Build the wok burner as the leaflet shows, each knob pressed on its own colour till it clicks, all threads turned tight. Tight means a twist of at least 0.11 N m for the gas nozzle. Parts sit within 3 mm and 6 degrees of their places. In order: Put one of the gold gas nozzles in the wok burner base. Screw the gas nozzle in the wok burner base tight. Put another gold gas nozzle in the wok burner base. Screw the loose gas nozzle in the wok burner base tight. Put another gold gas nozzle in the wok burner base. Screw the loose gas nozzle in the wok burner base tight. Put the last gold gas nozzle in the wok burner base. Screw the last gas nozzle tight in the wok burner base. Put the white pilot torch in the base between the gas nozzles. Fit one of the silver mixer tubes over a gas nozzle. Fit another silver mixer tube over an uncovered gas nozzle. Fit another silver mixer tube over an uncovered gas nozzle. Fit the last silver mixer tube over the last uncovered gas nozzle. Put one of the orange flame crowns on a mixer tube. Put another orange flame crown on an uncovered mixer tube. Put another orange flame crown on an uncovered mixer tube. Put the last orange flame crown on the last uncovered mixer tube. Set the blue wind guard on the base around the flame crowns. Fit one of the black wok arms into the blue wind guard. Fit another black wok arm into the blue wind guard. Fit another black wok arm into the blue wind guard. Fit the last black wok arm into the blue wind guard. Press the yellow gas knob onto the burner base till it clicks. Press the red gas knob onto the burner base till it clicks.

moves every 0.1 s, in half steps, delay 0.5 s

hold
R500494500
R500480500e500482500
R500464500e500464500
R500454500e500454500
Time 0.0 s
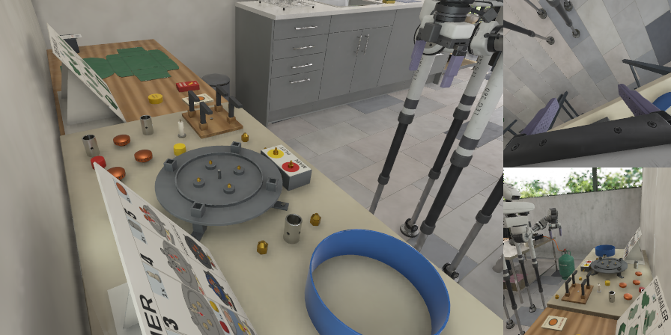C536 R609566442499600500521500402110e694541435

R500458500e500458500
R500468500e500466500
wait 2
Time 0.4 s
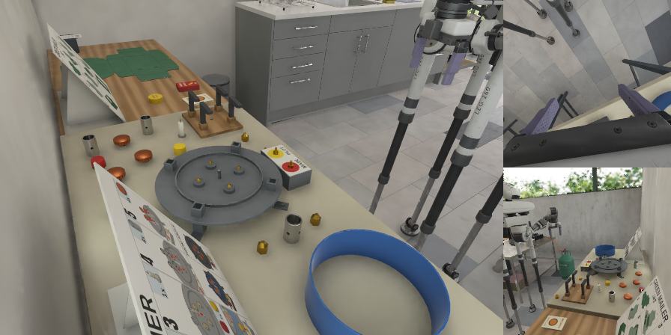C536 R609563442499600500521500402110e693540435

hold
hold
hold
B501500501
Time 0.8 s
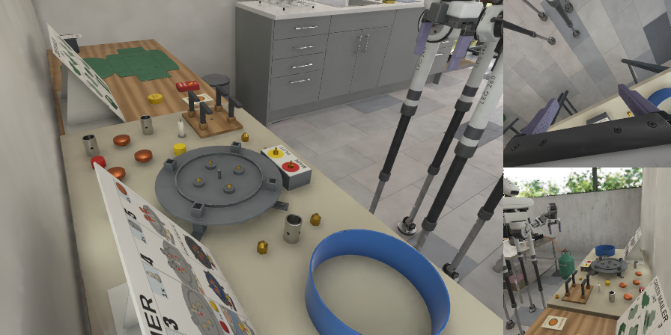C536 R609555442499600500521500402110e693532435

B506497507
B516493519
B527487533
B538483546
B547480557
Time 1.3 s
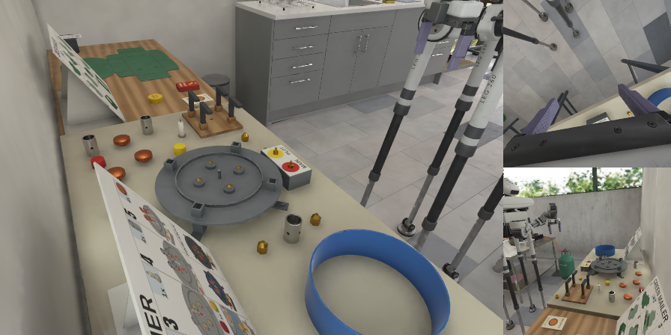C536 R610556442499600500521500402110e694531435

B555477566
B560475572
B564474576
B565474577
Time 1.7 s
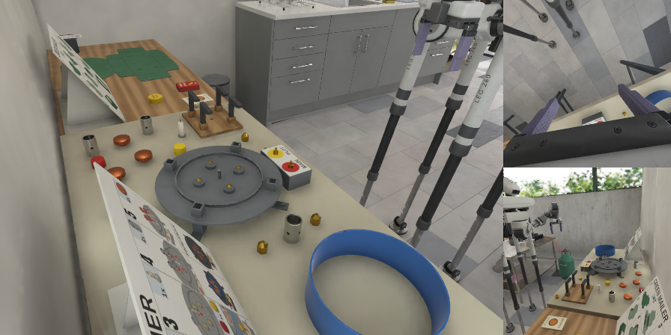C536 R607556438499600500527500404110e692531436

B564474576
B560476573
B555478567
B549480559
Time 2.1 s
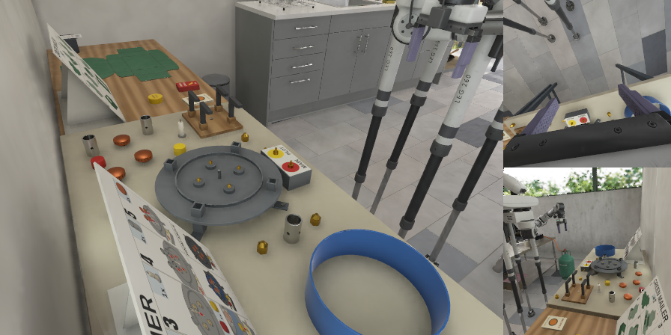C536 R601556427499600500542500409110e685531439

B540483548
B530487537
B519491523
B508496510
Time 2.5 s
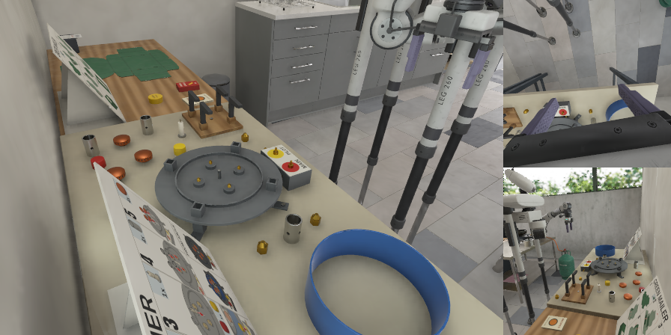C536 R596556411499600500561500421110e675531441

hold
hold
hold
hold
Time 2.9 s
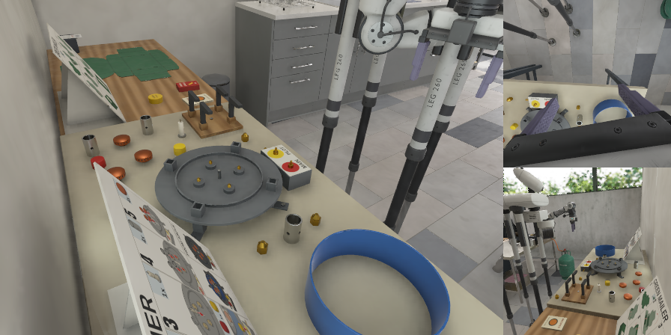C536 R595556399499600500572500431110e669531441

hold
hold
hold
R479500491500496500500e491470493
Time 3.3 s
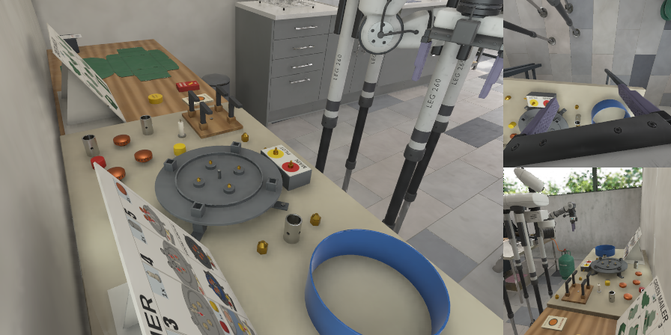C536 R596556398499600500573500432110e668531441

R456500481500490500460e477442481
R427500469500484500460e461432455
R411502460500476500460e445440433
R398502455500470500460e431444420
R395500452498466501460e423448421
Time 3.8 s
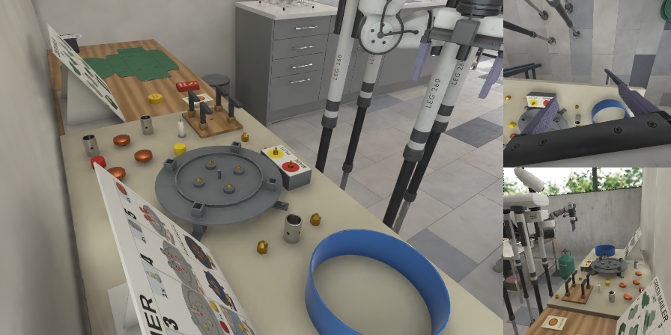C536 R595556398499600500573500432110e668531441

R395498452498464501461e417458421
R395500454498462501500e415488416
R398502455498460501500e414498420
R402504455498460501500e415494433
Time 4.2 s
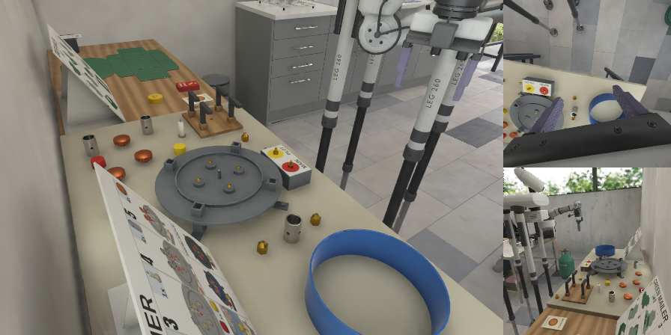C536 R580556391500600500581501442084e661519432

R408508457498460501500e416506436
R409516461498460501500e416514441
R412528462498460501500
R416536462498460501500
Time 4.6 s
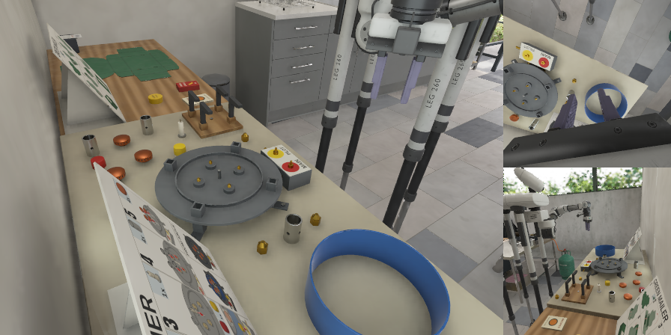C536 R558556382500600500593500464038e644511415

R424546466498460501500
R429558468499460503500
R437572471501462502500
R445584475500462500500
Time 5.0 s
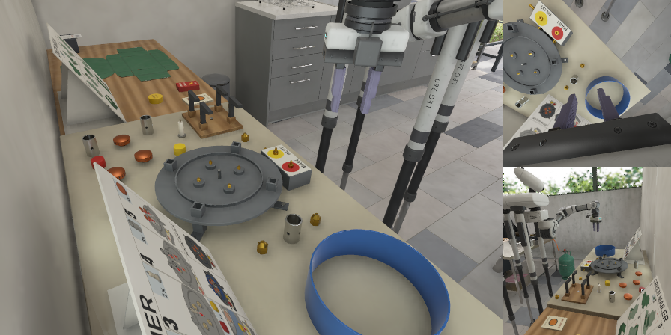C536 R542557374500600500599500489038e627512402

R455594479498460501500
R463602483498460501500
R471608486498462501500
R476612488498466501500
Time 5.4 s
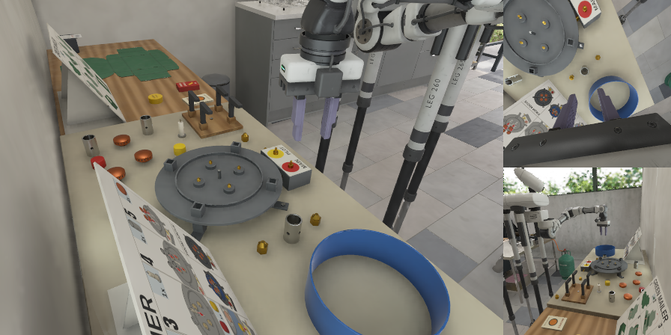C536 R524568366500600500598500520038e612514394

R484612493499470503500
R490606497501474502500
R495586498501480502500
R497562499500488500500
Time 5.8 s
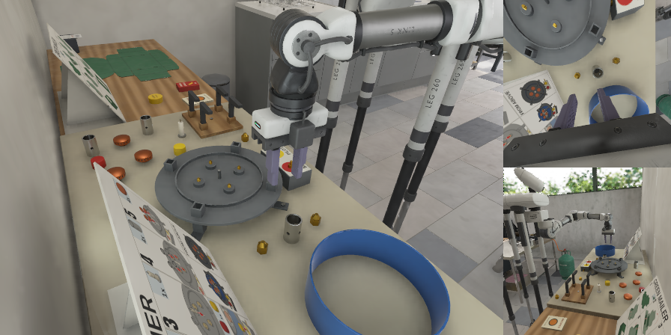C536 R515588362501600500588499547038e602521389

R500532500
hold
hold
hold
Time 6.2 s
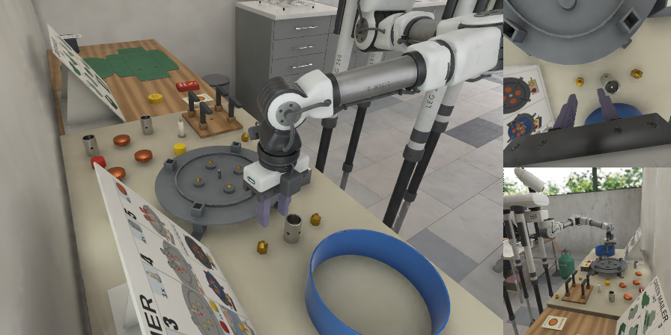C536 R511610361500600500577500564038e597532386

hold
R491508495500498500500
R484518491498496501500
R479530491498496501500
R482538492500496500500
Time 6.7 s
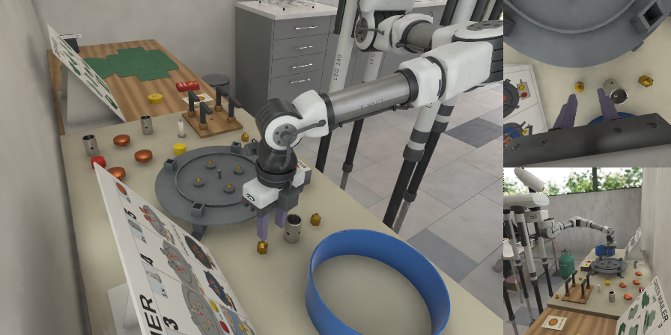C536 R511616361500600500575500567038e596536385

R489546494
R497544497
R502530499
R500510500
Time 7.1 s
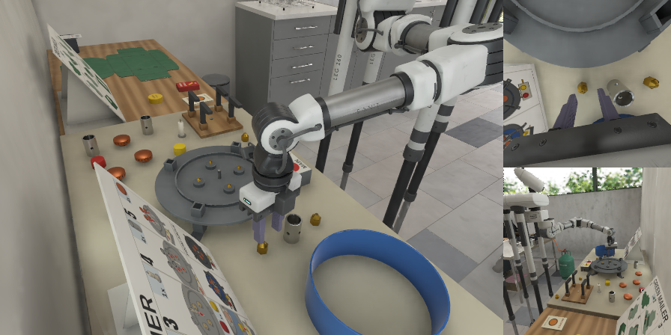C536 R509619360500600499573500568038e594537385

hold
R498500501500500500462
R500500500
hold
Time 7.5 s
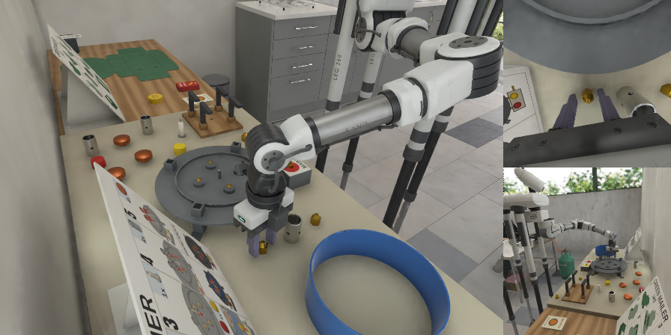C536 R507627359500600500573500569038e591542384

hold
hold
hold
hold
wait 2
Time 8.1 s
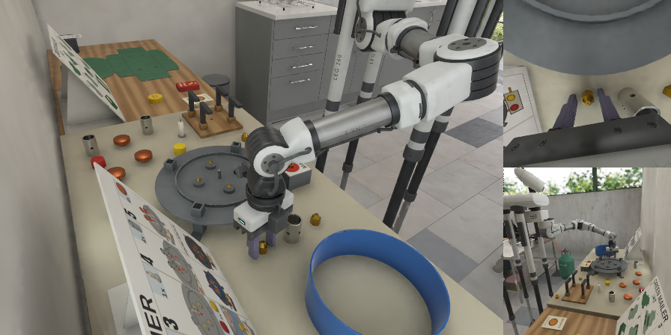C536 R507628359500600500572500569038e590543384

hold
R499478503500488500500
R499454507500472500500
R494432524500446500500
R491428542500424500500
R486438557500412500500
R484456567500408500500
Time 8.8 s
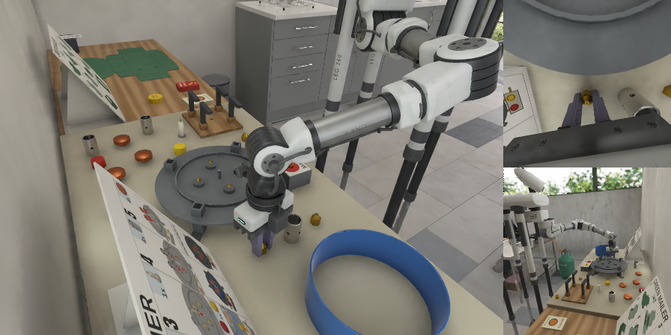C536 R507628359500600500572500569020e590543384

R483474571501404502500
R481484572501404502500
R483492571500404500500
R481498572500404500500
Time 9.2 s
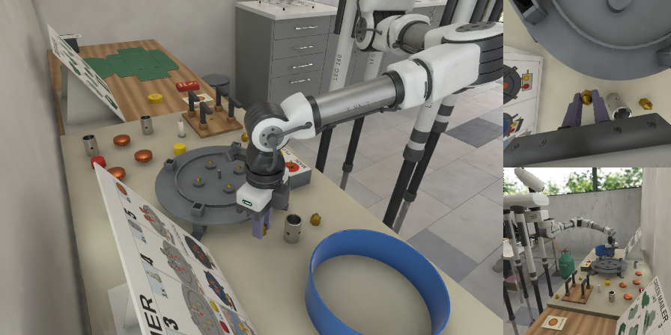C536 R506618362500600500552500586020e592535385

R480500575500404500500
R481500576501406502500
R481500583500408500500
R478500586502412499500
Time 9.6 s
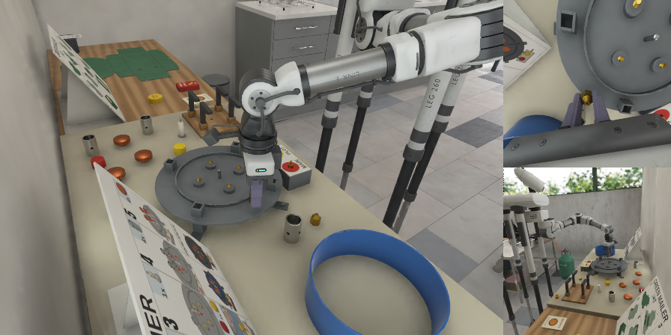C536 R503610377499600500481500598020e591528386

R481500576502432499500e465496503
R484500558500454500500e480514497
R493498531500476500500e494514496
Re499506498
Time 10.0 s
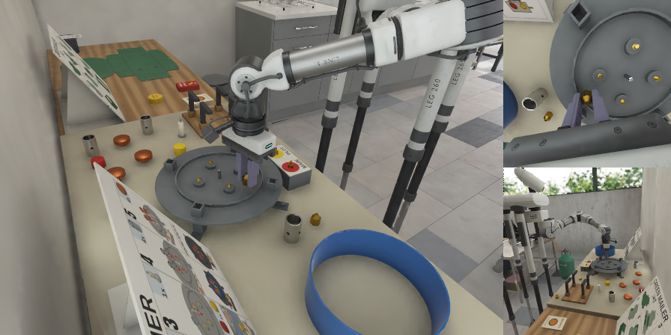C536 R499609390500600499430500571020e585522387

R500500500
hold
hold
hold
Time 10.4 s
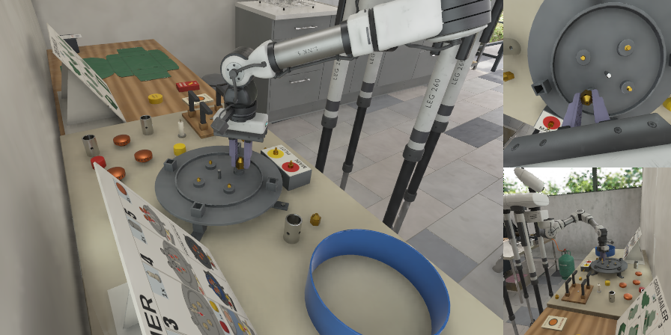C536 R495609406500600500403500525020e578521388

R498500501
R498504501499500503500
R497510499
R497512499
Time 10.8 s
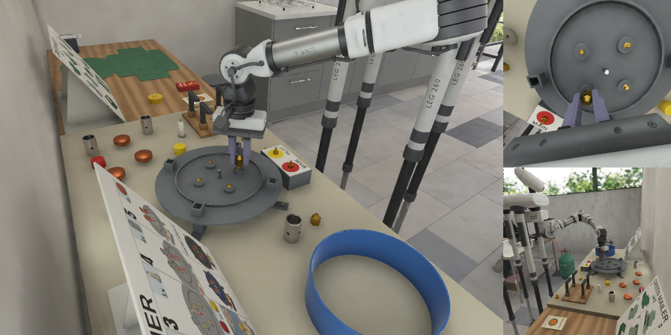C536 R494609409500600500402500518020e578522388

R498512501
R500512500
R500500500
hold
hold
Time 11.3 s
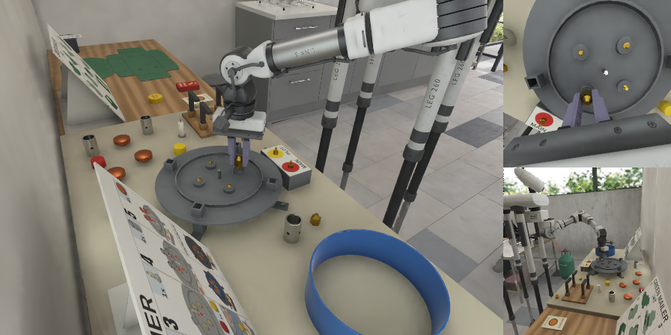C536 R494610409499600500402499518020e578522388

hold
hold
hold
R500498500
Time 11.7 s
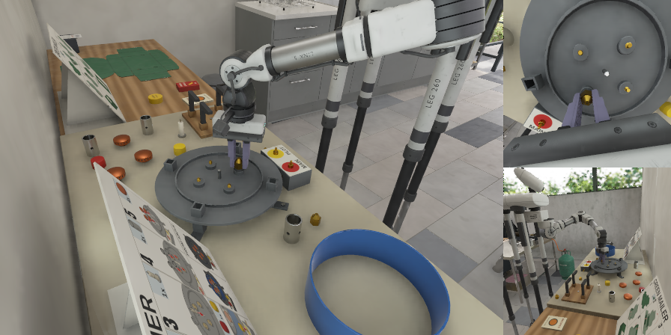C536 R494612409499600500402499518020e577523388

R500502500500506500500
R500502500499544498500
R498502501500588500500
R500500500500612500500
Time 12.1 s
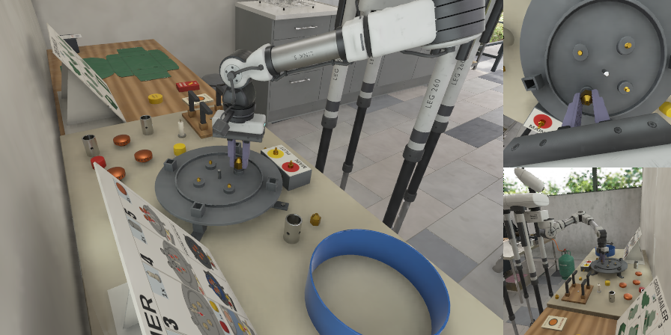C536 R494611409499600500402499518019e578523388

R500500500500616500500
R500500500500616500500
R498500501500616500500
R498500501500616500500
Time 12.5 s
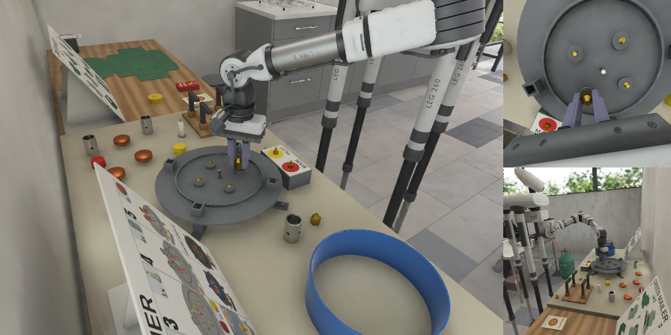C536 R494611409500600499407500537019e577523388

R498500501500616500500
R498500501500616500500
R498500501500616500500
R498500501500616500500
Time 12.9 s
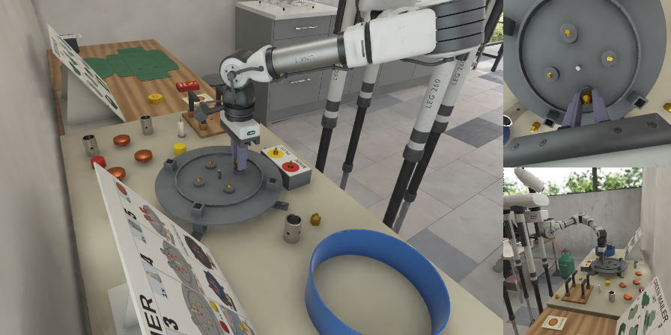C536 R494611409499600500463500593019e578526387

R498500501500616500500
R498500501500616500500
R498500501500616500500
R498500501500616500500
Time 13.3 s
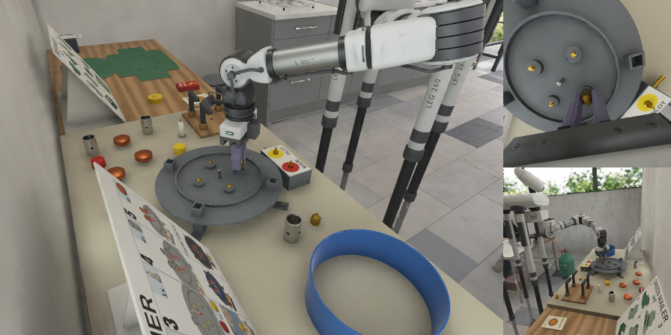C536 R494611409499600500543501590019e579529386

R499500503500616500500
R499500503500616500500
R498500501500618500500
R499498503500618500500
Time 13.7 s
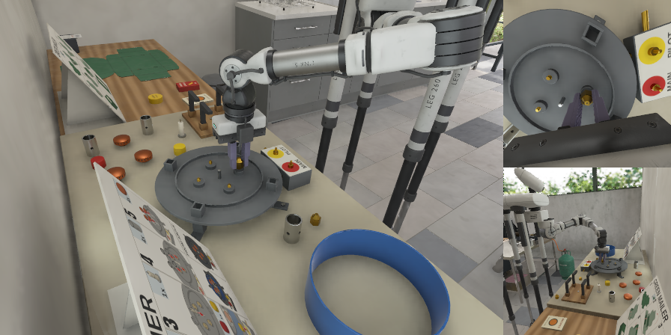C536 R494611409499600500595501531019e579531386

R499498503500616500500
R499498503500616500500
R499498503500610500500
R498498501500572500500
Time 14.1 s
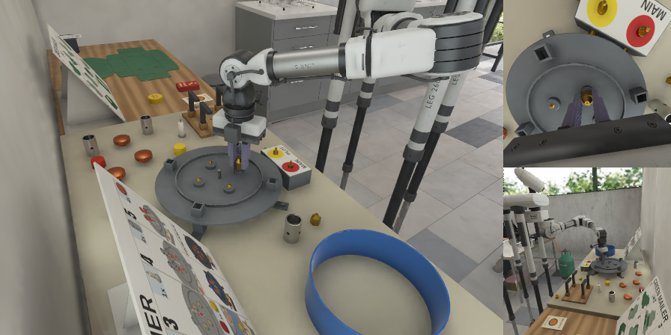C536 R494612409499600500588500452020e580533385

hold
hold
R499498503500500500500
R499498503500500500512
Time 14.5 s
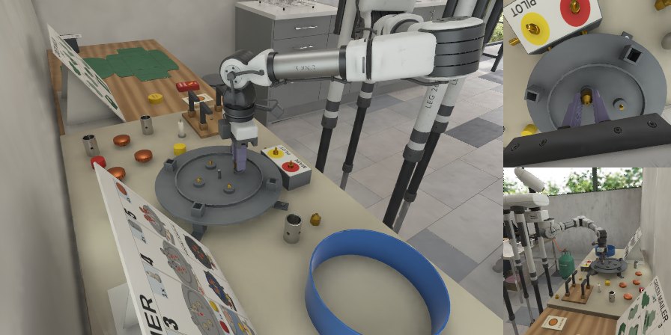C536 R494612409499600500525500403019e580535385

hold
hold
hold
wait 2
R499500498500492500500
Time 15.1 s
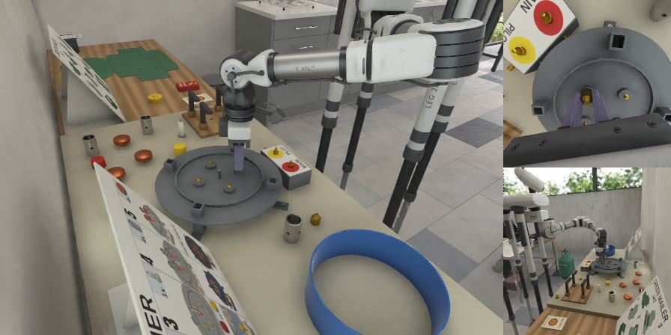C536 R494612409499600500503500400019e580535385

R499500498500452500500
R500500500500406500500
R500500500500382500500e498498501
R500500500500376500500
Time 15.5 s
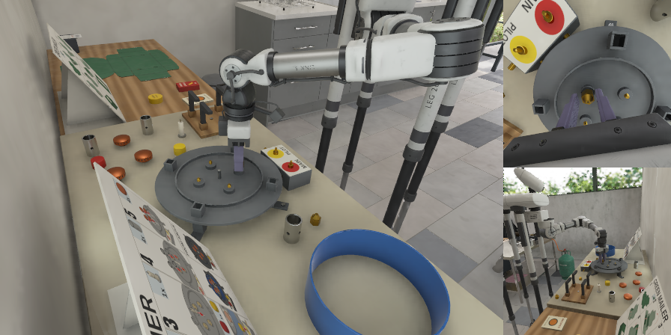C536 R494611409499600500503500400031e580535385

R500500500500376500500
R500500500500376500500
R502500499501376502500
R502500499501376502500
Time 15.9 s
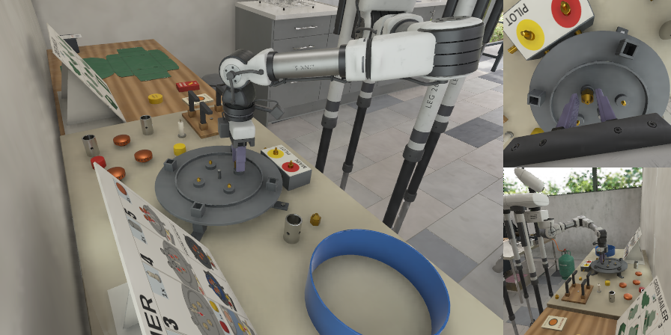C536 R494611409499600500534500406031e580534385

R500500500501376502500
R498500501500376500500
R500500500500376500500
R502500499500376500500
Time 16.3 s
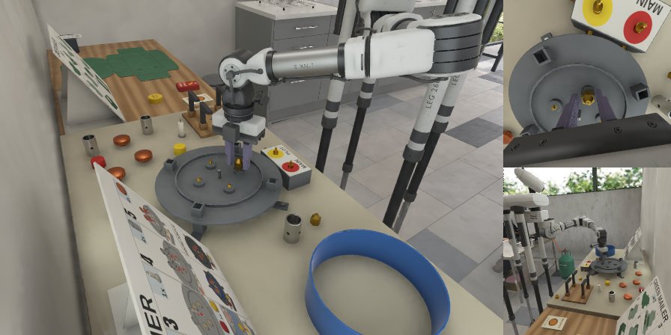C536 R494611409500600499594500465031e579533385

R502500499501376502500
R500500500501376502500
R500500500501376502500
R500500500500376500500
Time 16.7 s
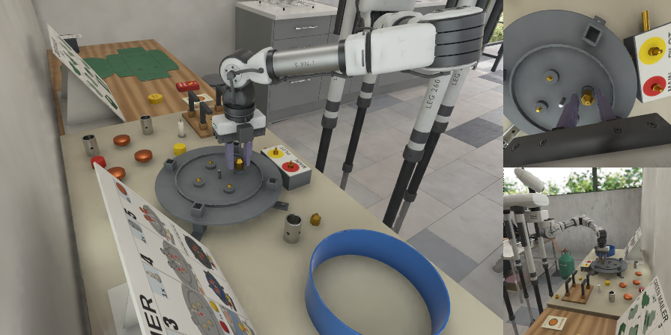C536 R494611409499600499592501540031e579531386

R500500500500376500500
R500500500500376500500e496492501
R500500500501376502500
R500500500501376502500
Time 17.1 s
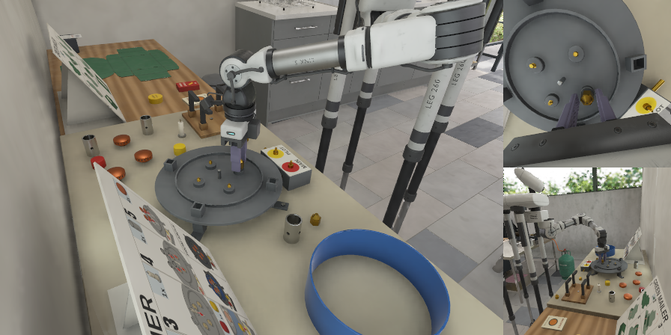C536 R494611409499600499518501598031e579528386

R500500500500374500500
R501498502500374500500
R500500500500376500500
R500500500501384502469
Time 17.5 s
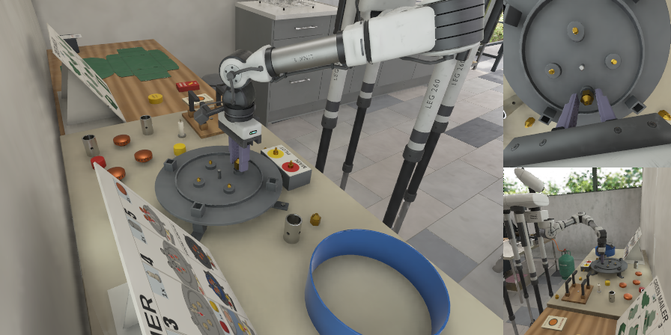C536 R494611409500600499436500577031e578526387

R500500500500424500500
hold
hold
R500500500500500500500
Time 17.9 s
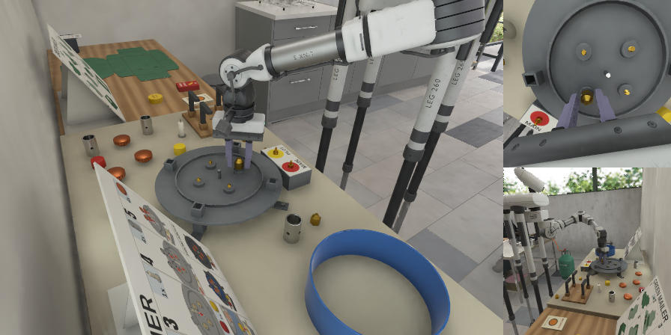C536 R494611409499600500401499511031e577522388

R500500500
R500500500500508500500
R500500500500548500500
R500500500500594500500
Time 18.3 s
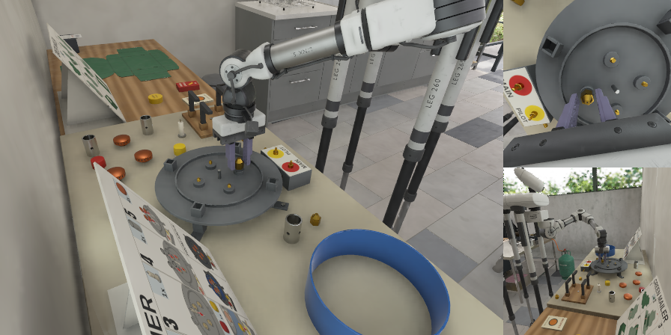C536 R494611409499600499415499448029e576519389

R500500500500618500500
R500500500500624500500
R500500500500624500500
R498500501500624500500
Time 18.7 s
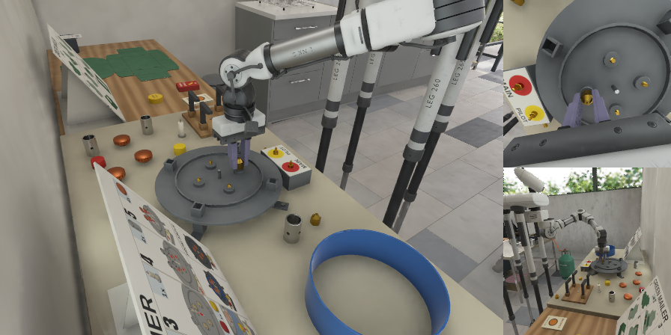C536 R494611409500600499414499449020e576520389

R498500501500624500500
R498500501500624500500
R498500501499624498500
R498500501499624498500
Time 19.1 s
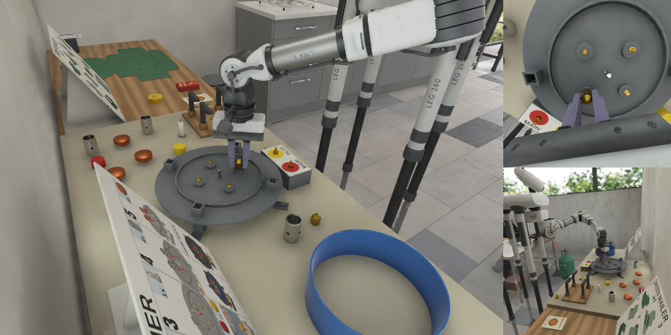C536 R494611409499600500400499509019e578523388

R498500501500624500500
R498498501500624500500
R498498501500626500500
R498498501500626500500
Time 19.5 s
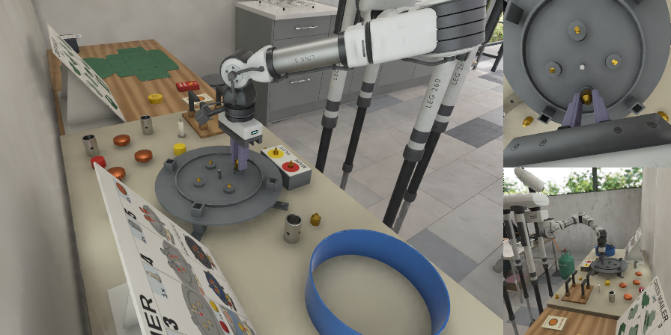C536 R494611409499600500443500582019e579526387

R498498501500624500500
R499498503500624500500
R499498503498624501500
R499498503500624500500
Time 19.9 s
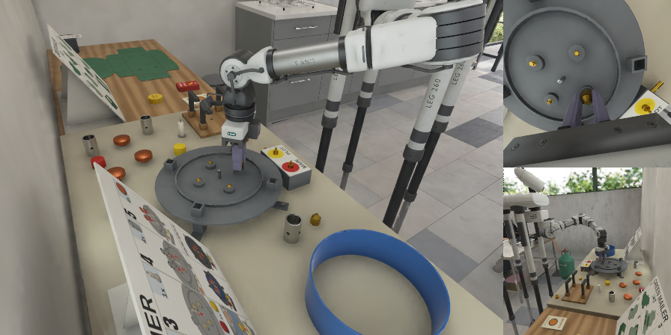C536 R494611409500600500536500593019e579529386

R499498503500624500500
R499498503500624500500
R499498503500626500500
R499498503500626500500
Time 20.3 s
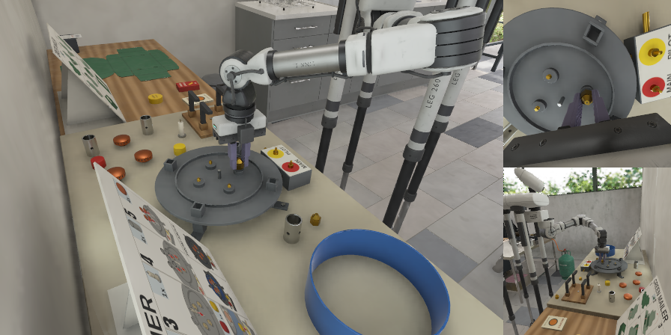C536 R494612409499600500595501532019e580532385

R499498503498624501500
R499498503498616501500
R499498503498576501500
R499498503500532500500
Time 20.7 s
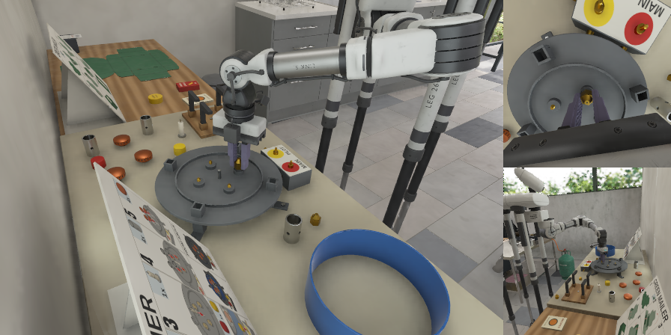C536 R494612409499600500591501458019e580534385

hold
hold
R499498503500500500512
hold
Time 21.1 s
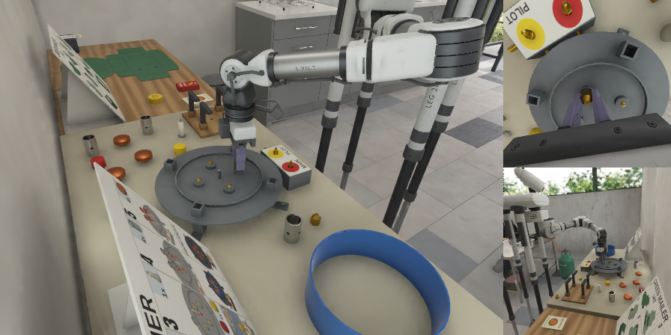C536 R494612409499600500517500401019e580535385

hold
hold
R500498500
hold
R499500498500490500500
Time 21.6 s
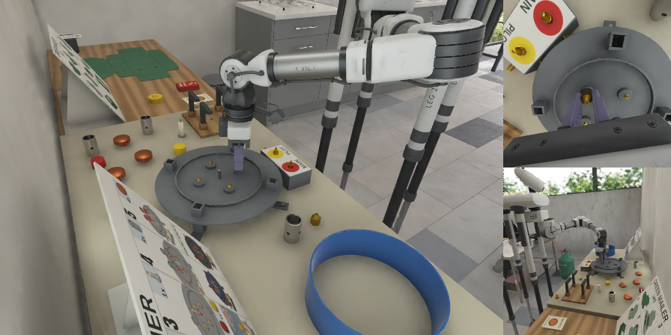C536 R494612409499600500502500400019e580535385

R500500500500450500500
R500500500500406500500e498500501
R500500500500382500500
R500500500500376500500
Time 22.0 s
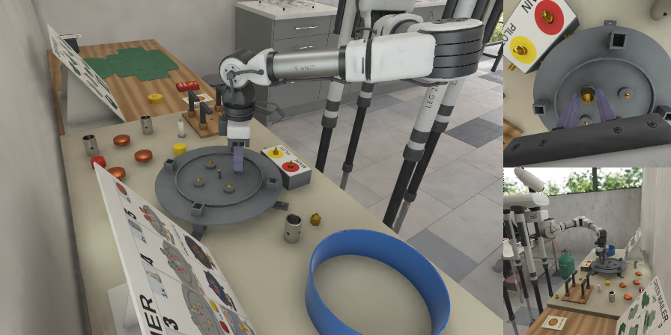C536 R494611409499600500502500400031e580535385

R500500500500376500500
R500500500500376500500
R500500500500376500500
R500500500501376502500
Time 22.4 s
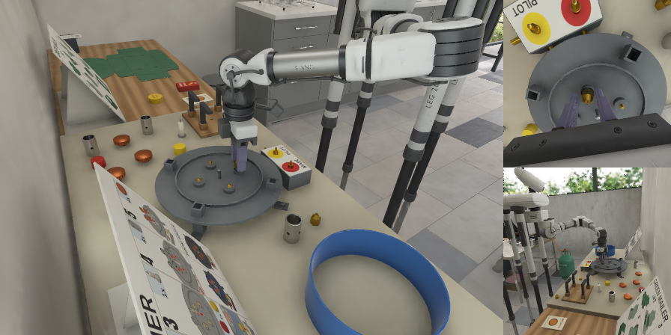C536 R494611409499600500534500406031e580535385

R500500500501376502500
R502500499501376502500
R502500499500376500500
R500500500500376500500
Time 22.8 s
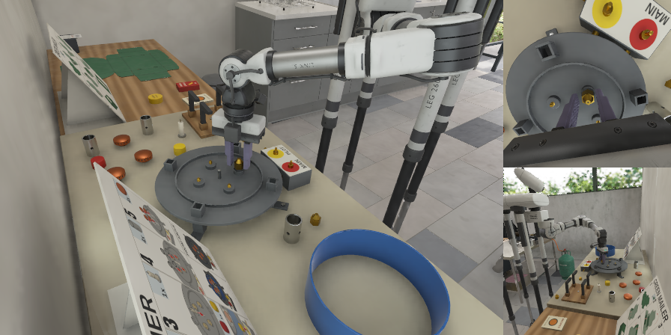C536 R494611409500600500597500476031e580533385

R500500500500376500500
R500500500501376502500e498496501
R500500500501376502500
R500500500501376502500
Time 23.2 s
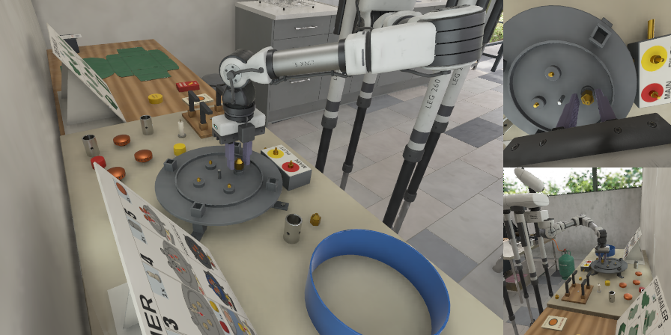C536 R494611409499600500581501559031e579531386

R500500500500376500500
R501500502500376500500
R500500500500376500500
R500500500501376502500
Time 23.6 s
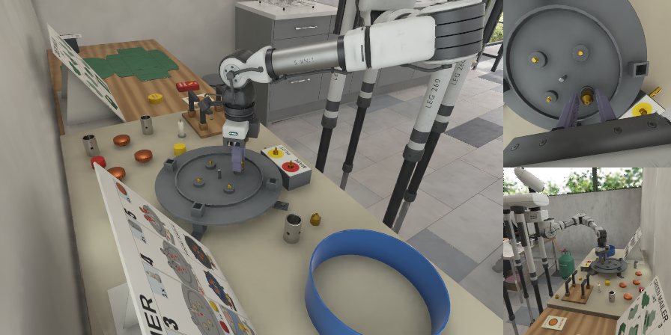C536 R494611409499600499507501600031e579529386

R500500500501376502500
R500500500500376500500
R500500500500376500500
R500500500500382500469
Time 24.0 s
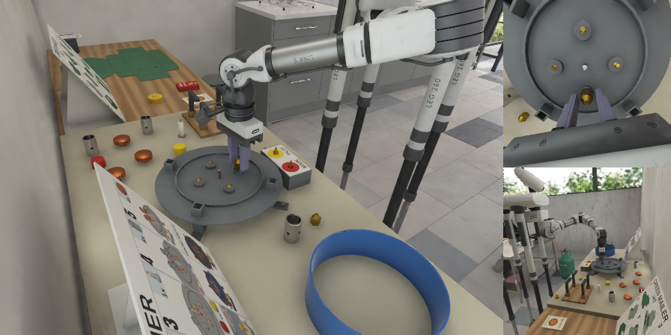C536 R494611409499600499436500577031e578526387

R502500499500424500500
R500500500500468500500
hold
hold
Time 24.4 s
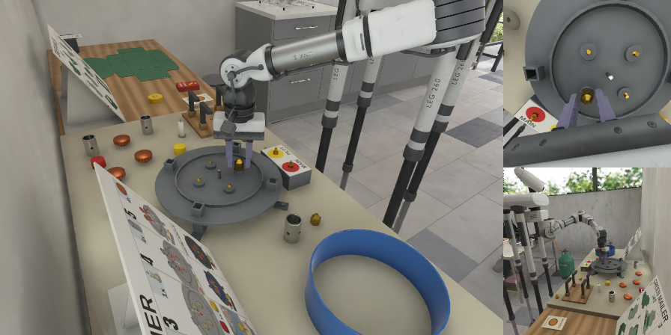C536 R494611409499600500401499490031e577523388

hold
R500500500500510500500
R500500500500550500500
R500500500500594500500
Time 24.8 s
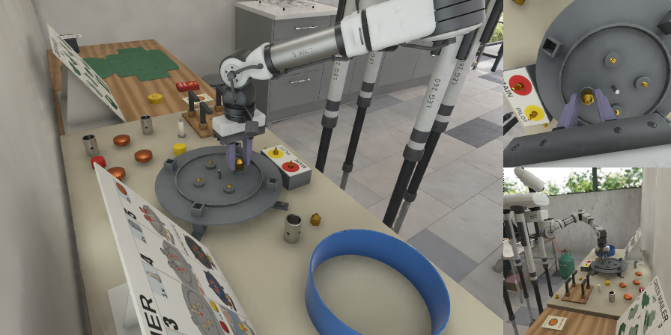C536 R494611409499600499415499447030e576520388

R500500500500618500500
R500500500500622500500
R500500500500624500500
R500500500500624500500
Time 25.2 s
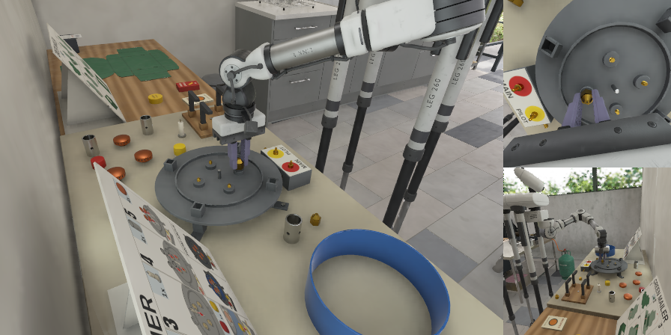C536 R494611409499600499412499452020e576520388

R498500501499624498500
R498500501499624498500
R498498501500626500500
R498498501500626500500
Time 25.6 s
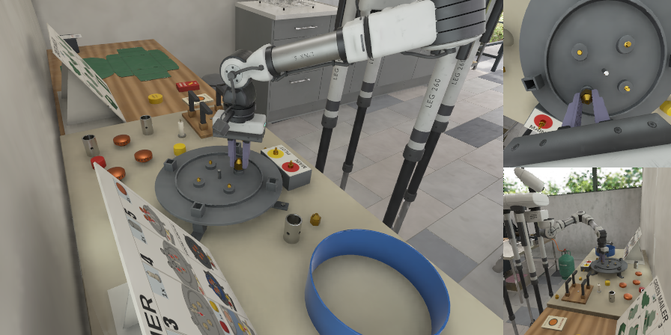C536 R494611409499600500405499530020e578523387

R498498501500624500500
R498498501500624500500
R496498501498624501500
R496498501498624501500
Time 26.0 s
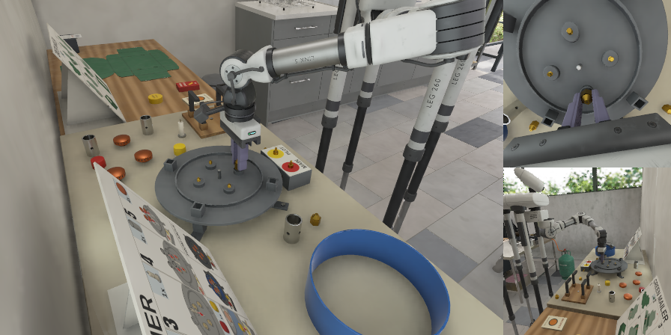C536 R494611409499600500452500588020e579527386

R496498501500624500500
R497498503500624500500
R497498503498624501500
R499498503500626500500
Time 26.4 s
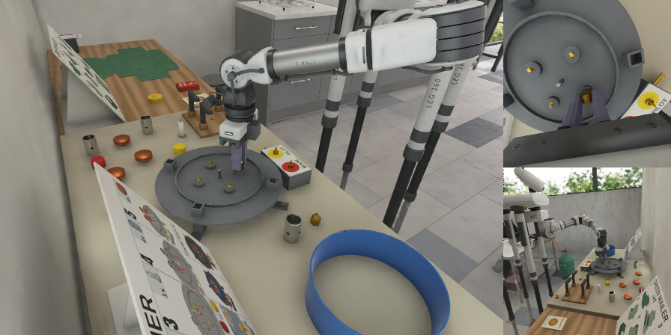C536 R494612409499600500546500589019e579529386

R499498503500626500500
R499498503500624500500e499516498
R499498503500624500500
R499498503500624500500
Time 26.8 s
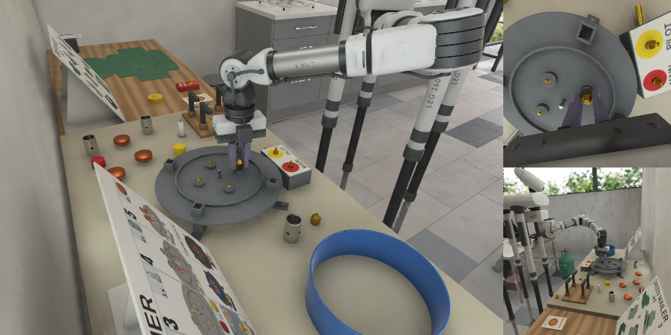C536 R494612409499600500598501522019e580532385

R499498503500624500500
R499498503500616500500
R499498503498576501500
R499498503498532501500
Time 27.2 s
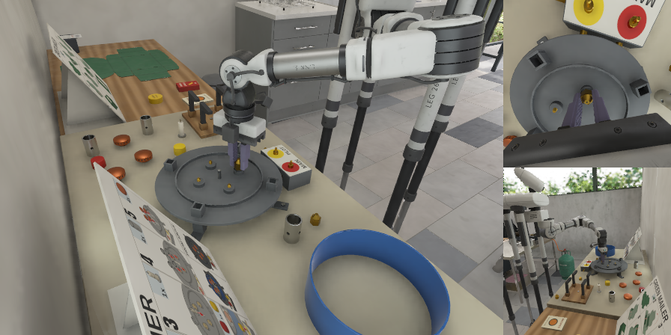C536 R494612409499600500585501448019e580534385

hold
hold
R501498502500500500512
hold
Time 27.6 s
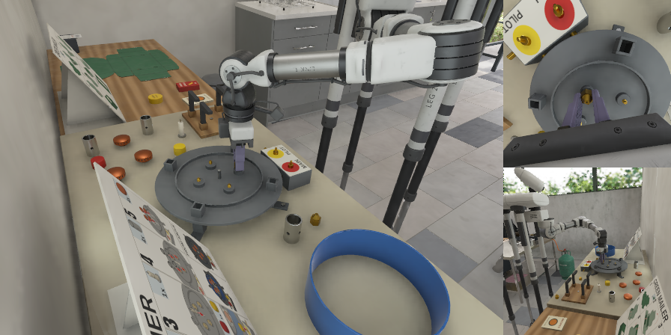C536 R494612409499600500509500400019e580536385

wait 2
R500498500
hold
R500500500500490500500
R500500500500450500500
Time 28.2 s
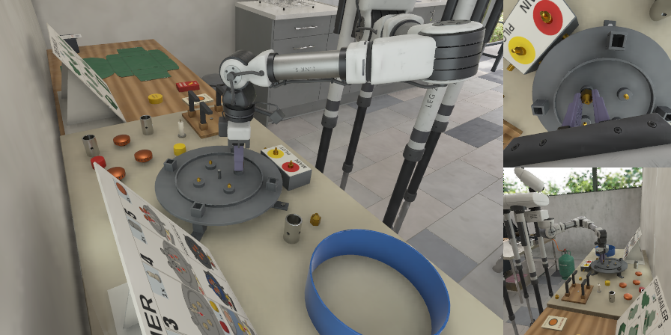C536 R494612409499600500502500400019e581536385

R500500500500408500500
R500500500500382500500
R500500500500376500500
R500500500500376500500
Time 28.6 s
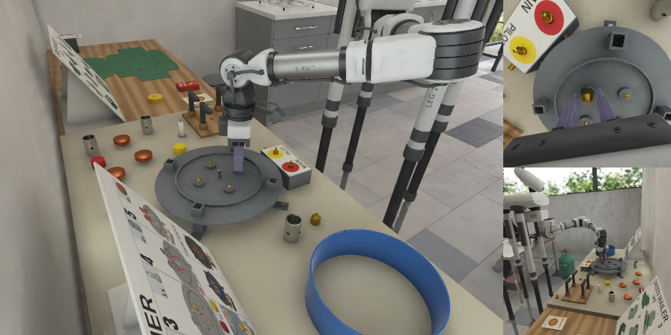C536 R494611409499600500502500400031e580536385

R500500500500376500500
R500500500501376502500
R499500498501376502500
R501500497501376502500
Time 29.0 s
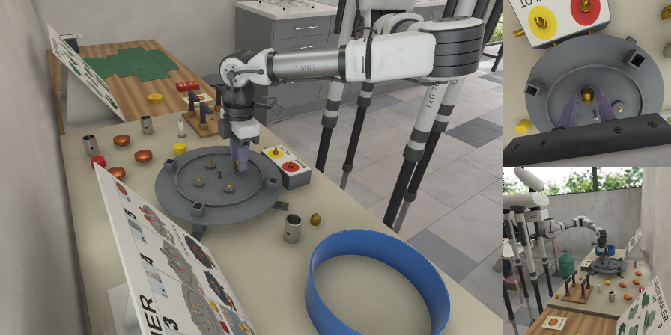C536 R494611409499600500553500415031e580535385

R500500500500376500500
R501500502500376500500
R500500500500376500500
R500500500501376502500
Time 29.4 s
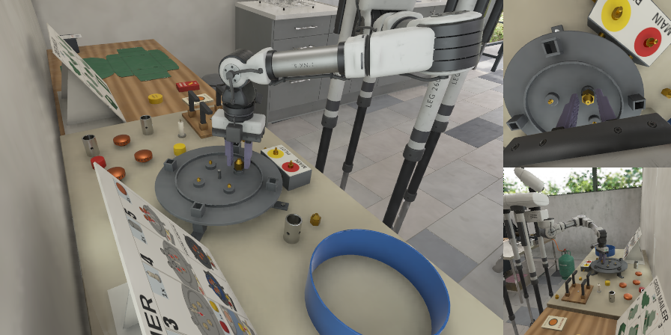C536 R494611409499600499599501487031e579533385

R500500500501376502500
R500500500501376502500
R500500500500376500500
R500500500500376500500e499492503
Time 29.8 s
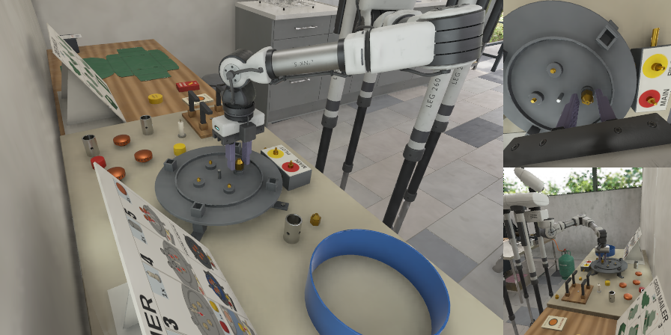C536 R494611409499600499574501567031e579530386

R500500500500374500500
R500500500501374502500
R500500500501376502500
R502500499500376500500
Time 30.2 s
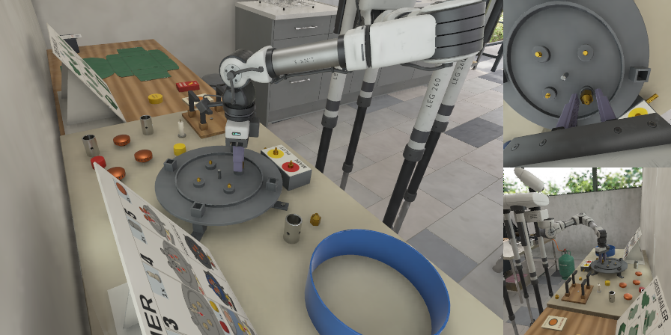C536 R494611409499600500496500600031e579528386

R500500500500376500500
R500500500500376500500
R500500500500384500469
R500500500500424500500
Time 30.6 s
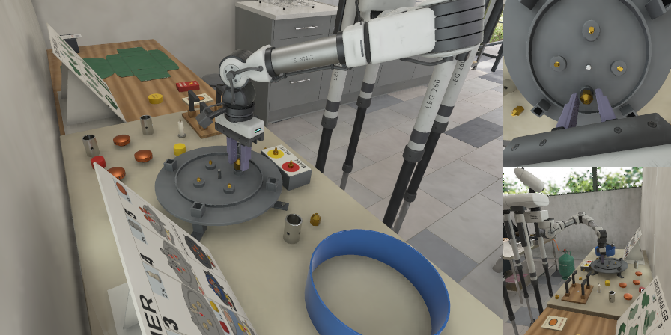C536 R494611409499600500421500561031e578526387

hold
hold
R500500500500500500500
hold
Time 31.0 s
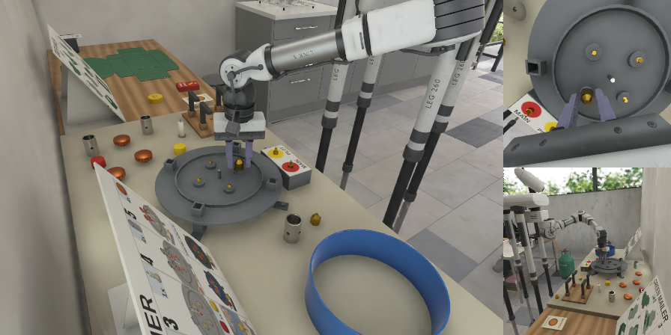C536 R494611409499600499402499479031e577522388

R500498500500508500500
R500498500500548500500
R500498500500594500500
R500498500500618500500
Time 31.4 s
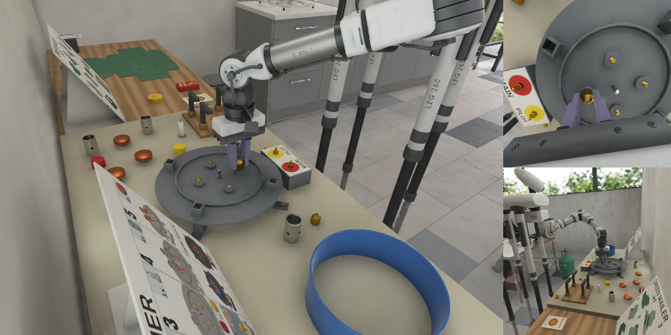C536 R494611409500600499415499448022e576520389

R500498500500624500500
R500498500500624500500
R498498501500624500500
R498498501500624500500
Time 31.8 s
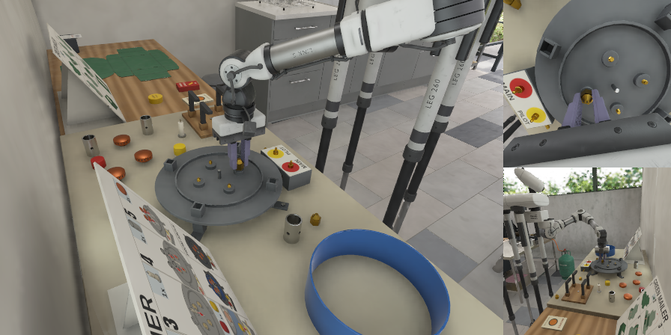C536 R494611409500600500413499452020e577520388

R498498501500624500500
R498498501500624500500
R498498501499624498500
R498498501499624498500
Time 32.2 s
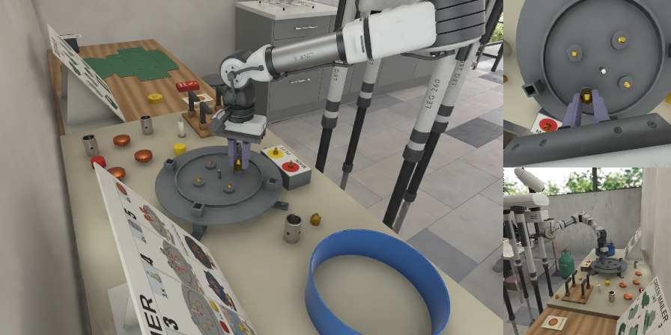C536 R494611409499600500405499531020e578524387

R498498501500626500500
R498498501500626500500
R498498501500624500500
R496498501500624500500
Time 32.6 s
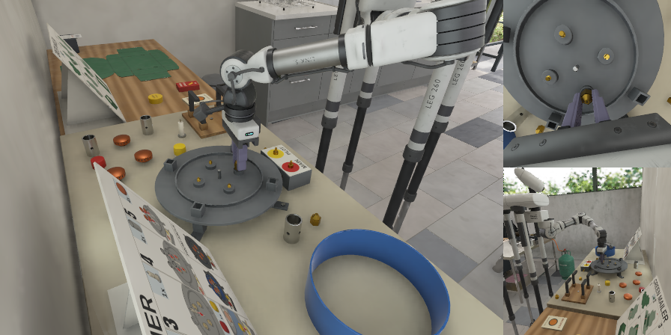C536 R494612409499600500472500596020e579528386

R497498503500624500500
R499498503500624500500
R499498503500624500500
R499498503500624500500
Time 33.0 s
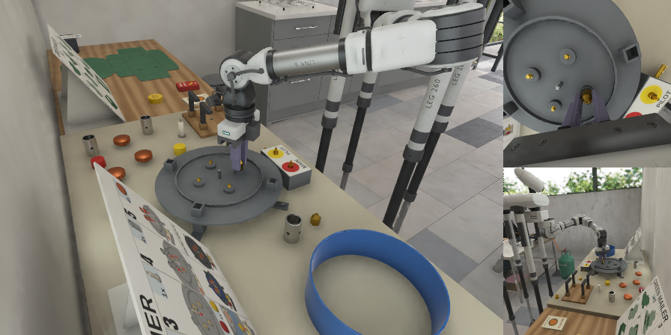C536 R494612409500600500556500583019e579530386

R499498503500624500500
R499496503500626500500
R499496503500626500500
R499496503500624500500
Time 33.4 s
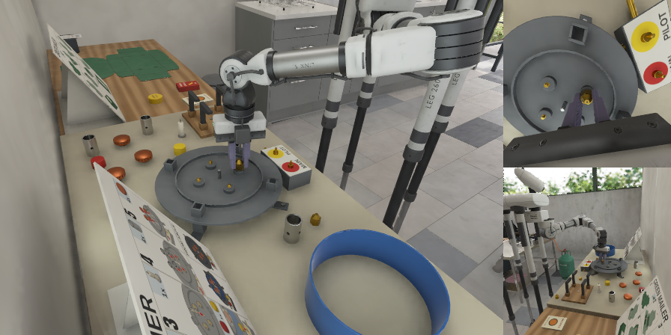C536 R494612409500600500599501511019e580533385

R499496503500616500500
R499496503498576501500
R499496503498532501500
hold
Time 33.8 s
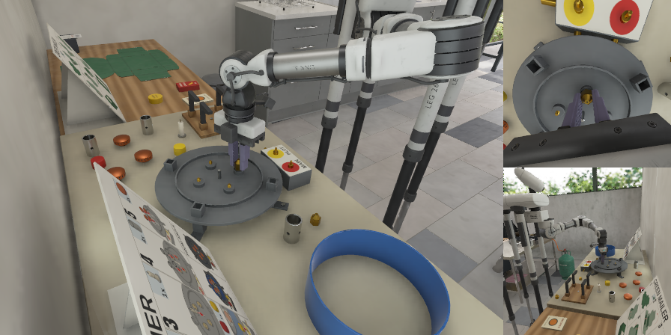C536 R494612409499600500579500439019e580534385

R499496503500500500500
hold
R499496503500498500512
hold
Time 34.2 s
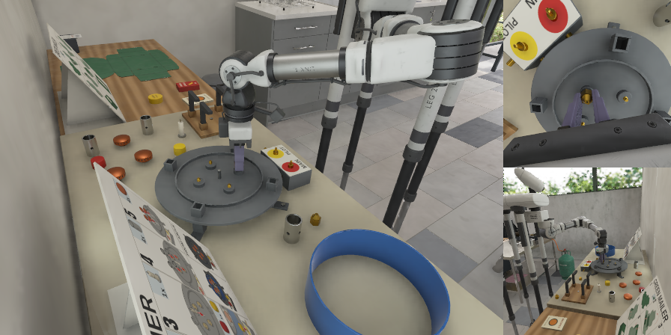C536 R494612409499600500505500400019e580536385

hold
R500498500
R500502500500492500500
R500502500500452500500
R500500500500408500500
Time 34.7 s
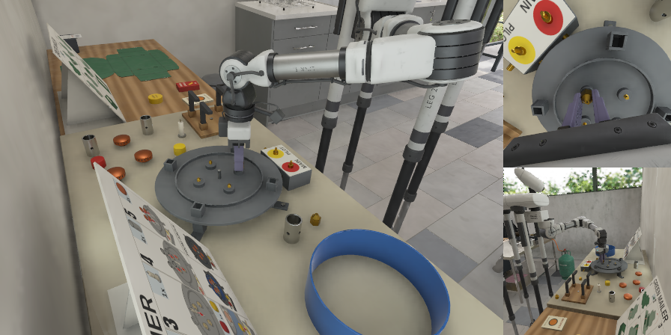C536 R494612409499600500503500400020e580536385

R502500499500382500500
R502500499500376500500
R500500500500376500500e502498499
R500500500501376502500
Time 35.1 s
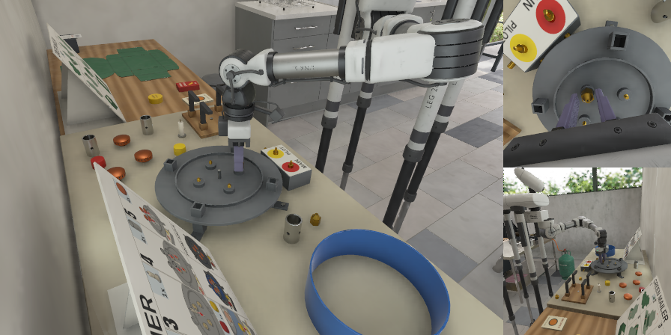C536 R494611409499600500508500400031e580536385

R500500500501376502500
R500500500500376500500
R500500500500376500500
R500500500501376502500
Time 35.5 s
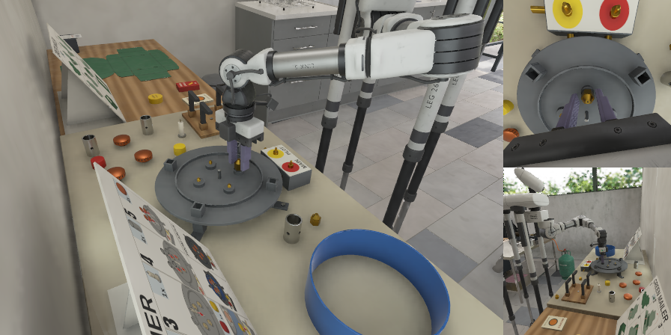C536 R494611409499600499578500437031e580534385

R500500500501376502500
R500500500501376502500
R500500500500374500500
R500500500500374500500
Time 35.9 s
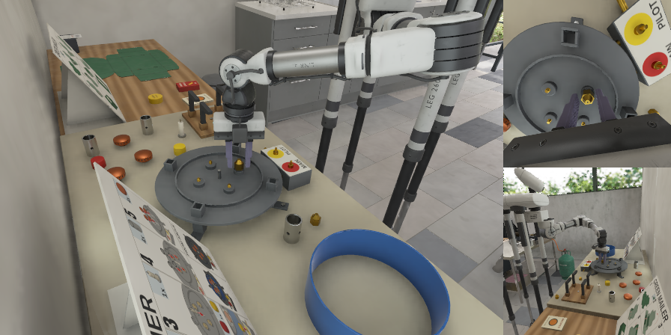C536 R494611409500600499598501519031e580533385

R500500500501376502500
R500500500501376502500
R502500499501376502500
R500498500500376500500
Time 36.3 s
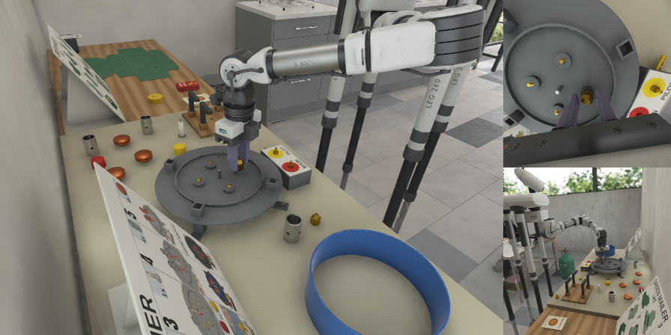C536 R494611409499600499558501582031e579531386

R500500500500376500500
R500500500500376500500
R500500500501376502500
R500500500501376502500
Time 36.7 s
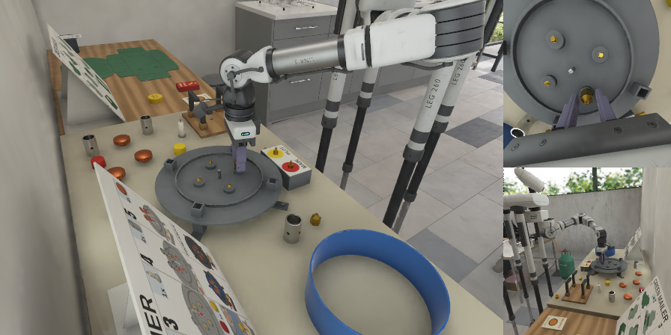C536 R494611409499600500464500593031e579528386

R500500500500376500500
R500500500500384500469e495488504
R500500500500424500500
hold
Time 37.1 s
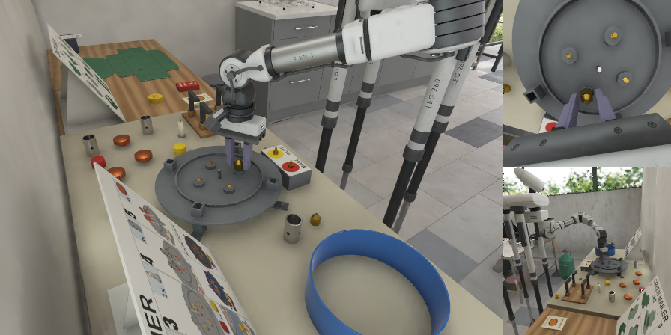C536 R494611409499600499409500542031e578524387

R500500500500494500500
hold
hold
R500500500500508500500
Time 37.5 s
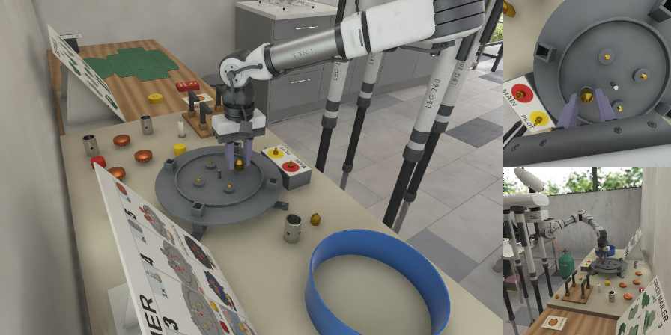C536 R494611409499600499409499460031e577521388

R500500500500548500500
R500500500500590500500
R500500500500616500500
R500498500500620500500
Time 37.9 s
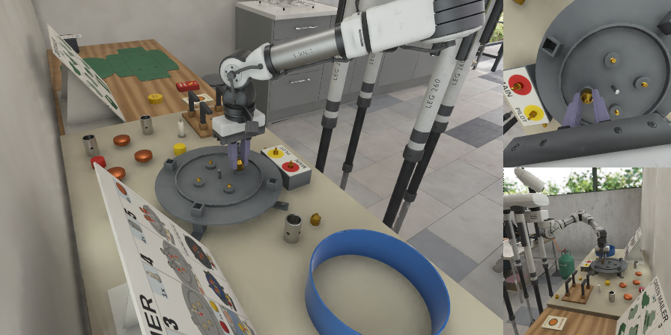C536 R494611409499600499415499447020e577521388

R500498500500620500500
R500498500499620498500
R498498501499620498500
R498498501500620500500
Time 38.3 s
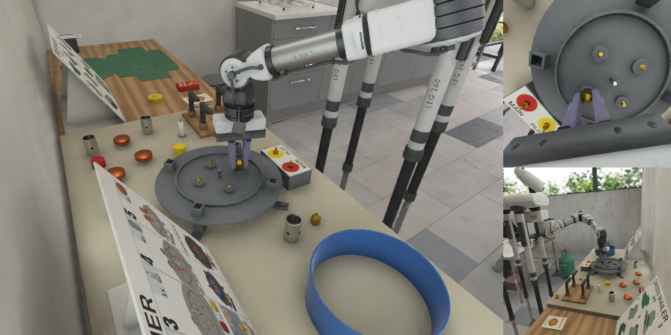C536 R494611409499600499401499486019e577522388

R498498501500620500500
R498498501500622500500
R498498501500622500500
R498498501500620500500
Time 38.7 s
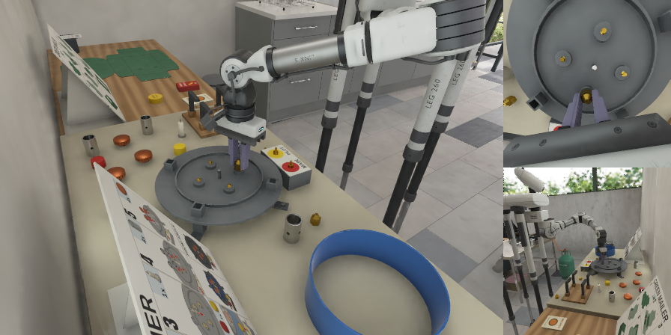C536 R494611409499600500417499556019e578526387

R498498501500620500500
R496498501498620501500
R496498501498620501500
R497498503500620500500
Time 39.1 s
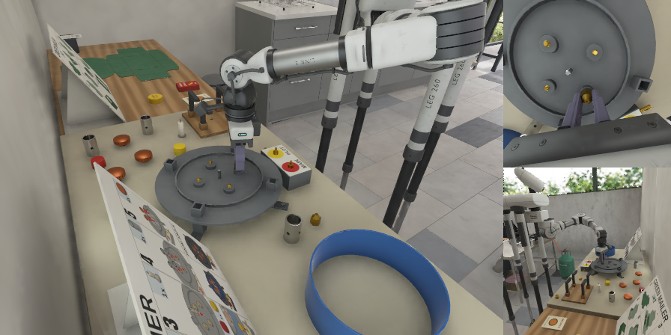C536 R494612409499600500487500599019e579529386

R499498503500620500500
R499498503500622500500
R499498503500622500500
R499498503498616501500
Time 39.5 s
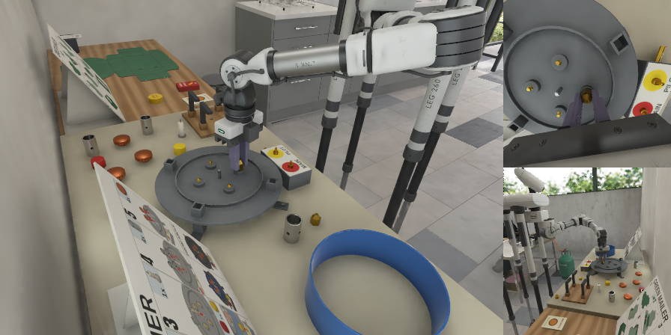C536 R494612409499600500566500575019e580531386

R499498503498588501500
R499498503500558500500
R499498503500542500500
R499498503500540500500
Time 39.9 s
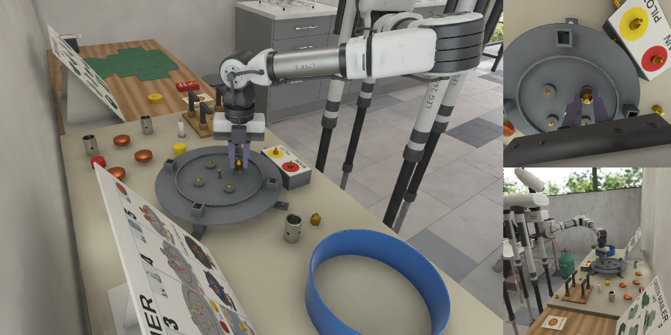C536 R494612409499600500600501501019e580533385

R499498503500540500500
R499498503500538500500
R499498503500538500500
R499498503500538500500
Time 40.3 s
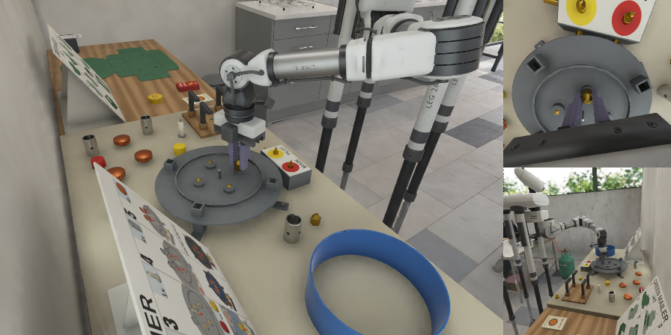C536 R494612409499600500579501439019e580534385

R499498503500538500500
R499498503500538500500
R499496503500538500500
R499496503500536500500
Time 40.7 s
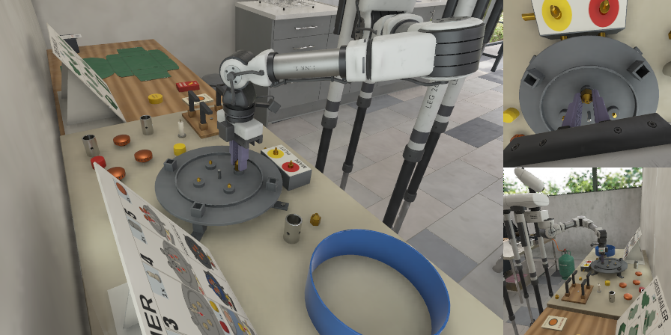C536 R494612409499600500559500419019e580535385

R499496503500524500500
hold
hold
R499496503500500500512
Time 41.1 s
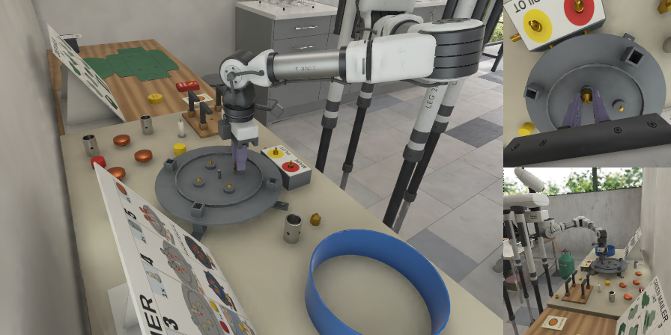C536 R494612409499600500535500406019e580535385

hold
hold
hold
R500500500500490500500
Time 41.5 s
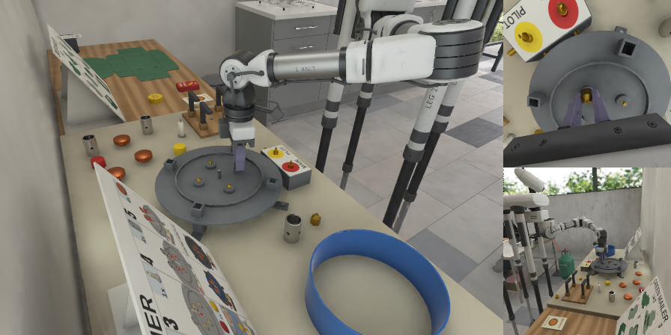C536 R494612409499600500521500402019e580536385

R499502498500452500500
R502502499500410500500
R500500500500386500500e500498500
R500500500500382500500
R500500500500382500500
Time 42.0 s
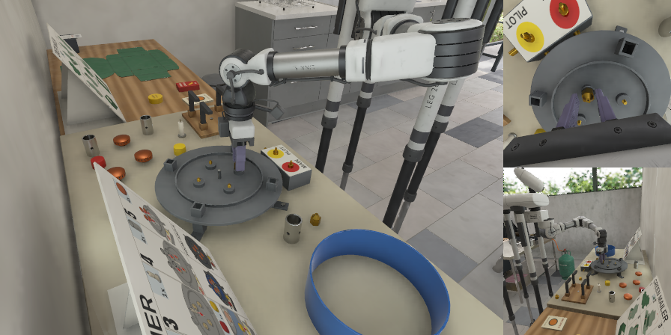C536 R494611409499600500521500402031e580535385

R502500499500380500500
R500500500500380500500
R500500500501380502500
R500500500501382502500
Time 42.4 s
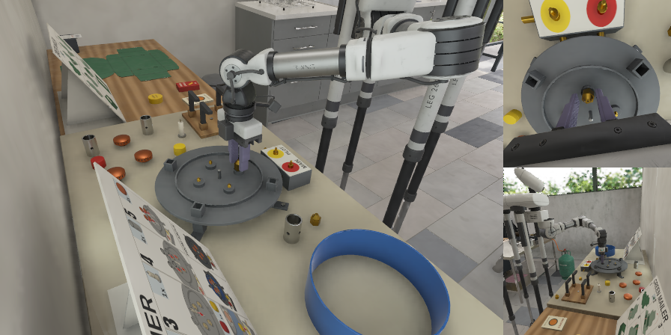C536 R494611409499600500559500419031e580535385

R502500499501388502500
R500500500500428500500
R500500500500470500500
hold
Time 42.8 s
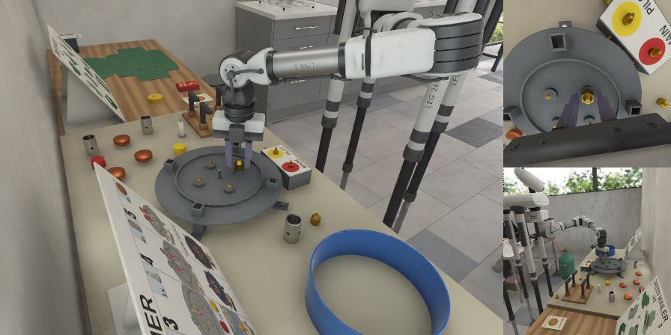C536 R494611409500600499600500500031e580533385

R500500500500500500469
hold
hold
hold
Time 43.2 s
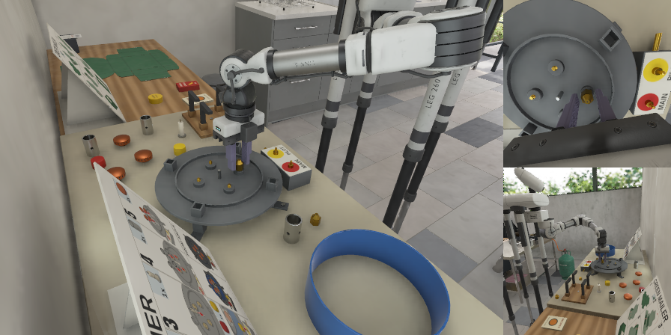C536 R494611409499600499577501564031e579531386

hold
hold
R500500500500502500500
R500500500500514500500
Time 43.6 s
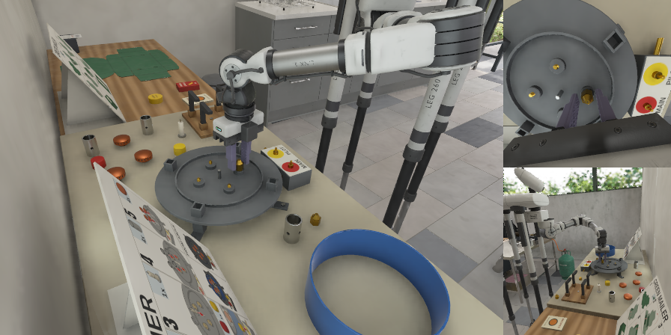C536 R494611409499600499573501568031e579531386

R500500500500526500500
R500500500500534500500
R500500500500536500500
R500500500500536500500
R500500500500536500500
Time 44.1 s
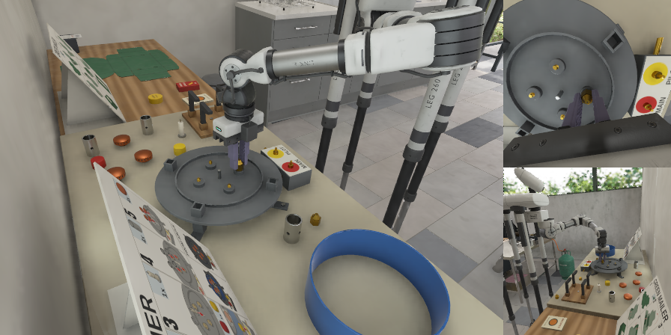C536 R494611409499600499574501567019e579531386

R499500498500536500500
R499500498500532500500
R499500498500520500500
hold
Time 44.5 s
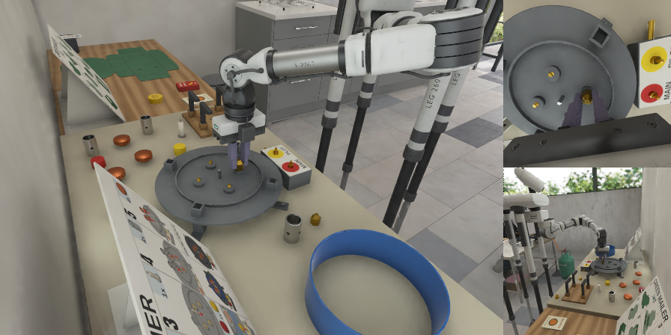C536 R494611409499600499588501548019e580532385

hold
R499500498500500500512
hold
hold
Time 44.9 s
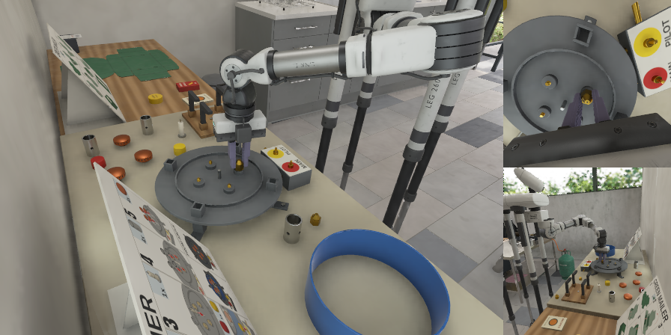C536 R494611409499600500597501526019e580532385

hold
R500500500500492500500
R501500502500460500500
R501500502500426500500
R500500500500406500500
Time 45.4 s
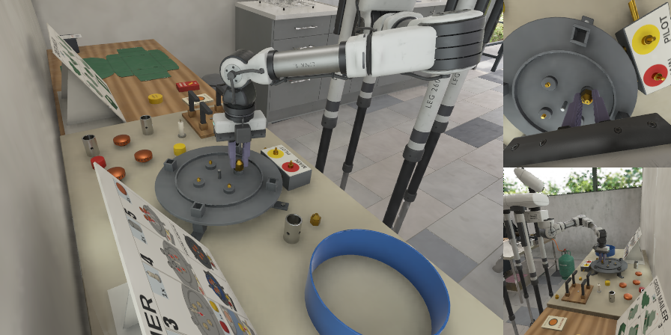C536 R494611409499600500597501524019e580532385

R500500500500402500500
R500500500500400500500
R500500500500406500500
R500500500501440502500
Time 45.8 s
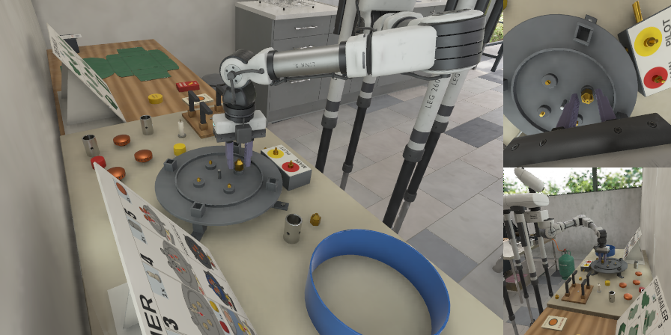C536 R494611409499600500596501528031e580532385

R500500500501476502500
hold
R500500500500500500469
hold
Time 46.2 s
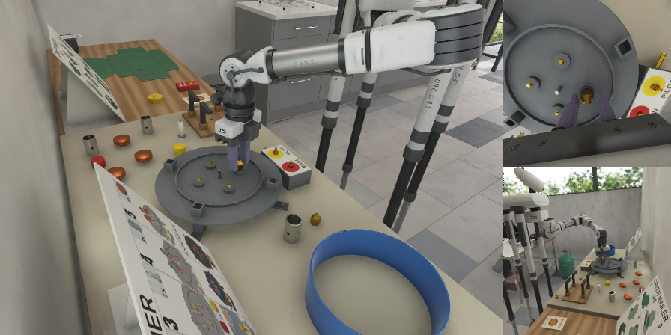C536 R494611409499600499552501585031e579530386

hold
hold
hold
hold
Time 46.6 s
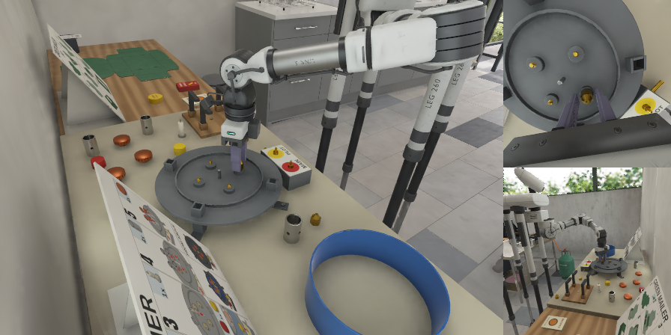C536 R494611409499600500527501596031e579529386

R500500500500502500500
R500500500500514500500
R500500500500526500500
R500500500500534500500
R500500500500536500500
R500500500499536498500
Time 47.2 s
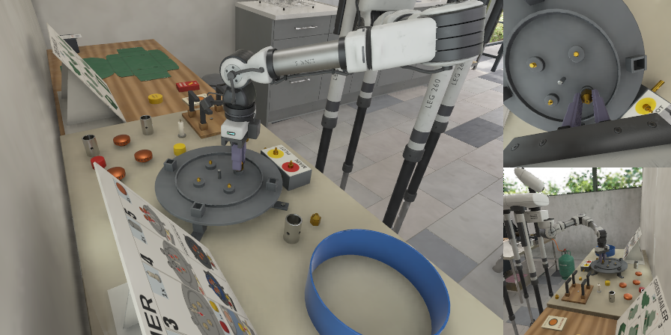C536 R494611409499600499528501596019e579529386

R500500500499536498500
R500500500500536500500
R500500500500532500500
R500500500500520500500
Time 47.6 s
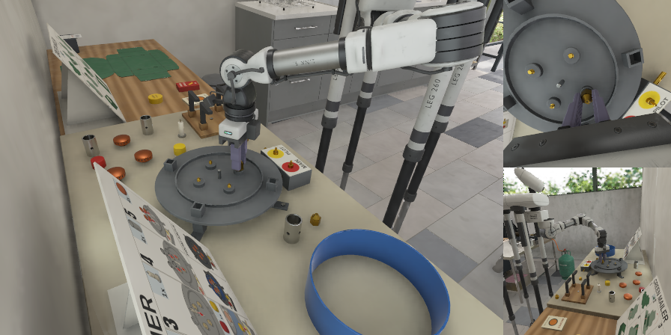C536 R494611409499600500542501591019e579530386

R498500501500508500500e499510498
hold
hold
R500500500500514500500
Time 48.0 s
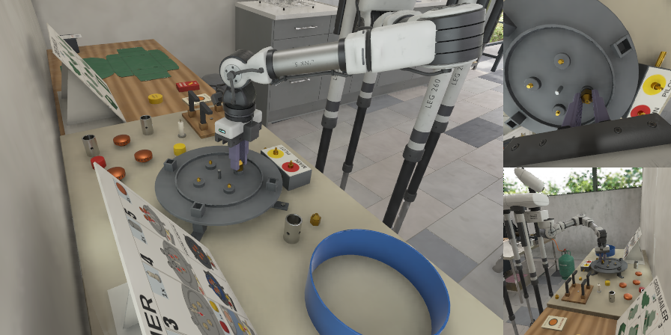C536 R494611409499600500561501579019e579530386

R500500500500528500500
R500500500500534500500
R498500501500534500500
R498500501500536500500
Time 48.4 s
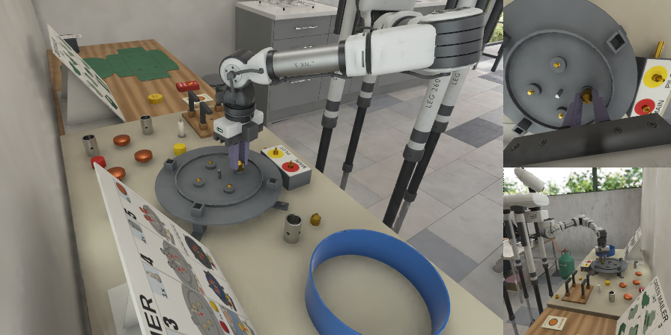C536 R494611409499600500570501571019e580532385

R498500501500536500500
R498500501500536500500
R498500501500532500500
R498500501500520500500
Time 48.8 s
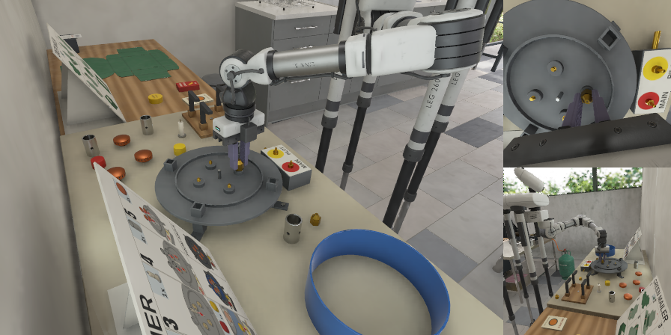C536 R494611409499600500579501562019e580532385

R498500501500508500500
hold
hold
R498498501500500500512
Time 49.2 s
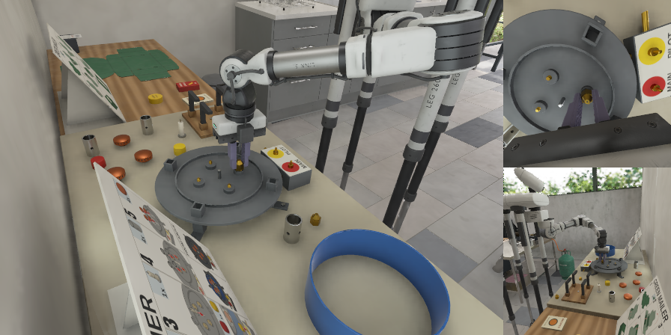C536 R494611409499600500593501538019e580533385

hold
hold
hold
R500500500
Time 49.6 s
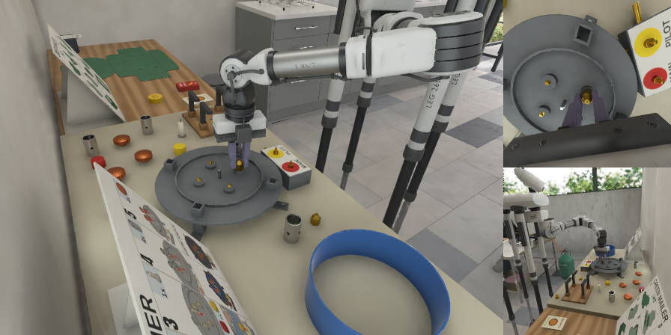C536 R494611409499600500596501529019e580533385

hold
R502500499500478500500
R500500500500442500500
R500500500500412500500
R500500500500402500500
R500500500500402500500
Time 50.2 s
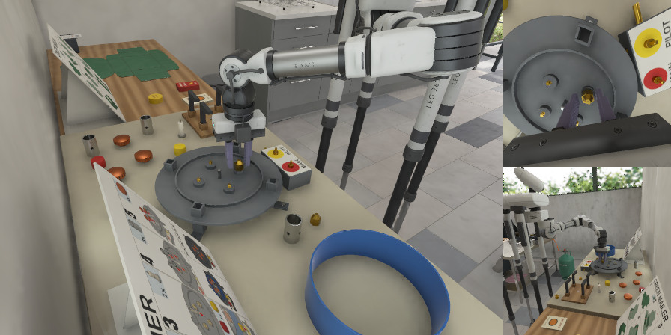C536 R494611409499600500596501528031e580533385

R500500500500402500500
R500502500500422500500
R500500500500458500500
R500500500
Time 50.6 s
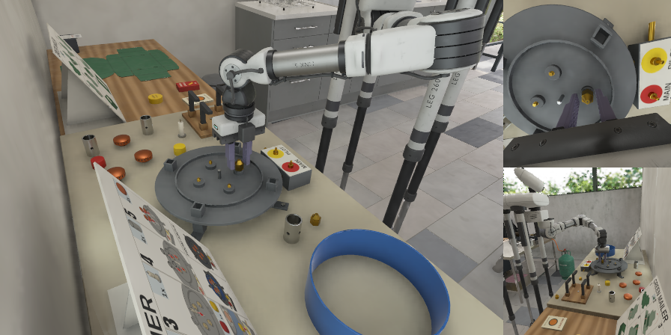C536 R494611409499600500581501559031e579532385

hold
R500500500501500502469
hold
R500500500500500500500
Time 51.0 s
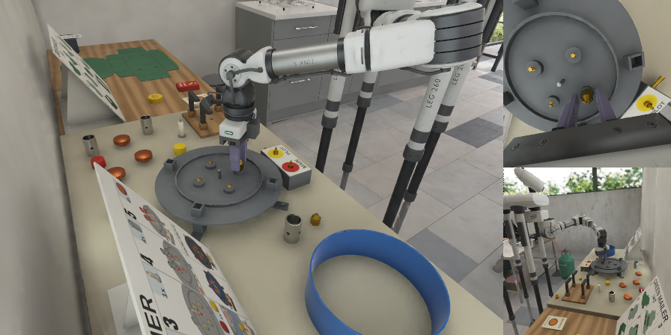C536 R494611409500600500528500596031e579530386

hold
hold
hold
R500500500500508500500
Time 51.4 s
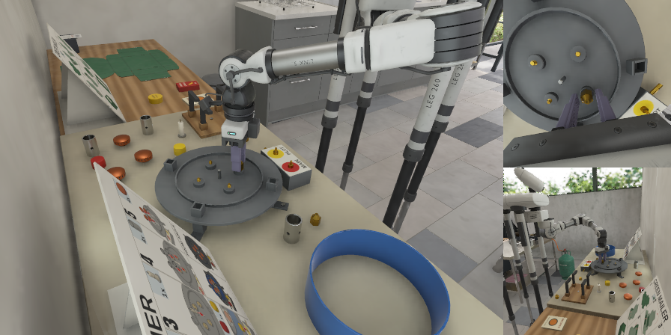C536 R494611409500600500523500597031e579530386

R500500500500522500500
R500500500500532500500
R500500500500534500500
R500500500500534500500
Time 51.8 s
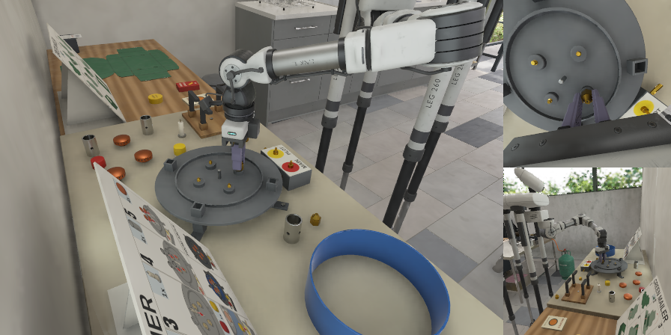C536 R494611409499600500523500597020e579530386

R500500500500536500500
R500500500500536500500
R500500500500536500500
R500500500500528500500
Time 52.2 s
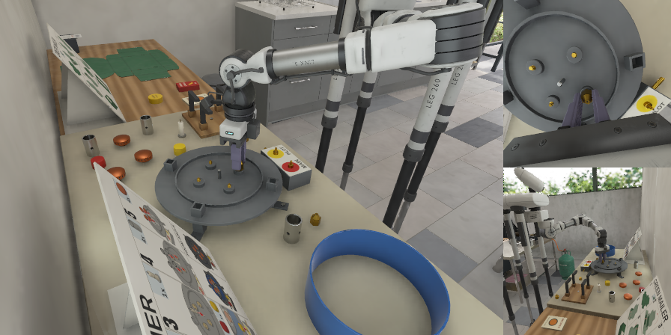C536 R494611409499600500535500594019e579530386

hold
hold
hold
R500500500500514500500
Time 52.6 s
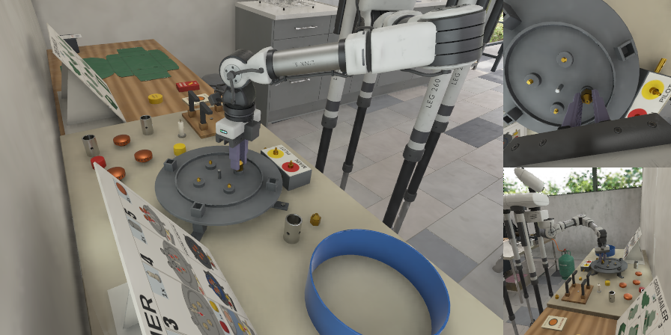C536 R494611409499600500557501582019e579531386

R500500500500528500500
R500500500500534500500
R500500500500536500500
R500500500500536500500
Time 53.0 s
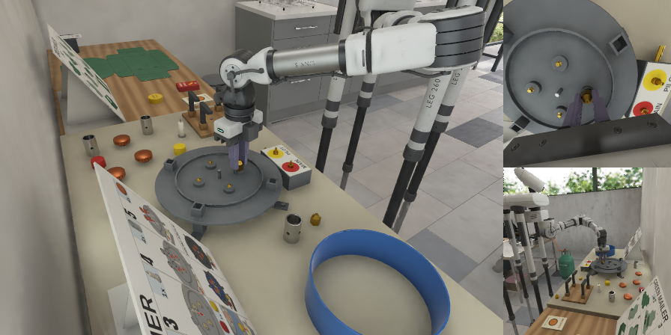C536 R494611409499600500567501574019e580531386

R500500500498536501500
R500500500498534501500
R500500500500532500500
R500500500500520500500
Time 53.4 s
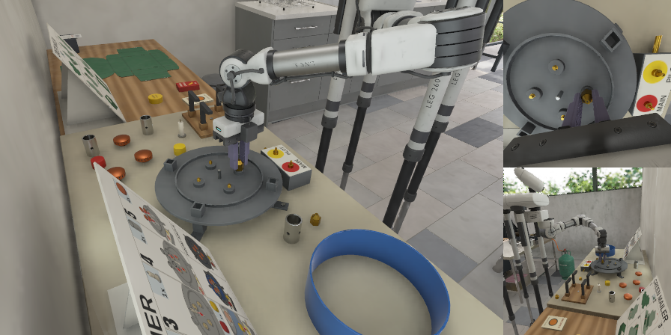C536 R494611409499600500575501566019e580532385

hold
R500500500500502500500
hold
hold
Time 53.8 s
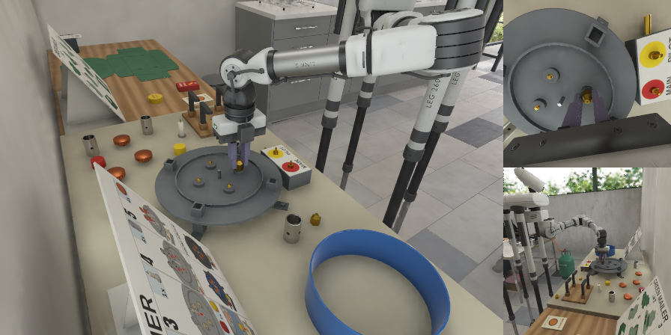C536 R494611409499600500590501544019e580532385

R500500500500500500512
hold
hold
hold
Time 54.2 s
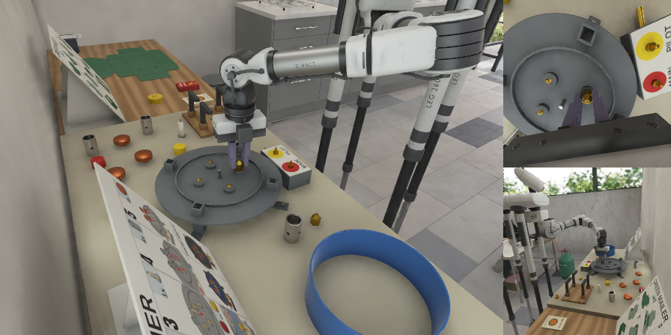C536 R494611409499600500594501533019e580532385

hold
hold
R500500500500494500500
R500500500500460500500
R500500500500424500500
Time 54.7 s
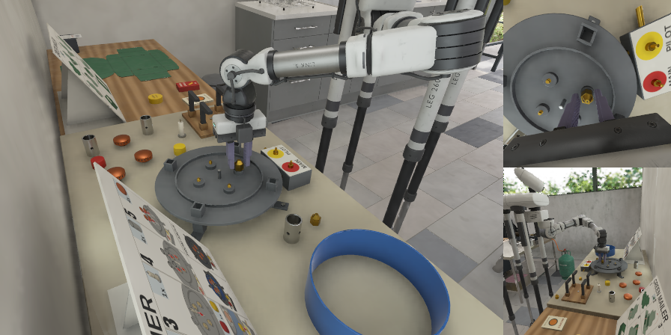C536 R494611409499600500594501533031e580532385

R500500500500406500500
R500500500500402500500
R500500500500402500500
R499500498500408500500
R499500498500440500500
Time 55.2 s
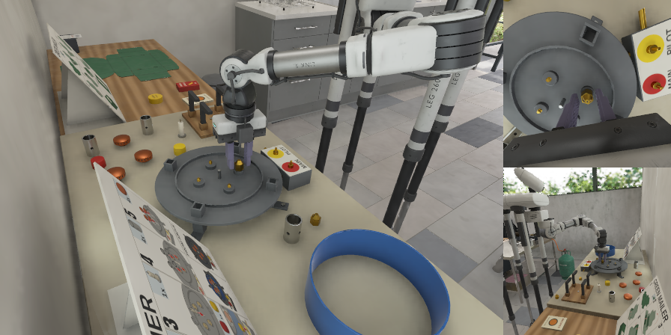C536 R494611409499600500593501537031e580532385

R500500500500474500500
hold
R500500500500500500469
R500500500
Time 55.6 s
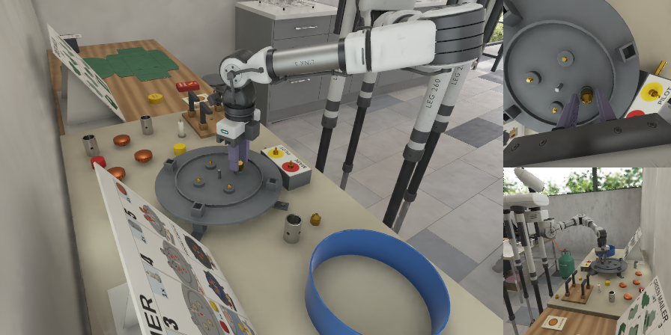C536 R494611409499600500544501590031e579530386

hold
hold
hold
hold
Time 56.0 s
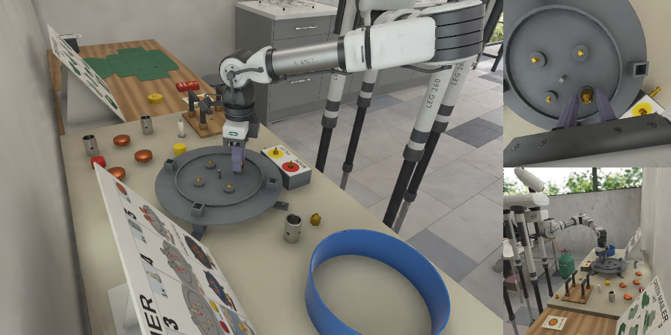C536 R494611409499600500518500598031e579529386

R500500500500502500500
R500500500500514500500
R500500500500528500500
R500500500500534500500e506510498
R500500500500536500500
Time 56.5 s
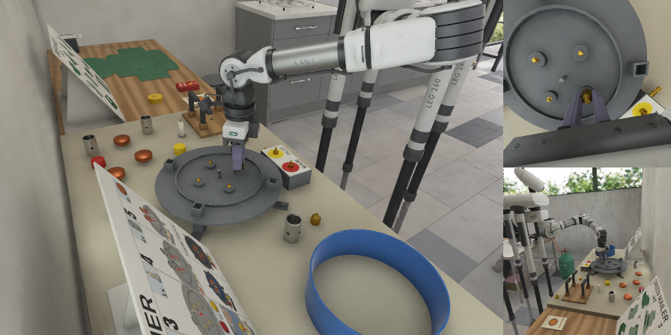C536 R494611409499600500518501598020e579529386

R500500500500536500500
R500500500500534500500
R500500500500526500500
R500500500500518500500
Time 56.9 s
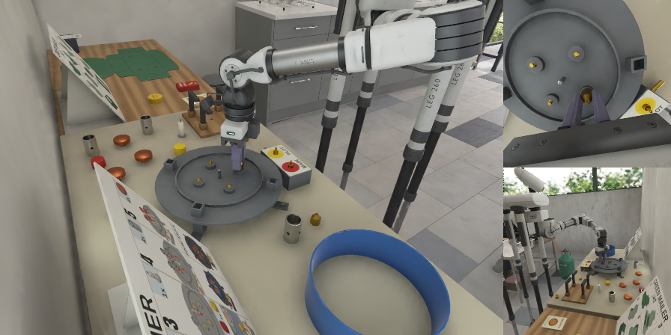C536 R494611409499600500527501596019e579529386

R500500500500498500500
hold
hold
hold
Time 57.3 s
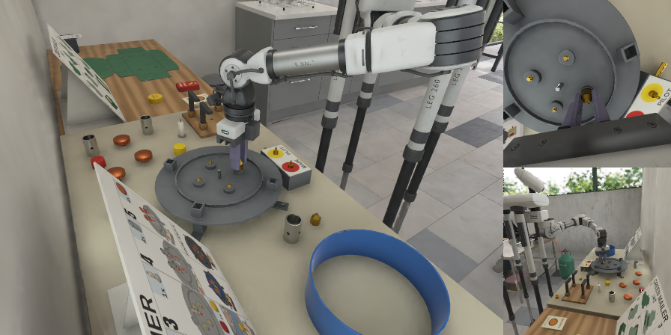C536 R494611409499600500552501586019e579531386

hold
R500500500500498500512
hold
hold
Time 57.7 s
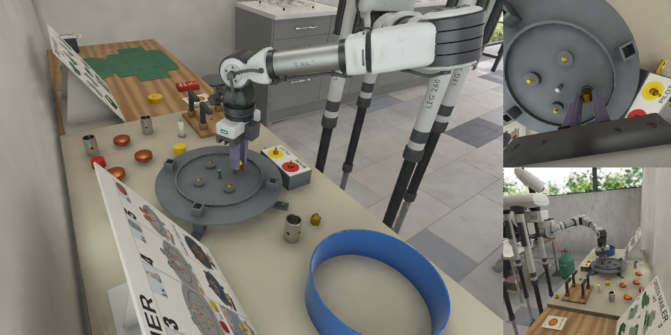C536 R494611409499600500553501585019e579531386

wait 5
R500480500
R505460496500498500507
R527452481500490500500
R552458464500480500500
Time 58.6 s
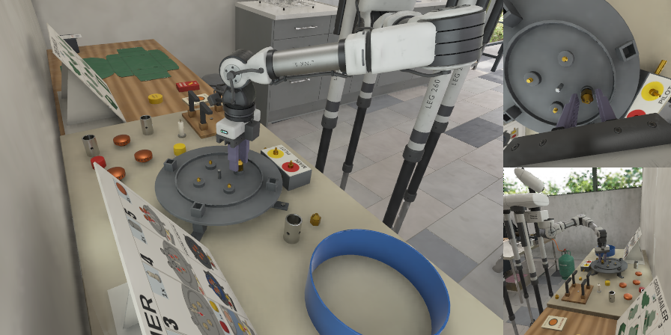C536 R494611409499600500552501585031e579531386

R573474451500472500500
R582488446500466500500
R580498447502464499500
R576500448501462497500
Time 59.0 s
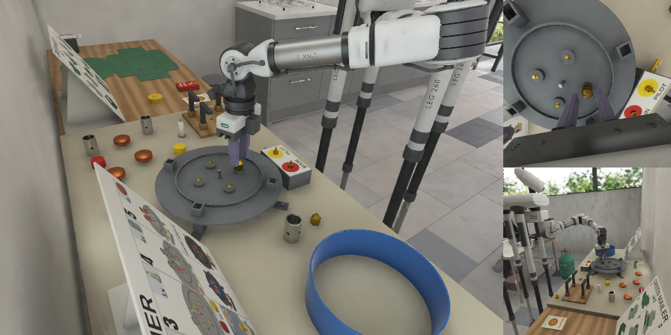C536 R494608409499600500552501585031e580529386

R572504450499462498500
R571508450500464500500
R571518452500464500500
R571530452502464499500
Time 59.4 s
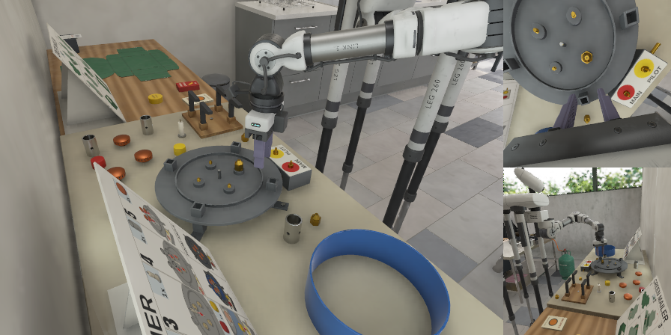C536 R507602400499600499536501593038e596524387

R565548457500466500500
R552564464500468500500
R532564478499476498500
R515552490499486498500
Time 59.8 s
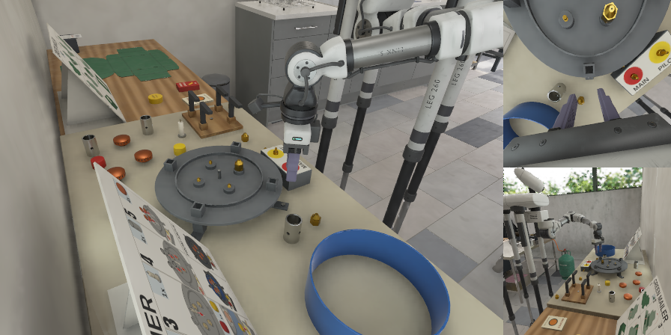C536 R524602388499600500507500600038e611523391

R503528497
R500510500500498500500
hold
hold
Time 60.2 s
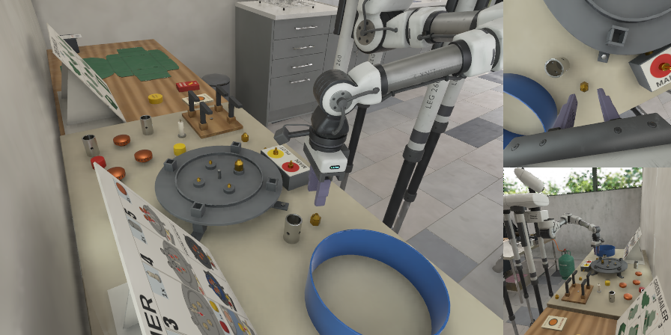C536 R537613380500600500483500599038e622527394

R500502500500510500500
R499506498500520500500
R499510498500528500500
R499512498501530502500
R499520498501530502500
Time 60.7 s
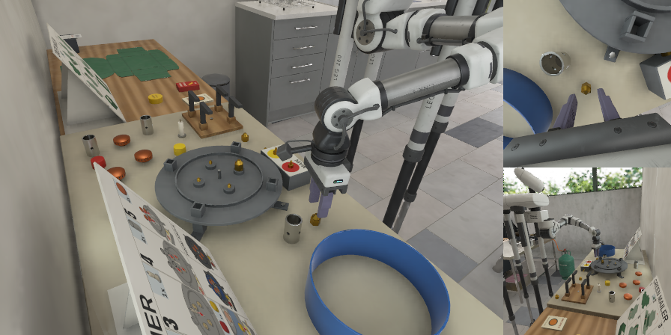C536 R538618379500600500479500598038e622530394

R501530497500524500500
R500536500500514500500
R500534500500506500500
R500522500
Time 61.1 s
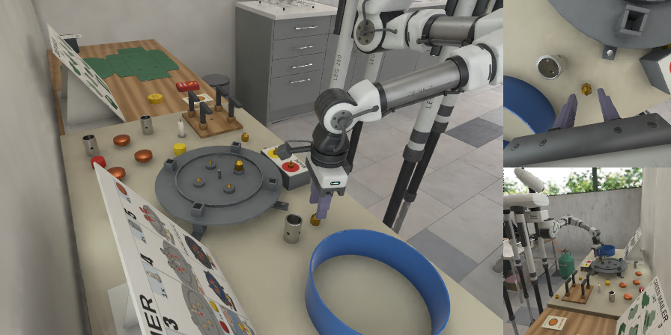C536 R538619379500600500490500600038e622531393

hold
hold
R500500500500500500462
hold
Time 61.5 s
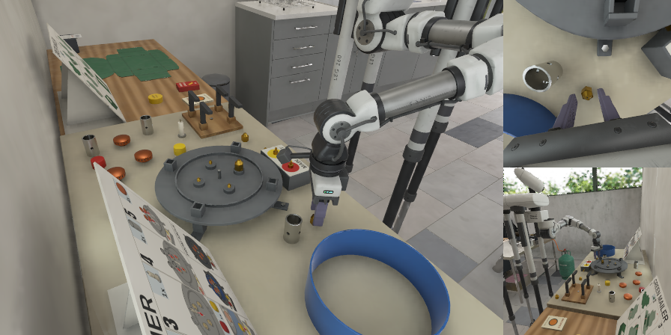C536 R538625379500600500507500600038e622534392

hold
hold
hold
hold
hold
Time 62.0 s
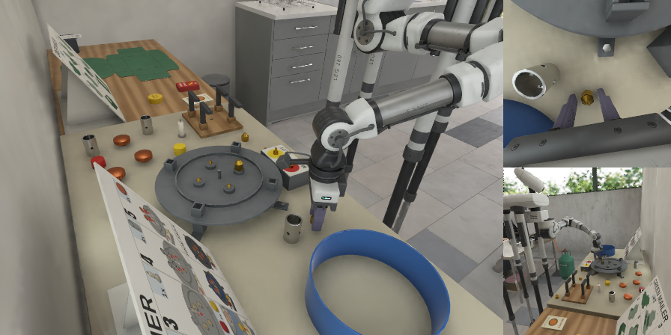C536 R538628378500600500508500600038e621536392

hold
R499478503500494500500
R497454503500488500500
R486428508498478501500
R472414516500466500500
R451414528500454500500
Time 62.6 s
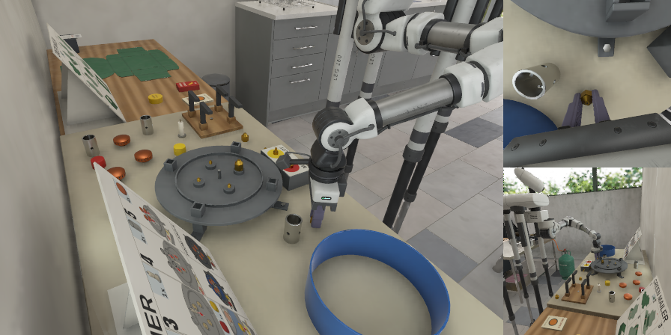C536 R538628378500600500508500600019e621536392

R434426539500448500500e449464490
R420446547500442500500
R410464551500438500500
R407478552500434500500
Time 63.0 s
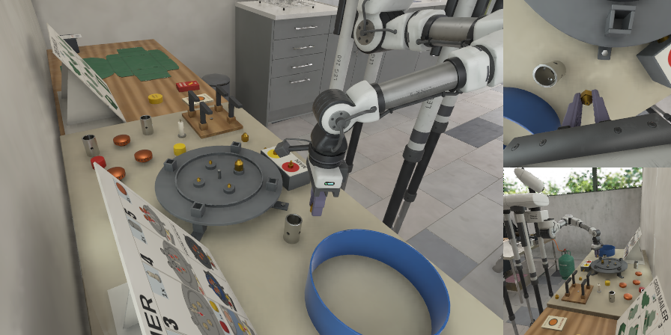C536 R536617380499600500497500600019e622531393

R405488553500434500500
R404494556500434500500
R404500556498436501500
R404502556498438501500
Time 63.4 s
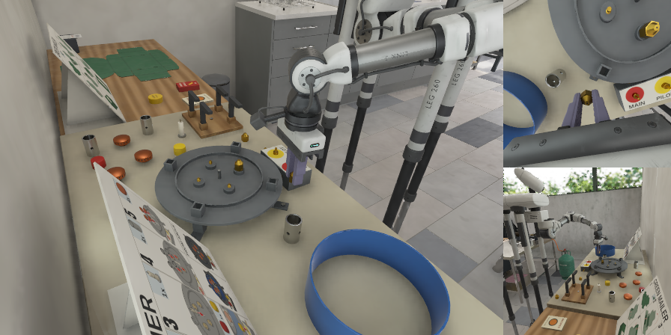C536 R522603388499600500460500592019e612523391

R404504556498442501500
R407512552501448502500
R415522547501458502500
R441532534501470502500
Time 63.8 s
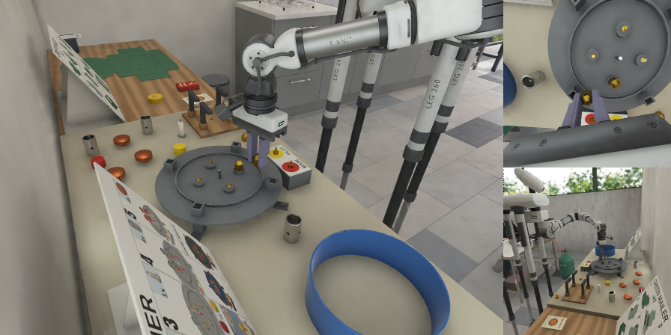C536 R502601399500600500423500564019e592519389

R467536520498480501500
R488524507
hold
R500500500
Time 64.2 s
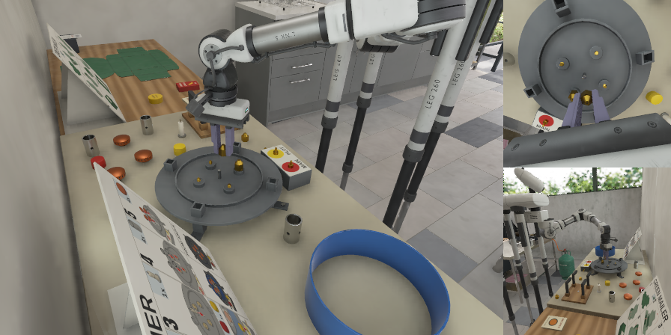C536 R483603410500600500405500530019e570519390

hold
hold
R500504500502500499500
R500510500503500501500
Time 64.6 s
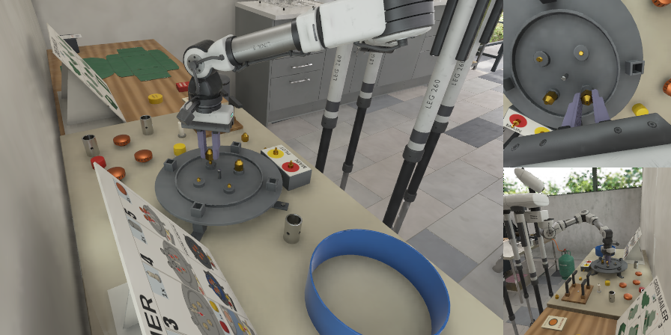C536 R476609414500600499402500518019e560522392

R500512500
R502512499
R502512499
R500512500
R500500500
hold
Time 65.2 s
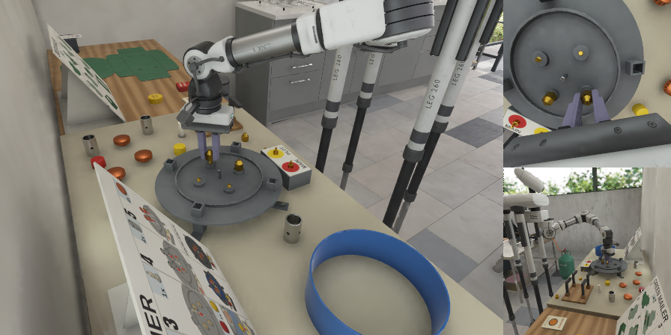C536 R476610414500600500402500518019e560523391

hold
hold
hold
hold
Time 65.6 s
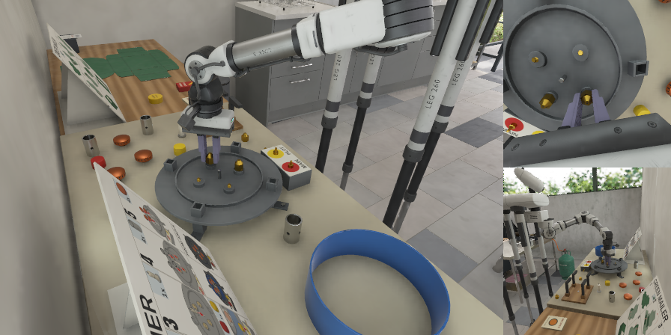C536 R476611414499600500402499518019e560524391

hold
R500502500500506500500
R500502500500544500500
R500502500500588500500
R500502500500612500500
R500502500500616500500
R500502500500616500500
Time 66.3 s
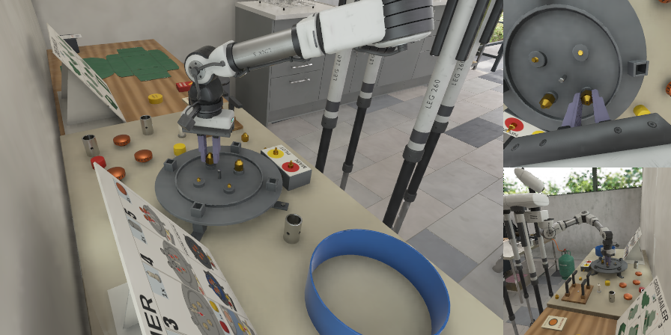C536 R476611414499600500402499518019e560524391

R500502500500616500500
R500502500500616500500
R500502500500616500500
R500502500500616500500
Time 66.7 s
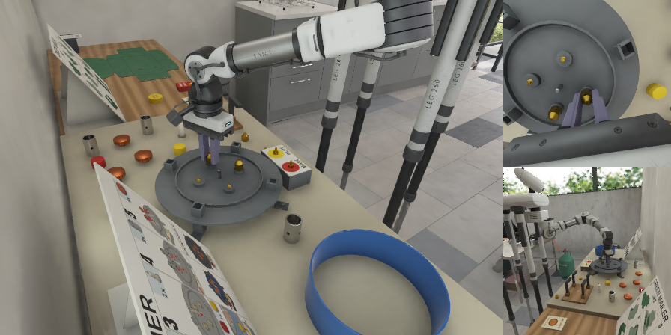C536 R476611414500600500423499563019e560526390

R500502500500616500500
R500502500500616500500
R500500500500618500500
R500500500500618500500
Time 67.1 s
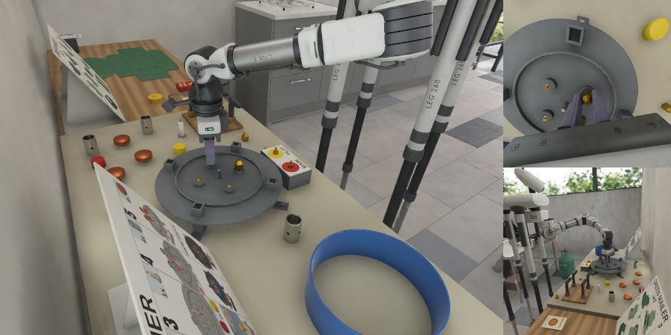C536 R476611414500600500483500599019e561530389

R500500500500616500500
R500500500500616500500
R499500498500616500500
R499500498500616500500
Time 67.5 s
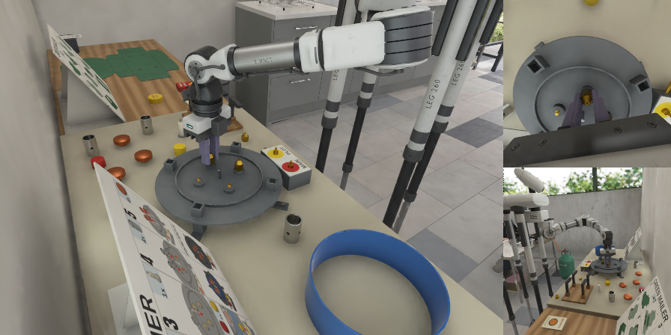C536 R476611414500600500560500580019e561532389

R497500499500616500500
R498500501500616500500
R498500501500616500500
R497500499500616500500
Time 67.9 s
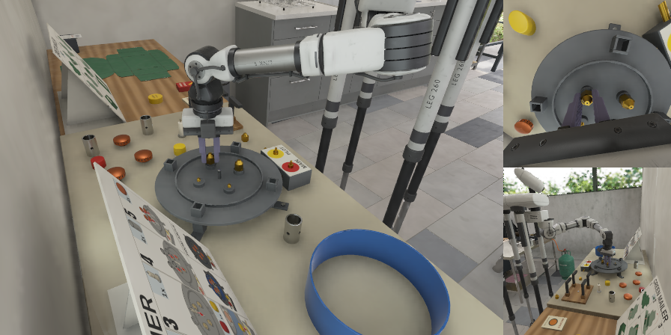C536 R476612414500600500600500500019e562535388

R497500499500610500500
R497500499500572500500
R498500501500530500500
hold
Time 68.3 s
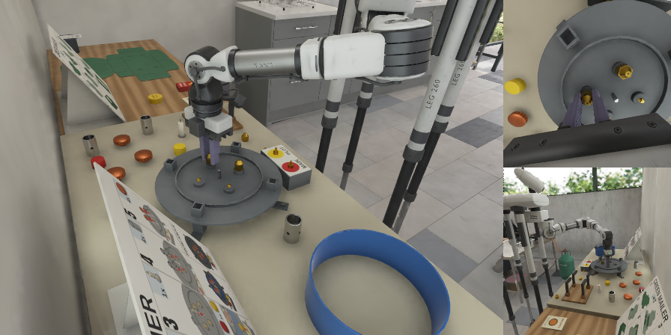C536 R476612414500600500576500435019e562537388

hold
R498500501500498500512
hold
hold
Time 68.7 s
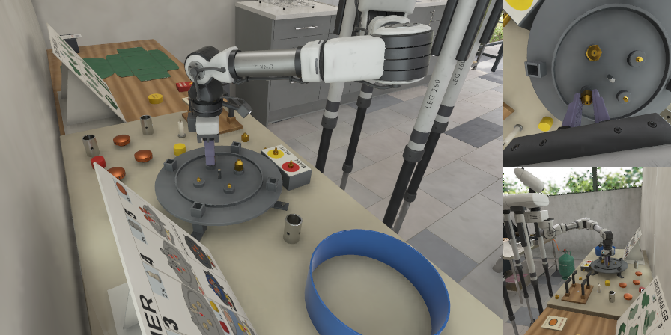C536 R477612414500600500509500400019e562538387

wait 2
R500500500500500500500
R500500500500492500500
R500500500500452500500
R500500500500406500500
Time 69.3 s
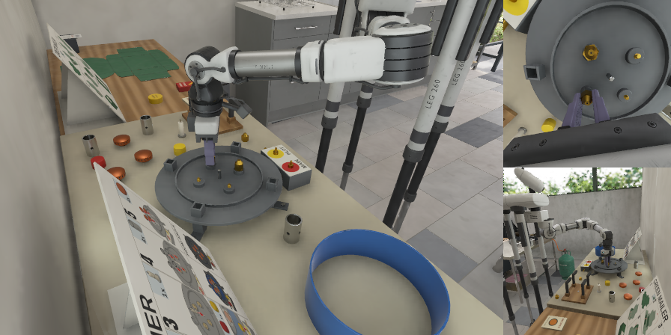C536 R477612414500600500503500400019e562538387

R500500500500382500500
R500500500500376500500
R500500500500376500500
R500500500500376500500
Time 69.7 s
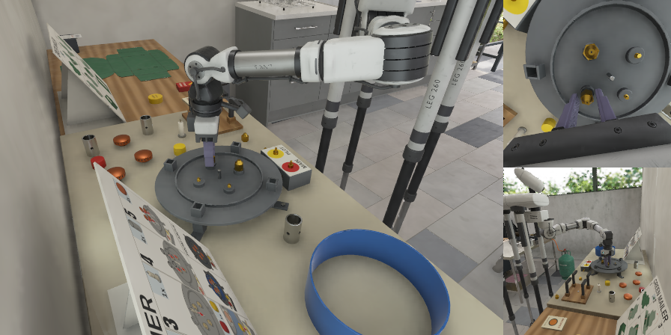C536 R476612414500600500503500400031e562538388

R500500500500376500500
R500500500500376500500
R500500500500376500500
R500500500500376500500
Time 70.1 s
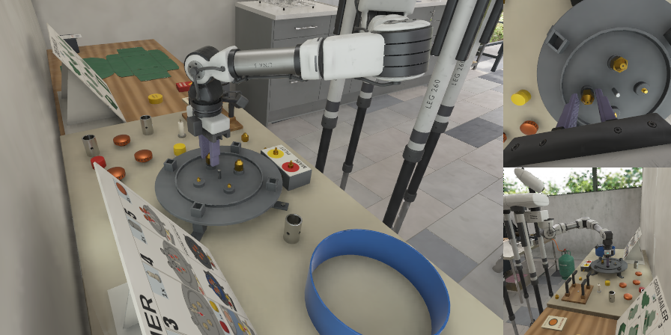C536 R476612414500600500562500422031e562536388

R500500500500376500500
R500500500501376502500
R500500500500376500500
R502500499500376500500e503490501
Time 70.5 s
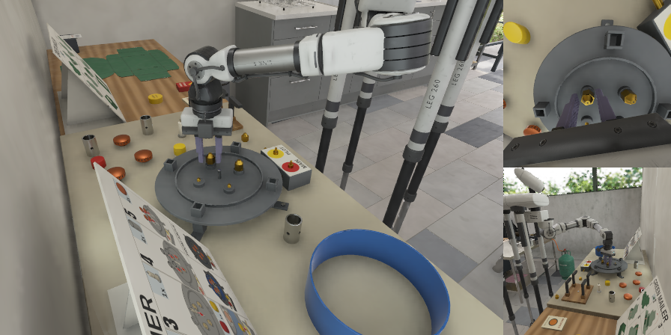C536 R476612414500600500600500498031e561534388

R500500500500376500500
R502500499500376500500
R500500500500376500500
R500500500500376500500
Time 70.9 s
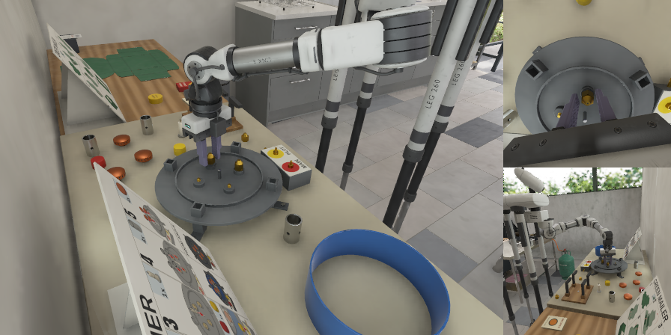C536 R476612414500600500558500582031e561531389

R500500500500374500500
R502500499500374500500
R500500500500376500500
R500500500500376500500
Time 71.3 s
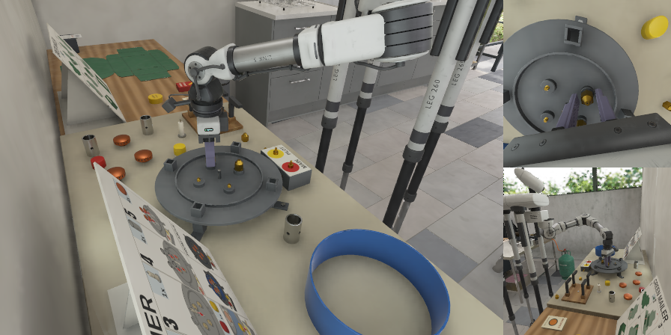C536 R476612414500600501485499599031e561529389

R500500500499376498500
R500500500499384498469
R500500500500424500500
hold
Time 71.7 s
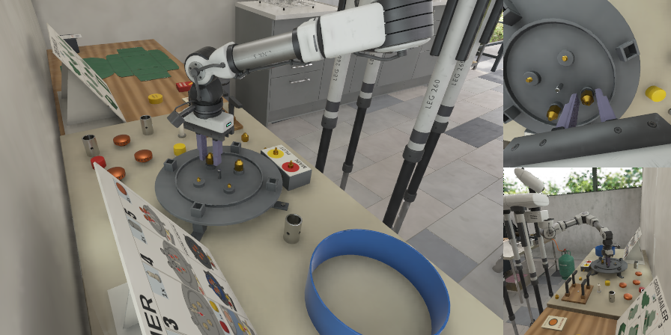C536 R476612414499600501409499542031e560525391

hold
hold
hold
R499500498500508500500
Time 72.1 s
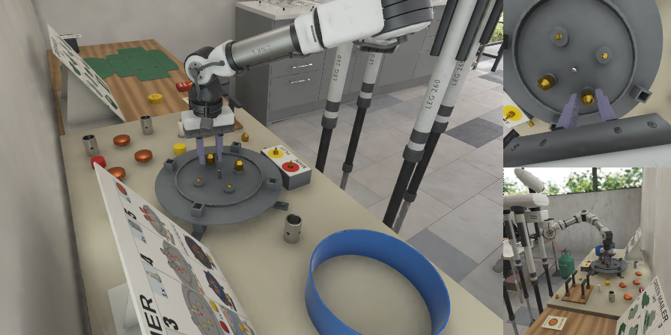C536 R476612414500600500409500459031e558520392

R499500498500548500500
R500500500500592500500
R500500500500618500500
R500500500500624500500
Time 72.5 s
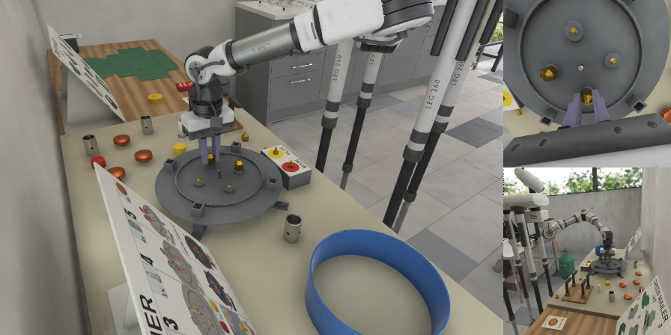C536 R476612414499600500415500448020e558520393

R500500500500624500500
R500500500500624500500
R500500500500624500500
R500500500500624500500
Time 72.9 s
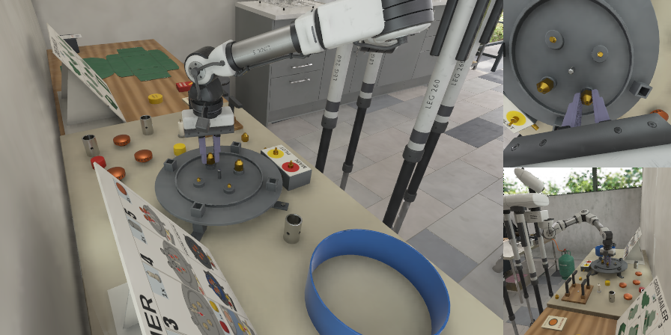C536 R476612414500600500403500477019e559521392

R500500500500626500500
R500500500500626500500
R500500500500624500500
R500500500500624500500
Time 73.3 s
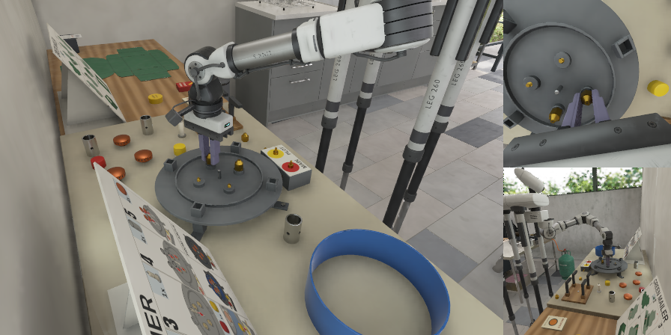C536 R476612414500600500426500568019e560526390

R500498500500624500500
R500498500500624500500
R500498500500624500500
R500498500500624500500
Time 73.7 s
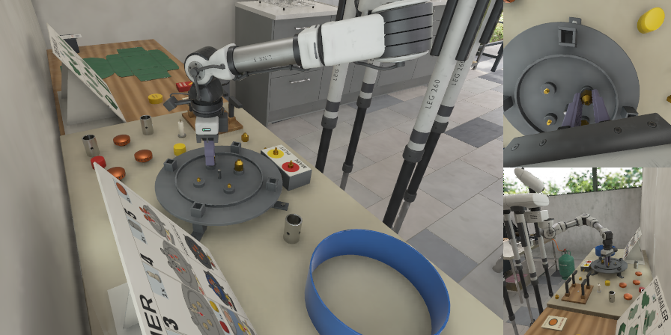C536 R476612414500600500505500600019e561529389

R500498500500624500500
R500498500500624500500
R500498500500624500500
R498498501500624500500
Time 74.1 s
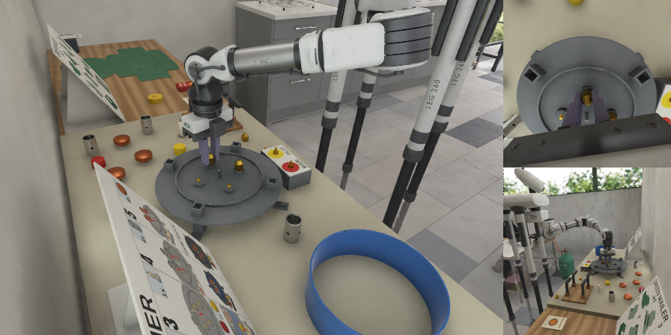C536 R476612414500600500572500569019e562533389

R498498501500624500500
R498498501500626500500
R498498501500626500500
R498498501500616500500
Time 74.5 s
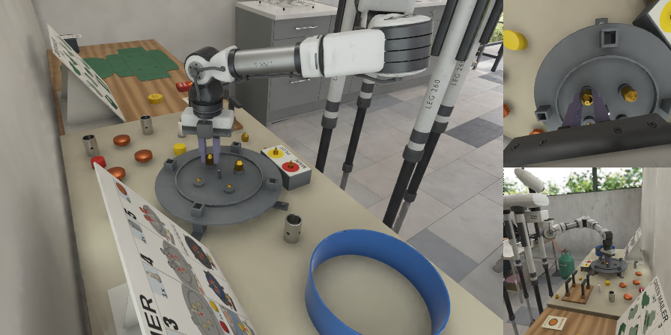C536 R476612414500600500599500489019e562535388

R498498501500576500500
hold
hold
R498498501500500500500
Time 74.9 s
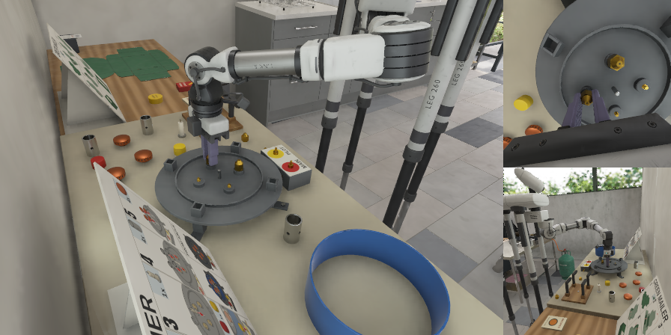C536 R476612414500600500546500411019e562537388

hold
hold
R498498501500498500512
hold
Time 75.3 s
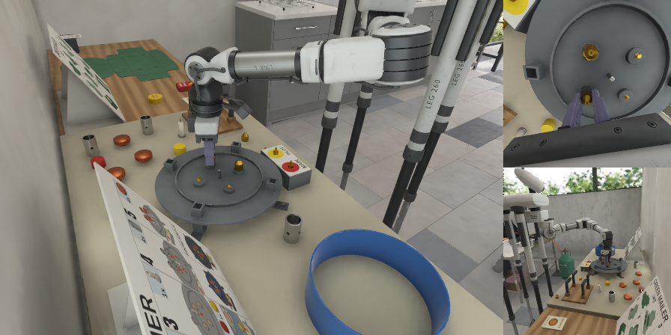C536 R476612414500600500503500400019e562538387

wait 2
R500500500500492500500
R500500500500452500500
R500500500500406500500
R500500500500382500500
R502500499500376500500
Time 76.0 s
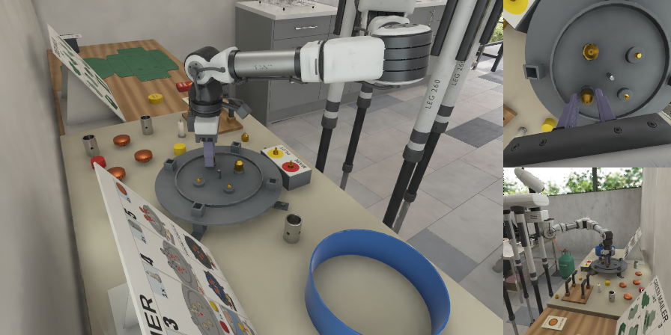C536 R476612414500600500503500400030e562538388

R502500499500376500500
R500500500500376500500
R500500500500376500500
R500500500500376500500e500498500
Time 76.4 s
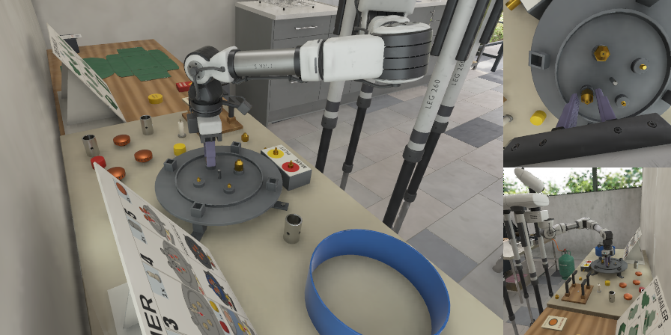C536 R476612414500600500534500406031e562537388

R500500500500376500500
R500500500500376500500
R500500500500376500500
R500500500500376500500
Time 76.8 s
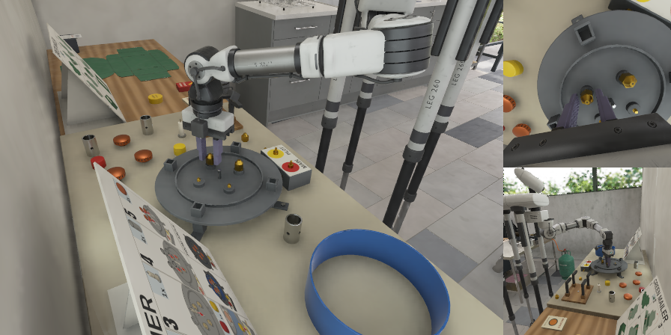C536 R476612414500600500594500465031e562535388

R500500500500376500500
R500500500500376500500
R500500500500376500500
R500500500500376500500
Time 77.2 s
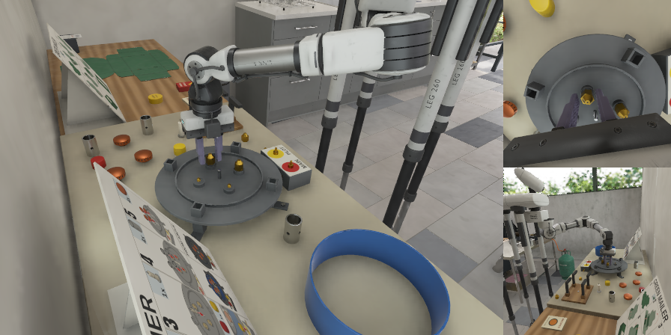C536 R476612414500600500587500550031e561534388

R500500500498376501500
R500500500498374501500
R502500499500374500500
R502500499500376500500
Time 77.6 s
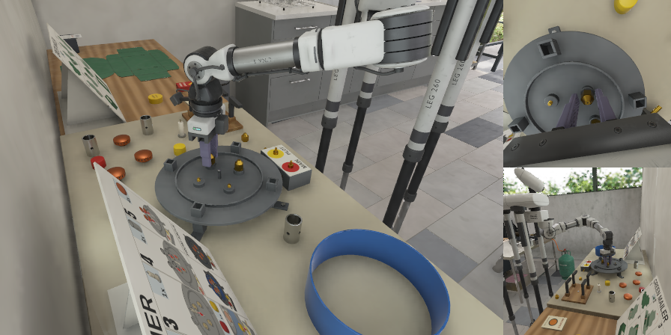C536 R476612414500600501518499598031e561531389

R500500500500376500500
R500500500500376500500
R500500500500376500500
R500500500500384500469
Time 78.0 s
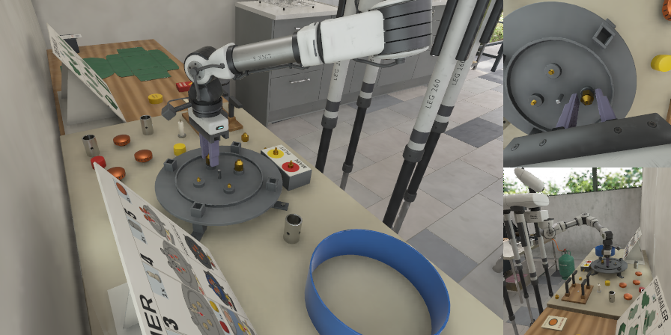C536 R476612414500600500436500577031e560528390

R500500500500424500500
hold
hold
R500498500500500500500
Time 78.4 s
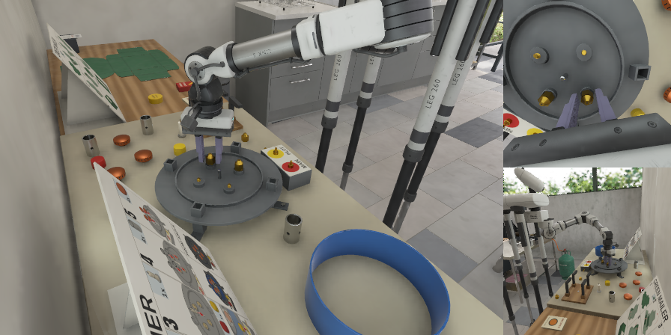C536 R476612414500600500400500500031e560524391

hold
R500498500500508500500
R500498500500548500500
R500498500500592500500
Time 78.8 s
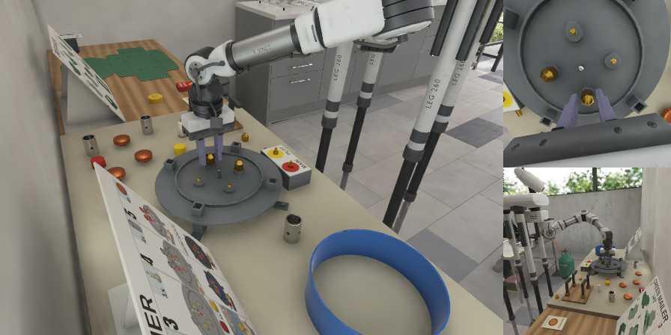C536 R476612414500600500415500448031e559521392

R500498500500618500500
R500498500500624500500
R501498502500626500500
R501498502500624500500
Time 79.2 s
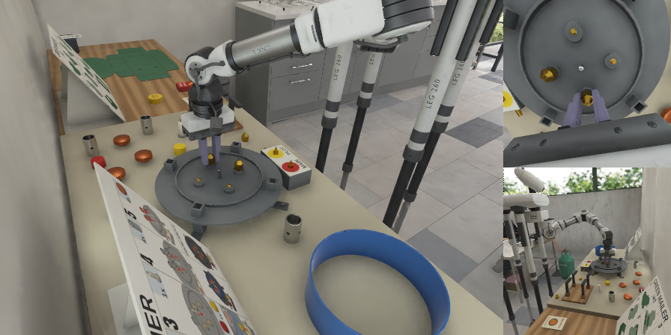C536 R476612414500600500415500448020e559521392

R501498502500624500500
R501498502500624500500
R501498502500624500500
R502498499500624500500
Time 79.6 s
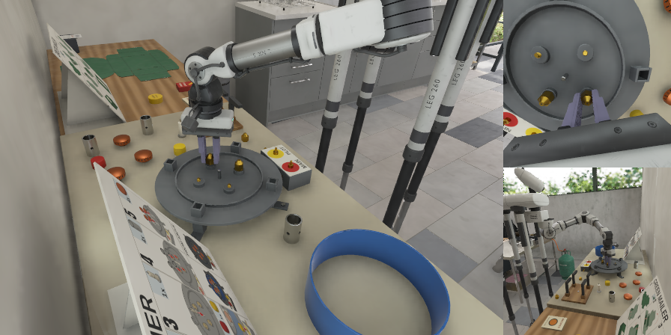C536 R476612414500600500400500509019e560524391

R502498499500624500500
R502498499500624500500
R502498499500624500500
R502498499500624500500
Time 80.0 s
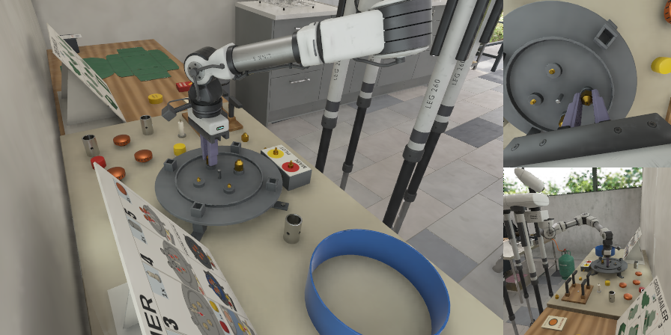C536 R476612414500600500452500588019e560528390

R500498500500624500500
R499498498500626500500
R499498498500626500500
R499498498500624500500
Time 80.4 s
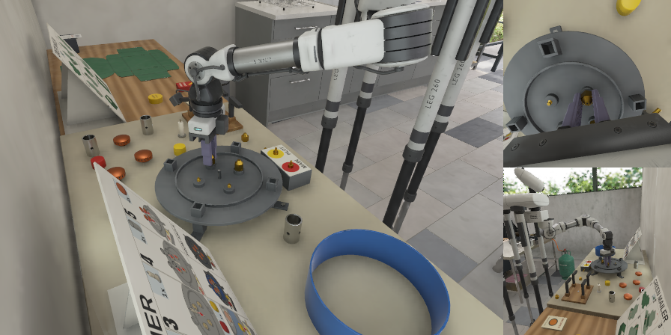C536 R476612414499600500536500593019e561532389

R499498498500624500500
R499496498500624500500
R499496498500624500500
R497496499500624500500
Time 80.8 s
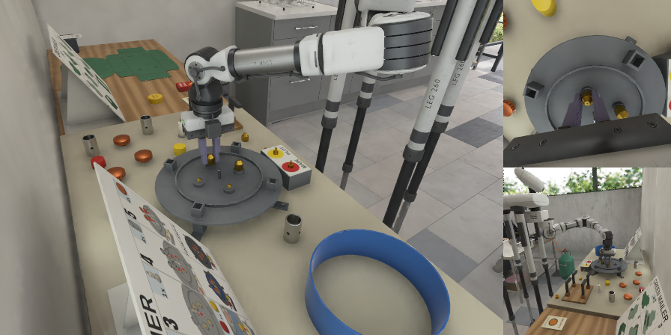C536 R476612414500600500591500542019e562534388

R497496499500624500500
R497496499500616500500
R497496499500576500500
hold
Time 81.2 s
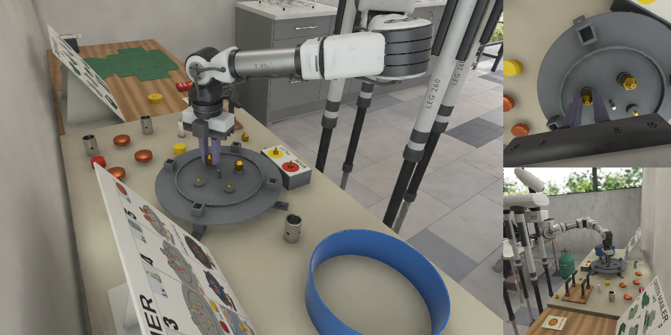C536 R477612414500600501585501448019e562536388

R496496500500506500500
hold
hold
R500500500500500500500
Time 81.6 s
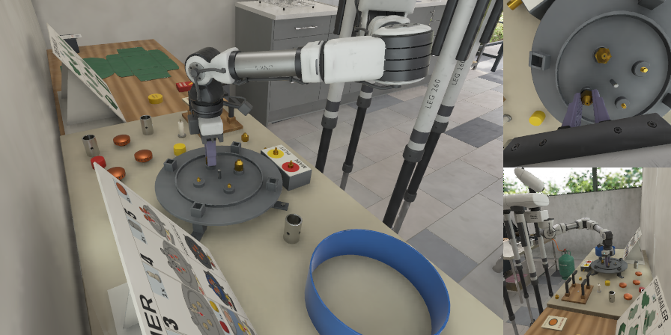C536 R477612414500600501526501403019e563538387

hold
hold
hold
R500500500500500500512
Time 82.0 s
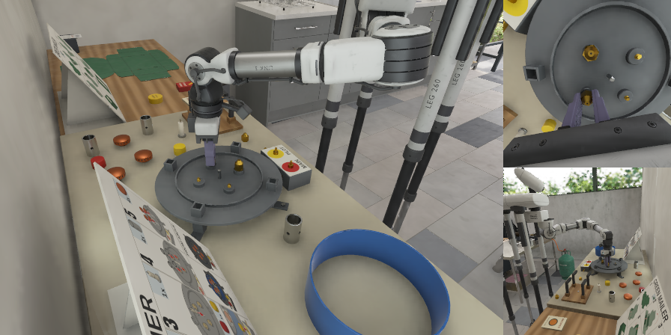C536 R477612414500600501502501400019e562539387

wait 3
R500500500500496500500
R498498501500458500500
R496496500500412500500
R497498499500384500500
R500500500500378500500
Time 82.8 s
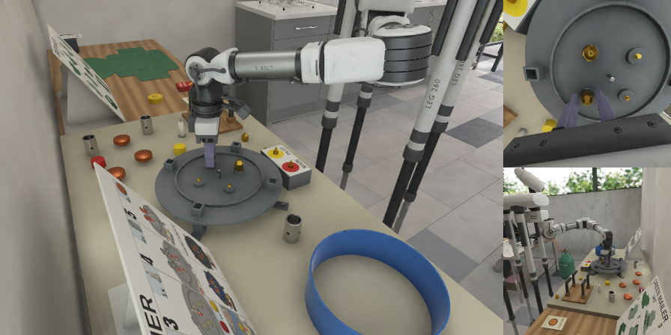C536 R477612414500600501502501400031e563538387

R501500502500376500500
R500500500500376500500
R500500500500376500500
R500500500500376500500
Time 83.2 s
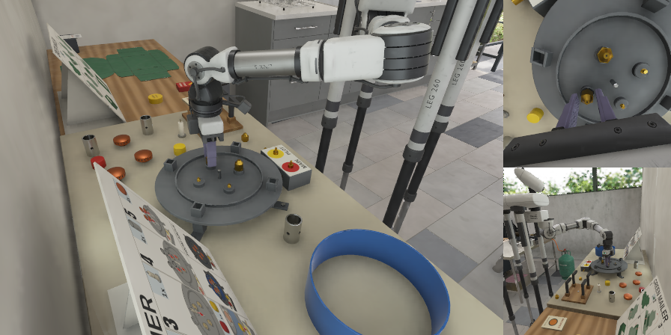C536 R476612414500600501540501409031e562538388

R500500500500376500500
R500500500500376500500
R500500500500376500500
R500500500500376500500
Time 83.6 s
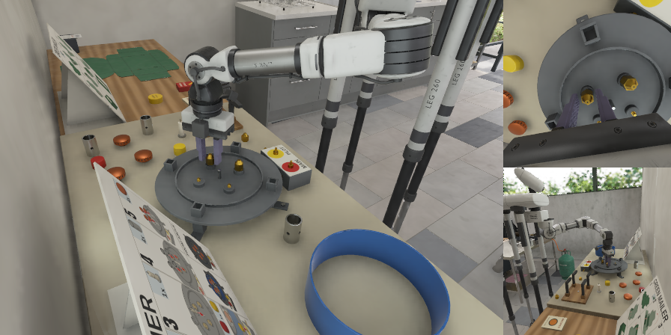C536 R476612414500600501596501472031e562536388

R500500500500376500500
R500500500500376500500
R500500500500376500500
R500500500500376500500
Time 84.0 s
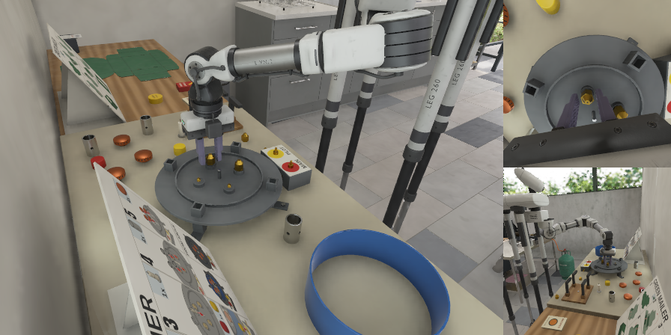C536 R476612414500600500583500555031e562533388

R500500500500376500500
R502500499500374500500
R502500499500374500500
R500500500500376500500
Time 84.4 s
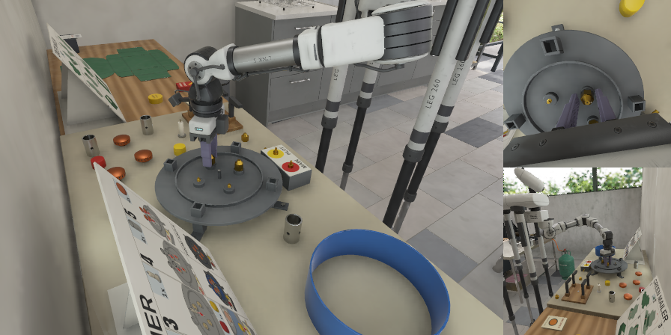C536 R476612414500600500522500598031e561530389

R500498500500376500500
R500500500500376500500e496484506
R500500500500376500500
R500500500500380500469
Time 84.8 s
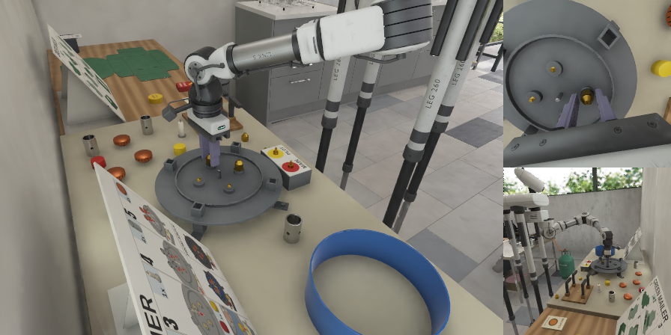C536 R476612414500600500431500572031e560527390

R500500500500416500500
R500500500500462500500
hold
hold
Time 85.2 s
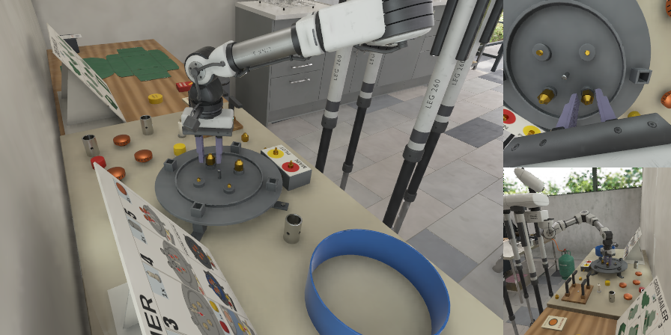C536 R476612414499600500400499494031e559523391

hold
hold
hold
R500500500500502500500
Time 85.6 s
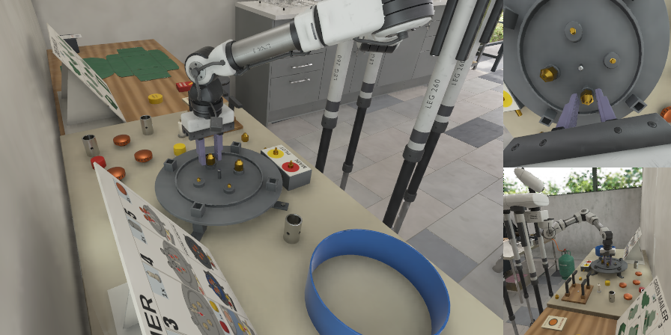C536 R476612414499600500415500448031e559520393

R500500500500538500500
R500500500500586500500
R500500500500616500500
R500500500500624500500
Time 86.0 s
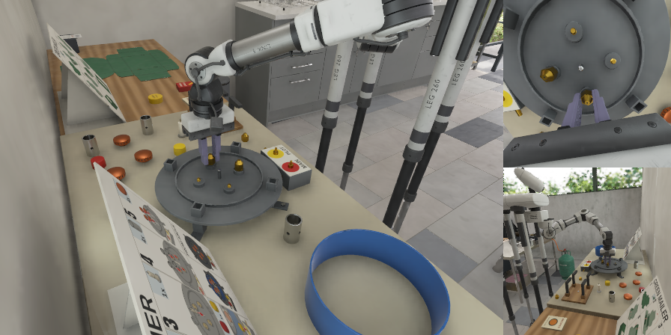C536 R476612414499600500415500448020e559520393

R500500500500624500500
R500498500500624500500
R500498500500624500500
R500498500500624500500
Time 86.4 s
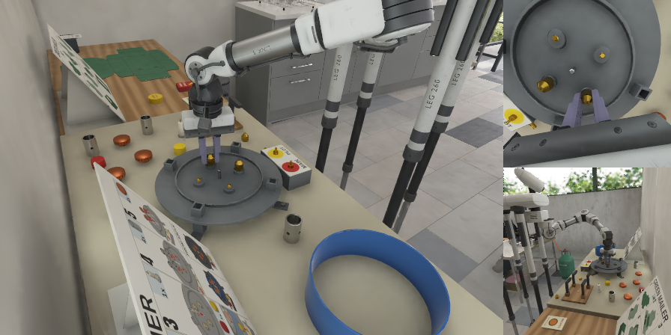C536 R476612414500600500401500483020e559521392

R500498500500624500500
R500498500500624500500
R500498500500624500500
R500498500500624500500
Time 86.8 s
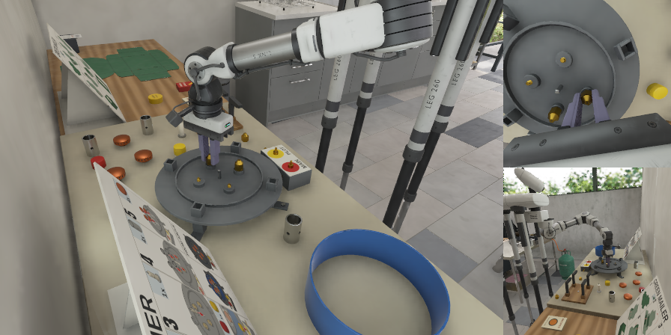C536 R476612414500600500424500564020e560526390

R500498500500624500500
R500498500500624500500
R500498500500624500500
R499498498500626500500
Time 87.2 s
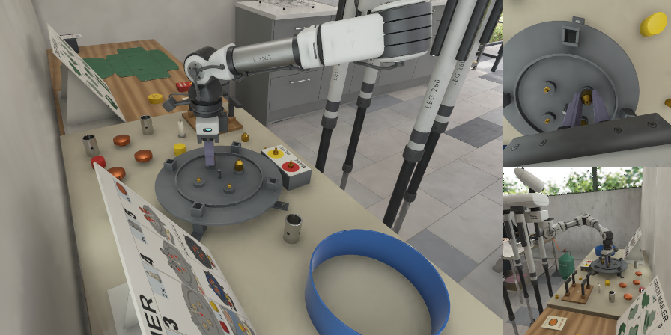C536 R476612414500600500500500600019e561529389

R499498498500626500500
R499498498500624500500
R499498498500624500500
R499498498500624500500
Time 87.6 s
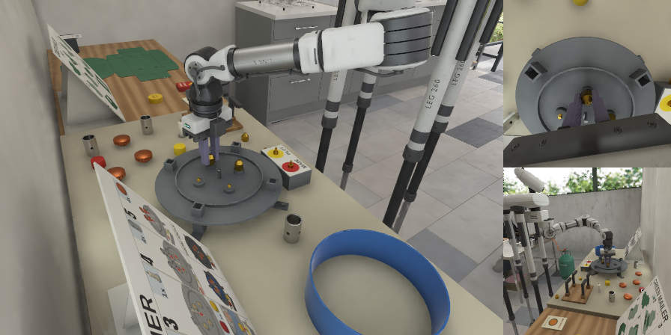C536 R476612414500600500577500564019e561532389

R497498499500624500500
R497498499500624500500
R497498499500624500500
R497496499500620500500
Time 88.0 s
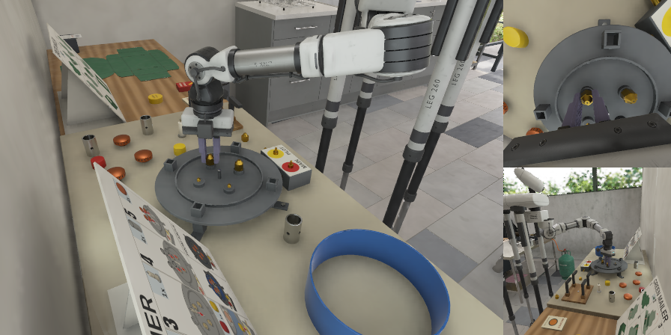C536 R476612414500600500598500482019e562535388

R497496499500586500500
hold
R497496499500508500500
hold
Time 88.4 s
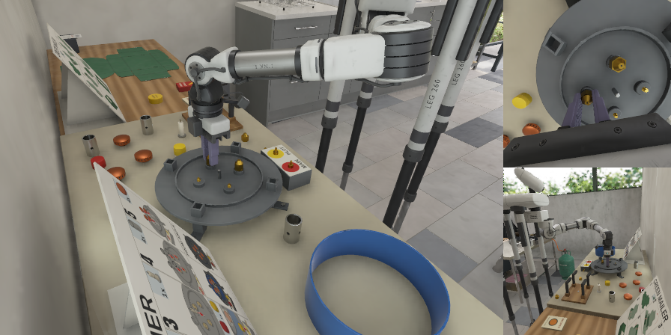C536 R477612414500600500550501413019e562537388

R500500500
hold
hold
hold
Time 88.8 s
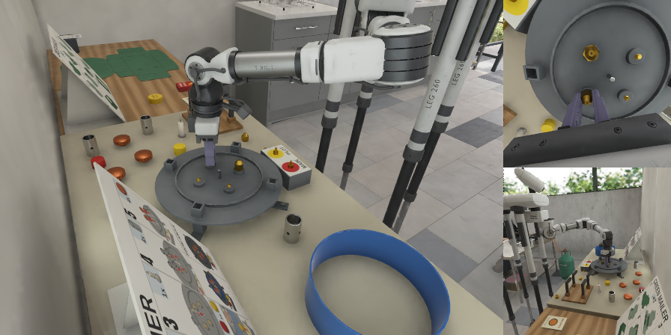C536 R477612414500600500503500400019e562538387

R500500500500500500512
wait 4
R498500501500470500500
R498498501500422500500
R498496501500388500500
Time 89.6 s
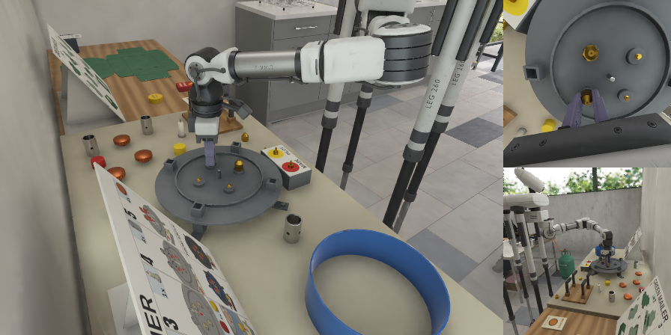C536 R477612414500600501503501400019e562538387

R500498500500378500500
R500500500500376500500
R500500500500376500500
R500500500500376500500
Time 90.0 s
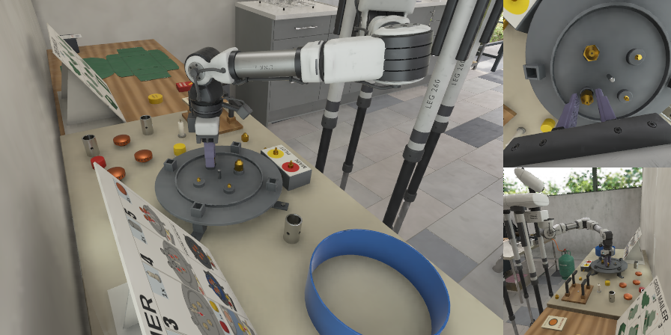C536 R477612414500600501510501400031e562538388

R500500500500376500500
R500500500500376500500
R500500500500376500500
R500500500500376500500
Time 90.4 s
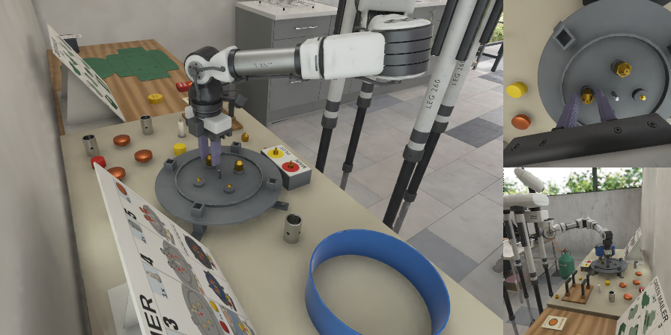C536 R476612414500600500579500439031e562536388

R500500500500376500500
R500500500500376500500
R500500500500376500500
R500500500500376500500
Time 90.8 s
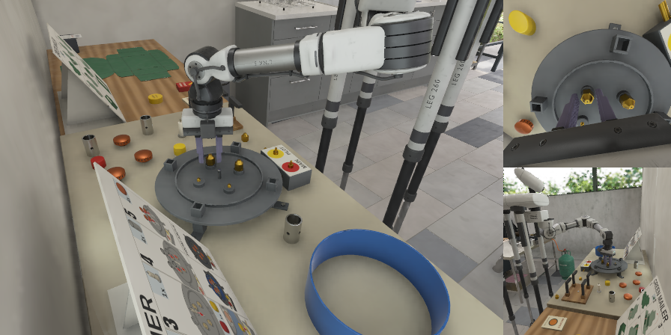C536 R476612414500600500599500511031e562534388

R500500500500376500500
R500500500500376500500
R500500500500376500500
R502500499500374500500
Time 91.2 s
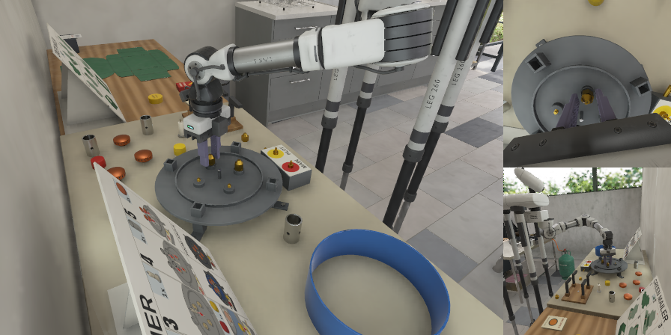C536 R476612414500600500547500588031e561531389

R502500499500374500500
R500500500500376500500
R500500500500376500500
R500498500500376500500e494484507
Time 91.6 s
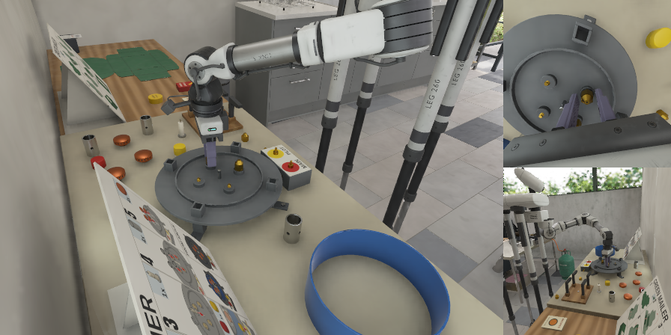C536 R476612414500600501462499593031e560527390

R500500500499376498469
R500500500500406500500
R500500500500454500500
R502500499500488500500
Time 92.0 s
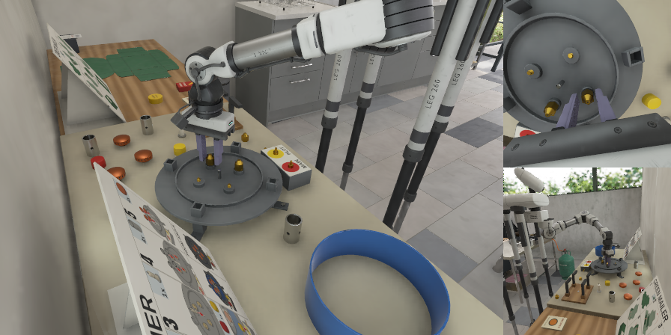C536 R476612414499600501405499530031e560523391

hold
hold
hold
R500500500500530500500
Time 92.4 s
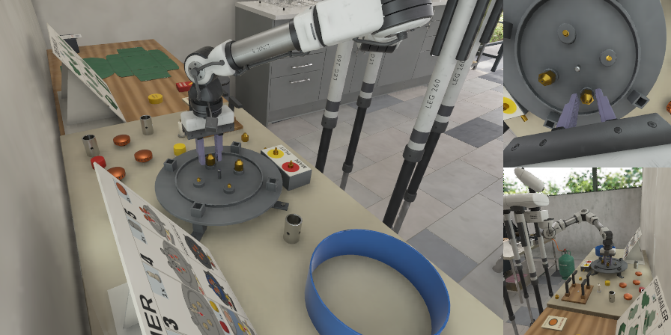C536 R476612414499600500412500452031e558519393

R500500500500574500500
R500500500500608500500
R500500500500618500500
R500500500500620500500
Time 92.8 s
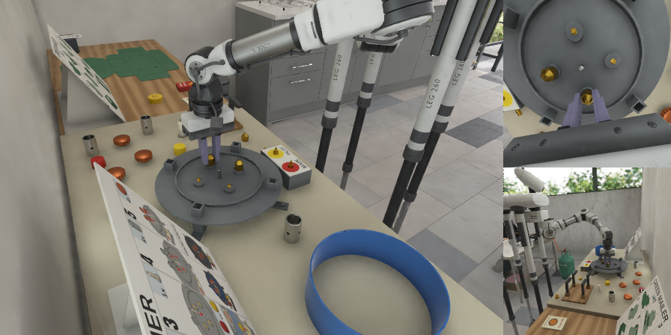C536 R476612414499600500415500447020e558519393

R500500500500620500500
R500500500500622500500
R500500500500622500500
R500500500500620500500
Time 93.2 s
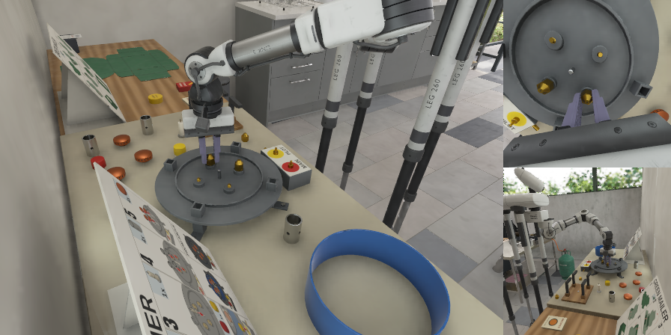C536 R476612414500600500403500477019e559521392

R500500500500620500500
R500500500500620500500
R500500500500620500500
R500500500500620500500
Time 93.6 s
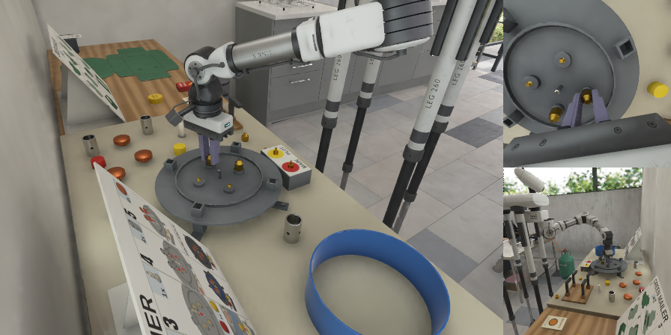C536 R476612414500600500425500566019e560526390

R500498500500620500500
R500498500500620500500
R500498500500620500500
R499498498500620500500
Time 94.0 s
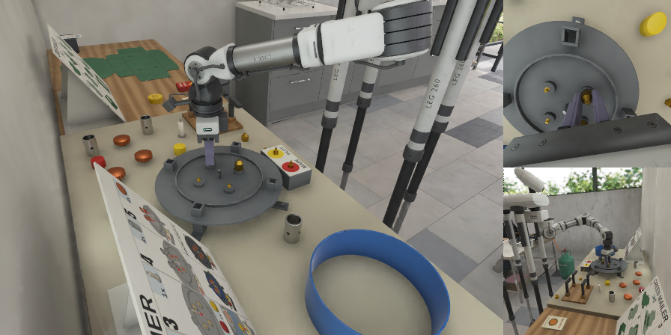C536 R476612414500600500489500599019e561529389

R499498498500620500500
R499498498500620500500
R499498498500620500500
R499498498500602500500
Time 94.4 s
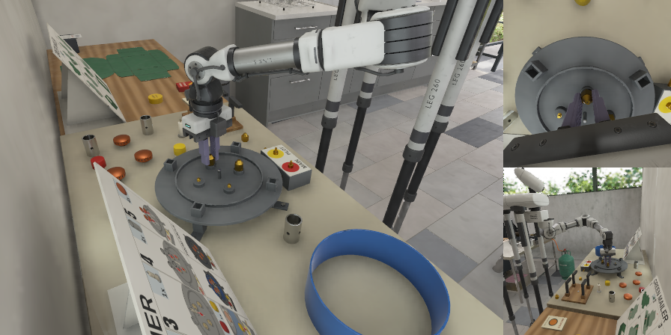C536 R476612414500600500575500567019e561532389

R499498498500570500500
R497498499500548500500
R497498499500540500500
R497498499500538500500
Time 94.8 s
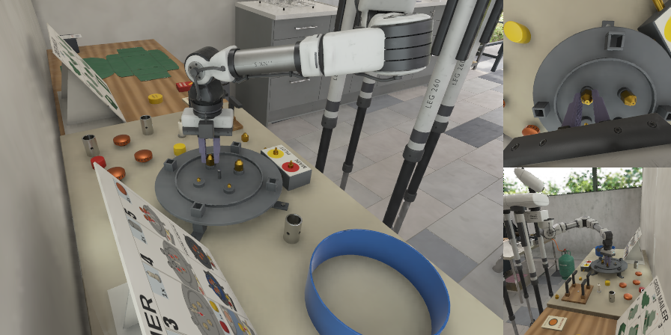C536 R476612414500600500599500489019e562535388

R497498499500538500500
R497498499500538500500
R497498499500538500500
R497498499500532500500
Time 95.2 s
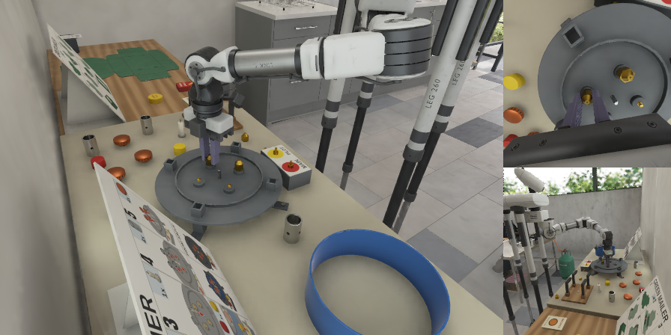C536 R477612414500600501578501438019e562536388

R497498499500522500500
R497498499498516501500
R500500500500494500500
hold
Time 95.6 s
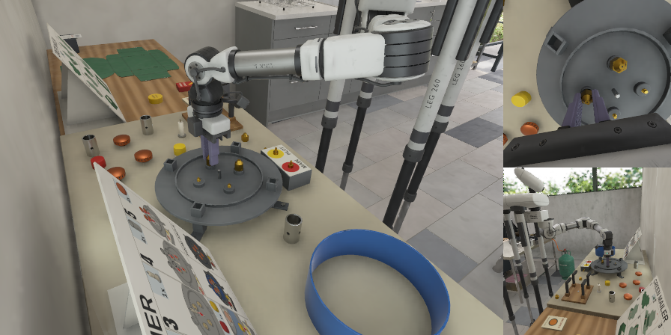C536 R477612414500600501561501421019e562537388

hold
hold
hold
R500500500500498500512
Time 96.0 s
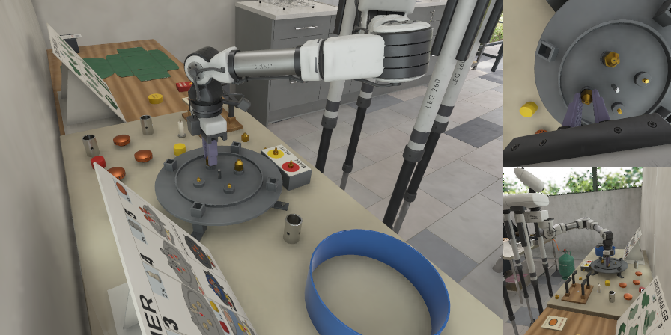C536 R477612414500600501544500410019e562537388

hold
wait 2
R500500500500500500500
hold
hold
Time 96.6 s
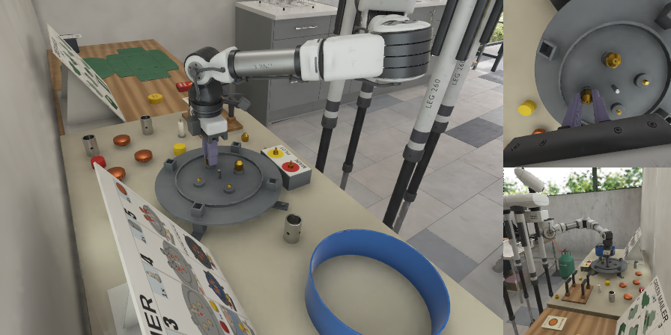C536 R477612414500600501547500412019e562537388

hold
R500480500
R502462506500498500507
R511450528500484500500
R520454556500466500500
R530470581500448500500
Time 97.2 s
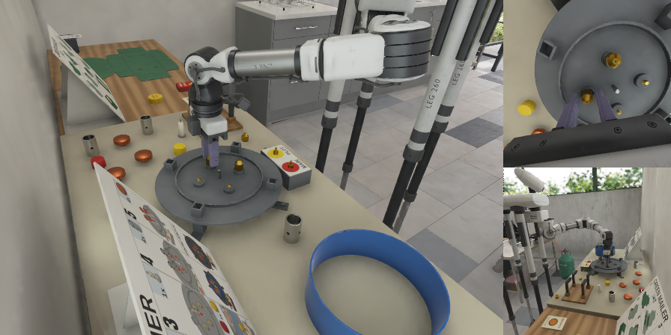C536 R477612414500600501548500412031e562537388

R535486594500434500500
R538496601500424500500
R538500601500418500500
R538504601502416499500
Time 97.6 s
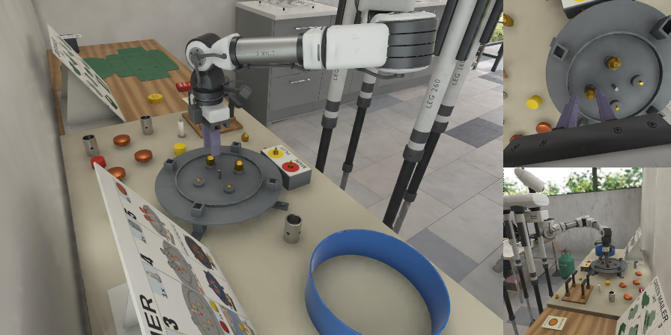C536 R477606416500600501551501414031e563533388

R537508599502414499500
R537518597500416500500
R535530594500420500500
R530548581502428499500
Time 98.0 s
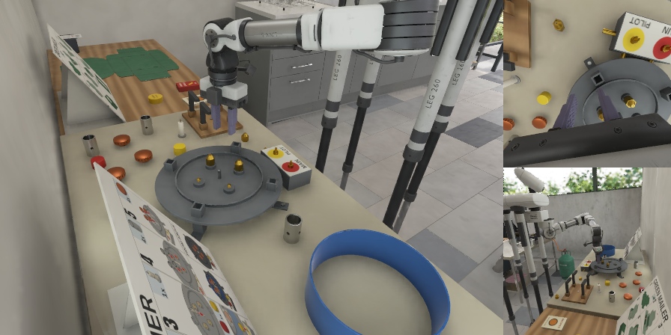C536 R485601437499600500586500450038e562527389

R523562564502440499500
R515562537502458499500
R507550519500474500500
R502528506500486500500
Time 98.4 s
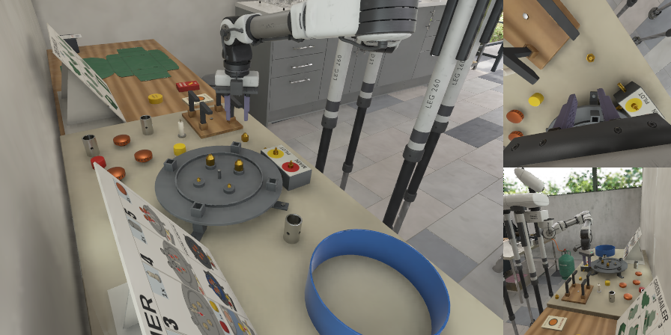C536 R491603455499600500600501499038e555523393

R501510502
hold
hold
hold
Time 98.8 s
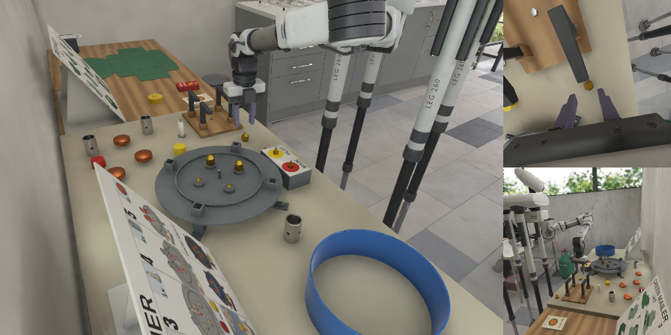C536 R496616468500600500591500542038e544526397

R501518497
R501538497
R502548499
R500544500
R500528500
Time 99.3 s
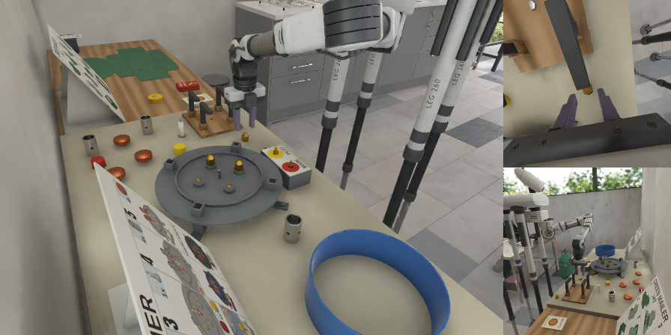C536 R496618469500600500589500546038e543528397

hold
hold
R500498500500500500462
hold
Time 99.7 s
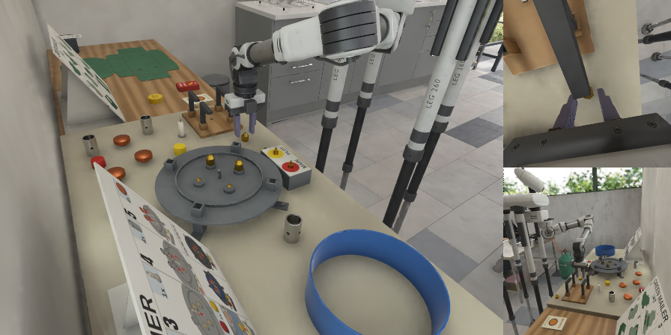C536 R497624469500600500589500545038e541532397

R500500500
hold
hold
hold
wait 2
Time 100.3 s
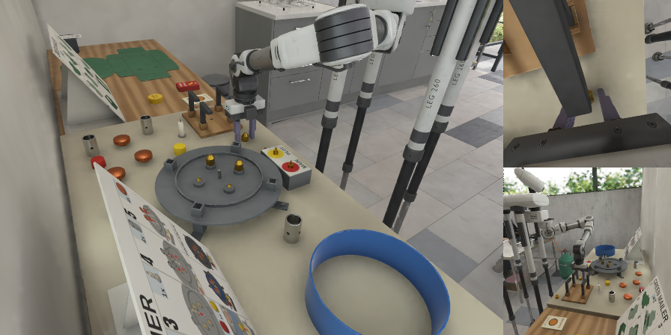C536 R497628469500600500589500545038e540534397

hold
hold
R499476498500490500500
R500452494500478500500
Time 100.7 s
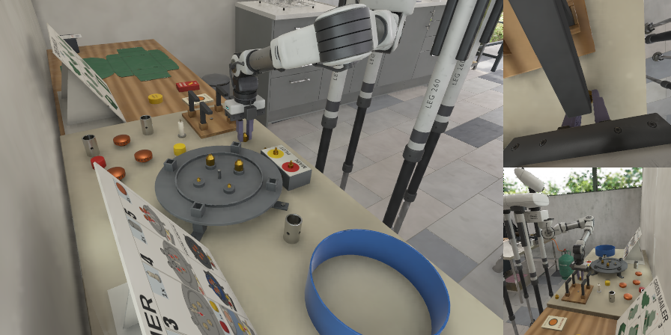C536 R497628469500600500589500545020e540534397

R498424479500456500500
R497412460500436500500
R493416438500418500500
R492432419497410499500
R490450411499406498500e572478480
R490466409500404500500e566504478
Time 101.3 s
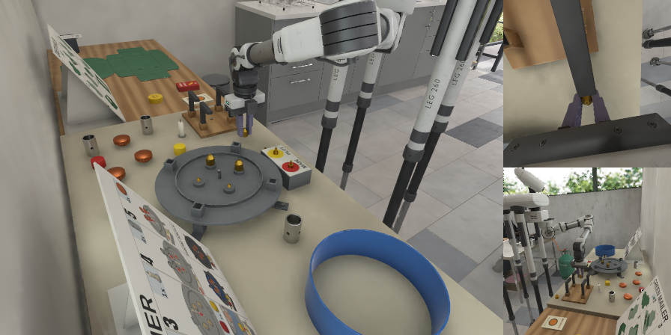C536 R496622468500600500584500554020e542531397

R490480409498404501500e560512478
R489488408498404501500e549498489
R490494409498406501500
R490498409498406501500
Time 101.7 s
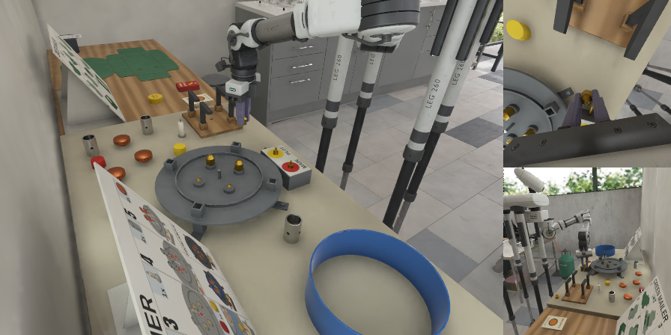C536 R495605454500600500540500592020e555521393

R489500408500406500500
R489500403500404500500
R490500399498404501500
R490502394497406499500
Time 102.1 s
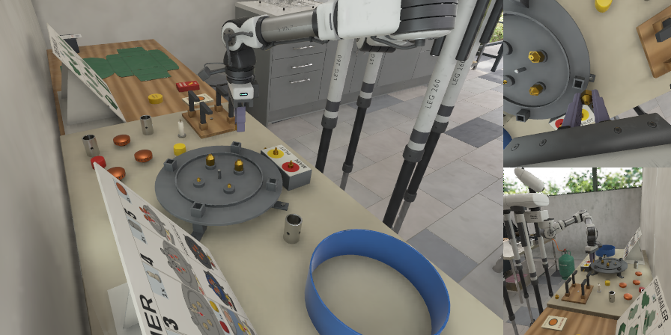C536 R494601438500600500482500598020e568521390

R487510393498414501500
R489522397500424500500
R491534424500442500500
R496538457498462501500
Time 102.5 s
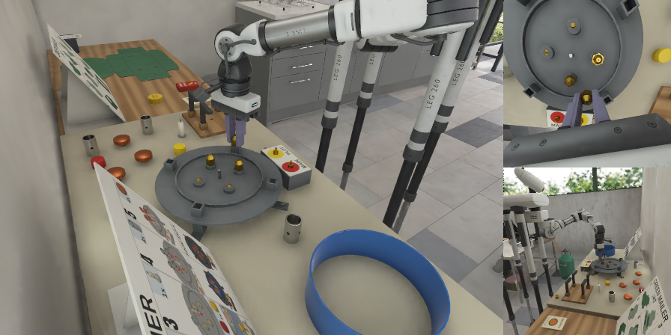C536 R491601416500600500419500559020e574519389

R498526484
R499510496498496501500
R500500500500500500500
hold
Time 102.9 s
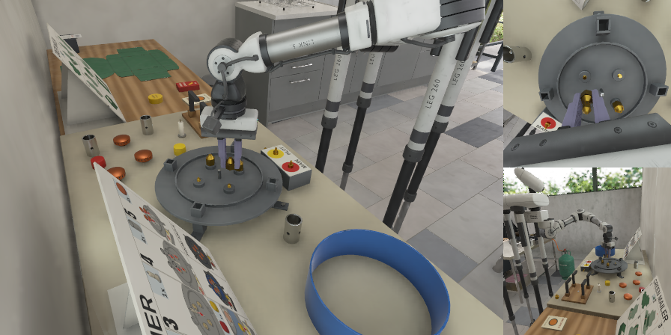C536 R490603397500600500400500510020e576519389

R500500500
R498504501
R498508501502500499500
R500512500
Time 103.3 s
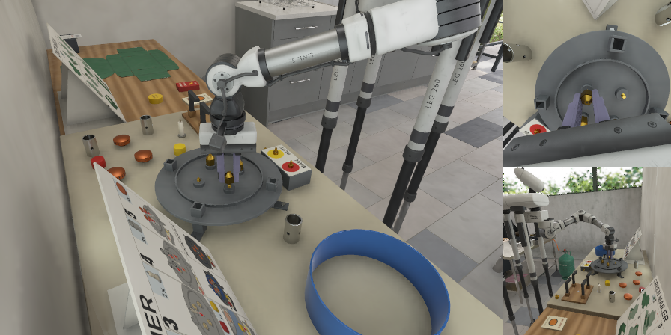C536 R489609391500600500400500492020e575522388

R500512500
R500512500
R500510500
R500500500
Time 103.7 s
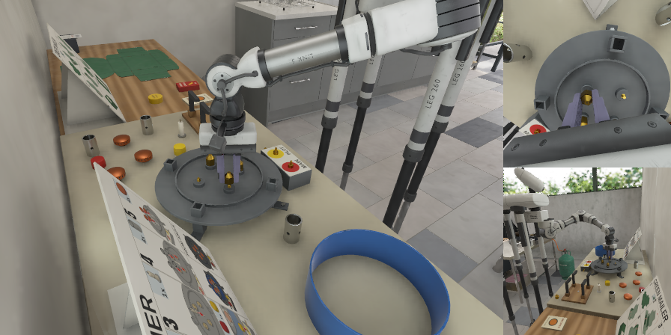C536 R489609391500600500400500492020e575522388

hold
hold
hold
hold
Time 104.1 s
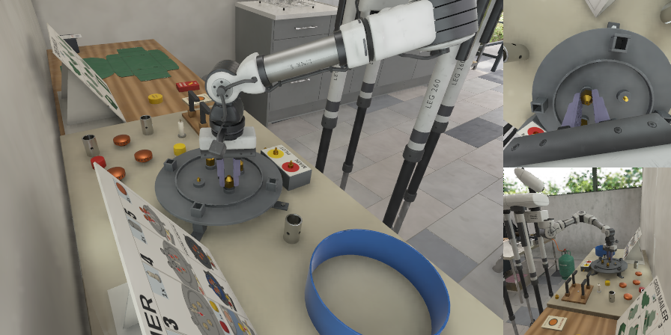C536 R489611391500600501400500492020e575524388

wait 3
R500502500501508502500
R500502500501546502500
R500502500501588502500
R500502500501612502500
R498502501501618502500
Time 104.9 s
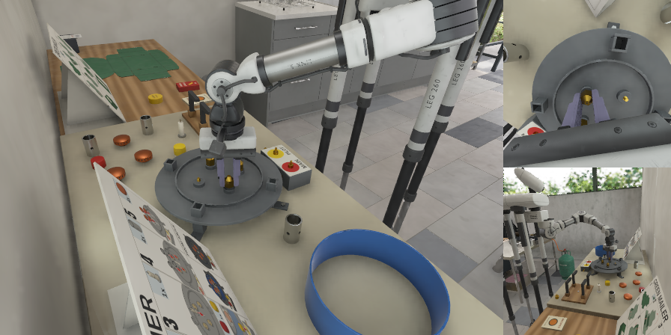C536 R489611391500600501400500492020e575524388

R498502501501618502500
R498502501501618502500
R498502501503618501500
R498502501503618501500
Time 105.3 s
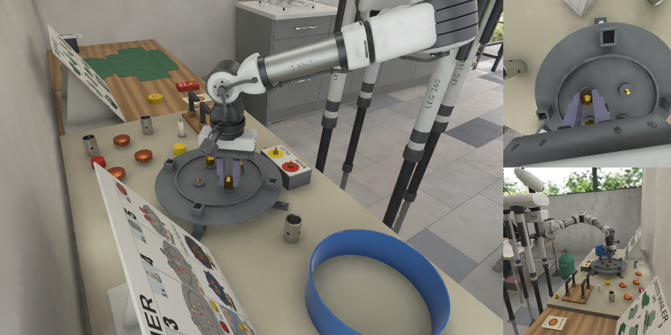C536 R489611391500600501402500522020e576525387

R498502501503618501500
R498502501503612501500
R498502501503586501500
R498502501503558501500
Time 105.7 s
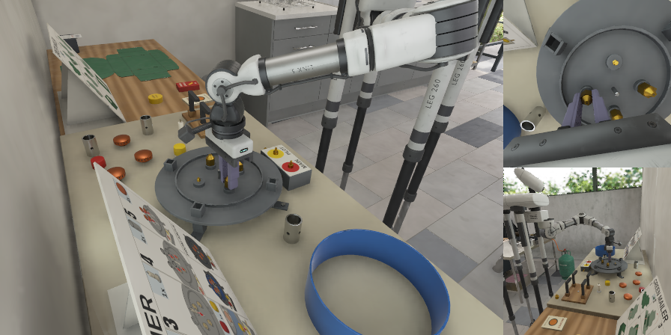C536 R489611391500600500441500581020e577529386

R498500501503544501500
R498500501503540501500
R498500501502538499500
R498500501502544499500
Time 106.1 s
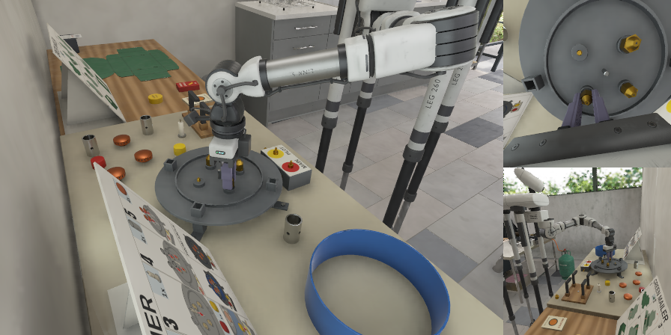C536 R489612391500600500520500598020e577532386

R498500501503570501500
R498500501503598501500
R498500501502612499500
R498500501500616500500
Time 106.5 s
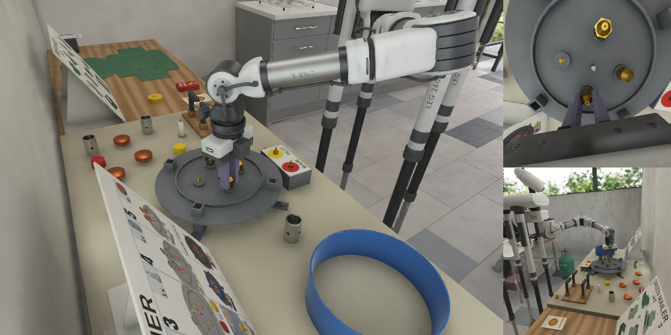C536 R489612391500600500559500581020e578533385

R498500501502618499500
R498500501502618499500
R498500501501618502500
R498500501501618502500
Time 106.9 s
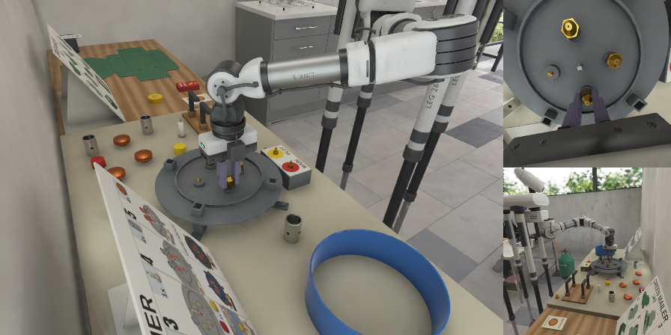C536 R489612391500600500586500551020e578534385

R498500501502618499500
R498500501502610499500
R498500501500572500500
R498500501501530502500
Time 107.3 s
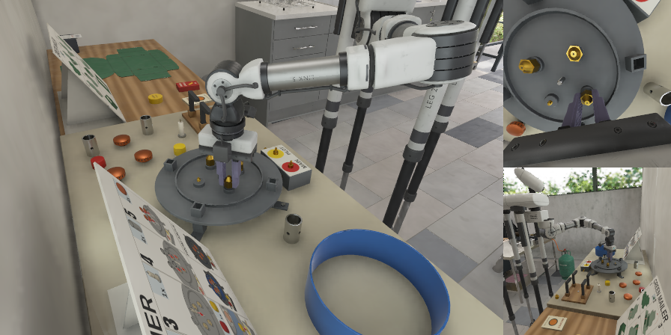C536 R489612391500600500593500462020e578537385

hold
hold
R498500501500500500512
hold
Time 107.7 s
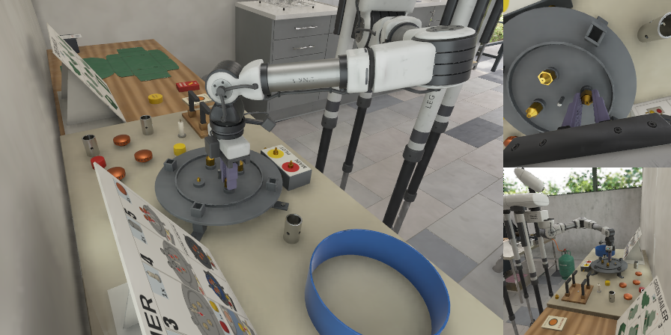C536 R489612391500600500536500407020e578538385

hold
hold
R500500500500490500500
R500500500500450500500
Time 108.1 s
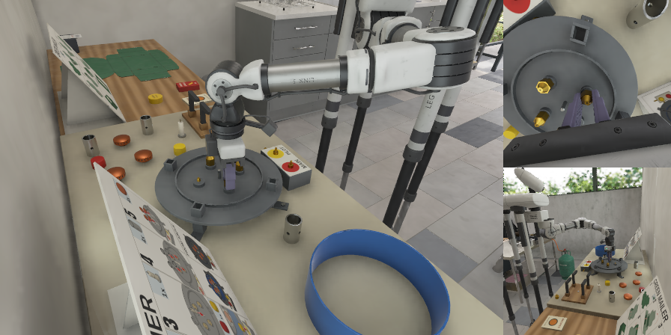C536 R489612391500600500523500403019e579539385

R500500500500406500500
R500500500500382500500
R500500500500376500500
R500500500500376500500
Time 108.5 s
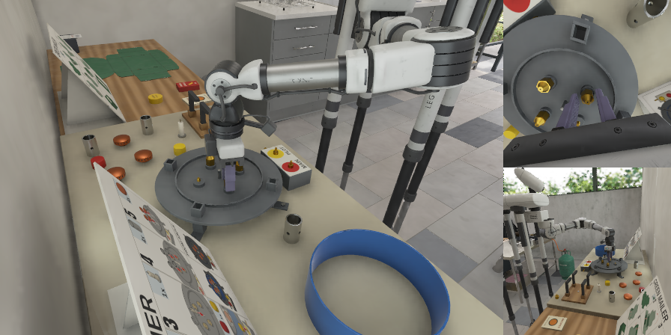C536 R489612391500600500524500403031e578539385

R500500500500376500500
R500500500500376500500
R500500500500376500500
R500500500500376500500
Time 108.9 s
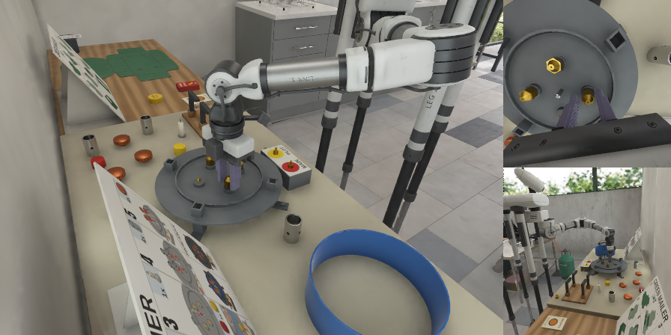C536 R489612391500600500570500429031e578537385

R502500499500376500500
R502500499499376498500
R500500500499376498500
R498500501500376500500e496494501
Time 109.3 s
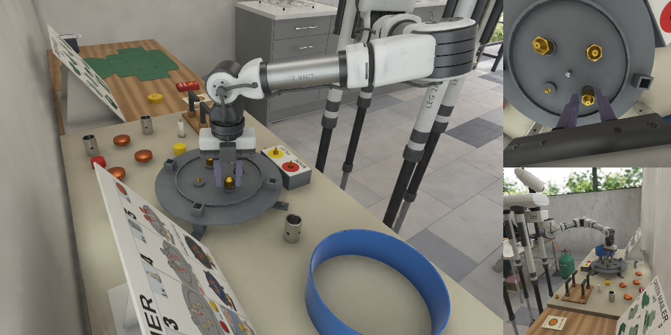C536 R489612391500600501598500519031e578535385

R500500500500376500500
R502500499500376500500
R502500499498376501500
R500500500498376501500
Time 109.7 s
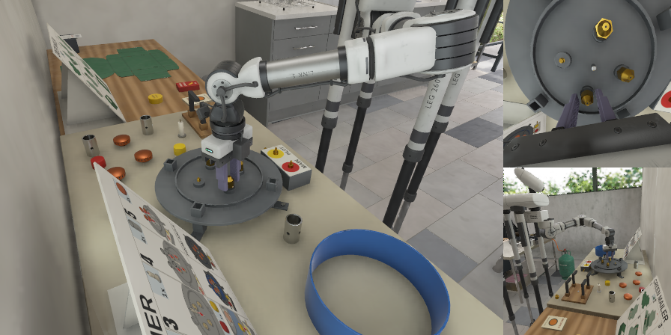C536 R489612391500600501549499587031e577533386

R500500500500376500500
R500500500500376500500
R500500500499376498500
R500500500499376498500
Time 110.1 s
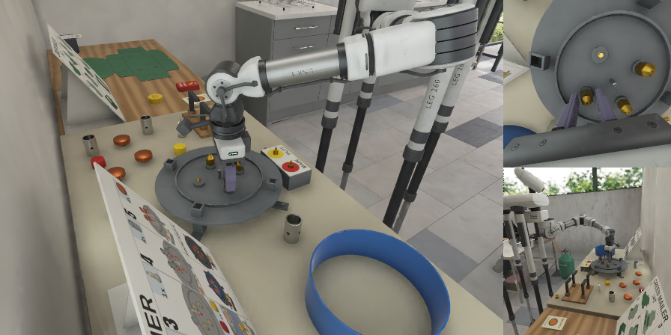C536 R489612391500600501465499594031e577530386

R499500498500374500500
R500500500500376500500
R502500499500384500469
R500500500500424500500
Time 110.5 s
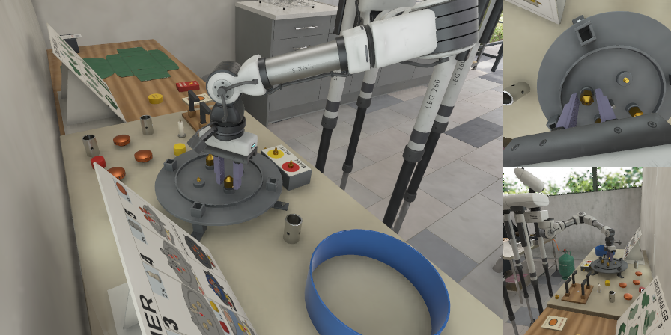C536 R489612391500600500406499533031e576527387

R500500500500468500500
hold
hold
hold
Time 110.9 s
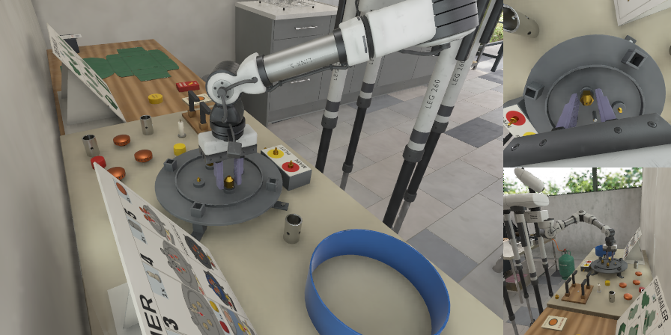C536 R489612391500600501414500450031e574522388

R500500500500508500500
R500500500500548500500
R500500500500594500500
R500500500500620500500
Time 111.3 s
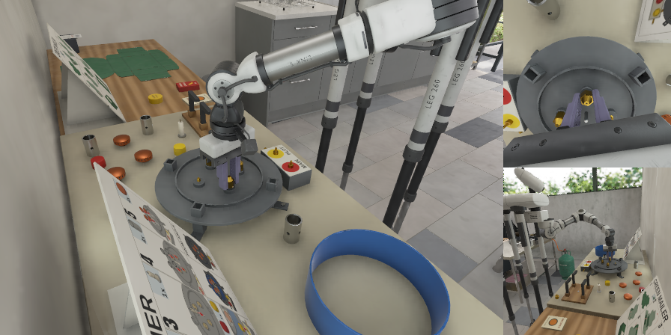C536 R489612391500600501428500431020e574520389

R500500500501624502500
R500500500501624502500
R500500500500624500500
R498498501500624500500
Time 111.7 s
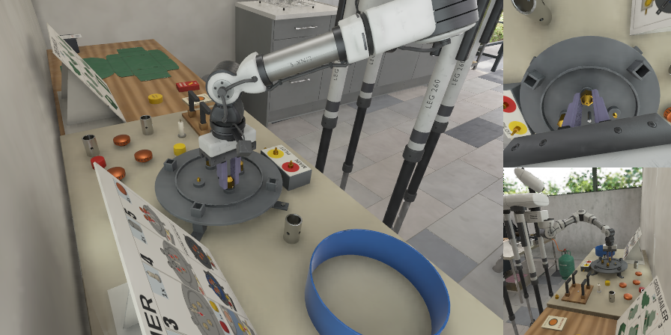C536 R489612391500600501420500440020e574521389

R498498501503624501500
R498498501503624501500
R498498501500624500500
R498498501501624502500
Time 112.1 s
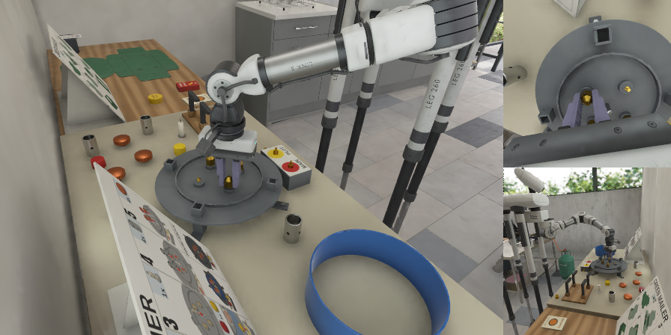C536 R489612391500600500405500531019e576525387

R498498501503624501500
R498498501502624499500
R498498501503624501500
R498498501503624501500
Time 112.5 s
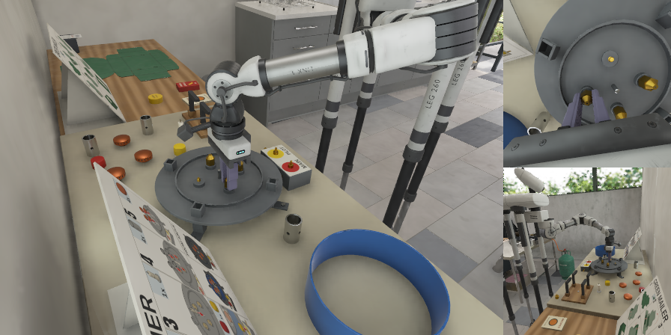C536 R489612391500600500453500588020e577529386

R498498501502626499500
R498498501502626499500
R498498501502624499500
R498498501502624499500
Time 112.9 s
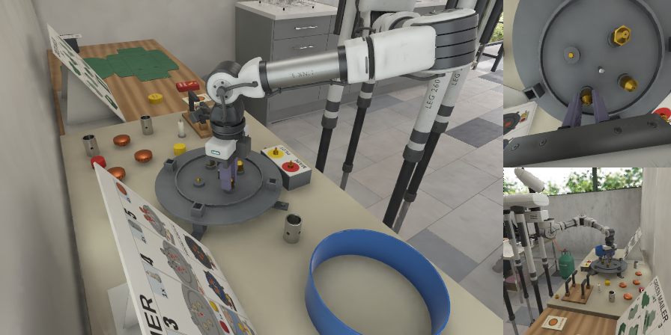C536 R489612391500600500537500593019e577532386

R498498501502624499500
R498498501502624499500
R498498501502624499500
R498498501502624499500
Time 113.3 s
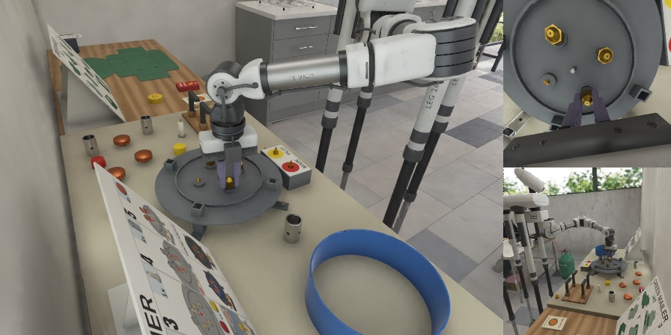C536 R489612391500600500595500531019e578535385

R498496501502616499500
R498496501502576499500
R498496501500532500500
hold
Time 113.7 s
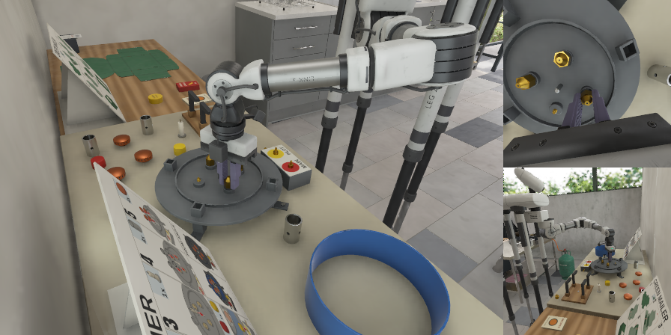C536 R489612391500600500579500438019e578537385

hold
R498496501500498500512
hold
hold
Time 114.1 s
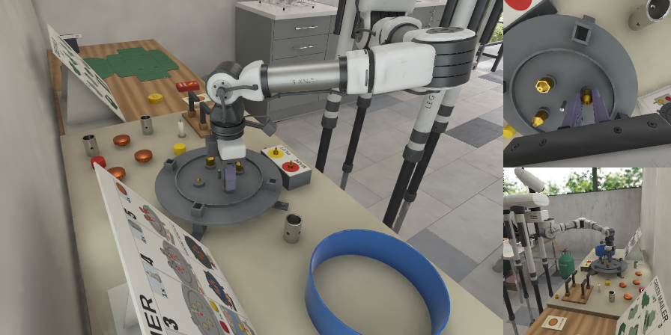C536 R489612391500600500526500404019e579539385

hold
R500500500500492500500
R500502500500452500500
R500502500500406500500
R500500500500380500500
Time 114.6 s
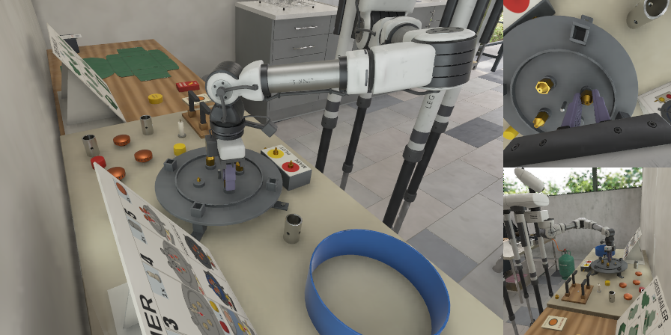C536 R489612391500600500523500403028e579539385

R500500500500376500500
R500500500500376500500
R500500500500376500500
R500500500500376500500
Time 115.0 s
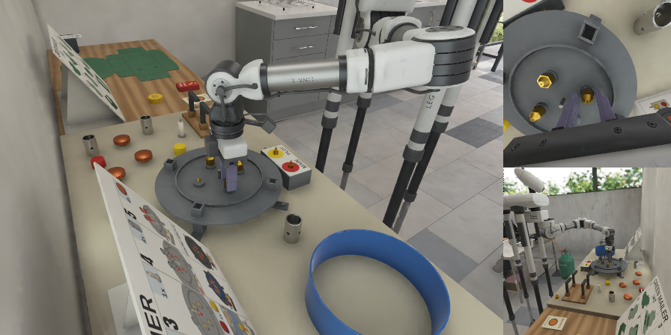C536 R489612391500600500535500406031e578538385

R500500500500376500500
R500500500500376500500
R500500500500376500500e498496501
R502500499500376500500
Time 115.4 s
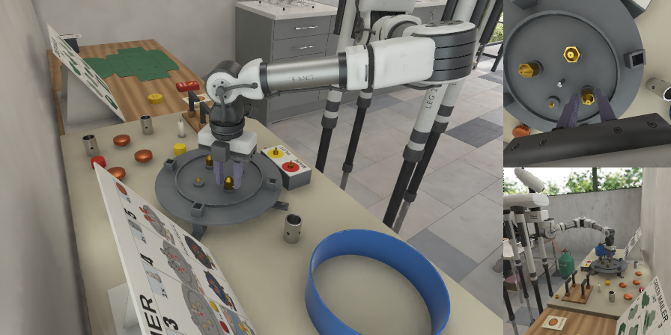C536 R489612391500600500597500475031e578536385

R502500499500376500500
R500500500500376500500
R498500501500376500500
R500500500499376498500
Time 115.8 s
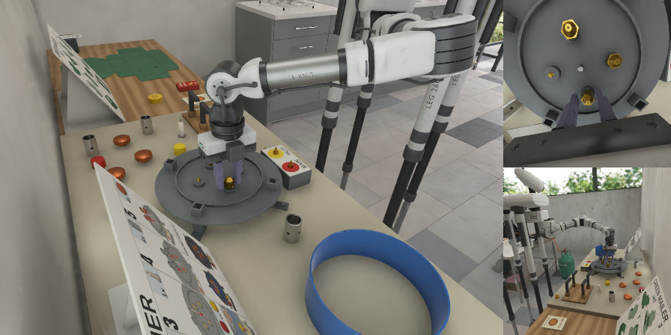C536 R489612391500600501581500558031e578534385

R502500499499376498500
R500500500500376500500
R501500502500376500500
R502500499500376500500
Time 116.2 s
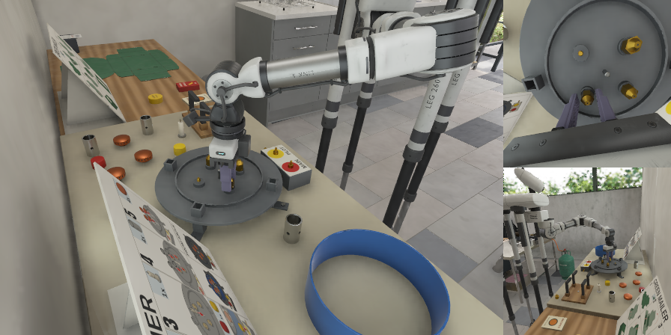C536 R489612391500600501508499600031e577532386

R500500500497376499500
R500500500499376498500
R500500500500376500500
R500500500500374500500
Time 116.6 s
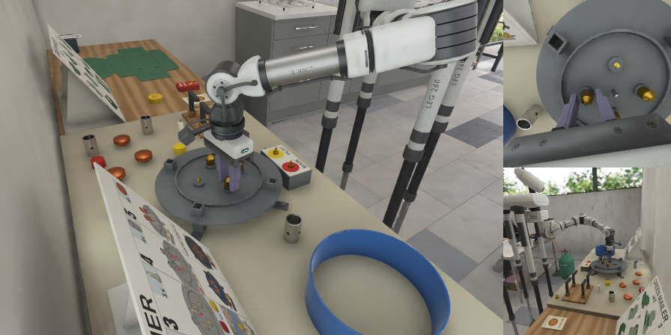C536 R489612391500600501437499577031e576529386

R500500500500384500469
R500498500500424500500
hold
R500500500499494498500
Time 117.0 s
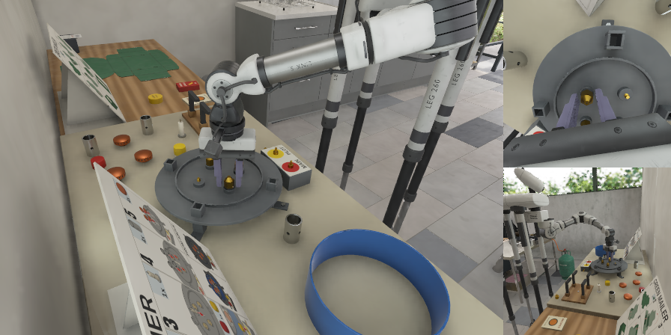C536 R489612391500600501400500490031e575525387

hold
hold
R500500500500510500500
R500500500500550500500
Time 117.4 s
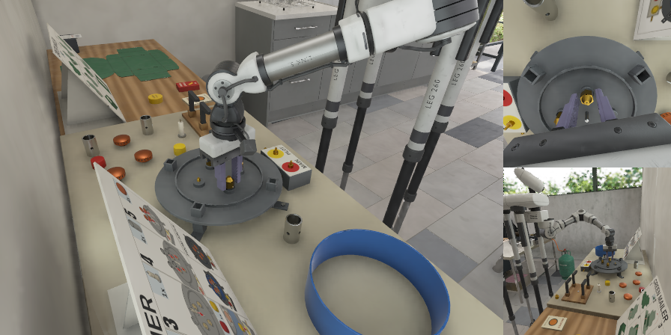C536 R489612391499600501427500431031e574520389

R500500500501594502500
R500500500501618502500
R500500500501622502500
R498500501501624502500
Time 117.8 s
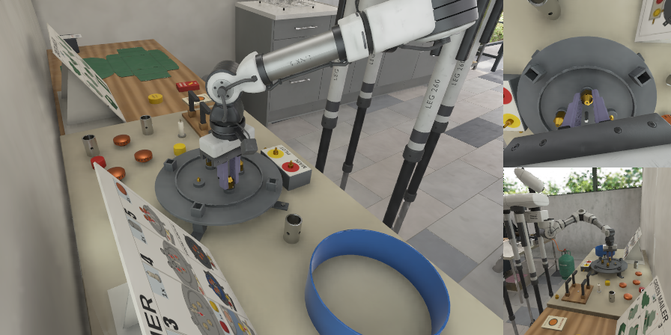C536 R489612391500600501428501431020e574520389

R498500501500624500500
R498500501501624502500
R498500501503624501500
R498500501502624499500
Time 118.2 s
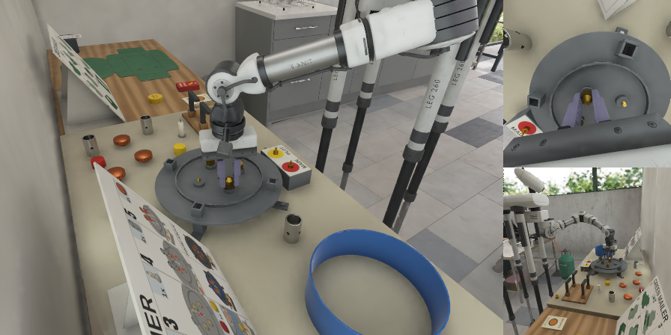C536 R489612391500600500401500488019e575523388

R498500501503624501500
R498500501503624501500
R498500501503624501500
R498500501503624501500
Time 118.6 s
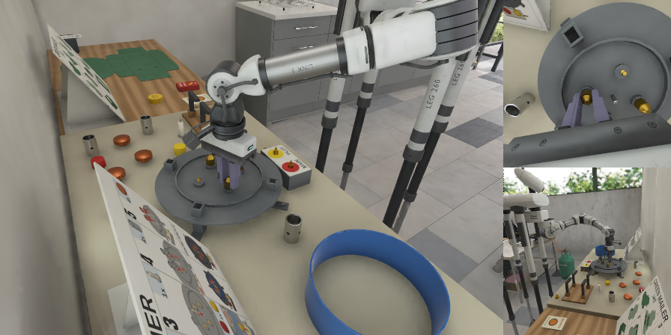C536 R489612391500600500427500568019e576527387

R498500501503624501500
R498498501503624501500
R498498501502626499500
R498498501502626499500
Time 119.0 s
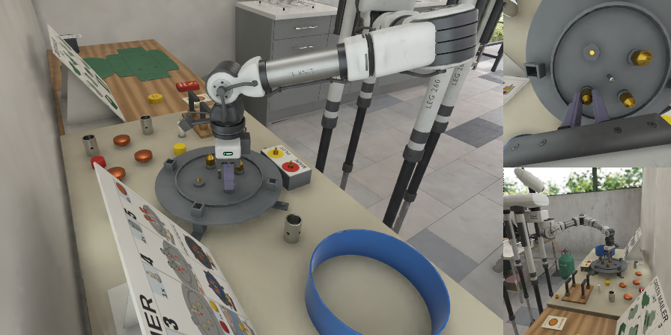C536 R489612391500600500505500600019e577531386

R498498501502624499500
R498498501502624499500
R498498501502624499500
R498498501502624499500
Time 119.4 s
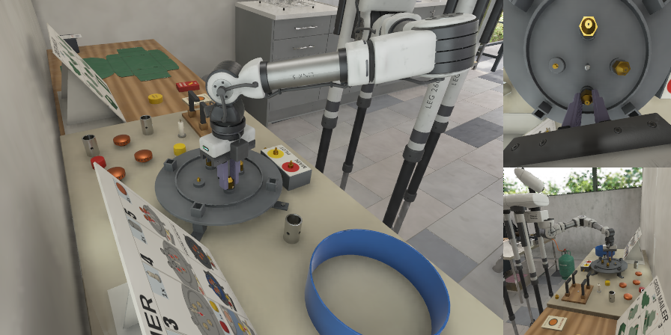C536 R489612391500600500580500560019e578534385

R498498501502624499500
R498498501502624499500
R498498501502616499500
R498498501501576502500
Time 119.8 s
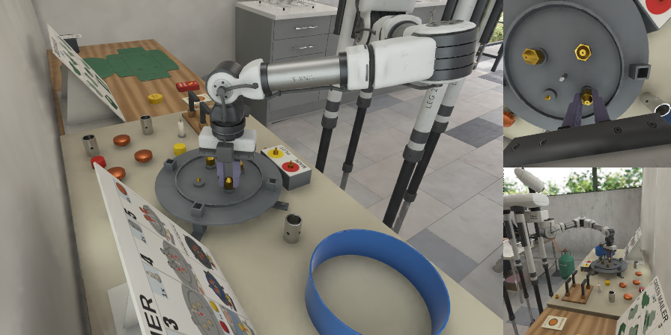C536 R489612391500600500597500477019e578536385

R498498501501532502500
hold
hold
R498498501500498500512
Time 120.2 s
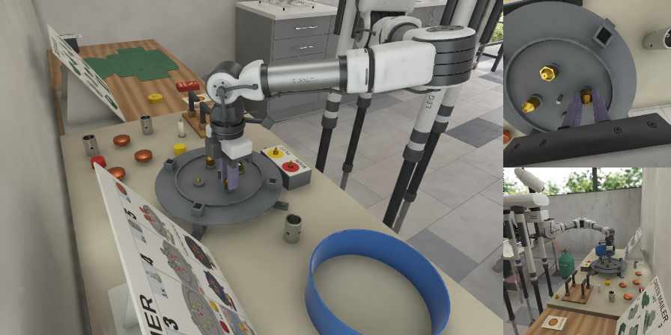C536 R489612391500600500546500411019e579538385

hold
hold
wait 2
R500500500
R500500500500492500500
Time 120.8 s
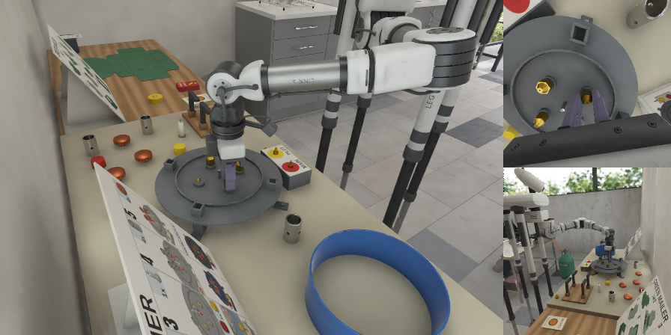C536 R489612391500600500524500403019e579539385

R500500500500452500500
R500500500500408500500
R500500500500382500500
R500500500500376500500
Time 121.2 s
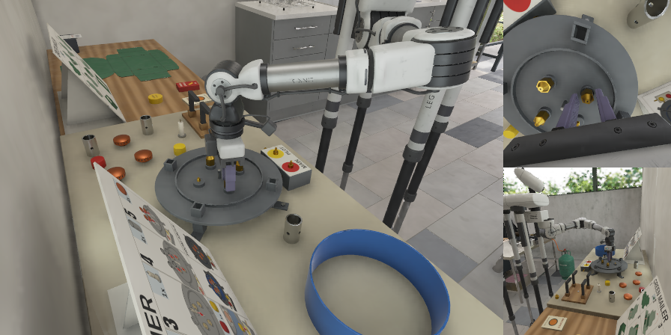C536 R489612391500600500524500403031e578539385

R500500500500376500500
R500500500500376500500
R500500500500376500500
R500500500500376500500
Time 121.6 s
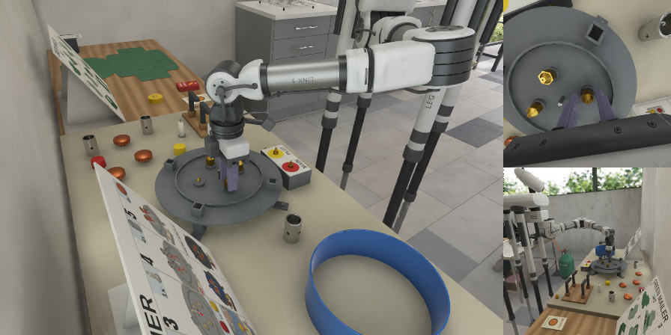C536 R489612391500600500553500415031e578538385

R500500500500376500500e498496501
R500500500500376500500
R500500500500376500500
R502500499500376500500
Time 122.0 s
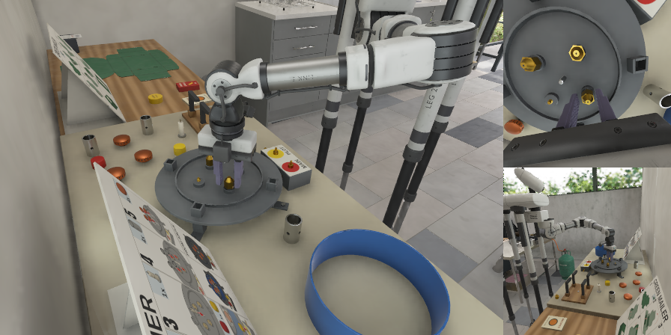C536 R489612391500600501599500486031e578536385

R500500500499376498500
R500500500499376498500
R500500500500376500500
R502500499498376501500
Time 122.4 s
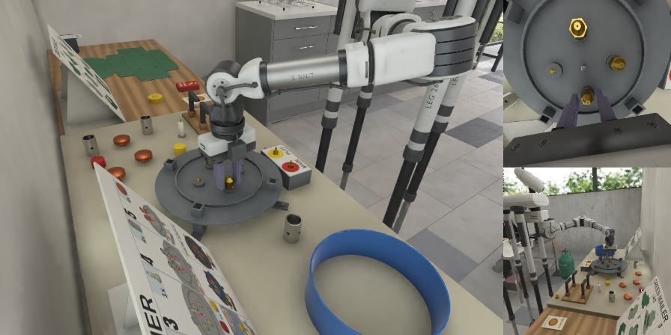C536 R489612391500600501575500567031e578535385

R502500499500376500500
R500500500500376500500
R500500500500374500500
R500500500499376498500
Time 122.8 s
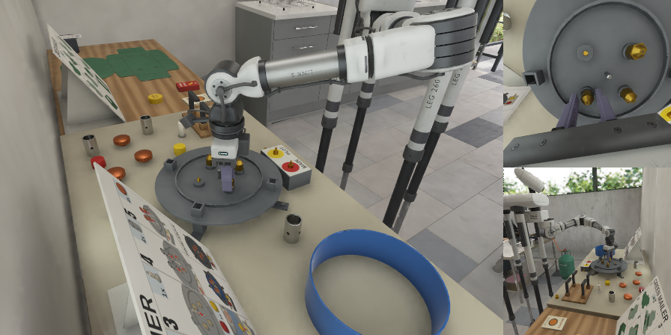C536 R489612391500600501497499600031e577532386

R500500500499376498500
R500500500499376498500
R500500500500376500500
R500500500500384500469e498482505
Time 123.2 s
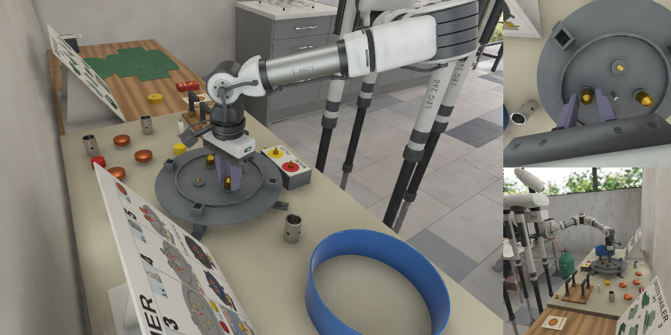C536 R489612391500600501422499562031e577528386

R500500500500424500500
R500500500500468500500
hold
hold
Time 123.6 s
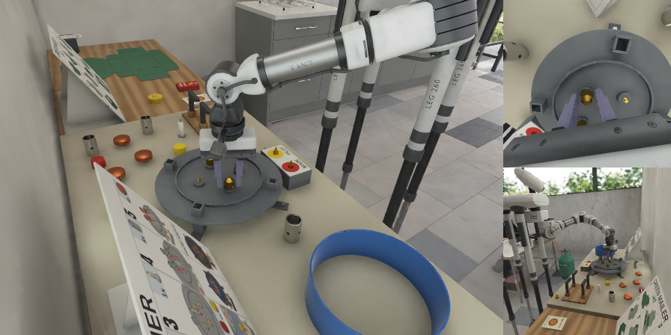C536 R489612391500600501402500479031e575524388

hold
R500500500500508500500
R500500500500548500500
R500500500500594500500
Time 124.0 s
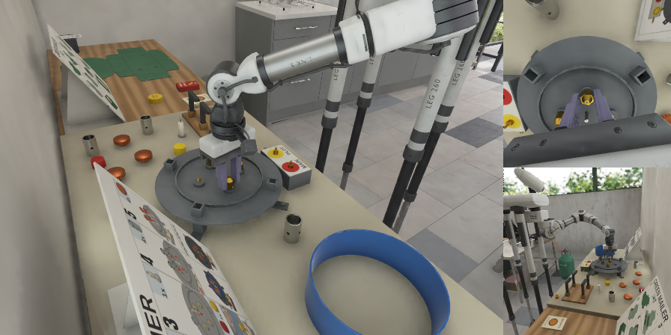C536 R489612391500600501428501431020e574521388

R500500500500620500500
R500500500500624500500
R500500500501624502500
R500498500501624502500
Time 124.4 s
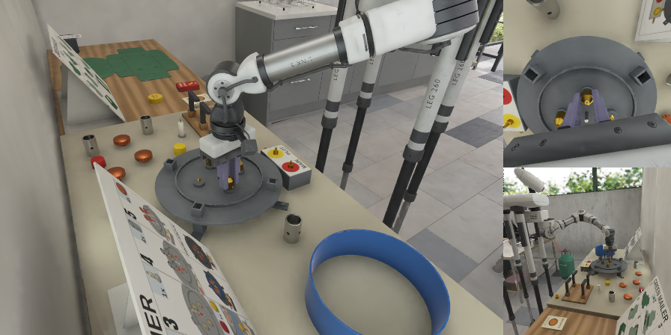C536 R489612391500600501427501432020e574521388

R498498501501624502500
R498498501501624502500
R498498501501624502500
R498498501503624501500
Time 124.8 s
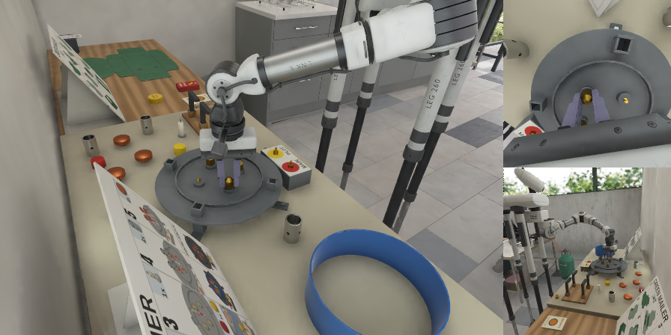C536 R489612391500600501400500499019e575525387

R498498501503624501500
R498498501503624501500
R498498501503624501500
R498498501503624501500
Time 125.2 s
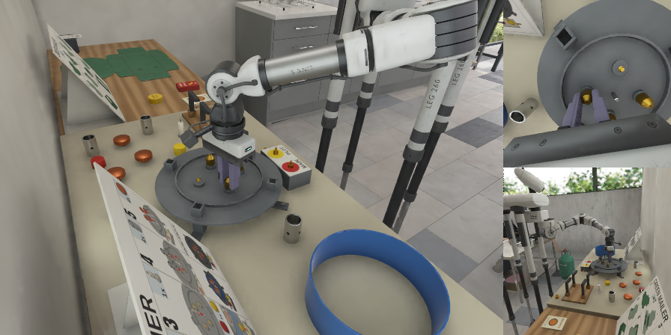C536 R489612391500600500427500568019e576529386

R498498501503624501500
R498498501503626501500
R498498501502626499500
R498498501502624499500
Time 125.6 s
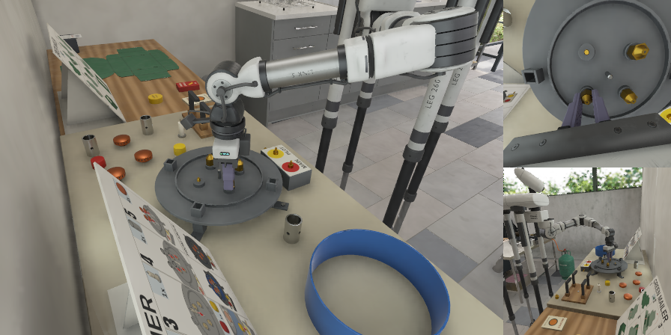C536 R489612391500600500516500599019e577532386

R498498501502624499500
R498498501502624499500
R498498501502624499500
R498498501502624499500
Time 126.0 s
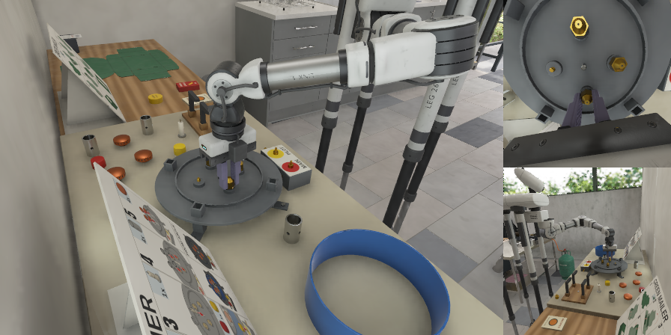C536 R489612391500600500586500551019e578535385

R498498501502624499500
R498496501501616502500
R498496501501576502500
R498496501500532500500
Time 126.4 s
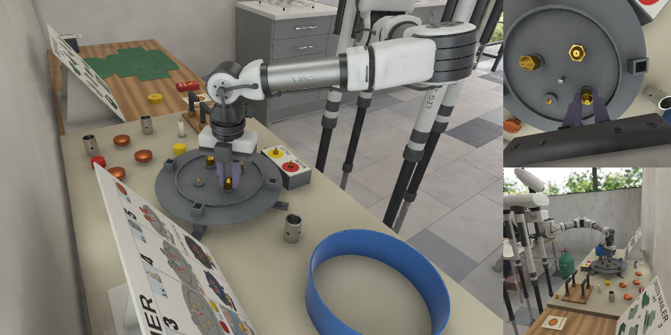C536 R489612391500600500594500467019e578537385

hold
hold
R498496501500498500512
hold
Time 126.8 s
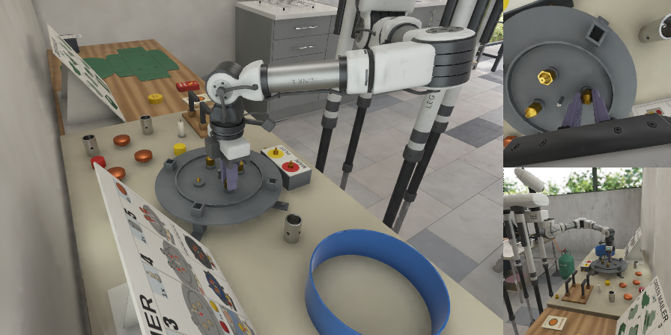C536 R489612391500600500537500407019e579539385

hold
hold
R500500500502492499500
R500502500500452500500
R500502500500408500500
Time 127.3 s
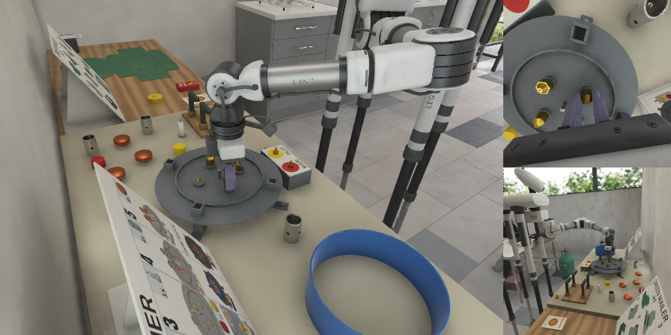C536 R489612391500600500524500403019e579539385

R501500502500382500500
R500500500500376500500
R500500500500376500500
R500500500500376500500
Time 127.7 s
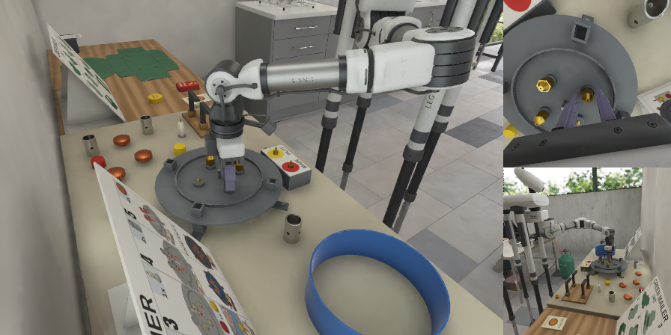C536 R489612391500600500525500403031e578539385

R502500499500376500500
R500500500500376500500e498496501
R500500500500376500500
R500500500500376500500
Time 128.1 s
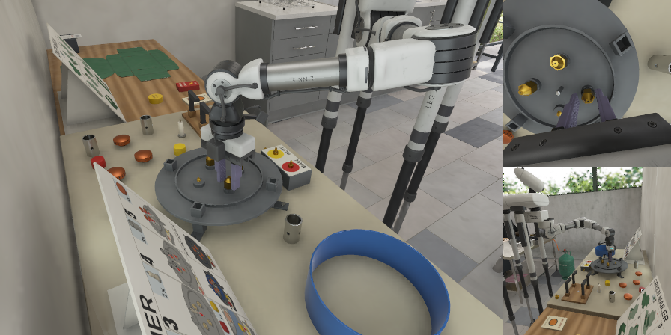C536 R489612391500600501577500436031e578537385

R500500500500376500500
R500500500500376500500
R500500500499374498500
R500500500500374500500
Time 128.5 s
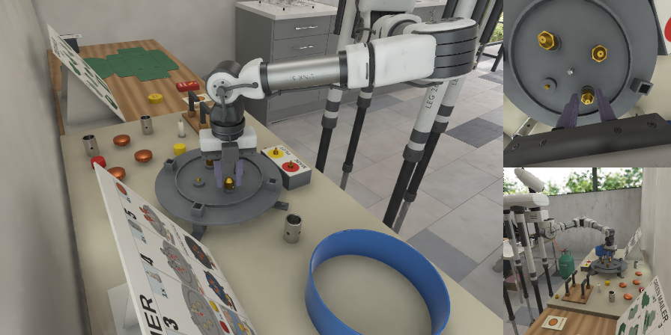C536 R489612391500600500596500529031e578535385

R500500500500376500500
R502500499500376500500
R500500500499376498500
R500500500500376500500
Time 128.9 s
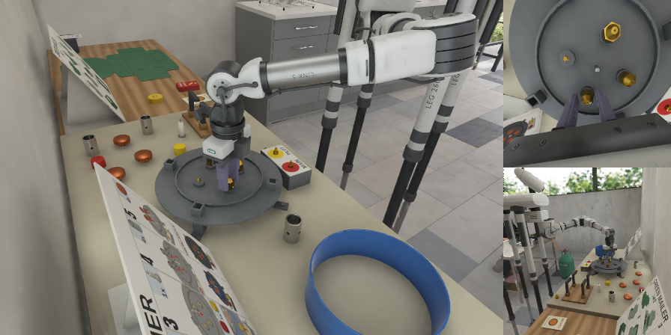C536 R489612391500600501549500587031e578533385

R500500500500376500500
R502500499500376500500
R500500500499376498500
R500500500499376498500
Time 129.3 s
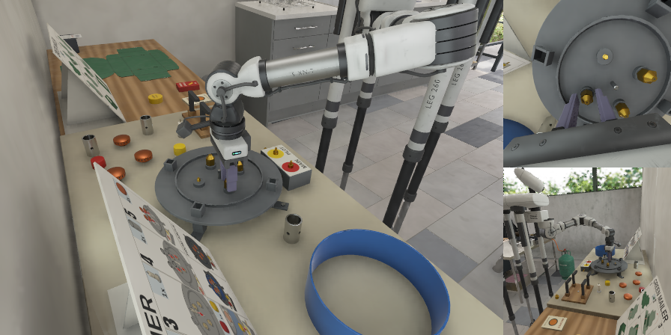C536 R489612391500600501465499594031e577530386

R500498500499376498500e493484505
R502500499500384500469
R500500500500424500500
R500500500500468500500
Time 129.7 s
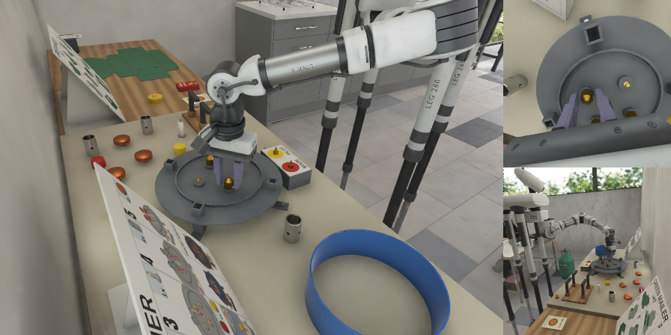C536 R489612391500600501403499523031e576526387

hold
R500500500500508500500
R498500501500548500500
R498500501500590500500
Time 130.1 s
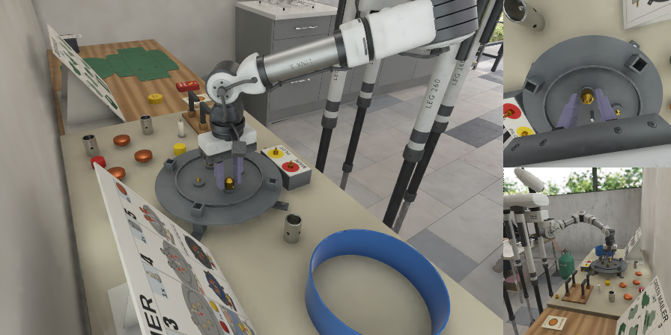C536 R489612391500600501419500441031e575523388

R498500501500614500500
R498500501501620502500
R498500501501620502500
R498500501501618502500
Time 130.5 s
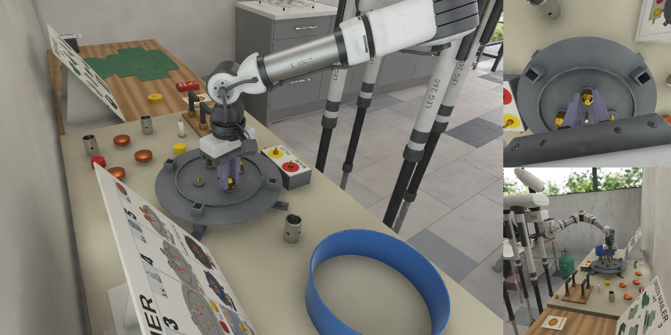C536 R489612391500600501428501431020e575522388

R498500501501618502500
R498500501501620502500
R498500501503620501500
R498498501503618501500
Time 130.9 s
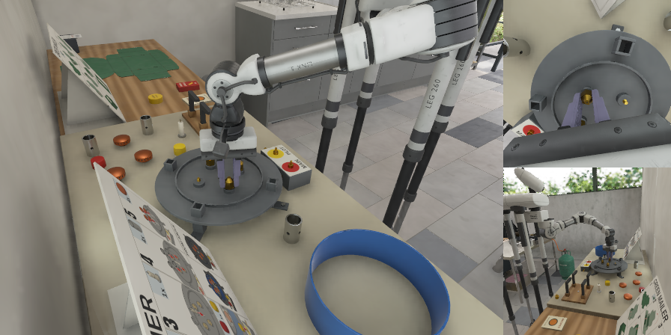C536 R489612391500600501400500496019e576525387

R498498501503618501500
R498498501501618502500
R500498500503618501500
R498498501503620501500
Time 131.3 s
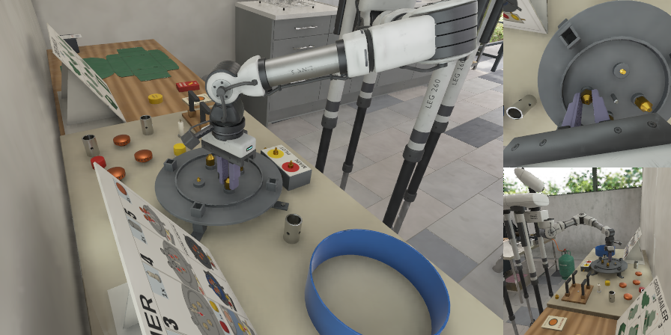C536 R489612391500600500430500571019e576529386

R498498501503620501500
R498498501500618500500
R498498501500618500500
R498498501503620501500
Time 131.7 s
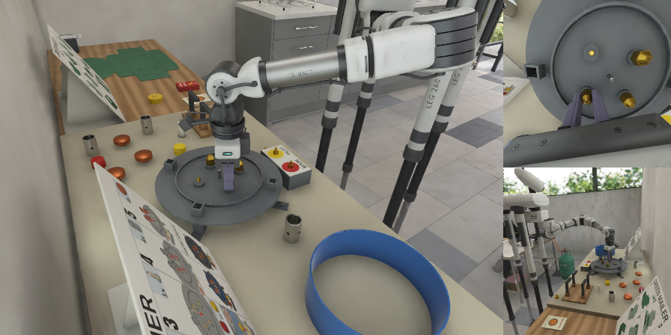C536 R489612391500600500505500600019e577532386

R497498499503620501500
R497498499500614500500
R497498499500588500500
R497498499500558500500
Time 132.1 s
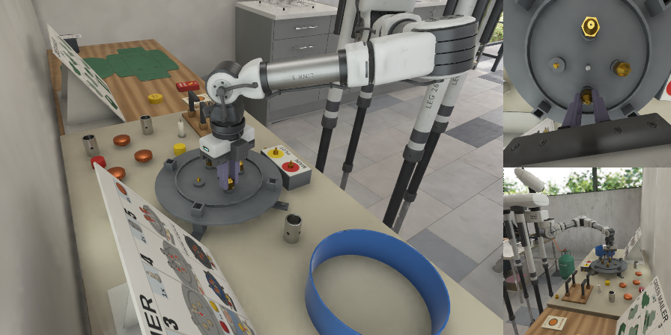C536 R489612391500600500578500563019e578535385

R497498499500542500500
R497498499501538502500
R497498499501538502500
R497498499500538500500
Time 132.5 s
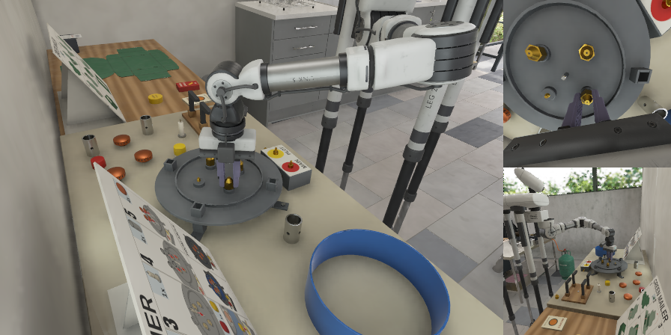C536 R489612391500600501600500495019e578537385

R497498499500538500500
R496498500501538502500
R496498500501540502500
R496498500501538502500
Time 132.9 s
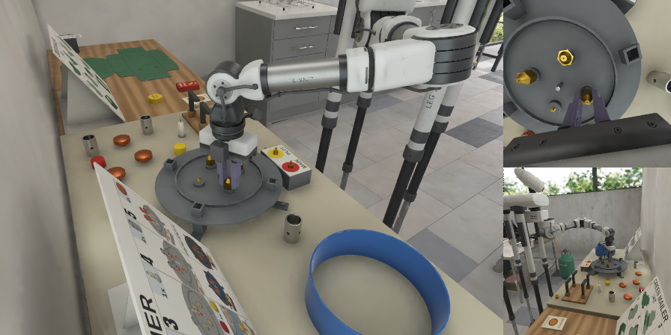C536 R489612391500600501587500451019e578538385

R500500500500498500500
hold
hold
hold
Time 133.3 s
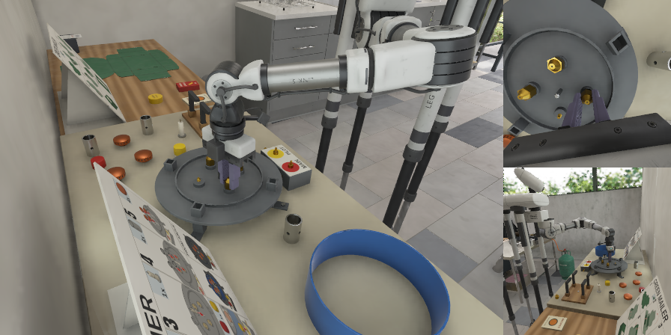C536 R489612391500600500571500430019e578538385

hold
R500500500500498500512
hold
hold
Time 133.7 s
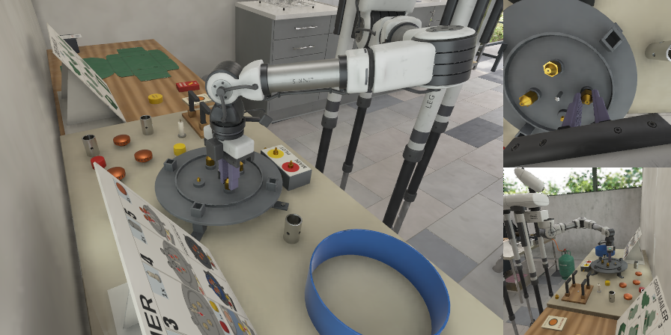C536 R489612391500600500566500425019e579538385

hold
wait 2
R500482500
R499460503500498500507
R499436520500486500500
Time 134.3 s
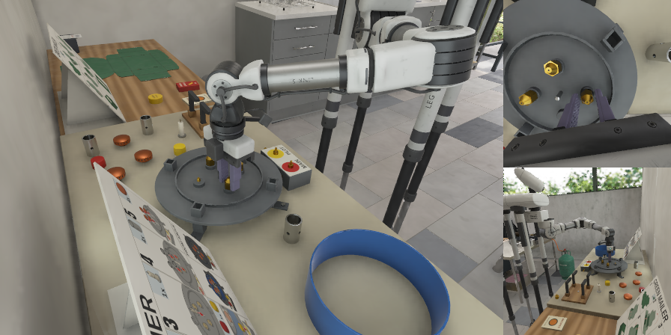C536 R489612391500600500567500425029e578538385

R498428544500474500500
R497440574500460500500
R495462597500452500500
R496482609500444500500
R495492612500440500500
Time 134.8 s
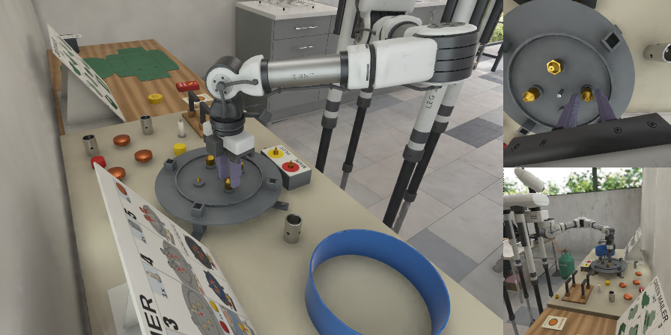C536 R489608391500600500567500426031e579536385

R495498612500434500500
R495500612502430499500
R497500611502426499500
R497500611500422500500
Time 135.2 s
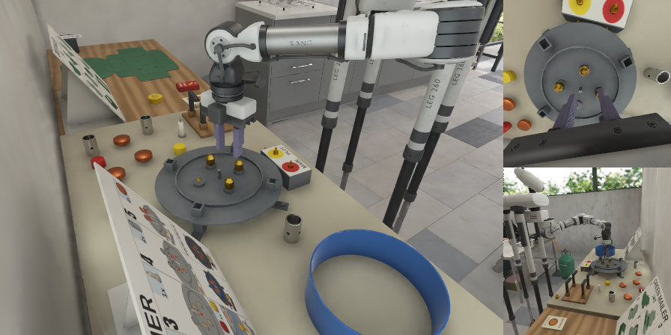C536 R489596405500600500584500445038e577528386

R495500612500418500500
R495500612500418500500e430500524
R495500612500418500500e427508527
R495500612501416502500e424496537
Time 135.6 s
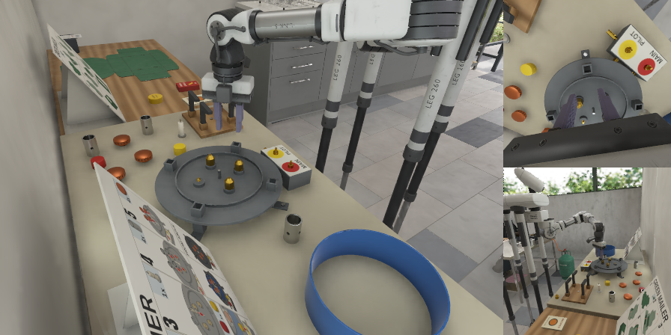C536 R487595428500600500599500487038e568523389

R495500612501414502500e420504543
R495498612500416500500e417510546
R495502612500418500500e417502557
R492502611500418500500
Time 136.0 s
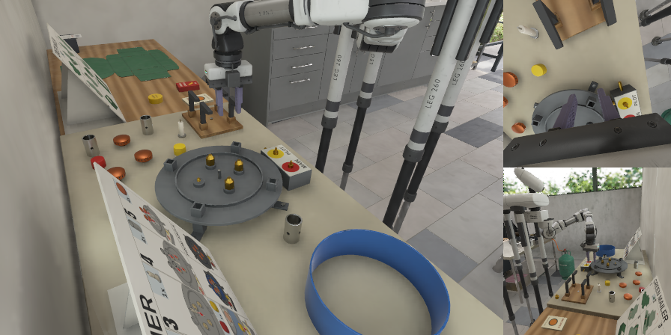C536 R486595448500600500594500535038e555519394

R495504612501420502500e422502570
R494506610501422502500e422520570
R494514610501426502500e425520577
R494522608500430500500
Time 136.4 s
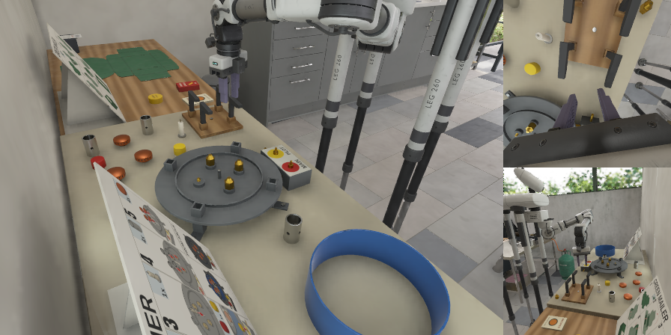C536 R485595474500600500553500585038e538520402

R495534605500436500500
R495548597500440500500
R498566581501448502500
R498576561501456502500
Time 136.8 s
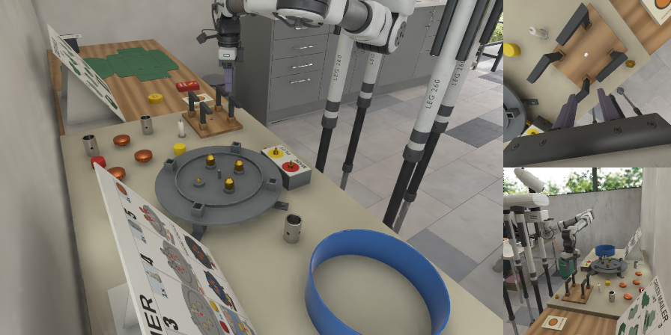C536 R484596497500600500500500600038e522520416

R499570535501466502500
R498554516500478500500
R500530504500490500500
hold
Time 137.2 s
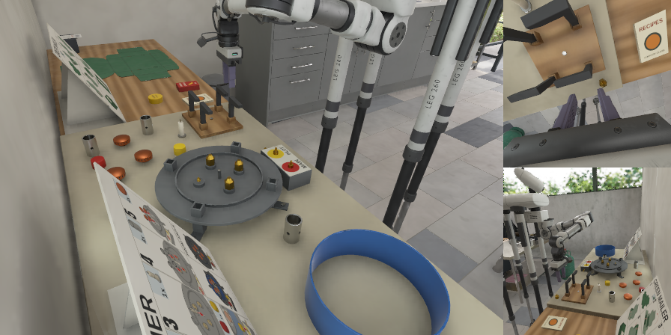C536 R483602516500600500460500591038e508523434

hold
hold
R500502500502488499500
R503504501502476499500
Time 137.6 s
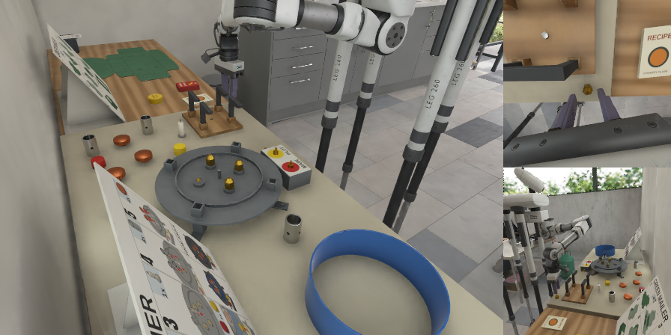C536 R483616527500600499435500576038e503529444

R504506500500468500500
R504506500500464500500
R503508501500464500500
R503510501500464500500
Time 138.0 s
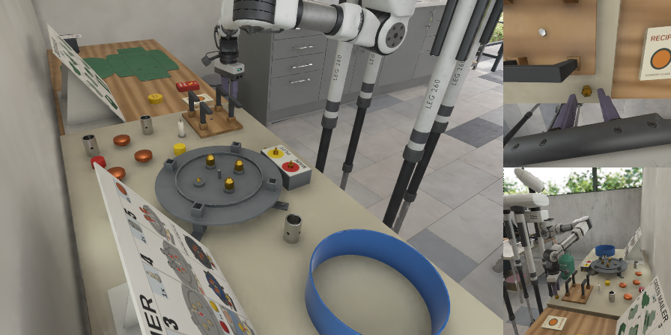C536 R483618528500600500433500574038e502530444

R505516502500464500500
R504522500500468500500
R503532501500480500500
R500538500
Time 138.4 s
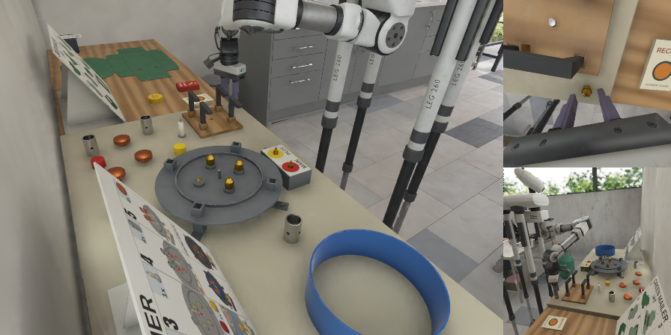C536 R483619528500600500420500559038e502530444

R500528500
hold
hold
R500498500500500500462
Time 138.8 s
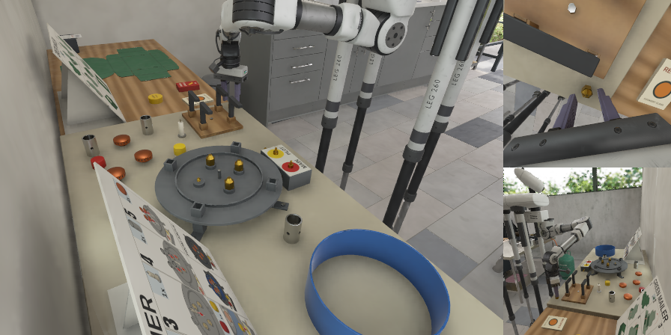C536 R484622528500600500407500538038e502531445

hold
R500500500
hold
hold
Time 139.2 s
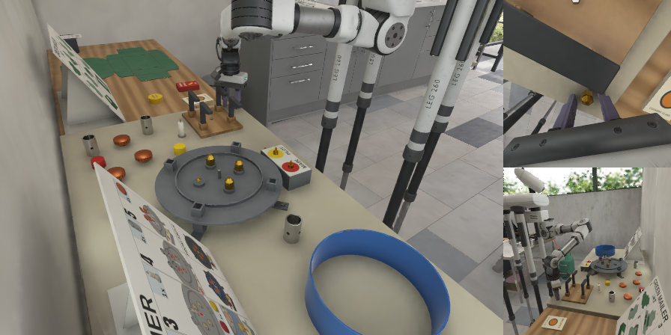C536 R484628528500600500406500535038e501534446

hold
hold
hold
R500480500
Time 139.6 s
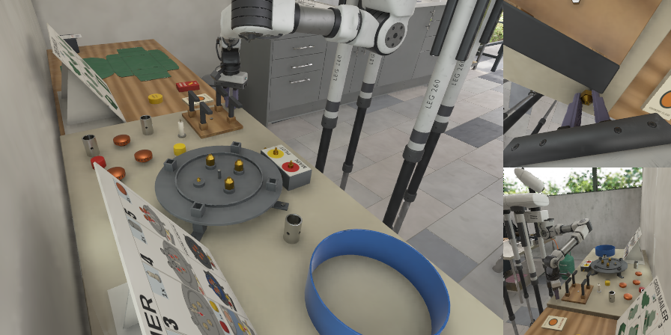C536 R484628528500600500406500535020e501534446

R502456495500498500500
R503428481501496502500
R508414467500494500500
R513414445500494500500
R519424428499492498500
R521438412499492498500
R522452403499492498500e564484408
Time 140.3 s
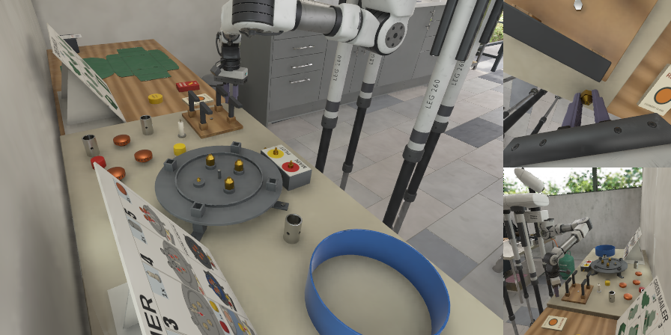C536 R484622527500600500406500534019e502531445

R522464399500492500500e568512402
R520474395500490500500e576512405
R517482392498490501500e583498417
R513486392497490499500
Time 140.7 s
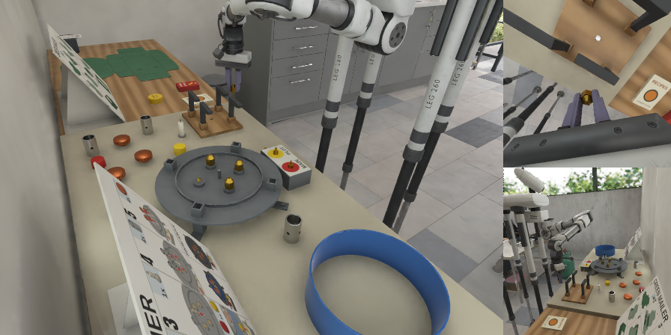C536 R487605515500600501404500529019e510520433

R510490390499490498500
R505494388500488500500
R501498390500488500500
R495500390500490500500
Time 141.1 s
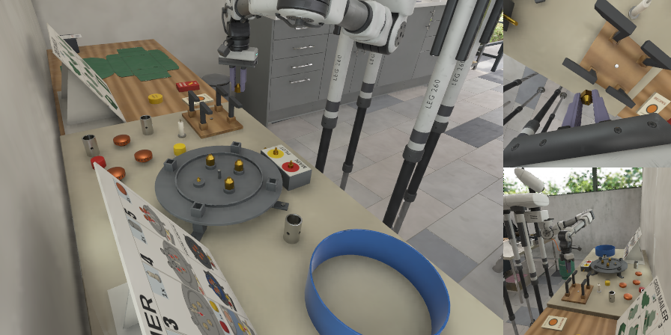C536 R491598494500600501403499523019e524519414

R489500390499490498500
R482500391498488501500
R479500392498488501500
R474500392498490501500
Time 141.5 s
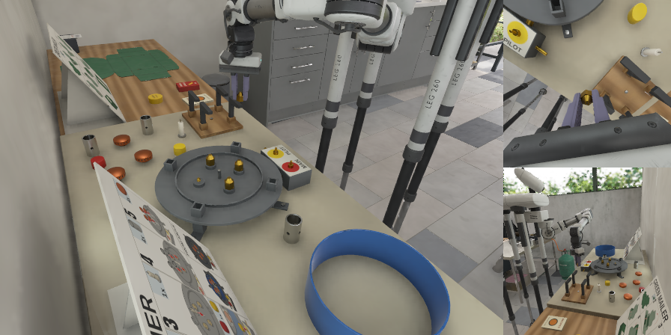C536 R493596471499600501401499515019e543518400

R468500392500490500500e533518485
R464500394500490500500e521522487
R460502395498490501500
R458502396498492501500
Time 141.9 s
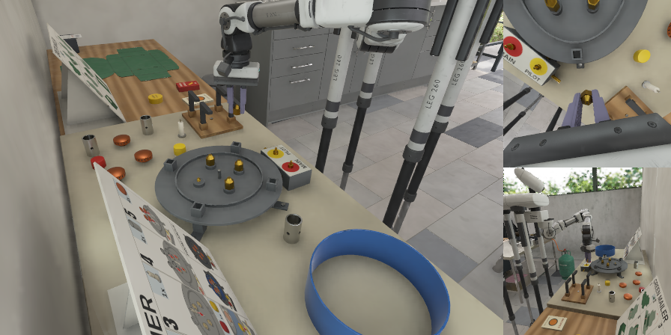C536 R491596451500600501400500509019e559519393

R455508397498492501500
R454516400498492501500
R457532409498494501500
R463544422498494501500
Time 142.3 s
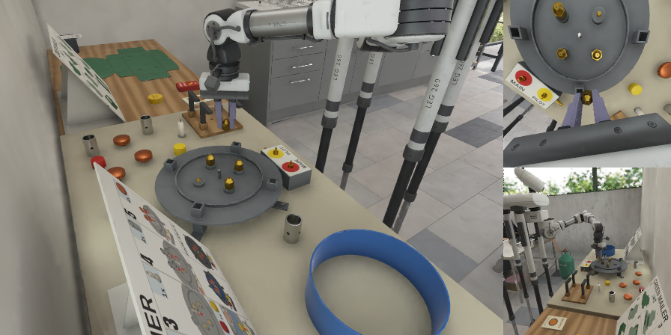C536 R484596427500600501400500501019e566522390

R474550450
R485546474
R494528491
R500510500500498500500
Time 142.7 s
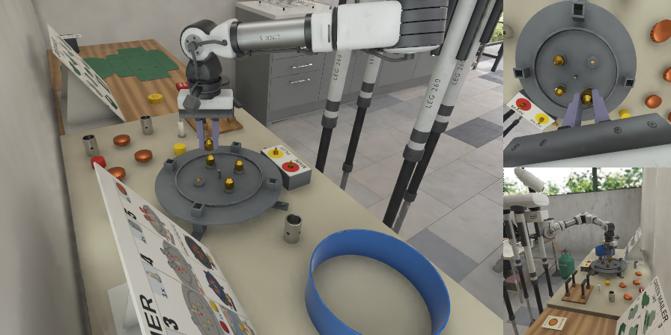C536 R476599406500600501400500495019e565526389

R501500502
hold
hold
R498504501
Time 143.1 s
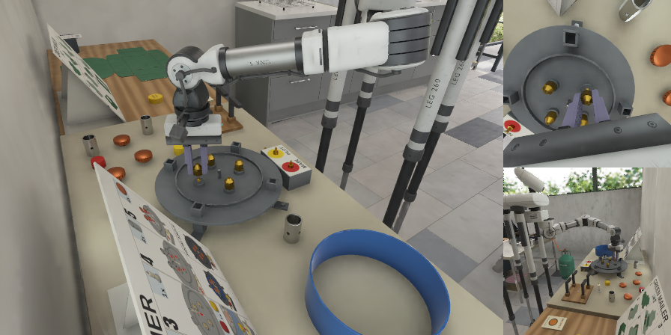C536 R471608396500600500400500493019e561532389

R498508501
R500512500
R500512500501500502500
R500512500
R500512500
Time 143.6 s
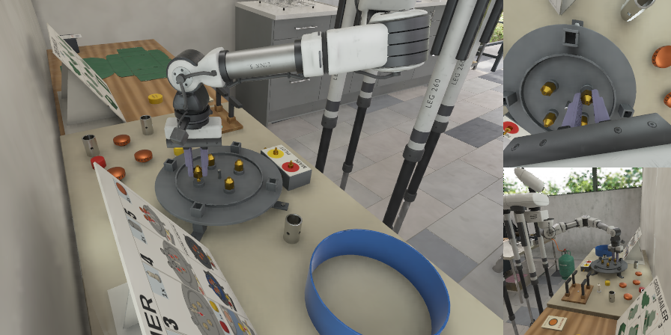C536 R471609396500600500400500492019e561533389

R500498500
hold
hold
hold
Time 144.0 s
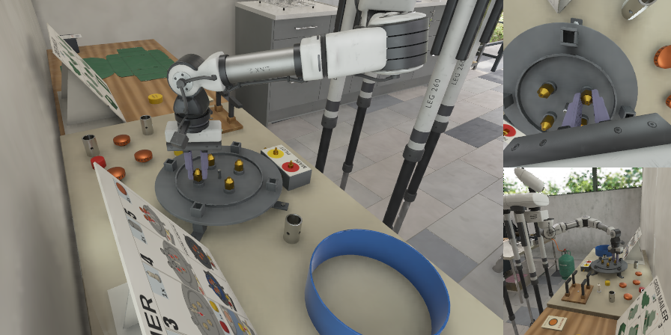C536 R471611396500600500400500492020e560534388

hold
hold
R500498500
R500502500500508500500
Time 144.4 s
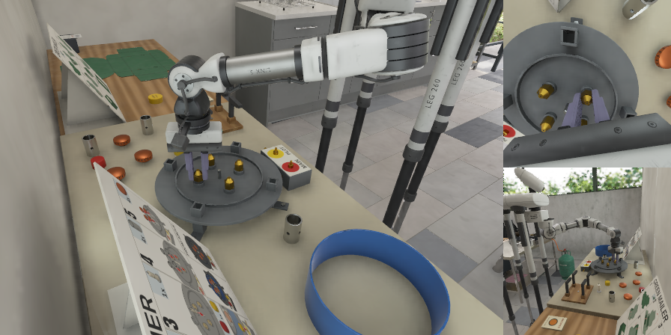C536 R471611396499600500400499492019e561534388

R500504500500546500500
R498502501500590500500
R500500500500614500500
R500498500500618500500
R500500500500618500500
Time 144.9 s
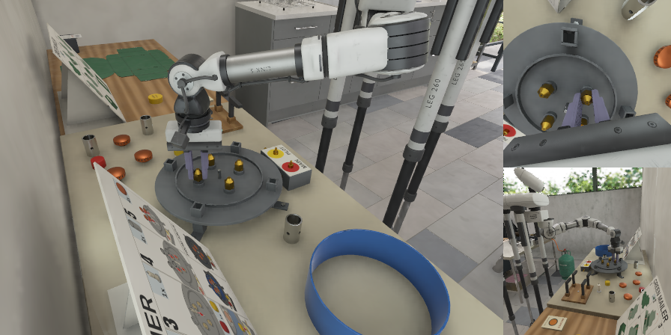C536 R471611396499600500400499492019e561534388

R500500500500618500500
R500500500500618500500
R500498500500620500500
R500498500500620500500
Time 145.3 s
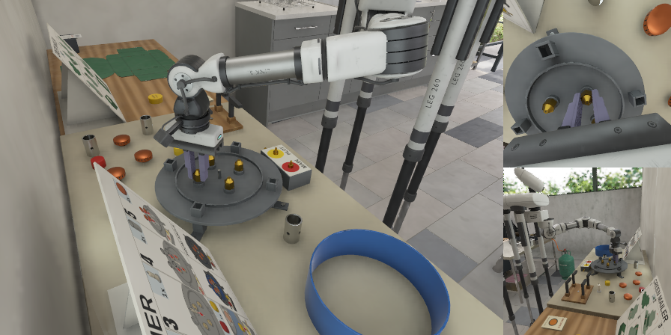C536 R471611396500600500405500533019e561536388

R500498500500618500500
R500498500500618500500
R500498500500620500500
R500498500500620500500
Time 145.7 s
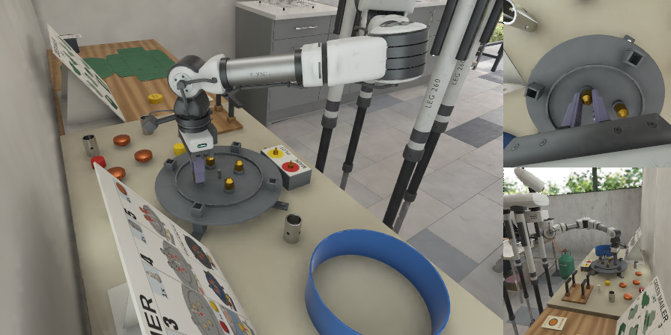C536 R471611396500600501470499595019e561538388

R500498500500620500500
R498496501500618500500
R497496499500618500500
R497496499501620502500
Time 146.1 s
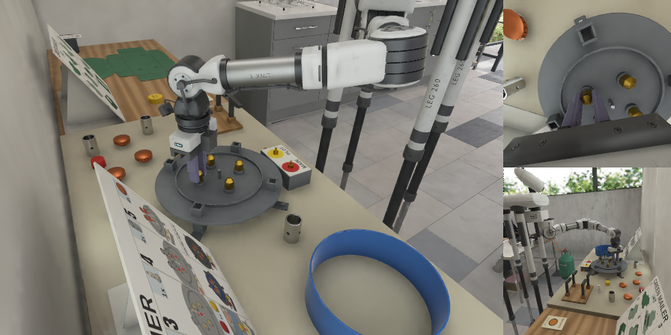C536 R471611396500600501550500586019e561539388

R497496499501620502500
R497496499500618500500
R497496499500618500500
R497496499501620502500
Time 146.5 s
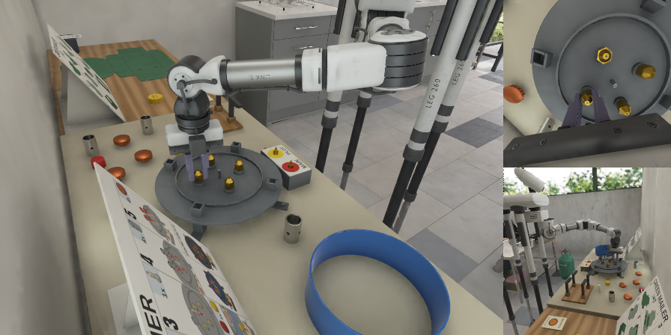C536 R472611396500600501595500530019e561541388

R497496499501612502500
R497496499500572500500
R498496501500530500500
hold
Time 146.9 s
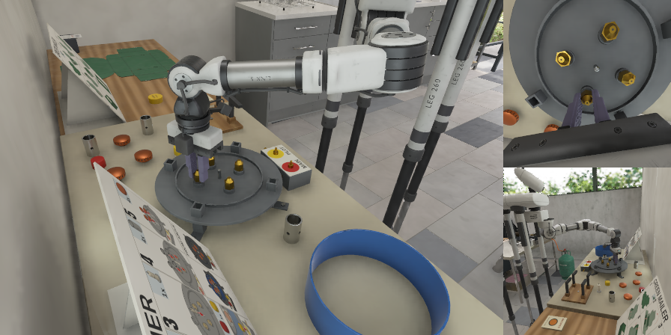C536 R472612396500600501581500441019e562542387

hold
R500500500
hold
hold
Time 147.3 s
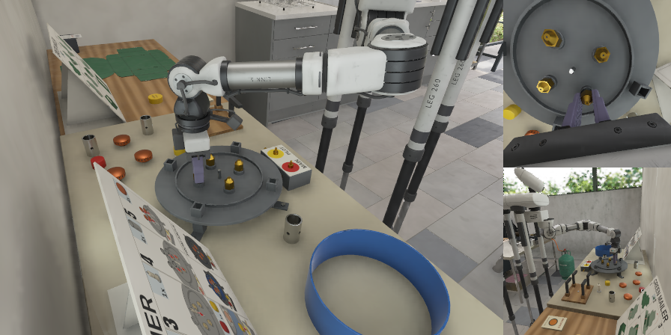C536 R472612396500600501522501402019e562543387

hold
R500500500500500500512
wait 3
R500500500500496500500
R498498501500460500500
R498498501500414500500
R498498501500386500500
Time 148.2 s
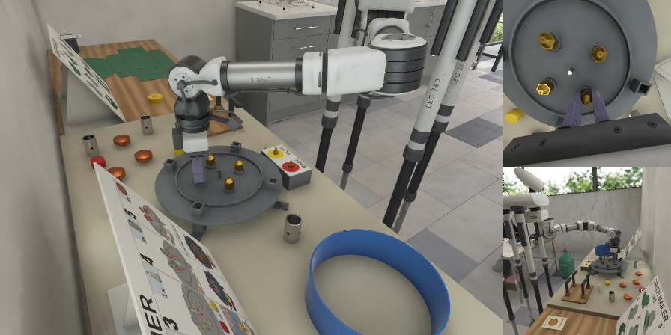C536 R472612396500600501519501402019e562543387

R500498500500378500500
R500500500500376500500
R500500500500376500500
R500500500500376500500
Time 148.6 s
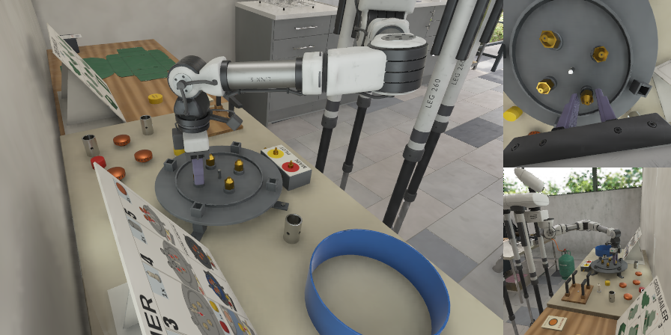C536 R472611396500600501528501404031e562542387

R500500500500376500500
R500500500500376500500
R500500500500376500500
R500500500500374500500
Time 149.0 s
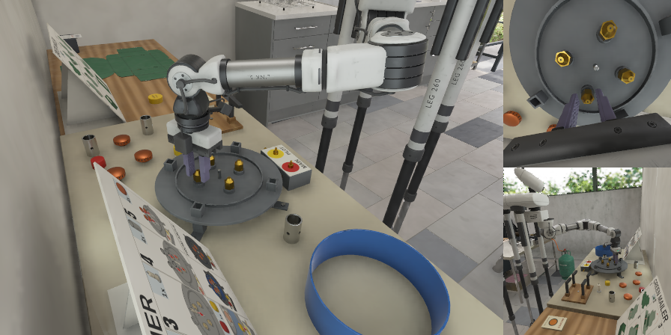C536 R471611396500600501590500456031e561541388

R500500500500374500500
R500500500500376500500
R500500500500376500500e500498500
R500500500500376500500
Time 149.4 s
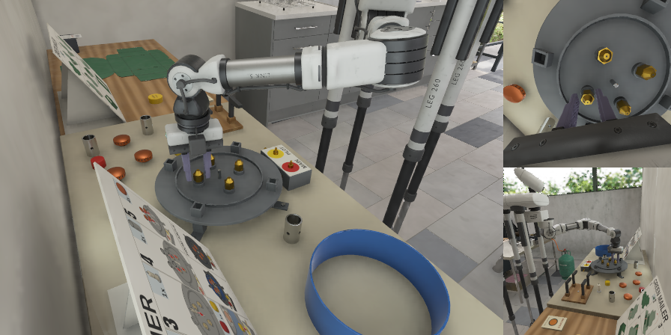C536 R471611396500600501591500541031e561539388

R502500499500376500500
R502500499500376500500
R500500500500376500500
R500500500500376500500
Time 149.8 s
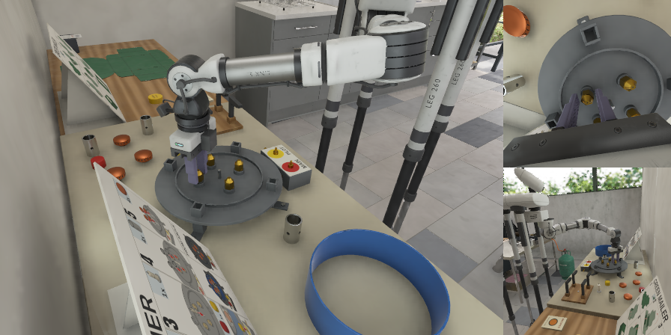C536 R471611396500600501527499596031e561537388

R500500500500376500500
R500500500500376500500
R500500500500376500500
R500500500500376500500
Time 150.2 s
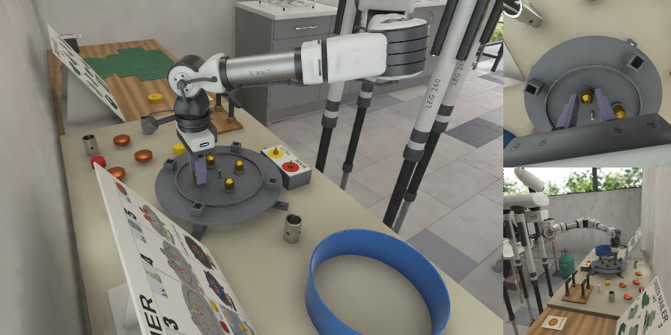C536 R471611396500600501444499583031e561536388

R500500500500378500469
R500500500500414500500
hold
R500500500502492499500
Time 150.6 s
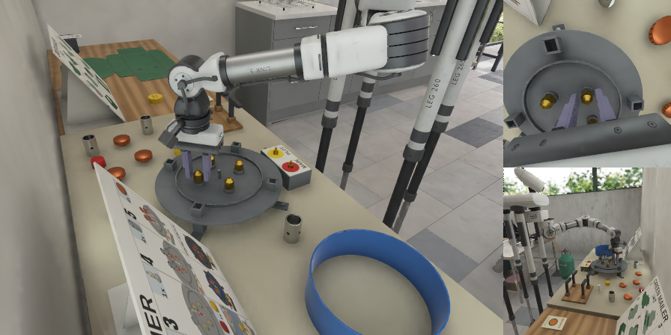C536 R471611396499600501401499510031e560533389

hold
hold
R500500500500504500500
R500500500500540500500
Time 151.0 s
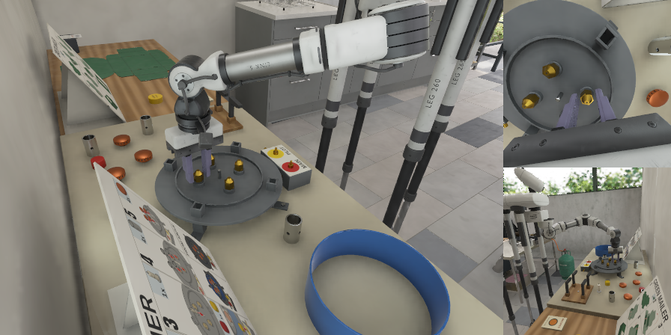C536 R471611396499600500422499437031e560530389

R500500500500586500500
R500500500500616500500
R500500500500622500500
R499500498500624500500
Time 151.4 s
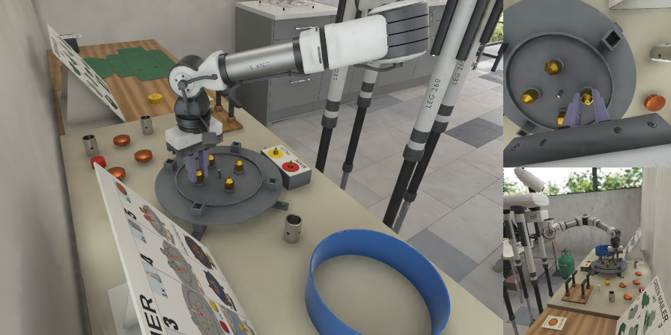C536 R471611397499600501425500434020e560530389

R499500498500624500500
R499498498498624501500
R500498500498624501500
R500498500500624500500
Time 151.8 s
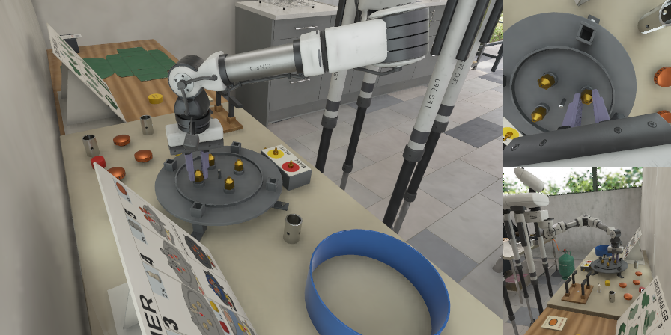C536 R471611397500600501402500478019e560532389

R498498501500624500500
R498498501501624502500
R498498501501626502500
R498498501500626500500
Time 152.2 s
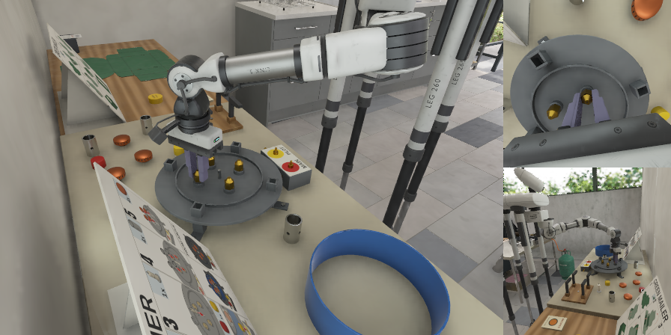C536 R471611396500600501420499560019e560534388

R498498501500624500500
R498498501501624502500
R498498501501624502500
R498498501500624500500
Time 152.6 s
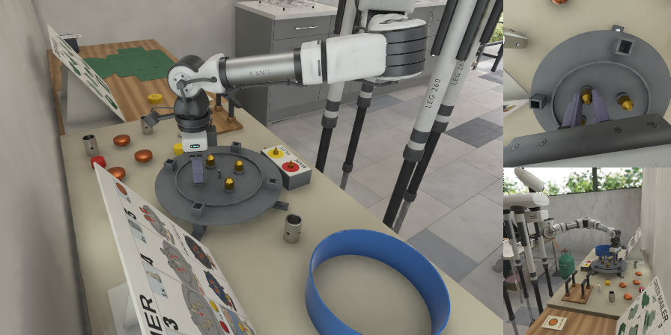C536 R472611396500600501494499600019e561537388

R498498501500624500500
R498498501500624500500
R498498501500622500500
R498498501500600500500
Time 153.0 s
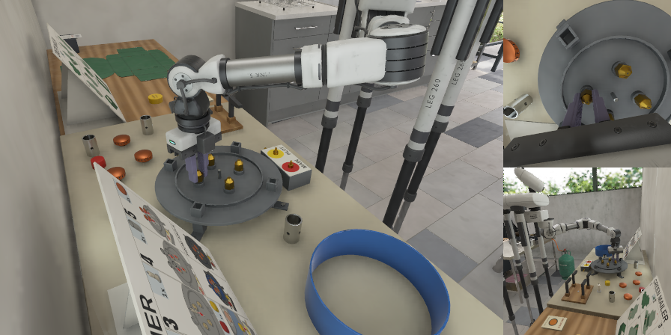C536 R472611396500600500565500576019e561539388

R498498501500568500500
R498498501500548500500
R498498501500542500500
R498498501500540500500
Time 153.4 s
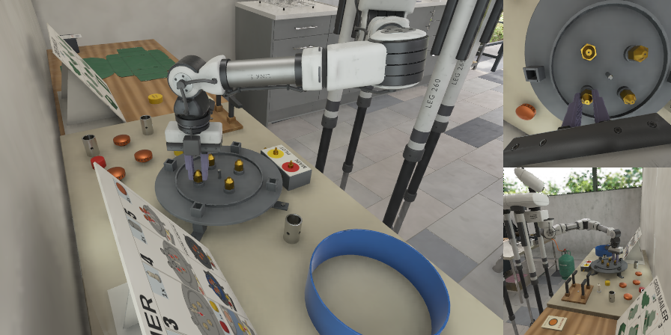C536 R472611396500600500599500488019e561540388

R498498501500542500500
R498498501500566500500
R498496501500596500500
R498496501500580500500
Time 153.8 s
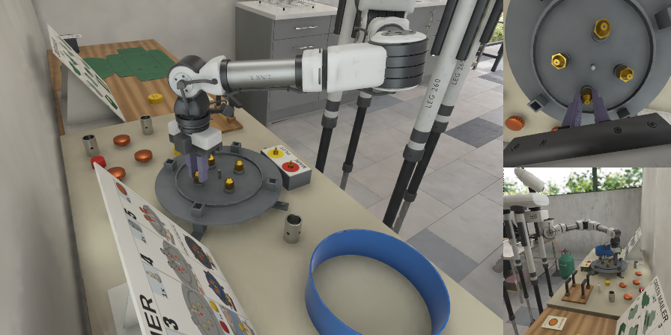C536 R472611396500600500581500441019e561541387

R498496501500538500500
hold
hold
R498496501500500500512
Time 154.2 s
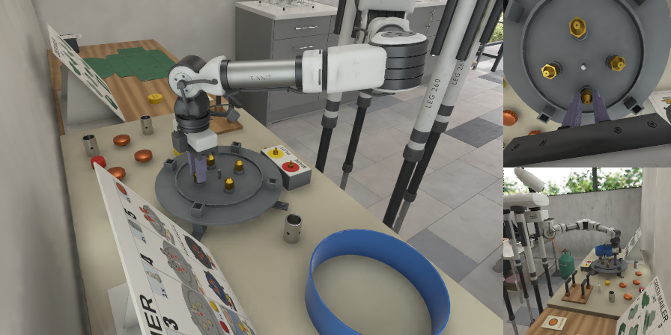C536 R472611396500600500552500415019e562541387

hold
hold
hold
R500498500
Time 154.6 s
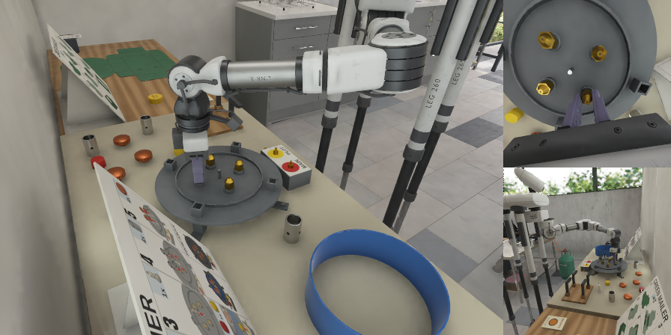C536 R472612396500600500519500402019e562542387

hold
R502502499500496500500
R500502500500460500500
R500500500500414500500e500502500
R500500500500384500500
R500500500500376500500
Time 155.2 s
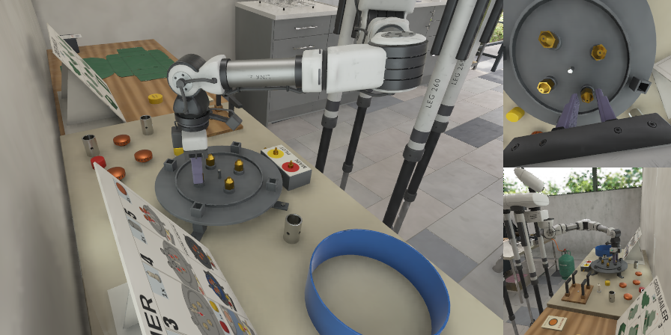C536 R471611396499600500519500402031e561542387

R500500500500376500500
R500500500500376500500
R500500500500376500500
R500500500501376502500
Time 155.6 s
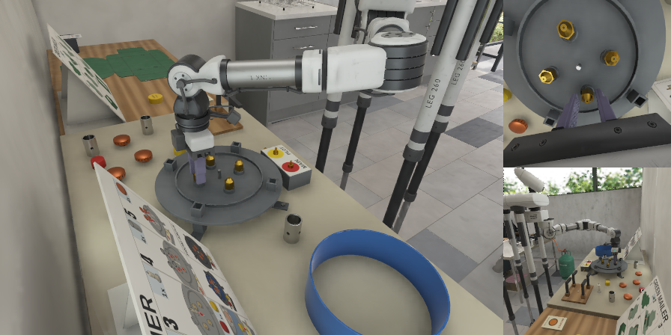C536 R471611396500600500554500416031e561542387

R500500500501376502500
R500500500502376499500
R500500500502376499500
R500500500500376500500
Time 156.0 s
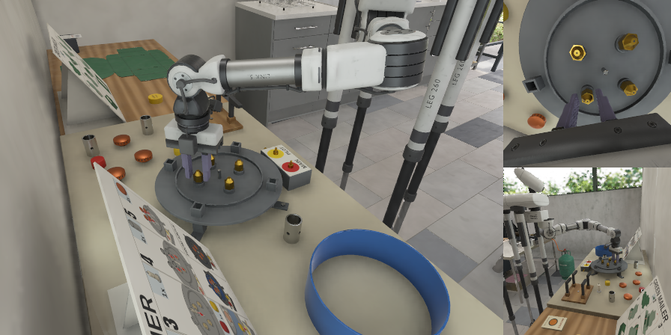C536 R471611396500600500597500477031e561541388

R502500499500376500500
R500500500500376500500e498494501
R500500500500376500500
R500500500500376500500
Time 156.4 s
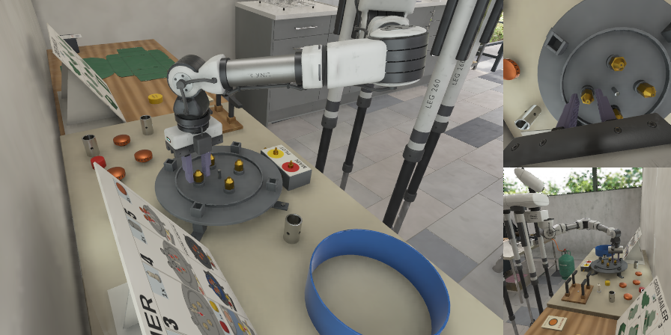C536 R471611396500600501580500560031e561539388

R500500500500376500500
R500500500500376500500
R500500500500376500500
R500500500500376500500
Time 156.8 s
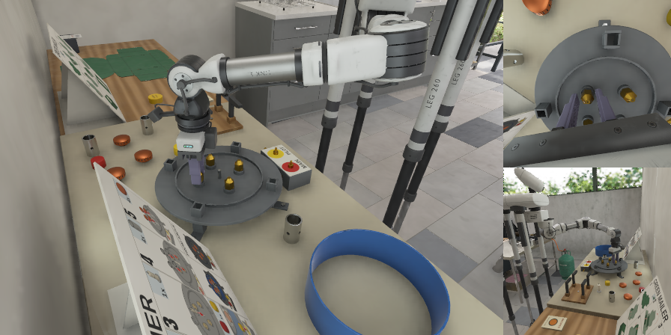C536 R471611396500600501495499600031e561537388

R500500500500376500500
R500500500500376500500e494492502
R500498500500376500500
R502500499502378499469
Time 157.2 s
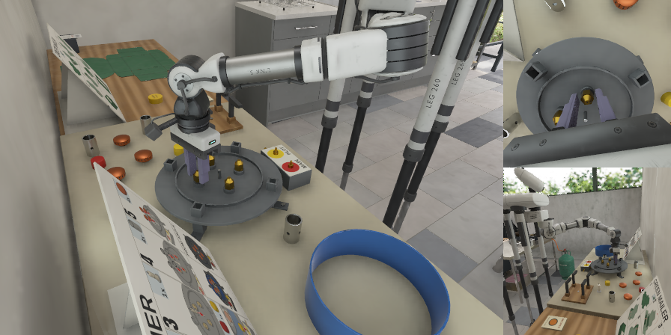C536 R471611396499600501420499560031e561535388

R502500499500414500500
R500500500500460500500
hold
hold
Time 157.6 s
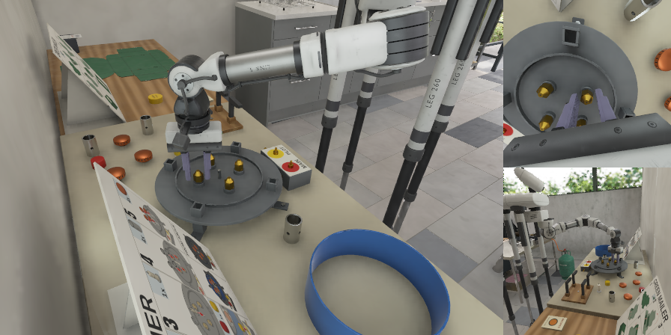C536 R471611396499600500401499489031e560532389

hold
R500500500500504500500
R500500500500540500500
R500500500500586500500
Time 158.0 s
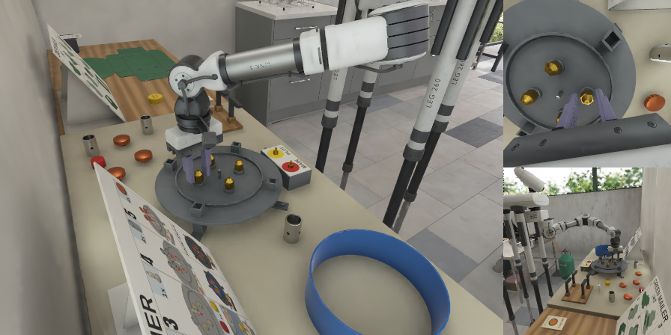C536 R471611396499600500425500434026e560530389

R500500500500616500500
R500500500500624500500
R500500500500624500500
R500500500500624500500
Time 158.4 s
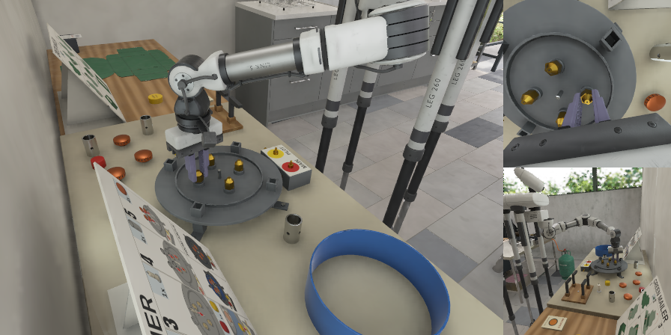C536 R471611396499600501423500436019e560530389

R500500500500624500500
R500500500500624500500
R500500500500624500500
R500500500500624500500
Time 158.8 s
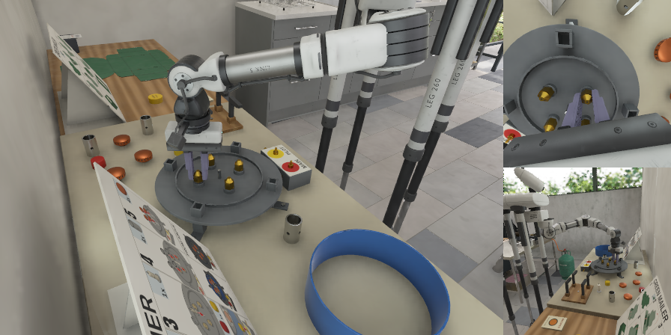C536 R471611396500600501400500500019e560533389

R500500500500624500500
R500500500500624500500
R500498500500624500500
R500498500501624502500
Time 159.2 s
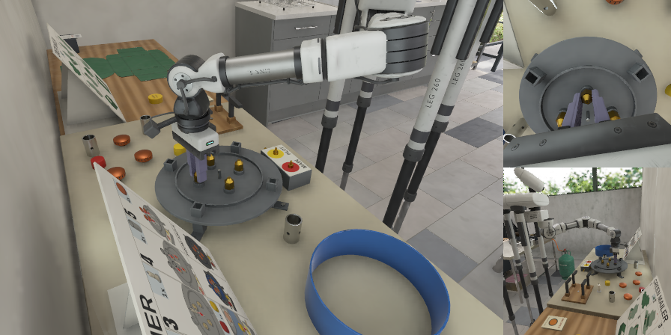C536 R471611396500600501435499576019e561535388

R498498501501626502500
R498498501500626500500
R498498501500624500500
R500498500500624500500
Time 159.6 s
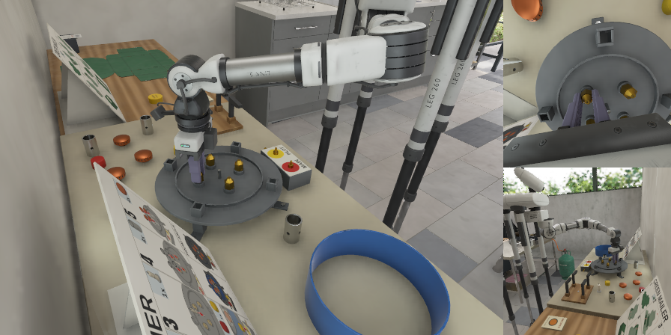C536 R471611396500600500516500599019e561537388

R499498498500624500500
R497498499500624500500
R498498501500624500500
R498498501500624500500
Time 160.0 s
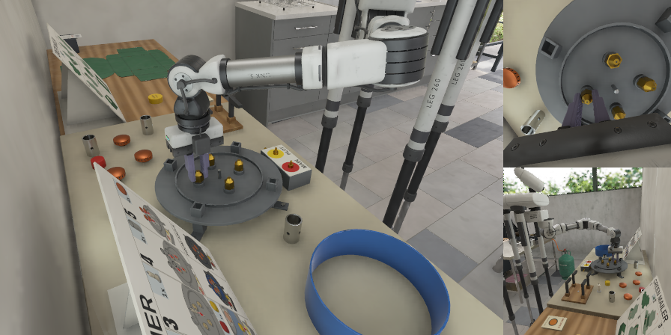C536 R472611396500600501586500550019e561539388

R498498501500624500500
R497498499500622500500
R497498499500586500500
R498498501500540500500
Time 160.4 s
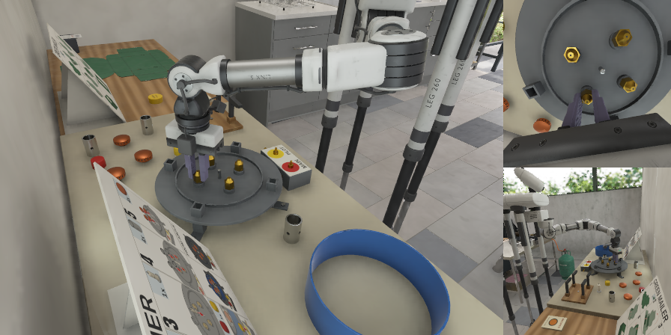C536 R472611396500600501590500457019e561541388

hold
hold
R498498501500498500512
hold
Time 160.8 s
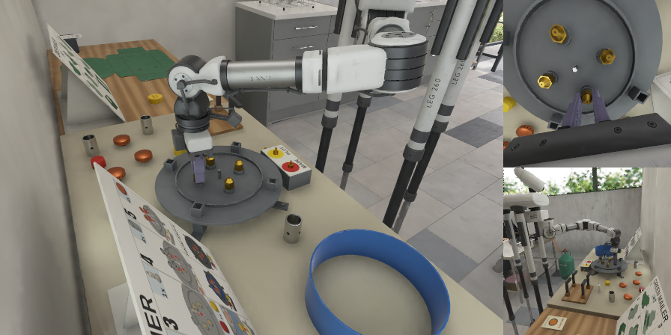C536 R472611396500600501527501404019e562542387

hold
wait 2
R500500500
R500500500500496500500
R500500500500460500500
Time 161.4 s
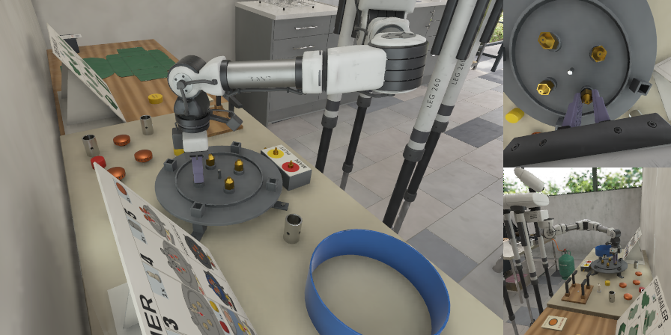C536 R472611396500600501519501402019e562542387

R500500500500414500500e500502500
R500500500500386500500
R500500500500378500500
R500500500500376500500
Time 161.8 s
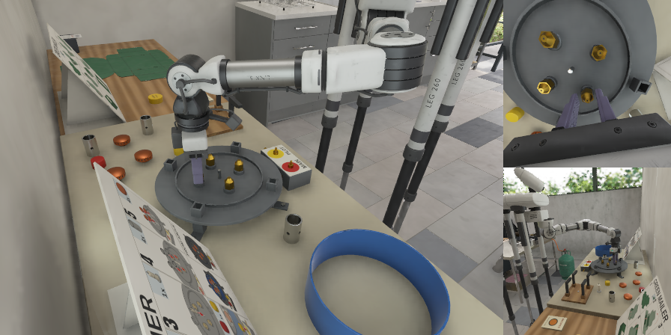C536 R471611397500600501519501402031e561542387

R500500500500376500500
R500500500500376500500
R500500500500376500500
R500500500500376500500
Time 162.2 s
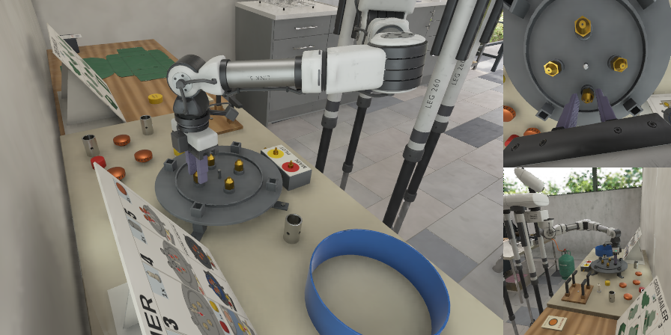C536 R471611396500600501563501422031e561542387

R500500500500376500500
R500500500500374500500e500498500
R502500499500374500500
R502500499500376500500
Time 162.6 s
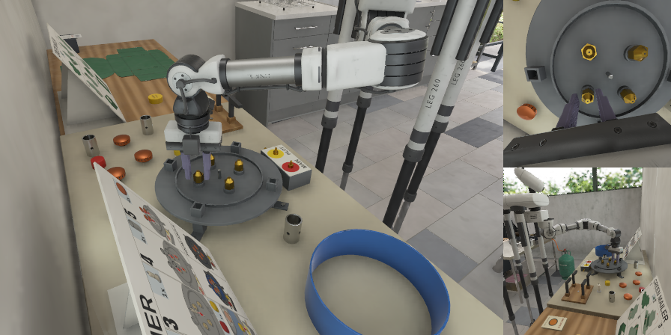C536 R471611396500600500600500498031e561540388

R500500500500376500500
R500500500500376500500
R500500500500376500500
R500500500500376500500
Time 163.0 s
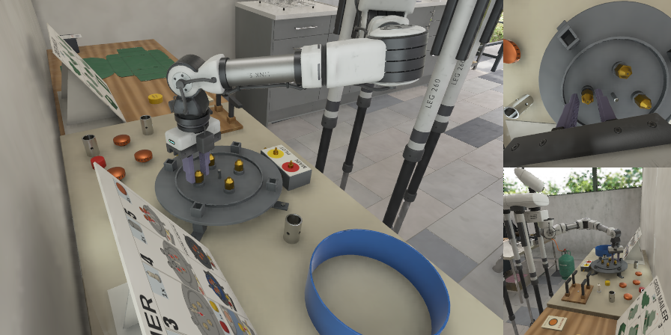C536 R471611397500600501557500582031e561539388

R500500500500376500500
R500500500500376500500
R500500500500376500500
R500500500500376500500
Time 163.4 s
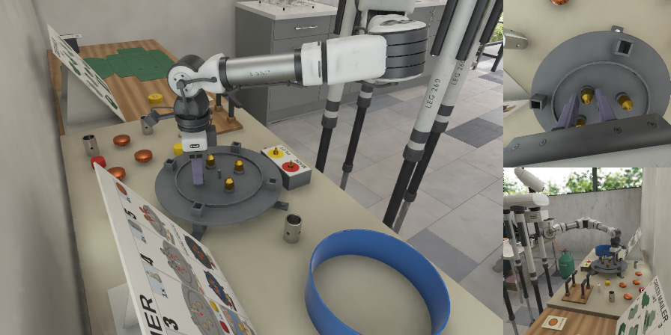C536 R471611396500600501484499599031e561537388

R500500500500376500500
R500500500500376500500e499488503
R500500500499380498469
R502500499499414498500
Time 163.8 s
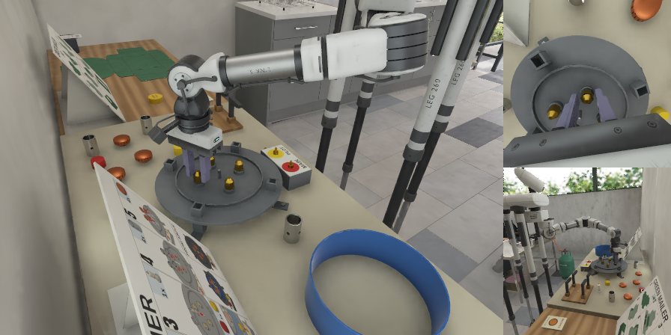C536 R471611396499600501409499542031e561535388

R500500500500460500500
R500500500
hold
hold
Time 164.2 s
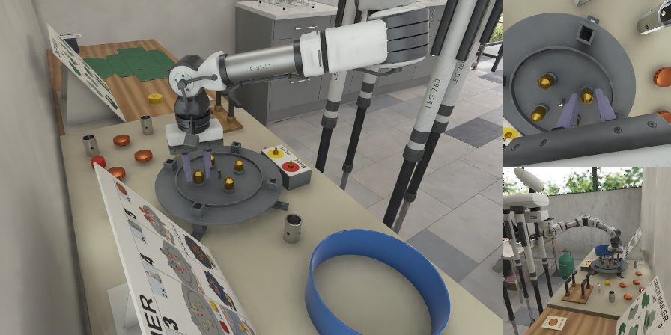C536 R471611396499600501410500457031e560532389

R500500500500504500500
R500500500500540500500
R500500500500586500500
R500500500500616500500
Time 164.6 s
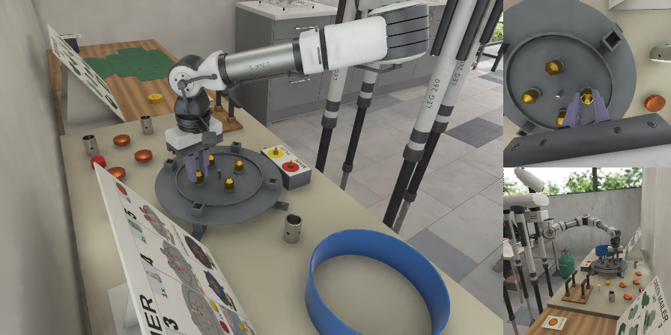C536 R471611396500600500425500434020e560530389

R500500500500624500500
R500500500500624500500
R500500500500624500500
R500500500500624500500
R500500500500624500500
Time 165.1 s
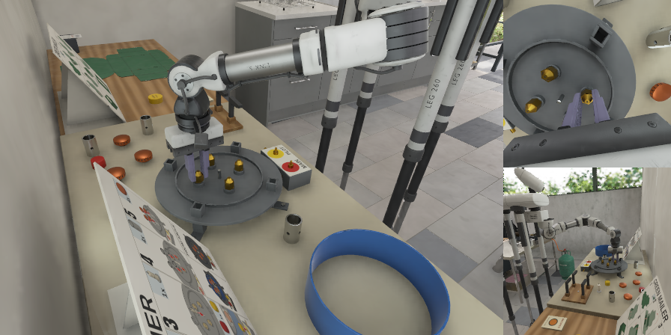C536 R471611396500600500409500458019e560531389

R500498500500624500500
R500498500500624500500
R500498500500624500500
R500498500500624500500
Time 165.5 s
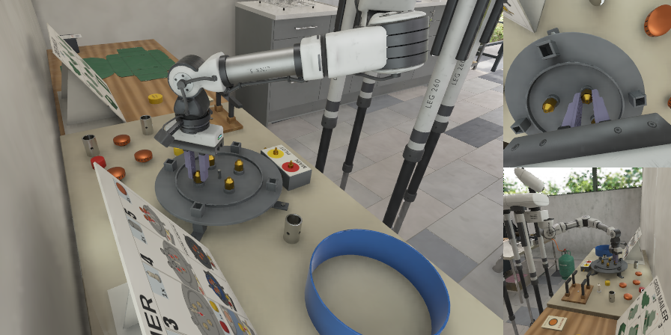C536 R471611396500600500409500542019e560534389

R500498500500624500500
R500498500500624500500
R500498500500626500500
R500498500500626500500
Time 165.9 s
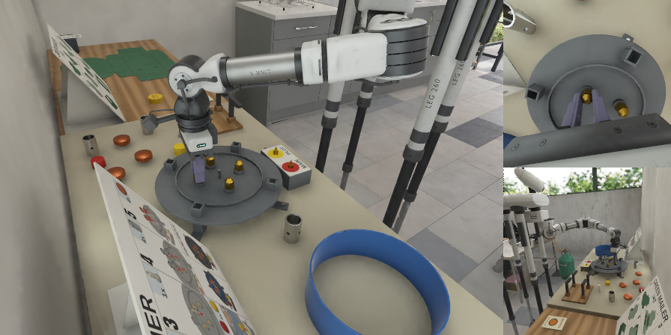C536 R471611396500600500473499596019e561536388

R500498500500624500500
R500498500500624500500
R497498499500624500500
R497498499500624500500
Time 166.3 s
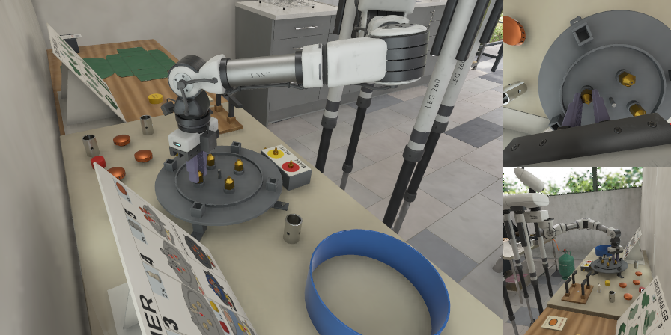C536 R471611396500600501556500583019e561539388

R497498499500624500500
R497498499500624500500
R497498499500624500500
R497498499501622502500
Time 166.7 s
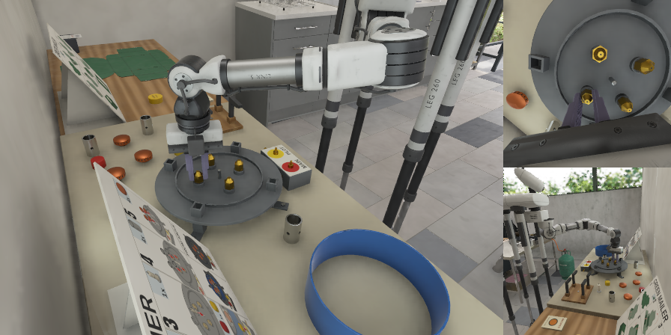C536 R472611396500600501600500509019e561540388

R497498499501586502500
hold
R498498501498508501500
hold
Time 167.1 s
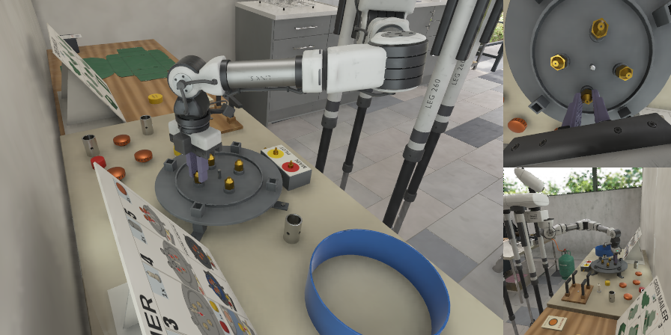C536 R472611396500600501578500438019e561541387

hold
R497498499501500502512
hold
hold
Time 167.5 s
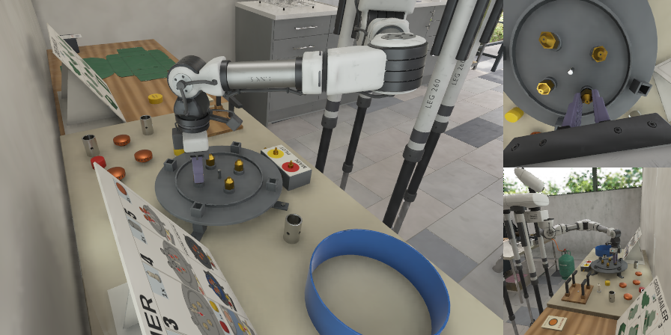C536 R472611396500600501520501402019e562542387

hold
R501500502500494500500
R501500502500460500500
R500500500500414500500
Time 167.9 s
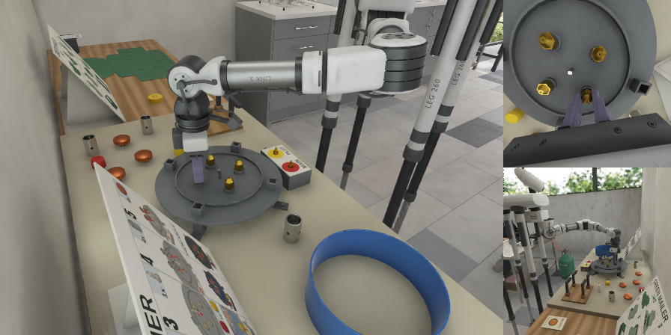C536 R472611396500600501518501402019e562542387

R500500500500384500500
R500500500500376500500e500498500
R500500500500376500500
R500500500500376500500
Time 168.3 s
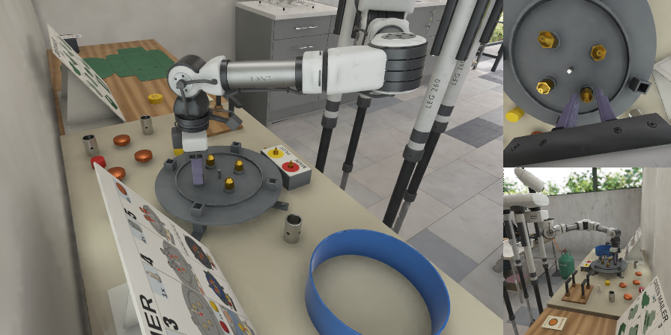C536 R471611396499600501520501402031e562542387

R500500500500376500500
R500500500500376500500
R500500500502376499500
R500500500502376499500
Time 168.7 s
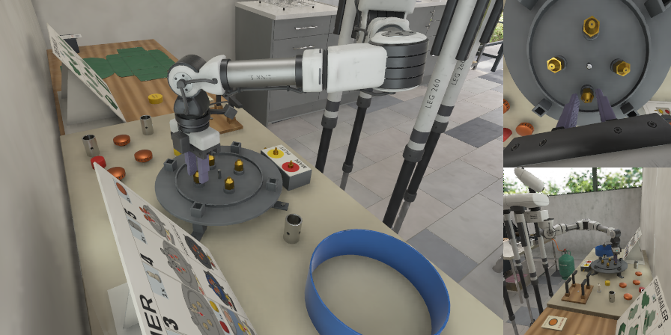C536 R471611396499600500579501438031e562541387

R500500500500376500500
R500500500498376501500
R500500500500376500500e500500500
R500500500500376500500
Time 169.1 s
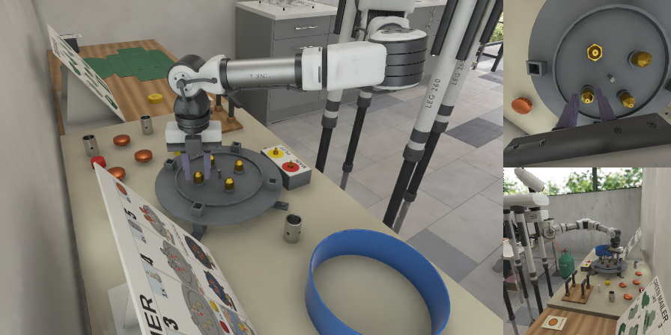C536 R471611396500600500598500520031e561540388

R500500500500376500500
R500500500500376500500
R500500500500376500500
R500500500500376500500
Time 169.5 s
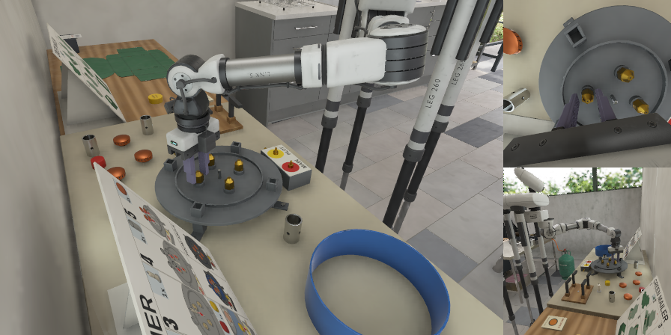C536 R471611396500600500548500588031e561538388

R500500500500376500500
R502500499500376500500
R500500500500376500500
R500500500500376500500
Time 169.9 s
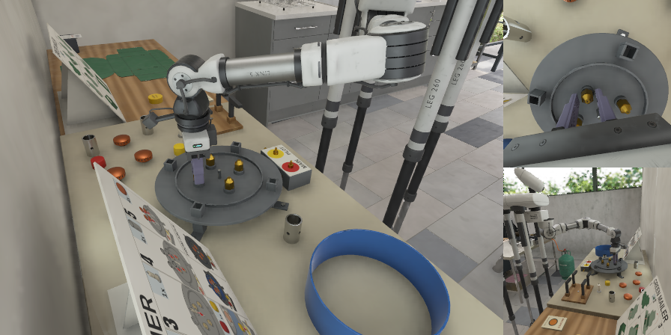C536 R471611396500600501463499593031e561537388

R500500500500376500500
R502500499500378500469
R500500500500414500500
R500500500500462500500
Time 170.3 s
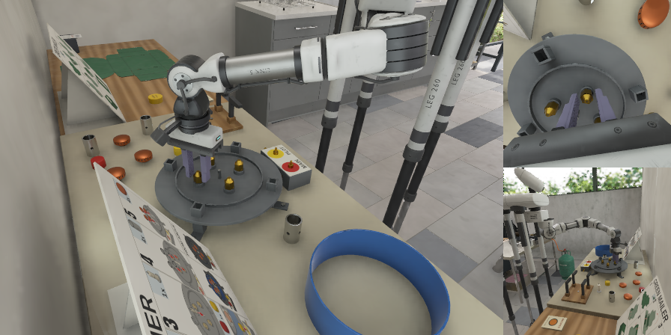C536 R471611396500600501409499542031e561535388

R500500500500492500500
hold
hold
R500500500500504500500
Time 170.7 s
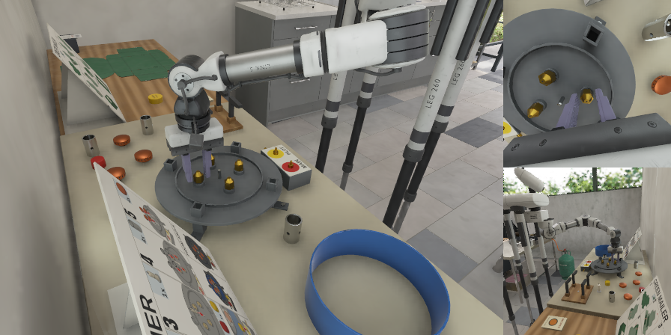C536 R471611396499600501410500457031e560531389

R500500500500538500500
R500500500500580500500
R500500500500608500500
R500500500500616500500
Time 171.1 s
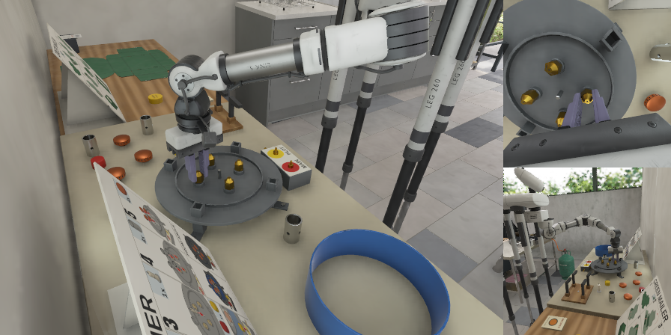C536 R471611396499600500425500434020e560531389

R500500500500618500500
R500498500500618500500
R500498500500618500500
R500498500500618500500
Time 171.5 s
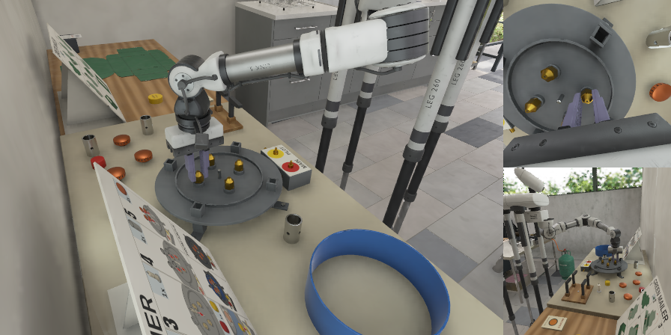C536 R471611396499600501415500448019e560532389

R500498500500616500500
R500498500500616500500
R500498500500618500500
R500498500500618500500
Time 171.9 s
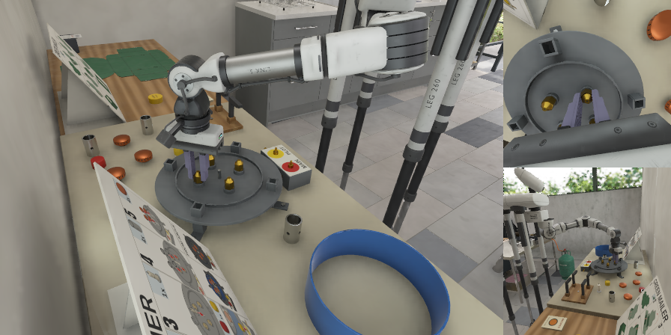C536 R471611396500600501407499536019e561534388

R500498500500618500500
R498498501500618500500
R498498501500618500500
R498498501501618502500
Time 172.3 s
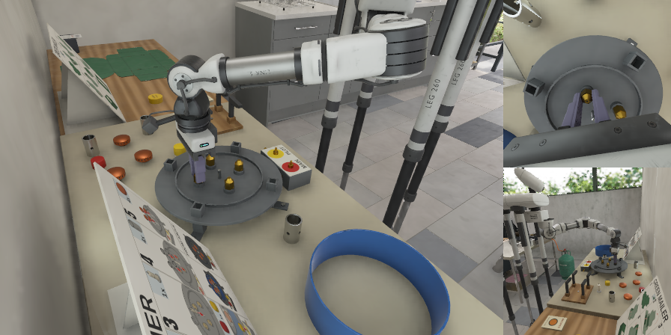C536 R471611396500600501453499588019e561537388

R500498500501616502500
R500498500500616500500
R498498501500618500500
R498498501500616500500
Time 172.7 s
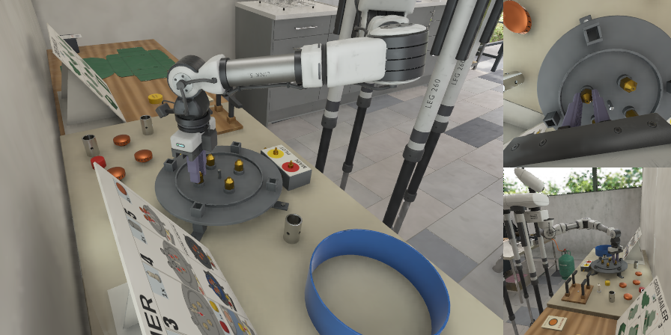C536 R472611396500600501543499590019e561538388

R498498501500592500500
R498498501500564500500
R498498501500546500500
R498498501500540500500
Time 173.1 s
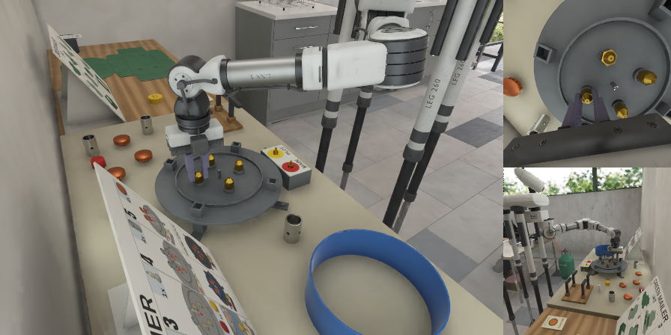C536 R472611396500600501592500540019e561540388

R498496501500538500500
R498496501500538500500
R498496501500538500500
R498496501500538500500
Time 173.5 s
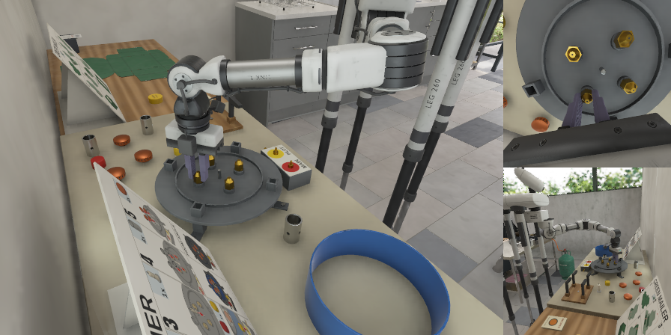C536 R472611396500600500594500466019e561541388

R498496501500538500500
R498496501500538500500
R498496501500538500500
R498496501500538500500
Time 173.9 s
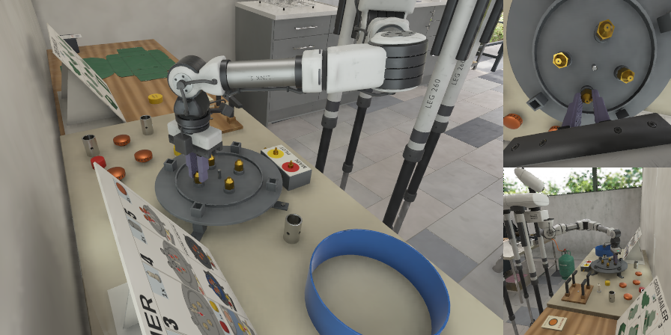C536 R472611396500600500581500441019e561541387

R498496501501526502500
hold
R498496501500502500500
hold
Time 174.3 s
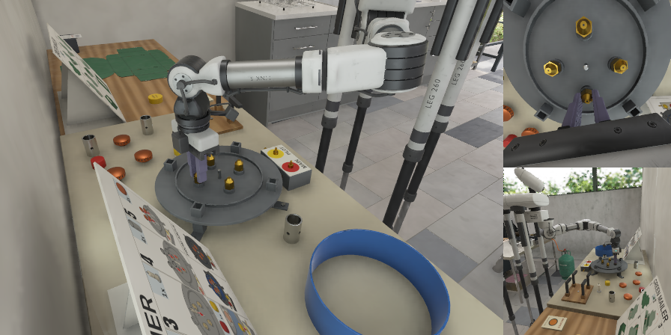C536 R472612396500600500562500422019e561542387

R498496501500500500512
hold
hold
R500500500
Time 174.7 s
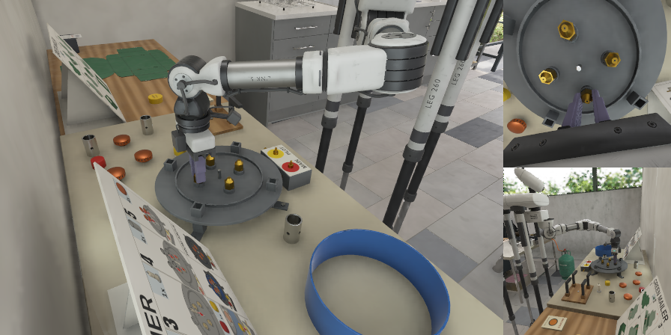C536 R472612396500600501547501412019e562542387

R500502500500496500500
R500502500500462500500
R500500500500418500500
R500500500500388500500e502504499
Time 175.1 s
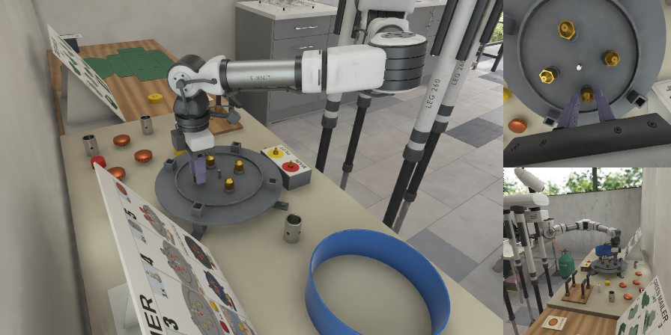C536 R471611396500600501546501411031e561542387

R500500500500382500500
R502500499500380500500
R500500500500380500500
R500500500500382500500
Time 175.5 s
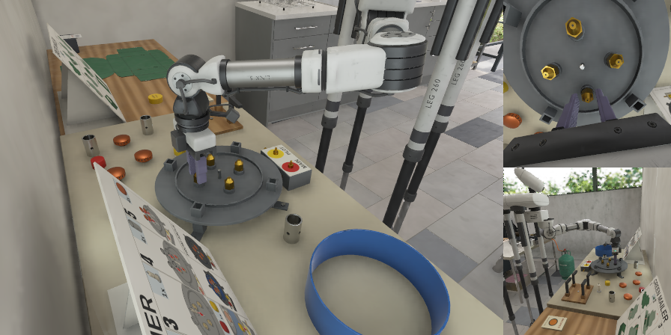C536 R471611396500600501561501420031e561542387

R500500500500382500500
R500500500500380500500
R500500500500384500500
R500500500500418500500
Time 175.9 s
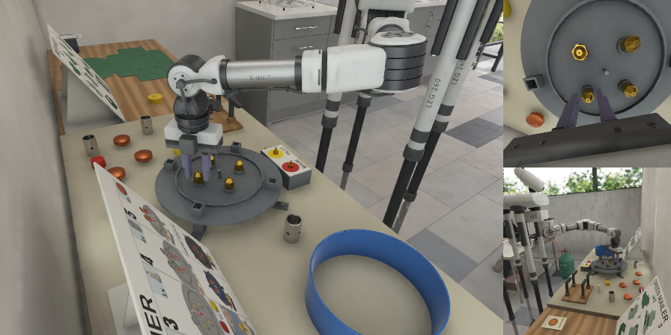C536 R471611396500600500600500491031e561541387

hold
R500500500500492500500
R500500500500500500469
hold
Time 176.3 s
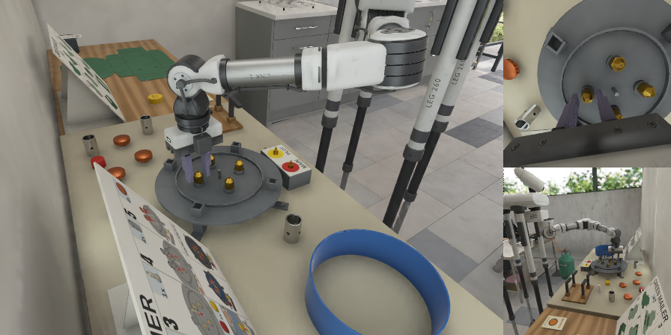C536 R471611396500600501573500568031e561540388

hold
hold
hold
hold
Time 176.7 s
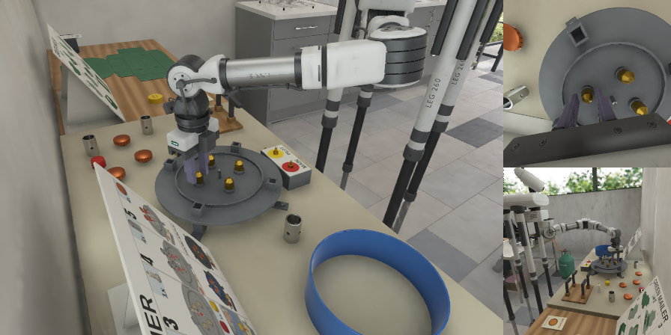C536 R471611396500600501553499585031e561539388

hold
R500500500500510500500
R500500500500524500500
R500500500500534500500
R500500500500536500500
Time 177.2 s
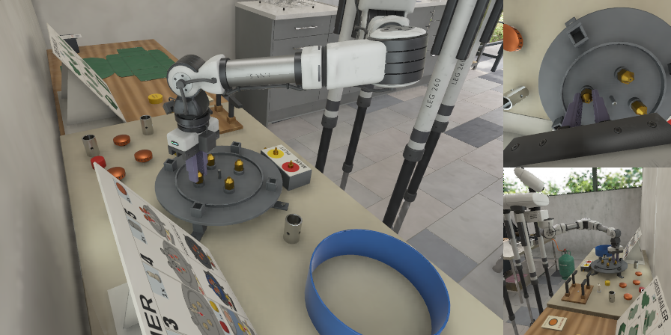C536 R471611396500600501554499584019e561539388

R499500498501536502500
R499500498501536502500
R499500498500534500500
R499500498500534500500
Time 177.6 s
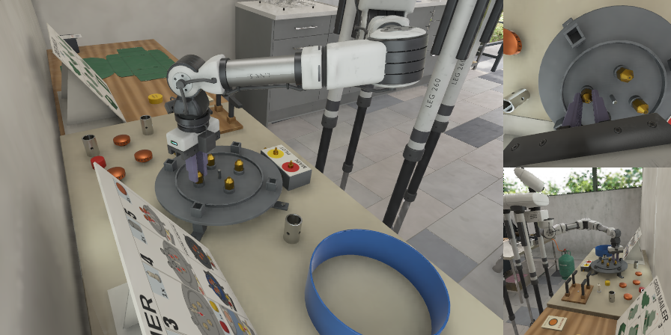C536 R471611397500600501560499580019e561539388

R499500498500524500500
hold
hold
R499500498500500500512
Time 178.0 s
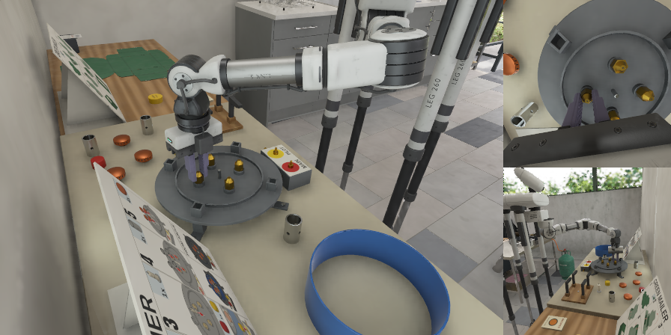C536 R471611397500600501578500562019e561540388

hold
hold
hold
hold
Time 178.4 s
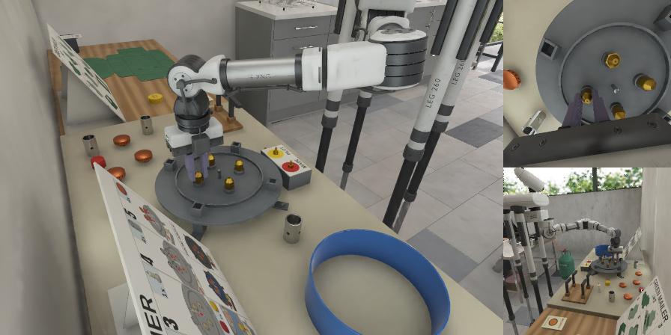C536 R472611397500600501587500549019e561540388

hold
R501500502500498500500
R500500500500468500500
R500500500500430500500
R500500500500408500500
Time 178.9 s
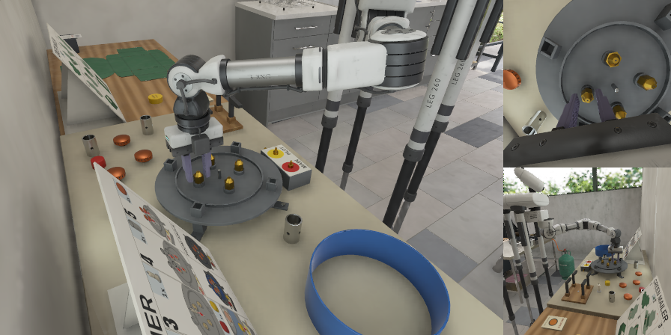C536 R471611396500600501587500548031e561540388

R500500500500402500500
R500500500500402500500
R500500500500404500500
R501500502500432500500
R500500500500468500500
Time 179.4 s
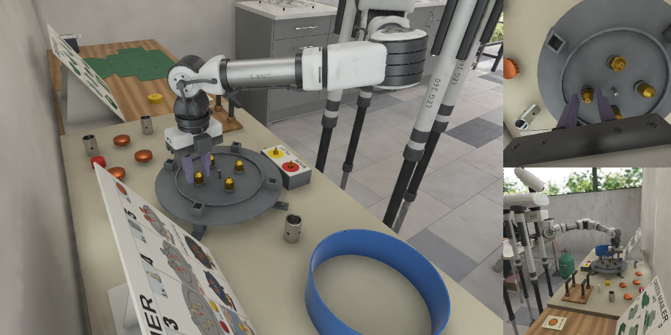C536 R471611396500600501580500560031e561540388

hold
R500500500500500500469
hold
hold
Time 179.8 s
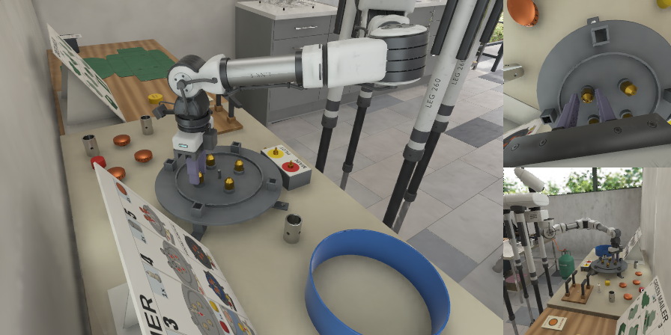C536 R471611396500600501524499597031e561538388

hold
hold
hold
hold
R500500500500512500500
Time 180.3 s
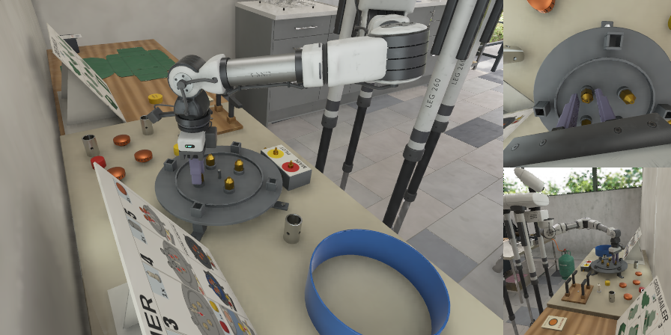C536 R471611396499600501501499600031e561538388

R500500500500526500500
R500500500500534500500
R500500500500536500500
R500500500500536500500
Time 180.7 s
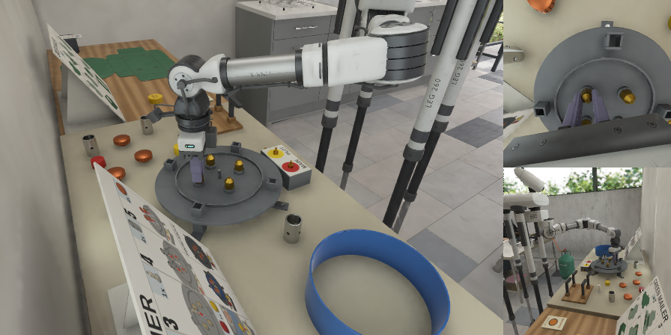C536 R471611396499600501501499600019e561538388

R500500500500536500500
R500500500500528500500
R500500500500520500500
R500500500500514500500
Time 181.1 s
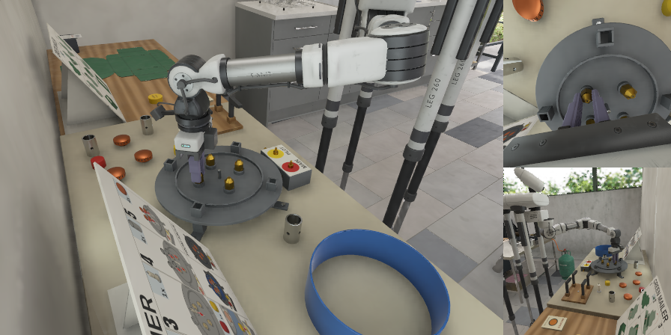C536 R471611396500600501519499598019e561538388

R500500500500512500500
R500500500500498500500
hold
hold
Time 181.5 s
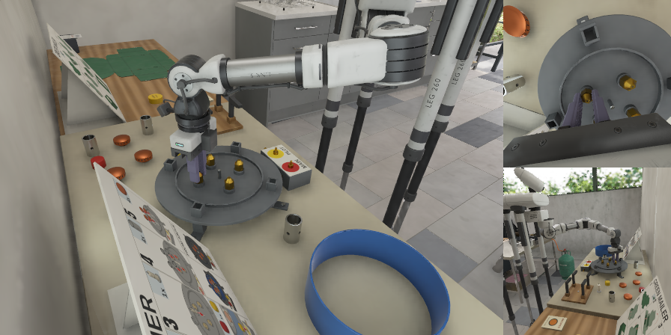C536 R471611396500600501539499592019e561539388

hold
hold
R500500500500498500512
hold
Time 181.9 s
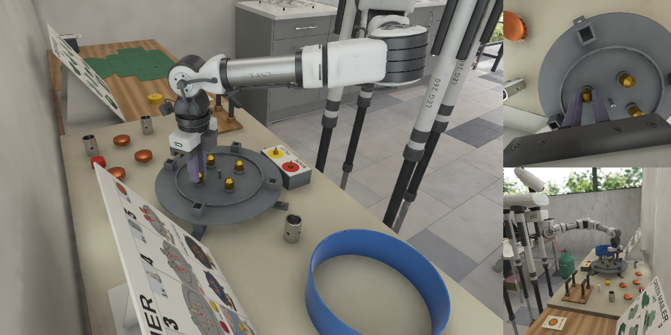C536 R471611396500600501542499591019e561539388

hold
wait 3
R500484500
R498468505500500500504
R491452527500498500500
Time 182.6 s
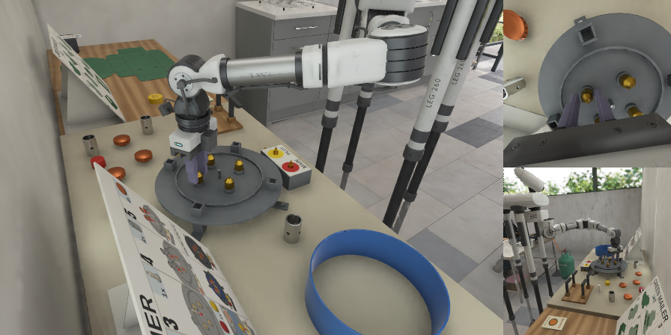C536 R471611396500600501541499591031e561539388

R483450559500496500500
R472466587500494500500
R468484603500492500500
R465496611500490500500
R465498611500490500500
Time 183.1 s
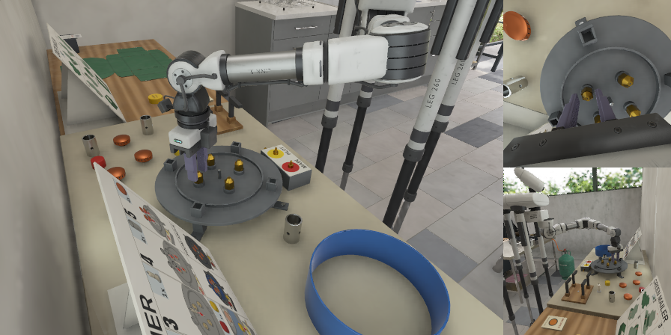C536 R471608397500600501541500591031e561537388

R465500611500490500500
R465500611500488500500
R463500612500488500500
R463500612500488500500
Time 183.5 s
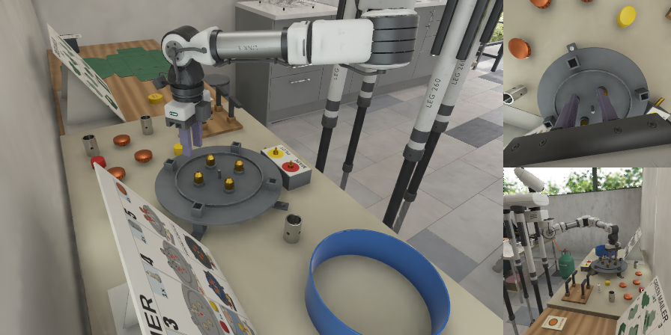C536 R466601412500600501537500593035e555533391

R465502611500490500500
R466506610500490500500
R467518606500492500500
R469530596500492500500
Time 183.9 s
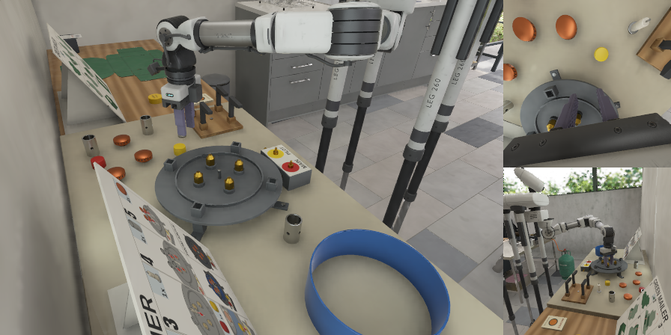C536 R459601435500600500530500595035e541532397

R477540567
R487540538501496502500
R497528514
R500510504
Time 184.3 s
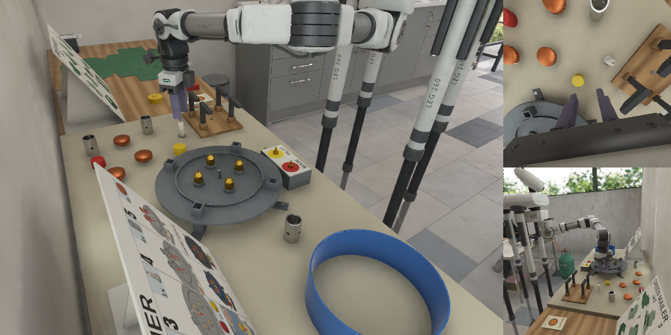C536 R452601458500600500522500597035e526531408

hold
hold
R503516501
R505532502
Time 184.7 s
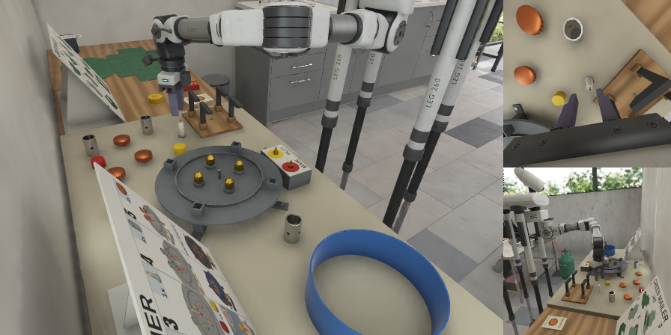C536 R447608473501600500518500598035e517535417

R505548502
R503552501
R500548500
R500538500
R499522498
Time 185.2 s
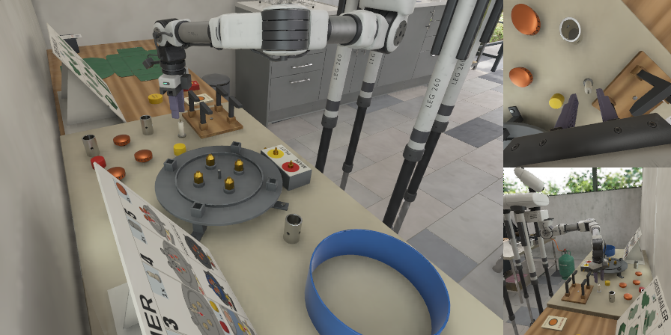C536 R447610473500600500518500598035e517537417

hold
R500500500
R500500500500500500465
hold
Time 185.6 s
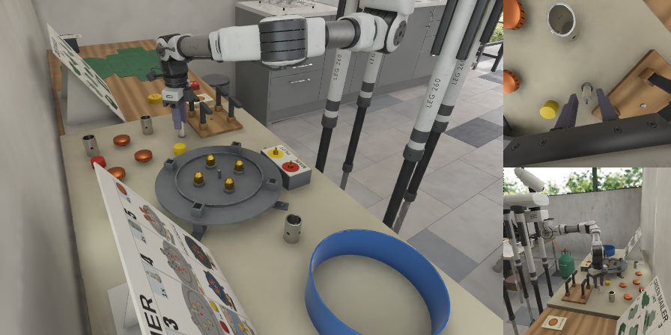C536 R448621474500600500518500598035e516542417

R500500500
hold
hold
hold
hold
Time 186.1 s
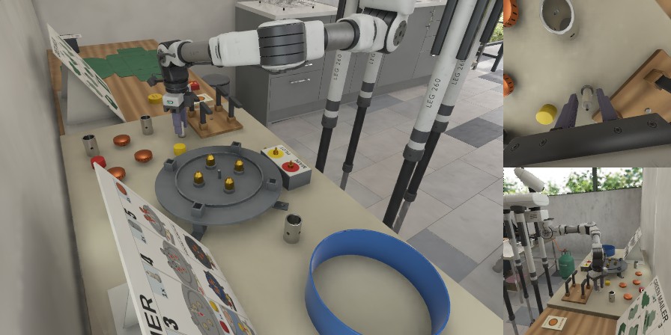C536 R447623474500600500518500598035e516543417

hold
R502478499
R503456497
R506428487
R511414474
R521412455
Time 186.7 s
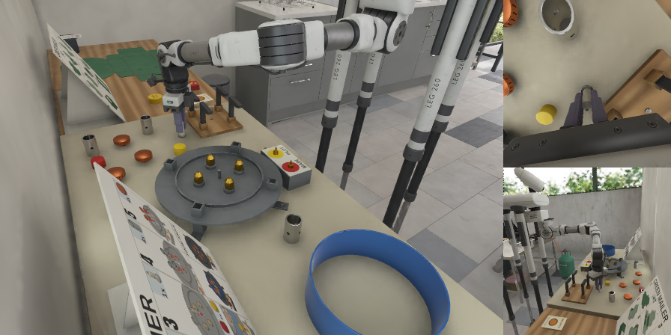C536 R447623474500600500518500598015e516543417

R531422438
R540440422
R542454412
R546470406
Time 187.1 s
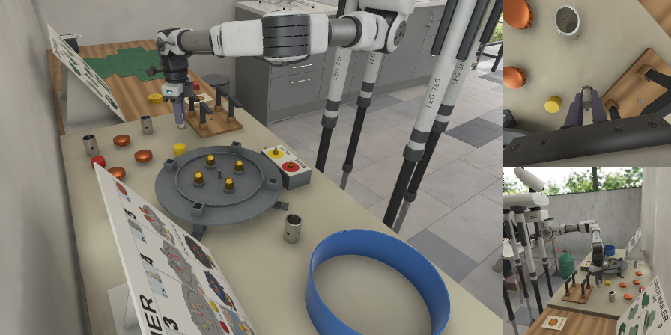C536 R448613472500600500518500598015e517539416

R548480403
R549490401
R547496402e575504457
R548498403
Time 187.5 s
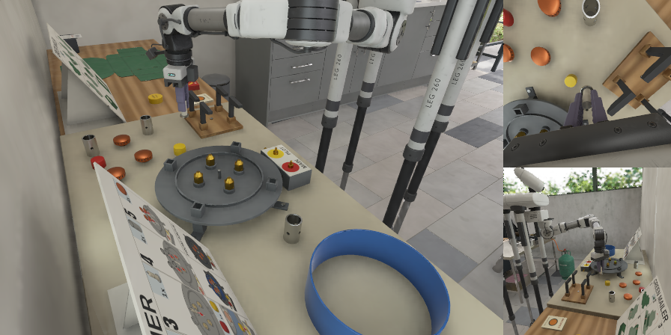C536 R455598459500600500518500598015e527530408

R548500403
R547502402
R547506402
R546514406
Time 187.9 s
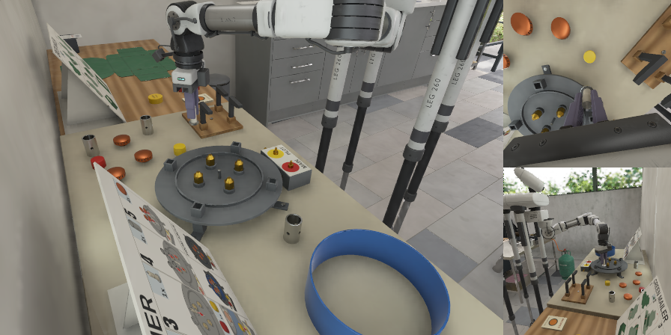C536 R465594439499600500518500598015e543526397

R542524416
R528532441
R516536465
R506524487
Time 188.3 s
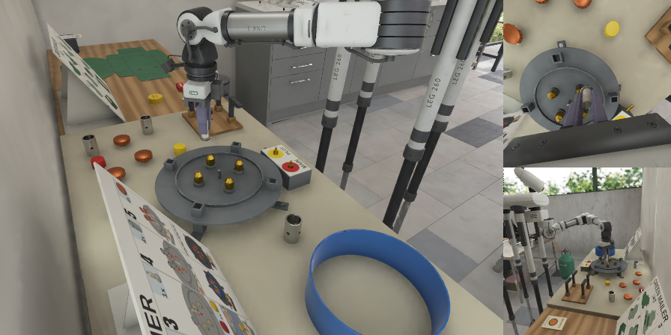C536 R474595419499600500518500598015e559527390

hold
hold
R500500500
hold
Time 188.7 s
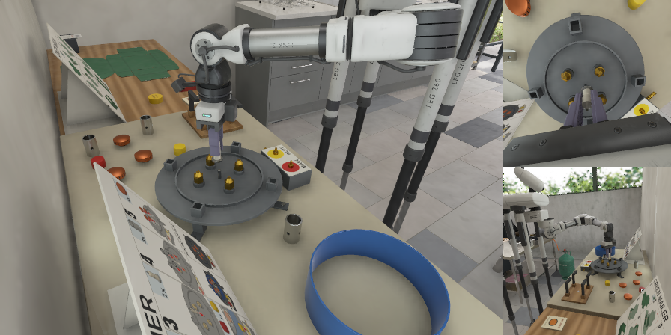C536 R482600404500600500518500598015e571530387

R500504500
R502508499
R502512499502502499500
R502512499
R500512500
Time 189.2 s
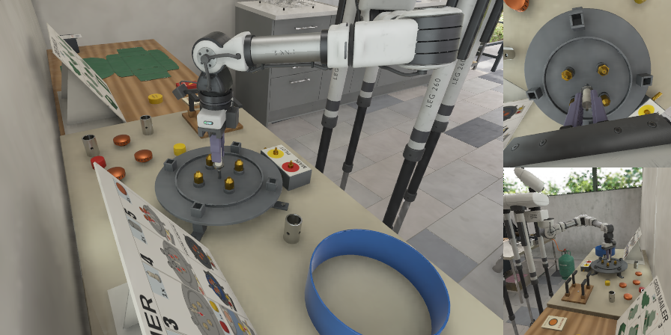C536 R482602403500600500518500598015e571531386

R501512502
R501512502
R500512500
R500512500
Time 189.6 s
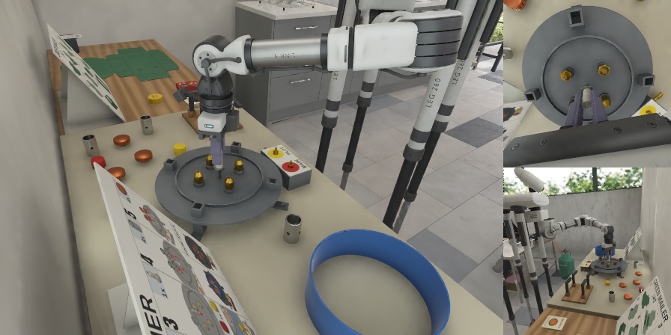C536 R483604403500600501519499598015e571532386

R500512500
R500512500
R498512501
R500512500
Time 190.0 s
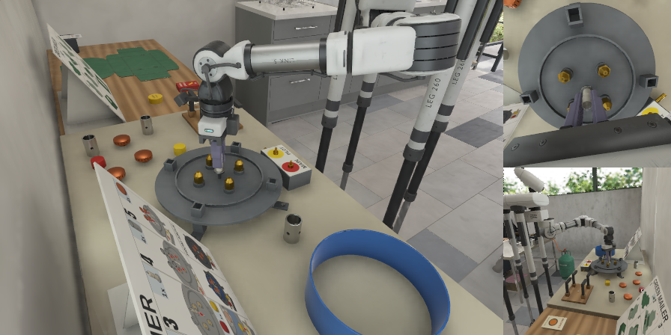C536 R483606403500600501519499598015e571534386

R500512500
R500512500
R500510500
hold
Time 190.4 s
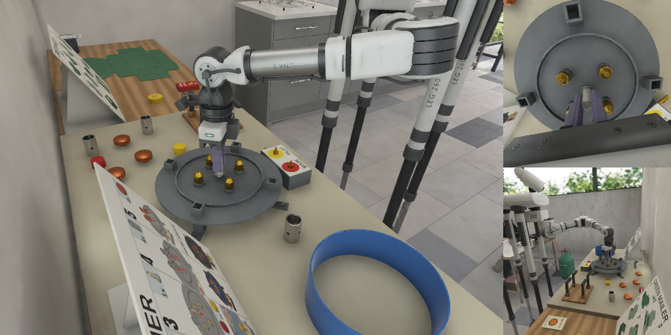C536 R483609403500600501519499598015e571535386

R500500500
hold
hold
hold
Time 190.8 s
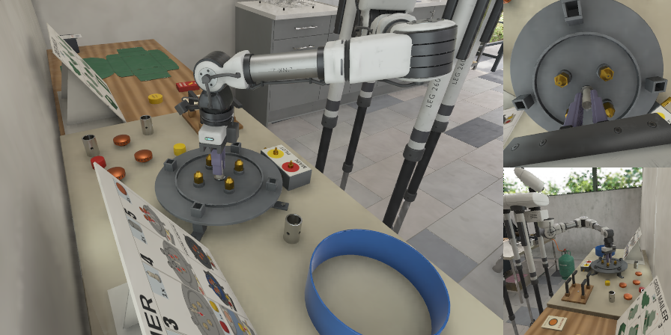C536 R483611403500600500519500598015e571536386

hold
hold
R500500500500500500511
hold
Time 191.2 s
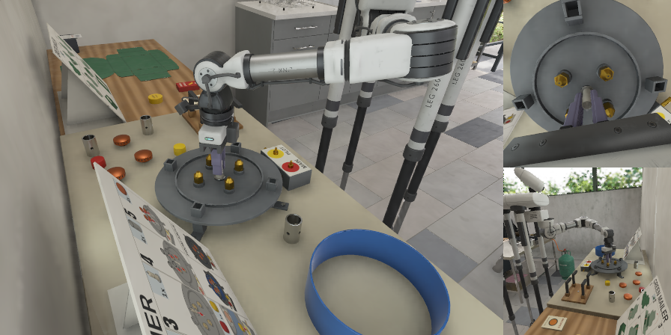C536 R483611403500600501519499598015e571536386

hold
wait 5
R500488500
R500472500
R500452500
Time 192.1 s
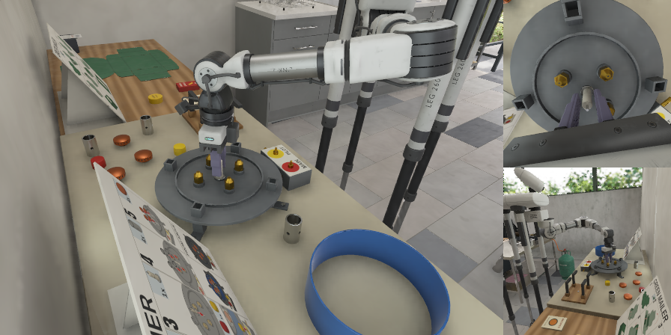C536 R483611403500600501519499598026e571536386

R505442496500498500526
R528442474
R555452450
R575472434
R583490428
R586500425
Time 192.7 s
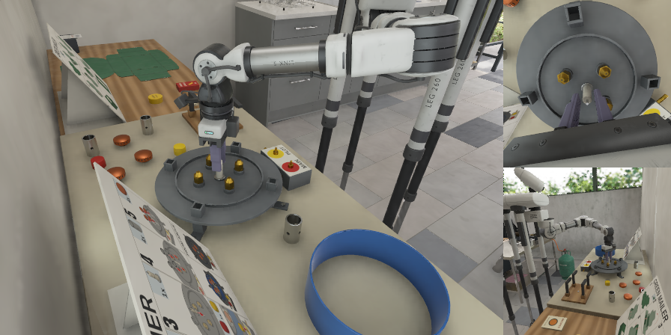C536 R483607403500600501519499598026e571533386

R586504425
R585512427
R583524428
R574544436
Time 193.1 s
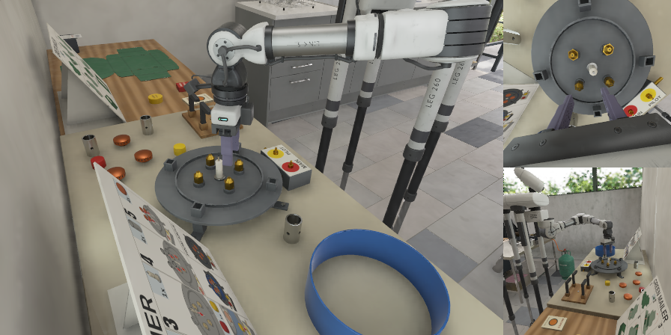C536 R490596396500600500518500598051e582528386

R561558448
R536562466
R517552483
R505532496
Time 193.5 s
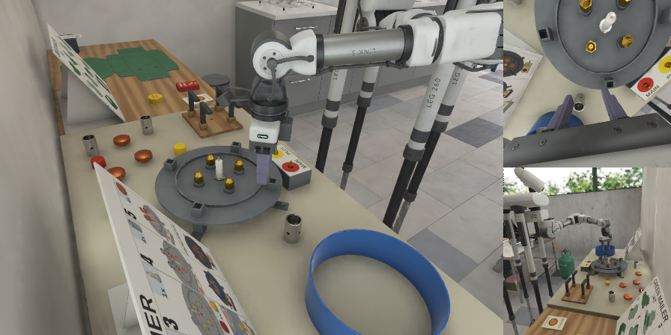C536 R510597379499600501518500598052e600529387

hold
hold
hold
R501512497
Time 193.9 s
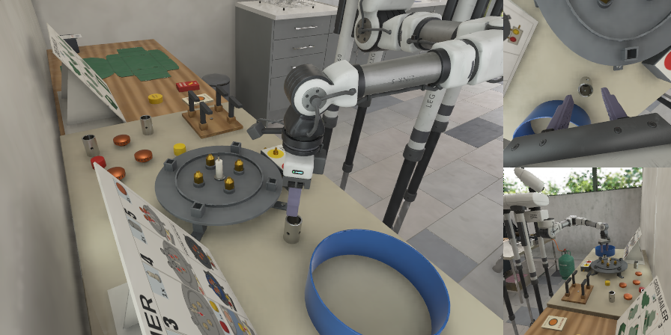C536 R522607368500600501518499598052e610534388

R501526497498500501500
R501540497
R500544500
R500542500
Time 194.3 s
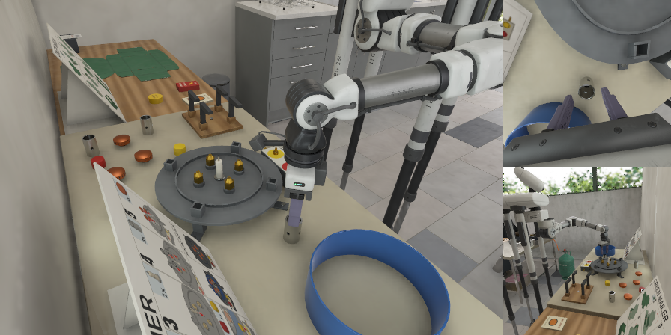C536 R523611368500600500518500598052e610536388

R500532500
R500518500
hold
hold
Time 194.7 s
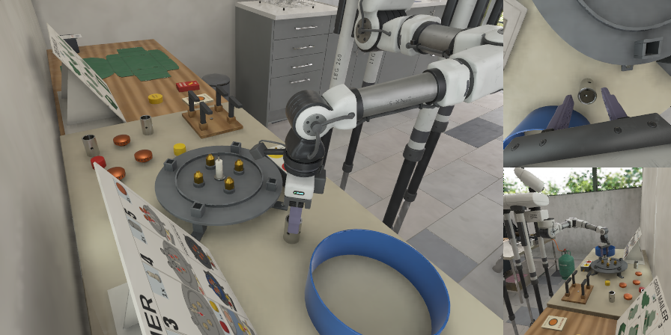C536 R523616367500600500518501598052e610538388

R500498500500500500460
R500500500500500500460
R500500500500500500460
R500500500500500500460
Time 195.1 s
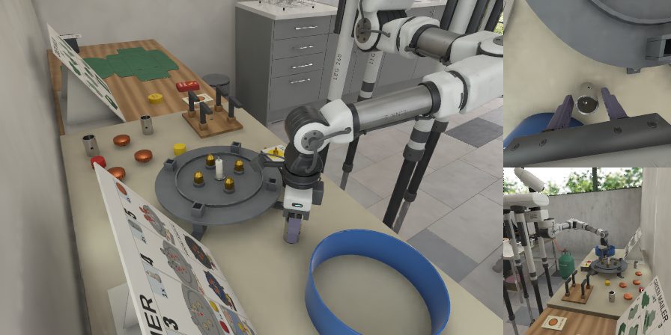C536 R523623367500600500518500598052e610542387

R500500500500500500465
hold
hold
hold
R498478501
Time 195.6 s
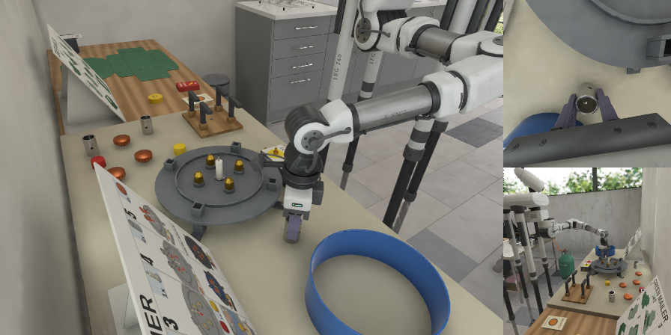C536 R523623367500600500518501598034e610542387

R496454501
R488426507
R475412514e487462501
R456410524
R438422533
R422442542
R412460550
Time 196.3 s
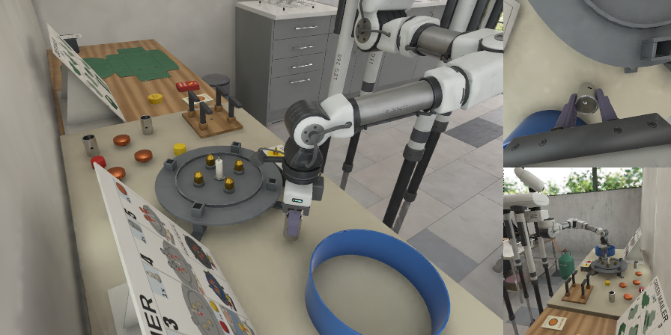C536 R523618367500600499518501598034e610539388

R406478555
R403490554
R403498554
R405500553
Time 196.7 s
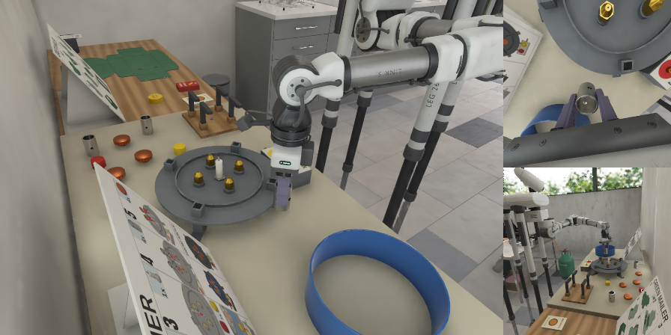C536 R517603371499600500518501598034e604532387

R407502552
R412506550
R433516537
R458522523
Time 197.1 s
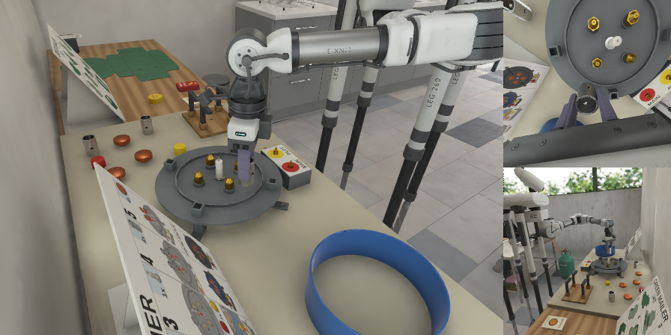C536 R499596381500600500518500598034e587529386

R480516510
hold
hold
hold
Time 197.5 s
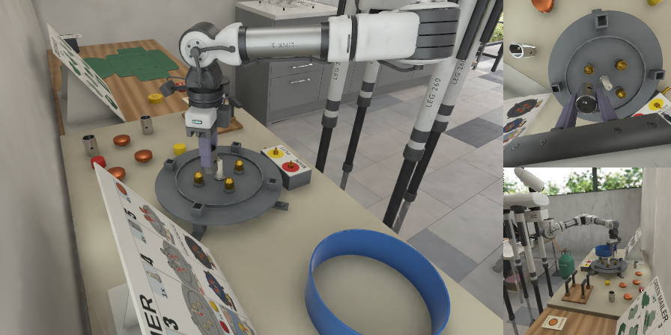C536 R477596393500600500518500598034e567530387

R503502501
R503506501
R504508500499500503500
R502510499
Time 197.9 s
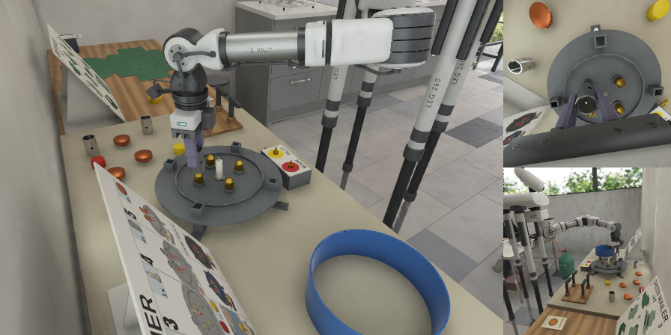C536 R471599396500600500518500598034e561532388

R502512499
R500512500
R500512500
R500512500
R500512500
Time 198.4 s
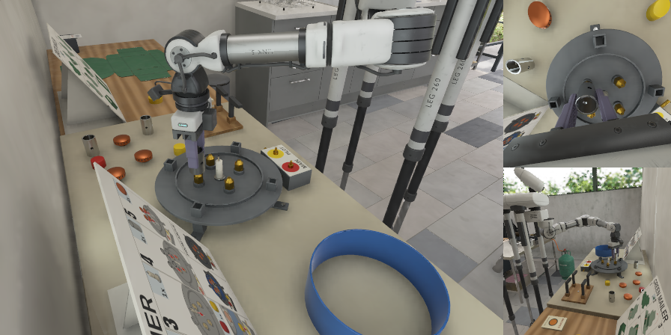C536 R472600397499600500518500598034e562532388

R500510500
R500510500
R500510500
R500512500
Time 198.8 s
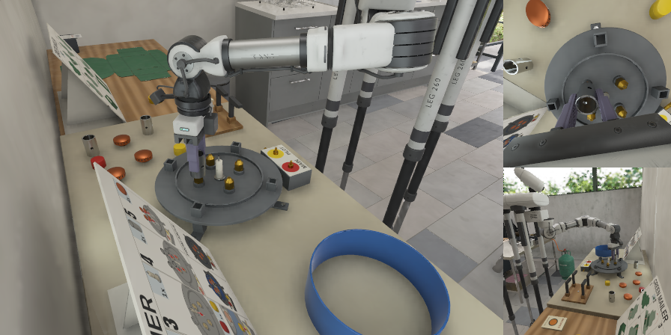C536 R472603396499600499518501598034e562533388

R500512500
R500512500
R500510500
R500510500
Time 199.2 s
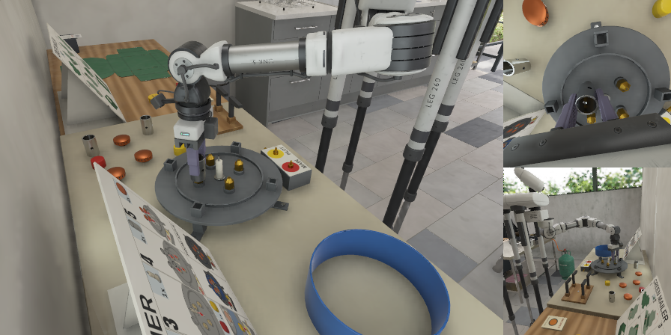C536 R472605396499600500518501598034e562535388

R500512500
R501512502
R501508502
hold
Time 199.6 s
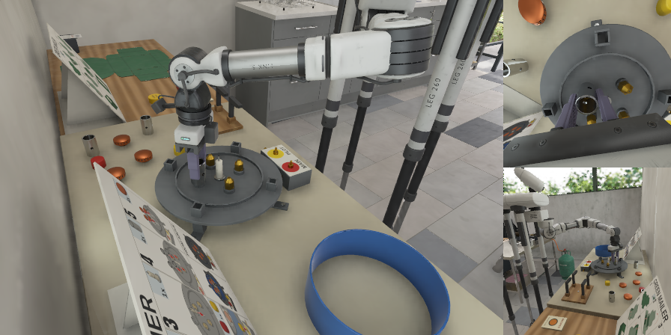C536 R472608396499600499518501598034e562536388

R500500500
hold
hold
hold
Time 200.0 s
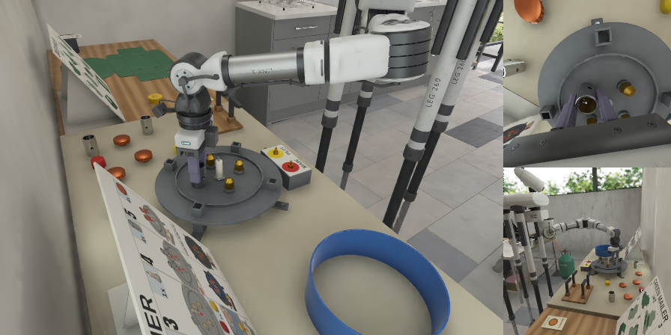C536 R472610396499600499518501598034e562537388

hold
hold
R500500500500500500510
hold
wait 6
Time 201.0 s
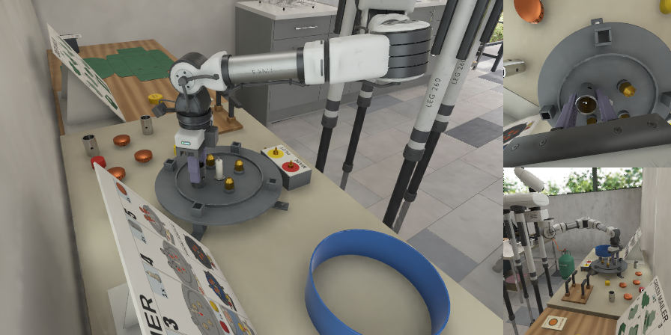C536 R472610396499600499518501598034e562537388

R500468500
R501434497502500499508
R500404483501504497500
R500402468501506497500
R500442457501506497500
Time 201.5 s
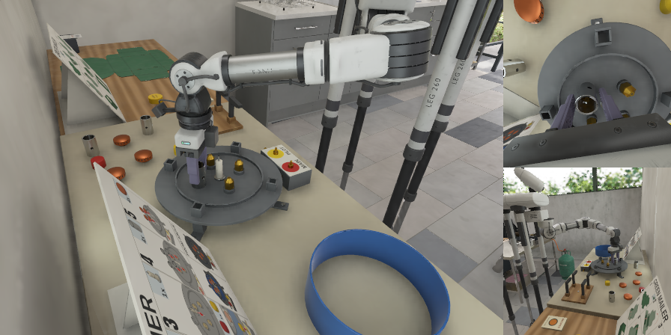C536 R472610396499600499518501598044e562537388

R503492454
R502516467499502498500
hold
hold
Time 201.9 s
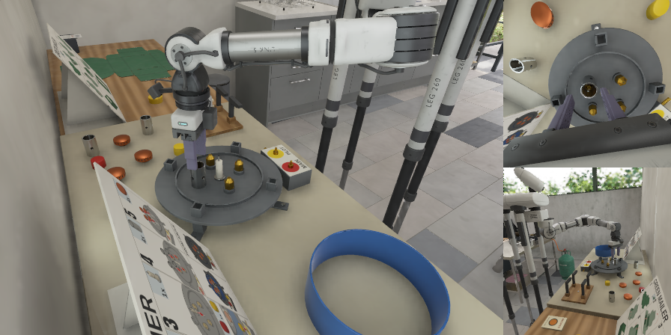C536 R472599395499600500519500598050e563532388

hold
B501499500
B508495500
B520487500
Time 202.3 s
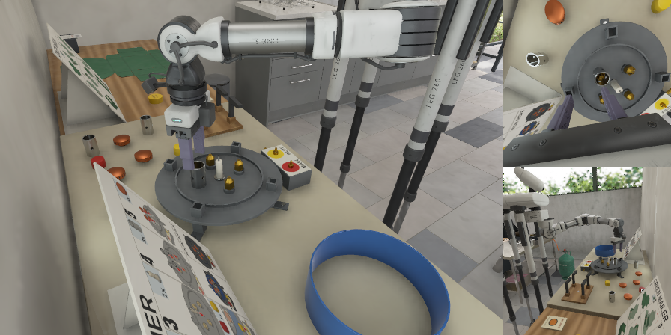C536 R472593387500600501522499598052e563529389

B533478500
B542471500
B544469500
B540473501
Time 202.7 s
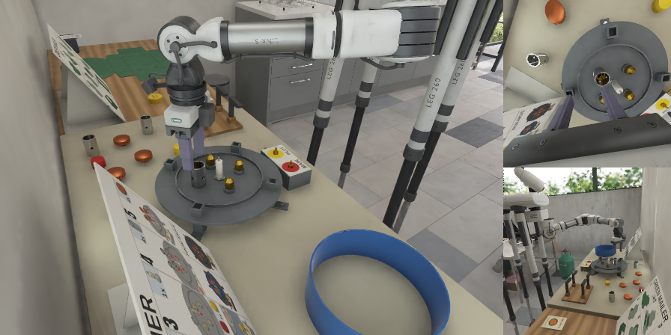C536 R472593387500600500522500598052e562530389

B529481501
B514490500
hold
hold
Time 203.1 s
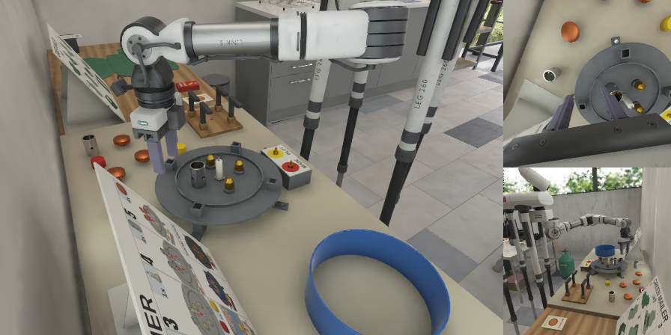C536 R456593383500600500522500598052e549529386

hold
hold
hold
hold
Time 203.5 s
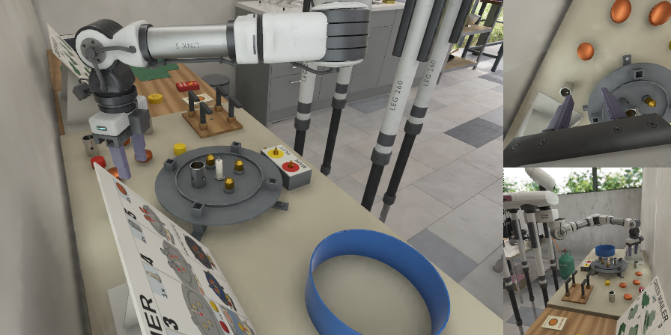C536 R443594380501600500522499598052e534529382

hold
hold
R500500478500502500500
R500502452
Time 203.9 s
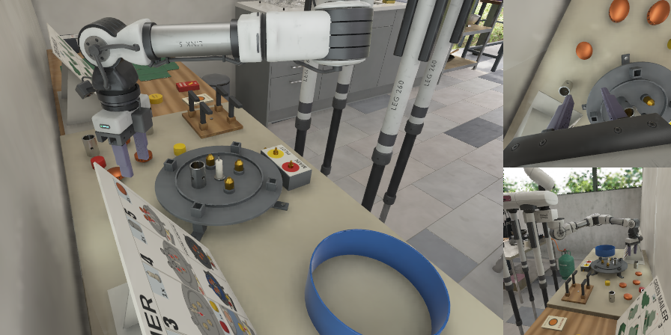C536 R444593381501600500522500598052e535529383

R501510426500506500500
R501526416500508500500
R502556428498510501500
R500578452498510501500
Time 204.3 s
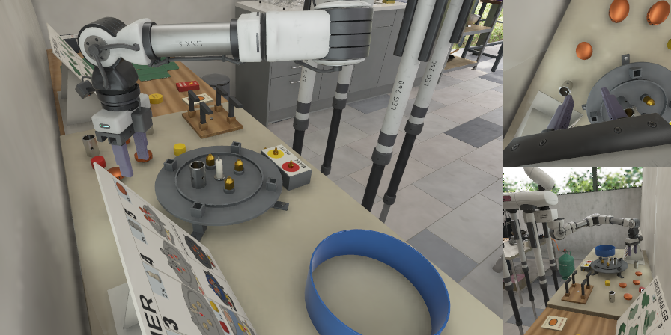C536 R444593381500600500522500598052e535529382

R500578478500508500500
R499560492500506500500
R499532498
hold
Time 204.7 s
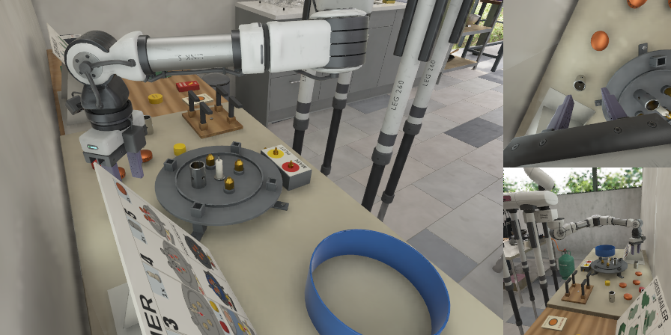C536 R444596366501600500526499597052e534532382

hold
hold
R501512502
R503526503499500503500
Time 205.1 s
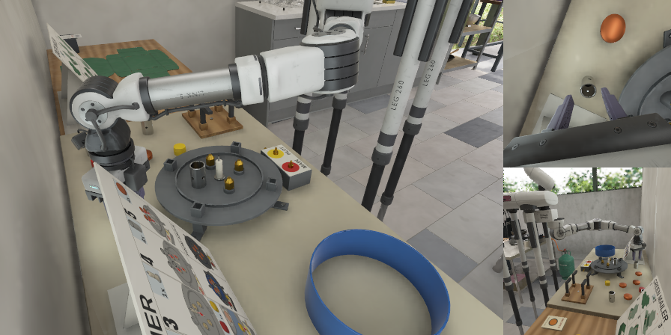C536 R444611361501600500531499595052e532540382

R503540503
R501544502
R498542501
R500532500
R500518500
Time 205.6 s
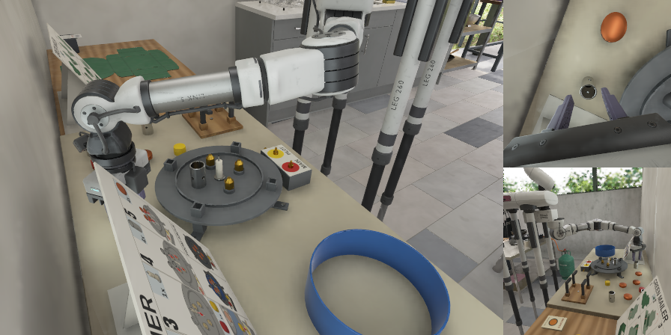C536 R445612361500600500531500595052e532541382

R500506500
hold
R500500500500500500460
R500500500500500500460
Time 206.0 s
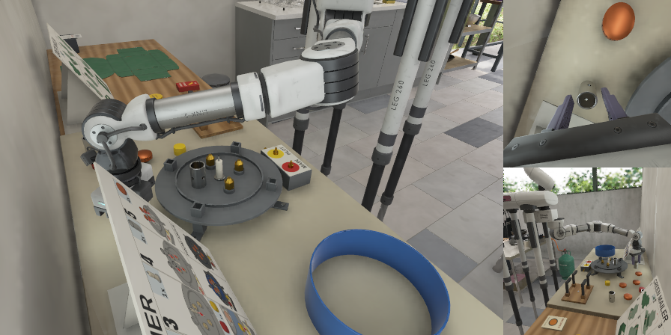C536 R445620362499600500531501595052e533545381

R500500500500500500460
hold
hold
R500500500500500500463
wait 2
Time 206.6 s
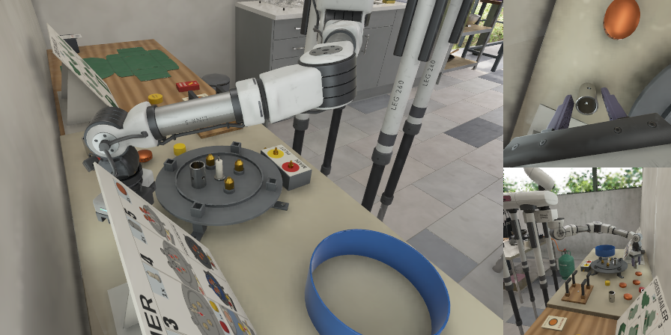C536 R445623362499600500531501595052e532547381

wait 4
R500476500
R503450503
R506418510
R514402525
R525398542
R536410559
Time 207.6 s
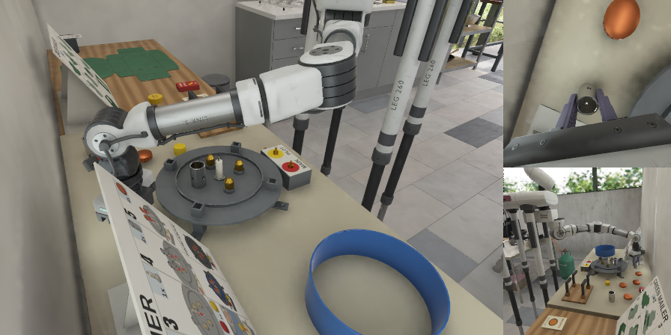C536 R445623362499600500531501595034e532547381

R548432578501498497500
R555452590
R561474598
R562488602
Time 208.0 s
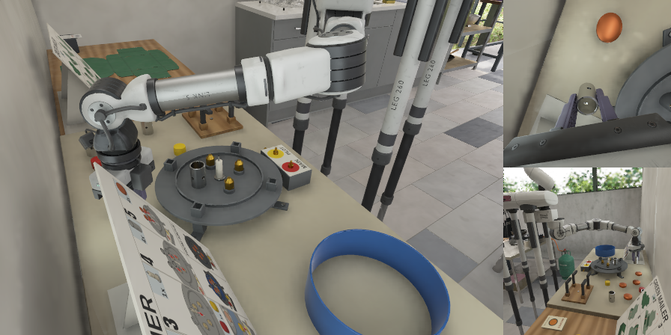C536 R446608364499600499531501595034e535539381

R564498606
R563502604
R560512601
R556522592
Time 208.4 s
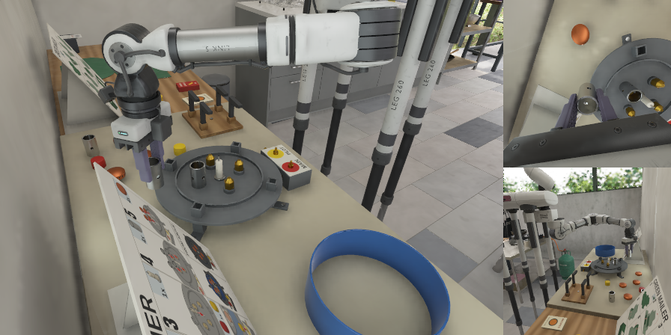C536 R453594376499600499531501595034e546528380

R540534568
R525538542
R509528518
R502510506503500501500
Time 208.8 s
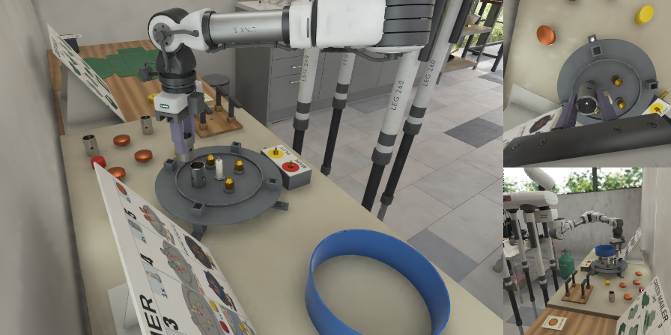C536 R467592399500600499531502595034e556524381

hold
hold
R500500500
R502504499
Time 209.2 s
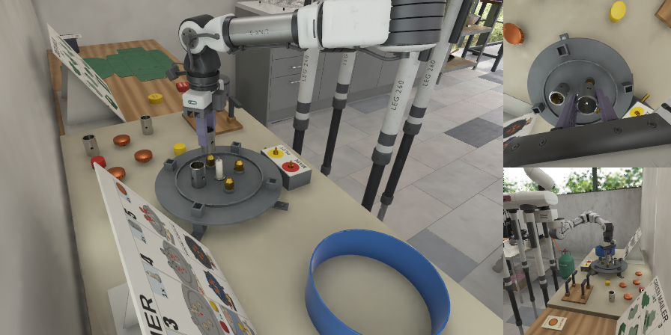C536 R476598413500600499531501595034e559524381

R502510499
R501512497
R499512498
R500510500
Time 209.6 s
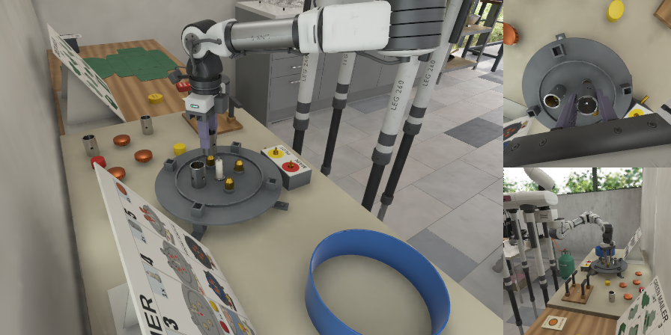C536 R476599414499600500531500595034e559525380

R501510502
R500510500
R500512500
R500512500
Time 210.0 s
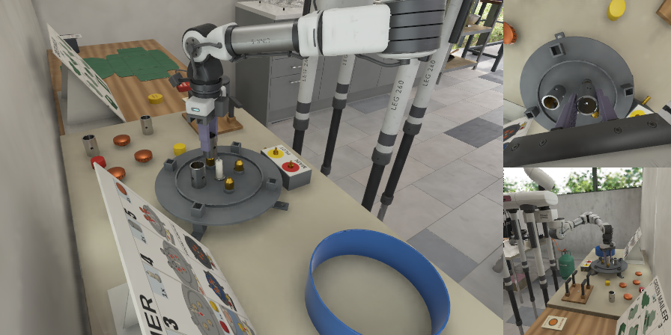C536 R476601414499600500531500595034e559526380

R500512500
R500510500501500502500
R500510500
R500512500
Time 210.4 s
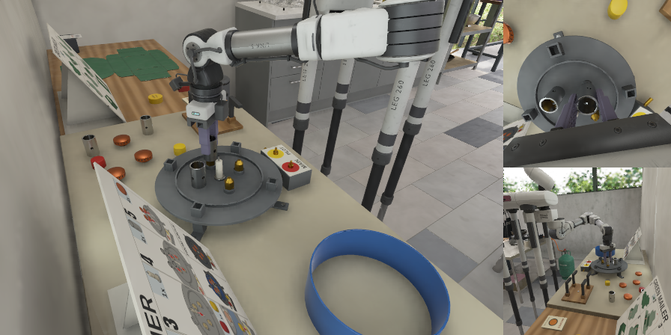C536 R476603414499600500531500595034e559527380

R500512500
R500512500
R500510500
R500510500
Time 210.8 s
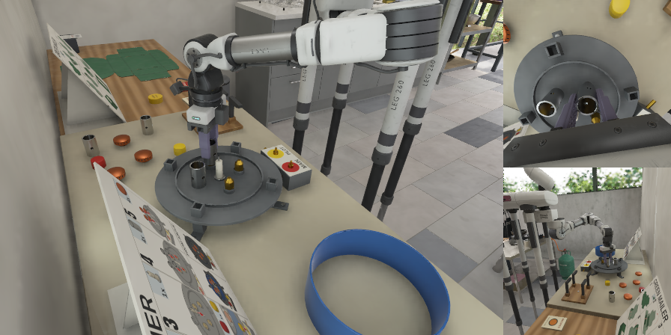C536 R476606414499600500531500595034e559528380

R500510500
R500512500
R500500500
hold
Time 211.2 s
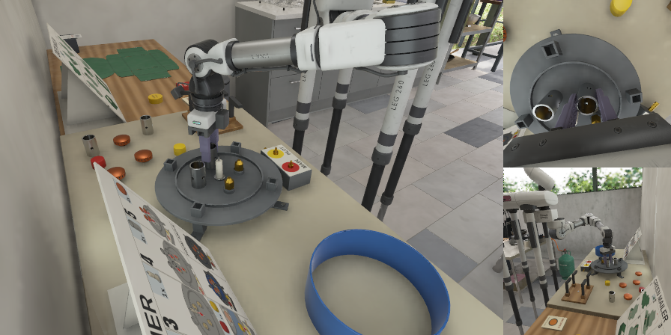C536 R476608414499600500531500595034e559529379

hold
hold
hold
hold
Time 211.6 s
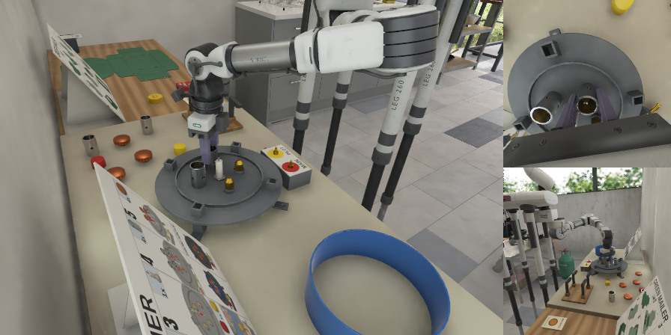C536 R476610414499600500531501595034e558530379

R500500500500500500510
hold
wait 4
R500468500
R498440505500500500508
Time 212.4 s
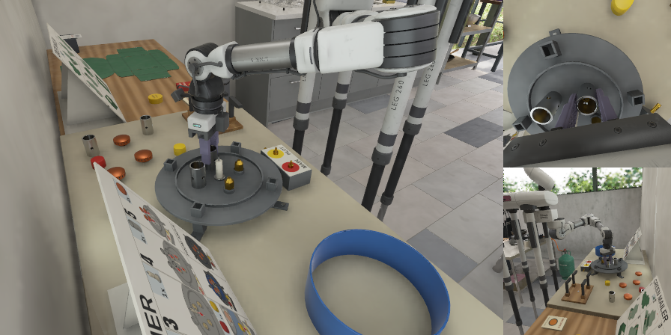C536 R476610414499600500531500595034e558530379

R478430526498496501500
R455446550499492498500
R435468569499490498500
R428486578500488500500
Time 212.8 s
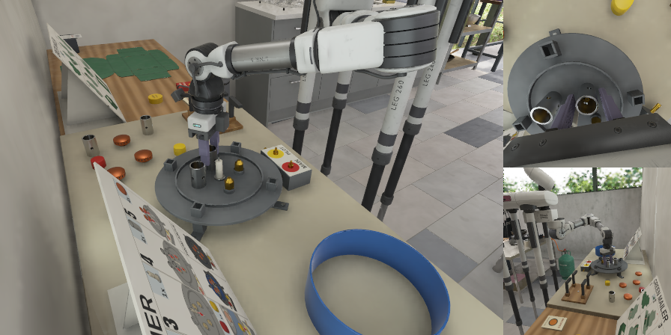C536 R476610414499600500531500595044e558530379

R425496582500488500500
R425500582500486500500
R425502582500484500500
R427502581500484500500
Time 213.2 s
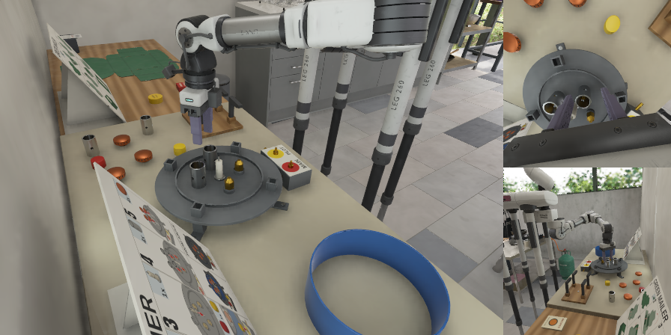C536 R470597421499600500527501596052e554524381

R427500581500484500500
R425500582500484500500
R425502582501484502500
R425506582501486502500
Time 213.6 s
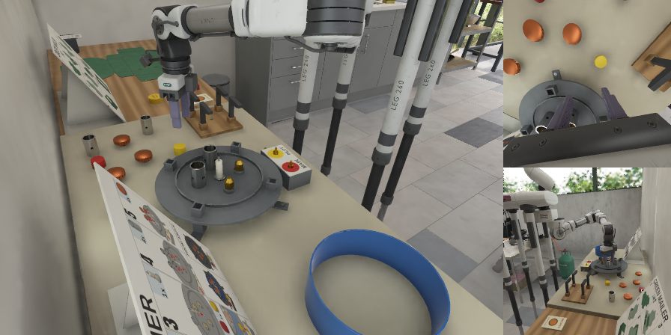C536 R455596437500600499518501598052e531522385

R427514581501486502500
R429524580500486500500
R436542571500488500500
R448556558501490502500
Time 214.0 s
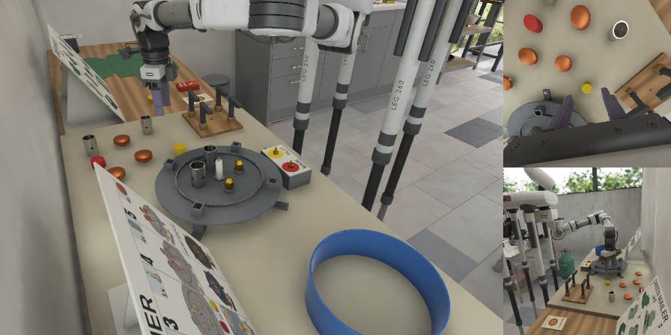C536 R442596452501600499508501600052e510523395

R467558535
R485550517501496502500
R495530504
hold
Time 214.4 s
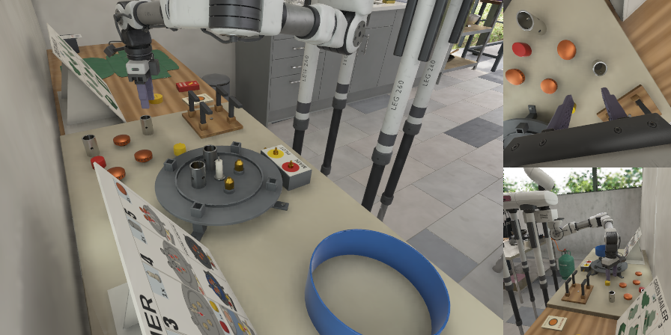C536 R427599469501600500498500600052e493526409

hold
hold
R501520504498500501500
R504542505
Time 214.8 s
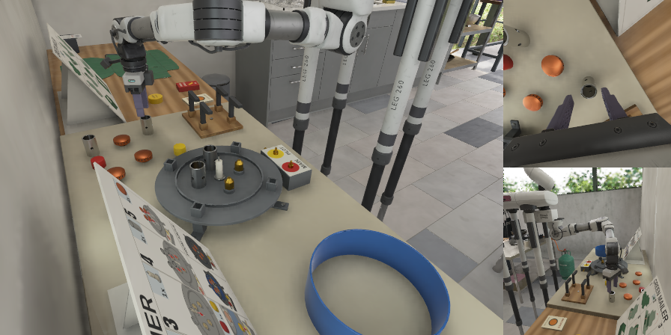C536 R419611477501600500492500600052e484533417

R504556505
R503550501
R500530500
R500512500
hold
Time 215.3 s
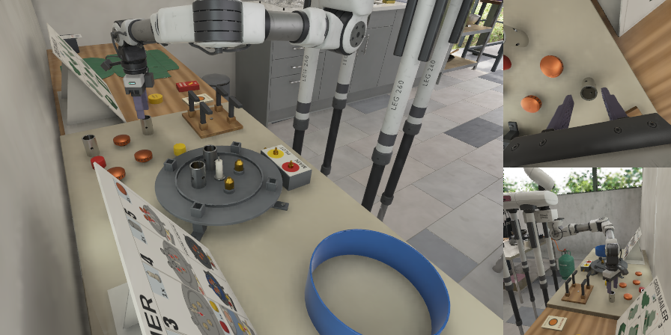C536 R419612477500600500492500600052e484534417

R500500500500500500460
R500500500500500500460
R500500500500500500460
R500500500500500500460
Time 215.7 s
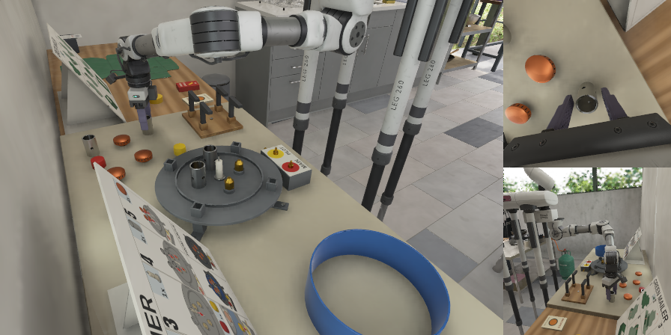C536 R420622478500600499492501600052e483539418

R500500500500500500466
hold
hold
hold
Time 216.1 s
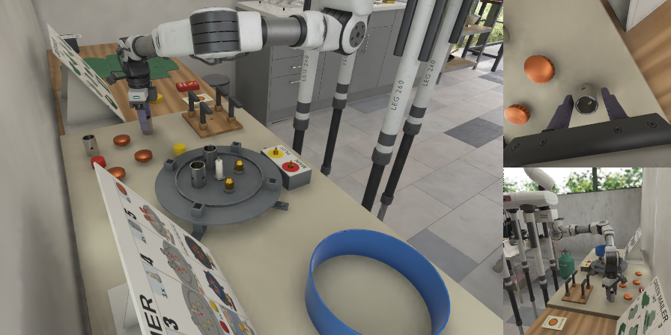C536 R420622478500600499492501600052e483539418

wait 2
R501478497
R503456497
R511428489
R522414480
R539412463
R552422451
R565438442
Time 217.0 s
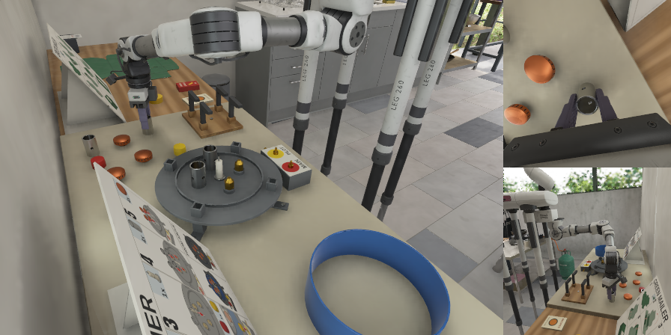C536 R420621478500600499492501600034e483538418

R571450435
R578466430
R579474428
R581482427e593490441
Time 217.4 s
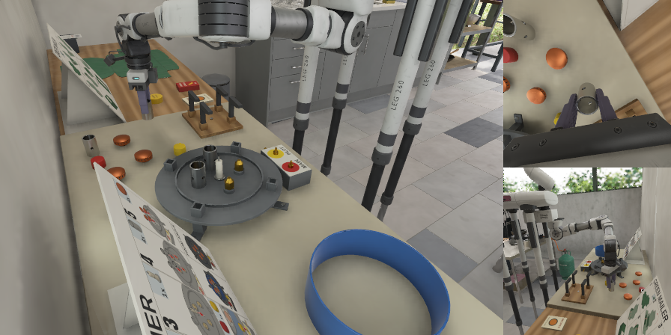C536 R423607475499600499492501600034e489529412

R580488425e595494447
R580496425
R580498425
R581500427
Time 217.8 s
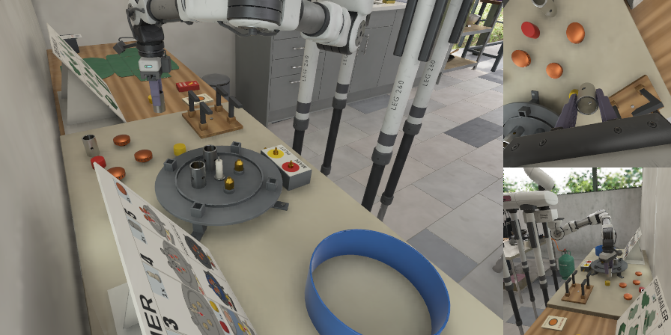C536 R436595463499600499492501600034e504521400

R581500427
R580500425
R580500425
R581500427501500497500
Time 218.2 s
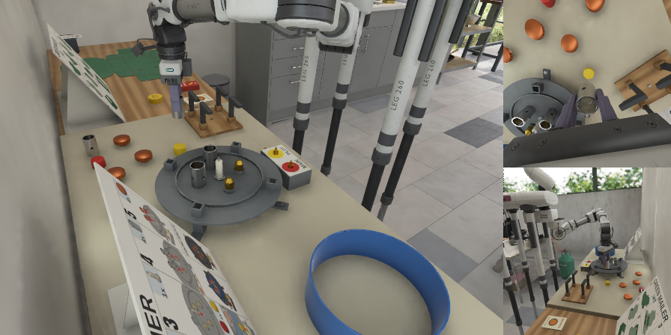C536 R454592446499600499492501600034e524518389

R579504428
R574514432
R567524437500500500500
R549532455
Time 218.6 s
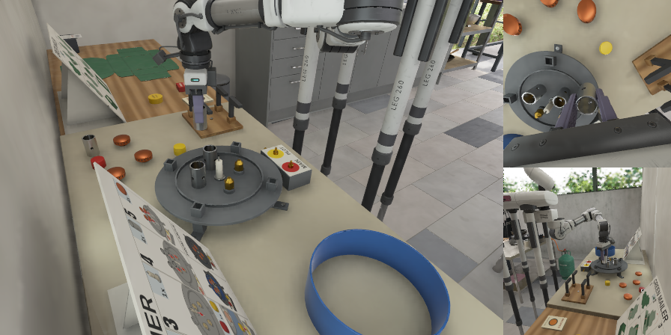C536 R471592430499600499492501600034e547518383

R528534474
R510524492
hold
hold
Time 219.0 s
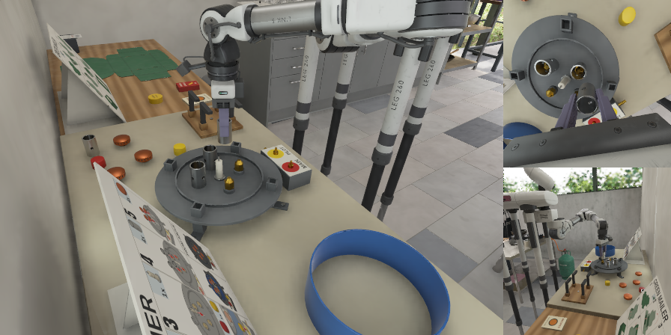C536 R487593415500600500492500600034e570519383

hold
hold
R499504498
R500508496
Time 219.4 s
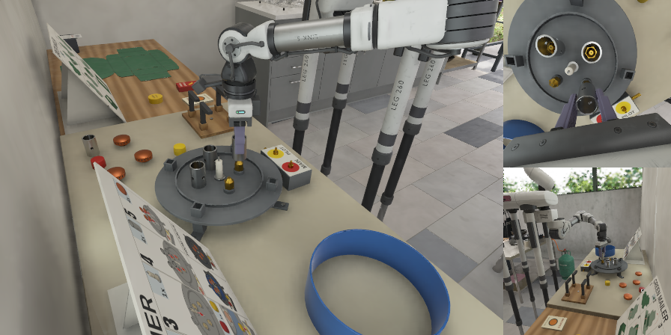C536 R494599409500600500492500600034e580523384

R500510496501500502500
R499510498
R500510500
R501512502
R500512500
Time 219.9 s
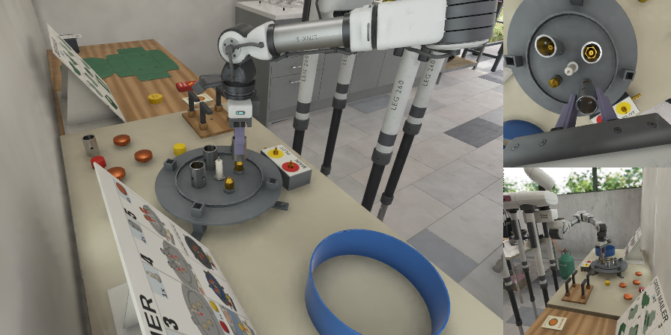C536 R494599409500600499492501600034e579523384

R498512501e499510496
R500510500e497514497
R500512500
R500512500
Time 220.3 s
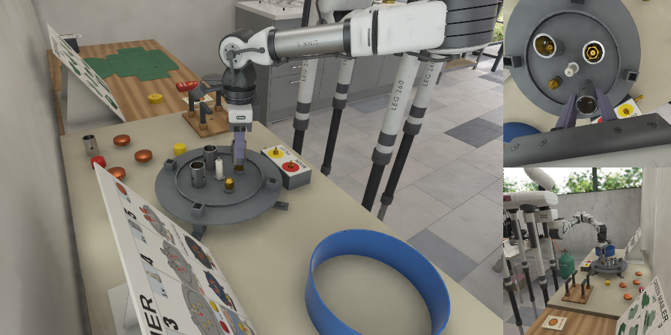C536 R494602408499600500492500600034e580524383

R500512500
R500510500
R500510500
R500510500
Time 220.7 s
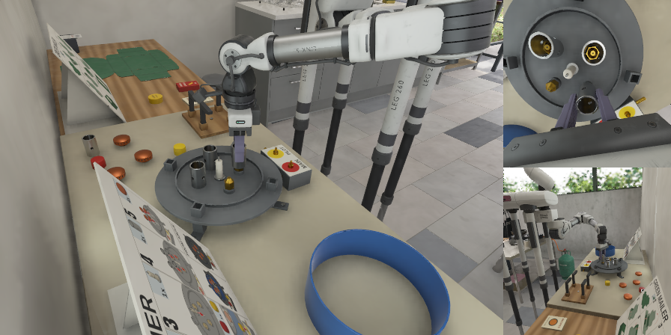C536 R494604408499600500492500600034e579526383

R500512500
R500512500
R500510500
R500508500
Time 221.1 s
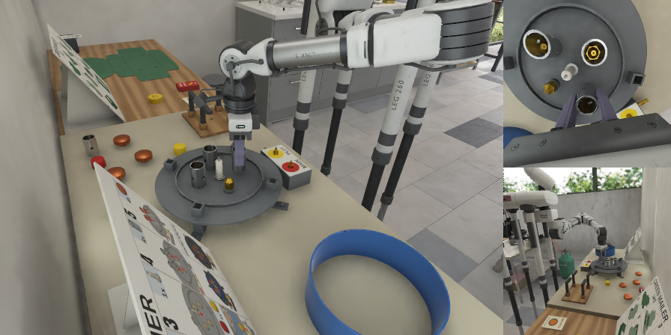C536 R494607408499600500492500600034e579528382

hold
R500500500
hold
hold
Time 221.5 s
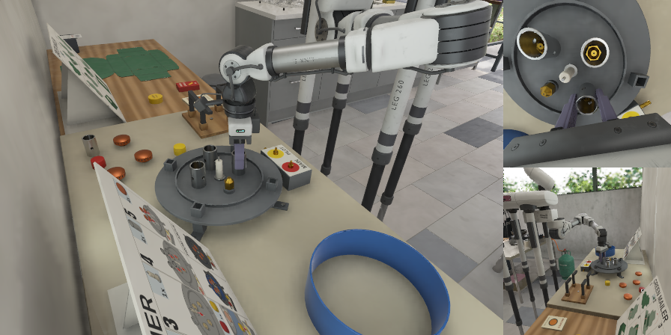C536 R494610408499600500492500600034e578529382

hold
hold
hold
R500500500500500500511
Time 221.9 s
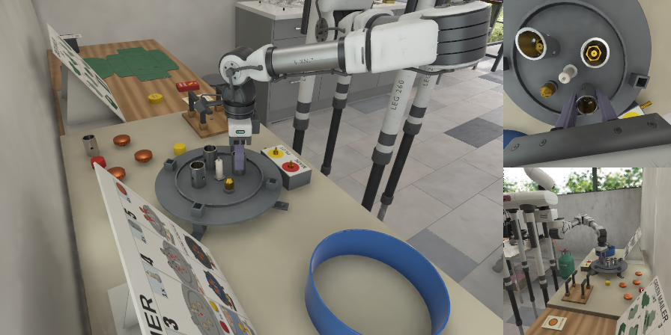C536 R494610408499600500492500600034e578529382

hold
hold
hold
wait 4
R500470500
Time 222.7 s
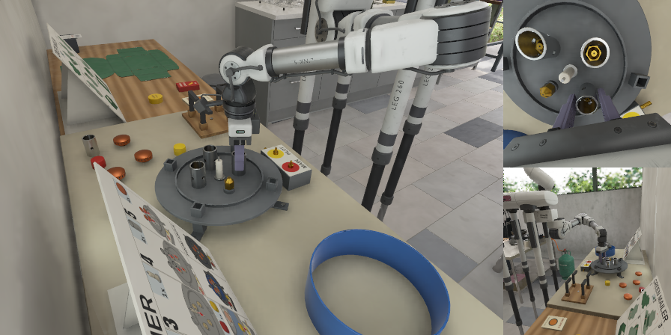C536 R494610408499600500492500600045e578529382

R494440502500500500508
R468428511498504501500
R437440521498508501500
R410464529500510500500
R396484535501510502500
R390496537501512504500
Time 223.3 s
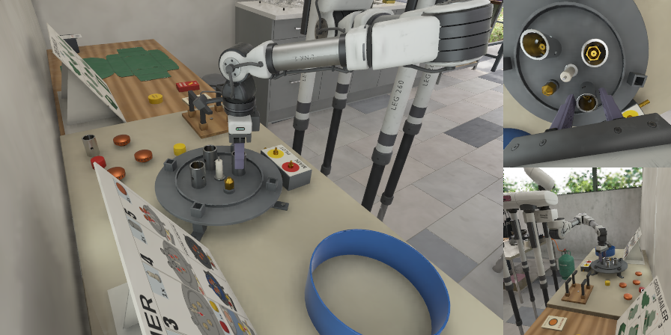C536 R494606408499600500492500600045e579528382

R390500537500514504500
R392500537500516504500
R392500537500518504500
R390500537500518504500
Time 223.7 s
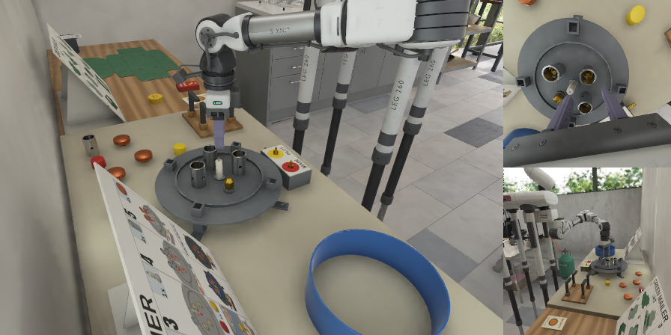C536 R483596412499600499497501600053e568522382

R390500537500516504500
R390500537500516504500
R390500537501518504500
R390500537501518504500
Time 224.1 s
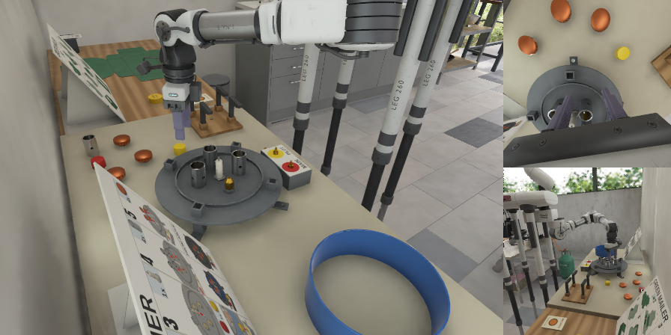C536 R458595421496600500508500600053e544524382

R390500537500518504500
R390502537500516506500
R390506537500516506500
R391516535501514504500
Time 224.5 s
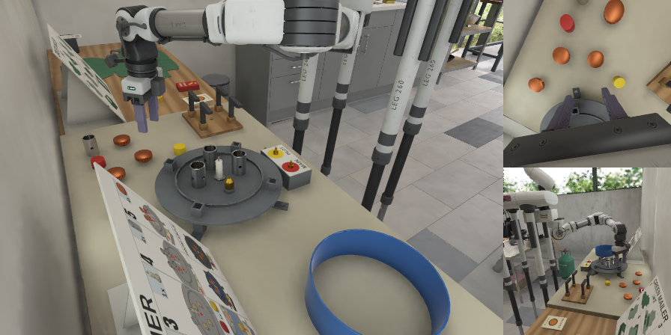C536 R435595428494600501520501598053e522527387

R395524533501514504500
R407542531500512504500
R422556525500510504500
R448560514499508503500
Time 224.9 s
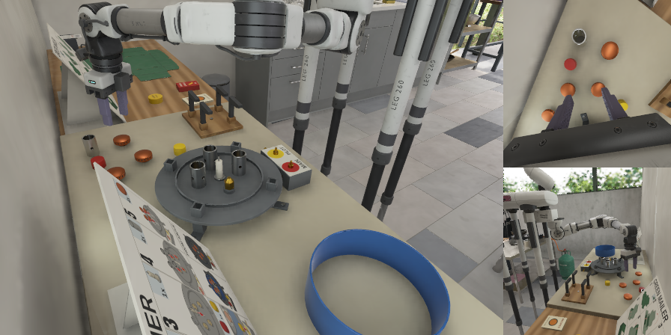C536 R413596436492600503531500595053e503530398

R472554505501506502500
R491532499
hold
hold
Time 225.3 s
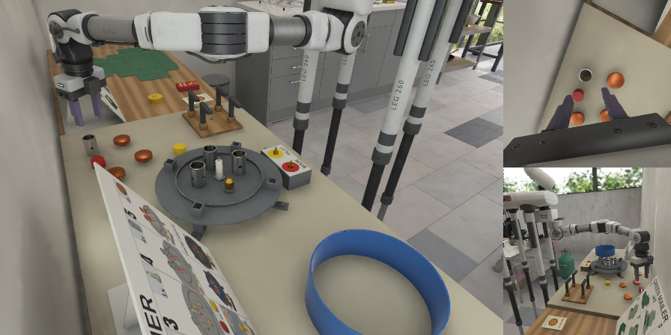C536 R393602444491600504540500592053e487537413

hold
hold
R503512503
R505526507
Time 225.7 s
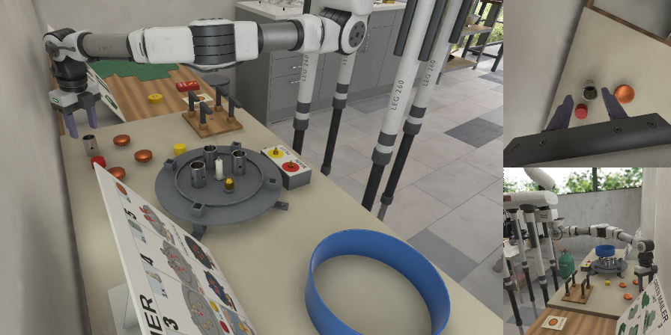C536 R388611445491599505543500590053e481544420

R504540505501500502500
R503546501
R502542499
R501534502
R499518503
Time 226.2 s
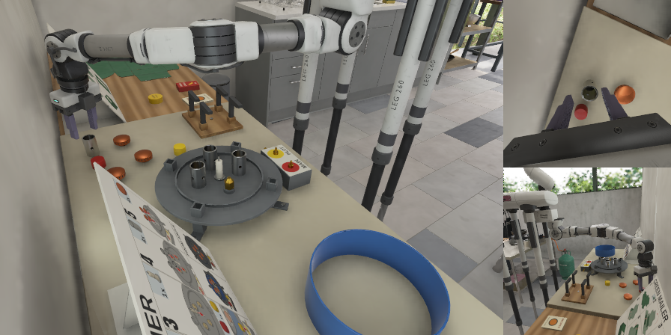C536 R388612445490599505543500590053e481544420

R500506500
hold
R499500498500500500460
R500500500500500500460
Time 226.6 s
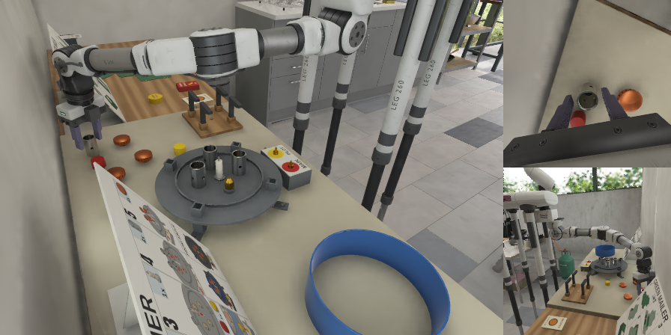C536 R389621446490599505543500590053e482548419

R500500500500500500460
hold
R500500500500500500460
R501500502500500500463
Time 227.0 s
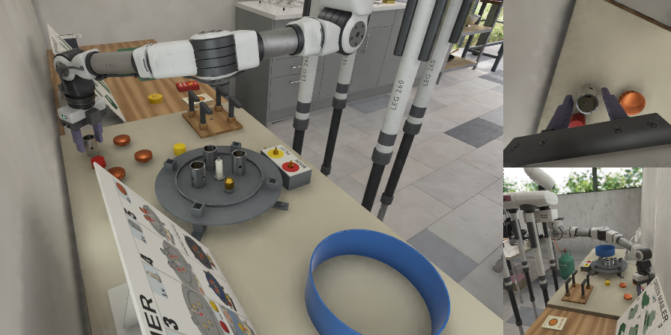C536 R389623446489599505543500590053e482550420

hold
R500500500
hold
hold
R502476499
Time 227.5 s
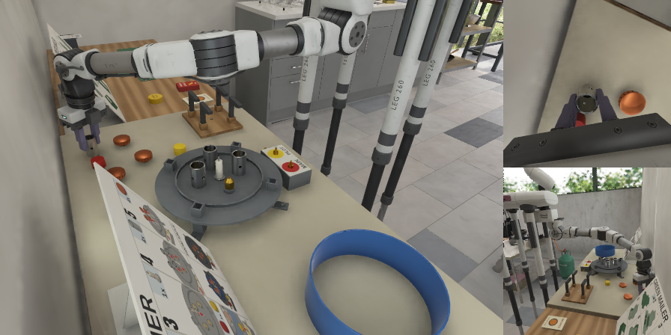C536 R389622446489599505543500590034e482550420

R505450496
R517420489
R536408481
R558410468
R576422459499500498500
R590440451
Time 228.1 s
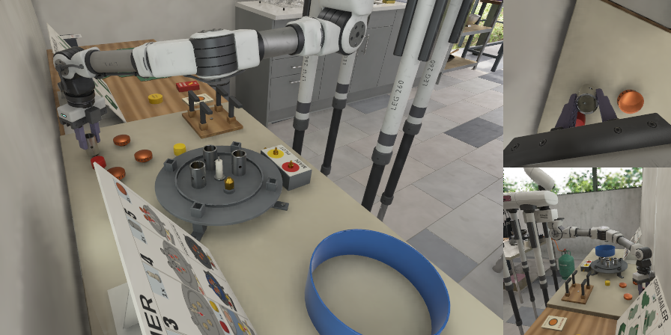C536 R389620446489599505543500590034e482549419

R598454448
R603468444
R604476443
R606484443
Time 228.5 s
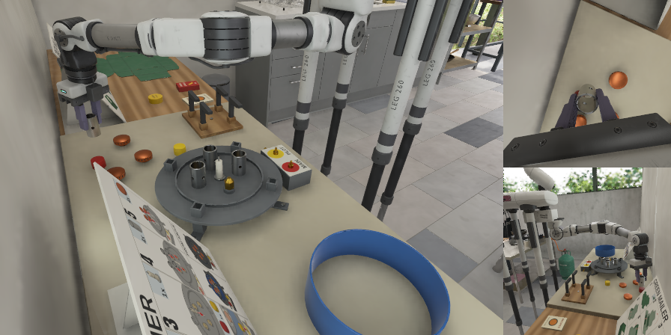C536 R397602441489599505543501590034e488539411

R606492443501500497500
R606496443
R606498443e611500460
R606500443
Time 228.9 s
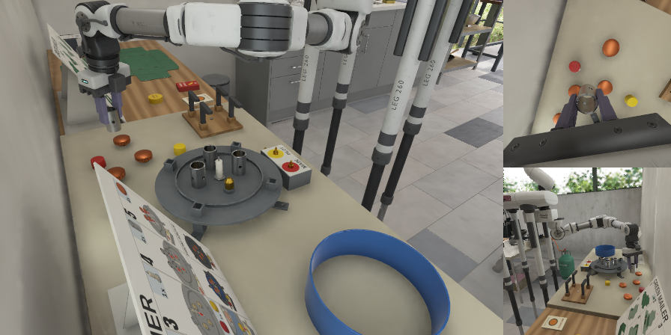C536 R417593430489599504543501590034e505531396

R606500443
R606500443
R606500443
R606500443502500499500
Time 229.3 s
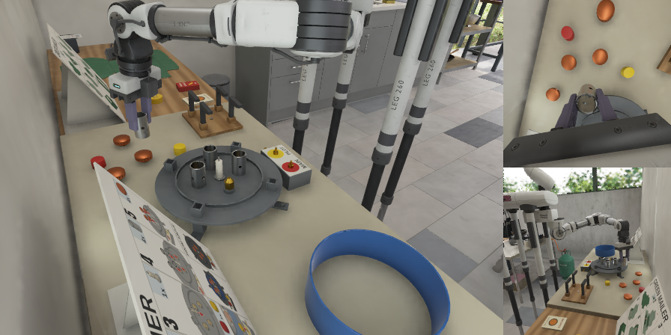C536 R436591420489599504543501590034e527528385

R604502443
R601510445
R592520450
R568532464
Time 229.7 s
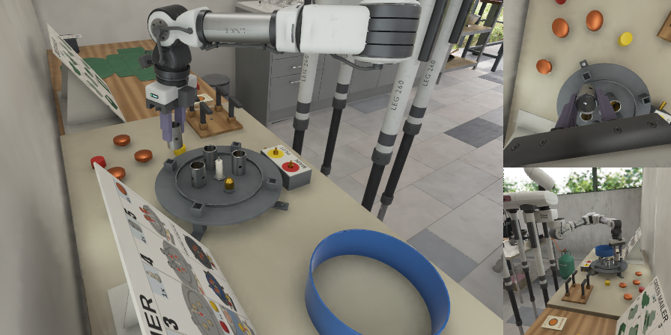C536 R457591408489599504543501590034e551528380

R539538478
R516526491
R505510496
R500500500
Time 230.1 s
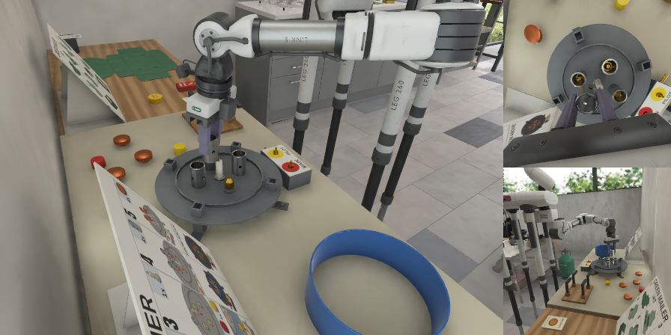C536 R481592395489599505543501590034e575529381

hold
hold
R499504498
R501508497
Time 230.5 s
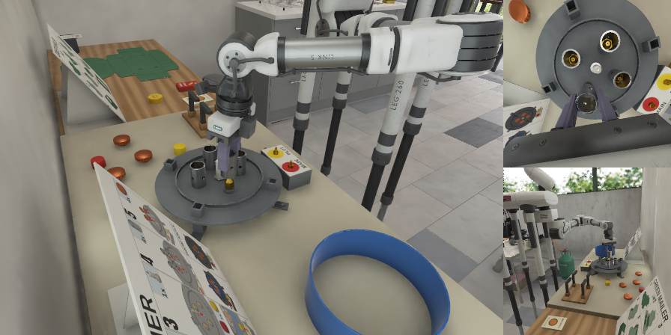C536 R489598391489599505543500590034e585532383

R501510497503500501500
R501510497
R500512500
R500512500
R501512502
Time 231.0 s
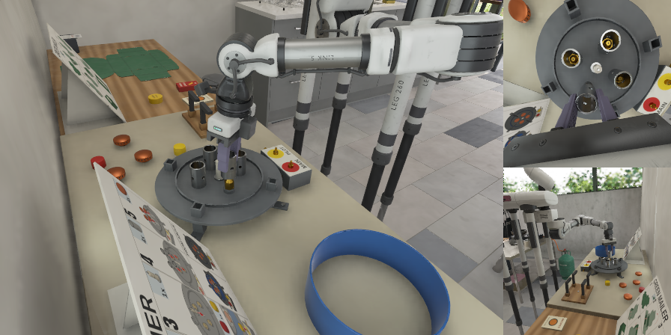C536 R489599391489599504543501590034e585532383

R500510500
R500510500
R500510500
R500512500
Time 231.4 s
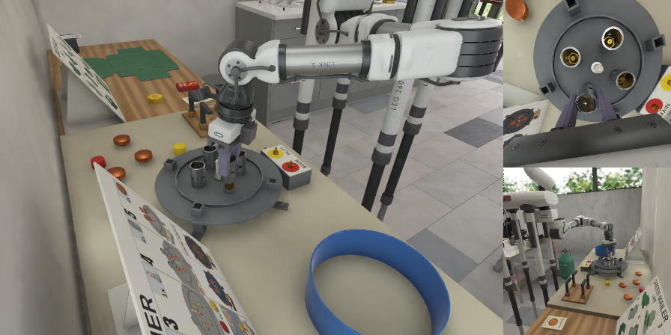C536 R489601391489599506543500590034e586534383

R500512500
R500512500
R500510500
R500510500
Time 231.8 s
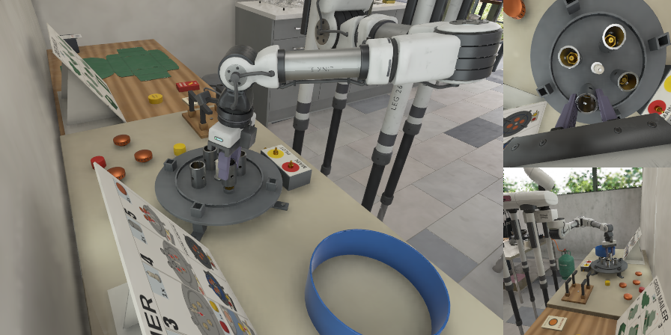C536 R489604391489599505543500590034e585535383

R500512500
R500512500
R500512500
R500510500
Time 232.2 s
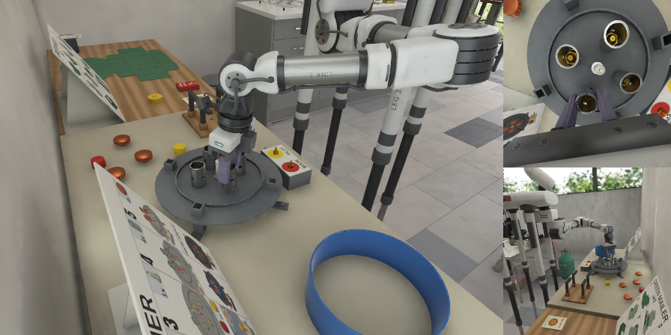C536 R489607391489599506543500590034e585537383

R500510500
hold
R500500500
hold
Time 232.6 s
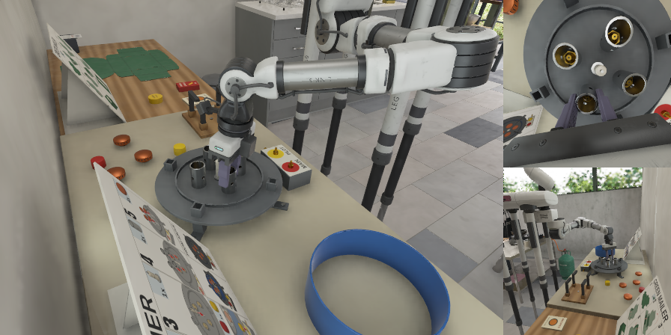C536 R489609391489599506543500590034e585538383

hold
hold
hold
hold
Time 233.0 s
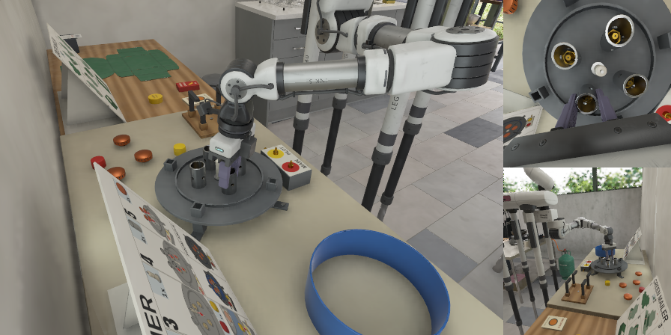C536 R489610391489599505543501590034e585538382

R500500500500500500511
hold
hold
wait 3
R500472500
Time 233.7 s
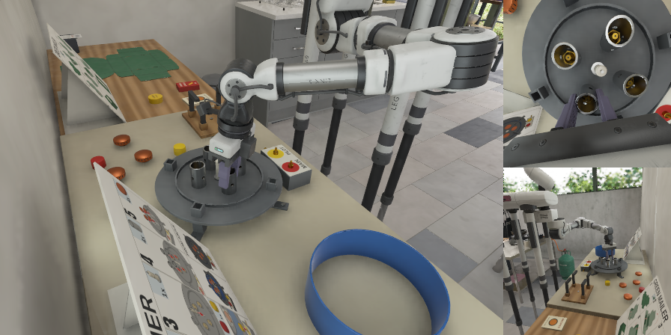C536 R489609391489599505543500590034e585538382

R493448499500500500522
R464440497499500498500
R429452494
R399472491499500496500
R386490490496498495500
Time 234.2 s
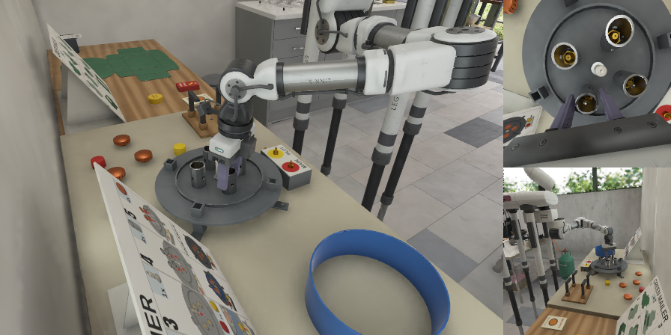C536 R489609391489599505543500590045e585538382

R382500491496500495500
R382502491496500495500
R384506490496500495500
R384512490496500495500
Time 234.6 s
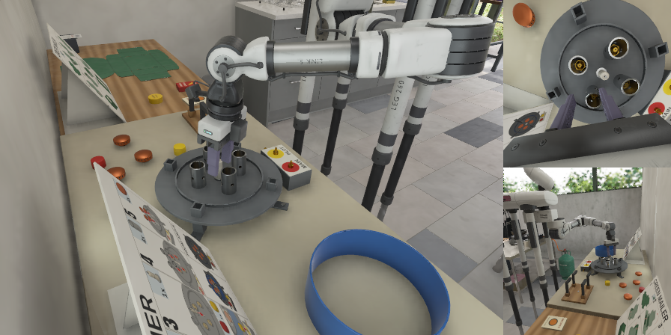C536 R484600391489599505543500590045e578533381

R386526490496500495500
R392542489496500495500
R413564492496500495500
R432580493497500497500
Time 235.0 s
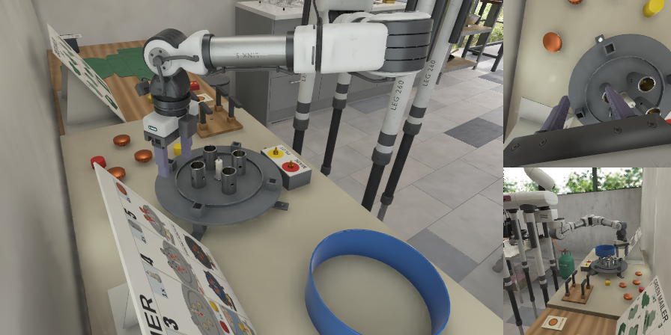C536 R458598388494600504543499590067e553532379

R461578494497500499500
R483564496
R497536499498500501500
hold
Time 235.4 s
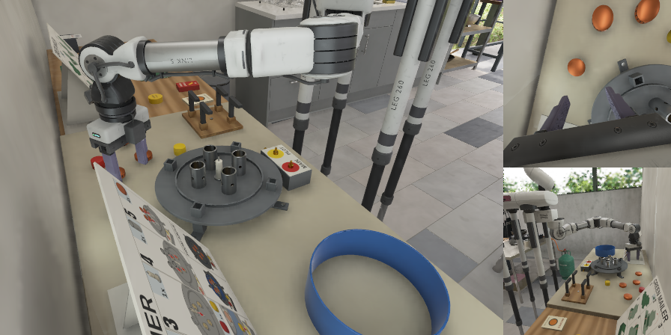C536 R436602387498600502543499590067e527536384

R500502500
hold
hold
hold
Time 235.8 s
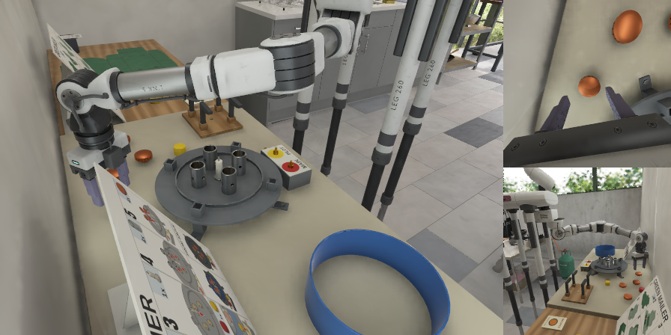C536 R426616386500600501543499590067e516544388

R501520504
R503538507
R503550507
R501544504
R500528500
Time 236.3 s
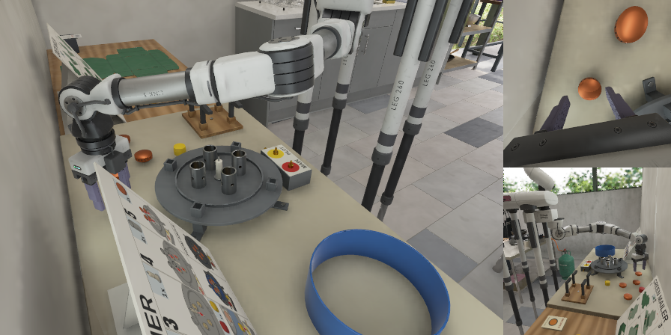C536 R426619386500600500543500590067e516545388

R500512500
hold
R501500502500500500460
R500498500500500500460
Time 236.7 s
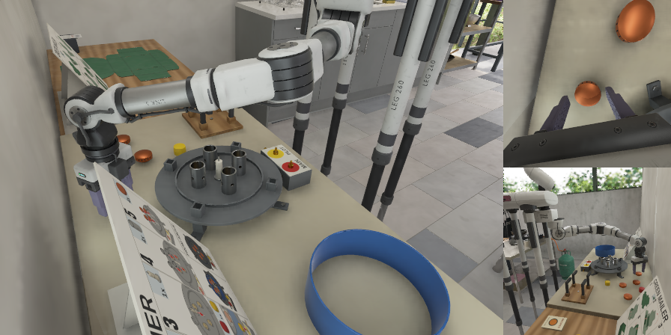C536 R426625387500600500543500590067e516548388

R500498500500500500460
hold
R500500500500500500460
R500500500500500500460
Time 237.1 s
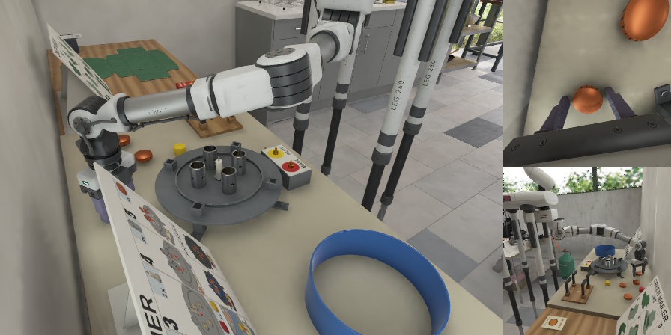C536 R427629387500600500543500590067e515550389

R500500500500500500490
R500500500500500500490
R500500500500500500490
hold
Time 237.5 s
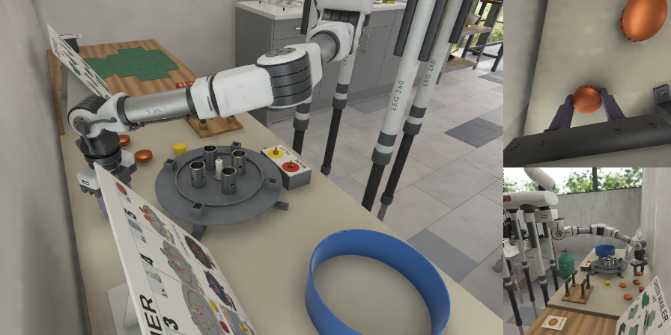C536 R427629387500600500543500590047e515550389

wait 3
R500478500
R503454501
R508422503
R518406508
R533398517
R547406526
R566422536
R582440543
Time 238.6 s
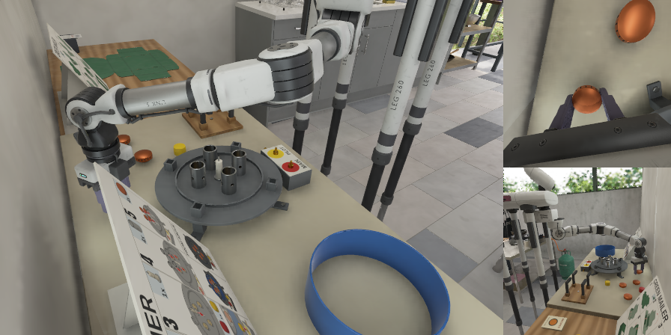C536 R427623387500600500543500590047e516547388

R595464548501500497500
R599480553
R601494554
R601498554e584490488
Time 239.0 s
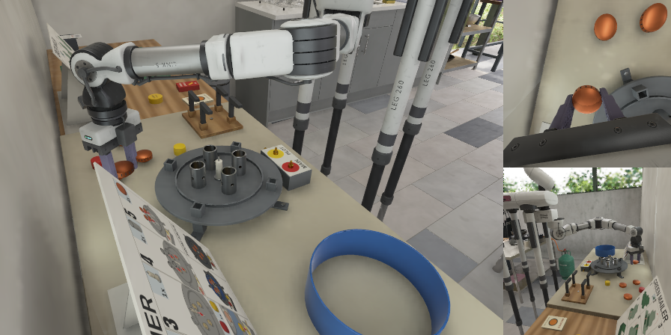C536 R434603391499600500543501590047e523536385

R599504553
R594510551
R572518540
R547522526502500499500
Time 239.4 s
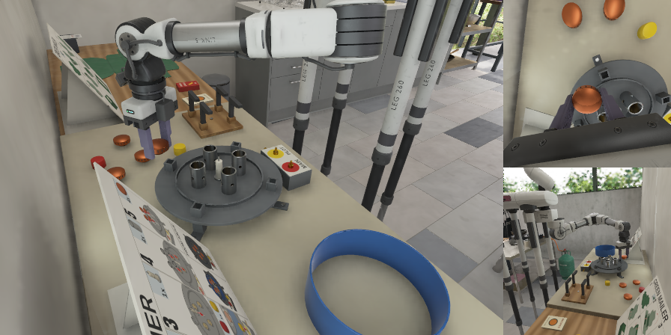C536 R453596401500600499543501590047e539528382

R522518513
hold
hold
hold
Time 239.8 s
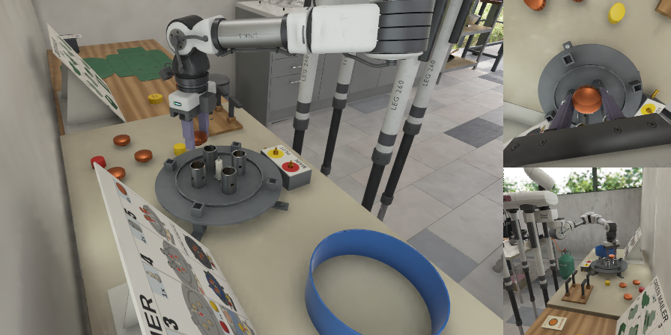C536 R472597411500600499543501590047e555526380

R500502500
R500506500501500502500
R500510500
R500512500
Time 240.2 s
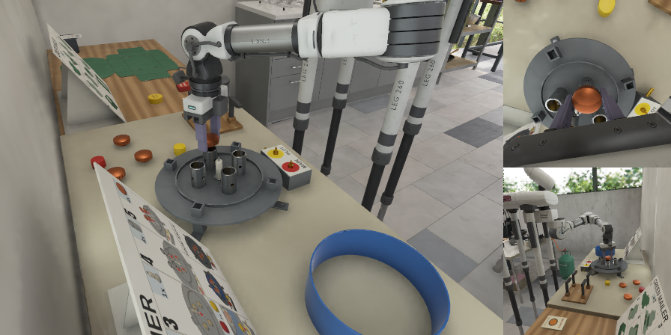C536 R476600414500600500543500590047e559527380

R500512500
R500510500
R500510500
R500510500
R500512500
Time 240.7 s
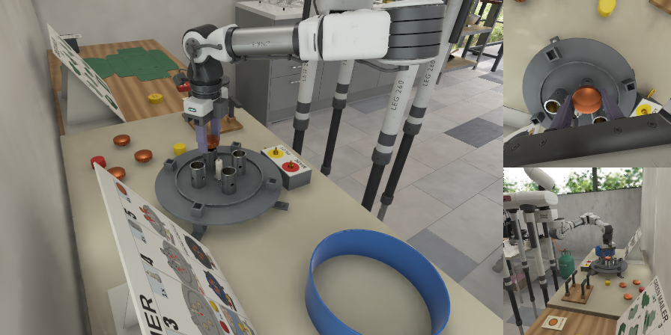C536 R476601414499600500543500590047e560528380

R500510500
R500500500
hold
hold
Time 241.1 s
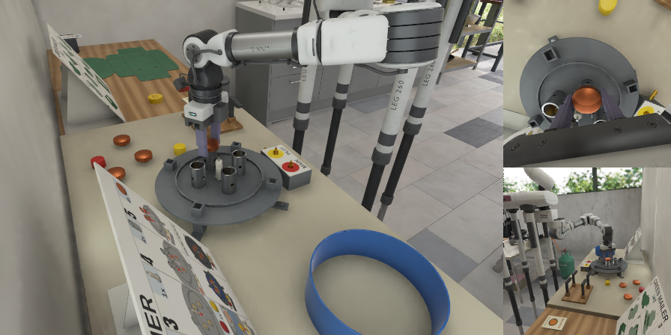C536 R476604414499600500543500590047e559529380

hold
hold
hold
R500500500500500500512
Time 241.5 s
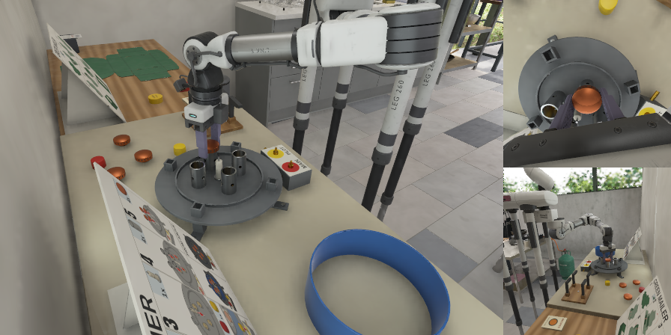C536 R476604414499600500543500590047e559529379

hold
hold
R500500500502500499500
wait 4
R500476500
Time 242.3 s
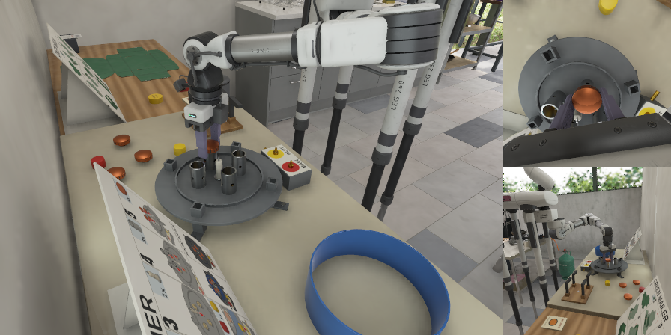C536 R476604414499600500543500590051e559529379

R494456502500500500508
R465462516
R432484536
R408498545
R405500547498500501500
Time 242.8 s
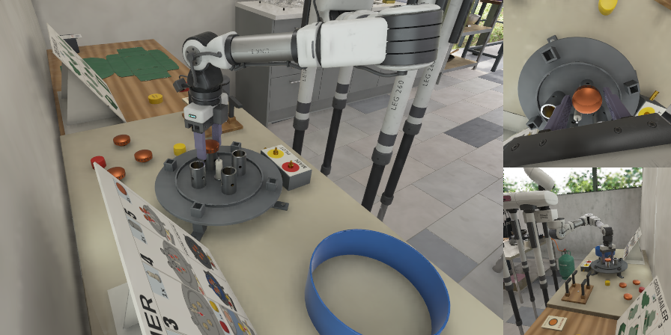C536 R476604414500600501543500590059e559530379

R407500548
R407502548
R407508548
R409518547
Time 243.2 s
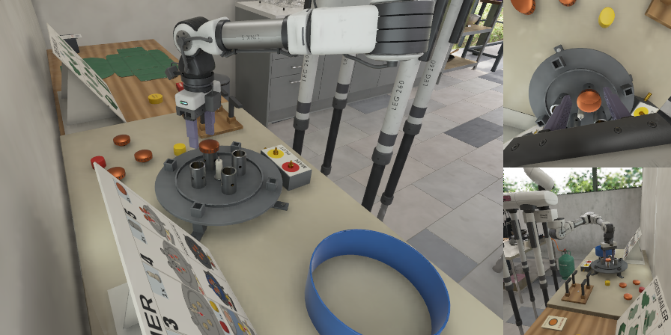C536 R472598416499600501543499590059e552527380

R414532543
R422550537
R440566528
R459576521498502501500
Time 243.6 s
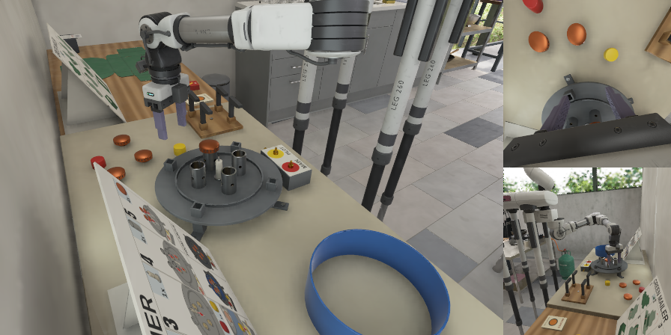C536 R450598427500600500543500590067e530527384

R478568511
R491552506
R498528501
R500510500
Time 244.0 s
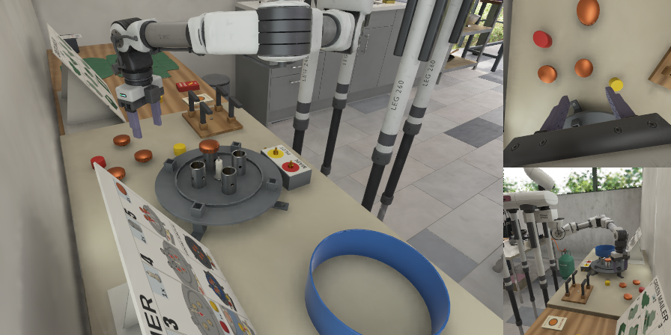C536 R435603435500600500543500590067e511532392

hold
hold
R499518498
R499536496
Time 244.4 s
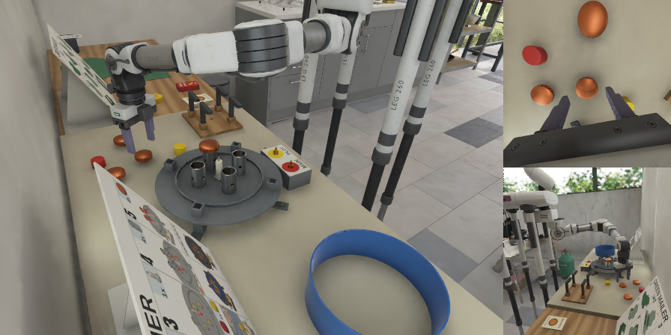C536 R427618439500600500544500590067e504540395

R499546498
R500540500
R500526500
hold
hold
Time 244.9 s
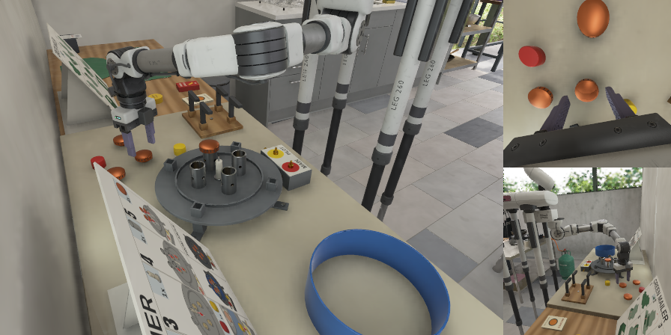C536 R427619439500600500544500590067e504541395

R501500502503500501460
R500500500503500501460
R500500500500500500460
hold
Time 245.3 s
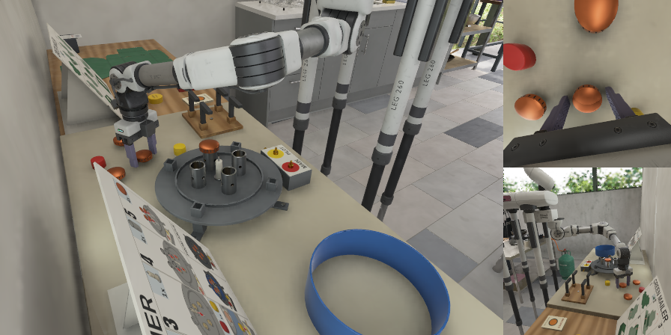C536 R427628438500600500544500590067e503545396

hold
R500500500500500500460
R500500500500500500490
R500500500500500500490
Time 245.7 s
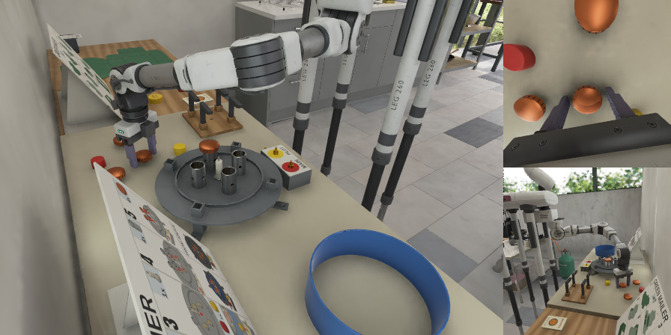C536 R427628438499600501544500590067e504545396

R500500500500500500490
hold
hold
hold
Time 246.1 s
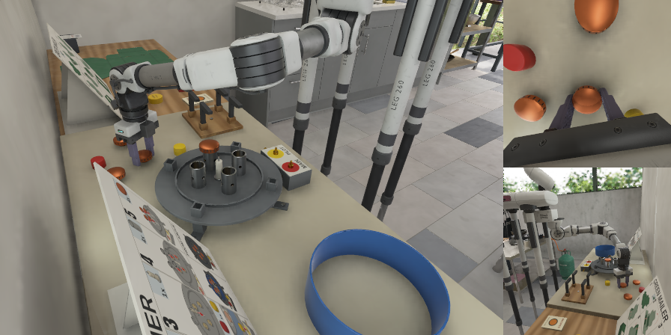C536 R427628438500600500544500590047e504545396

hold
R502478499
R504452499
R508422493
R516404485
R528398478
R543404468
R559418455
R571432446
R581450438499498498500e595478462
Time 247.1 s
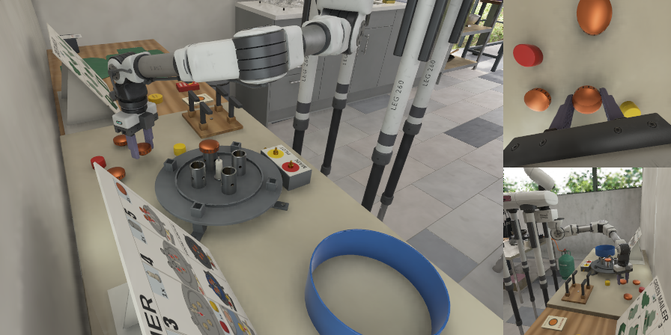C536 R428620438499600500544500590047e505541395

R586466435e598488465
R589482432e604492469
R589490432e607490477
R591496431502500499500e607496483
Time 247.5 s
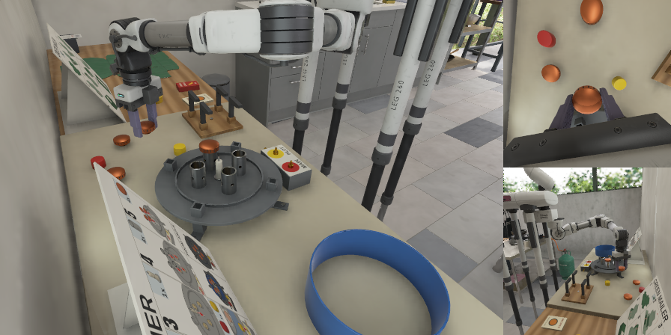C536 R434602433499600500544500590047e516529390

R591498431
R591502431
R589504432
R586512435
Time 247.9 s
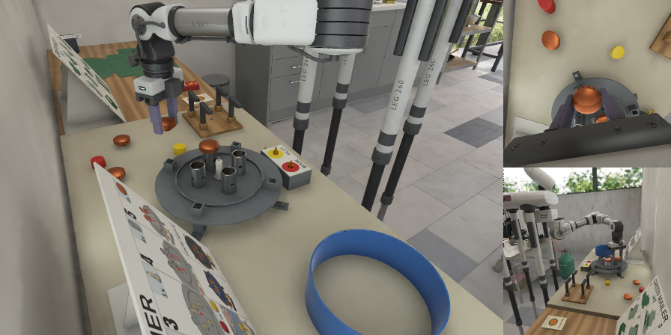C536 R453593419499600500543501590047e536526383

R580522440
R558534457
R533536474
R512524491
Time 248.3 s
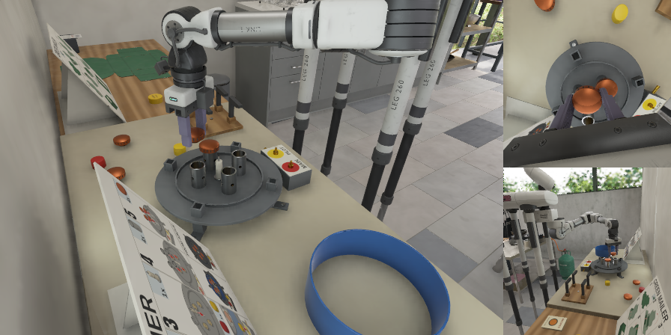C536 R472592404499600500543500590047e559525380

hold
R500500500
hold
hold
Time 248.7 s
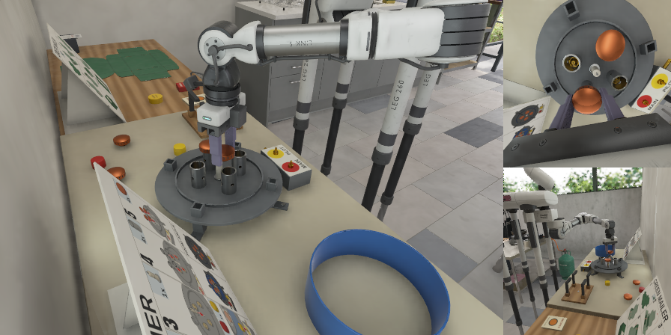C536 R486595393499600500543500590047e578528382

R499504498
R499508496
R501510497
R501510497
R500512500
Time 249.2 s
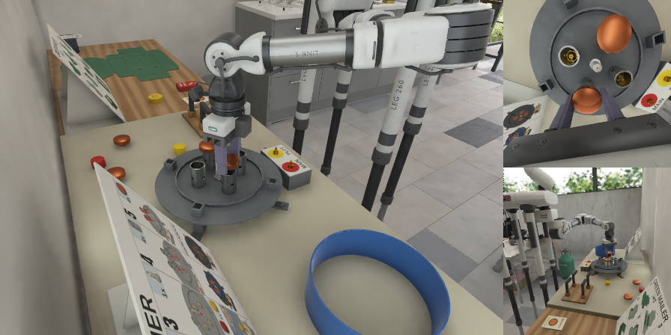C536 R489600391499600500543500590047e579529382

R500512500
R500512500
R500510500501500502500
R500510500
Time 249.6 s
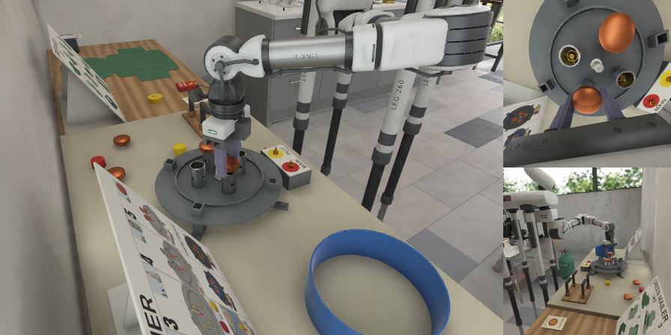C536 R489601391499600500543500590047e579530382

R500508500
R500500500
hold
hold
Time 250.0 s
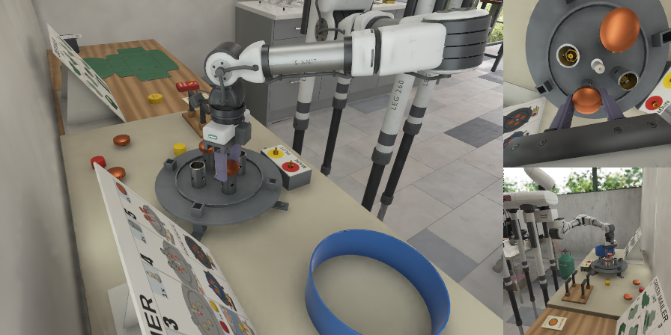C536 R489604391500600500543500590047e579531382

hold
hold
hold
R500500500500500500512
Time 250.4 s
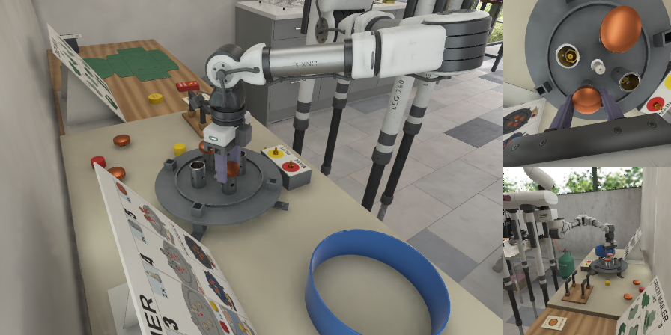C536 R489604391499600500543501590047e579532382

hold
hold
hold
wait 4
R500476500
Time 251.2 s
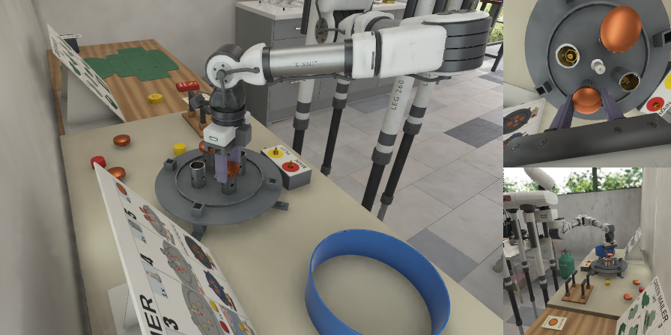C536 R489604391499600500543500590047e579532382

R494454502500500500508
R468448511500498500500
R436460523
R409478532499498498500
R397492534499496498500
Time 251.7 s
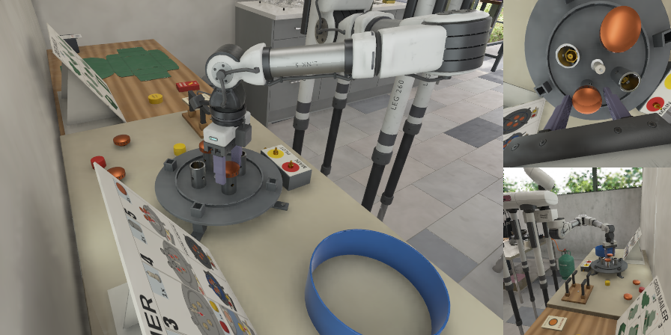C536 R489604391499600500543500590059e579532382

R396498535
R396500537500496500500
R396500537500494500500
R396502537498494501500
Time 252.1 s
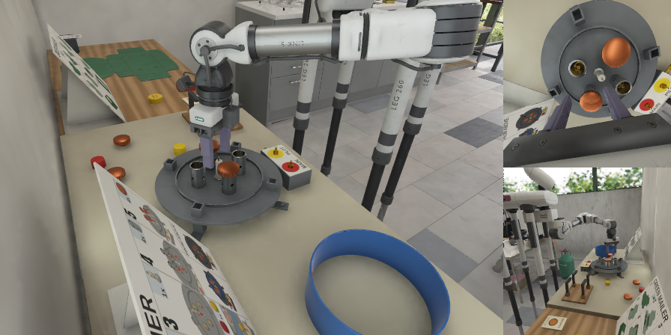C536 R480595394499600501542500591066e573527381

R396504535499494503500
R396510535499494503500
R397518534
R400526536500496500500
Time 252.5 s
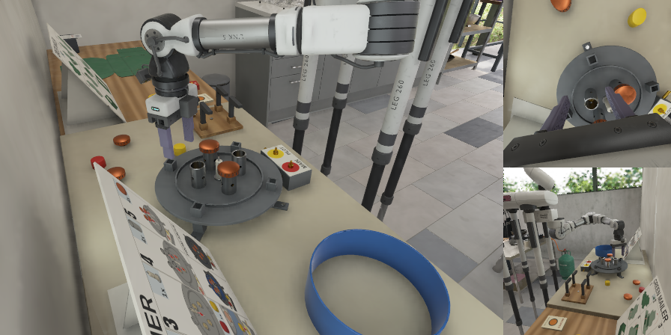C536 R462594400500600501540499592067e550527380

R408542533500496500500
R417558529498494501500
R434574522
R452582515499496503500
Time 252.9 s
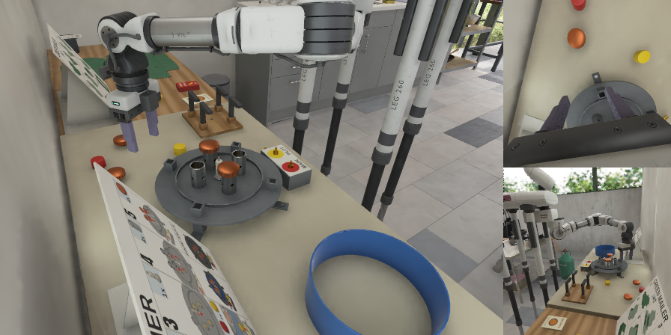C536 R438596409500600500535500594067e528529385

R474576506
R490556502
R498530501
hold
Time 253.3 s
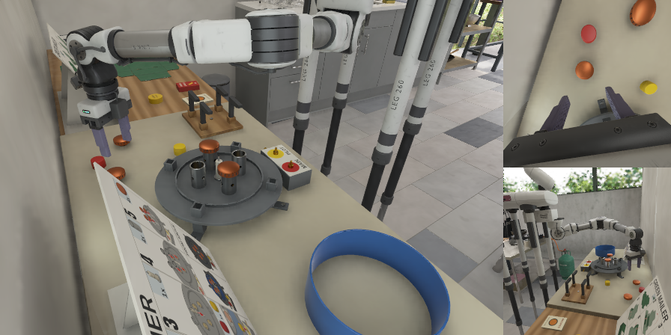C536 R420605415501600500532500595067e509535393

hold
hold
hold
R500518500
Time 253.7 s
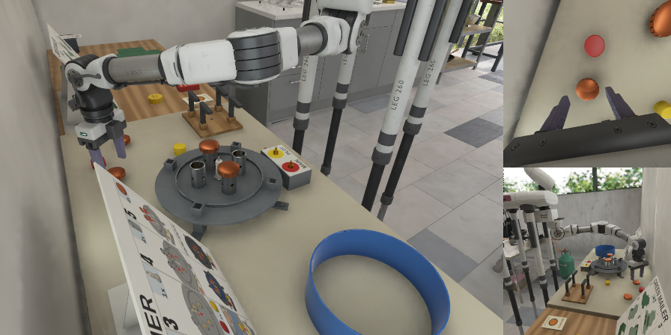C536 R415618417500600500531500595067e502543397

R500536500
R501546502502500499500
R500542500
R500526500
R500510500
hold
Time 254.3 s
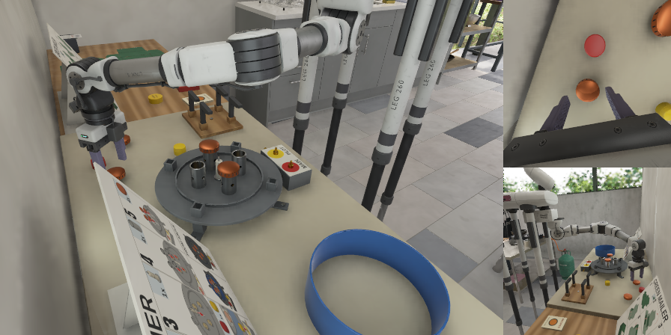C536 R415620417500600500531500595067e502544397

R500500500500500500460
R500500500500500500460
R500500500500500500460
R500500500500500500460
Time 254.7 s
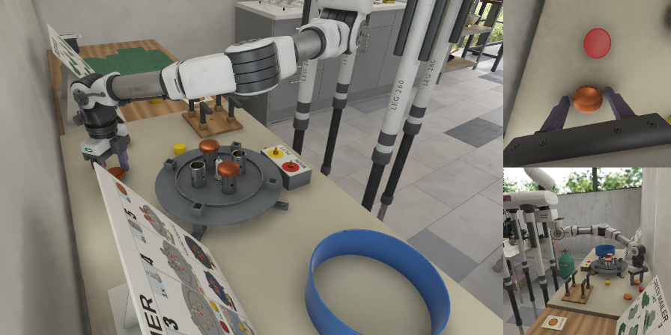C536 R415628417500600501531499595067e501549398

R500500500500500500460
R500500500500500500490
R500500500500500500490
R500500500500500500490
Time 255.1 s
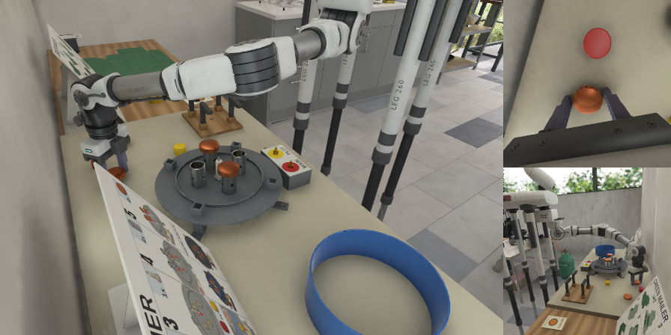C536 R415629417500600501531499595051e501549398

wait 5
R502476499500498500500
R504450499500494500500
R509418496500488500500
R521402494500480500500
R540398486500474500500
R558406479500472500500
R577424471499470498500
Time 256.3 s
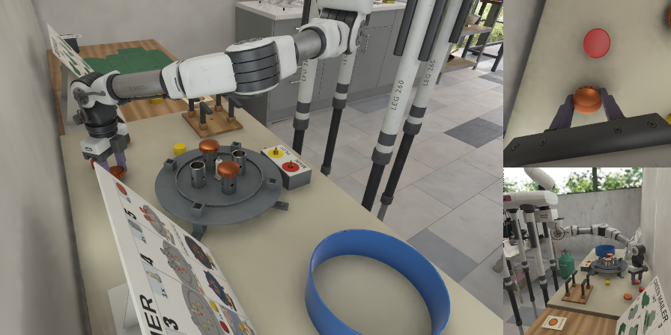C536 R415626417500600501530499595047e501548397

R592444466499468498500
R604466463502466499500
R611482460502466499500
R611494460502468499500
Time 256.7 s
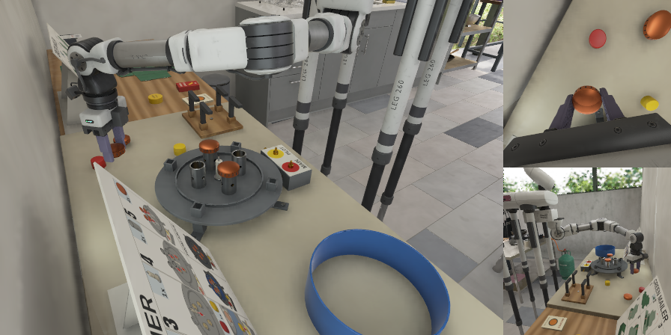C536 R419609415500600500518500598047e507537394

R611500460501470497500e613490474
R609504461501472497500
R601508462500476500500
R577516471500484500500
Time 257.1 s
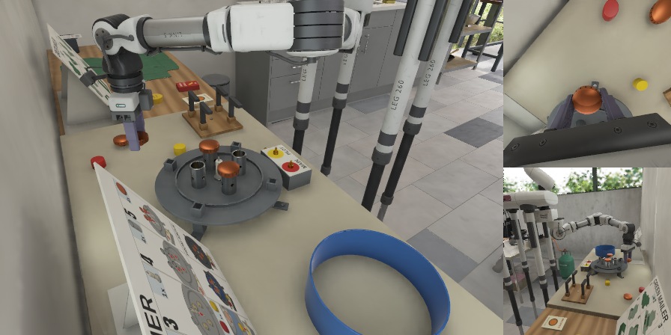C536 R437597409499600500496500600047e525528386

R551522482500490500500
R525516492
hold
R500500500
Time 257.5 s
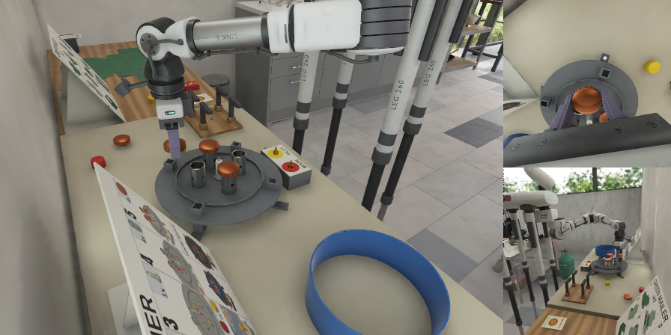C536 R462596400500600500473500596047e547525381

hold
hold
hold
R502502499
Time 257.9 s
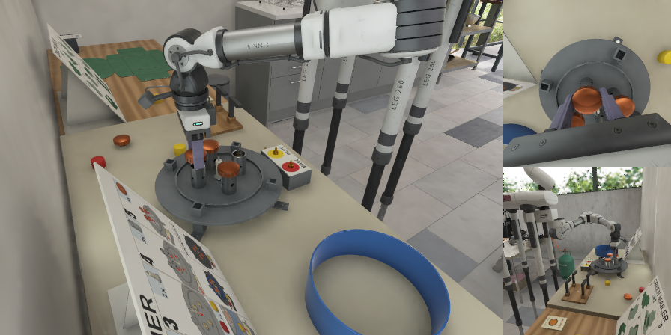C536 R471600396499600500467500594047e560525380

R501506497502500499500
R501510497
R499510498
R500510500501500502500
R500510500
R500512500
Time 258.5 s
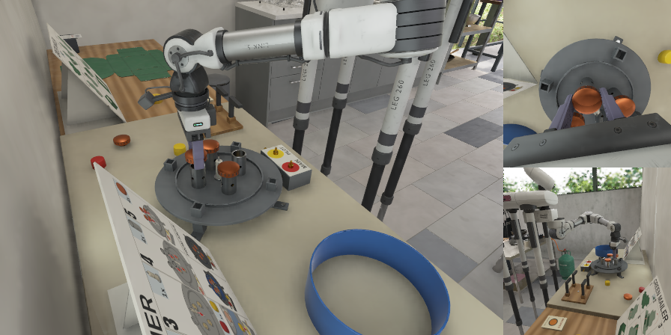C536 R471600396499600500467500594047e560525380

R500512500
R500512500
R500510500
R500508500
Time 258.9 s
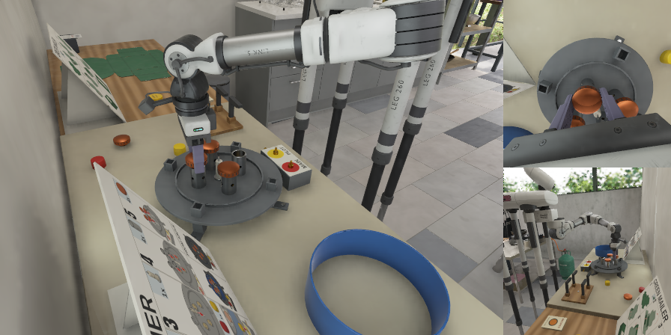C536 R471602396499600501467499594047e560527380

R500500500
hold
hold
hold
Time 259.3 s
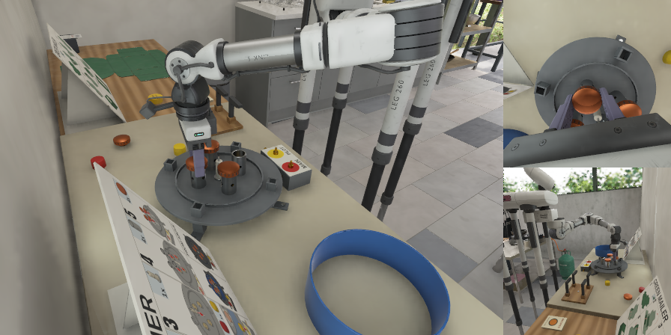C536 R471604396499600501467499594047e560528380

hold
hold
R500500500500500500512
hold
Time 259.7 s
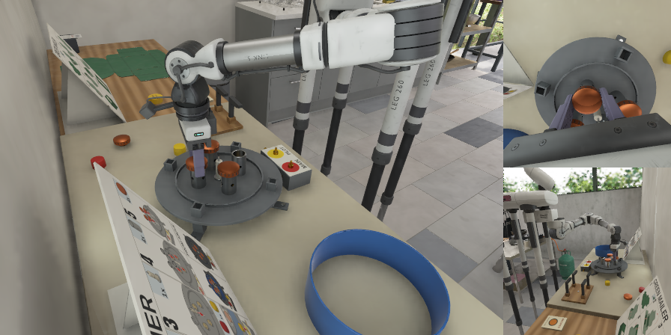C536 R471604396499600501467499594047e559528380

hold
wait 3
R500478500
R497456503500500500508
R475448523
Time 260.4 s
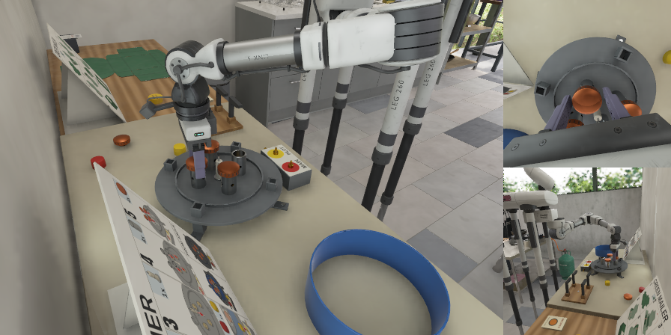C536 R471604396499600501467499594057e559528380

R450458548
R430476567
R424490573
R421498577
R421500577
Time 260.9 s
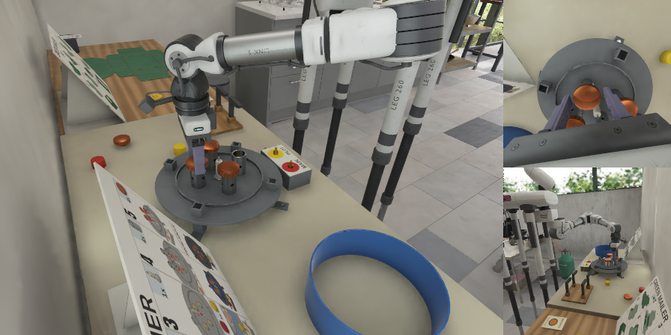C536 R471600396499600501467499594059e560526380

R419500578498500501500
R421502577
R421502577
R421504577
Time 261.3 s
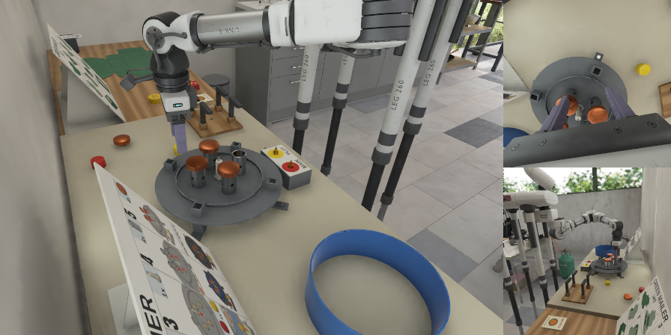C536 R459594408499600501467499594067e545523382

R419506578500500500500
R421510577
R422520574
R424528573
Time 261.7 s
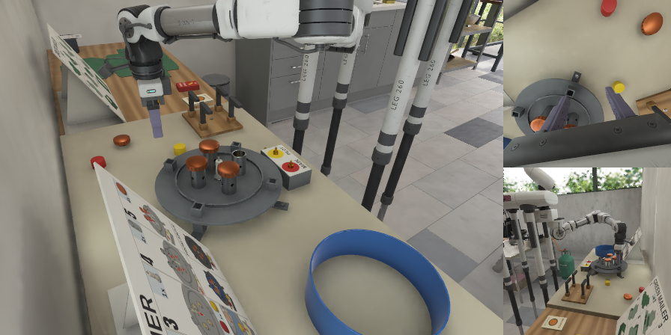C536 R442594424500600500467499594067e525523387

R427542570
R433554563498500501500
R446570549
R461580537
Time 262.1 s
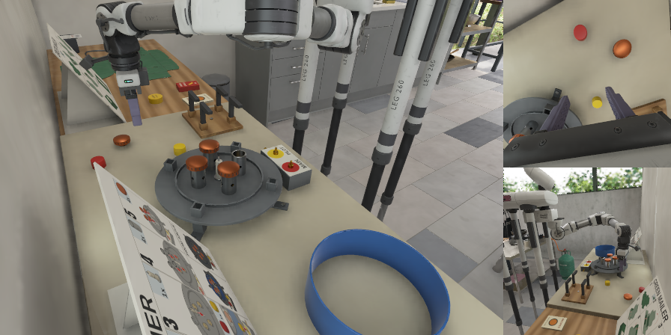C536 R428595438500600501467499594067e506525397

R477574522
R489556511
R496528501
hold
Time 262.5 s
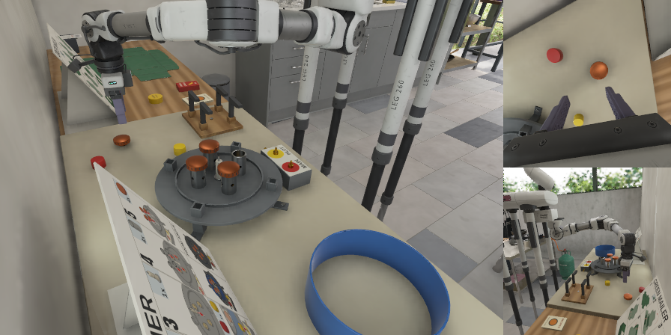C536 R413602453501600501467500594067e490532411

hold
R502500499
R500504500
R500518500
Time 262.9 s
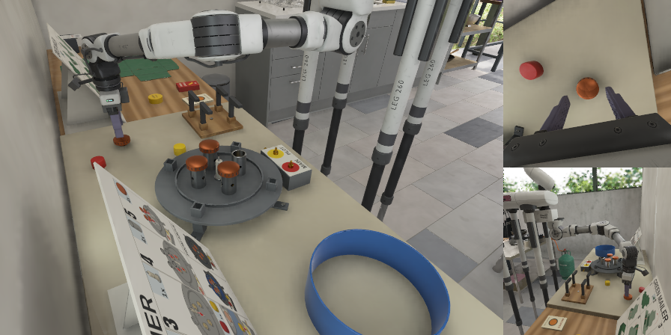C536 R405618460501600500467500594067e483540417

R501534502501500502500
R501542502
R502540499
R500526500
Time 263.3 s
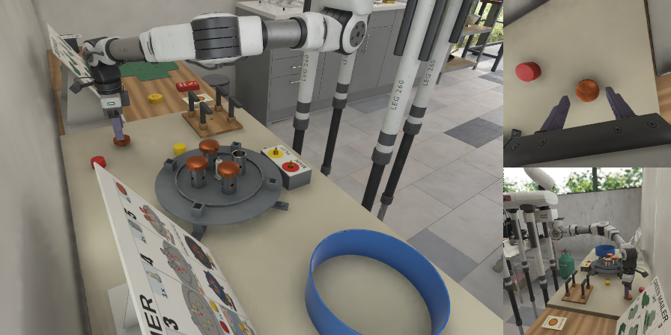C536 R405620460500600500467500594067e483541417

hold
hold
R500500500500500500460
R500500500500500500460
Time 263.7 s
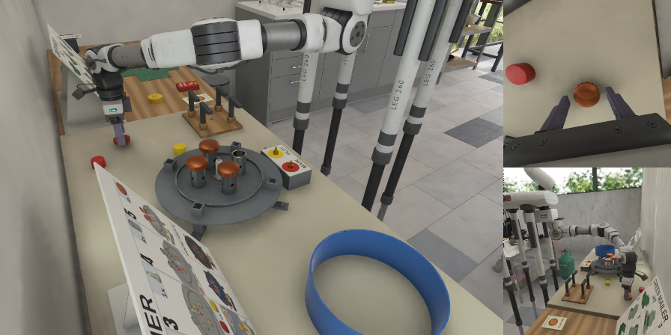C536 R405624460500600500467500594067e483544417

R500500500500500500460
hold
R500500500500500500460
R500500500500500500460
R500500500500500500490
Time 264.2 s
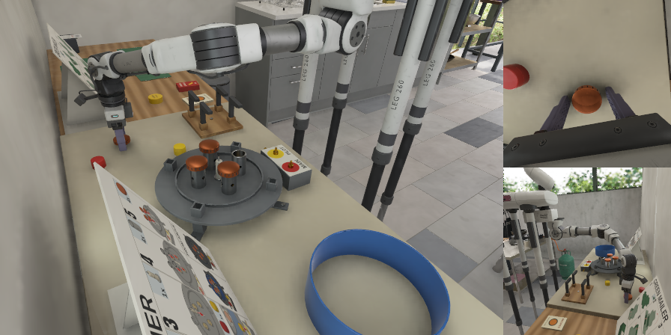C536 R406629460500600500467500594067e483546418

R500500500500500500490
R500500500500500500490
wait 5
R501478497
R503452497
R510422494
R522406489
R539402478
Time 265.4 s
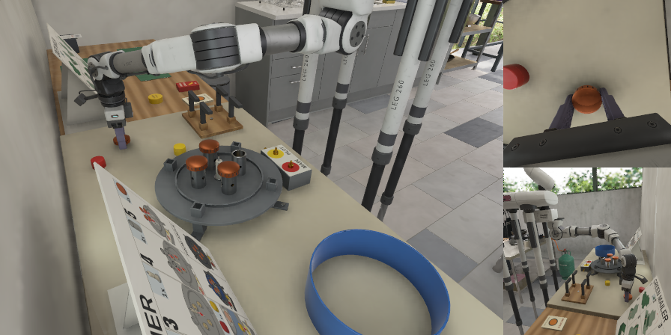C536 R406629460500600500467500594047e483546418

R554410468
R570424459
R581436455
R590452449
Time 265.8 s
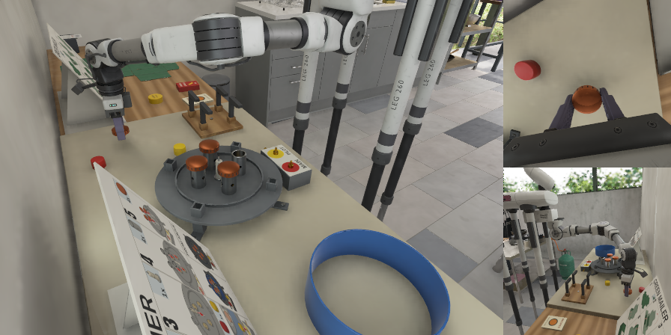C536 R406620459499600500467500594047e484541416

R593464446
R596476444501498497500
R599484445e595484447
R601490445e602492448
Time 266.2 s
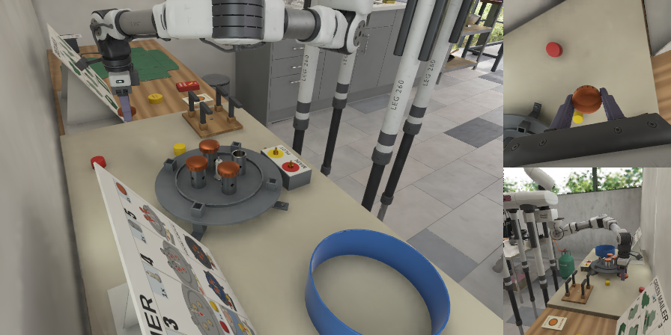C536 R419600452499600500467500594047e494529406

R600496443e605492456
R600498443
R598500444
R598500444
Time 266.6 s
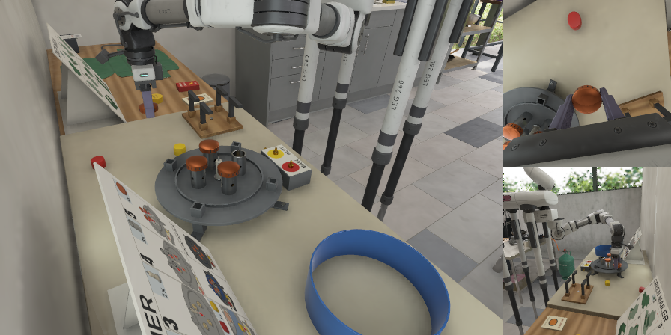C536 R437593441499600500466500594047e512522394

R598500444
R600502443
R599504445
R593512448
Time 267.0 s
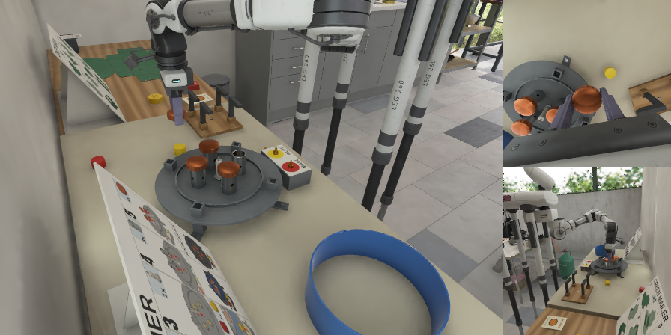C536 R458592430499600500466500594047e533520385

R585522453
R559532466
R535536480
R514524492
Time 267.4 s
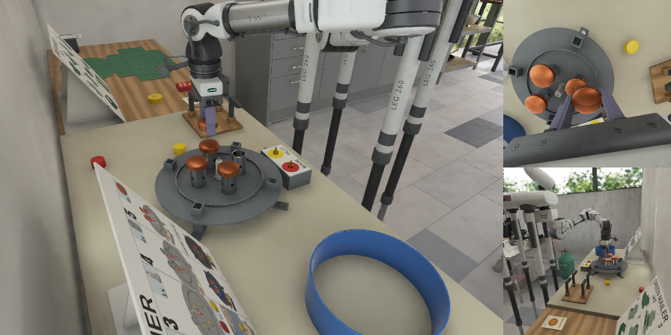C536 R475592419499600500466500594047e557518382

hold
R500500500
hold
hold
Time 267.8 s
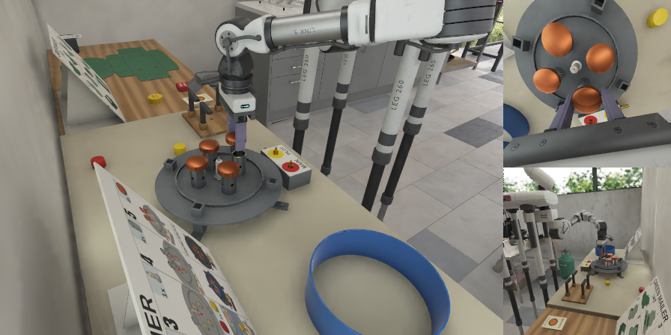C536 R493597410499600500466500594047e578520384

R499504498
R499508498501500502500
R499510498
R499510498
R500512500
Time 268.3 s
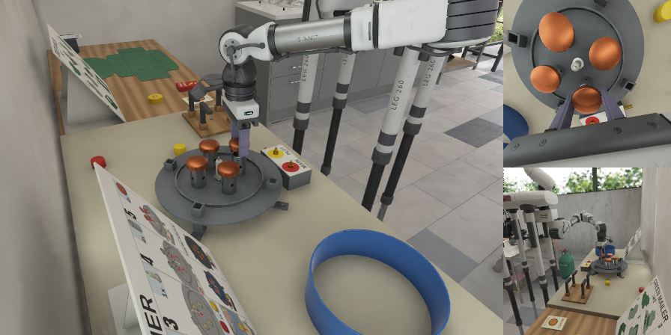C536 R494600409499600500466500594047e580522384

R500512500
R500510500
R500510500
R500512500
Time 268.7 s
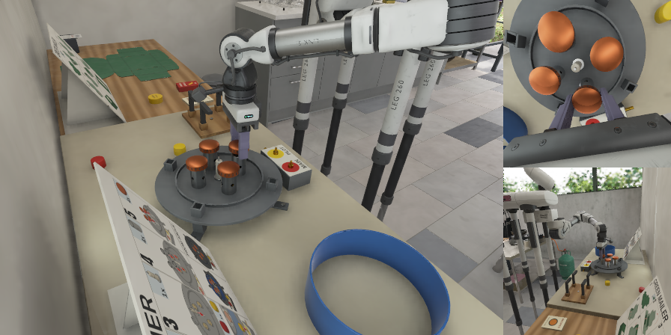C536 R494602408499600500466500594047e580523384

hold
R500500500
hold
hold
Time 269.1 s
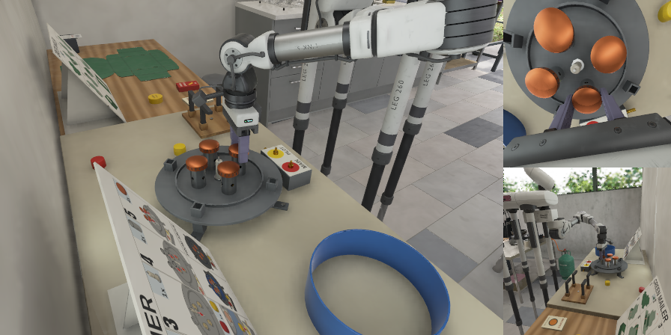C536 R494604408499600500466500594047e580524383

hold
hold
hold
R500500500500500500511
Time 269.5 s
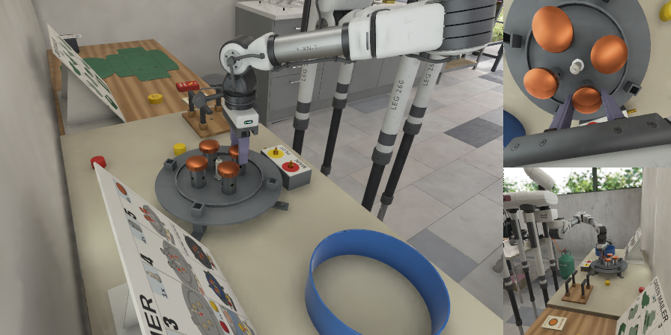C536 R494605408499600500466500594047e579524383

hold
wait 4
R500476500
R503454497502500499470
R521444477
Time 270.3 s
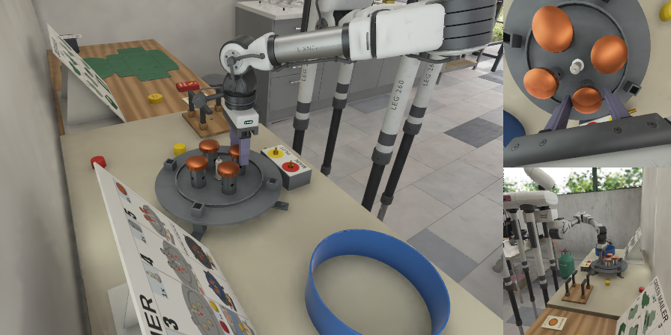C536 R494605408499600500466500594058e579524383

R542452453
R560468435
R568486428
R572498422
R574500421
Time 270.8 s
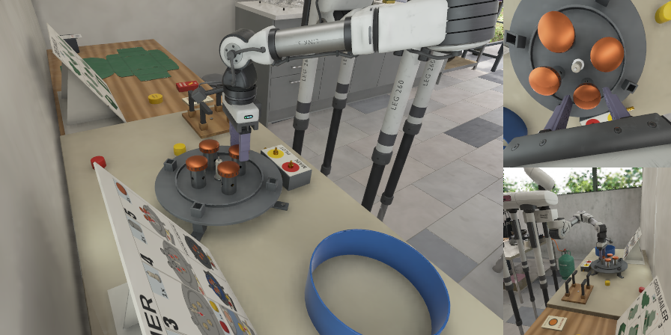C536 R494600408499600500466499594058e580522384

R574500421499502498500
R572500422
R571504420
R571506420
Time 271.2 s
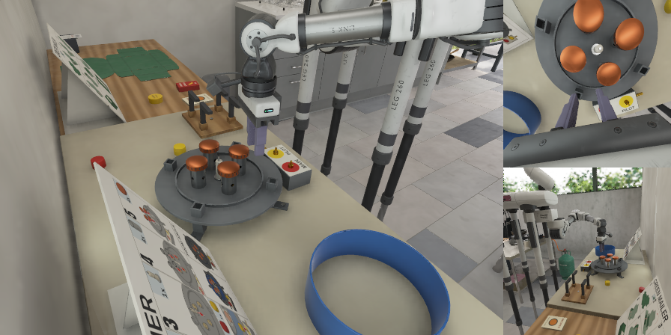C536 R505593397499600501466499594028e595520390

R572514422
R571522424
R563538432
R552550442
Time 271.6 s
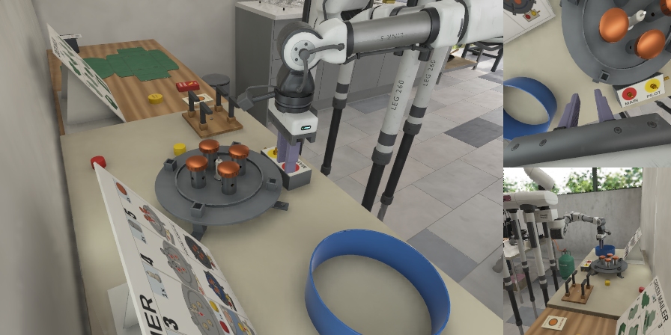C536 R520593380499600501467499594028e609522398

R533554465e508536499
R517546483e503530497
R505528496e501520497
R499510498e499506498
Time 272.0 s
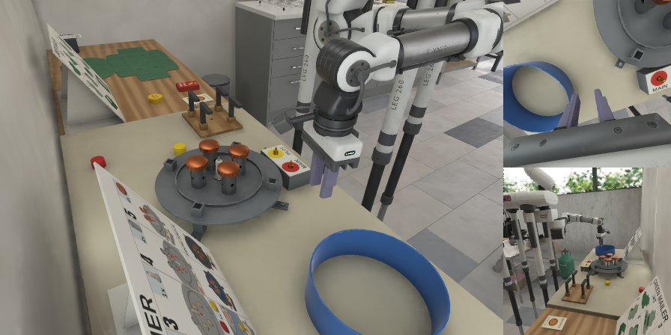C536 R533595366499600501467499594028e617526403

hold
hold
R501514497
R501530493499500498500
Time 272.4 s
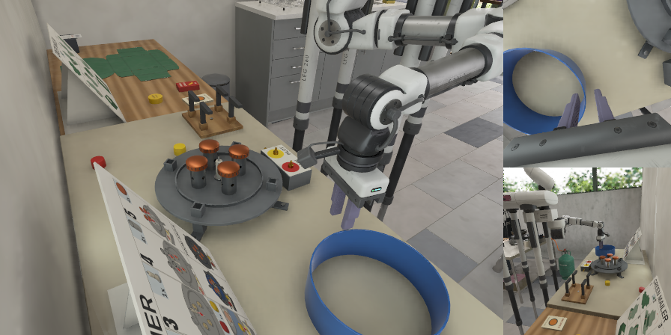C536 R543605357500600501467499594028e619532404

R502544495
R501548497
R502546499
R500536500
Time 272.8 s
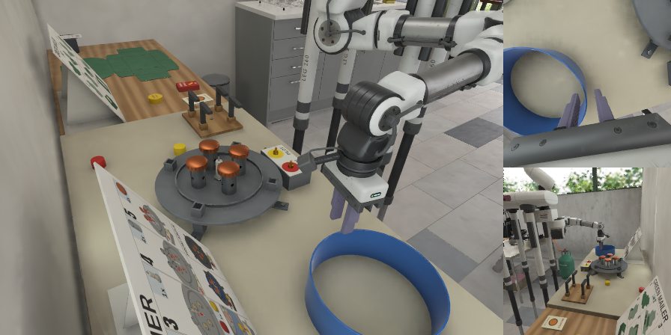C536 R543607356500600501467499594028e619533403

R500520500
hold
hold
R500500500498500501472
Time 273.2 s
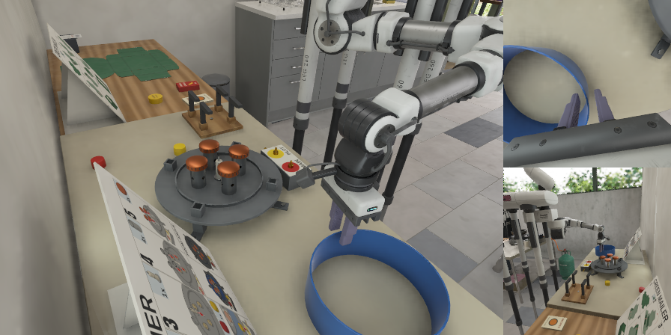C536 R544615355501600500467500594028e619537402

hold
hold
hold
hold
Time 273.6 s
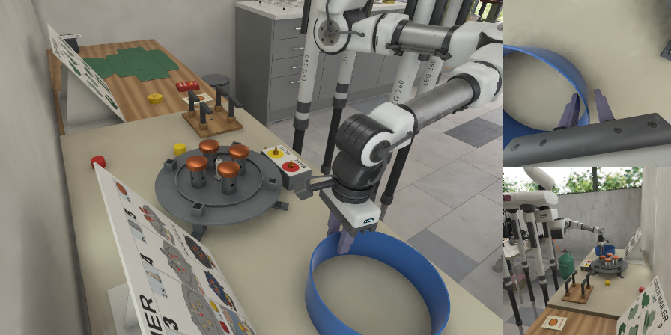C536 R544620355501600500467500594028e618539402

hold
hold
hold
hold
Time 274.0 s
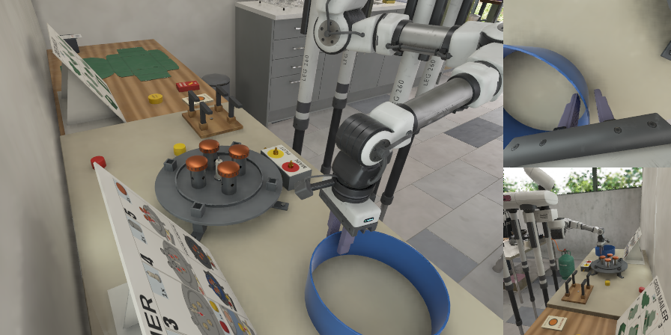C536 R544620355500600499467501594022e619539402

hold
R500478500500502500500
R499450503
R493416505497502499500
R488394513495504498500
R476388527495506498500
R464396540497506499500
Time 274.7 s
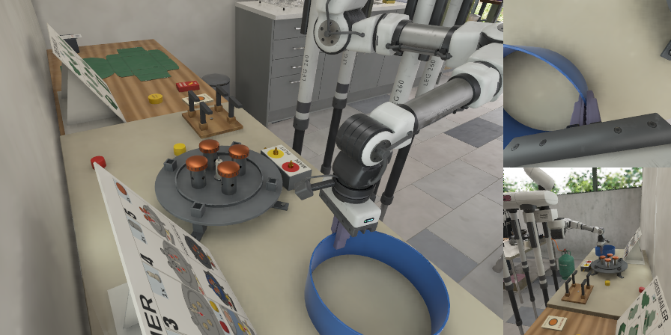C536 R544620355500600500467500594002e618539402

R453408555497508499500
R444422565497508499500
R437438575497508499500
R433454581497508499500
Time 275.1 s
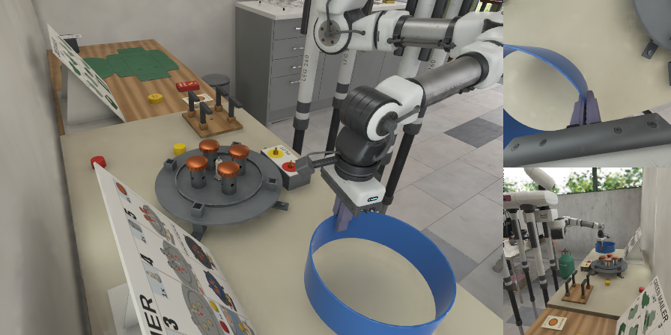C536 R543609356500600502468498595002e619532403

R428468585497510499500
R425478588497510499500
R423486589497510499500e442504458
R423492589496508500500e435522451
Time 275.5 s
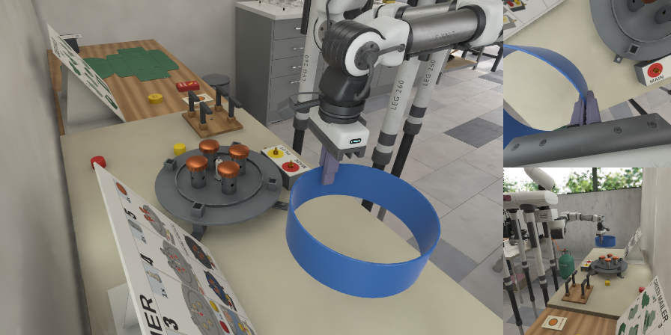C536 R533587367500600501473499596002e616521404

R423496589496508501500
R425498588498510501500
R425502588498510501500
R427510587497508499500e395500462
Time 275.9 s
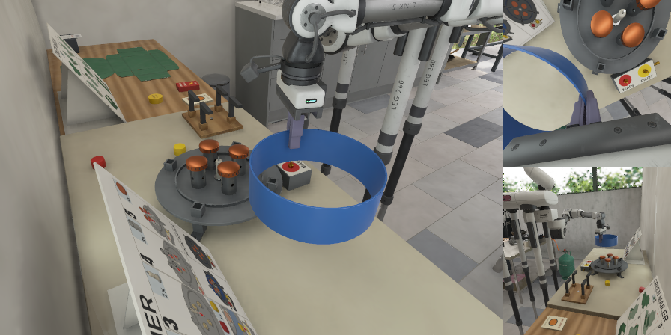C536 R519580384501600502479498598002e608515399

R428520585496506500500e387520461
R429530582496508501500e382522469
R439550574
R453564560498506501500
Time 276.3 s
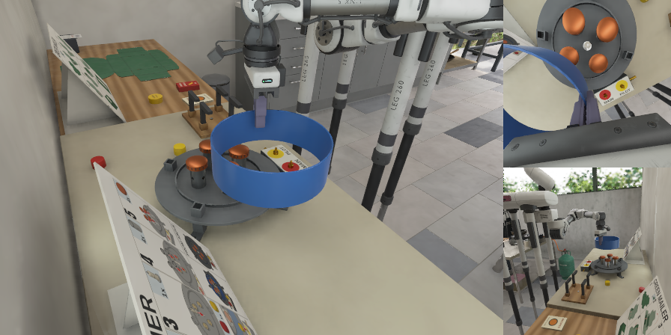C536 R503579403501600502484498599002e593517390

R471564535
R486550514496502500500
R497528503
hold
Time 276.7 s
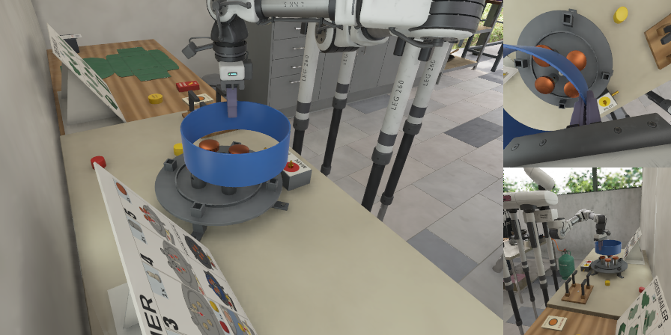C536 R488584420501600502489498599002e570520383

hold
hold
hold
R499508498492500501500
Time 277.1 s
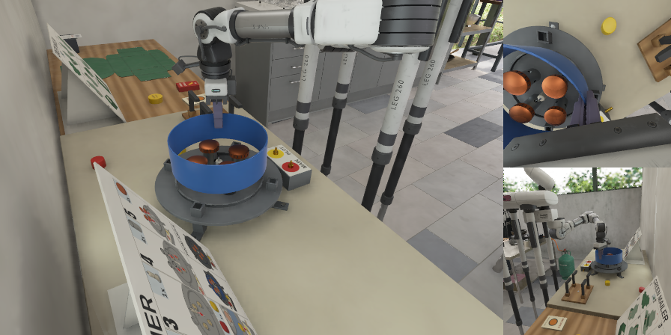C536 R481595429501600503492497600002e557524380

R499520496490500502500
R501526497
R501522497494500500500
R501512497
R500502500
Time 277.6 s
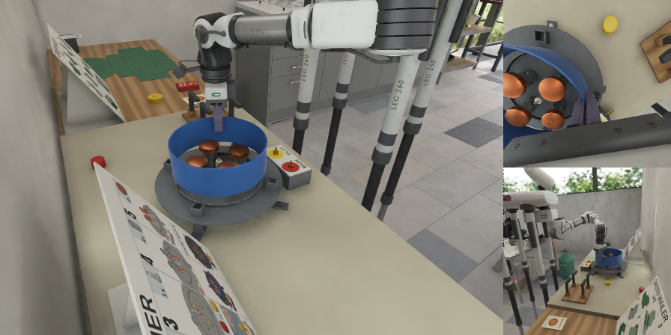C536 R481598429501600502492498600002e556525380

hold
hold
hold
R499498498497500499500
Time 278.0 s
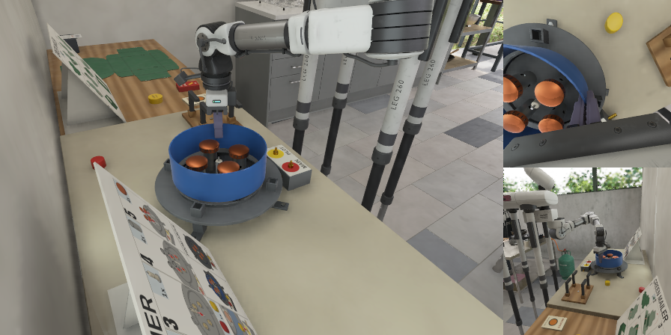C536 R480602429500600499492501600002e555526380

R499502498
R500506500
R500508500
R502508499
R502508499
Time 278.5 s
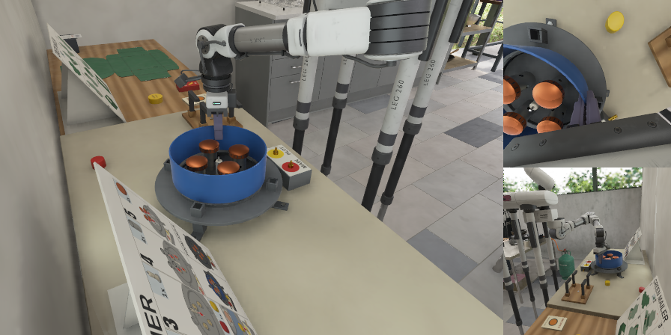C536 R480604429500600499492501600002e554526380

R502508499
R499508498
R499506498
R500496500
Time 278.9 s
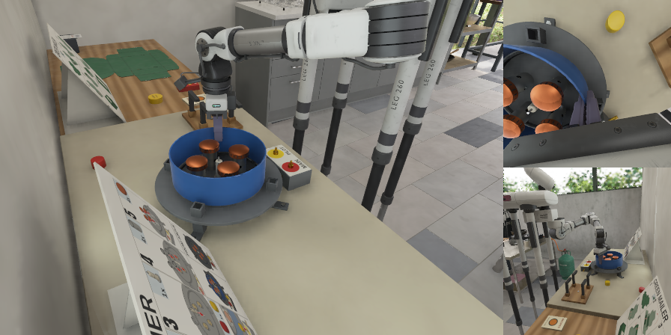C536 R480605429500600499492501600002e554527380

hold
hold
hold
hold
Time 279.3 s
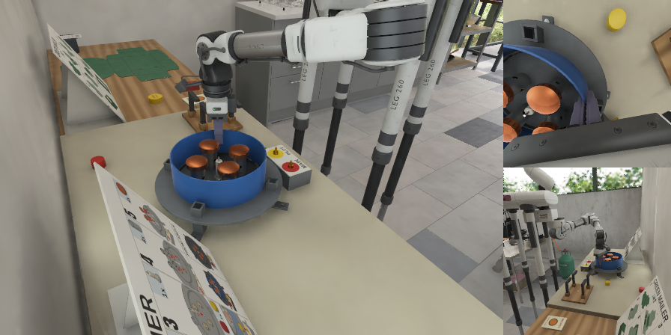C536 R480607429500600499492501600002e554528380

hold
R499500498500500500514
hold
R501500497500500500500
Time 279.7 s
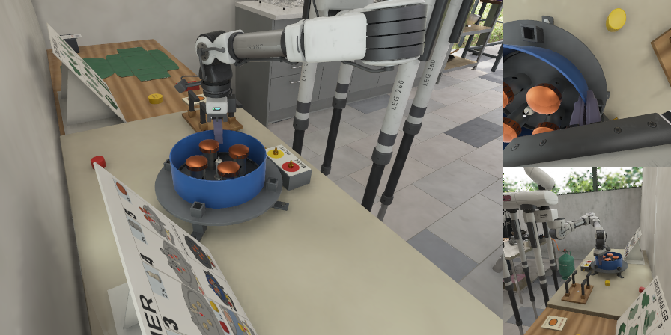C536 R480607429500600499492501600002e553528380

hold
hold
hold
hold
hold
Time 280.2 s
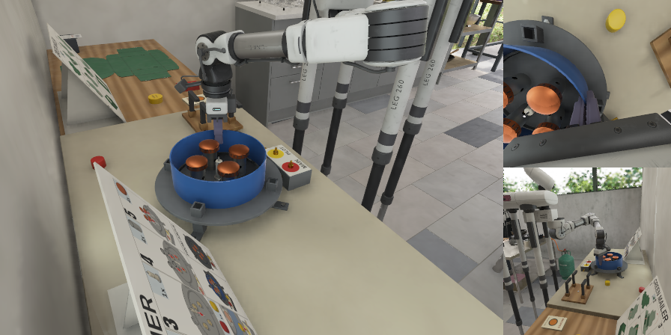C536 R480607429500600500492500600005e554528380

R500464500
R498432505500504500516
R488426530500516500500
R478444563500532500500
R469468585500550500500
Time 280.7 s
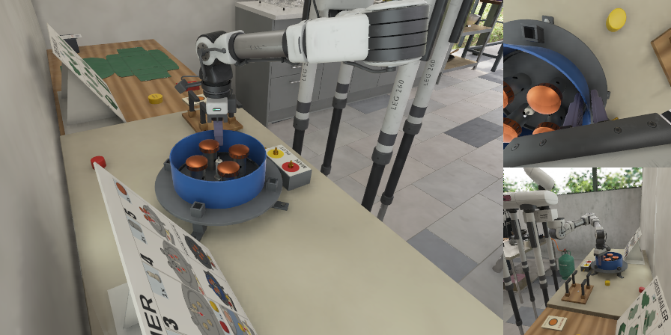C536 R480607429500600500492500600016e554528380

R466488598500560500500
R465498602500568500500
R465500602500572500500
R465502600500574500500
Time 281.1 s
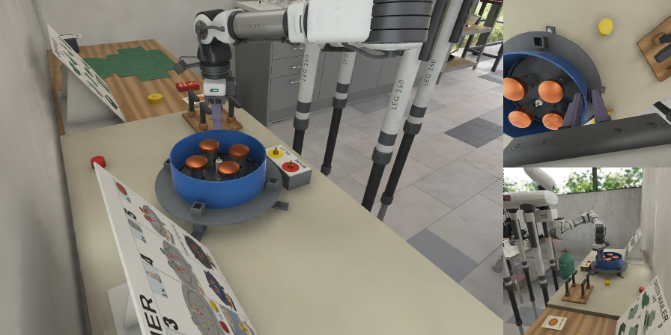C536 R479595433500600500500500600026e554523381

R465504600502570499500
R466510598502562499500
R470520587500552500500
R478530563500538500500
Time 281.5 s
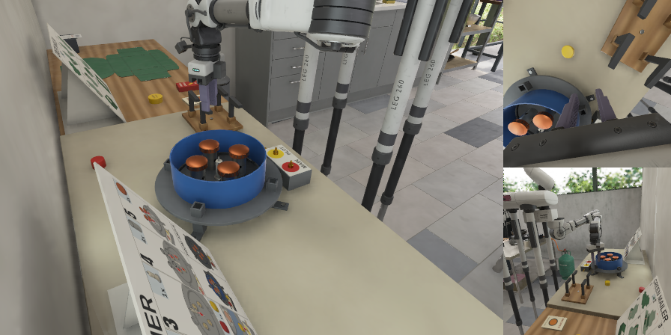C536 R472593453500600499542501591032e534522384

R486532536500524500500
R495522515
hold
hold
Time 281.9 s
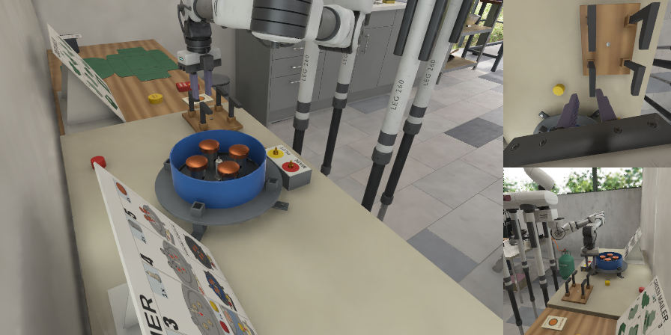C536 R465594473500600500579500562032e512524393

R500500500
R502504499503500501500
R506516498509500505500
R512532497514502507500
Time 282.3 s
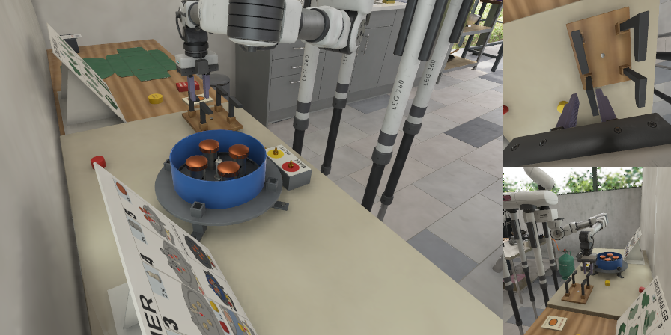C536 R463599480500600499587500549032e502528400

R510550498511500506500
R504560500505500502500
R500542500
R500516500
hold
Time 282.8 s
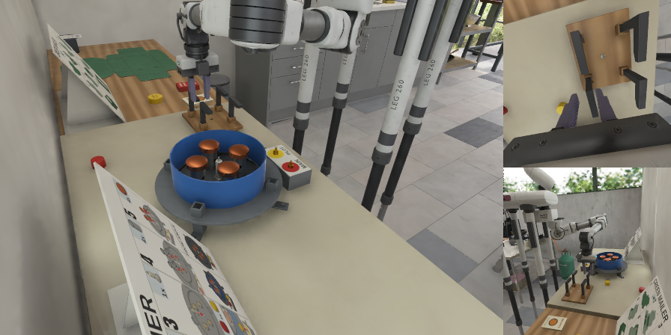C536 R463601480499600502587500549032e503529398

R500500500500500500468
R500500500
hold
hold
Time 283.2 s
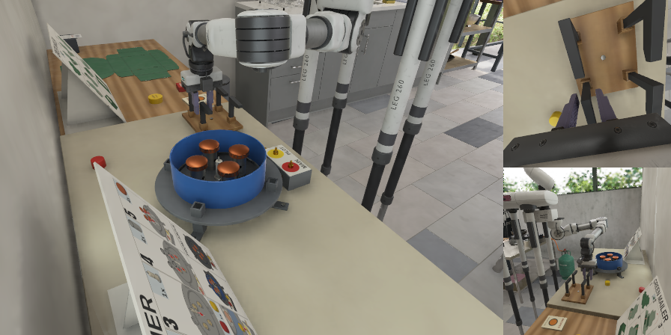C536 R464611480496600507587500549032e505535395

hold
hold
hold
hold
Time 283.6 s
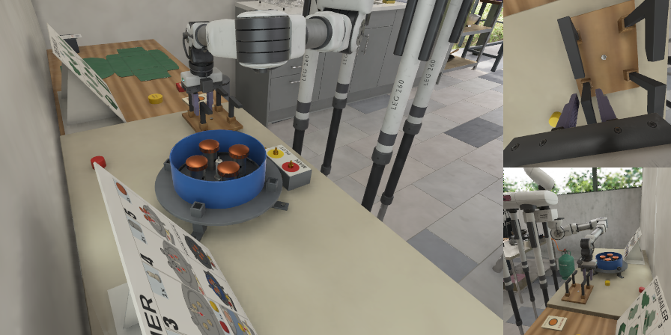C536 R464611480496600506587500549029e505535395

R500476500
R499450498
R497426486500494500500e520468492
R494416470498484501500e533464485
R488422442497476499500
R485440420497472497500
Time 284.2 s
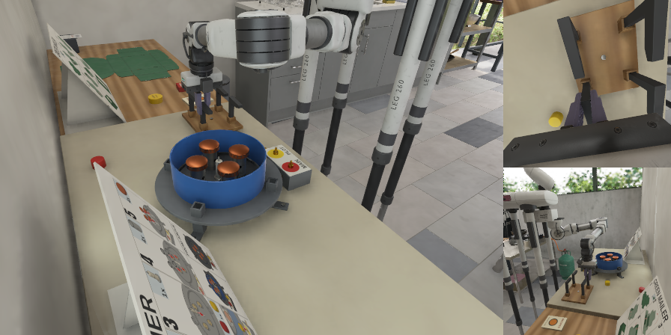C536 R464611480496600506587500549014e505535395

R483462403499468496500
R481476398497466499500
R481486398497464499500
R481492398497464497500
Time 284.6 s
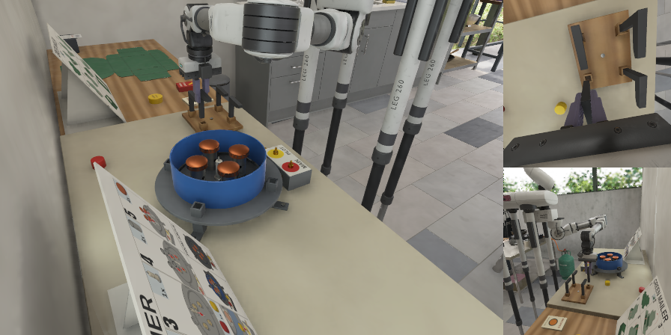C536 R464598477496600506585500553014e509530394

R483496397497464497500
R482498395497464497500
R482500395497466497500
R482502395497468497500
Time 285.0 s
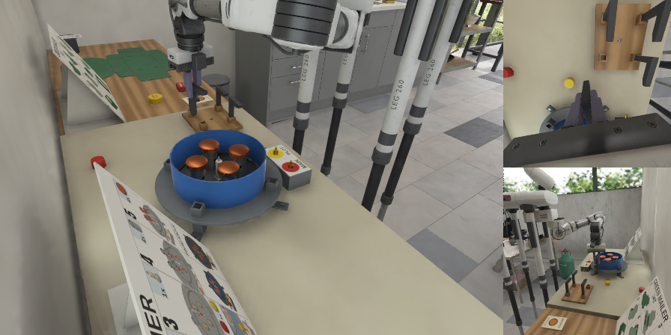C536 R461589458496600504571500570014e522525388

R482506400497470499500
R482512406499474498500
R488520432499482498500
R494526457499490498500
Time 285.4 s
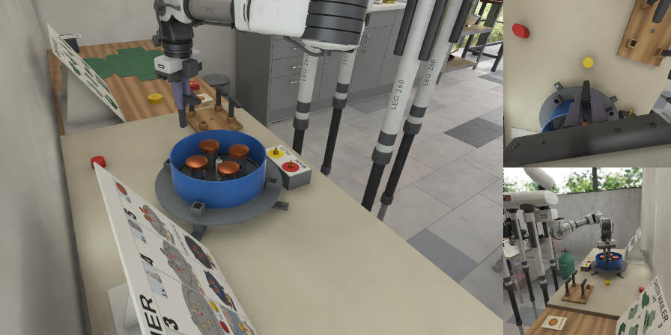C536 R457588437498600502551500586014e533524384

R498518484498496501500
R499506496
hold
hold
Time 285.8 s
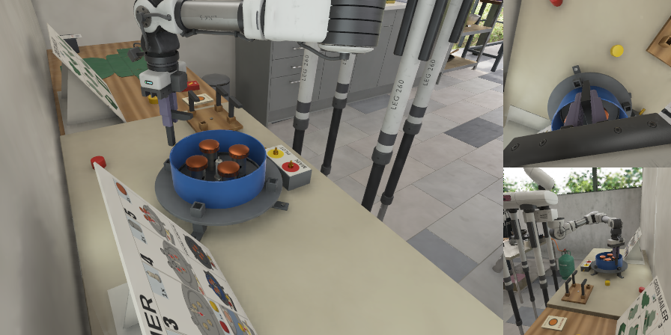C536 R454589419499600501534500594014e538525382

R501500502
R503504503501500502500
R503508503501498502500
R503510501
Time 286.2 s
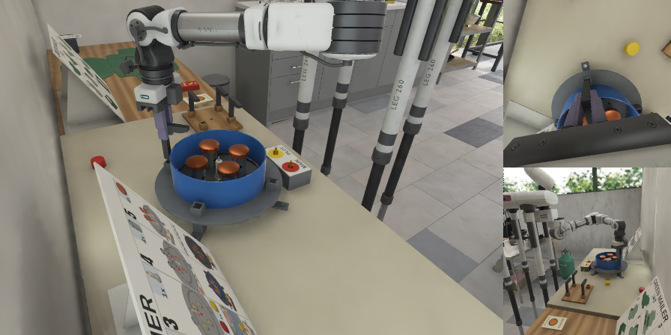C536 R453593411500600500527500596014e539527382

R500510500
R500510500
R501510502
R501512502
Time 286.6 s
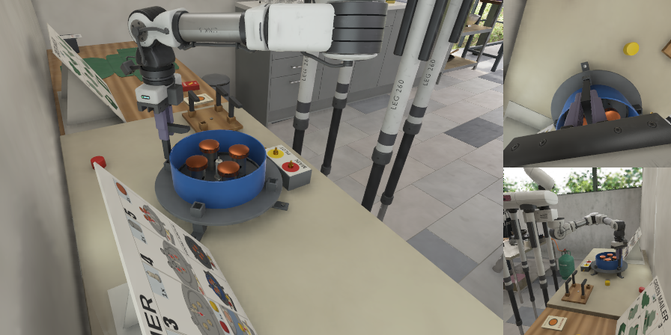C536 R453594411499600500527500596014e539527382

R500512500
R500512500
R500510500
R500510500
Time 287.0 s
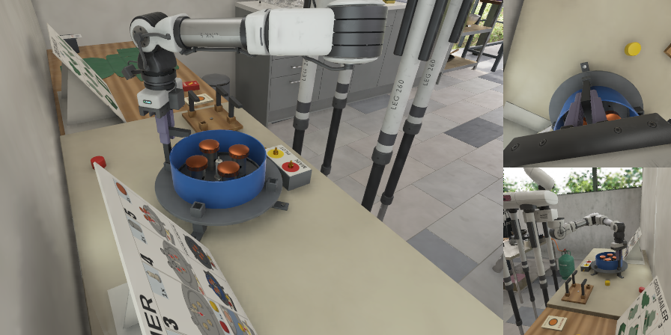C536 R453596411499600500526500596014e539528381

R498510501
R498512501
R498510501
R500508500
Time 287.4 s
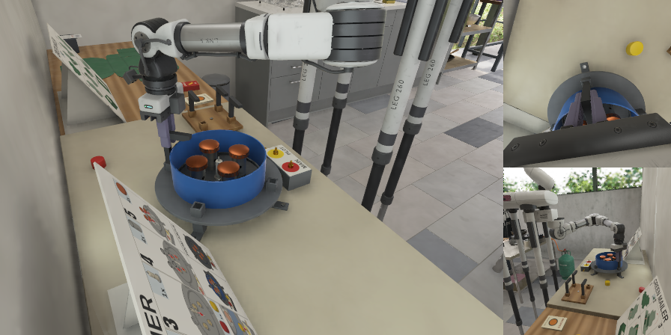C536 R453599411499600500526500596014e539530381

R500506500
hold
R500500500
hold
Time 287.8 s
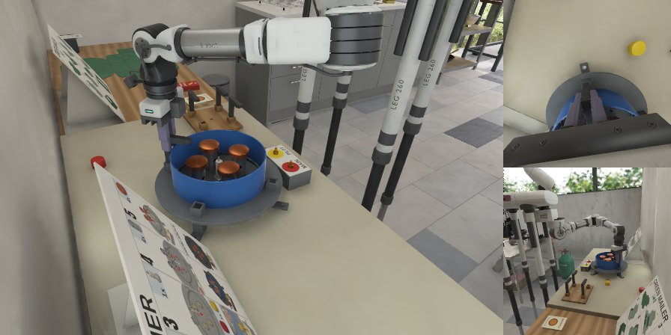C536 R453601411499600500526500596014e539531381

hold
hold
hold
hold
R498500501500500500510
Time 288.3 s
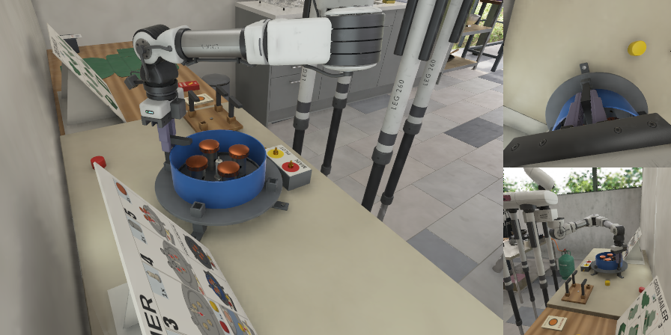C536 R453601411499600500526500596014e539531381

hold
hold
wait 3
R500466500
R501430504500502500508
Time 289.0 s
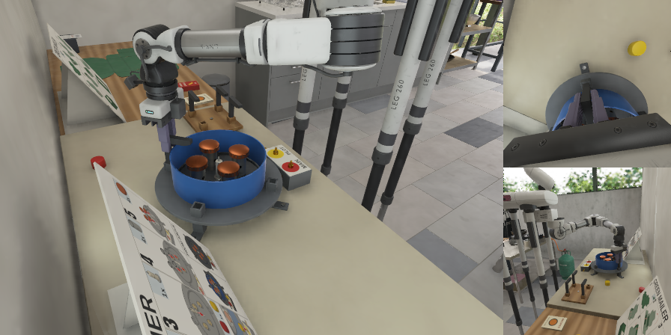C536 R453601411499600500526500596017e539531381

R509408522500506500500
R521412548500514500500
R532432575500520500500
R538458595500524500500
R543480608499526498500
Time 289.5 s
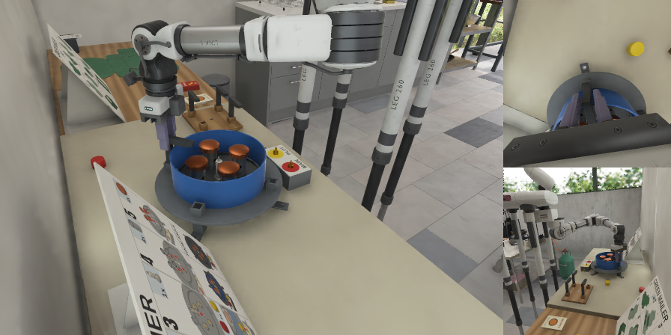C536 R453599411499600500526500596024e539530381

R544490611501528497500
R544496611501530497500
R546500609502532499500
R544502610502532499500
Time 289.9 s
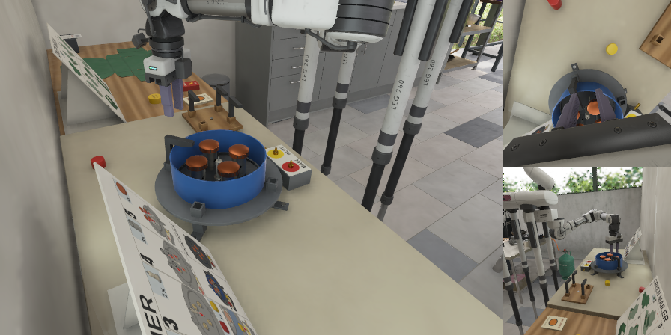C536 R456582420498600500535501594032e540521383

R544504611502532499500
R544508611499532498500
R546514609499532498500
R542526606500530500500
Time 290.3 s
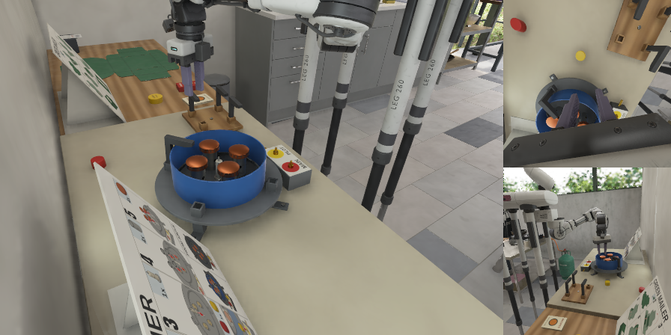C536 R466579445499600500555501584032e536517385

R540540600502526499500
R535558587502524499500
R530572570502520499500e422530546
R517570543502516499500
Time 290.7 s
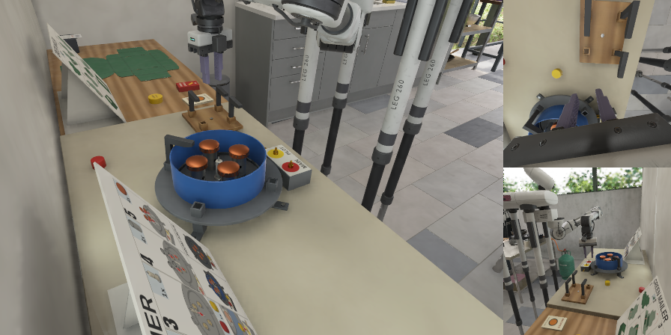C536 R475580468499600499572501569032e525515390

R508556520502510499500
R502532506
hold
hold
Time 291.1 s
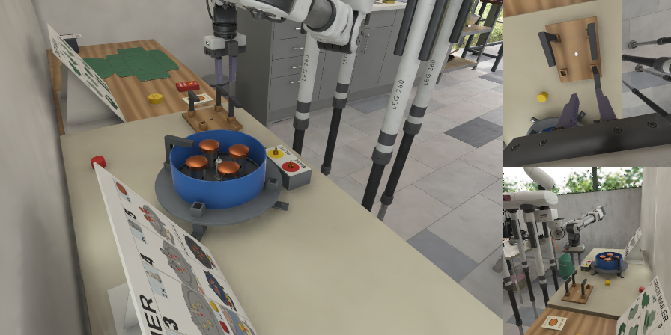C536 R483590488499600500584501554032e507515400

hold
R500500500
R500504500
R504516500506502504500
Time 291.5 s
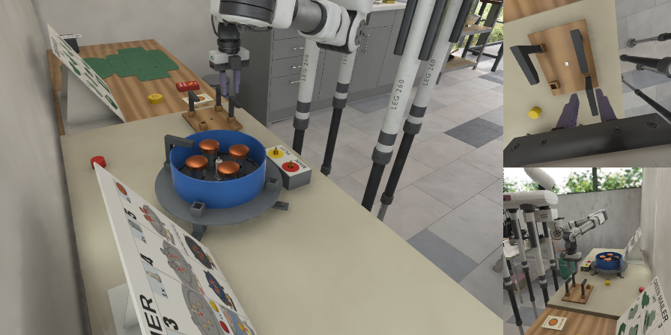C536 R485599492500600500587500549032e499520404

R510532498511502506500
R510550498
R504558500
R501542502
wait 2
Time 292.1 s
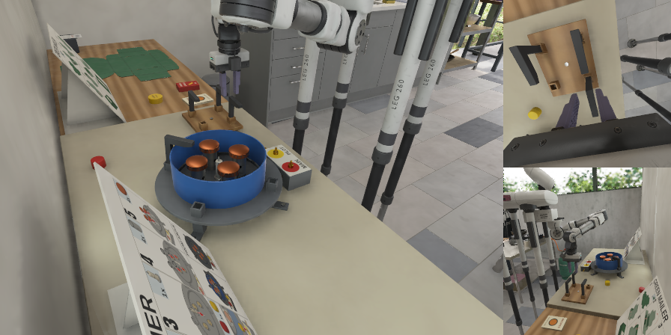C536 R485601492499600502587500549032e499521404

R500498500501500502468
R500500500
hold
hold
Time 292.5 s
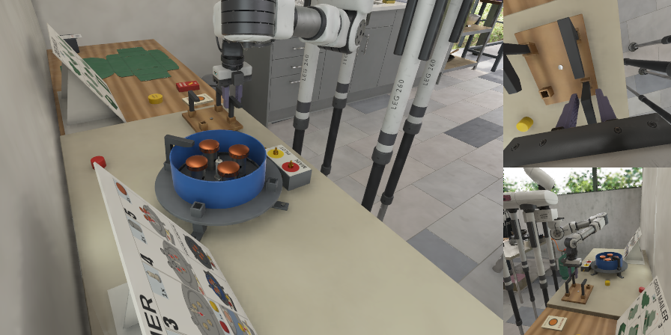C536 R486611492497600505587500549032e499527402

hold
hold
hold
hold
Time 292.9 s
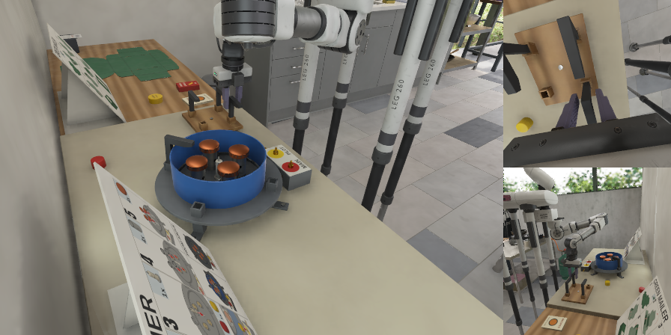C536 R486611492496600505587501549032e499527402

R500476500
R499450498
R500424485499508498500
R502412467499520498500
R503420438497530499500
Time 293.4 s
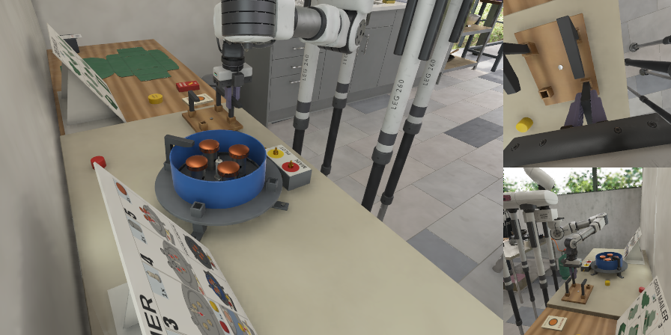C536 R486611492496600505587501549014e499527402

R507440415497534499500
R508464402497536497500e608520435
R508480402497538497500e604532443
R506492403497540499500e604532454
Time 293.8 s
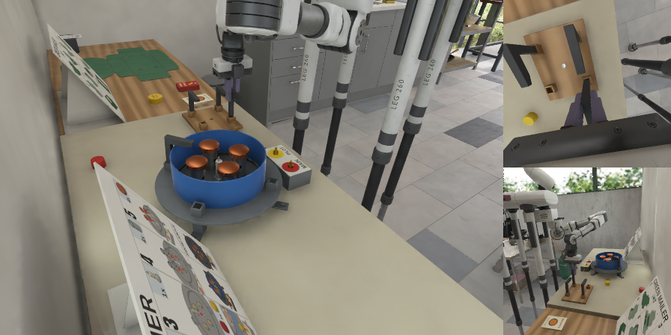C536 R486602491497600505588500547014e502522400

R506496403497540499500e602530464
R507498398496540500500
R506500396496540500500
R505506395496536500500
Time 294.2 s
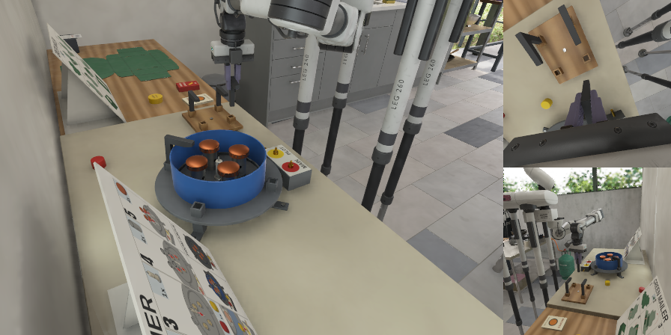C536 R487589475499600505597500526014e522520389

R507512400497532499500
R506520422498524501500
R504526451498516501500
R499520477
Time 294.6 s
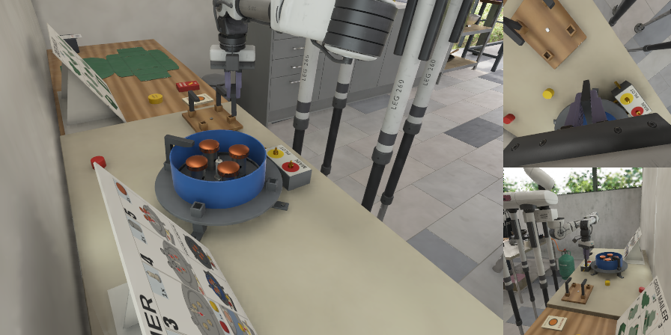C536 R489588455500600503600500498014e544527381

hold
hold
hold
R503502501
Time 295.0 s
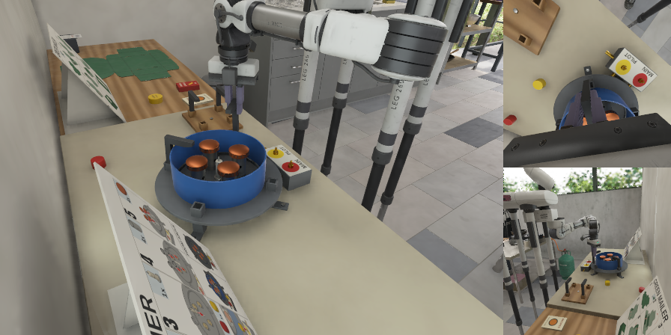C536 R491590435501600501597500476014e562534379

R503506501501500502500
R503508501501500504500
R503510501
R501510502
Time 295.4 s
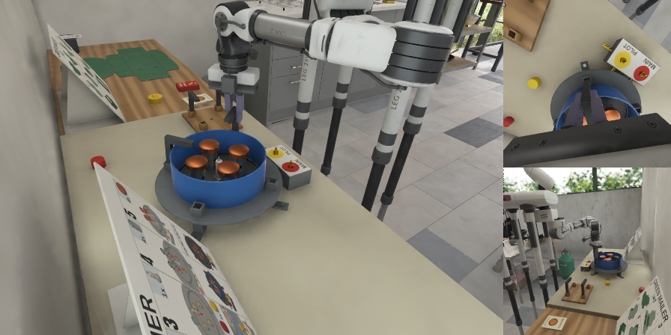C536 R491593432501600500596500473014e564535379

R500510500
R500510500
R500510500
R500500500
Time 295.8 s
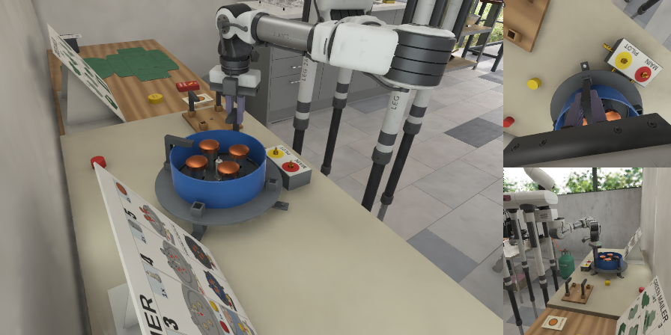C536 R491594432499600501596501473014e565536379

hold
hold
hold
hold
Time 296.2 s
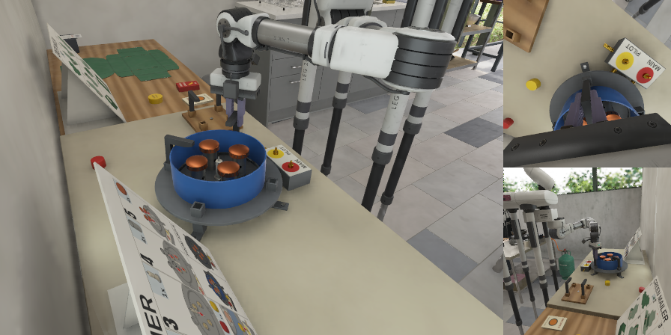C536 R491596432499600501596501473014e566538379

R500498500
hold
hold
R500502500
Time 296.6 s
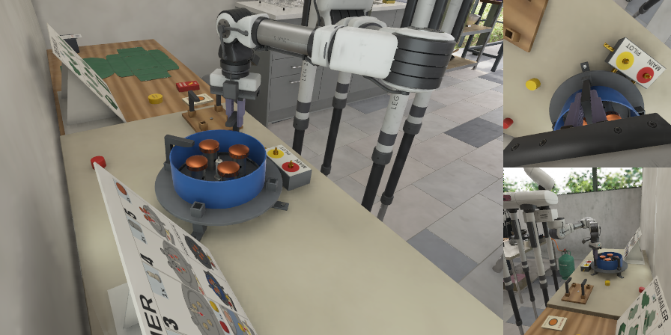C536 R491596432499600501596501473014e565538379

R500504500
R500506500
R501506502
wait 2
R501500502
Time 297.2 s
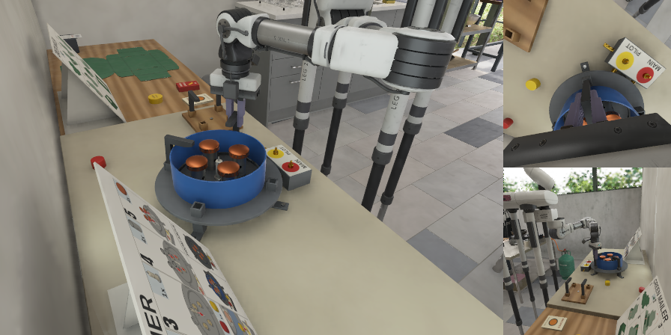C536 R491596432499600501596501473014e565538379

R501502502
R501504502
R501504502
R501504502
R501504502
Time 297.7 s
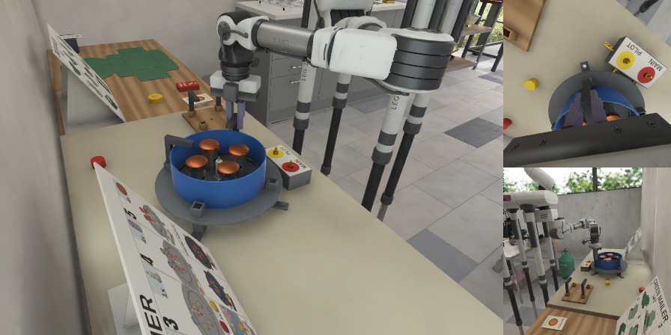C536 R491597432499600500596501473014e565538379

R501504502
R501504502
R501506502
hold
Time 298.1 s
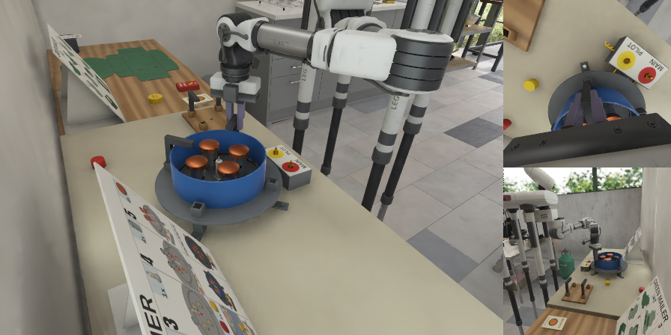C536 R491598432499600500596501473014e565538379

R501504502
R501504502
R501506502
R501504502
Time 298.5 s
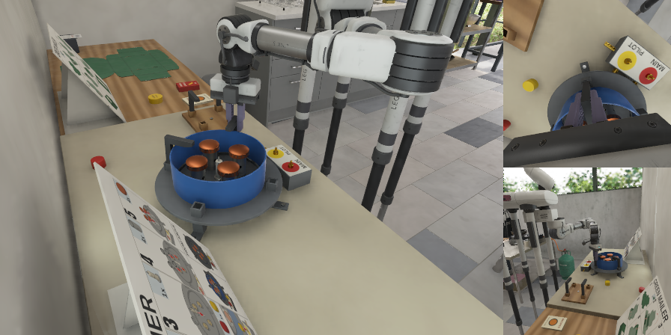C536 R491599432499600500596501473014e565539378

R501504502
R501504502
R501504502
R501504502
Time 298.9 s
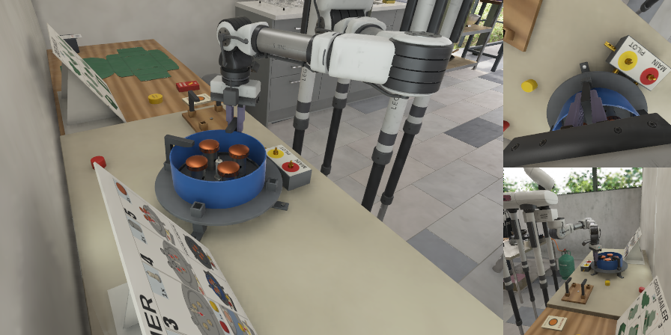C536 R491600432499600500596501473014e565539378

R501506502
hold
R501504502
hold
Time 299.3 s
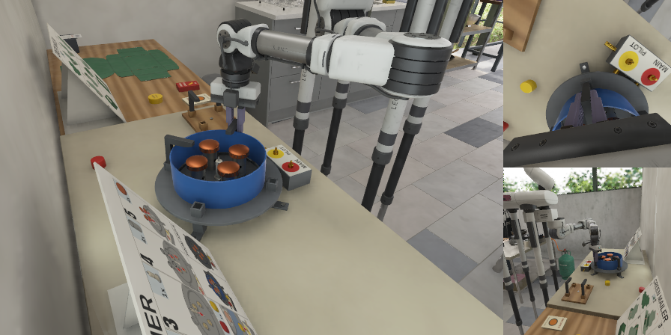C536 R491601432499600500596501473014e565540378

hold
R499504503
R500504504
R503504503
hold
R503504501
hold
R502504499
hold
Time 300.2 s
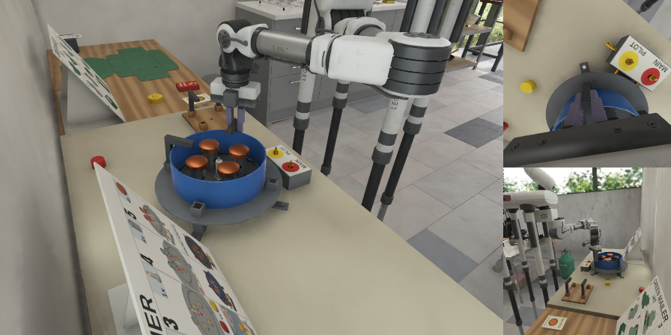C536 R491601432499600500596501473014e565540378

R500504500
R497504499
R496504501
hold
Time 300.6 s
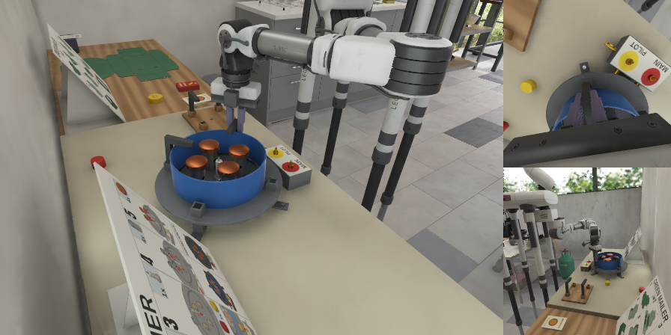C536 R491601432498600500596502473014e566540378

R497504503
hold
R498504505
hold
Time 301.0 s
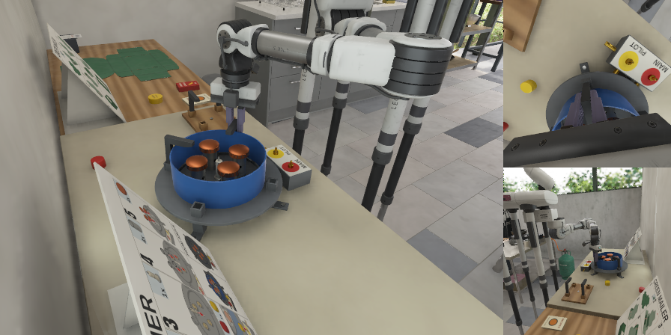C536 R491601432499600501596501473014e565540378

R500504506
hold
R503504507
R505504507
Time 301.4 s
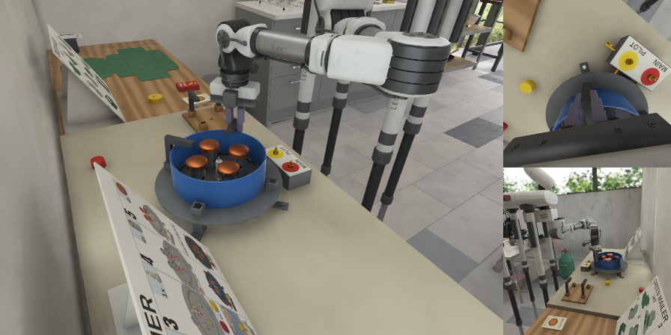C536 R491601432500600500596500473014e564540378

hold
R507504506
R508504503
hold
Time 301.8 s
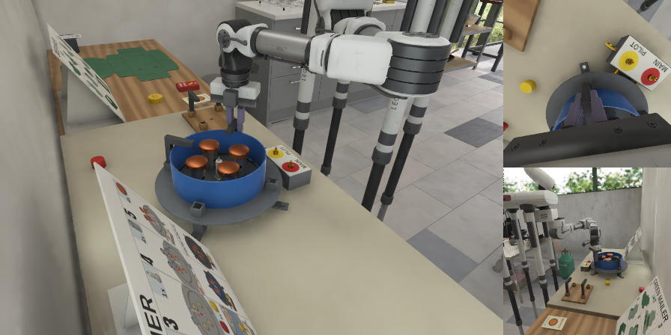C536 R491601432499600500596501473014e564539378

R505504502
R503506501
R502506499
R499504498
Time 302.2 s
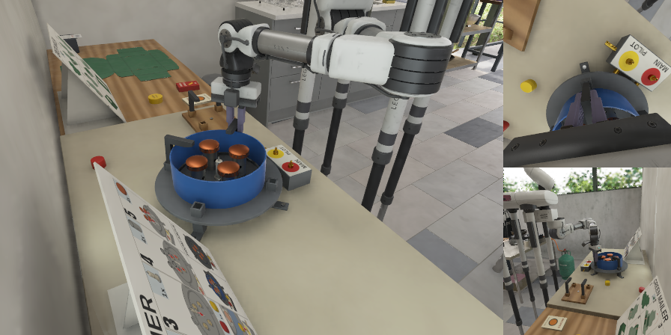C536 R491601432498600499596502473014e565539378

R499504496
hold
R499504498
hold
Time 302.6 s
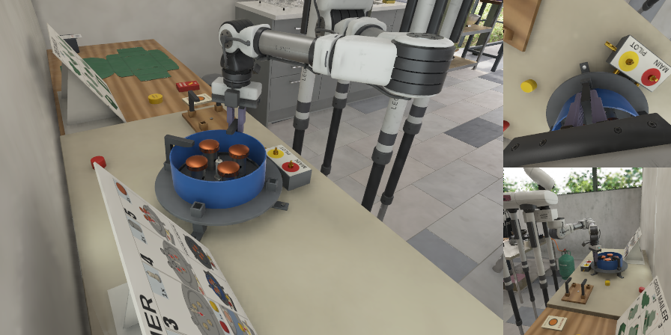C536 R491601432498600500596502473014e566540379

R500504496
R498504494
R496504495
hold
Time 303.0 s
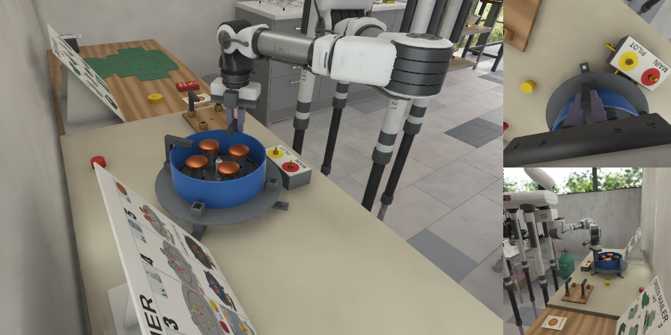C536 R491601432499600501596501473014e566540378

R495504498
R492504497
R491504499
hold
R491504499
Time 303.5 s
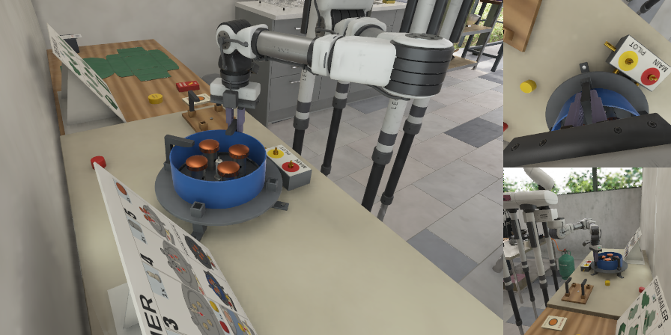C536 R491601431500600502596501473014e566540378

R492504501
R490504502
R489504504
R490504506
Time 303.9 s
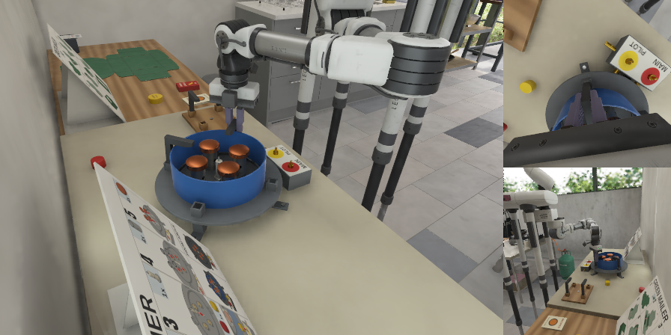C536 R491601432500600501596500473014e565540378

R493504505
R497502503501500504500
R501500502
R504496499
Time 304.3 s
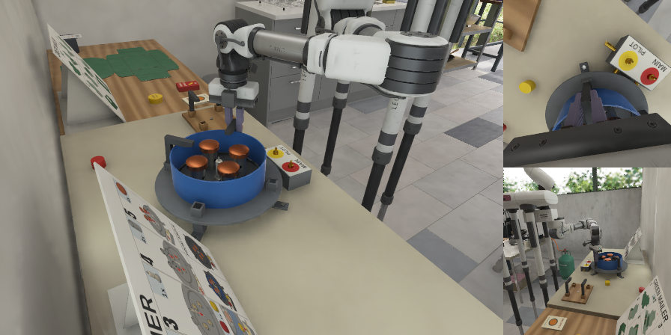C536 R491601432501600501596499473014e563539378

R505498496
R503500497501498502500
R501504497500498500500
R502504499
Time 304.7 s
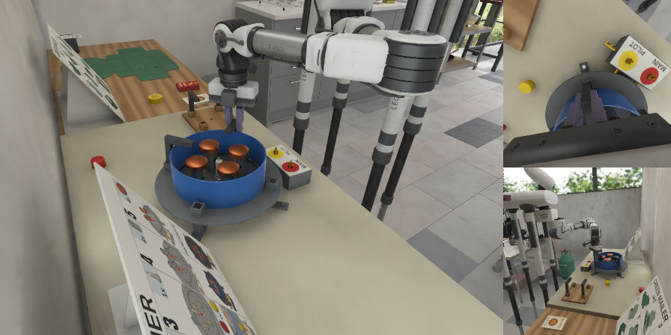C536 R491601432501600500596499473014e563539378

R502506499
hold
hold
R504504500
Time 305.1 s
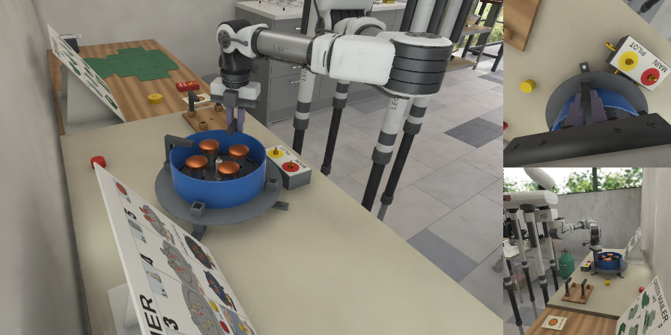C536 R491601432499600501596501473014e565540379

R511504500
R513504501
R513504499
R513504499
R508504499500500496500
R506502498
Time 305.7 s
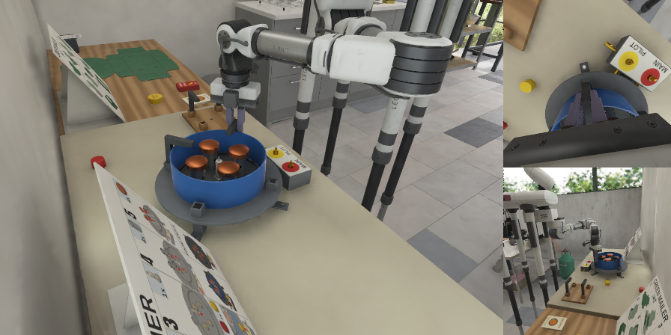C536 R491601432499600501597501474014e566540378

R501500497500502494500
R497498499
R496500500
R496502500
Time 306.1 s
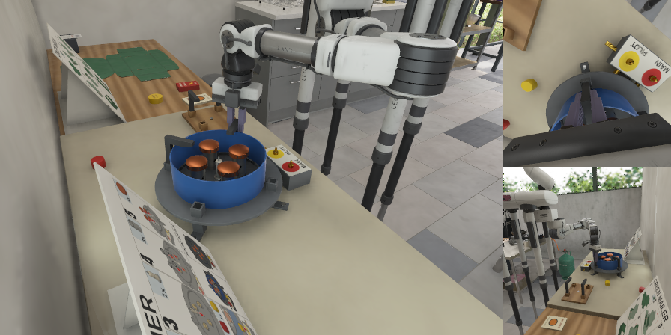C536 R491601432497600501596503474014e568540379

R497504499
hold
hold
R500506500
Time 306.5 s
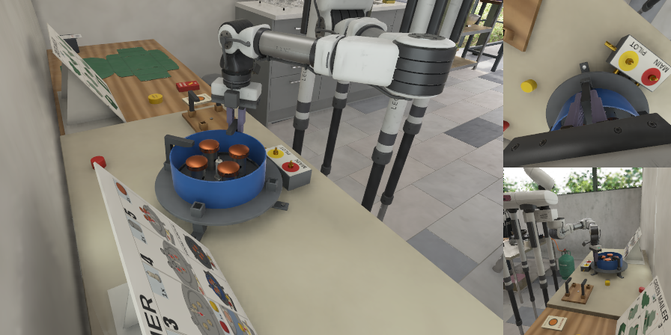C536 R491601431498600501596502473014e567540379

hold
R499504498
R499504496
R498504494
R500504494
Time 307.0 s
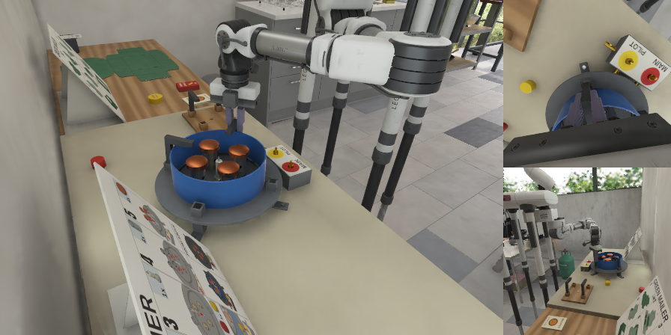C536 R491601432500600501596501473014e565539378

R497504493
R496504491
R496504489
R495504487
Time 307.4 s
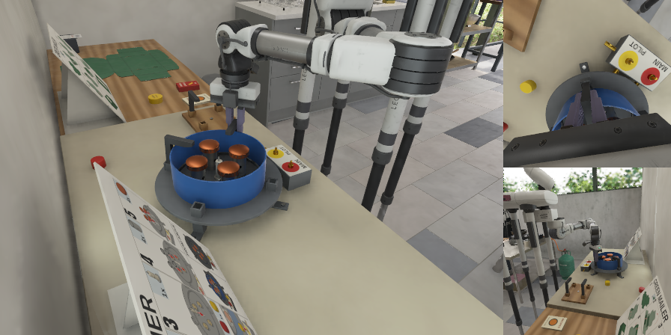C536 R491601431500600501596501473014e565540378

R493504488
hold
R493502494494498502500
R496498495
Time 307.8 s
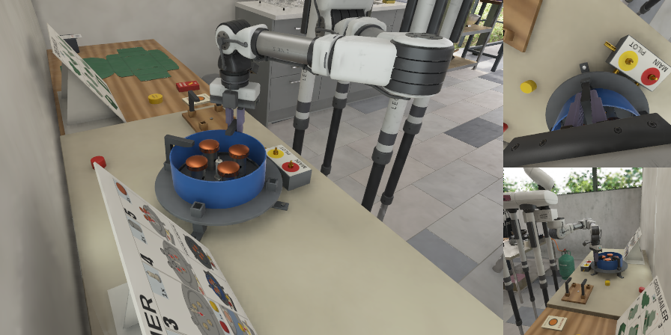C536 R491601431500600503596501473014e566540378

R497498499495496504500
R500500500497496503500
R500502500
R500504500
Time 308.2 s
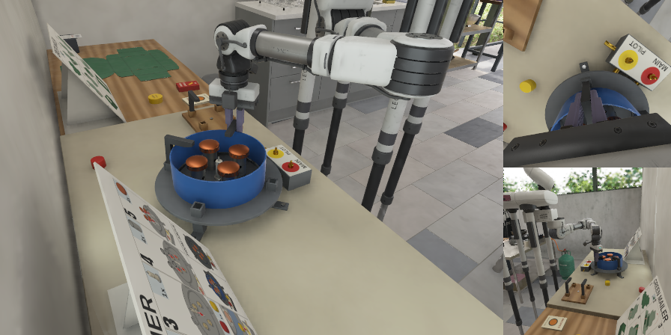C536 R491601431500600503596501473014e566540378

hold
R500506500500502500500
hold
R500504500
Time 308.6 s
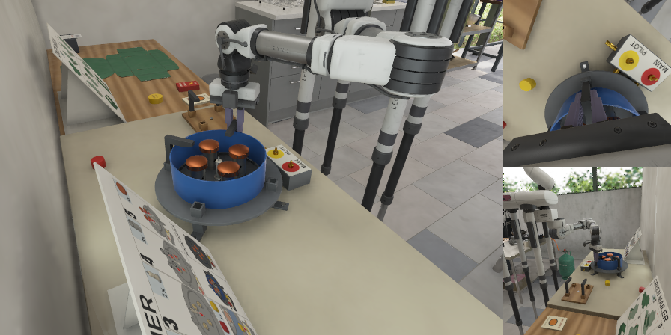C536 R491601431499600501597501475014e566540378

hold
R498504501
R496504501
hold
R496504500
R493504503
hold
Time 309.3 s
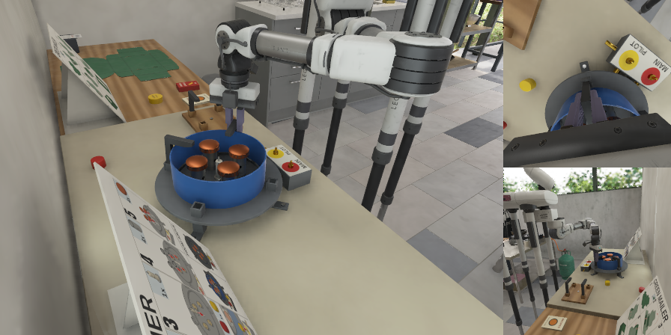C536 R491601431499600501597501474014e565539378

R491504504
R490504506
hold
R490504508
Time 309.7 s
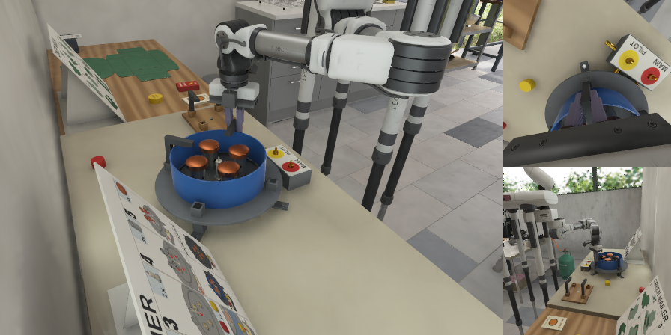C536 R491601431500600501597500474014e565539378

R494502507503502507500
R497498503503504507500
R500498500504504505500
R502500499503504503500
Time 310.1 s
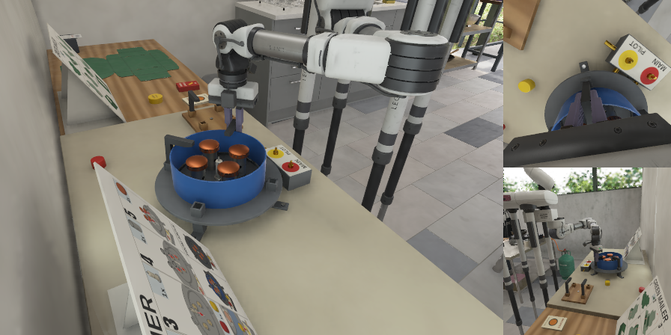C536 R490601431502600500596498474014e563539378

R502502499
R503504501
R503506501
hold
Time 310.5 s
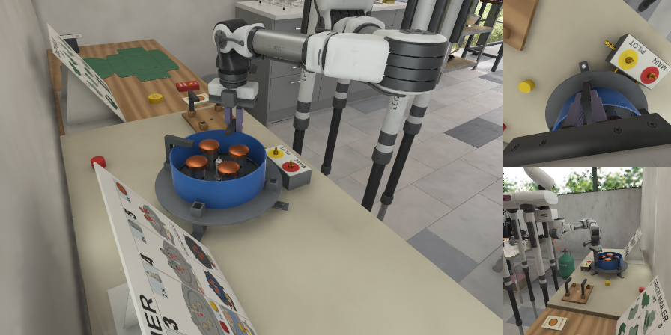C536 R490601431501600500596499472014e563539378

R502506499
R500504500
hold
hold
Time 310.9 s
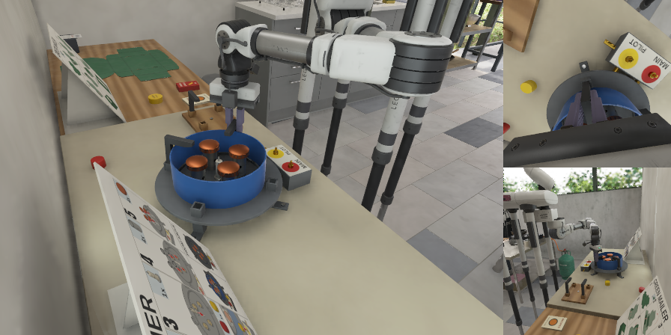C536 R491601431499600501596501471014e565539379

hold
R503506503
hold
R502504506
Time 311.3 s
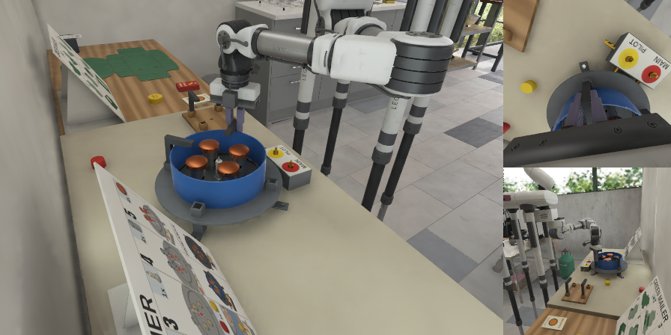C536 R491601431499600501596501471014e566539378

R504504505
R507504506
R507504508
R508506510
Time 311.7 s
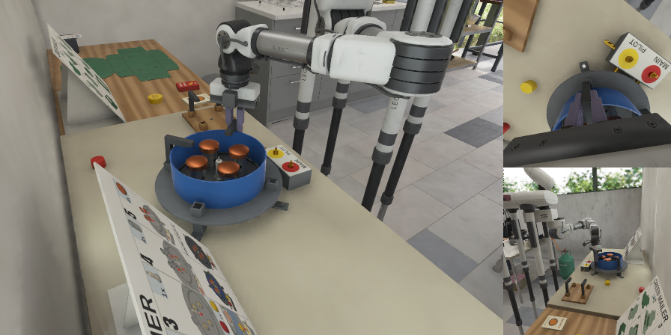C536 R491601431499600500596501471014e566539378

R509504507
R511506506
R511504506
R512506504
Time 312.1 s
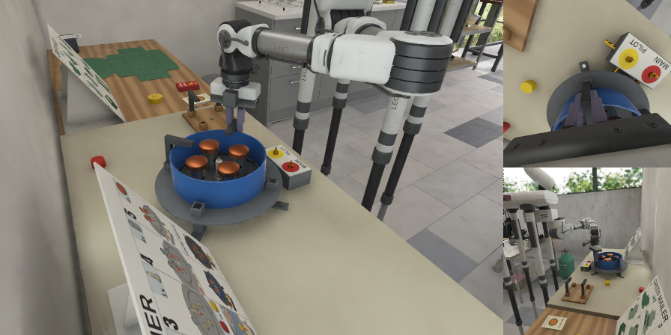C536 R491601431498600499596502471014e566539378

R500498500500500500500
hold
hold
hold
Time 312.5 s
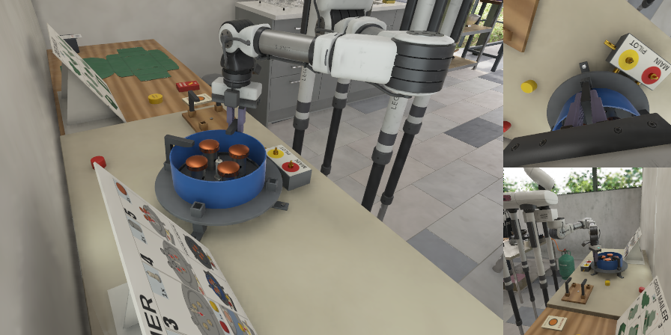C536 R491601432497600499596503471014e566539379

hold
R500500500500500500510
hold
hold
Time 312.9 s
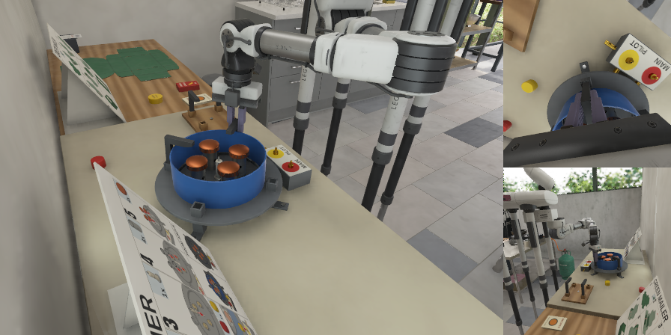C536 R491601432497600499596503471014e567539379

hold
hold
hold
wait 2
R500466500
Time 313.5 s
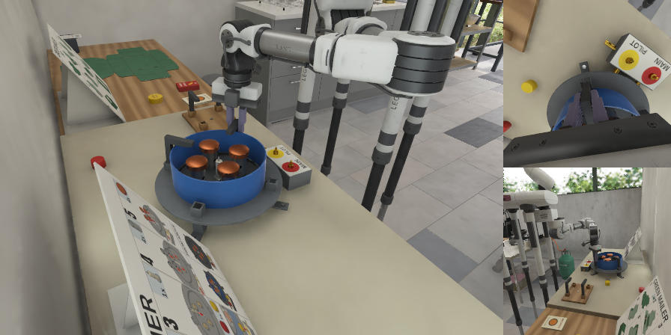C536 R491601432497600500596503471023e567539379

R499432503500498500508
R487418522499492498500
R472428548499486498500
R457450571499480498500
R450472585500476500500
R446488592500474500500
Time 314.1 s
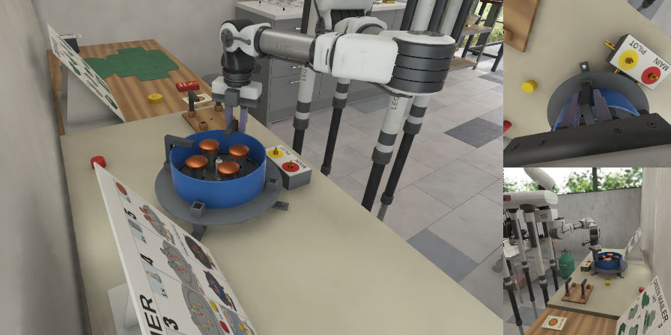C536 R491599432497600500596503471024e567538379

R445496593502470499500
R445500593502468499500
R445500593500468500500
R446500592500466500500
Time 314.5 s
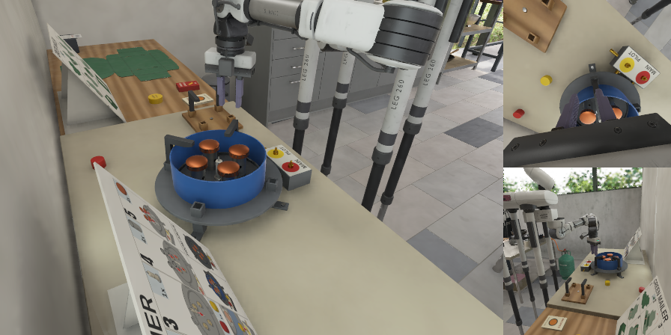C536 R486584440498600499598502480032e555528380

R445502593502466499500
R445506593503466501500
R445510593501468502500
R446518591501470502500
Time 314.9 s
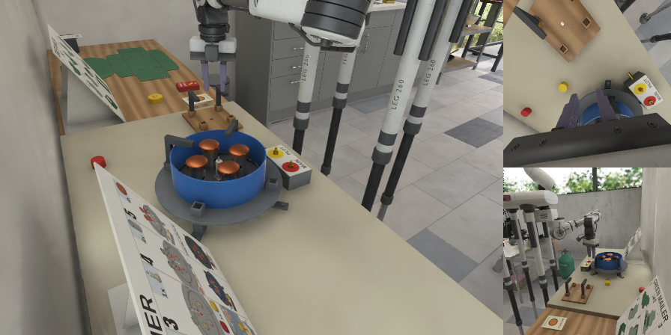C536 R476583457499600499600501497032e529520386

R449530587500472500500
R455548576502476499500
R464560562503480501500
R478560537501486502500
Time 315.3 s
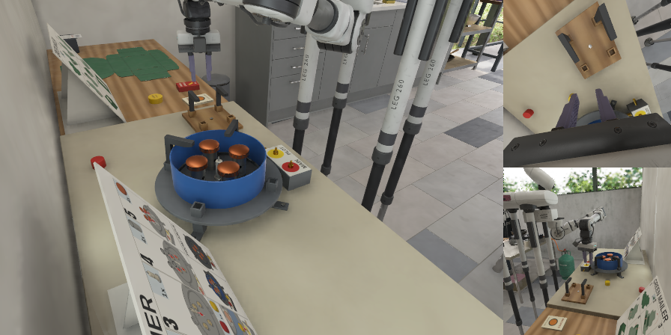C536 R464583478500600499597500524032e507516400

R490550517501492502500
R498528505
R498510501
hold
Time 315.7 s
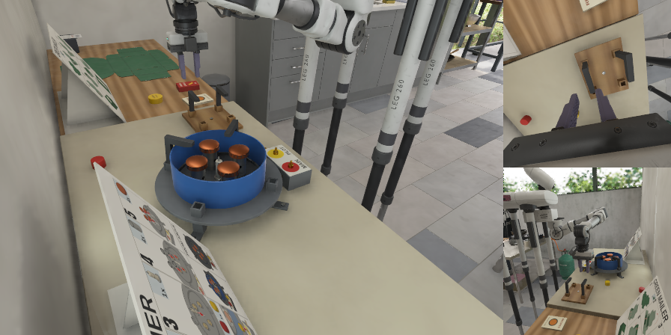C536 R453589496501600499590500543032e490517415

hold
R508516499508498503500
R516534498513498506500
R514552499
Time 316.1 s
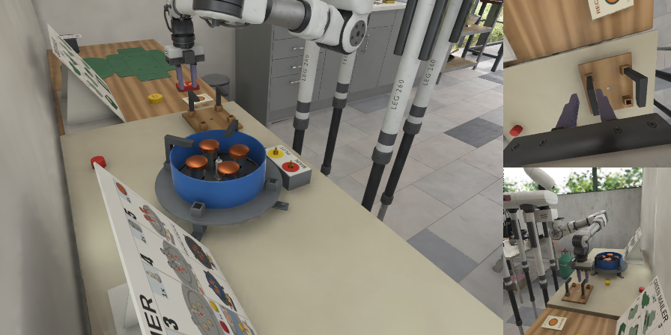C536 R450599502500600500587500549032e485522420

R506558500
R501542502
R500516500
hold
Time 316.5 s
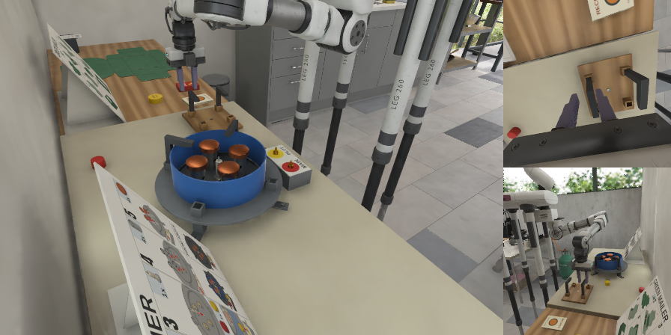C536 R451602502498600503587500550032e486523419

R500500500501500502468
R500500500
hold
hold
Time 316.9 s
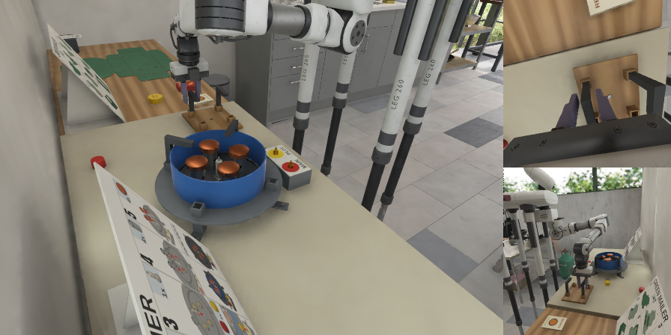C536 R452611501497600505587500550032e486528417

hold
hold
hold
hold
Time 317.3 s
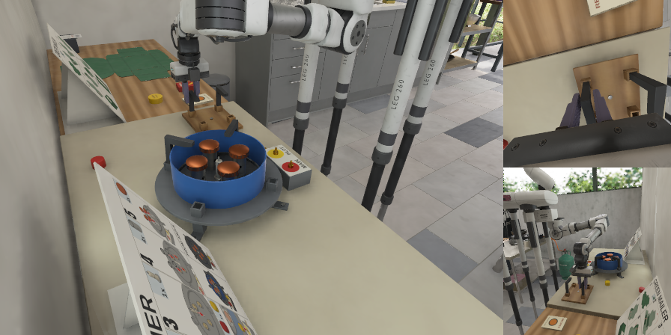C536 R452611501497600506587500550016e486528416

R500476500
R499450498
R498418494500490500500
R498400490499480498500
R499390477499472498500e532450483
R498392462499468498500e535476469
R497400443499462498500e544482459
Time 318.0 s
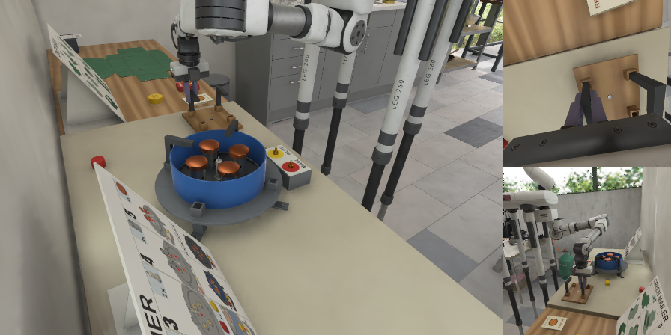C536 R452610501497600506587500550014e486528416

R497412428497458499500e546492454
R498424415497456499500e553500449
R498436404497454499500e561496448
R499450395499450498500
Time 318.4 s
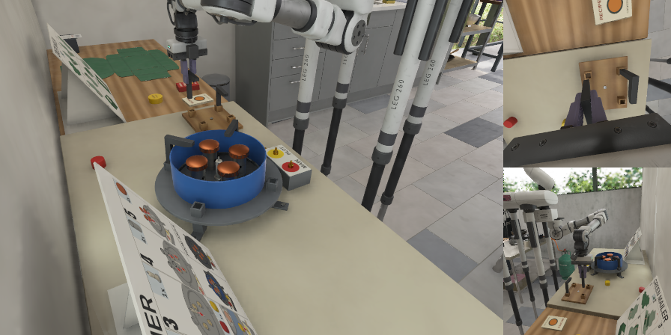C536 R452591499497600505580500559014e491518414

R501460390499448498500
R505470388499446498500
R506476386497446499500
R509484387497444499500
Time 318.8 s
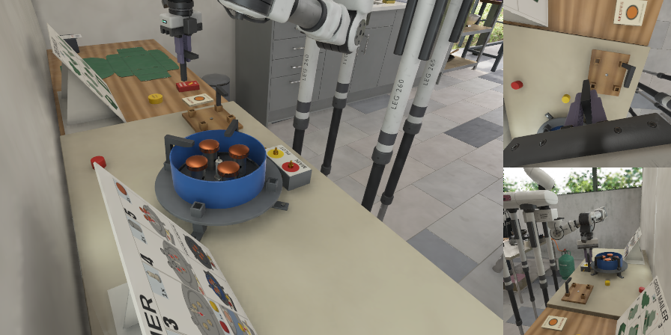C536 R452574487496600504564500577014e500516405

R510490386499444498500
R514494385499442498500
R518496383499442498500
R521498386499442498500
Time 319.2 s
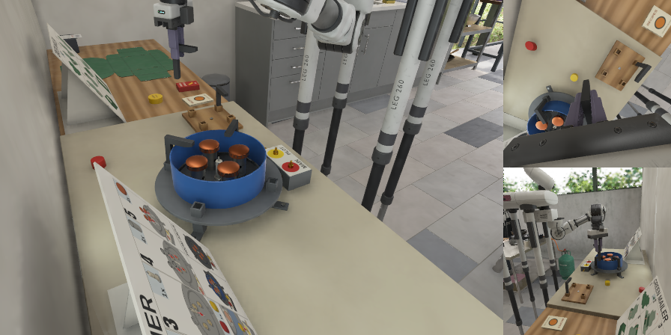C536 R453563463496600502528499596014e516513395

R524502387499444498500
R526506388499444498500
R528510387499446498500
R529514389499448498500
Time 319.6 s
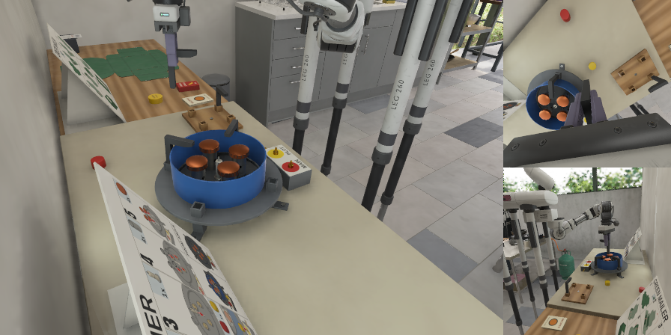C536 R454561442497600501494499600014e532511389

R532522390499450498500e549516489
R534530396500452500500e548520490
R535542400502454499500
R532554408500458500500
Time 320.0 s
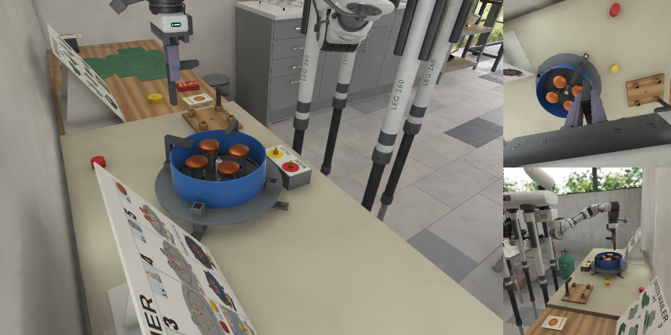C536 R460562416498600500450499587014e546511386

R528568418500462500500
R523582435500466500500
R517588452500470500500
R511578474500478500500
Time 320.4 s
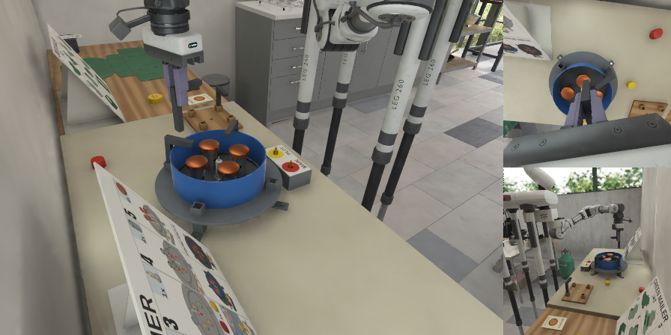C536 R466566393500600500422500563014e557513384

R504558490500484500500
R502530499
R501510502
hold
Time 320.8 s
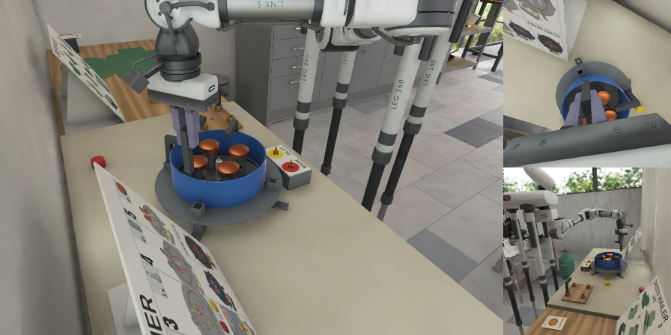C536 R472580376500600501408500539014e563519382

hold
hold
hold
R500502500
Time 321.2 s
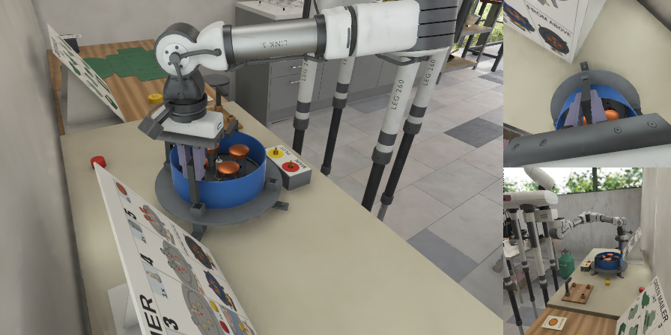C536 R474593373500600501404500527014e564525381

R503506501
R503510501
R501510502
R500510500
R500510500
R500512500
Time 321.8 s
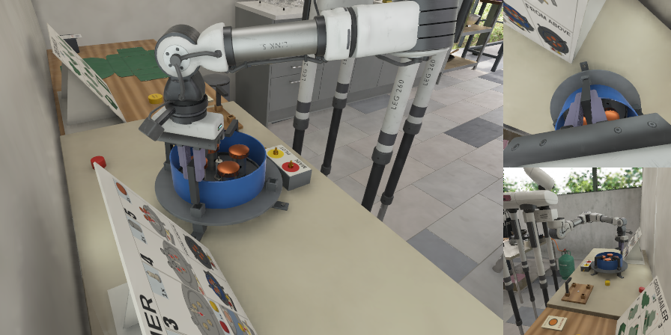C536 R474593373500600501404500527014e564525381

R500512500
R500514500
R497514499
R497510499
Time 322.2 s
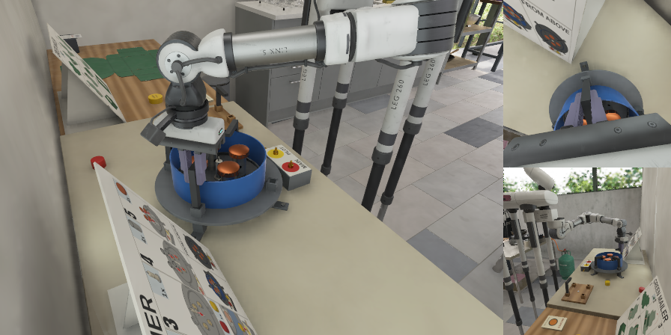C536 R474596373500600501404500527014e564526380

R497510499
R499512498
R497512499
R497510499
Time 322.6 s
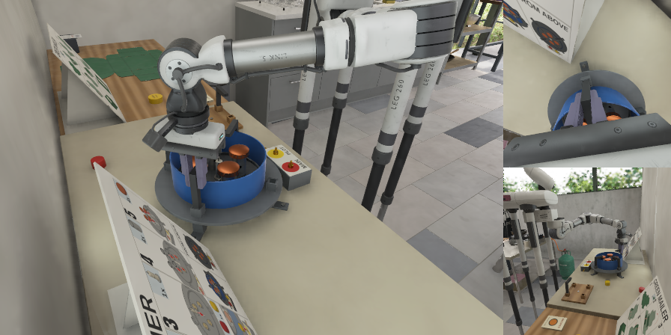C536 R474599373500600501404500527014e564527380

R497506499
hold
hold
R500500500500500500500
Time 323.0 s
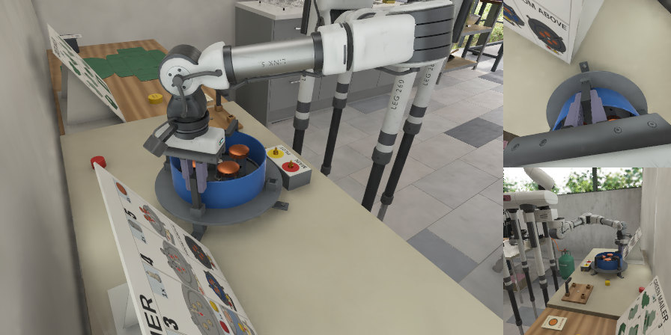C536 R474601373501600501404500527014e563528380

hold
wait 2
R500498500
hold
hold
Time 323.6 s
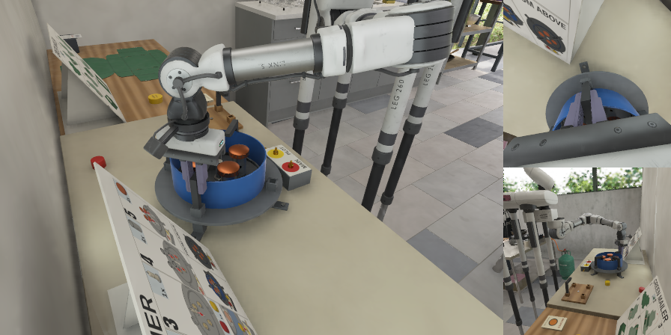C536 R474601373501600501404500527014e563529380

hold
R500500500500500500510
hold
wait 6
R500468500
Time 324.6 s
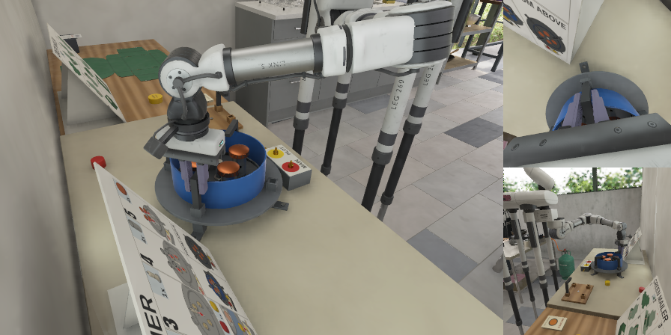C536 R474601373501600501404500527024e563529380

R498436505500504500508
R497422531498514501500
R499434567500526500500
R500458597500534500500
R501480611500540500500
R500494618502546499500
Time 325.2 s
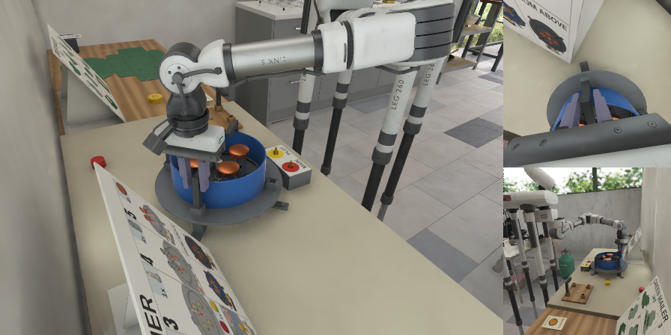C536 R474597373501600501404500527024e564528380

R500500618502552499500
R500500618502556499500
R500502618500558500500
R500500618500560500500
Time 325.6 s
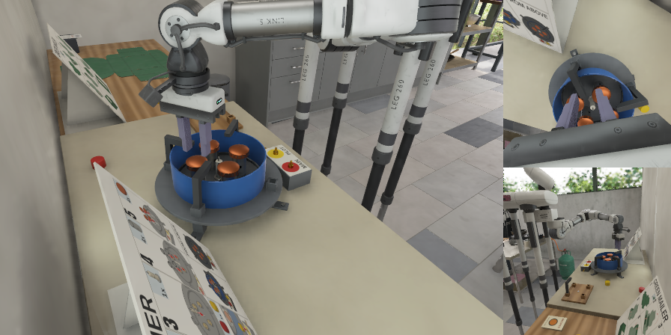C536 R474586388500600500411500545032e564520382

R500500618502562499500
R500500618502564499500
R498500619502564499500
R500500618500566500500e413510513
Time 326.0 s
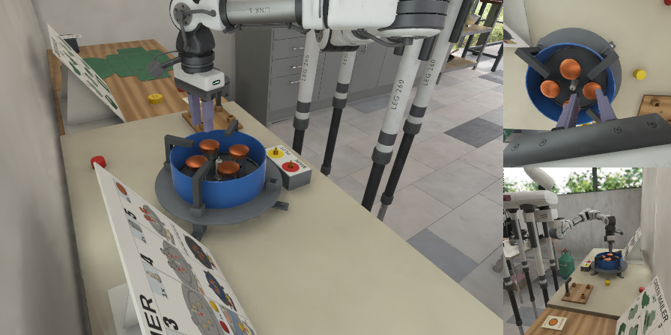C536 R474585412501600500433501575032e560519382

R500500618500566500500
R499502617503566501500
R499500617502564499500
R499500617502562499500
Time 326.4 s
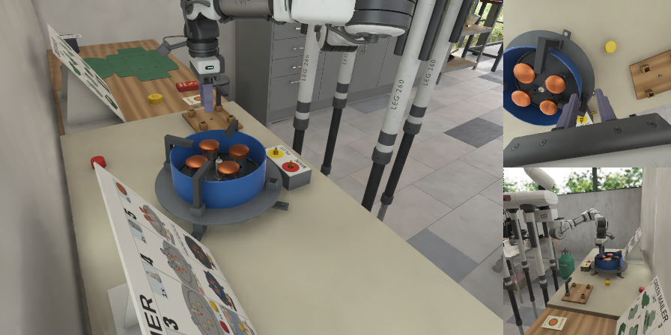C536 R474585433500600499467501594032e548518383

R498500619500562500500
R497502617500558500500
R499504617500556500500
R499512617502552499500
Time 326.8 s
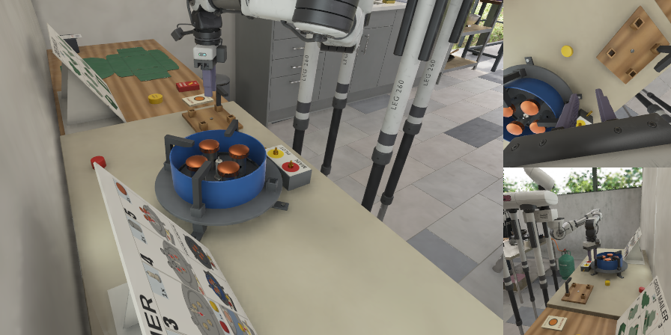C536 R473586461500600499519501598032e529520387

R498520615503548501500
R498538604503542501500
R499552589502536499500
R500558558500528500500
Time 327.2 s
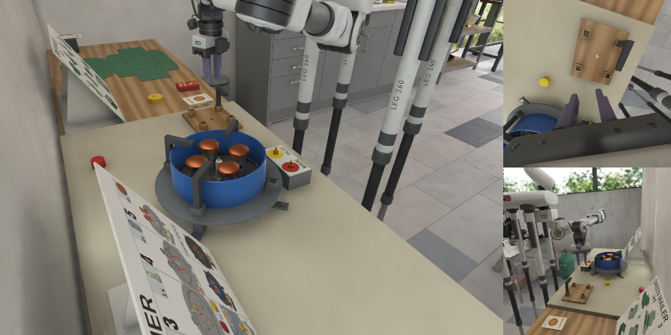C536 R473586482500600499554501584032e506520399

R499552530500518500500
R500532511
R501512502503502501500
hold
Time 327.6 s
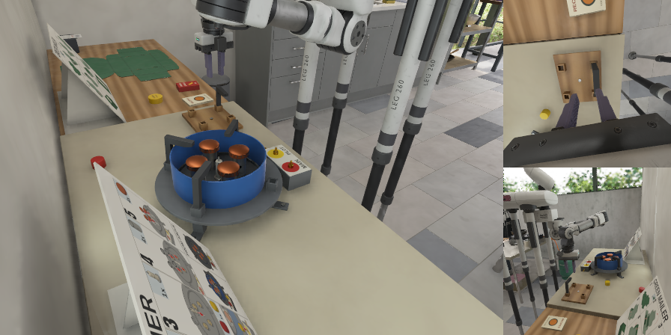C536 R473592508500600500581501558032e487522416

R499498498500500500500
hold
R500500500
R502502499503500501500
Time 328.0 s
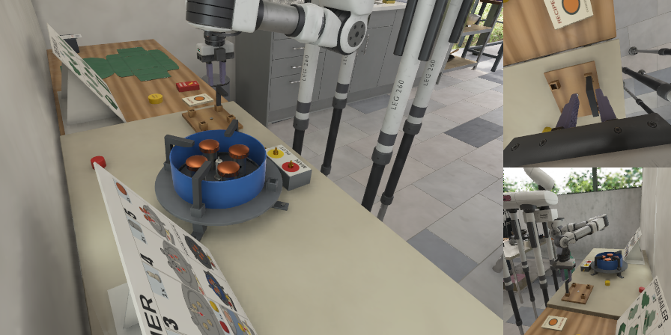C536 R473600514500600499587501549032e480527425

R506514500508500503500
R511528500513500506500
R511548500
R504558500
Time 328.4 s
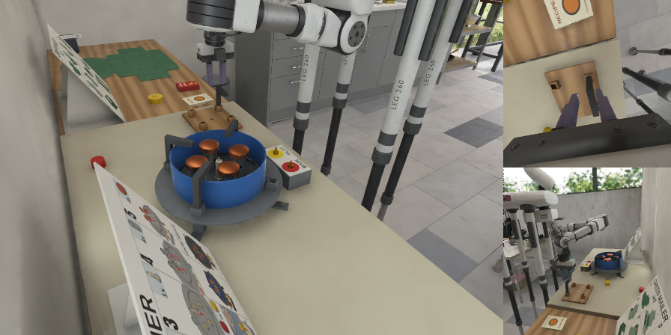C536 R473600514500600500587501549032e481527425

R500542500
hold
hold
R500500500500500500468
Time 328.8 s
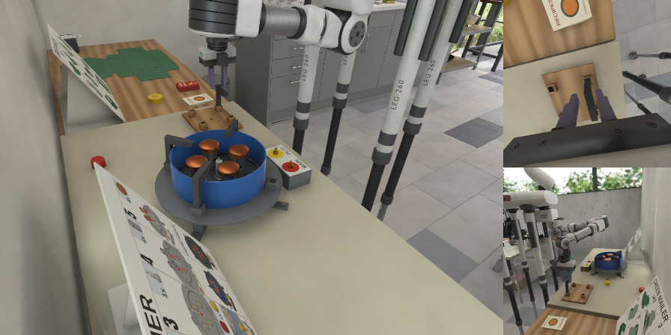C536 R474604514497600505587500549032e482530422

hold
hold
hold
hold
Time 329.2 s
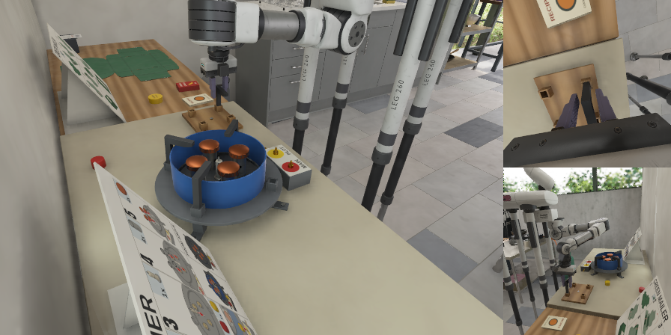C536 R474611514497600506587500549032e481534422

hold
hold
hold
hold
hold
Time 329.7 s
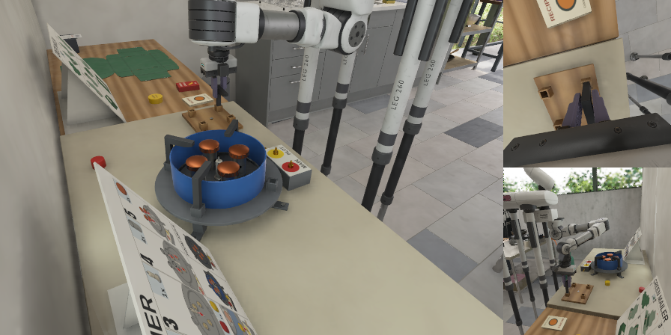C536 R474611514497600506587500549014e481534422

R500476500
R500450500500498500500
R501420493500486500500
R506402483500470500500
R512398461500458500500e541448462
R519408441498450501500
R525424421497442499500
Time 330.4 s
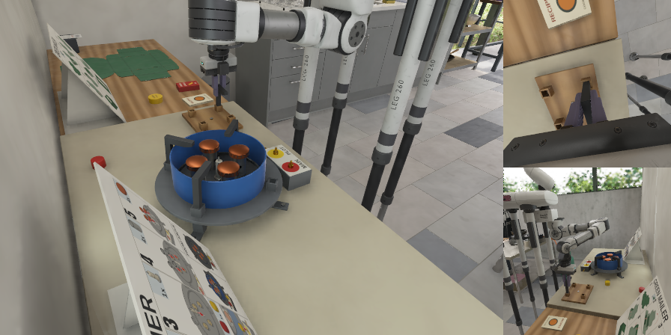C536 R474610514497600506587500549014e481533421

R528440409499436498500
R532456401499432498500
R535468393499428498500
R536476391499424498500e624486427
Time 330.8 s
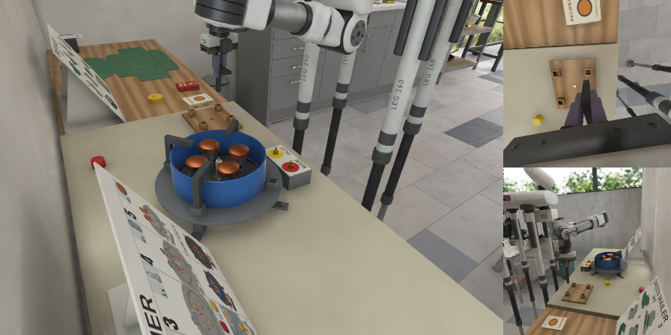C536 R475591510496600505577500564014e487523417

R535482389499420498500e633492434
R536490391499416498500e626522437
R536494391499414498500e627536445
R536498391501412497500e636528458
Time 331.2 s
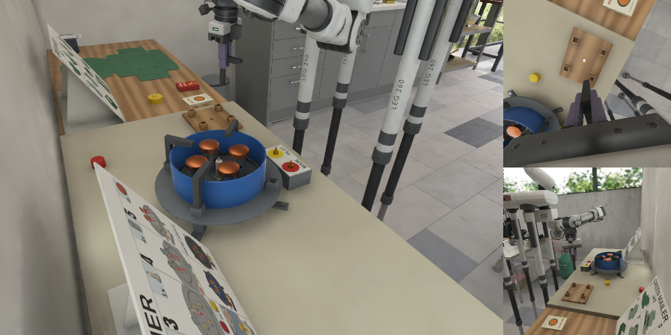C536 R482578490494600503537500593014e504515402

R535500389501412497500e647510476
R537500388499410498500e649504490
R538500390499410498500e644502505
R536500391501410497500
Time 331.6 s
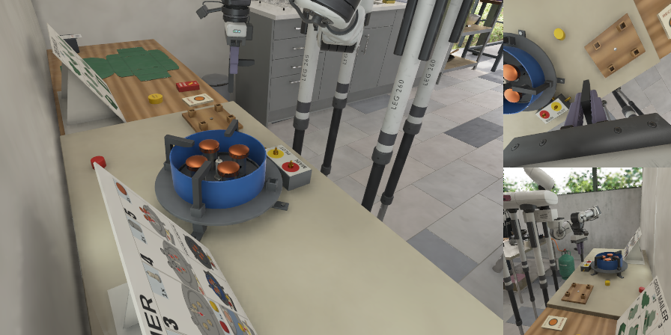C536 R489574467495600500481499598014e530514388

R536500391501410497500
R535500389499412498500
R535498389500412500500
R534498390500414500500e585498535
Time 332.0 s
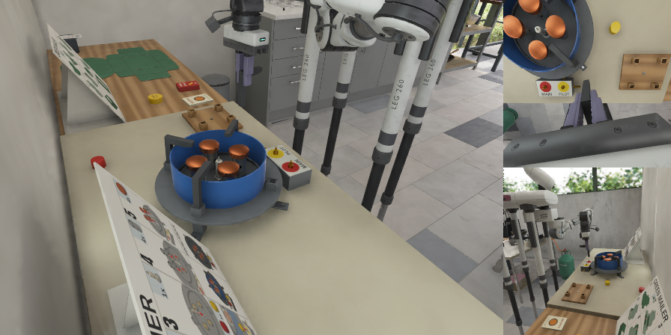C536 R496574447497600498433499574014e560518382

R534500392500416500500e569500533
R534500392500420500500
R534500390500422500500
R535498389500426500500
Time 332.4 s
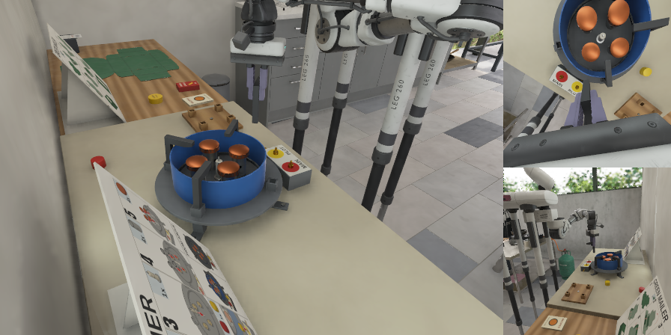C536 R505574422500600498401500512014e586518387

R535498389500430500500
R534498390500436500500
R532500390500440500500
R532502392498446501500e504506500
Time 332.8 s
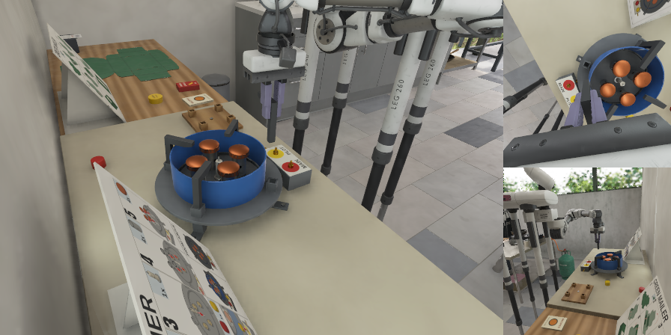C536 R512575399500600500411500454014e601518394

R531506399498454501500
R523516424498466501500
R514522449500478500500
R506516476500490500500
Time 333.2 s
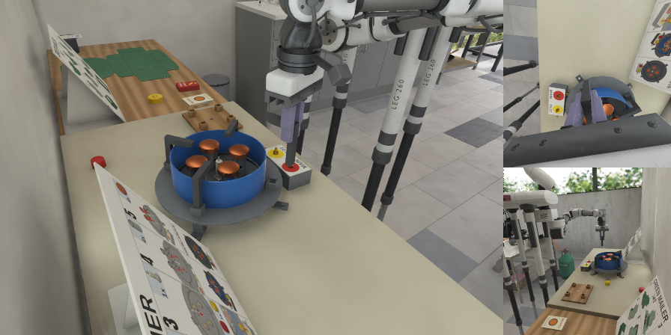C536 R519574380500600501439501421014e607516399

hold
hold
hold
hold
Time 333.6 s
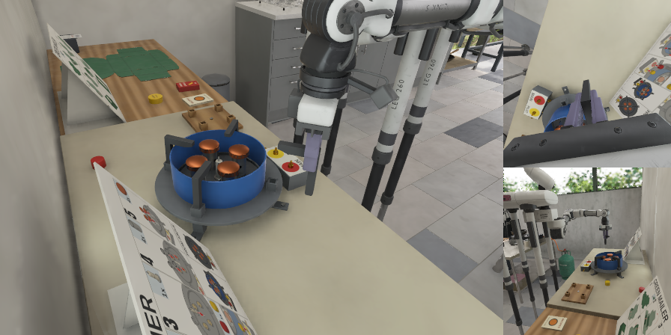C536 R526577359500600501470501405014e608518398

hold
hold
R498498501
hold
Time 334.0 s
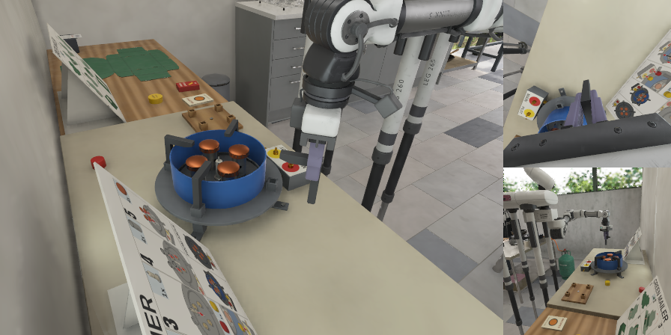C536 R526578357500600501473501404014e607519398

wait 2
B499498500
B496492500
B492484500
B488476500
B485469500
B482463501
B480460501
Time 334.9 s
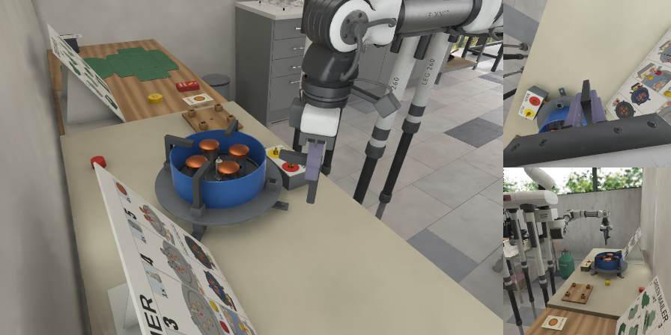C536 R526578357500600501473501404014e607519398

B480460500
B481461500
B483465500
B485470501
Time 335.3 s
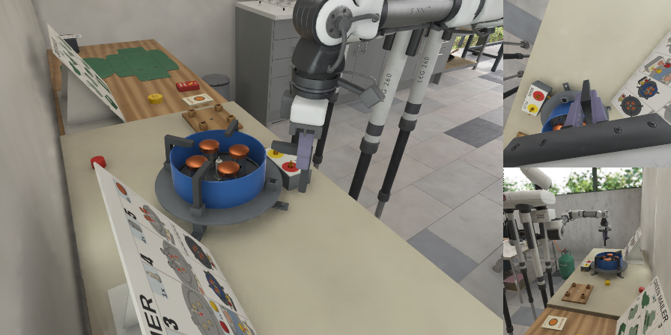C536 R522578366500600501473501404014e604519407

B489477500
B493485500
hold
hold
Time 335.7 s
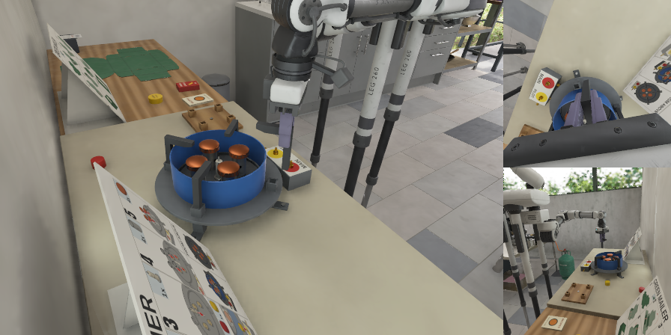C536 R517578381500600501473501404014e597519424

hold
hold
hold
hold
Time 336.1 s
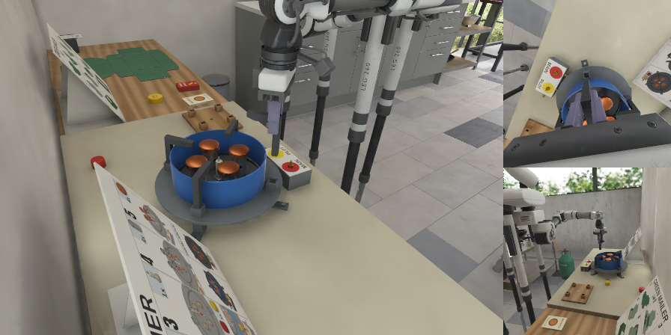C536 R512578394500600501473500404014e593519434

hold
R501514502
R499530503
R499550503
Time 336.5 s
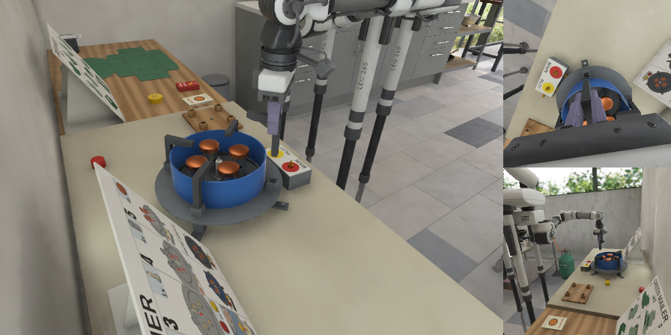C536 R512578393500600501473501404014e593519434

R498558501
R501554502
R500538500498500501500
R500520500
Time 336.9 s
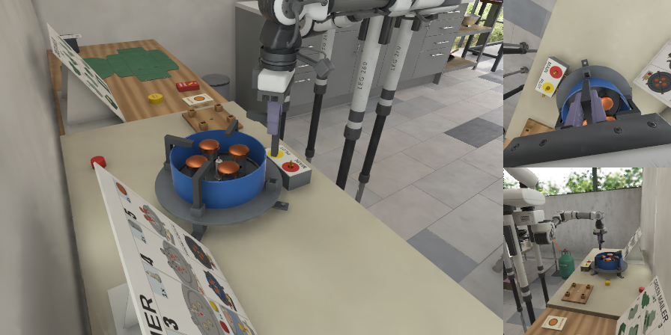C536 R512578393500600501473501404014e593519434

hold
hold
hold
hold
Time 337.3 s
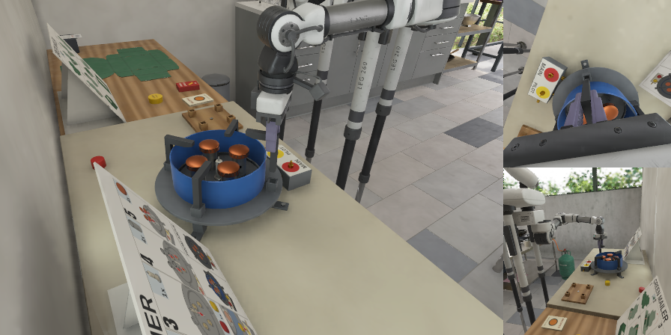C536 R512590394500600501473501404014e594524433

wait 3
R502500499
R504504499502502499500
R504508499
R502510499
R502512499
R500512500
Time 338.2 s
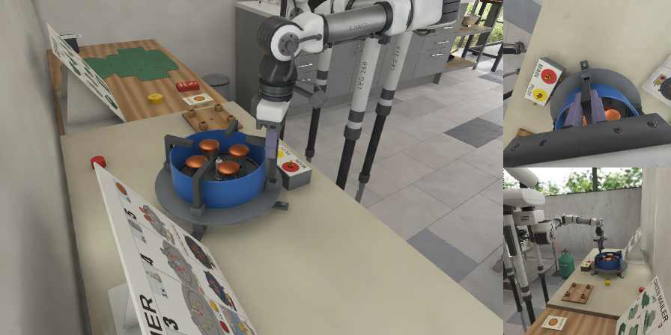C536 R512593394500600500473500404014e594525433

R500510500
R500510500
R503512501
R503514501
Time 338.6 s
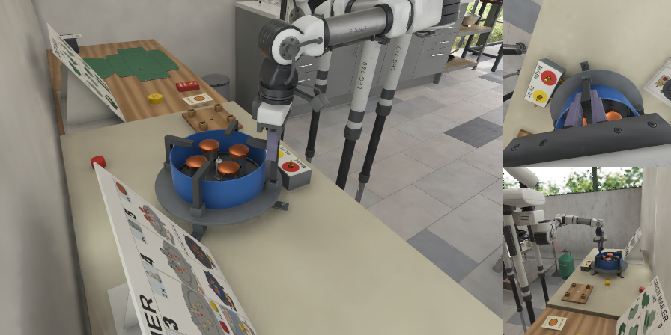C536 R513594394500600501472501404014e594526433

R502512499
R502510499
R502510499
R502512499
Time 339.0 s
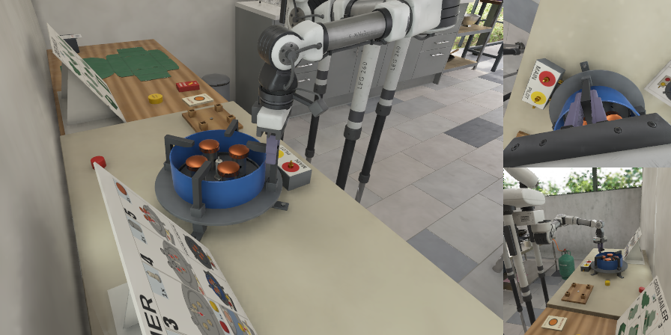C536 R512597394499600501472501404014e594527432

R502512499
R502510499
hold
hold
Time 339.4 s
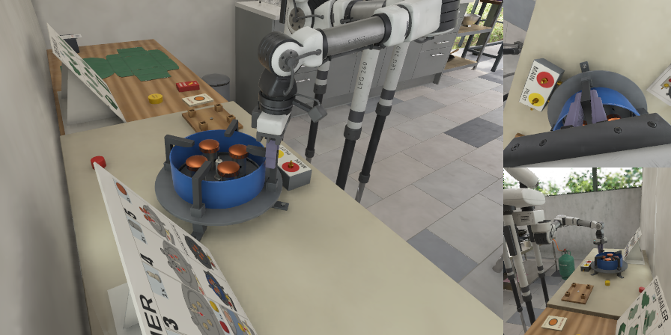C536 R512600394499600501472501404014e594528432

R500500500500500500500
hold
hold
hold
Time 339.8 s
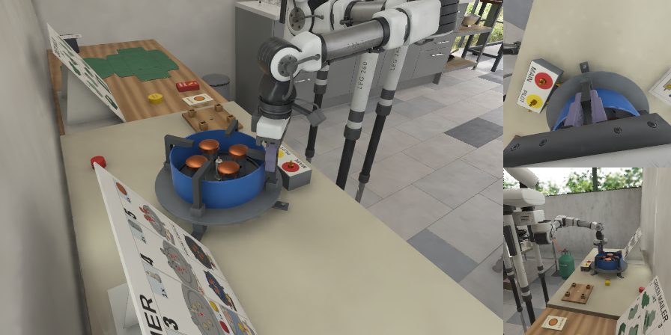C536 R512602394499600501472501404014e594529432

R500498500
hold
hold
hold
R500500500500500500510
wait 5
R502468499
R499436503500502500530
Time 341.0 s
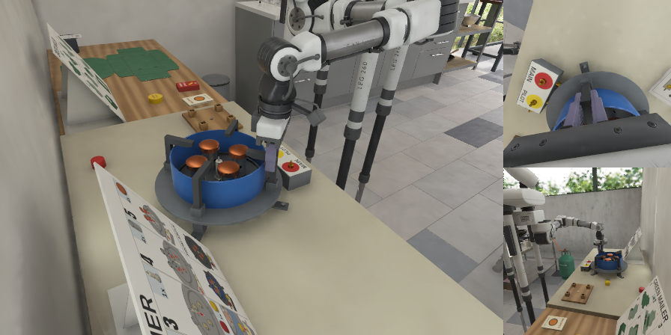C536 R512602394500600501472501404015e594529432

R478422520500510500500
R452432543502520499500
R428456563502528499500
R417478574500534500500
R415494579500538500500
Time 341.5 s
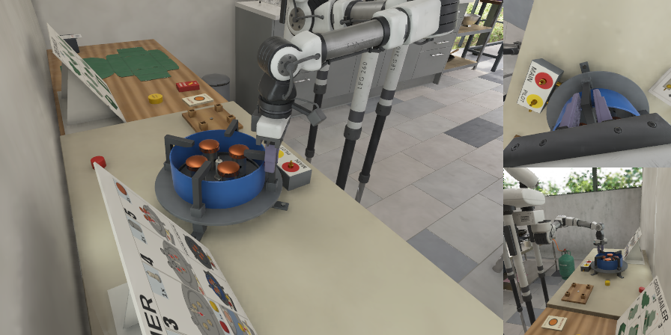C536 R512601394499600501472501404024e594528432

R416498576500540500500e438502469
R421502572500540500500e434506468
R422502570500540500500e430508470
R426502568500540500500e425504474
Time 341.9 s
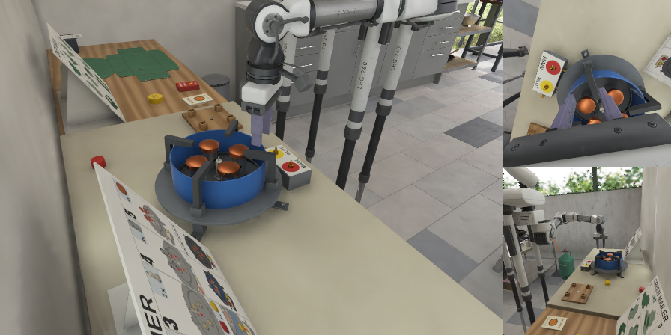C536 R504586401500600501461501408051e590521431

R426506568501540502500
R427514566501540502500
R429522565501540502500
R430532562500540500500
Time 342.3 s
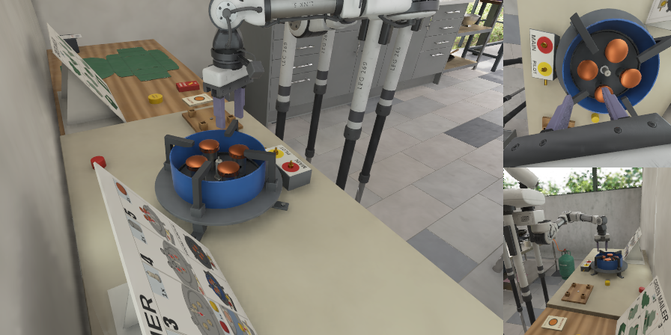C536 R487585417500600501437501422054e577520425

R432546562500540500500
R437566558500540500500
R445582550501538502500
R459596538501534502500
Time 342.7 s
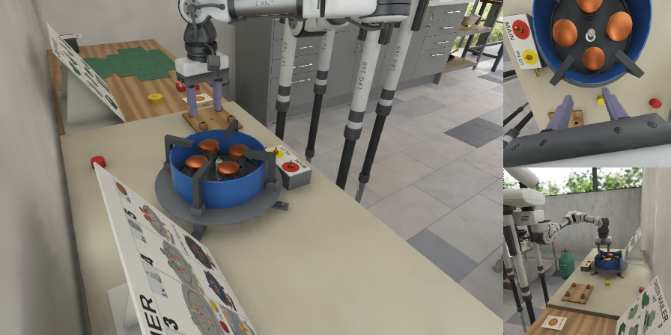C536 R472587431500600501418501443054e561521420

R474600526501530502500
R486586514501522502500
R494562507501514502500
R499532503
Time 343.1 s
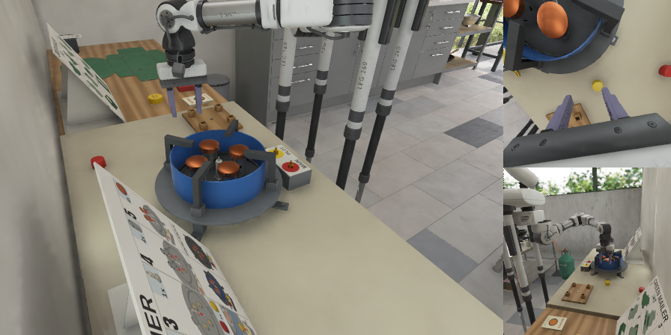C536 R458596443501600500405501469054e543526417

R500512500
hold
hold
R497516497497500499500
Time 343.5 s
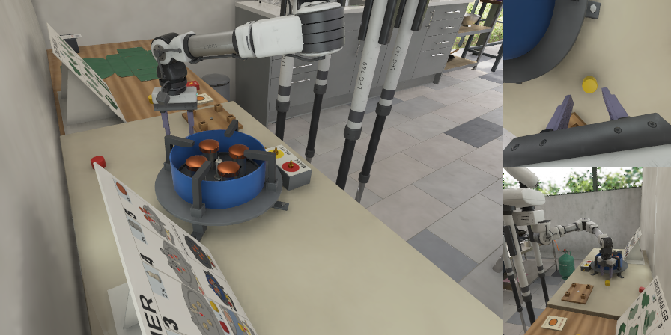C536 R451615449500600501401500490054e533536416

R491532495
R492542497
R497538497
R500524500
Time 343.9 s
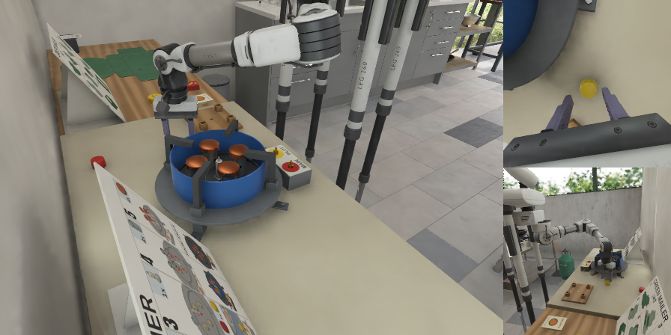C536 R451620449500600501400500492054e533539416

hold
hold
R500500500500500500460
R500500500500500500460
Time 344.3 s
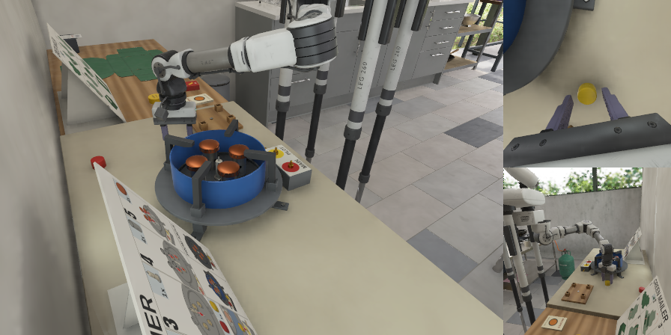C536 R450625448501600500400501492054e531541416

R500500500500500500460
hold
R500500500500500500460
R500500500500500500462
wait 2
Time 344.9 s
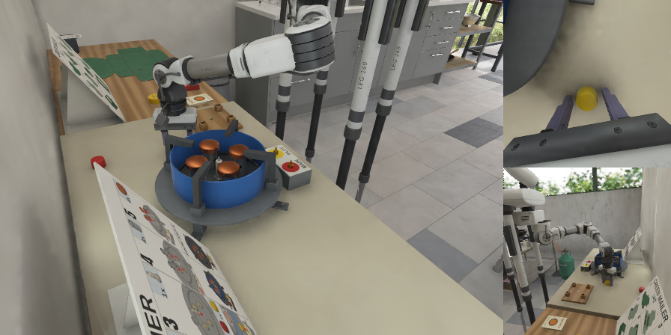C536 R450628448500600500400500492054e530543416

R503478501
R508454503e513482499
R525432509
R545422516
R569428522
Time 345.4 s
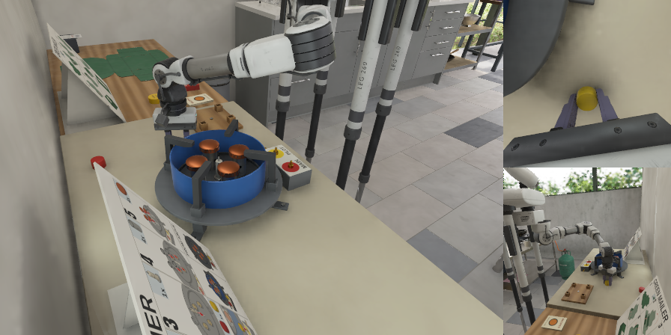C536 R450628448500600500400500492035e530543416

R588442527
R601460526
R607474520
R611486508
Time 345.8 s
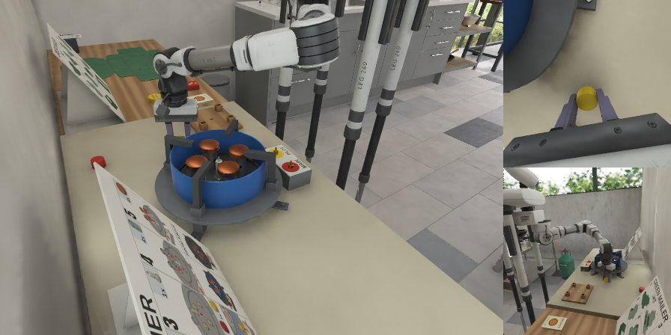C536 R452620449500600500400500492035e533539416

R610492495
R608496479
R604498463e636500549
R597500446
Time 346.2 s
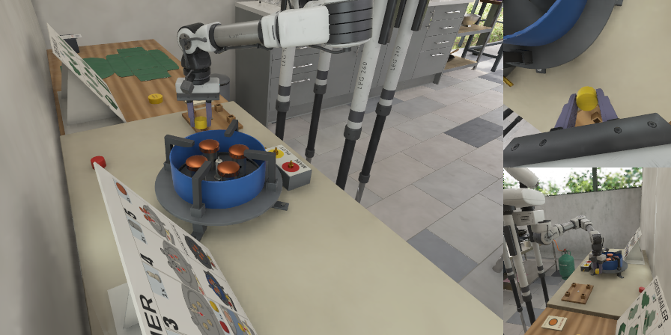C536 R466609454500600499400500493035e549530416

R588502435
R581506427
R571508429
R553516444
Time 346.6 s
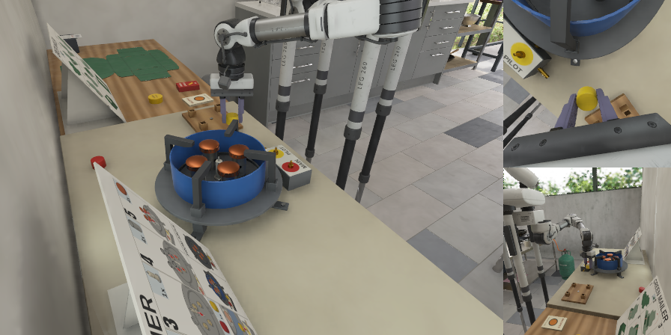C536 R491605453500600499400500493035e573527422

R535522463500500500500
R516516481
hold
hold
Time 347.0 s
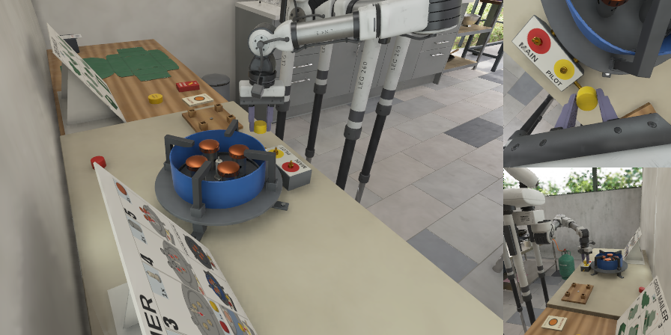C536 R507606443500600499400500493035e598527435

R500500500
hold
R501504497
R502506495
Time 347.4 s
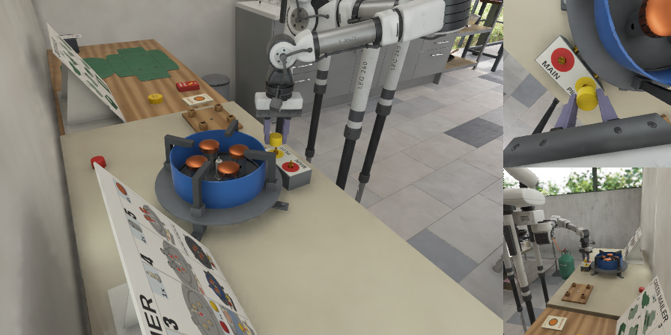C536 R518609433500600500400500493035e606528441

R502510495
R501510497
R500512500
R500512500
R500512500501500502500
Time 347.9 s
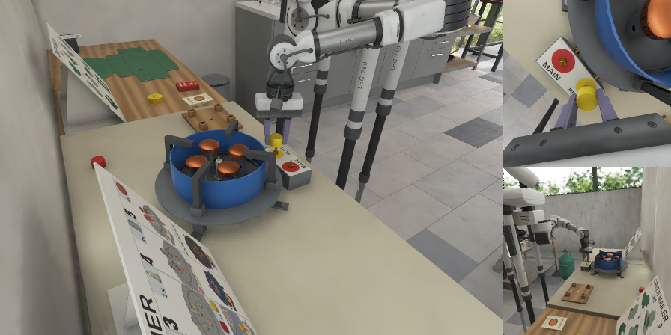C536 R518609432500600499400500493035e605528441

R500512500
R500512500
R500512500
R500512500
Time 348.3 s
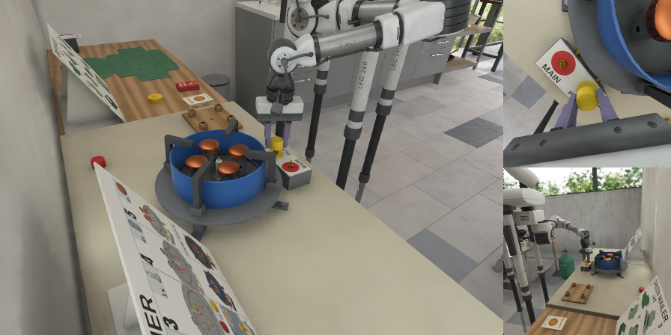C536 R518611431500600499400500492035e605530441

R500514500
R500518500
R500524500
hold
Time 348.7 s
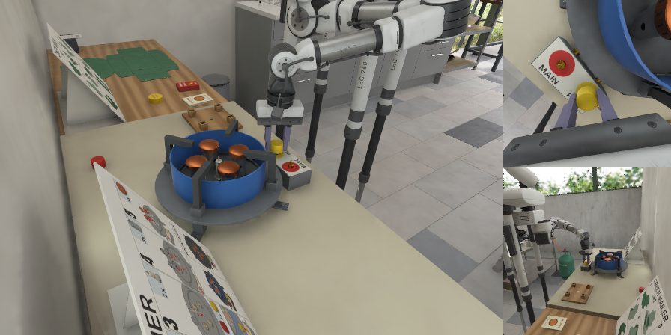C536 R518614431500600500400500492035e606531441

R499500498
hold
hold
hold
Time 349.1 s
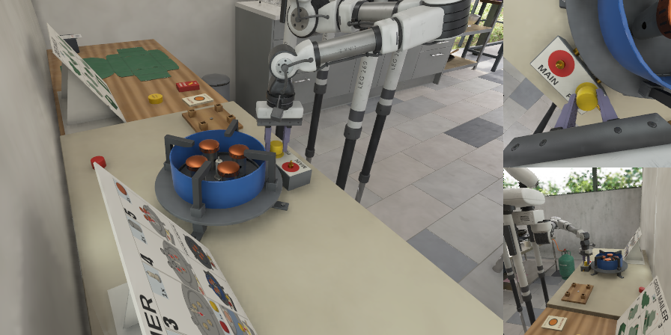C536 R518615431500600499400499493035e606531441

hold
hold
R499498498
R499496498
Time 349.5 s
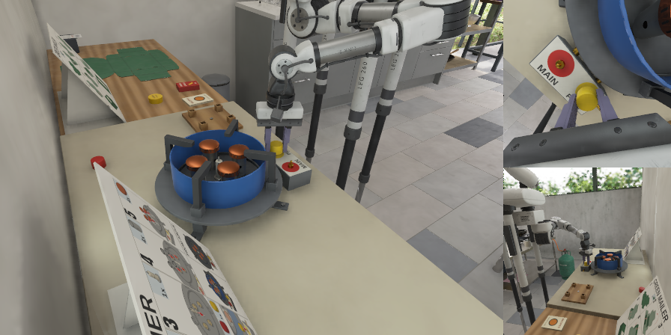C536 R518615431500600500400499493035e606531441

hold
hold
R500500500
hold
hold
hold
R500500500500500500512
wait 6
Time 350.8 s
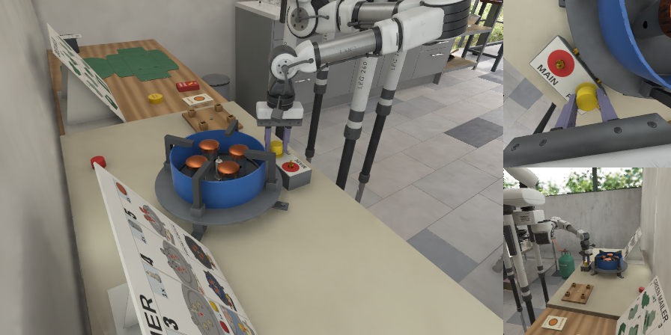C536 R518615431499600500400499493035e606531441

hold
R500474500
R497446499499498498508
R490420496499496498500
R478410494500494500500
R457412489500492500500
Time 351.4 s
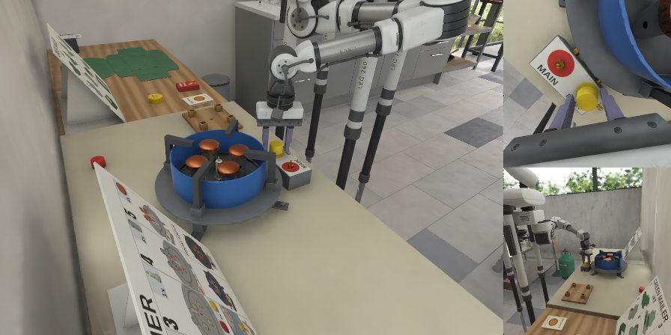C536 R518615431499600500400499493047e606531441

R434420485500490500500
R413436481500488500500
R404452480500486500500
R398468481500486500500
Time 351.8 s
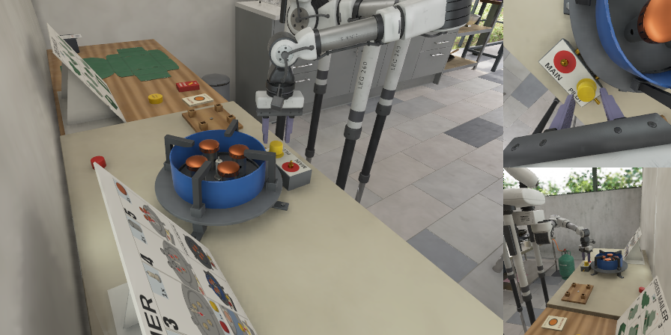C536 R518608431500600499400500492047e605526442

R393476480500486500500e395510443
R390486484500484500500e393530443
R389492486500484500500e393522454
R390496488498484501500e390504468
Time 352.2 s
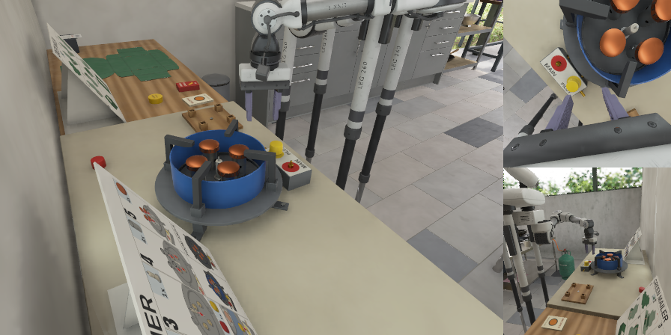C536 R505589429500600499401500485055e595517436

R389498491498484501500
R387500493498482501500
R389502497498482501500
R389504501499482503500
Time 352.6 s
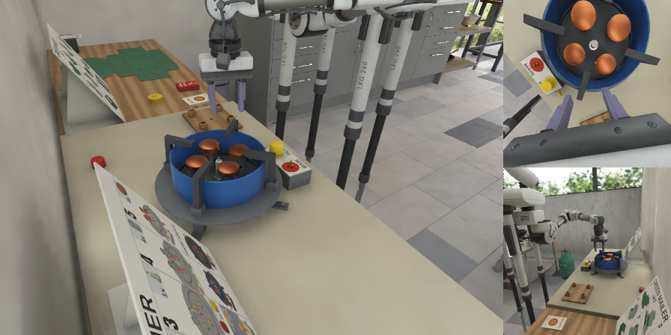C536 R484583425500600500403500474055e574518425

R389508503499484503500
R388512506498484501500
R389518508498484501500
R392526511499484503500
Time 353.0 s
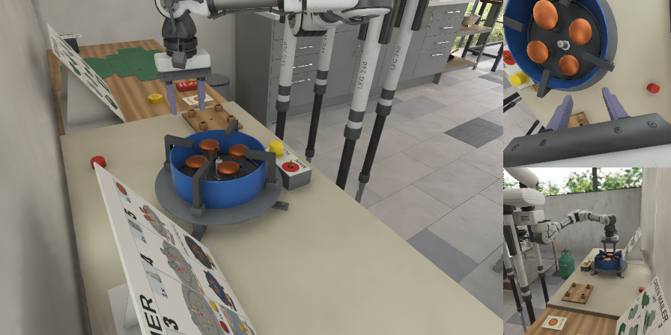C536 R461583423501600500407501463055e551518419

R396534514499484503500
R400544514498484501500
R405554514498486501500
R415570513499488503500
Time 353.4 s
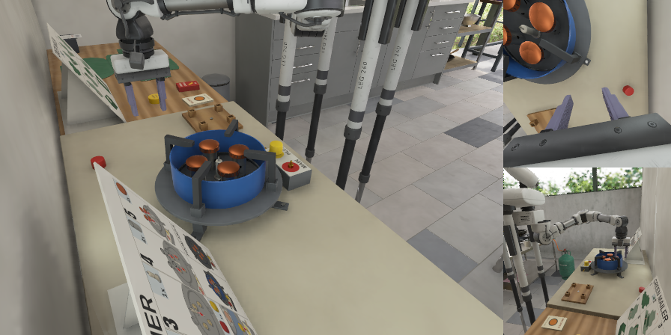C536 R441584424501600500411501454055e528520420

R429582511501488502500
R447592508501490502500
R463594504498490501500
R481580501
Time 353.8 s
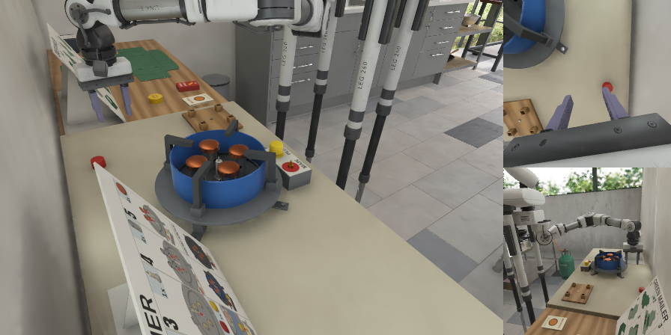C536 R417591427501600500418501442055e507525425

R491558499499496503500
R499530498
hold
R500500500500500500500
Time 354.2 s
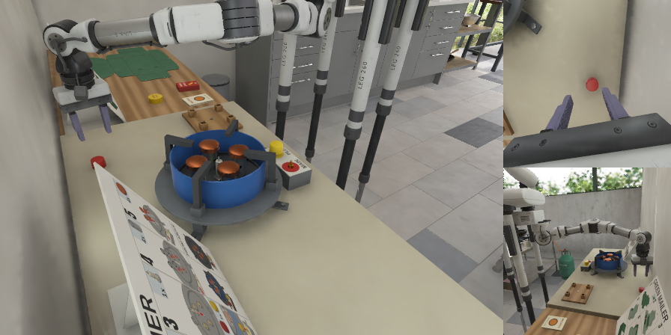C536 R403604429501600501423501436055e491536432

hold
hold
R499518503
R498536505
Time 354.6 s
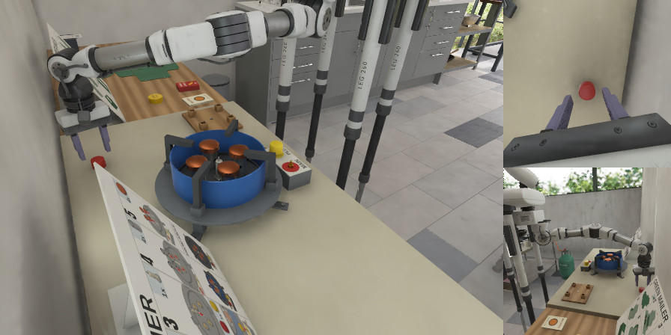C536 R399619430500600500426500433055e488543434

R498546505
R498542501
R498526501
hold
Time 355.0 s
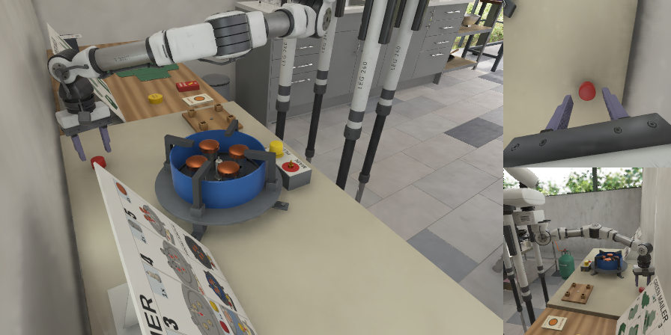C536 R399620430500600500426500433055e488543434

hold
R502500499500500500460
R502500499500500500460
R500500500500500500460
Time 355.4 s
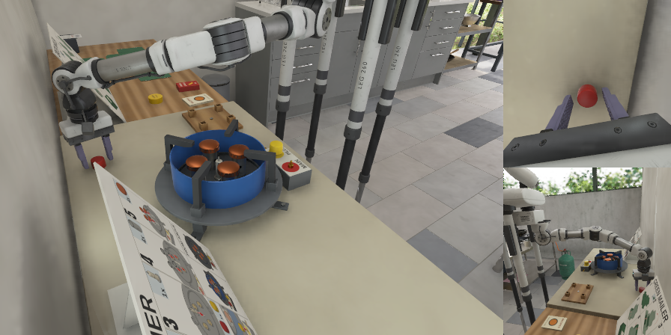C536 R399627430501600500426500433055e487547435

hold
R500500500500500500460
hold
hold
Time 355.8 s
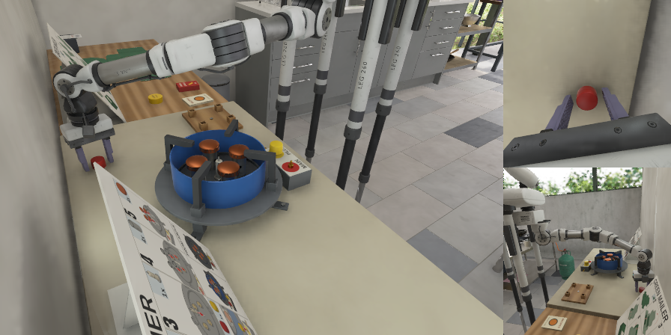C536 R399629431500600500426500433055e487548435

hold
R500478500
R504452499
R512420497500498500500
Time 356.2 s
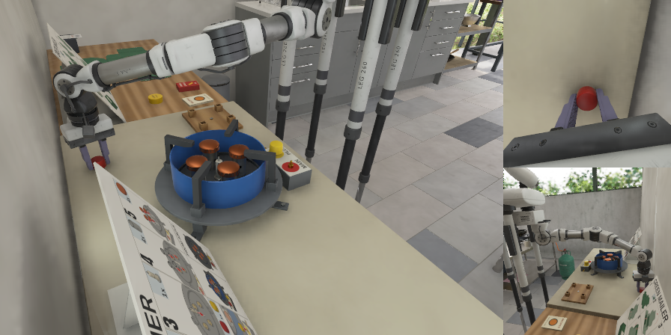C536 R399629430500600500426500433034e487548435

R523402497
R539396495500498500500
R554402496502498499500
R572412491502498499500
R584422490502498499500e584454462
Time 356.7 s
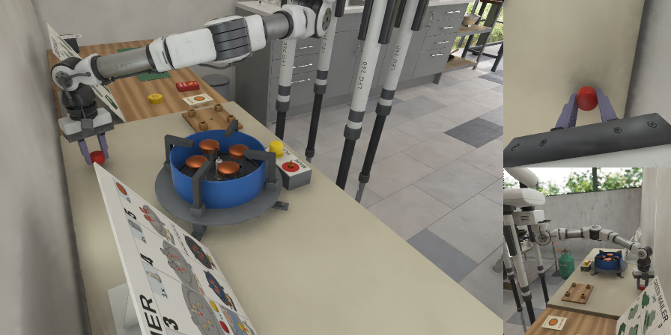C536 R399624430500600500426500433034e487546434

R597436489502496499500e595458464
R604450491
R610462489501496497500
R613470487
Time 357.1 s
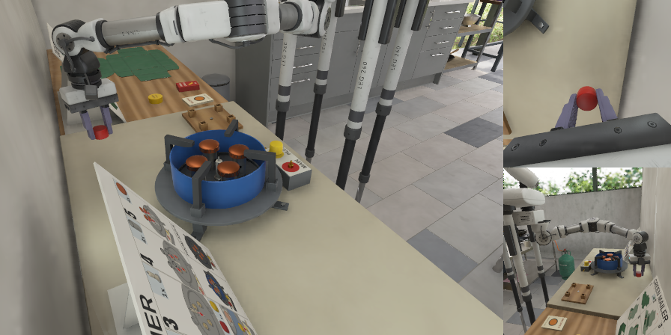C536 R406604430500600500427499432034e496533429

R616480488502496499500
R616486488
R616492488502496499500
R616496488e614490504
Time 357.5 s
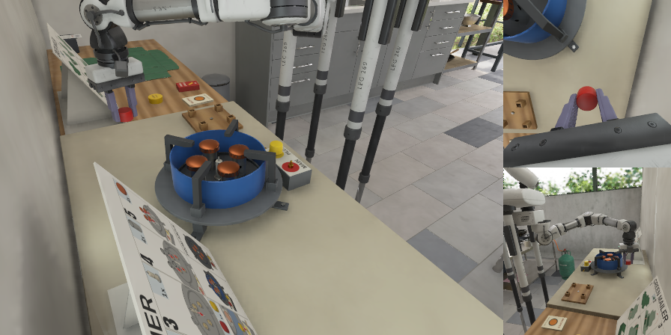C536 R428589427499600500428499430034e516523422

R616498488501496497500e616496510
R616500488
R616502488502496499500
R616504488
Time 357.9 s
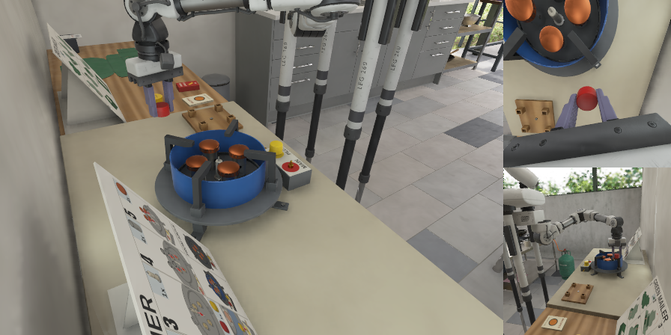C536 R451585425499600500430499429034e539517419

R616506488500498500500
R614510489499498498500
R614518489
R611526488502496499500e600520557
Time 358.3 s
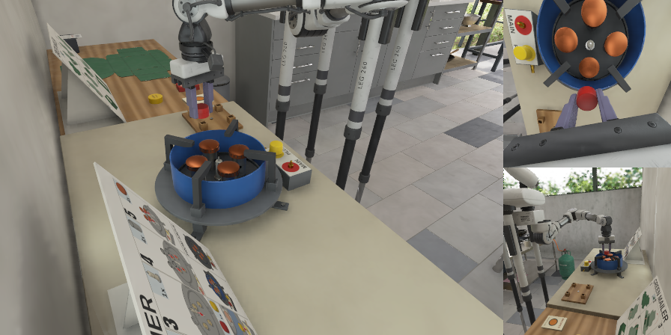C536 R475585422500600500432500427034e562516422

R608540489e589528557
R598554491e580534554
R581570492e562540542
R560580493500498500500
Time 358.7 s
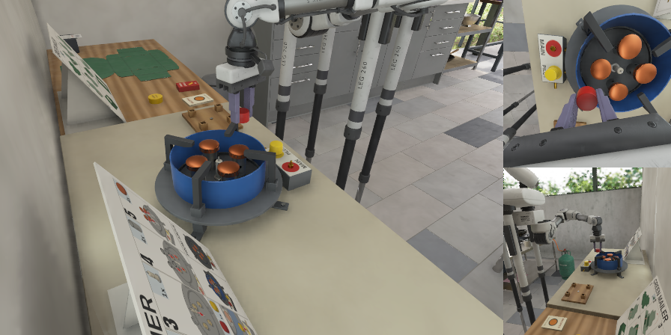C536 R498586420500600500433500426034e585516430

R535574497
R517560500
R504532500
hold
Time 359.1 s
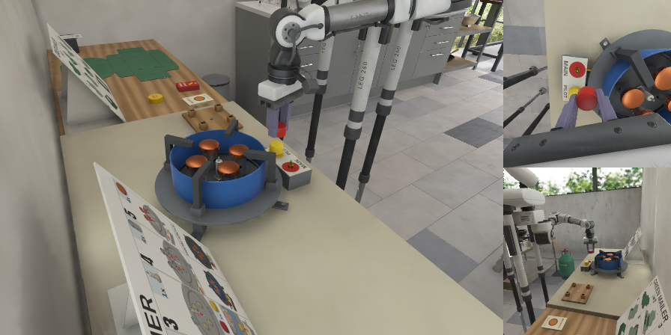C536 R520595418500600500434500425034e604521442

R500500500
hold
hold
R503502497
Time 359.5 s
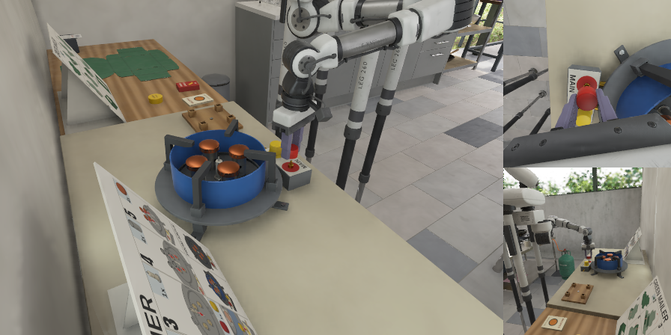C536 R526609417500600500435500424034e610528446

R504506494498500501500
R504508494
R503510497
R502512499
R500512500
R498512501
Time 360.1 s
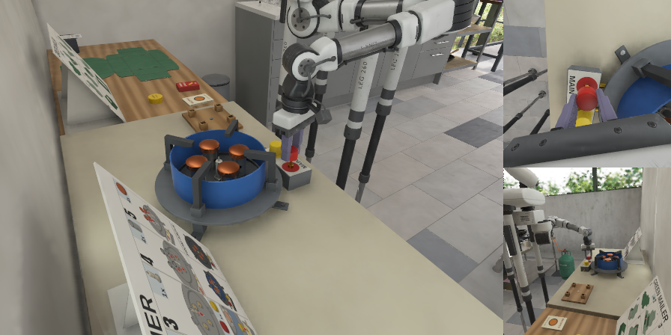C536 R526610417500600500435500424034e610529446

R500512500
R500512500
R500512500
R500512500
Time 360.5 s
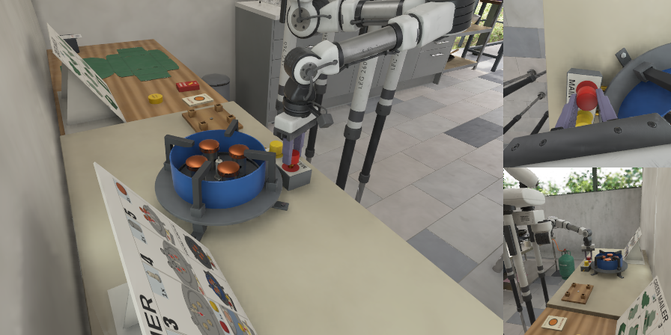C536 R527612416500600499435499424034e610530446

R500516500
R500522500
R500526500
R499502498500500500500
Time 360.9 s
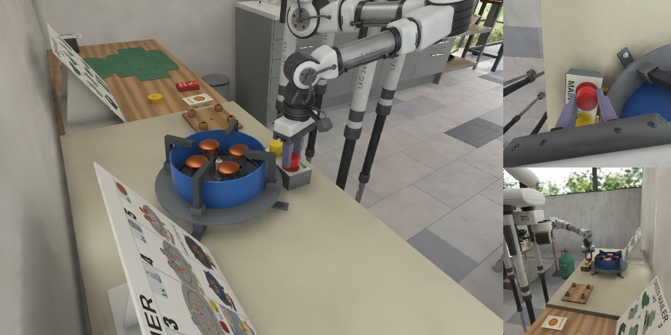C536 R527614416500600500435499424034e610531445

hold
hold
hold
hold
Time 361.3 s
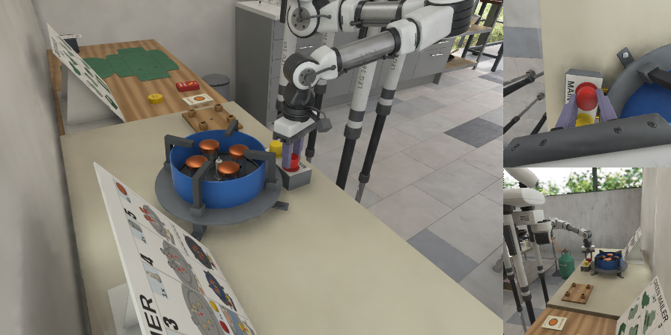C536 R527615416500600499435499424034e610532445

hold
hold
R502498499
R502496499
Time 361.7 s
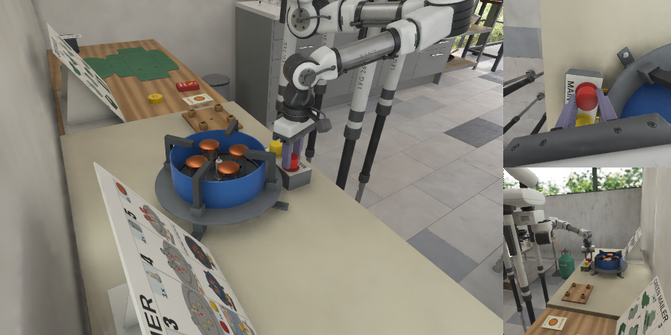C536 R527615416500600499435499424034e610532445

hold
hold
R500500500
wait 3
R500500500500500500512
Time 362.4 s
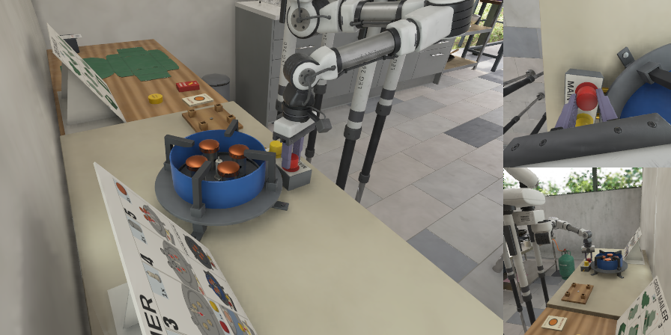C536 R527615416500600499435499424034e610531445

hold
hold
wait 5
R502482499
R502460499
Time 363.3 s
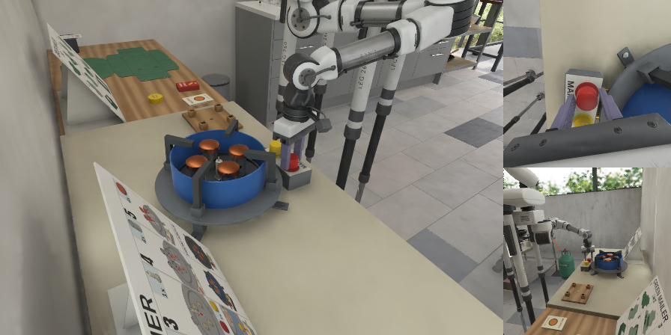C536 R527615416500600499435499424044e610531445

R499438498
R499428498502498499534
R499420498
R499416498500500500500
R500418500
R500422500
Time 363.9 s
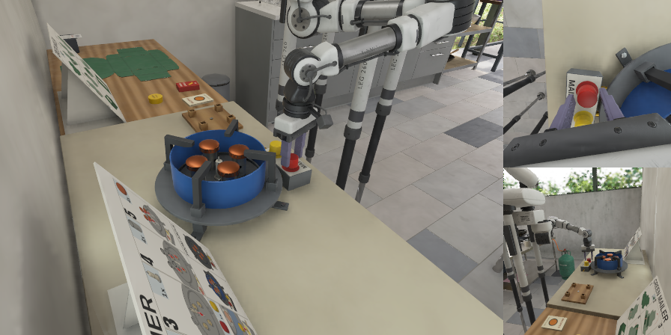C536 R527613416500600499435499424046e610529446

R499438498
R499456498
R500478500
hold
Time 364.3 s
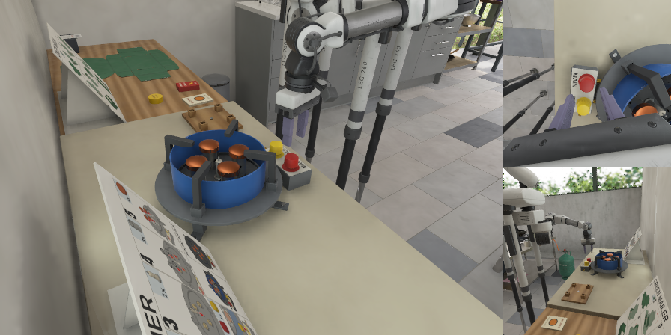C536 R527595416500600499435499424054e610521449

R500500500
R500500500
Re501506497
hold
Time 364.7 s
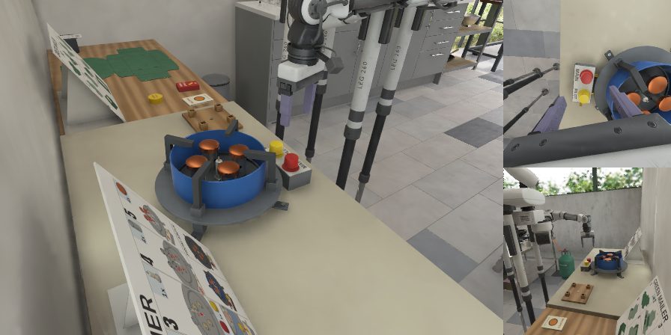C536 R527582416500600499435499424080e610515452

hold
hold
hold
hold
hold
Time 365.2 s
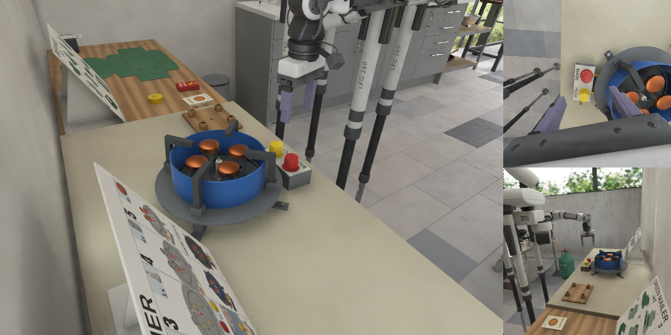C536 R527581416500600499435499424080e610515452

hold
hold
hold
hold
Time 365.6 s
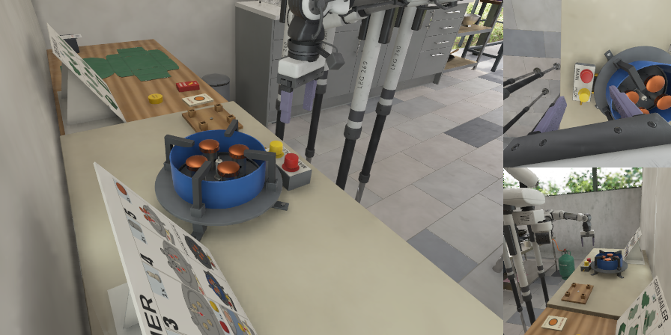C536 R527581416500600499435499424080e610515452

hold
hold
hold
hold
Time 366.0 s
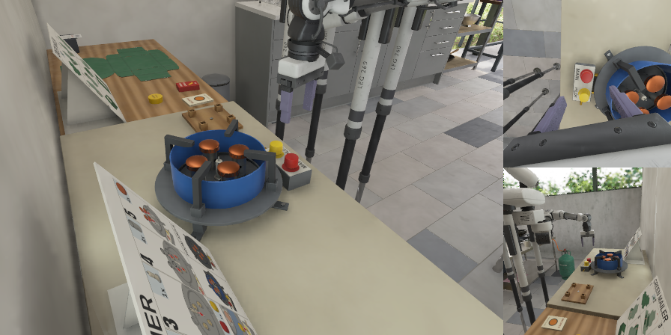C536 R527581416500600499435499424080e610515452

done
